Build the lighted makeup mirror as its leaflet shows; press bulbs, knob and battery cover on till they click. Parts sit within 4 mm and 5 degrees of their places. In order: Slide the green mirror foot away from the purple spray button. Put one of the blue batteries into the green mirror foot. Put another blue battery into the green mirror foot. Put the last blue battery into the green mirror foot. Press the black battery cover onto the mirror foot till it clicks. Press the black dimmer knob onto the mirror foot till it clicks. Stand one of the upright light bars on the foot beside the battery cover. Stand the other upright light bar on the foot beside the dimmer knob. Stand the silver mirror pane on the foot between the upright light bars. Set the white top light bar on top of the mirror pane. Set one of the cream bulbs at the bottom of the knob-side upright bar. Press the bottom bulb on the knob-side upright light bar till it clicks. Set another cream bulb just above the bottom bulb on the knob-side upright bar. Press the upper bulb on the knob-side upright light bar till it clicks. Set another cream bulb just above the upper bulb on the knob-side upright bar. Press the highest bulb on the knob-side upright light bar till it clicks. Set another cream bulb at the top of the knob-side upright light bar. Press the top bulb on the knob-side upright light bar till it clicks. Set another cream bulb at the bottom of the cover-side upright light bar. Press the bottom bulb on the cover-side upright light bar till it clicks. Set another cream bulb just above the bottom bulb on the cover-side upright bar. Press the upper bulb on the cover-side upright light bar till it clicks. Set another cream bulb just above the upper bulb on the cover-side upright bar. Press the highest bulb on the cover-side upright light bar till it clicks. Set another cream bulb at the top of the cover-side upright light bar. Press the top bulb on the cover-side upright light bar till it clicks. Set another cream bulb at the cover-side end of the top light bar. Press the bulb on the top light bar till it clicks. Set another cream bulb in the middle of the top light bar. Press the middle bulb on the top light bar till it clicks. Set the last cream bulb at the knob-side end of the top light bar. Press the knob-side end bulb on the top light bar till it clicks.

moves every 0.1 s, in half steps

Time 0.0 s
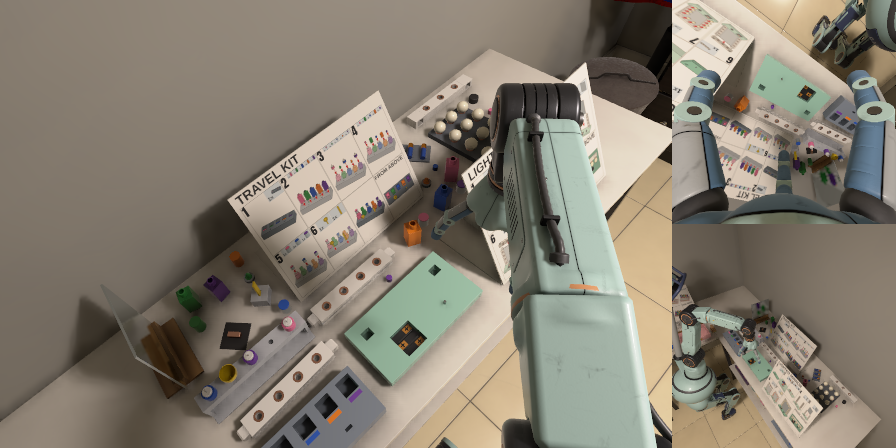C555 R538648335500600500428500431142t500418647i571541647m429541647e525585249

hold
R500496500
R500486500e502486498
R500472500e504472499
R500462500e504462499
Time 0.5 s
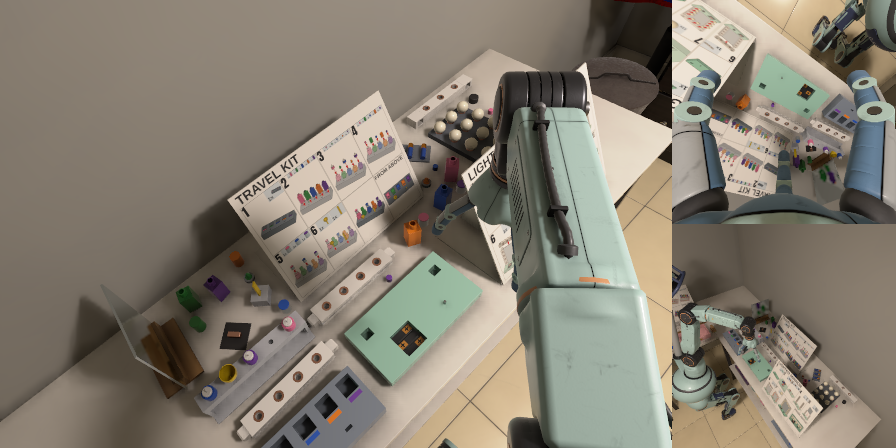C555 R538644334500600500428500431142t500418647i571541647m429541647e525582249

R500454500e504460499
R500450500e504458501
R500452502e502460500
R500456502e502460500
R500458500e502458498
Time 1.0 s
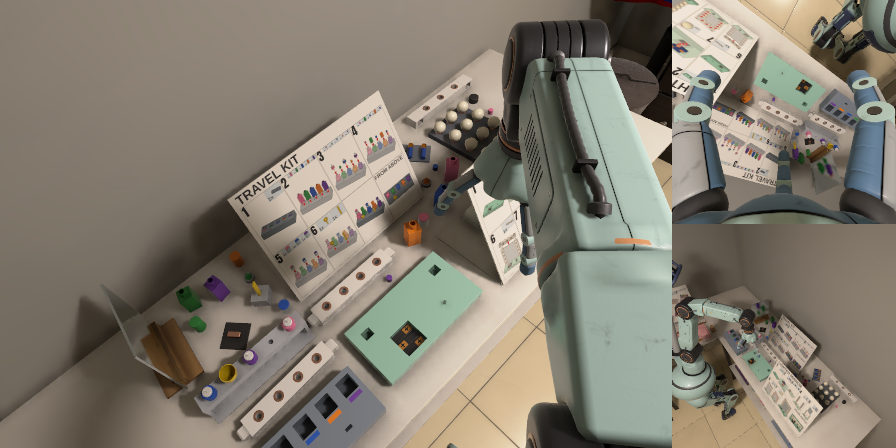C555 R538630335500600500428500431142t500418647i571541647m429541647e526571249

R498460500e500458498
R498460502e502458498
R500460502e502458500
R500460500e502456498
R500458500e502454498
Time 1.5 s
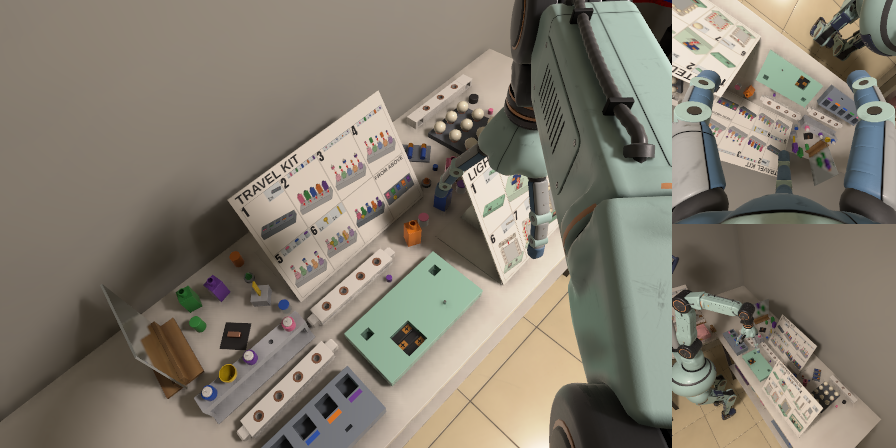C555 R537619335500600500428500431142t500418647i571541647m429541647e527559249

R500458500e502452498
R500462500e502450498
R500472500500500500500e502450498
R500484500e502462498
R500498500
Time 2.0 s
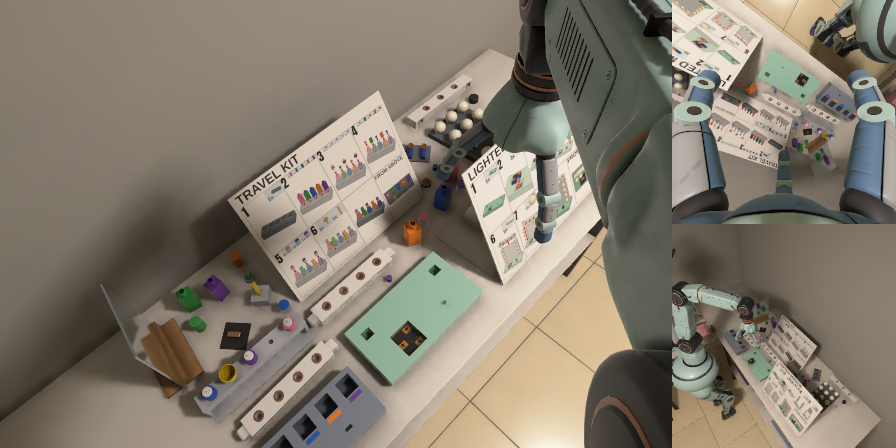C555 R537611335500600500428500431142t500418647i571541647m429541647e527547249

hold
hold
hold
hold
R495520515496506499500t500508500i493496500m507496500
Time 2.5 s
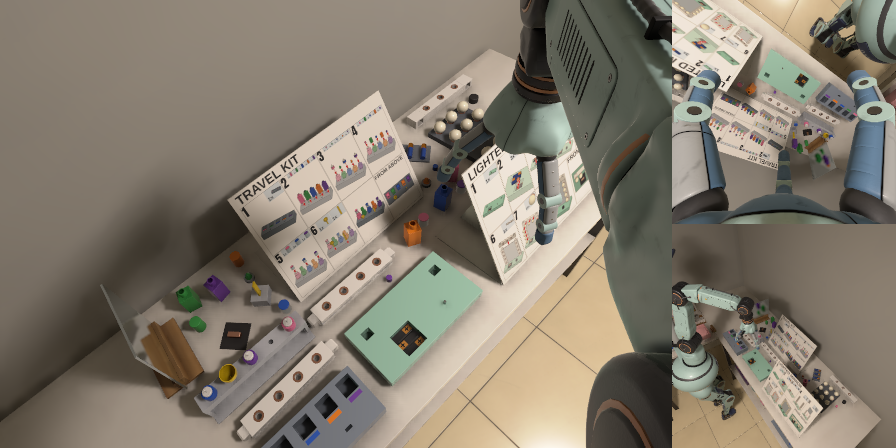C555 R537612335500600500428500431142t500418647i571541647m429541647e527547249

R494544527494514499500t500512500i490494500m510494500
R491568541490520498500t500511500i490494500m510494500
R488584549488526498500t500509499i491495499m509495499
R483598552489528496500t500506500i491495500m509495500
R480604547489528494500t500505500i490495500m510495500
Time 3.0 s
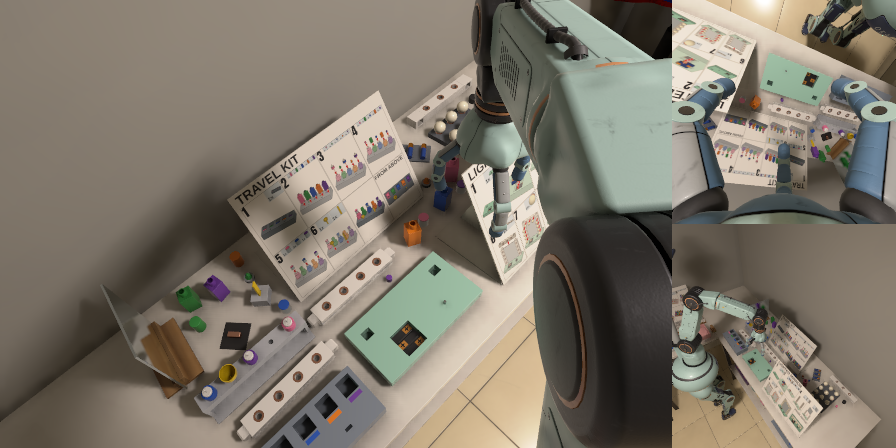C555 R534634347502599489414496449113t500434647i555532647m445532647e528552267

R479608541489528494500t500505500i496498500m504498500
R478610534491528492500t500507500i496498500m504498500
R475610530492528490500t500508500i496498500m504498500
R475610523492526490500t500501500i493496500m507496500
R476612517492524490500t500514500i475486497m525486497
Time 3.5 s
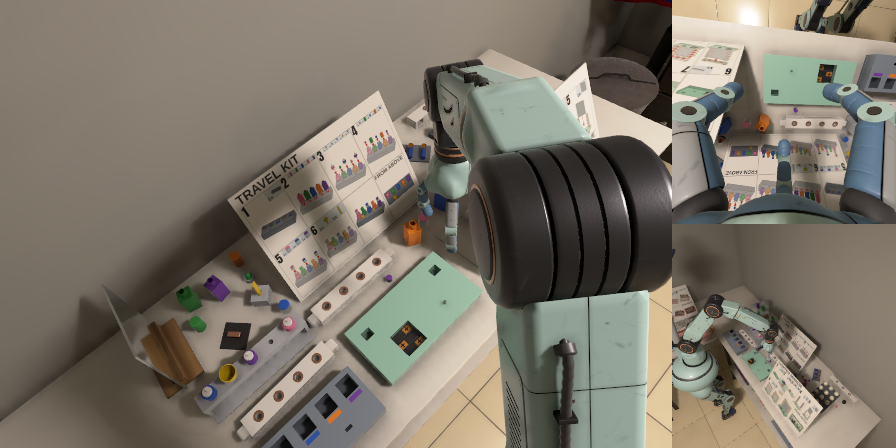C555 R527665354507597478404501473095t500442647i547527647m453527647e525564289

R475614513494524491500t500502500i500499500m500499500
R476616509494524489500t500503500i498499500m502499500
R478614506497520487500t500496500i512507501m488507501
R480606506499518487500i507504500m493504500
R484594507502514488500
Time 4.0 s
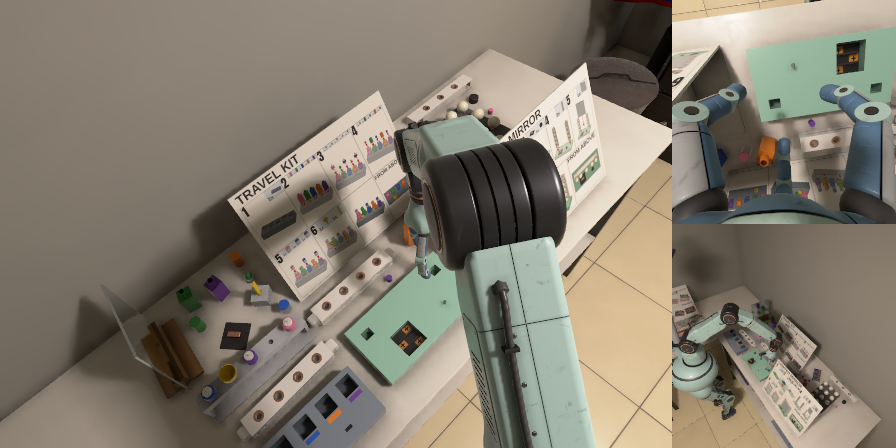C555 R522696357513595472401512493092t500445647i547527647m453527647e520581305

R489574506504510491500
R493550505503508495500
R498524502
R500508500
hold
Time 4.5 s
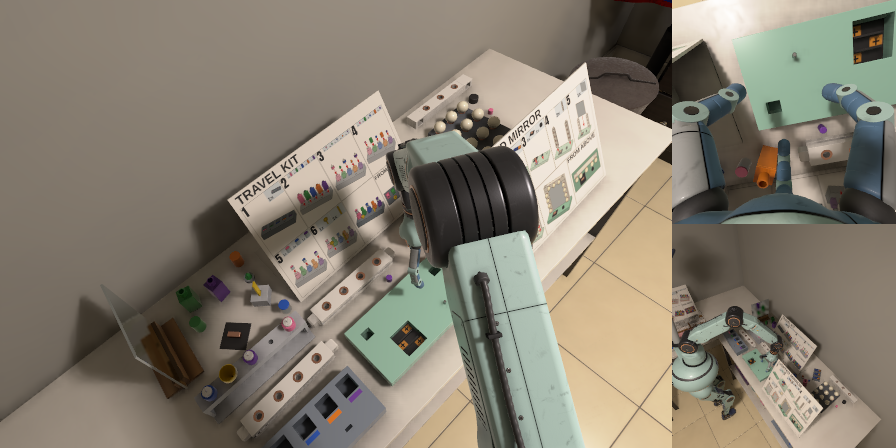C555 R520706357515595473401515498094t500445647i548528647m452528647e518588310

hold
R500518502
R499540504498500498500t500509499i489493499m511494499
R499546504t500503500i497498500m503498500
R499540504t500513499i484490498m516490498
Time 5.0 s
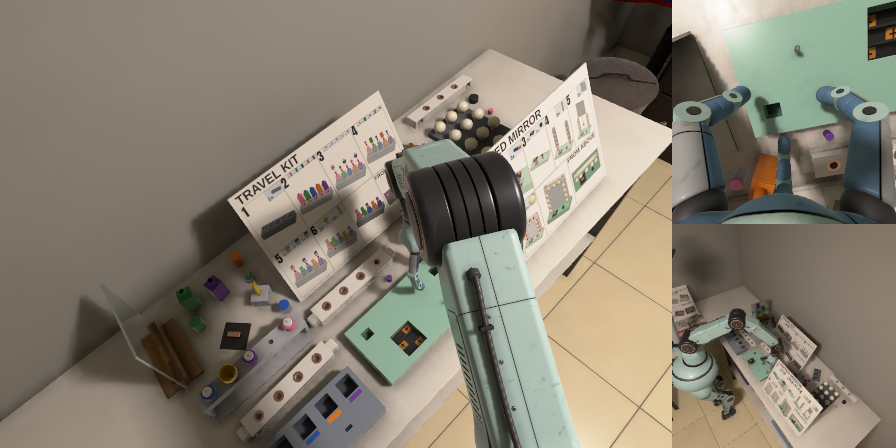C555 R520713358516595472401516498082t500450647i542524647m458525647e517593313

R503524497t500498500i503502500m497502500
R508508493m496502500
R510500492
R510498492m496502500
R512498490
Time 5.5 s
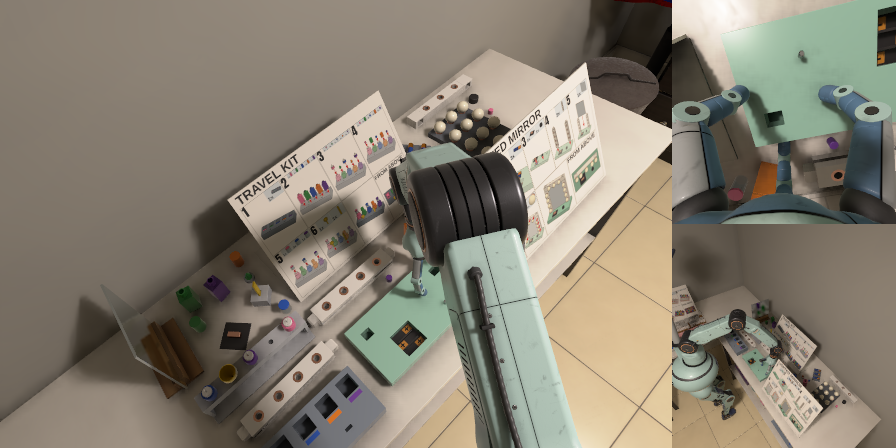C555 R522715356516595473401516498089t500448647i545526646m454528646e518594313

R515500487
R520500484m502497500
R524502483m505494501
R529502478m508490501
R532502472m513487502
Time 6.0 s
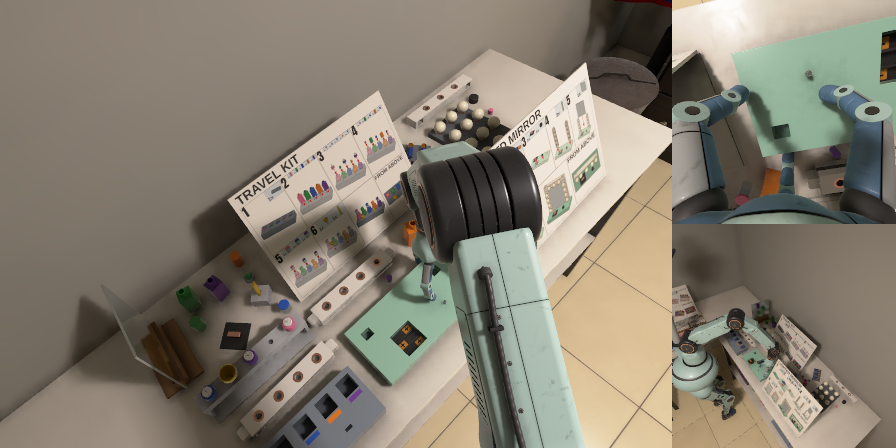C555 R527715353516595474401515497102t500448647i545526646m441543643e520591312

R538504467m518479503
R542506464m524472503
R545504461m531466504
R545504461m537461503
R543506462m542458501
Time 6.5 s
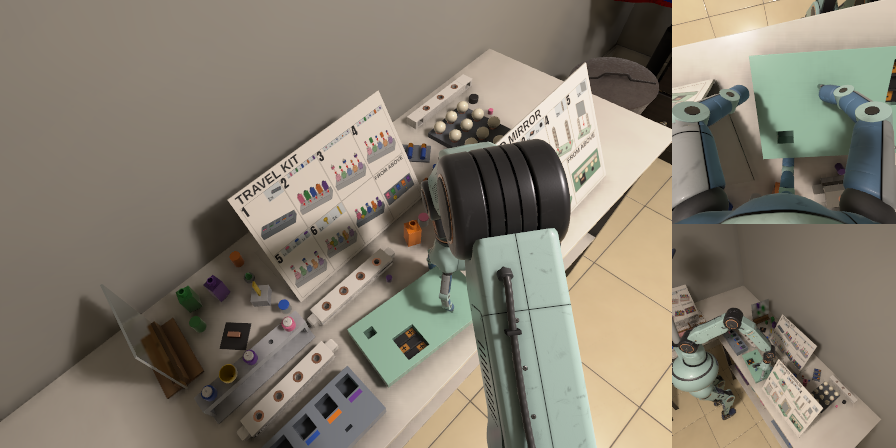C555 R535715347515596475401515497106t500448647i545526646m435545642e525586310

R538506465m545457498
R531506470m547456495
R524504472m547458492
R521502478m538467490
R516498483m529477490
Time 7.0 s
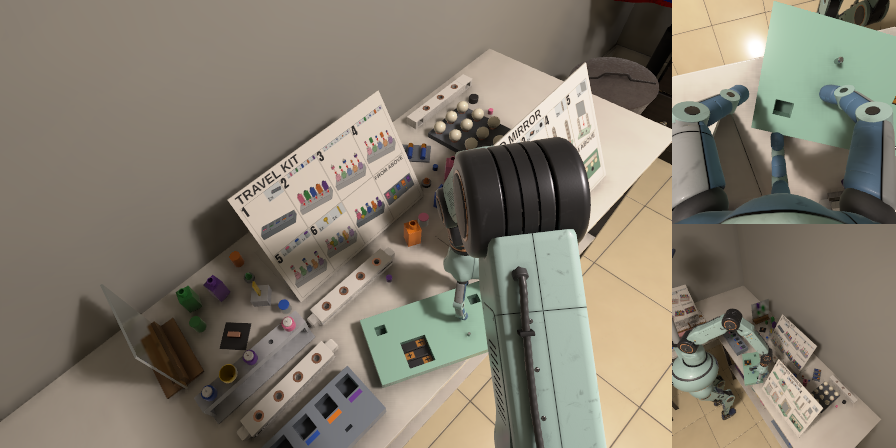C555 R541716342516595474401516497078t500448647i545526646m465509644e528585309

Rm520489493
Rm517494495
R504500493m514498497
Rm511501498
Rm507504499
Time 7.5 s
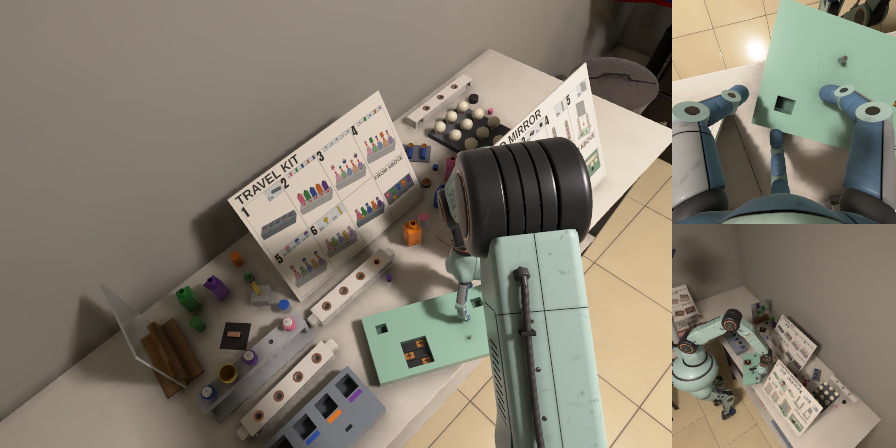C555 R542715342516595473401516497076t500448647i545526646m468507644e528585309

Rm504507500
Rm502509501
Rm499511502
Rm496511502
Rm494510501
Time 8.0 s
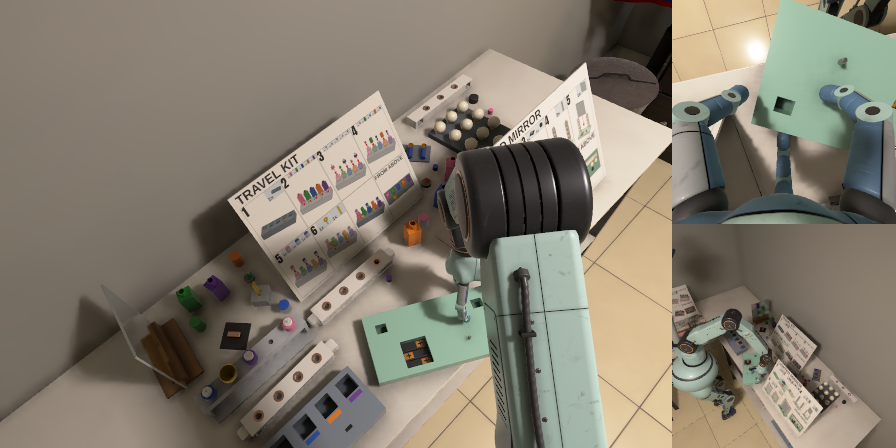C555 R542715341516595472401516498080t500448647i545526646m465520646e528585309

Rm493508501
Rm491505500
R500500502t500494500i505503500m488505500
R499500506
R498500510
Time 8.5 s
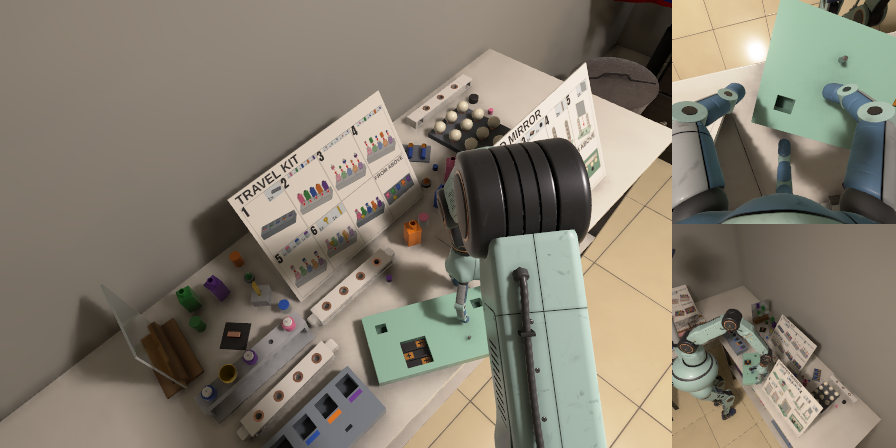C555 R542715342516595472401516498097t500443647i549528647m452528646e528585309

R498500512m497501500
R498498512
R498494508
R499494504
hold
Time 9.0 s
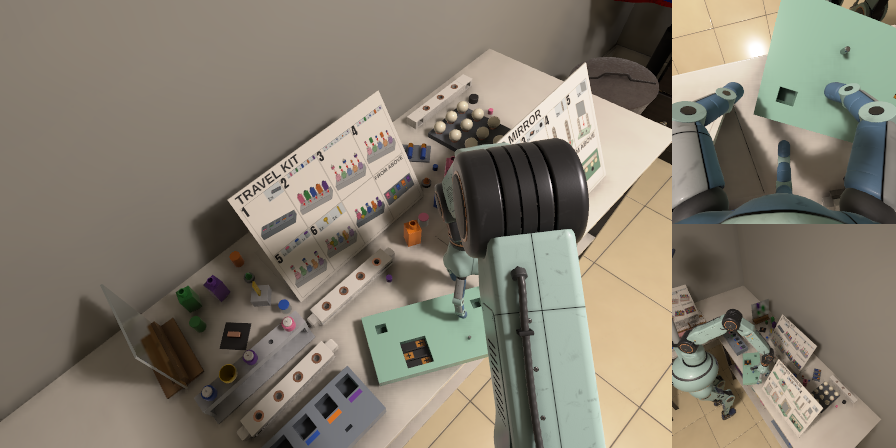C555 R541714344516595472401516498099t500442647i550529646m450529646e528586310

hold
R500480500
R500458500
R500444502
R496438507500502500500
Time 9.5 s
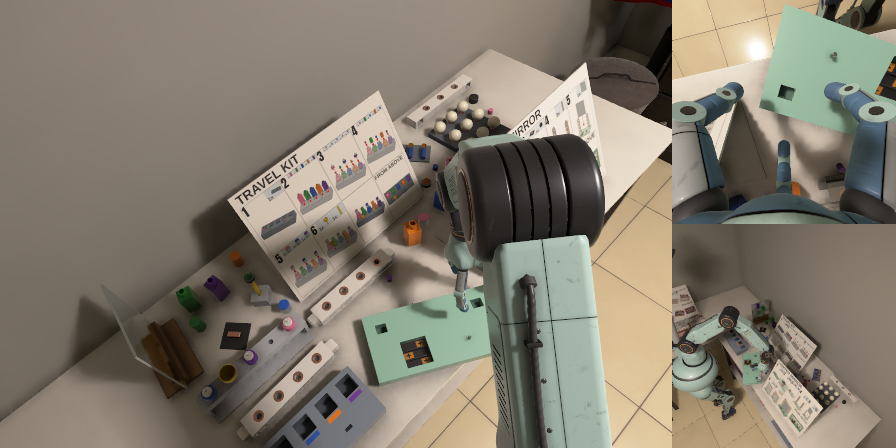C555 R541705344516595473401516498099t500442647i550529646m450529646e528581306

R491426523502506502500
R484414536503508503500
R479404541503510505500
R475398542505512505500
R476396538505510505500
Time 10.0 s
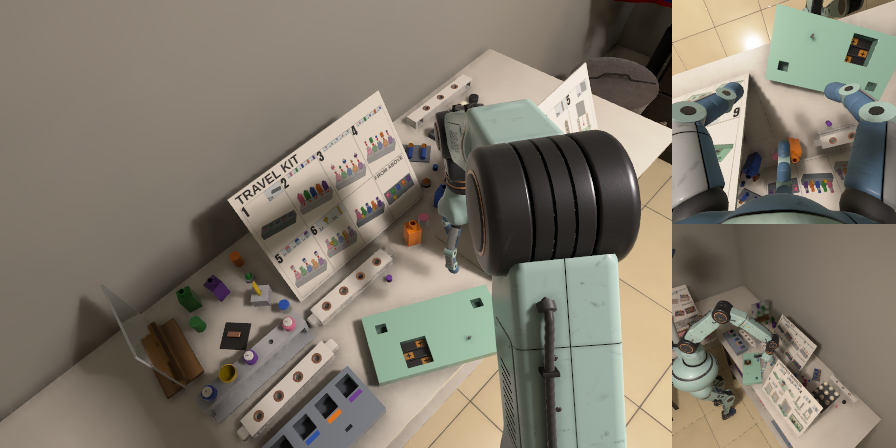C555 R536679354511596475401513507099t500442647i550529646m450529646e527572298

R478392534505510505500
R483392531507512506500
R490394527508514502500
R503400523509514498500
R514410521509514494500
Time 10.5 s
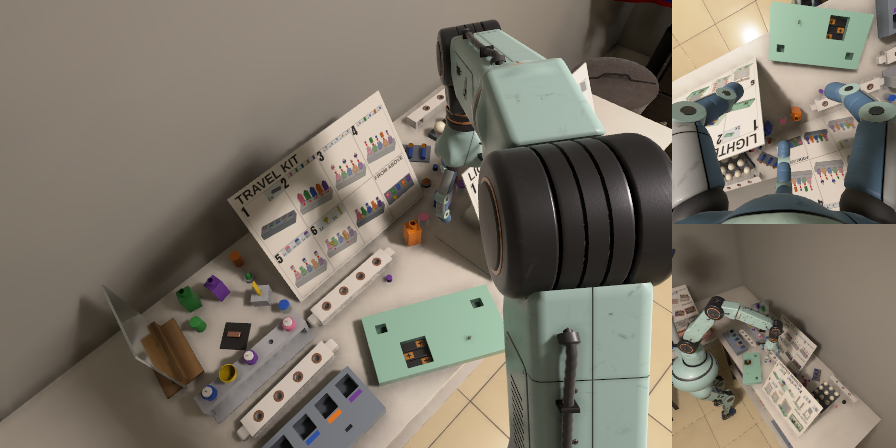C555 R533650362507598482403510520099t500442647i550529646m450529646e527566291

R517432518508512493500
R514452511507510495500
R509476506
R504494501500502498500
R500502500
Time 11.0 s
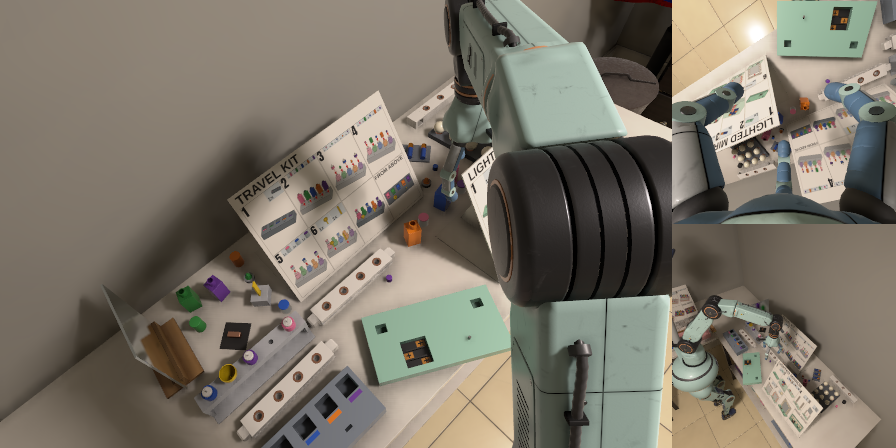C555 R536641364509599486404513526099t500442647i550529646m450529646e528564288

hold
hold
B500498501
B499495503
B499491506
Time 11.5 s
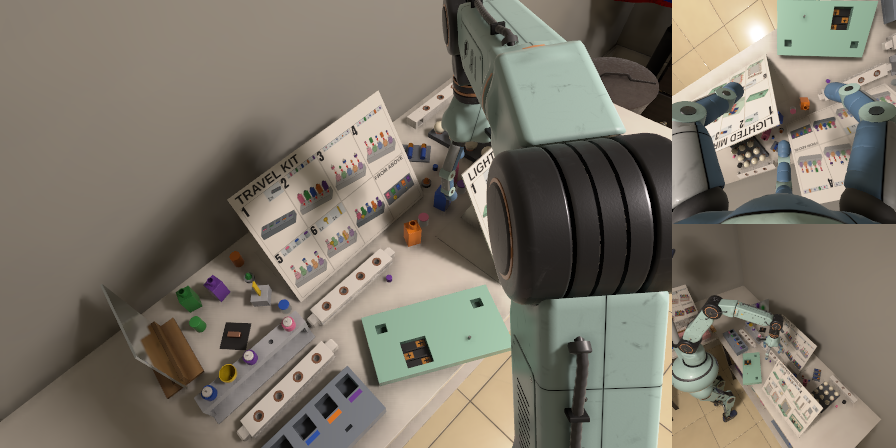C555 R536641365509599486404513526099t500442647i550529646m450529646e529564289

B499487508
B498483510
B498479512
B497476514
B497474515
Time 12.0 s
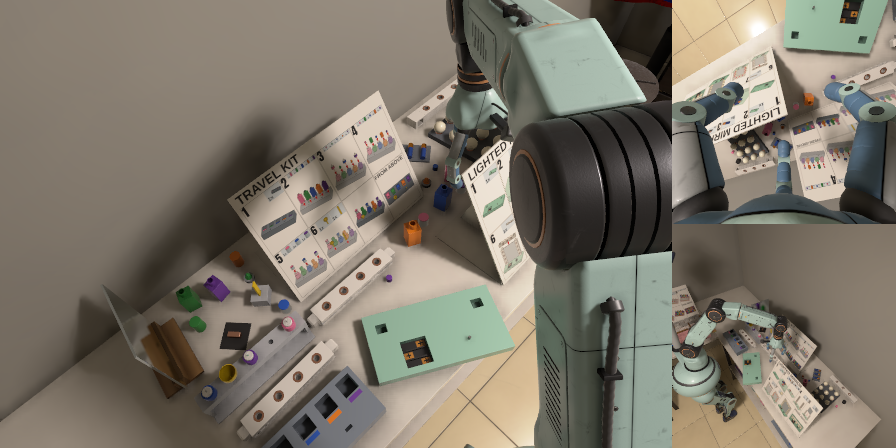C555 R539642372510599486403513521099t500442647i550529646m450529646e534564295

B497472517
B497469518
R499500502 B497467520
B497465521
B496464521
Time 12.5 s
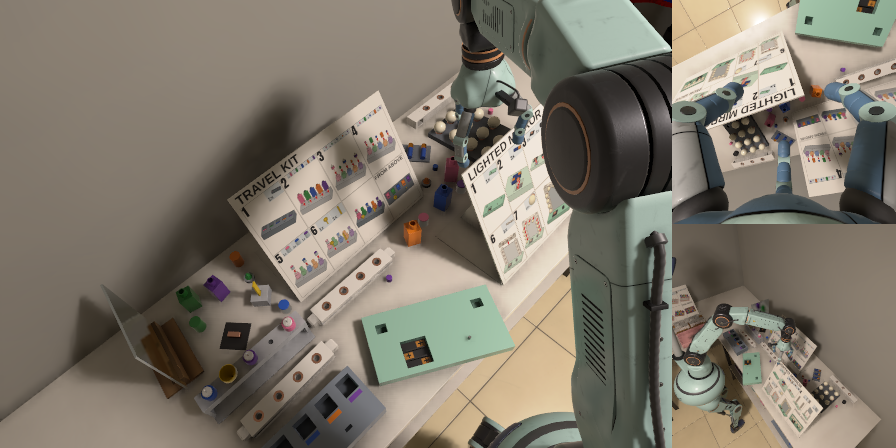C555 R542642384511599487402513514099t500442647i550529646m450529646e543564306

B496463522
B497462522
B497462522
B496462522
B496462523
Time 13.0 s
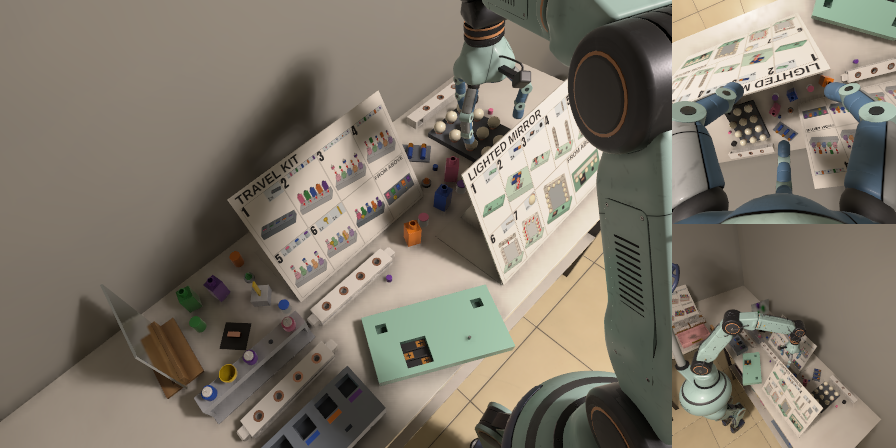C555 R546641398512599488401513506099t500442647i550529646m450529646e553564320

B496464522
B497465521
B497467520
B497468519
B497471517
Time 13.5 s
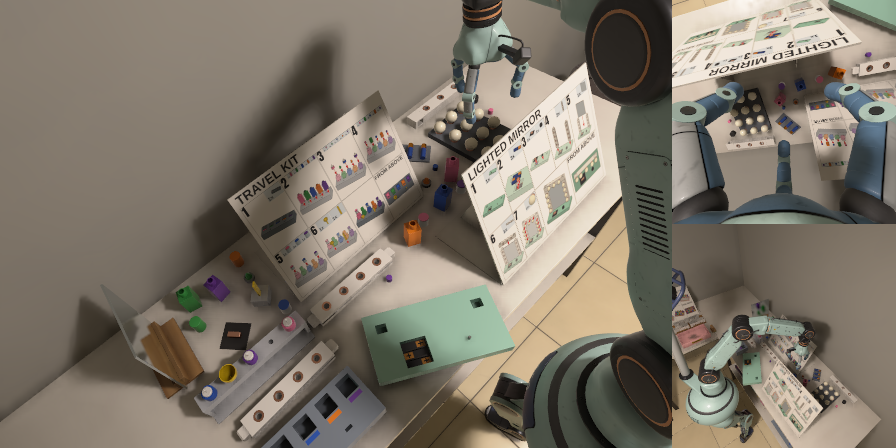C555 R548642410513599489401513498099t500442647i550529646m450529646e561564334

B497473516
B497476514
B498479512
B498483510
B499487508
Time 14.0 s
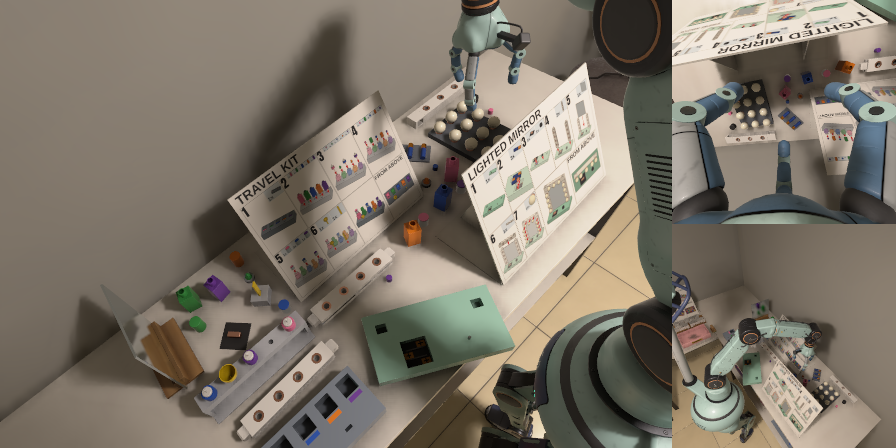C555 R548642418513599489401513493099t500442647i550529646m450529646e566564344

B499490506
B499494504
hold
hold
hold
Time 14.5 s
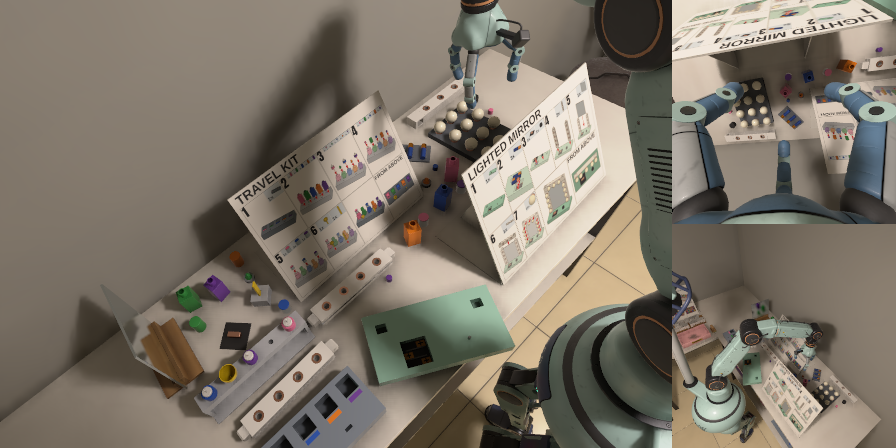C555 R548641419514599489401513492099t500442647i550529646m450529646e567564346

hold
hold
R494520517502502501500t500506500i496497500m504497500
R485544535506504501500t500513500i489494500m511494500
R475570552508506503500i489494500m511494500
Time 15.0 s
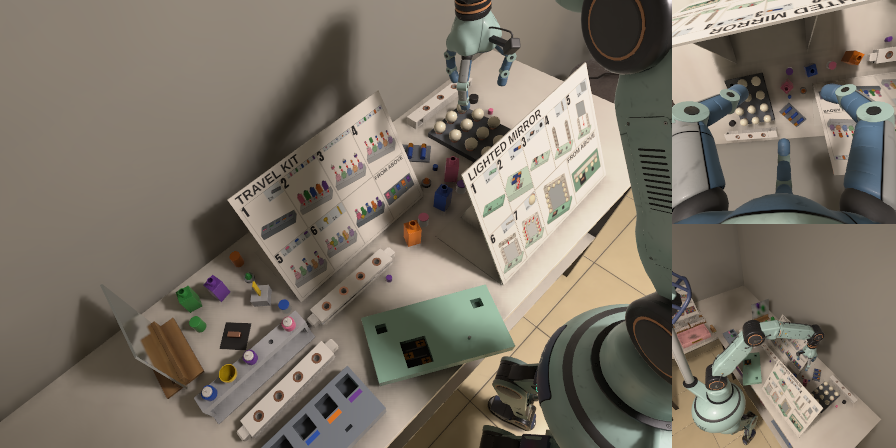C555 R546648425513599492401512495085t500450647i544526646m456525646e566567349

R470586564510508504500i489494500m511494500
R468600567512510503500t500511500i490494500m510494500
R469606565514510504500t500511500i490494500m510494500
R468608560513510506500t500512500i490494500m510494500
R468612555513512506500t500512500i490494500m510494500
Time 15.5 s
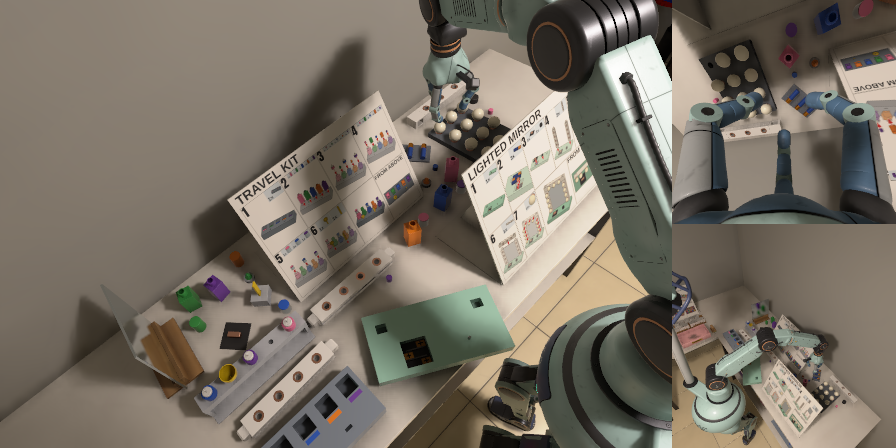C555 R537676442509600500401509505052t500466647i530517647m471517647e560583364

R468616551513512506500t500511500i490494500m510494500
R469614547513510506500t500510497i488493496m512493496
R471612539512510507500t500504500i497498500m503498500
R472608530509510508500t500511496i487492494m513492494
R476586520507510507500t500521491i476486486m524486486
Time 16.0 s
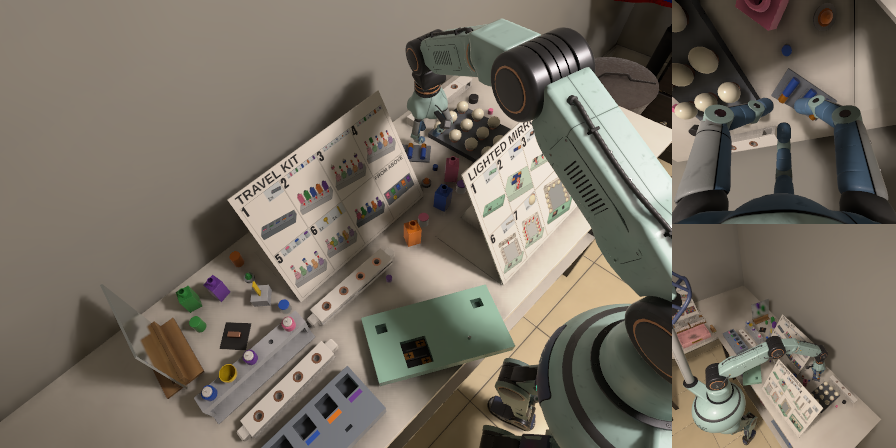C555 R529706453504600508401502516022t500480644i516509644m484509644e555604374

R482558510506506506500t500504499i495497499m505497499
R491528504t500491504i510506505m490506505
R497510501502502501500
hold
hold
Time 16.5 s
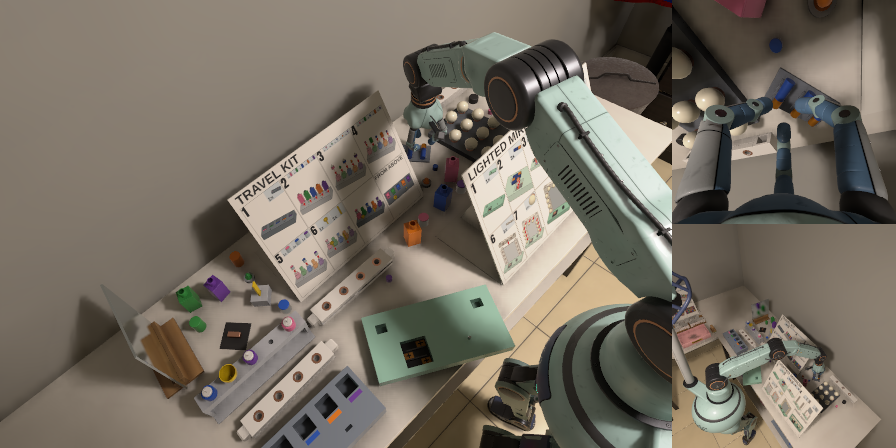C555 R527712454502599510402500518031t500476647i520512646m480512646e554610376

R502520501
R502538501
R501544503
R501536503
R502522501
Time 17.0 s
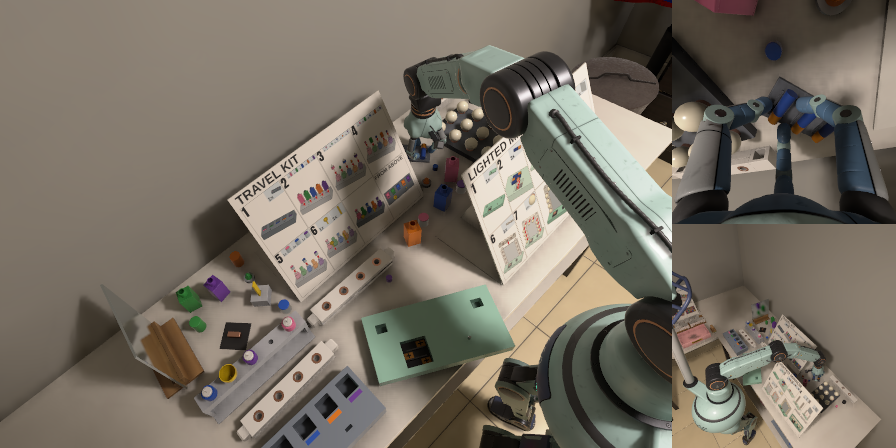C555 R527721454502599510402500518032t500476647i521512646m479512646e553615378

R500506500
hold
Rt500512500i491495501m510495501
hold
Rt500506500i491495501m509495500
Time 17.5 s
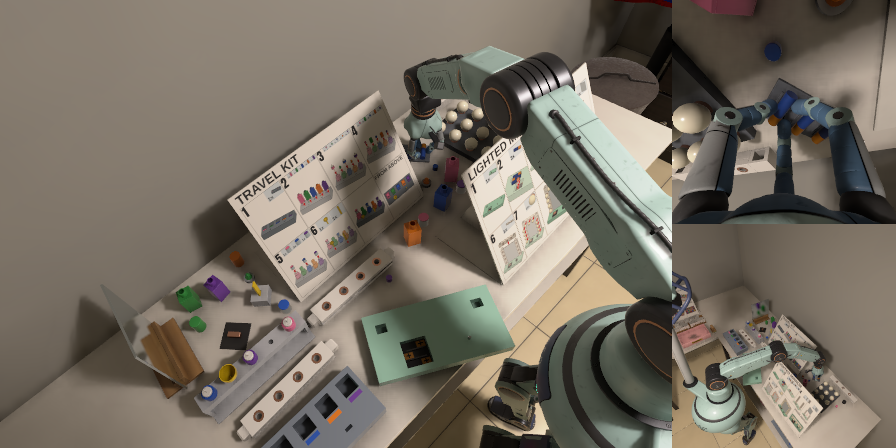C555 R527720454502599510402500518018t500483648i515509647m486509648e553616378

Rt500500499
Rt500505497i497497497m504496497
Rt500510496i494495495m508494495
Rt500513495i491493493m510493493
Ri492493495m509492494
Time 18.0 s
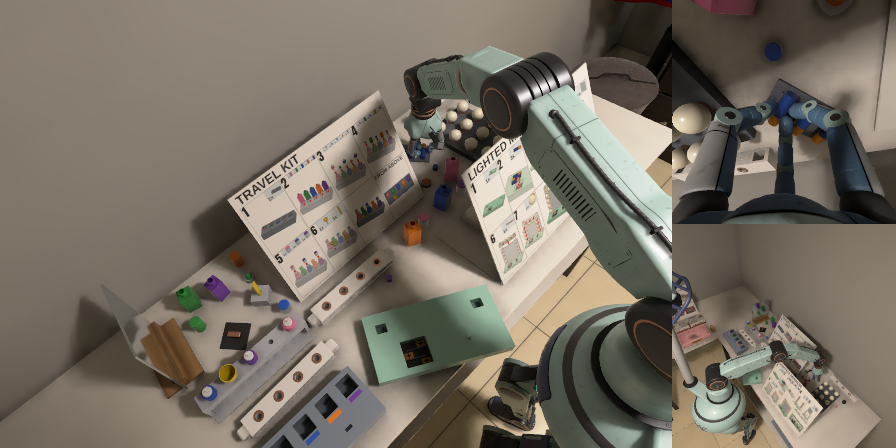C555 R527721454502599510402500518011t500484647i510509645m492508644e553616378

Ri493492496m505493497
Ri495491496m503493498
Rm502493498
hold
Ri497490496
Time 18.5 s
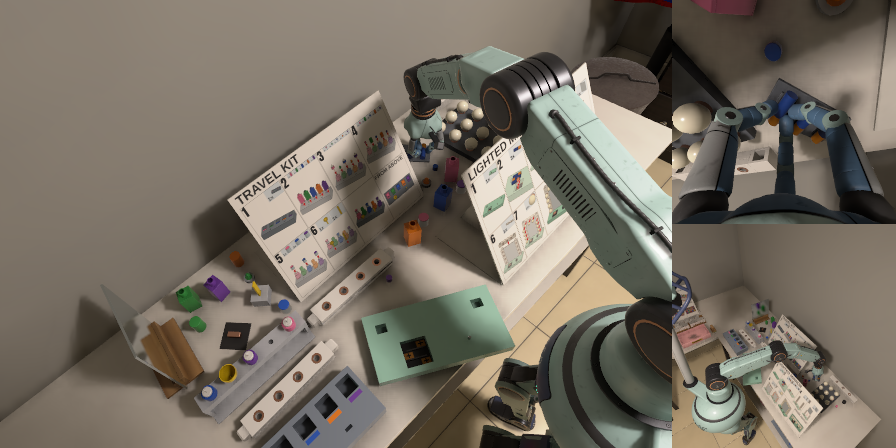C555 R527721454502599510402500518010t500484647i509509645m493507645e553616378

R500490500
R500470500
R506444490500498493500i495495497m505494496
R515424472499496478500
R520418449501498465500
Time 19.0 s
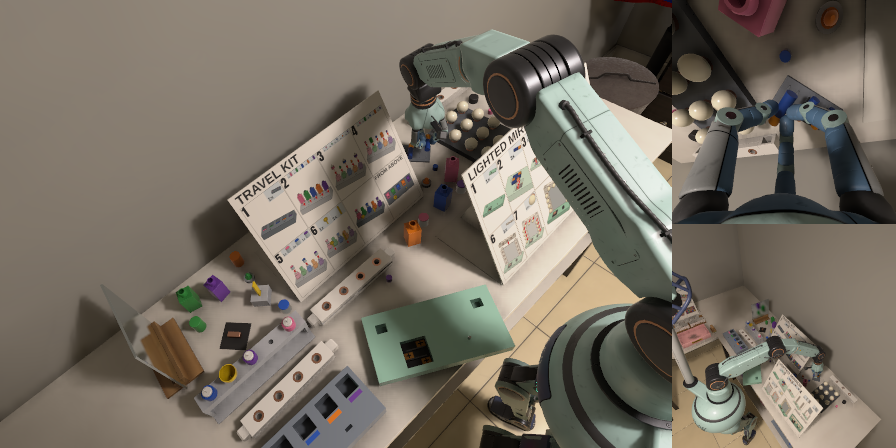C555 R530707450512599511402510517009t500484647i508508644m494508645e553607374

R520422426502504454500
R507434410510510454500
R482450400519518462500
R460464393525524475500
R447478392529528487500
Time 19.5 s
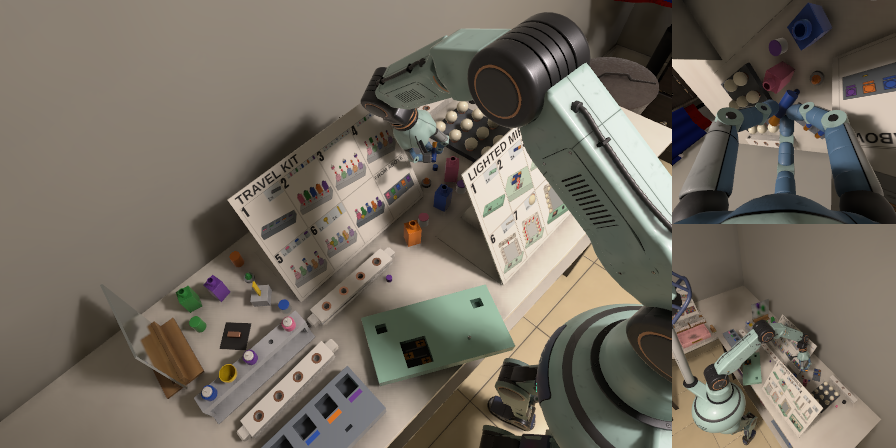C555 R527693424544588521413535535009t500484647i508508644m494508645e542588357

R441488395532526498500
R436496394532524508500
R438500395531524515500
R443502394528524520500
R447504392526522523500i496494497m504492496
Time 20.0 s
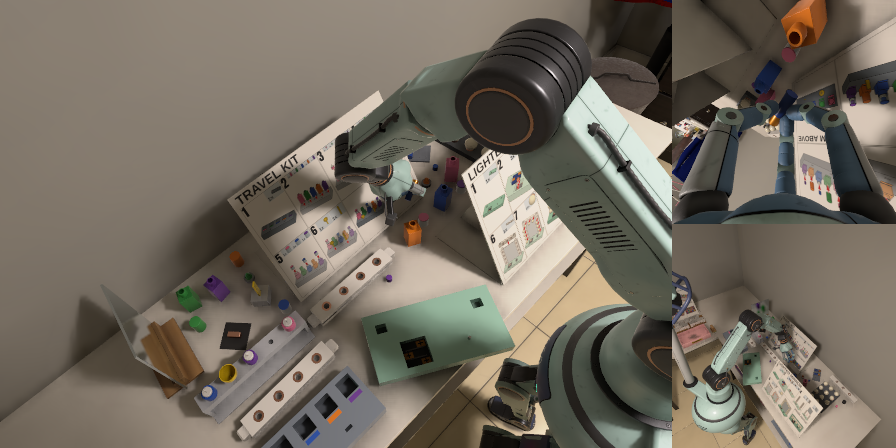C555 R511692395540584537422510561009t500484647i508508644m494508645e534578338

R454506389524522526500
R460506386520522529500
R467508386516522531500
R477508385513522532500
R484508382510524532500
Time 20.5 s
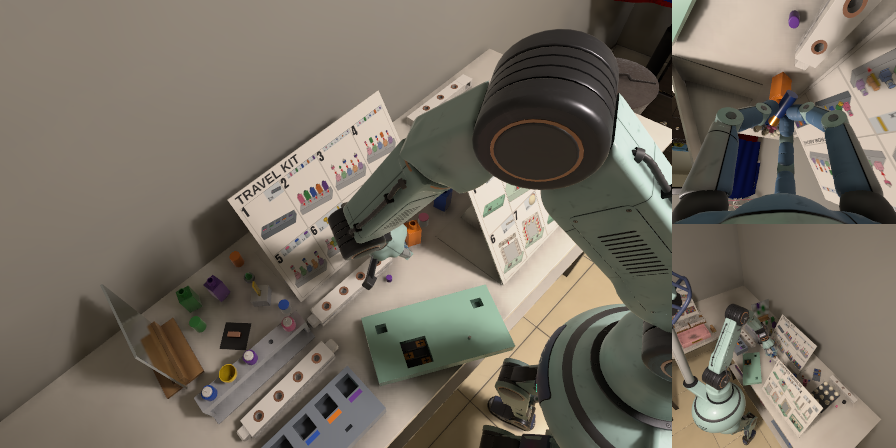C555 R503694364524586545437478575008t500484647i508508644m494508645e533569320

R493510383507524535500
R503512382502524534500
R513514381501526533500
R520518385497526531500
R527526396494524529500
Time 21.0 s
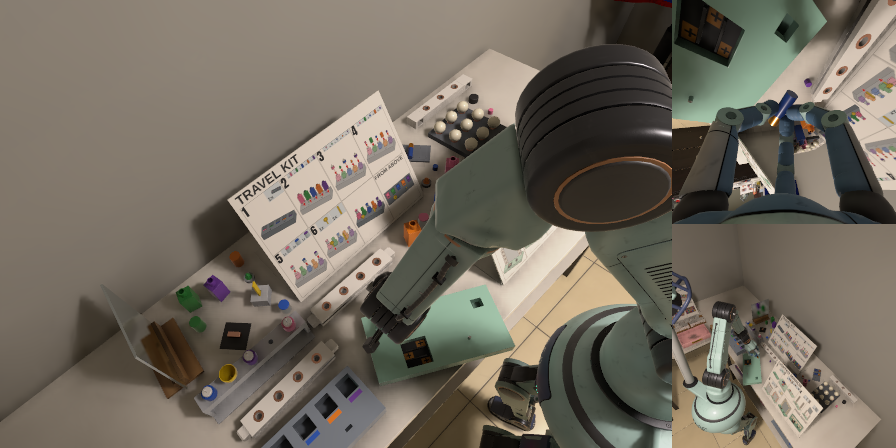C555 R505698331506590543466461586008t500484647i508508644m494508645e536563305

R533532410491524525500
R526538436492518516500
R513540471
R504532493i497493497
R500514500497502501500
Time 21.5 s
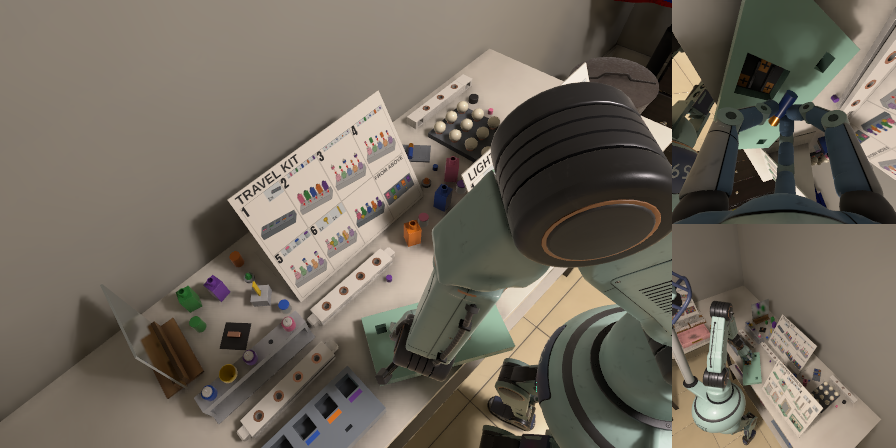C555 R510707320502592539478462590008t500484647i508508644m494508645e532566299

hold
hold
R500500500
R497510498501500503500
R493528496499502506500
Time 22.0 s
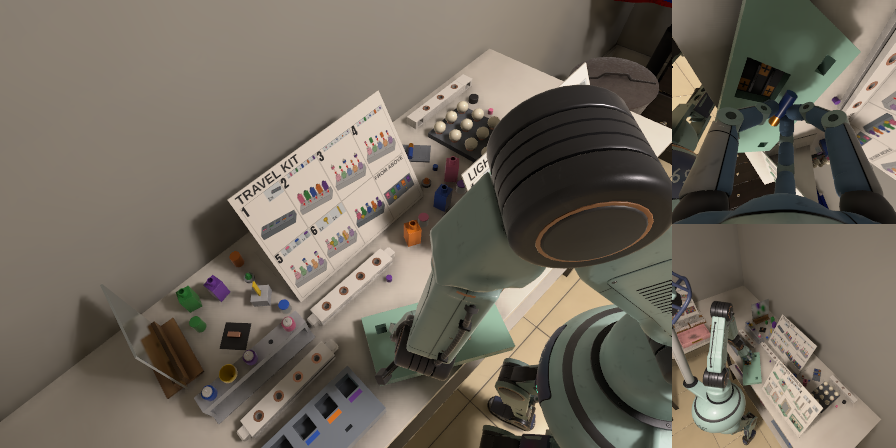C555 R509709320500592539480462590008t500484647i508508644m494508645e531567299

R494538494499502506500
R497538498
R498526499t500505498i498496499m502496498
R500508500t500501500i499500500m501500500
Rt500498500i502501500m498501500
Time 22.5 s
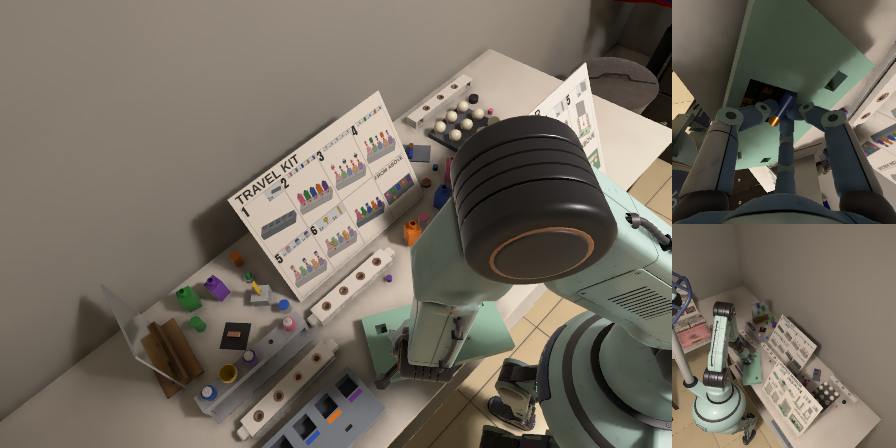C555 R508716319499592538481462591010t500483648i508508644m493508645e525572299

Rt500496500i504502500m496502500
Rt500493499i507503500m491504500
Ri508503501m490503501
Rt500497500i507502502m491502502
Ri505501502
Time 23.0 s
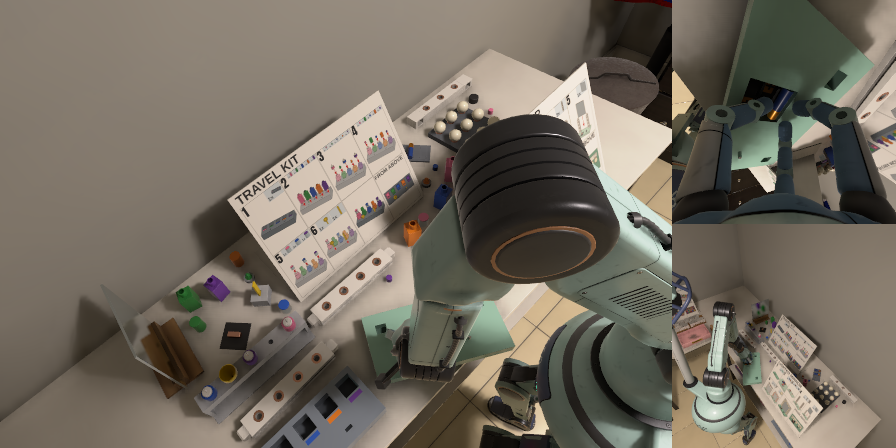C555 R509715319499592538481462591026t500477647i517511645m483511646e525572299

Rt500501500m497500501
R500486500t500499500i504501501m497501501
R499464502
R490448520504496498500
R471444550511490493500
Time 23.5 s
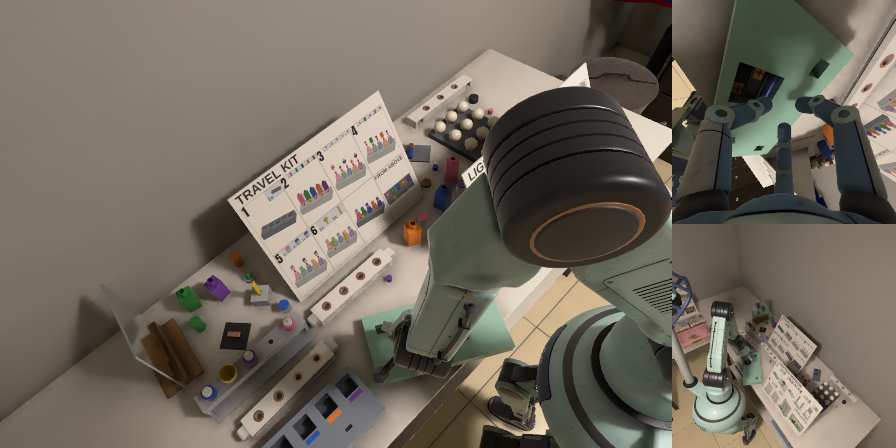C555 R507707322499592540478461589032t500476647i521512647m480512647e530567300

R459446581516486486500m499500500
R458454601517482480500
R464460614517480473500
R474466621513480468500
R488472622509482466500
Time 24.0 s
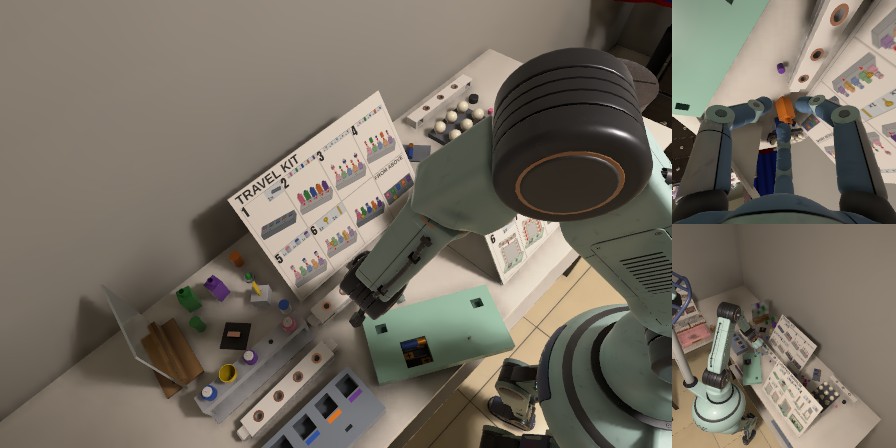C555 R498695352511585552455458578032t500476647i521512647m479512647e533567309

R497476626506482464500
R506478626501484461500
R517480624496484460500
R529482624494484461500
R538484620488486462500
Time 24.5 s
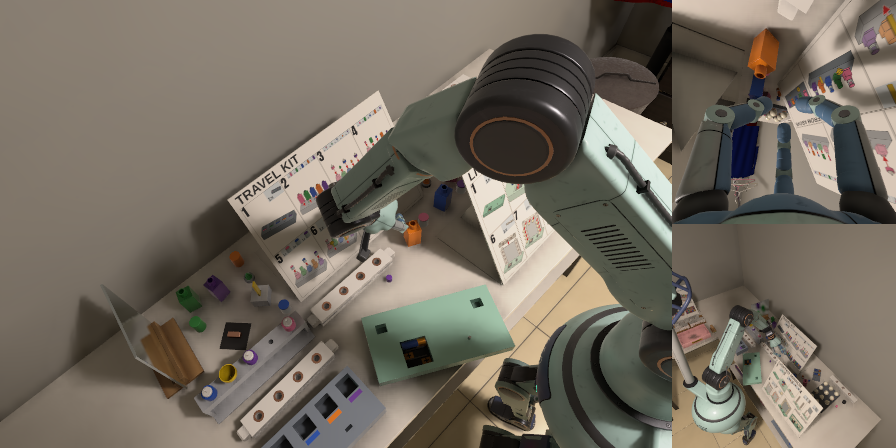C555 R502689386533578553432481571032t500476647i521512647m479512647e531573325

R547486618483488463500
R556486615478488463500
R563488610473488467500
R572492608469488471500
R578496602464488475500
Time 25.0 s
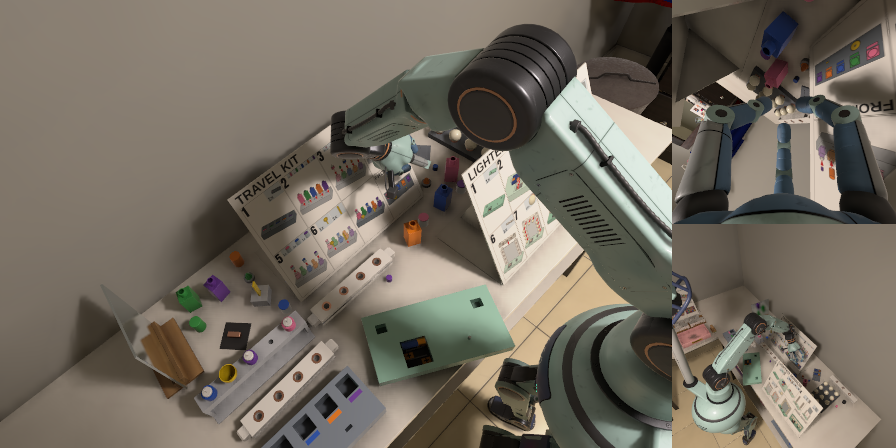C555 R519686417552577537425521562032t500476647i521512647m479512647e534583344

R583500598458486481500
R577512595455484493500
R567528596453482508500
R541548594454480528500
R497568585464478551500
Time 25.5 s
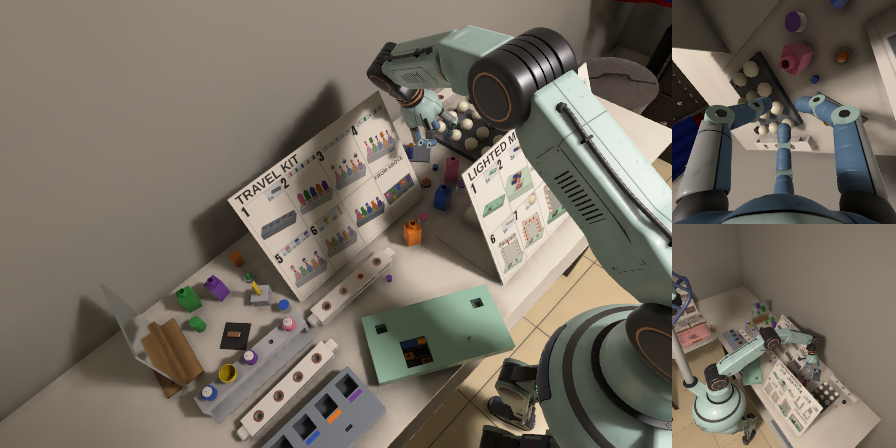C555 R534694442541591509414536535032t500476647i521512647m479512647e545598366

R459576573475478562500
R440572562486480564500
R443558550494484555500
R457540535501488540500
R473524521502492527500
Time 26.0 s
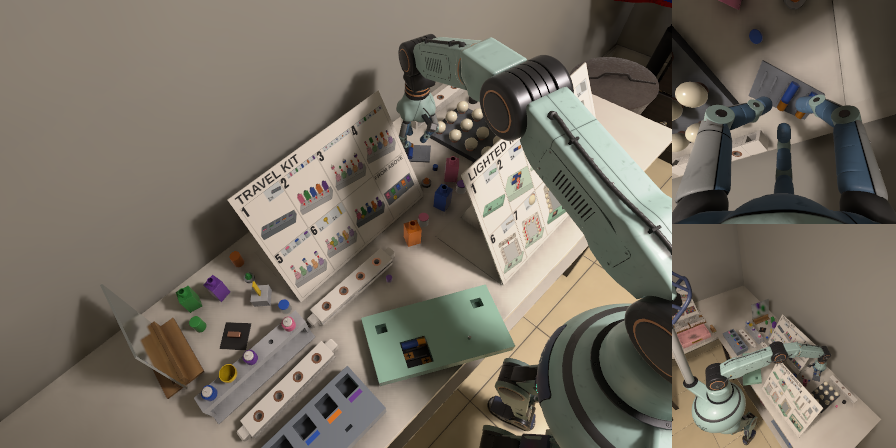C555 R521710456495600501402494519032t500476647i521512647m479512647e554617378

R486510508
hold
hold
hold
hold
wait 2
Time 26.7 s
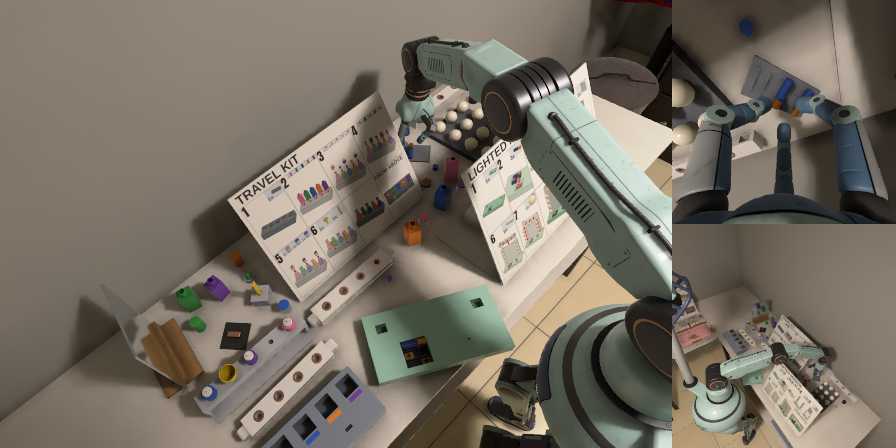C555 R519711456491600502402491518032t500476647i521512647m479512647e555619379

R499500497
hold
hold
hold
R497522501500498500500
R493542500
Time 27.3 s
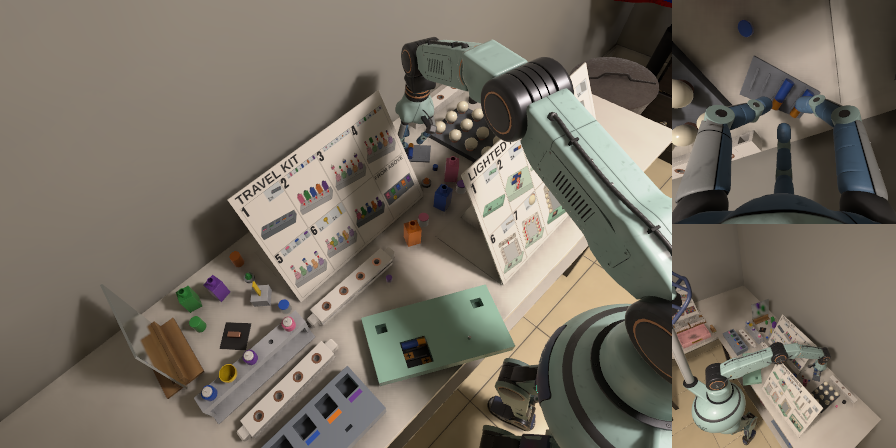C555 R519712456491600502402491518032t500476647i521512647m479512647e554620379

R494546501500498500500
R497538501
R500524500
R500508500
Rt500499500
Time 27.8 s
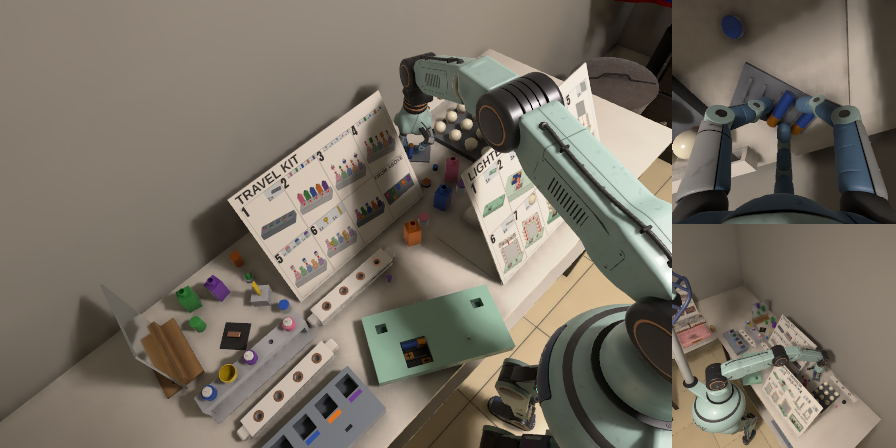C555 R518720456491600502402491517032t500477647i521512647m479512647e554626380

Rt500506500i495497500m506497500
Rt500503499i498499499m502499499
Rt500505498i494496497m506496497
Rt500508497i489494495m510494495
Rt500508497i489494495m511494495
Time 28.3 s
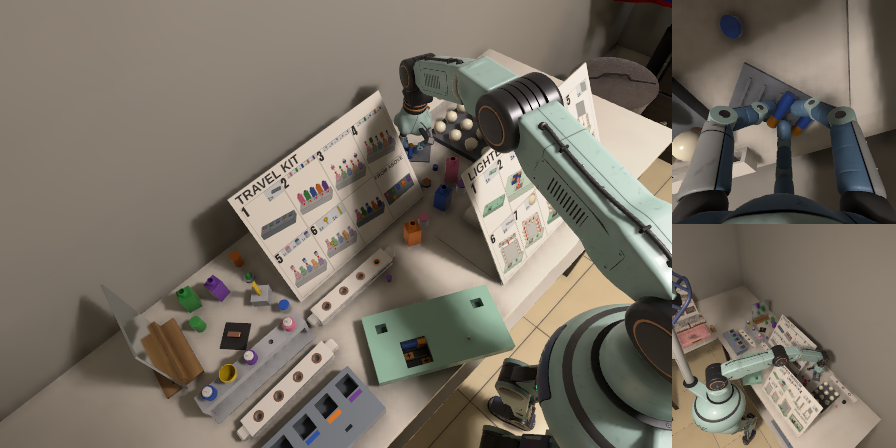C555 R518721456491600502402491517016t500482645i513508644m487508644e554626380

hold
Rt500506498i495496498m505496498
hold
hold
Rt500507497m503496498
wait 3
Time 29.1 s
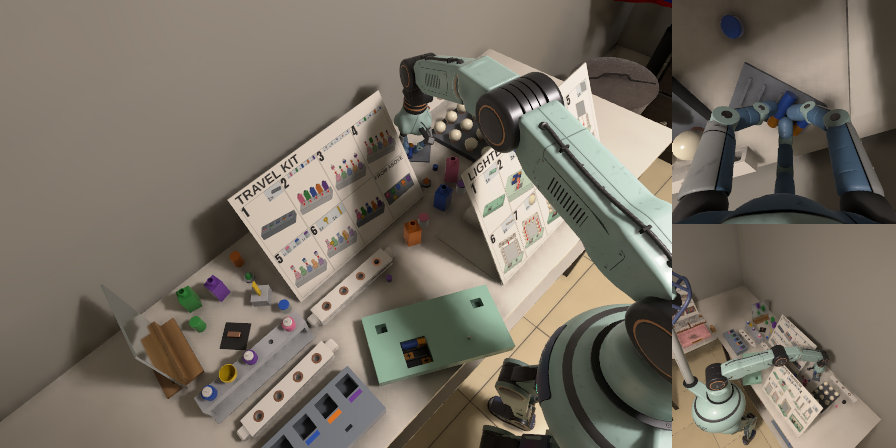C555 R518721456491600502402491517010t500483645i509507643m491507643e554626380

R500478500
R505452496499500497500
R524434480496498483500
R546430460493496470500
R552430438492498460500
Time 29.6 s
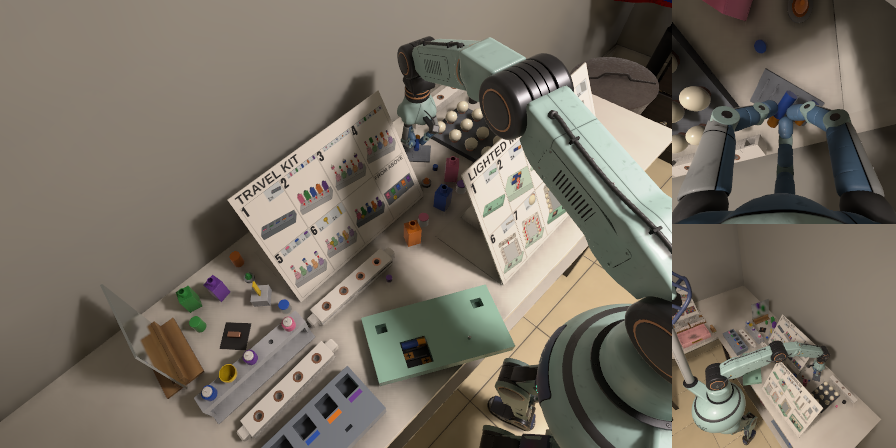C555 R524708451503600500401503516010t500483645i509507643m492507643e553614377

R548436419492504455500
R522450401493512462500
R492464387494518472500
R471478383494522482500
R460488383495524490500
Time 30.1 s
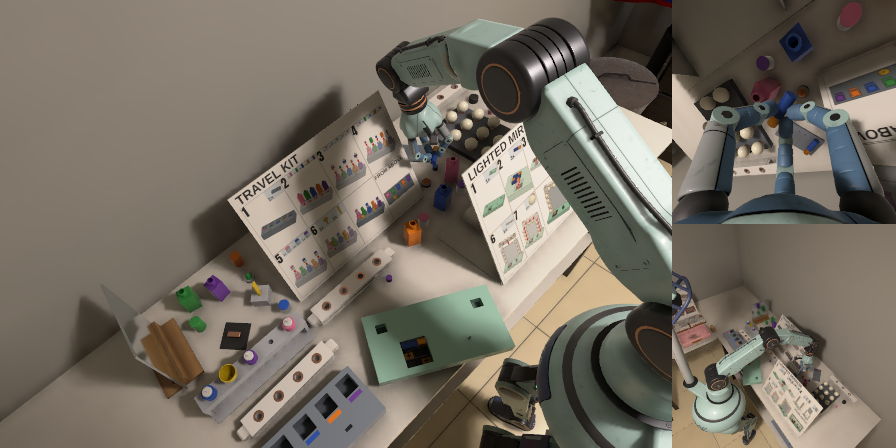C555 R528696424530595492409531526010t500483645i509508643m492507643e546593364

R452494383495526497500
R449498386496526500500
R450500384496528502500
R450502384495528504500
R452502383495528504500
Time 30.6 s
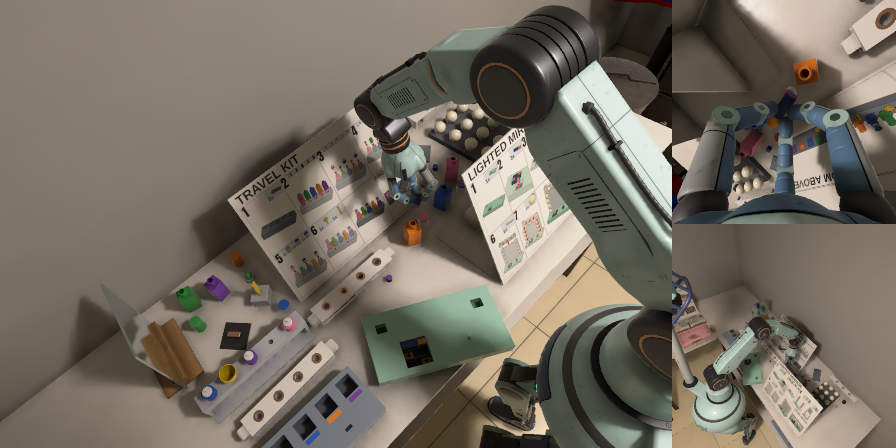C555 R516695392527595483418532547010t500483645i509508643m492507643e541582350

R455504383495530504500
R460506379495530504500
R466506377495532504500
R473504377496534502500
R480504377496534500500
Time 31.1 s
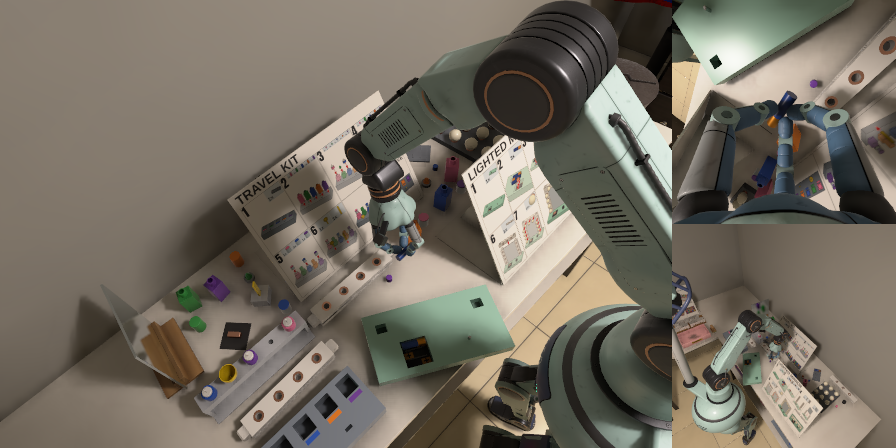C555 R506696359518595474434532568010t500483645i509508643m492507643e539573337

R486506374494536499500
R495508375494538499500
R504510376495540497500
R512512378497540493500
R519522389496538491500
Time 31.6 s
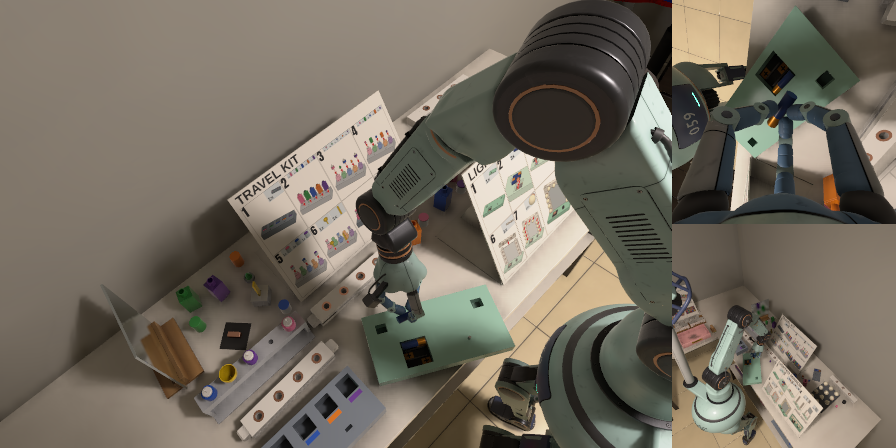C555 R506699325511593466462536586010t500483645i509508643m492507643e539567324

R521532409498534492500
R516538444498522496500
R508536476498508499500
R503524495
hold
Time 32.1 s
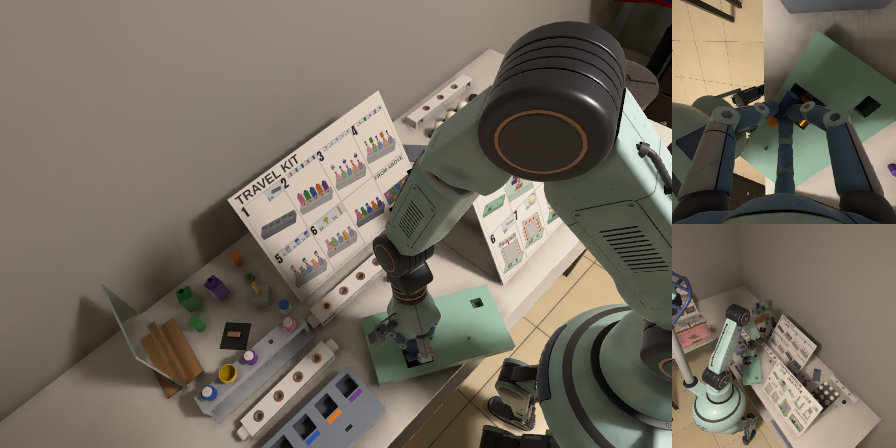C555 R510707312509593463478538590010t500483645i509508643m492507643e534569321

hold
hold
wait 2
R499498502
hold
hold
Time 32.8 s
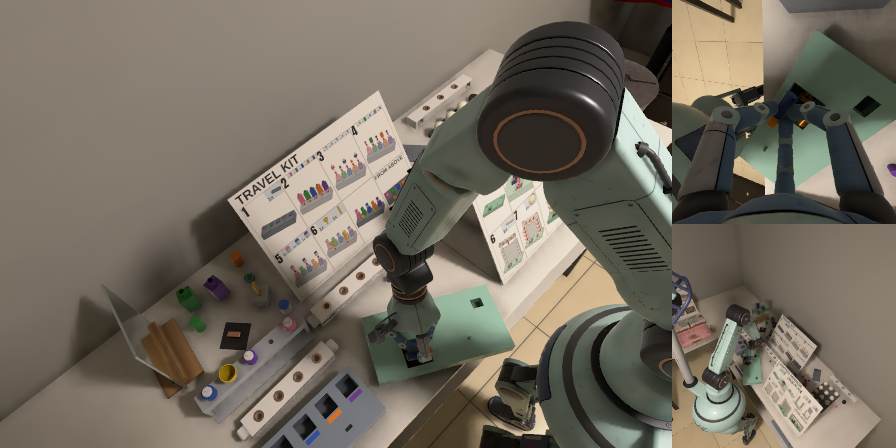C555 R510707312509593463478538590010t500483645i509508643m492507643e534569322

hold
R501522498501502498500
R502542497502502497500
R499544497
R498536499i497496498
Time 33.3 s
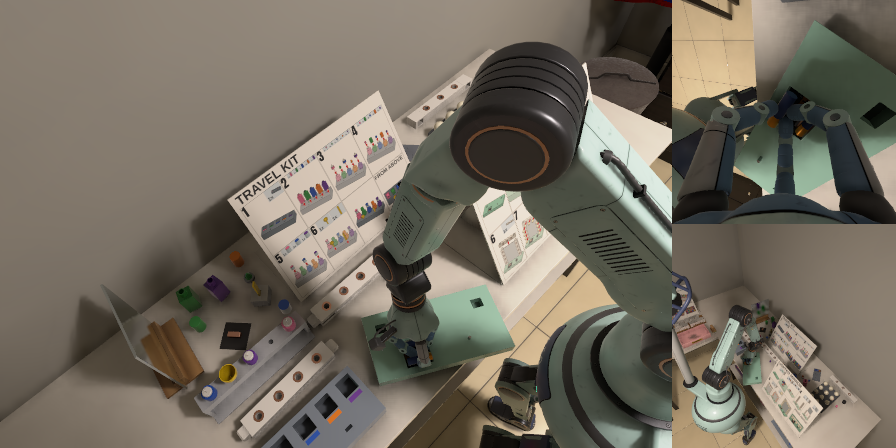C555 R510715312510593464480538590010t500483645i509508643m492507643e529574323

R500518500t500504499i500498500m500498500
Rt500498500i506501502m494501502
R500496500t500495501i511503503m489503503
Rt500494501i511504503m489504503
hold
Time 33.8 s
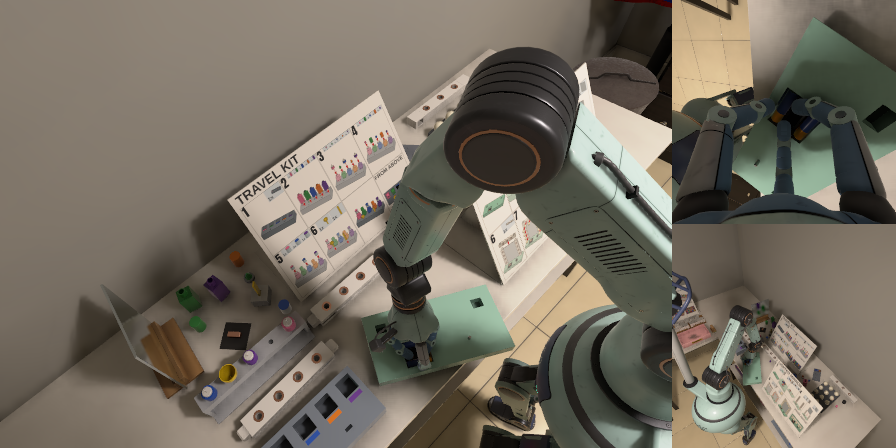C555 R510716312510593464480537591025t500479646i517510646m483510646e528575324

Ri503502501m497502501
Rm497501501
Ri503501501m497501501
hold
Rm496502502
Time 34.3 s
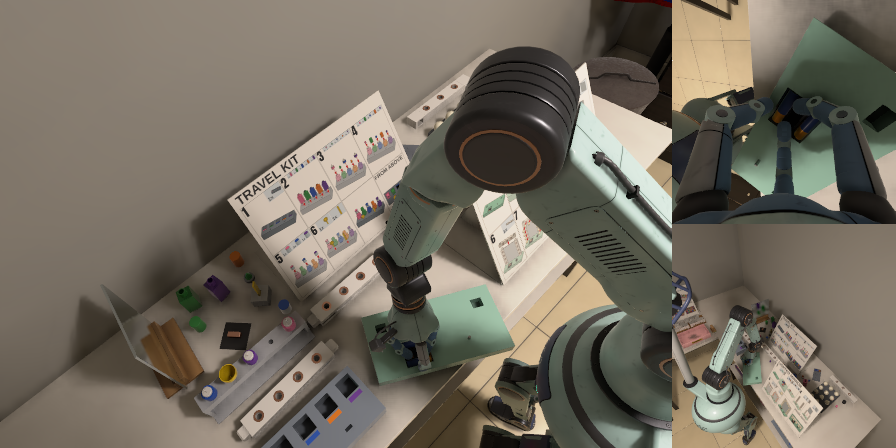C555 R510716312510593464480537591027t500477647i518510646m482510646e528575324

Ri504502502
R500492500t500498500i506503502m494503502
R500472500i507503502m493503502
R496452514498504496500i504502500m496502500
R490440543496516488500i500500499m500500499
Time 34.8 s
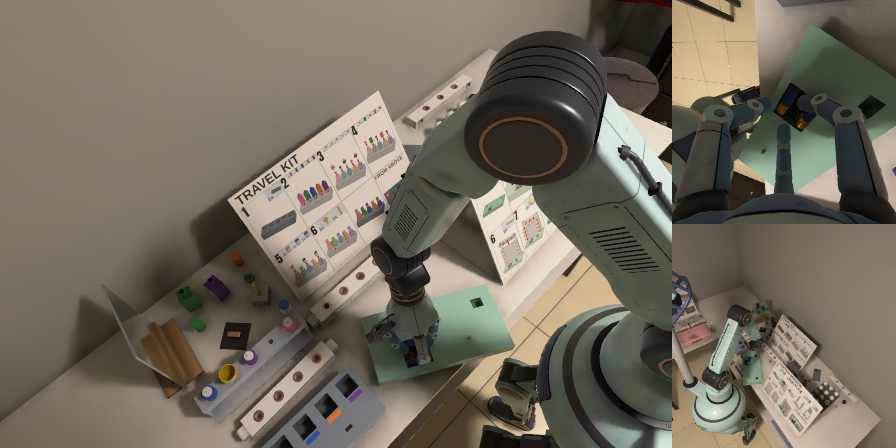C555 R509708314511592463483539591036t500475647i524513647m477513647e532571323

R487442574497526479500i498499499m502499499
R491454598500530474500
R499466612505532473500
R510476617510534473500
R519480618512532472500
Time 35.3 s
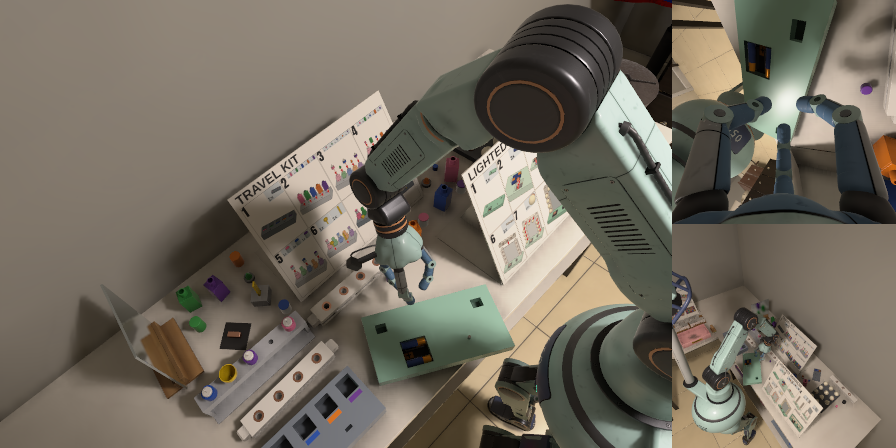C555 R509697343520590461520535592034t500475647i522512647m478512647e537572333

R526482617514532473500
R531484616517532473500
R538482613519532474500
R545482610519530474500
R548482608521532473500
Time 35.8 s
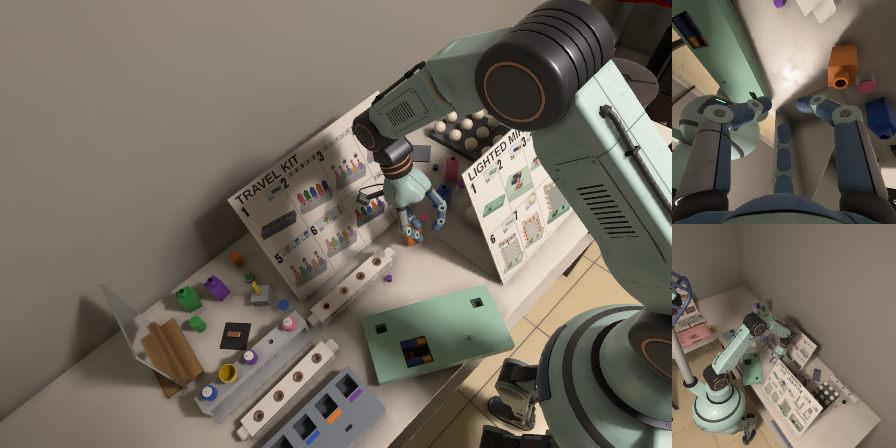C555 R519692374532589468553512584034t500475647i522512647m478512647e541577345

R553484604521534473500
R559482602521534473500
R564484601521536473500
R565486599523538474500
R562492602526540476500
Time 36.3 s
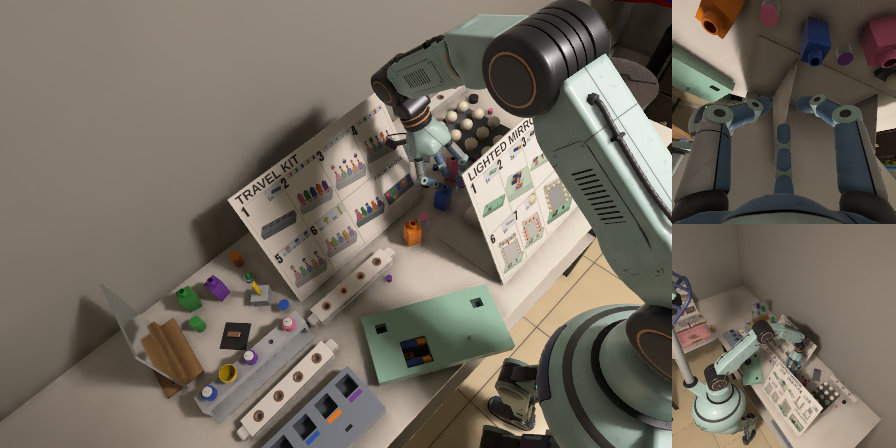C555 R536687403542586473578480559034t500475647i522512647m478512647e546584357

R551500604529542483500
R530514608531542496500
R499530608533538511500
R471540604532534520500
R450546599530530528500
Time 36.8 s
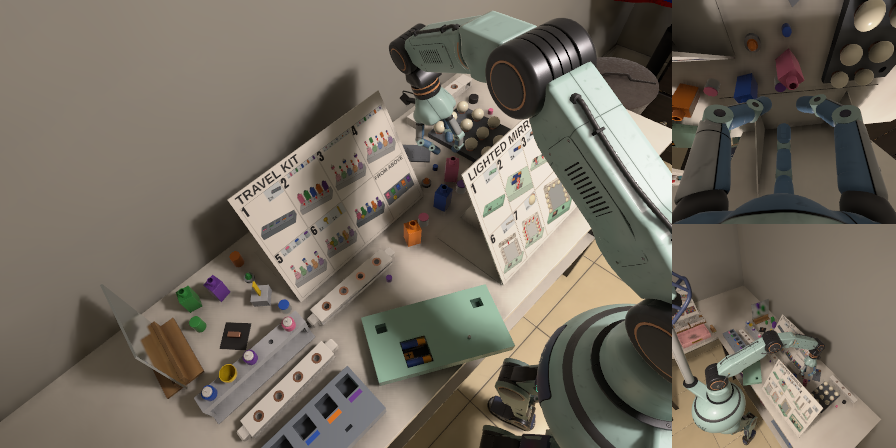C555 R536693432528594483595475519034t500475647i522512647m478512647e551598369

R437550590528530534500
R429552583525528539500
R427552575522528540500
R430554567518526539500
R441548553514522535500
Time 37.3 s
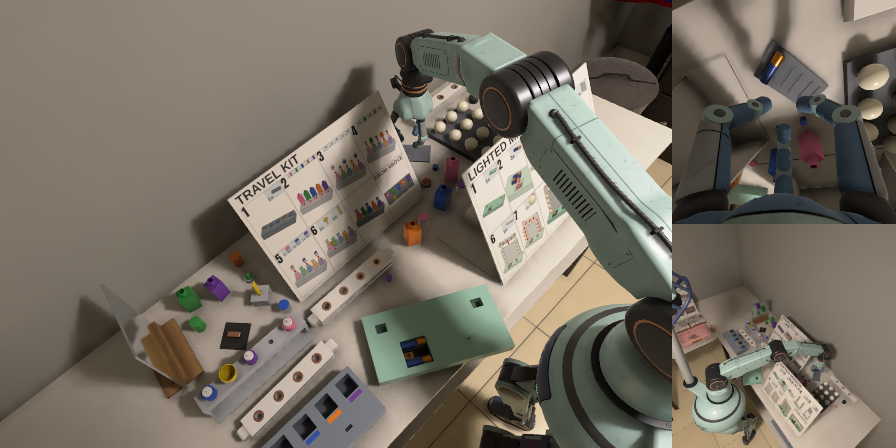C555 R518707453493600498599507490034t500475647i522512647m478512647e553615377

R458540537510518525500
R473526521507512516500
R486512508
hold
R497502501501500503500
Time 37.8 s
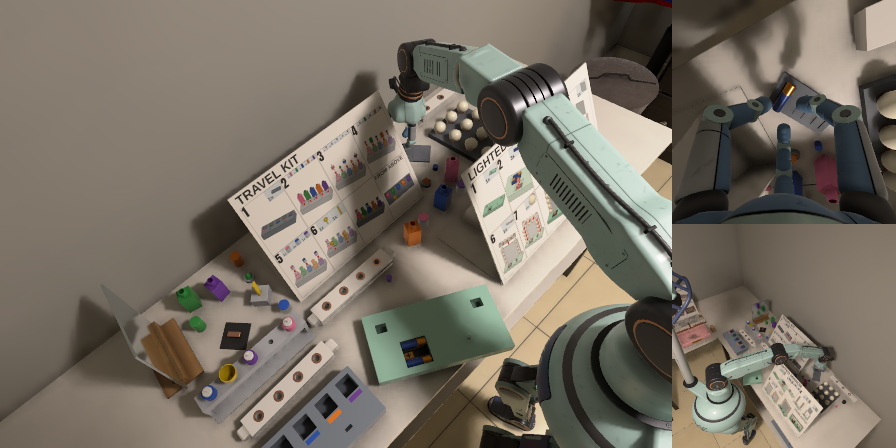C555 R512711457484599503597517483034t500475647i522512647m478512647e554621379

hold
hold
R501522498
R502544497
R499550497
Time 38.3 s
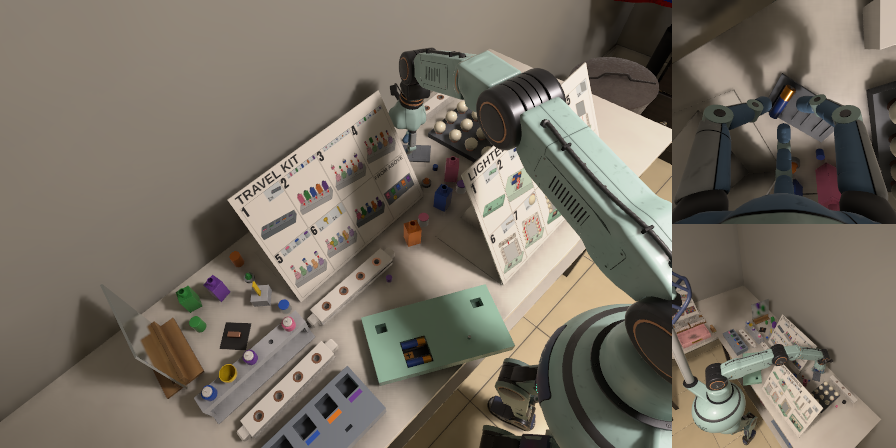C555 R513718456483599502597517483034t500475647i522512647m478512647e554624380

R496540500
R497524501
R500510500
Rt500512500i491495501m510495501
hold
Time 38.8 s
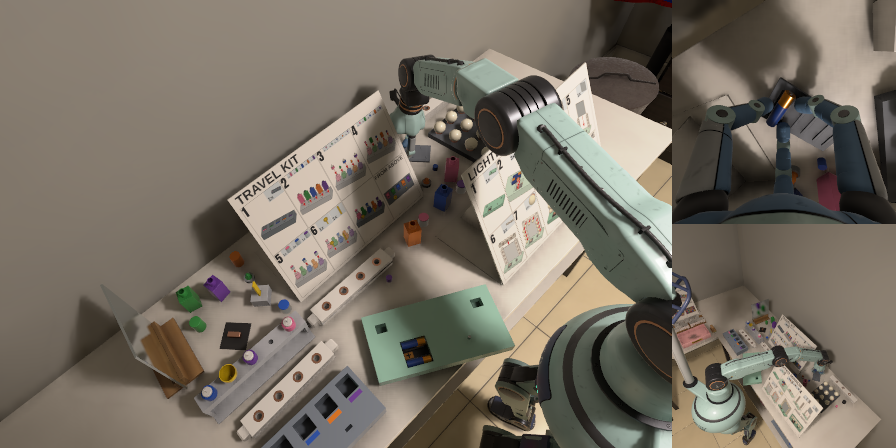C555 R512721457483599503597517483024t500480647i518510646m482509647e553628380

Rt500509500i493497501m507497501
Rt500502498i497498498m504498498
Rt500505496i494496495m508496495
Rt500508495i492494494m510494494
hold
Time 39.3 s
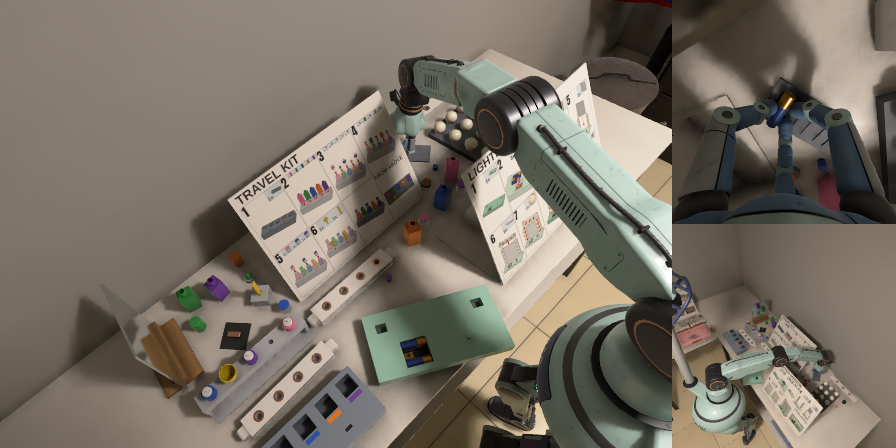C555 R512721457483599503597517483014t500483646i511509644m489509645e553628380

Rt500509496i493494496m507494496
hold
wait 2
R500500500
hold
hold
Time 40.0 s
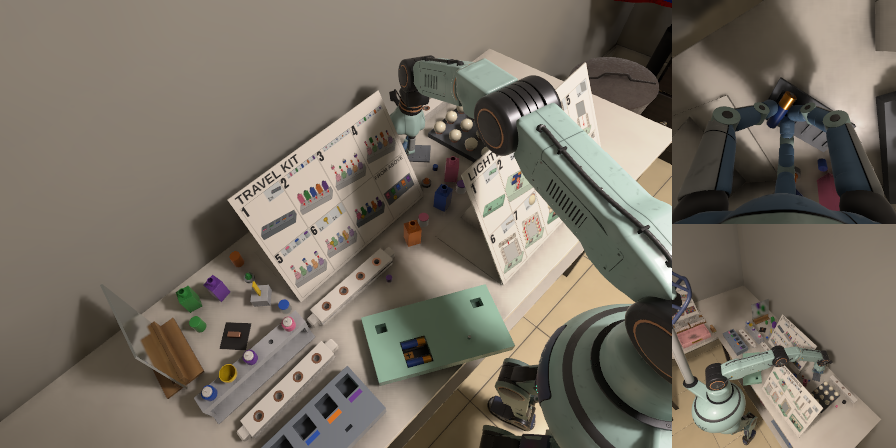C555 R512721457483598503597517483011t500483646i508509644m492509644e553628380

hold
hold
hold
hold
hold
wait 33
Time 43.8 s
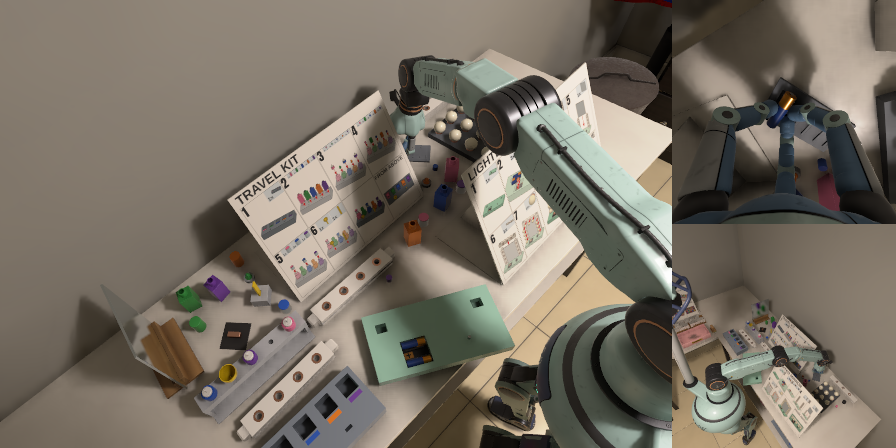C555 R512721457483598503597517483011t500483646i508509644m492509644e553628380

R499494502
R499486502
R500476500
R500472500
R500480500
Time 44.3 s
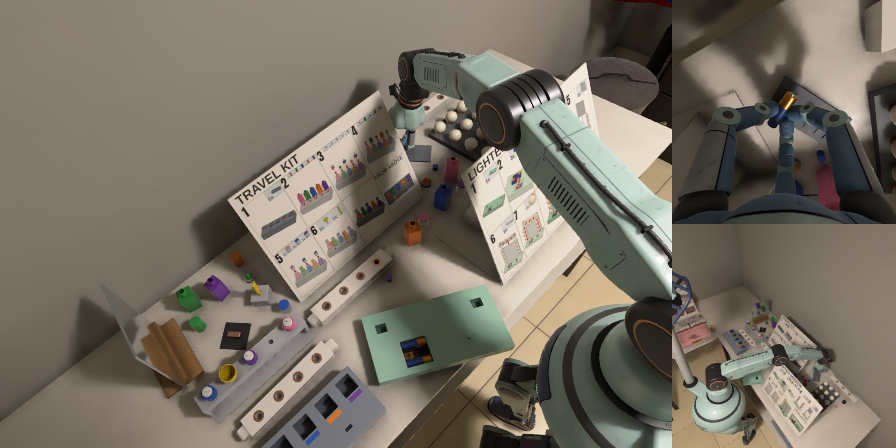C555 R512716457483598503597517483009t500484645i507508643m493508643e553624380

hold
hold
R501476506506494494500
R504450512514488490500
R504420517519480484500
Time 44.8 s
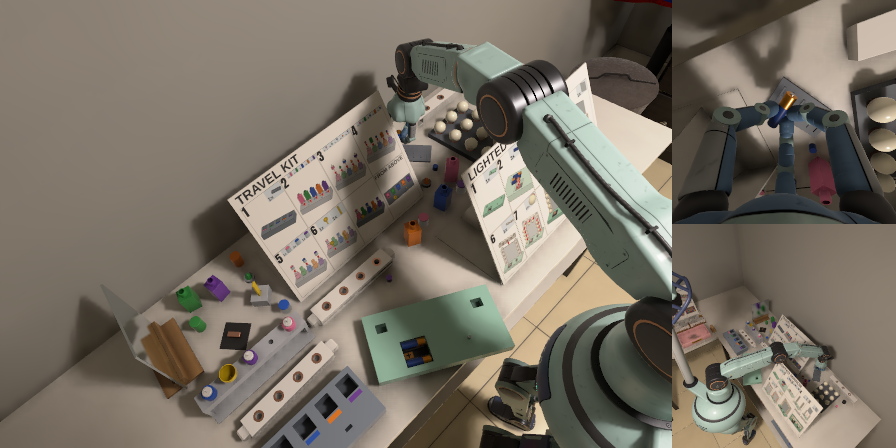C555 R513708459488599509599513491009t500484645i507508643m493508643e553619378

R505400519524474480500
R498384515528472477500
R491376511530468479500
R476376501529466480500
R460380492527466484500
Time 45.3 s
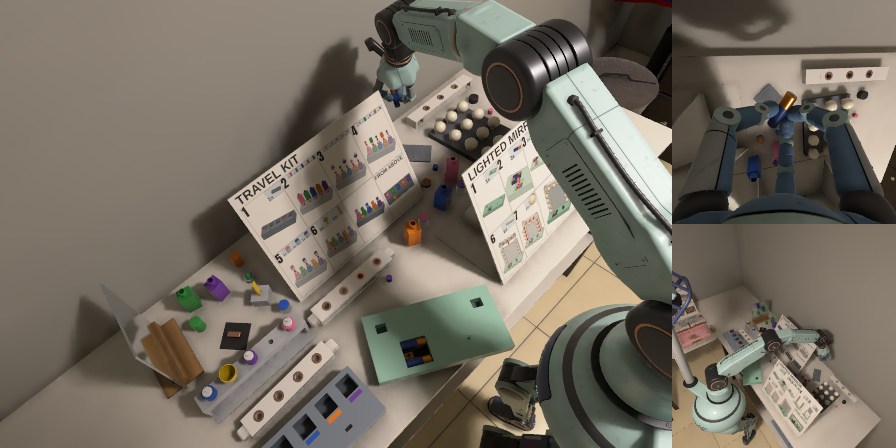C555 R510676462499594534598493521009t500484645i507508643m493508643e550597368

R446390481523466489500
R435400472521466492500
R428412457520466494500
R423422443517464496500
R426438426512464496500
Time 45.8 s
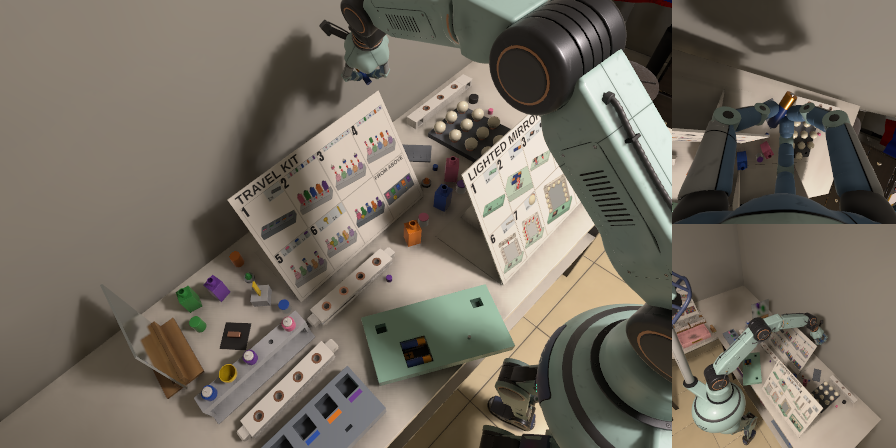C555 R491650450490586550585481550009t500484645i507508643m493508643e547579352

R428454411506466494500
R433472399501466494500
R442486393498466492500
R452502388495466492500
R460518383494468491500
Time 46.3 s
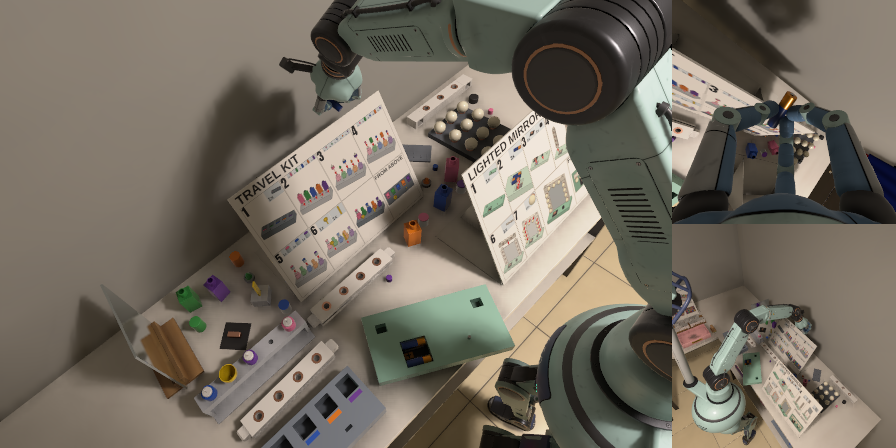C555 R475646420481587545563475574009t500484645i507508643m493508643e546567336

R470532382490470489500
R476540386487472490500
R485550387487472490500
R494558388487472490500
R502560391487474490500
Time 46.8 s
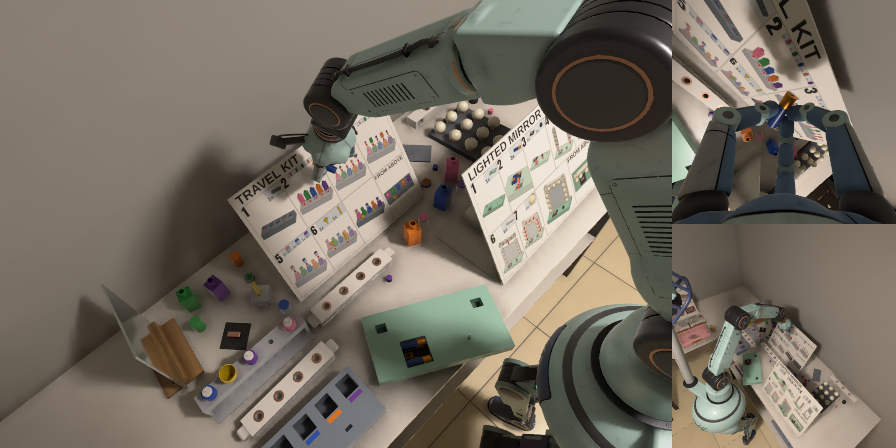C555 R471659388479593532538478590009t500484645i507508643m493508643e547562325

R508560392487476490500
R514562394489476488500
R522562393489476488500
R529560396487478490500
R536560397487478490500
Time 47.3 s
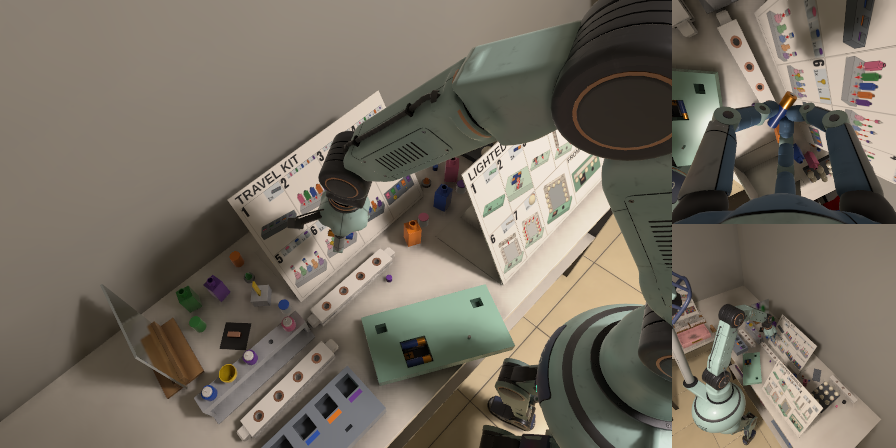C555 R478676359483597518515484598009t500484645i507508643m493508643e547559318

R542558399489478488500
R548558400487478487500
R557556401487478487500
R562554407490478486500
R568552410490478486500
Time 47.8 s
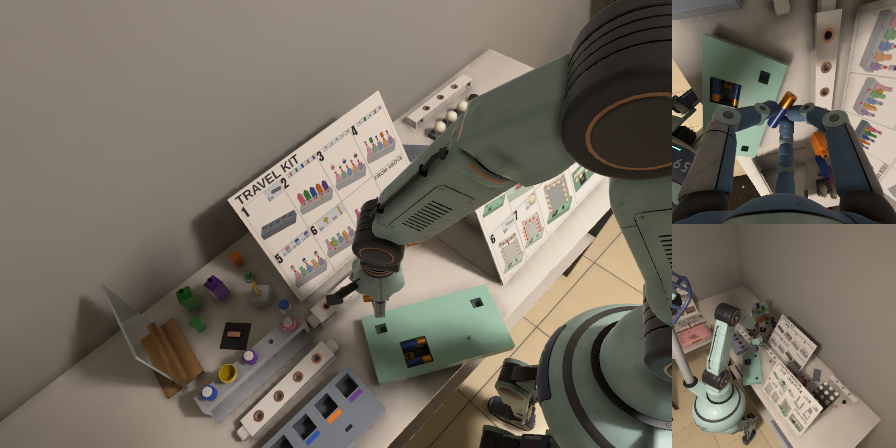C555 R494692332493600506492493599009t500484645i507508643m493508643e545559312

R571554412490478486500
R570552426490482489500
R563552440494484491500
R539548463495490492500
R514540485
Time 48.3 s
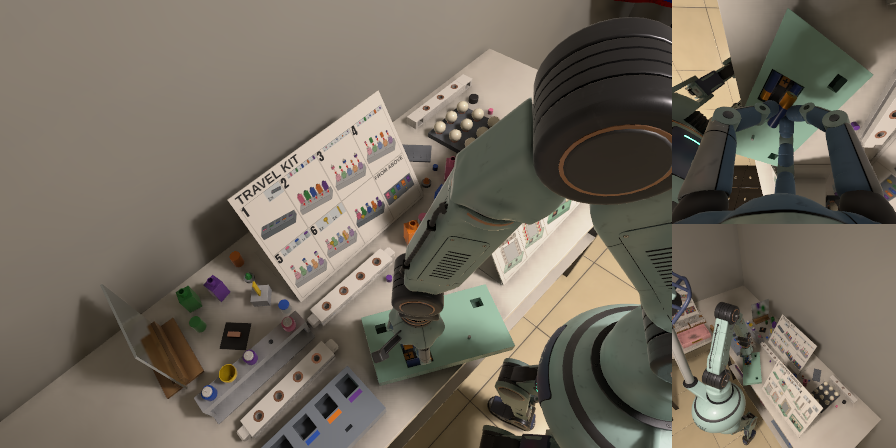C555 R509706316501600500478500597009t500484645i507508643m493508643e539562310

R504524498
hold
hold
hold
R500516500
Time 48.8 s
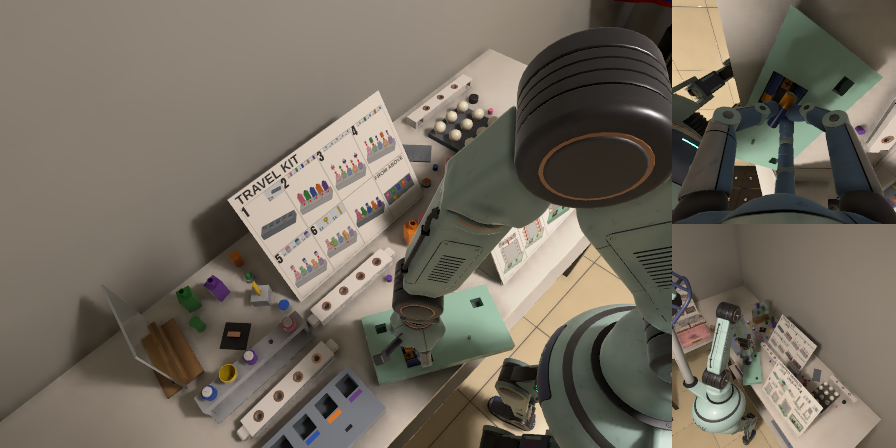C555 R509708316501600500478500598009t500484645i507508643m493508643e537564310

R500534500
R500536500
R500526500i498495498
R500514500t500504499i501497500m499497500
R500502500t500498500i507500502m493501502
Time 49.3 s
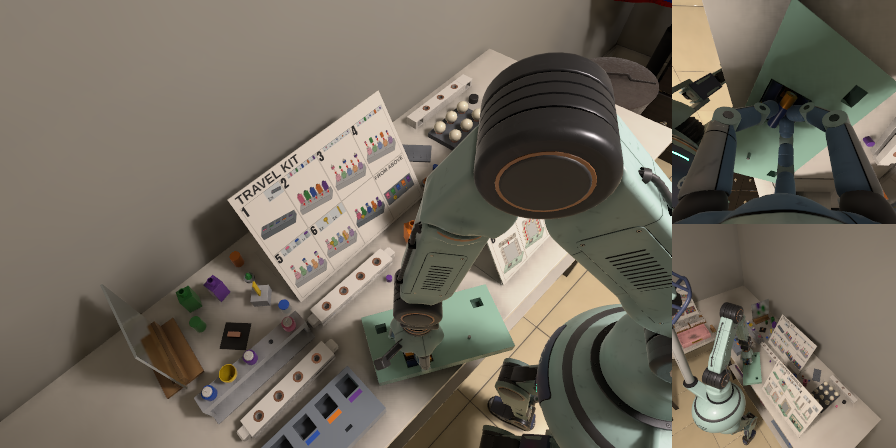C555 R509715316502600500478500598009t500484646i508508643m493508643e531569312

Rt500494501i512503503m488503503
Rt500493501i512504503m488503503
Rt500495501
Ri503502501m497502501
hold
hold
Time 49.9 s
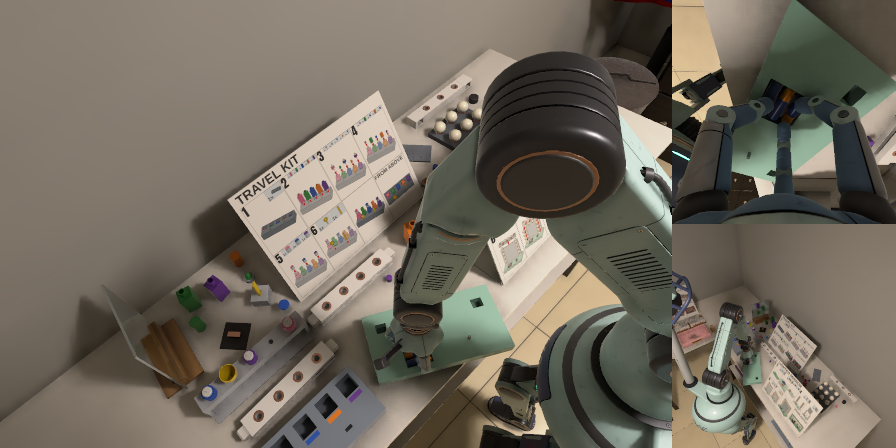C555 R509715316501600500478500598029t500477647i520512647m481511647e531569312

R500478500t500499500i501500500m499501500
R494456501
R467448508502500501500
R431450516502502504500t500499500m499500500
R404458523503504507500
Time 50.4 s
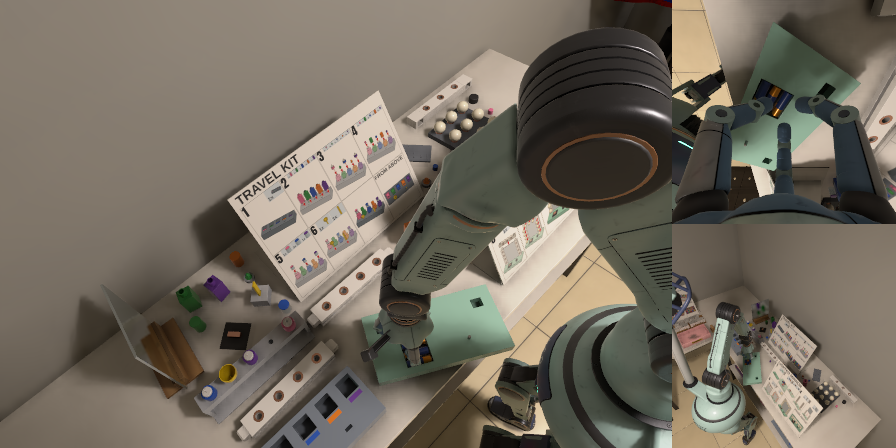C555 R502705317500600501479499598031t500476647i520512647m480512647e537563310

R392466527504506509500
R387472526504506509500
R385474525503506511500
R384478524504506512500
R384480524504506512500
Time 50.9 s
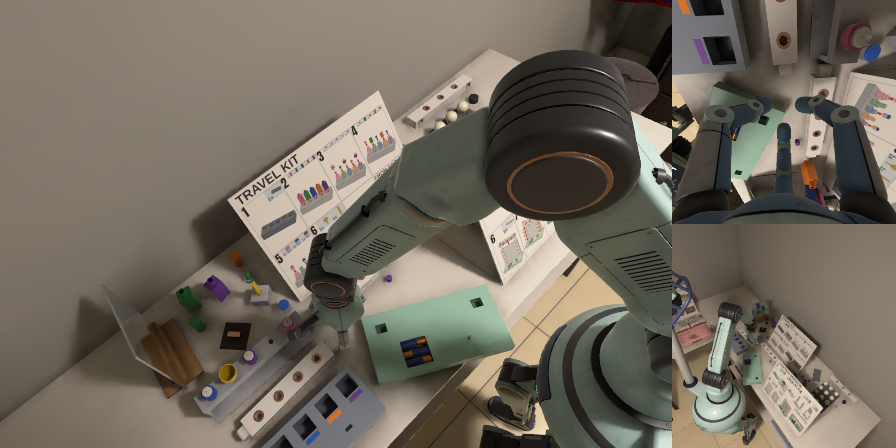C555 R470696324491600504484494599032t500476647i520512647m479512647e531568310

R385482523504506512500
R383484522503508511500
R384490520504508509500
R388498517504510509500
R394512515501510506500
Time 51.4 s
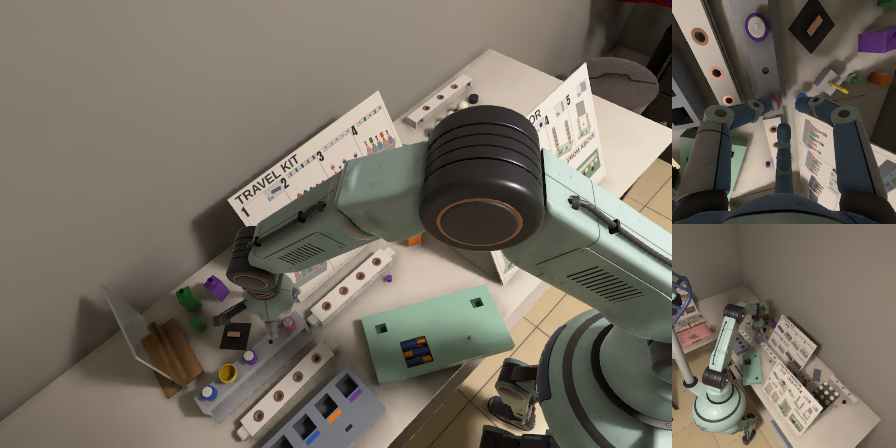C555 R438693329484598508493491599032t500476647i520512647m479512647e518582311

R405526509501510503500
R419538506503510499500
R430548503502510497500
R444554498500512496500
R453556497500512496500
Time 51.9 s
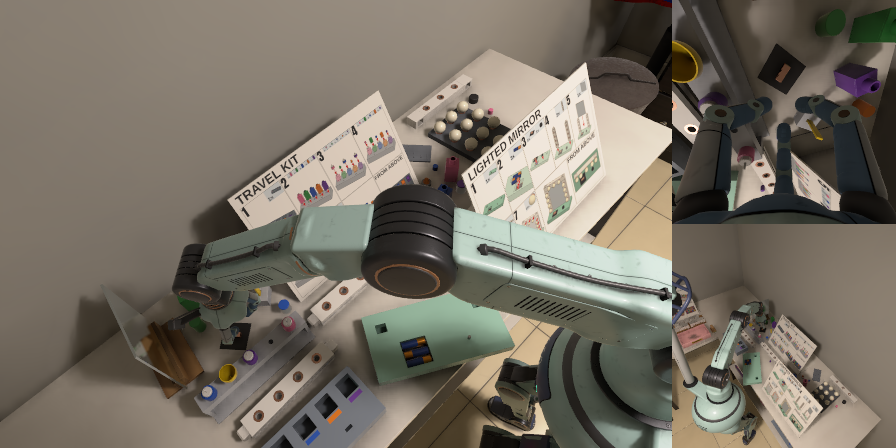C555 R417704330488599510503490599032t500476647i521512647m479512647e503608311

R465552495502510497500
R477546495502508497500
R488526497
hold
hold
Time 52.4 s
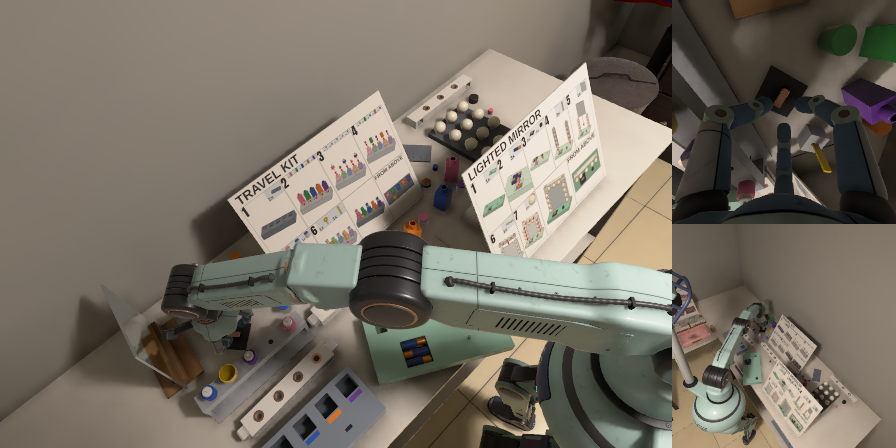C555 R411713329491599512508489599032t500476647i521512647m479512647e499626310

hold
R496518502
R495538504499502502500
R495544504
R496534502
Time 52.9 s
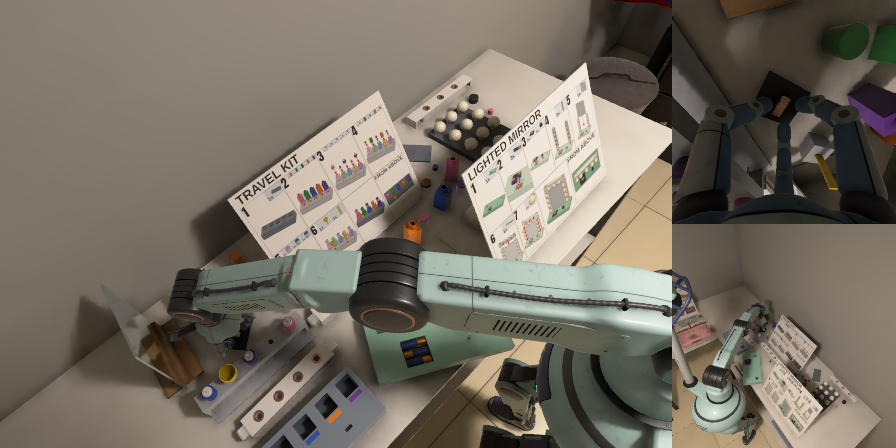C555 R410719330490599511509490599032t500476647i521512647m479512647e498632310

R499520502
hold
Rt500511500i490494500m510494500
hold
R502506501t500508501i492496500m508496500
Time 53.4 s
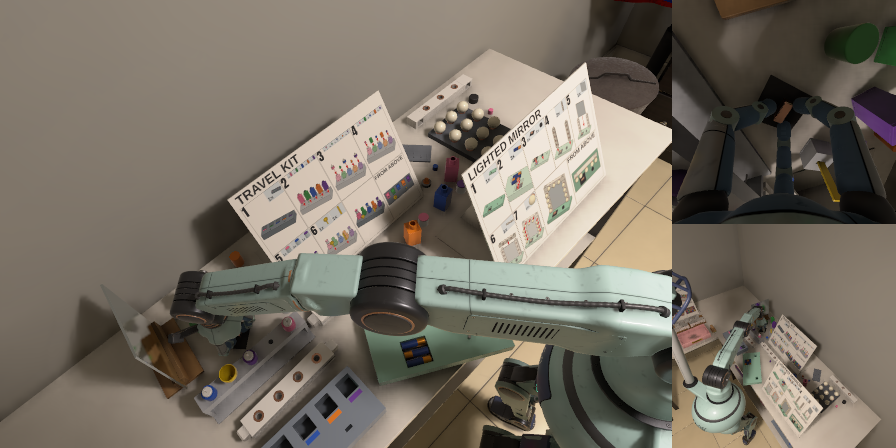C555 R410721330490599511509490599020t500484647i516509648m484509647e498634310

Rt500497499i498499497m502499497
Rt500500497i496497495m505497495
Rt500503496i494495494m508495493
Ri495496496m507495495
Rt500506498i495495498m508494496
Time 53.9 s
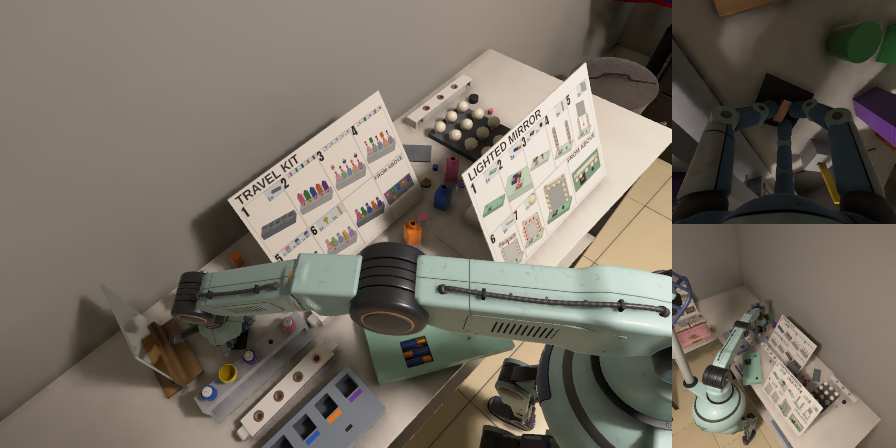C555 R410722330490599511509490599015t500484644i512508644m486509645e498634310

Ri497496499
Rm507493497
hold
R500490500
R500466500500498500500
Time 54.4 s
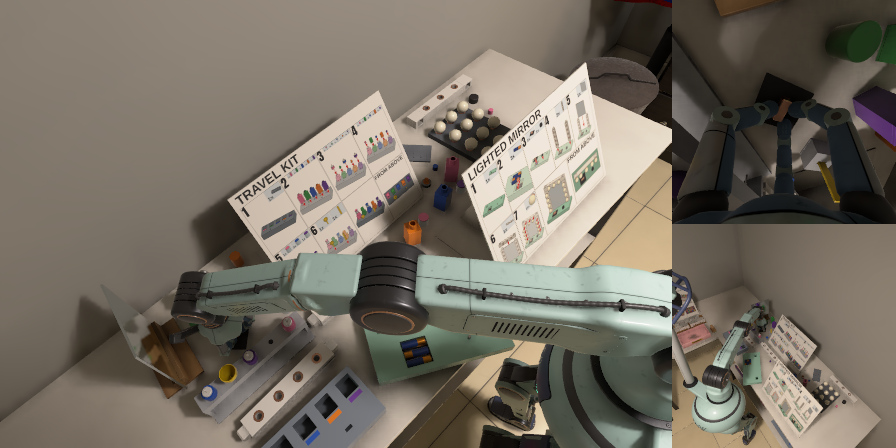C555 R410721330490599511509490599014t500484645i512507645m487508645e498633310

R502440501501484498500t500504498i501498500m502495498
R511422502502460497500
R518420502503438495500t500505498
R524430503505426496500t500506497i499497499m504494497
R529446502506424494500t500507497
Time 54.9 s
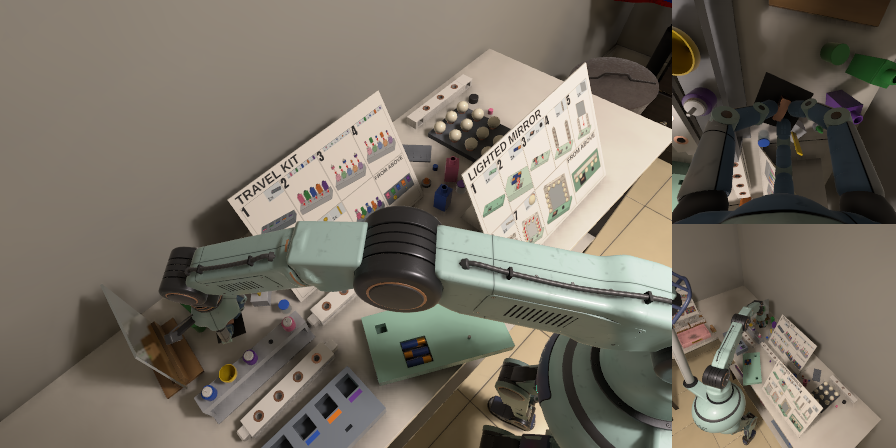C555 R414702330488599509467487594015t500483645i513507645m486507645e502612311

R535454501506424494500t500508496i497496498m506493496
R539462498506422494500t500508497i498496499
R544468497504422493500
R550474496505424492500
R558480494505422492500
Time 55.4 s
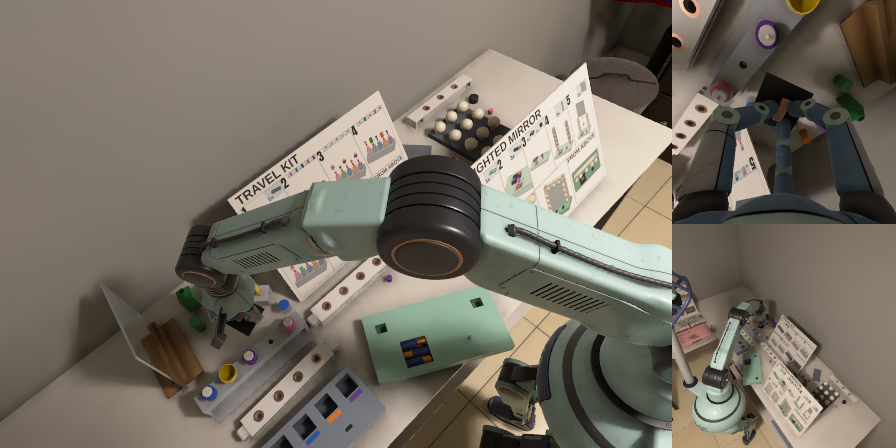C555 R425692330488599506412486546014t500483645i512507645m486507645e510594312

R564488492505422492500
R570494489504424490500t500508496i499496499m505492497
R578500487502422489500
R584504486502422489500
R588506484499422490500
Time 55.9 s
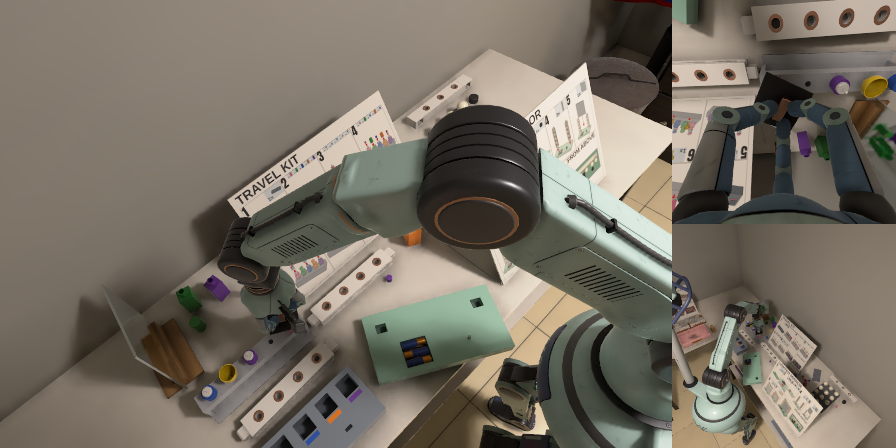C555 R446691327492600502404493474015t500483645i512507645m486507646e520579312

R593508483499422490500
R599510481497422489500
R601512478497422489500i500496499
R606514477495422490500
R612514475492422490500
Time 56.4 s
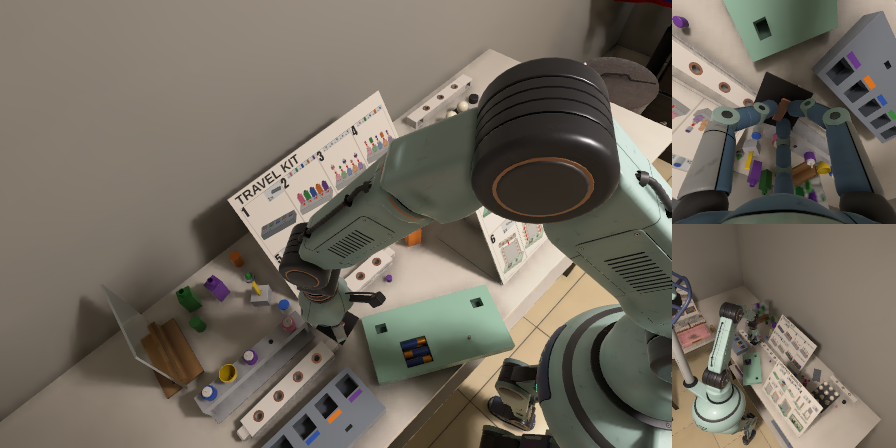C555 R474694322501600497446498416015t500483645i512506645m486507646e531569311

R613516474491422492500
R614518472491422492500
R611524473490426494500
R602532476490434494500
R573536482492454495500
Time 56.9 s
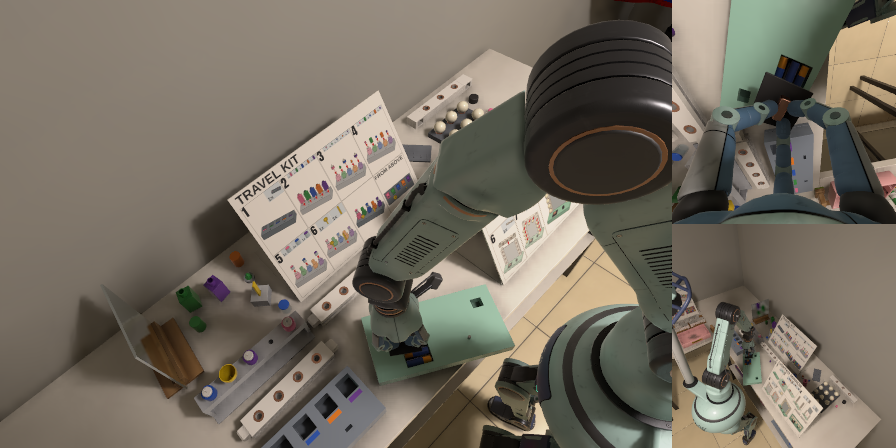C555 R505701315511599493513492401015t500483645i513506645m486507646e538563310

R534538491495478497500
R511532497498492499500t500507497i501498500m503494497
R503516499t500505498i501499500m502496498
Rt500506497
hold
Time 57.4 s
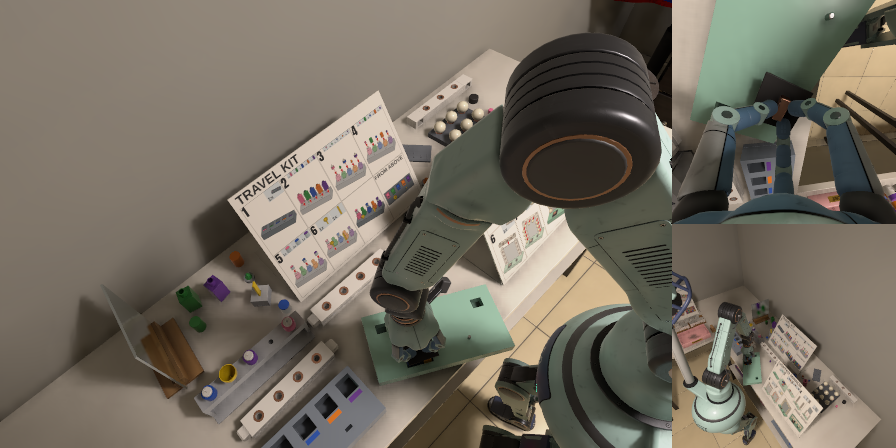C555 R510707314512599492523489403015t500483646i513507645m486507646e535565312

hold
R494512499505508496500
R492526495509514494500
R494532494505510496500
R498530499503504499500
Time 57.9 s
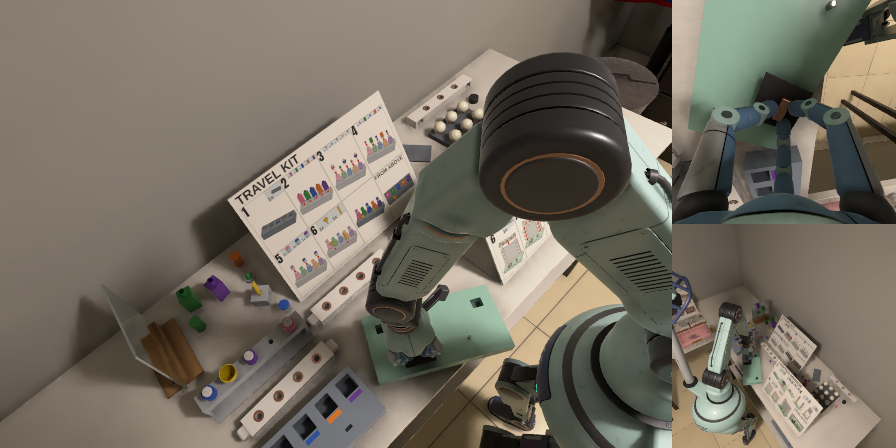C555 R508711313515599495516492402015t500483645i513507645m486507646e530569311

R502522501
R500516500500500500500
R500514500t500505498i501498500
R500518500i500497500m503494498
R500518500i493496496m507496497
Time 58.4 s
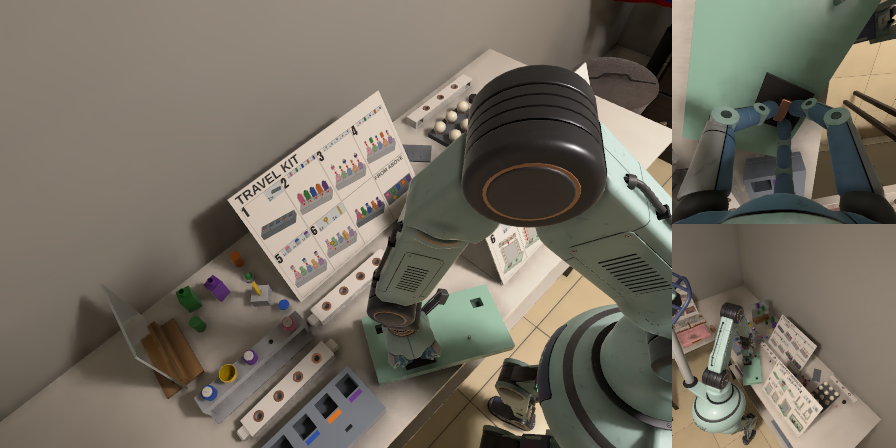C555 R508715313515599495516493401015t500484644i513507645m487508645e528571311

Rt500505499i492496496m508495497
hold
R499516497
R499514497
R498504499
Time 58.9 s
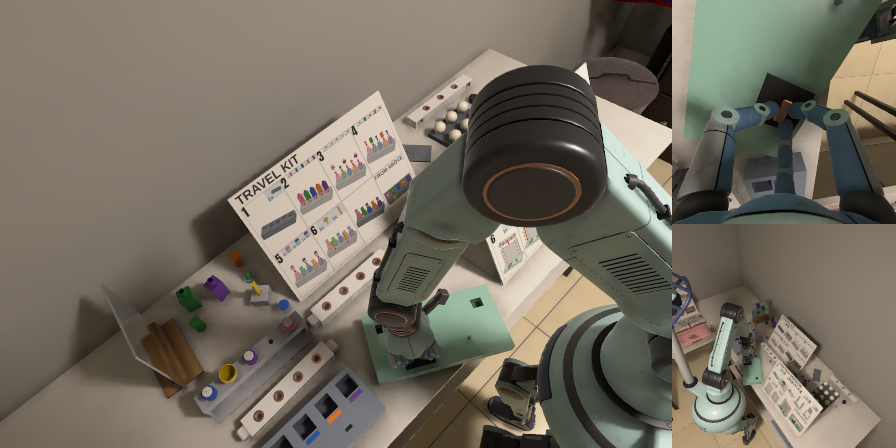C555 R508715314514599496515494401013t500485644i510508645m488509644e528571311

R499494502500500500500t500503499i496496497m505496497
R499494502500500500500t500501499i499499499m502499499
Rt500499499i502501500m499500499
Rm499500500
hold
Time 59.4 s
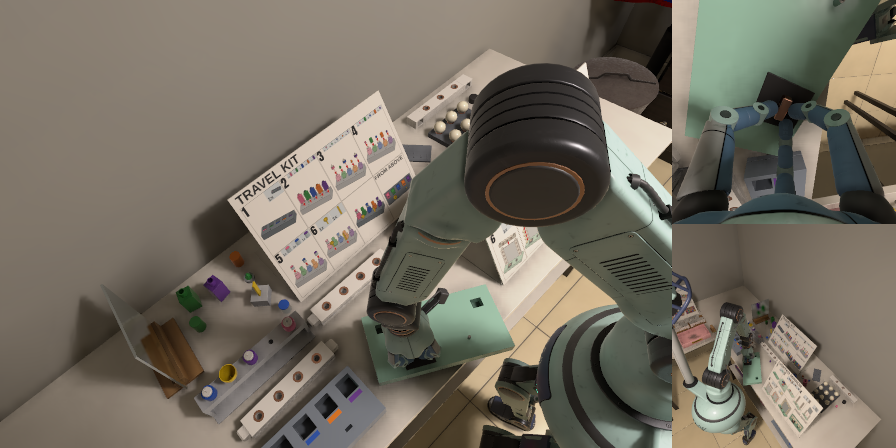C555 R508714314515599496516494401015t500483644i511509644m487510645e529571311

hold
Rt500501500
Rm500499499
hold
R500496500
R500480500
R499460502500502500500
R486450515502510501500t500499501i504501501m499500501
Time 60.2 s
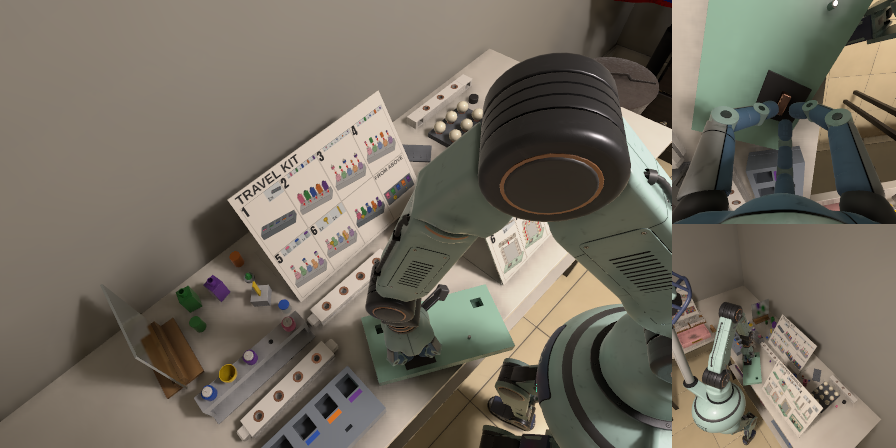C555 R508709314514599496515494401015t500484644i511509644m487510644e532567311

R473448533503522499500t500497502i505501502m497500502
R457452558504540500500t500496502i505501502m496501502
R447458578506552501500i504501501
R444458590507558500500t500498501
R448458595509558501500
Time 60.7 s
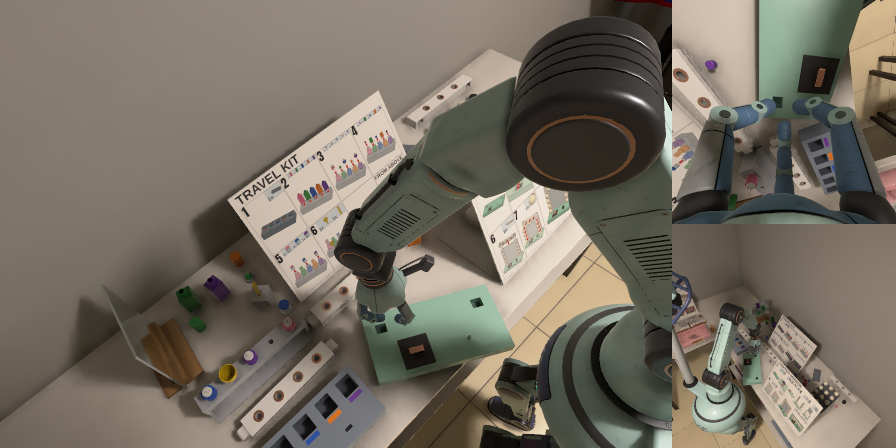C555 R496696330512599495476498403024t500480646i517510646m483510646e537565316

R456456597509558501500t500499500
R465454598508558503500t500499500m499500500
R471452600508558503500
R477450601508558503500
R485448599506556501500
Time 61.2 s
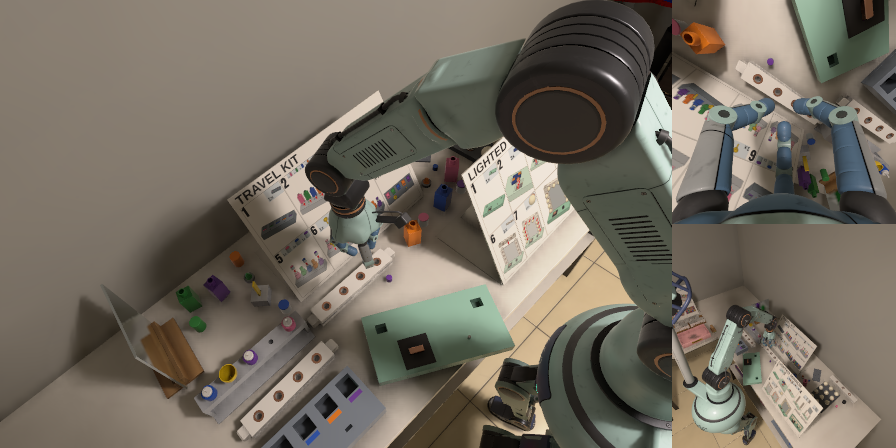C555 R486683358508600496428503430025t500479647i518511646m482511646e539567325

R492444601506556501500
R498448591506550501500
R504452580505546503500
R506462563503536502500
R504474543504524500500
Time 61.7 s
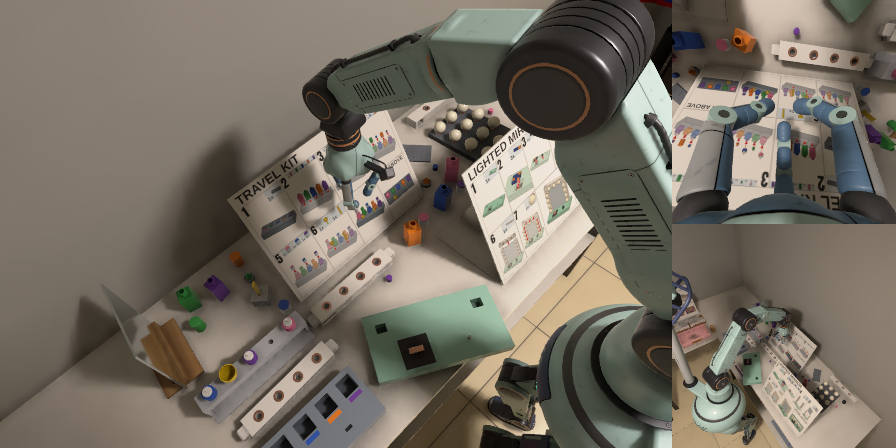C555 R485669381504600497405503470026t500479647i518511646m482511646e542569333

R502486520503512499500
R501496506
hold
hold
hold
B499498500
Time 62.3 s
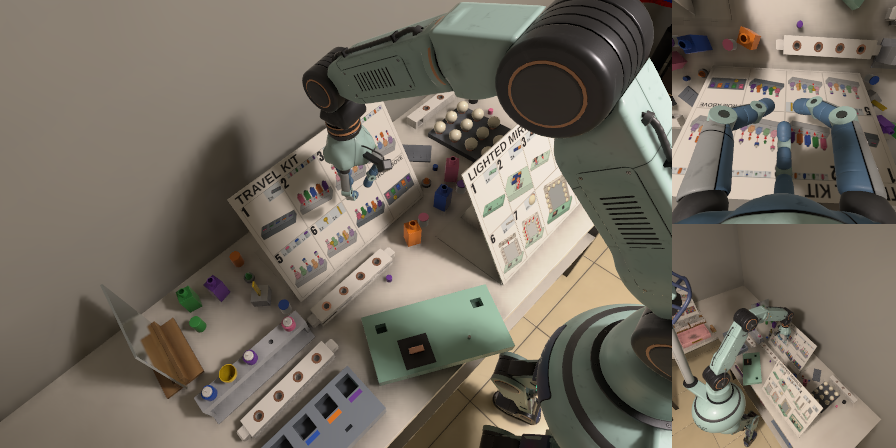C555 R485667384505600498403504475026t500479647i518511646m482511646e542569334

B498494500
B496489500
B494484500
B492480500
B490476500
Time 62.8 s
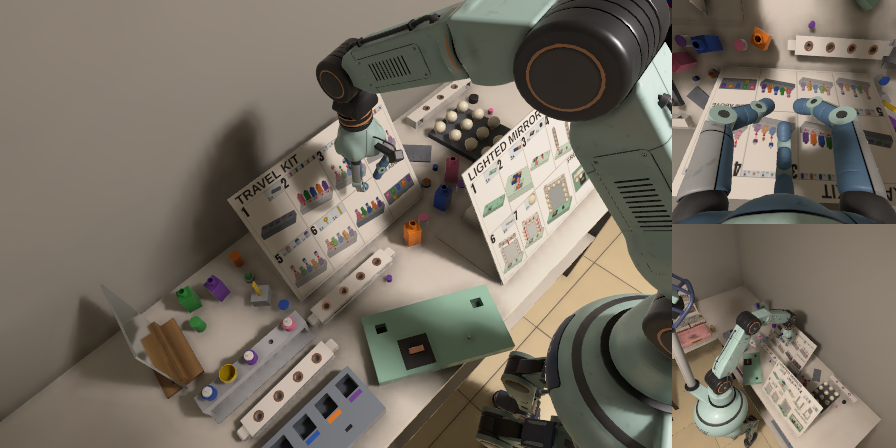C555 R492667389505600498403504475026t500479647i518511646m482511646e547569339

B489473501
B488470501
B488468500
B487465500
B486464500
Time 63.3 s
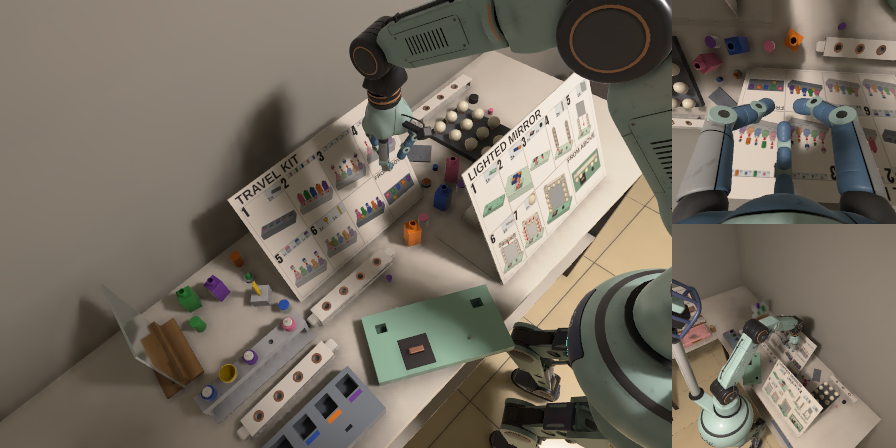C555 R505667402505600498403504475026t500479647i518511646m482511646e561569351

B486464501
B486463501
B486463500
B486464500
B486466500
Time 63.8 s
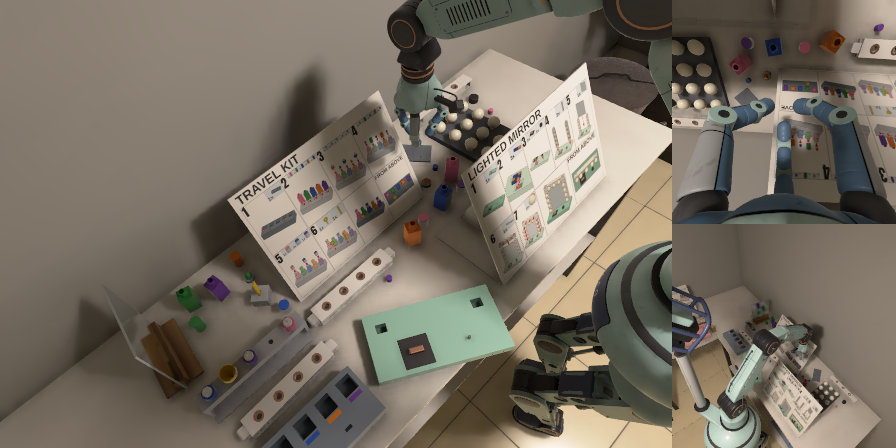C555 R521667417505600498403504474026t500479647i518511646m482511646e577569365

B487468500
B489470500
B490474501
B491477501
B493481500
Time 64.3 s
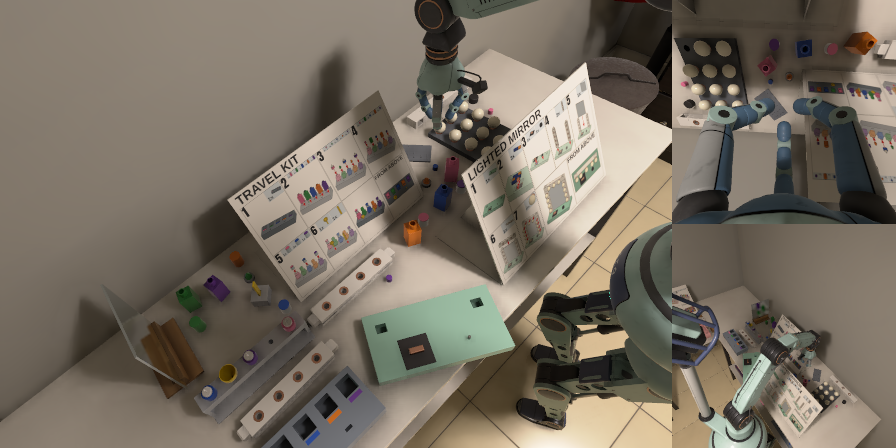C555 R533667427504600498403504474026t500479647i518511646m482511646e589569377

B494485500
B496489500
B497493500
R498500499
hold
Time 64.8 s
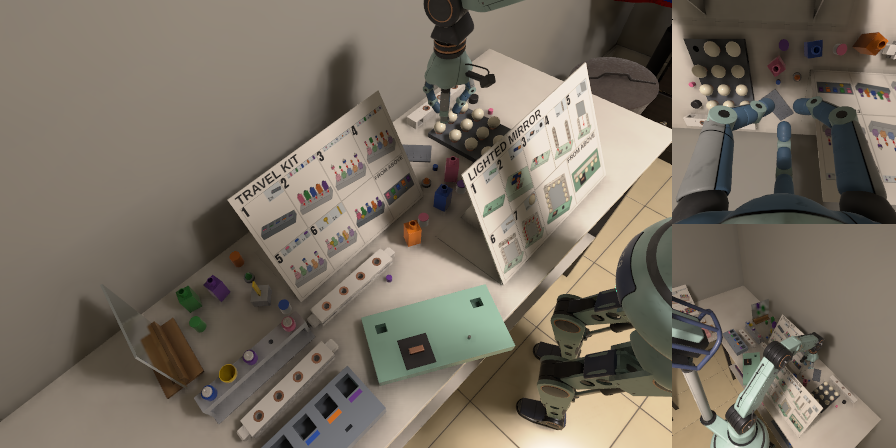C555 R536667431504600498403504474026t500479647i518511646m482511646e593569381

hold
hold
hold
hold
hold
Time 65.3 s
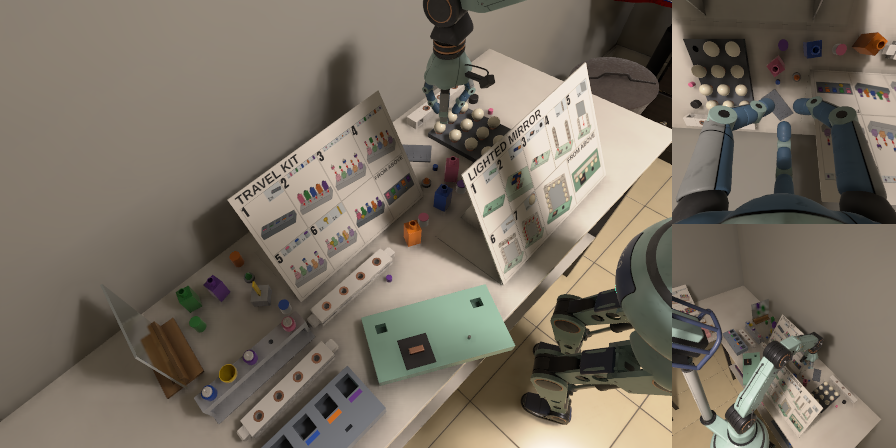C555 R536667430505600498403504474026t500479647i518511646m482511646e593569381

R501510524502512501500t500497500i503501500m497501500
R504524554503526502500t500493500i506503500m494503500
R509536584503540502500t500494500
R516546602505550503500
R523550606507554504500
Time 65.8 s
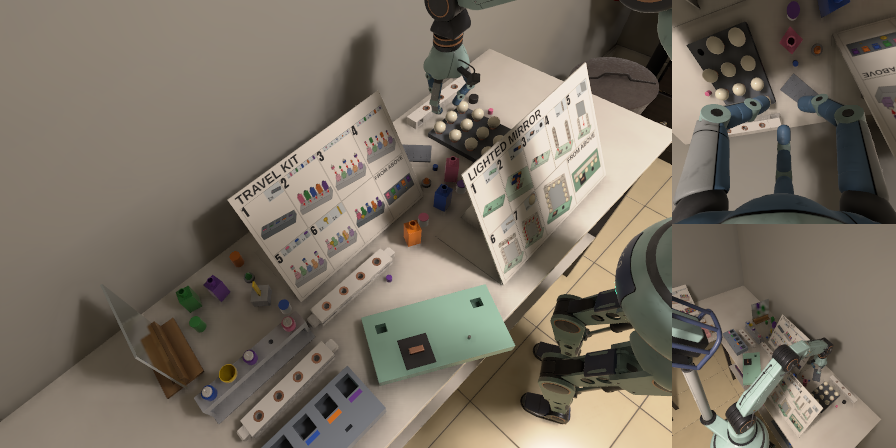C555 R538676450502600500400502508038t500473647i523513646m477513646e591577391

R531552609507556504500
R540556610506558506500
R545556606506556506500
R553558604507556504500
R559560598507556504500
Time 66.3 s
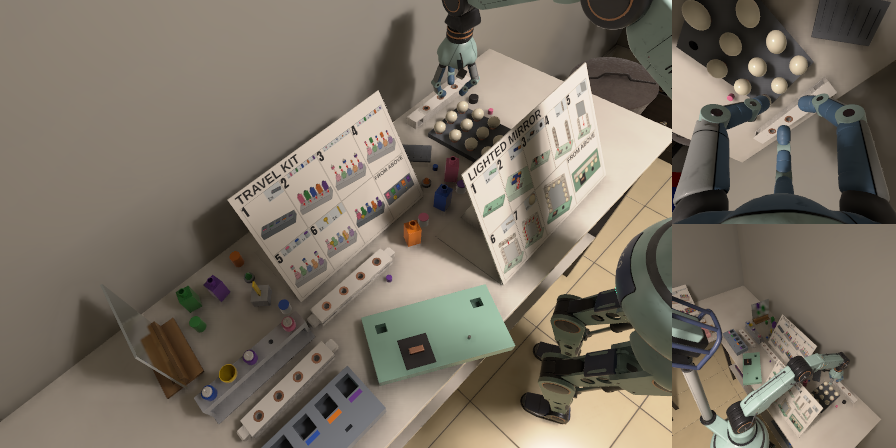C555 R550692480499600504419497558039t500473647i524514646m476514646e593594408

R563560591506554506500
R569562586506554506500
R572564578504552505500
R568560564504546505500
R556552547502538504500
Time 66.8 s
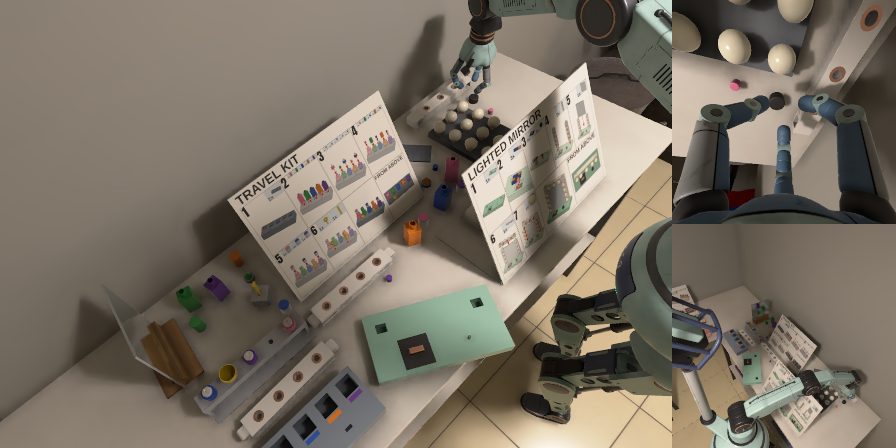C555 R568708501497600508455492589039t500473647i524514646m476514646e601612422

R539536529501526503500
R520518513501512503500
R505506503502504501500
R500500500
hold
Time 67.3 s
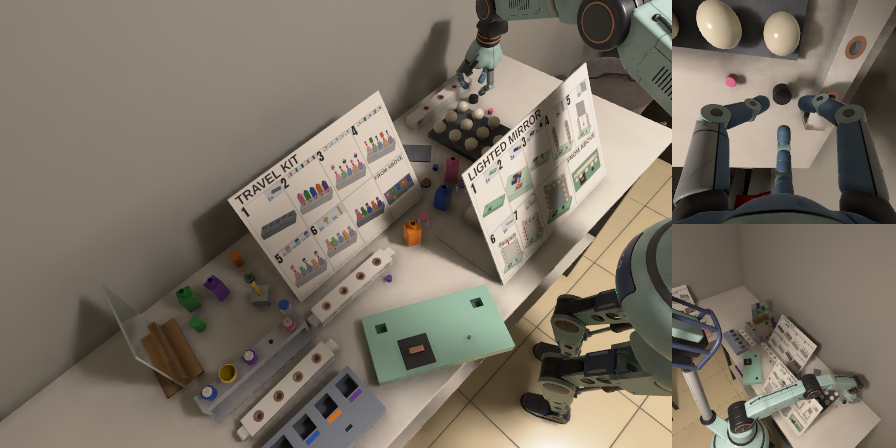C555 R571712504497600508463491592039t500473647i524514646m476514646e604616425

R500502500
R498520496
R496538495
R498542496
R497538501
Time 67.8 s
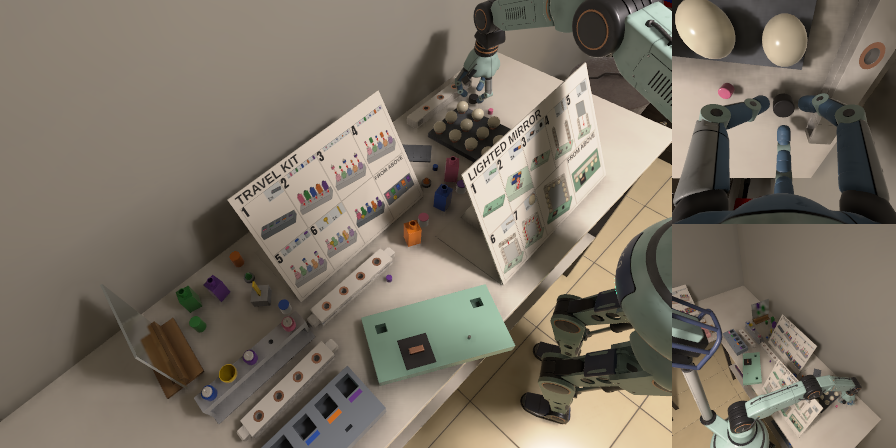C555 R571719503497600508463491592039t500473647i524514646m476514646e604620425

R500522500
R500506500
hold
Rt500506500i496498500m505498500
Rt500512500i491495500m510495500
Ri491495500m510494500
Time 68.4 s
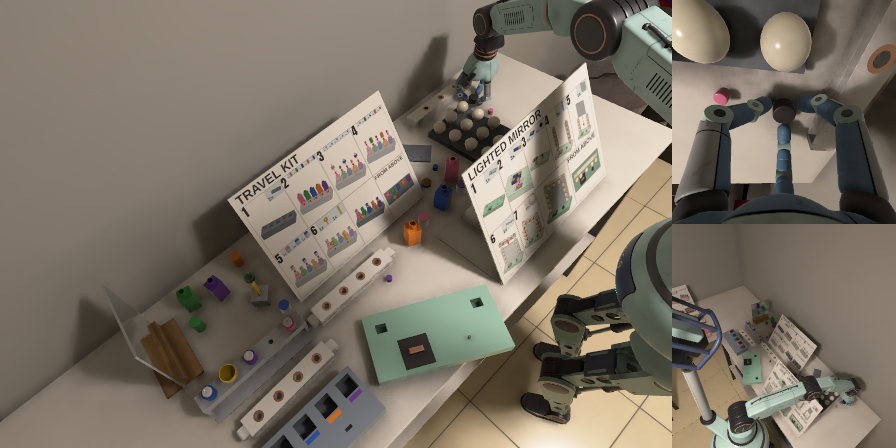C555 R571721503497600508463491592031t500478647i521512646m480512646e603622426

Rt500503499i496498499m504498499
Rt500508495i489493494m511493493
Rt500516491i479488487m521488486
Rt500520489i475486484m525485483
Rm524486485
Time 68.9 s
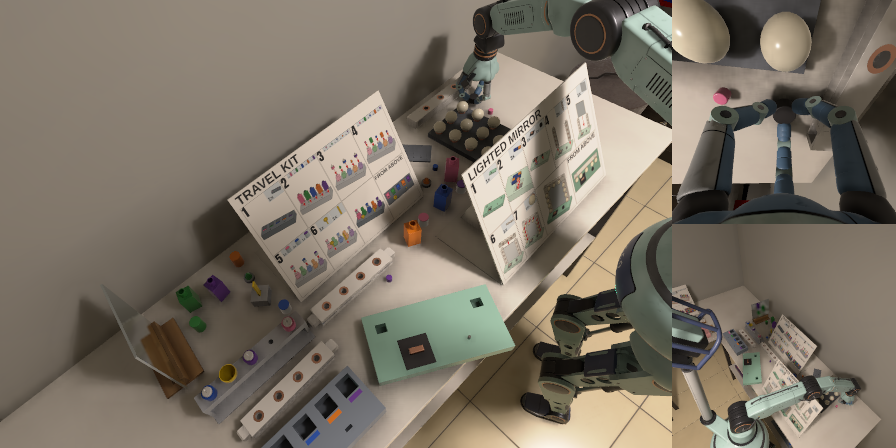C555 R571721503497600508463491592022t500482646i517509645m484510645e603622426

Rm523486485
hold
hold
R500476500
R494452499500498500500
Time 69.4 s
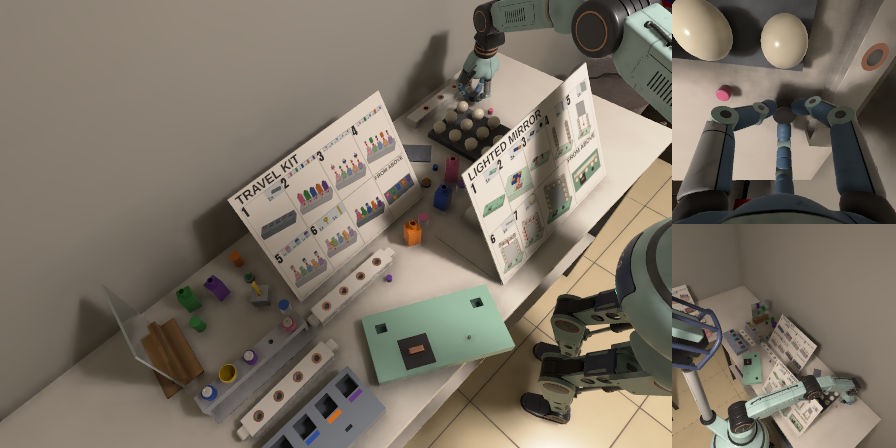C555 R571717503497600508463491592021t500482645i517509645m483510645e603621425

R472432485501490498500
R449426468502480497500
R430432446499474497500
R421448427493470496500
R423464412492470495500
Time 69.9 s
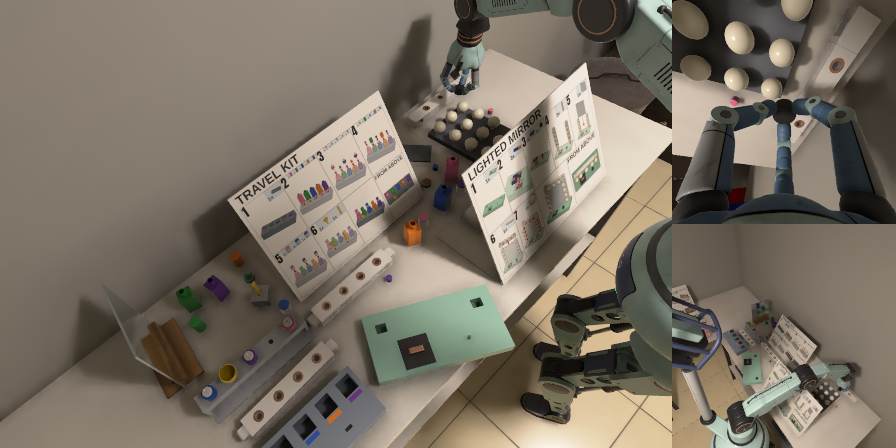C555 R555701489498600506443494582021t500482645i517509645m483510645e597606417

R427474402490470494500
R434484395487468494500
R440490392485468493500
R446492391487470494500
R451494386486470496500
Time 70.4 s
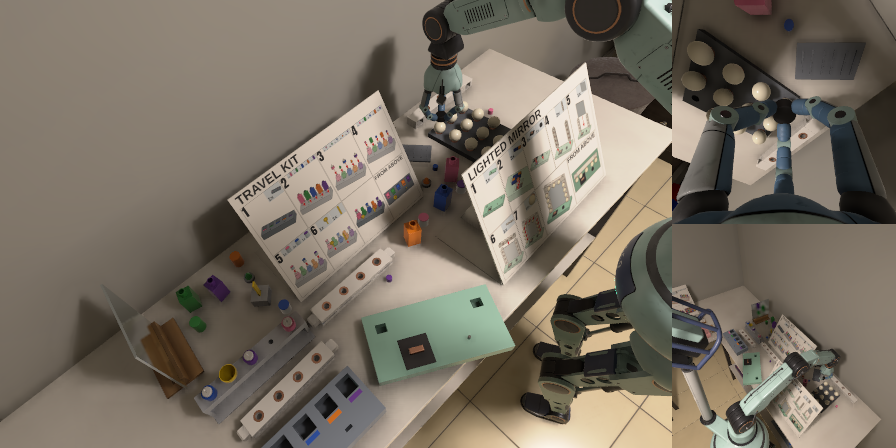C555 R538697459503600496422505562021t500482645i517509645m483510645e587596404

R455494384486470496500
R457494384486470496500
R459496385488468497500
R460496383489468498500
R458496382492468502500
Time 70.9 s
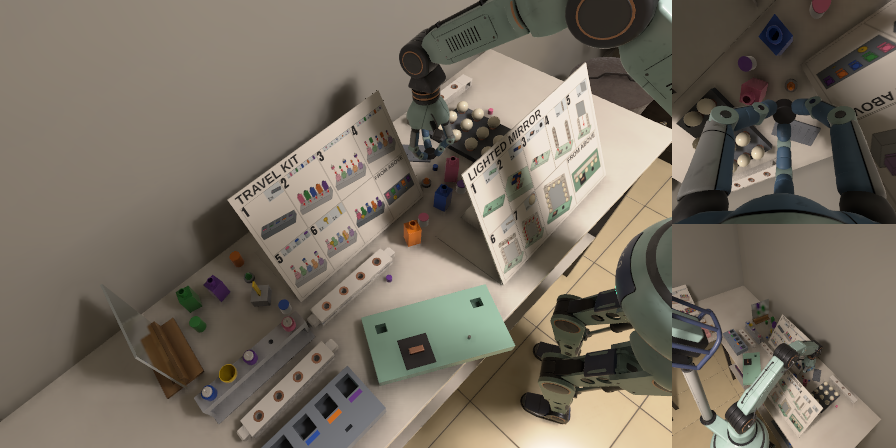C555 R528696426509599488407513535021t500482645i517509645m483510645e580588390

R456496382492468505500
R456496385495466508500
R457496384495462511500
R461496381497456512500
R466496382497452512500
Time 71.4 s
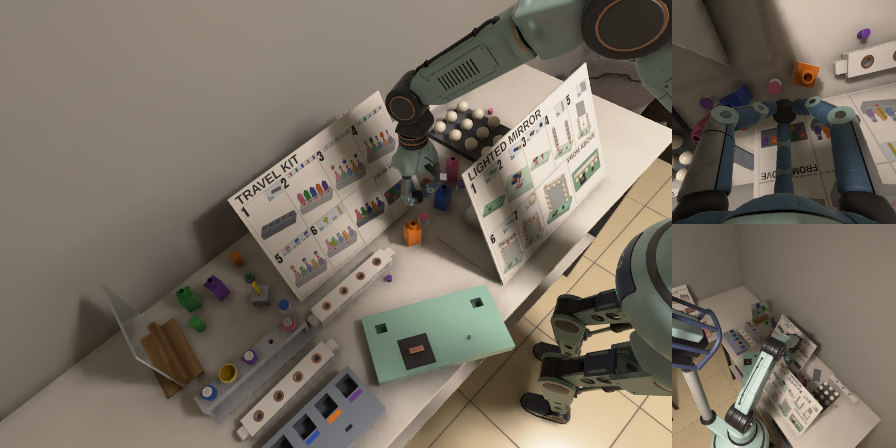C555 R517695393505599487400505497021t500482645i517509645m483510645e576581374

R477496379497444512500
R489498378500438512500
R502500376500432512500
R512500380498428511500
R521500383499424509500
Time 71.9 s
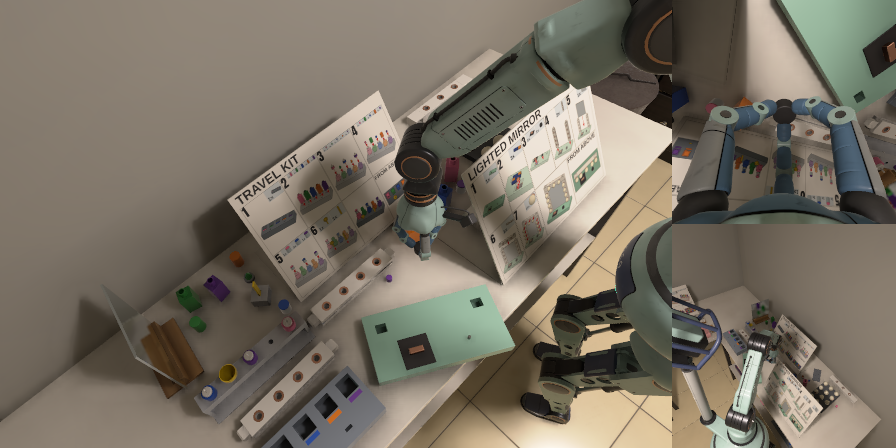C555 R517695359502599489421495438021t500482645i517509645m483510645e577573358

R530502389499424509500
R535506395499422509500
R541508401500424507500
R547510407499424506500
R550516413499424506500
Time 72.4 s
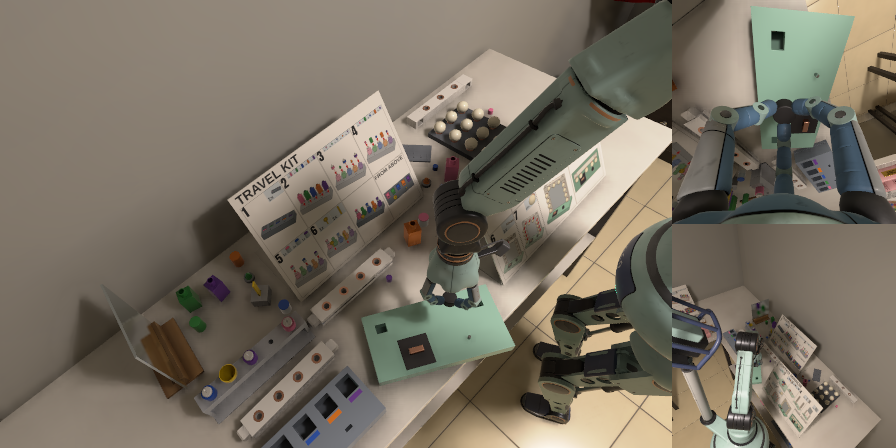C555 R528697332502600491484491402021t500482645i517509645m483510645e581568344

R551528423499428506500
R546538434499438506500
R529542461499462502500
R513540487500484500500
R504524498
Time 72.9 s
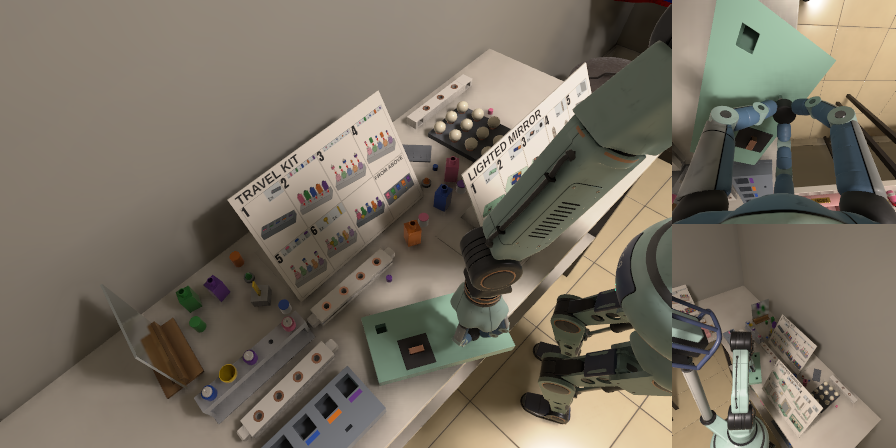C555 R537707320502600492523492403021t500482645i517509645m483510645e579570336

R500508500
hold
hold
hold
R499504502
R499508502
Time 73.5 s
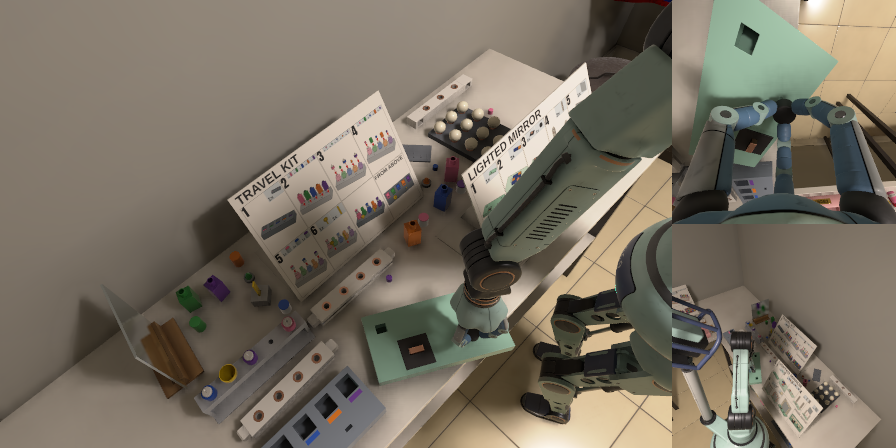C555 R537708320502600492523491403021t500482645i517509645m483510645e578571336

R497510501499500502500
R497510501
R499510502
R499510502502502501500
R500510500
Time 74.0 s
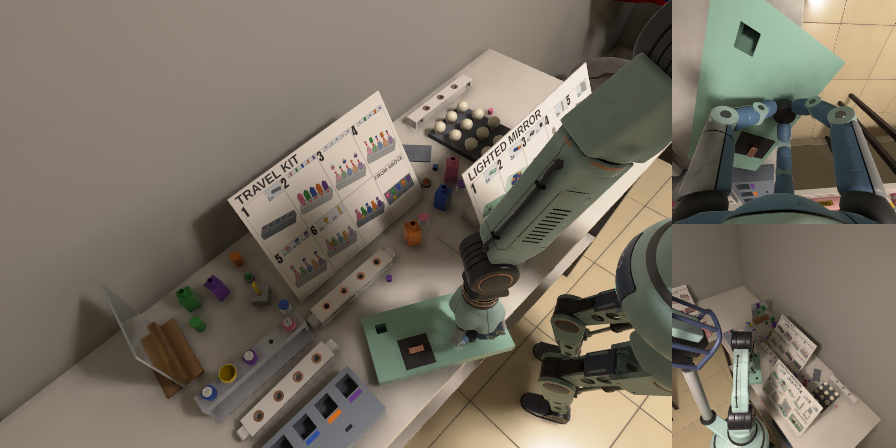C555 R536711321501600492522492403021t500482645i517509645m483510645e576572336

R500510500500500500500i476488484m523485485
R500510500
R500512500
R500512500
R500510500
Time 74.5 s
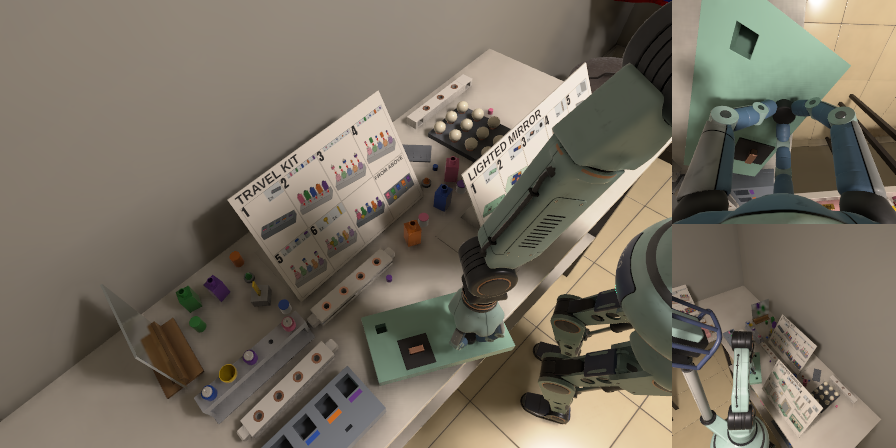C555 R536714321501600492522492403021t500482645i516510645m482509645e574574336

hold
hold
R500504500
R500508500t500518491i478487486m524487485
R500512500
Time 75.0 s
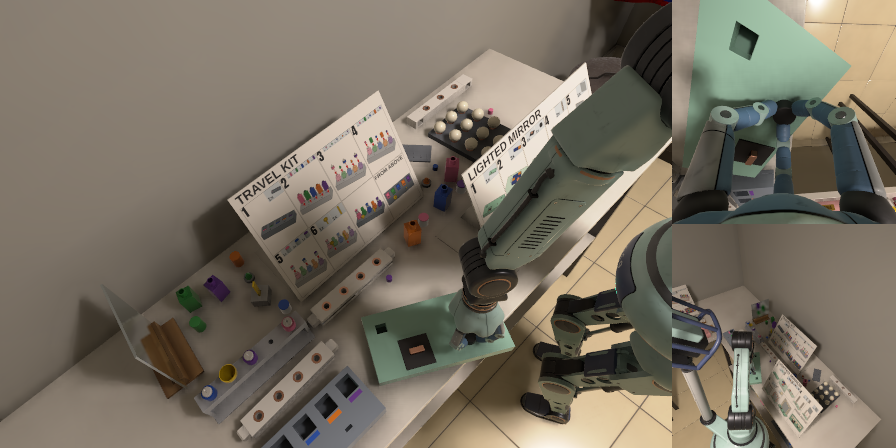C555 R537714320501600492522492403021t500482645i516510645m483509645e574575336

R498514499
R499514502
R499516502
R499516502
R499516502
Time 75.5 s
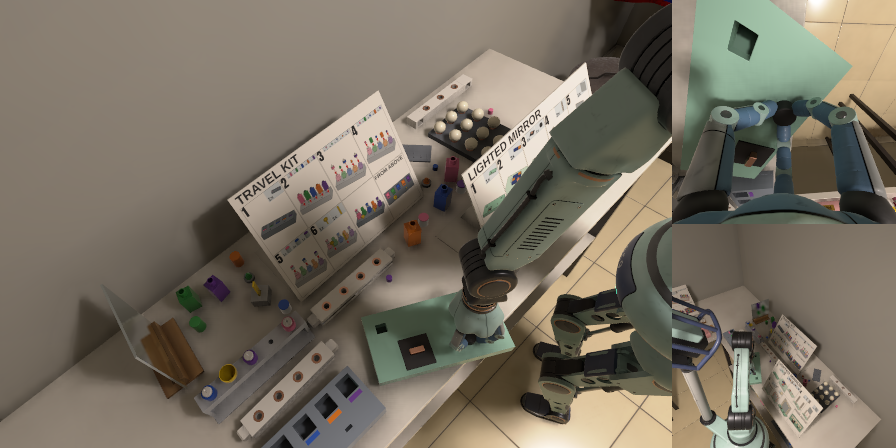C555 R537715320501600491523491403021t500483645i516510644m483509645e573575336

R499518502
hold
hold
hold
R497518501
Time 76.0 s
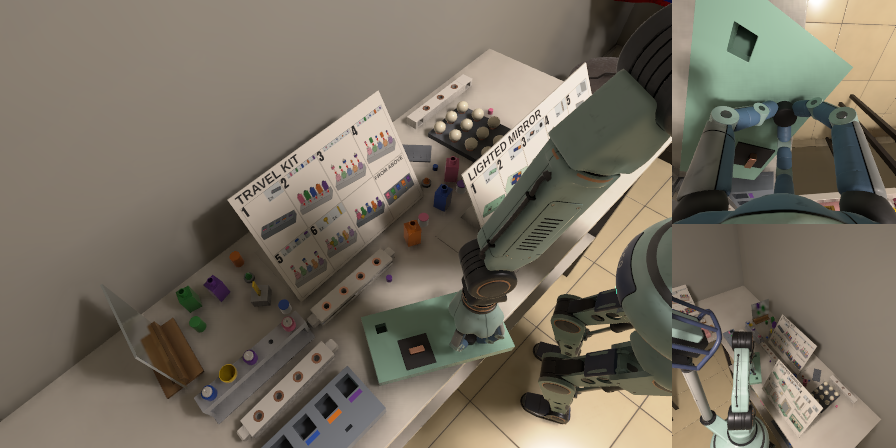C555 R537715321501600492523491403021t500484644i516511644m483510645e573576336

R498522499
R498524499
R500526500
hold
R501528498
hold
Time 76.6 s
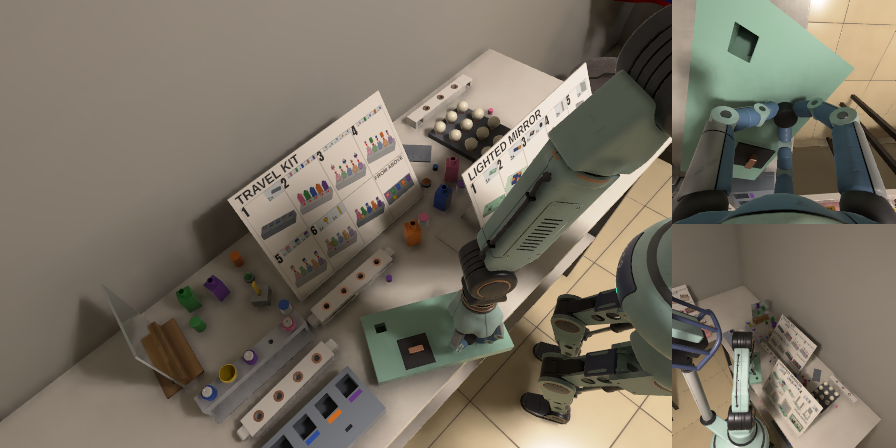C555 R536716321501600492523492403020t500485644i515512644m483511645e573576336

hold
hold
R501516498
R501506498t500512495i483488491m519488490
R503504499t500505498i494496498m507496497
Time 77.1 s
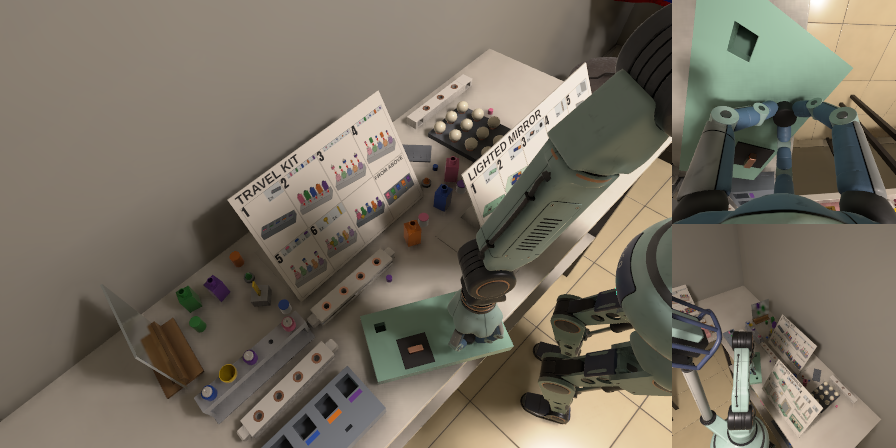C555 R536715321501600492523492403021t500483645i515511644m483510645e573576336

Rt500500499i500501500m500501500
Rt500499499i502502500m499502500
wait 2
R501504498
hold
Rm501500499
hold
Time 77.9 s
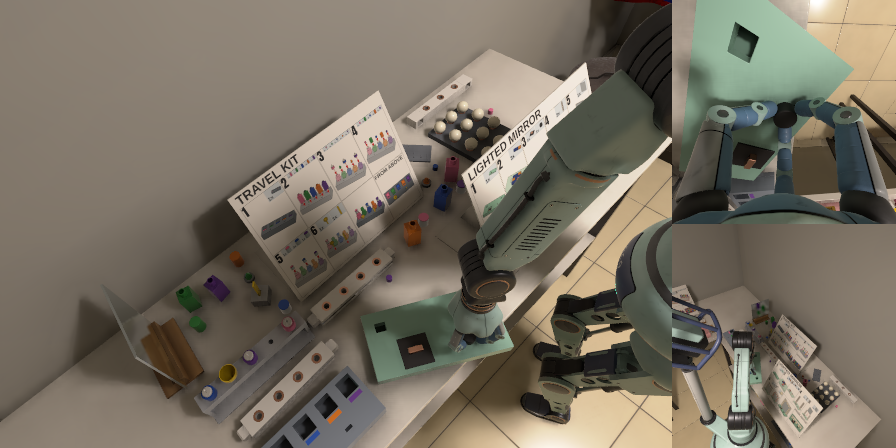C555 R536716321501600492522492403025t500483643i518513644m481512645e573576336

hold
R501484498
R497464501
R480452513500494500500i499499500
R460450529500488500500t500499500
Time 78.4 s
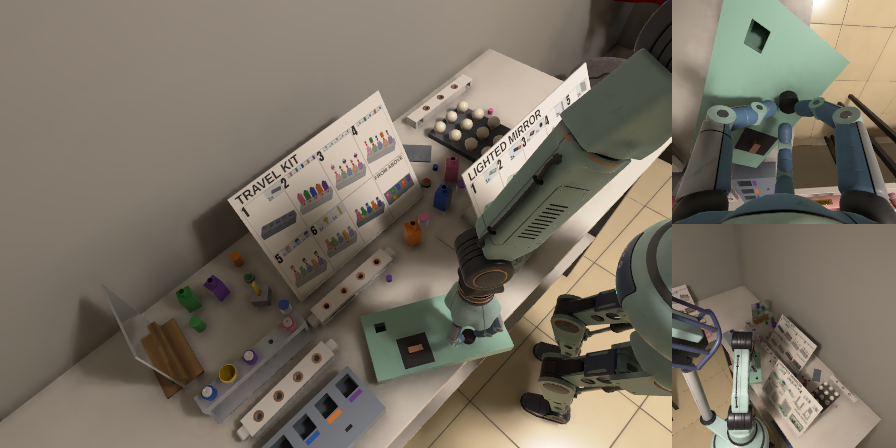C555 R533708323501600492526492404025t500482644i517513644m481512645e576572337

R442454547500482500500t500496501i502500501m498500501
R431458561502478501500t500495502i504500502
R432464566503478502500t500495502m497500501
R442470565504480505500i503500502m498500501
R457480553502484504500t500498501
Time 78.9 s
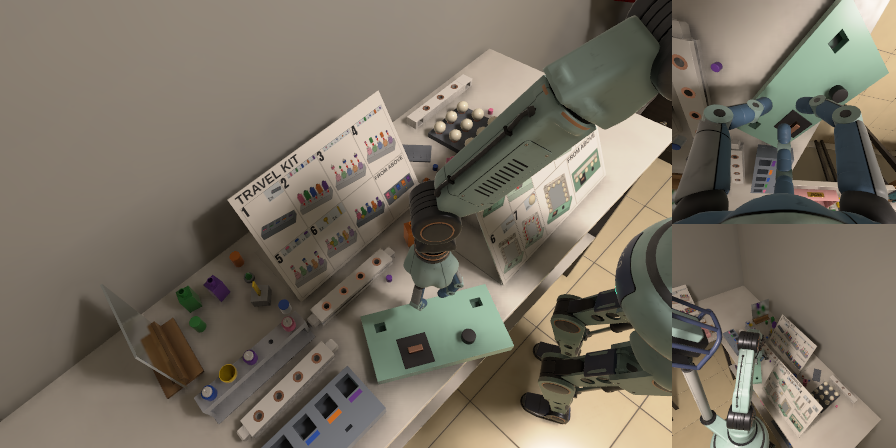C555 R516697339501600494544494410033t500476646i521512646m479512646e576572345

R472486537503490502500
R486492519503494502500i501500500
R495498504502498501500t500499500
R500500500
hold
hold
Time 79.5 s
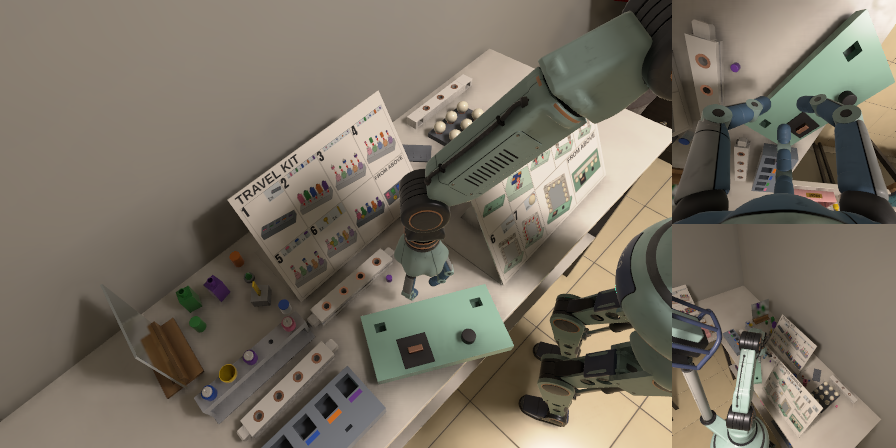C555 R513696342500600495547496412035t500474646i522512647m478513646e575573347

B502504500
B504512500
B506520500
B508526500
B510530500
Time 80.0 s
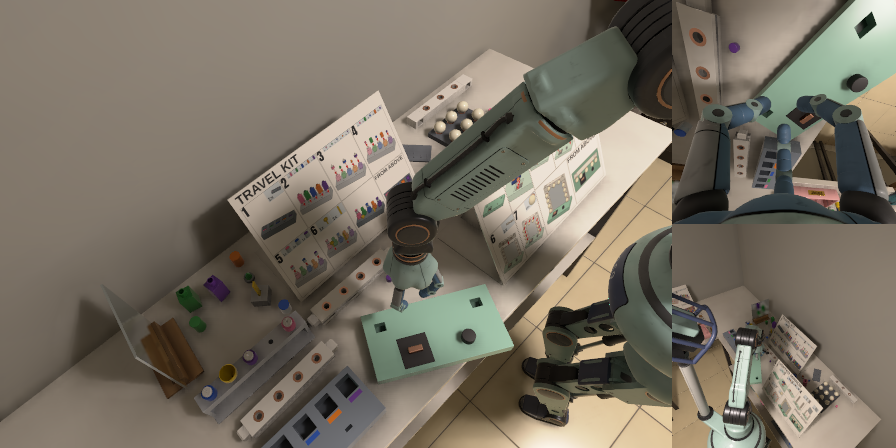C555 R507696335500600495547496412035t500474646i522512647m478513646e570573341

B511531499
B510529499
B508525500
B506520500
B504512500
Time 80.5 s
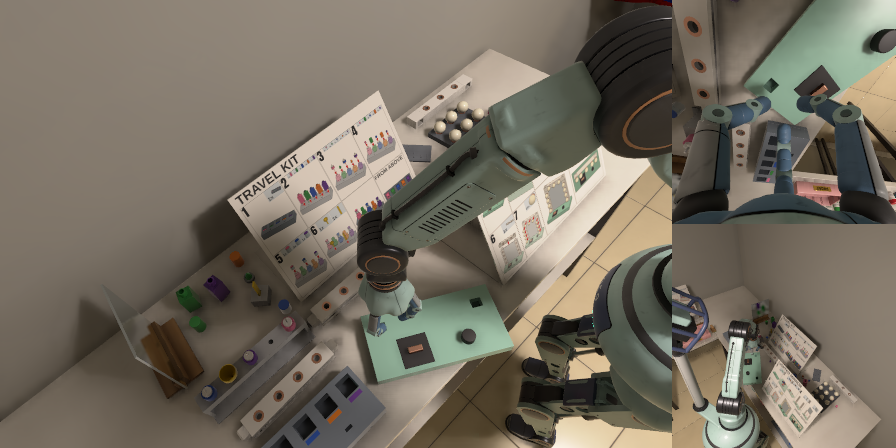C555 R496696325500600495547496412035t500474646i522512647m478513646e559573330

B502504500
hold
hold
hold
hold
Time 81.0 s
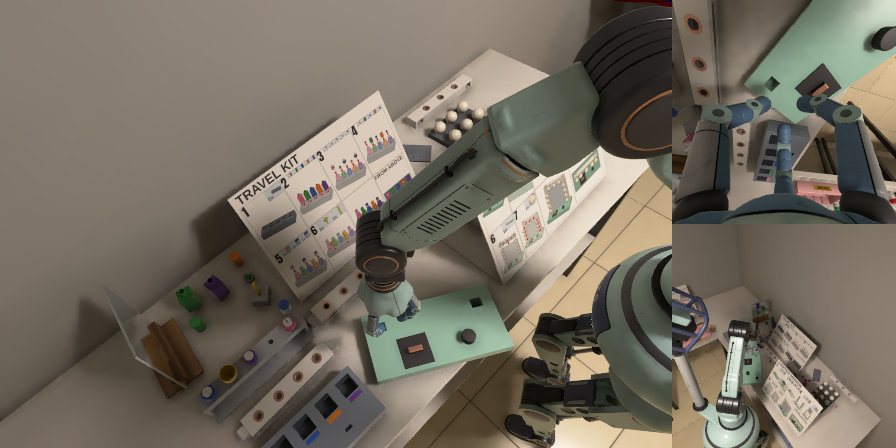C555 R496696325500600495547496412035t500474646i522512647m478513646e558573329

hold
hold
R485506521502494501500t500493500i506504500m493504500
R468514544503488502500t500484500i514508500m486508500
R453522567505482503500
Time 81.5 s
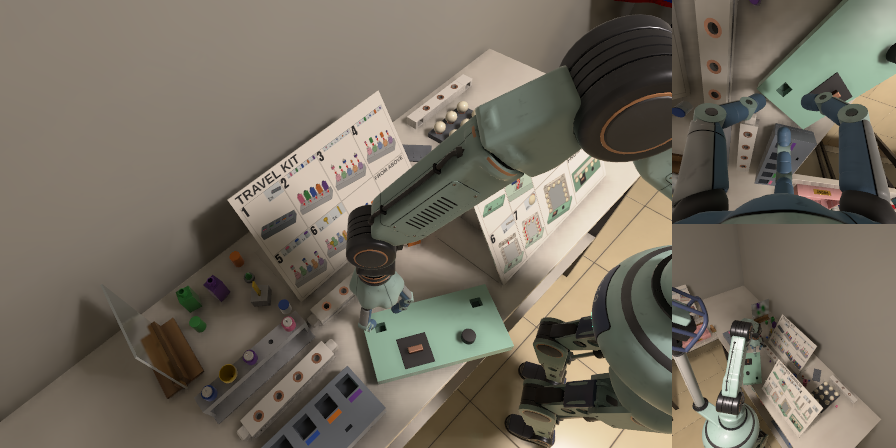C555 R491698331499600497552497415053t500464647i530517647m470517647e556576331

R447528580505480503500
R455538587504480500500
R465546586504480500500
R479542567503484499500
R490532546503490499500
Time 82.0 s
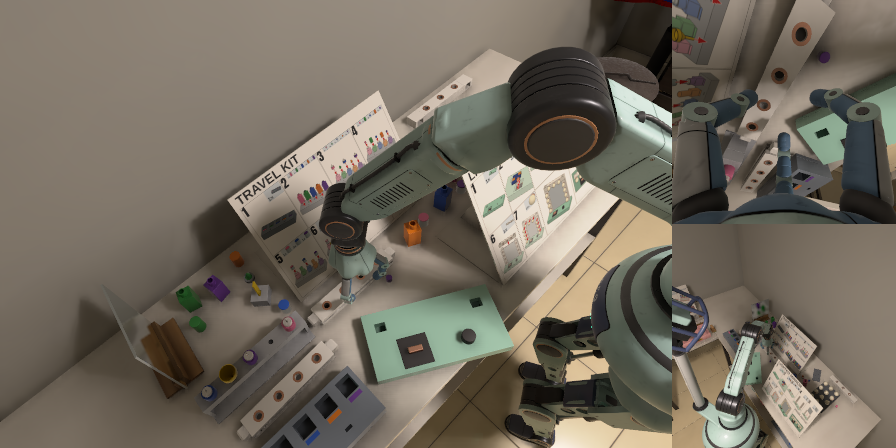C555 R481708352500600499566499425067t500458647i536520647m464521647e547589341

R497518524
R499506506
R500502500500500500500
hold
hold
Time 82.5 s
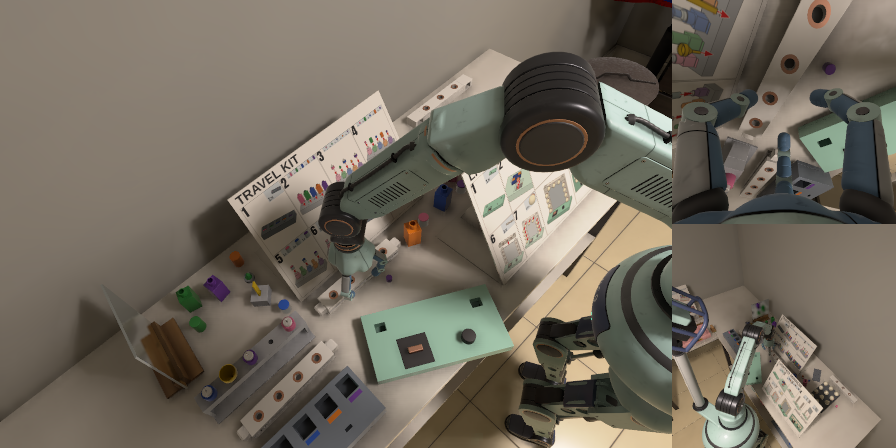C555 R481710354500600500567500426067t500458647i536520647m464521647e546591342

R486508496
R474520493
R474532496
R485540498
R494538499
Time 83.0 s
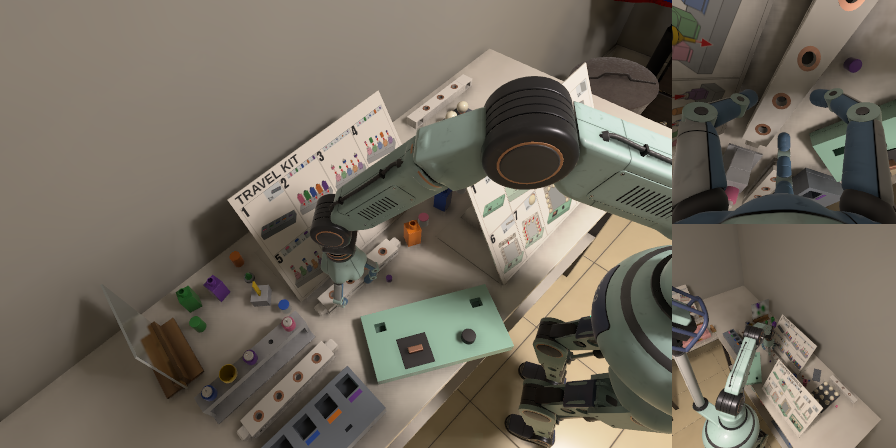C555 R476717353500600500567500426067t500458647i536520647m464521647e542599342

R497532501
R499516502
R500506500
hold
Rt500506500i495497500m505497500
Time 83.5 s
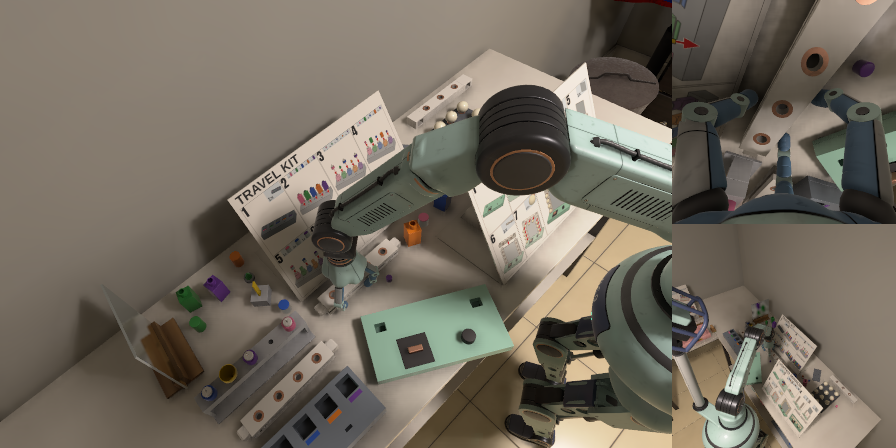C555 R476721353500600500567500426067t500458647i536520647m464521647e540602342

Rt500512500i489494500m510494500
Rt500512500m510494500
Rt500512500i489494500m510494500
Rt500504499i496497499m504497499
Rt500510496i489492495m511492495
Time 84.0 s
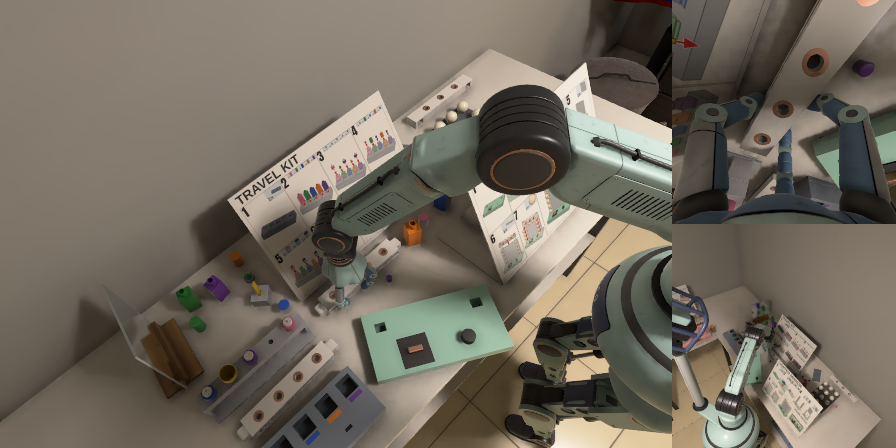C555 R476721353500600500567500426050t500466648i527518648m473518647e540601342

Rt500516493i481487490m519487490
Rt500519493i480486490m520487490
Rt500520493i482486491m518487491
Rt500521493i487486493m513487494
Rt500520493i490486494m510486495
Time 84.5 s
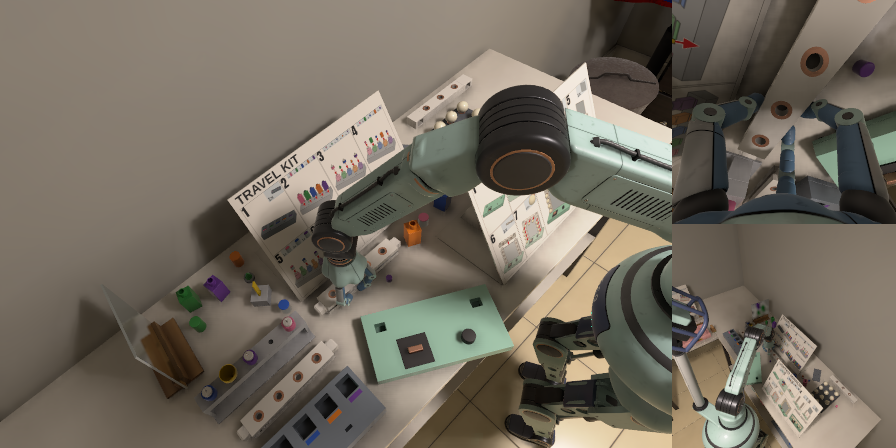C555 R476721353500600500567500426037t500467647i517516644m483516643e540602342

Ri491486494m508486495
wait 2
Ri492485494m507485494
R502498501
hold
Ri492484494m506484494
hold
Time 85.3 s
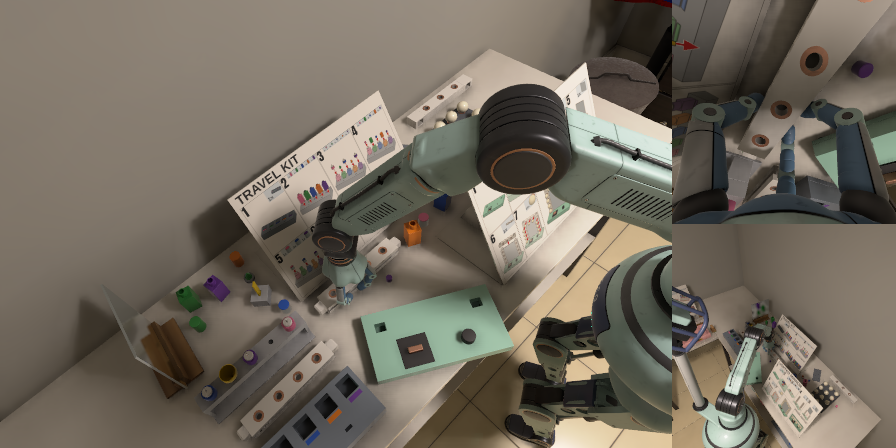C555 R476721353500600500567500426037t500466647i517516644m483516644e540601342

hold
R500476500i493484494m506484494
R501452498503500499500
R508434495513492494500i494484494m505484495
R516426493528482485500
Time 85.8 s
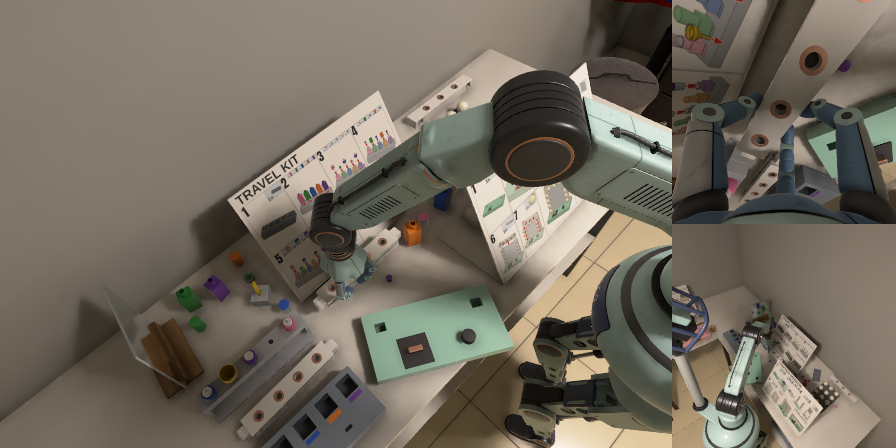C555 R477710353503600507570503429037t500466647i517515644m483515644e543596340

R513422494545476481500
R510422495560472479500t500522492i495484494m504484495
R508422495568472481500
R506420494572472483500
R506420487572470483500i496484495m503483495
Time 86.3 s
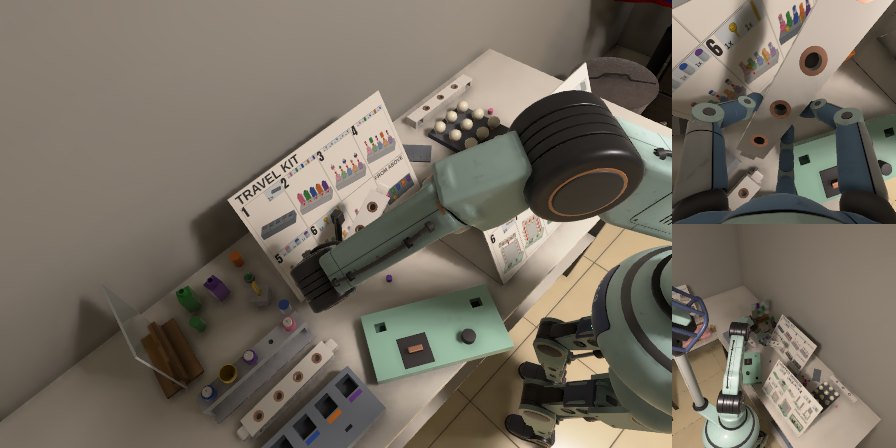C555 R480688353509578562587524457037t500466647i517515644m483515644e545589323

R506424475572470483500
R509428459572466483500
R514440443571464481500
R522460427567462476500i497483495m502483496
R528486414562462473500
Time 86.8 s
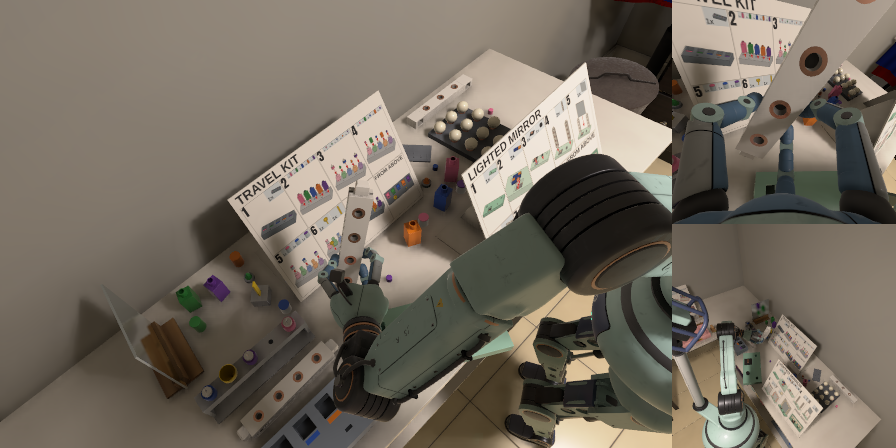C555 R484671340490525596598520505037t500465647i517515644m482514644e546592304

R533512410553462472500
R532534419545466474500
R521544452527480484500i499483496
R509542482511492493500
R501524498
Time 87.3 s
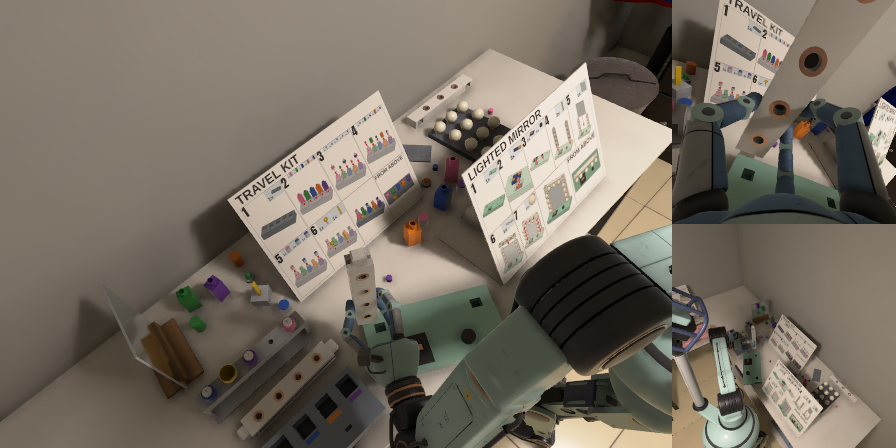C555 R489679326471501596596500529037t500465647i517514644m482514644e544603290

hold
R502500501
hold
hold
R504502500500502500500
R509502501
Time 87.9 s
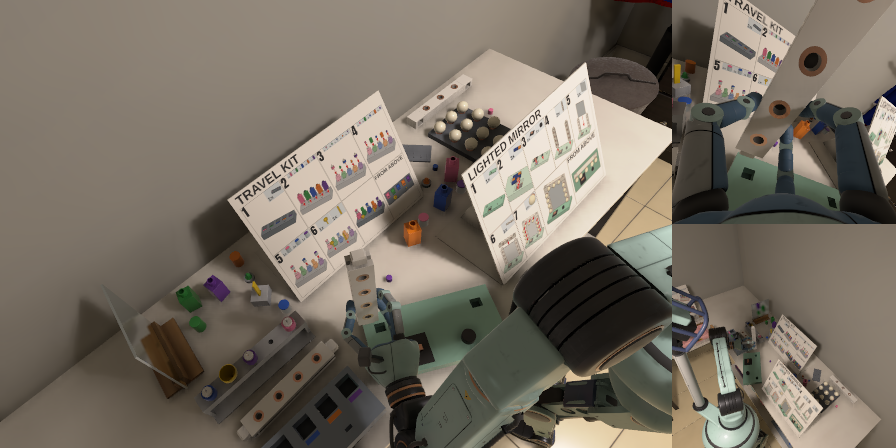C555 R490680326472501596596500528037t500465647i517514644m482514644e544604290

R511502502
R511502502500502500500
R511504502501502498500
R510504504
R510504504
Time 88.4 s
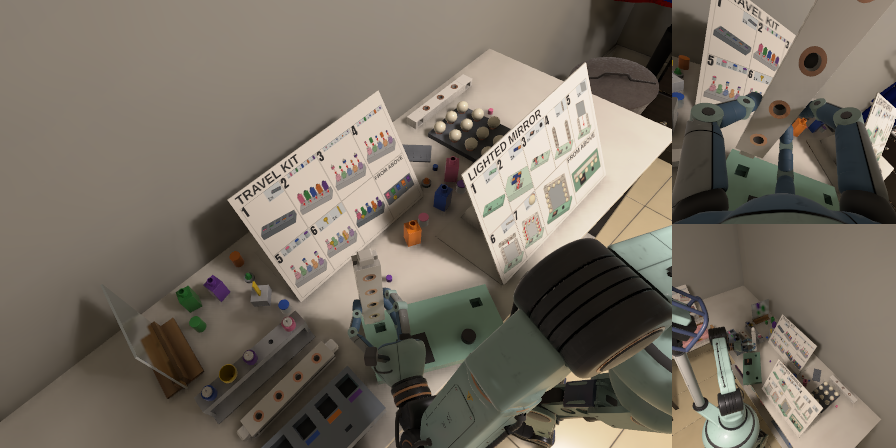C555 R493680327473501596596499527037t500465647i517514644m482514644e544604290

R511504502500502500500
R509504501
R509504501501502498500
R506508501
R503510499
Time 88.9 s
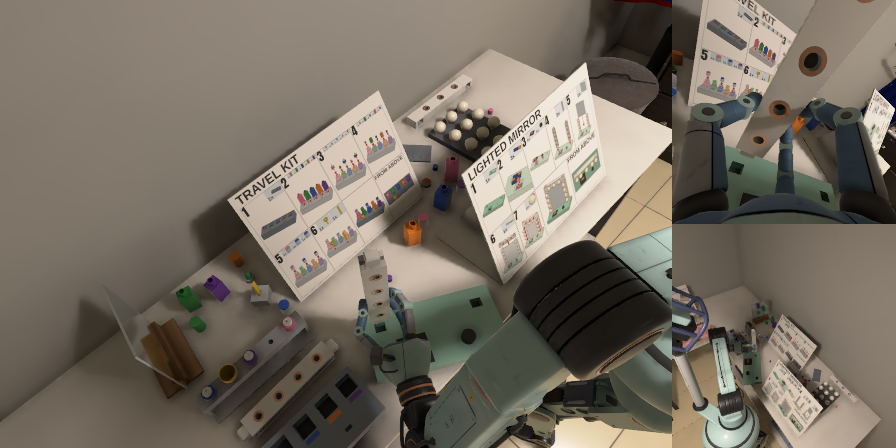C555 R495682327474501597597498526037t500465647i517514644m482514644e544605289

R500510500
R500510500
R502510501
R502510501
R500510500
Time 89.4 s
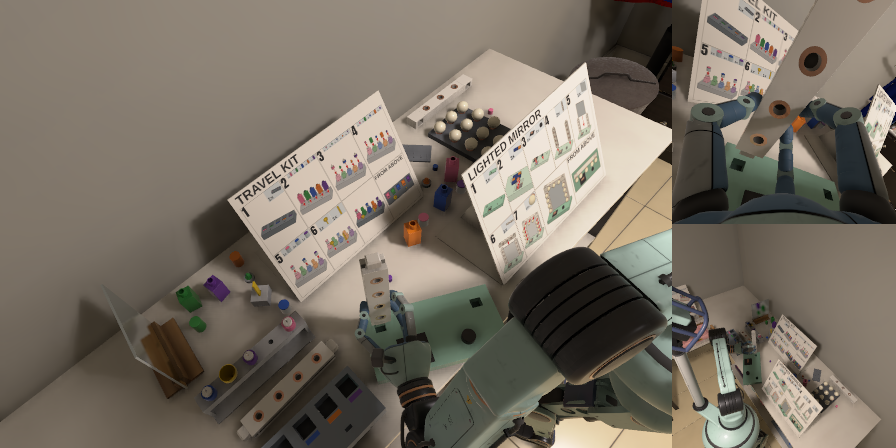C555 R495685327475501597597499526037t500465647i517514644m482514644e543607289

R500510500
R500510500
R500510500
hold
hold
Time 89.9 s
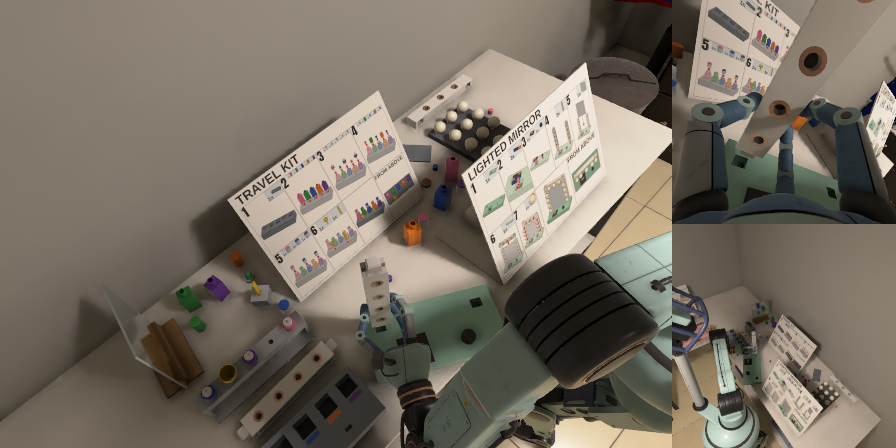C555 R495687327475501597597499525037t500465647i517514644m482514644e543610288

hold
R500500500t500512496i498494498m503495498
Rt500499500i499500500m501500500
Rt500498500i502501500m498501500
Rt500496500i504502500m496502500
Rt500491500i515506501m485507501
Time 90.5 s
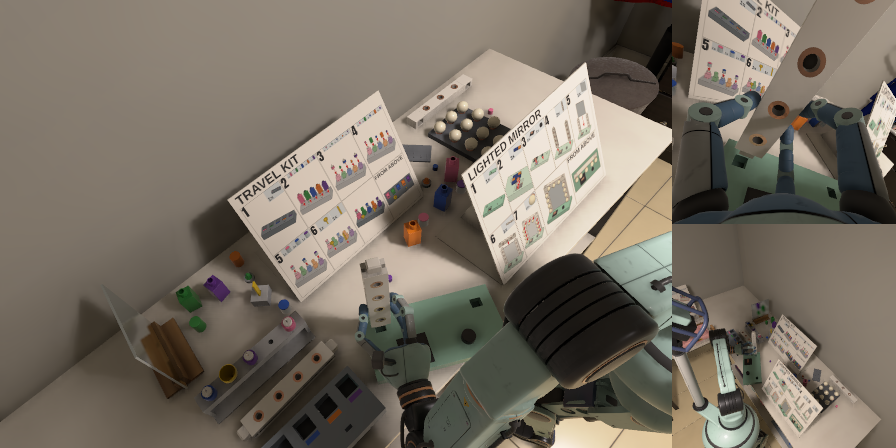C555 R495688327474501597597499526042t500462647i518516644m481515644e543610288

Rt500490500i518506502m482507502
Rt500495500m486505502
Rt500502499i508502501m493502501
Rt500505500
Rm499500500
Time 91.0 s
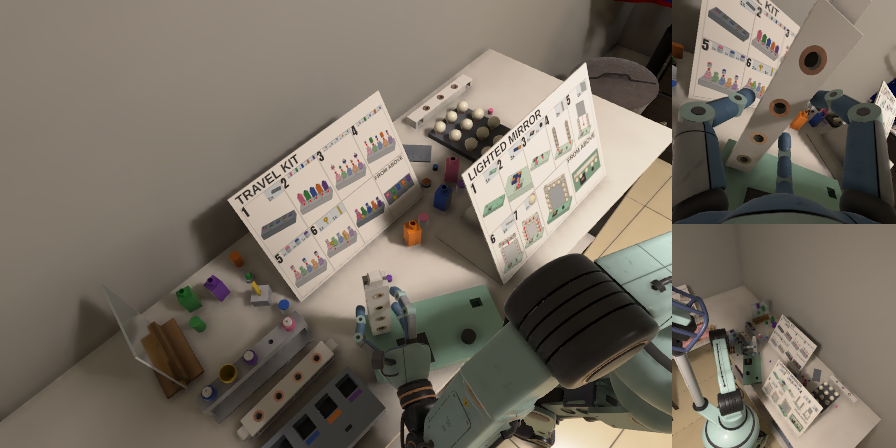C555 R495687327474501597597499526068t500456646i535521646m465521646e543610288

hold
hold
Ri501500501
hold
hold
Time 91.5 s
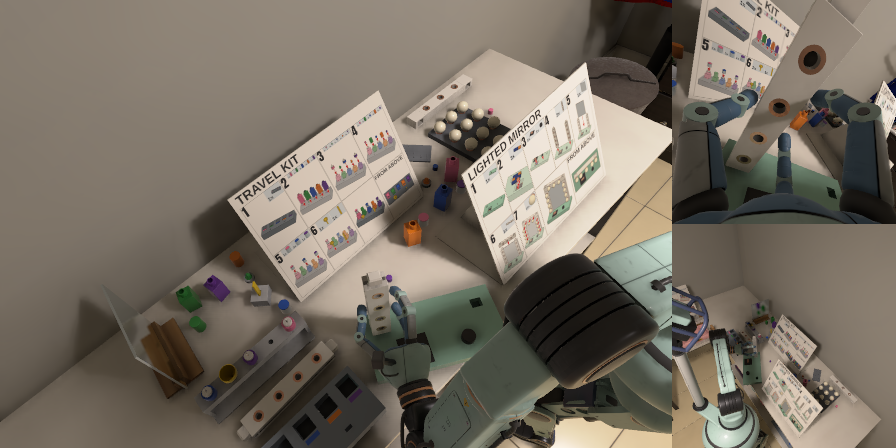C555 R495687327474501597597499526068t500458647i536521647m464521646e543610288

hold
hold
hold
hold
hold
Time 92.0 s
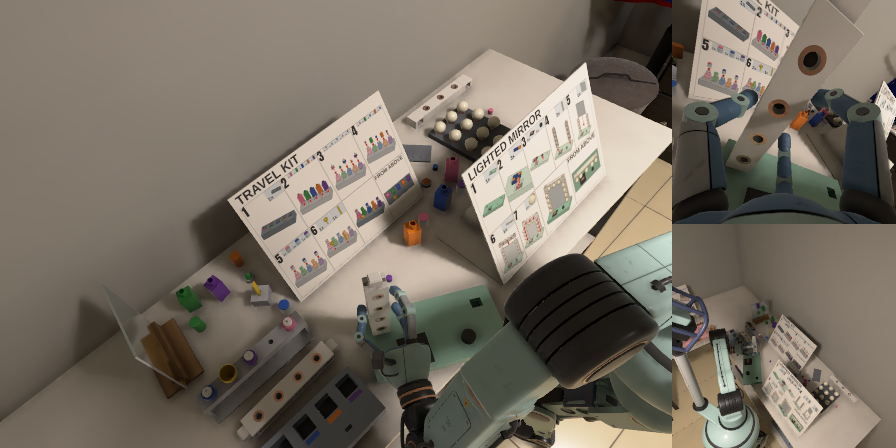C555 R495687327474501597597499526068t500458647i536521647m464521646e543610288

hold
hold
hold
hold
hold
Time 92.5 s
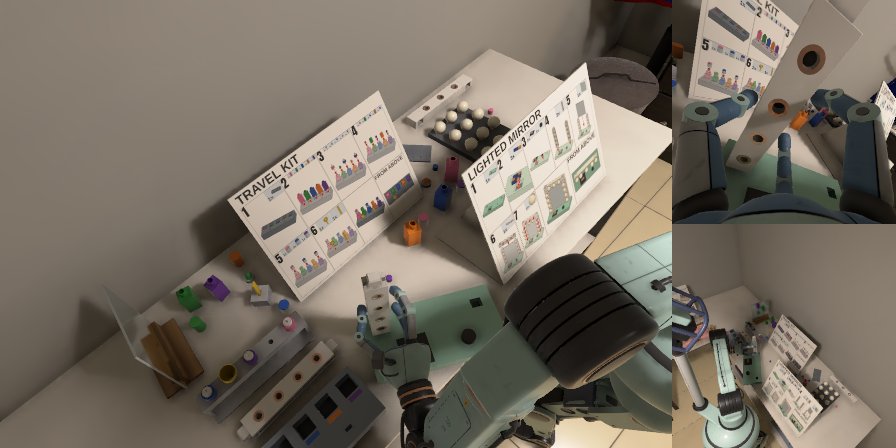C555 R495687327474501597597499526068t500458647i536521647m464521646e543610288

hold
hold
R506500480
R510500457501500503500
R508500446496504510500
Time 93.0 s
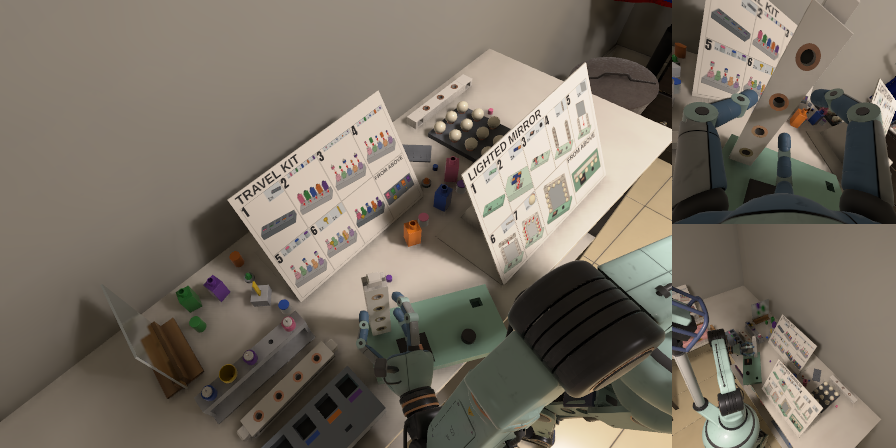C555 R496687323474500597597499526068t500458647i536521647m464521646e544610285

R504502448490508520500
R493502462478512538500
R478504482471518555500
R471506494468522563500
R471508498467524564500
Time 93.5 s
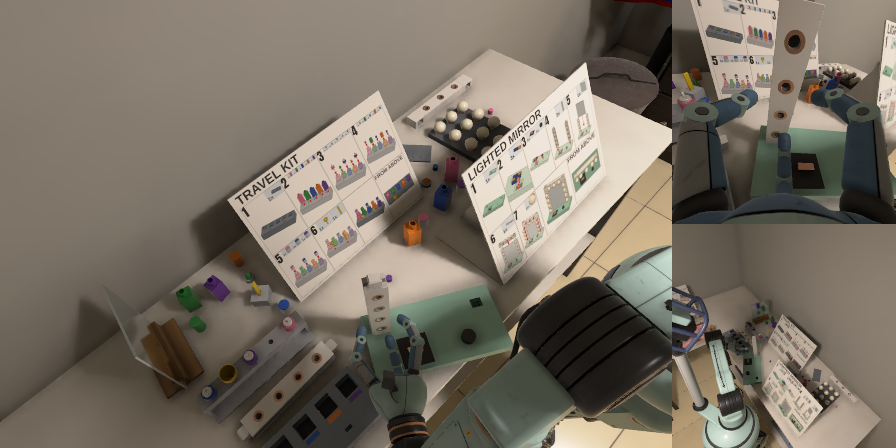C555 R494689314486514598591541508068t500458647i536521647m464521646e545611283

R471508501470526564500
R470508503471528562500
R470510503472532560500
R470510503473534559500
R468510501473536559500
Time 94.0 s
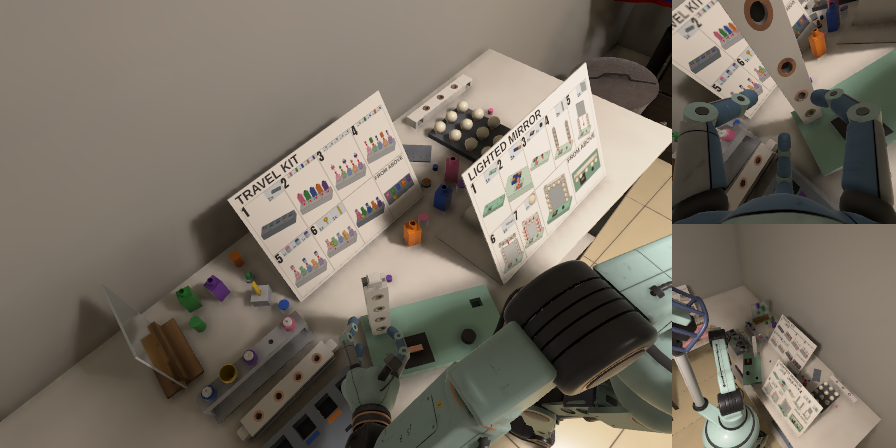C555 R486692314499537593550581468068t500458647i536521647m464521646e542611288

R468508501475536560500
R470506503476540558500
R469506500475542555500
R468506499475544555500
R469504497478546554500
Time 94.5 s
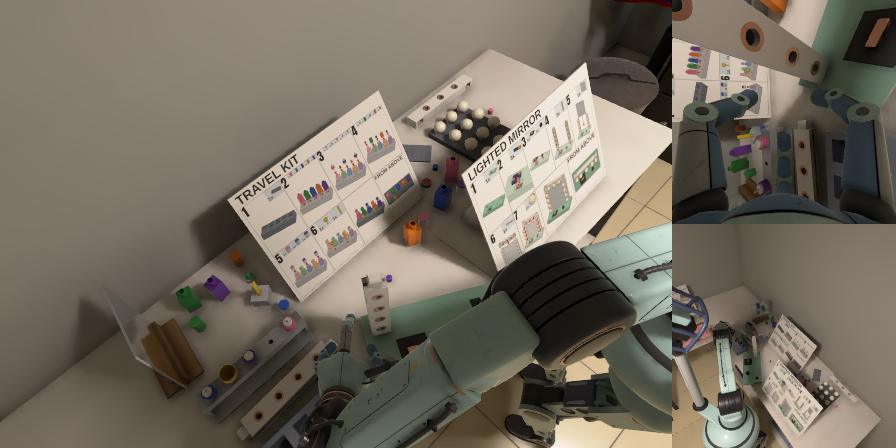C555 R477695314506560580485579441068t500458647i536521647m464521646e540611294

R469504497477548552500
R465504495477550552500
R464502497476552549500
R465502495477554545500
R464504494478556543500
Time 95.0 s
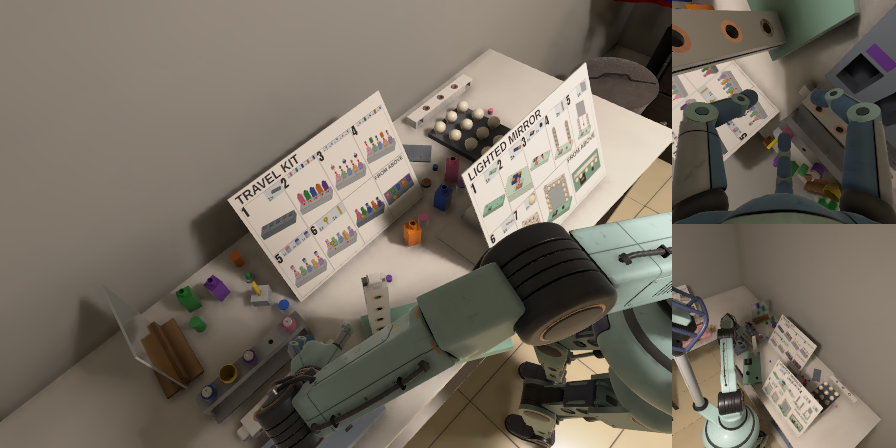C555 R468696312508580560426545450068t500458647i536521647m464521646e538611300

R464506494476556542500
R464506494476558539500
R467506493475560536500
R469514493475562532500
R471518494475564529500
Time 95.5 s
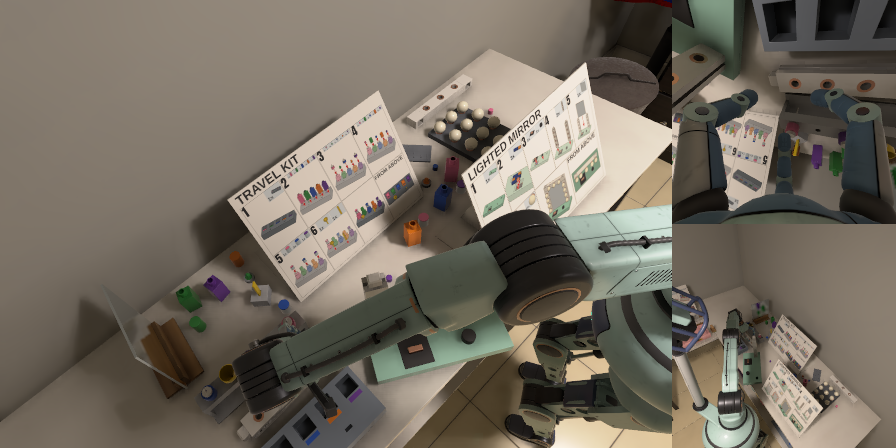C555 R459699309505593536400507496068t500458647i536521647m464521646e536614306

R473524495473566524500
R474528496473566521500
R477534500472566518500
R477534502473566514500
R480528506476556511500
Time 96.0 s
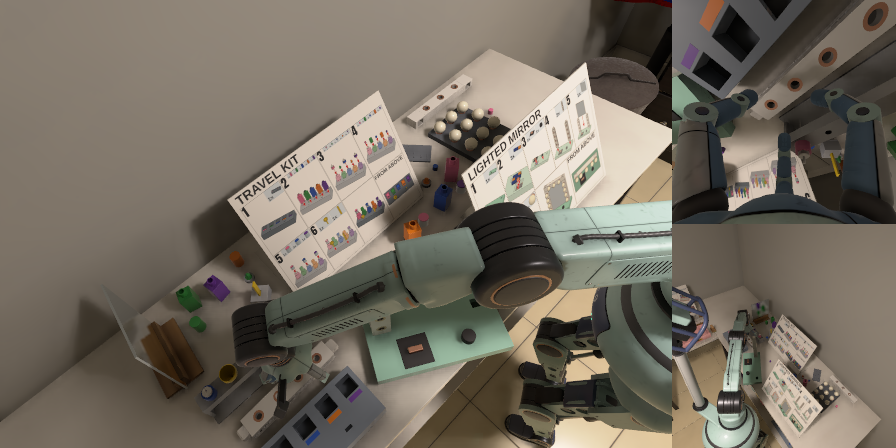C555 R452707307502600509418497556068t500458647i536521647m464521646e533621314

R484522507483540508500
R491510504491522504500
R497504501497508501500
hold
hold
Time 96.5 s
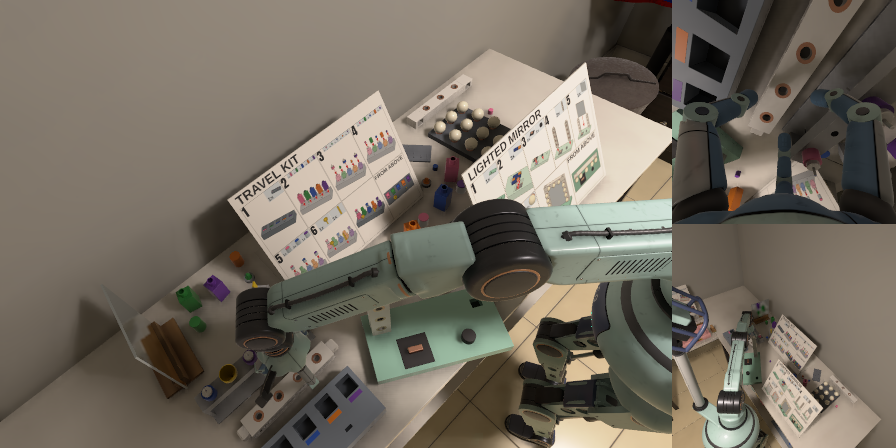C555 R449710308500600500431500572068t500458647i536521647m464521646e532623317

R502524501
R503546502
R503550502
R500542500
R500526500
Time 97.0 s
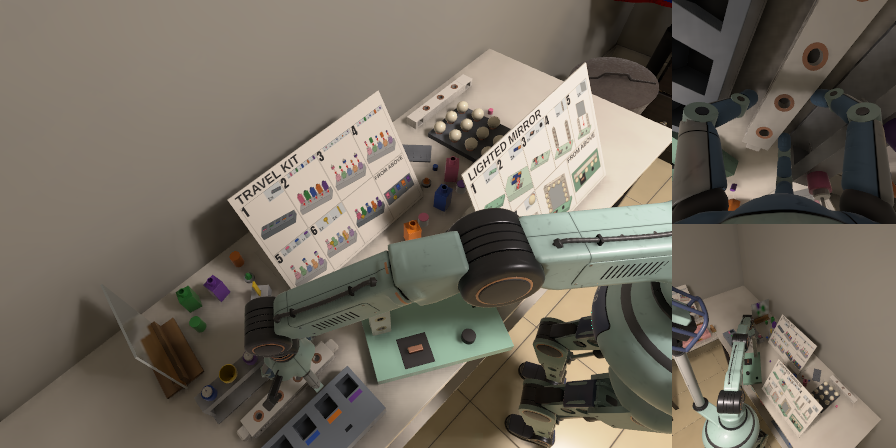C555 R450720308500600500430500572068t500458647i536521647m464521646e531629317

hold
hold
R500500500t500506500i494497500m505497501
Rt500513500i489493500m510494501
Rm510494500
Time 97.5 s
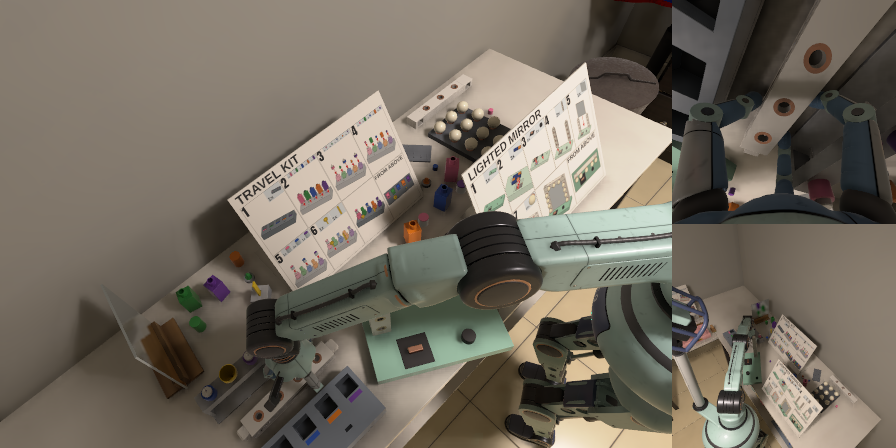C555 R450721308500600500430500572054t500466647i531518647m469518647e531629317

Rt500513500i489493500m511493500
Rt500504498i495496498m504496498
Rt500511495i488491494m512491494
Rt500517493i480487490m519487490
Rt500520493i480486490m520487490
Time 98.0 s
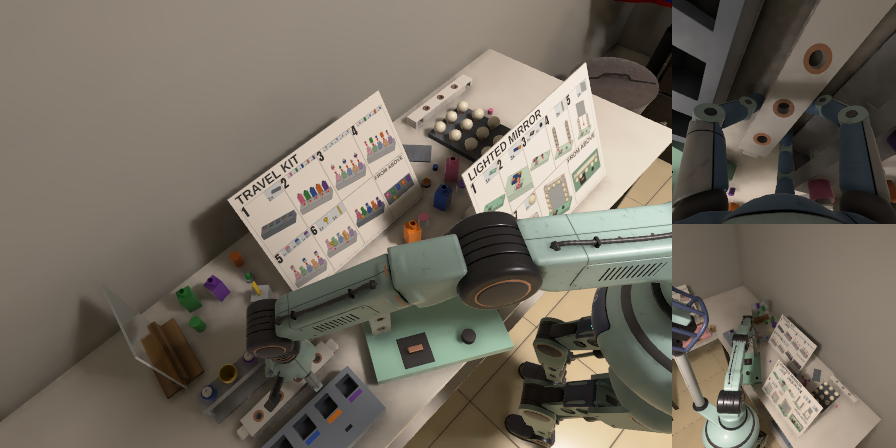C555 R450721308500600500430500572042t500467647i521517645m479517645e531629317

Rt500520493i482486491m518487491
Rt500521493i487487493m513487494
Rt500520493i490487494m510487495
hold
Ri491486494m508486495
R500496500
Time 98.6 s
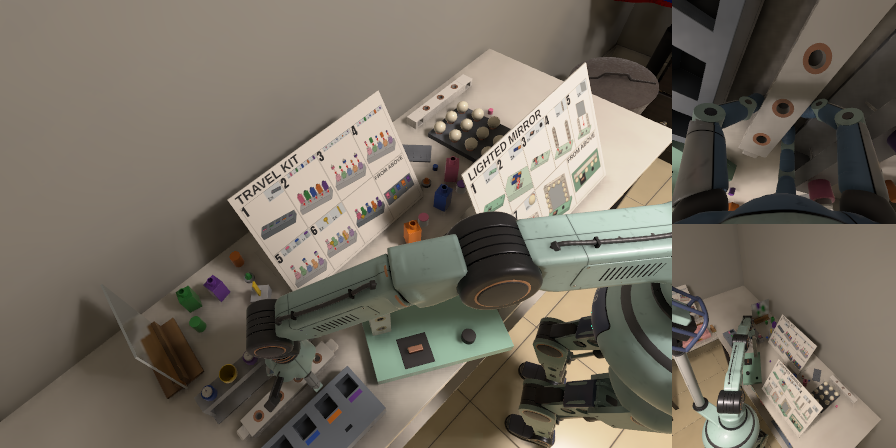C555 R450721308500600501430500572037t500467647i517516644m483516644e531629317

R500476500
R501452498498498499500
R502430489497488501500i492485494m507485494
R508418476498476499500
R534420457498456492500
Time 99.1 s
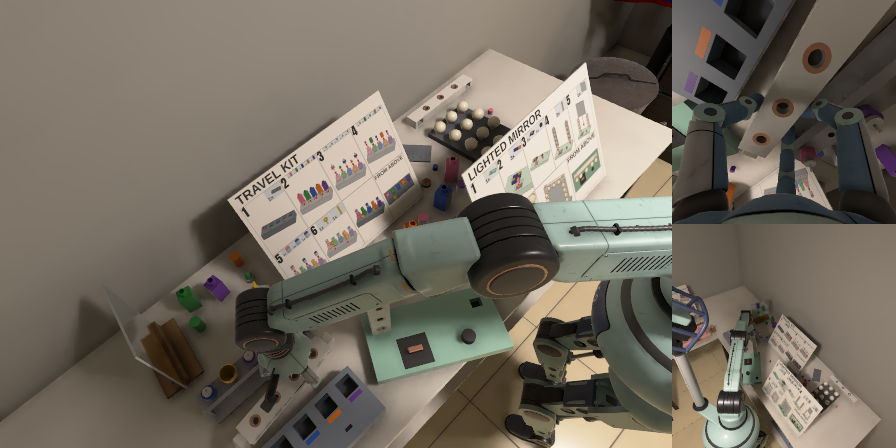C555 R452705304501600500421501561037t500467647i517516644m483516644e533619316

R561432444499438483500
R583454446499430476500i492484494m506484495
R596478456499428468500
R603494470501428465500
R610502479503428462500
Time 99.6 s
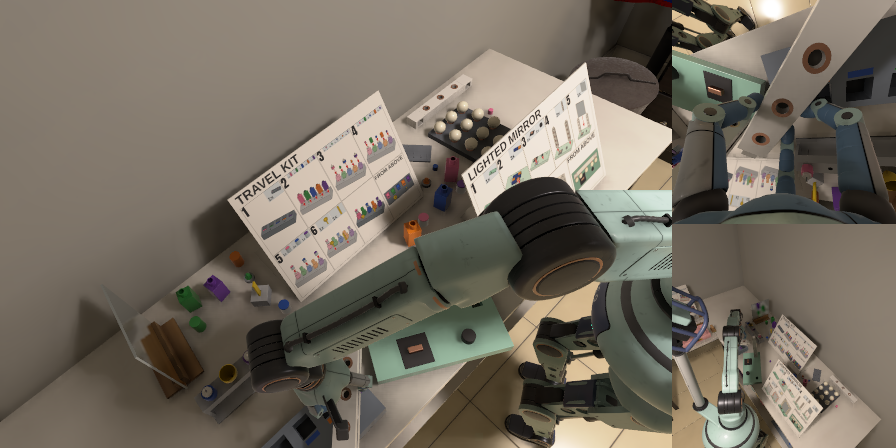C555 R477696293525597508403525500037t500466647i517516644m483515644e539604309

R614506491503432457500t500521492i494484494m506484494
R616512504505434454500
R612512518508436453500
R612512528509436451500t500522492m505484495
R606508538510438450500
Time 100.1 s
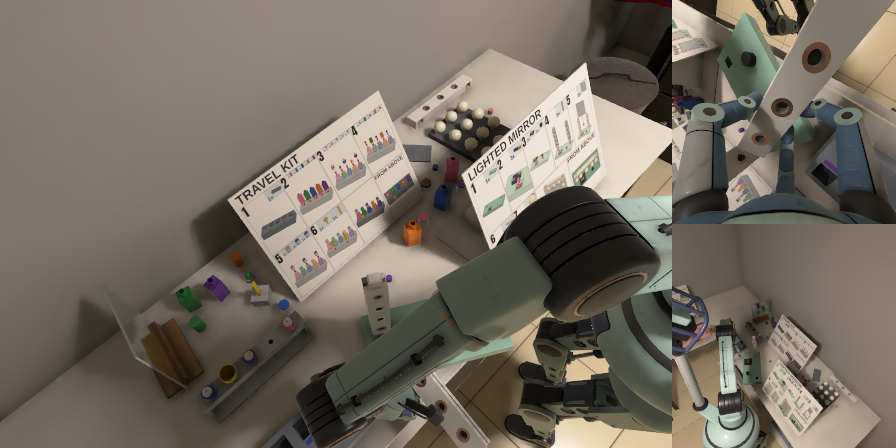C555 R509699299548579538438562451037t500466647i517515644m483515644e543598301

R601502546513440449500i495484494m504484495
R592496553514440447500
R583490559514440447500
R575486561515442446500
R564482559516444444500i496483495m504484495
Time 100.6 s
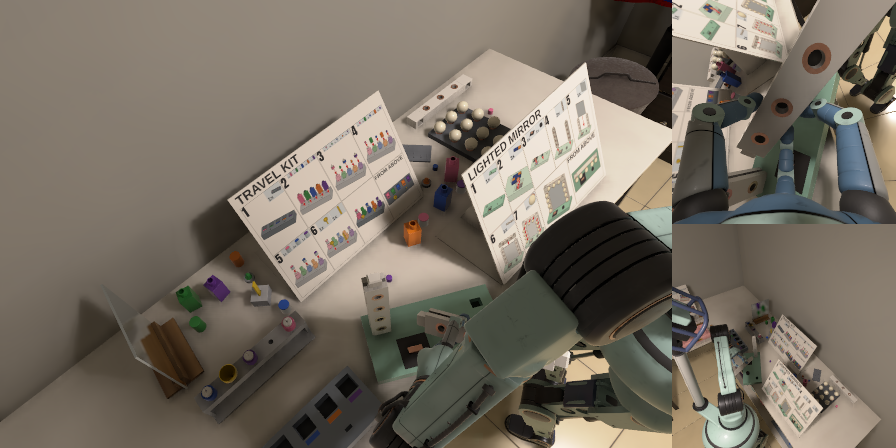C555 R531695315547546575506583445037t500466647i517515644m483515644e546596295

R556480558516444444500
R548476556516446444500
R539476550515448441500
R532478546515448439500i497483495m503484496
R527482540515452439500
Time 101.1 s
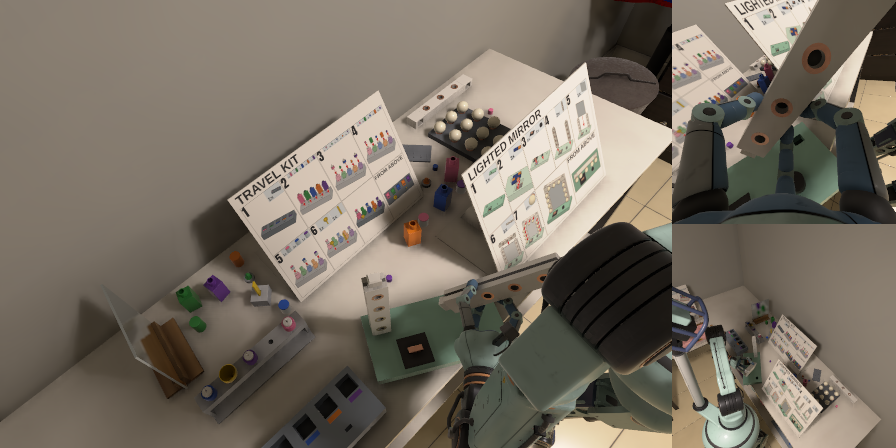C555 R542688330519515597570567476037t500466647i517515644m482514644e549596288

R523484535515454439500
R518490532513454437500
R515498526511456436500i498482495m503484495
R515510521513458435500
R513520517512462439500
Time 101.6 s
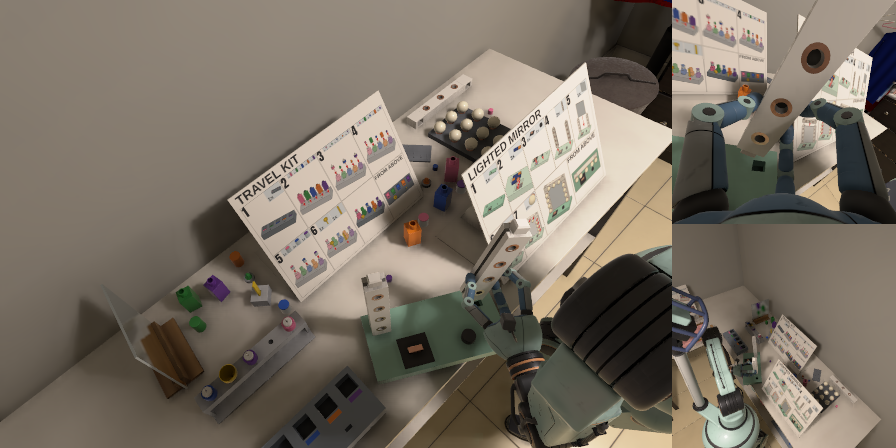C555 R545688338480502598597514519037t500465647i517515644m482514644e550600282

R508532510508476460500
R504538505503488480500
R502524501
R500506500
hold
hold
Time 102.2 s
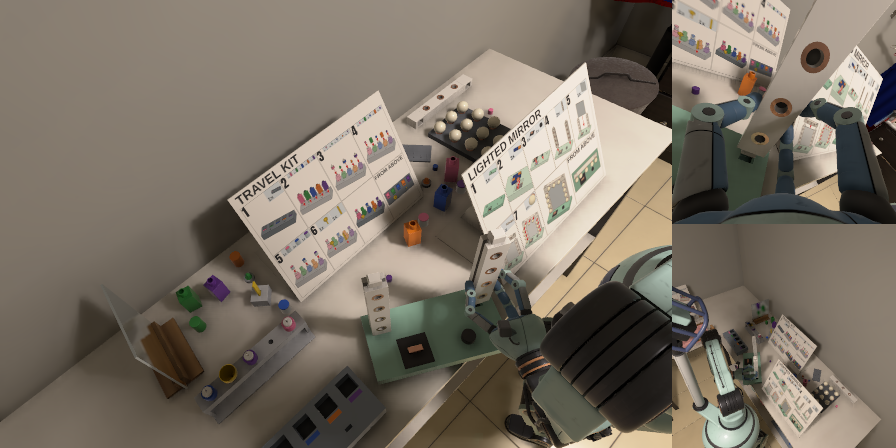C555 R545693339472502596596500528037t500465647i517514644m483514644e549607279

R501502498
R503506499502502501500
R503510499504502500500
R503510499504502500500
R503510499502502501500i498484496m502484496
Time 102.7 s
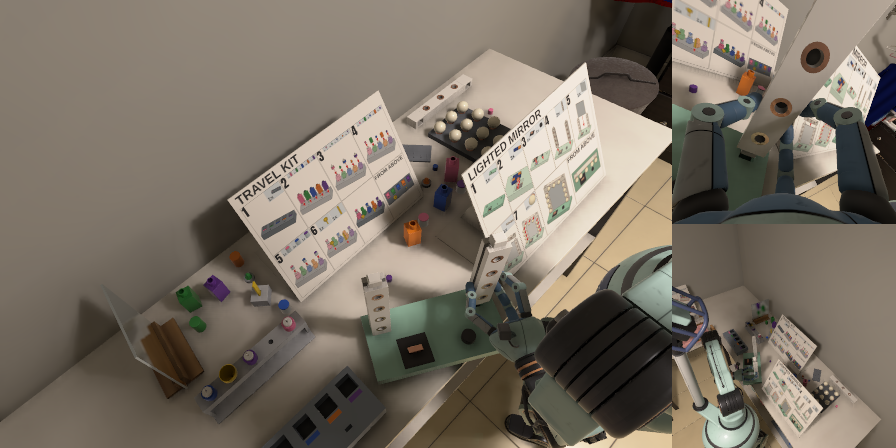C555 R546695339473500596596500527037t500465647i517514644m483514644e548610278

R501510498
R500510500
R500510500
R500510500
R500510500
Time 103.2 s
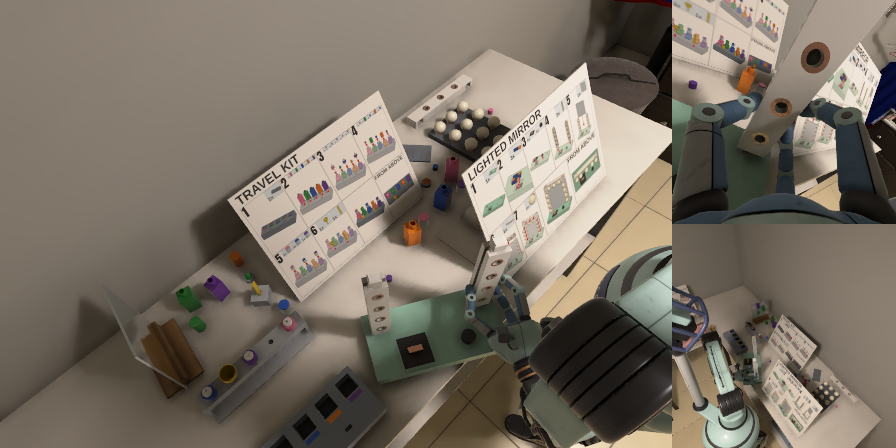C555 R546698339474500596596500526037t500465647i517515644m482514644e547613278

R500510500
R500510500
R500512500
R500512500
R500508500
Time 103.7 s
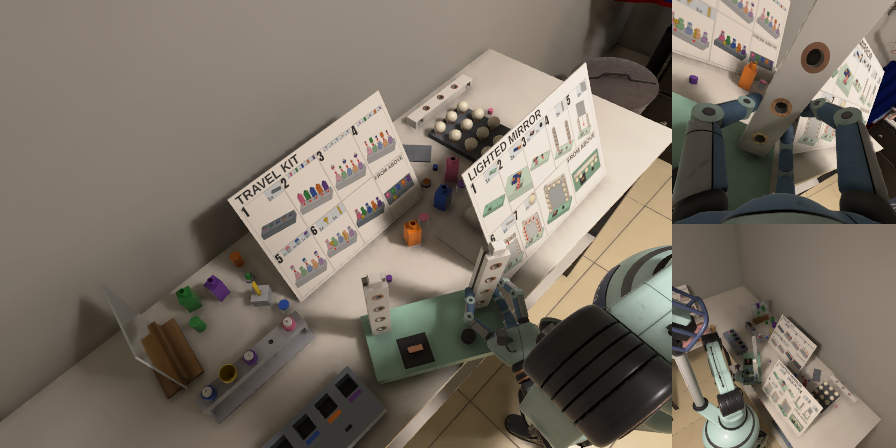C555 R546701339474500597597500526037t500465647i517515644m482514644e546616277

hold
hold
Rt500512496i497495498m502495498
Rt500501500i499500500m500501500
Rt500498500i502501500m498501500
Rt500496500i504502500m496501500
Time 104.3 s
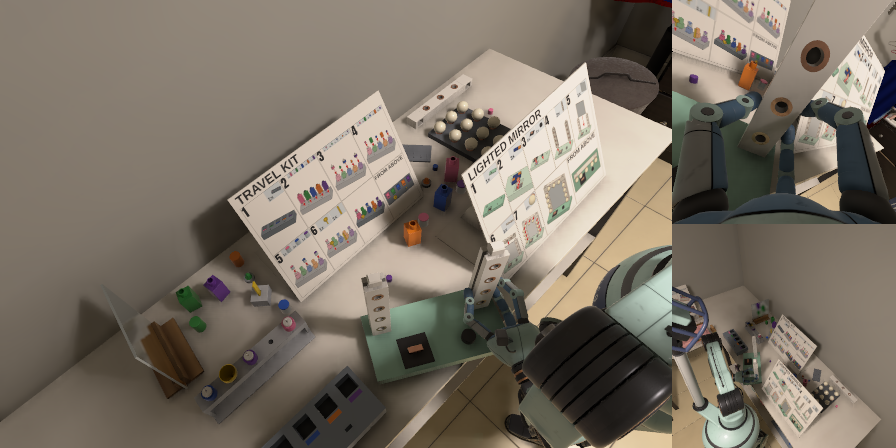C555 R546701339474500596596500526041t500463647i519516644m482516644e546617277

Rt500490499i514506501m485506501
Rt500490500i519507502m480507502
Rt500495500i514505502m485505502
Rt500502500i507502501
hold
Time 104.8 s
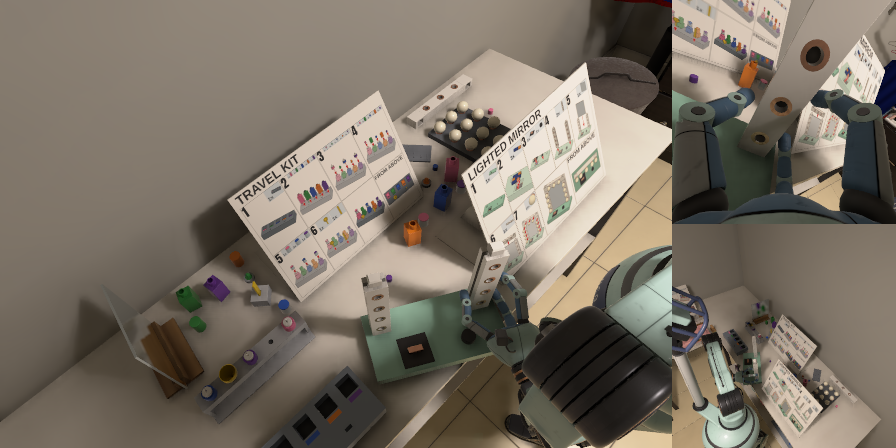C555 R546702339474500596596500526069t500456647i535522646m464521646e546617277

Ri501499500
Rt500502500
Rt500501500
hold
R503500488
R508500468
R510494450501502503500
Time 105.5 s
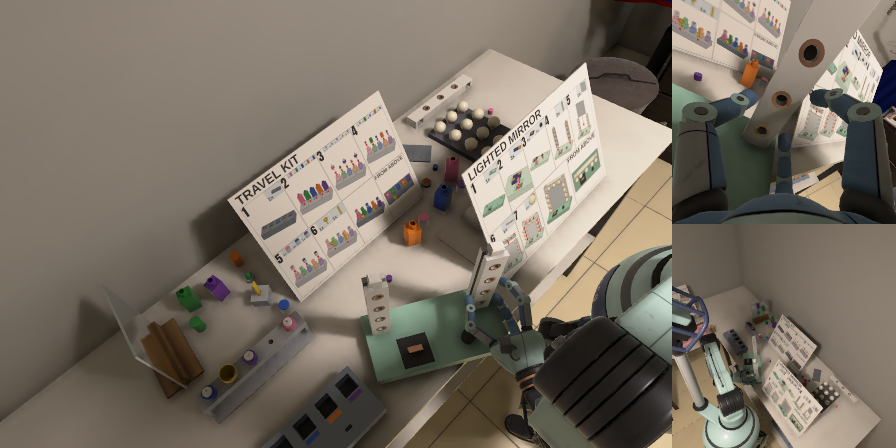C555 R547701334474500597597500526068t500458647i536521646m464521646e548616274

R507482440501508506500
R488460443499520516500
R464436449493538533500
R440442456480548544500
R425472462468546548500
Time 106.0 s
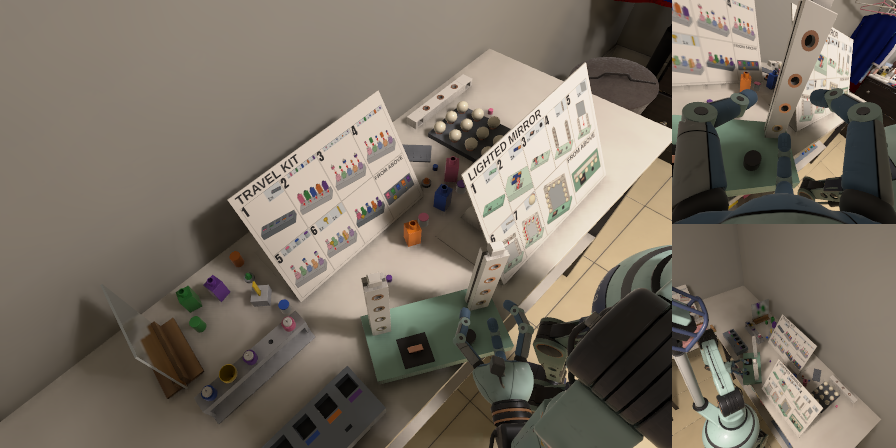C555 R539690319503509600596528495068t500458647i536521646m464521646e552603275

R414498465459538550500
R408514466454532554500
R399516465452528555500
R387512465452526555500
R381500471456526555500
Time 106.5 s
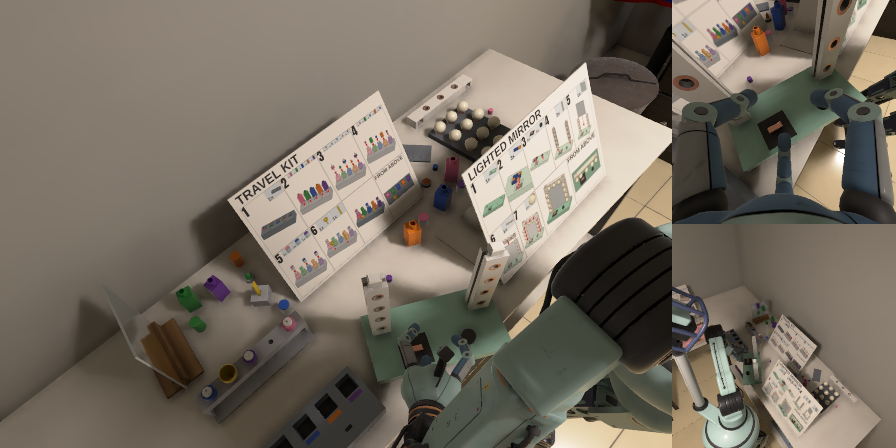C555 R512694309515556582565556449068t500458647i536521646m464521646e550594288

R380486481459526554500
R380472496463526555500
R383458514472526553500
R394448537481530549500
R409440559487532544500
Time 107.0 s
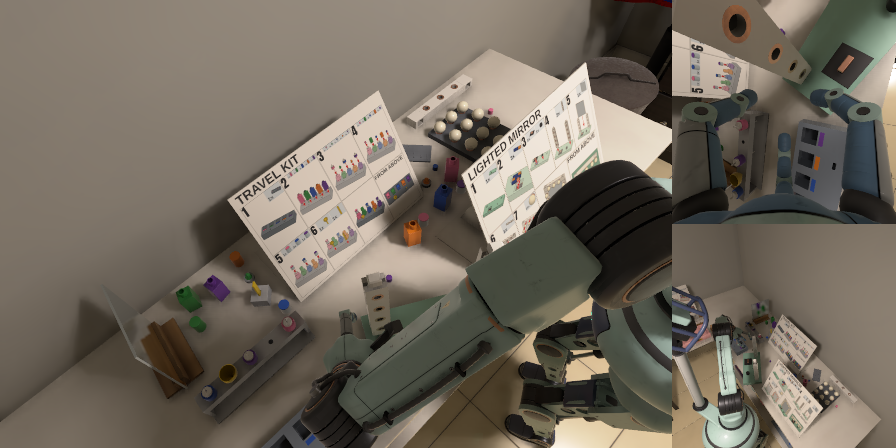C555 R480683311501580560518559421068t500458647i536521646m464521646e549589300

R423434577492534540500
R437432586496536537500
R448432588499536535500
R459438585500534531500
R471450569500526523500
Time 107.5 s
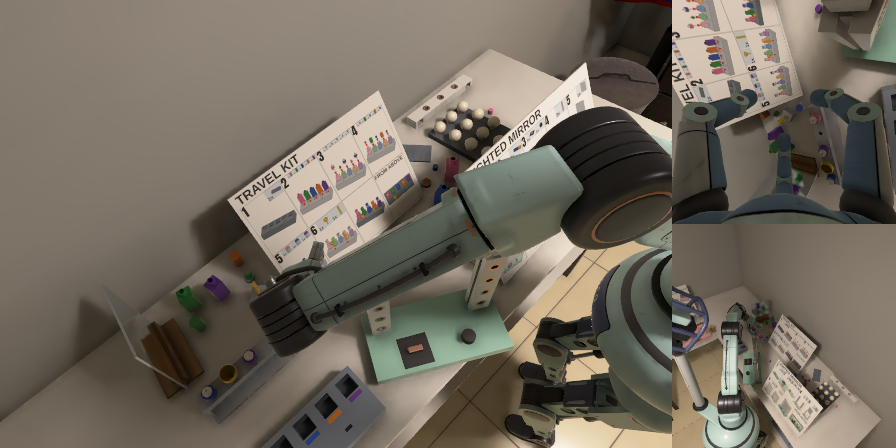C555 R465666334495582557473554420068t500458647i536521646m464521646e548586313

R483464550502518515500
R492480528502510508500
R496492510
R499500502502500501500
hold
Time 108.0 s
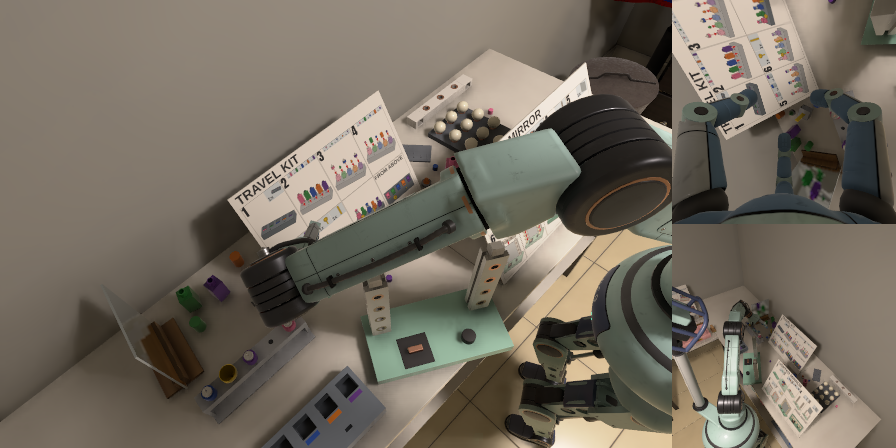C555 R463662339494581558464553423068t500458647i536521646m464521646e548585316

hold
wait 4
B500501500
B501504500
B503508500
B506513500
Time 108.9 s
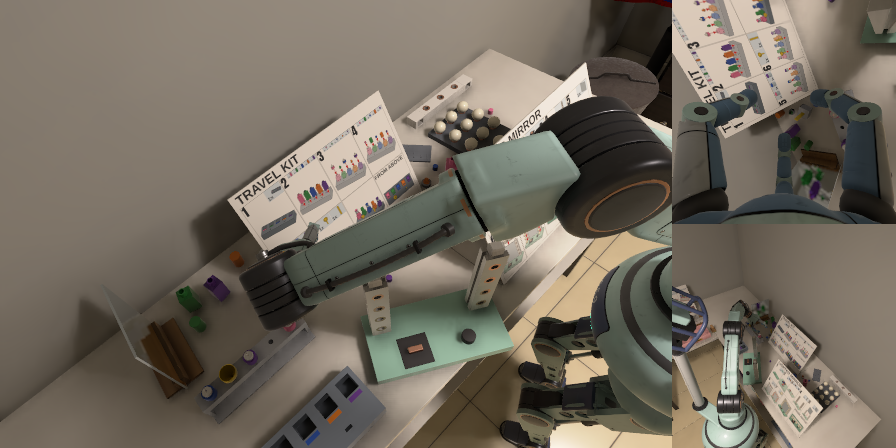C555 R462662338494581558464553423068t500458647i536521646m464521646e547585315

B507517500
R497502498 B508521500
B510524500
B512527500
R498502499 B512530500
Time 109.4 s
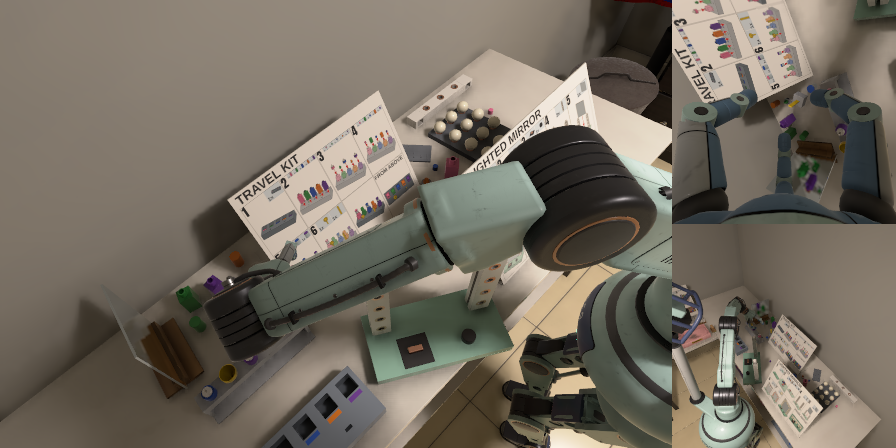C555 R452662329494581558464553423068t500458647i536521646m464521646e537585306

B513533500
B514535500
B515536500
B515536500
B515537500
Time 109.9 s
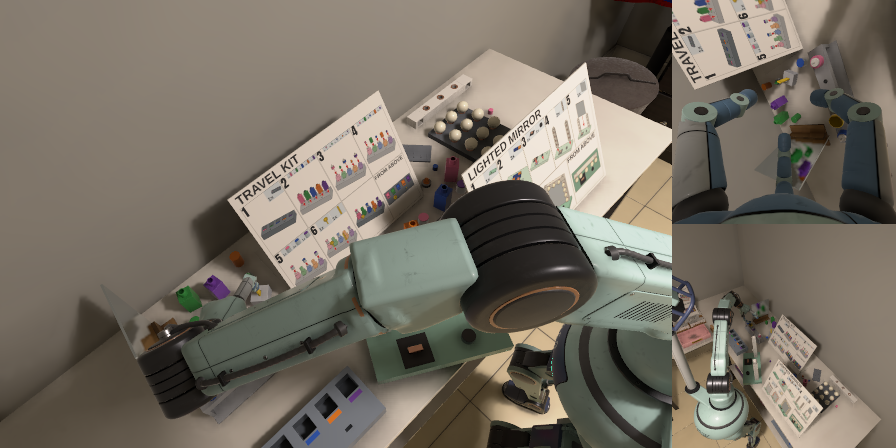C555 R436662315494581558465553423068t500458647i536521646m464521646e522585292

B515537500
B515537500
B514536500
B513534500
B513531500
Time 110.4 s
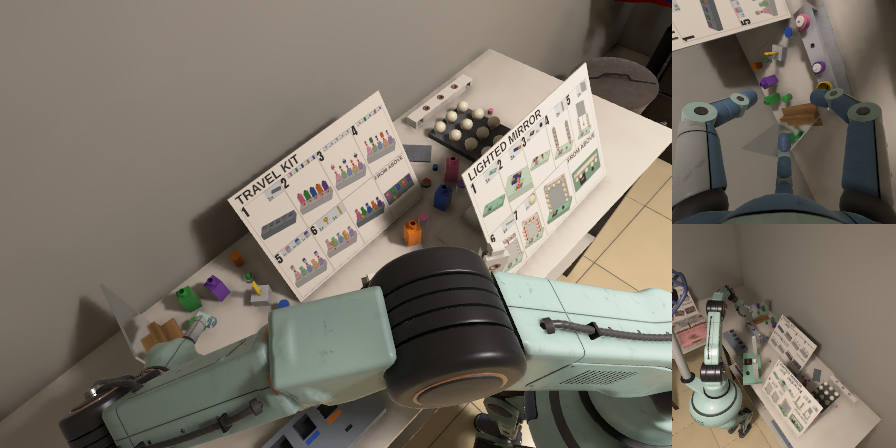C555 R420662301494581558465553423068t500458647i536521646m464521646e506585278

B512529500
B511526500
B509522500
B507518500
B506515500
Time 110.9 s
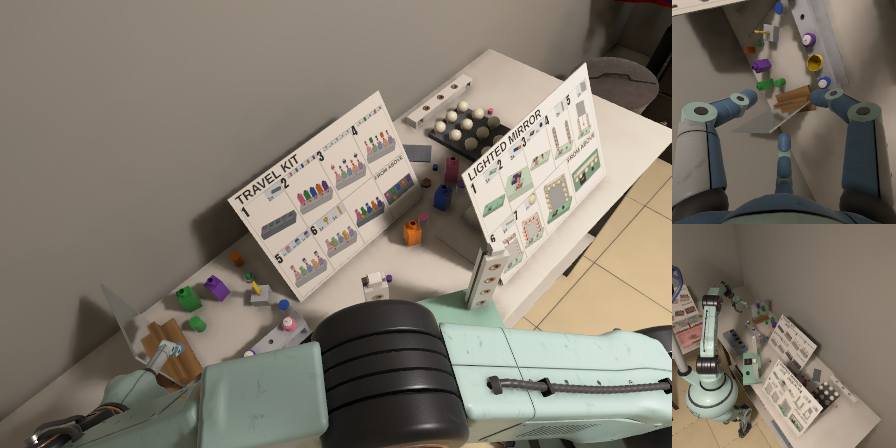C555 R409662291494581558465553423068t500458647i536521646m464521646e495585268

B504510500
B502506500
hold
hold
hold
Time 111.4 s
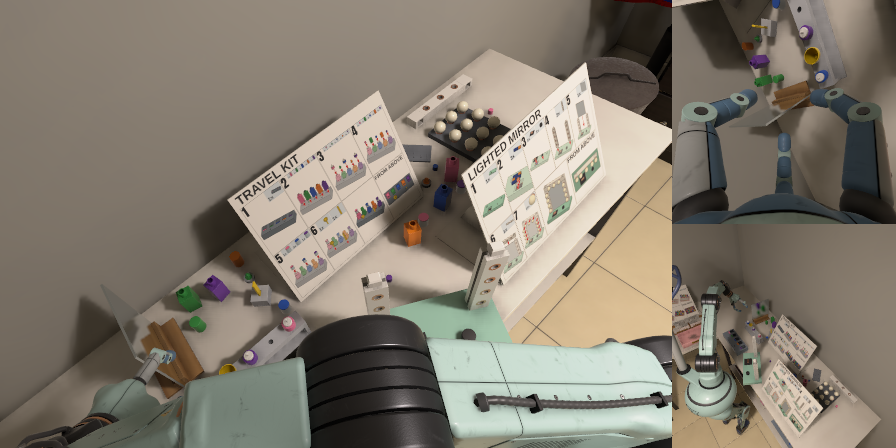C555 R407662289494581558464553423068t500458647i536521646m464521646e492585266

hold
hold
R480504506495506511500t500508500i493496500m507496500
R457506516491510522500t500512500i490494500m510494500
R435508525486516534500t500512500i490494500m510494500
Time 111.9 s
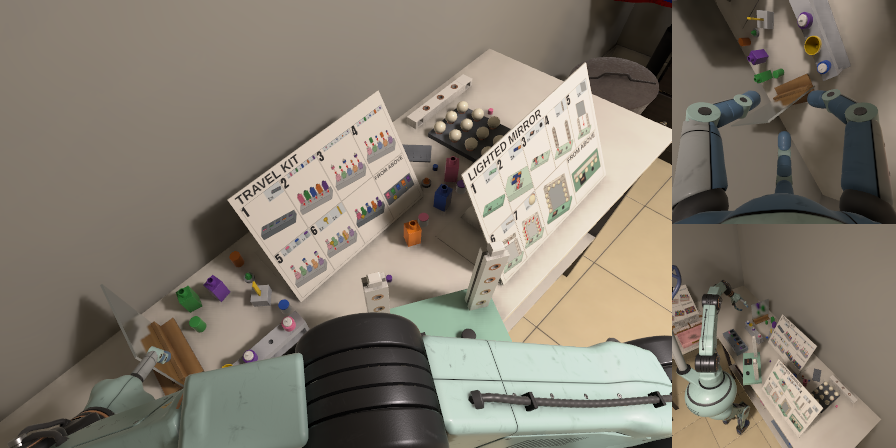C555 R403663290490582556457547423057t500464647i532518646m469519646e491586267

R419504535483522546500t500512500i490494500m510494500
R413500545481524549500t500511500i490494500m509494500
R414496555481524549500t500503499i496498499m503498499
R431496565485522543500t500509497i489494496m510494496
R450496572490522534500t500502499i498499499m502499499
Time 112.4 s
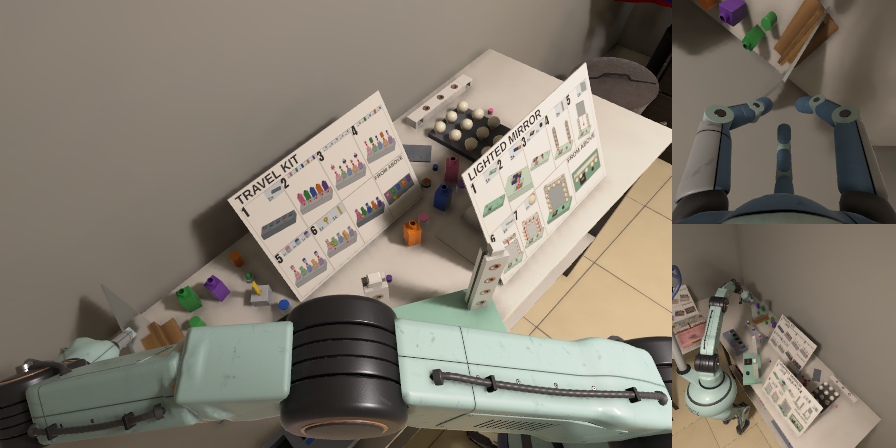C555 R380663303467582547429510431030t500477646i520511645m480512645e486594275

R471498562495516523500t500509498i491495497m509495497
R485500547499510513500t500499502i502501503m499500503
R494498525500506507500t500502499i496498499m503498499
Rt500496502i503502503m497502503
R500500500i502501501m498501501
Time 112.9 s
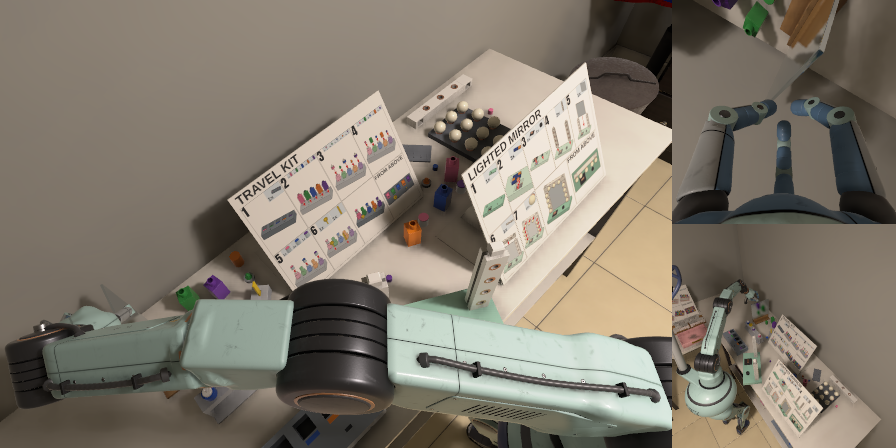C555 R375663313462579548422500438022t500481646i516509646m484510645e485597280

hold
R499504502
R502516508501500498500i501501500
R504530517502500497500
R500542519502500497500
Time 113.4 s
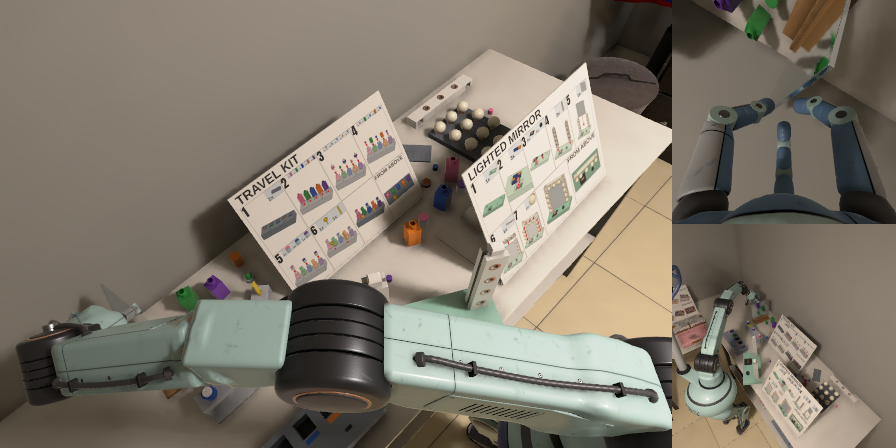C555 R376667316463579549422502438026t500479647i518510647m482510646e484599281

R495546516
R493540512
R494534510
R497518505
R499506502
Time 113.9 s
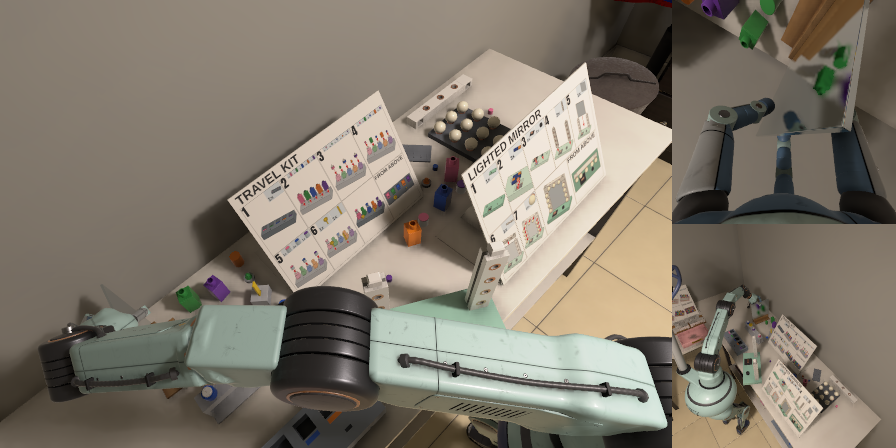C555 R374676318463579549422502438026t500479647i518511647m482510646e481605282

hold
Rt500505500i496498500m504498500
hold
Rt500506500i496497500
Rt500506500i496497500m504498500
Rt500505500i496497500m504498500
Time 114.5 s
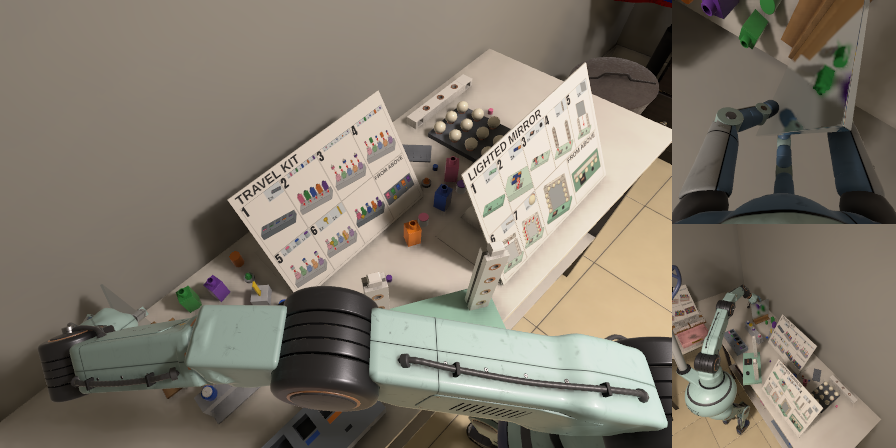C555 R374676318463579549422502438016t500485647i514508647m486508646e481605282

Rt500505500i496498500m504498500
Rt500506500i495497500m504497500
Rt500501499i495497499m504497500
Rt500500499i495496499m500499500
Ri494496499
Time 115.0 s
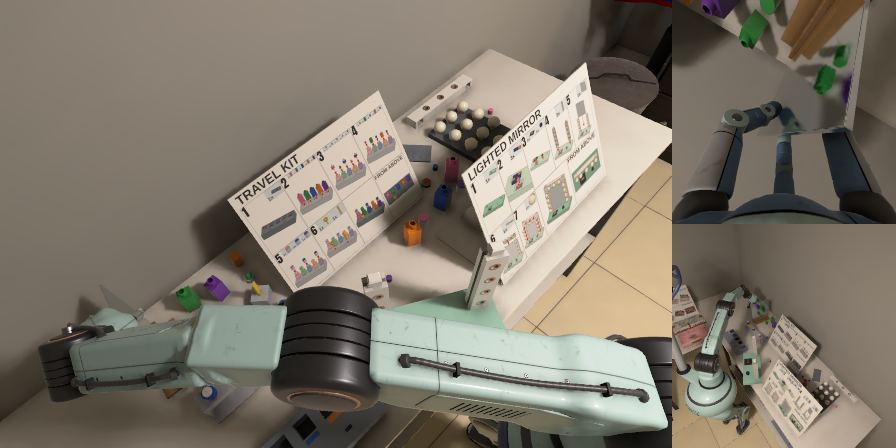C555 R374676318463579549422502438007t500488647i509506647m490506647e481605282

Ri495496499
Rt500502499i498498499m502499499
Rt500510495i489493492m512493493
Rt500518490i480488484m521488486
Rt500523486i476484479m525486481
Ri477485481m522487483
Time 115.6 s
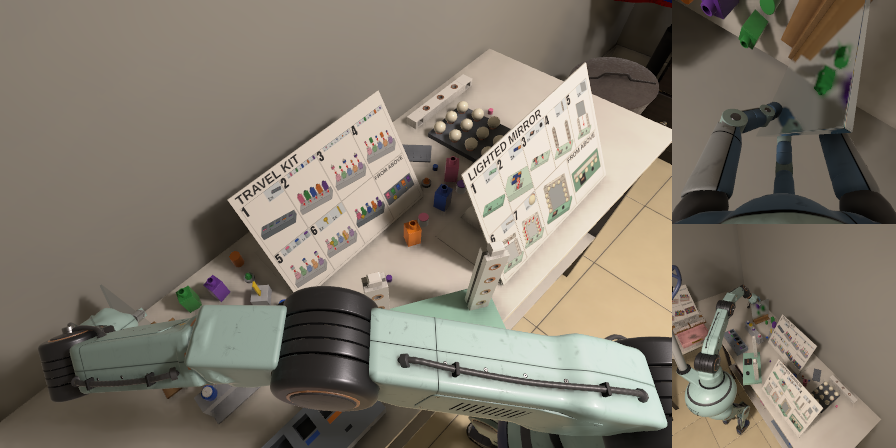C555 R374676318463579549422502438000t500490646i505504645m494504645e481605282

Rt500521488m522487483
hold
Ri478485482
hold
Ri477485481
hold
R500496500
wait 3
R503476499
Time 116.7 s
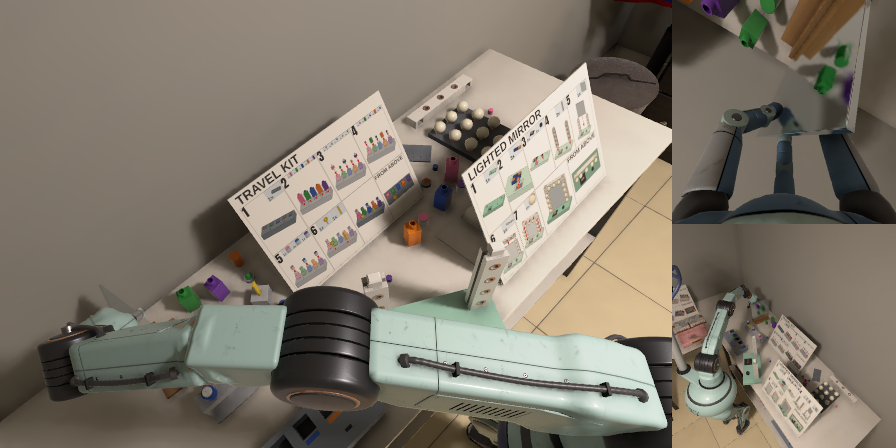C555 R374675318463579549422502438000t500490646i505505645m494505645e481605282

R503454499
R500440500
R502436501500502500500
R514424511498508499500
R533418523496516500500
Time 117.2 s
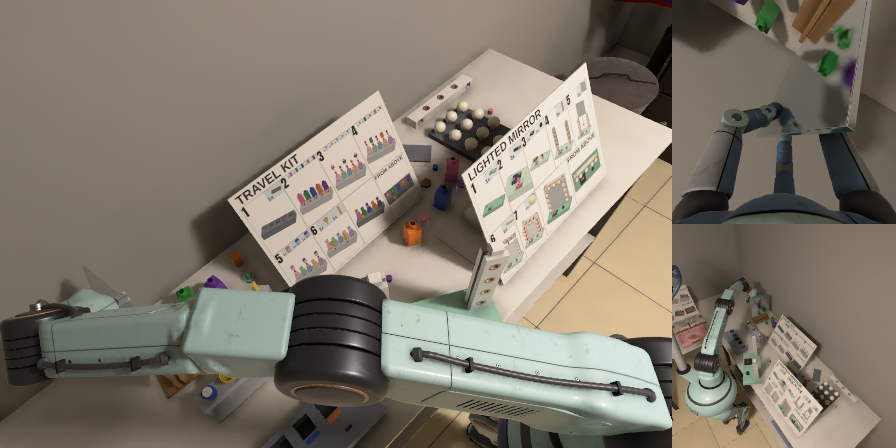C555 R377657320465579550419502441000t500490646i505505645m494505645e484599282

R557414538491526499500
R575418547488536500500
R587426550488540500500
R595434548489544498500
R599440545490546496500
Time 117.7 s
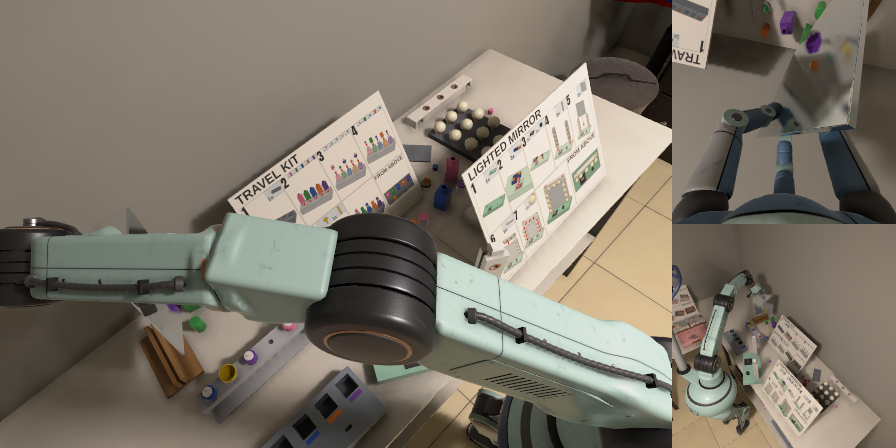C555 R399637333483585551404497473000t500490646i505505645m494505645e494583287

R602446540490546496500
R607448536492546497500
R611450534492548497500
R614450529493548496500
R614454524496548495500
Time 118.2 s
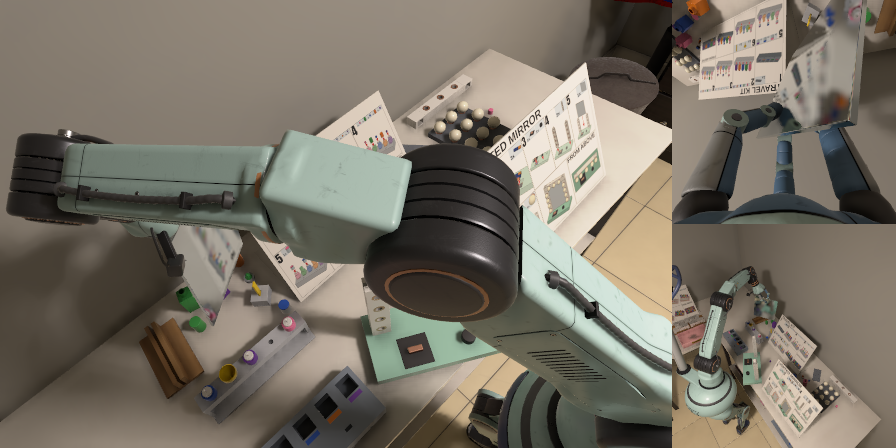C555 R429623342506588547401499516000t500490646i505505645m494505645e508570291

R614454517498548496500
R616454514499548494500
R617458509497546493500
R618460503499546494500
R619460499500548493500
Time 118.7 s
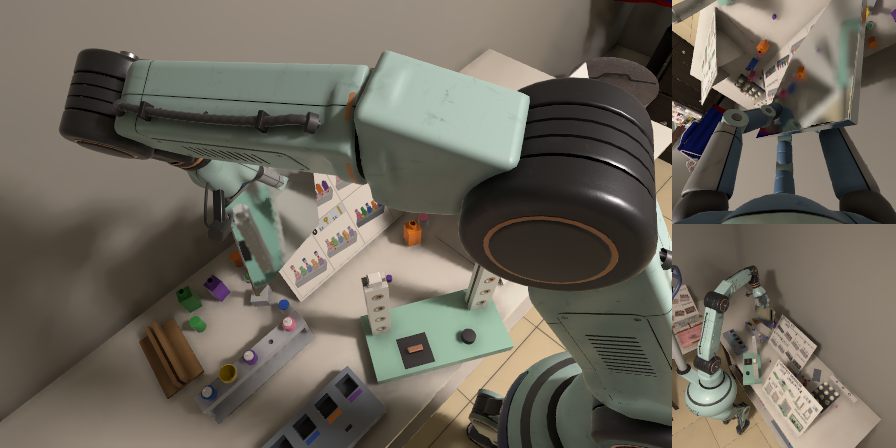C555 R462611345528588538417502556000t500490646i505505645m494505645e524558291

R617460493501548491500
R617464486504548490500
R618466482504546490500
R616468476505546489500
R617472472505548489500
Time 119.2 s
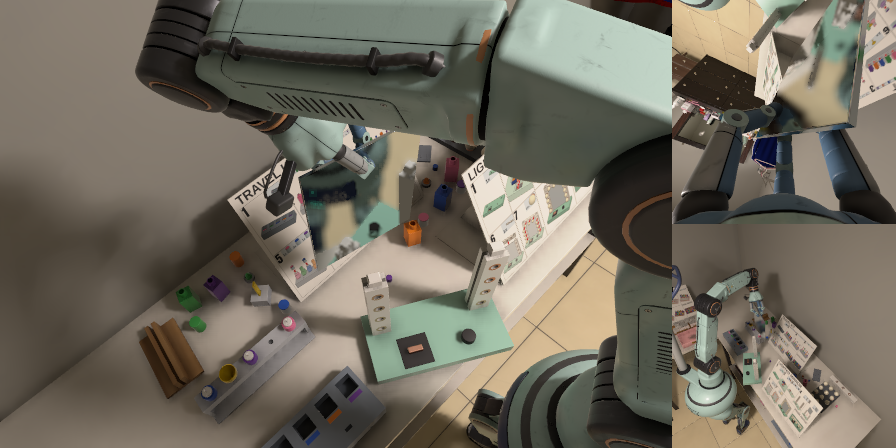C555 R495602340548584524449505586000t500490646i505505645m494505645e540551288

R613484467505548489500
R601496467506542487500
R575510471505532489500
R549520479503522492500
R522520490500512496500
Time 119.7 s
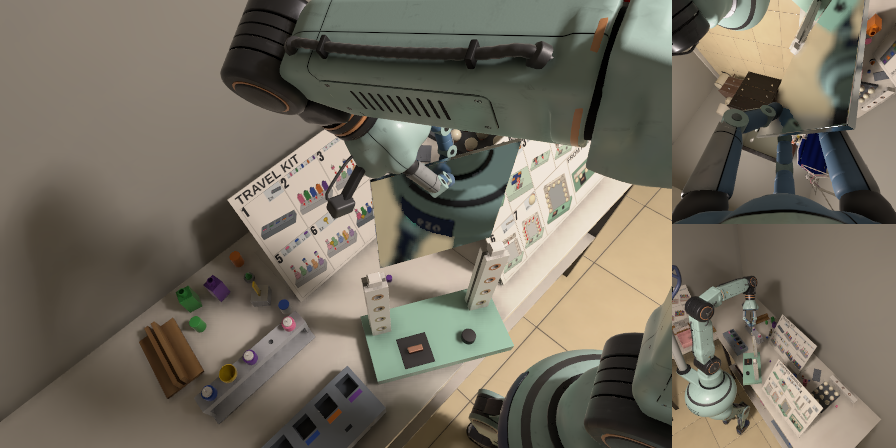C555 R516603333560579511477504597000t500490646i505505645m494505645e553547283

R506514499
R500512500
R500510500
R500510500
R500510500
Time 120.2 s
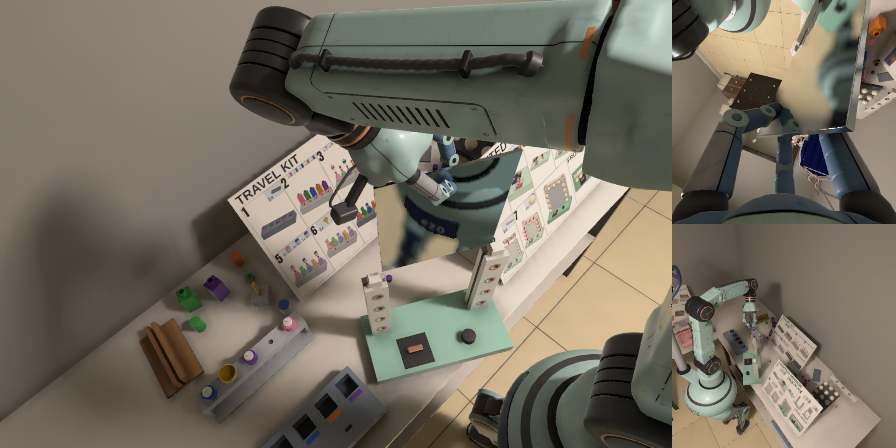C555 R517607333561579510478504598000t500490646i505505645m494505645e553547283

hold
hold
hold
R496508502499500497500
R492518502499500494500
R492522502499498494500
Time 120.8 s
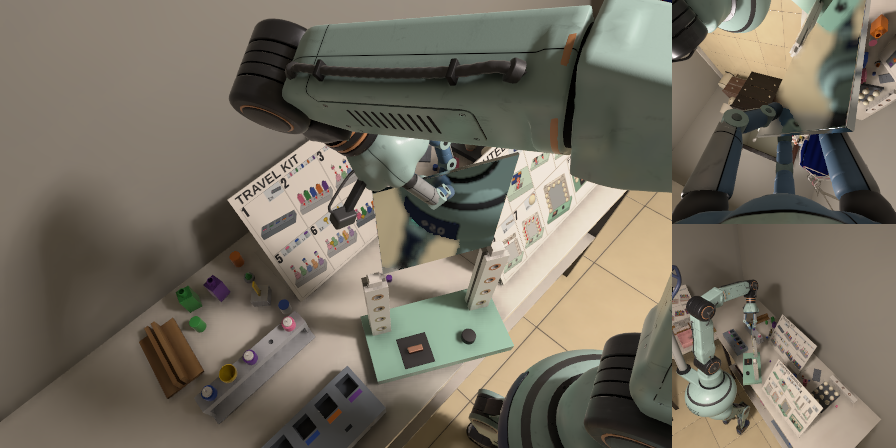C555 R516609333562578510478505598000t500490646i505505645m494505645e551547284

R496520502
R499518502501500498500
R500516500
R498510499
hold
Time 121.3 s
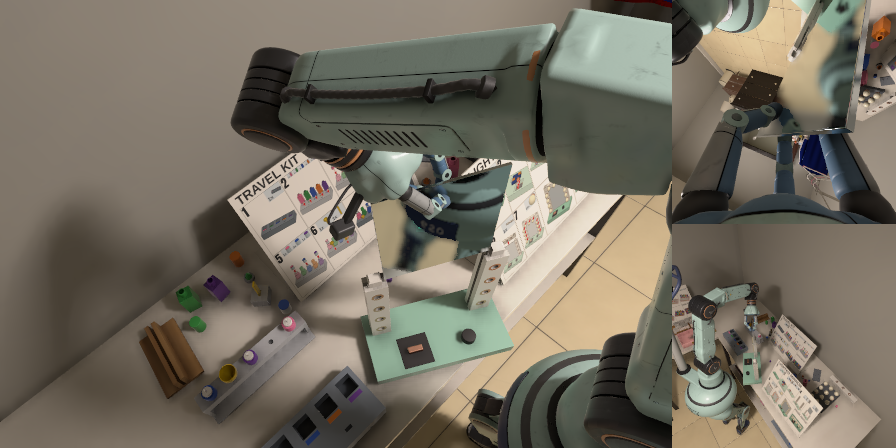C555 R515614334564576510478505597000t500490646i505505645m494505645e549548285

hold
hold
hold
R502500501
hold
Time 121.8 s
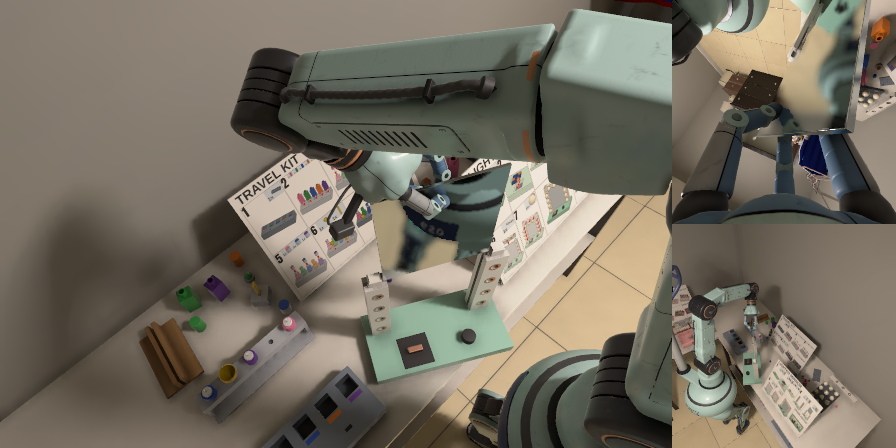C555 R515614334563577510478505597000t500490646i505505645m494505645e549548285

R500502500
R500504500
R500506500
R500506500
R498504499
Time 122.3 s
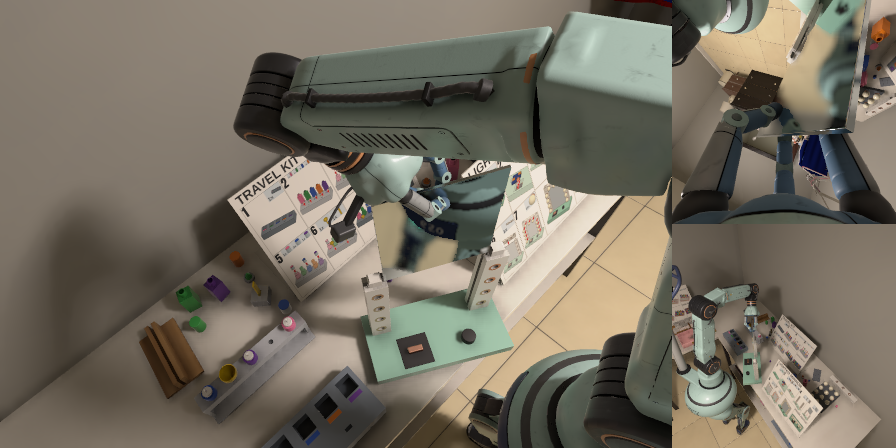C555 R515615334563577511478505597000t500490646i505505645m494505645e549548285

R497504498
R497504498
R498504499499500502500
R502504501
R503504502500502504500
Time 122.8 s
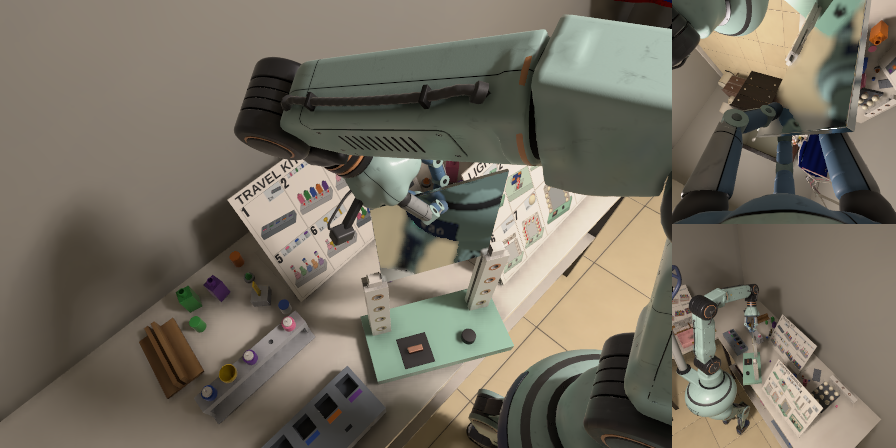C555 R515617334563577510478505597000t500490646i505505645m494505645e548548285

R504504500
R507506500501500503500
R508506503500500504500
R506506501
R504504500
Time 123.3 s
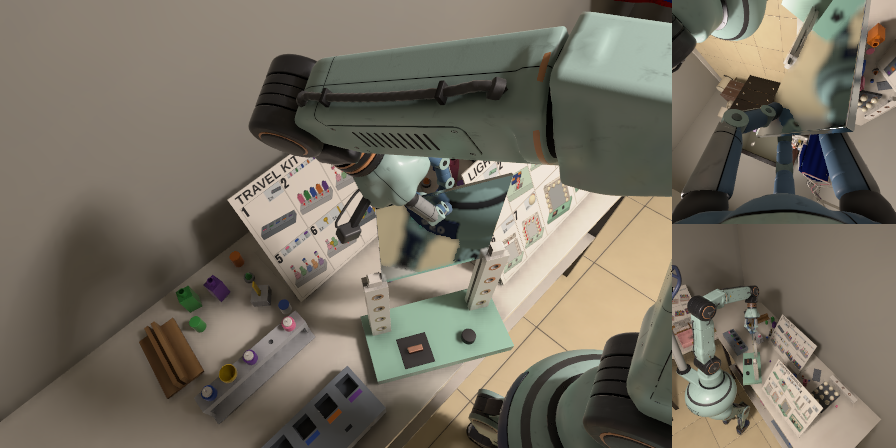C555 R517619334560579509479505598000t500490646i505505645m494505645e550547284

hold
hold
R498518499
R498540499
R500558500
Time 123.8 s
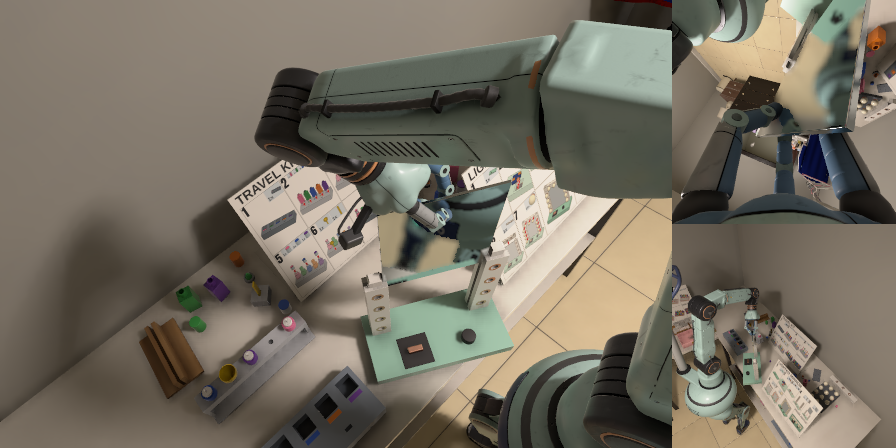C555 R517623334560579509479505598000t500490646i505505645m494505645e549548285

R500566500500498500500
R498568499
R498570499
R500570500
R500568500
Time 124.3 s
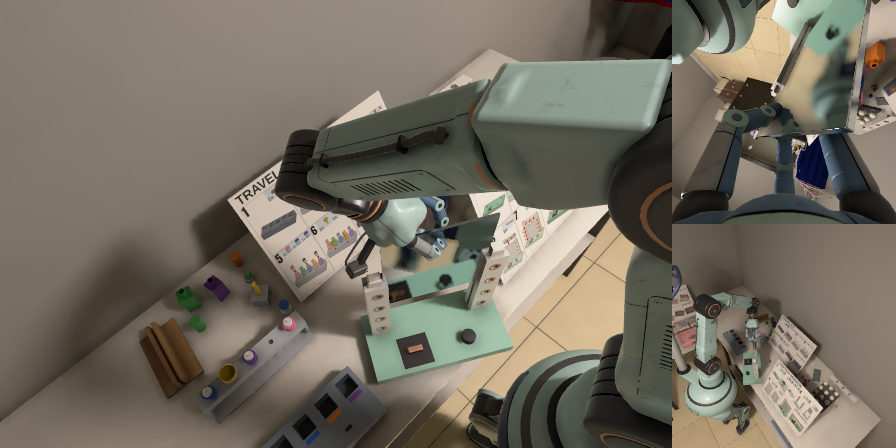C555 R517642334561579510478505597000t500490646i505505645m494505645e543550289

R498570499
R498570499
R500568500
R500564500
R501554498
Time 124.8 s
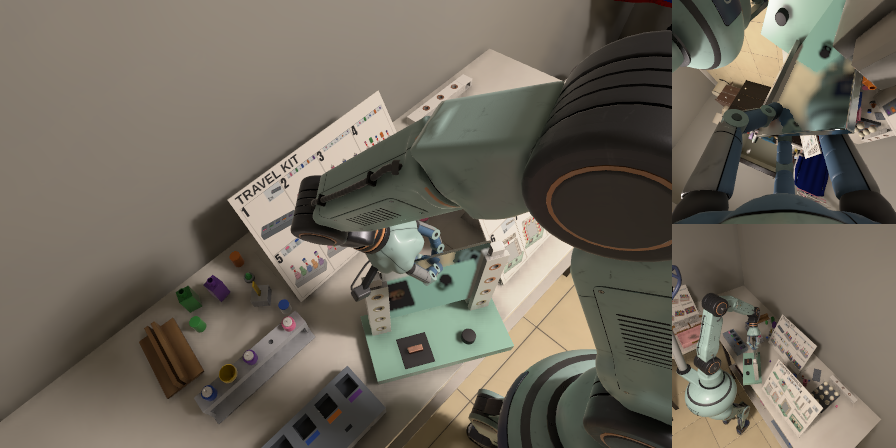C555 R517662334561579510478505597000t500490646i505505645m494505645e534554294

R500542500
R500528500
R500518500
R500512500
R500510500
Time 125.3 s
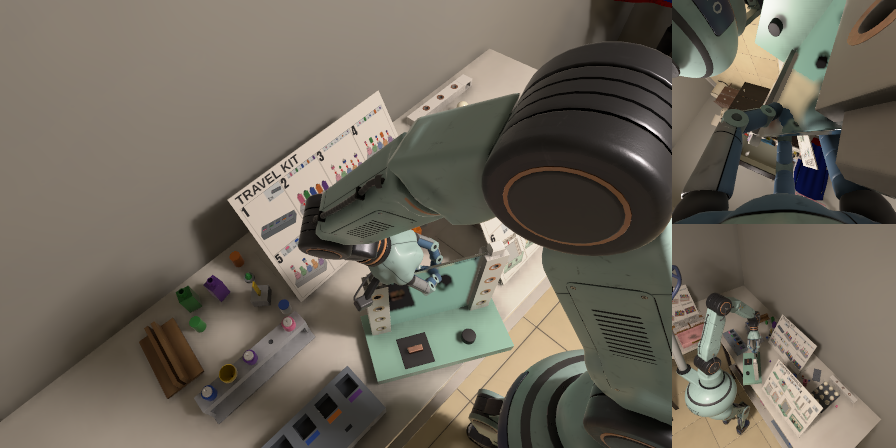C555 R517670334560579510478505597000t500490646i505505645m494505645e529557297

hold
hold
hold
R500500500t500510494i488492491m512493492
Rt500499500i499500500m501500500
Rt500498500i502501500m498501500
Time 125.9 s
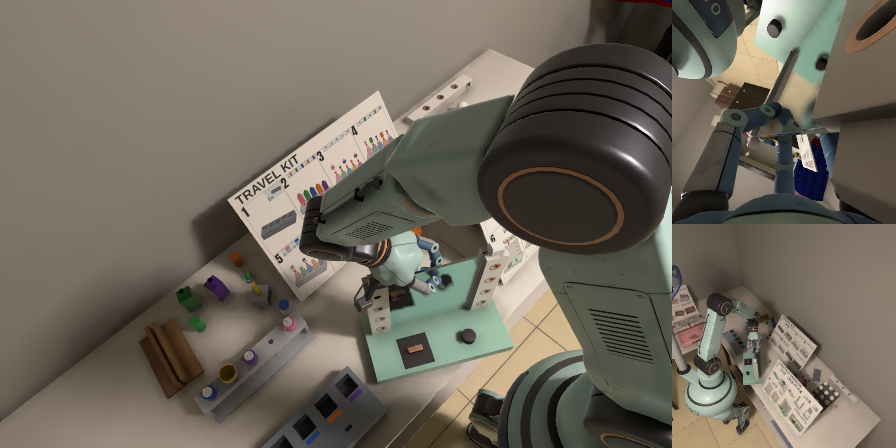C555 R517670334560579510478505597003t500488647i506506646m493505645e529557297

Rt500496500i503502500m497502500
Rt500492500i509504500m493504500
Rt500492500i509504501m493503501
Rt500495500i508503501m493503502
Rt500499500
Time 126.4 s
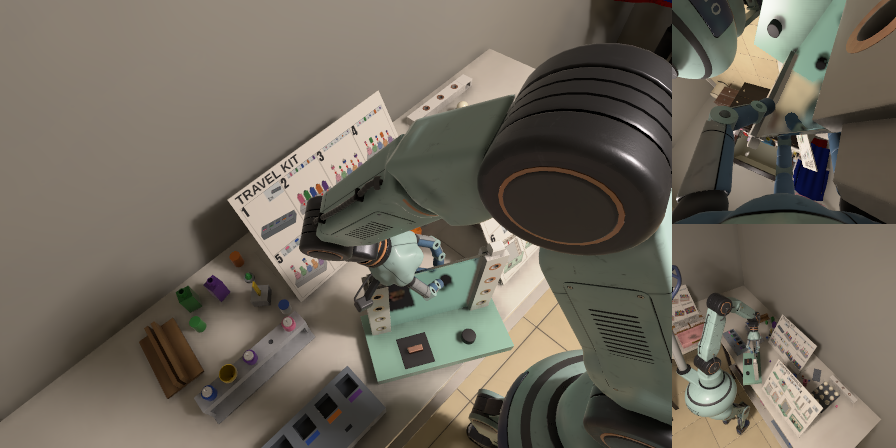C555 R517670334560579510478505597021t500480647i515510647m485509646e529557297

hold
Ri501500500
Ri501500500m499500500
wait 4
R500502500
hold
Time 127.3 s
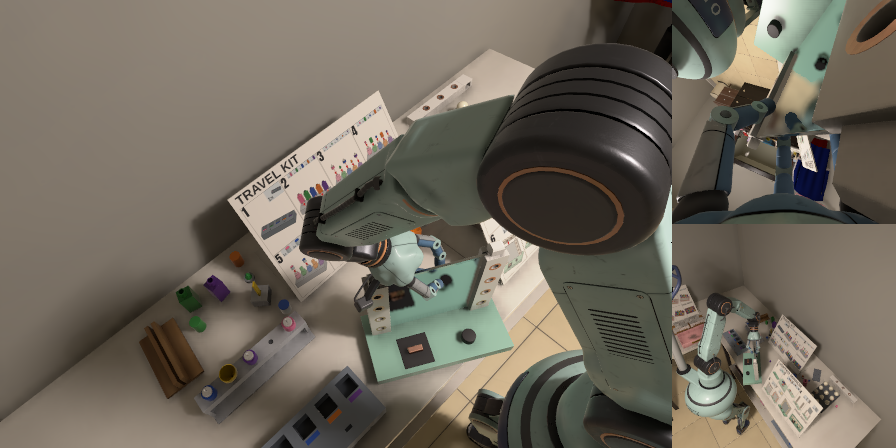C555 R517671334560579510478505597023t500480647i517510647m483509647e529557297

hold
hold
R500478500
R498456499
R500446500
R497446505500502500500
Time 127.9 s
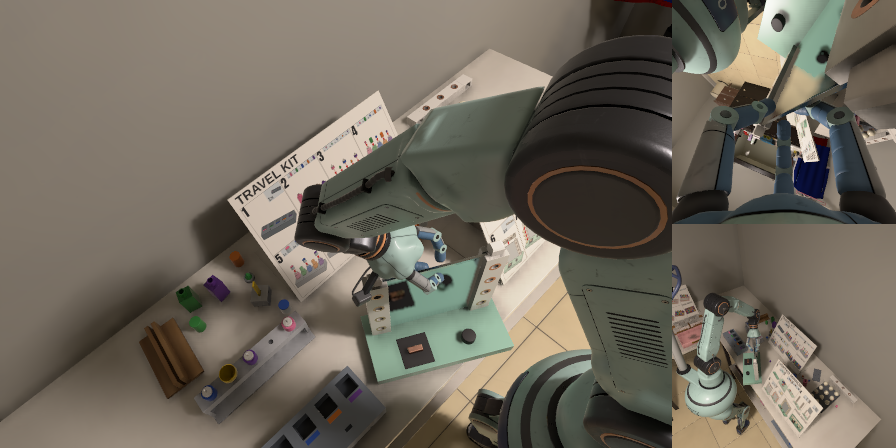C555 R517663334560579510478505597023t500480647i517510647m483509647e533555295

R480452525508516505500
R459464547519532512500
R443488565524548518500
R435512577527558521500
R435528582527562524500
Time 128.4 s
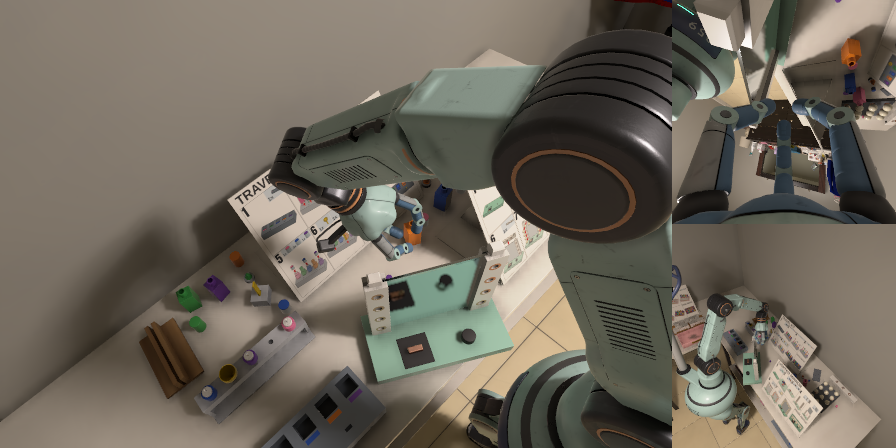C555 R504657347552585504512488598023t500480647i517510647m483509647e531557300

R436534583526564526500
R441534586525566525500
R445536588523566524500
R451536590521562523500
R460532583520558522500
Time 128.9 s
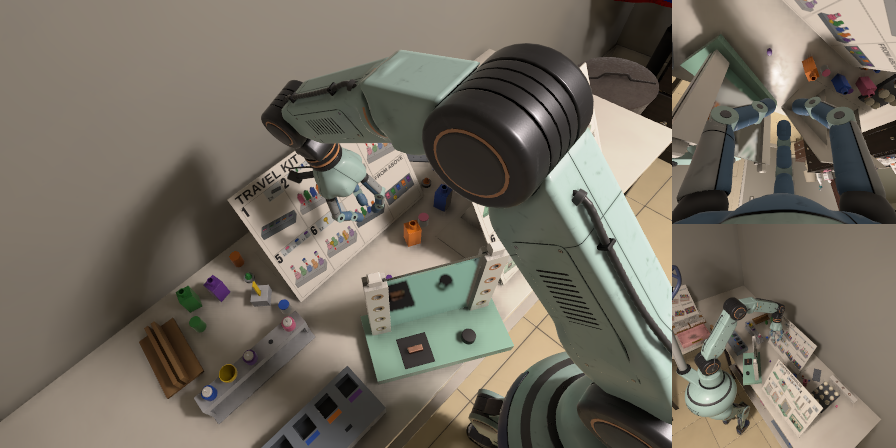C555 R488666370532595497569478569023t500480647i517510647m483509647e523569316

R470526566514546518500
R482518548510532514500
R491510525506518506500
hold
R500502500502500501500
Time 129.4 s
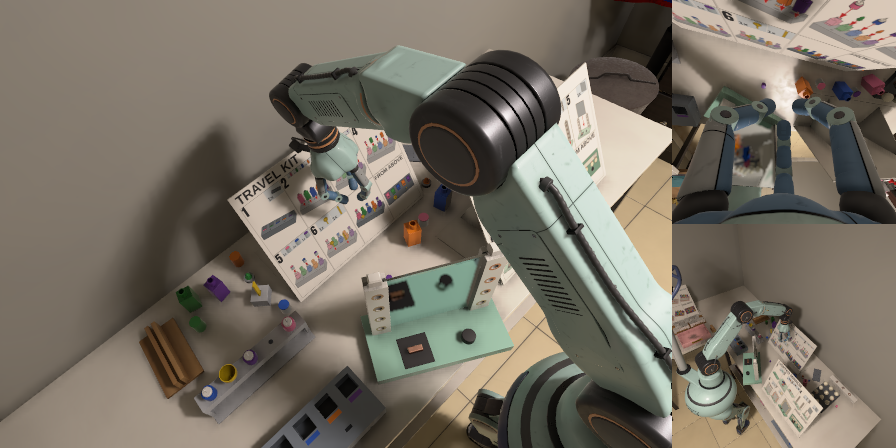C555 R483670381522597497587481546023t500480647i517510647m483509647e521575323

hold
hold
hold
B499498500
B498494500
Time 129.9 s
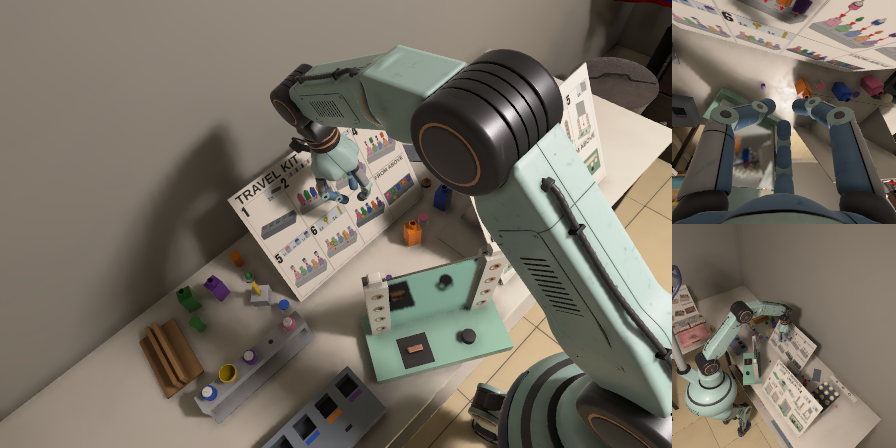C555 R483670381522598498587481546023t500480647i517510647m483509647e522574323

B496490500
B495487500
B494483500
B492480500
B491476500
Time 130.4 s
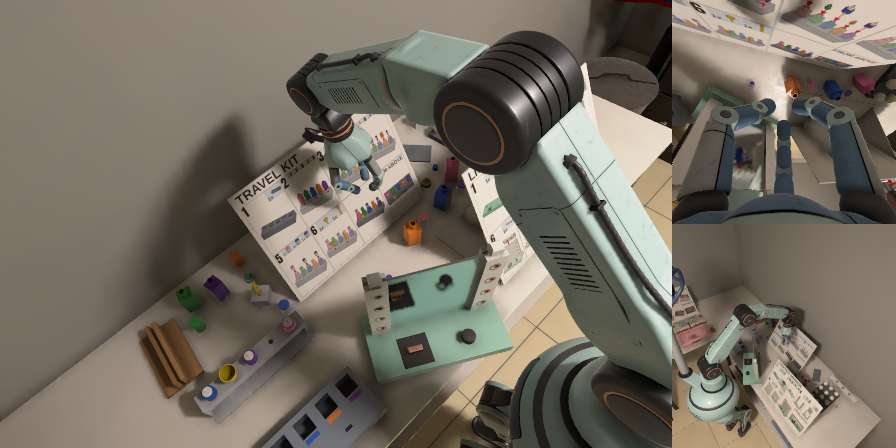C555 R490670388522598498587481546023t500480647i517510647m483509647e528574329

R502500501 B490474500
B489471500
B488469500
B487466500
B486464500
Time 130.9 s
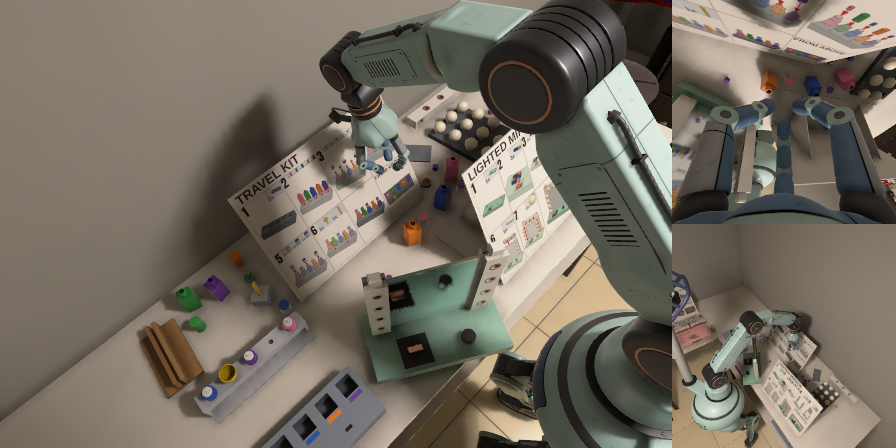C555 R503670400522598498587481546023t500480647i517510647m483509647e541574341

B486464500
B486463500
B486463500
B486463500
B486463500
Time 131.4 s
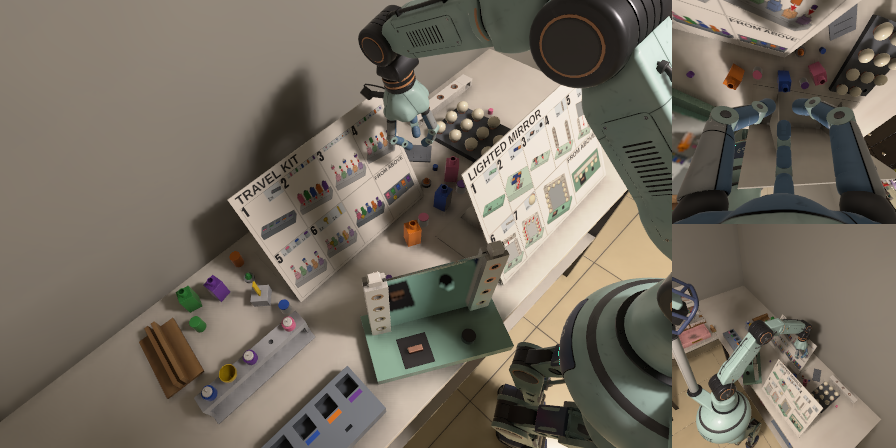C555 R520670416522598498587481546023t500480647i517510647m483509647e557574356

B486463500
B486465500
B486466500
B487467500
B489470500
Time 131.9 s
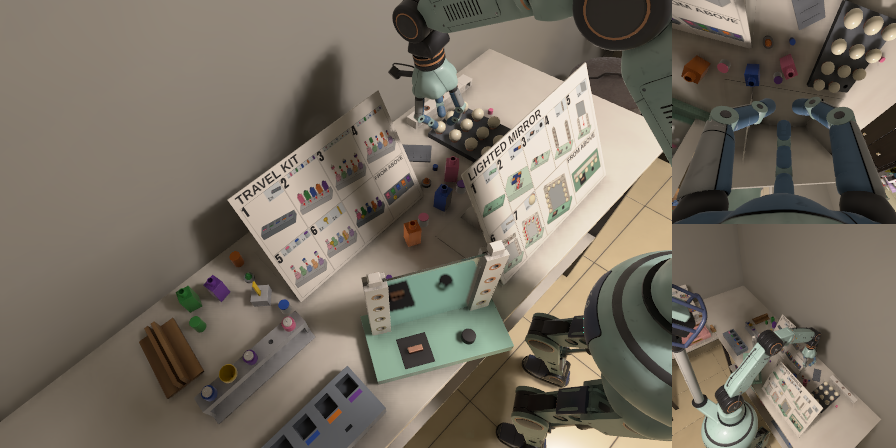C555 R535670429522598498587482546023t500480647i517510647m483509647e572574370

B490472500
B491475500
B492479500
B493482500
B494485500
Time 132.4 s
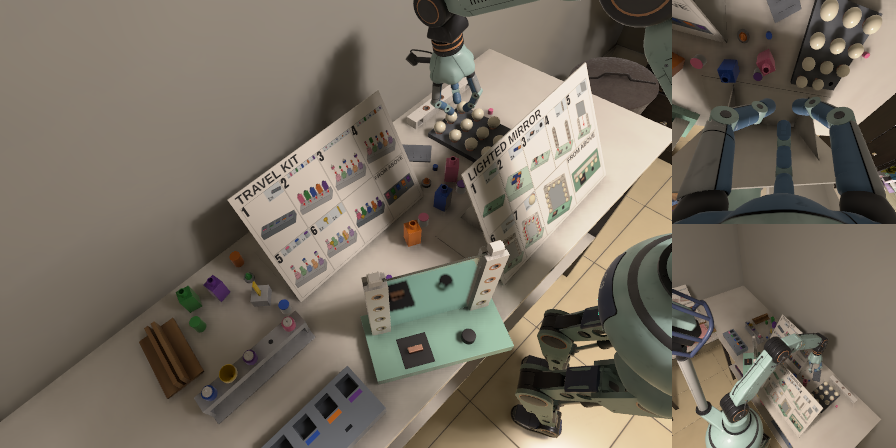C555 R544670438522598498587482546023t500480647i517510647m483509647e582574379

B496489500
B497493500
hold
hold
hold
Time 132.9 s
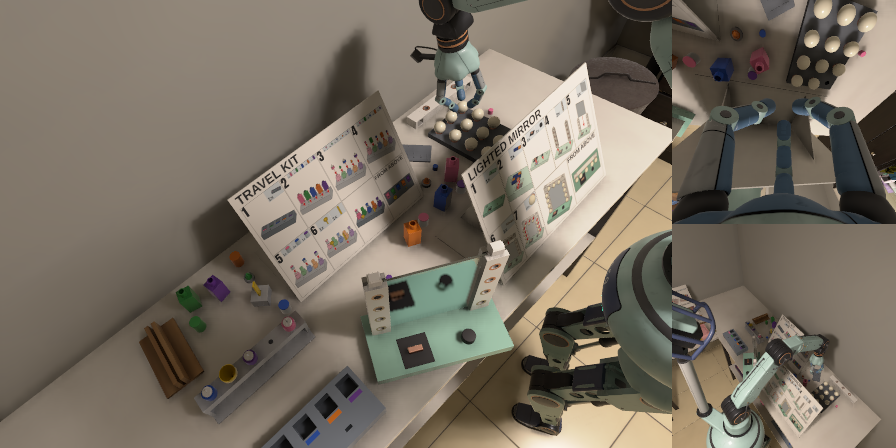C555 R546670440522598498587481546023t500480647i517510647m483509647e585574382

hold
hold
R494512520502512504500t500498500i502501500m498501500
R488526542506526509500t500486500i512507500m488507500
R485542566510538514500t500481500i517509500m483510500
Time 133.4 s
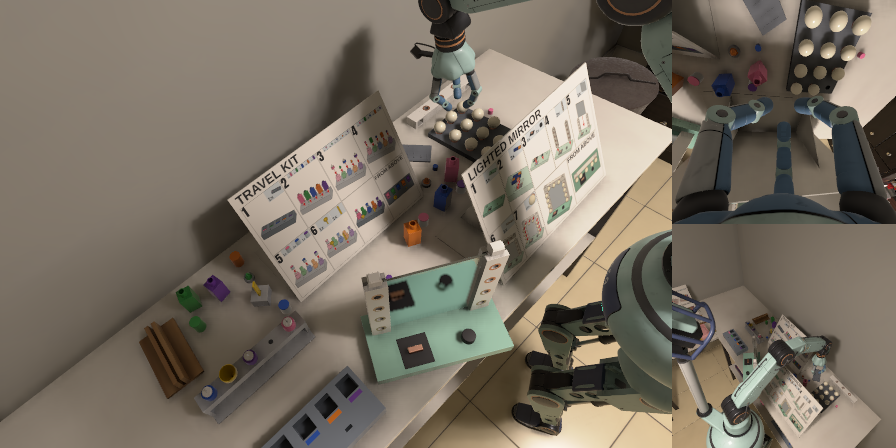C555 R544674446517598498593484534035t500473647i522513647m478512647e584577385

R486552583513548517500i515508500
R488558594513556520500
R493560597513558520500
R500564599513560520500
R506562600512560522500
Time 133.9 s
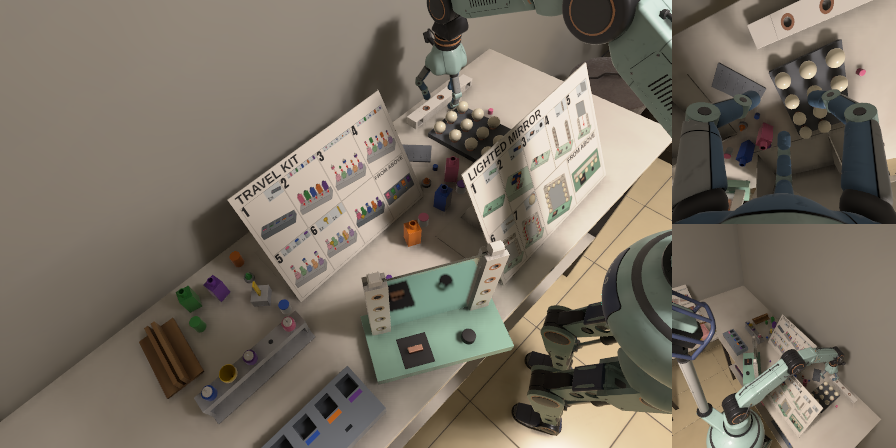C555 R541690472500600504598501480062t500461647i534519647m466519647e584594400

R512564602511562524500
R519562597511560524500
R525562591511558521500
R527556581509554520500
R526544561507542516500
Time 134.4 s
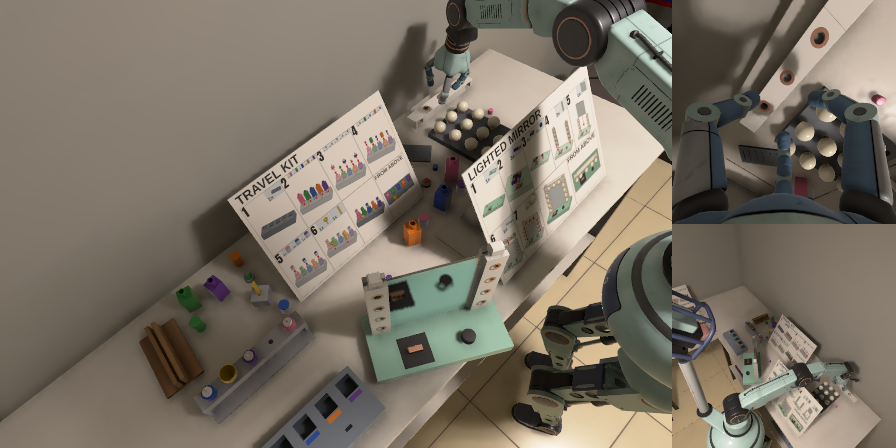C555 R546706496486598515572520434062t500461647i534519647m466519647e590614413

R519530540504530512500
R511516521503516507500
R503506507
hold
R500500500
R500504500
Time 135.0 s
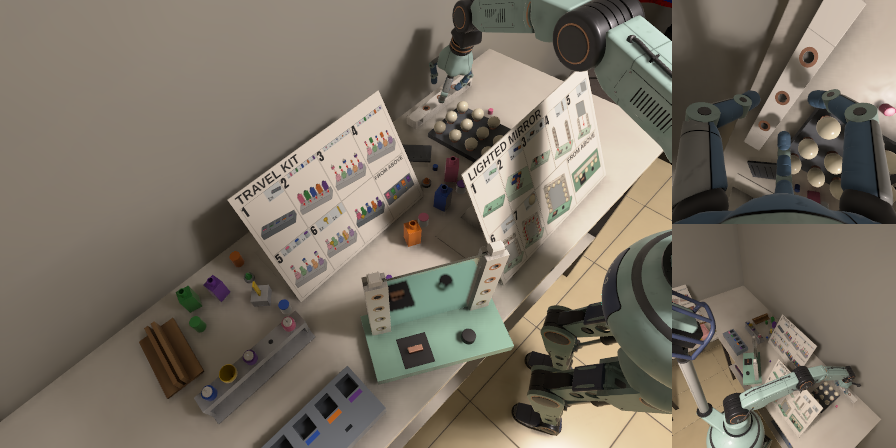C555 R548709501484597518565524427062t500461647i534519647m466519647e592618415

R499522502
R499542502
R498552503
R495544504
R496526502
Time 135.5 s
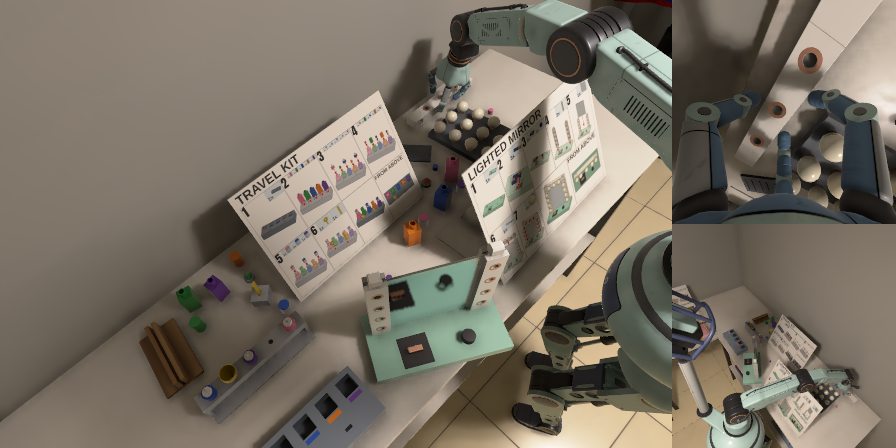C555 R548719501484597518565524428062t500461647i534519647m466519647e591627417

hold
hold
Rt500506500i494497500m505497500
Rt500512500i489494500m511494500
Rt500512500i489494500m511494500
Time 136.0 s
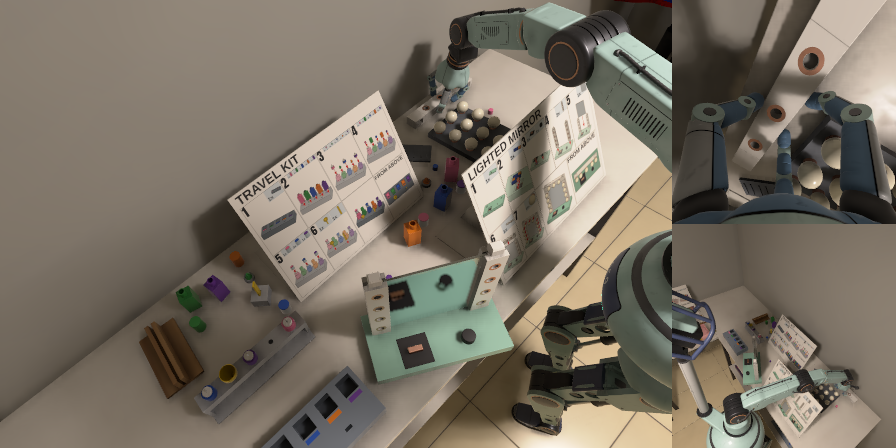C555 R547720501484597518565524428050t500467647i528517647m472517647e591627417

Rt500503500i489493500m511494500
Rt500505498i495496498m504496498
Rt500513495i487490493m513491493
Rt500522492i480487488m520487489
Rt500523491i479485488m521486488
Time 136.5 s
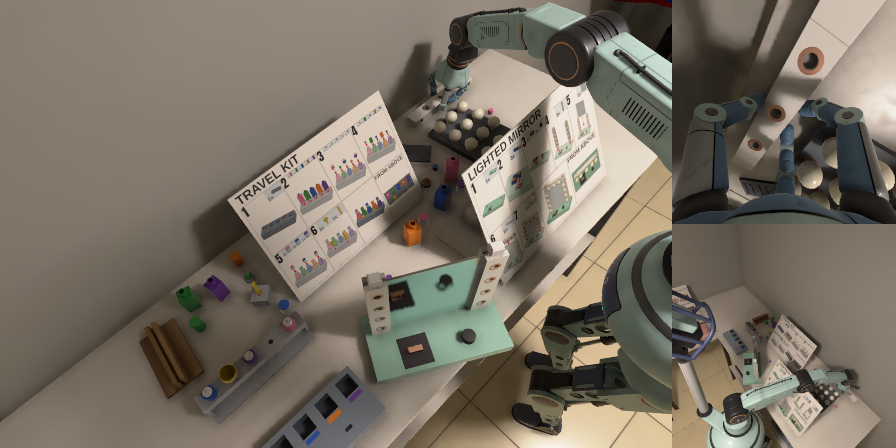C555 R547720501484597518565524428035t500468647i516515644m484515644e591627417

Rt500524491m517485490
Rm512486492
Rm509486493
Ri491486493
hold
R500498500
R500478500
R498454499
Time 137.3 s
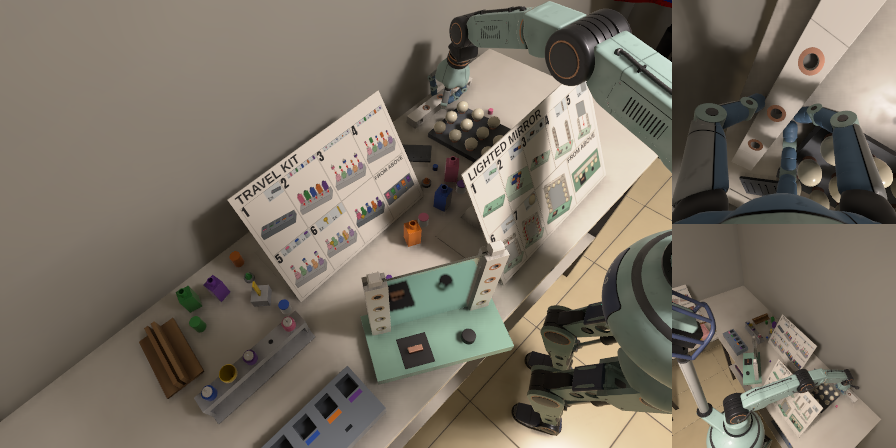C555 R547718501484597518565524428029t500468647i510515642m490515642e591626417

R491432485500494496500
R479420466499484487500
R466418441496472476500
R459420422497464467500
R457422407498456458500
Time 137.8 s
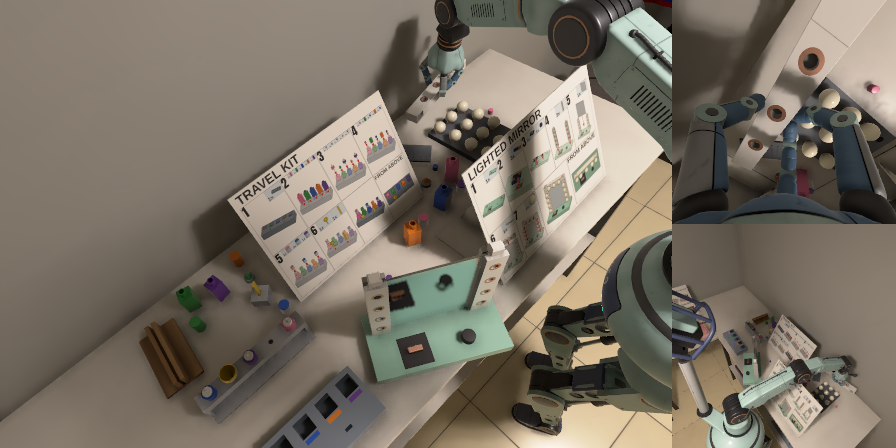C555 R541698489497599515580512441029t500468647i509515642m490515642e585609408

R460430397498454454500
R465434393499452452500
R470432394500452451500
R473428396501452449500
R472426398504452448500
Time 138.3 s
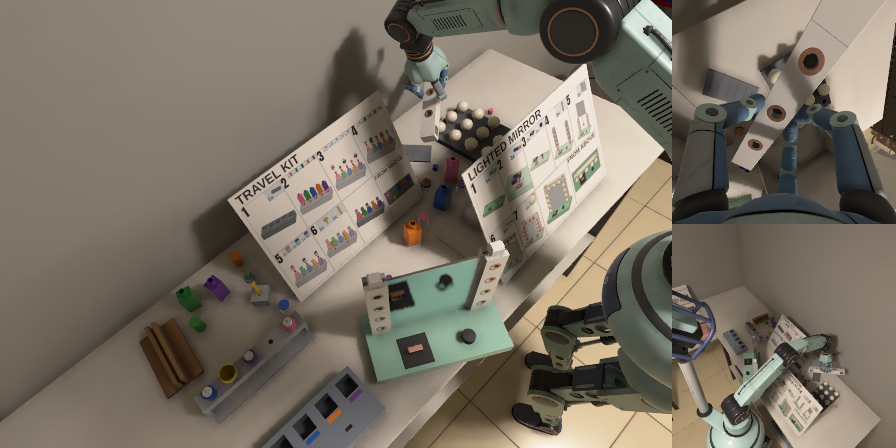C555 R534679461532592524594472482029t500468647i509515642m490515642e573593389

R468426400509454451500
R463424401511454455500
R458426401511454460500
R454432400511456464500
R452436399512456470500
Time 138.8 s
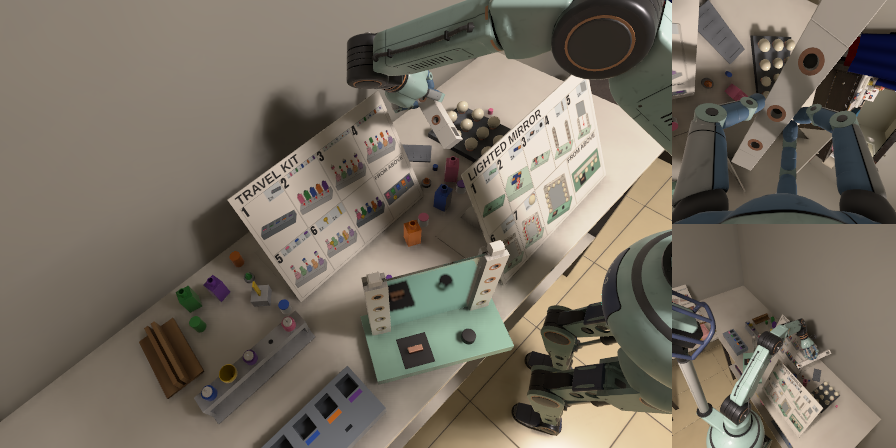C555 R525658434548571551576437515028t500468647i509515642m491515642e566581366

R450440398513456472500
R454444393512458477500
R457452391511460479500
R463458390508460479500
R467464383507460481500
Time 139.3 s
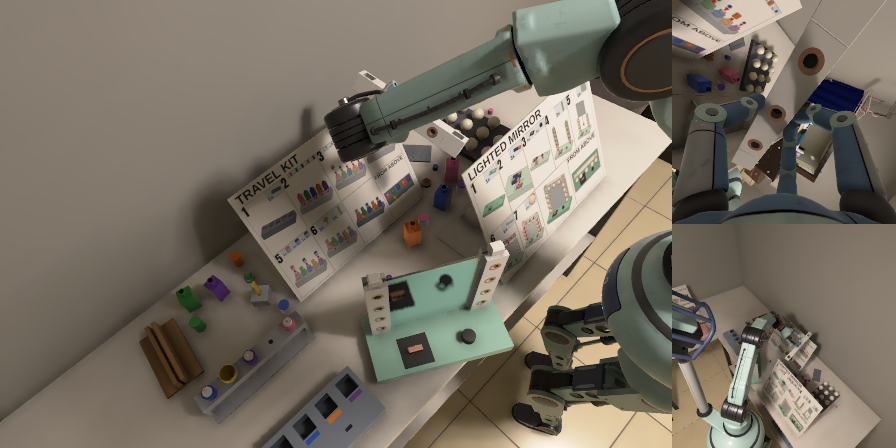C555 R513643405536554576550420533028t500468647i509515642m491515642e568572346

R475470378508460484500
R485474377506462483500
R494480374505464484500
R500486375505464484500
R511490377505464484500
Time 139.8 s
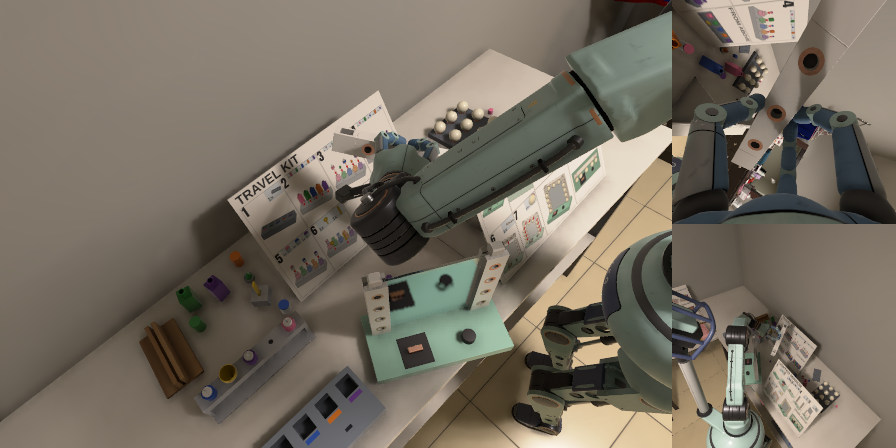C555 R509636371512545589523412541028t500468647i509515642m491515642e575565329

R518496377506464487500
R527504378506464487500
R534514382507464485500
R535534399507468488500
R531552420505474492500
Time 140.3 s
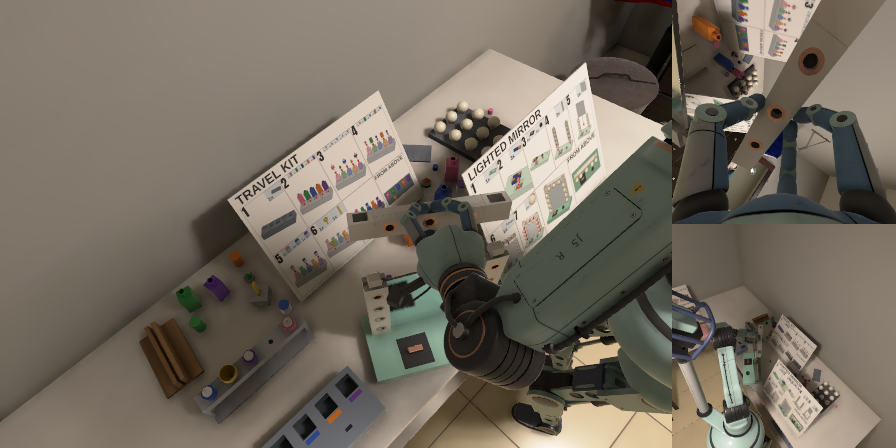C555 R516639339485538591497407538028t500468647i509515642m491515642e583561316

R518554457503486495500
R508546484499494497500
R501526498
R500508500
R500500500500502500500
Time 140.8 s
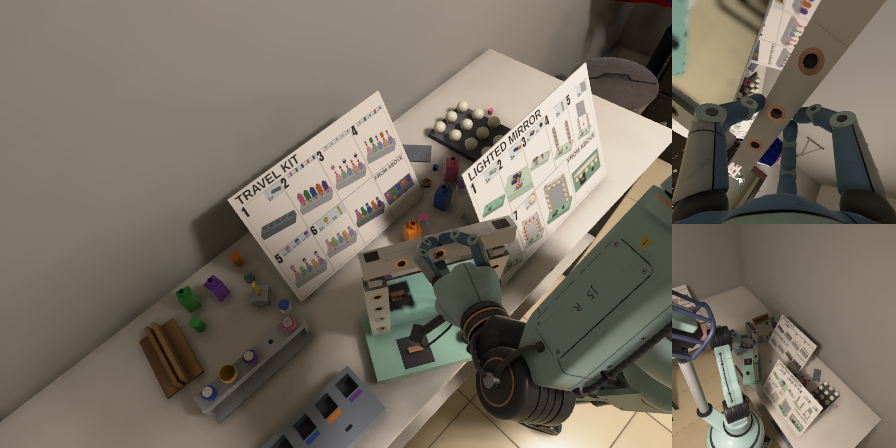C555 R518648333479537590492407537028t500468647i509515642m491515642e581563311

R500500500
hold
R499502502
R499506502503498499500
R498508499
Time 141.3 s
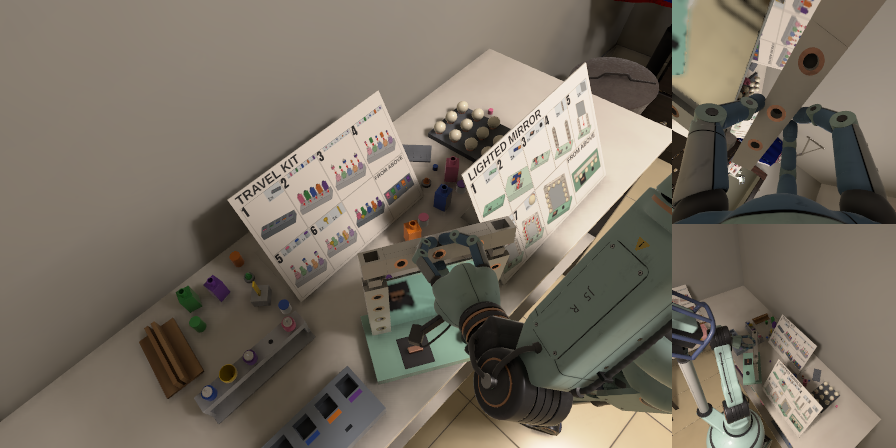C555 R518649333479537591492407536028t500468647i509515642m491515642e581564311

R499508497
R500508500
R500508500
R500508500
R500506500
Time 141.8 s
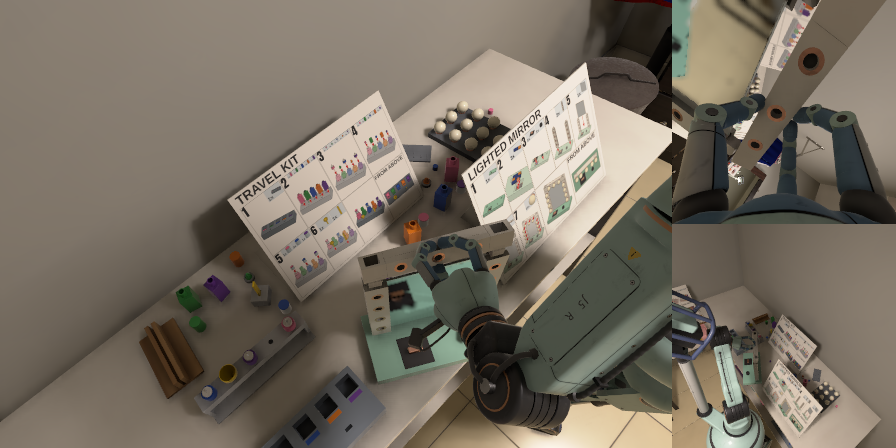C555 R518651333479536591492407535028t500468647i509515642m491515642e579565310

R501504498
R501502494
R503502492502500501500
R503502492504500500500
R501506494509500501500
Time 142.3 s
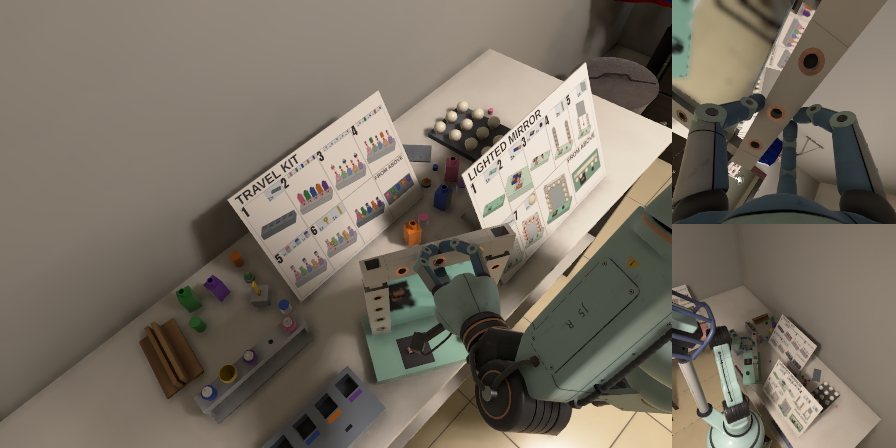C555 R519652332479535591492406534028t500468647i509515642m491515642e578566309

R501510494514500504500
R500512496517500503500
R500514496515500502500
R499512497514500504500
R501510498512500503500
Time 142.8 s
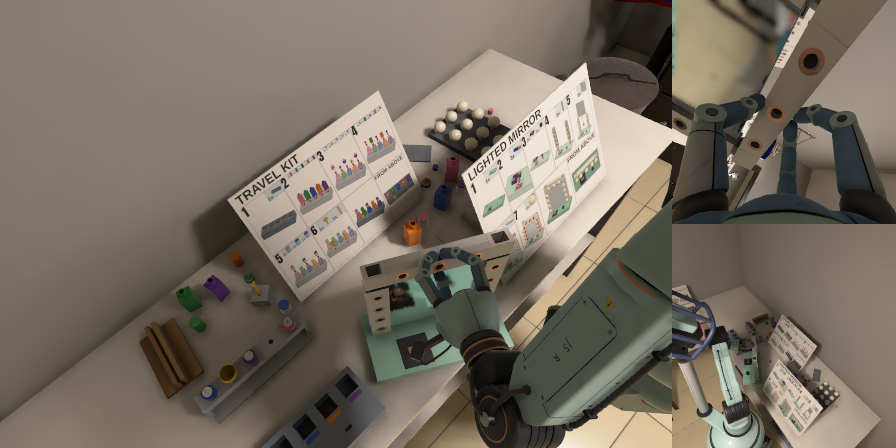C555 R519655331478521595495402521028t500468647i509515642m491515642e573573303

R500512500511500502500
R500508500
R500506500
R502502501
hold
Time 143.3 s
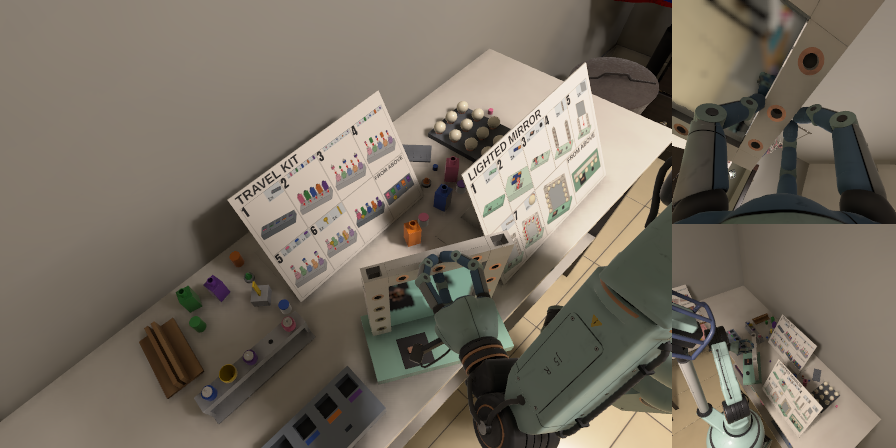C555 R519657331478516596496401516028t500468647i509515642m491515641e571576302

hold
Ri491490494m509491494
Rt500519493i495493496m505493496
Rt500506498i507500502m492500502
R500500500t500494500i520506505m480506505
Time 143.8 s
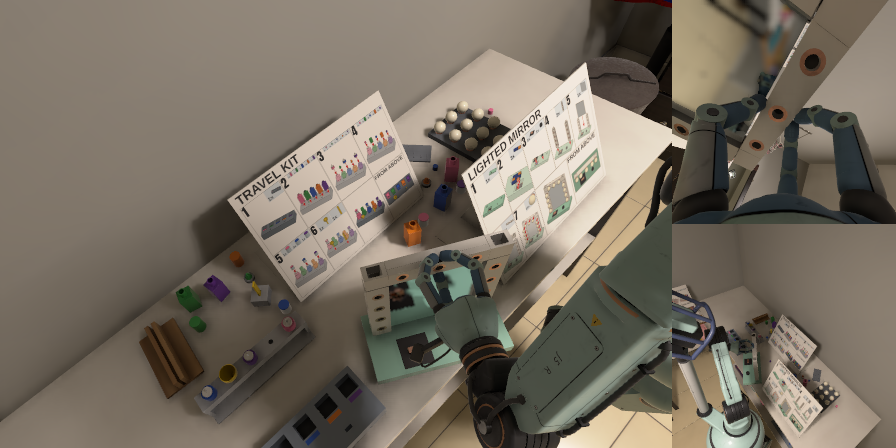C555 R519657331478516596496401516031t500469647i510517642m490517642e571576302

Rt500491500i524508505m476508505
Rt500490500i524509504m476509504
Ri514501501m486501501
Rt500498500i506497500m494497500
Ri501496500m499496500
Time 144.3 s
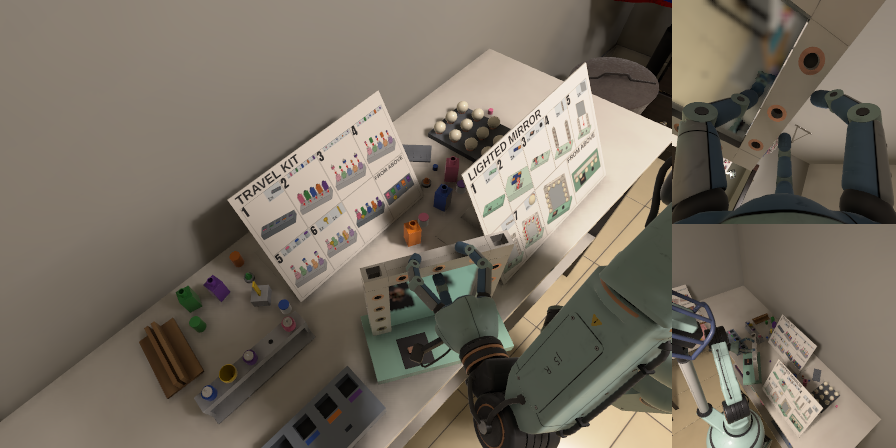C555 R519657331478516596496401516067t500459647i536521647m464521646e571576302

Rt500501500m501498500
Rt500501500
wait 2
R504496479
R508490458t500506500i495497500m505497500
R500476451503500502500t500502500i497499500m502499500
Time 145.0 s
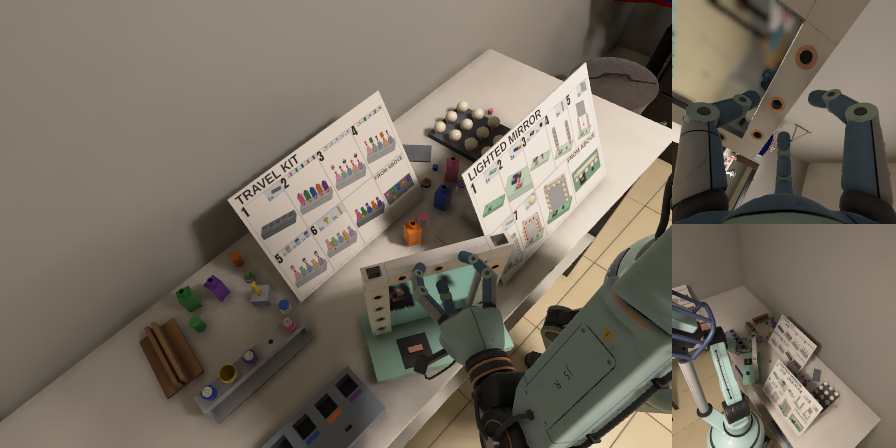C555 R520655325478516596496401516060t500462647i533519647m467519647e572576299

R485460455507500504500t500508498i489494497m511494497
R464434478513500506500t500505500i495497500m504498500
R448416508517502506500m504498500
R444414545518510502500t500503501i498499501m502499501
R448428576517516496500t500504501m503498501
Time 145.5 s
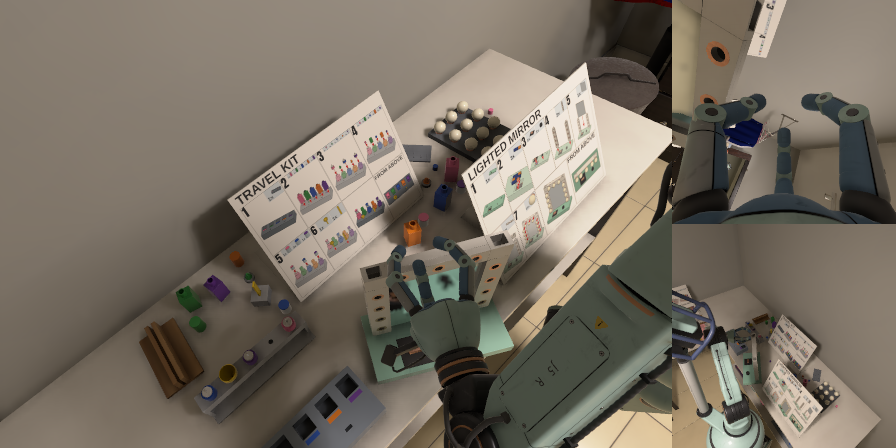C555 R508636327482504598500400504046t500469647i527515646m473516646e572575301

R457450598512520489500t500506498i491495497m508495498
R467470614508522484500t500502500i499499500m502499500
R481492618501522479500
R490510621494524475500
R502524617491524473500
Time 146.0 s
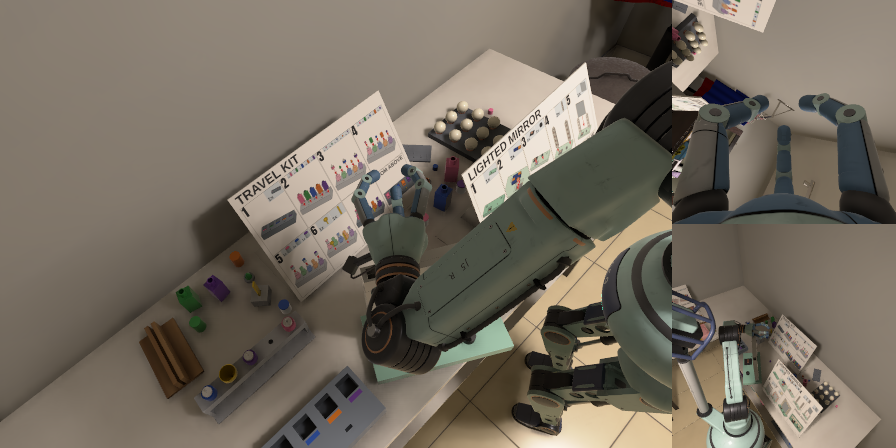C555 R502632358505503600482402504040t500472647i524514646m476514646e564577316

R510534617487522471500
R519540613484522469500
R525546610480522468500
R531550605476520471500
R536552600474518474500
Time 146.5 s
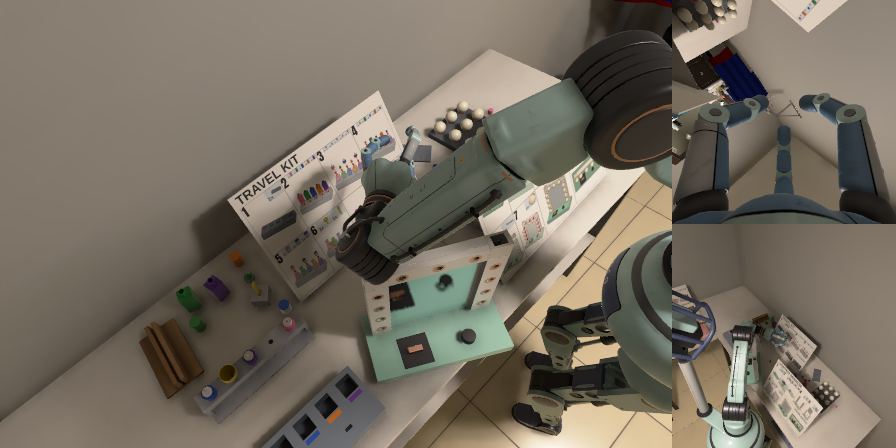C555 R509644388528515595457414527041t500471647i525514646m476514646e559581332

R542554599473518476500
R546558597473518476500
R550558593469518478500
R554560588467516482500
R555560586467514484500
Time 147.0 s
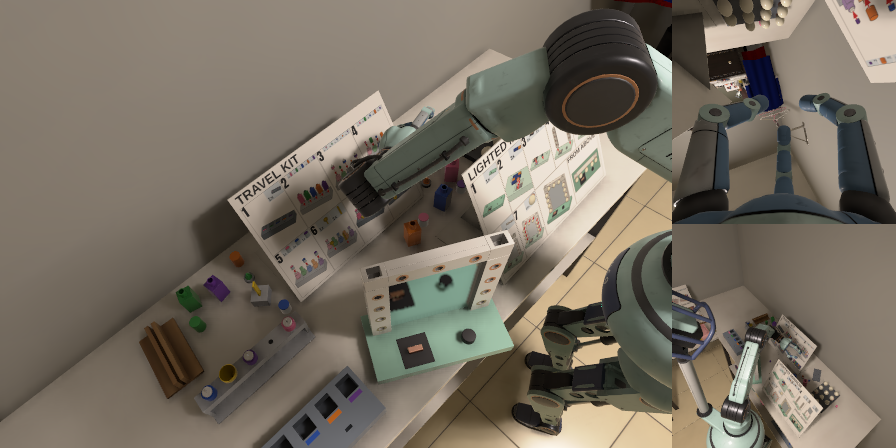C555 R523661414548532582447436556041t500471647i525514646m476514646e557585349

R557564585465514488500
R560566582465512492500
R561568580465510495500
R557570578466508502500
R553574578464506508500
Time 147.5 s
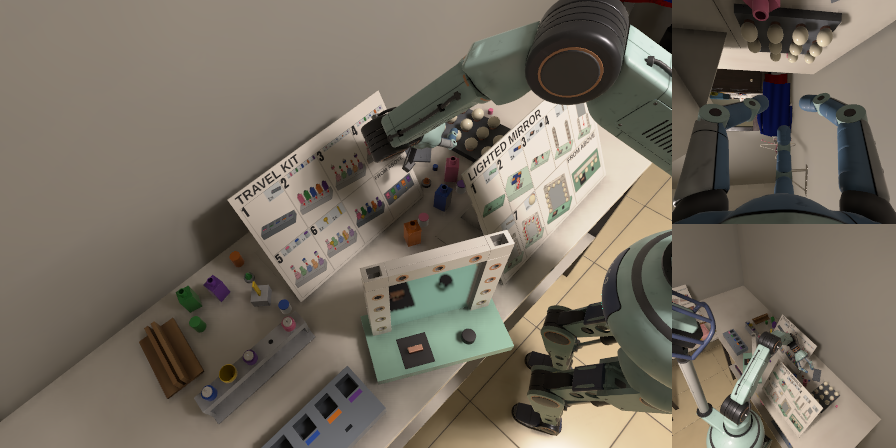C555 R539681436558553562452461578041t500471647i525514646m476514646e560590367

R550578578467506515500
R545580575470506521500
R533578568475506529500
R523574561480506532500
R511556547486506529500
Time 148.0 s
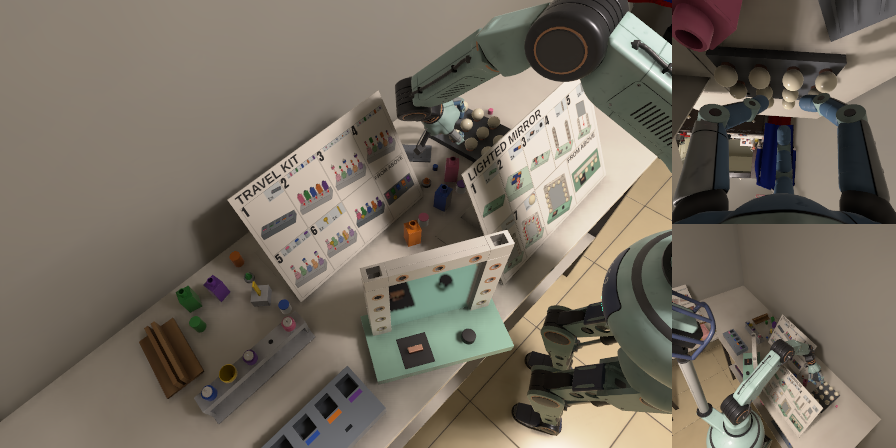C555 R547703455546578542464473589041t500472647i525514646m476514646e567596385

R504536528492506524500
R500518512
R500504504500500504500
hold
hold
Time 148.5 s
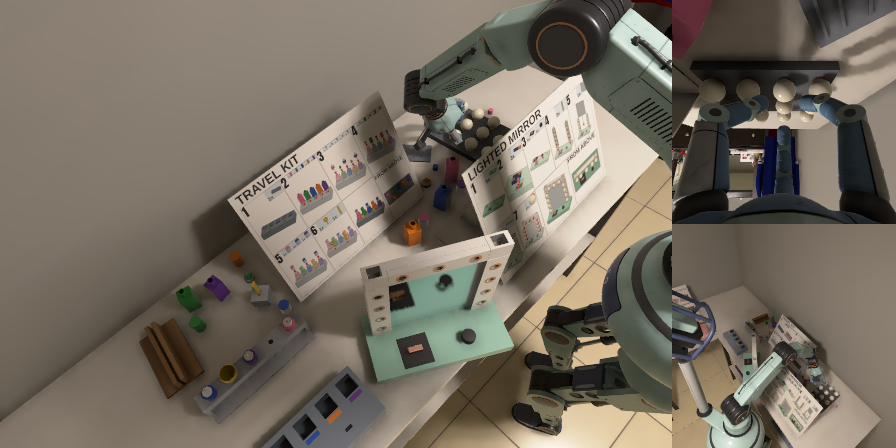C555 R547706458540583540468472591041t500472647i525514646m476514646e569597389

hold
hold
R498500499
hold
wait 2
R503514502
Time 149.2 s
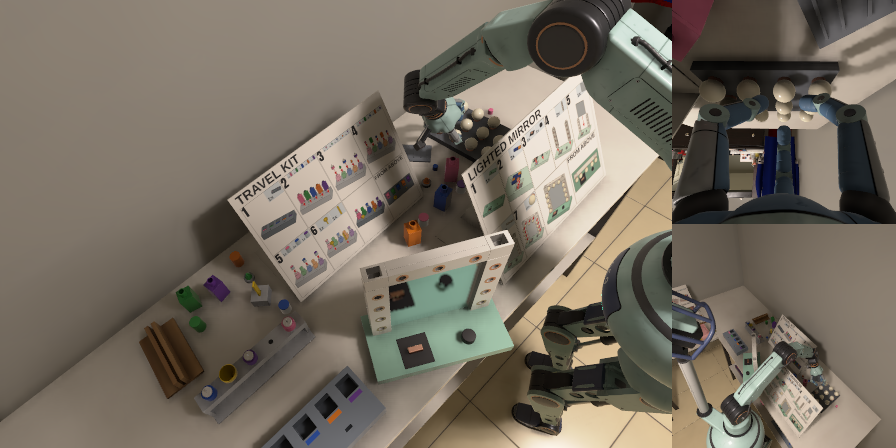C555 R547706458540583540468472590041t500472647i525514646m476514646e569597388

R507528507499500502500
R509536508
R511536509
R509530508
R507522507
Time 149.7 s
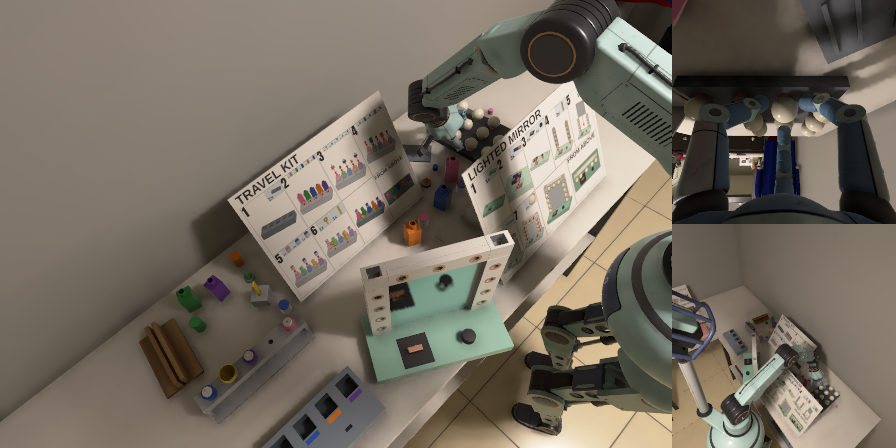C555 R549715460539583539468472591041t500472647i525514646m476514646e569602392

R505514503
R502504501
R500500500
Rt500506500i495497500m504497500
Rt500512500i490494500m510494500
Rt500512500i490494500
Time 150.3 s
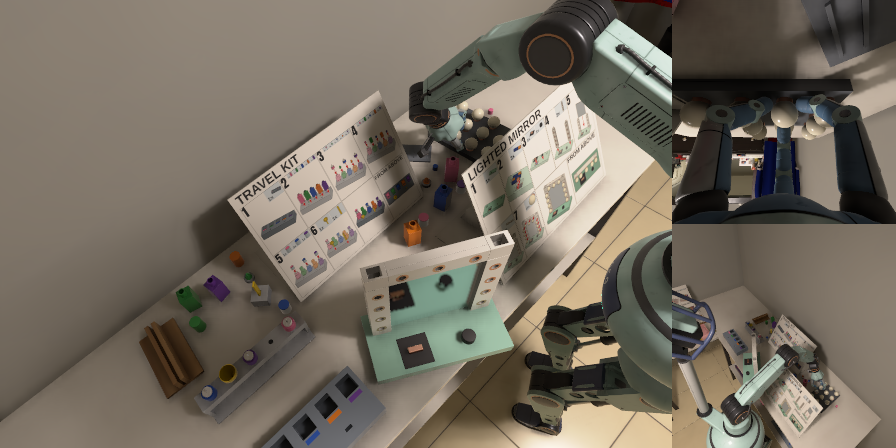C555 R550716460539583539468472591028t500479647i520511647m480511647e569603392

Rt500502499i498499499m502499499
Rt500503498i495497497m505497497
Rt500507495i490495494m510494494
Ri489494495
hold
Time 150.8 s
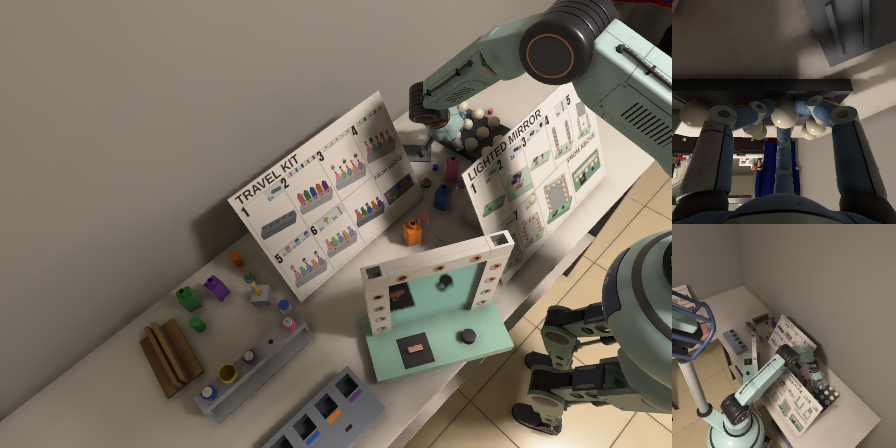C555 R550716460539583539468472591025t500480646i518510646m481510646e569603392

hold
R498480499i491495496
R498458499
R496448495
R492446490499498497500
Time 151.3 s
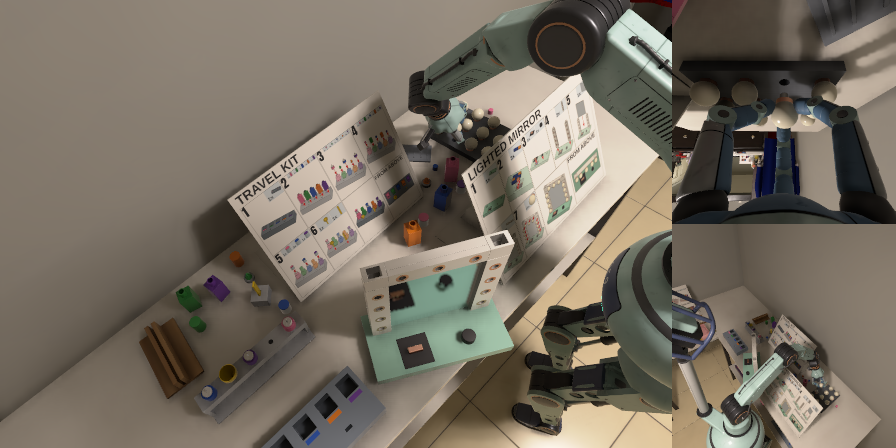C555 R549708459539583540468472590025t500480645i518510646m481510646e570598390

R479436480496488491500
R466426467492476483500
R452418449489460472500
R443416436486450465500
R436416429486446463500
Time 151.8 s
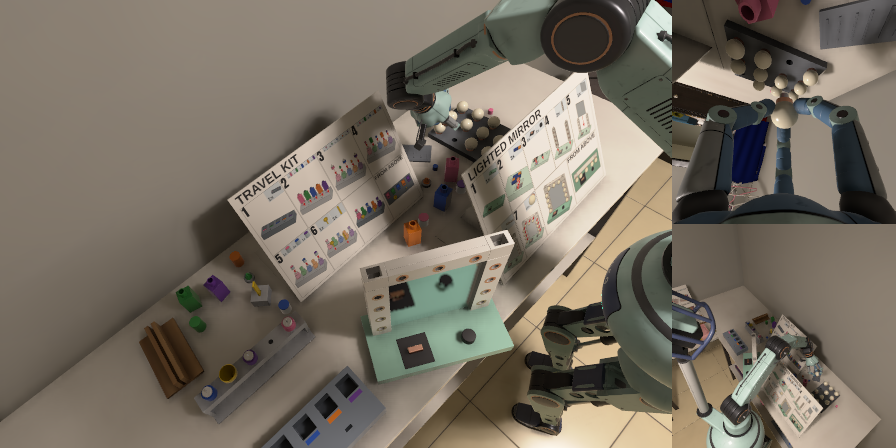C555 R538686447543577547435491575025t500480645i518510646m481510646e568588379

R433422430486446465500
R431426429489448469500
R428428427489448472500
R429432425491450473500
R431434422493450474500
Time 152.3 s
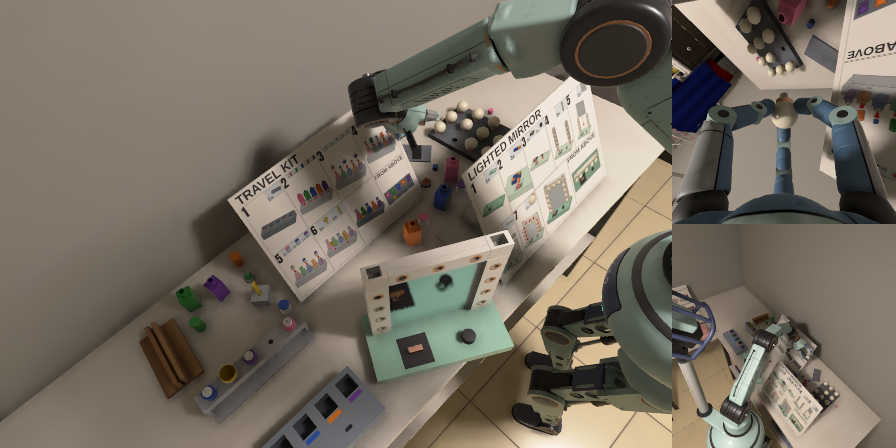C555 R518665426537571560408519534025t500480645i518510646m481510646e566580362

R435436419492450476500
R437434416493452477500
R439432412494452475500
R445432411496452476500
R453436414498456477500
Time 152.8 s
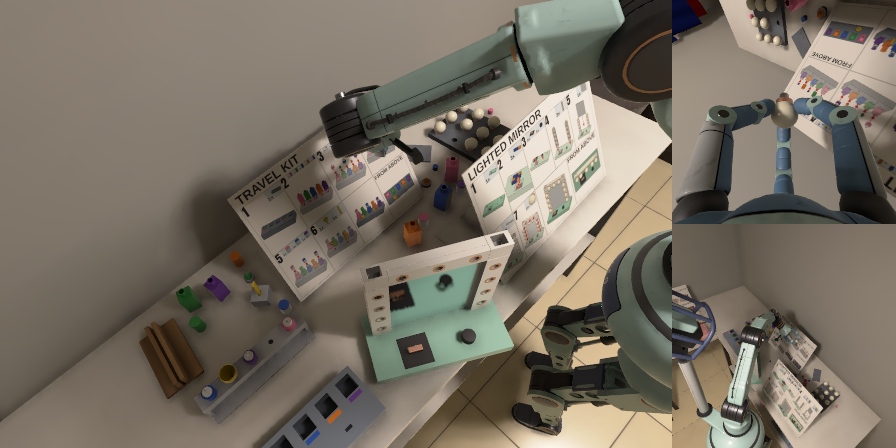C555 R502647402522567571410542488025t500480645i518510646m481510646e567573347

R463440420499460478500
R474456439499470483500
R483470459497480489500
R491486480499488494500
R497496493
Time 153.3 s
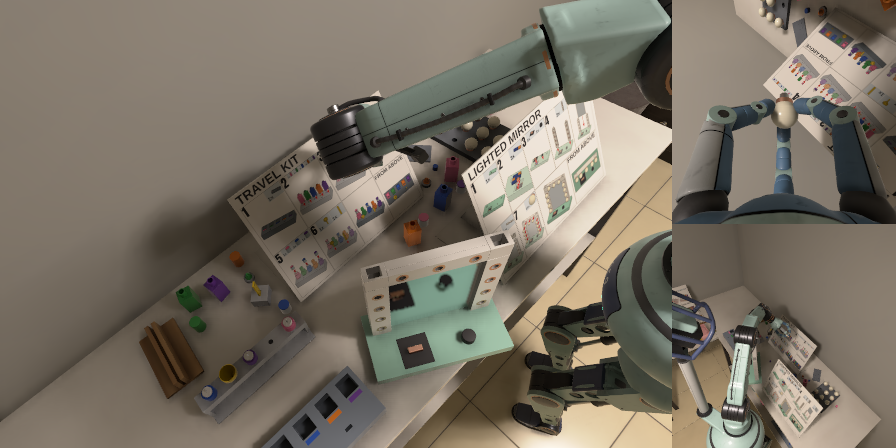C555 R497638390514565574420551470025t500480645i518510646m481510646e570569340

R500500500
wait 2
R500500500
B499499500
B496495500
B492490500
B487485500
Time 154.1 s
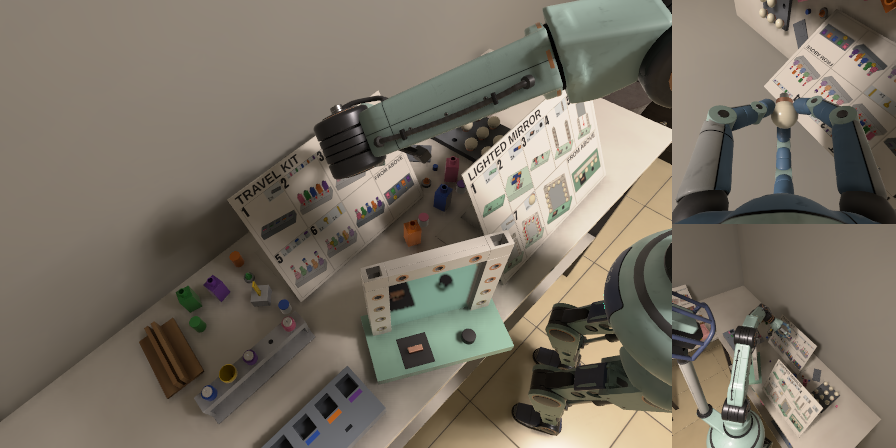C555 R499638391514565574420551470025t500480645i518510646m481510646e572569341

B483480500
B479475501
B476471501
B474469501
B472466500
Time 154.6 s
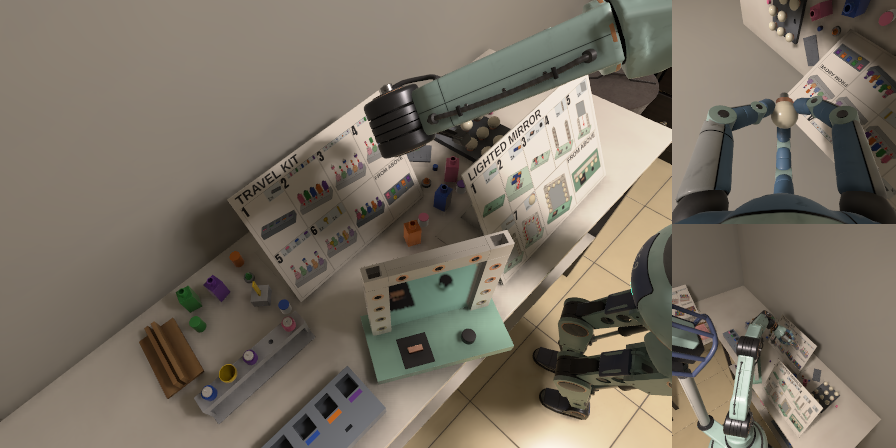C555 R516638398514565574420551470025t500480645i518510646m481510646e589569348

B471465500
B470464501
B470465501
B471466500
B473467500
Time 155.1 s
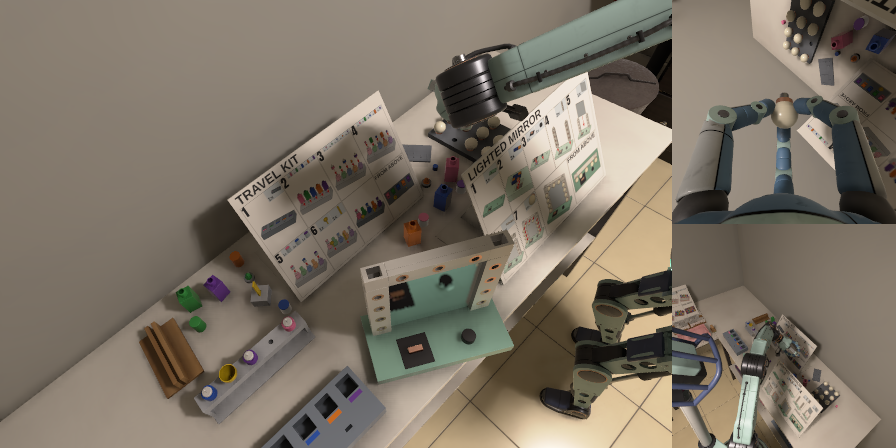C555 R539638408513565574420551470025t500480645i518510646m481510646e613569358

B475470501
Rt500506498i490495495m510495495 B478474501
B481477500
B485482500
B489486500
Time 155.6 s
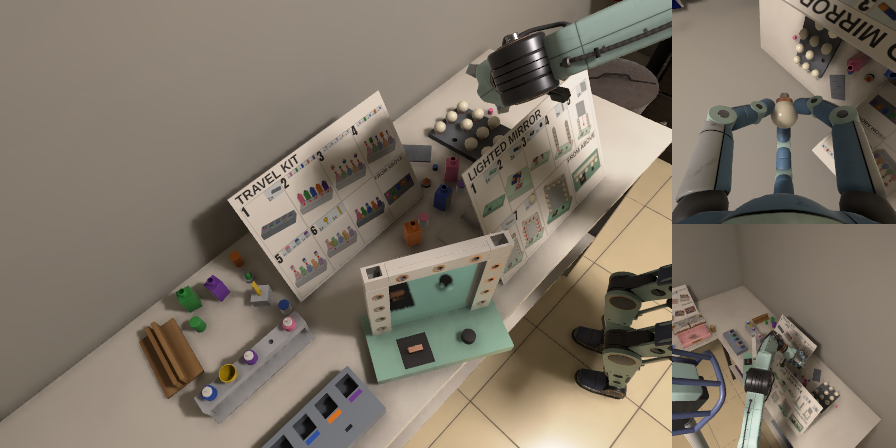C555 R556638416513565574420551469025t500480646i518510646m482510645e629569366

B493491500
hold
hold
hold
R480498483508488495500t500505498i492496497m508496497 B500500500
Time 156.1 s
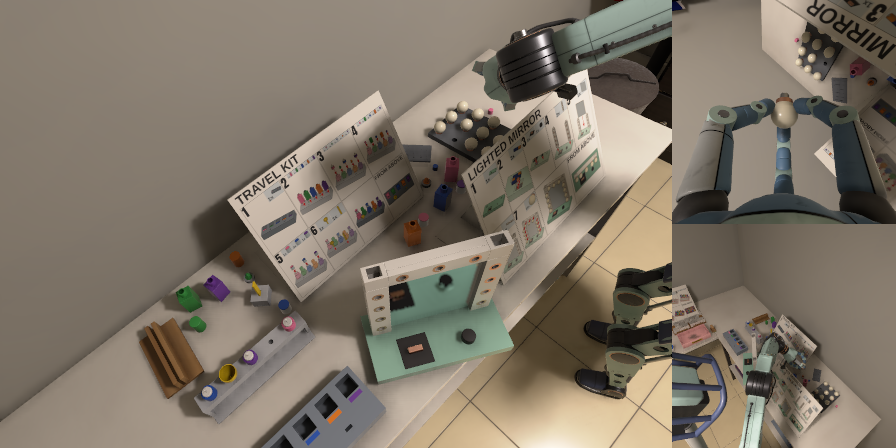C555 R558638417513565574420551469025t500480646i518510646m482510645e632569367

R460496465517476492500t500504499i493497498m507497498
R439494440525464490500i494497498m506497498
R424492421531456489500t500503499
R421488408532454490500i494498498m505498498
R426490404531454491500
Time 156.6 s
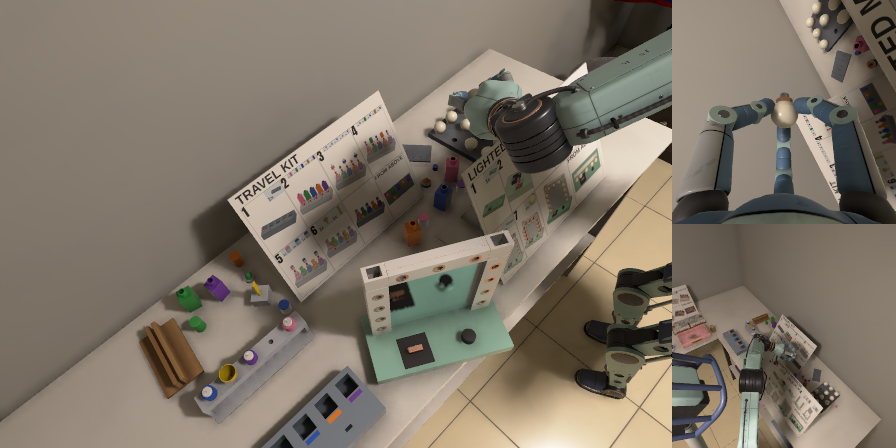C555 R541635400491546588437566459026t500479646i519510646m481510646e626574356

R431490395531456491500i495498498
R438492392530458493500
R445494389528460494500
R451496386527460495500t500502499
R460500384525462497500
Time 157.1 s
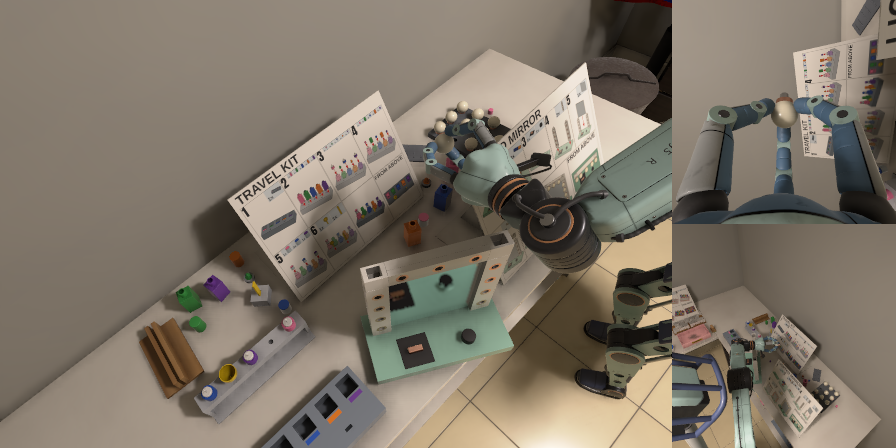C555 R524632369458522588459581459026t500479646i519511646m481511646e623580342

R466506382524464496500m504498498
R474512380522466495500
R482520379522466495500
R490534380520468494500
R500548388517472492500
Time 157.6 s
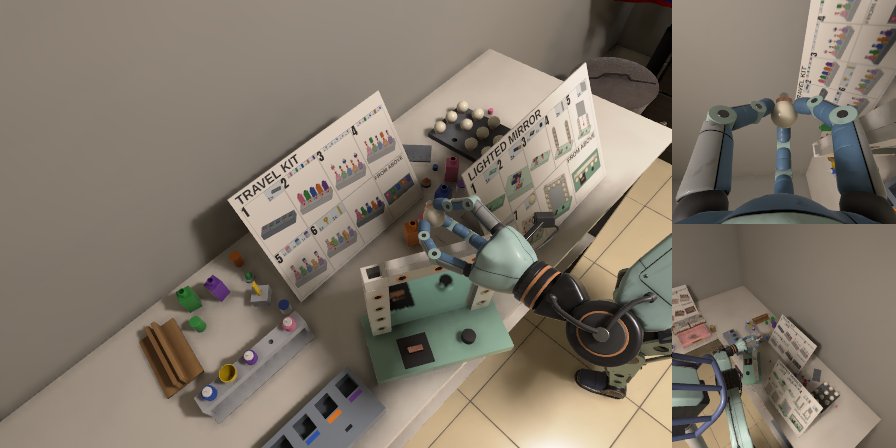C555 R518636335432507573475591467027t500479646i519510646m481510646e623587328

R510568402513476487500
R521586414511480483500
R532598438508488479500
R540608459505494477500
R547612475503498476500
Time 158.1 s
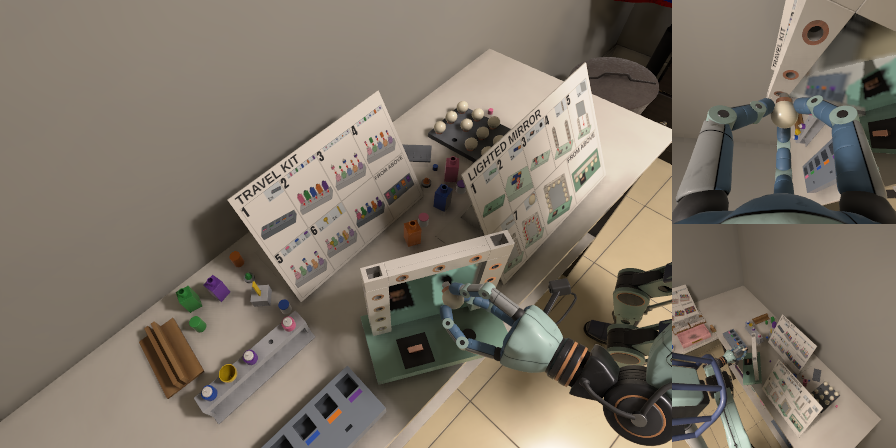C555 R524661315423513563495596474027t500479646i519510646m481510646e623596317

R551610487503500473500
R556610498503504473500
R558610506503506473500
R560606514504508474500
R563604521503510476500
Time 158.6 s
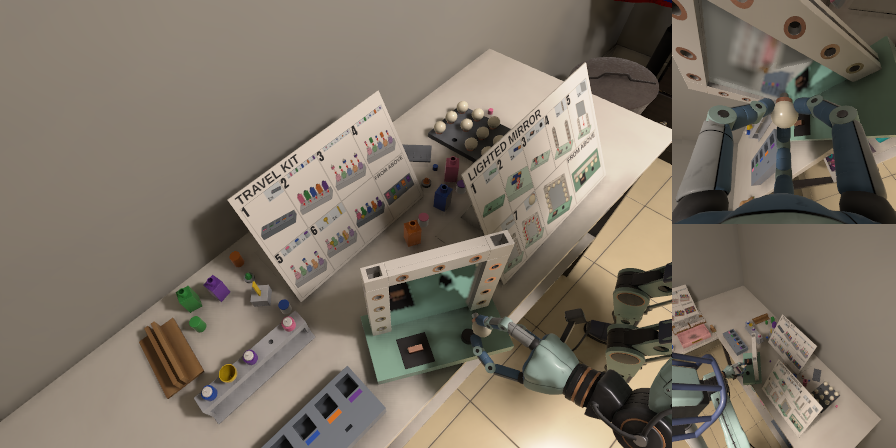C555 R540692315431528566517596478027t500479646i519510646m481510646e622606310

R556594528502510478500
R543580532503508481500
R520554532501506487500
R500530526
R495512516499502497500
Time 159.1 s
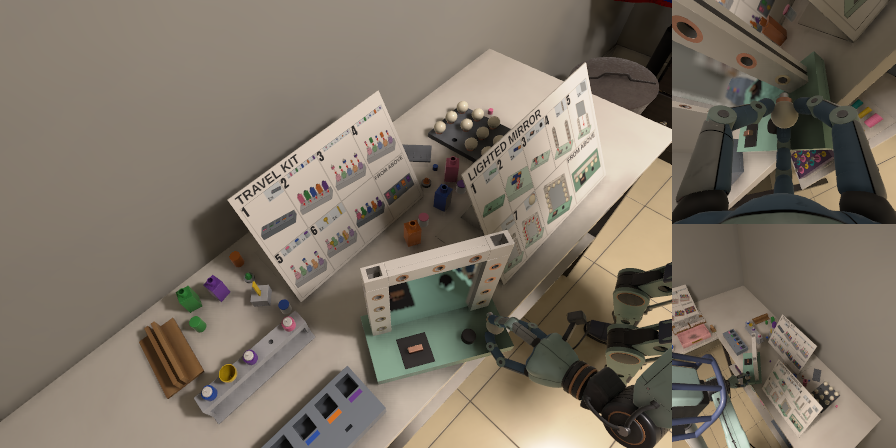C555 R549710323439536571529593478027t500479646i519510646m481510646e619614310

hold
hold
R500500500
hold
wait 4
R494496513503502502500
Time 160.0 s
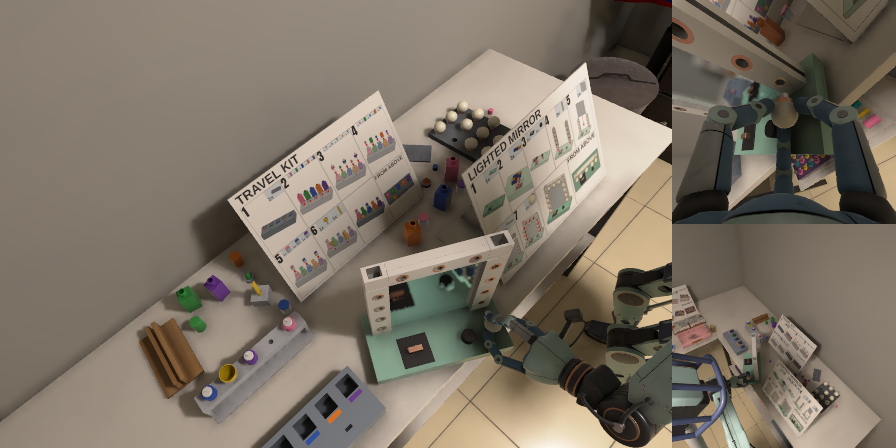C555 R549711324440536571530593478027t500479646i519510646m481510646e619614310

R488494523506502502500
R488496523
R493498519
R497500517
R497500512
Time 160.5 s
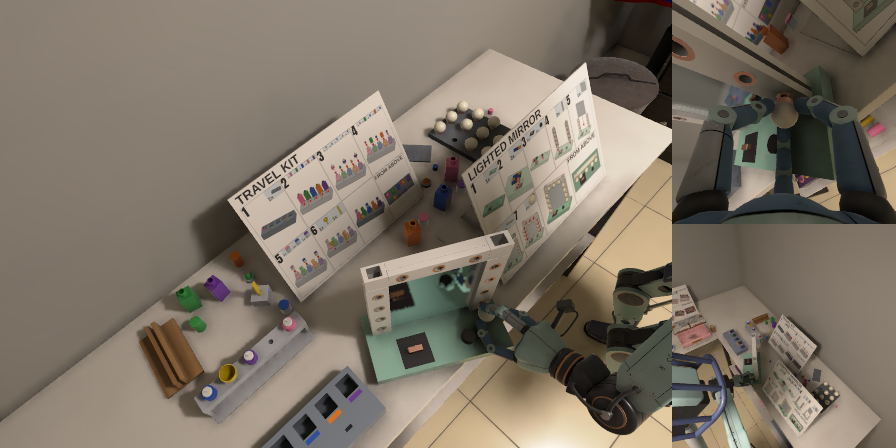C555 R546710329441534573529594480027t500479646i519510646m481510646e617615313

R497500508
hold
Rt500503499m504497499
hold
Rt500502499i497498498m503498499
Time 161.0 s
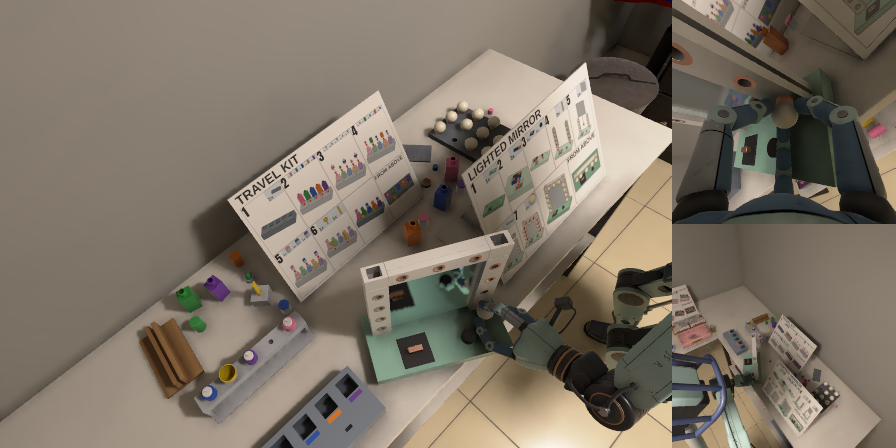C555 R546710330440534573529594480027t500479646i518511646m481510646e617614314

Rt500501500i499499500m501500500
Rt500499500i501500500m499501500
Rt500497500i503502500m498502500
Rt500496500i503502500m497502500
hold
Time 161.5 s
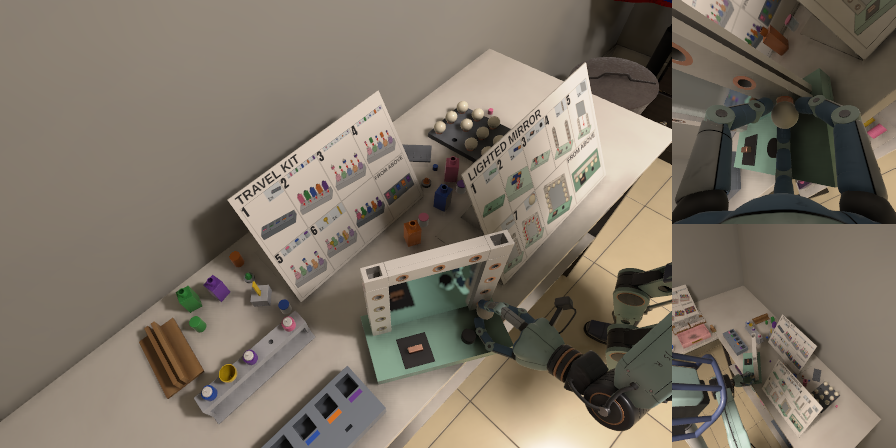C555 R546710330440534573529594480032t500477646i521512646m479512646e617614314

Rt500497500m499501500
Ri501501500
R502500497t500494500i506503500m495503500
R511494483t500482500i516509500m485509500
R520490468t500475500i523513500m478513500
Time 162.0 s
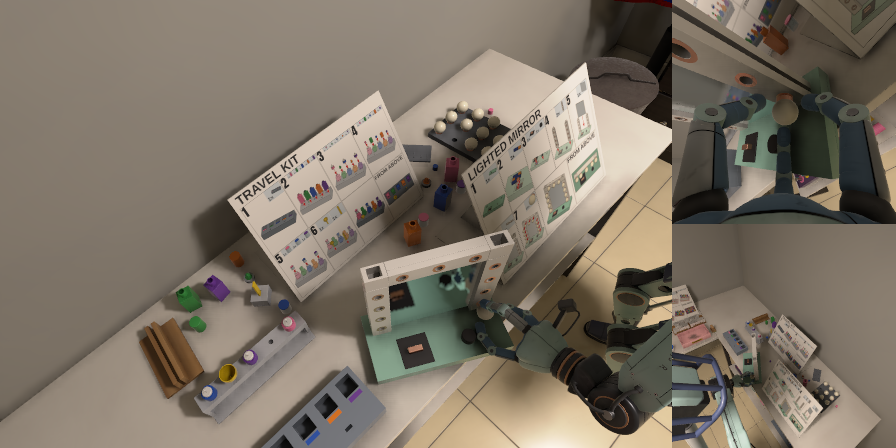C555 R547709328440534573529594480054t500464647i530517646m470517646e617614313

R524488458t500479500
R526486459496504502500
R525478468479514510500m495503500
R523470482462526519500
R518468502452536524500
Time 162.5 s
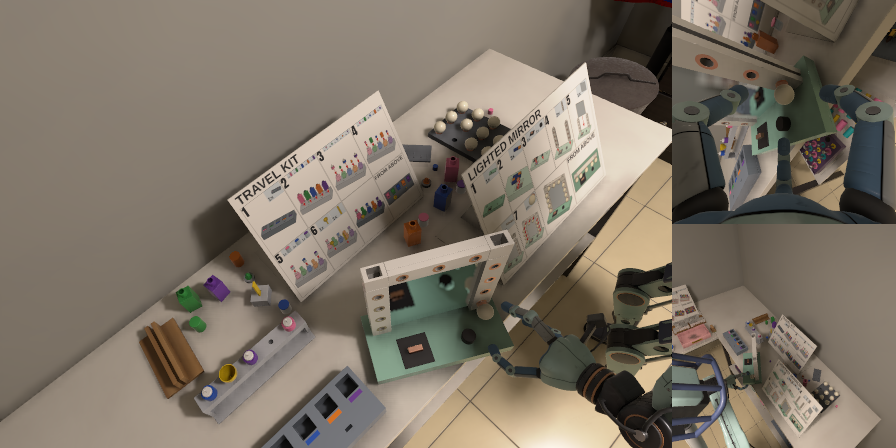C555 R555704320447543573515590458088t500448646i545526646m455526646e622607309

R513472517447542528500
R511476524447544528500
R514478523447546528500
R515482521448548526500
R519486519451548526500
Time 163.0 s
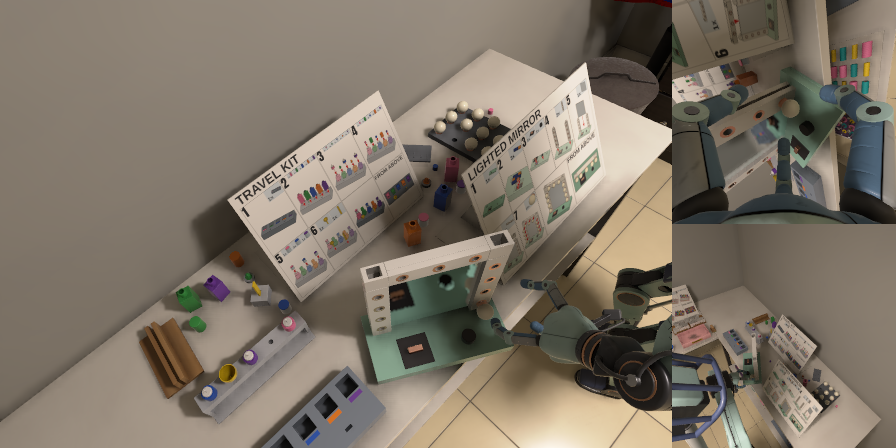C555 R559698326463567564469556423089t500448646i546526646m455526647e625591319

R521490516452552524500
R521494511451554521500
R522498509454556521500
R525500506455556519500
R524502503455558519500
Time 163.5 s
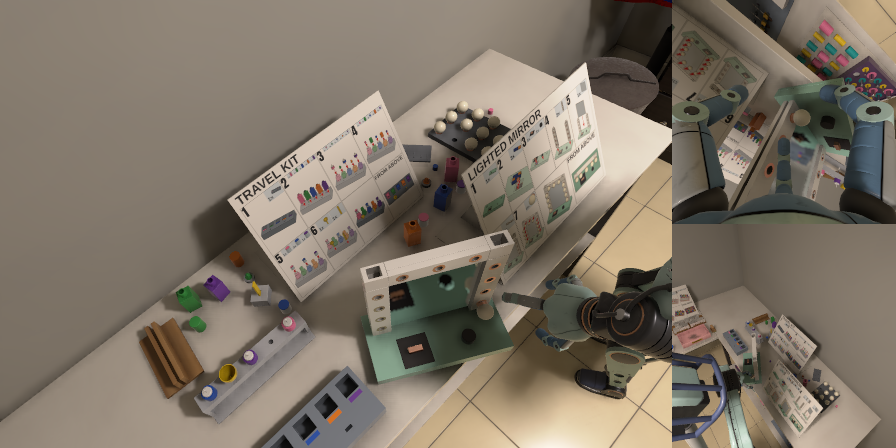C555 R566698328476586545423512437089t500448646i546526646m455526647e628580330

R523502505458560518500
R521504504460562515500
R518504505463562514500
R516504505463562514500
R515504507463564514500
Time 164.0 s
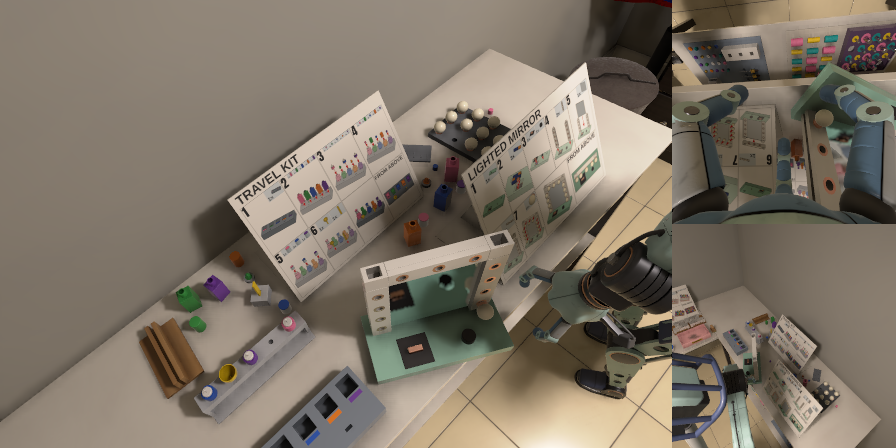C555 R571699328483596523402484493089t500448646i546526646m455526647e630573339

R510502506465566514500
R508500505466566512500
R506500506465568511500
R502500511465568511500
R497500512466568512500
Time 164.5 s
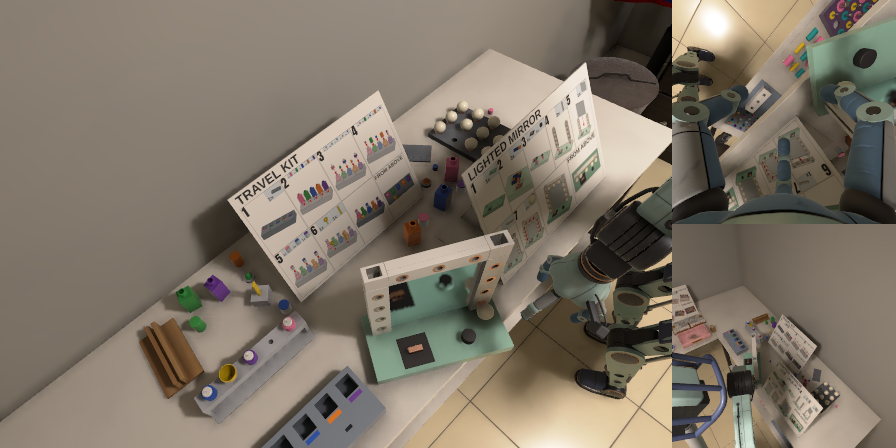C555 R572699330480598502421483560089t500448646i546526646m455526647e633569347

R493500515466570512500
R487498518467570515500
R480498520467568515500
R477500521469562516500
R473502523470556517500
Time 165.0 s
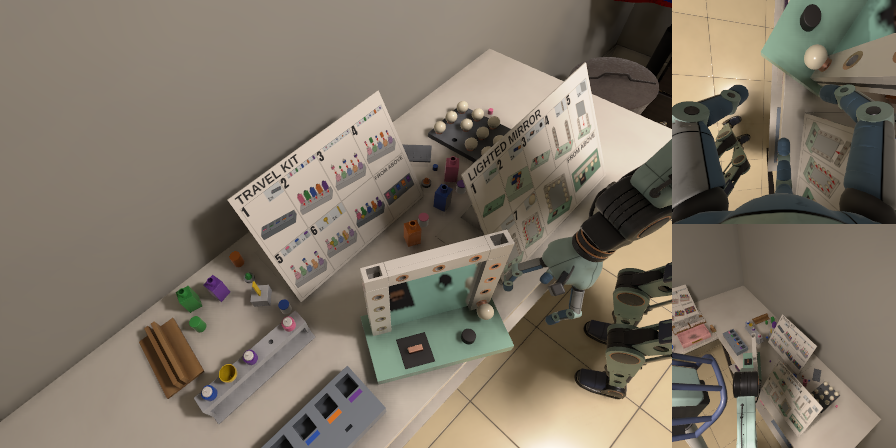C555 R567699335464592489475502597089t500448646i546526646m455526647e634568354

R474504522475546517500
R476504520482534517500
R475506517486526515500
R475510513490518515500
R474514507491512518500
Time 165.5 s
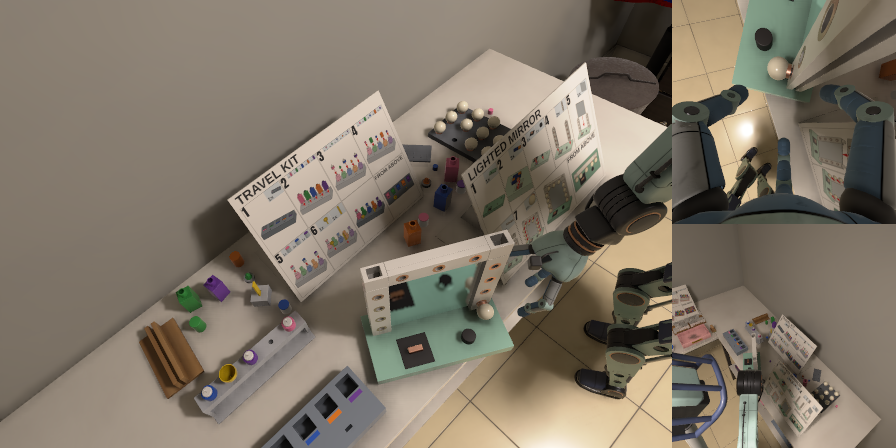C555 R559701339447584487501516599089t500448646i546526646m455526647e630570356

R473514502494506517500
R474516496497500512500
R478516493499498509500
R486510496
hold
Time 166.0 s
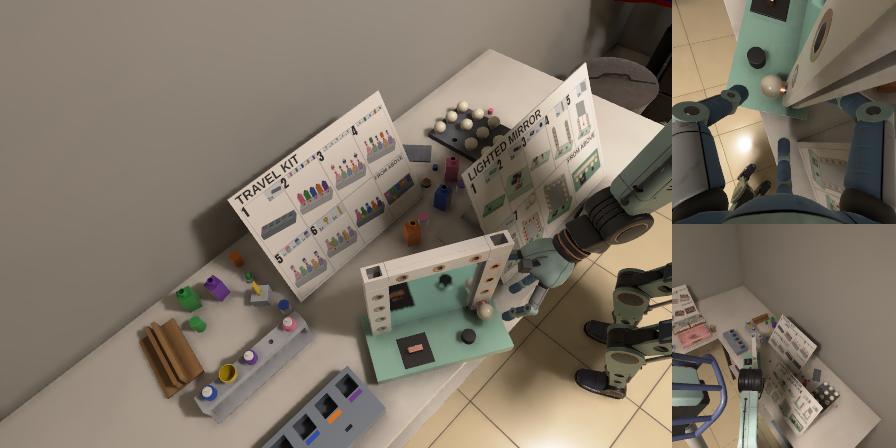C555 R553704338440579485500519598089t500448646i546526646m455526647e625576356

hold
hold
hold
R489516498502498501500
R481530497
R474534496
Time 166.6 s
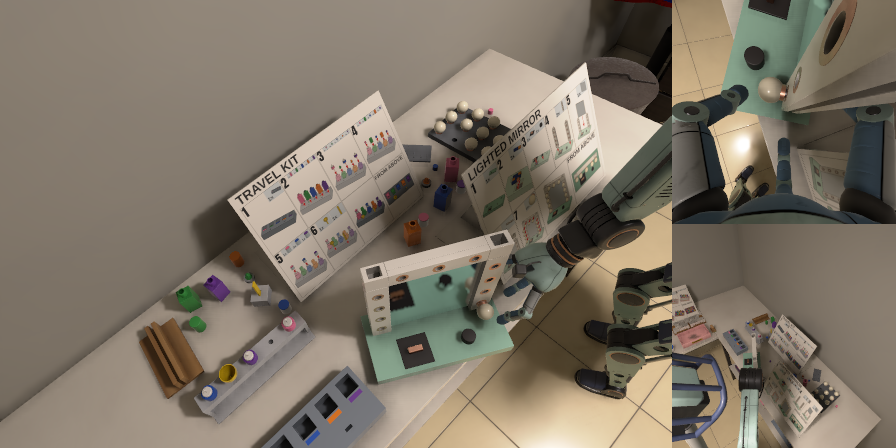C555 R551708337440579485499518598089t500448646i546526646m455526647e622579356

R476532497t500506500i494497500m505497500
R485520498t500512500i489494500m511494500
R492508497500500500500t500512500
Rt500504500i495497500m505497500
R500502500t500515497i481488495m517490495
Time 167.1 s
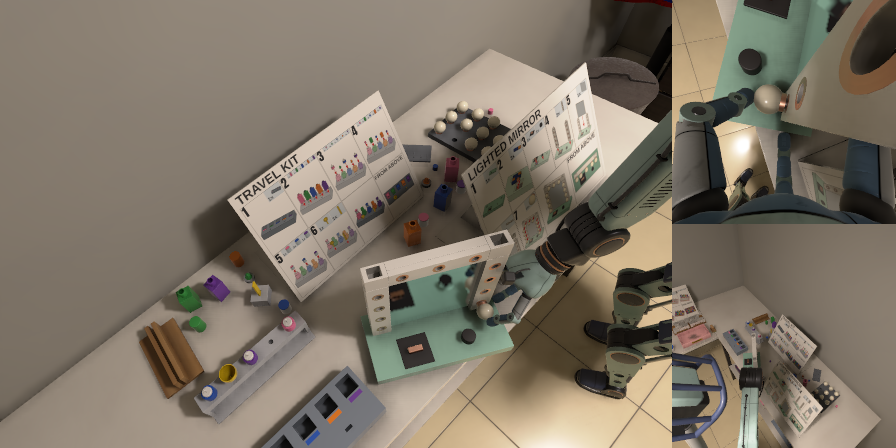C555 R548712337440579485499518598072t500455647i539524646m464521647e619583355

R500500500t500529491i463477485m533481485
R500498500t500540483i453471472m542476473
R496496500i458470474m539479477
Rt500536486i465468477m531483482
R499498502t500502502i506494502m475516513
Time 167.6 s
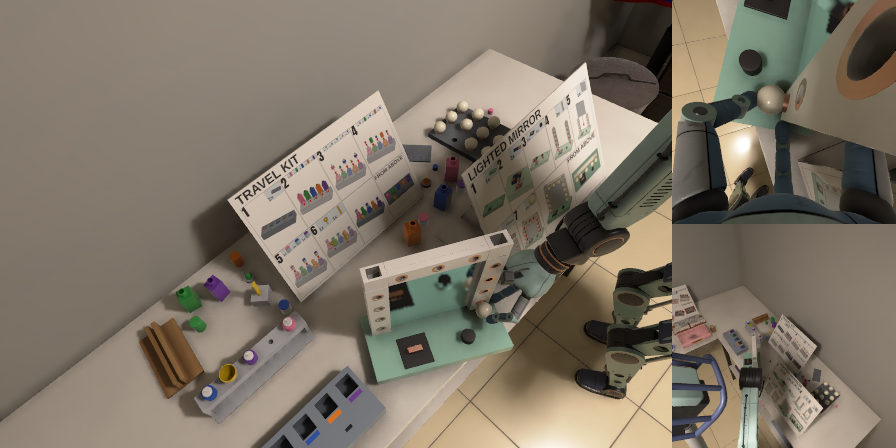C555 R548711337440579485499518598044t500460645i527526645m489505635e619583355

Ri507494502m470520514
R497500501i507493502m465523513
Rt500505501i506491501m487509503
Rt500506500i505489500m489507502
Rt500506499i502490499m488506501
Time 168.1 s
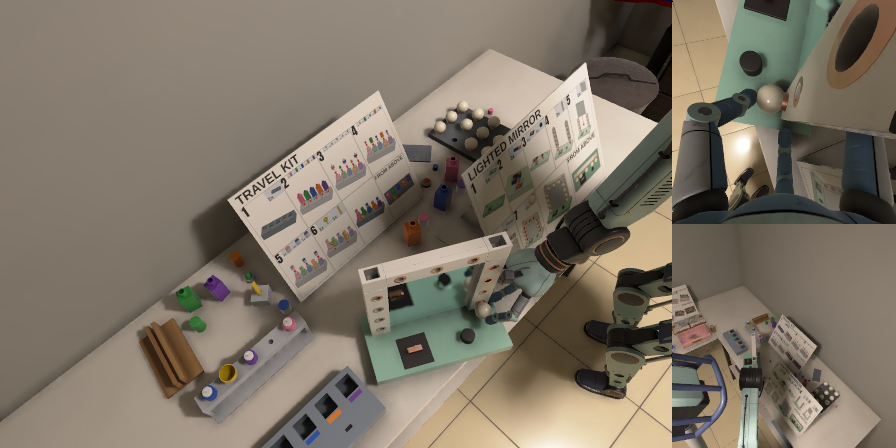C555 R547711337440579485499518598062t500458648i534525648m472518646e619583355

Rt500507498i502489499m487506501
Rt500508498i501488498m486506501
Rt500506498i503488498m483508501
Rt500494499i514493499m471514500
R500506500t500492498i515494498m468515499
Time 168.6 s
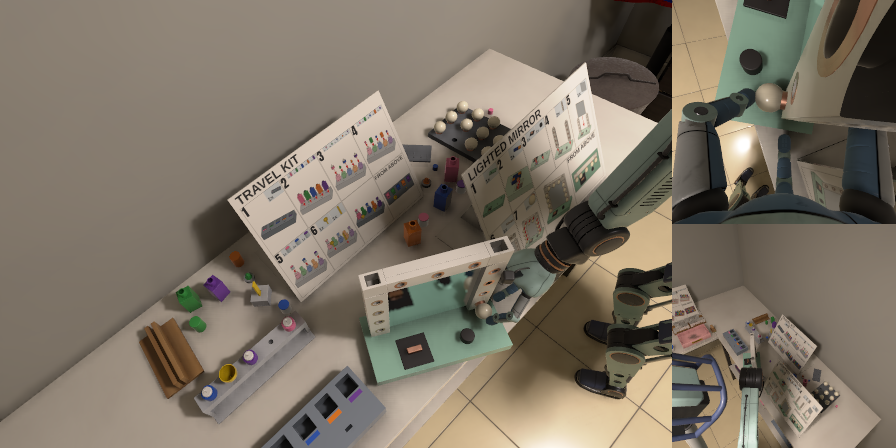C555 R548711337440579485499518598080t500455647i542521647m454526647e619583355

R499504502t500492499i514497499m486507499
R499504502t500494500i509498499m504498500
R501504503i504501500m511495501
Ri496506501
Ri493506501
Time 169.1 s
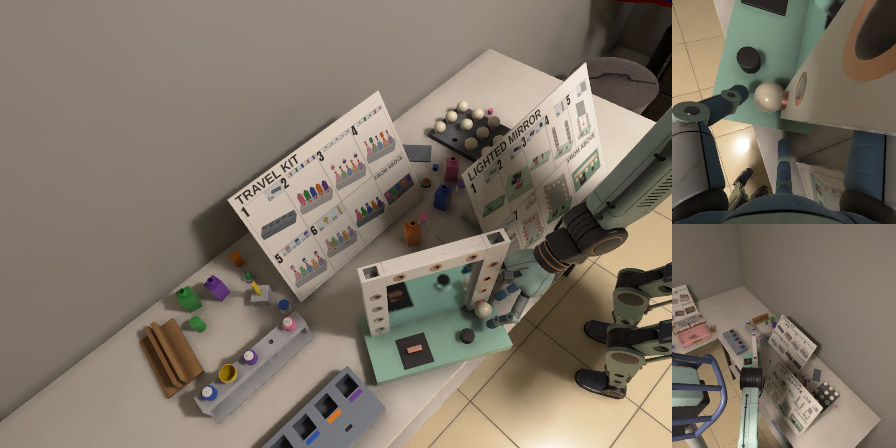C555 R547712337440579485499518598091t500448647i550522646m454527647e619584355

R502498501i493506501
hold
hold
Rt500501500
hold
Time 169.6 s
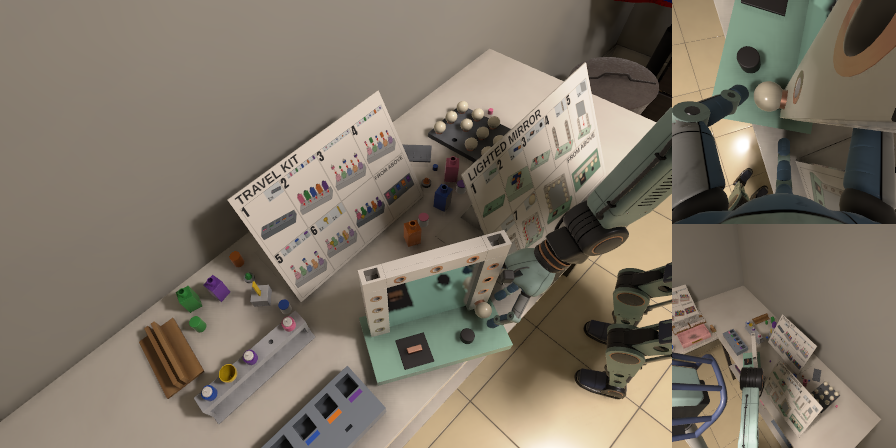C555 R548712338440579485499518598089t500448647i545526647m454526647e619583355

hold
hold
hold
hold
hold
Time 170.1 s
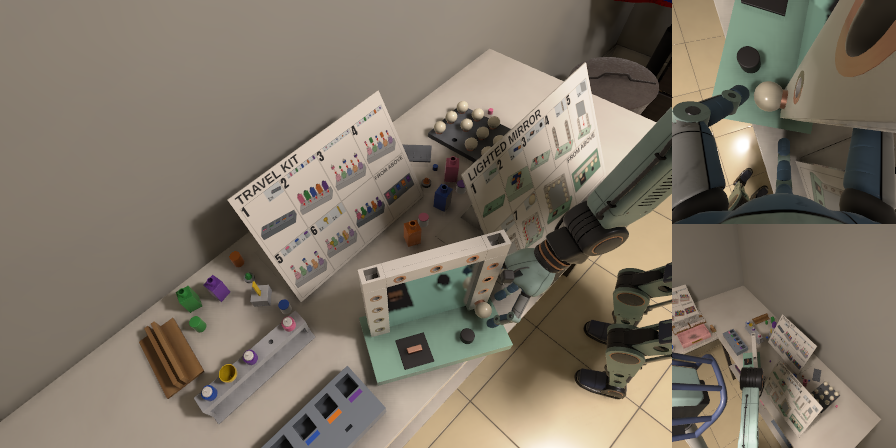C555 R548712338440579485499518598088t500448647i545526647m454526647e619583355

R515480502
R530460509502498501500t500506500i495497500m505497500
R533442526506484509500t500512500i490494500m510494500
R528430541510470521500t500512500i490494500m510494500
R513418546513458532500t500512500i490494500m510494500
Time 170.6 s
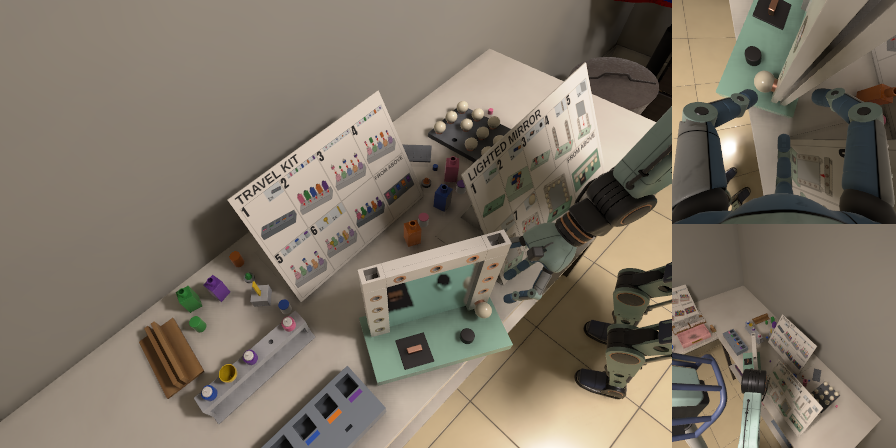C555 R554698344434572480482511598067t500460647i536521647m463521647e627573361

R498412541517448541500t500512500i489494500m510494500
R489406533519446548500t500511500i489494500m511494500
R484406525520448551500t500505500i495497500m505497500
R483408523526450552500t500503500i496497500m505497500
R484408525530454554500t500503499i496498499m503498499
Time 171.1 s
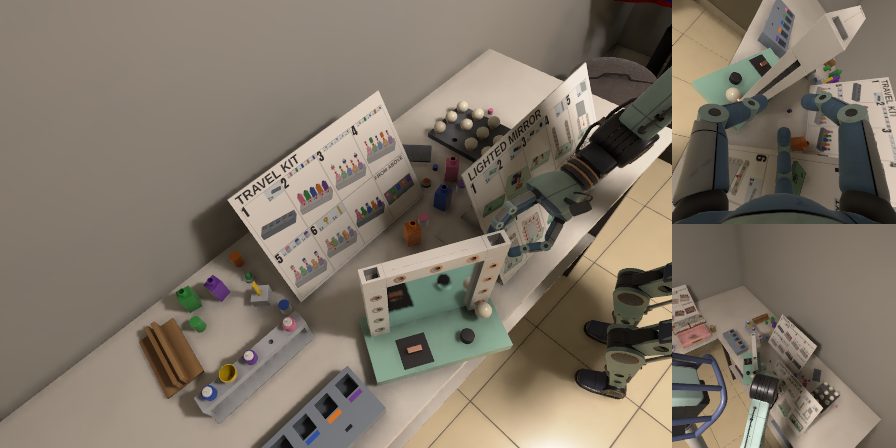C555 R551671351422545456441472576044t500471647i526515647m473515647e637566373

R482410529533458556500t500508498i491494497m509495497
R479414534536464556500t500501500i499500500m501499500
R473412549539472558500t500498501
R469414568540480556500t500496501
R467424586542490553500
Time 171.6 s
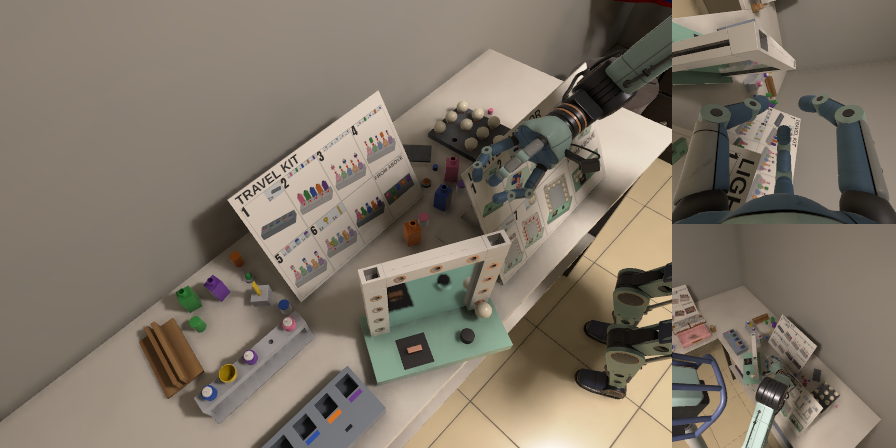C555 R543646365419521445453421540040t500472647i524514647m476514646e642563381

R468438596541498547500i501500500
R470450607542504538500
R476464613543510532500
R482480619545512526500
R488496620545514519500
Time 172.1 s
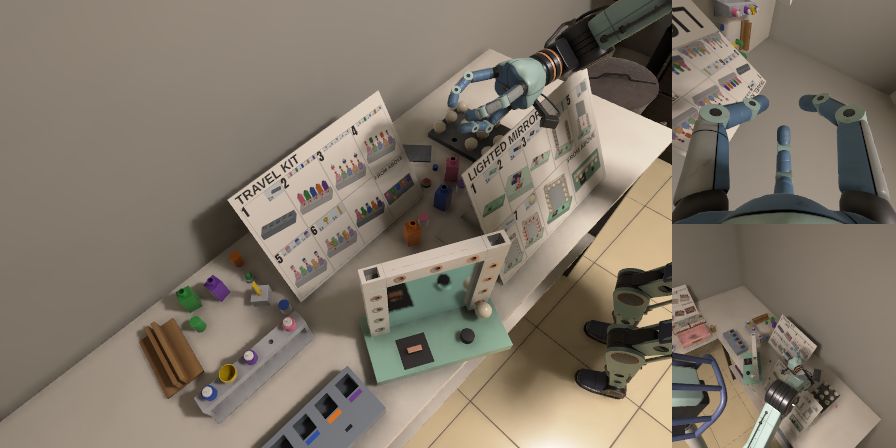C555 R536636396411514457484401503041t500472647i525514647m475514646e644565390

R495510620545516514500
R503518618544516509500
R510530615543514503500
R517538612543514499500
R526550609542512493500
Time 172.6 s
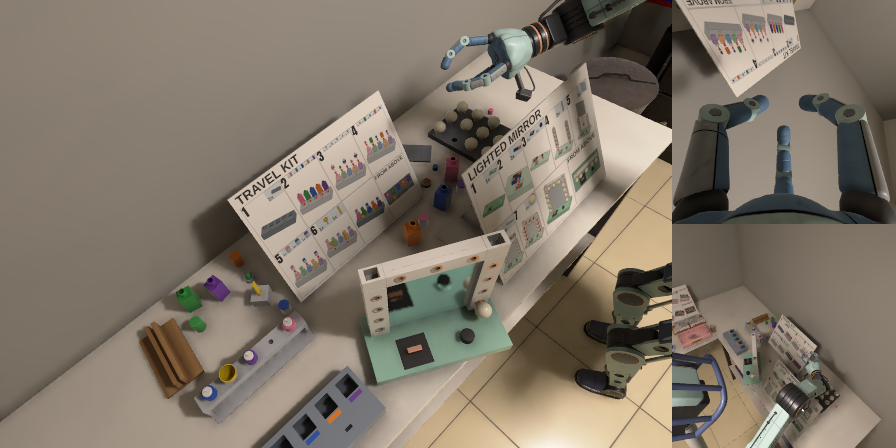C555 R538643429406523476487408463041t500472647i525514647m475514647e644570401

R534558600539510491500
R540568594536508487500
R545572585534508484500
R551576577532506483500
R555580570529502480500
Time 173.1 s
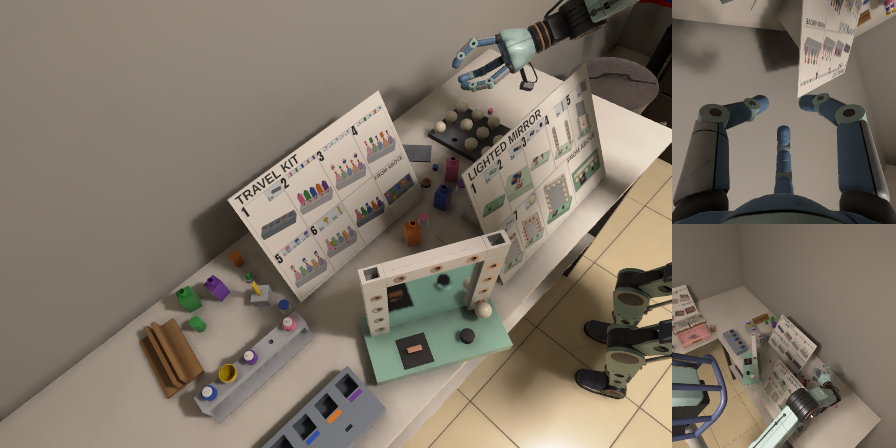C555 R550663453409540491474427436041t500472647i525514647m475514647e646576411

R560584562528500478500
R565588555527498477500
R567588544522496476500
R571590538520494475500
R573592527520492475500
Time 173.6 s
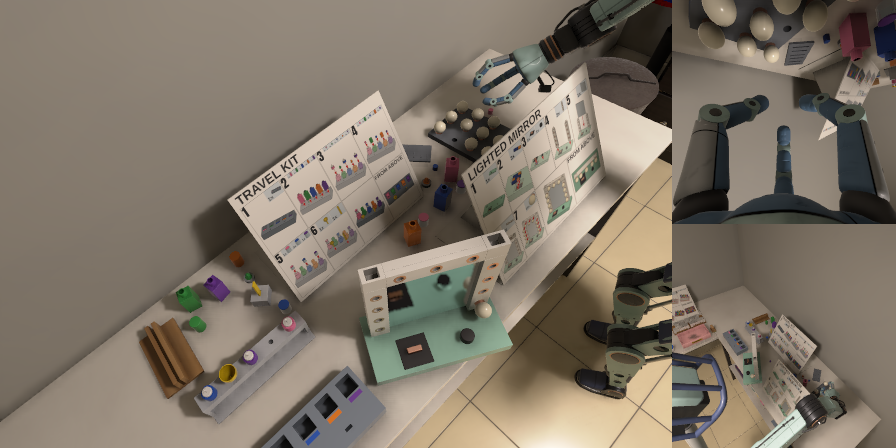C555 R568689467420560499465451421041t500472647i525514647m475514647e648583421

R575592519518492476500
R565576510513492480500
R553562505509492482500
R538544503506494487500
R523526501503496492500
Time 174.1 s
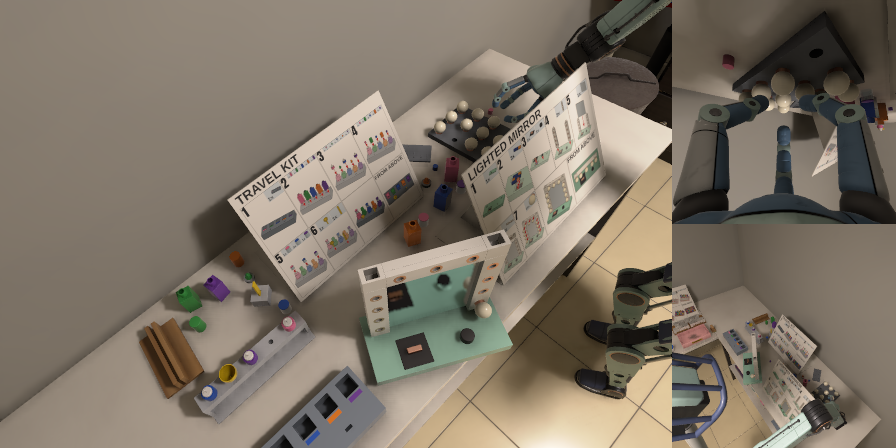C555 R583706470430571500464465414041t500472647i525514647m475514647e650589427

R510512499
R503504499501500498500
hold
hold
R490520501
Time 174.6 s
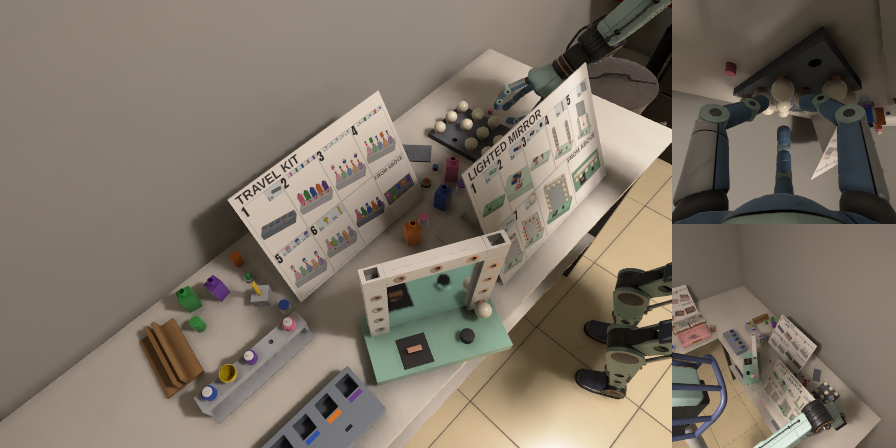C555 R584708470431572500464466413041t500472647i525514647m475514647e650590427

R479538503
R476542504
R481534500
R491520499
hold
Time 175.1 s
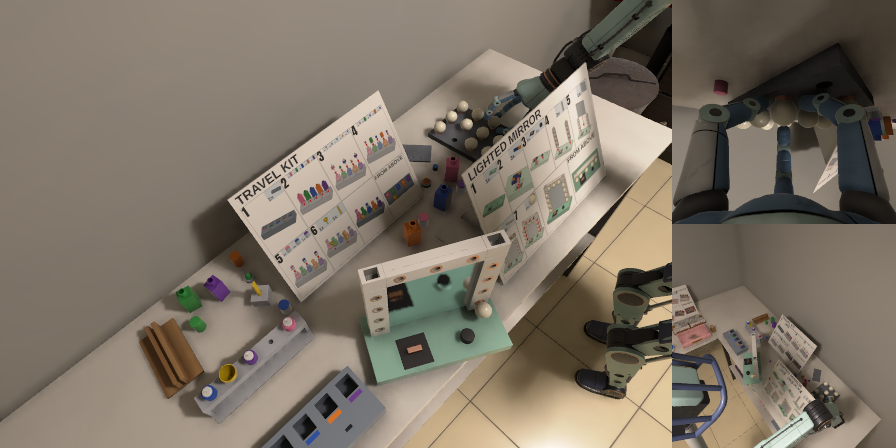C555 R579716470431572500464465413040t500472646i525514647m475514647e646598430

R500500500
Rt500506500i495497500m505497500
Rt500512500i489494500m510494500
Rt500512500m511494500
Rt500503499i496498498m504498498
Rt500504497i493496496m508496496
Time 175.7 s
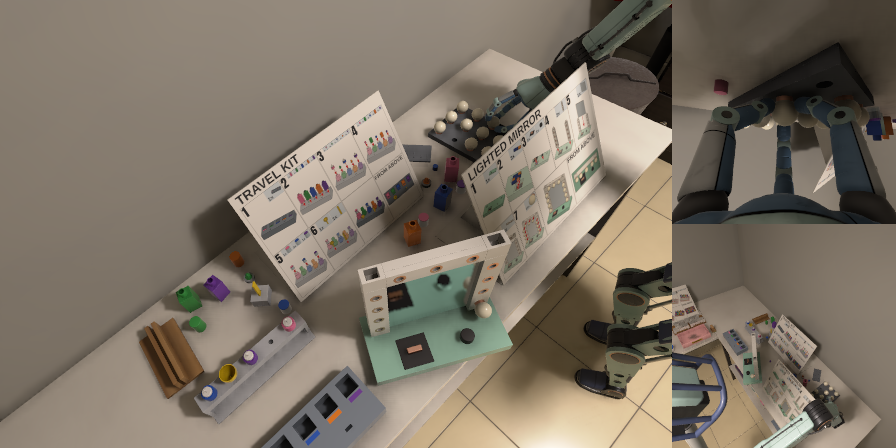C555 R579716470431572500464465413027t500480648i519511648m480511648e646598430

Rt500507495i489493493m512493493
Rm511494494
Rt500507497m510494495
Ri490495495
hold
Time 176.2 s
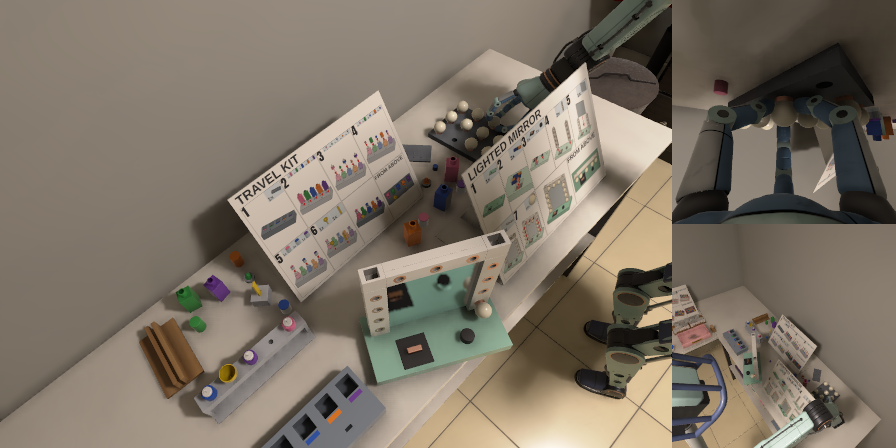C555 R579716470431572500464465413026t500479646i519510646m481510646e646598430

Rm510495496
R500496500i491495496m509496496
R502480501t500505498i492496497m508496497
R503462499i493496497m507497497
R507450500t500504499i494497498m506497498
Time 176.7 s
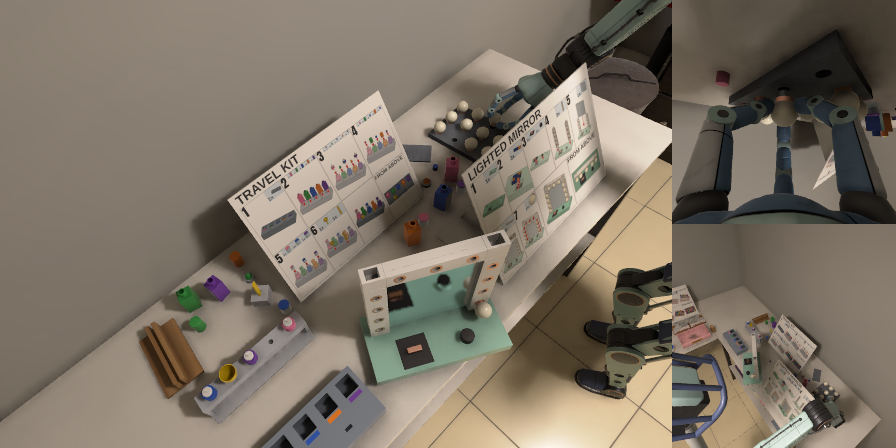C555 R580712470431572500464466413026t500479646i519510646m481510646e647594428

R504446500497502501500
R483436501494506506500i495497498m505497498
R457428501493510512500
R433422493488514519500t500503499
R417418485482518522500
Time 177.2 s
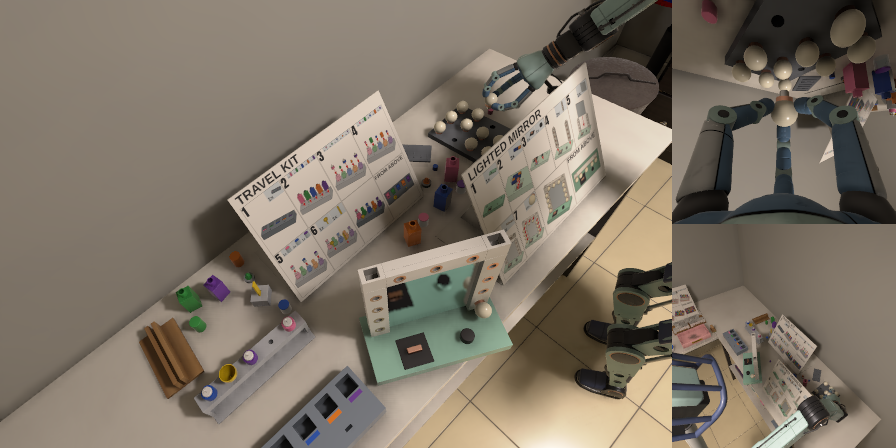C555 R571693469425566501461457419027t500479646i519510646m481510646e648585422

R413422476479518522500i495498498m505498498
R411426465475516524500
R411434453471516524500
R410438443468514525500
R413442435464512522500
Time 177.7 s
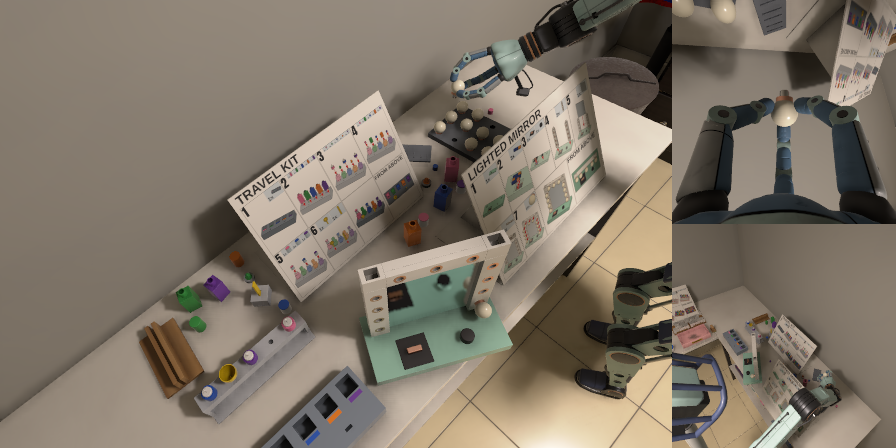C555 R547673458413549499461430440027t500479646i519511646m481511646e642581413

R418446431462512523500
R421448426460510522500
R422448422458510521500
R426448418457508520500
R431450414457506520500
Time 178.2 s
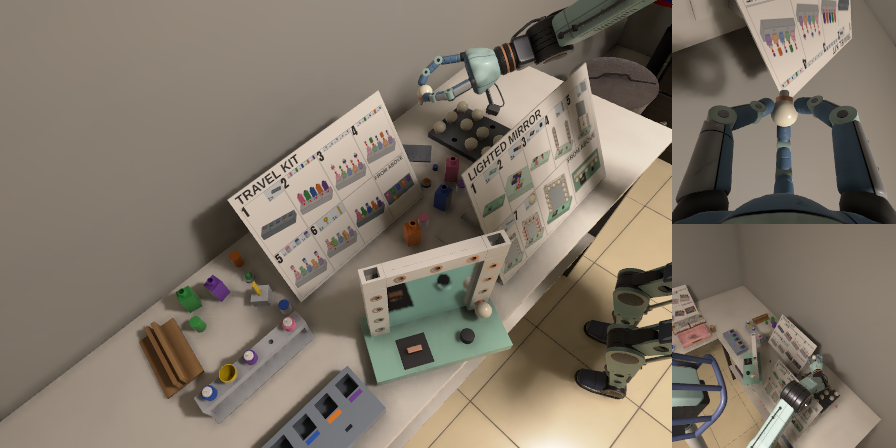C555 R525658437405530493472407476027t500479646i519511646m481511646e635580403

R434450411452506519500
R437452408450506518500
R442454404449504517500
R446454402447504516500
R451454398444502517500
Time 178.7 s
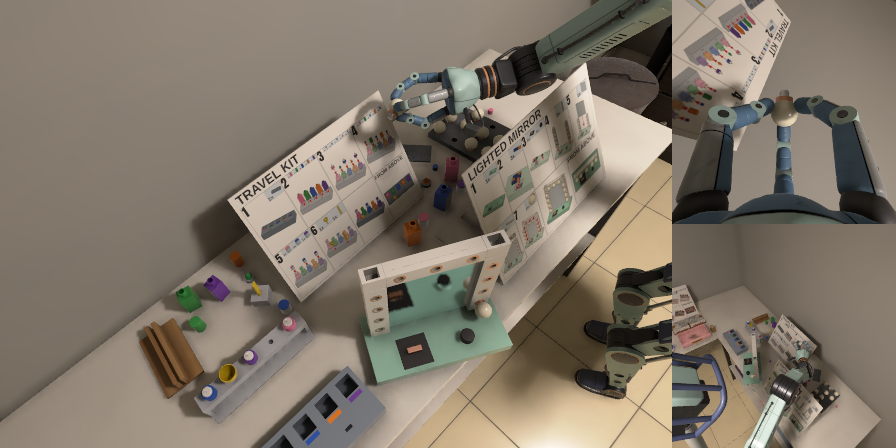C555 R508644410401510489487404524027t500479646i519511646m481511646e629579391

R456456394443500516500
R461458393439500514500
R465458390438500513500
R471460389435500513500
R477462383430498513500i496497498m505497498
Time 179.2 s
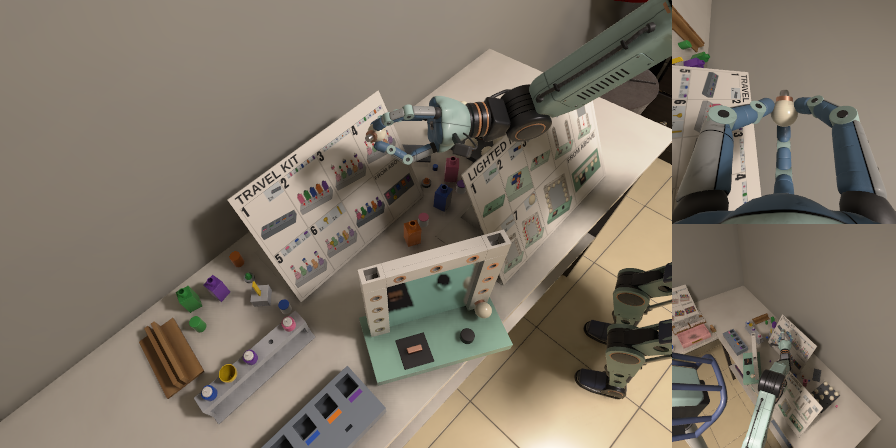C555 R499631380401491489498433575027t500479646i519511646m481511646e624579377

R483468381427496511500
R489474382425496510500
R499482386425498507500
R507490388424498504500
R514502393425500502500
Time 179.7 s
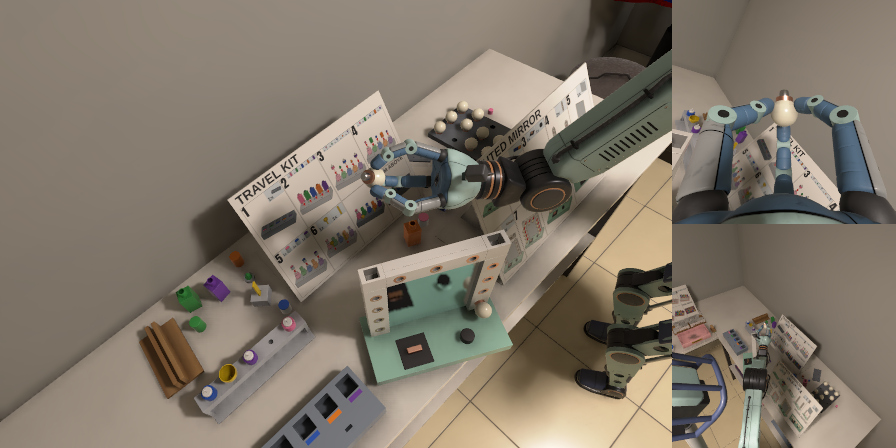C555 R497625349402480497498499600027t500479646i519510646m481510646e622579359

R519516399425502502500
R527532406426502498500
R536548409423504494500
R545564422427510492500
R553578432429514488500
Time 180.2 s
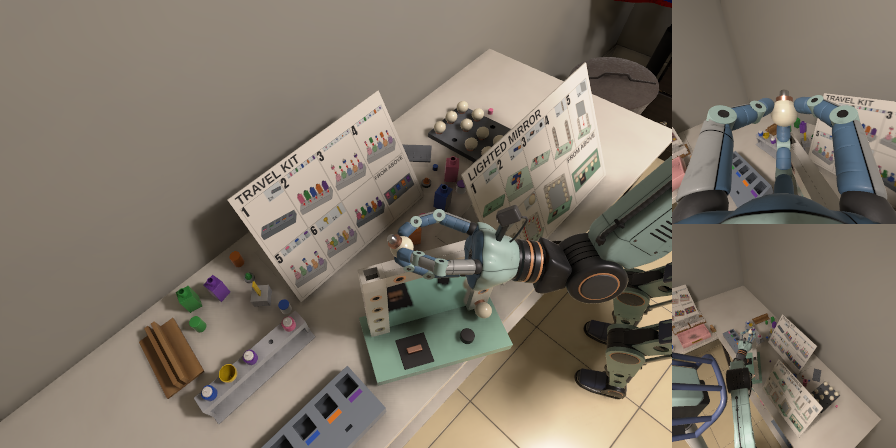C555 R507636324402489514503566575027t500479646i519510646m481510646e623581340

R558588446435518487500
R563596460439522485500
R565596475446526485500
R570598487448530486500
R570596497454532487500
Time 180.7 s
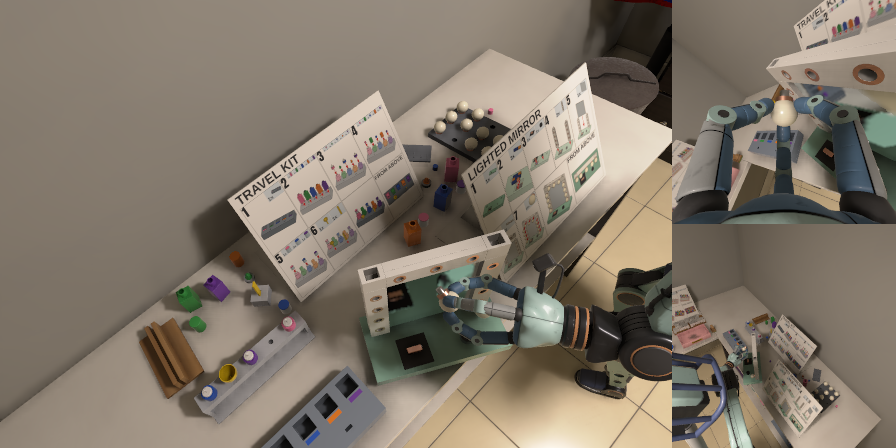C555 R525662315407516534525593525027t500479646i519510646m481510646e626585326

R573594504459534486500
R578592511461536487500
R575588517466538490500
R566584523470536491500
R552574526477532492500
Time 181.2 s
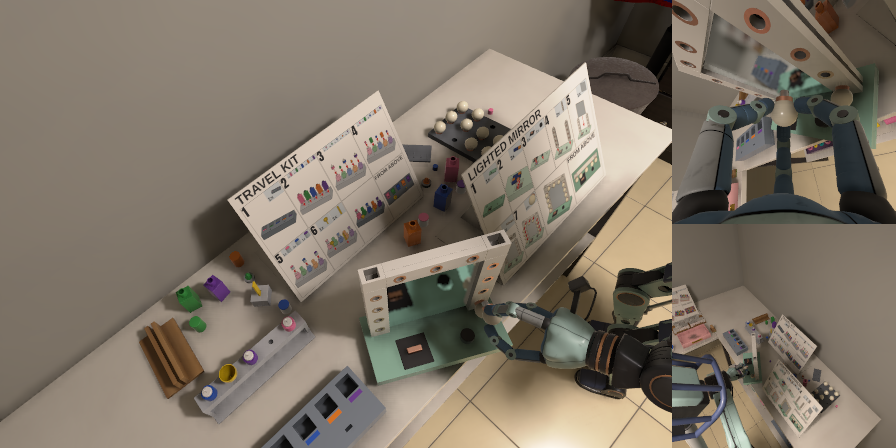C555 R545688319425539553535592482027t500479646i519510646m481510646e626590318

R524554525485522493500
R499532521493510496500
R491514514498504499500
hold
hold
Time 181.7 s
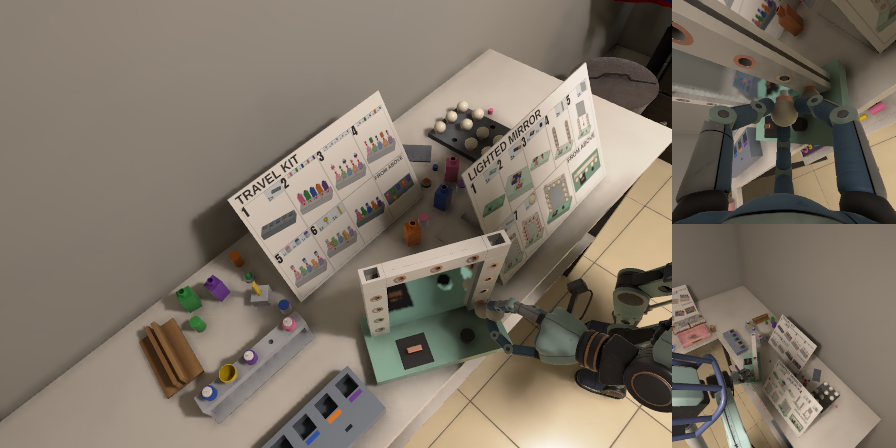C555 R547696324432545557535589472027t500479646i519510646m481510646e623594318

Rt500504498i496498499m504497498
R499500502
R497502512500496500500
R492504523500494500500
R492504523500496500500
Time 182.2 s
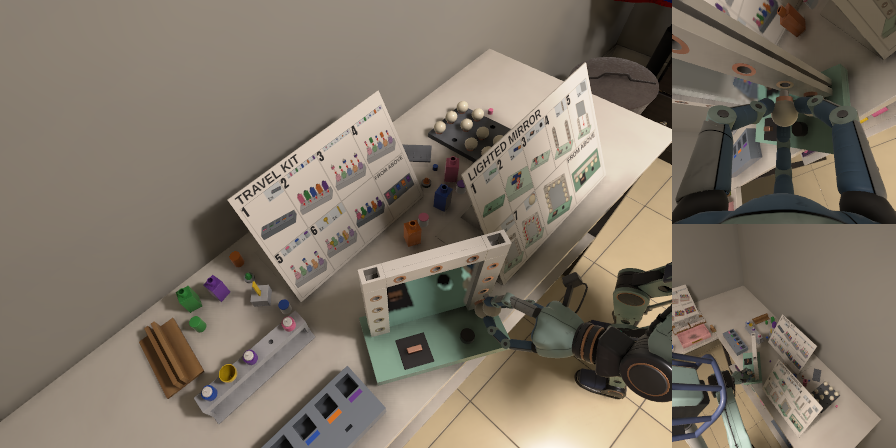C555 R546697327430545556536589473027t500479646i519511647m481510646e623594320

R495502518
R495500516
R497500512
R500500507
hold
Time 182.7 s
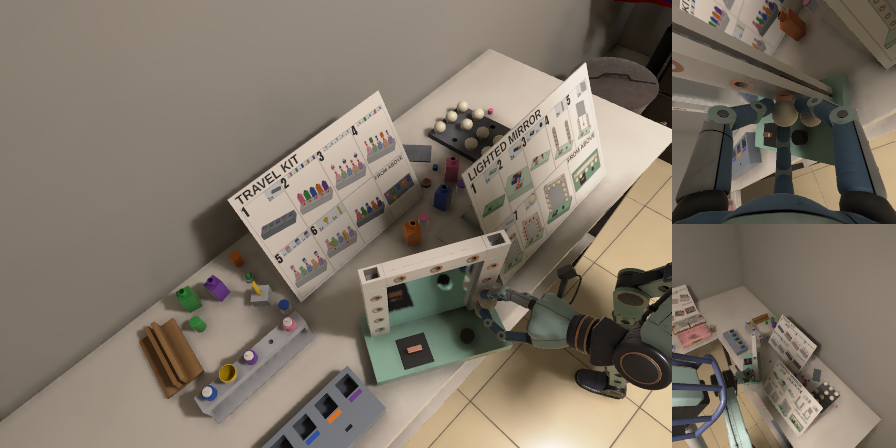C555 R546697330430545555536589473027t500479646i519511647m481510646e622593322

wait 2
Rt500502499i498499499m502498499
Rt500499500i499500500m501500500
Rt500498500i502501500m498501500
Rt500496500i504502500m496502500
Rm497502500
hold
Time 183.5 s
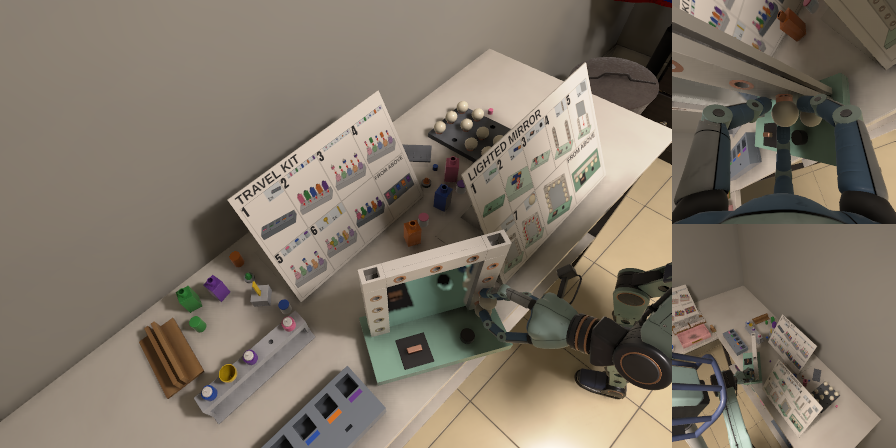C555 R546697330430545555536589473036t500475646i523513647m477512647e622593322

Rt500498500
hold
R506496494t500487501i510506500m490506500
R517488480t500476501i520512500m479512500
R528484468t500470500i526515500m474516500
R532482461
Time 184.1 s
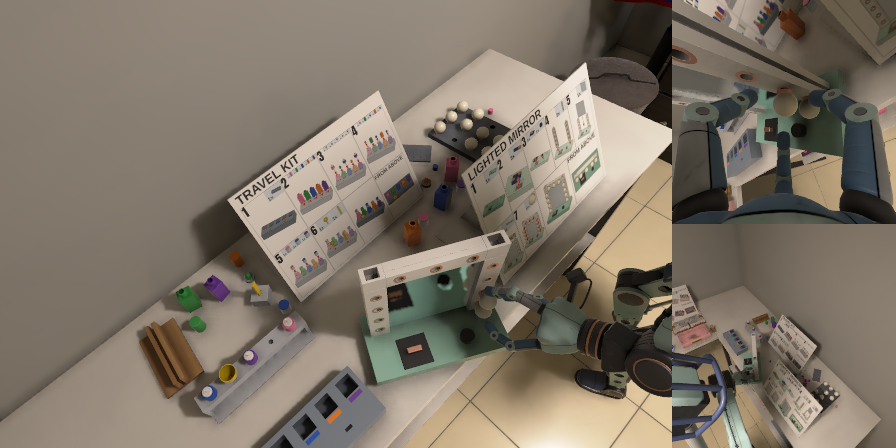C555 R549695326430545555536589473075t500453647i539522647m461522647e624591320

R532484475515492495500
R536490506539482487500
R533494530555474480500
R523492543563470479500
R513490544565466480500
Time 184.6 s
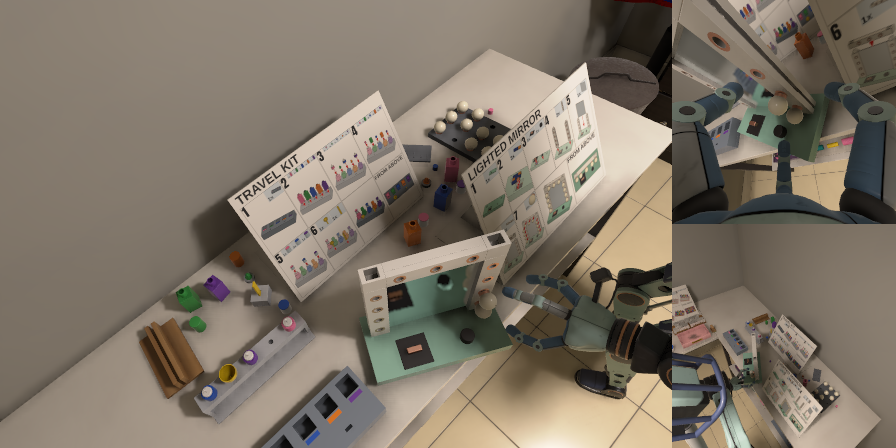C555 R557691329424533557548586515100t500442646i550529647m450529647e626591318

R506488539564464481500
R498488529562464485500
R492488523562460487500
R493490519563458490500
R494494517559456492500
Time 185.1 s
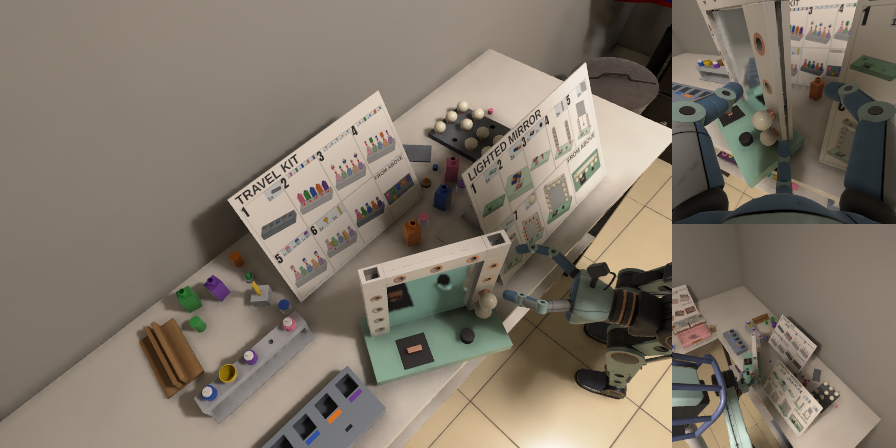C555 R556687336409513539540550576100t500442646i550529647m450529647e620594324

R495502518555454495500
R496510521550452496500
R499520521541454495500
R504526519533456497500
R508530517523456498500
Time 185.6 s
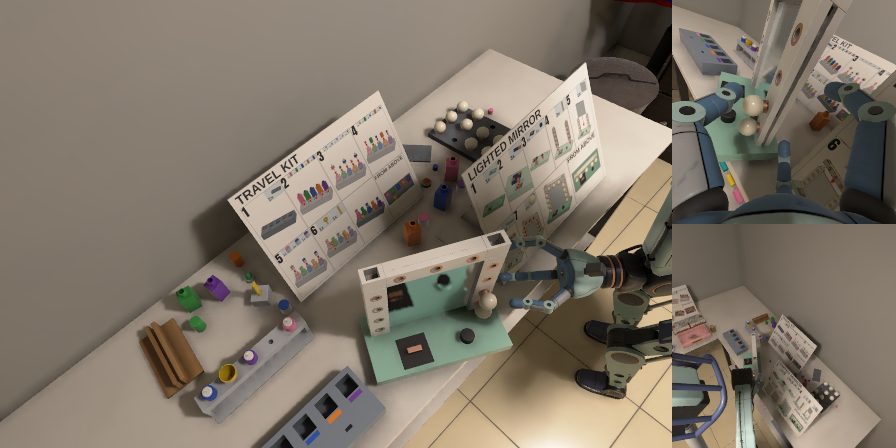C555 R556691340400507501502509600100t500442646i550529647m450529647e610600344

R509532515515456498500
R501526510510464499500
R483520501507474500500
R476512497504486500500
R487504499500494500500
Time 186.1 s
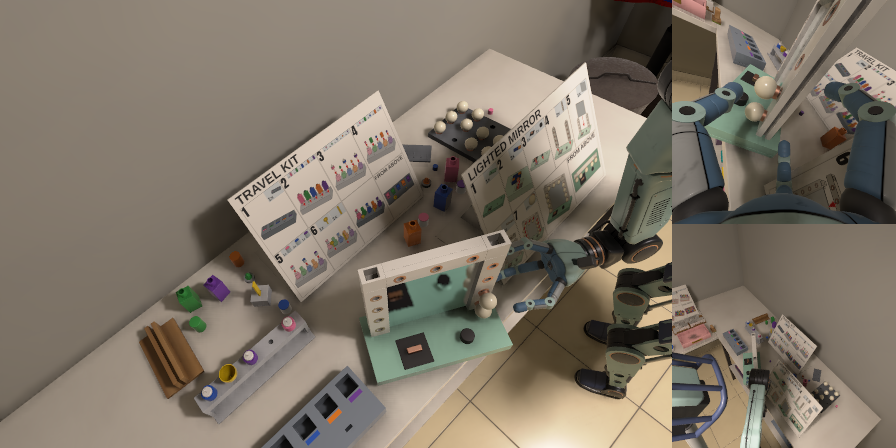C555 R554697341404508475475499597100t500442646i550529647m450529647e606606361

hold
hold
hold
R482502495499502497500
R465504492
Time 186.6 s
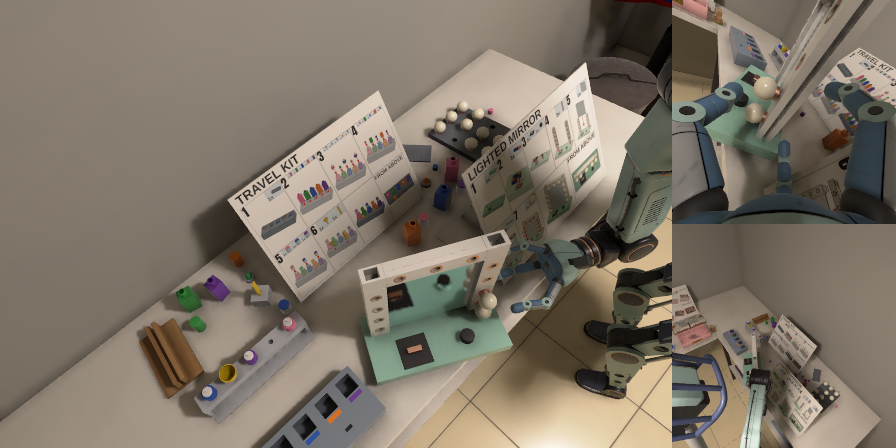C555 R552697341404509474474500597100t500442646i550529647m450529647e607605361

R460504489499502497500
R461504490t500508500i495498500m505497500
R474502496t500514500i490495500m510494500
R488502497i490494500m510494500
Rt500500501i497498500m503498500
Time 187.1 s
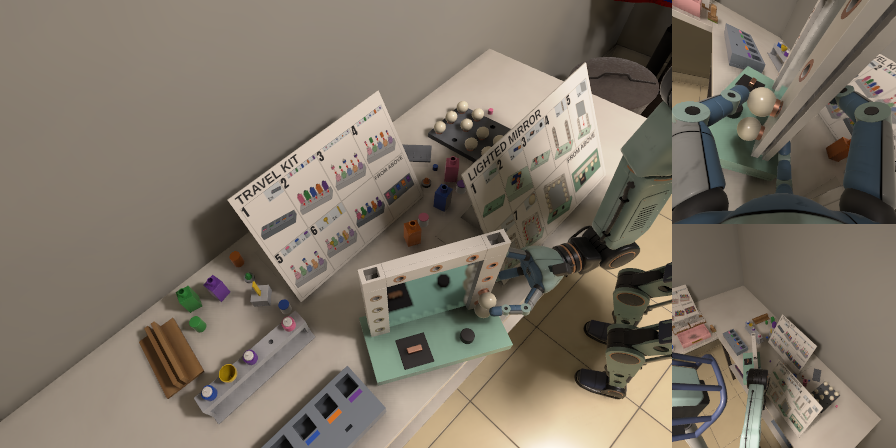C555 R544698338404510475475501597086t500449647i544526647m456527647e606605359

Rt500513499i483489497m518488497
R497498501t500529493i465478488m536477488
Rt500542486i454472477m547471477
R500498500t500542486i466475483m535473482
Rt500506500i513503503m487503503
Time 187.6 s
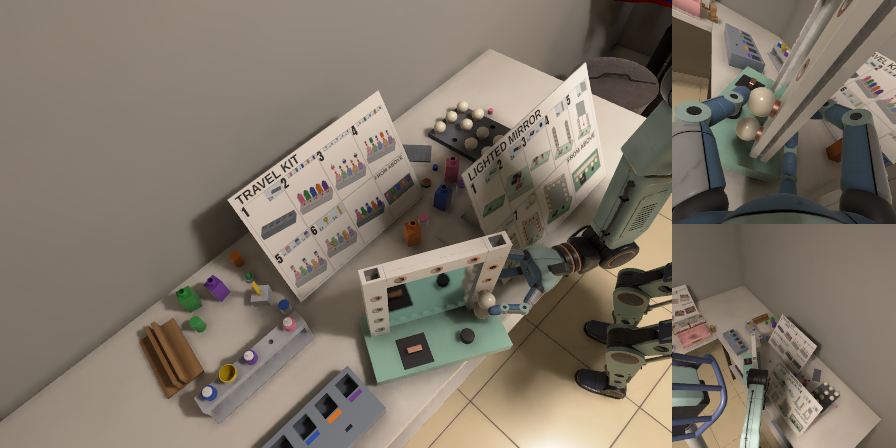C555 R544698339404510475475501597054t500451646i518522642m483522642e607605359

R501498498t500507500i524503505m476504505
Rt500508500i527504505m472504505
Rt500509500i522501502m477501502
Ri514498501m485498501
Rt500508500i509494500m490495500
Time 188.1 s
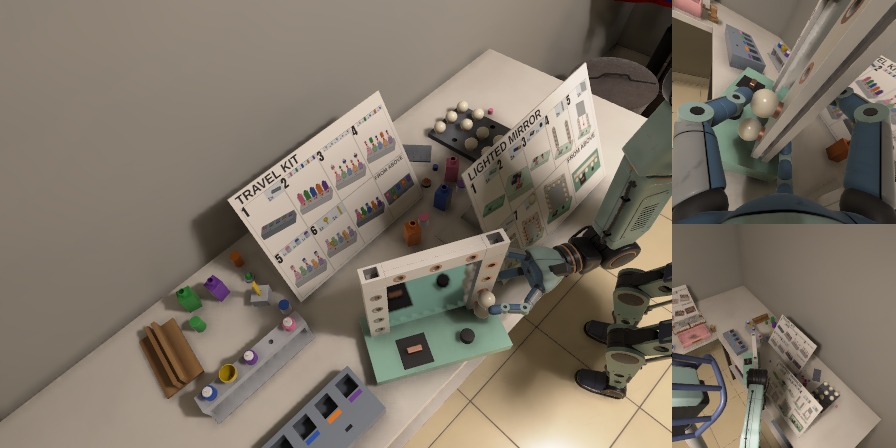C555 R544697338404510475475501597086t500453647i545528647m454528647e607605359

Rt500509499i505493500m496493499
Ri501492500m500493499
Rt500511498i499492499m502493499
Rt500502499i506497499m495497499
R499500502t500496500i510500499m491500499
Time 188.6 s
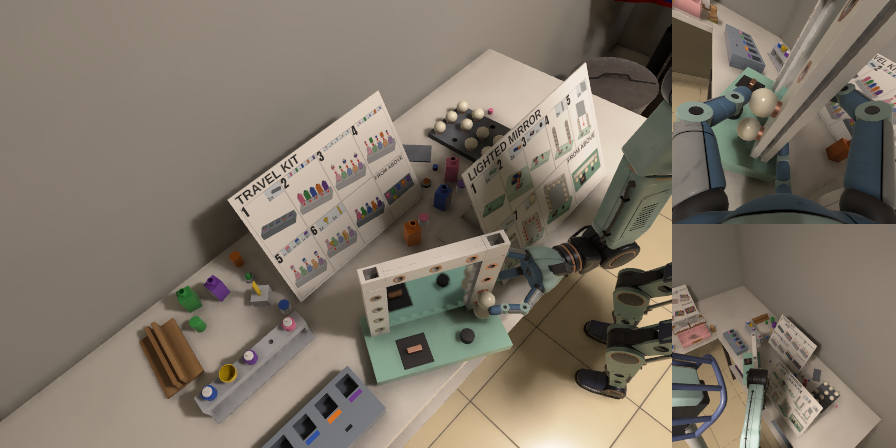C555 R544698338404510475475501597090t500451647i548526647m451526647e607605359

Rt500495500m491501499
R499500502t500495500i508501499
R498502503t500495499i504500499m499502500
Ri496503500m504502501
R499502502t500497500i493503501m506502501
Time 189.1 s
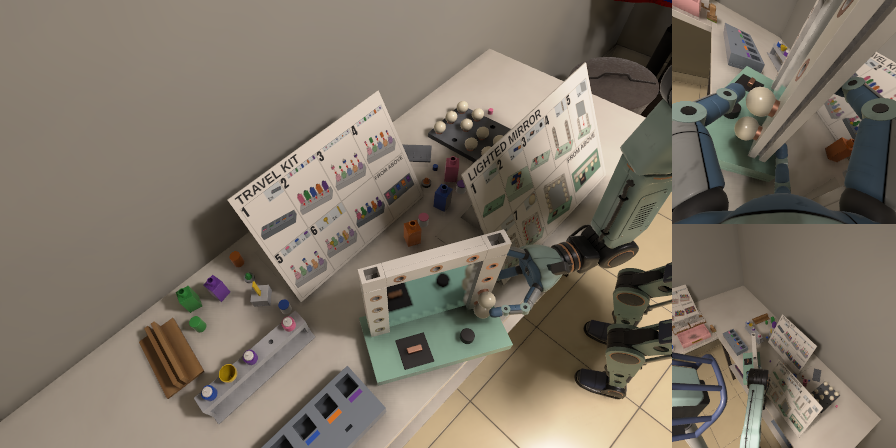C555 R544698339404510475475501597103t500444646i556527646m446528646e607605359

hold
R503500502
Ri498500500
hold
hold
hold
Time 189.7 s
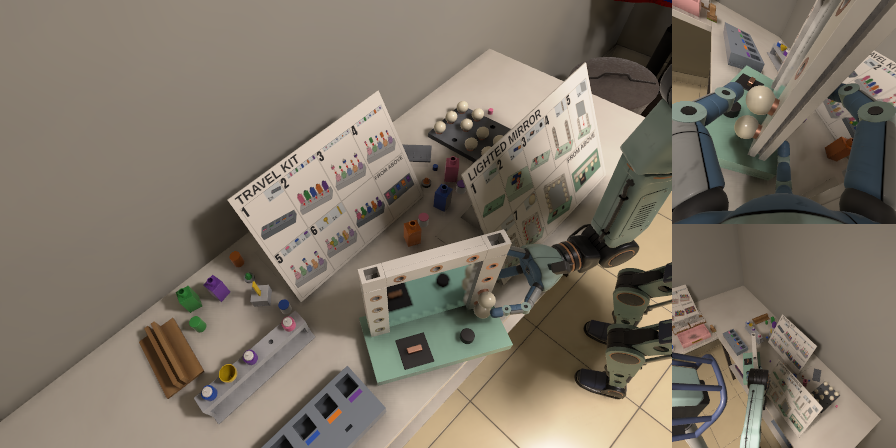C555 R544698339404510475475501597100t500442647i550529647m449529647e607605360

R525498506
R546488513501500503500t500505500i495497500m505498500
R541458521501498513500t500511500i490494500m510495500
R521424527501494524500i490494500m510495500
R502398523500490533500t500508500i490494500m510494500
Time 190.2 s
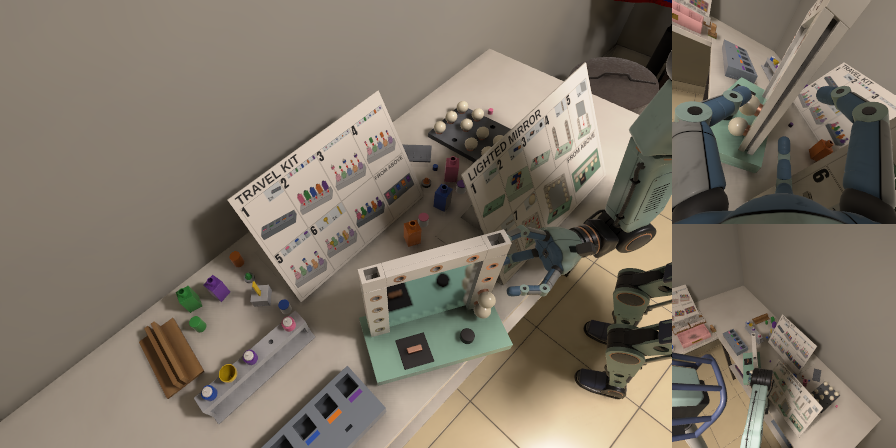C555 R552686344404499472472497596080t500452647i541524647m458524647e608601365

R489384514501486539500t500508500i490494500m510494500
R485378505504480543500t500511500i490494500m510494500
R487378499508474543500t500512500i489494500m511494500
R487376501518474547500t500512500i490494500m510494500
R485376512527478548500t500506500i495497500m505497500
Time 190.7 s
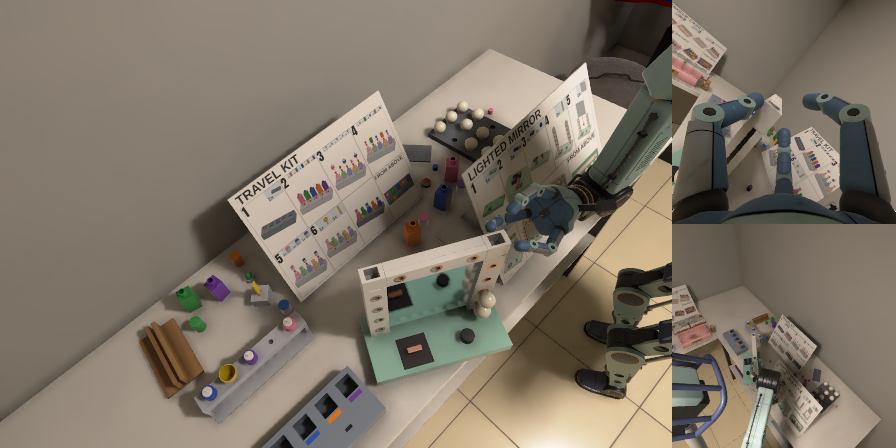C555 R548651345419466452459474587048t500467647i527516647m472516647e616589374

R475386532539490546500t500506500i496498500m504497500
R463398550552502545500t500508498i490494497m510494497
R456412569561512541500t500501499i498499499m502499499
R453430586565522536500t500501500i501500500
R453452600563528531500t500498501m497502501
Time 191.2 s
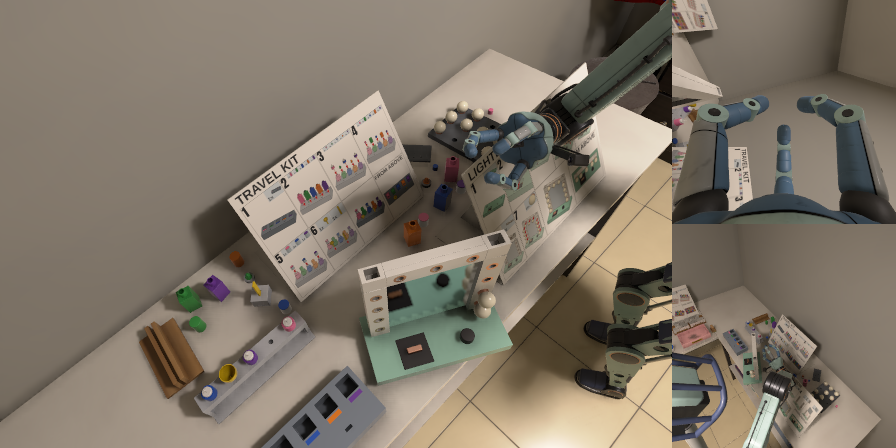C555 R538627362428466439486421560039t500472646i523513646m477513646e628577384

R455470609563532523500
R461492615560532517500
R469512620555532511500
R478528621552530504500
R486538616549528500500
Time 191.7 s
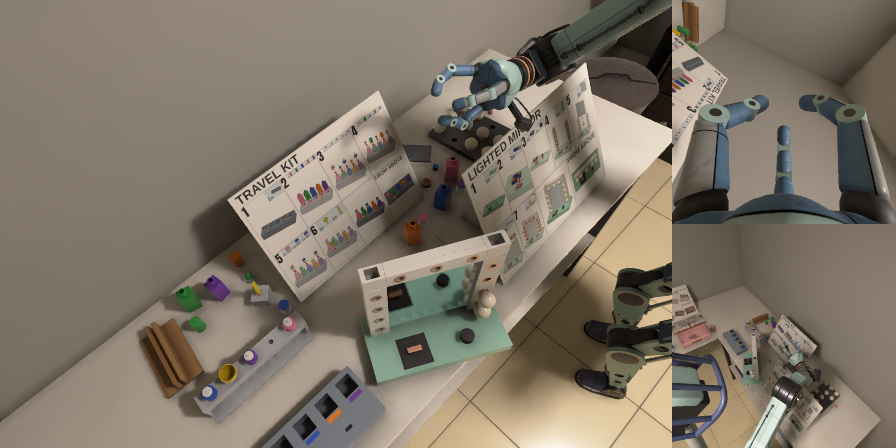C555 R528629395416488448508401510041t500472647i525514646m476514646e634576395

R495546613544526497500
R500554612542524493500
R508560607541520491500
R517566601541518488500
R524572596537516486500
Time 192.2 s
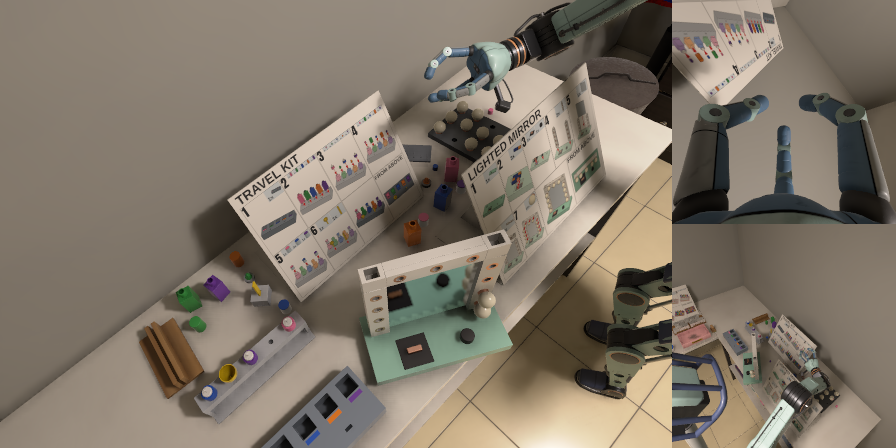C555 R529646425407511465500405469041t500472647i525514646m476514646e636580405

R532576591537512483500
R539578588535510482500
R544580584533508481500
R550582579533506478500
R553580576531504477500
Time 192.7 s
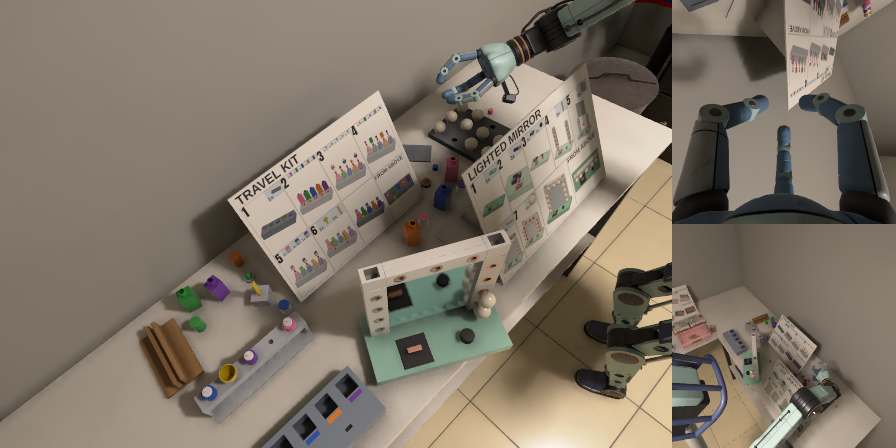C555 R541669449409536479482422441041t500472647i525514646m476514646e639585415

R558580572531504477500
R562580570528502478500
R567580566528500478500
R571580564528498475500
R574576559525498476500
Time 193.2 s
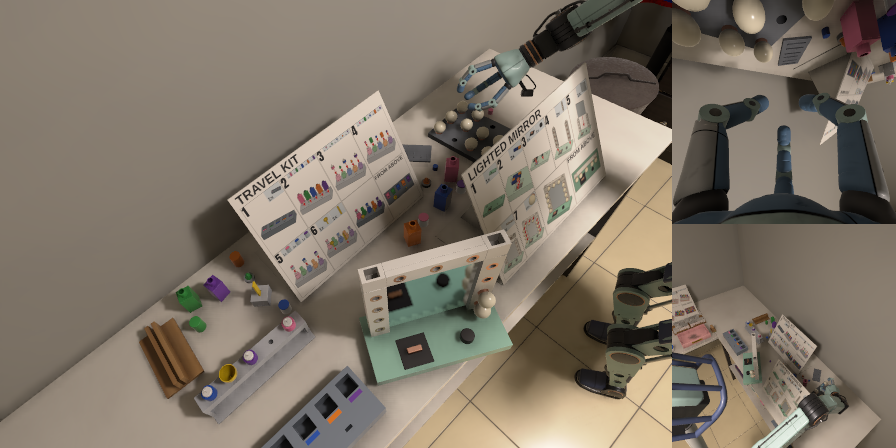C555 R559692468419559492469446422041t500472647i525514646m476514646e643592424

R575574554525498476500
R567566544521496478500
R557554536516496482500
R541536526510498488500
R523520512507498493500
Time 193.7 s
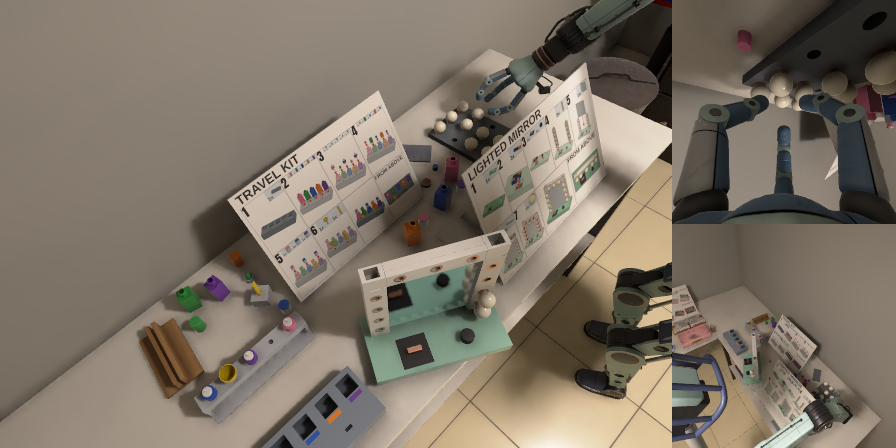C555 R574706479429571499464464414041t500472647i525514646m476514646e647597430

R511510505503500495500
hold
hold
hold
R488520500
R478538501
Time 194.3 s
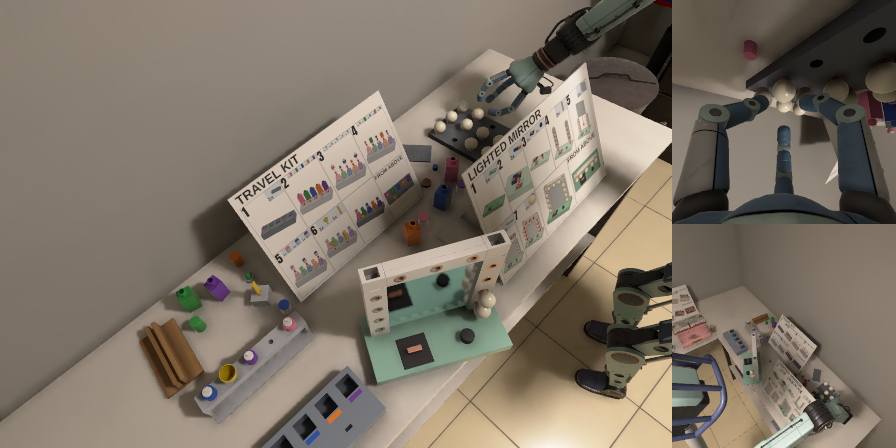C555 R574709479431572500464465414041t500472647i525514646m476514646e646598430

R476544501
R478536501
R488520500502500501500
hold
hold
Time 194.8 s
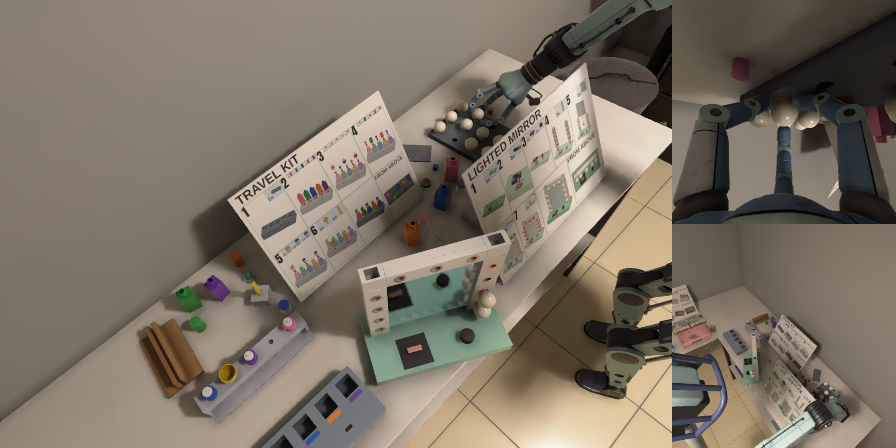C555 R570716479430572500464465413040t500472647i525514646m476514646e643605432

Rt500506500i495498500m505497500
Rt500512500i490495500m510494500
Rt500512500i490494500m510494500
Rt500502499i497498499m503498499
Rt500503497i494496496m507496496
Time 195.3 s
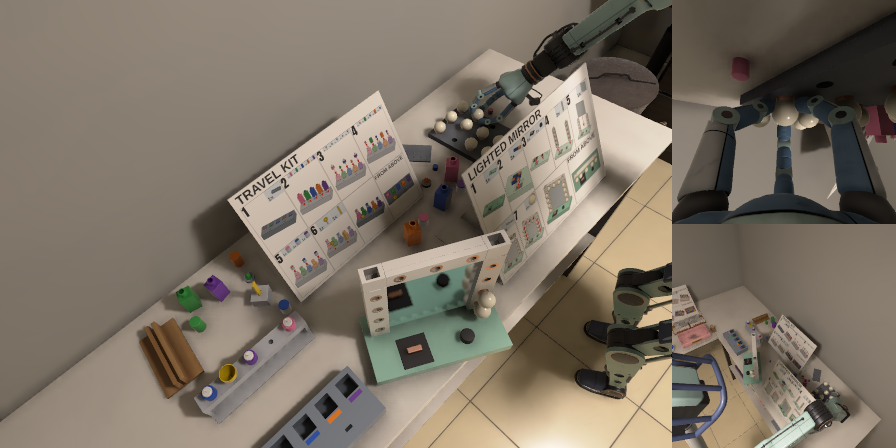C555 R570716479430572500464465413027t500480648i519511648m481511648e643605432

Rt500507495i489494493m511494493
Ri489494495m510495495
Ri490495496
hold
Rm509495496
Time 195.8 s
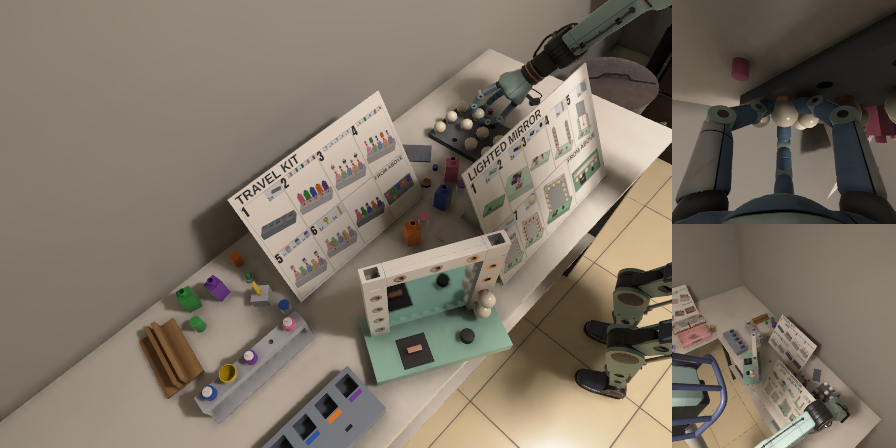C555 R570716479430572500464465413026t500480646i519511646m482510646e643605432

hold
R500496500
R500480500t500505498i492496497m507496497
R502462501i493497497m506496497
R507452500t500504499m505497498
R507448497t500503499i494497498m505497498
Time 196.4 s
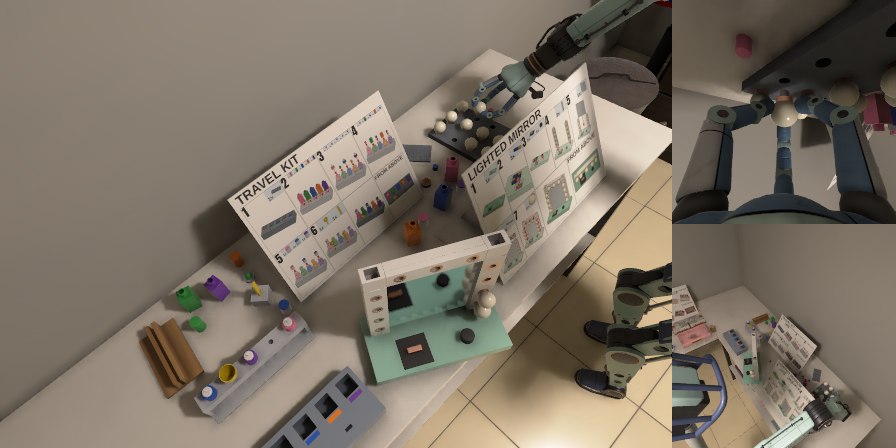C555 R571709479430572501464466413027t500479646i519511646m481510646e645599430

R485444483492504505500i495497498
R455438467484510511500m505498498
R431438452476514516500
R418438443472516518500i495498498m504498498
R416442438471516520500
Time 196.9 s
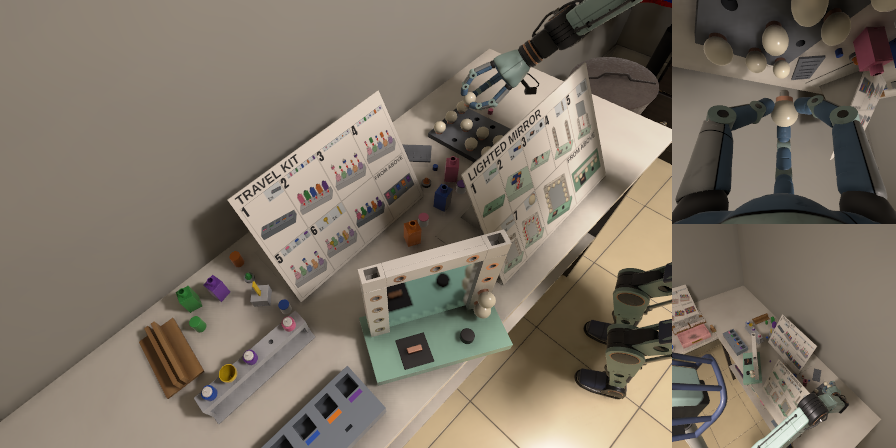C555 R557692469423564497460448424027t500479646i519511646m481510646e642591422

R414444434468516520500i496498498
R415444429467514519500
R419444430467514519500i496497498
R423446427464514520500
R423446423462512519500
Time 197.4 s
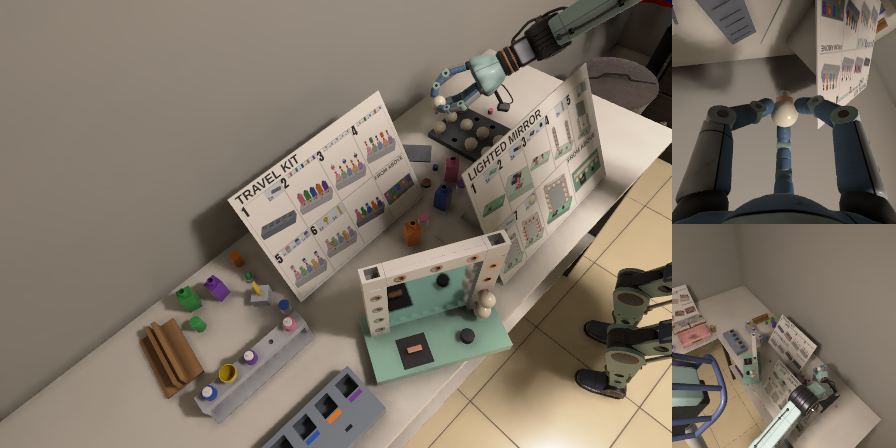C555 R535676449412547491462421452027t500479646i519511646m481510646e635587412

R427446421460512518500
R428444419458512518500
R432444417458510518500
R435442412456510517500
R439442409453508518500
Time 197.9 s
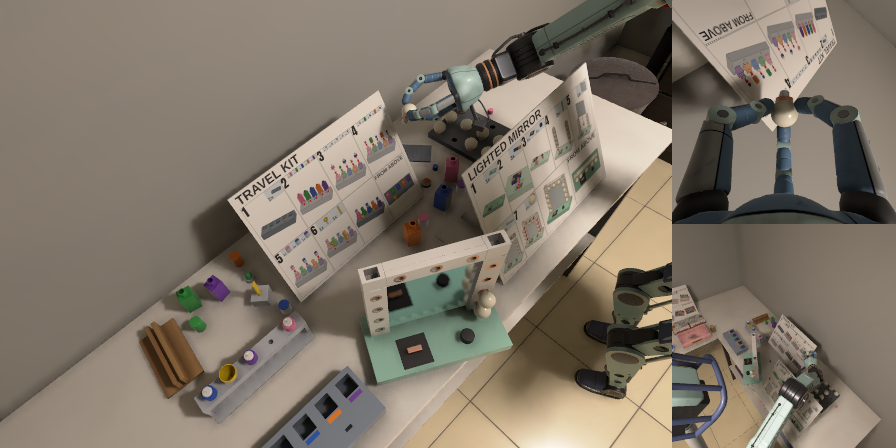C555 R515660426405528485473404491027t500479646i519511646m481510646e629584401

R445444408452508517500
R447446407448508515500
R451444402445506515500
R455446398444506514500
R461448397442506513500
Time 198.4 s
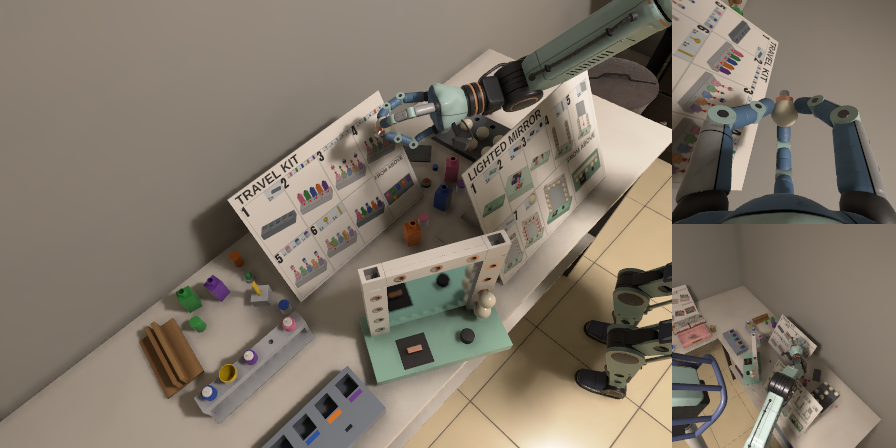C555 R501644399402507483486410542027t500479646i519511646m481510646e624582387

R468452394438504513500
R472456390431504511500
R479460387430504510500
R486464387428502509500
R494470390425502507500
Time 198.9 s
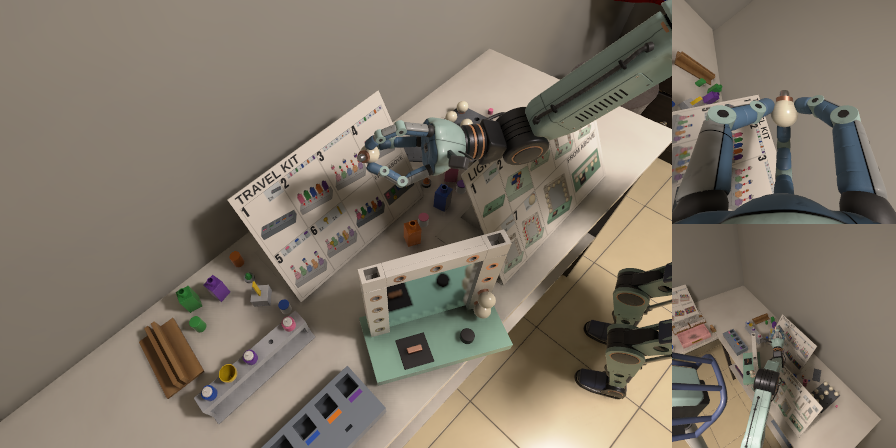C555 R495632368401489489495454589027t500479646i519511646m481510646e621580371

R501478394424504504500
R509486397424504504500
R515494401425506502500
R524506406426506501500
R532514412425508500500
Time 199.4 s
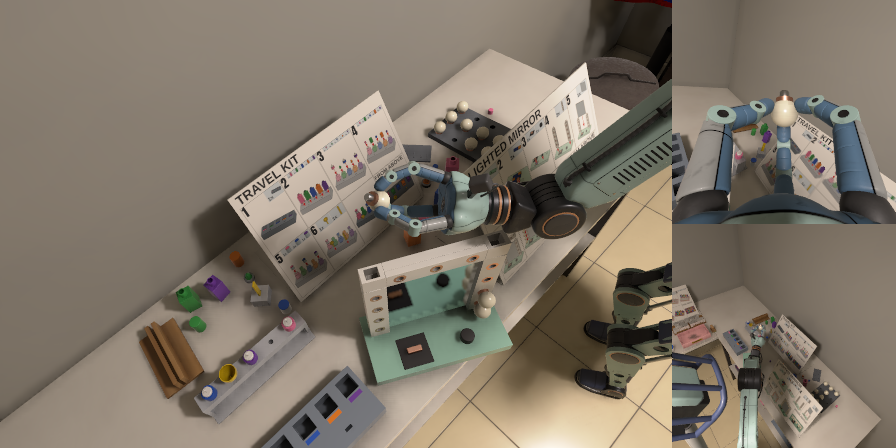C555 R499629341401485503499525597027t500479646i519511646m481510646e622579353

R540528419427512496500
R548538424428514495500
R557554432426518493500
R565566442428522490500
R571578455434526489500
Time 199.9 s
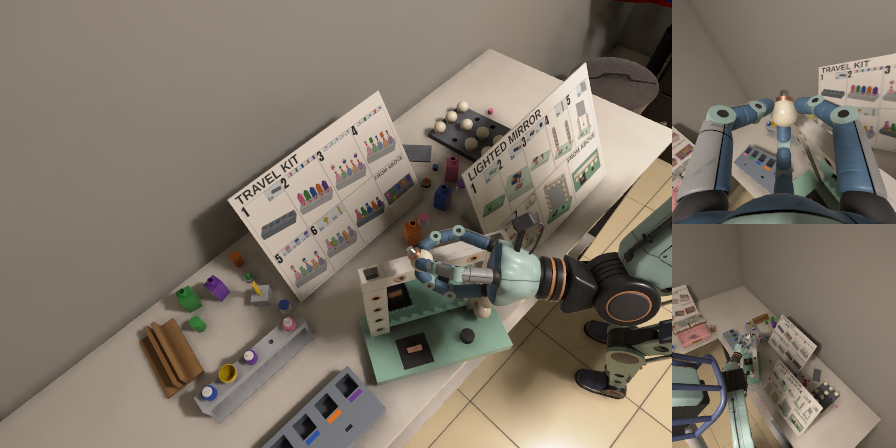C555 R514641321403501524515582556027t500479646i519511646m481511646e627578336

R577584468439530488500
R580590482445534486500
R580590494452536486500
R580588501456536487500
R580588508459538486500
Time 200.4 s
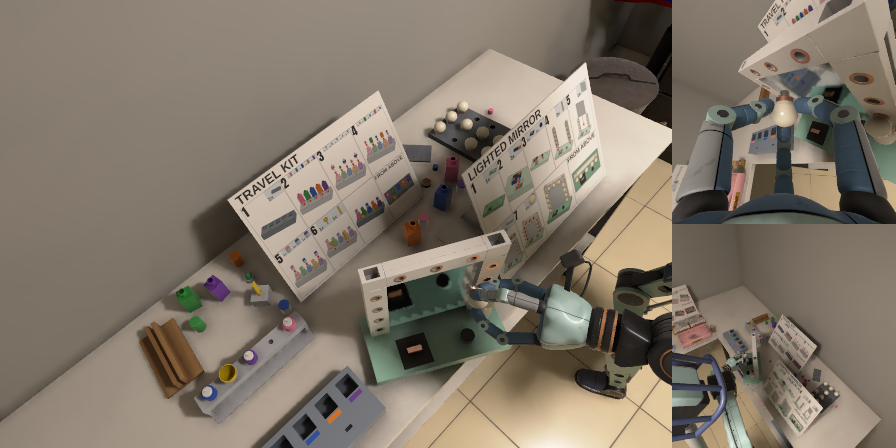C555 R536666318416530545534594502027t500479646i519511646m481511646e631580325

R569582515467538489500
R554574520475534491500
R524552522485522493500
R498532522493510496500
R493514515
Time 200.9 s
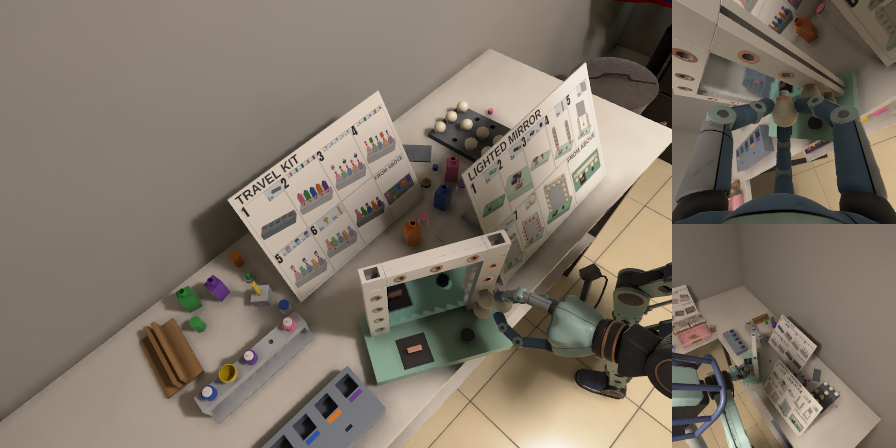C555 R547683323431545556537589474027t500479646i519511646m481511646e628585322

R497504505
hold
Rm503497499
R499500502500502500500
R495500504500506500500
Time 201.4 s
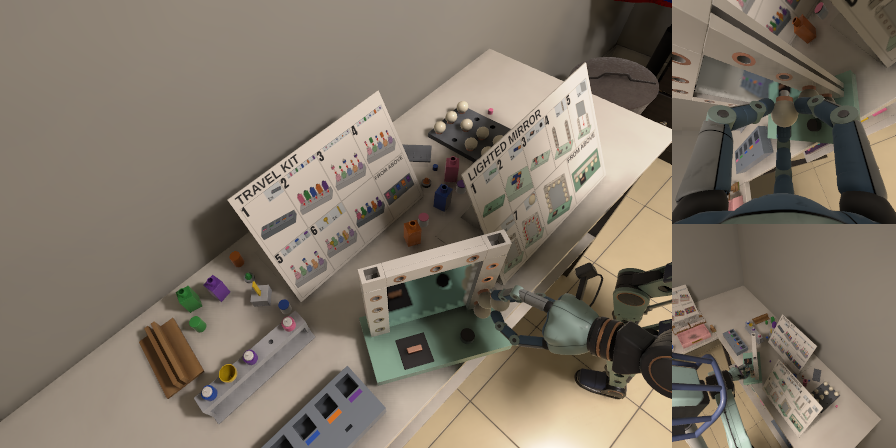C555 R547684324431546556537589473027t500479646i519511646m481510646e628585322

R490500508503512499500
R489500514503514499500
R490500520502510501500
R494500517
R498500515500502500500
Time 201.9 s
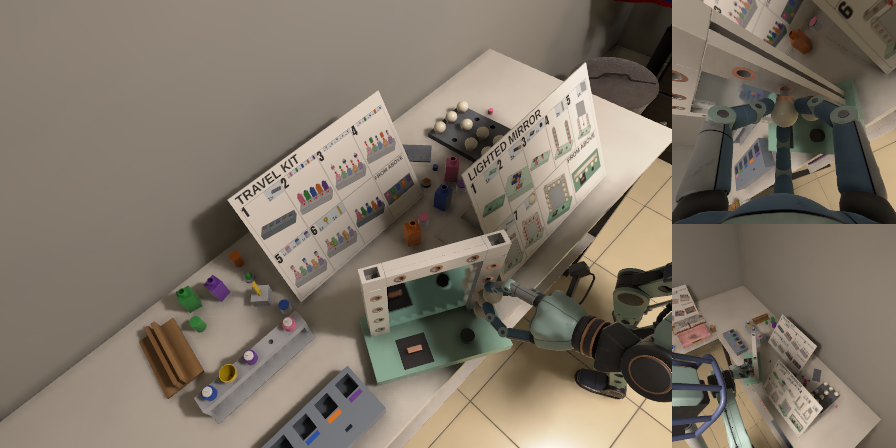C555 R545684328436545563535589472027t500479646i519511646m480510646e626588322

R499500513
R497500512
R498500506
hold
R500500500
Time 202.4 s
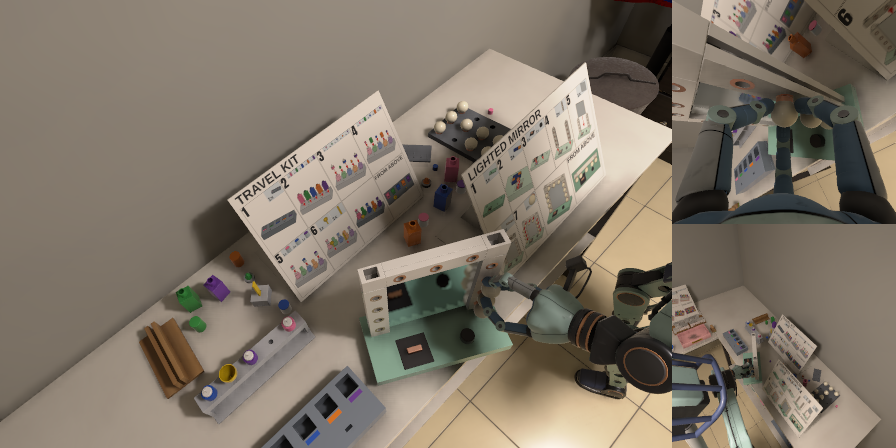C555 R544684330437545563535589471027t500479646i519511646m480510646e625587323

Rm504498499
Rt500503499i497498499m503499499
Rt500501500i499499500m501500500
Rt500499500i501501500m499500500
Rt500497500i503502500m497501500
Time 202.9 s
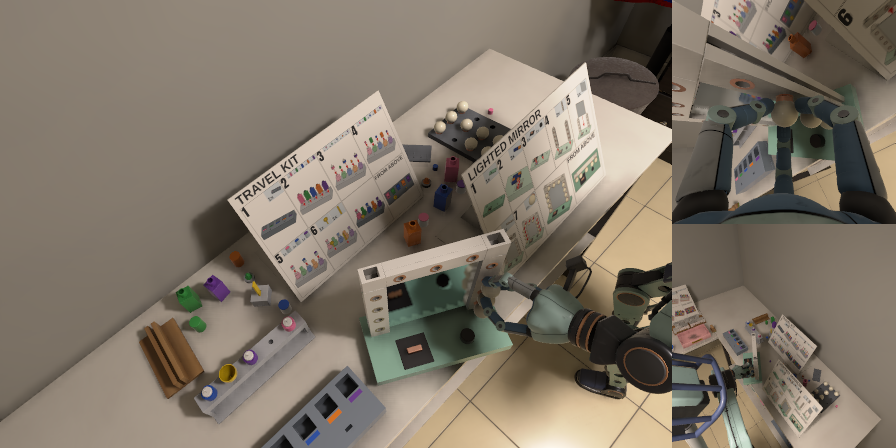C555 R544684330437545563535589471029t500478646i520511646m480511646e625587323

Rt500496500m497501500
Rt500497500
Rt500498500
Rt500498500m499501500
R502500497t500493500i505503500m495504500
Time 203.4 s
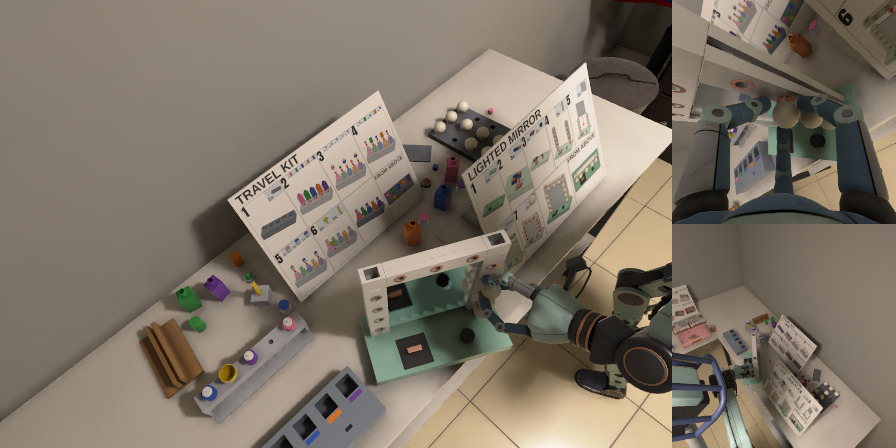C555 R544684330437545563535589471036t500474646i522513646m477512646e625587324

R511492486t500482500i516509500m485510500
R520486472t500471500i525515500m475515500
R525484464t500474500i524514500m476514500
R525480464504500500500i516509500
R518460483517498503500
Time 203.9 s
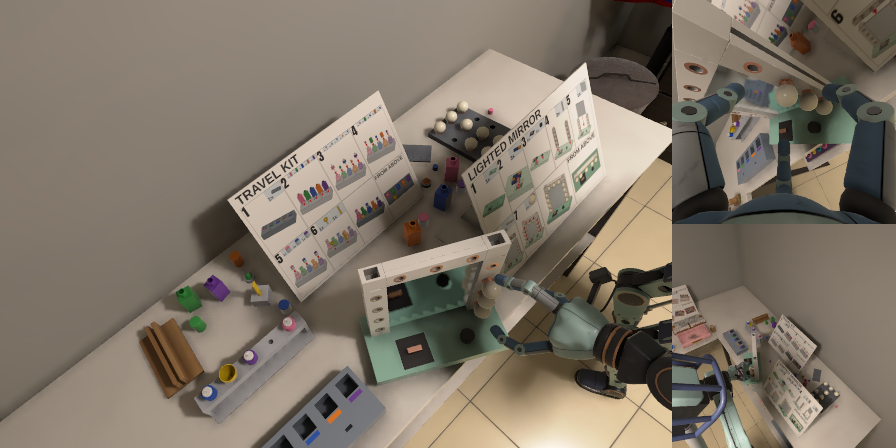C555 R550679322436543564534590474097t500443646i549528647m451528647e629585320

R511436505533494507500
R506414525548490509500
R499400535555488514500
R497400534557488515500
R496406526555490514500
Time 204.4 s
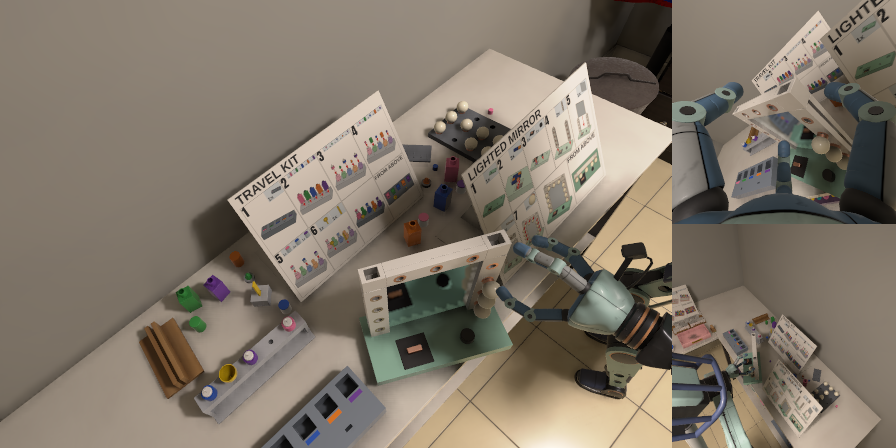C555 R551653329427504568524595521100t500442646i550529647m449529647e632581321

R496412521554490513500
R501418522556490512500
R507430526556492509500
R512442529556496505500
R514462535556500498500
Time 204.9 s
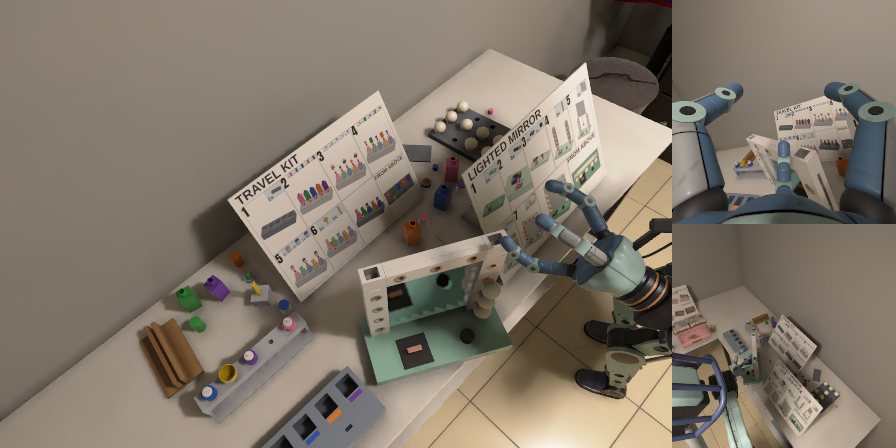C555 R552633336423467555515573566100t500442646i550529647m449529647e631578328

R516480538555502492500
R515504540555500485500
R510526540552496478500
R506548532545490474500
R505562522540484471500
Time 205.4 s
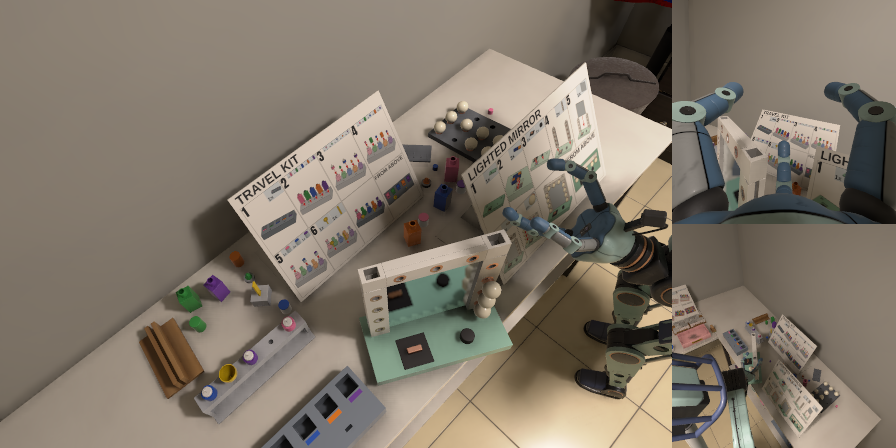C555 R555639345414460532520531593100t500442646i550529647m449529647e625580337

R507572507534476469500
R509576496525470471500
R510580492518470471500
R509586489515470469500
R506588490513472468500
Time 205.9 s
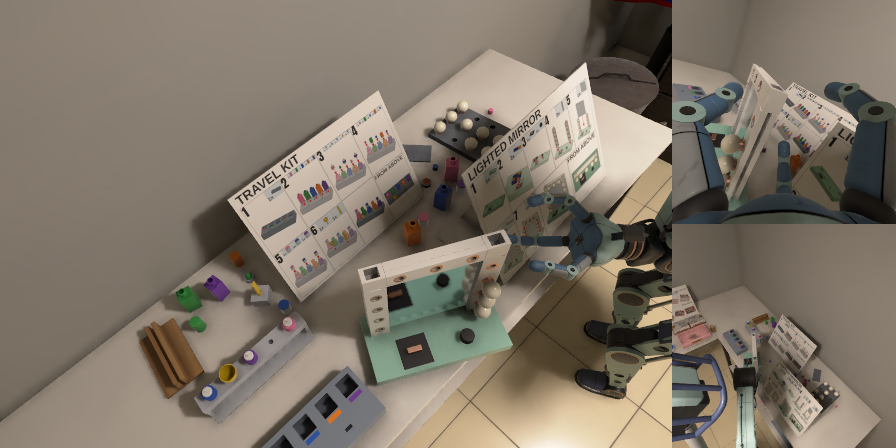C555 R557662342402482500499507600100t500442646i550529647m449529647e618586347

R504588493511476467500
R500588496511478467500
R496584495510480469500
R487562494507484478500
R479534496503492488500
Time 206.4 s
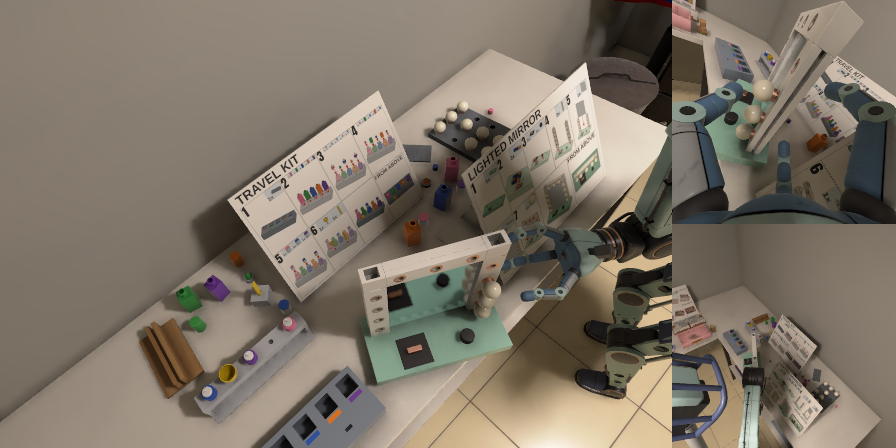C555 R555683340402507482482500598100t500442646i550529647m449529647e613592356

R485514498502496494500
hold
hold
R482500498
R463502495499500497500
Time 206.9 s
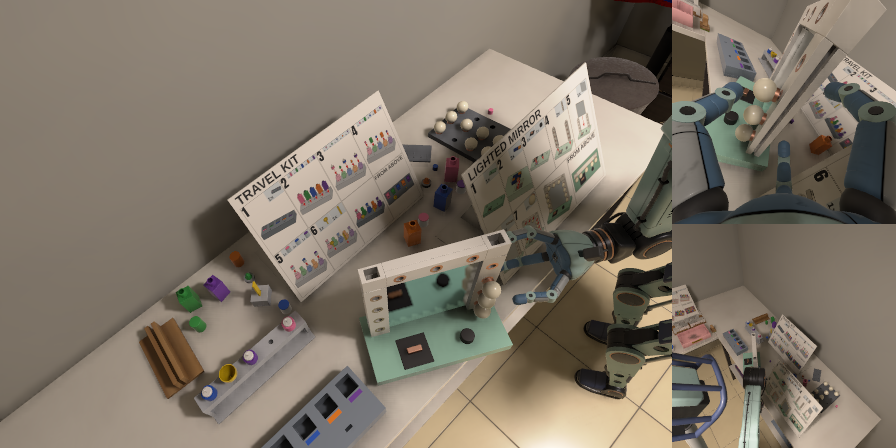C555 R551684340402509481481500598100t500442646i550529647m449529647e613592357

R457502494
R461502494t500508500i495497500m505497500
R474502496t500514500i490494500m511494500
R489502498i490494500
Rt500497500i499500500m501500500
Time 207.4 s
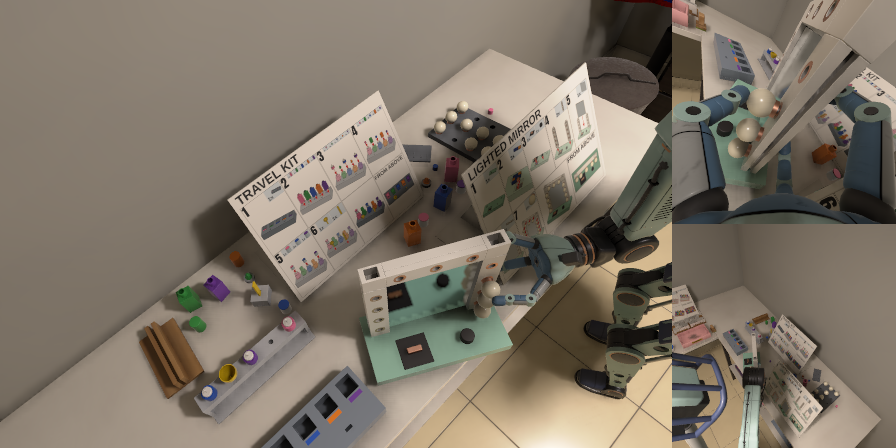C555 R544685338402510481481500598086t500449647i544526647m457526647e613592356

Rt500506500i489493499m511493499
R499500502t500523496i471482492m529482492
R498498499t500539489i455473480m544473480
R498496499t500543486i459473479m540473479
Rt500506500i511502502m490502502
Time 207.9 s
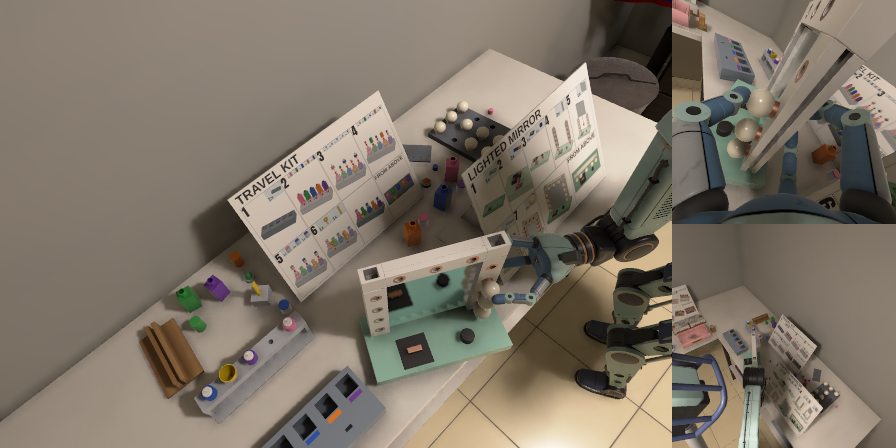C555 R544684339402510480480501598055t500451646i518522642m482522642e613592356

Rt500507500i521504505m477501505
Rt500508500i526504504m473501505
Rt500509500i521502502m478499502
Rt500509500i514499500m486498500
Rt500509500i509495500m491496500
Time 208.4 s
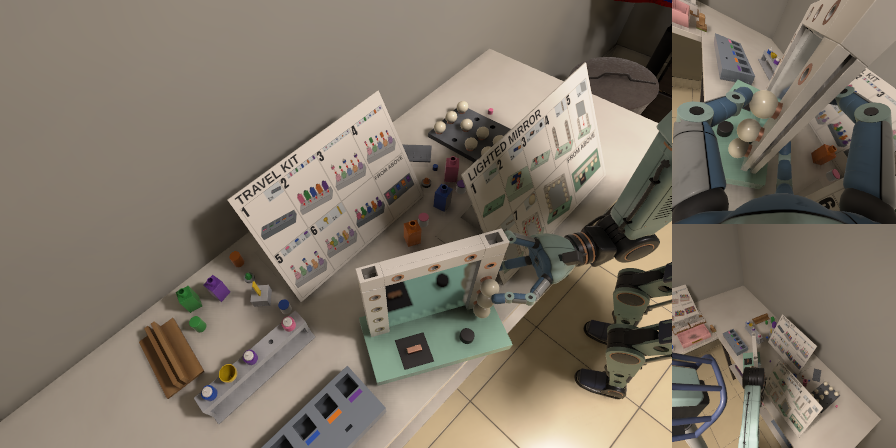C555 R544684338402510481481500598086t500453647i546528647m454527647e613592356

Rt500509500i505493500m495495500
Rt500510499i501493500m499493500
Rt500511499i499492500m501493500
Rt500503499i506497499m494497499
Rt500496500i510500499m490500499
R499502502t500495500
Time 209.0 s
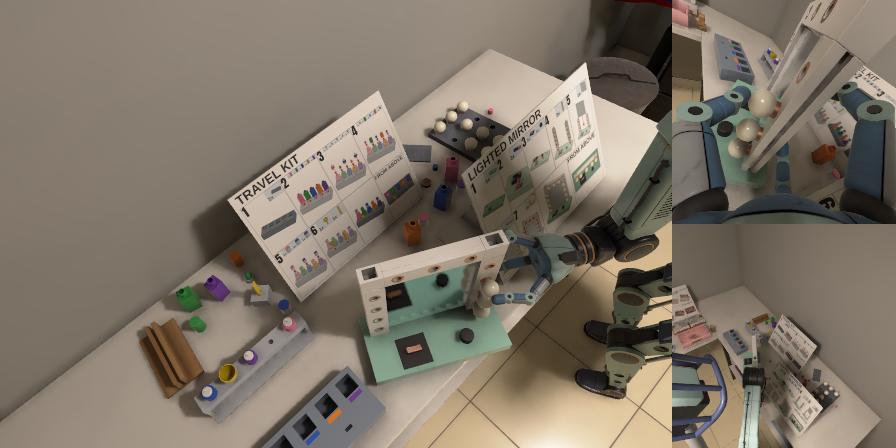C555 R544684338402510481481501598095t500449647i552526647m448526647e613592356

R498504503t500495499i508501499m492501499
Rt500495499i502502499
R499502502t500496499i496503500m504502500
Rt500497500i494502501m506502501
R502502501m506502501
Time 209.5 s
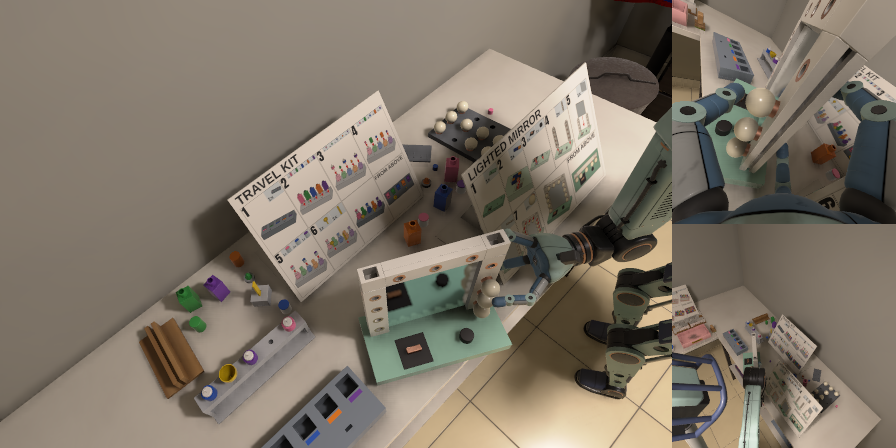C555 R543685339402510481481500598102t500443646i552529646m447528646e613592356

R503502502i497500500
Ri498500500m502500500
hold
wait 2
R524496503
R546488510501500503500t500505500i495497500m505497500
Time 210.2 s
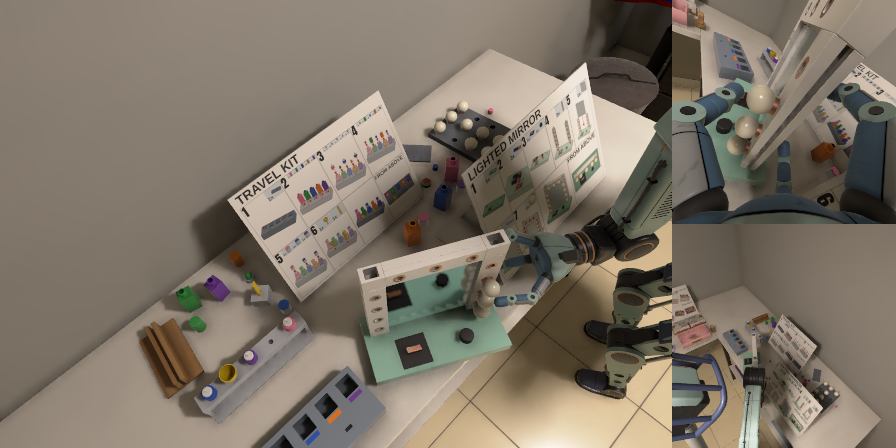C555 R546685340402510481481500598099t500442646i550529647m450529647e613592357

R540460518503498514500t500511500i489494500m510494500
R522430526505496527500m510494500
R499404521508492536500t500508500i489494500m510494500
R479388510511484542500t500510500i490494500m510494500
R471384501514478545500t500511500i490494500m511494500
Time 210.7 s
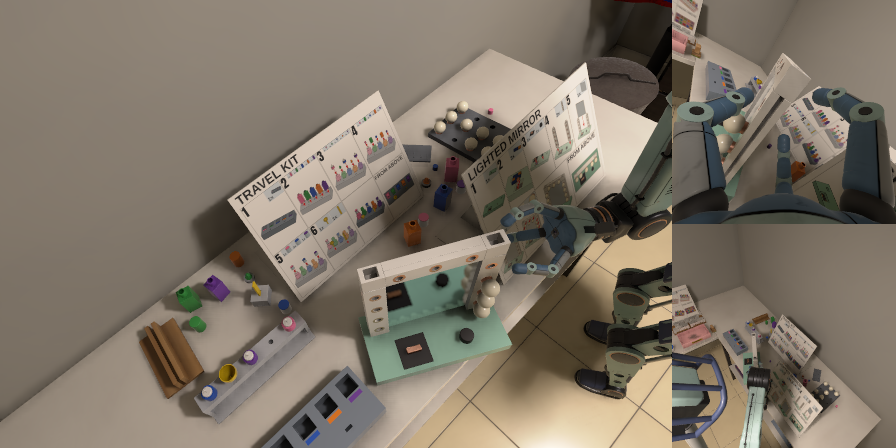C555 R550664344404487474476489596071t500455647i537521647m462521647e617586364

R466384497522474547500t500512500i490494500m511494500
R460388508532476546500t500512500i491495500m510495500
R452392527542482546500t500510497i488493496m512493496
R445406553554492541500t500504500i497498500m504498500
R441422574564502538500t500509497i488493495m512493495
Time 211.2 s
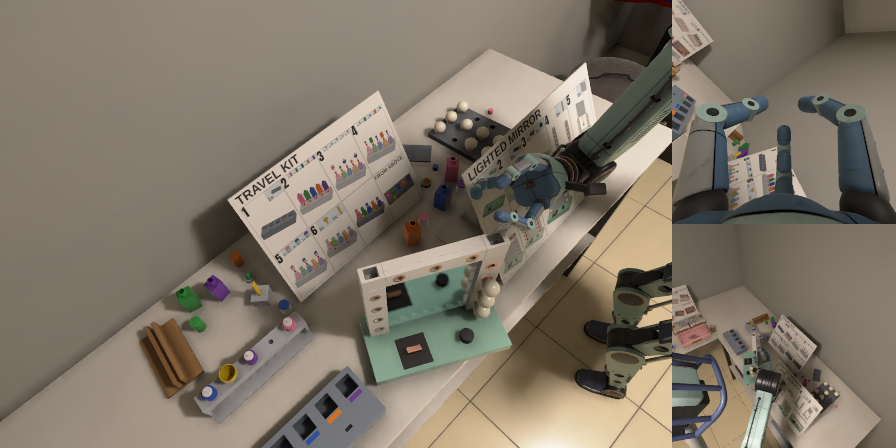C555 R538633349422464449472446580037t500472645i523513645m478513645e624578376

R444444592565510532500t500520493i477487488m523487488
R448466604567516526500t500503499i496498499m504498499
R457492610563518516500t500493503i509506504m490506504
R464514612558520509500
R474532616553520505500i511506504m489506504
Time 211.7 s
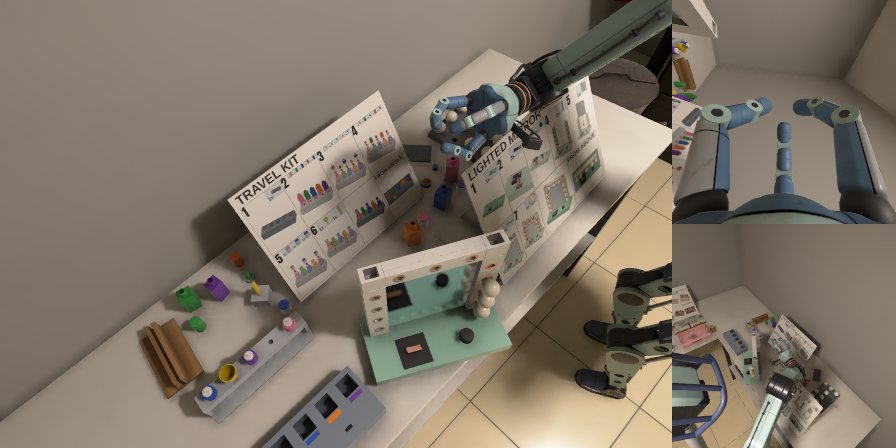C555 R524627376422481441497406535033t500474646i520512645m480512645e629578390

R482540614549520500500
R490546610546518498500
R497552609544518497500
R504558606542516493500
R510558604540514492500
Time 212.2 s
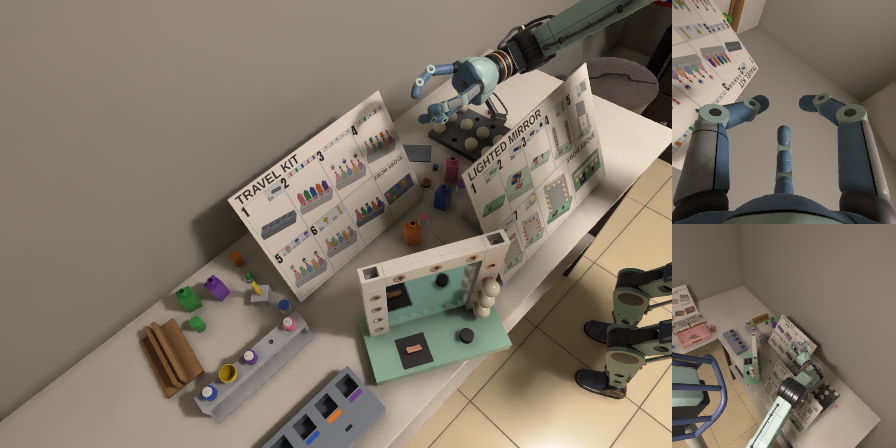C555 R521641407413506451499400491040t500472646i525514646m476514646e631582401

R516560602539512491500
R521564601538512489500
R525566599538510489500
R530564595536508487500
R537566595535508486500
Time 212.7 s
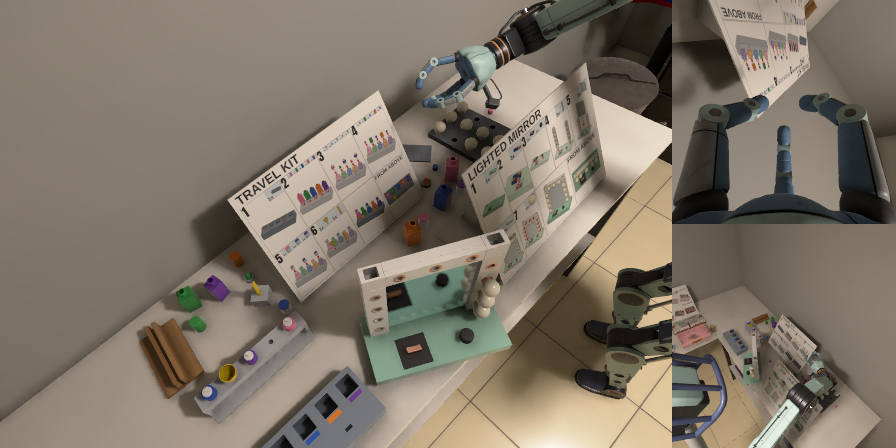C555 R527660436411529465488411457040t500472646i525514646m476514646e634588412

R541566592533508485500
R545568590533506485500
R548566585531504484500
R554566584531504484500
R559570582531502482500
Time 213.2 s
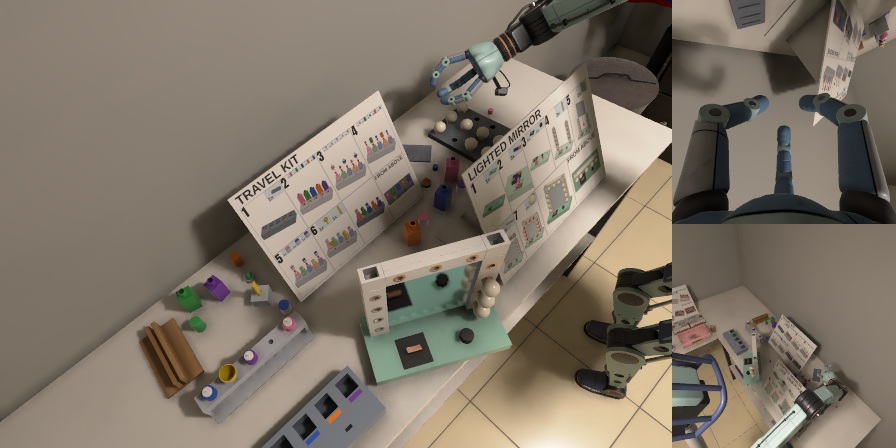C555 R540679461415549482475431432040t500472646i525514646m476514646e638595421

R560568578528502482500
R563570576526500481500
R568568569524500480500
R569570563524498480500
R563562550521498482500
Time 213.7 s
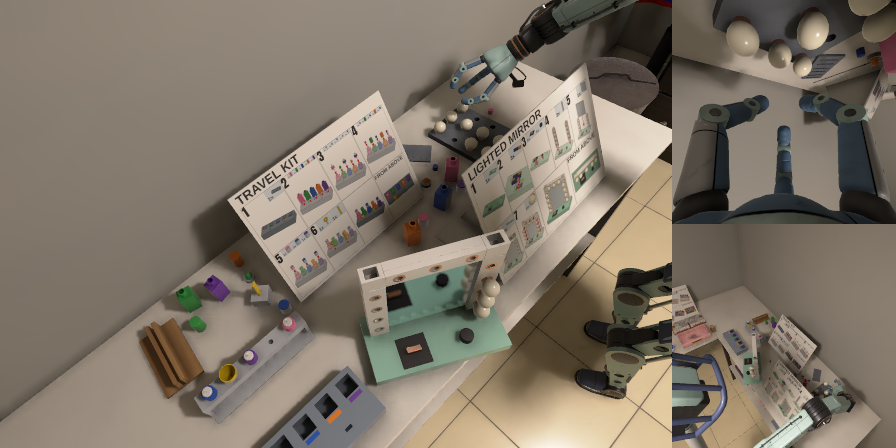C555 R557698482424565495466455418040t500472646i525514646m476514646e642602430

R554552539515498484500
R534534524509498489500
R519520515506500494500
R510510506
R503502499501500498500
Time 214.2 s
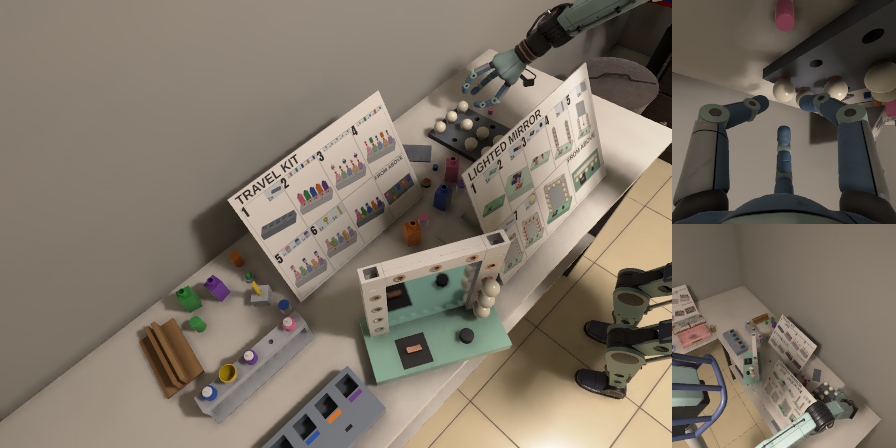C555 R566707489430572500464465414040t500472646i525514646m476514646e644605433

hold
hold
R487520501
R476538501
R474544500
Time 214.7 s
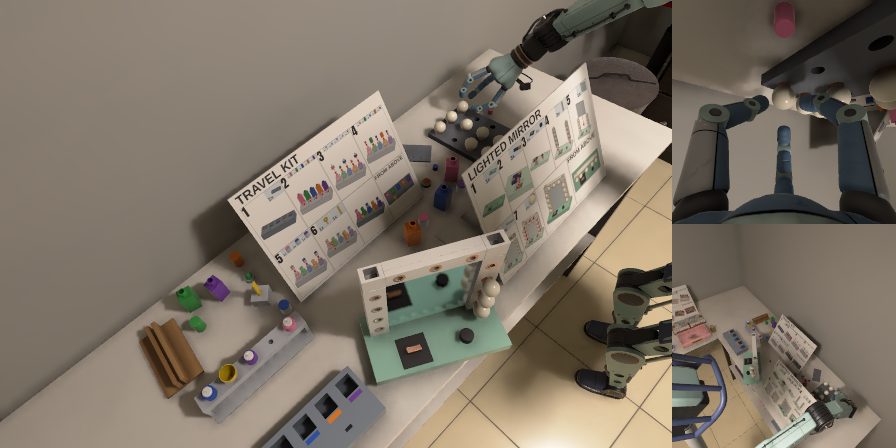C555 R564711489431572500464465413040t500472646i525514646m476514646e642610433

R478536501
R488522500
R496506500
hold
Rt500505500i496498500m504498500
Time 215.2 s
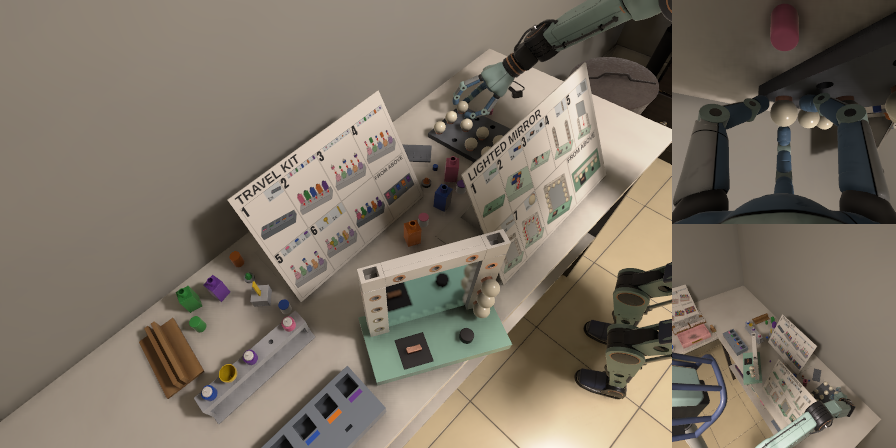C555 R561716489430572500464465413040t500472646i525514646m476514646e640614434

Rt500511500i491495500m510495500
Rt500511500i490495500m510494500
Rt500501500i498499500m502499500
Rt500502498i496498497m504497497
Rt500506496i492495495m509495494
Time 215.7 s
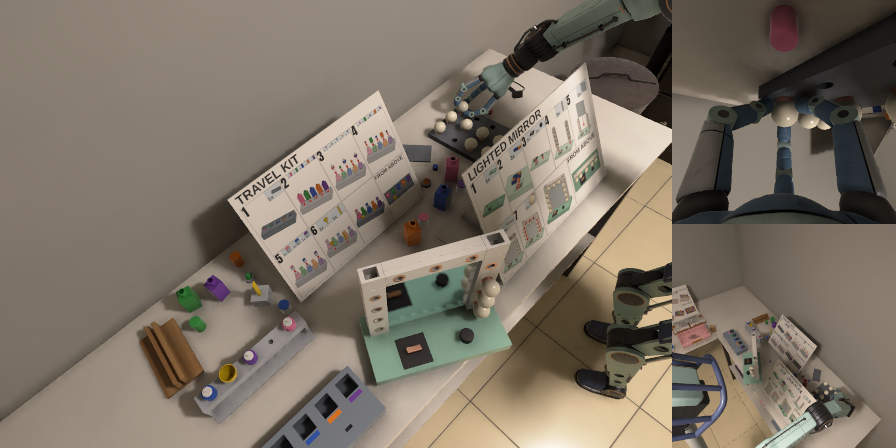C555 R561716489431572500464465414028t500479646i519511646m481511646e640614434

Rt500508496i490494495m511494494
Rm509495496
hold
hold
R502480501t500505498i492496497m507496497
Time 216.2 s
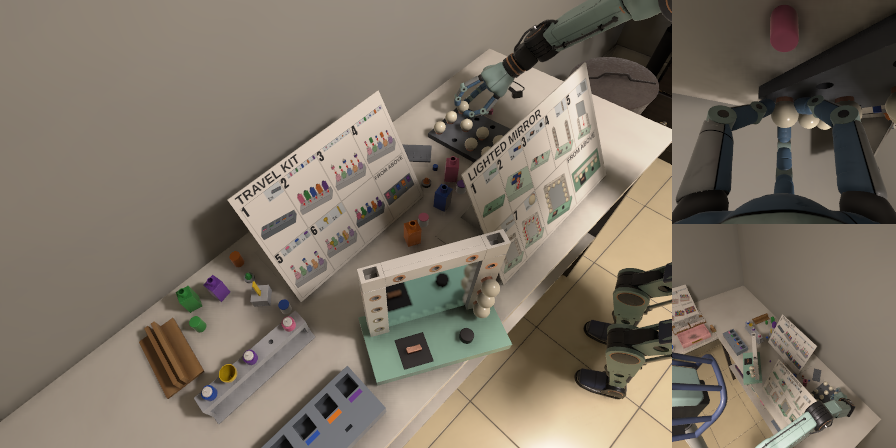C555 R561716488431572500464465414026t500480646i519511646m482511645e640614434

R502458501i493497498m506496498
R507448500t500504499i494497498m505497498
R507448497497500501500i495497498m504497499
R483442482491504506500t500503499
R454438464485506512500
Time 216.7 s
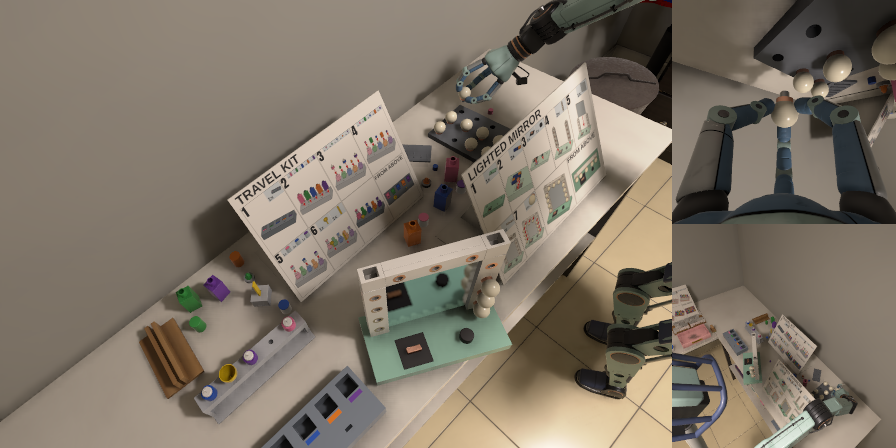C555 R559701486428570499463460416027t500479646i519511646m481511646e642605431

R433436448480508516500i496497498
R423436439476510520500m504498498
R420438435474510522500i496498498
R420438433474508522500
R421438431472508522500
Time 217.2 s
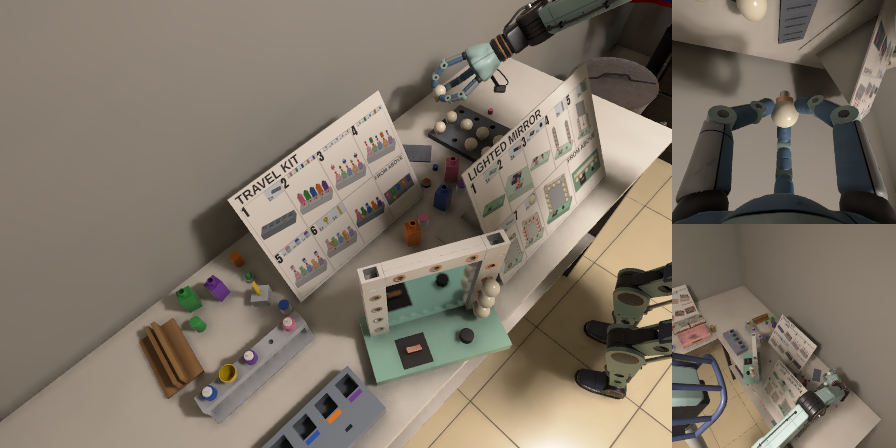C555 R538683468416554491466436431027t500479646i519511646m481511646e637598422

R422440429470508521500m503498499
R423438427469508523500
R424438426467508522500
R430438427466508521500
R429434425464508522500t500502499i498498499
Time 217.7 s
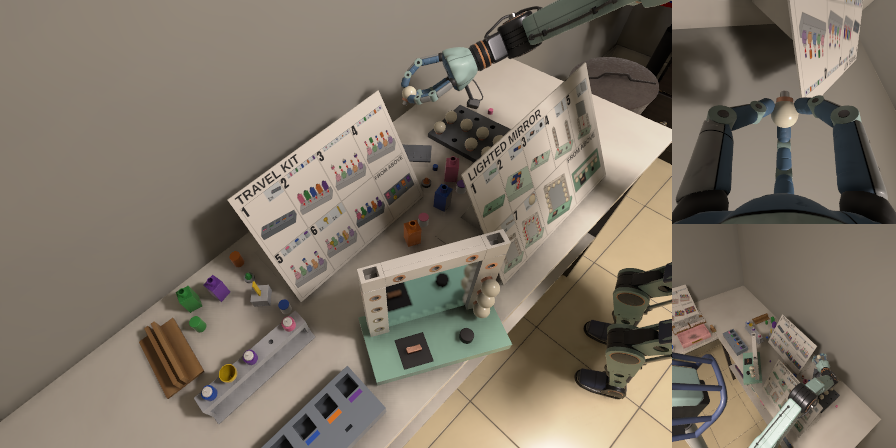C555 R517665447407533484476412458027t500479646i519511646m481511646e630594413

R433432422464506522500m502499499
R436432422462506523500
R439430421458506521500t500503499i497498499m503498499
R444430420458506521500
R446428416454506523500
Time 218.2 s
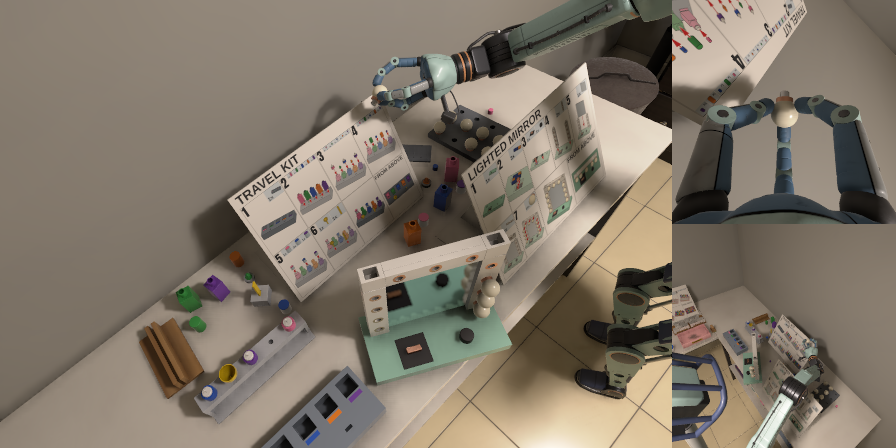C555 R500645425402507483493400497027t500479646i520511646m481511646e624591402

R449430416451506521500t500502499i498499499m502499499
R453428413448506522500t500503499i497498499m503498499
R457426411446506522500
R462426410441506522500i496498499
R468426409436504523500
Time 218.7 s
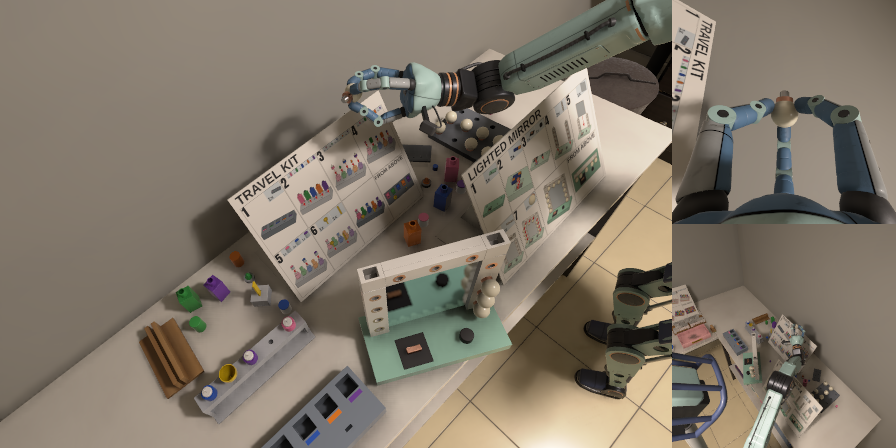C555 R489624400402481492513413548027t500479646i520511646m481511646e620588387

R474432406431504523500
R482436406427504522500
R492446408425504521500
R500458410424506518500
R507470414425506517500
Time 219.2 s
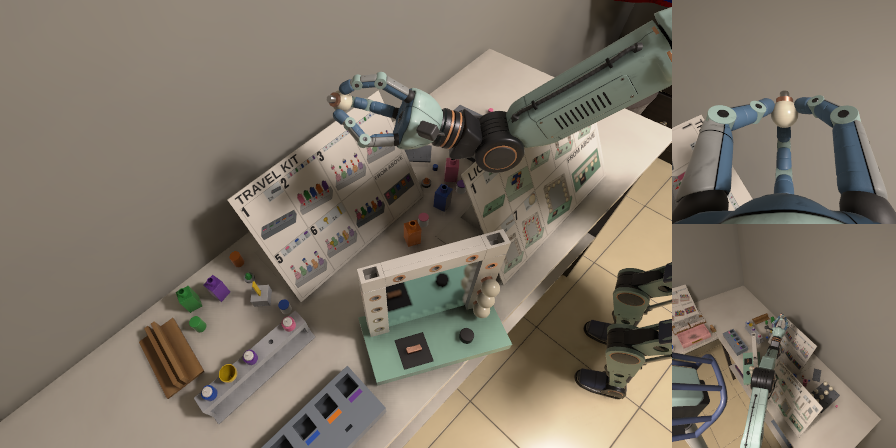C555 R487609376407466515527468591027t500479646i519511646m481511646e618585368

R515480417427506515500
R523496420426506512500
R531508418424508511500
R539522416423510510500
R545532417425510507500
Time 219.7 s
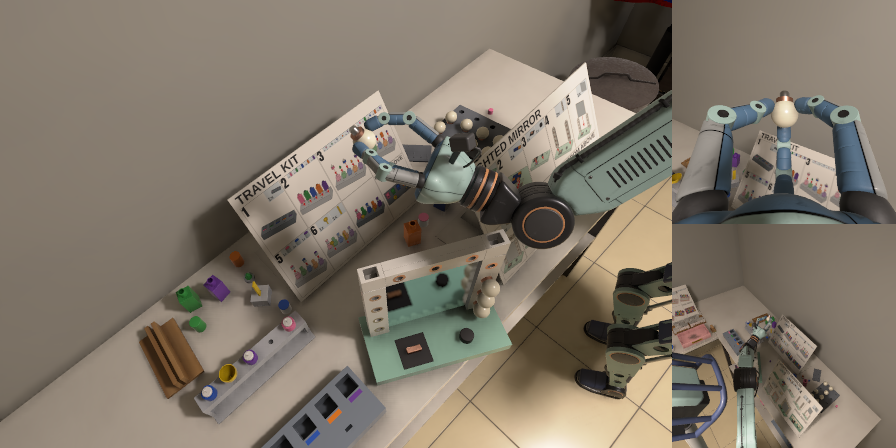C555 R495611353412479543533539586027t500479646i519511646m481511646e621581349

R552546417427512503500
R561556418429516500500
R566566421433518498500
R567570428439518495500
R569572435446520492500
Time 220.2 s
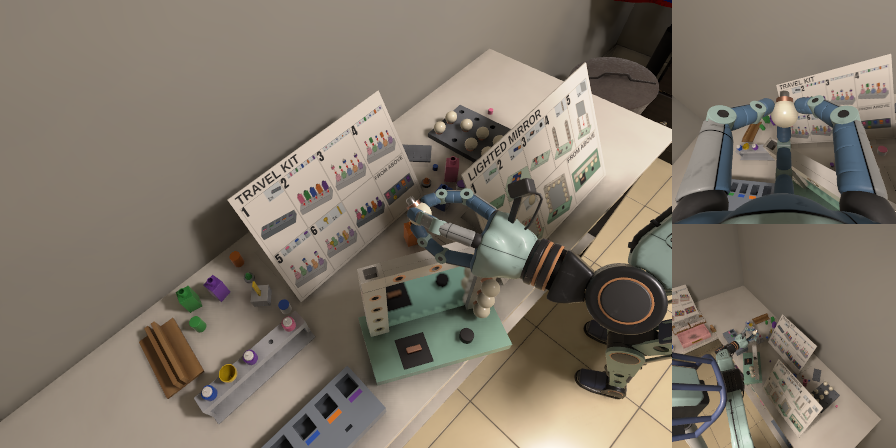C555 R513629333420513558543580542027t500479646i519511646m481511646e628578335

R572574442452522491500
R575580448455524488500
R576584458459524486500i497497498m504498498
R576588470463526484500
R572590479466526483500
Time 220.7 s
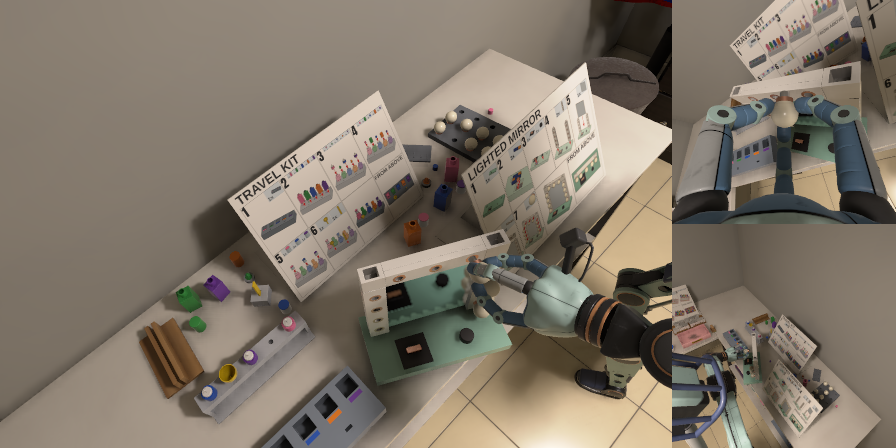C555 R535653321438546563558582498027t500479646i520510646m482511646e632577326

R565588491471526482500
R554582504477524483500
R531564515486518489500
R509542520494510494500
R498520515
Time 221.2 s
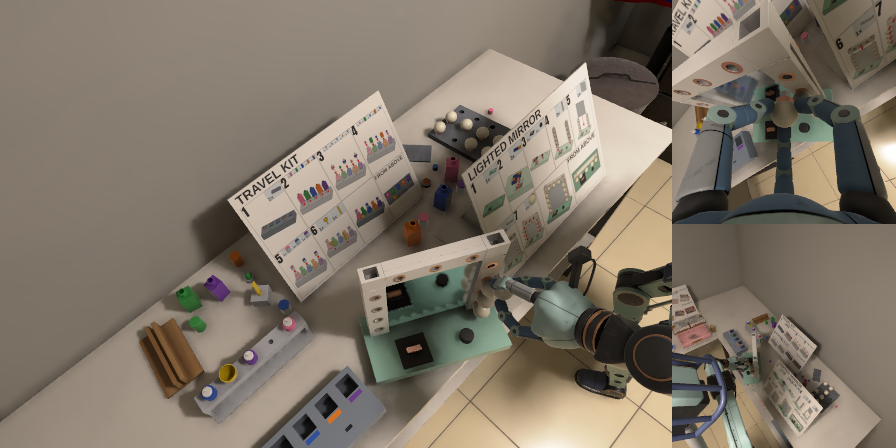C555 R545670323453560564563574477027t500479646i520510646m482511646e630580325

R497506505498500499500
R500500500498500499500
hold
R499500502i496498499m502498499
R497502508504502500500
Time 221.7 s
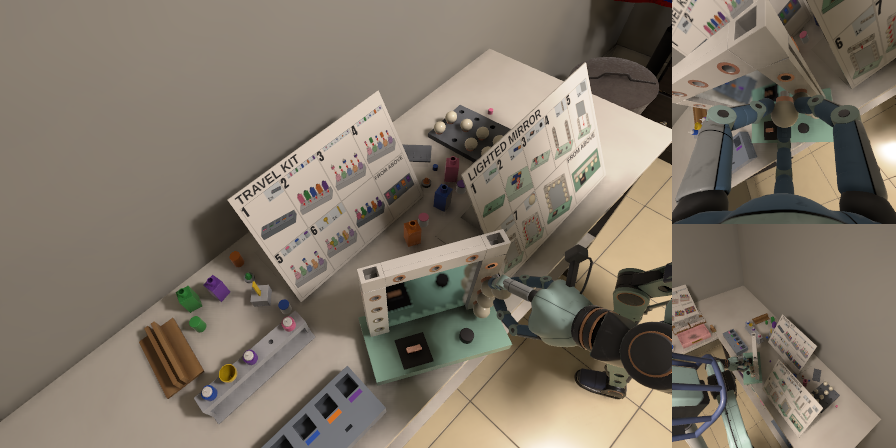C555 R545670324453561564564573476027t500479646i520511646m481511646e630581325

R498504515511504502500
R498504518
R497502519504502500500
R498500518
R499500513i498498499
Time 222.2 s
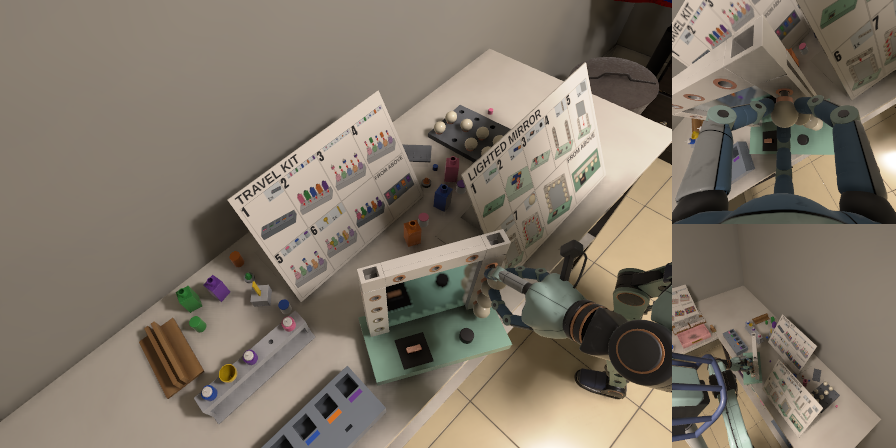C555 R544671329455557568563575479027t500479646i519511646m481511646e628582326

R498500511m502499500
R496500510
R498500506t500502499
Rm502498499
hold
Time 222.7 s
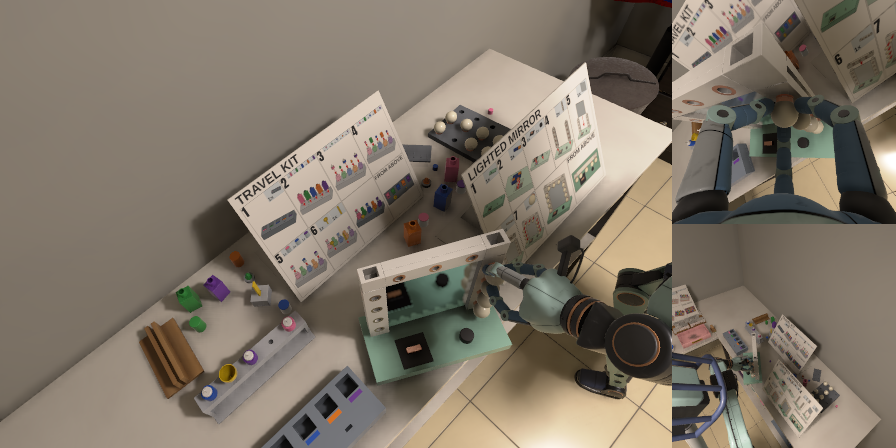C555 R544671330454557568563575479028t500479646i520511646m481511646e628582327

hold
Rt500501500i499499500m501499500
Rt500501500i500501500m500501500
Rt500498500i502501500m498502500
Rt500497500i503502500m497502500
hold
Rt500497500m498501500
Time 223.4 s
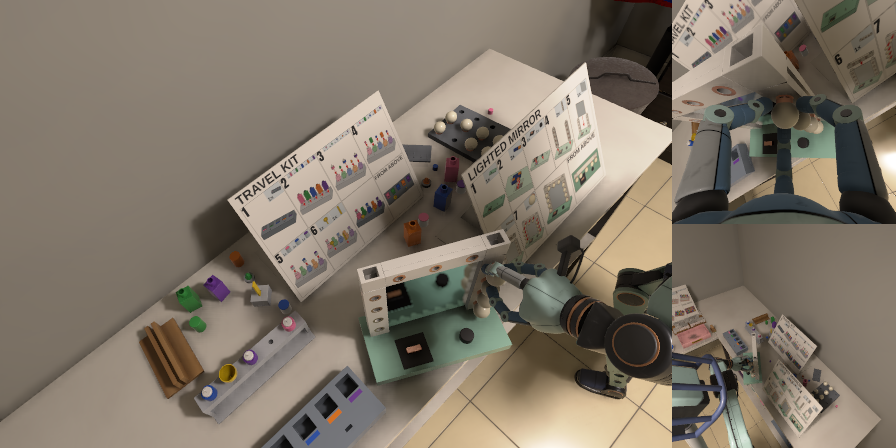C555 R544671330454557568563575479033t500476646i522512646m478513646e628582327

Rt500498500m498501500
Rt500498500
R505494492t500488500i510506500m490506500
R512486477t500476500i520512500m480512500
R518480464t500470500i526516500m474515500
R520480458
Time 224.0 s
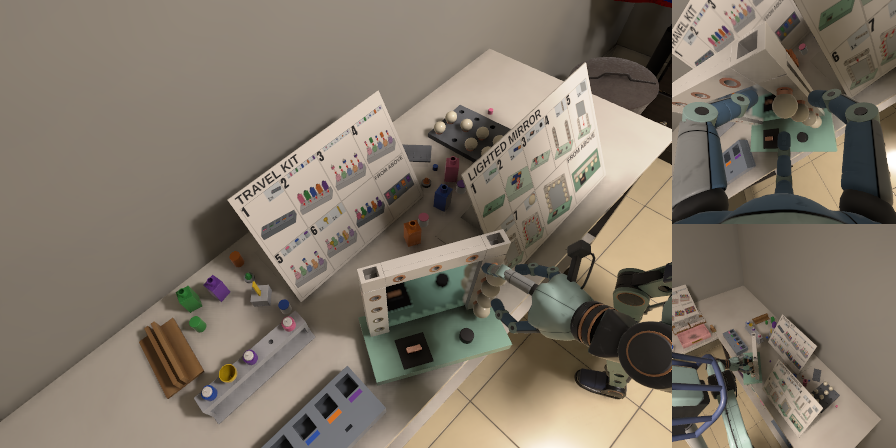C555 R546669326454557568563575479074t500453647i538522647m462522647e630581325

R512468470508498503500i512507500
R499446487521492508500
R487428509534488514500
R479416529543484518500
R474414541548484518500
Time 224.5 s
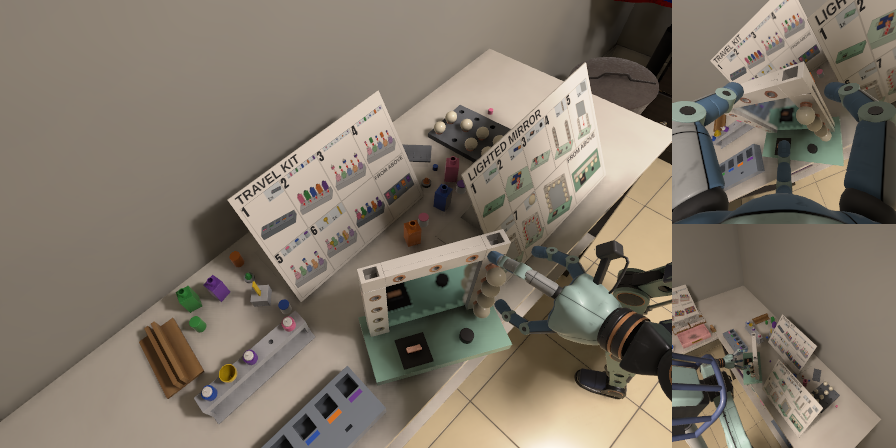C555 R545652325444536574556583502100t500442646i550529647m450529646e633578323

R476420542547486516500
R480428542548486514500
R486434545551486513500
R492442547555484511500
R498454548555486506500
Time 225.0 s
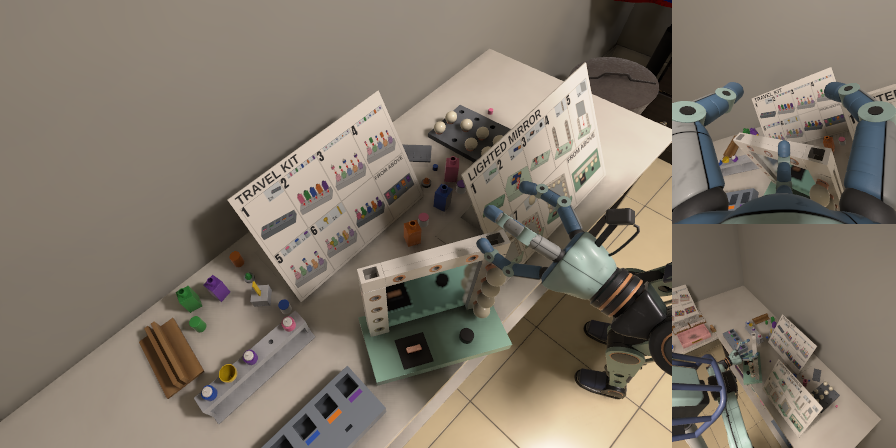C555 R540631337431493572541578547100t500442646i550529647m450529646e633575329

R507468549560486502500
R514480549568482498500
R522502544566476492500
R530530535563470486500
R537558521554464478500
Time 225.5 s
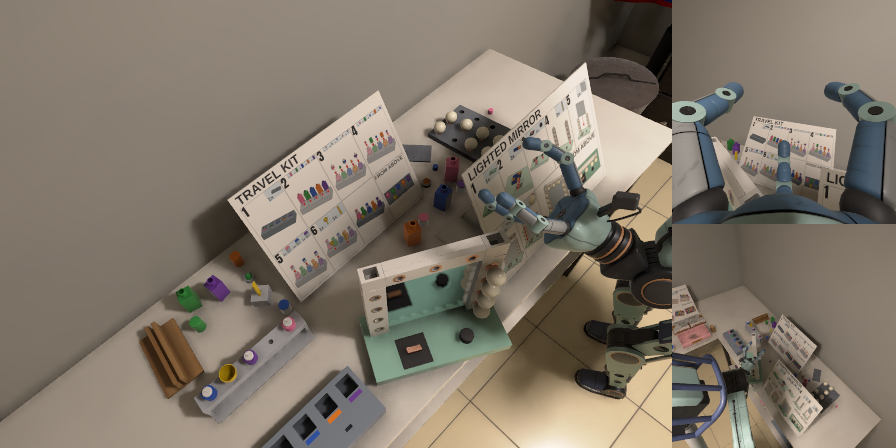C555 R544628348418461541528534590100t500442646i550529647m450529646e628575341

R542578508543460470500
R543584496530460467500
R539584487519464470500
R531582482512468470500
R523580479509470468500
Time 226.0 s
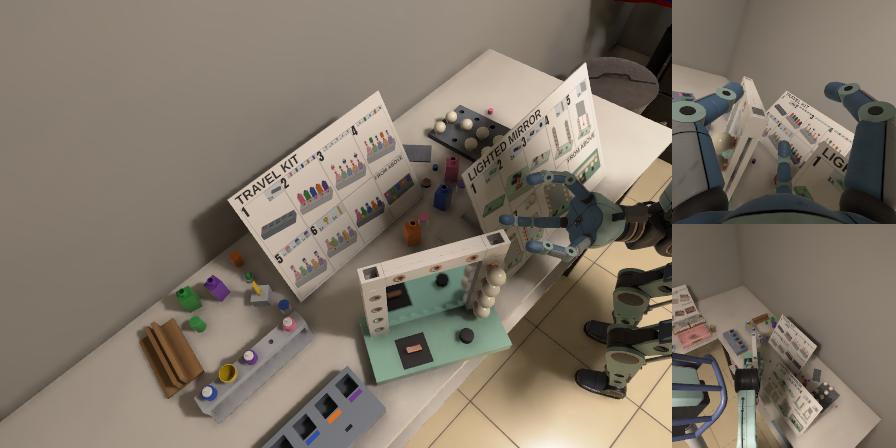C555 R554651345402480500499504600100t500442646i550529647m450529646e624577352

R516582482508474465500
R507580485508478465500
R496568488507484471500
R482542491503490483500
R480522494503496492500
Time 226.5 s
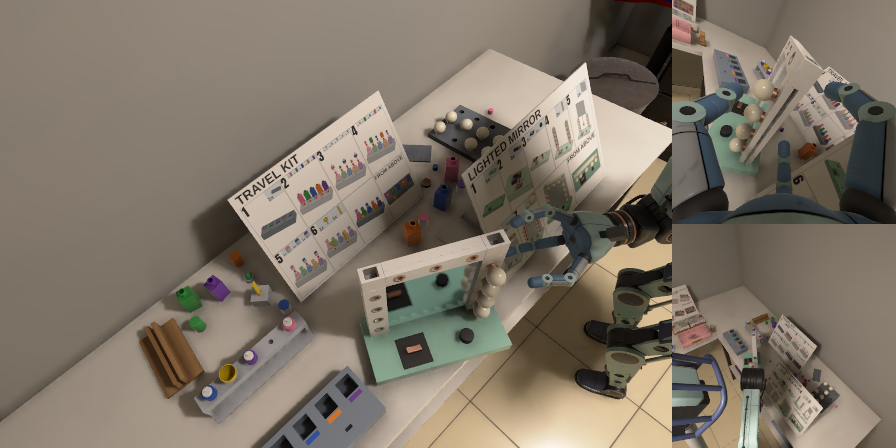C555 R555670341402506481481500598100t500442646i550529647m450529646e621580357

R489508498502498497500
hold
hold
hold
R481502497499502497500
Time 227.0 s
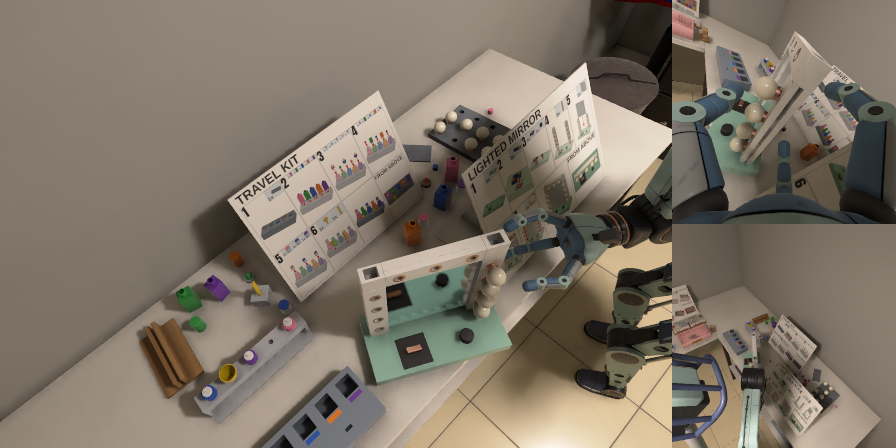C555 R554671340402508481481499598100t500442646i550529647m450529646e621580358

R464502494
R459502493
R461504494t500508500i495497500m505497500
R474502496t500514500i490494500m511494500
R489500498i490494500m511494500
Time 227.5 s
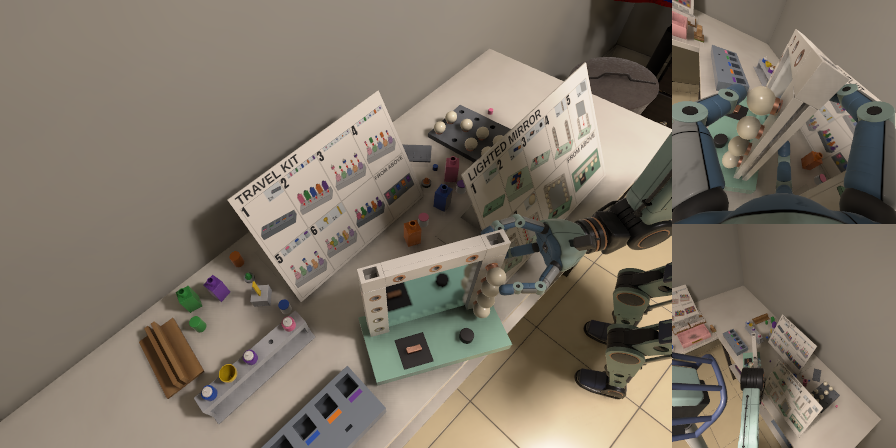C555 R544672339402509481481500598090t500448646i547527647m454527646e620581357

R497500501t500499500i497498500m504498500
Rt500513498i482488497m517488497
Rt500529493i464478488m534478488
R498498499t500543486i454472477m545471477
R498496499t500541487i465475482m534474482
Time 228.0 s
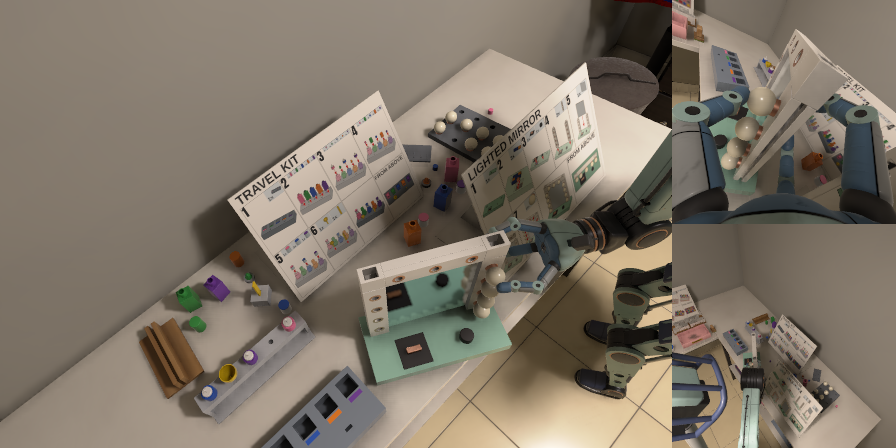C555 R544672339402509481481500598061t500450646i524522644m475522643e620581357

Rt500506501i514503503m487503503
Rt500507501i523504505m477504505
Rt500508501i526504505m474504505
Rt500509500i521501502m479501502
R500500500t500509499i514498500m487498500
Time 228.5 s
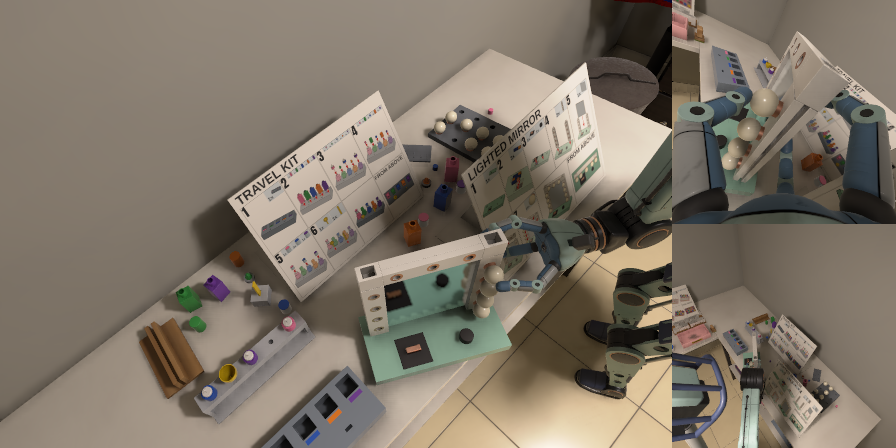C555 R544671338402509481481500598082t500453647i541528647m458527647e621581357

Rt500509499i509495499m492495500
Ri505493499m496494500
Rt500509499i502491500m499493500
Ri499491500m501492500
Rt500501499i505495499m495496499
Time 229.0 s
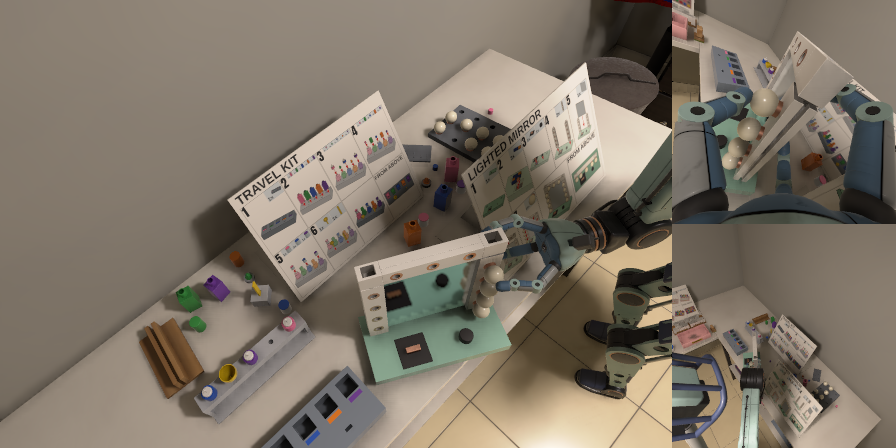C555 R544671338402509481481500598087t500453647i547527647m453526647e621581357

R499500502t500495500i510498499m490499499
Rt500494500i510499499m490500499
R499502502t500495500i508501499m492502499
R499502502t500495500i505500500m498503500
R499502502i496503500m504503500
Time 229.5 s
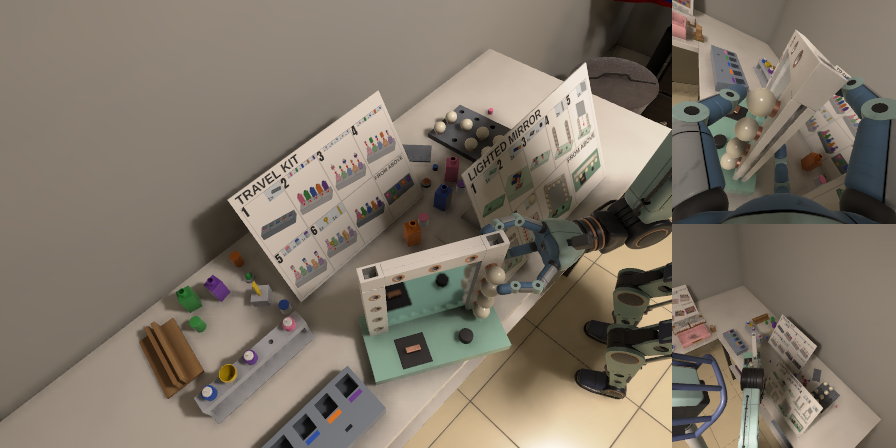C555 R544672339402509481481500598104t500445647i557525646m444526646e620581357

R501502503i494503501m506502501
Ri493503500m505501500
R502500501
R502500501
Ri499500500
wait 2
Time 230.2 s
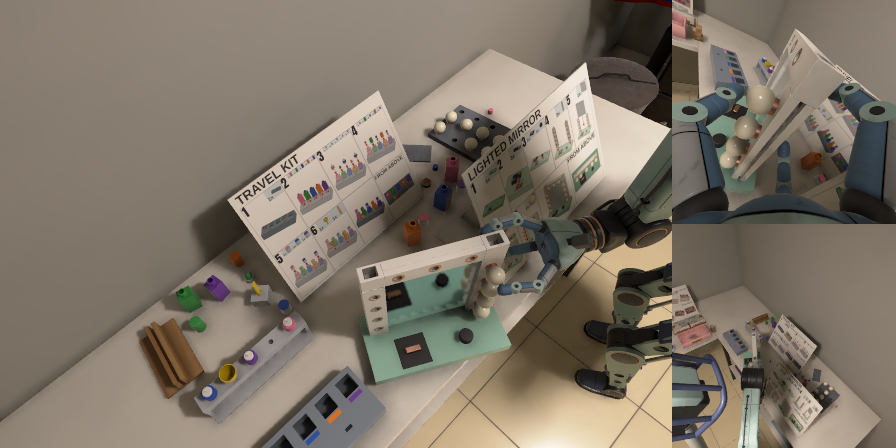C555 R544672339402509481481500598099t500443647i550529646m450529646e620581357

R526496504
R546488510499500502500
R536460518501498513500
R514428523506496528500
R486402522508494536500
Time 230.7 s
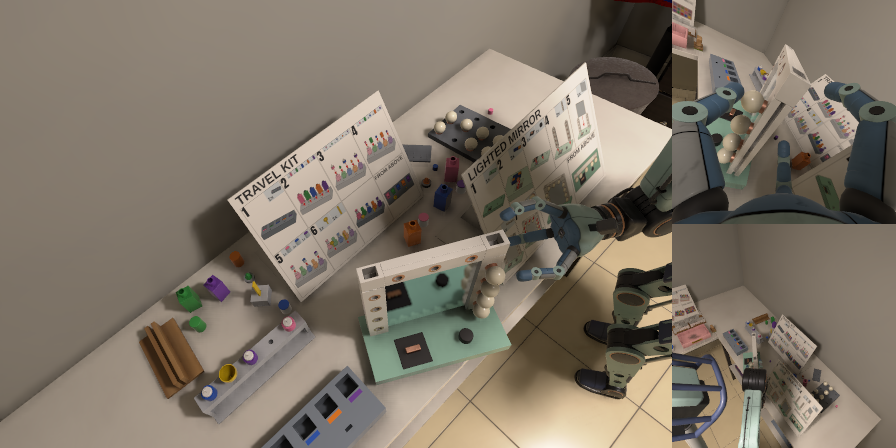C555 R551663343402499480480496598099t500443647i550529646m450529646e623577360

R467392522509490539500
R451402540514492535500
R439420563519498526500
R433446583525506513500
R435468599528512504500
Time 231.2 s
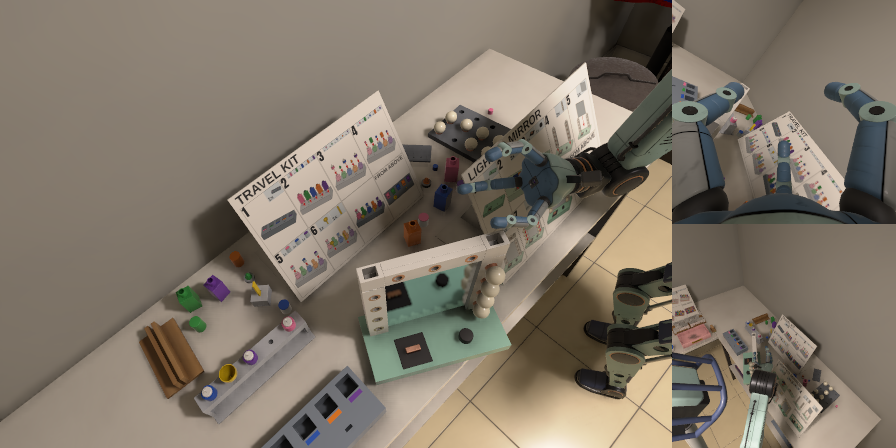C555 R537639356406478475480476595099t500443647i550529646m450529646e629573371

R440486609530516498500
R448500612530520490500
R457510617528522485500
R466518618529520480500
R475528619529520476500
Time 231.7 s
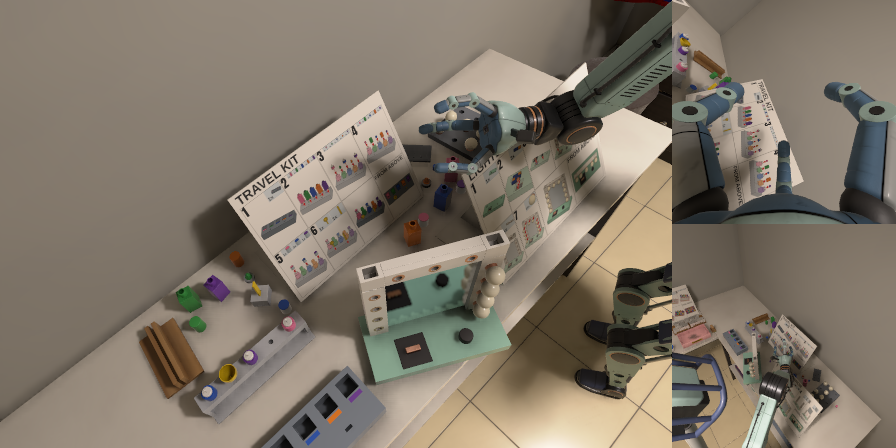C555 R523639388401492486492451587099t500443647i550529646m450529646e631573382

R486536616526520474500
R497546614525520471500
R505552612525520468500
R516554609524518466500
R525556606524516466500
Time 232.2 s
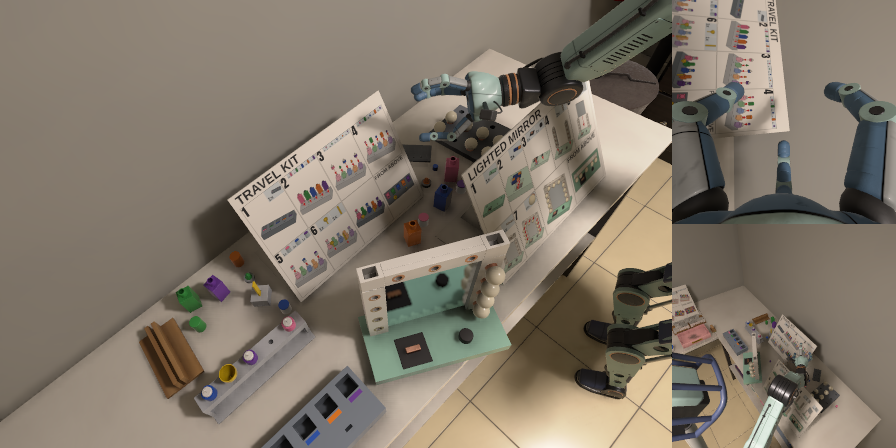C555 R522652419402520504490432573099t500443647i550529646m450529646e633574392

R532556603522516465500
R538558600521516463500
R547556598518514464500
R553554595518514464500
R556548587517514466500
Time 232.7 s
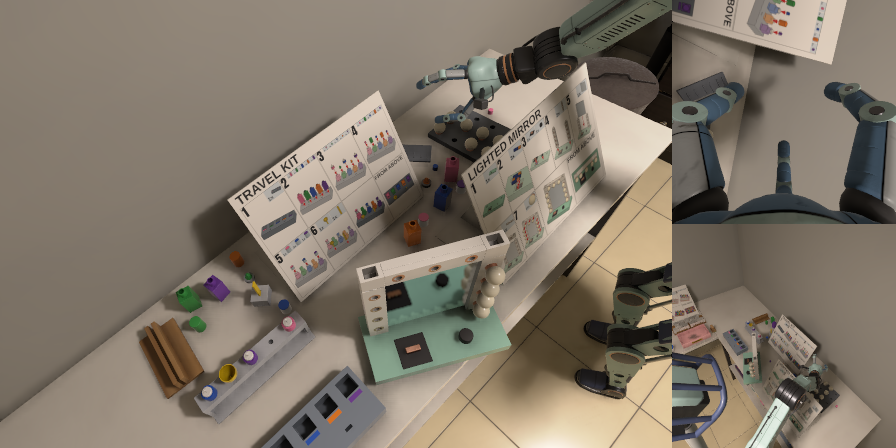C555 R533669448415547523475425561099t500443647i550529646m450529646e636577399

R559546582514512466500
R562542577511512467500
R567540578511512467500
R569536574511510467500
R574532570510510466500
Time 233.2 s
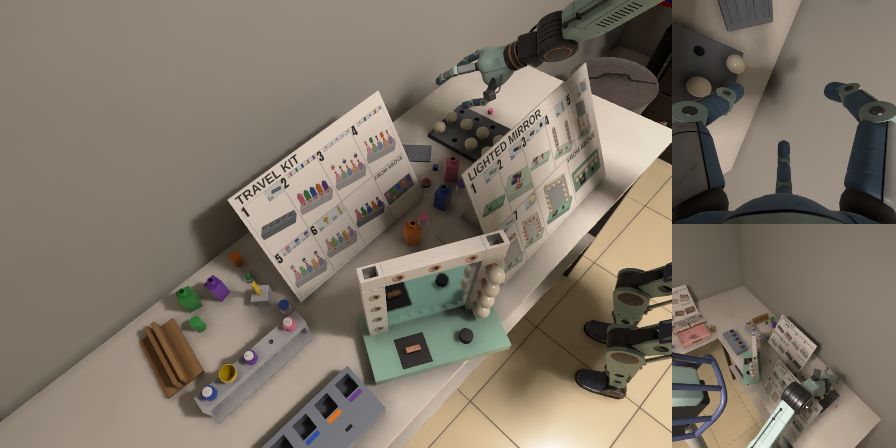C555 R551681470436567538457428554099t500443647i550529646m450529646e638579406

R578530571510510466500
R582528569510512466500
R594526572507512462500
R603524572507512459500
R611520568505512458500
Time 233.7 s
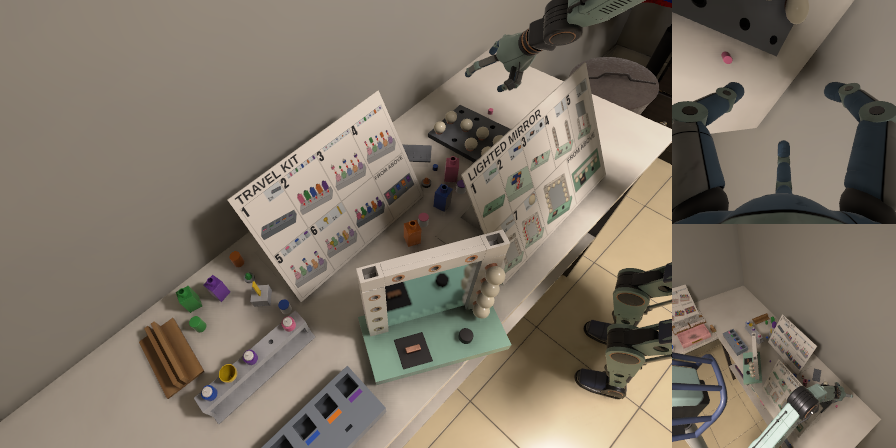C555 R577689491466580550440441554099t500443647i550529646m450529646e641581413

R616516567505514458500
R620510562504514460500
R619506554502514459500
R608502542500512462500
R594498536500510467500
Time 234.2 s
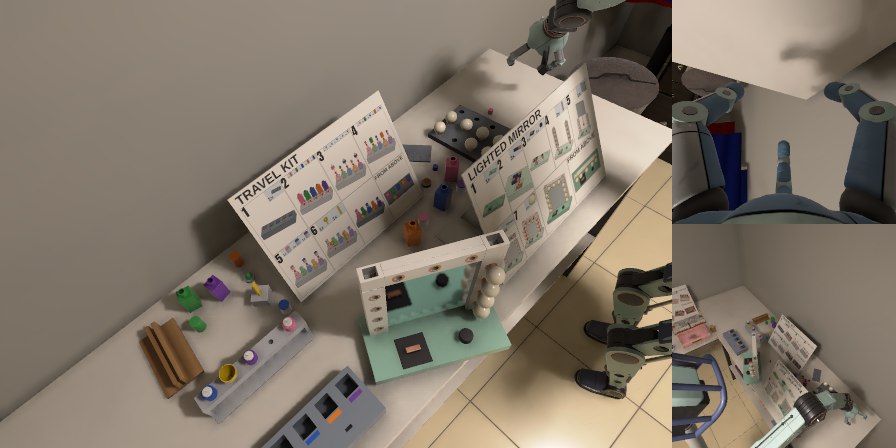C555 R609692507503584554428464560099t500443647i550529646m450529646e646584419

R563496523499508478500
R535498512500506488500
R516498505
R504500500
R498500499501500498500
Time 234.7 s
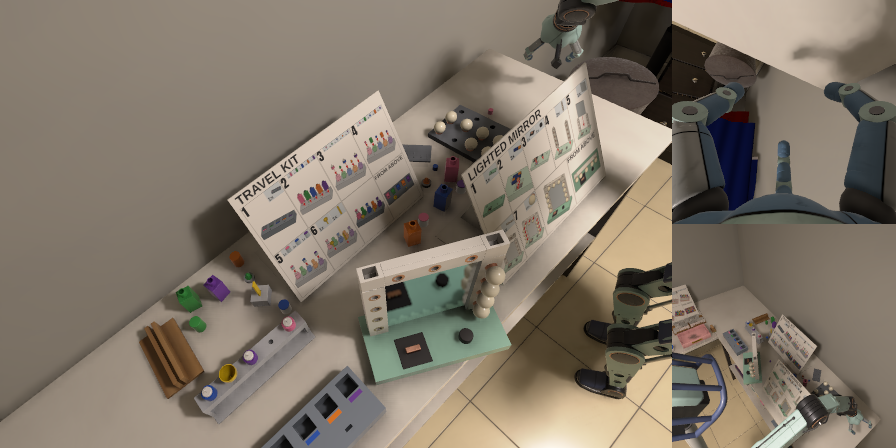C555 R620692511515583553427472563099t500443647i550529646m450529646e648585422

hold
hold
hold
B501502500
B504505500
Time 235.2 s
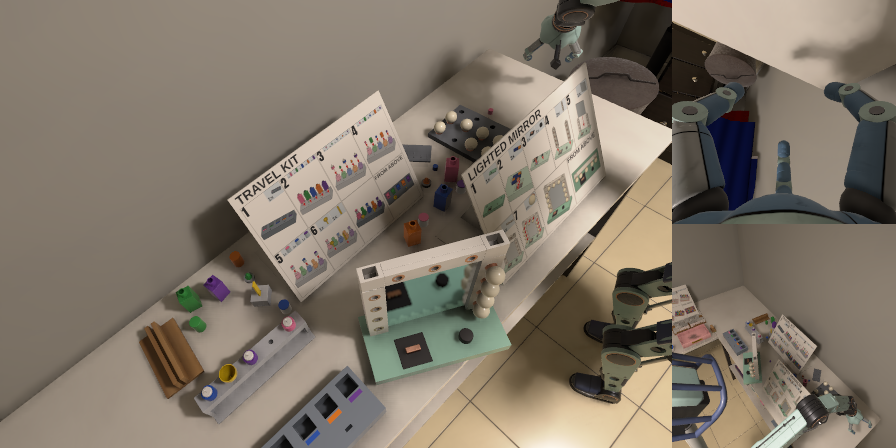C555 R619692510515583554427473563099t500443647i550529646m450529646e647585421

B507510500
B509514500
R498500499 B512518500
B515521500
B517524500
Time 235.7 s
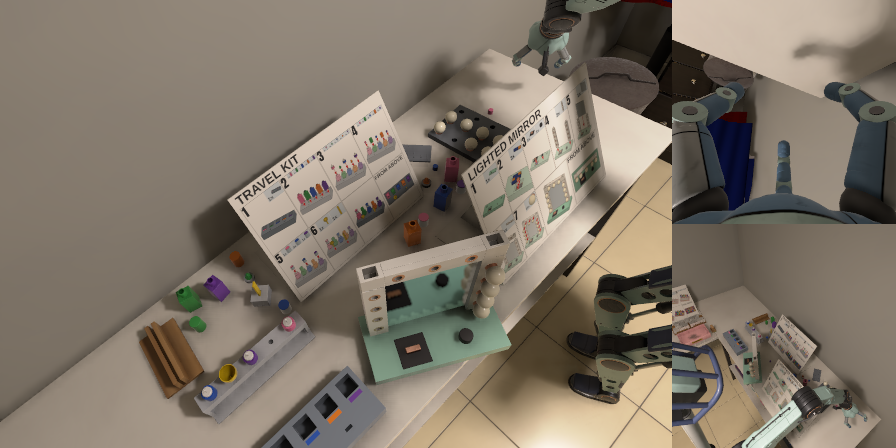C555 R609692505515583554427473563099t500443647i550529646m450529646e638585416

B518528500
B520530500
B522533500
B524535499
B525536499
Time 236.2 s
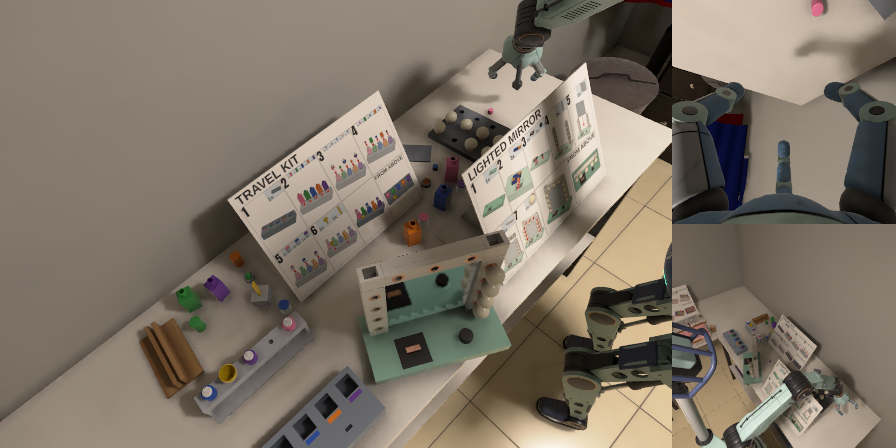C555 R591692494515583554427473563099t500443647i550529646m450529646e621585406

B525536500
B525537500
B525537500
B525537500
B525536500
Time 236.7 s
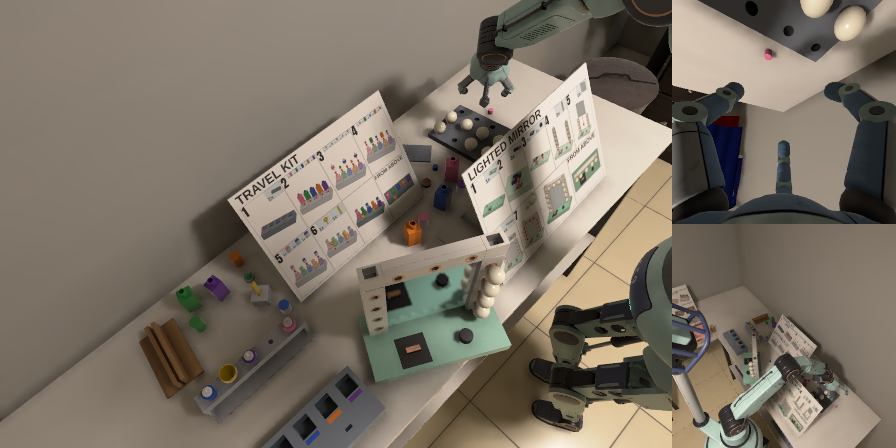C555 R569692482515583554427473563099t500443647i550529646m450529646e599585394

B524535500
B522533500
B521531500
B520529500
B518526499
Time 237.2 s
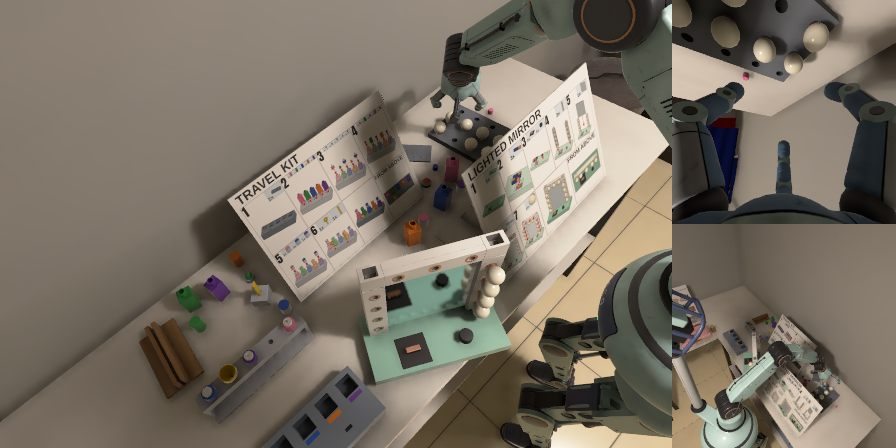C555 R551692471515583554427473563099t500443647i550529646m450529646e580585383

B516523499
B513520500
B511516500
B508512500
B505508500
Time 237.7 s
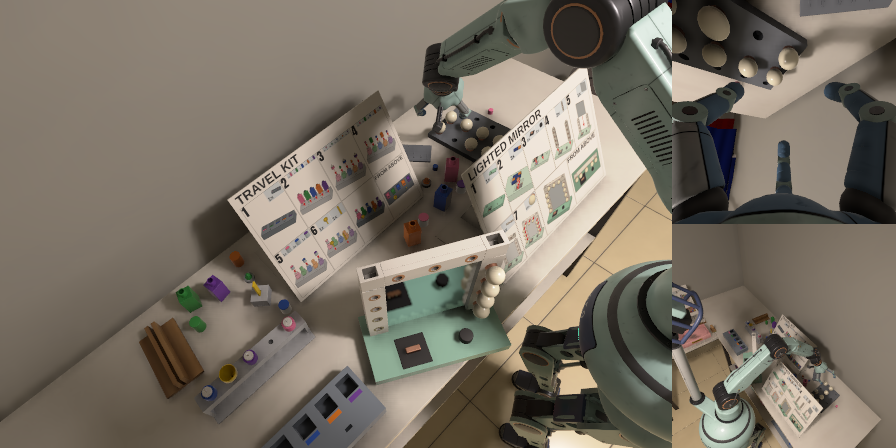C555 R541692466515583554427473563099t500443647i550529646m450529646e569585377

B502504500
hold
hold
hold
hold
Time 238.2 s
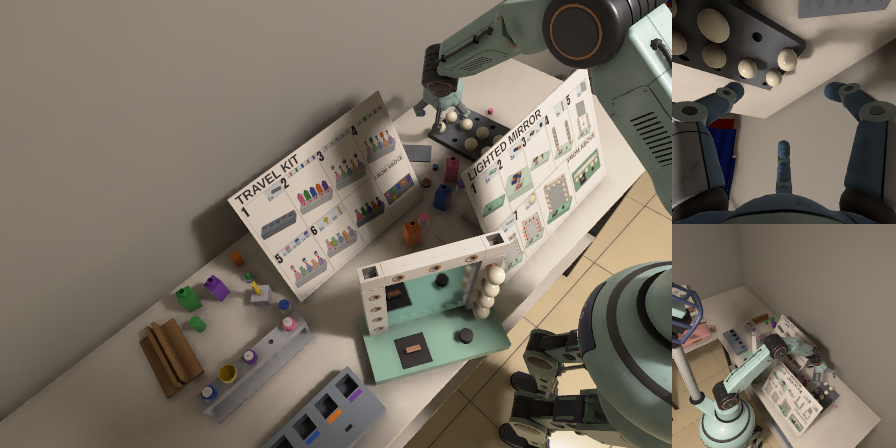C555 R541692465515583554427473563099t500443647i550529646m450529646e569585376

R498504499i498499500m502499500
R497530501t500511499i489494500m511494500
R494558501
R493568500i489494500m511494500
R495562497t500508500i489494500m511494500
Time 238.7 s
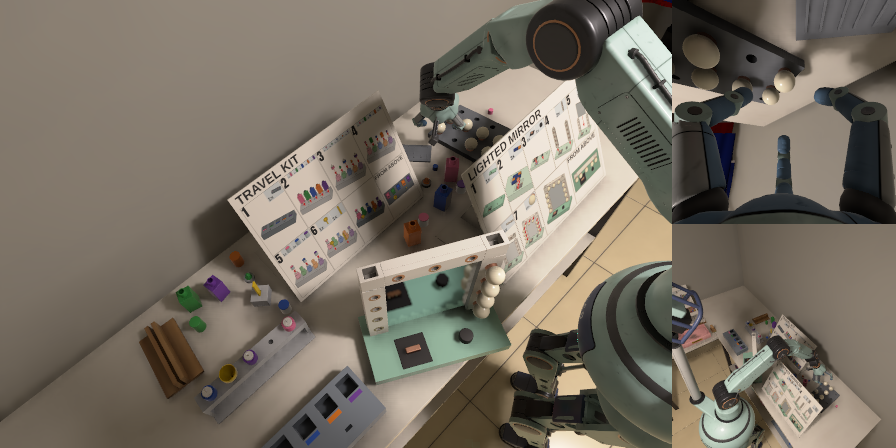C555 R540704465516583554427473563076t500453646i539523646m461523646e566591379

R498536496t500511500i490494500m510494500
R498512499t500511500i490494500m510494500
Rt500511500i490494500m510494500
Rt500510500i496498500m504498500
Rt500504500i496498500m504498500
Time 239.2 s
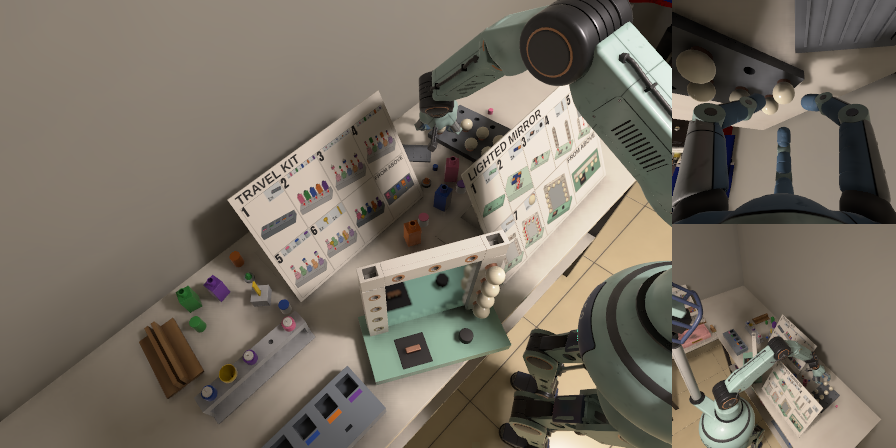C555 R540707465515583554427473563046t500469646i527515646m473515647e565594380

Rt500501500i499500500m501500500
Rt500506498i490494497m510494497
R502508504t500504499i496498499m504497499
R506528513501498503500t500510498i489493496m511493496
R509542520t500498502i504502502m496502502
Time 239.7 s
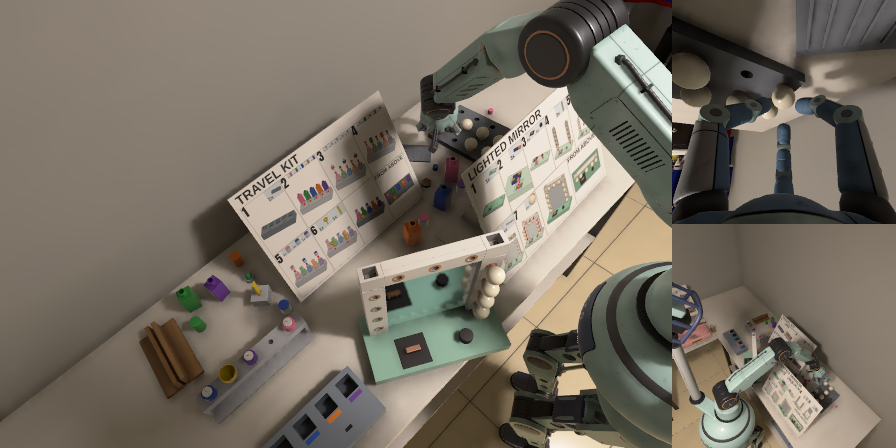C555 R540711467514583554427472562028t500476645i518511644m481510644e565596382

R507544519
R503532514
R501516506t500498500
Rm499501500
hold
Rt500512500i490494500m510494500
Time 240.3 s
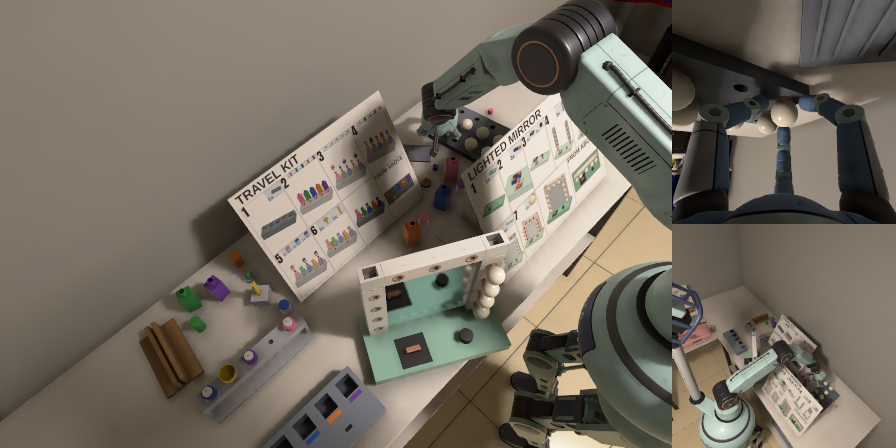C555 R541716469514583554427472562041t500471646i524514647m475514647e564602385

Ri489494500m511494500
Rt500511500
Rt500502498i495497497m505498497
Rt500505496i491495494m509495494
Rt500507495i488493492m512493492
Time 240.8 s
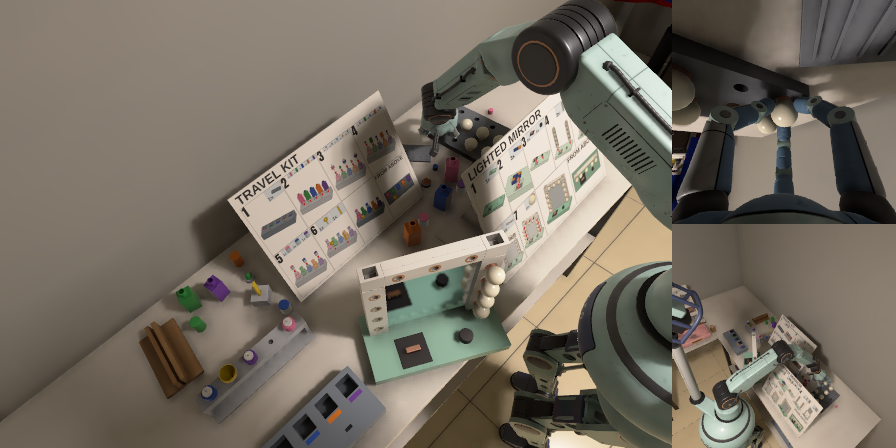C555 R541716469514583554427472562026t500479647i519510647m481511647e564602385

Ri489494494m511494494
Rm510495495
hold
hold
R500480500t500506498i491495496m510495496
R498460499t500505498i492496497m508496497
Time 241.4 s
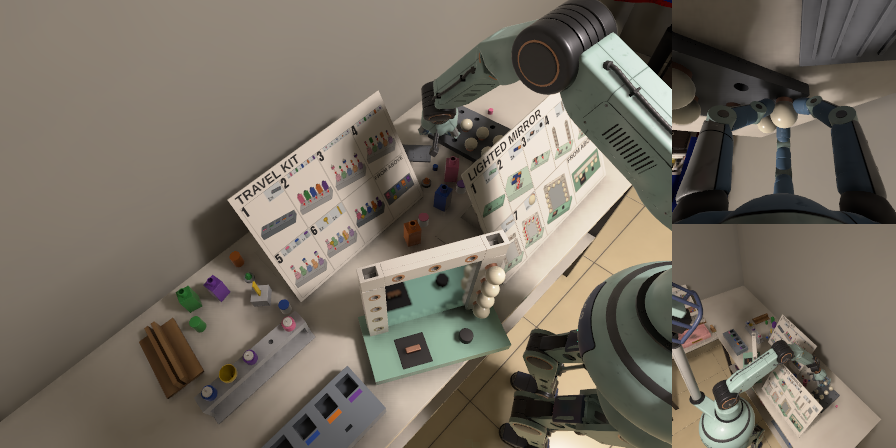C555 R541715469514583554427471562025t500480646i518510646m482510646e565601384

R499448494i493496497m507497497
R496446488499498497500t500504499m507497498
R487440468499492483500i494497498m506497498
R477436446497482467500
R466432427498472451500
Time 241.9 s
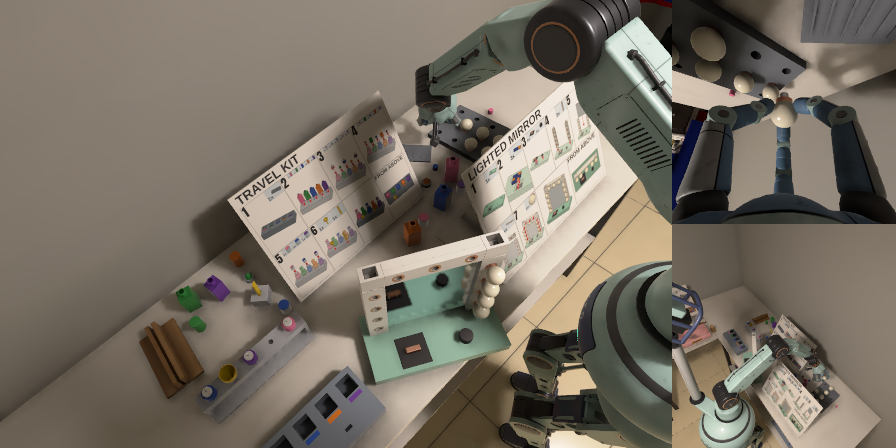C555 R538699462520581555420481557026t500479646i519510647m481510646e564589376

R456430416500466441500m506498498
R447428415503462438500
R440428415505460439500i494497498
R431430421508460446500t500503499m505497498
R424434426509460451500
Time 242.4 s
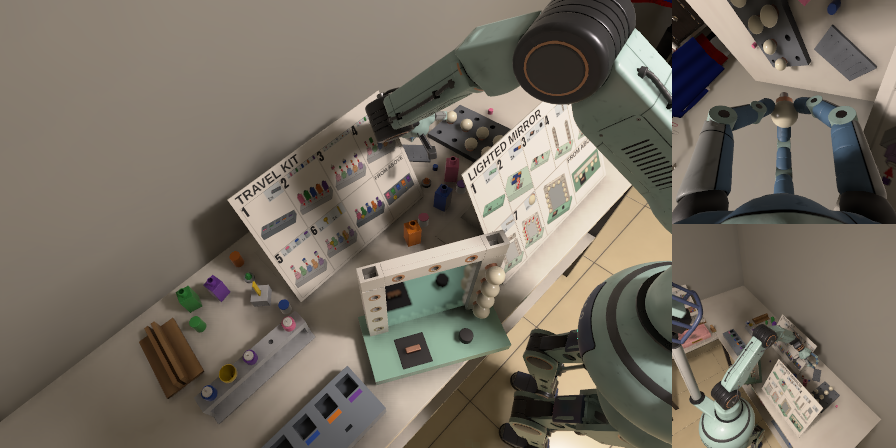C555 R524679440537562569407527525026t500479646i519510647m481511646e554582358

R420438428510460457500
R416442431513460461500
R413446431512460465500
R413450429511460467500
R413454424513460468500
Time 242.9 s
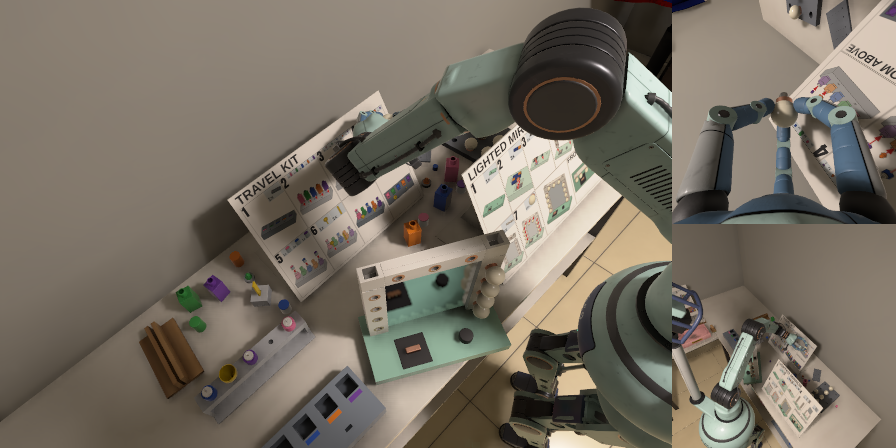C555 R501662420525541588419559495026t500479646i519510647m481510646e547580342

R418458425515460472500
R418462420514460474500
R421464415514462474500
R426470411516464475500
R429474406516464475500
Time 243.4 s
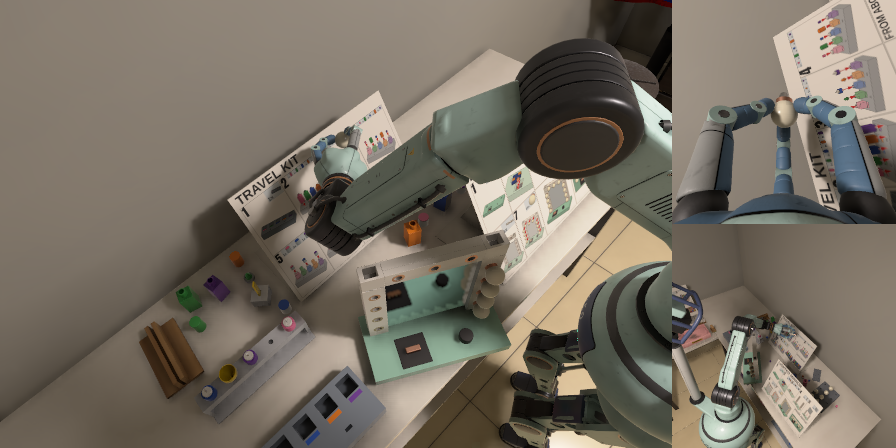C555 R478651397499524597443579480026t500479646i519510647m481510646e544579328

R434480402516464475500
R440484396518464476500
R446490390518464476500
R452496389515466476500
R459506385515466476500
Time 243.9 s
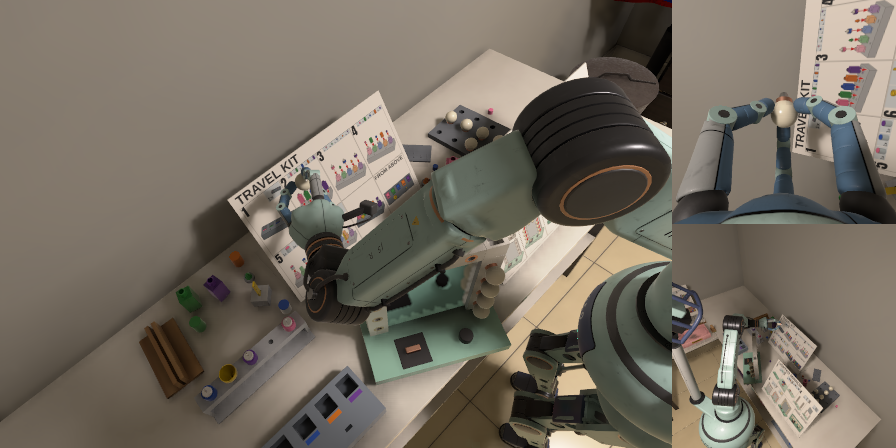C555 R462647367471512595470593479026t500479646i519510647m481510646e543579314

R469516384516468475500
R479526383516468475500
R490534388512470477500
R504548392509474478500
R516560396508476476500
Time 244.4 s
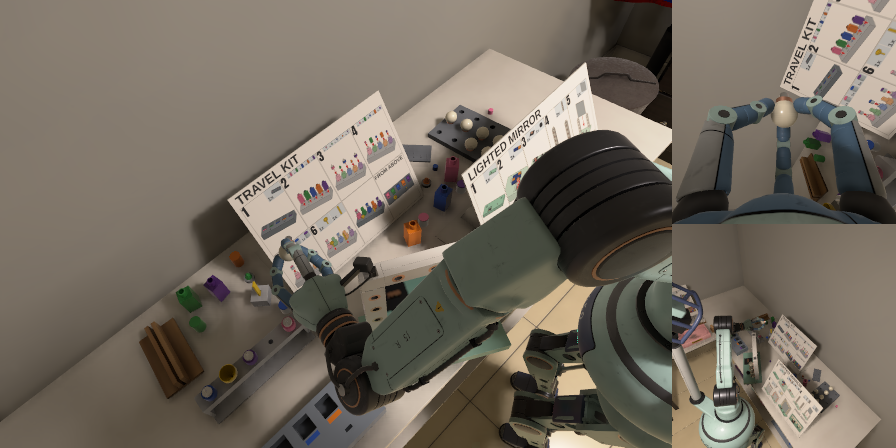C555 R458655335447510584498599487026t500479646i519510647m481510646e542582301

R528572407503478476500
R539582418498482477500
R550586435495488478500
R557590446495490478500
R567592457493494477500
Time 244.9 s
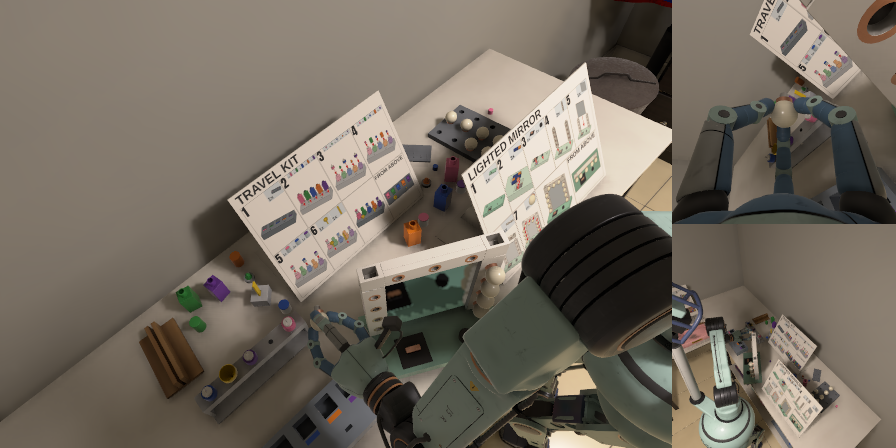C555 R470678314438522575521597488026t500479646i519510647m481510646e542587288

R573590466493498477500
R581588476493500477500
R582586486492500479500
R575580497493502481500
R564572507495504482500
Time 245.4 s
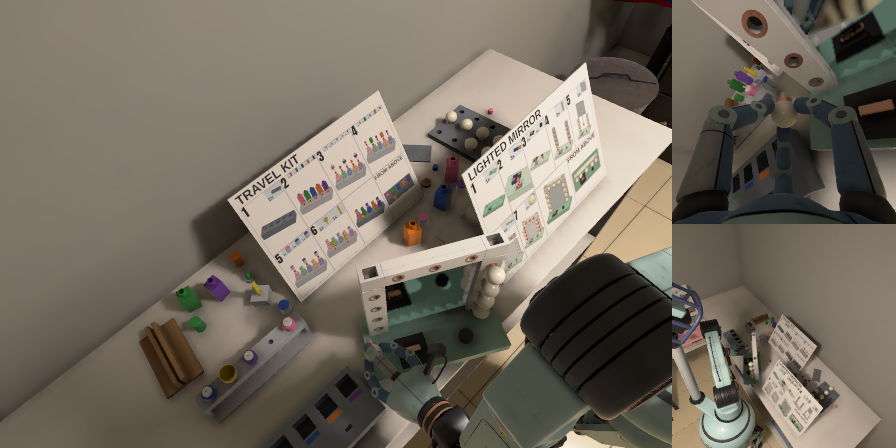C555 R491702308443538573540590484026t500479646i519510647m481510646e541595279

R533550516496504488500
R504528519
R495512516499500497500
hold
hold
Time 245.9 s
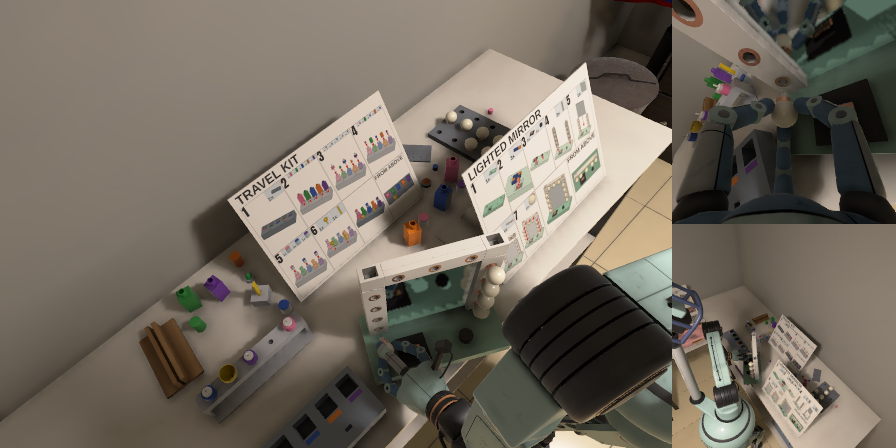C555 R495710312446543573545587482026t500479646i519510647m481510646e538599280

hold
hold
R495500511502504501500
R491500522506506501500
R492500524
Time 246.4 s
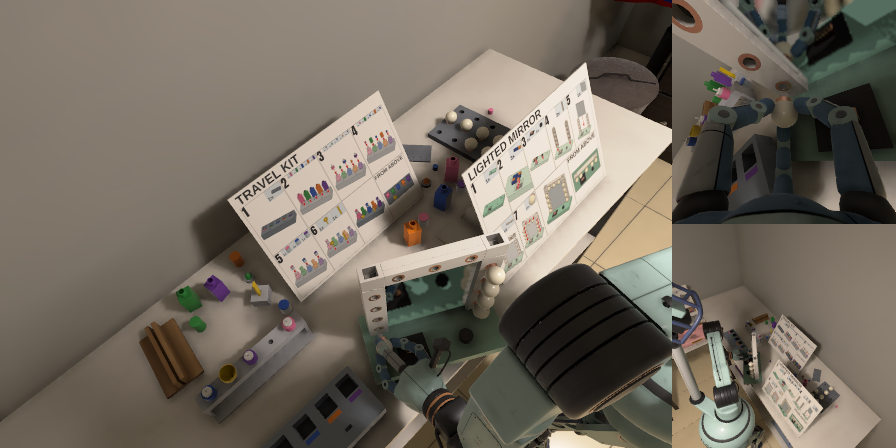C555 R494710314448541575544588482026t500479646i519510647m481510646e537600281

R496498518
R498498515
R497500512
R497500508
hold
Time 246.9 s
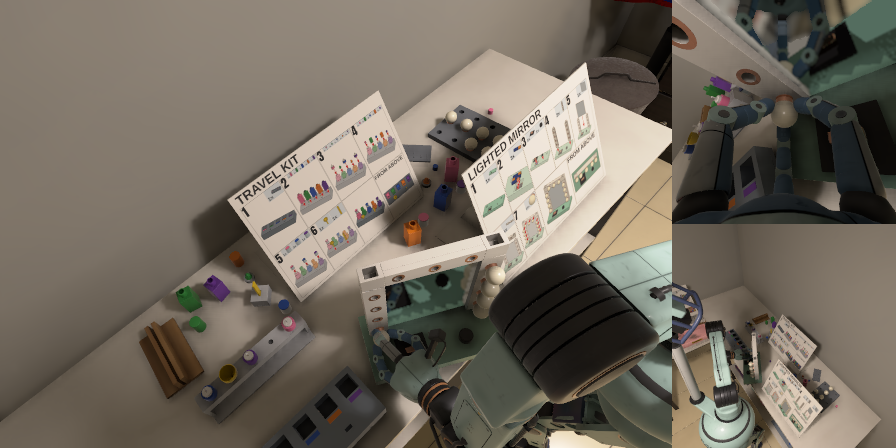C555 R493710318448541575544588483026t500479646i519510647m481510646e536600284

Rt500504498i495496497m504498498
hold
Rt500503499i496497498m503498499
Rt500501500i499499500m501499500
Rt500499500i501501500m499500500
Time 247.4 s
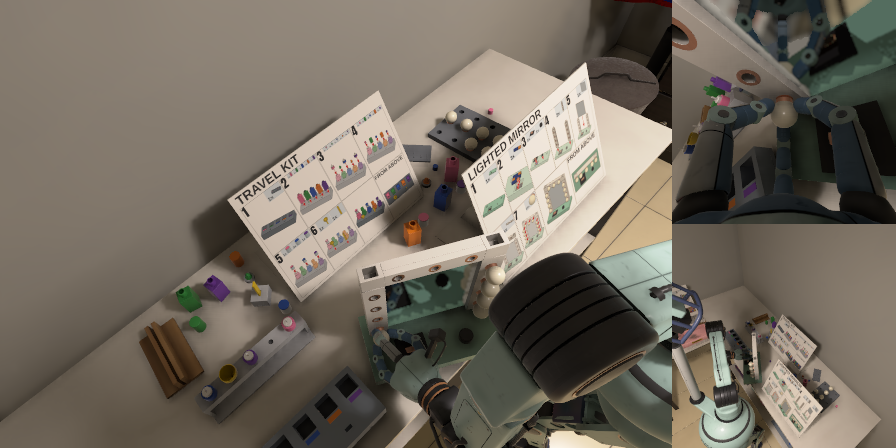C555 R493710318448541575544588483027t500479646i519510647m481510647e536600284

Rt500497500i503502500m498502500
Rt500495500i504503500m496503500
hold
Ri503502500m498501500
hold
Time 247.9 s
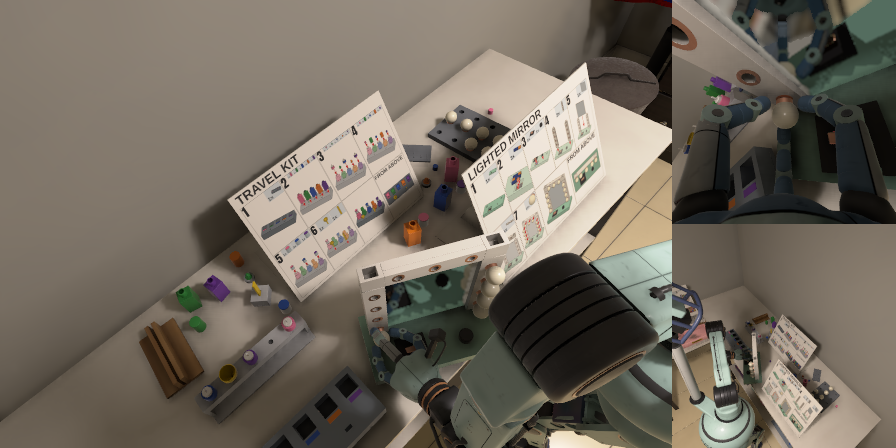C555 R493710318448541575544588483037t500474647i523513647m477513647e536600284

R502498497t500494500i505503500m496503500
R509492482t500482500i515508500m485509500
R519486467t500476500i520512500m479512500
R522486457
R520484456498504503500
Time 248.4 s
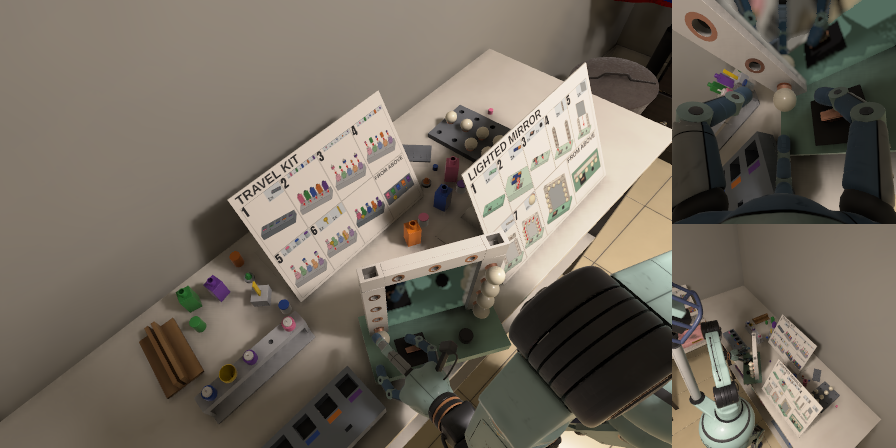C555 R497707311448540575544588483081t500451647i542524647m458524647e539597279

R505472470493522519500
R489458484489542536500
R482456498487554544500
R480462509485558547500
R481470512484560549500
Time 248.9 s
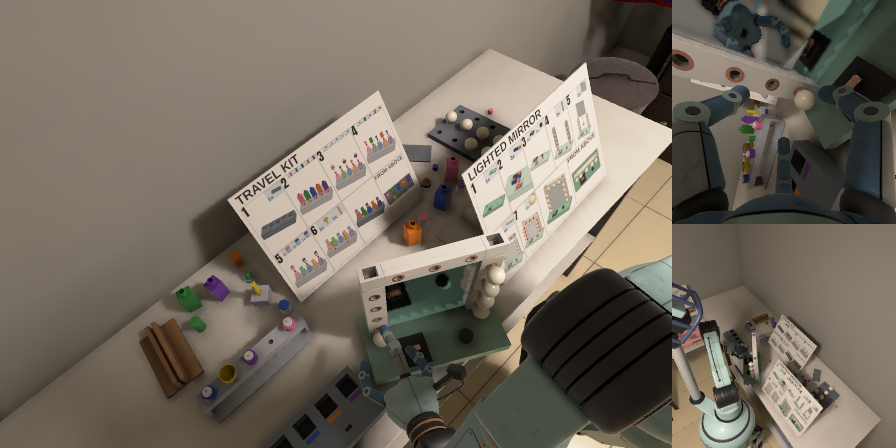C555 R495697309471536589497592461086t500449647i544526647m456525647e541596277

R483476513483558546500
R485480512484558544500
R484482514485560547500
R482486514485562547500
R482492514485560543500
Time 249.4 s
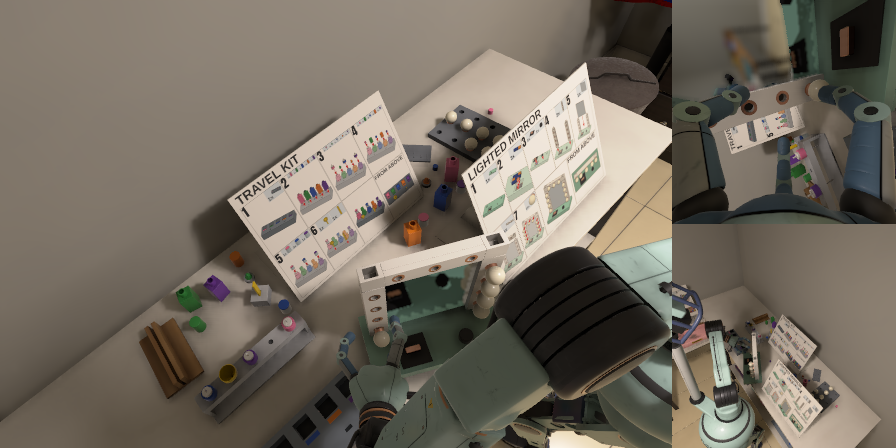C555 R491692313506546589438571467086t500449647i544526647m456525647e537597284

R480496516486560541500
R477498518486564541500
R477500518487564539500
R478502519487566536500
R478506519486568534500
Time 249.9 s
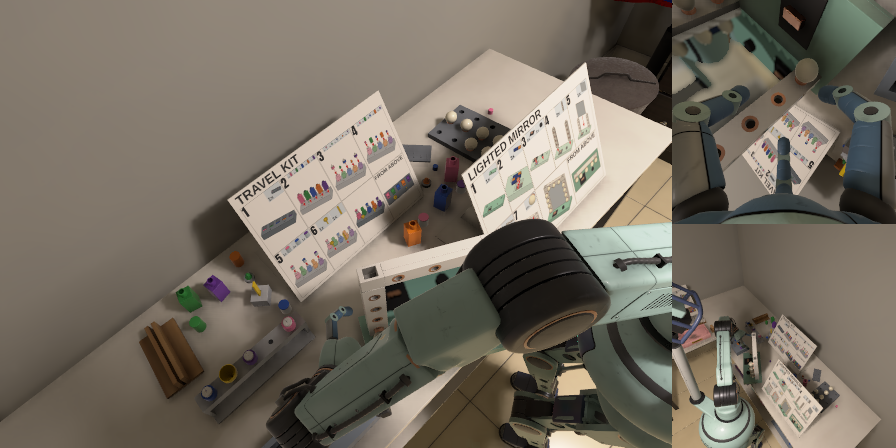C555 R486693317535565567409539510086t500449647i544526647m456525647e532602295

R478510519487570532500
R479516518487570528500
R482518514485570524500
R482524514484572521500
R483530515486570519500
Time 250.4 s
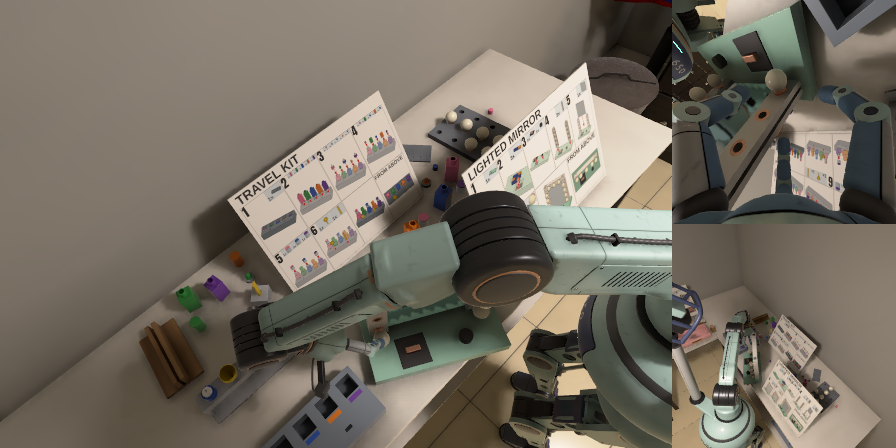C555 R481698320551582527428524565086t500449647i544526647m456525647e527609309

R494534513490550512500
R505534508491530506500
R508520503496514502500
hold
R500500500
hold
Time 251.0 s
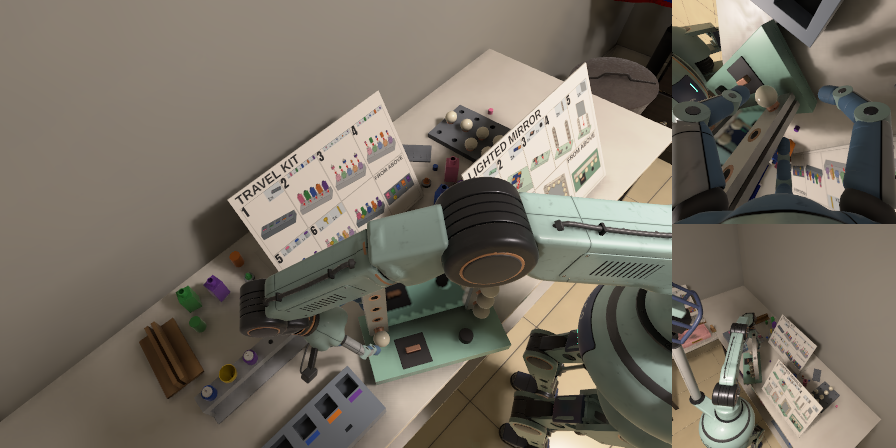C555 R481704321552585512441525577086t500449647i544526647m456525647e526611316

R502504501
R510516504497500501500
R517528506
R520534506499500502500
R518534504t500506500i495497500m505497500
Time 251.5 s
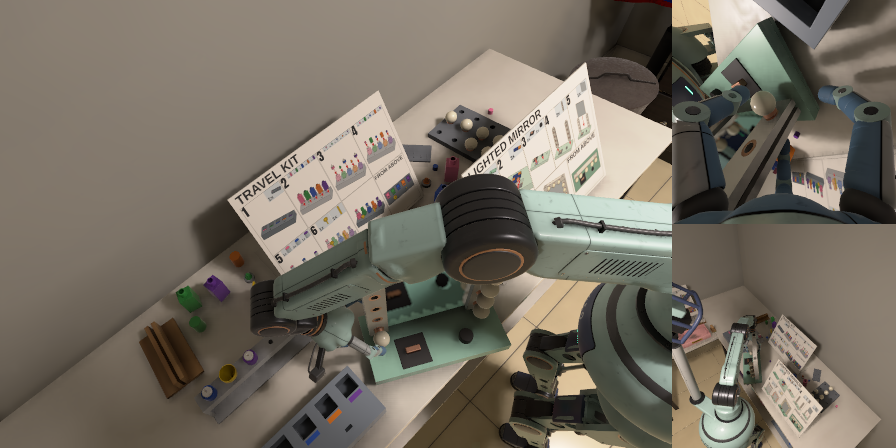C555 R484710322551585511441525577086t500449647i544526647m456525647e526610317

R514522504t500512500i490494500m511494500
R508510503t500512500i490494500
Rt500503499i496497499m504498499
R500502500t500515497i483490495m519489495
R500500500t500529490i468481485m536478484
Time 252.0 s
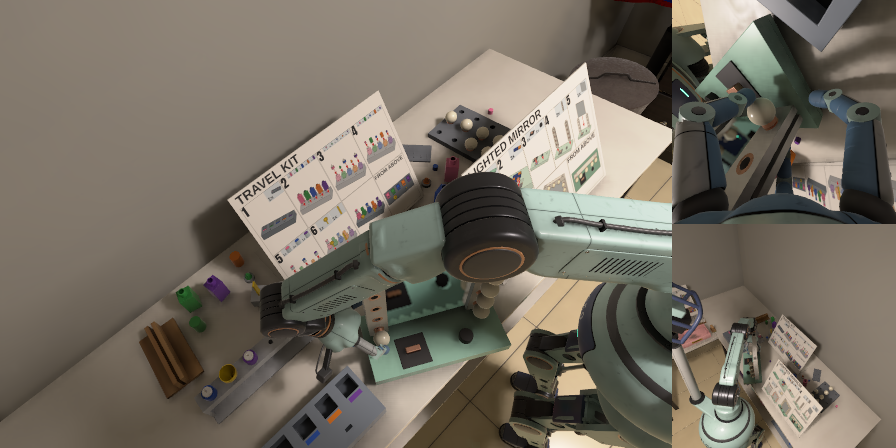C555 R486712322551585511441525577068t500456646i533519646m462523646e526610317

R502498501t500540483i458476474m547472472
R500498500t500538484i470483481m544471473
R497498501t500538485i487493494m541468474
R497498501t500502502i529517515m501495501
R496498502i543526520m501493501
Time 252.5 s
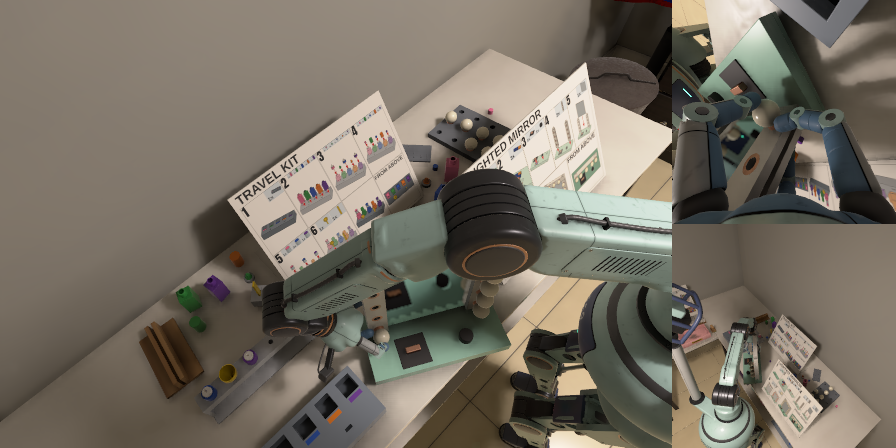C555 R488712322551585511442525577038t500462645i501499631m468527646e526609317

Rt500501502i548529517m501491501
Ri519511504m503491500
Rt500506500i500500499m503490499
Rt500508499i491495498m503489498
Rt500509499m504488498
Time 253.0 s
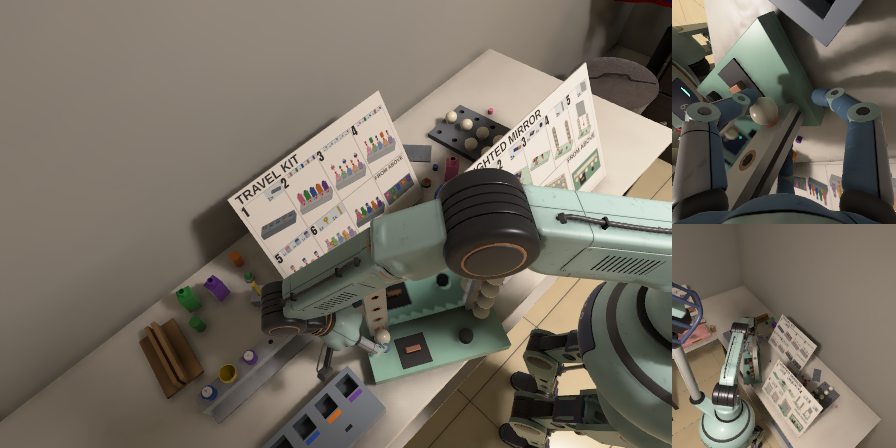C555 R487711322551585511441525577068t500458648i536521647m466524648e526609318

Rt500510498m504487498
Rt500506498i502501500m501488498
R500502500t500496498i510506500m492493498
R499502502t500494498m490494498
R499502502t500493499m490495498
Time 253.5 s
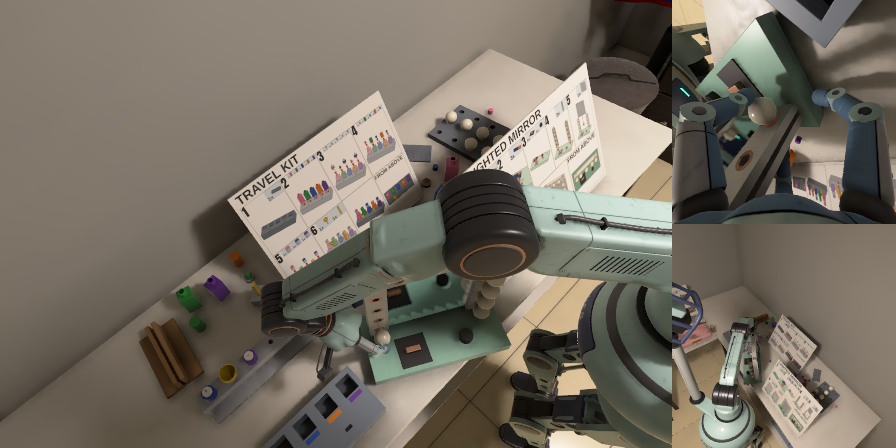C555 R487712322551585511441525577075t500454646i540523647m460520646e526609318

R499504502t500495499m493499499
R499504502t500497500m494499499
R497504501m500506501
R497500501m502507501
R497498501m504507501
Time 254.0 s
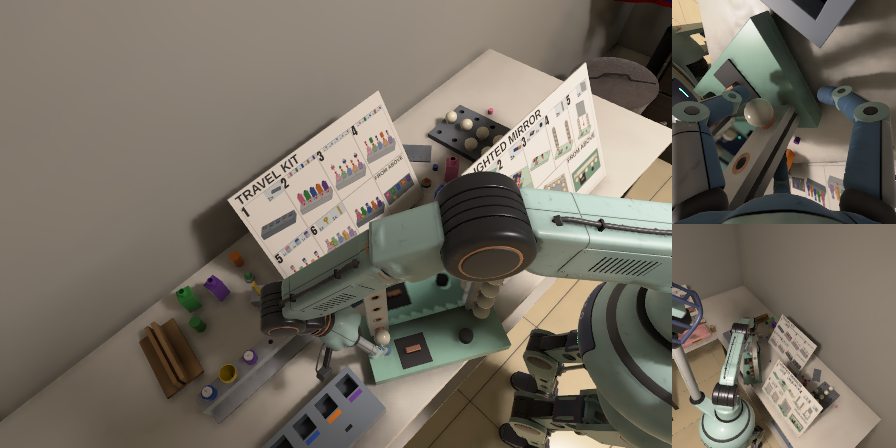C555 R486713323551585511441525577085t500449646i543525647m454522646e526610318

hold
hold
R488478497
R473456497499502502500t500506500i495497500m505497500
R456442510504510509500t500512500i490494500m511494500
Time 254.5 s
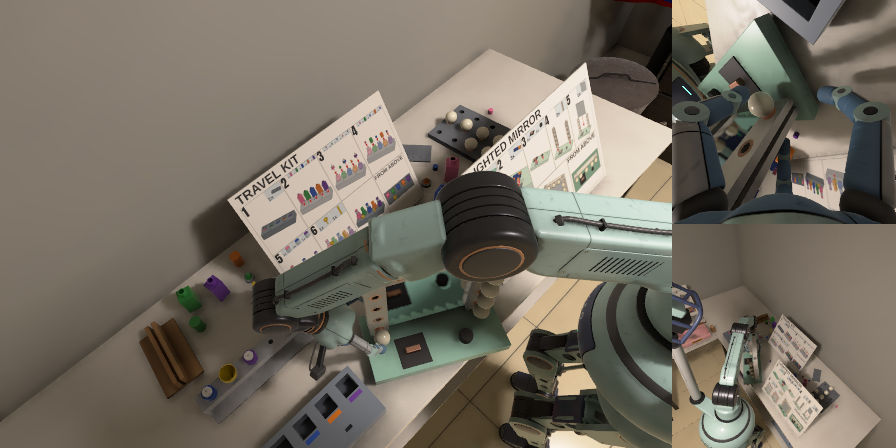C555 R483708322550586511441525577083t500450646i543525647m457525646e526610318

R444434529509518515500t500512500i490494500
R449428555515524517500t500512500i490494500m510494500
R459428580520526517500t500511500i490494500m510494500
R475432596523524512500t500502500i499499500m501499500
R490436602525520509500t500510498i486492496m514492496
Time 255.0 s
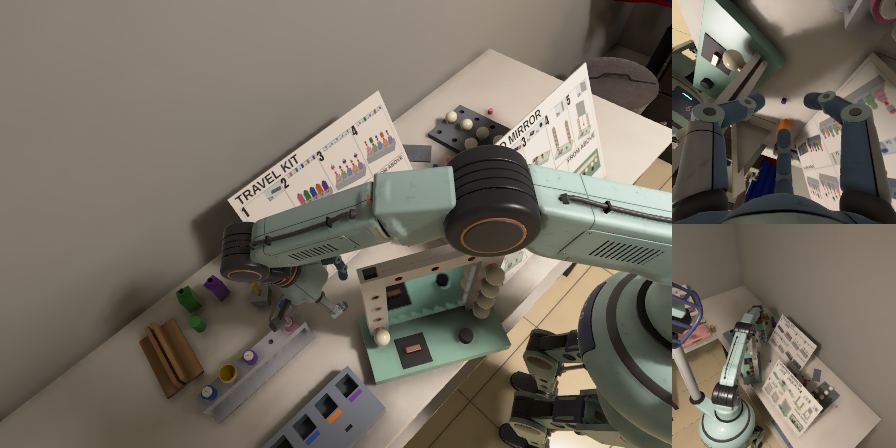C555 R471689339540590514457505590050t500467646i529517647m471517646e528606325

R502440603526518507500t500504500i496498500m504498500
R510438605527518503500t500504501
R515440604527518503500t500506499i492495498m507496498
R519440604527518503500t500520492i475485487m524486488
R526440601528516501500t500499501i501501501m499500501
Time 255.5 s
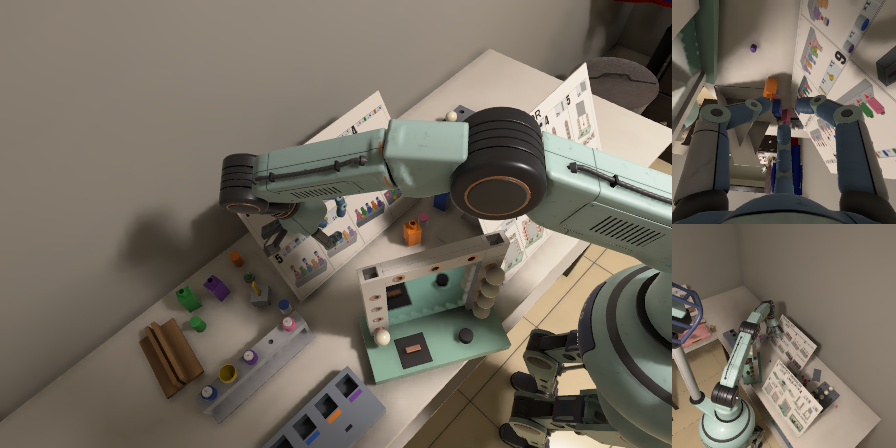C555 R473672369540587529474481595024t500478644i516509643m483510643e532600334

R530442599529516499500t500493502
R533444598526518500500
R537446599526518500500t500495501
R542446599527516498500
R544448599526516500500m499501500
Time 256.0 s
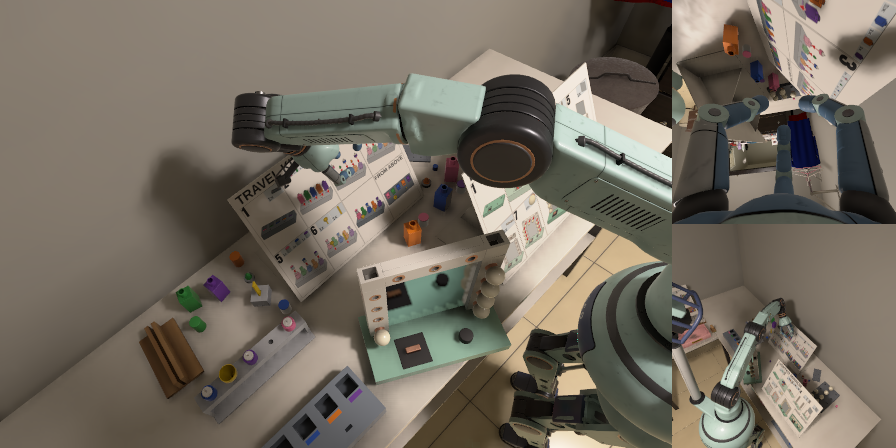C555 R482656397545578542490457590040t500471646i524514647m476514647e536597343

R545452601526514500500i501500500
R547460603525512502500
R547468605522510502500
R549476606521508501500
R551488607521506501500
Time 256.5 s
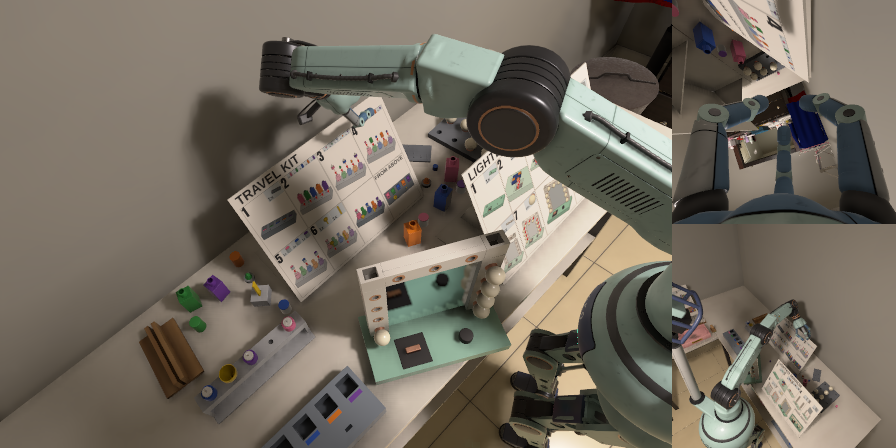C555 R495645426549569553501439579041t500471646i525514647m475514647e541596354

R552496608518504502500
R554508610512500503500
R553518607510498504500
R554532602508494503500
R554546598503492502500
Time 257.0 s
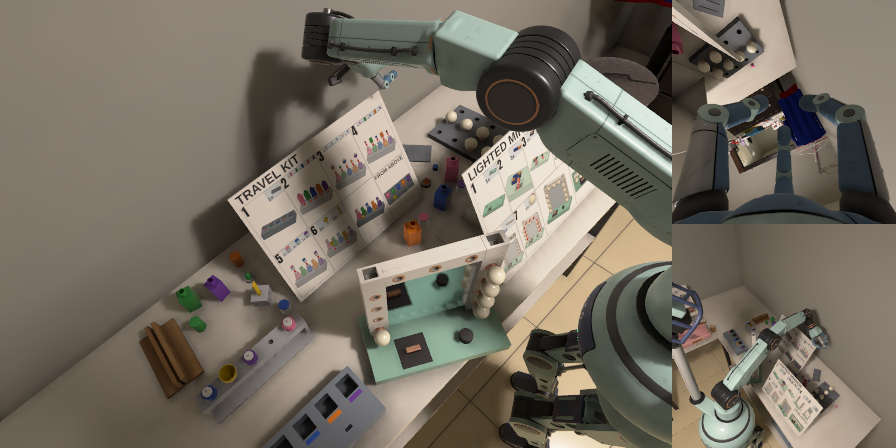C555 R510648456548564560503430572041t500471646i525514647m475514647e548598366

R554562586496490502500
R556576573490488501500
R558588558483484497500
R559596542478482493500
R560602528475482491500
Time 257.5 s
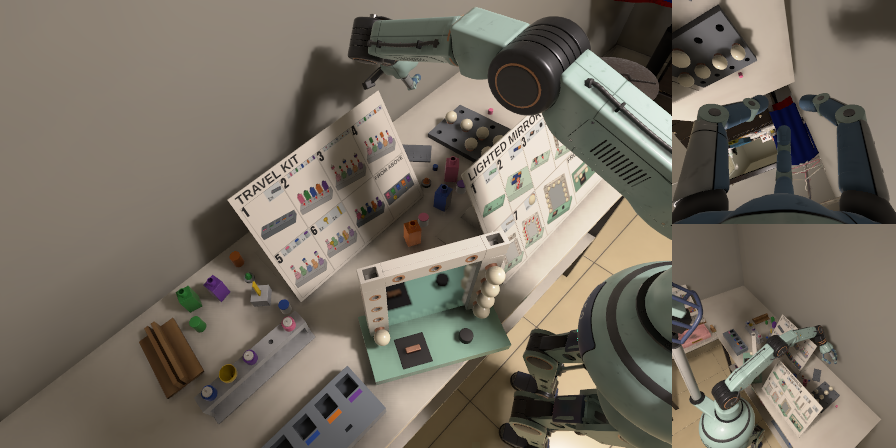C555 R525670475543570558492439579041t500471646i525514647m475514647e555603378

R560602517473482490500
R561604508470482491500
R561600501469482493500
R557592496473484495500
R548576492477486495500
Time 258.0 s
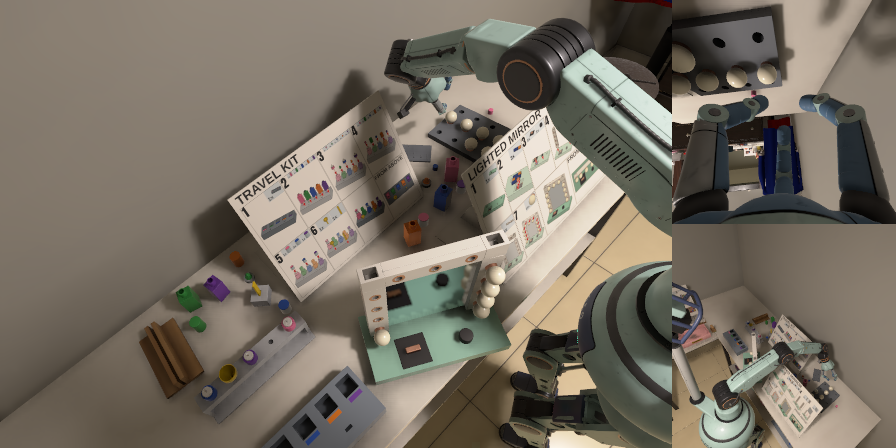C555 R542698477540580544474464589041t500471646i525514647m475514647e561609386

R533554492483490497500
R522534495489494498500
R511516497
hold
hold
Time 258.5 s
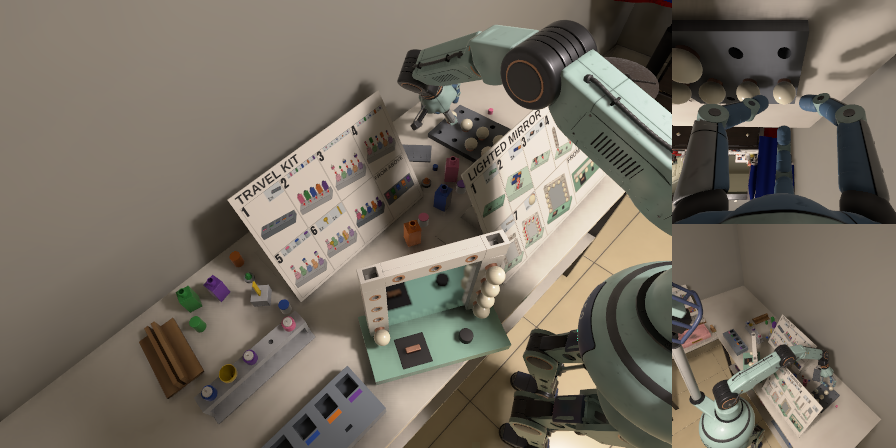C555 R547707476540583540468472591041t500471646i525514647m475514647e563612389

hold
R506522506
R511540512499498502500
R513544513
R510536511500500500500
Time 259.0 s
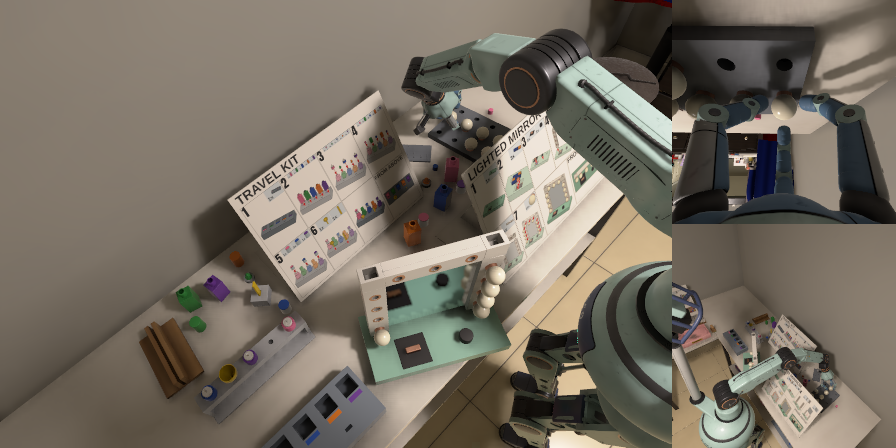C555 R549715478539583539468472591041t500471646i525514647m475514647e564616391

R506522506
hold
hold
Rt500505500i494497500m505497500
Rt500511500i489494500m510494500
Rt500511500i489494500m510494500
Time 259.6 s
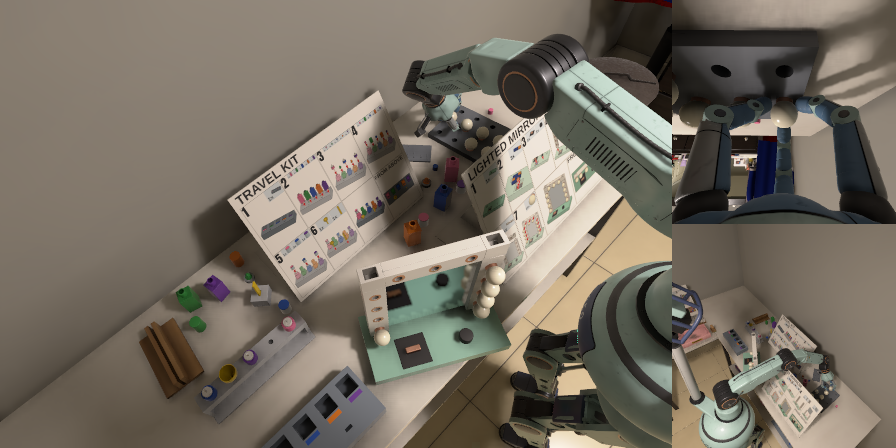C555 R550716479539583539468472591028t500478647i519511647m480511647e564619391

Rt500502500i497498499m503498499
Rt500503498i494496496m506497496
Rt500506496i490494493m511494494
Rt500508496i489494494
hold
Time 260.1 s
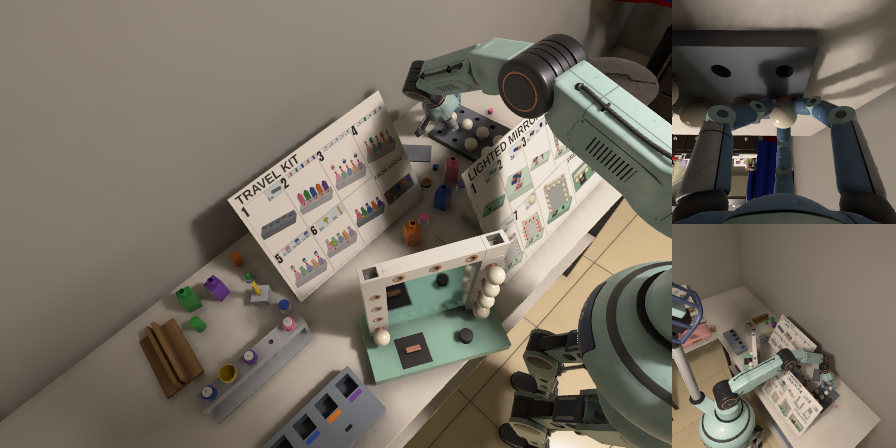C555 R550716479539583539468472591025t500479646i517510646m482510646e564619391

Ri491495496
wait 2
R498480499t500505498i492496497m508496497
R499460497i493497497m507496497
R496448495t500504498i494497497m506496497
R494446491498498499500t500504499i494497498m505497498
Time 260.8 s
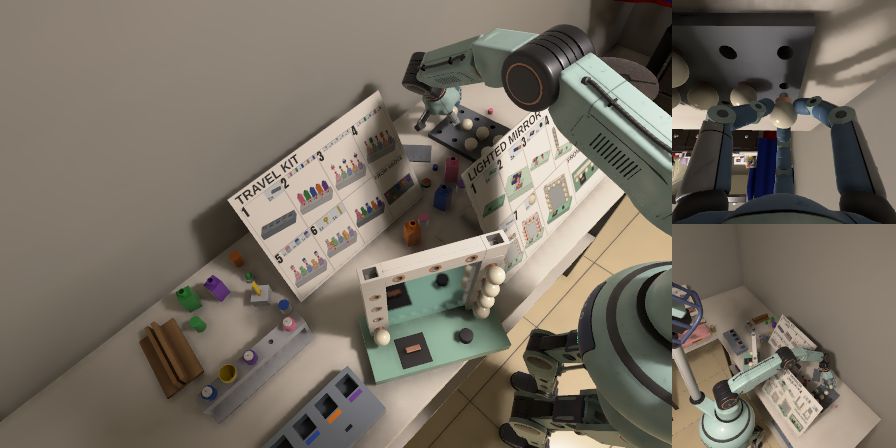C555 R549709478539583539468472591026t500479646i518510646m482510646e564614390

R484438476495490490500t500503499i495498498
R474430458491482478500
R464424437486470463500
R459424422482460453500i496498498m505498498
R454426415481456448500
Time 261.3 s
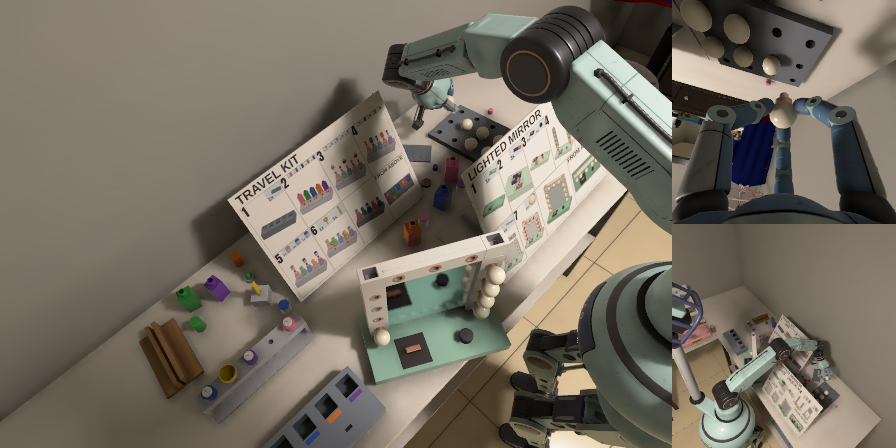C555 R542690465550576542443492582026t500478646i518510646m481510646e559600380

R449430411481456443500m504498498
R441436413485454445500
R431438414486452447500
R426446418489452450500
R419452418491450454500
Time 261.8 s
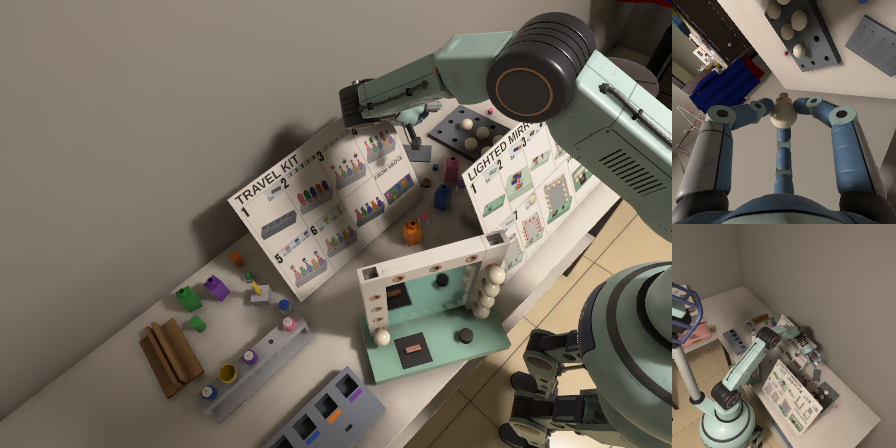C555 R526672441560553560420537548026t500478646i518510646m481511646e548592362

R415456421494452461500
R415462425498452466500
R411466423499452468500
R411472420499452468500
R413476420500452469500
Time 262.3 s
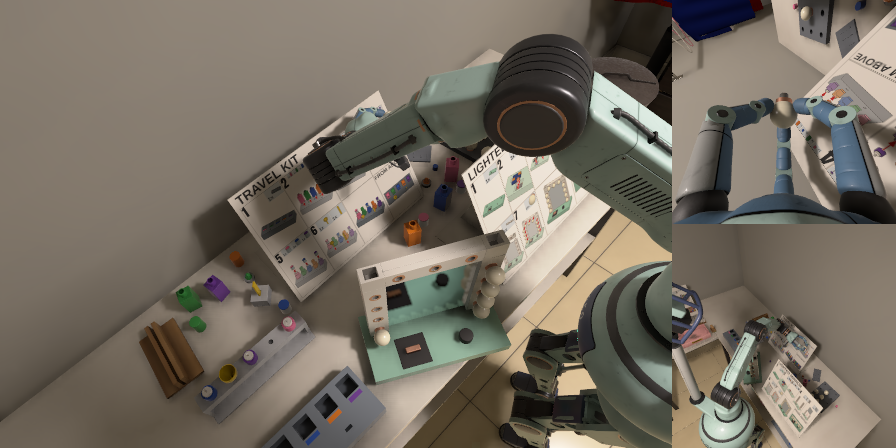C555 R502661420541537583424565509026t500478646i518510646m481511646e542587344

R415478418501454472500
R418482416502454475500
R422484411503454476500
R425484405504456474500
R431488403504456474500
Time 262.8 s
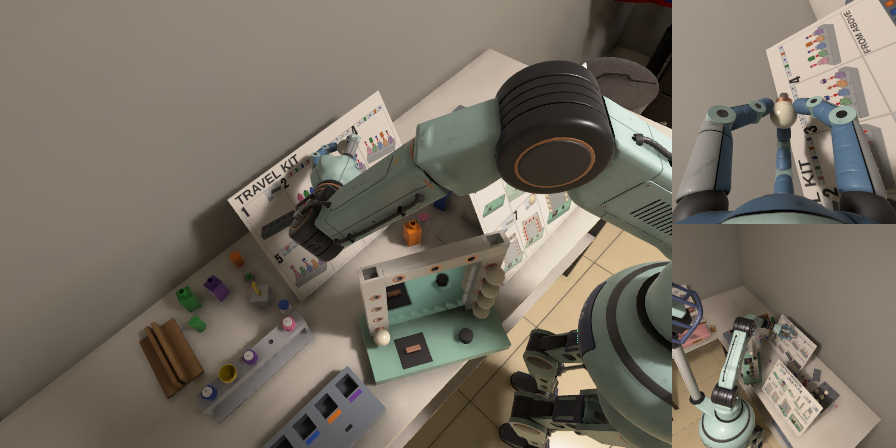C555 R479655395510528596446582482026t500478646i518510646m481511646e540584328

R436492399505456477500
R442494397507458478500
R448498392508460476500
R453500388506460475500
R461506386506460475500
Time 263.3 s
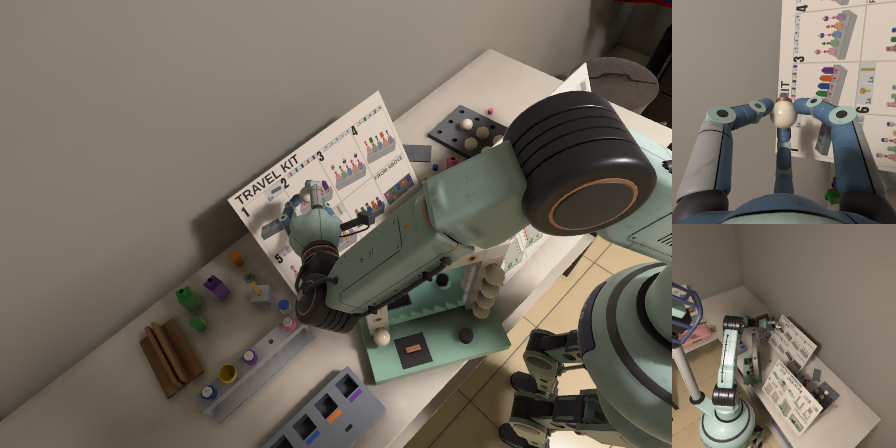C555 R463654365477523595476593471026t500478646i518510646m481511646e541581313

R471510388508460476500
R481518384508462476500
R492526381506464475500i496499499m504497498
R506538386504466474500
R522546393503470473500
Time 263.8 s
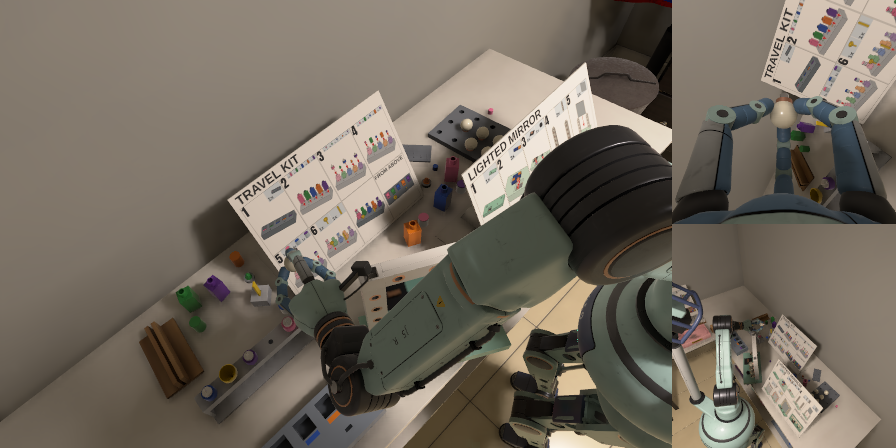C555 R459660333451525583508597475027t500479646i518511646m481510646e544580300

R539556404501476472500
R553564415499480471500
R568572429500484469500
R579572446500488469500
R587572460500492469500
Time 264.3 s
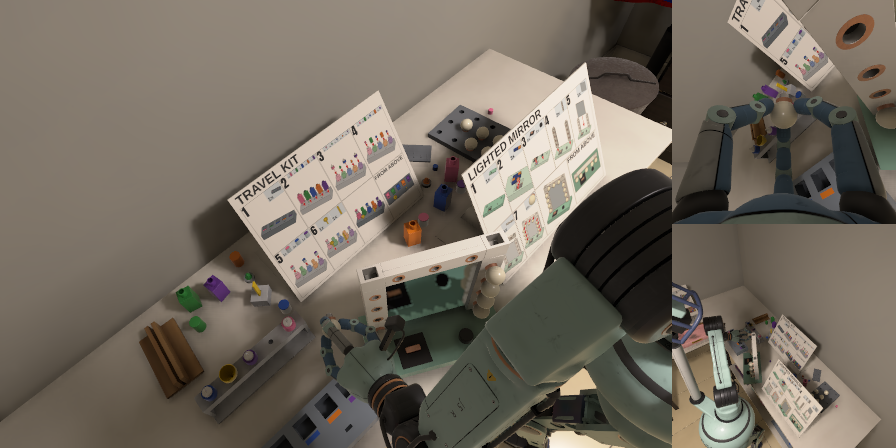C555 R475678311445539574538590481027t500479646i518511646m481510646e547580289

R590570474500496469500
R586566490502498471500
R572558505503500476500
R539542517502502485500
R508526521500502493500i497497499m504498499
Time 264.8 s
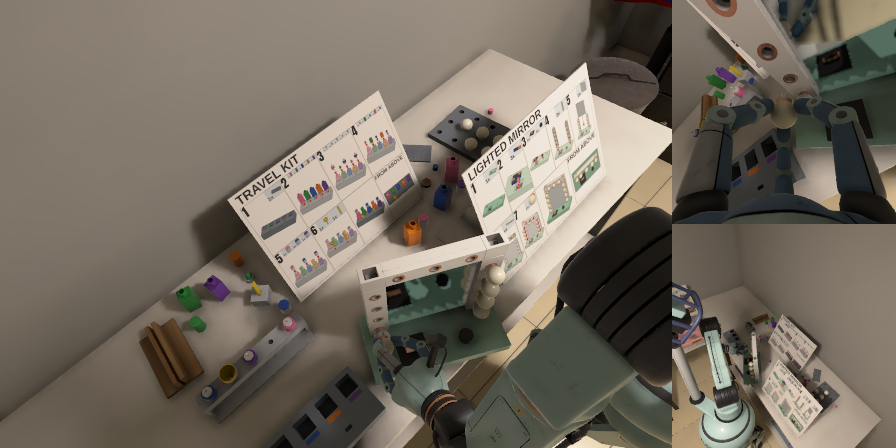C555 R495695310453548574558580484027t500479646i518511646m481510646e546583283

R498514515
hold
hold
hold
R499502513504500500500
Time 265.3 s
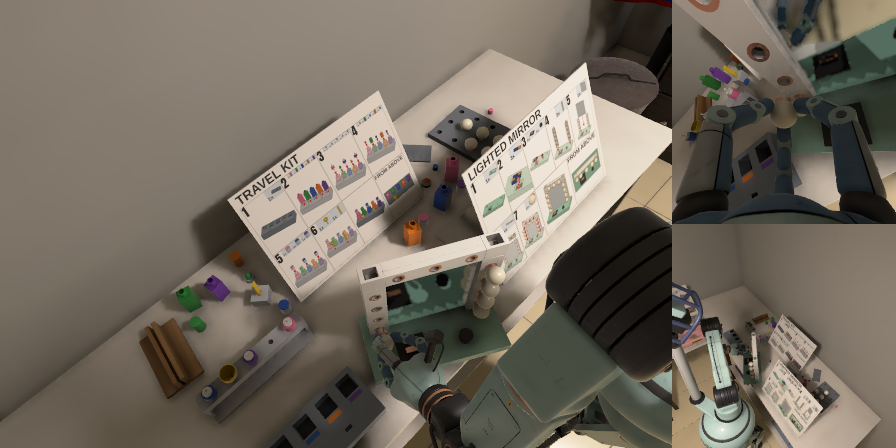C555 R495697312454549574558579484027t500479646i518510647m481511646e545584284

R497504527509500501500
R496504526506500501500
R496502521
R497500517
R496500514
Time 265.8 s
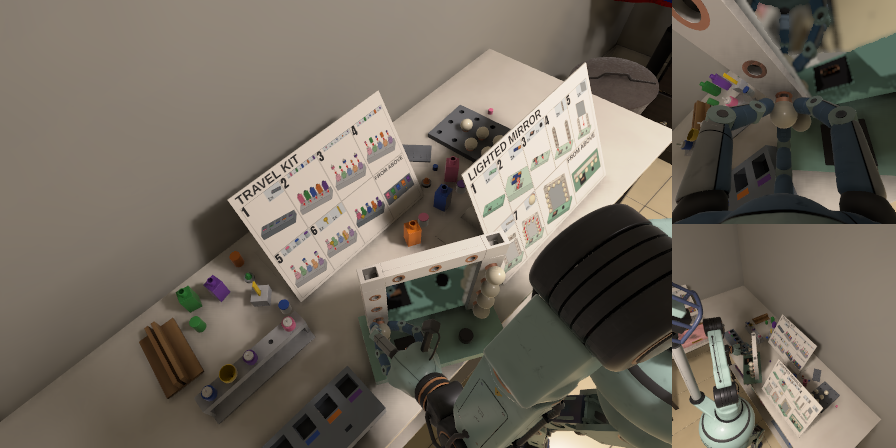C555 R494697318454546576558581487027t500479646i518510647m481511646e543586287

hold
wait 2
Rt500502499i498499499m502498499
Rt500501500i499500500m501500500
Rt500498500i502501500m498501500
Rt500496500i504502500m496502500
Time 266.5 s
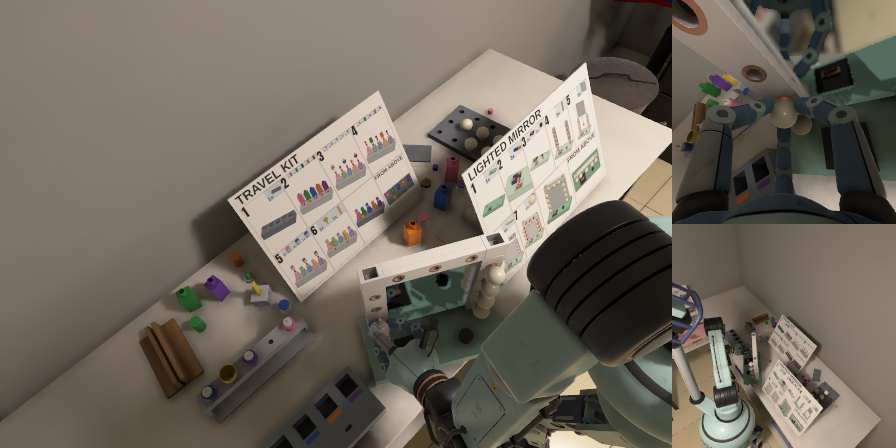C555 R493697318454546576558581487028t500478646i519511647m480511646e543586287

Rt500496500
Ri504502500
Rm499501500
Rt500499500
R505496492t500488500i510506500m490506500
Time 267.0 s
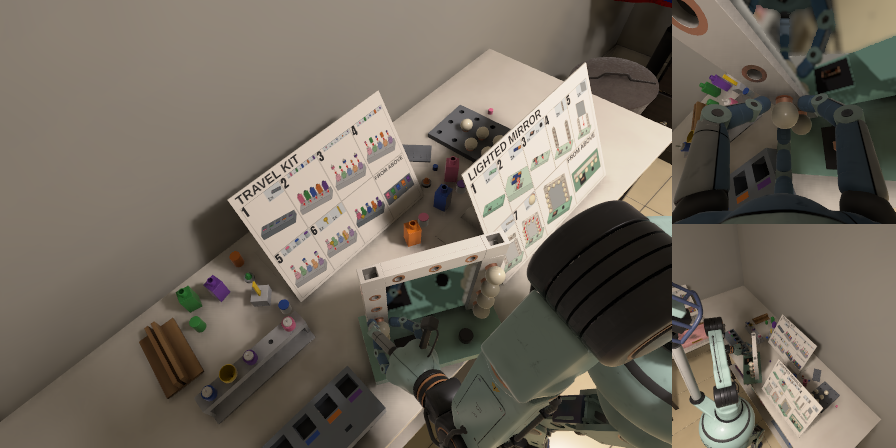C555 R493697318454546576558581487037t500474646i523513647m477513646e543586287

R512488477t500476500i520512500m480512500
R518484464t500477500i520512500m480512500
R519484458
R515484462496510507500m493504500
R508484472489530521500
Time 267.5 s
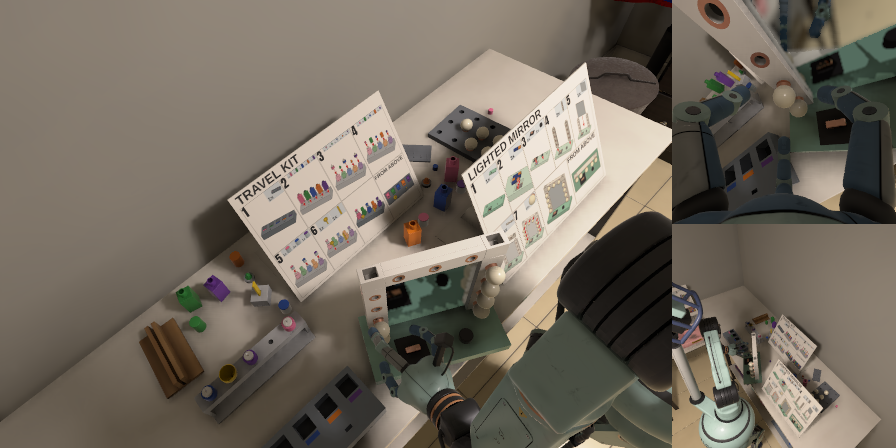C555 R498693310455546577556582484085t500449646i544525647m457525646e547583282

R500486486483546532500
R492490497479554537500
R490494505480558539500
R487498509480558539500
R487498509483558539500
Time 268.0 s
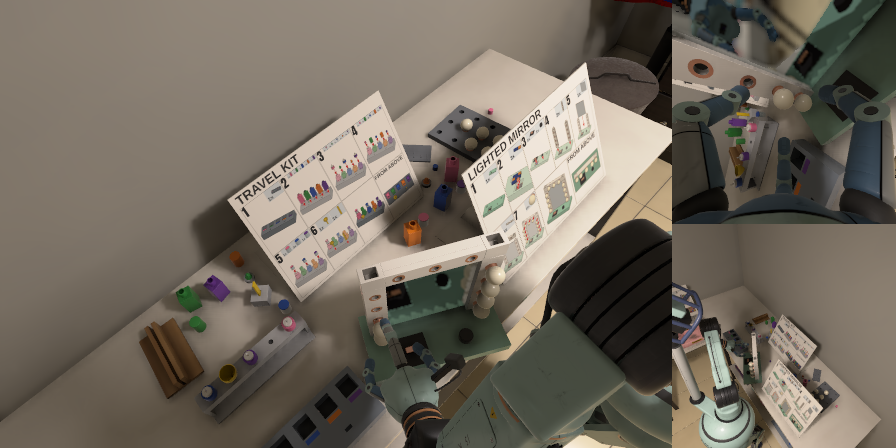C555 R497691309480550584509587451086t500449646i545526647m456526647e545586283

R487498509483560542500
R487500506484560540500
R484500507485562538500
R483498508488562535500
R483498508489562536500
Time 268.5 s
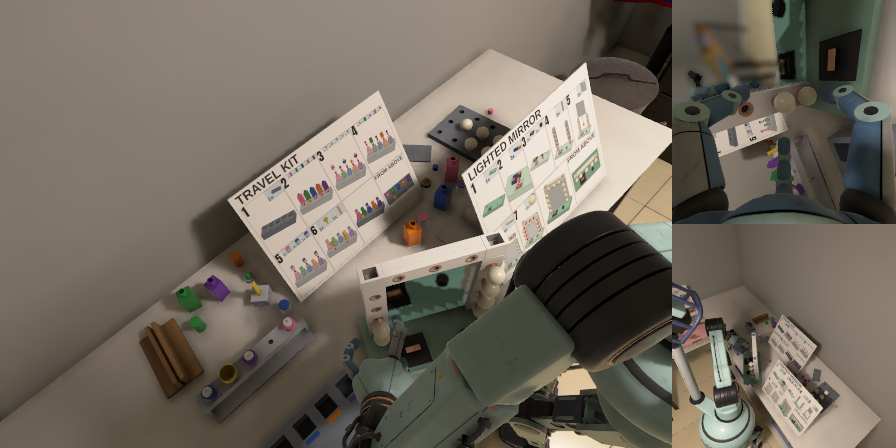C555 R494691310509560580449571452086t500449646i545526647m456526647e540590288

R480498509492564535500
R480496509493566533500
R479494511494566532500
R477492514495566530500
R475492517496568528500
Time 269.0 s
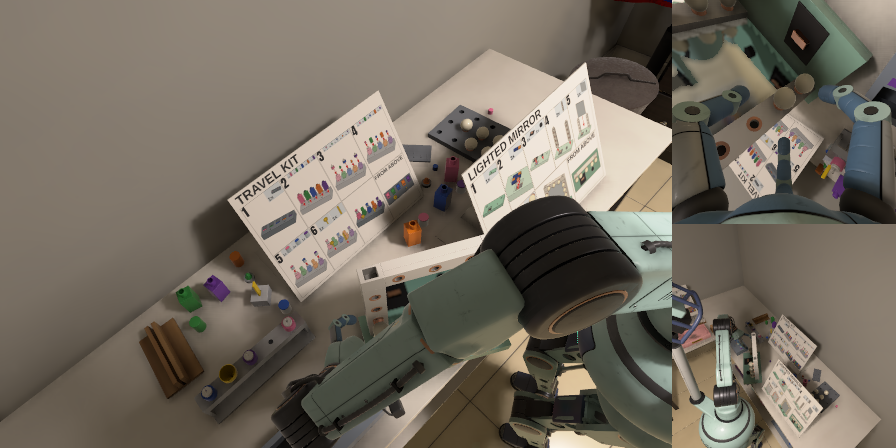C555 R489690312533572561411546495086t500449646i545526647m456526647e535595297

R476492520497568524500
R475492522498570522500
R475492522499570521500
R475494525498570518500
R479498527498570515500
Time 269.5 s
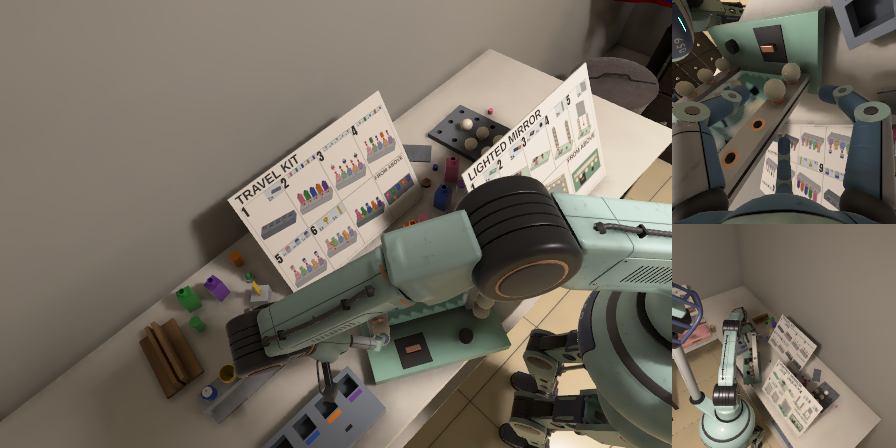C555 R482688317549582531420528553086t500449646i545526647m456526647e530601309

R490506524498560511500
R502518515499540506500
R509520508498520503500
R505510503499506502500
hold
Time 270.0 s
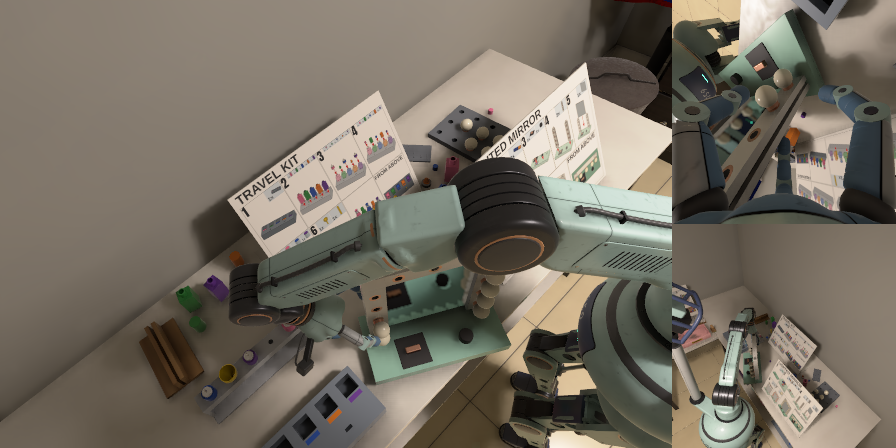C555 R482691321552585512441525576086t500449646i545526647m456526647e529603316

hold
R510516504500502500500
R516530508499504502500
R521536508
R520532506t500506500i495497500m505497500
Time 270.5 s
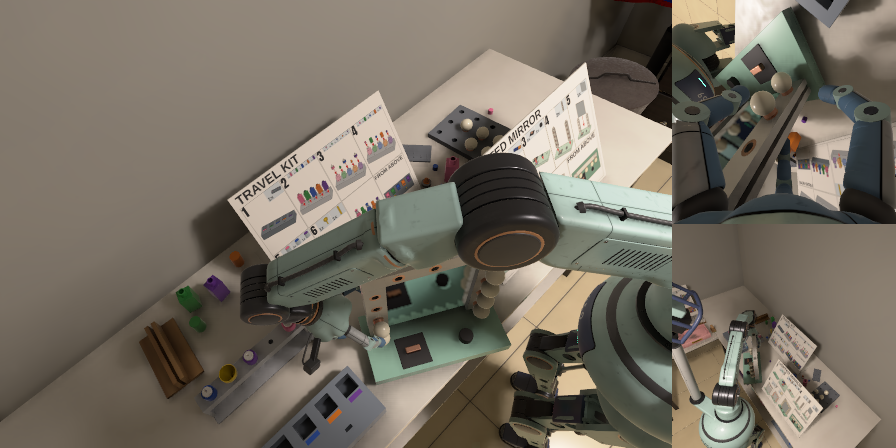C555 R485697322551585511442525577086t500449646i545526647m456526647e529602317

R512522503t500512500i490494500m510494500
R506510501t500512500i490494500m510494500
R502504501t500501500i499499500m501499500
Rt500508498i490494497m512492497
R502500501t500523493i473485489m530482488
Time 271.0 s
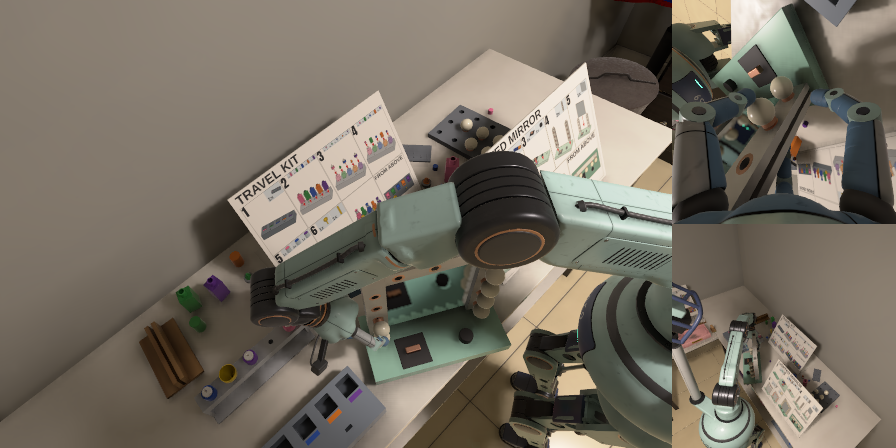C555 R486700322551585511442525577071t500456646i536521647m461523647e529602317

R503496499t500538485i458476476m545473475
R502496501t500539484i464479477m545471473
R500498500t500540484i479488487m542467473
R499498502t500502502i528517514m500496501
R502498501i534520515m500495501
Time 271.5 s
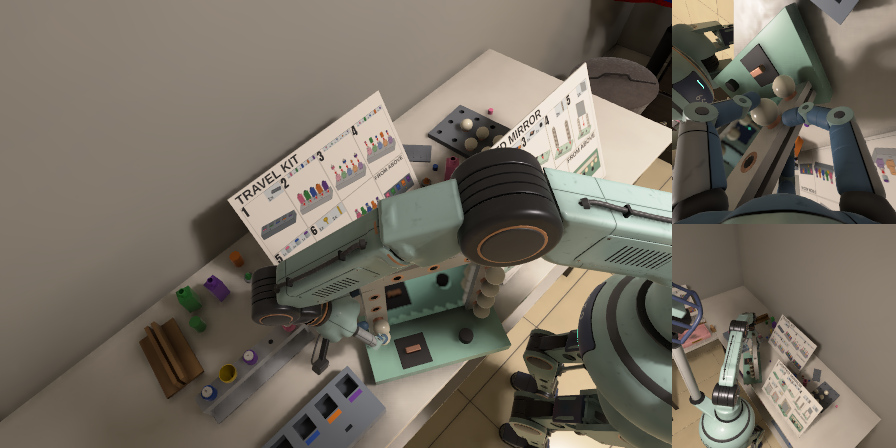C555 R487698322551585511442525578042t500461646i507504634m469526646e529601318

Ri540524514m500493500
Rt500504500i514508503m501491500
Rt500506500i499499500m502490500
Ri492495499m502489500
Rt500507499m503488499
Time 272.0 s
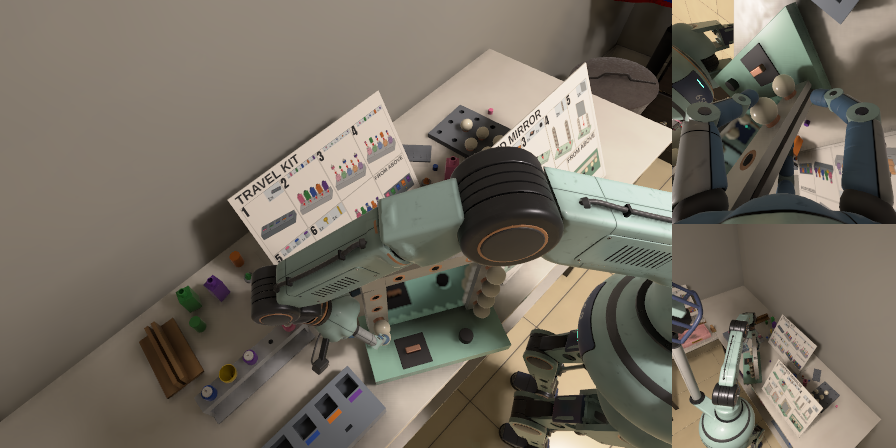C555 R487698322551585511442525577066t500459648i535520647m467525648e530601318

Rt500508498m503487498
Rt500505498i502501499m500488498
R501502503t500494499i511506500m490493499
R501504503t500493499m488493498
R501504503t500493499m488494498
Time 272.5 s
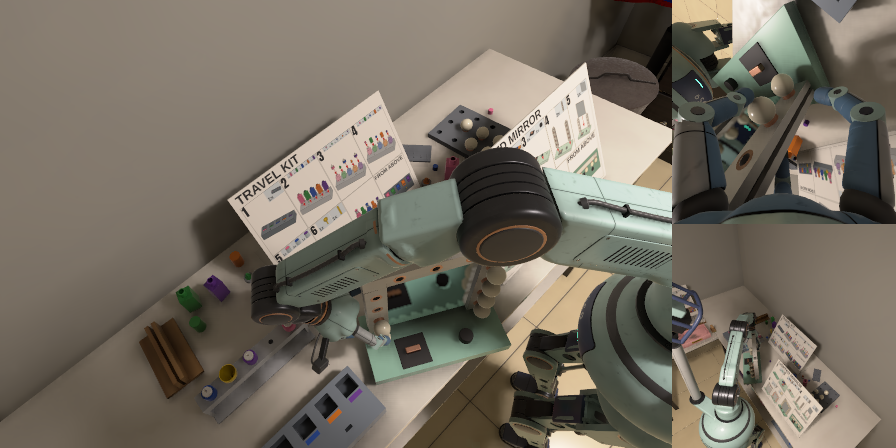C555 R487699323551585511442525577078t500453647i542524647m457519647e529601318

R501504503t500494499m492498498
R499504502t500497500m496502500
R497504501m501507501
R497502501m503507501
R497498501m504505501
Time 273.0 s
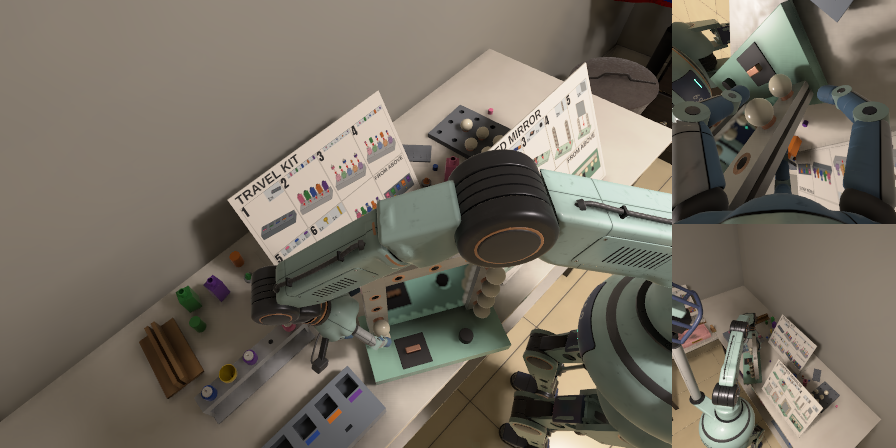C555 R487700323551585511442525577086t500449646i544525647m454524646e529602318

hold
R500498500m501501500
hold
hold
R488480497
R472458499500502500500t500506500i495497499m505497500
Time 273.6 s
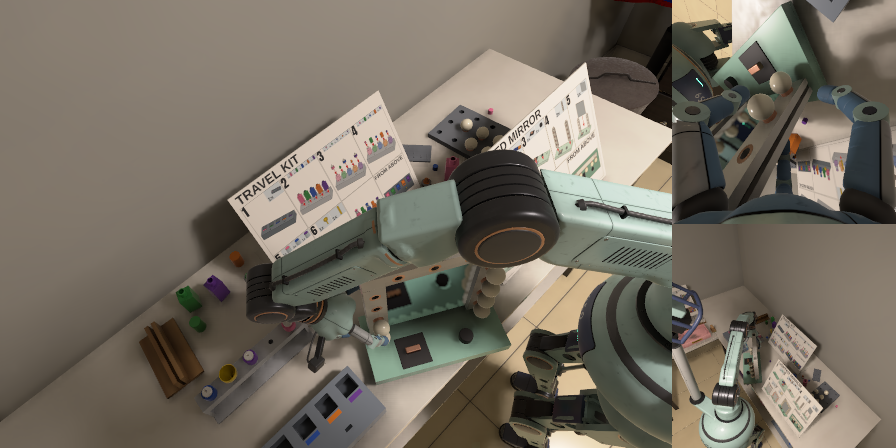C555 R485696323551585511442525577085t500449646i544525647m456525646e529602318

R455446512504512509500t500512500i490494499m511494500
R444442533510524518500t500512500i490494500
R448440564516530520500t500512500i489494500m510494500
R462446590523532517500t500512500i490494500m510494500
R482450604526530512500t500504499i495498499m505497499
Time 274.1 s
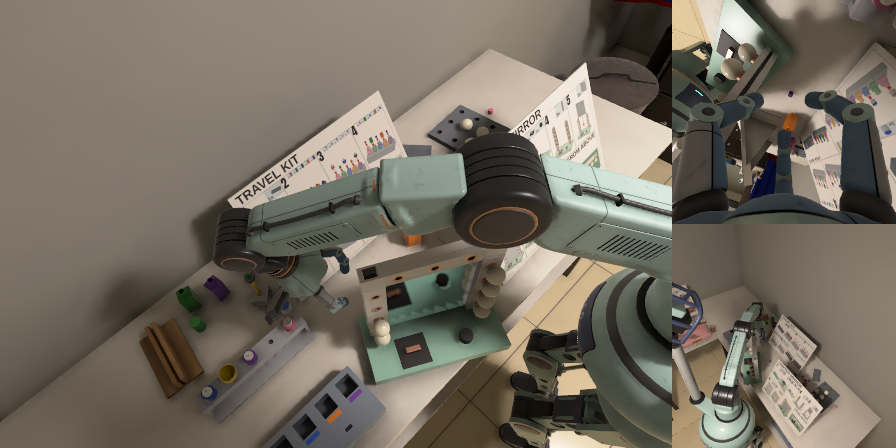C555 R472681339541590512460505592051t500467647i529517647m470517647e530601324

R497454609526526507500t500516495i480489492m521488492
R509456610528524504500t500503499i496498499m504498499
R516456609528522501500t500517495i481489492m519489492
R522454608528522501500t500496503i505503504m494503504
R527454607529522499500t500507498i491494497m510495497
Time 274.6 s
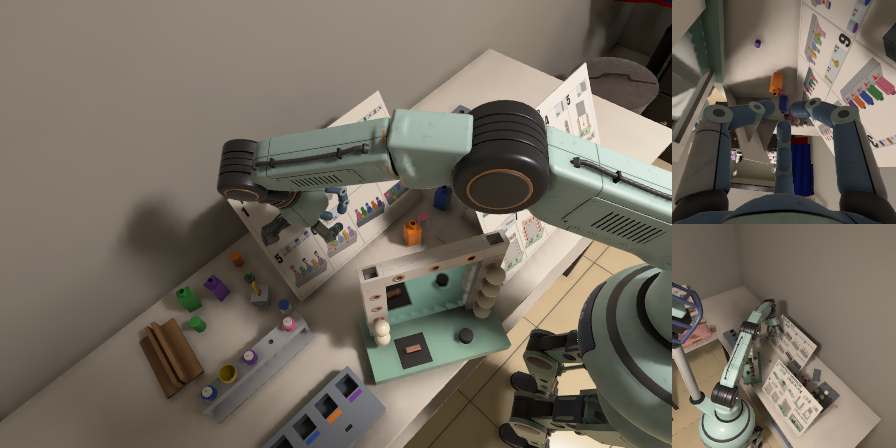C555 R475668369542587525483480596025t500478644i517510643m483509643e532600334

R534456604527522498500t500492504i510506505m490506505
R537458603527522498500t500495502i507504503
R539456603527522498500
R544458603527522498500
R549458602527520498500
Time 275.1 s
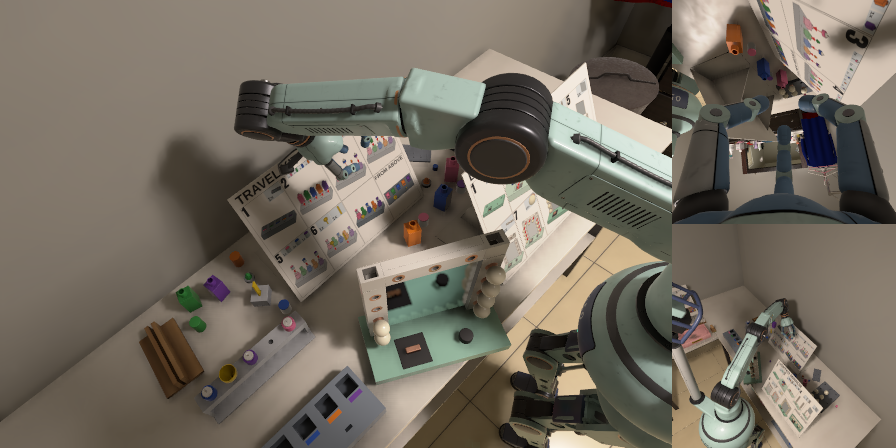C555 R486656399550579536503457590040t500472647i524514647m476514647e536599345

R549462599527520498500
R552466601527520498500
R556474603524518499500
R554484602522514499500
R557494604522512499500
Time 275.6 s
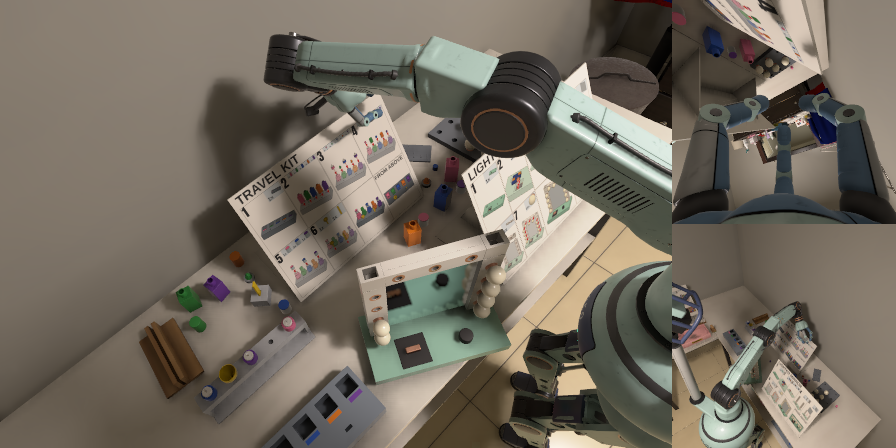C555 R501648428557570544517438576040t500472647i524514647m476514647e540600356

R560506604518510502500
R559516601513508501500
R563528599509506501500
R565540595
R567550582497500501500
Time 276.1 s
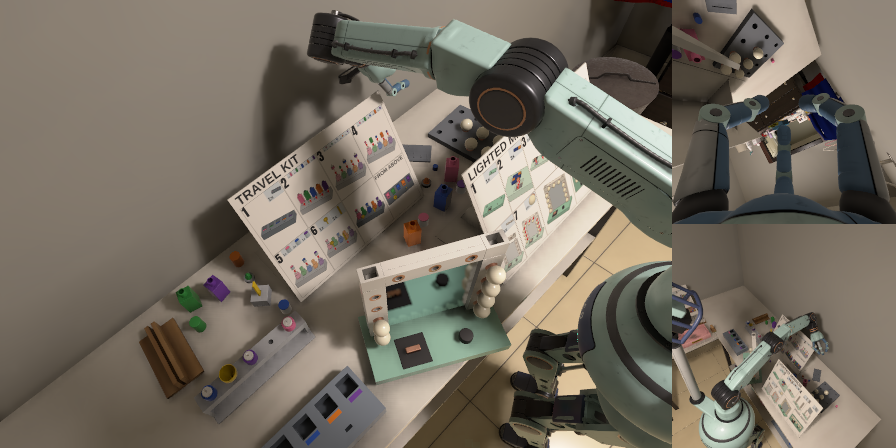C555 R518656455559567546523432570040t500472647i524514647m476514647e547605370

R567564573493500500500
R569576560487498499500
R568586545479496499500
R567592533476494501500
R566598523473494502500
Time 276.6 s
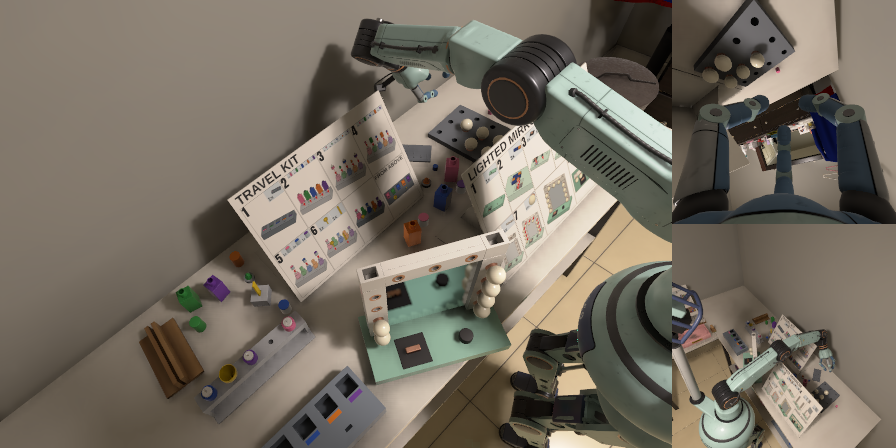C555 R537679469558573535520445581040t500472647i524514647m476514647e555612382

R565600513470494502500
R562598506470496502500
R558590501472496504500
R553580498475496506500
R538558496482498505500
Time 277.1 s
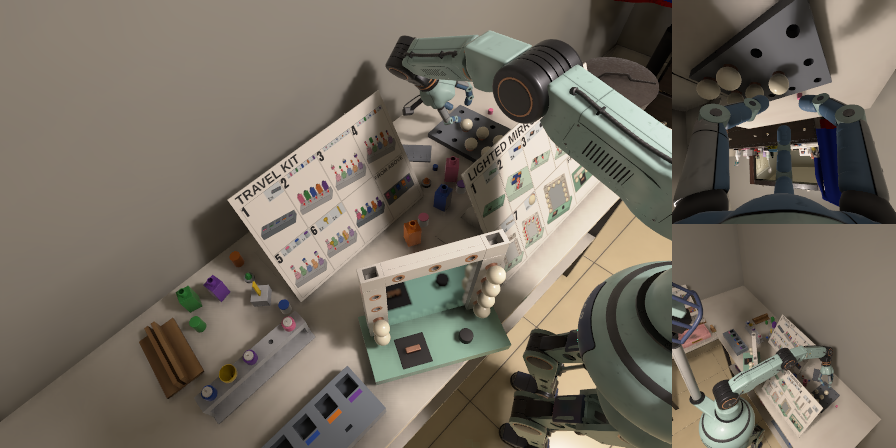C555 R553703469555582517518468593040t500472647i524514647m476514647e562621391

R525536494488498504500
R511516497
R503504499
hold
hold
R508520503
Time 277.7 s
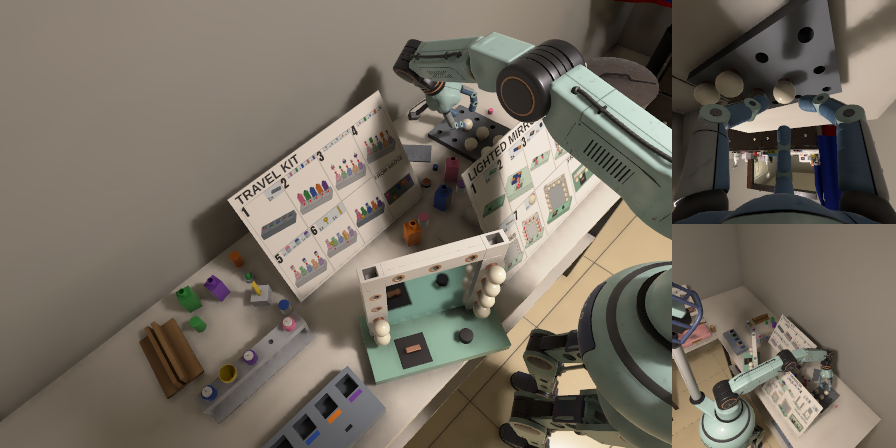C555 R555707469554583515517472594040t500472647i524514647m476514647e564622392

R516540505500502500500
R517546506
R516538505
R511522502
hold
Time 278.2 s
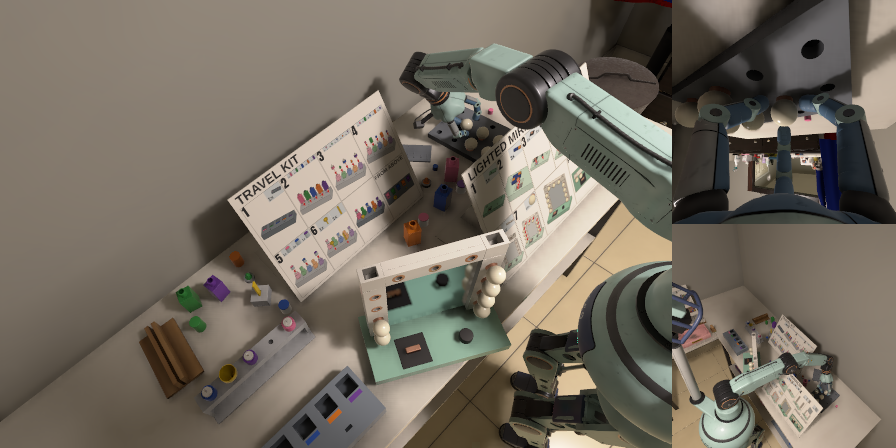C555 R559716470554583514518472594040t500472647i524514647m476514647e565628394

hold
Rt500506500i495497500m505497500
Rt500512500i489494500m510494500
Rt500512500m511494500
Rt500503499i495497498m505497498
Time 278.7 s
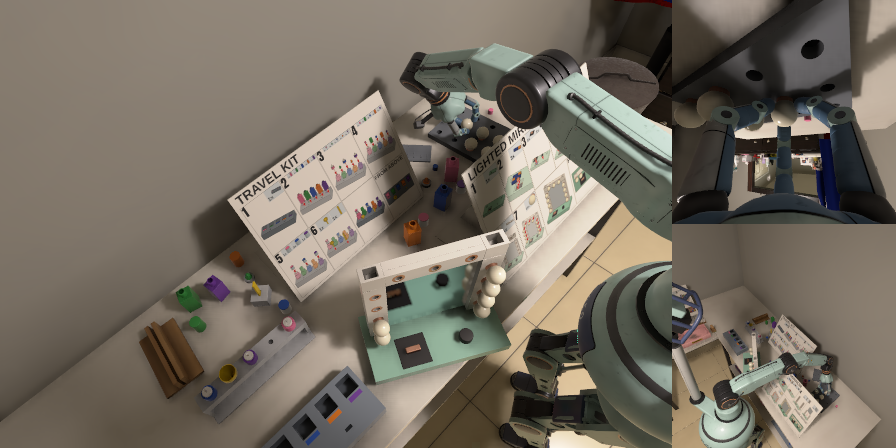C555 R559716470554583514518472594027t500480648i519511648m481511648e565627394

Rt500505496i493495495m508495495
Rt500508495i489493493m511493493
Ri489494495m510494495
hold
Ri490495496
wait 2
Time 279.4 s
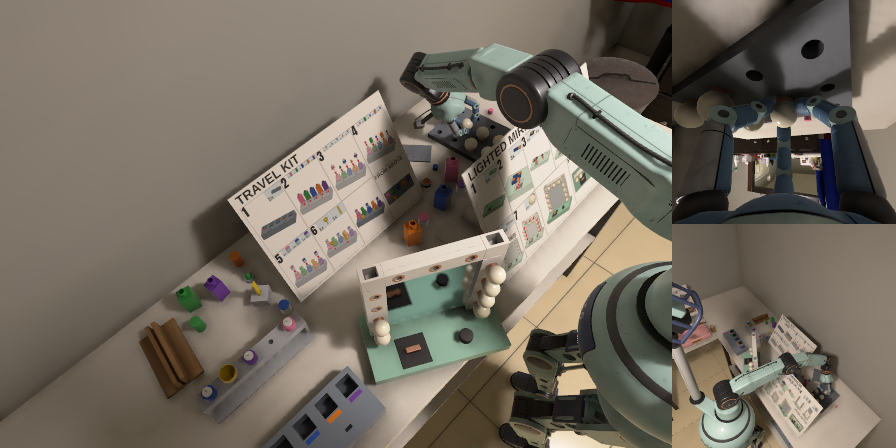C555 R559716470554583514518472594026t500479646i518510646m482510646e565627394

R499480502t500506497i492496496m508496496
R497460501t500505498i493497497m507496497
R494448499m506497497
R490444494498498499500t500504499i494497498m505497498
R479432484494488491500
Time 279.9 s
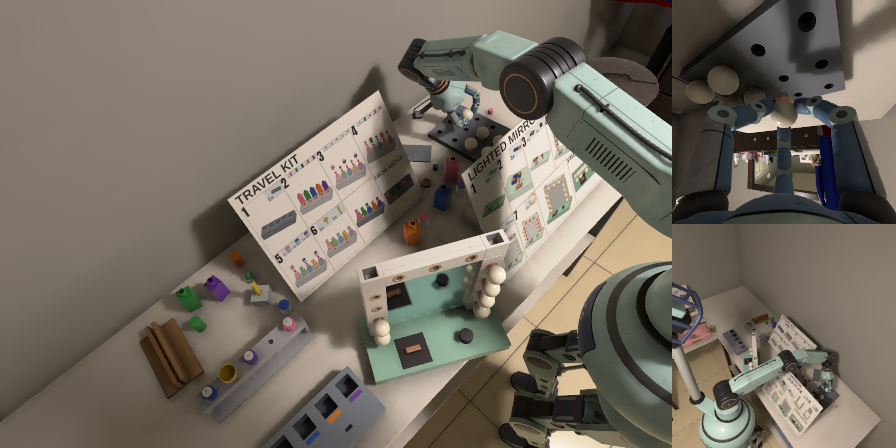C555 R557706470554583514517472594026t500479646i518510646m481511646e565620393

R469418474489478484500i495497498
R456408458485466474500m505497498
R447408445481456467500i495498498
R439410436477448462500
R436416433476446459500
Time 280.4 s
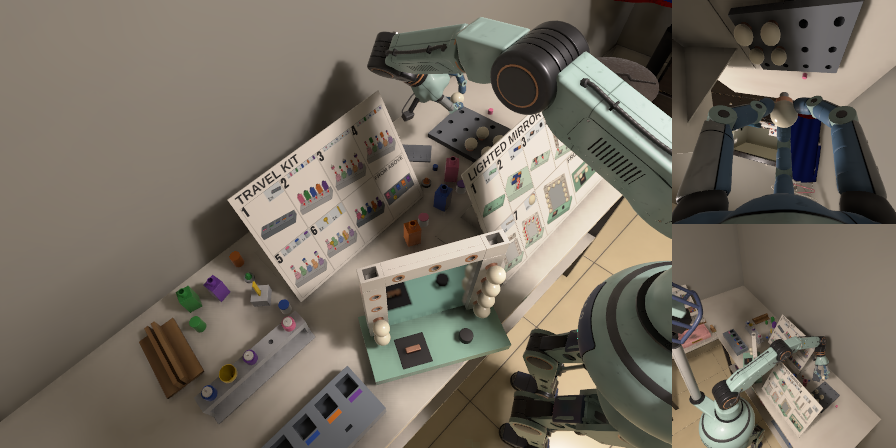C555 R545681457567570525477487597026t500479646i518510646m481511646e556606381

R429422429477442457500m504497498
R421432427478440456500
R415442425480442457500
R409452426482442461500
R408462425486442465500
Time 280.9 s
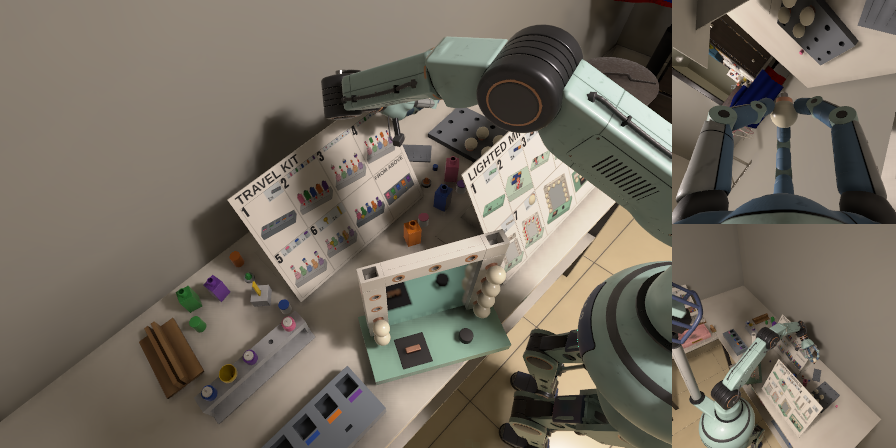C555 R524663438569549553431523568027t500479646i518511646m481511646e546595361

R406470424489444469500
R405476422489446472500
R405478419489446472500
R409482415491446473500
R415486414494448475500i496497498m505498498
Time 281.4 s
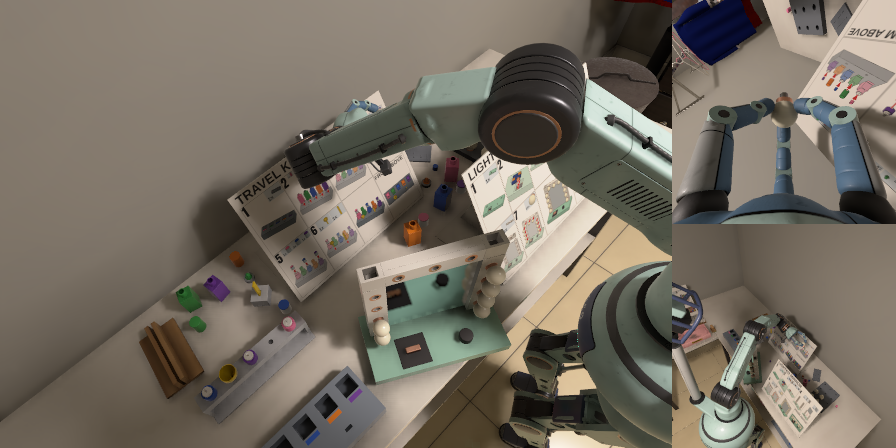C555 R498655416545539580416550523027t500479646i518511646m481511646e541588342

R418490408494448475500
R421490403495448473500
R426492399497450475500
R431496395497450475500
R439498391499452476500
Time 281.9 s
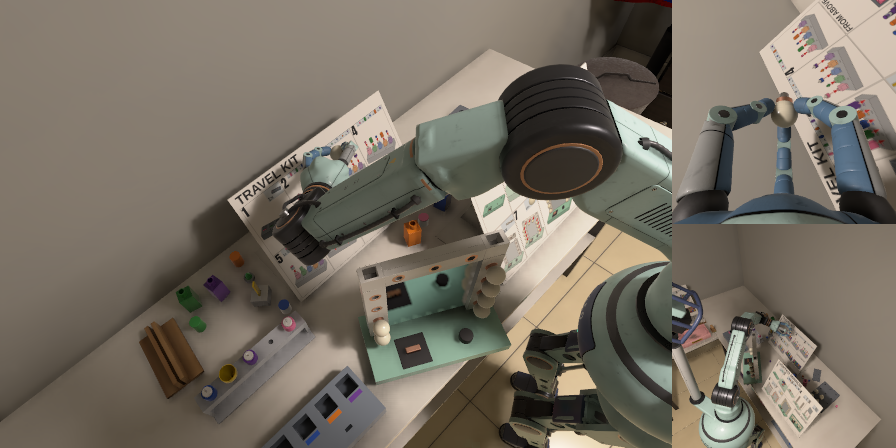C555 R476653389511534593430570482027t500479646i519511646m481511646e541583325

R447500389499454476500
R452502385499452476500
R461504386502454475500
R468510381503454473500
R477514379503454473500
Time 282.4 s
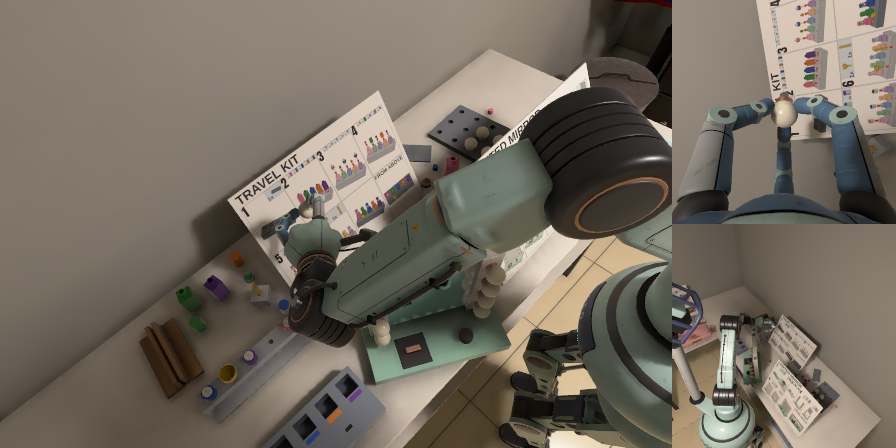C555 R463654356477535591463584459027t500479646i519511646m481511646e544578310

R492518381503458473500
R503524379504458472500
R520532385505460470500
R536540390507462467500
R553546404506468464500
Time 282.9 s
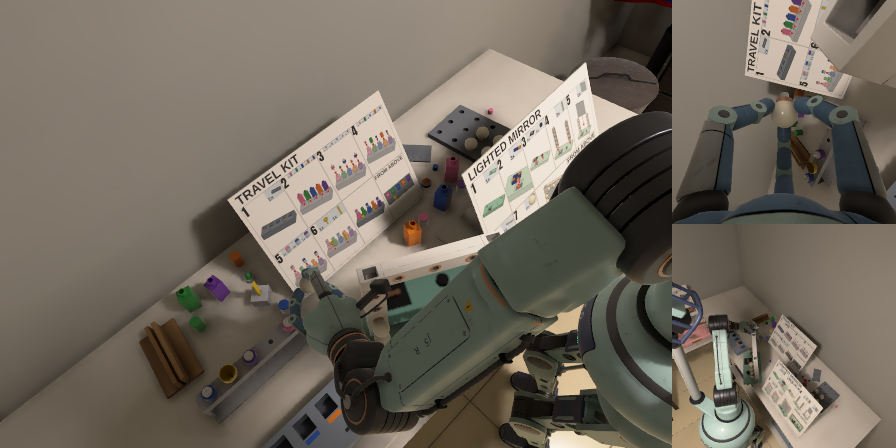C555 R466662324454540579506590458027t500479646i519511646m481511646e549574298

R570550419510472461500
R585554436512472458500
R596556452516476456500m504496498
R595554477517480458500
R580550501516484463500
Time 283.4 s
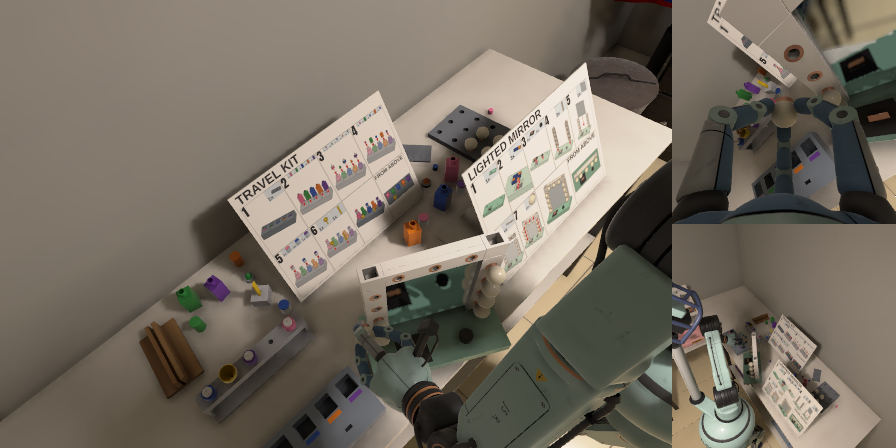C555 R490677308452548574548585477027t500479646i519511646m481511646e555572288

R545540519510492476500
R511528524505498489500
R498514518
hold
hold
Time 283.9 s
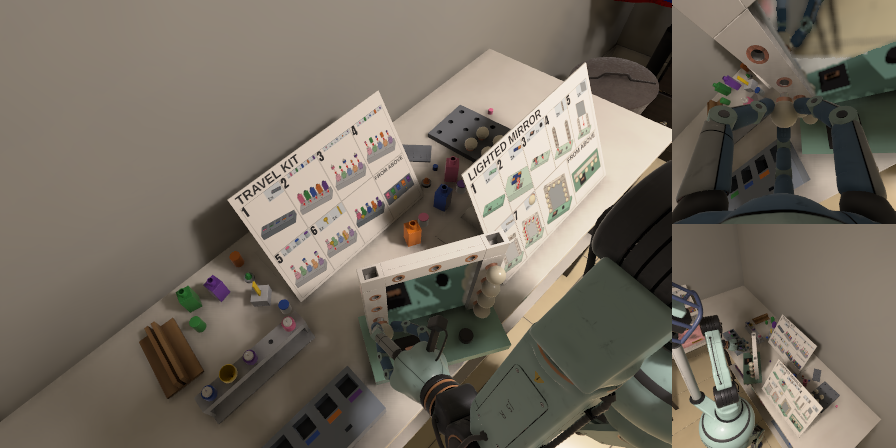C555 R495683312454549574558579484027t500479646i518511646m481511646e553574288

hold
R498502511504496500500
R496504521509492501500
R495504523506494501500
R496502521
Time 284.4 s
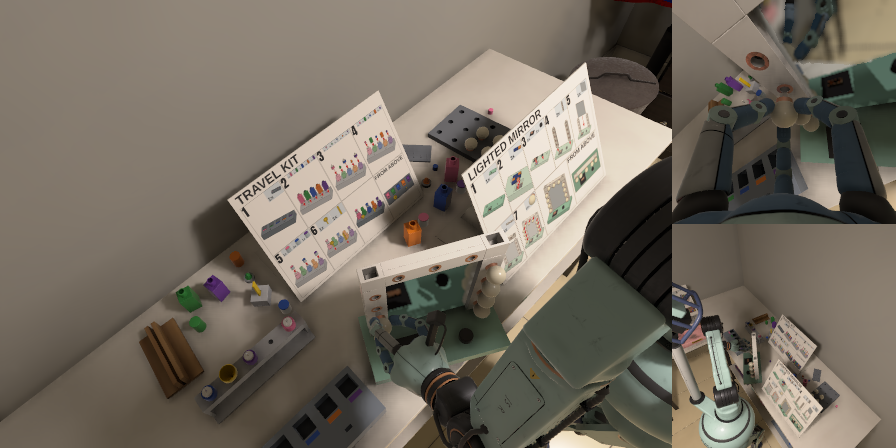C555 R494684315451546574558580489027t500479646i518511646m481511646e551575289

R497500517m504498498
R496498514
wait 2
R500500500
hold
Rt500503499i497498499m503498500
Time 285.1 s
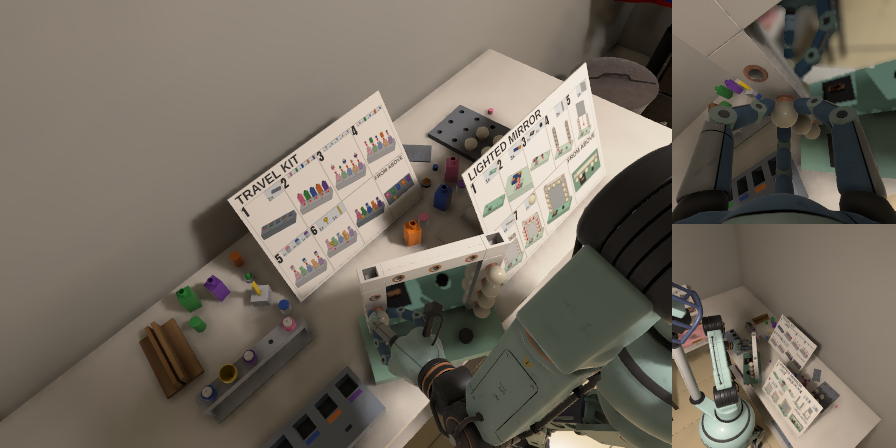C555 R494684318451546574558581489027t500479646i518511646m481511646e551575291

Rt500501500i499499500m501499500
Rt500499500i501501500m499501500
Rt500497500i503502500m497502499
Rt500496500i504502500
Rm497501500
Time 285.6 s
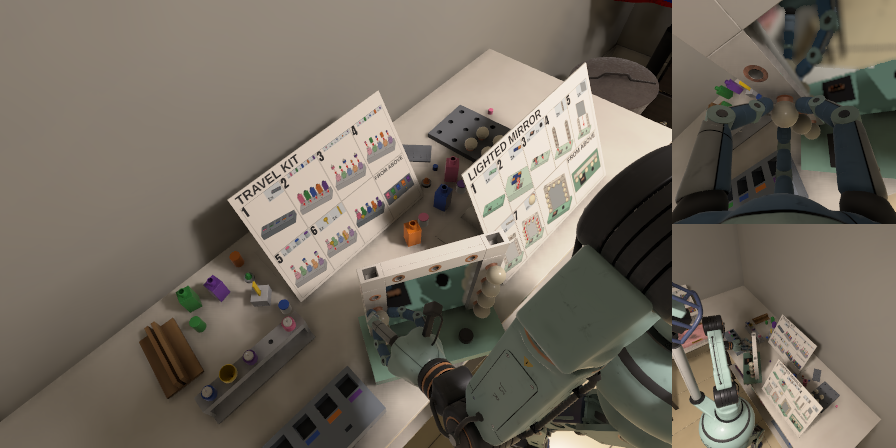C555 R494684318451546574558581489032t500477647i521512646m478512646e551575291

Rt500497500m499500501
Rt500498500m499500501
R502500497t500494500i505503500m496503501
R510494485t500483500i515509500m485509500
R516486470t500476500i521512500m479512500
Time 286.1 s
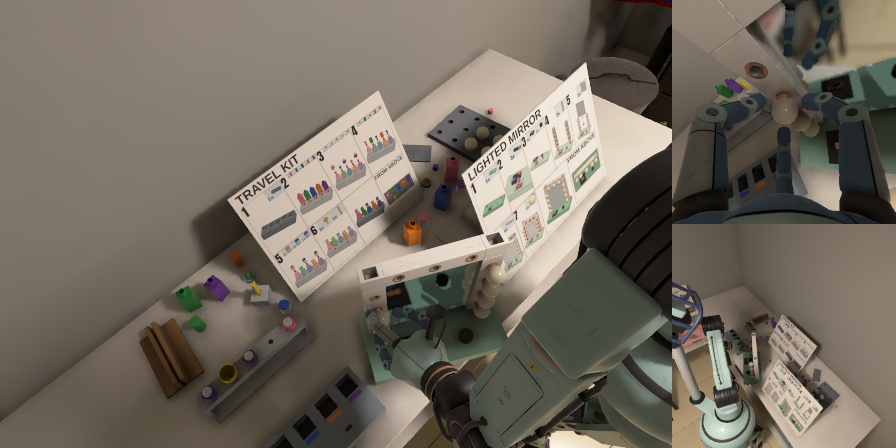C555 R495683316451546574558581489054t500464647i530518647m470517647e551575290

R521482459
R519484458499504502500
R511484467491520514500
R502484478483538527500m498501500
R494488491479550534500m499501500
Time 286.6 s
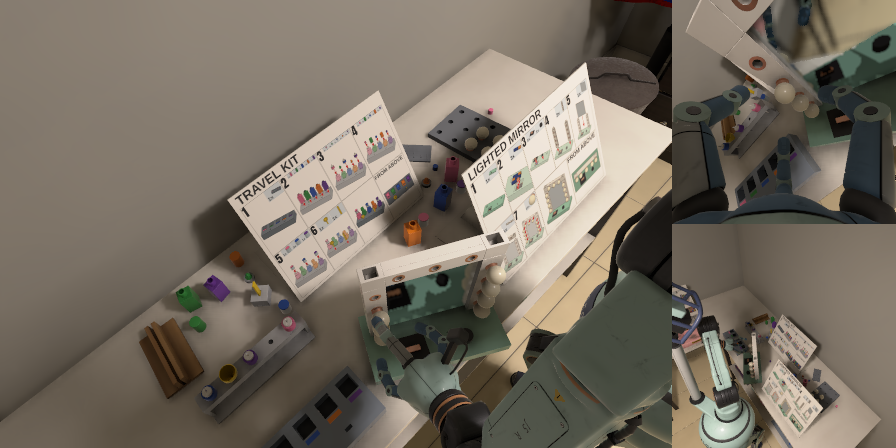C555 R499678308460546579543586472086t500449647i544525647m456525647e555573285

R489492503478556536500
R487496509478560538500
R487498509480560539500
R486498508480560539500
R486500508483560539500
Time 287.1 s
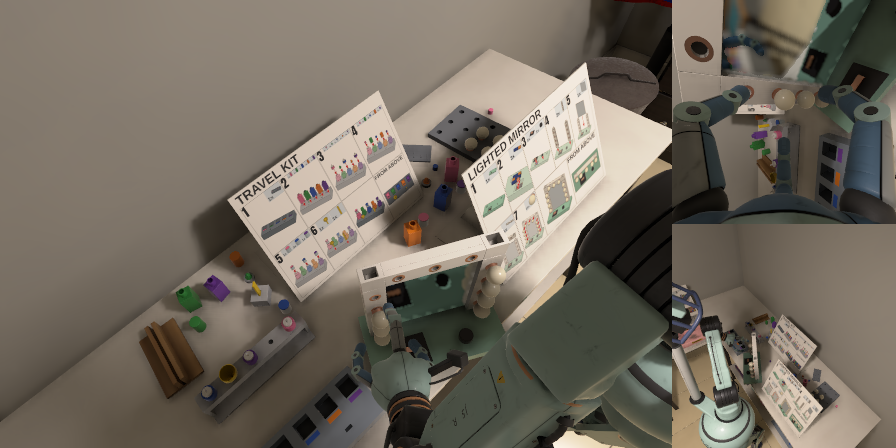C555 R496677309489554583485582445086t500449647i544525647m456526647e550577287

R483500508485562538500
R482498510487562536500
R482498510488562535500
R480498509488562535500
R480498509490564534500
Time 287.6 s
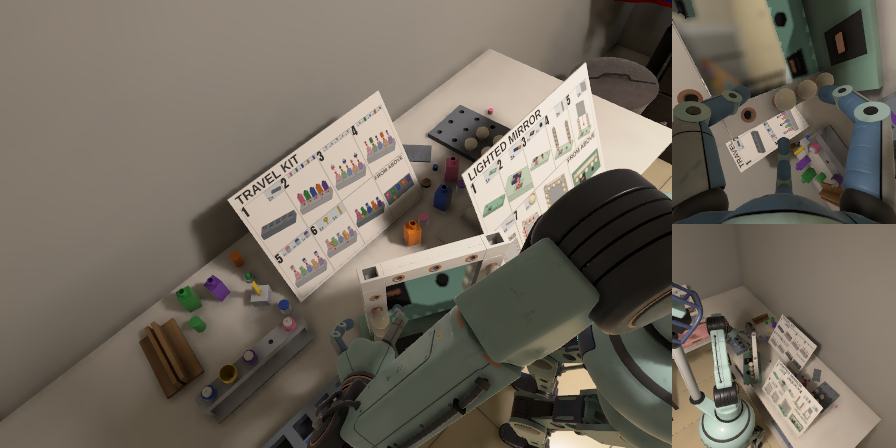C555 R492677311517566574430561462086t500449647i544525647m456526647e544582292

R479496511494566532500
R477494514495568530500
R479494515495568527500
R478494517496568526500
R477494518497570524500
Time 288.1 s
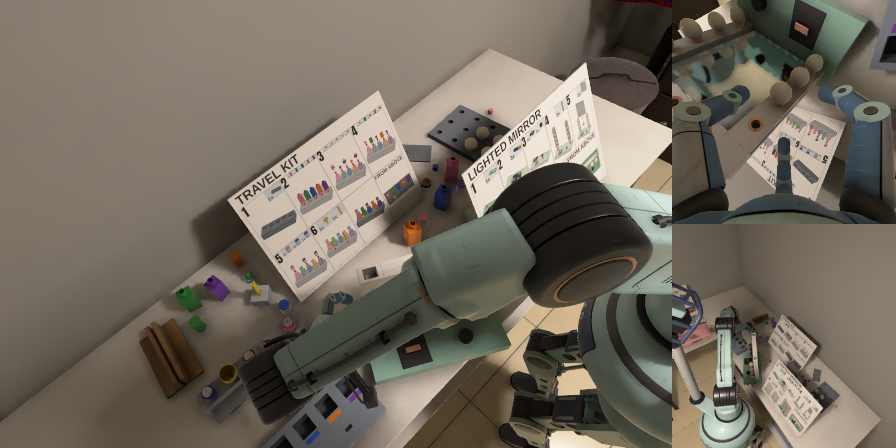C555 R486676314540577551409537516086t500449647i544525647m456526647e537589301

R476494520498568522500
R477494521498570518500
R481496523498572515500
R484502525499568513500
R494512520499550509500
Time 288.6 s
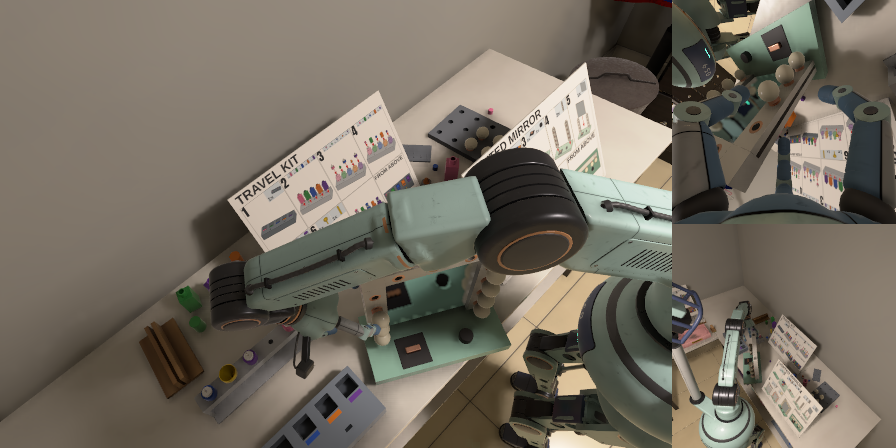C555 R481676320550584519432525569086t500449647i544525647m456526647e532596312

R506520513498528503500
R506514506499512502500
hold
R500500500500500500500
hold
R502502501
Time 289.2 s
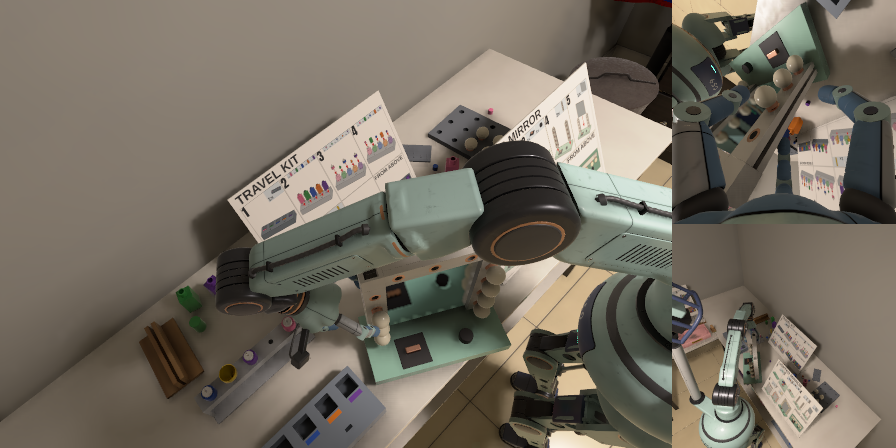C555 R482678320551585514439525575086t500449647i544525647m456526647e531597315

R510516504499502502500
R518528509499504502500
R521534508
R518534504t500506500i495497500m505497500
R513522501t500512500i490494500m510494500
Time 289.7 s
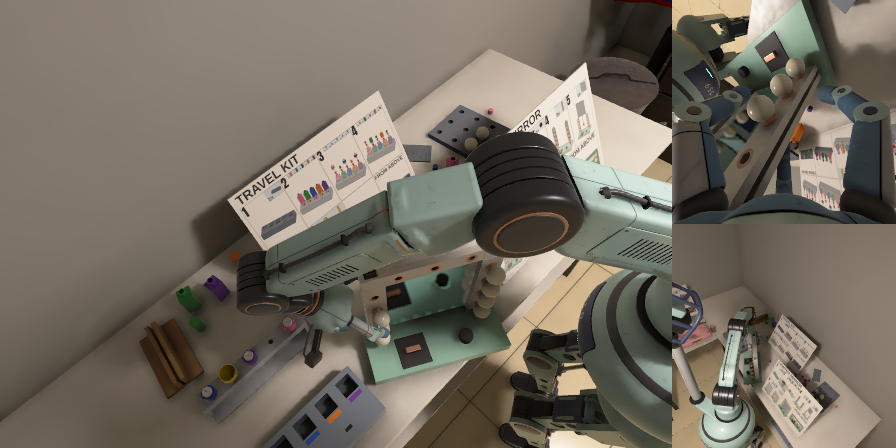C555 R486686322551585513440525576082t500452647i542524647m457525647e532595317

R507510500t500512500i490494500m510494500
Rt500503499i496498499m504498499
Rt500515496i483490495m519489495
R501500503t500529490i467481485m536478484
R502498501t500540483i458476473m547472472
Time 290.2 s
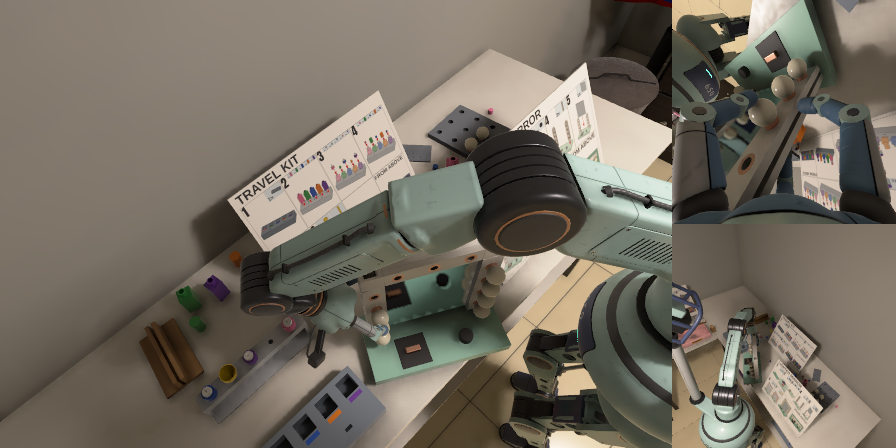C555 R487686322551585512440525576050t500460645i515509639m467524646e533595317

R502498501t500537484i470483480m543471473
R500498500t500537485i487492493m540467475
R501498503t500502502i529517514m501495501
R501498503i535521515m502494501
R502498501t500502502i540524513m502493501
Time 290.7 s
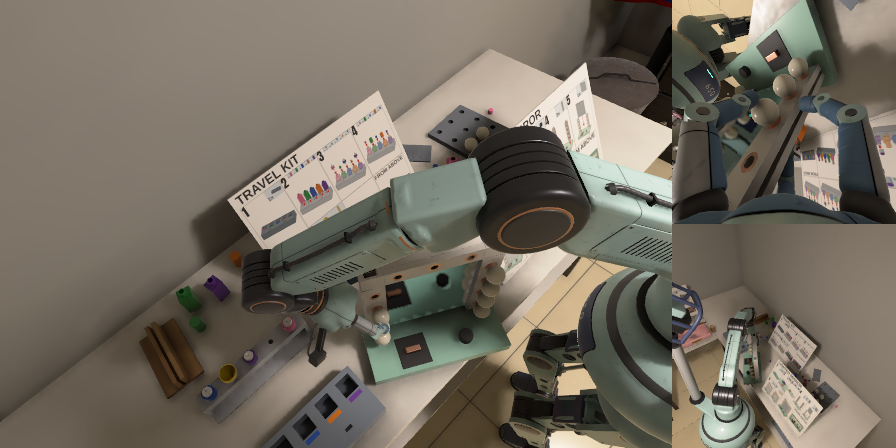C555 R488686322551585512440525576063t500459647i531518647m466526647e533593317

Rt500504501i513507503m504491500
R502500501t500505500i497498498m504490499
R502500501500500500500t500506500i490494498m504489499
Rt500507499m505488498
Rt500508499m505487498
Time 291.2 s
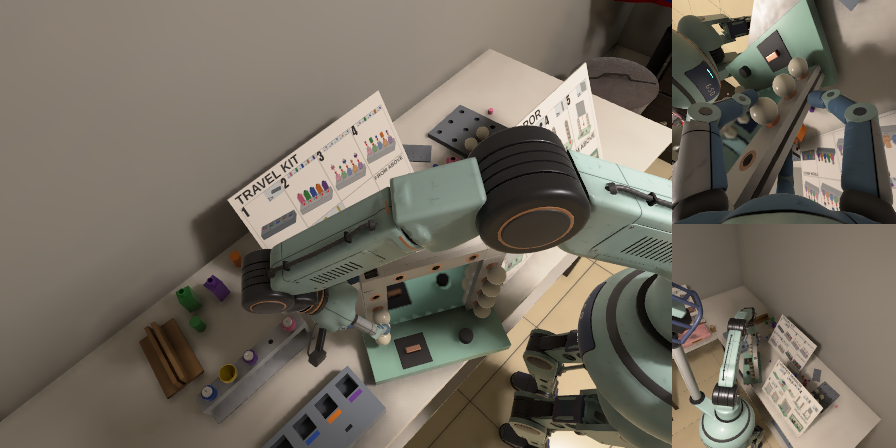C555 R488686322551585512440525576065t500459648i533519647m466524648e533593317

Rt500502499i505503500m499490498
R499502502t500494499i511506500m492493499
R499504502t500492498m490494498
R499504502t500493498m490496498
R499502502t500494499m493499499
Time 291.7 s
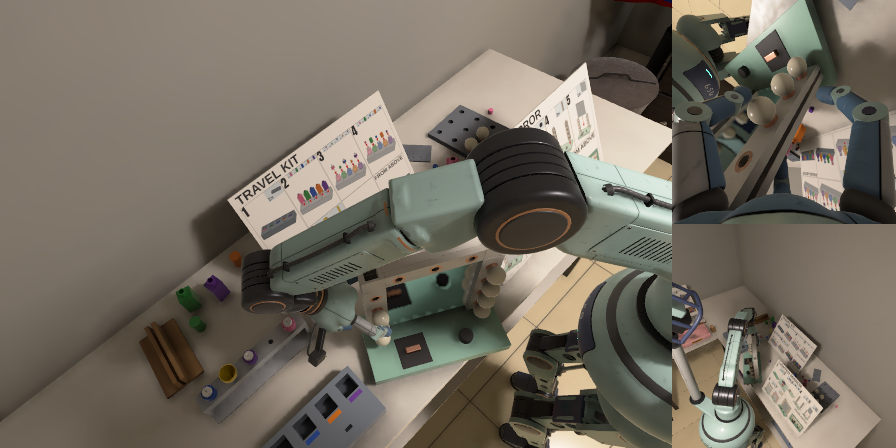C555 R487686323551585512440525576082t500450646i543525647m456518646e533594317

R496502502t500498500m497504500
Rm501506501
Rm502506501
R497498501
Rm501502500
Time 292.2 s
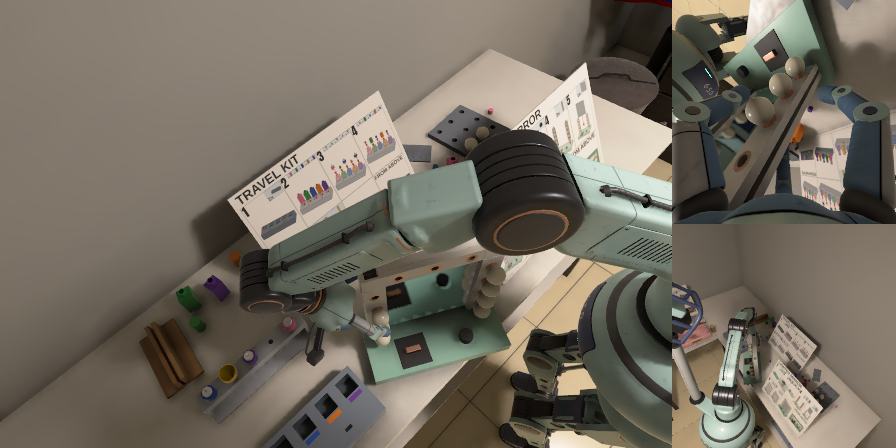C555 R486686323551585512440525576085t500449646i544525647m456525647e532595317

hold
hold
R488480497
R473462497499502502500t500506500i495497500m505497500
R454466513501512513500t500512500i490494500m511494500
R438478539506522525500t500512500i490494500
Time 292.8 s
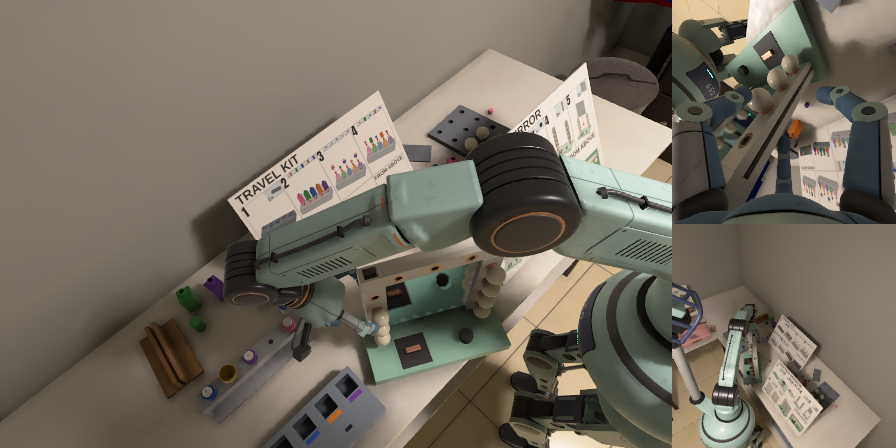C555 R481680324548587511442522578076t500454647i540523647m460523647e532596318

R444490574510526530500t500512500i489494500m510494500
R465502601513524525500t500512500i489494500m510494500
R493510613515520514500t500504499i494497499m506497499
R516512614516518505500t500517494i478488491m522488491
R536512612515516498500t500503499i496498499m504498499
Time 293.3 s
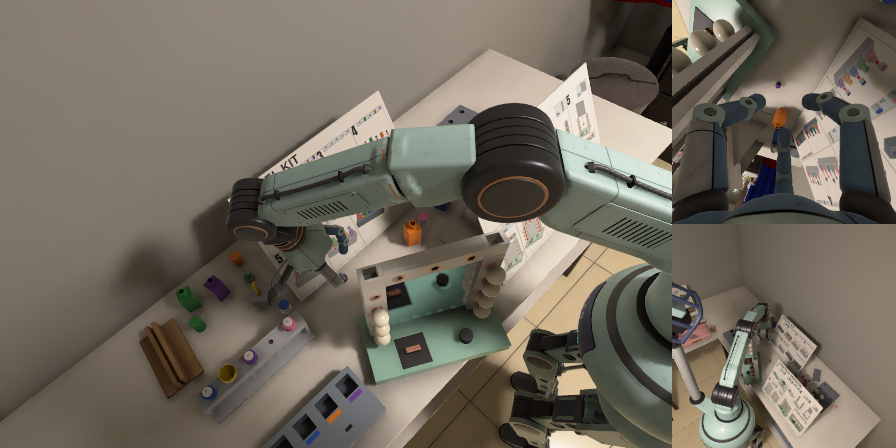C555 R473681350534593512458504591043t500470645i525514645m475515645e533596330

R551512607514512492500t500516495i481489491m518489492
R561512602512512489500t500496503i507504504m493504504
R569510597511512486500t500506499i492495498m508495498
R574508593511510483500t500492504i511506505m490506505
R578508589509510482500
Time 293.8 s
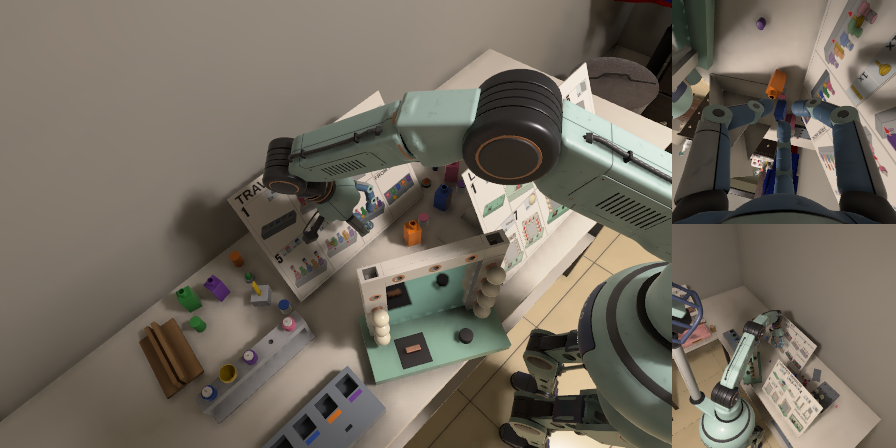C555 R490684378546587518469497595023t500478644i516509644m484509643e537595343

R584506584507510481500
R587504580507510481500
R589504577507508481500
R591506574507508481500
R594504573506510483500
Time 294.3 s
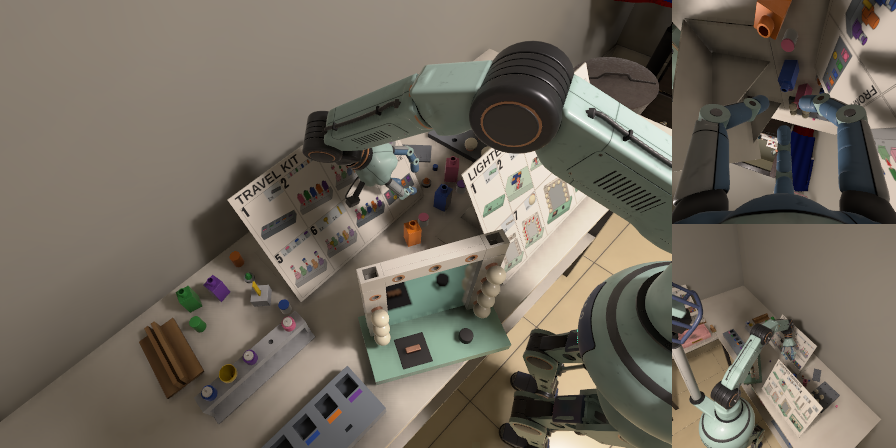C555 R514685401562576518477495597040t500472647i525514646m476514646e542595354

R595504571506508483500
R593508570507506485500
R591512574506506490500
R587518580508504495500
R582526584511502502500
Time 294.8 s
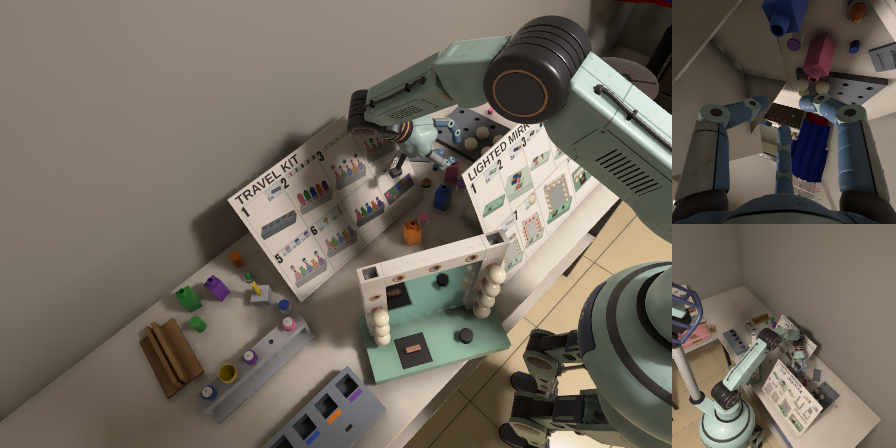C555 R540688422571568518483492598040t500472647i525514646m476514646e550595366

R570536584512500510500
R562546586515498517500
R549556580515498526500
R536560570513502532500
R520552551511504531500
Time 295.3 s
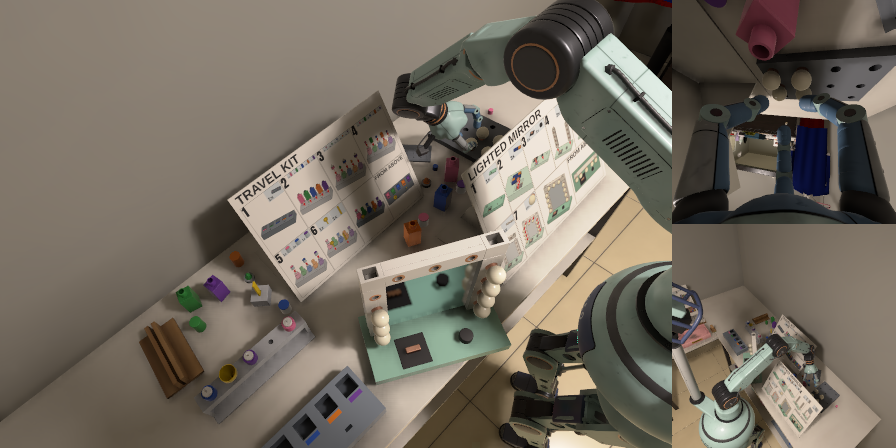C555 R555701445558577525487478597040t500472647i525514646m476514646e560596378

R505538534510504525500
R499520516507502516500
hold
hold
hold
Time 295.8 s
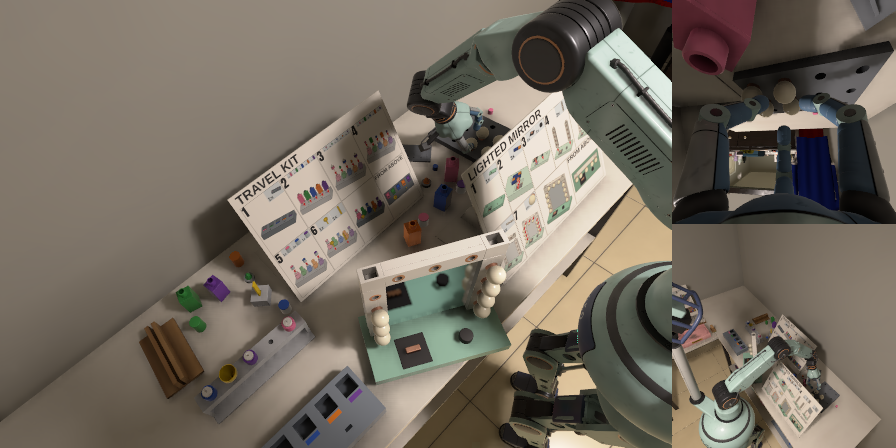C555 R555707449549583528492472596040t500472647i525514646m476514646e562596380

R506522506
R512542510
R515546510
R515538507
R508522503
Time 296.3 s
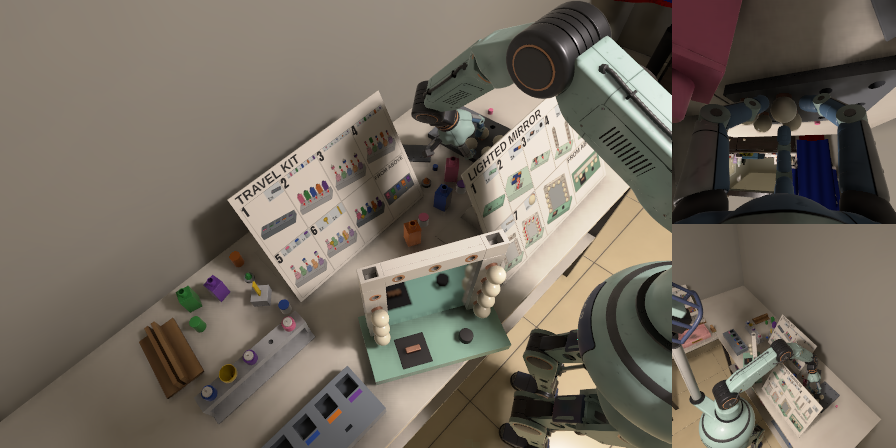C555 R558716451549583528492472596040t500472647i525514646m476514646e562602384

R502506501
hold
Rt500512500i490495500m510494500
hold
R500500500500502500500t500508500i490494500m510494500
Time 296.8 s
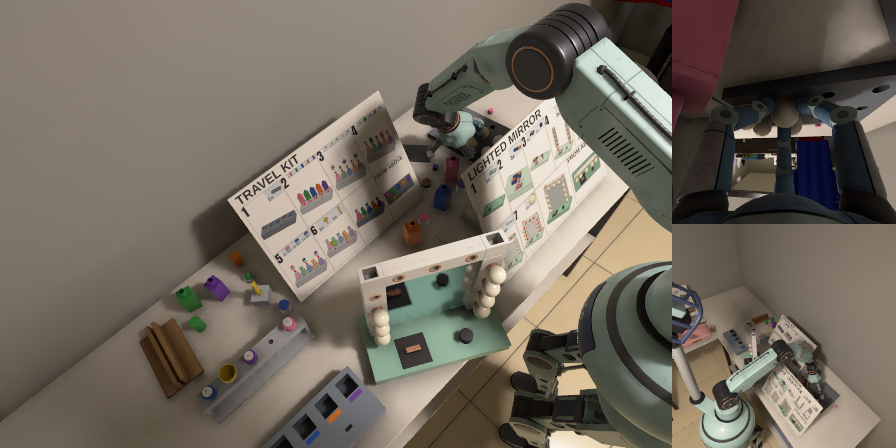C555 R559716452549583528492472596027t500480648i519511647m481511647e562603384

Rt500502499i499499499m501499499
Rt500505497i495497497m506496496
Rt500509496i491495495m510494494
Rt500510496i489493495m512493494
Ri489494495
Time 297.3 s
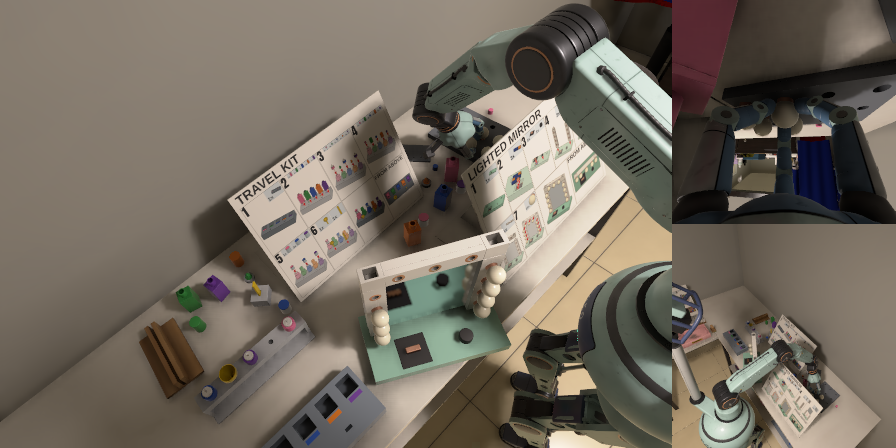C555 R559717451549583528493472596025t500481647i519511646m482511646e562603384

hold
hold
R498478499t500508497i491495496m509494496
R498458499t500507497i492495496m508495496
R495448497t500506498i493496497m507495497
R490446494498496499500
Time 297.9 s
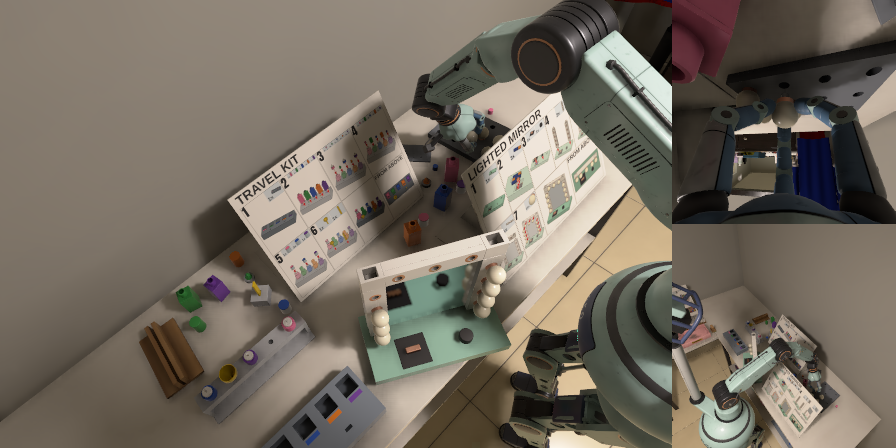C555 R558709451549583528493472596025t500481647i519511646m482511646e563598382

R468436483494482494500t500505498i494497497
R446430469490466486500m506496497
R428432457486450477500
R417436448485436472500i494497498
R410440441484430469500m506496498
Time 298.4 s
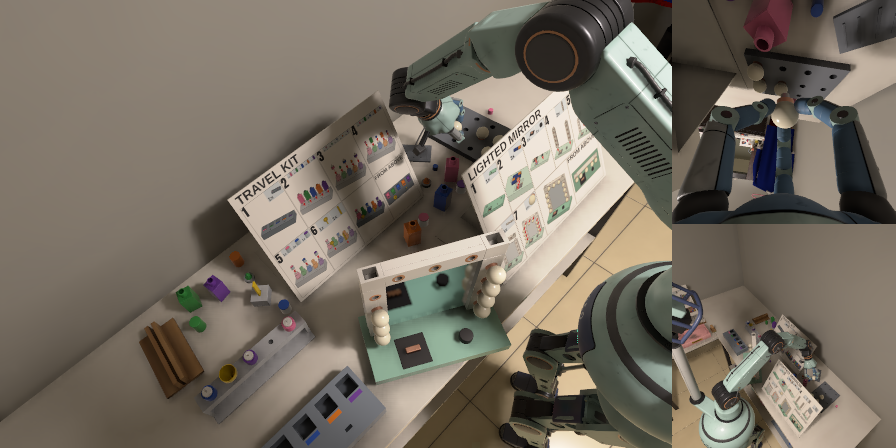C555 R543691442548578539454485587026t500481647i519511646m481511646e559587369

R411444439485432467500
R410448436489432465500
R409450434491432466500
R409450431492432464500
R409452426495432464500
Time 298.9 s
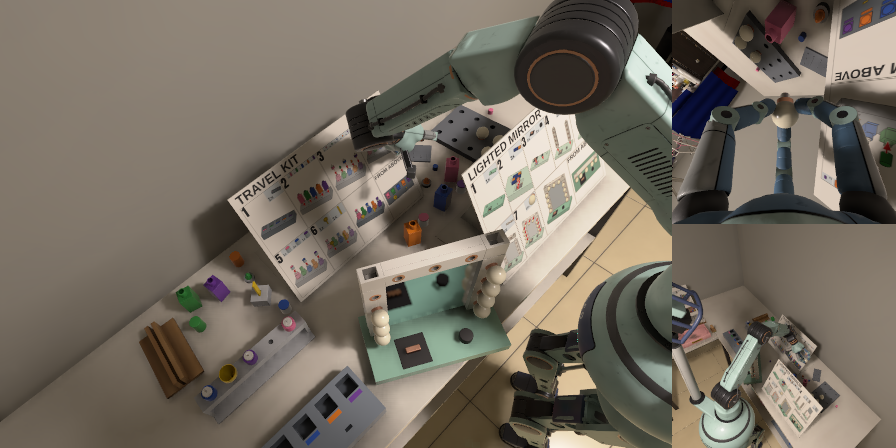C555 R518676424540568561410516540026t500481647i519511646m481511647e552580351

R411452423497434463500
R415454421499436464500
R419454418502438463500
R422454413503440464500
R425454408506442464500
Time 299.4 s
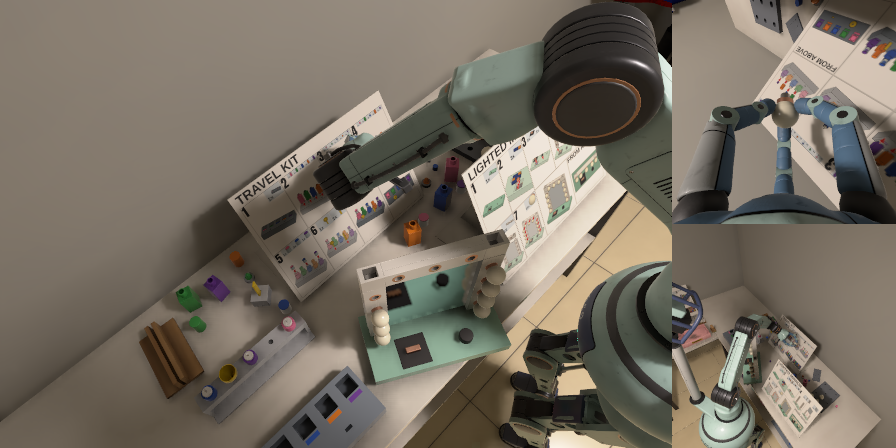C555 R494662401518557580414549484026t500481647i519511646m481511647e550574334

R431456407508442465500
R434458402511442464500
R441458399512446465500
R447460396514448466500
R450462391514448466500
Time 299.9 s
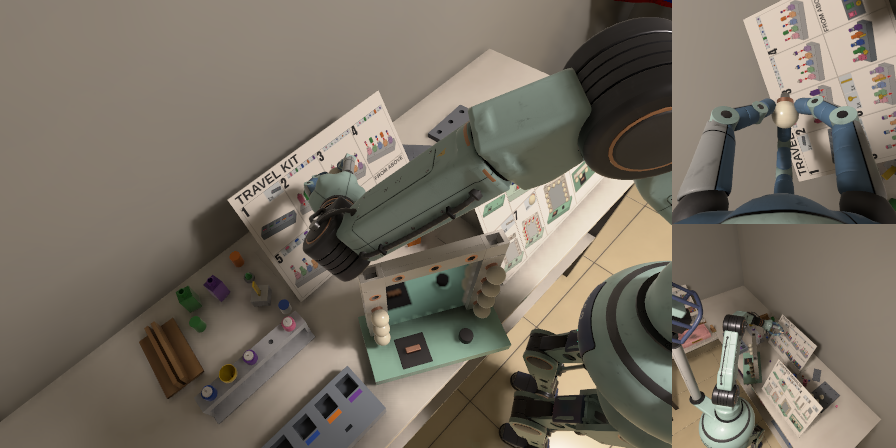C555 R476650374489546588454576455026t500481647i519511646m481511647e552569320

R459466389516450467500
R468470385519452467500
R477478382520452465500
R487488378518452464500
R501500375516454463500
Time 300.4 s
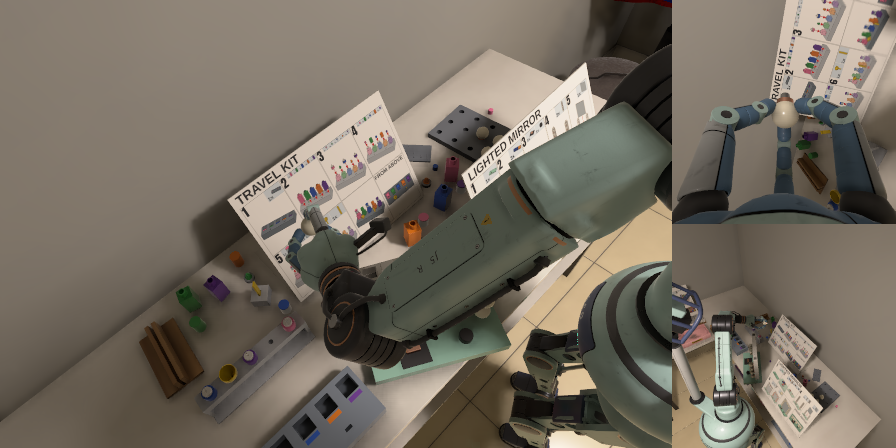C555 R468643341462539584504591460026t500481647i519511646m481511647e558565307

R518516381516460463500
R536534390514464459500
R553550404510470457500
R571564424509476456500
R583572446508482458500
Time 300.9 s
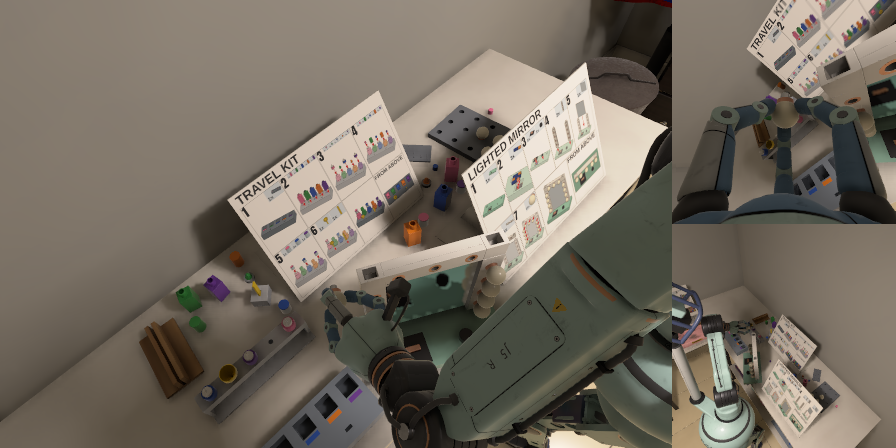C555 R480653312452545575549585480026t500481647i519511646m481511647e562564296

R585574471507488459500
R576570491507494462500
R546554513504498474500
R517538522501500487500
R501518517
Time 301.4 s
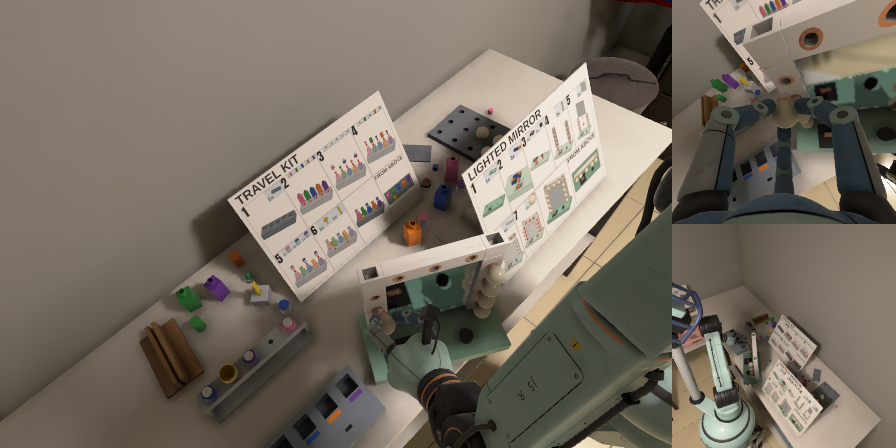C555 R496670311460552575571570489026t500481647i519511646m481511647e561566293

R500506507
hold
hold
R494502513504500500500
R490504524506500501500
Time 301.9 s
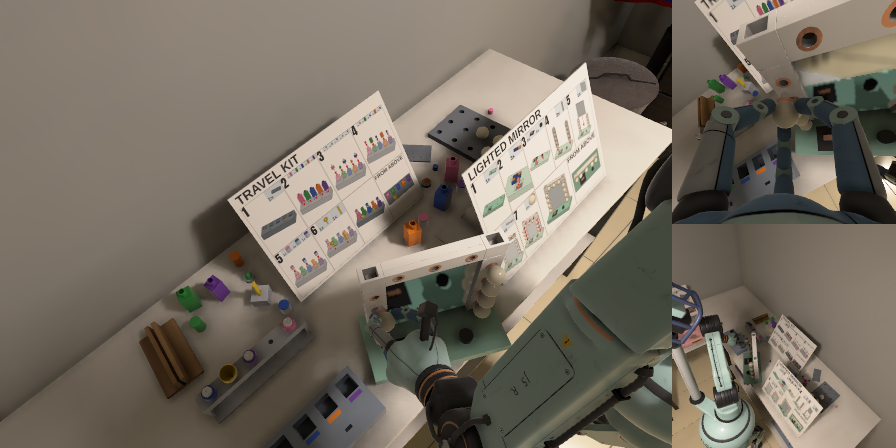C555 R495670313461552576571569490026t500481647i519511646m481511647e560566293

R490504524506500501500
R494500520t500504498i495497498m507497497
R495498516
R497500512
R497500508
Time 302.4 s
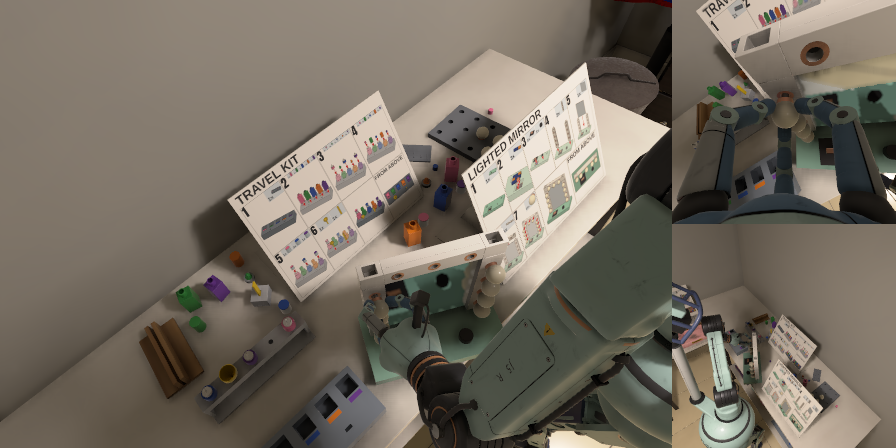C555 R493671318460549577571570492026t500481647i519511646m482511647e558567295

hold
hold
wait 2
Rt500504499i495498498m505497498
Rt500501499i498499499m502499499
Rt500499500i501500500m499500500
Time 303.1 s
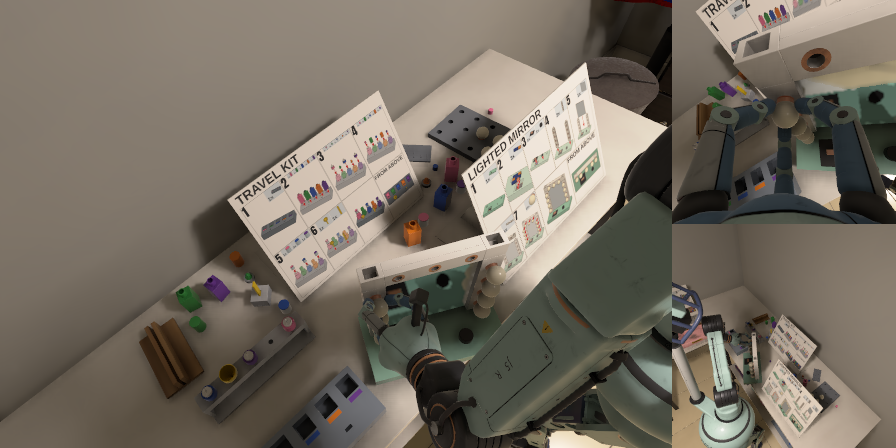C555 R493671319460549577571570491027t500480647i519512647m481512647e558567295

Rt500497500i503501500m498501500
Rt500495500i504502500m496502500
Rt500494500i505503500m495503500
Ri502501500m496502500
Rm499500500
R501500498t500495500i503502500m497501500
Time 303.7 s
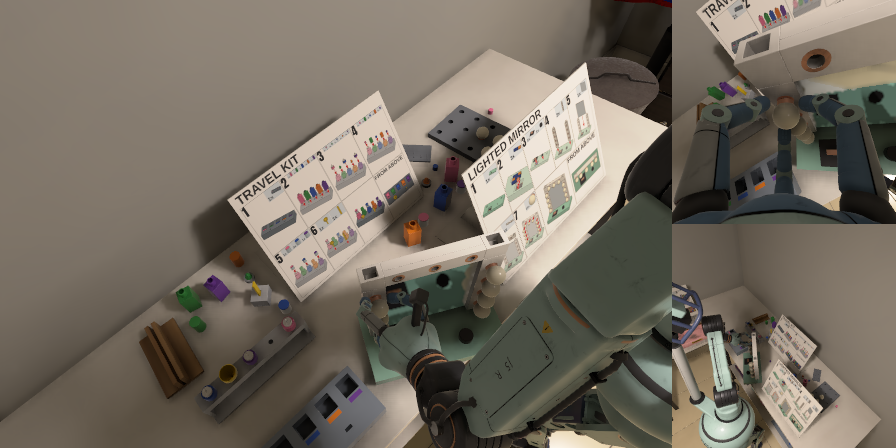C555 R493671319460549577571570492039t500473647i524514647m476514647e558567295

R508492484t500484500i514508500m487507500
R515484469t500476500i521512500m480511500
R518482460m482510500
R519484455499502502500
R510484461491520514500
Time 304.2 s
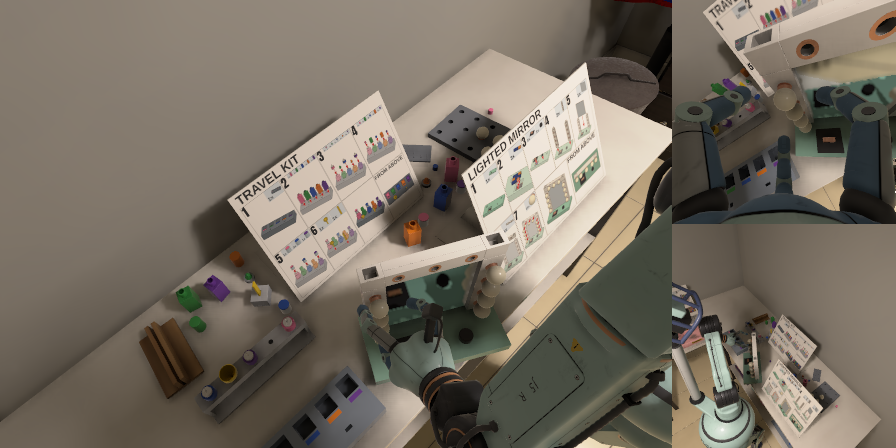C555 R497667310460549577570571491084t500450647i543525647m457525647e562565292

R503484473483540527500
R496488488479554537500
R492492497478560538500
R490496505480560539500
R487498509482560540500
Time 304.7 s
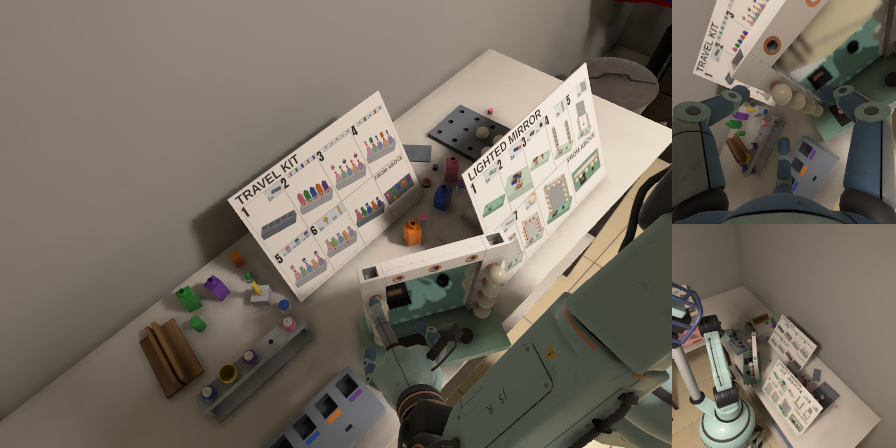C555 R497664307483555581530582451087t500449647i544526647m456526647e558568291

R486500508484562540500
R486500508487564539500
R485500509488564537500
R484498511490564539500
R484498511493566538500
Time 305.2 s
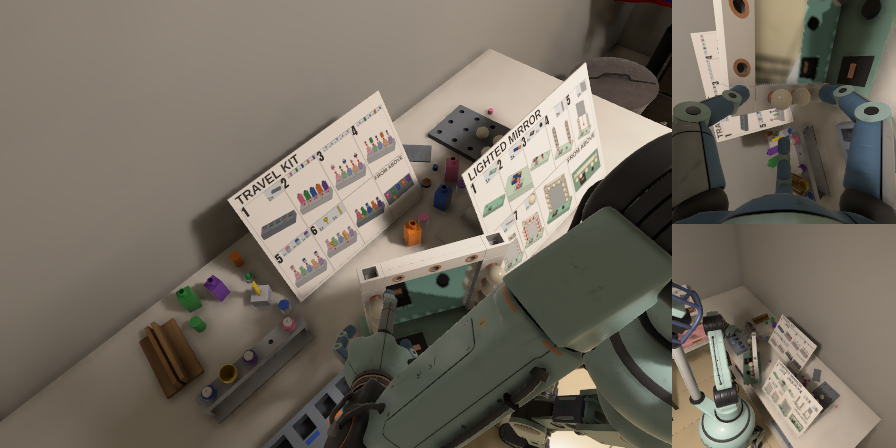C555 R493664309509564576465573442087t500449647i545526647m456526647e551574293

R483498513494568536500
R482498514496566533500
R479496515497568531500
R479496515500568531500
R479496515501568529500
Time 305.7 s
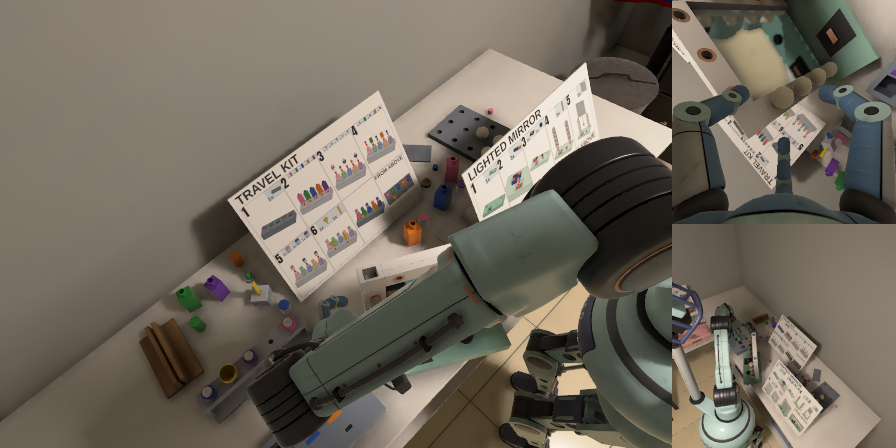C555 R489664312532574559417552480087t500449647i545526647m456526647e543581299

R480496516502570527500
R479496518503570525500
R477496521502572523500
R477496521503572518500
R479496522504574517500
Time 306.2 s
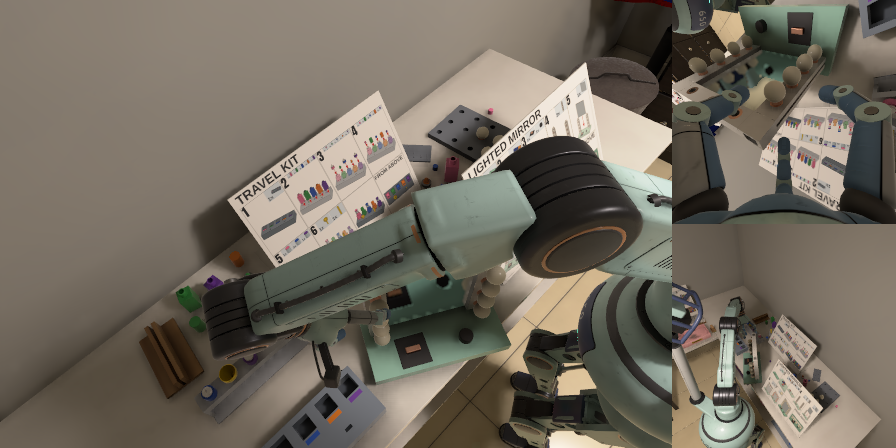C555 R483663316547582533415532541087t500449647i545526647m456526647e536588308

R482500524505572515500
R494510520504554509500
R507518516502534504500
R507514507502516501500
hold
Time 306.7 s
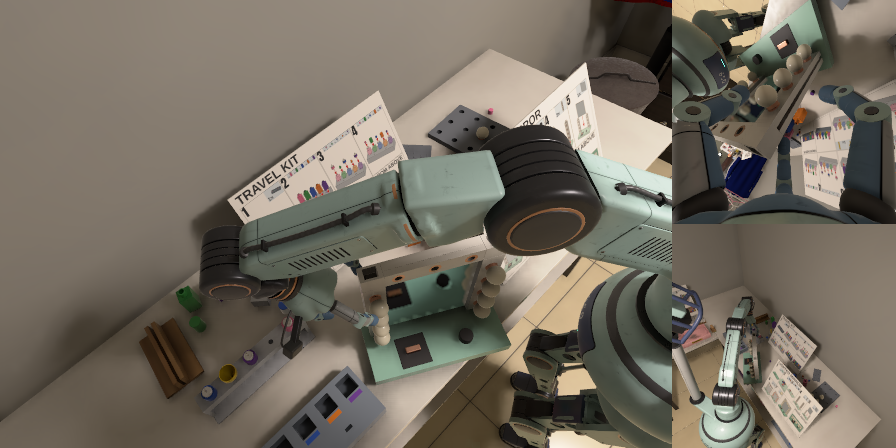C555 R482665320551585514439524575087t500449647i545526647m456526647e534592315

hold
hold
R508516505500502500500
R517530511497504501500
R521534508
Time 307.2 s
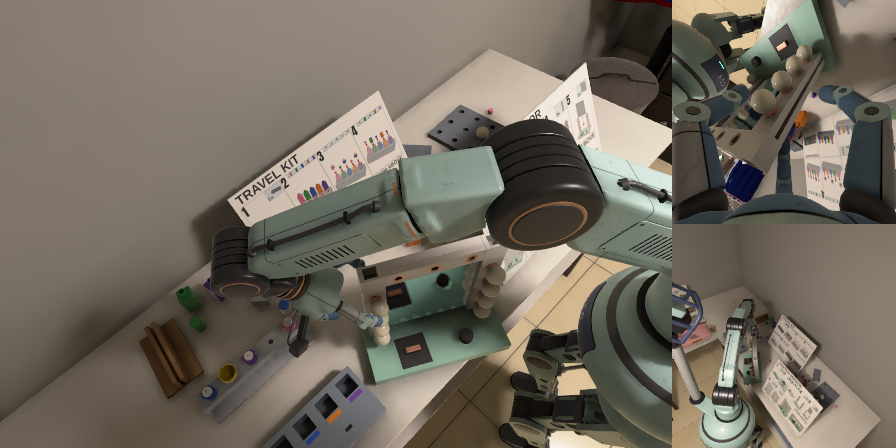C555 R484669322551585512440525576087t500449647i545526647m456526647e535591316

R520532506t500506500i495497500m505497500
R513522501t500512500i490494500m510494500
R506512501t500512500i490494500m510494500
Rt500500499i499500500m501500500
Rt500509498i490494498m512493497
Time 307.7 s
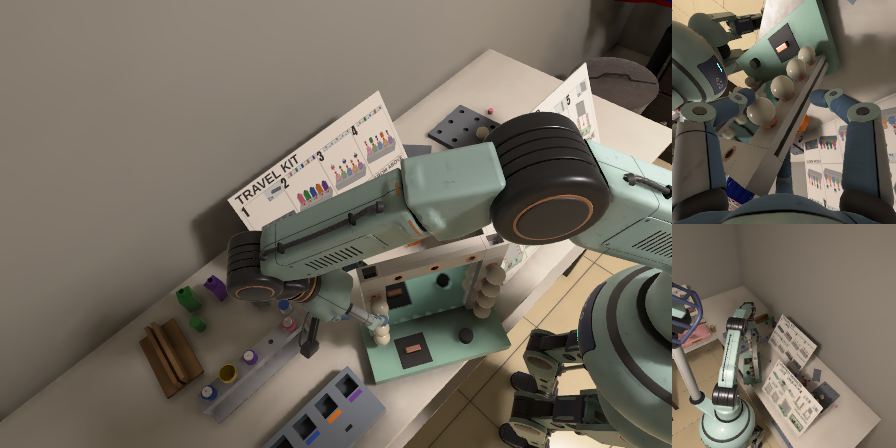C555 R487674322551585512440525576073t500455647i537521647m461523647e536589317

R502500501t500524493i474485490m529482489
R502496501t500538486i458476477m544474476
R502496501t500540483i463479476m544471473
R500498500t500541483i478487485m542467472
R502498501t500502502i526515513m501495501
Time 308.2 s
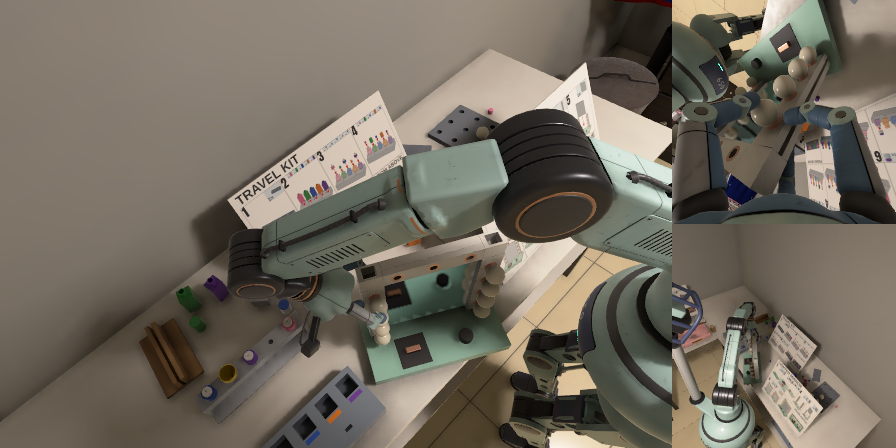C555 R487673322551585511441525576042t500462645i507504634m468526646e536588317

Ri533519514m501494501
Ri538522514m501492501
Rt500504501i515508504m503491500
Rt500506500i499499499m503490499
Rt500507499i492495498m503489498
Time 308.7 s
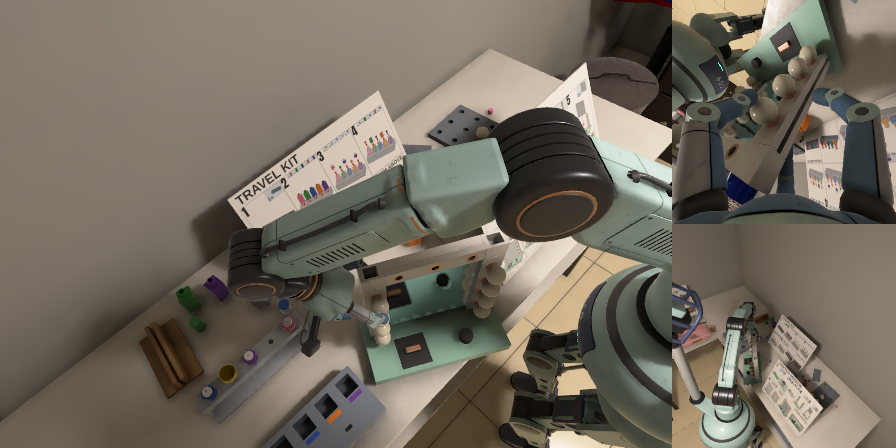C555 R487673322551585512440525576068t500458648i536521648m466525648e536588317

Rt500508499m504488498
Rt500509499m504487498
Rt500502499i506503500m497490498
R499502502t500494498i511507500m491493498
R498502503t500493498m489494498
R498502503t500494499i507504500m490496499
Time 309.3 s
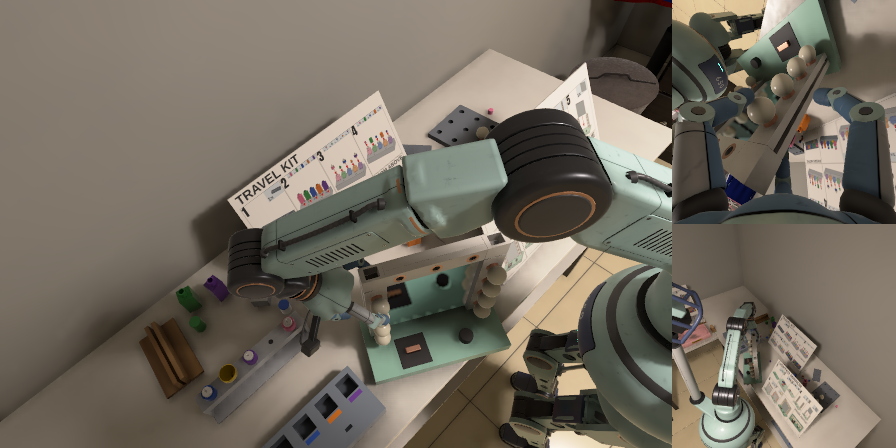C555 R487673323551585512440525576077t500453646i541524647m459519646e536588317

R499504502t500495499m493499499
R497504501t500498500m498505500
R497502501m502507501
R497500501m503507501
R497498501
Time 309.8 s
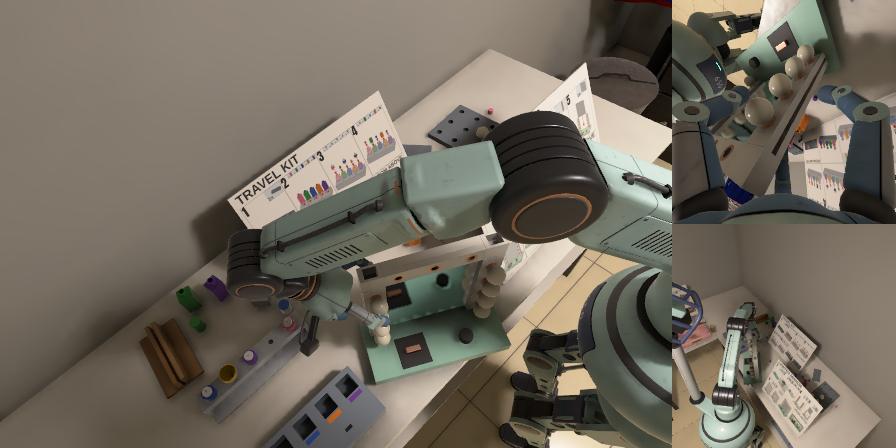C555 R487674323551585512440525576085t500449646i544525647m455524646e536589317

hold
hold
hold
R488478497
R477454495t500506500i495497500m505497500
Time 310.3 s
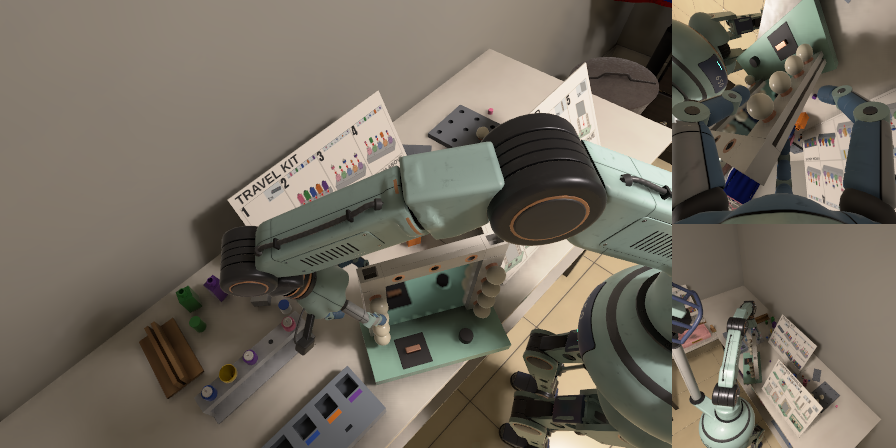C555 R485670323551585512440525576085t500449646i544525647m456525647e535590317

R483434504493504496500t500512500i490494500m511494500
R498420518487508494500t500512500i490494500
R511422540485512493500t500512500i489494500m510494500
R519434557487514494500t500511500i489494500m510494500
R520458577495514497500t500503500i495497499m505497499
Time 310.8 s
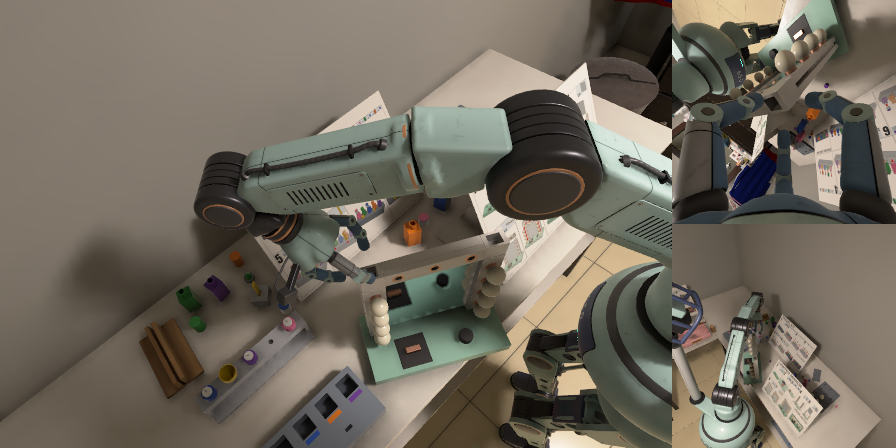C555 R486651332555584498448535578051t500467646i529517647m470517647e537588324

R519482590501512498500t500516495i479488492m521488492
R522502601508514498500t500503500i497499499m503498499
R528512610512516496500t500515495i481489492m518490493
R535520614516516493500t500496503i506503504m494503504
R540526613516516493500t500507498i491494497m509495497
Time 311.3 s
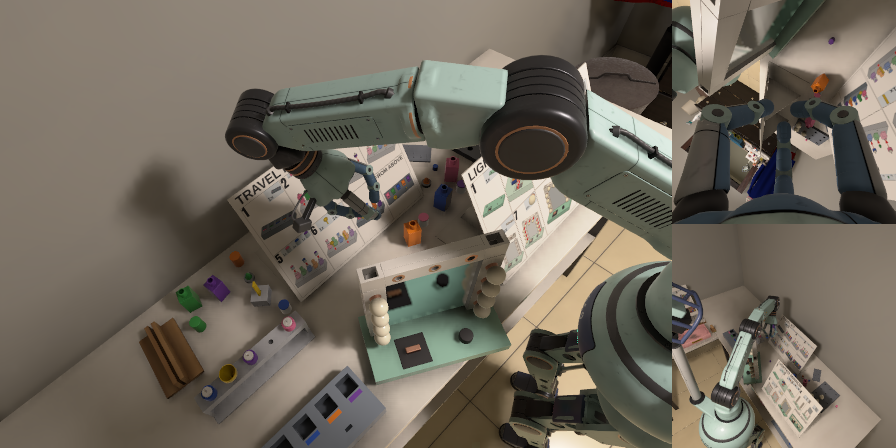C555 R493653361557582498462529588026t500477644i517510643m482510644e539588337

R547532612519516493500t500493503i510506504m491505504
R550532612519514493500
R557534609517514492500
R561534607517514492500
R564534601517514492500i502501501
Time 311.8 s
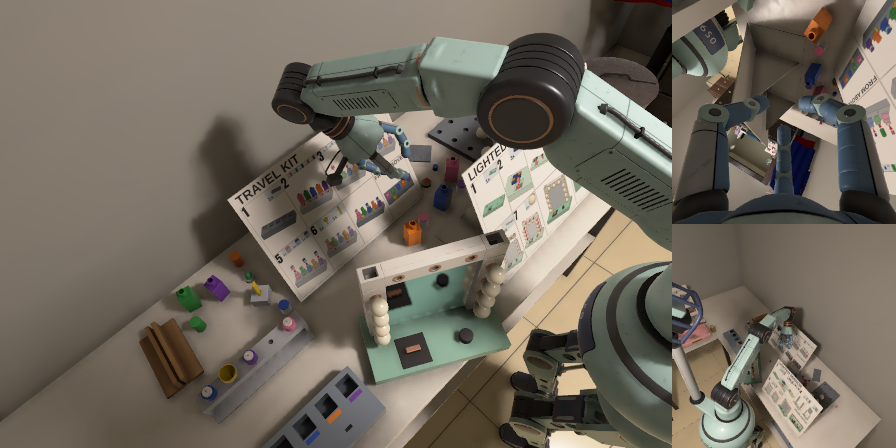C555 R508662392563578501477517596040t500472646i524514646m476514646e543591351

R568536602518514490500
R573536598517512492500
R575536595516512493500
R579538592516512493500
R580542591515510495500
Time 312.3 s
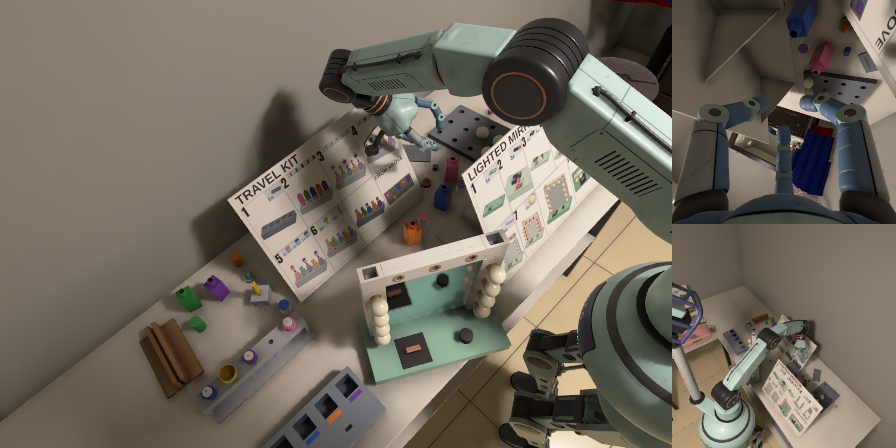C555 R529672419568573504491503599041t500472646i525515647m476514646e548595365

R580544588515510498500
R577550584516510501500
R577556584518510504500
R574560582518510509500
R571568578520512513500
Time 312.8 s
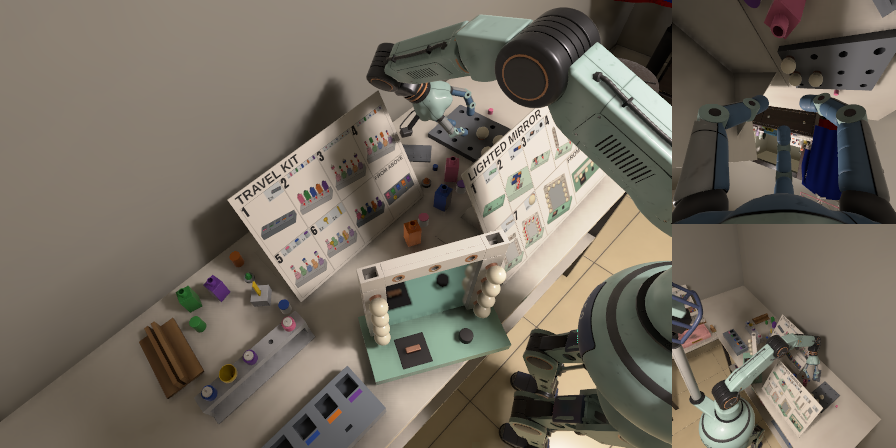C555 R549687442566575508502488599041t500472646i525515647m476514646e557600378

R566574575523512517500
R559572568522512518500
R553568559519514519500
R541554544515512517500
R525534528511506512500
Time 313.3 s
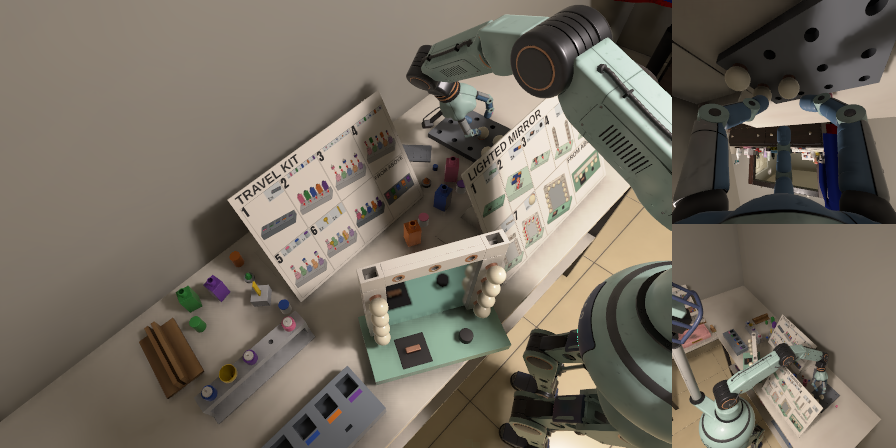C555 R563705459555582513517473595041t500471646i525515647m476514646e566606388

R513516513
R502504504503500502500
hold
R498500499500500500500
hold
R503502499
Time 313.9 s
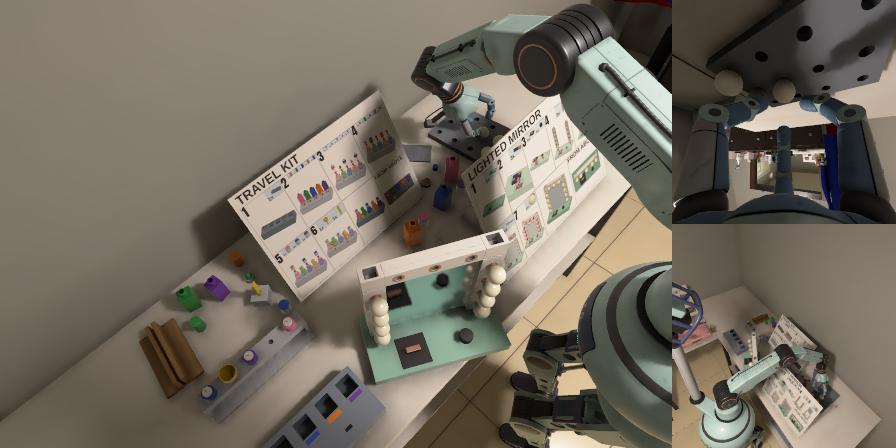C555 R564706460554583515518472594041t500471646i525515647m476514646e567606389

R506514501
R510528504
R512534503498500499500
R512534503
R512530503
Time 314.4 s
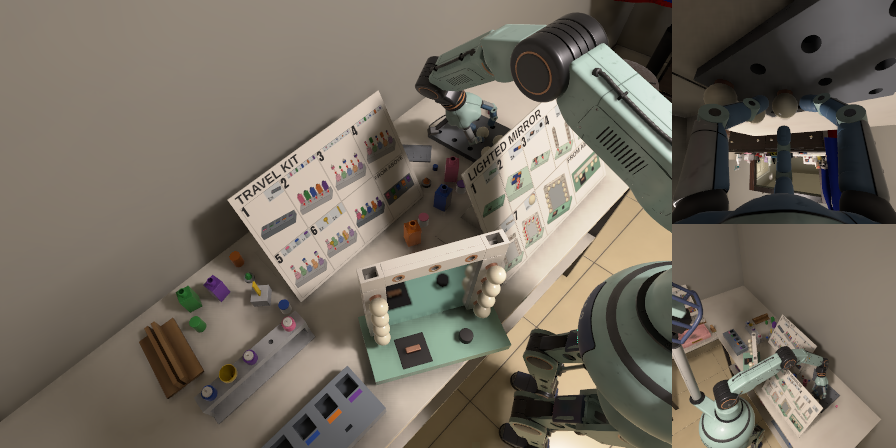C555 R567714461555583514518472594041t500471646i525515647m476514646e567611391

R510522504
R504514500
hold
R500500500
Rt500505500i495497500m504498500
Rt500511500i490494500m509495500
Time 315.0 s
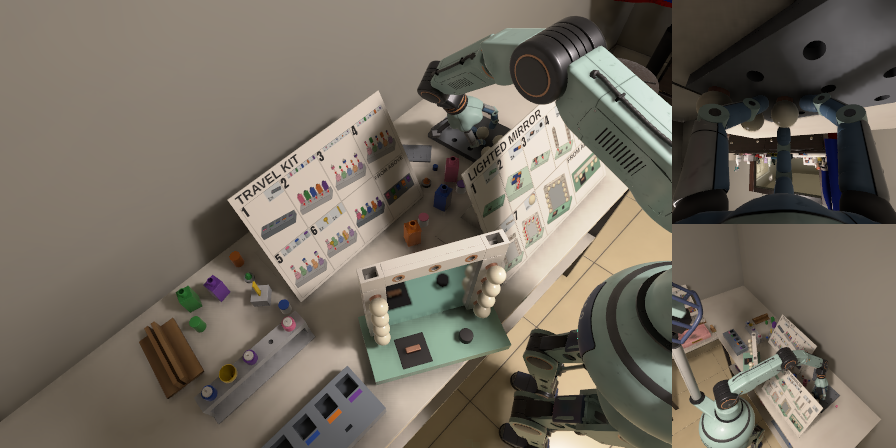C555 R568716461554583514518472594040t500472646i524514647m476514646e567612392

Rt500511500i490494500m510495500
Rt500501500i498499499m501499500
Rt500503498i495497497m504497498
Rt500506496i491494494m509495495
Rt500508496i490494495m511494495
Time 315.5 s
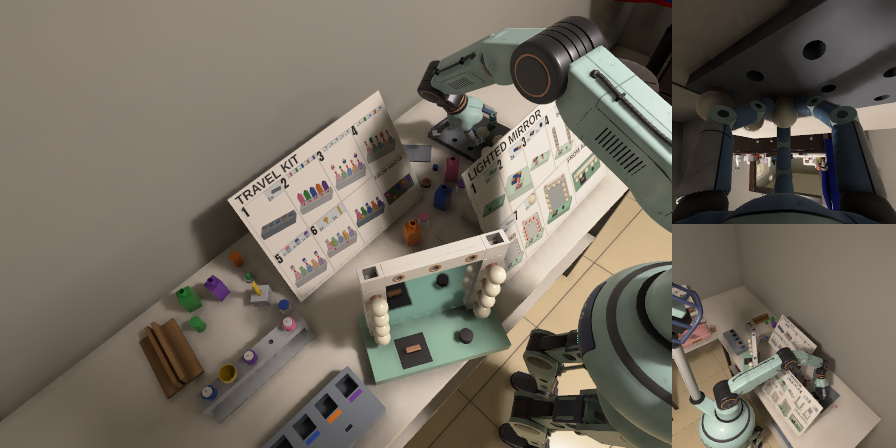C555 R568716461554583514518472594026t500479646i518510646m481510646e567612392

Rm510495495
hold
hold
R498480499t500505498i492496497m507496497
R498458499i493497498m506496498
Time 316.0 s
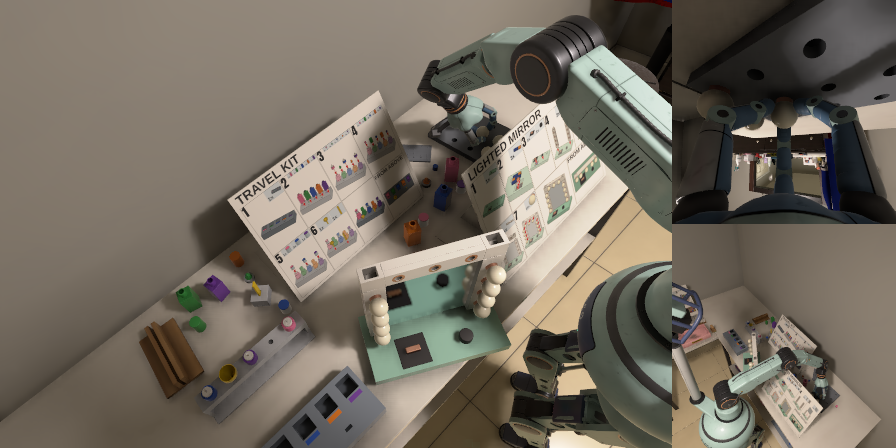C555 R568715461554583514518472594025t500479646i518510646m482510646e568611391

R494448499t500504499i494497498m505497498
R489444495500498500500t500503499i494498498
R471436486495488497500i495497498m505497498
R449428473491476492500i496498498m504497498
R429430455485460486500
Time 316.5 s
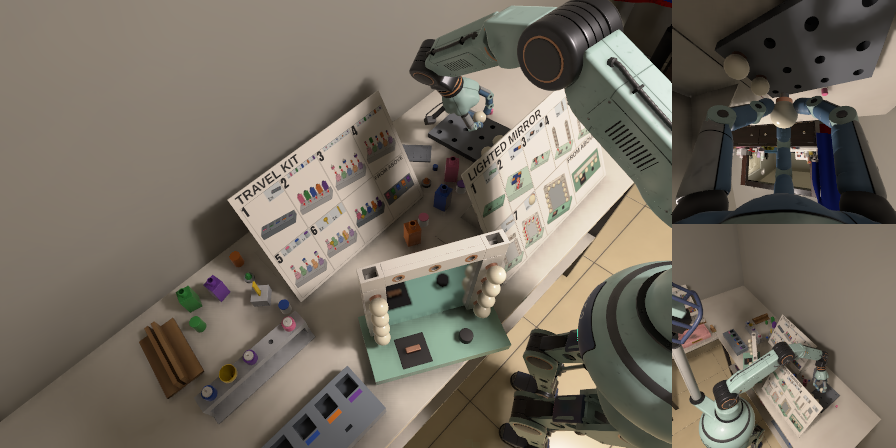C555 R561698458555582517508475596026t500479646i518510646m481510646e566600385

R416432442481448481500
R411440435481444478500m504498498
R412444430479442477500t500503499i496498499
R412448426480438476500
R413452420481436474500
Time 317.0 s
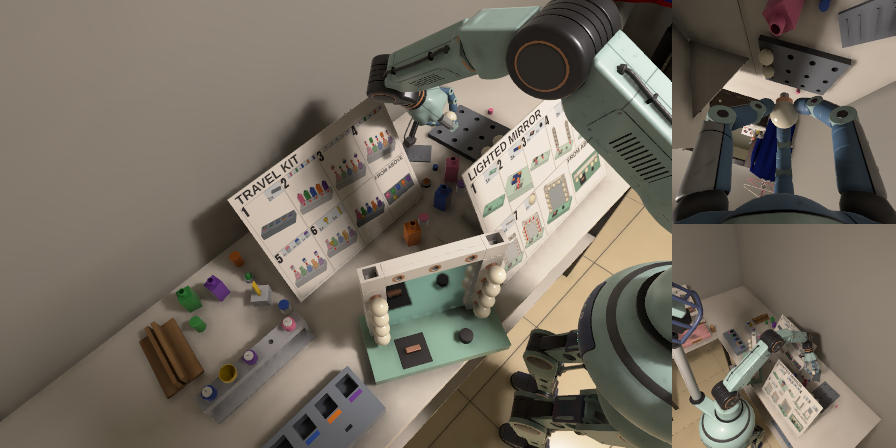C555 R538681439557575534452496588027t500479646i519511646m481511646e556589368

R418454416480438471500
R419452414480438468500
R423456412482438468500
R428456405484436466500
R433456404486436465500
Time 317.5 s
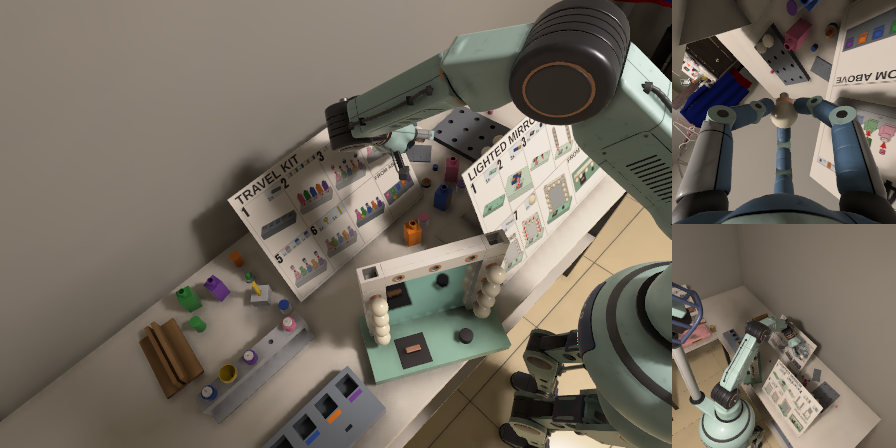C555 R516668415550565556414529543027t500479646i519511646m481511646e550580348

R437454401487436464500
R442454397489436460500
R446456395492438460500
R451458394494438461500
R457458392495438459500
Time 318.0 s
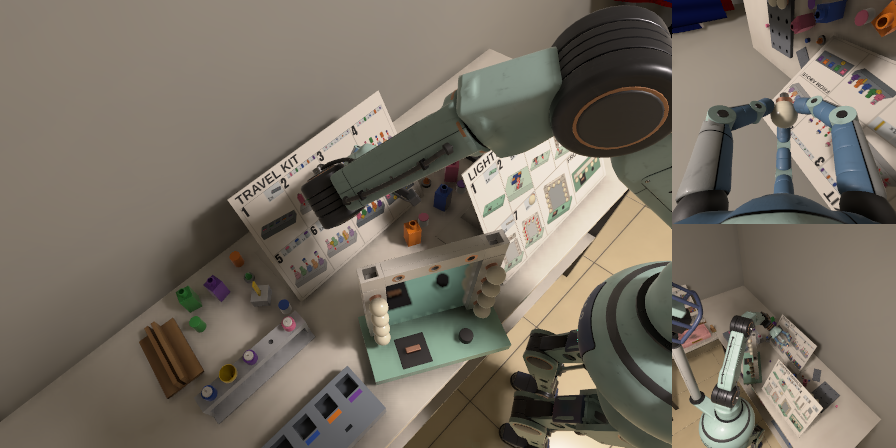C555 R500655387531555577423562487027t500479646i518511646m481511646e551572328

R463458387499438457500
R468460385501440458500
R475462382502440456500
R483466381504440455500
R492474377507438455500
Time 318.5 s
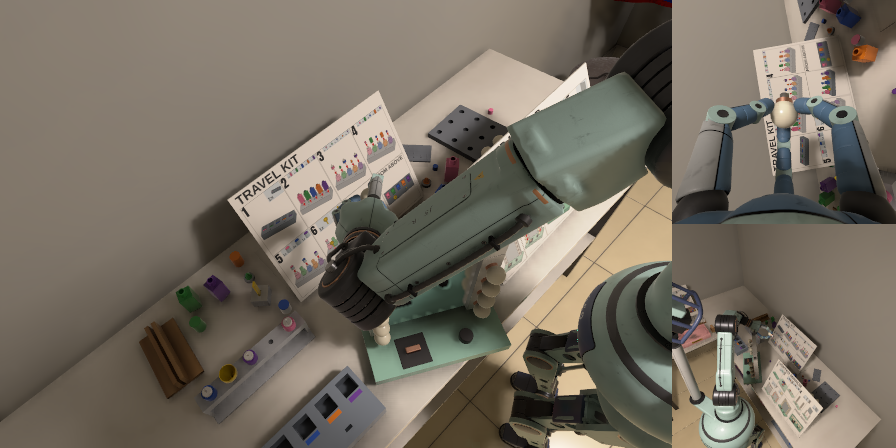C555 R492644355502546589474586456027t500479646i518511646m481511646e559564312

R499482377508438453500
R510492379509440451500
R522504382509440451500
R537522393506442449500
R548538405505446447500
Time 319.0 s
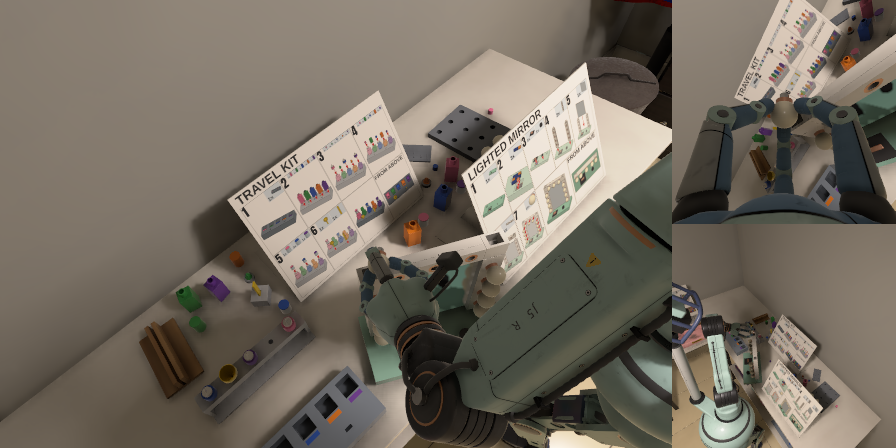C555 R496644322471544585539586468027t500479646i518511646m481511646e570558301

R553556431506454449500
R549566460504462455500
R528554494501478472500
R507534516499492487500
R498516515
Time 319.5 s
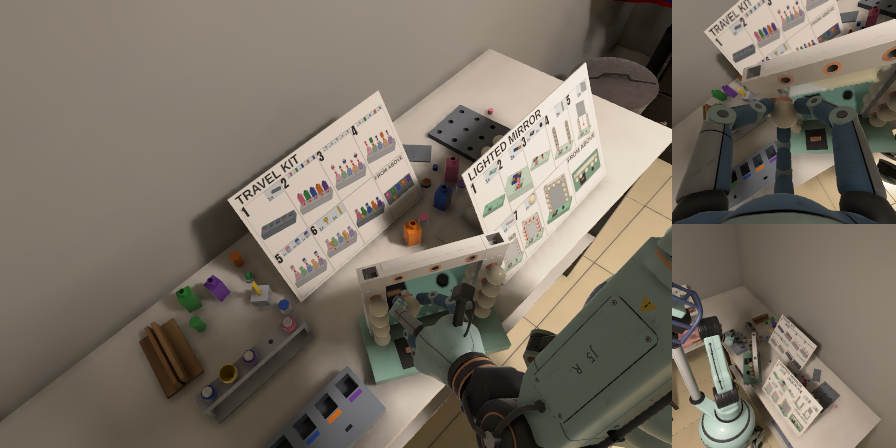C555 R506658313462552577571569488027t500479646i518511646m481511646e572558298

hold
hold
R498504511503500499500
R496506521506498501500
R496504526506498501500
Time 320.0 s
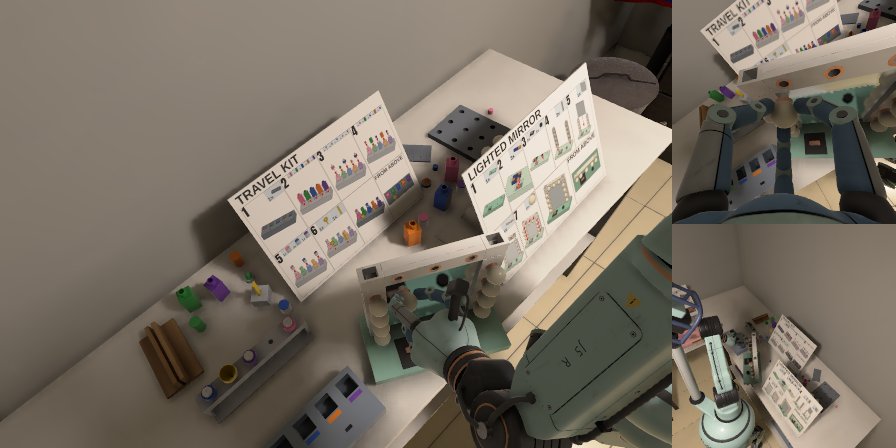C555 R505659316462550578571569490027t500479646i518511646m481511646e571558298

R496500521
R497500517
R497500512m503497499
R496500510
R497500508
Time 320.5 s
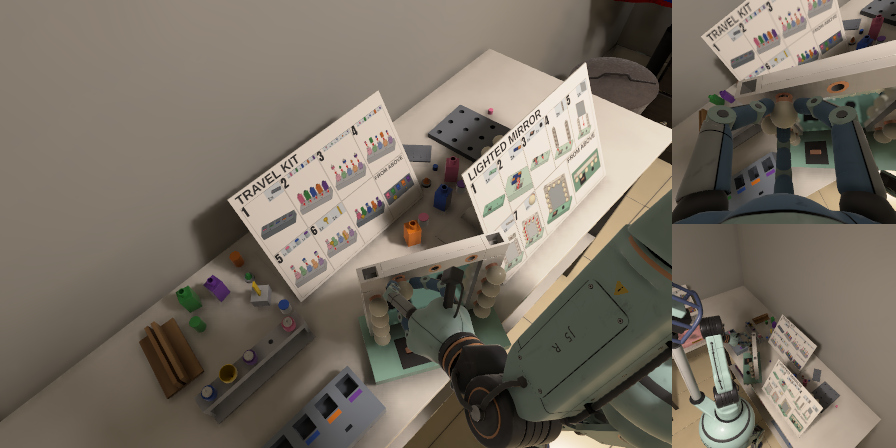C555 R504659321462549578571570491027t500479646i518511646m481510646e570558300

R499500506
R501500503
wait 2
Rt500502499i498498499m503498499
Rt500501500i499499500m501499500
Rt500499500i501501500m499501500
Rt500497500i503502500m497502500
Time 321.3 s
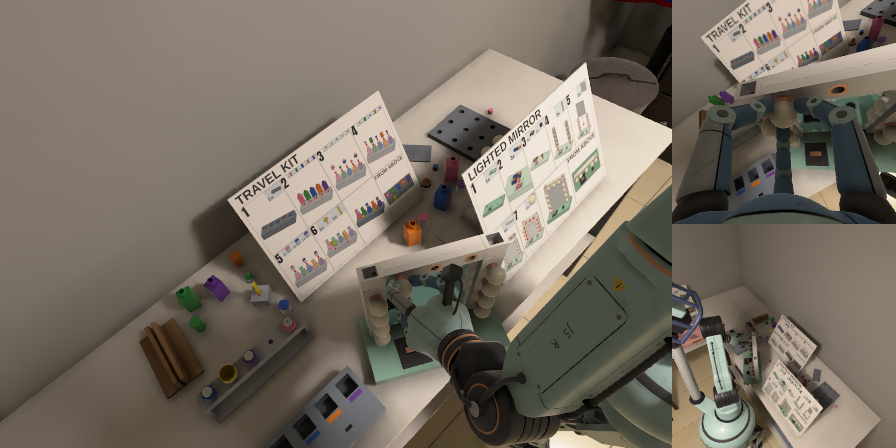C555 R504659321462549578571570491028t500478646i519511647m480510646e570558300

Rt500496500i503502500m497502500
hold
Ri503502500
Rt500499500i502501500m499501500
R501500498t500494500i506503500m495504500
R506492483t500482500i515509500m485510500
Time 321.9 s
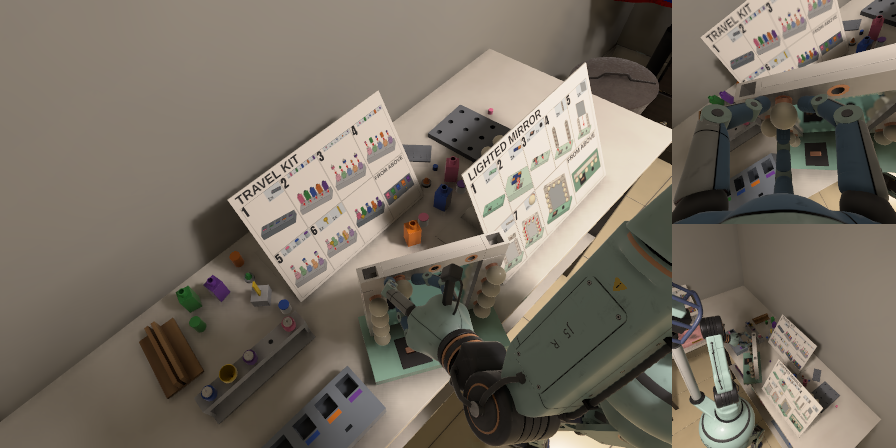C555 R504659321462549578571570491038t500473646i523513646m476513646e570558300

R513484468t500472500i525514500m476515500
R517482458t500474500i524514500m477514500
R515484457499502502500
R512484465487518513500
R508486479473534528500
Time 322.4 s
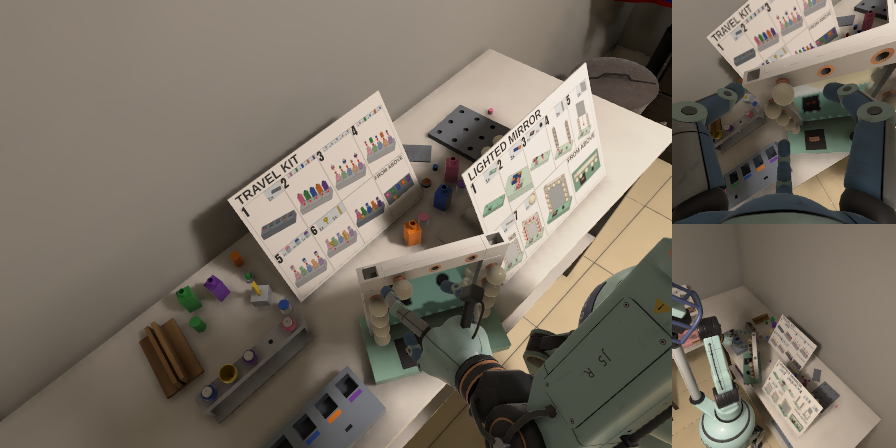C555 R508654311464551578567572484098t500443647i550529647m451529647e574557298

R502490497468544536500t500499500
R499494506466550540500
R494494510467552538500
R494494510468554539500
R493494512468554539500
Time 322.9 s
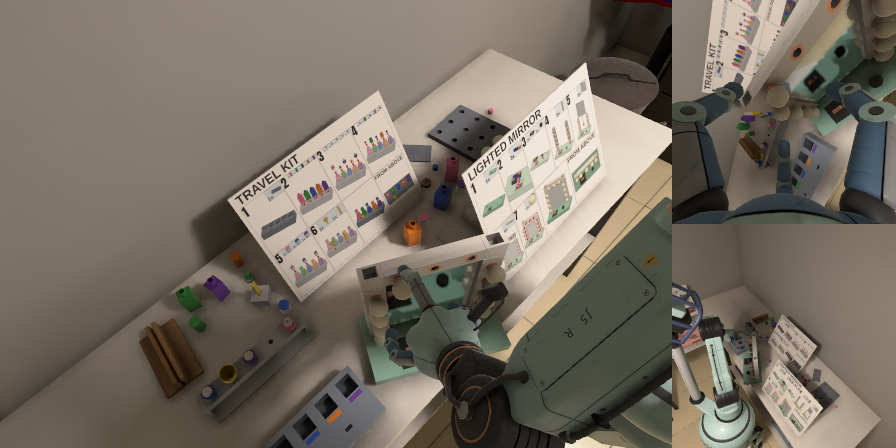C555 R508653312479565573520576438100t500442647i551529647m450529647e576555302

R491494511470556540500
R491492511471556539500
R491490511472556537500
R491490514473558535500
R493492515476560534500
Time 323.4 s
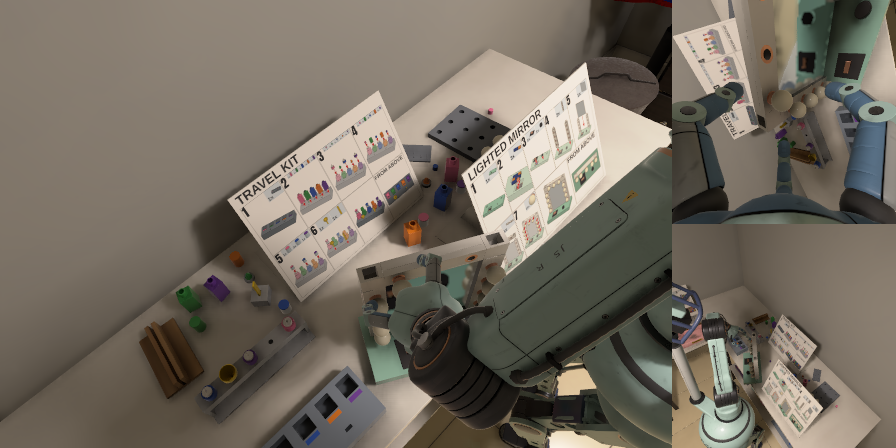C555 R506651315490579561457552426100t500442647i551529647m450529647e577554307

R494492513477562533500
R494490510475562532500
R495490511476562530500
R496490514480564528500
R496490514481566526500
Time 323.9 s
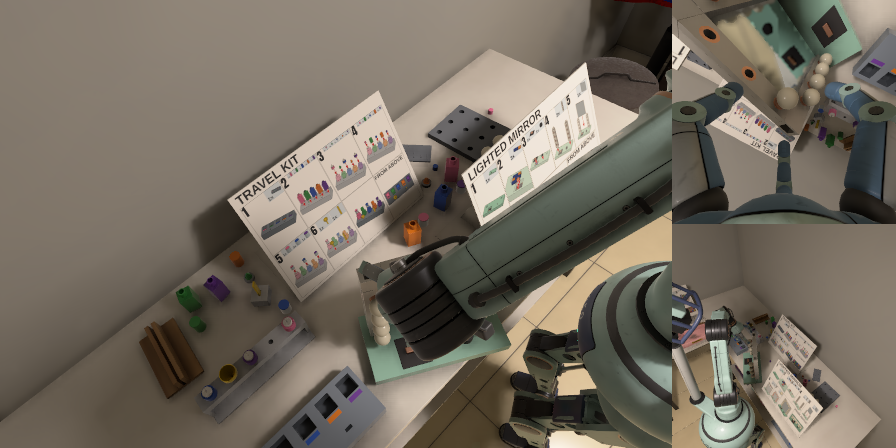C555 R504649318498589546410518460100t500442647i551529647m450529647e579553312

R496490514480566525500
R498490515481566523500
R498490518482568522500
R498490518483568520500
R498490518484570518500
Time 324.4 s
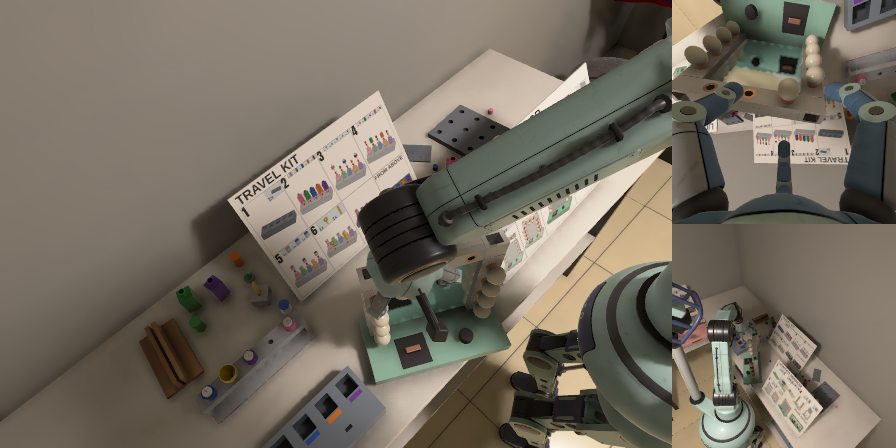C555 R504646321502596529403495523100t500442647i551529647m450529647e581552316

R498490518483572515500
R498490518484570514500
R496490518484570514500
R496494518483572513500
R496500518484572511500
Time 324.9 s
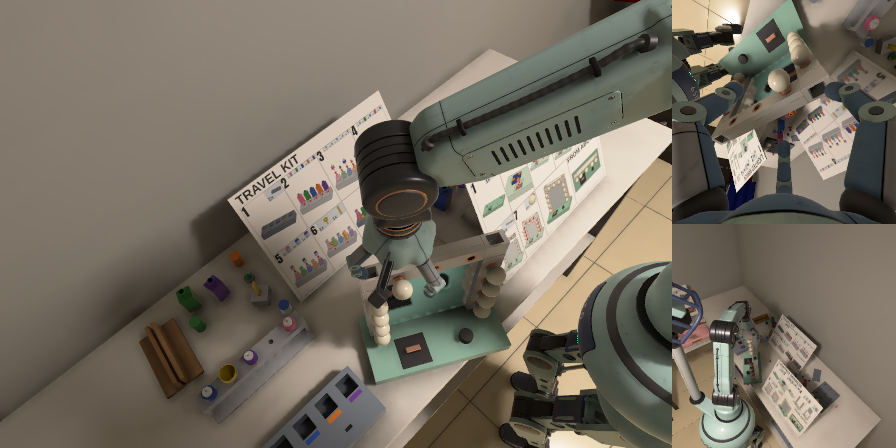C555 R503644326502599511441493580100t500442647i551529647m450529647e582551320

R494506520485566509500
R495520516489548507500
R497530508493530503500
R499520502497514501500
hold
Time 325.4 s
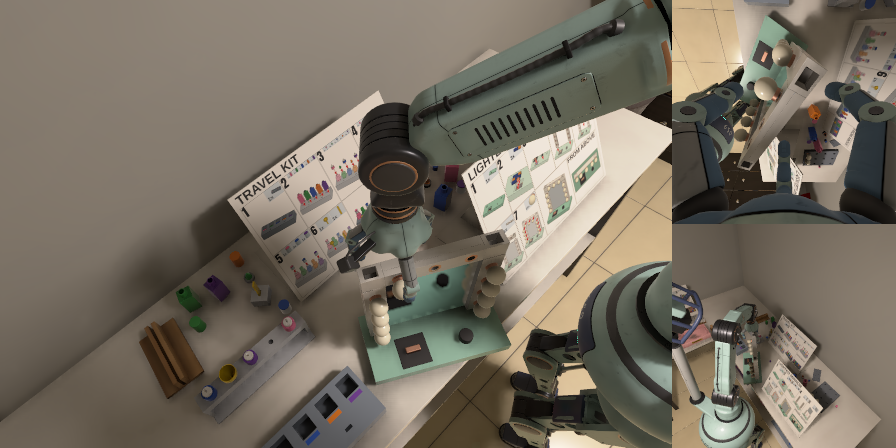C555 R502648329500600501477499597100t500442647i551529647m450529647e581552322

hold
R502518501500498500500
R501538503
R499544502
R500540500t500507500i495497500m505497500
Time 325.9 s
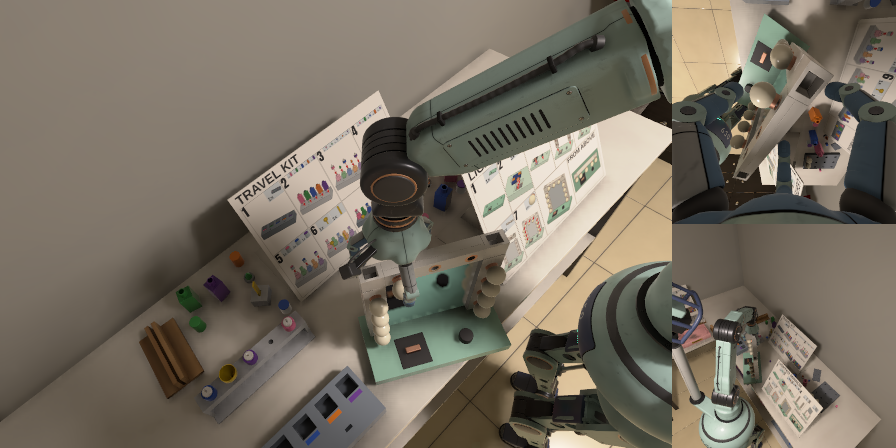C555 R502655329500600501476499597100t500442647i551529647m450529647e578553322

R500526500t500513500i490494500m510494500
R502512501i490494500m510494500
Rt500496500i499500500m500499500
R500502500t500506499i489492499m510493499
R500500500t500523496i471482493m528483493
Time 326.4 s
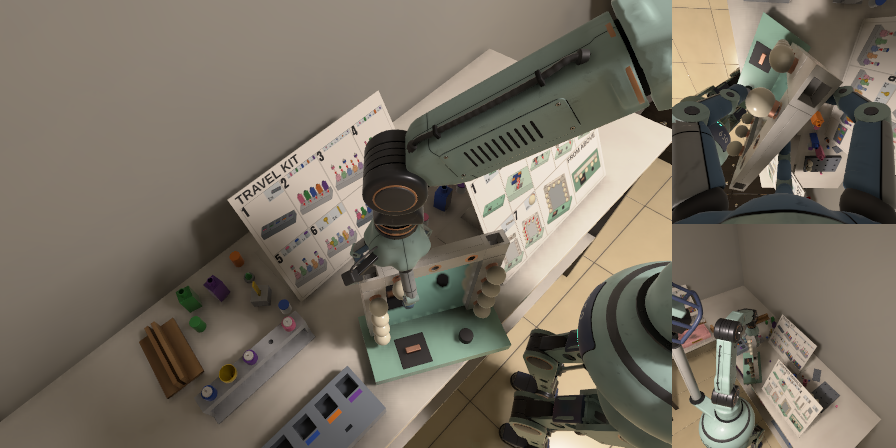C555 R502658329500600501476499597086t500447647i543526647m457525647e577554322

R500498500t500540489i455473480m544474481
R500496500t500543486i459473478m541473478
Rt500545485i470473482m529473482
Rt500508500i523502505m477502505
Rt500509501i531503507m469503507
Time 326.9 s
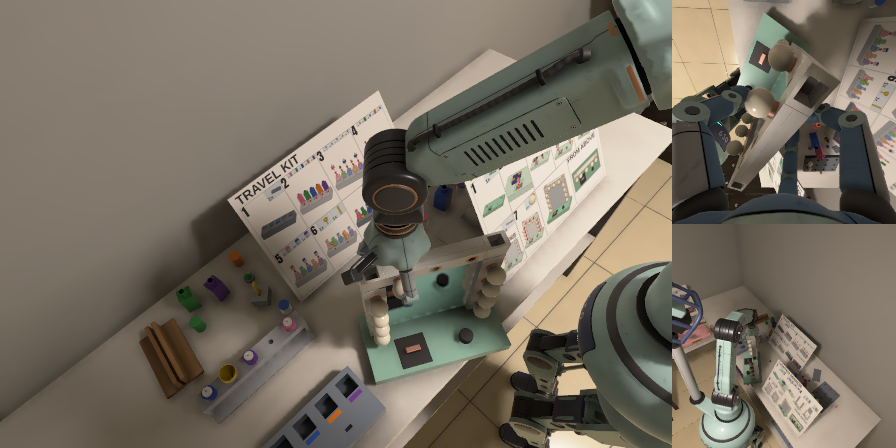C555 R502658329500600501476499597053t500449646i515521641m485521641e577553322

Rt500511500i535504506m465504506
Rt500512500i527502501m474502501
Rt500511499i517499499m484499499
Rt500511499i509496499m492497499
Ri503494500m498495500
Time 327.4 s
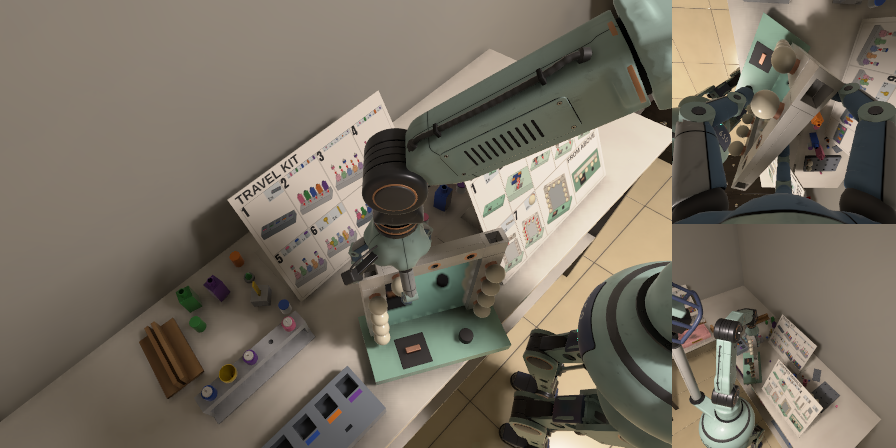C555 R502658329500600501476499597093t500454647i551528647m449528647e577553322

Ri499492500m502493500
Rt500499499i507497499m494498499
Rt500495500i508499499m492500499
R499502502t500493499
R499504502t500494499
R499504502t500494499i497501500m505501500
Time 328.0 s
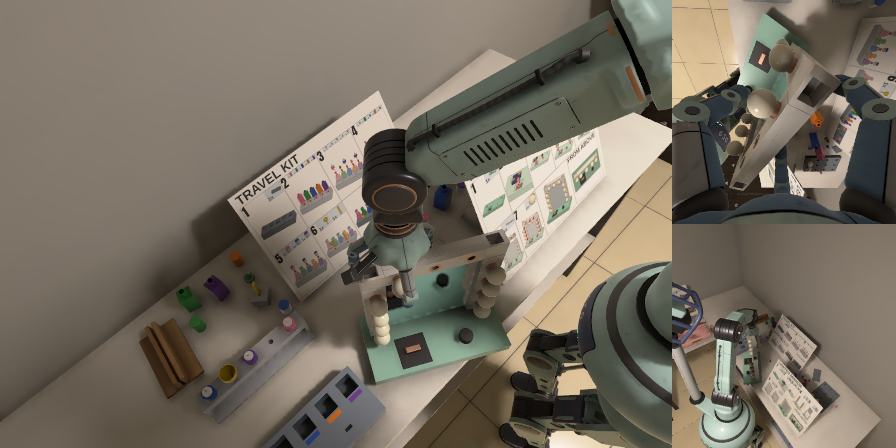C555 R502658329500600501476499597105t500446647i558527646m442528646e577554322

R499502502t500496500i493502501m507501501
Ri492502501m507501501
R499500502
R499498502i497500500m502500500
hold
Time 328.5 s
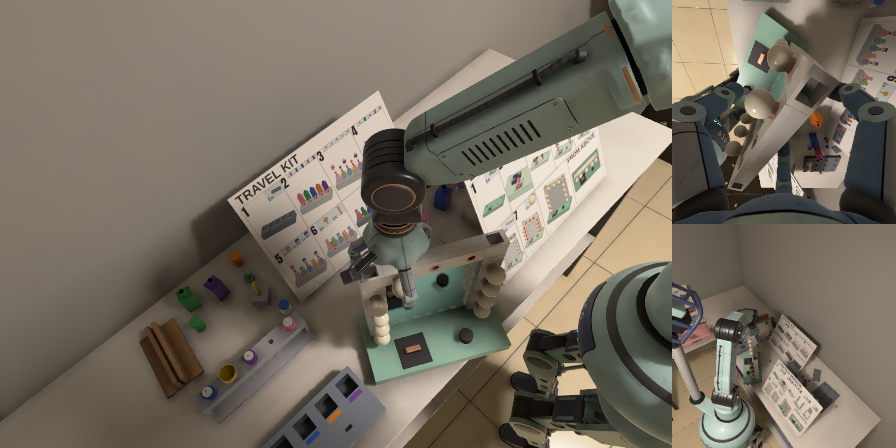C555 R501658330500600501476499597100t500442647i550529647m449529647e577554323

hold
hold
R500474500
R500448504t500505500i495497500m505497500
R496438533503504499500t500511500i490494500m510494500
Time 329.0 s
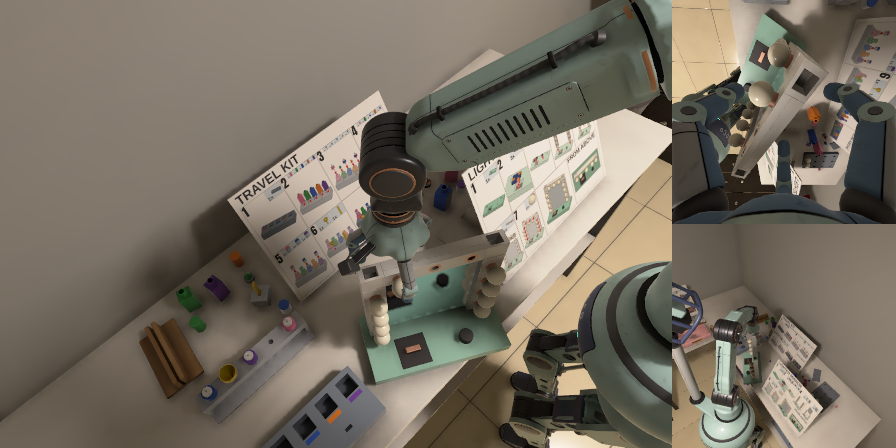C555 R501651331500600501477499597095t500445647i548528647m452527647e579553322

R491442567508508495500i490494500m510494500
R490466598510512492500t500508500i490494500m510494500
R496498616512514489500t500509500i490494500m511494500
R507522620514516485500t500511500i490494500m511494500
R518538618513516482500t500512500i489494500m511494500
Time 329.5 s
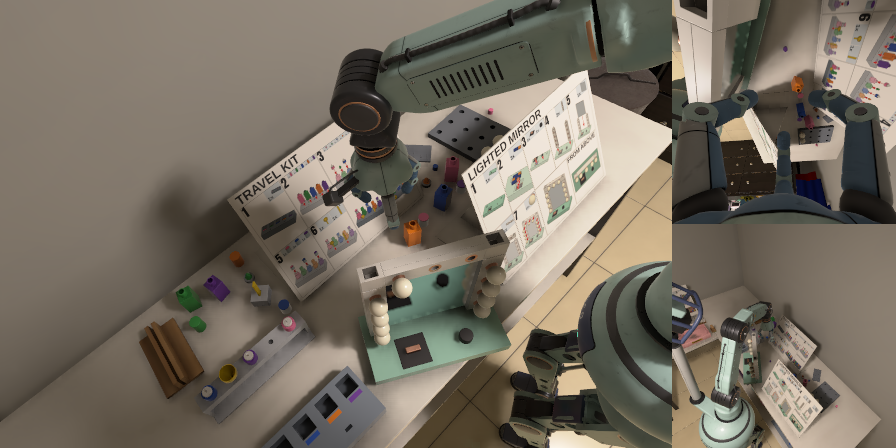C555 R501648360510599510489491599060t500461647i533519647m468518647e574556329

R529548615512516481500t500512500i490495500m509495500
R536554612509514482500t500505500i495497500m505497500
R543558608507514481500t500505500i496498500m503498500
R551560603508516479500t500504499i495497498m505497498
R556560599507516481500t500510497i487492495m513493495
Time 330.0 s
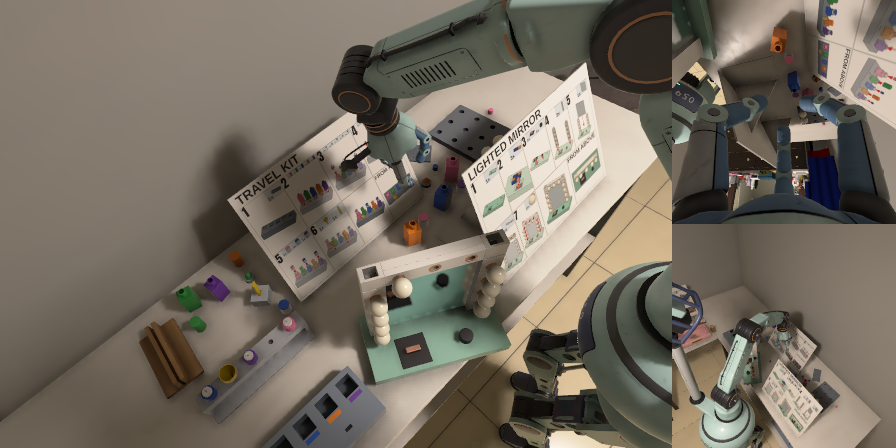C555 R512662390530594514501485599040t500471646i524514646m476514646e563566342

R561560595506514480500t500504499i495497498m505497498
R569560593504514479500t500499501i503502501m497502501
R573560586503514481500i507504503m493504503
R578562582502516482500
R582562580502516482500
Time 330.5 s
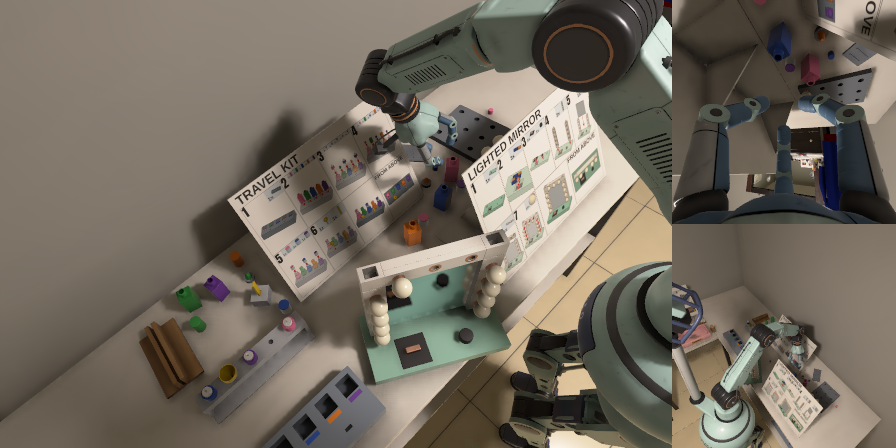C555 R532679414548587510513482597039t500472647i524514646m476514646e559578359

R582562575502516485500
R584562569502516485500
R587564569503518488500
R584568565505520492500
R574568558507522497500
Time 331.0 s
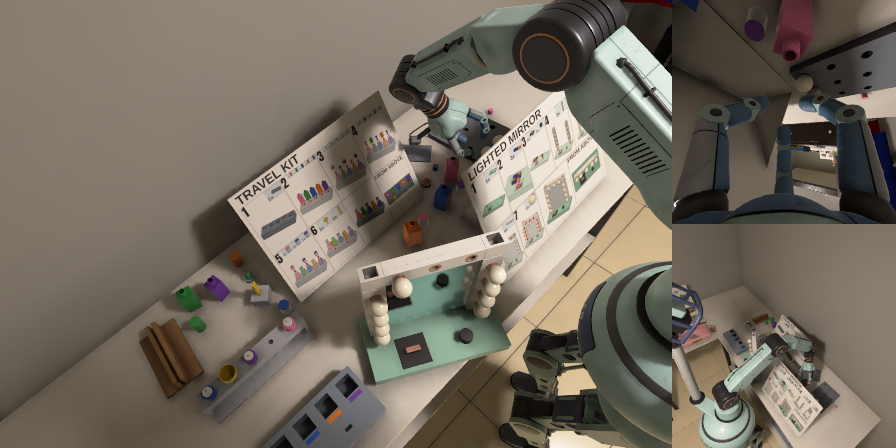C555 R555697434559581502528477593040t500472647i524514647m476514647e561592376

R565568555509522501500
R543554544510520504500
R523540531510516506500
R509520515
hold
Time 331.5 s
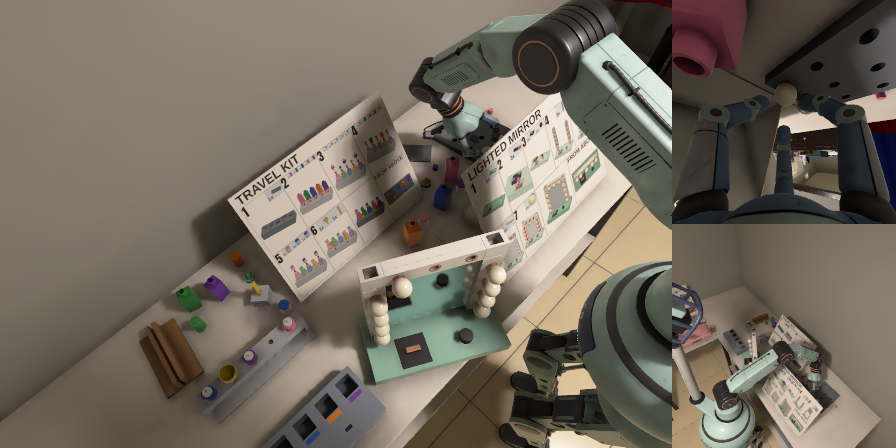C555 R563708442556583499541473587040t500472647i524514647m476514647e565602385

hold
hold
hold
R509520501
R519538503502502501500
R521542504
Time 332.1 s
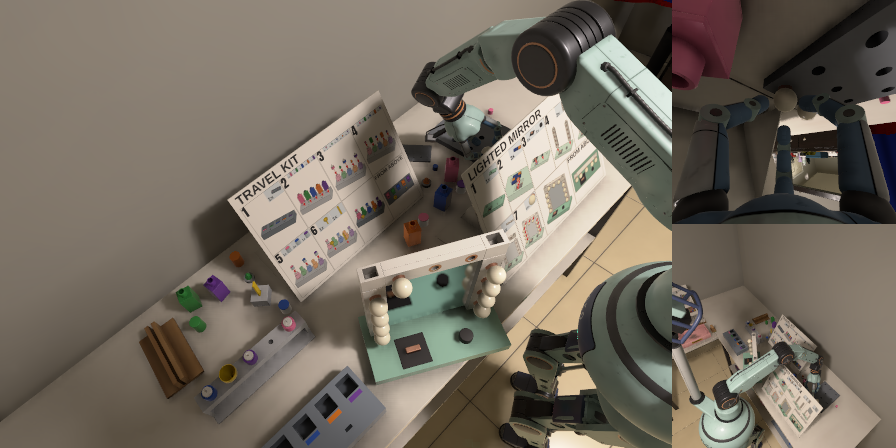C555 R565712443556583500542472586040t500472647i524514647m476514647e565604387

R516536501
R507522500
hold
hold
Rt500506500i495497500m505497500
Rt500512500i490494500m510494500
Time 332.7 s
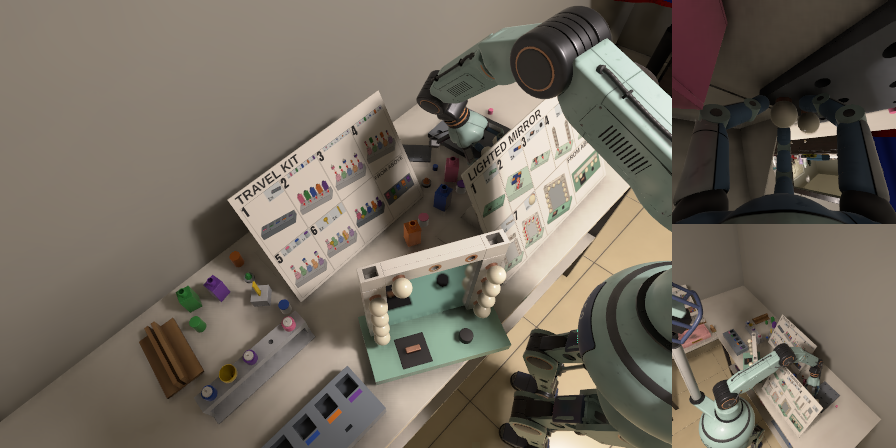C555 R568717443556583500542472586039t500473647i524514647m476514647e566606388

Ri490494500m510494500
Rt500503498i496497498m505497498
Rt500504497i493496496m508495496
Rt500506496i491495494m510494494
Rt500507497m509495495
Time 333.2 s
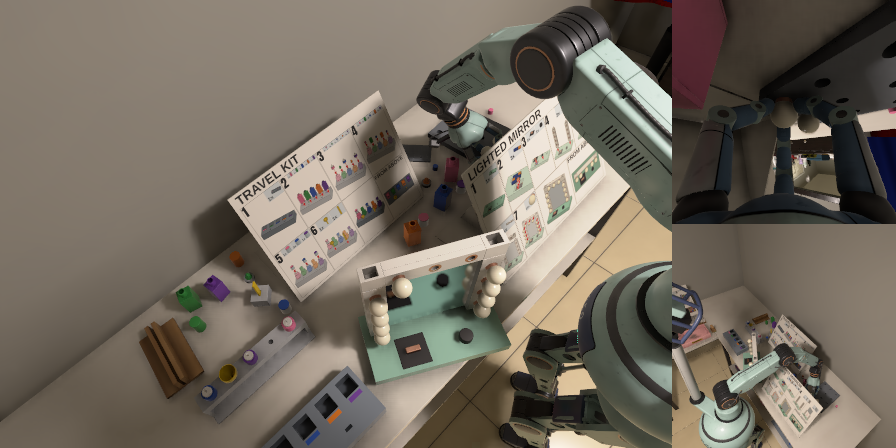C555 R568717443556583500542472586026t500479646i518510646m481510647e566606388

Rt500507497i491496496
hold
Rt500507497m509495496
Rm510495496
R500496500m509495496
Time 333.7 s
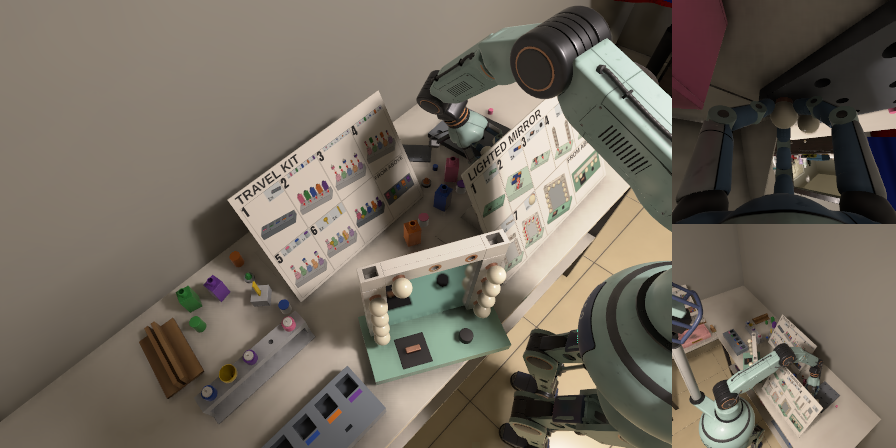C555 R568717443556583500542472586025t500480646i518510646m481510646e566606388

R500480500t500505498i493496497m508496497
R498462499i494497497m507496497
R496450500t500504499i495497498m506496498
R489446498498498499500m506497498
R473436490495486497500m505497498
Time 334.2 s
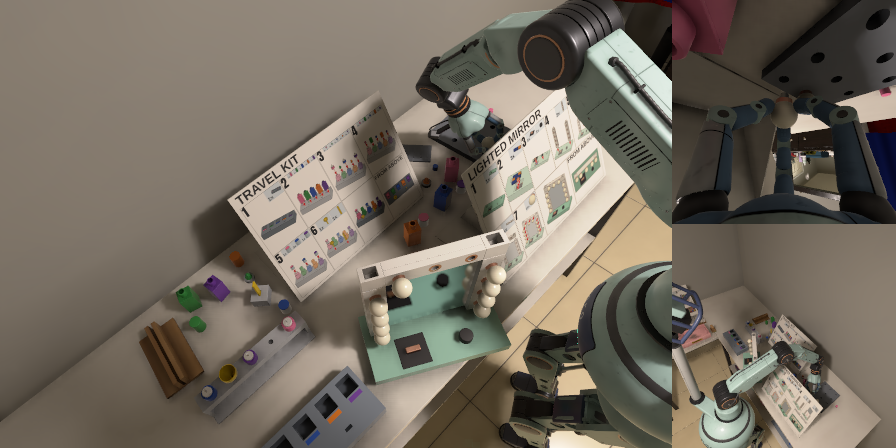C555 R566706443556583500541472587026t500479646i518510646m481510646e567600385

R457428475489472495500i496498499
R438422459480454490500
R428426445475440487500t500504499
R423434435473434483500i495498498
R427442433472432480500
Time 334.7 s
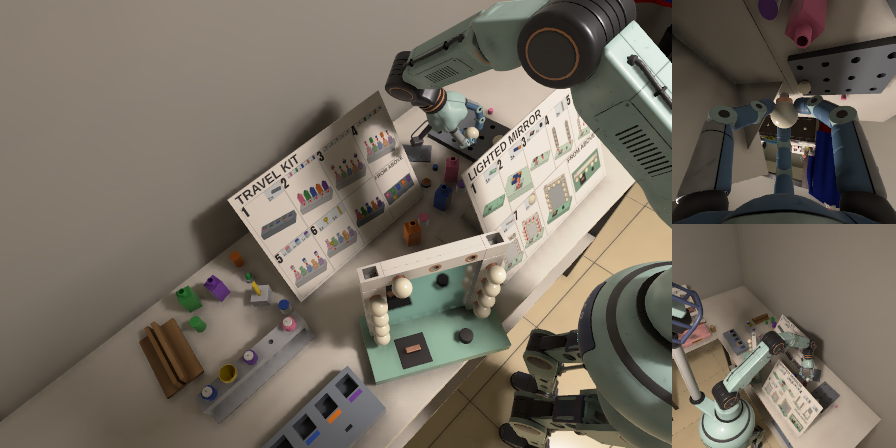C555 R550686431561578513495488599026t500479647i519510646m481511646e560587371

R431448433471432479500t500503498
R435450431472434477500
R437454427473434476500m504497498
R440456427474434474500i496498498
R445456425474436470500
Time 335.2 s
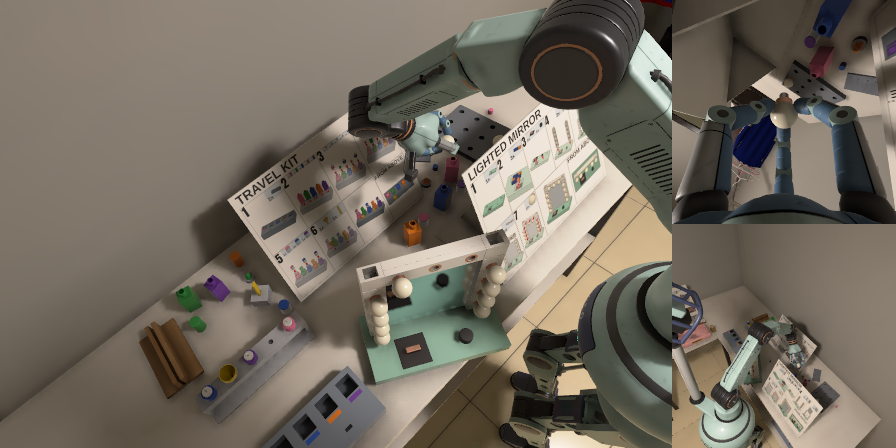C555 R532672411563570535437520575027t500479646i518510646m481510646e553579352

R450458426474436470500
R452458423475436468500
R455458422478436467500
R457458418478436463500
R461458419481438462500
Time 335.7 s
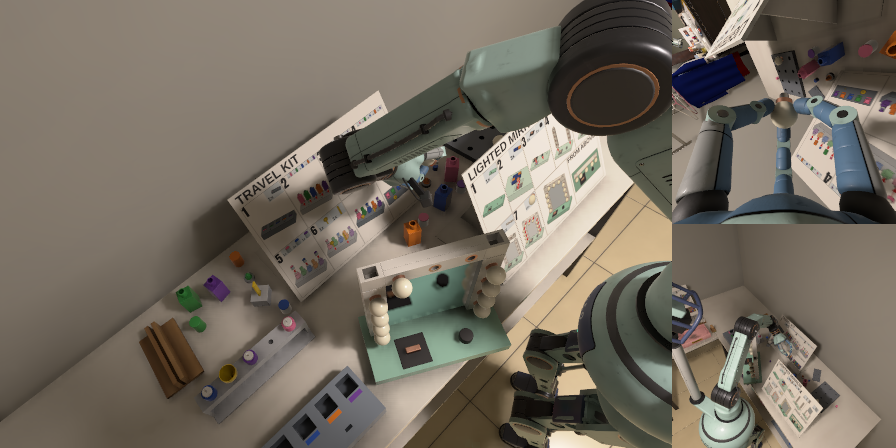C555 R519660390554560558419555519027t500479646i518510646m481510646e553572335

R465460417482438461500
R466460415483438459500
R472462414486438458500
R477462412487440457500
R481464410488440455500
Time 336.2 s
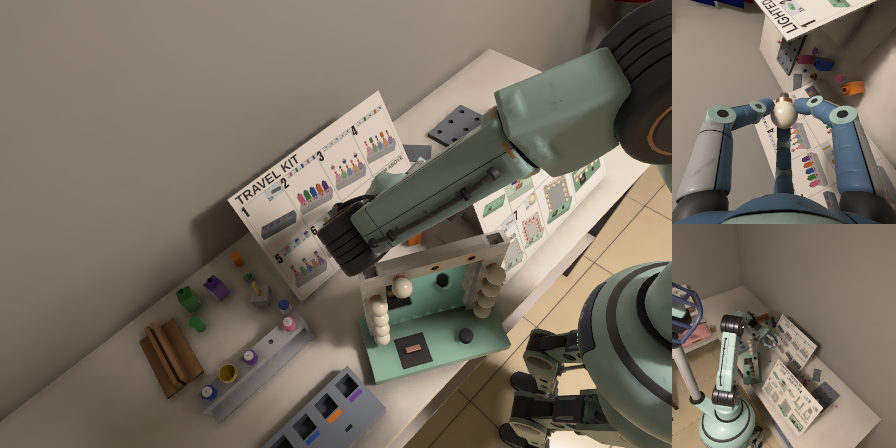C555 R511649367535552578451581468027t500479646i518510646m481510646e558565319

R485468411491440454500
R491474409495442452500
R496478408495442452500
R503484409493442451500
R509490411496442450500
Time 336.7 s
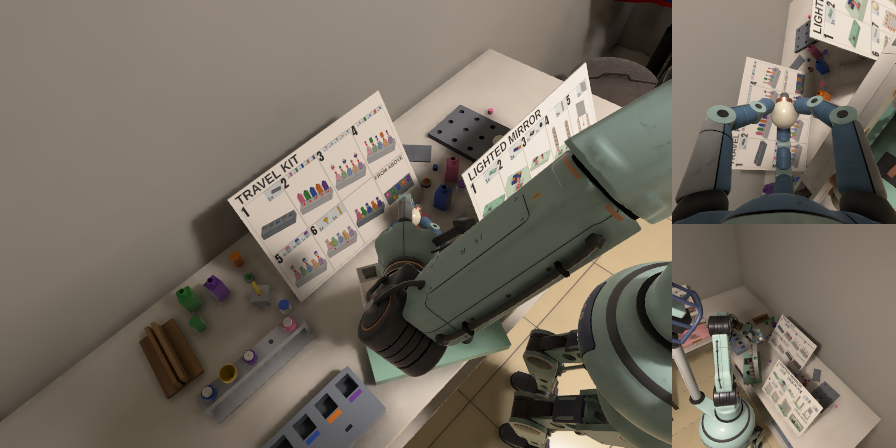C555 R508642342509546588515587453027t500479646i518510646m481510646e567559308

R516500411497444448500
R523512415498446447500
R532526423496446446500
R538542432492448445500
R541554450492452448500
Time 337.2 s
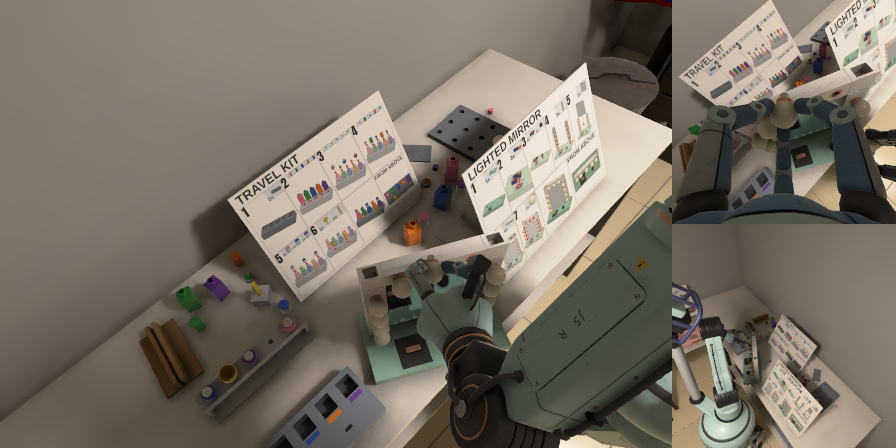C555 R515647319486550586575562476027t500479646i518510646m481510646e575555301

R541562469494458454500
R525550494496474469500
R508534514497490486500
R500518514
R499504506498500499500
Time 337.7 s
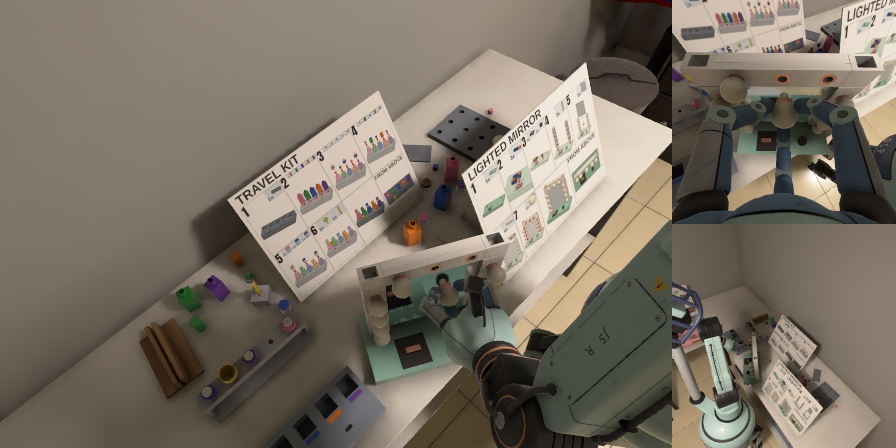C555 R521659317481556581591541493027t500479646i518510646m481510646e575556299

hold
hold
R495500511502500501500
R492502521503500502500
R492502524
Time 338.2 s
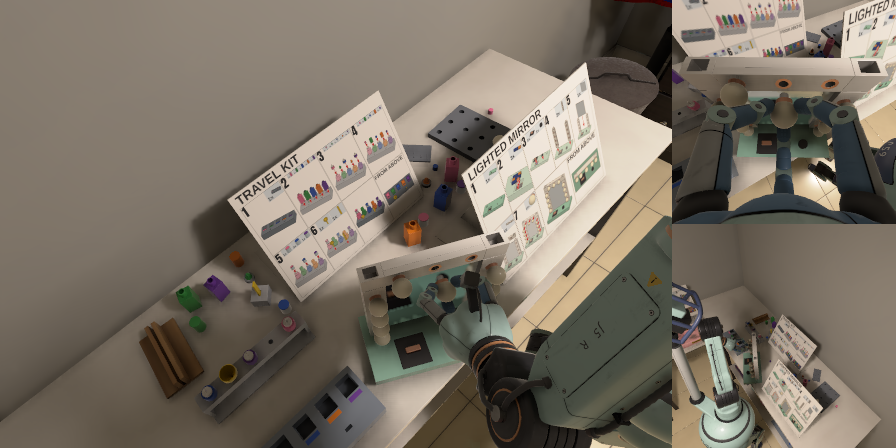C555 R520659320480555581591542494027t500479646i518510646m481510646e575556300

R494500520502500501500t500503499i497497499m505496497
R495500516
R497500512
R498500511
R499500509
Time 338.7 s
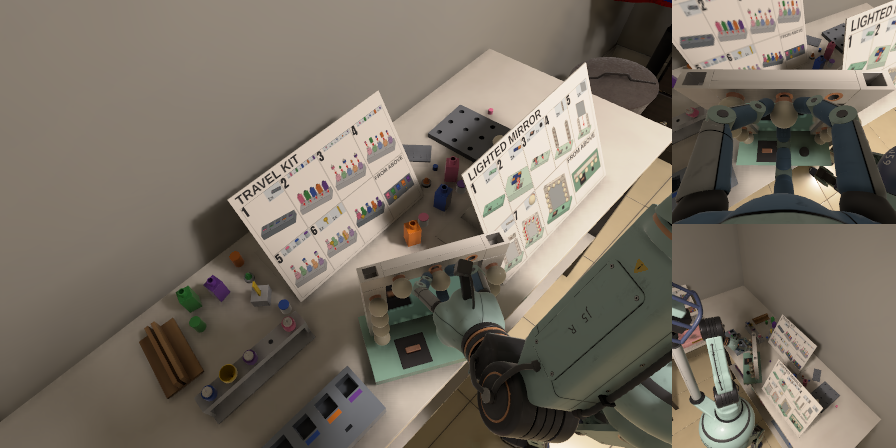C555 R519659324480554582591542494026t500479646i519510646m481510646e574556302

R499500506
hold
hold
hold
Rt500502499i498499499m502499499
Rt500501500i499500500m501500500
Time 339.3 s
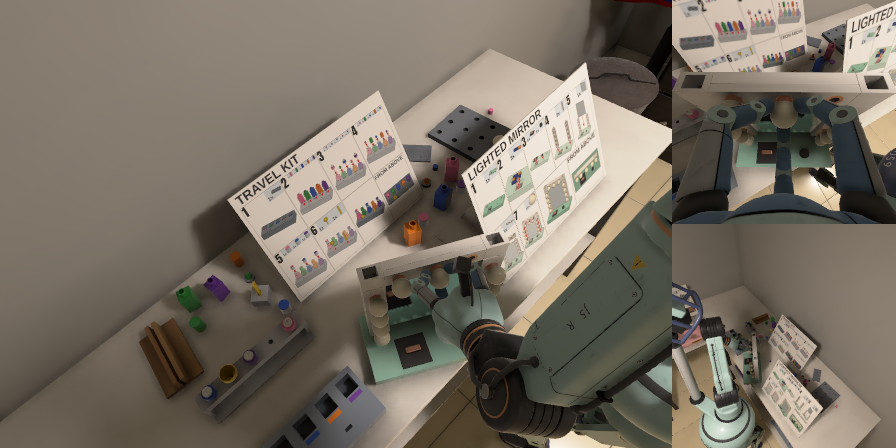C555 R518659325480554582590542494027t500479646i519510646m481510646e574556302

Rt500498500i502501500m498501500
Rt500496500i504502500m497502500
Rm497501500
Ri502501500
Rt500498500i501501500m499501500
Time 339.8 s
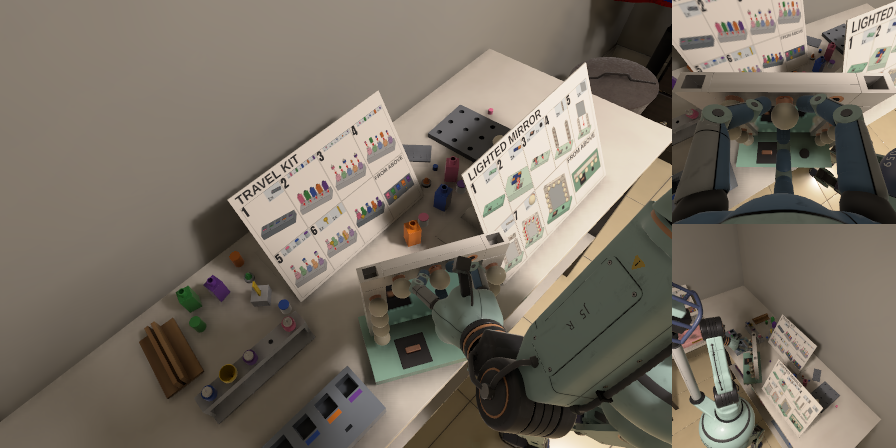C555 R518659325480554582590542494035t500475646i522512646m478512646e574556302

Ri501501500
R502496489t500487500i511507500m489507500
R505486473t500476501i521513501m479513501
R508480460t500470500i526516500m473516500
R512480455i520512500m480512500
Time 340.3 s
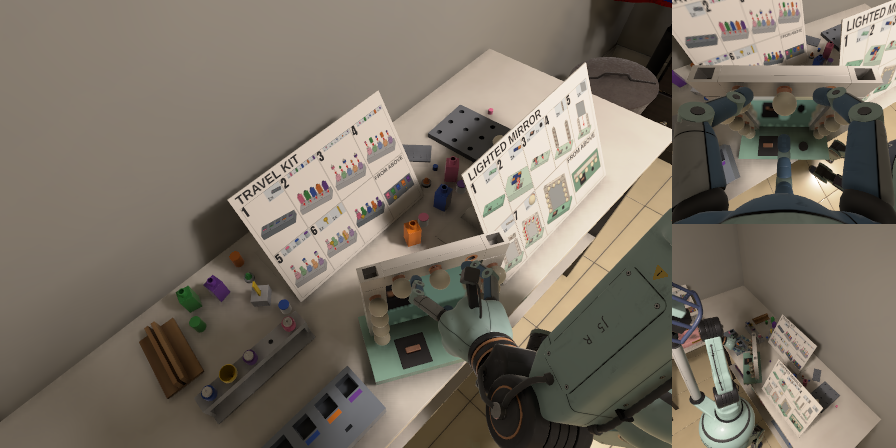C555 R520656318480554582590542494084t500448647i543525647m457525647e576555301

R515484465500514507500
R523486486497536519500
R529490506494554529500m498501500
R534492517489562536500
R537494516488564537500
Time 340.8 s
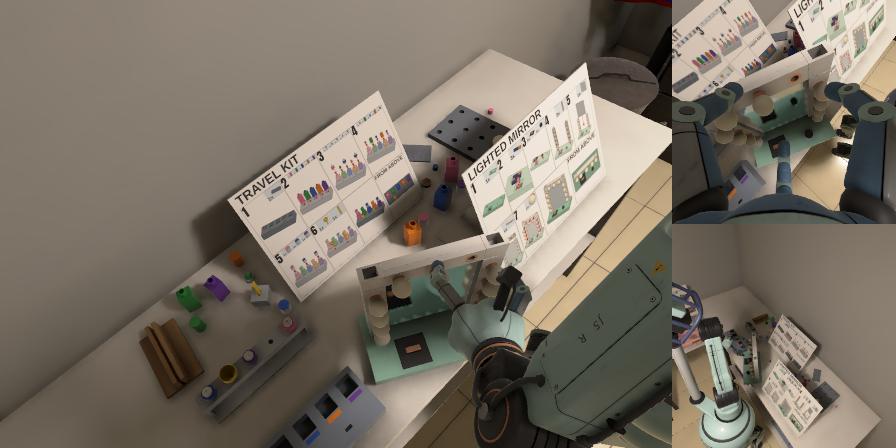C555 R528653317501558582567560457100t500442646i550529647m450529647e576555301

R537496512489564536500
R535496508492566535500
R533496504493568533500
R531498500495568535500
R527496498496566533500
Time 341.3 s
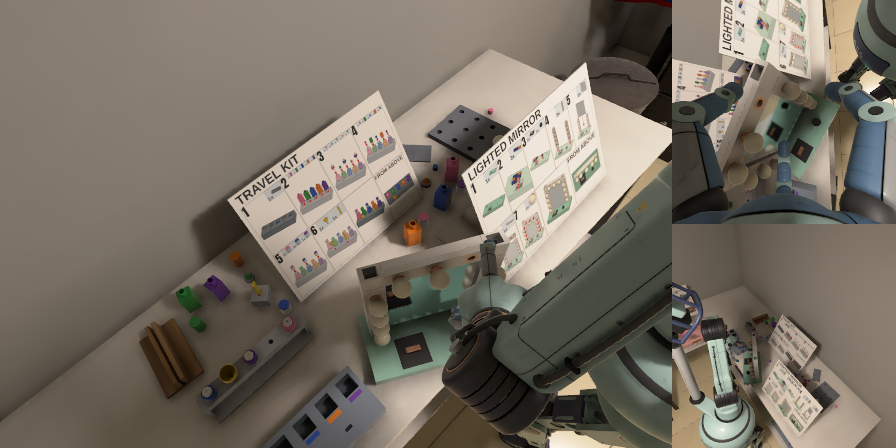C555 R538652318528569567506569427100t500442646i550529647m450529647e579553306

R522496495498568534500
R516494493499568532500
R510494492500568531500
R503492492501566532500
R496490495503568533500
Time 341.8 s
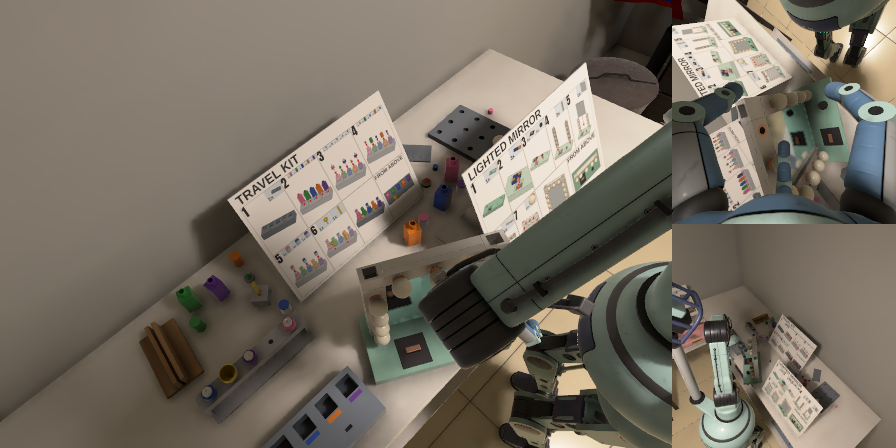C555 R542650316541581543441559445100t500442646i550529647m450529647e583551312

R490490496505570534500
R484490499506568532500
R480488502505568529500
R477488507505568529500
R474488512507568530500
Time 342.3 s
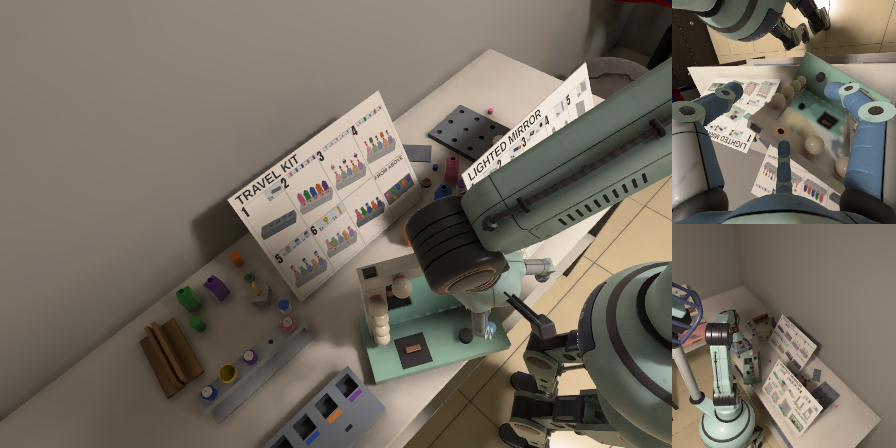C555 R536648316536591521407537501100t500442646i550529647m450529647e588549316

R472490515506568528500
R469490519506568528500
R466488524506570528500
R466488528507570526500
R465490533506570525500
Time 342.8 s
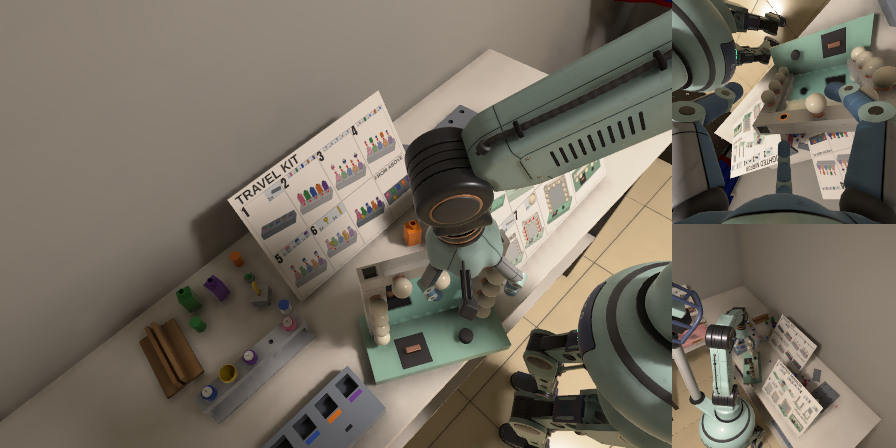C555 R527645322521598507423512562100t500442646i550529647m450529647e592548319

R466492535505570527500
R467496538503570525500
R467500541502570523500
R472512537502558520500
R481526526501538513500
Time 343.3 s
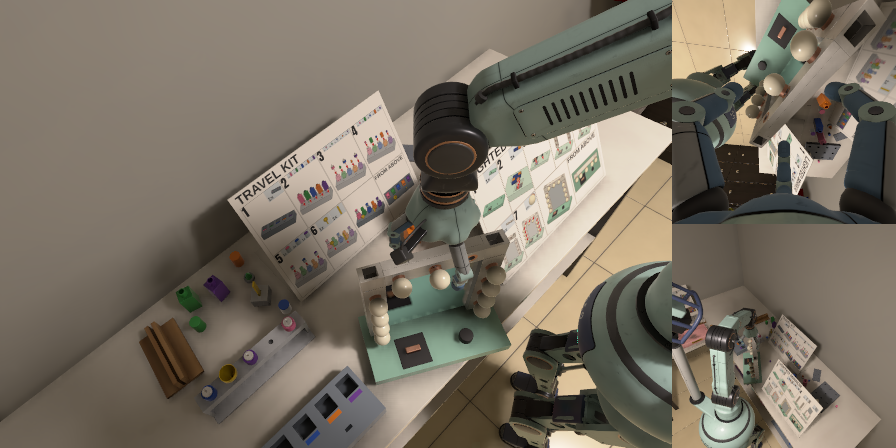C555 R517646331502600501471500596100t500442646i550529647m450529647e595548321

R491524514502520508500
R497512505
hold
hold
hold
R500518500498500499500
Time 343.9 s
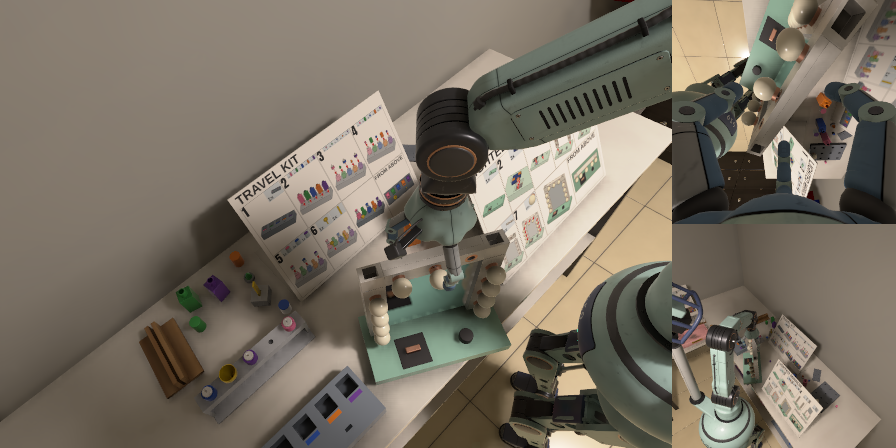C555 R517648332500600501477498597100t500442646i550529647m450529647e594548321

R500536500497500498500
R500544500
R500540500t500507500i495497500m505497500
R500526500t500513500i490494500m510494500
R500512500i490494500m510494500
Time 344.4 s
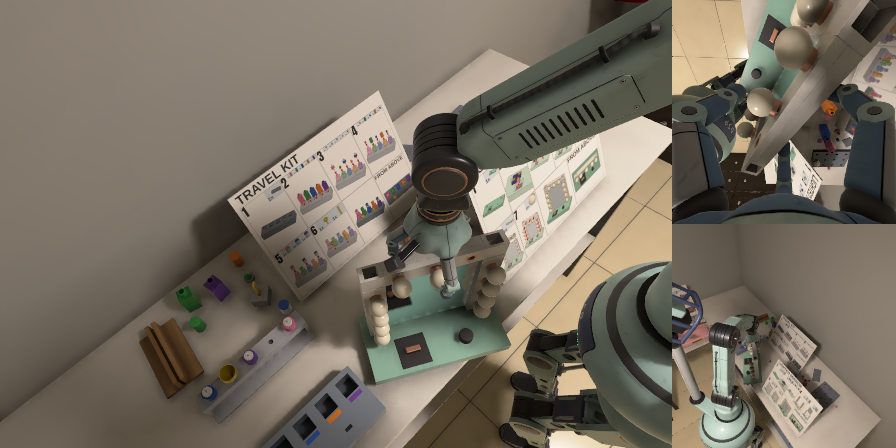C555 R517658332501600500477500597091t500447646i547527647m453527647e589549322

R500504500t500498500i496497500m504497500
Rt500506500i489493499m511493499
R500500500t500522496i471483492m529482492
R500498500t500539490i457475481m543474481
Rt500543486i460474478m540473478
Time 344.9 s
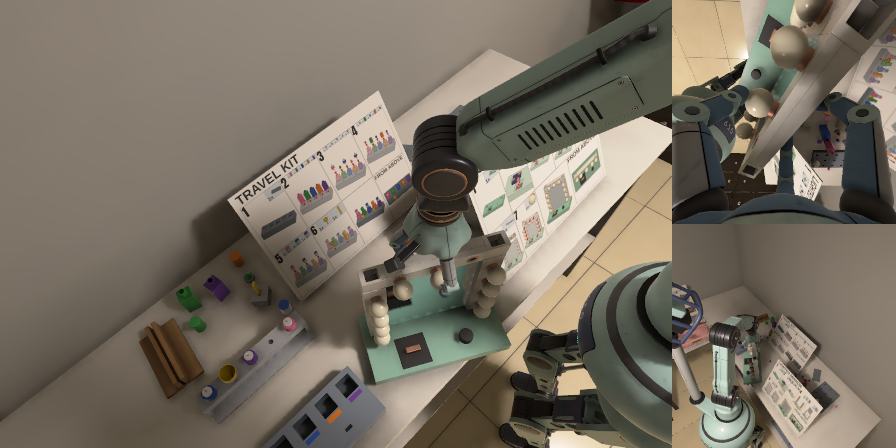C555 R517658332501600500477500597064t500449646i526522644m473522644e589549322

R500498500t500545486i473474484m529473483
Rt500508501i524503506m477503506
Rt500510500i532505507m468504507
Rt500511500i537505506m463505506
Rt500511499i528503501m472502501
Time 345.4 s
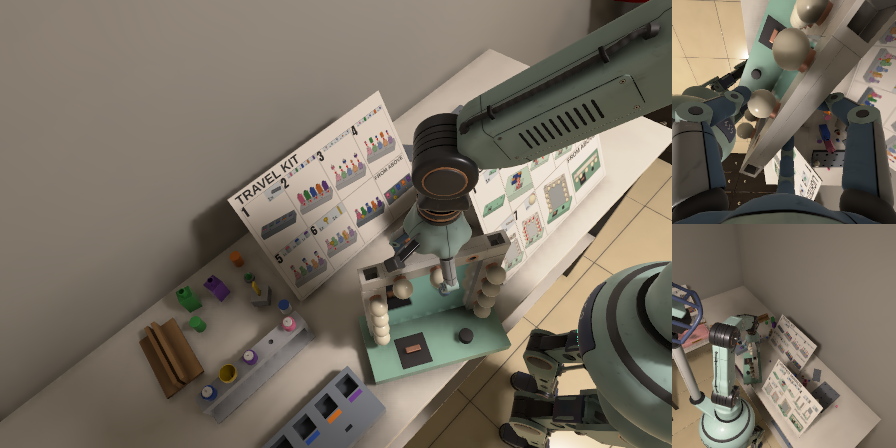C555 R517658332501600500477500597078t500451647i538526647m462526647e589549322

Rt500511499i517499499m483499499
Rt500510499i509497499m491497499
Rt500510499i502495500m497495500
Ri498493500m502493500
Rt500501500i504498499m495498499
Rt500494500i507499499m493499499
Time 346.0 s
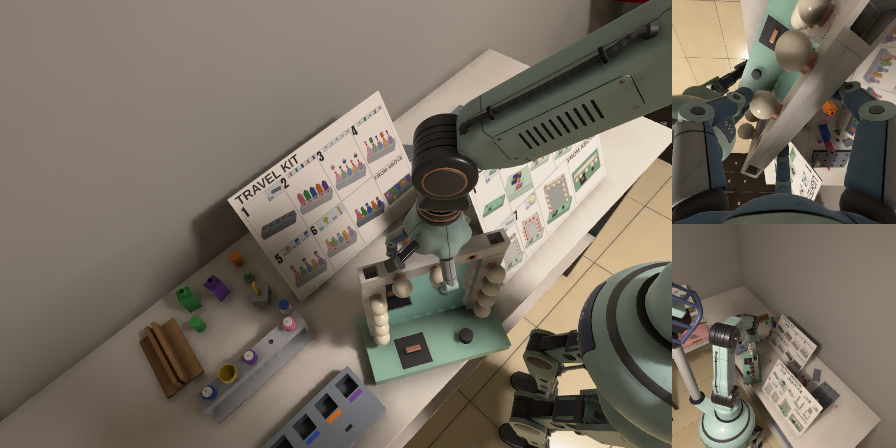C555 R517658332501600500477500597095t500452647i553528646m448528647e589549322

R501502503t500493500i506500499m493500499
Rt500493500
R501502503t500494499i496502500m504502500
R501502503i493501501m507501501
R500502504i493501501m507501501
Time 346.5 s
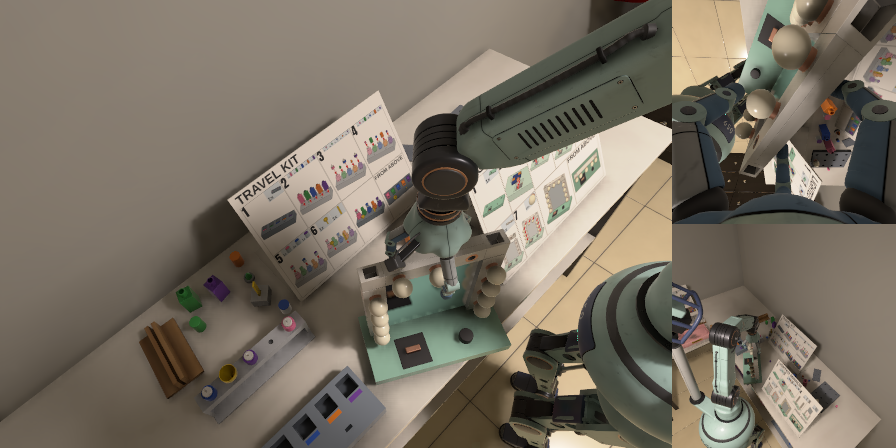C555 R517658333501600500477500597102t500443646i553529646m447529646e589549322

Rt500499500
R500498500
hold
R498498499m501500500
hold
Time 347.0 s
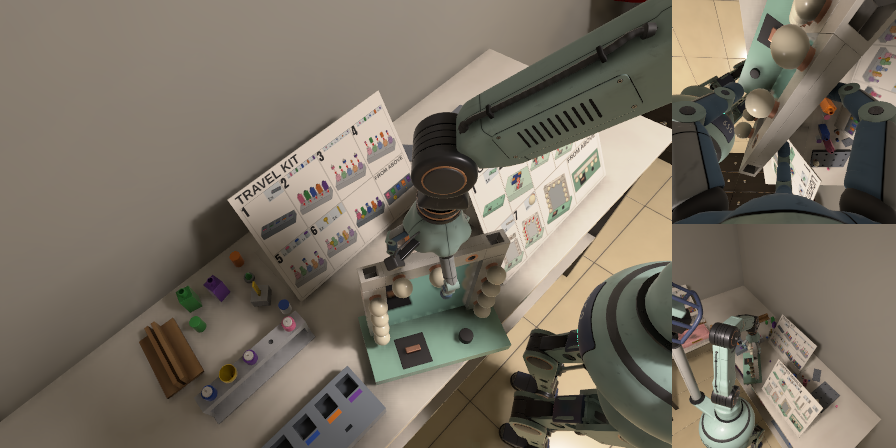C555 R516658333501600500477500597100t500442646i550529647m449529647e589549322

R500500500
hold
R500482500
R500458500t500502500i498499500m502499500
R494442520503504499500t500512500i490494500m510494500
R485440550507508497500i490494500
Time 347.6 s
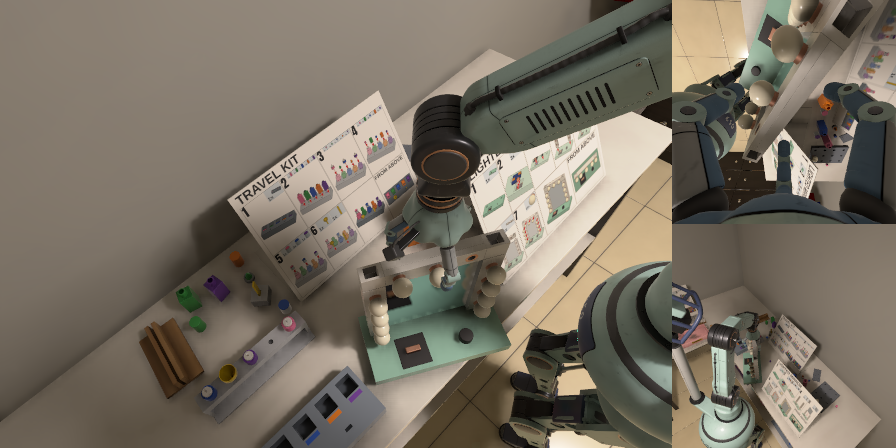C555 R516650335501600501478499598094t500445646i548528647m452528647e592548322

R477458582509512494500i490494500m510494500
R476486606511516490500t500508500i490494500m510494500
R482512619514518490500t500511500i489494500m510494500
R492528618512518489500t500511500i489494500m511494500
R503538620510518488500t500512500i489494500m511494500
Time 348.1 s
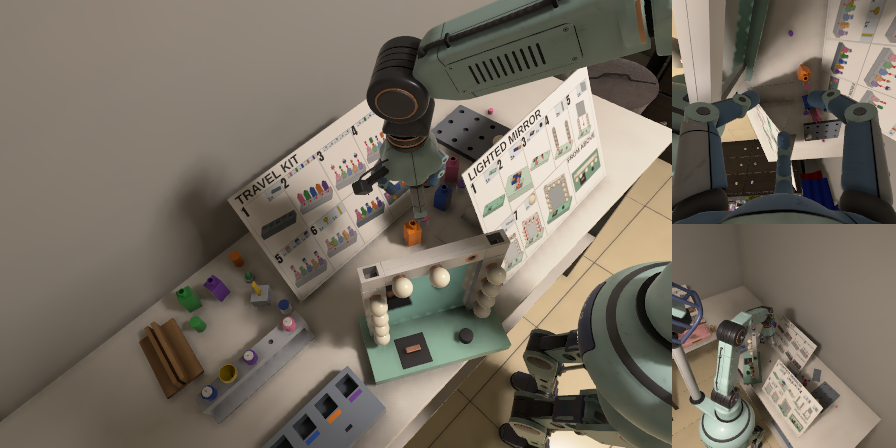C555 R511647363510599509492492599059t500462647i532518647m467519647e580553329

R511544618510518488500t500506499i492496498m508496498
R519550613510518488500t500501500i499499500m502499500
R525552610509518486500t500506499i492496498m508495498
R533554608509518486500t500520493i477487489m523486489
R539556603509516486500t500502500i499500500m501499500
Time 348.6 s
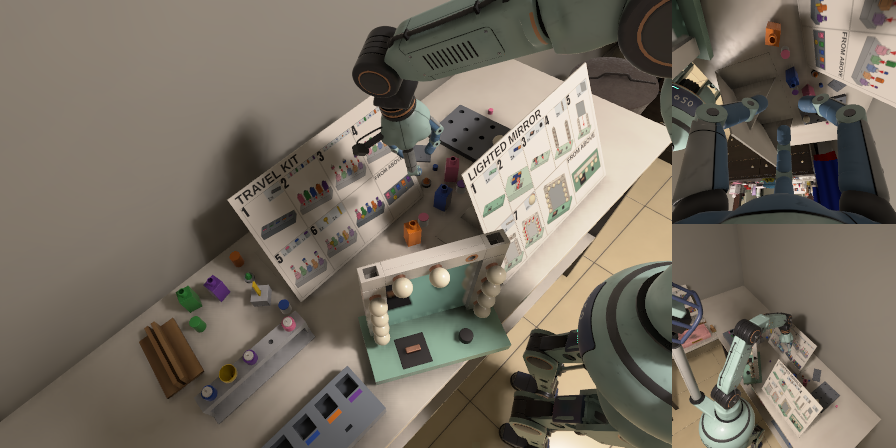C555 R517660394524596513508485598031t500474645i519511644m481511644e568563344

R546558600506516487500t500497501i505503502
R554560598506516487500t500491504
R557558593506516487500
R564558590504516486500
R568560583503514488500m499501501
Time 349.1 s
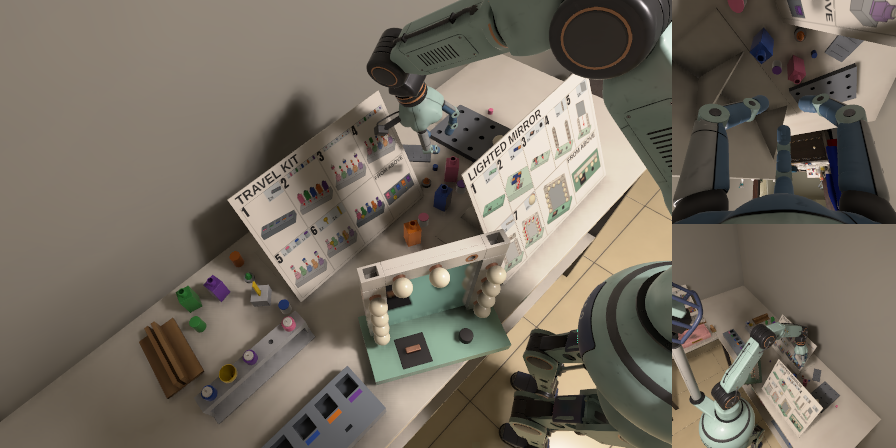C555 R531676421538592512521479596040t500472646i524514646m476513646e563576361

R573562579503514488500
R578560575503516488500
R581560570503516488500
R586562566502516489500
R586564559502514489500
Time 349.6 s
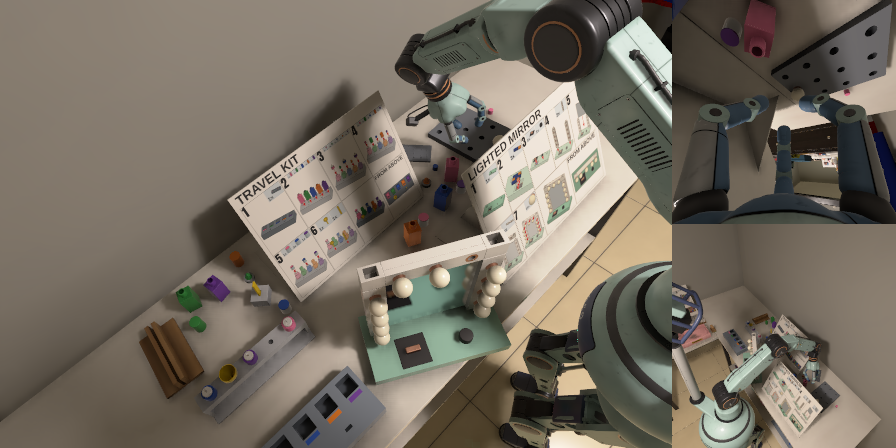C555 R553692441550587506533475591040t500472647i524514646m475514647e565591378

R582560549501514491500
R578556542500514493500
R564546530501512494500
R542530519500508496500
R522516509
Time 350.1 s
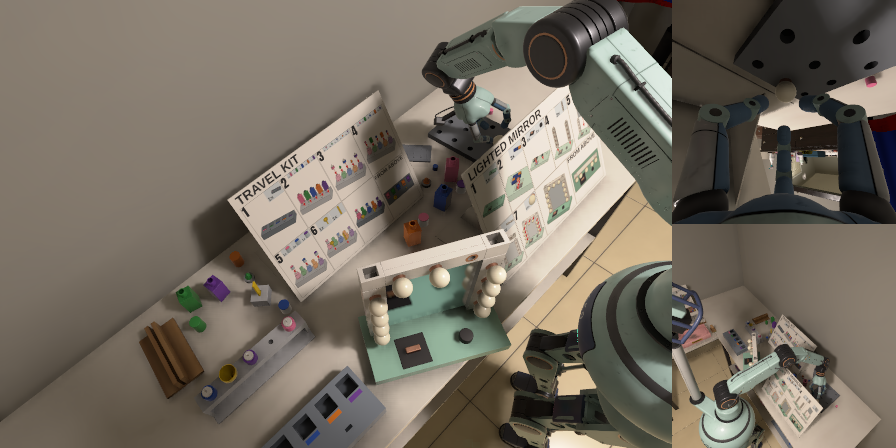C555 R572706452556583500542472587040t500472647i524514646m475514647e570603390

hold
R500500500
hold
R500500500
R506516499
R513536499
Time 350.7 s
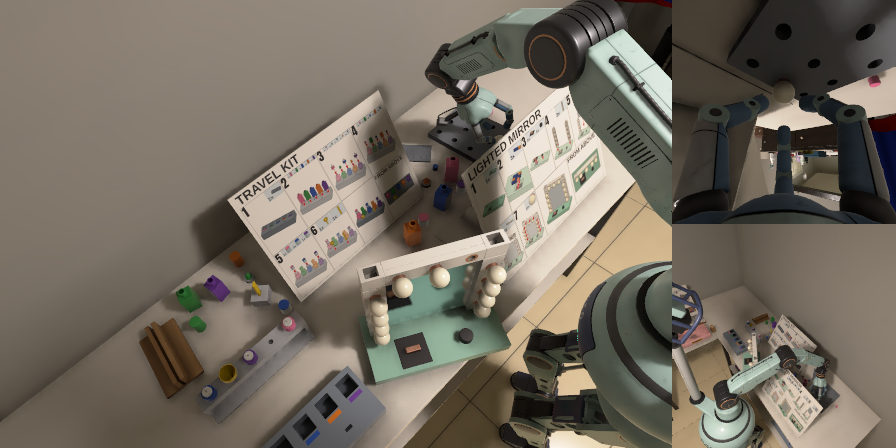C555 R573708452556583500542472587040t500472647i524514646m475514647e571604390

R517544499501500498500
R519542500
R513528499
hold
hold
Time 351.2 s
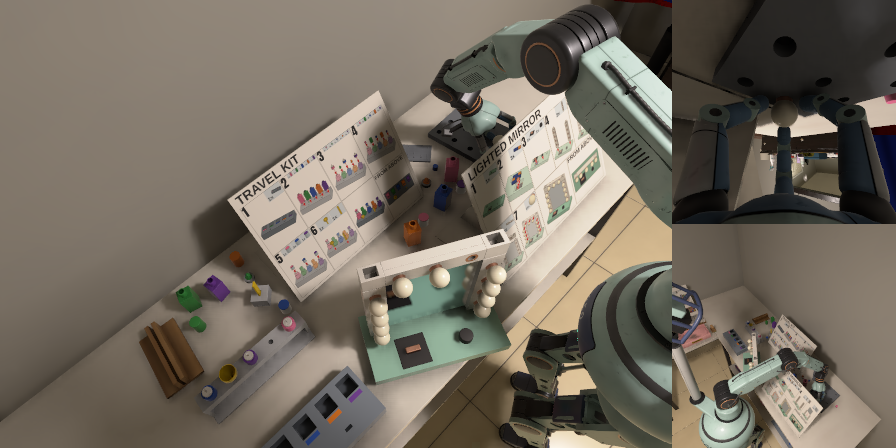C555 R577716452556583500541472586040t500472647i524514646m475514647e571609392

Rt500502500i499499501m503499500
Rt500512500i491494501m511494500
Ri490494500
Rt500502500i497498499m503498499
Rt500503497i493496496m506496496
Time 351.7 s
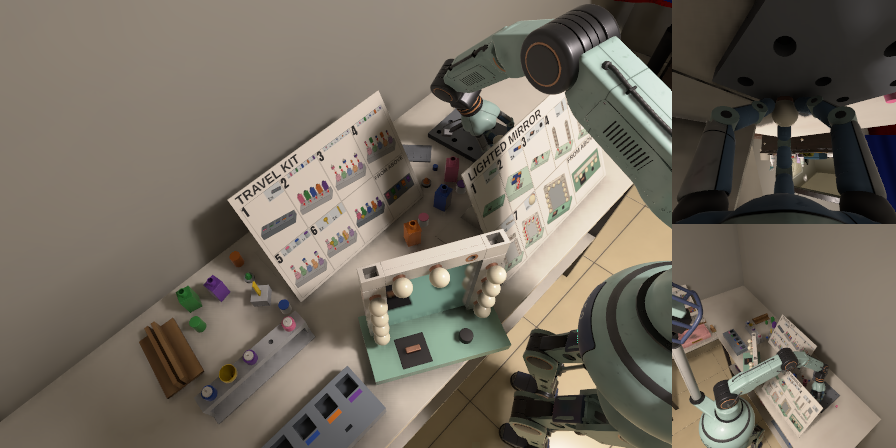C555 R577716452556583500541472586027t500479648i519511648m481511648e571609392

Rt500507496i489494494m511493494
Rt500510496m512493495
Rt500509497m511494495
Rt500508497
Ri489494495
hold
Rt500507497i490494496m510495495
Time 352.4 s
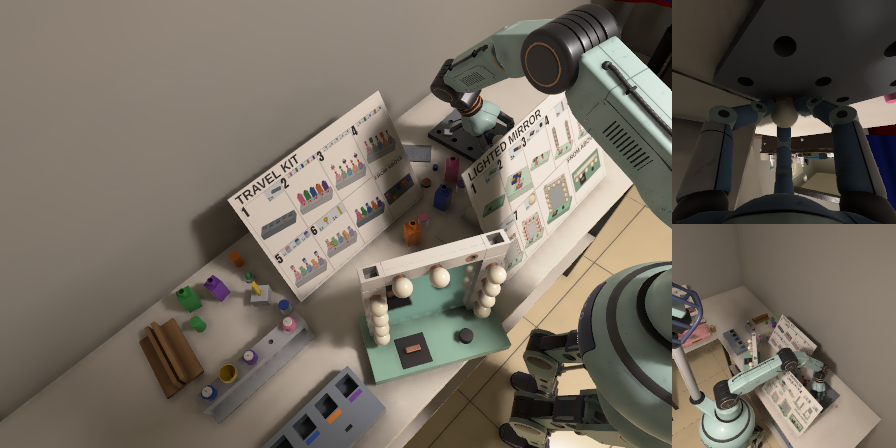C555 R577716452556583500541472586025t500480646i519511646m482510646e571609392

R500486500t500506498i492495497m509496496
R499466502t500505498i493496497m508496497
R496452500m507496497
R491448499t500504498i493496497m506496497
R476442492494490499500i494497497
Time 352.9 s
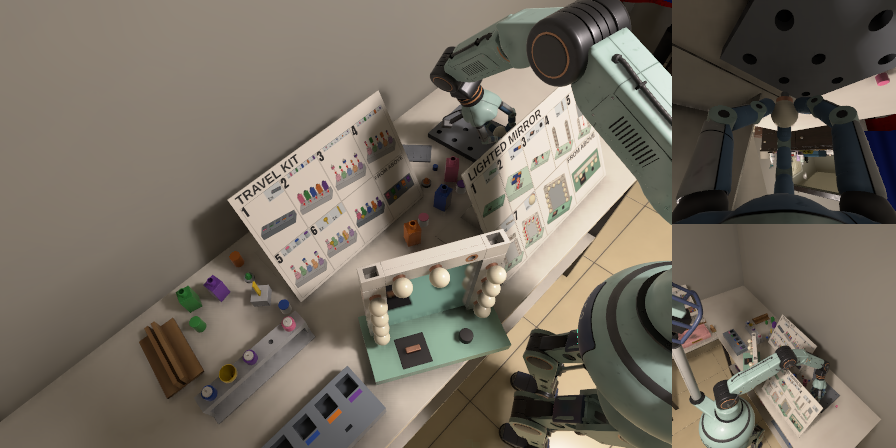C555 R576707452556583500541471586026t500479646i519510646m482510646e572603390

R458432483488476497500i494497498m506497498
R436428470479460492500t500504499
R421430457472446487500
R412432449467436484500m506497498
R415440444464434482500
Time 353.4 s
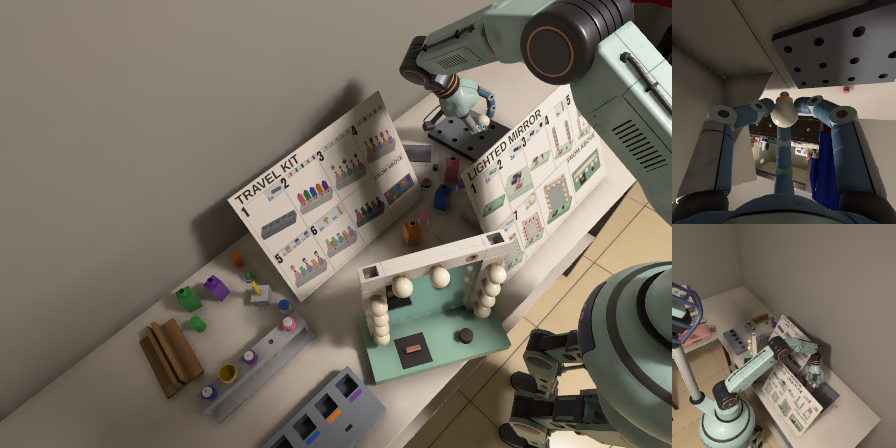C555 R559688443562578508500489599026t500479646i519511647m482510647e563593379

R417446441462436481500i495497498
R421450438463438479500
R421452434463436477500
R425454432463438477500
R429454429464438475500
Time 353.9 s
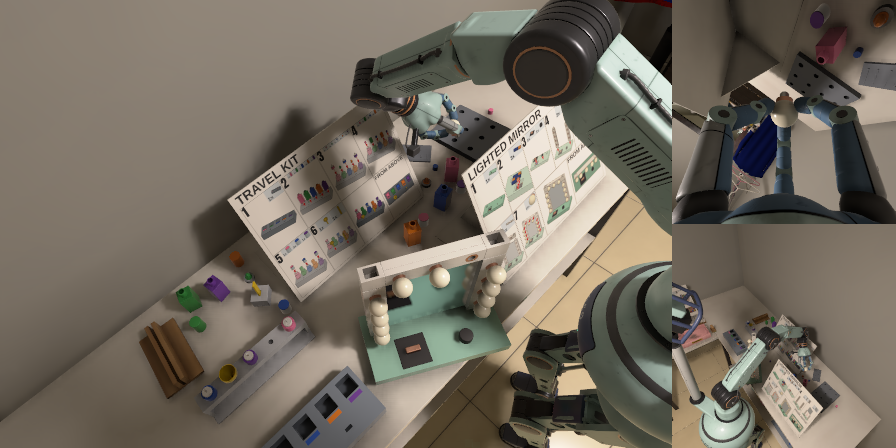C555 R537674425568570523444528578026t500479646i519510647m482510647e553587363

R434456428463440472500
R436456425464440470500
R439456421465442469500
R442456419465442466500
R444456415463442465500
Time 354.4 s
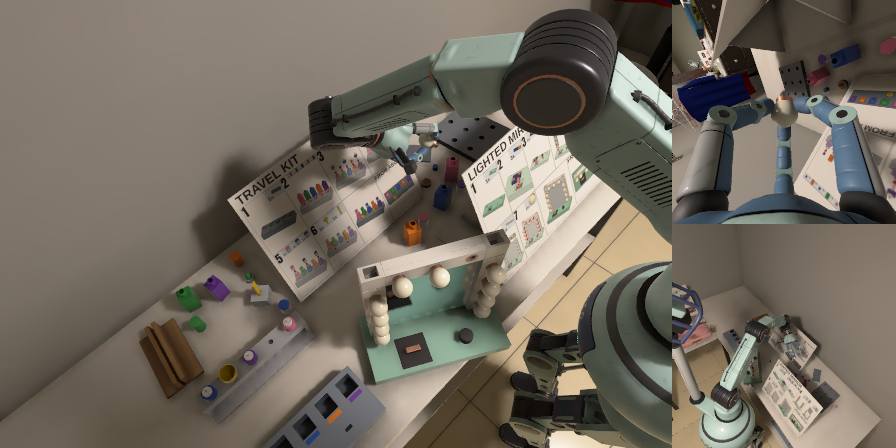C555 R520661404568560541428566523026t500479646i519510647m482510647e547583347

R449456411464444463500
R453456409466444460500
R459458408467446458500
R463458408468448456500
R469460407469448455500
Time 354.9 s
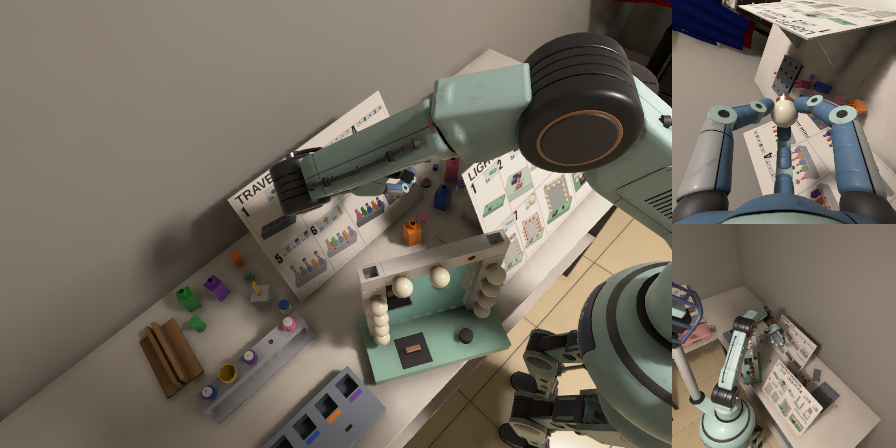C555 R508648379563550559462586467026t500479646i519510647m482510647e545578330

R474464403469450452500
R480466400470450450500
R485470403471452449500
R491476405472456447500m505496497
R499484405471458444500
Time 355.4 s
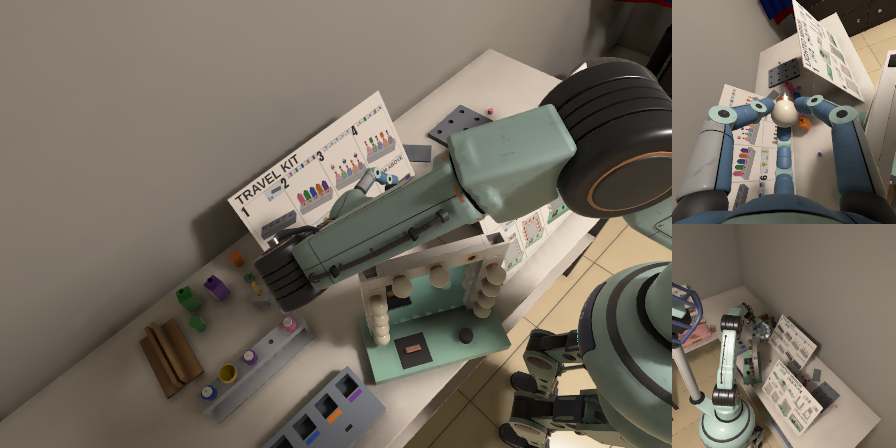C555 R503639352553540575526576440026t500479646i519510647m482510647e547575314

R506492404471458441500
R513502409471460441500
R522514412472464440500
R531522418472468440500
R538530425469470436500
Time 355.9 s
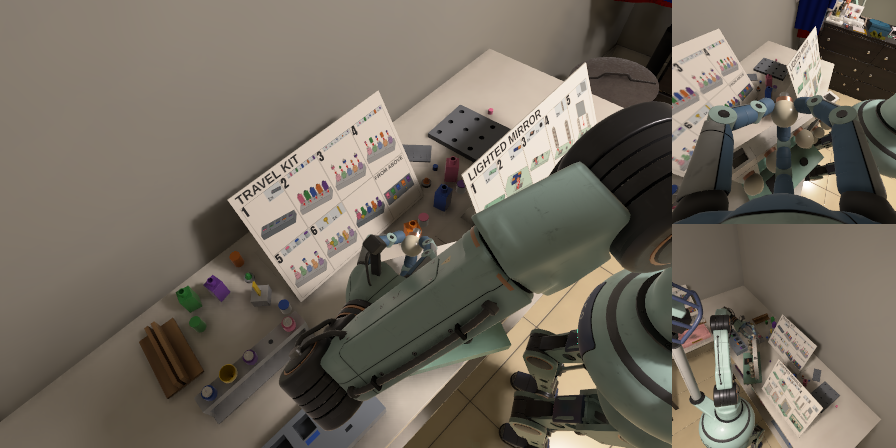C555 R508641327544533583580528446026t500479646i519510647m482510646e549574300

R544536433472472435500
R552538440475474435500
R559540447477478431500
R560540465481478429500
R558540482484478428500
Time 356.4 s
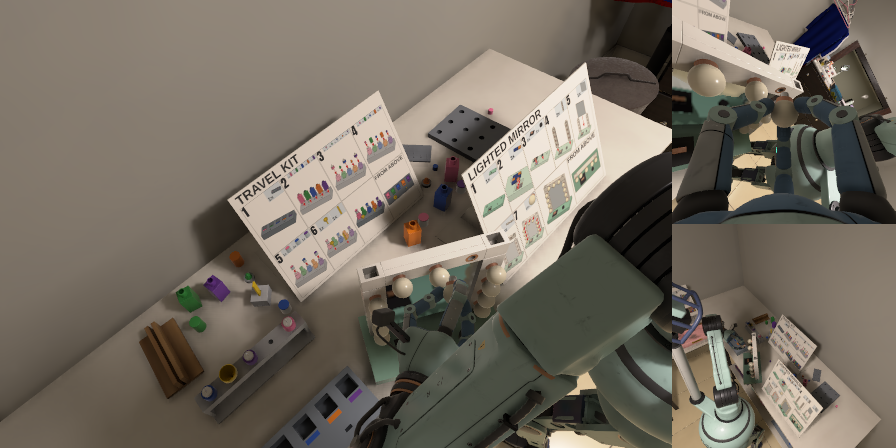C555 R523651313542523588587461469026t500479646i519510647m482510646e550577289

R556540505487478430500
R553540529491478435500
R539530539495484455500
R524516537498492477500t500505498m505498498
R511506524
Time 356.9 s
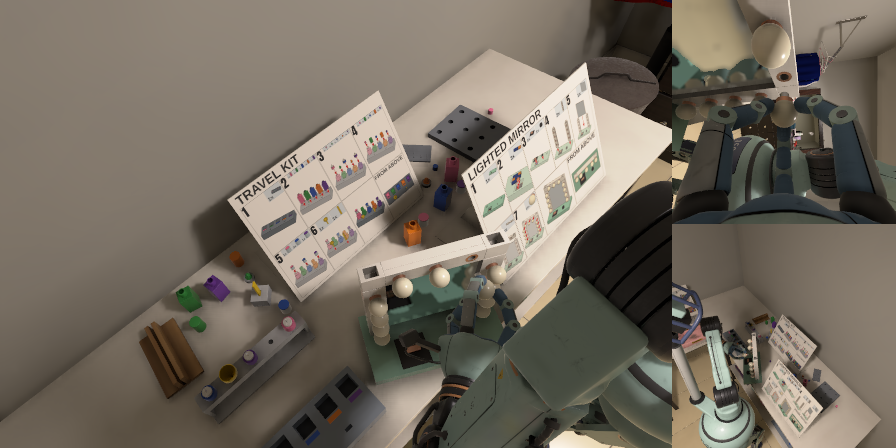C555 R534659320534509593561422485026t500479646i519510647m482510646e549579287

R504500509
hold
hold
R494500513502496501500
R491500525504492500500
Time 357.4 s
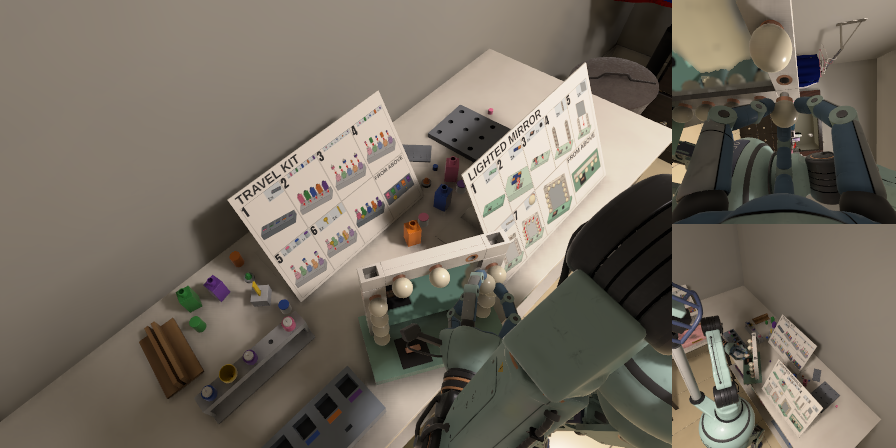C555 R534659322533509594561422486026t500479646i519511647m482511646e549579288

R493500526
R494500520500498500500
R498498515
R499498513
R497500508
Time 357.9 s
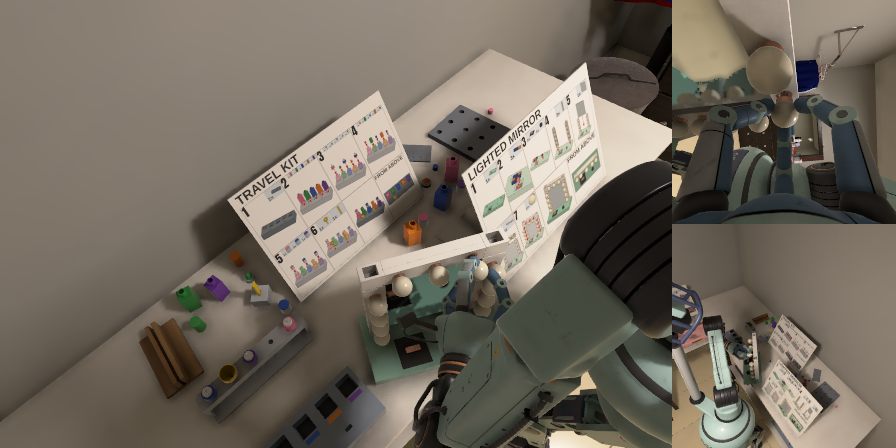C555 R533659327531508595562422486026t500479646i519511647m482511646e548578290

hold
hold
hold
hold
Rt500503499i496498499m503497499
Rt500501500i499499500m501499500
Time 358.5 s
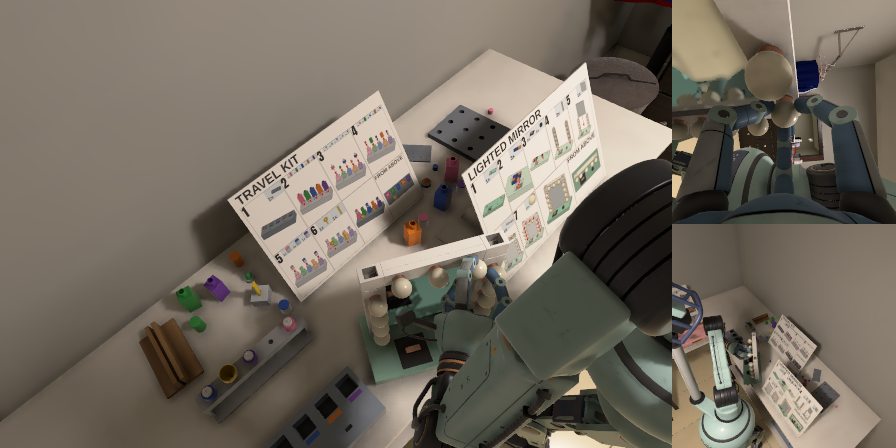C555 R533659328531508595562422486026t500479646i519511647m482511646e548578291

Rt500499500i501501500m499501500
Rt500497500i503501500m498502500
Rt500495500i504502500m496502500
Rm497502500
hold
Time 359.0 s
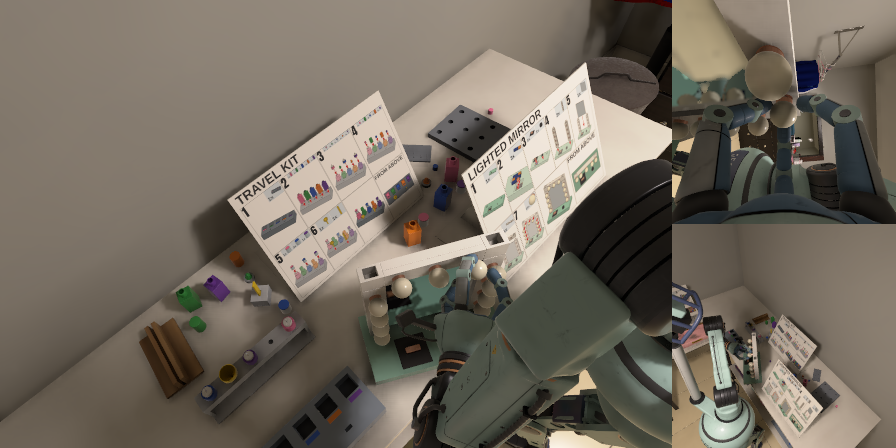C555 R533659328531508595562422486035t500474647i523512647m478513647e548578291

Rm499501500
R499500497t500495500i504503499m495503500
R496498481t500483500i514509499m485508500
R492498464t500472500i524514500m475514500
R492498452t500473500i524514500m476514500
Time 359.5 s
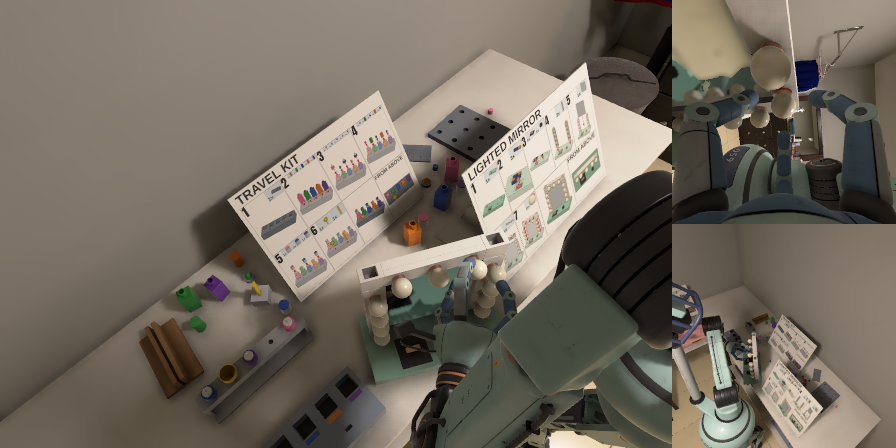C555 R532659322531508595562422487075t500453647i539522647m461522647e548579288

R494496449501502503500
R505490451501514522500
R516484456501526543500
R521480471504534554500
R522478483507540561500
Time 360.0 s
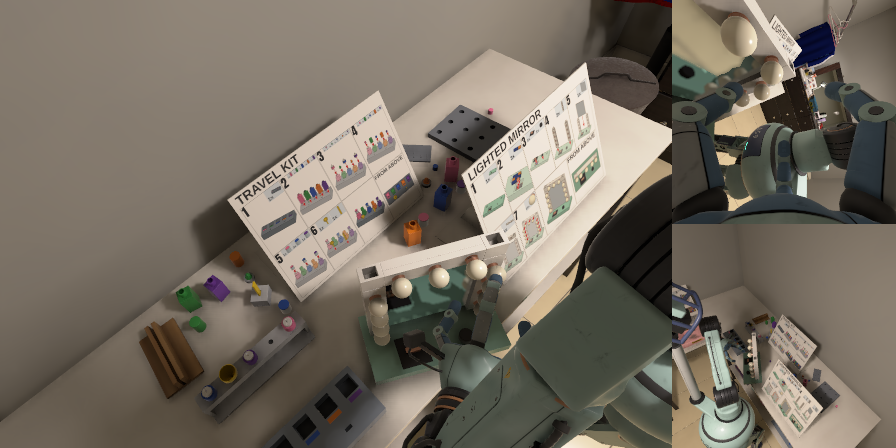C555 R535655311545520587580447471101t500442647i551529647m450529647e551577286

R519478493508542562500
R513480499511542561500
R508482503515542559500
R507482504517544560500
R505484508518544558500
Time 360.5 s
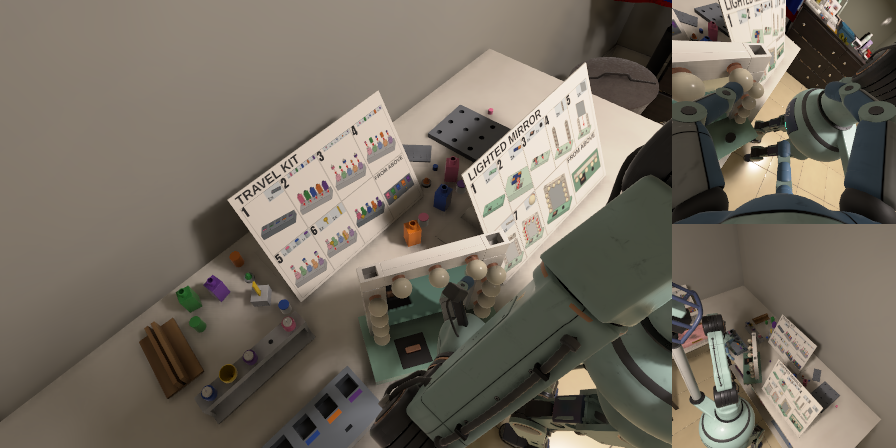C555 R539651310559542569576501435101t500442647i551529647m450529647e558567296

R504486509518546554500
R501486510519548552500
R500486512520550551500
R500488512520554551500
R500488512521554549500
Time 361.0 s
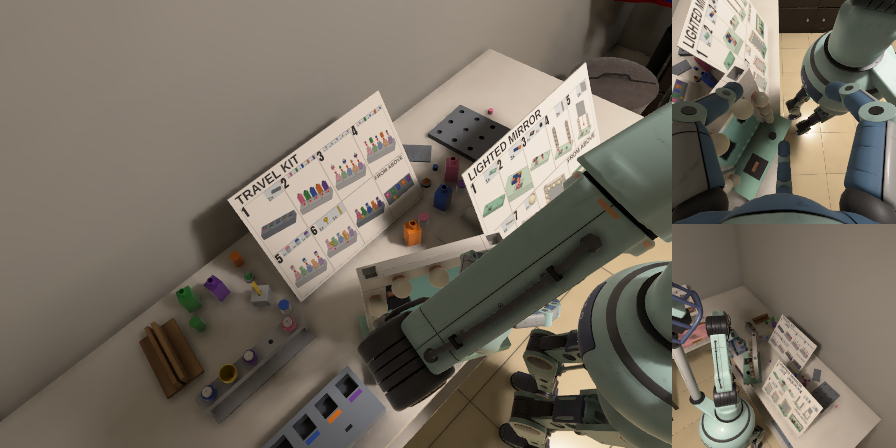C555 R539648313561562549526542413101t500442647i551529647m450529647e566560306

R500488512522556544500
R500490512521556542500
R497490512521560542500
R496488514522560540500
R495488516522560537500
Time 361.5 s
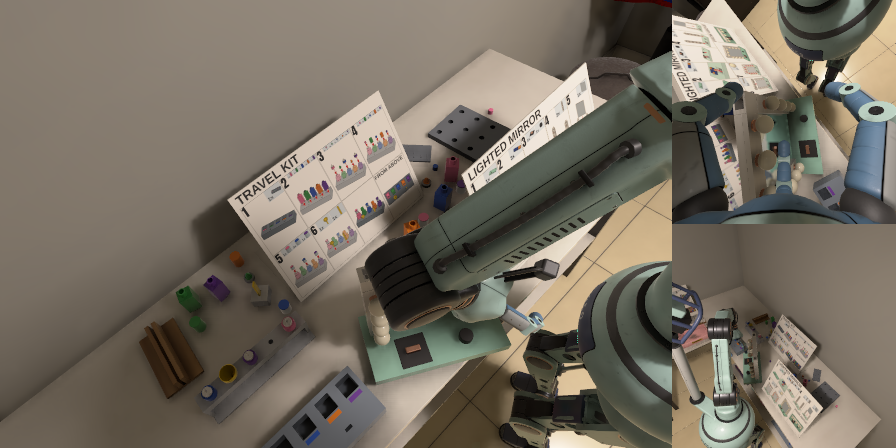C555 R538645316555578530459556428101t500442647i551529647m450529647e576554313

R496488514520564536500
R495490516519564533500
R496490518520564532500
R496490518519566531500
R494492520517568530500
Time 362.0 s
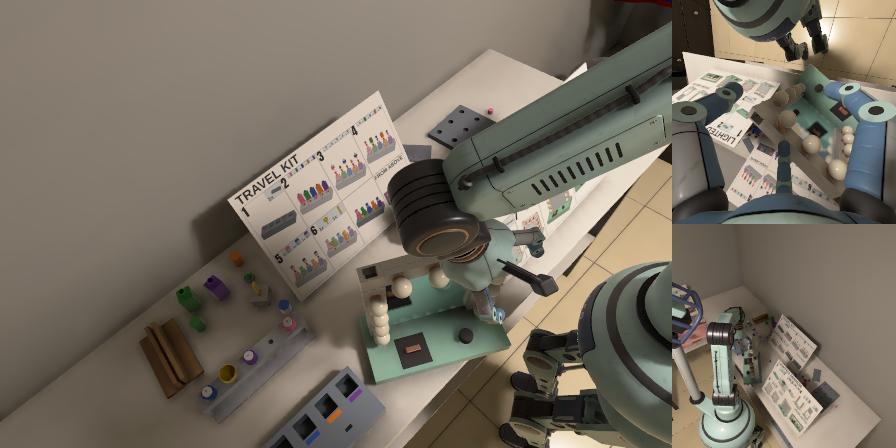C555 R536643320542590514413544479101t500442647i551529647m450529647e587550318

R493492522516566527500
R493492522516568527500
R495494523515568526500
R497496524515570526500
R496496526513570525500
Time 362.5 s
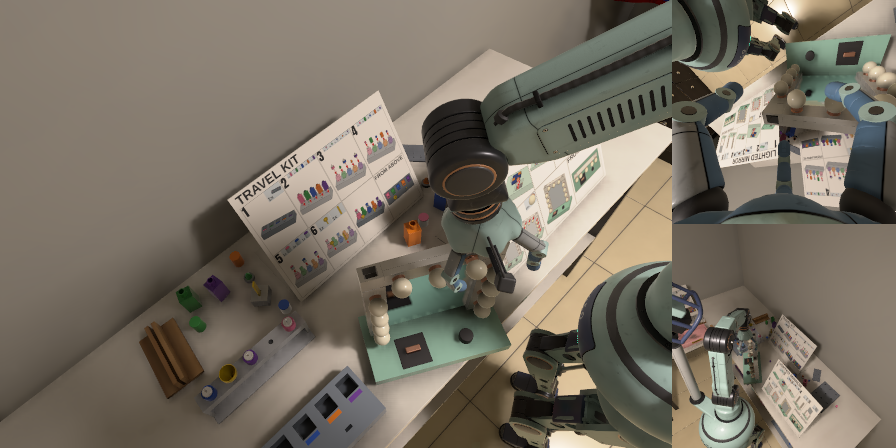C555 R534642326525597505413520544101t500442647i551529647m450529647e597547320

R494496525509570522500
R495498527508572521500
R495502527508572521500
R495510527507570523500
R495518527505566522500
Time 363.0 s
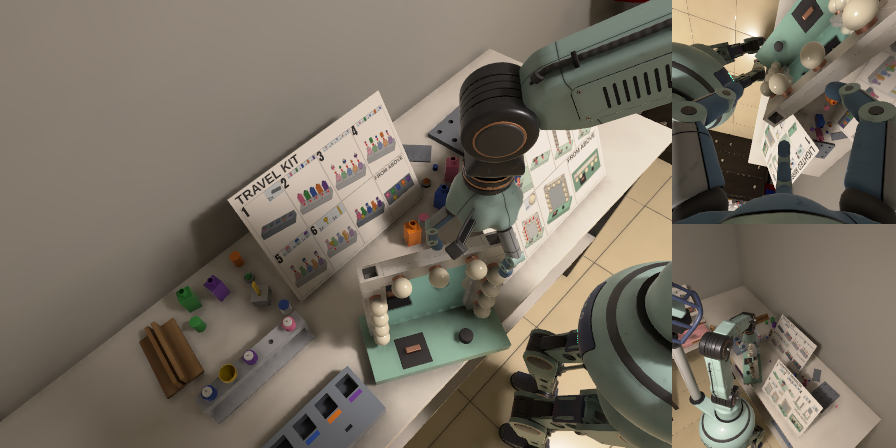C555 R532643333505600501458501591101t500442647i551529647m450529647e606546320

R498526522503550514500
R499532513502528508500
R498524503500512504500
hold
hold
hold
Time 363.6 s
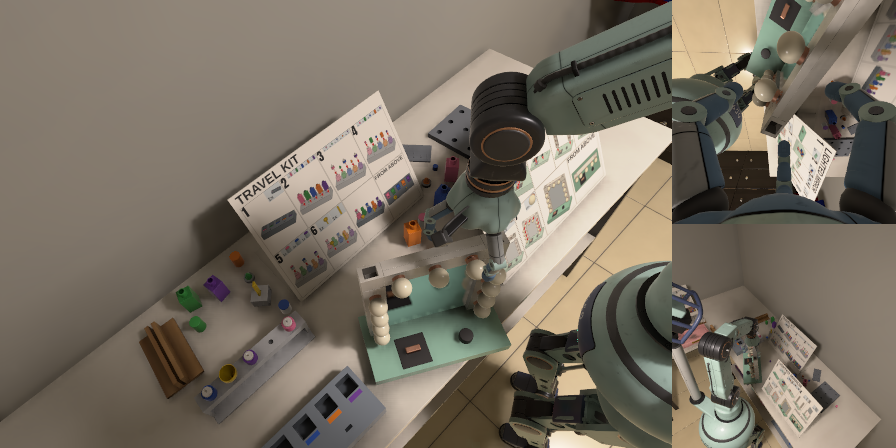C555 R531648335499600500477499597101t500442647i551529647m450529647e607546319

R502518504
R504536505
R502544504
R500540500t500508500i495497500m504497500
R500528500t500514500i490494500m510494500
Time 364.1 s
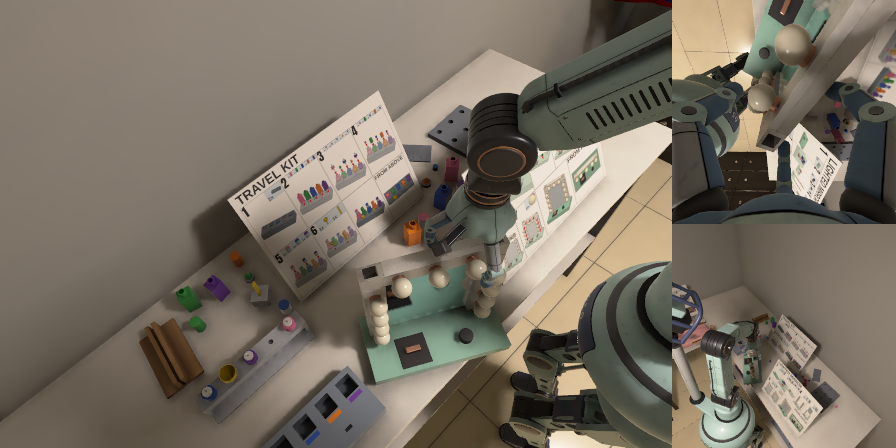C555 R532657336499600500477499597099t500443647i550529647m450529647e603546320

R500512500i490494500
Rt500496500i499500500m501500500
Rt500506499i489493499m510493499
R500500500501500498500t500522496i471482493m528482493
R500498500t500539489i455473480m545473480
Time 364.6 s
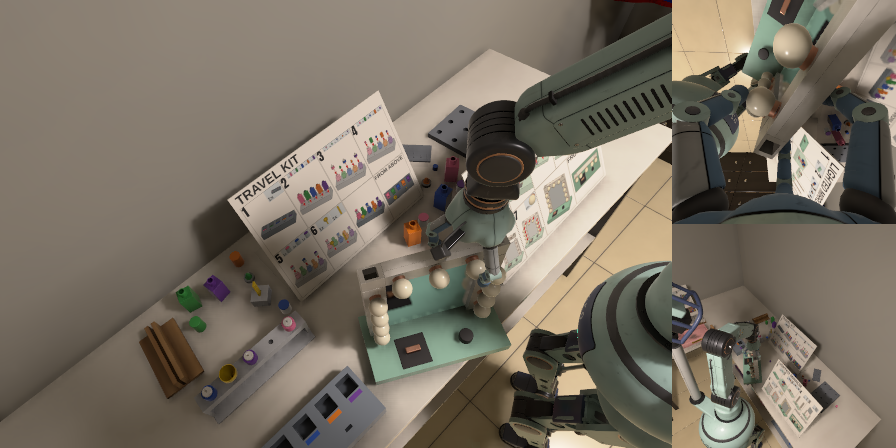C555 R532658336500600501477499597078t500449647i537524646m462524646e602546321

Rt500542487i458473478m542473478
R500498500t500546485i470473482m530474482
Rt500508500i524503505m477502505
Rt500510500i533504507m468504507
R500498500500500500500t500511500i537505506m463505506
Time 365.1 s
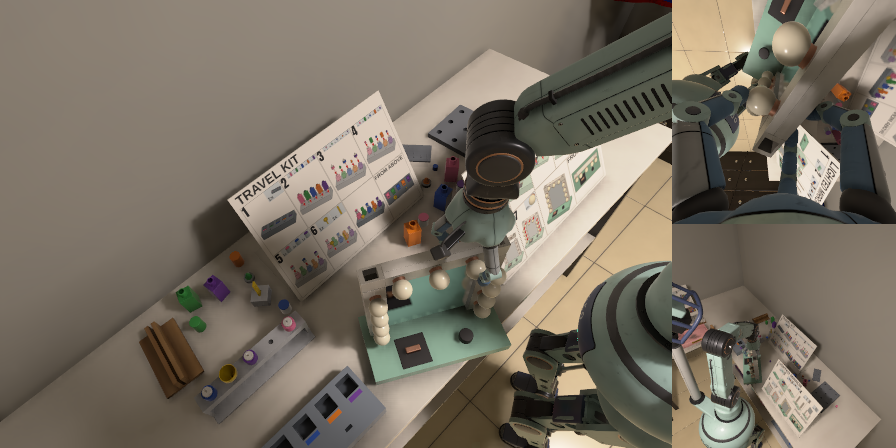C555 R532658336500600501477499597065t500450647i526524645m474523645e602546321

Rt500512499i528502501m472502501
Rt500511499i517499499m483499499
R499502502t500510499i509497499m491497499
Rt500510499i503495500m498495500
Rt500510499i499493500m502494500
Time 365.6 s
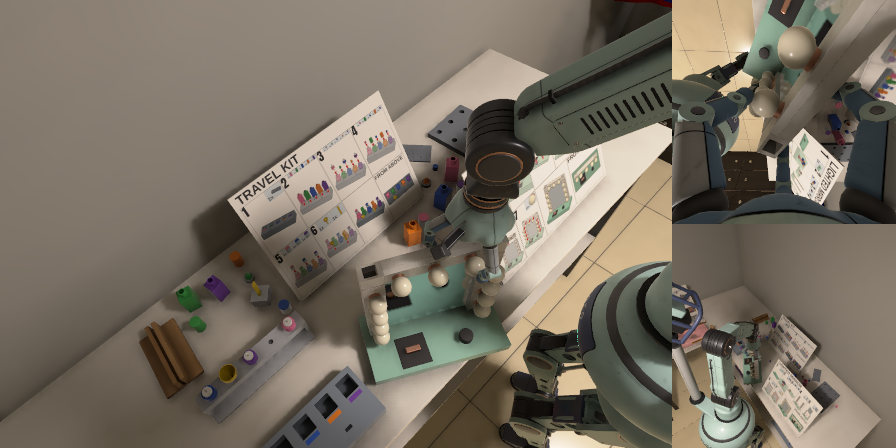C555 R532658336500600501476500597093t500454647i552528646m448528647e602546321

Rt500498500i506498499m494499499
Rt500494500i508500499m492500499
R499504502t500493500m493500499
Rt500494500i504500500m498501500
R499504502t500495500i495501501m505501501
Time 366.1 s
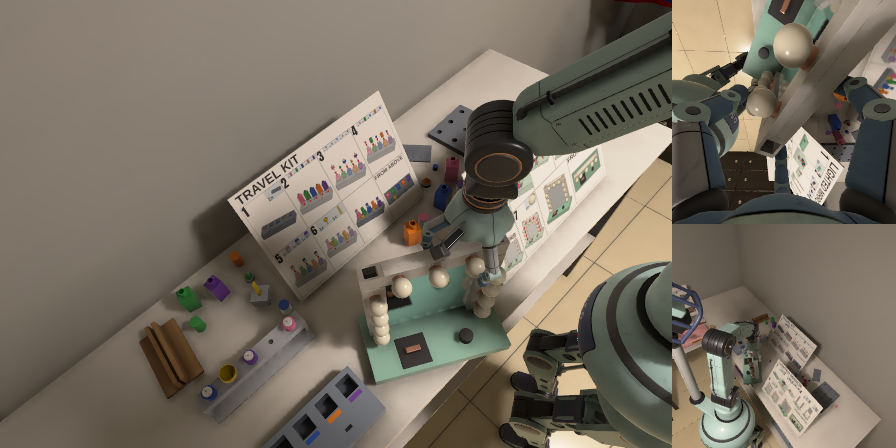C555 R532658336500600501477500597106t500447647i559528646m442528646e601546321

R499502502t500496500i492501501m507501501
R499502502i492501501m507500501
R499500502m504500500
R500498500
R500496500
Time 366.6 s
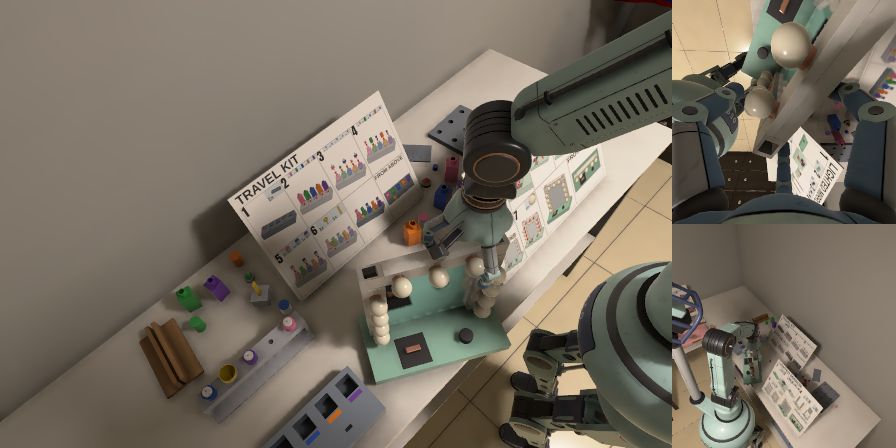C555 R532658337500600501477499597100t500443647i551529647m450529647e601546321

hold
hold
R500478500
R500452496
R502432478
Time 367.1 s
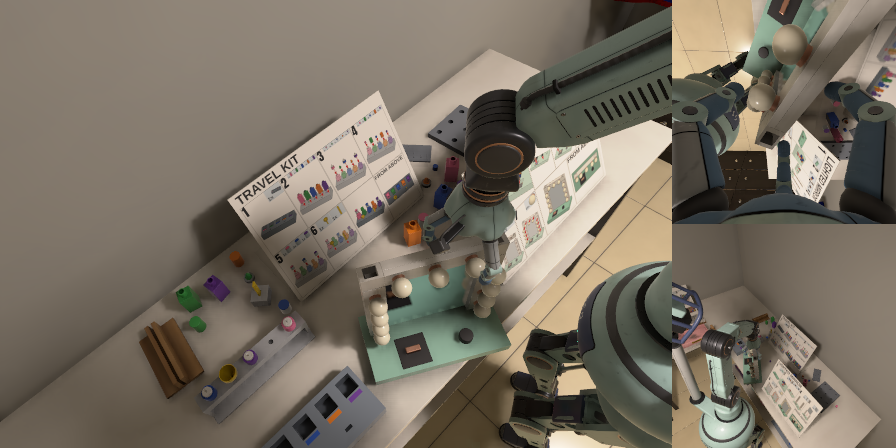C555 R532653336500600501477499597099t500443647i551529647m450529647e604546320

R504422460
R508420442
R513428435
R515444446
R513458461
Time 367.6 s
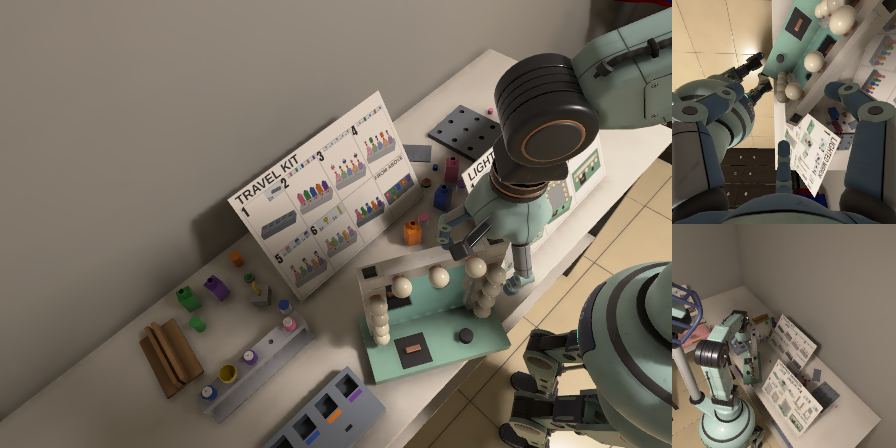C555 R535633322500600501476499597099t500443647i551529647m450529647e618545319

R507480481
R501494494
hold
hold
hold
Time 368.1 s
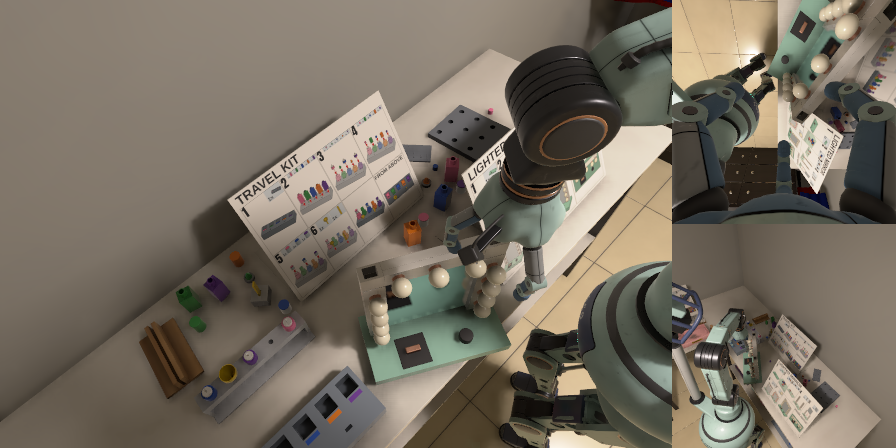C555 R536630320500600501477499597099t500443647i551529647m450529647e619545319

hold
hold
hold
hold
hold
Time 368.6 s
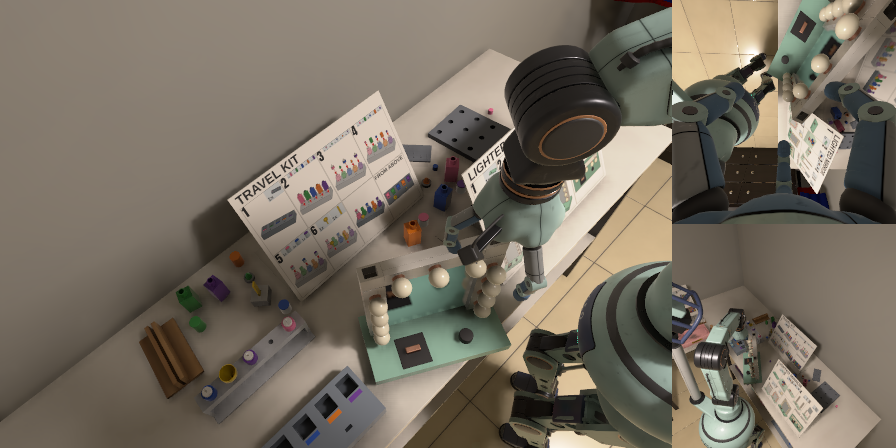C555 R536631320500600501477499597099t500443647i551529647m450529647e619545319

done
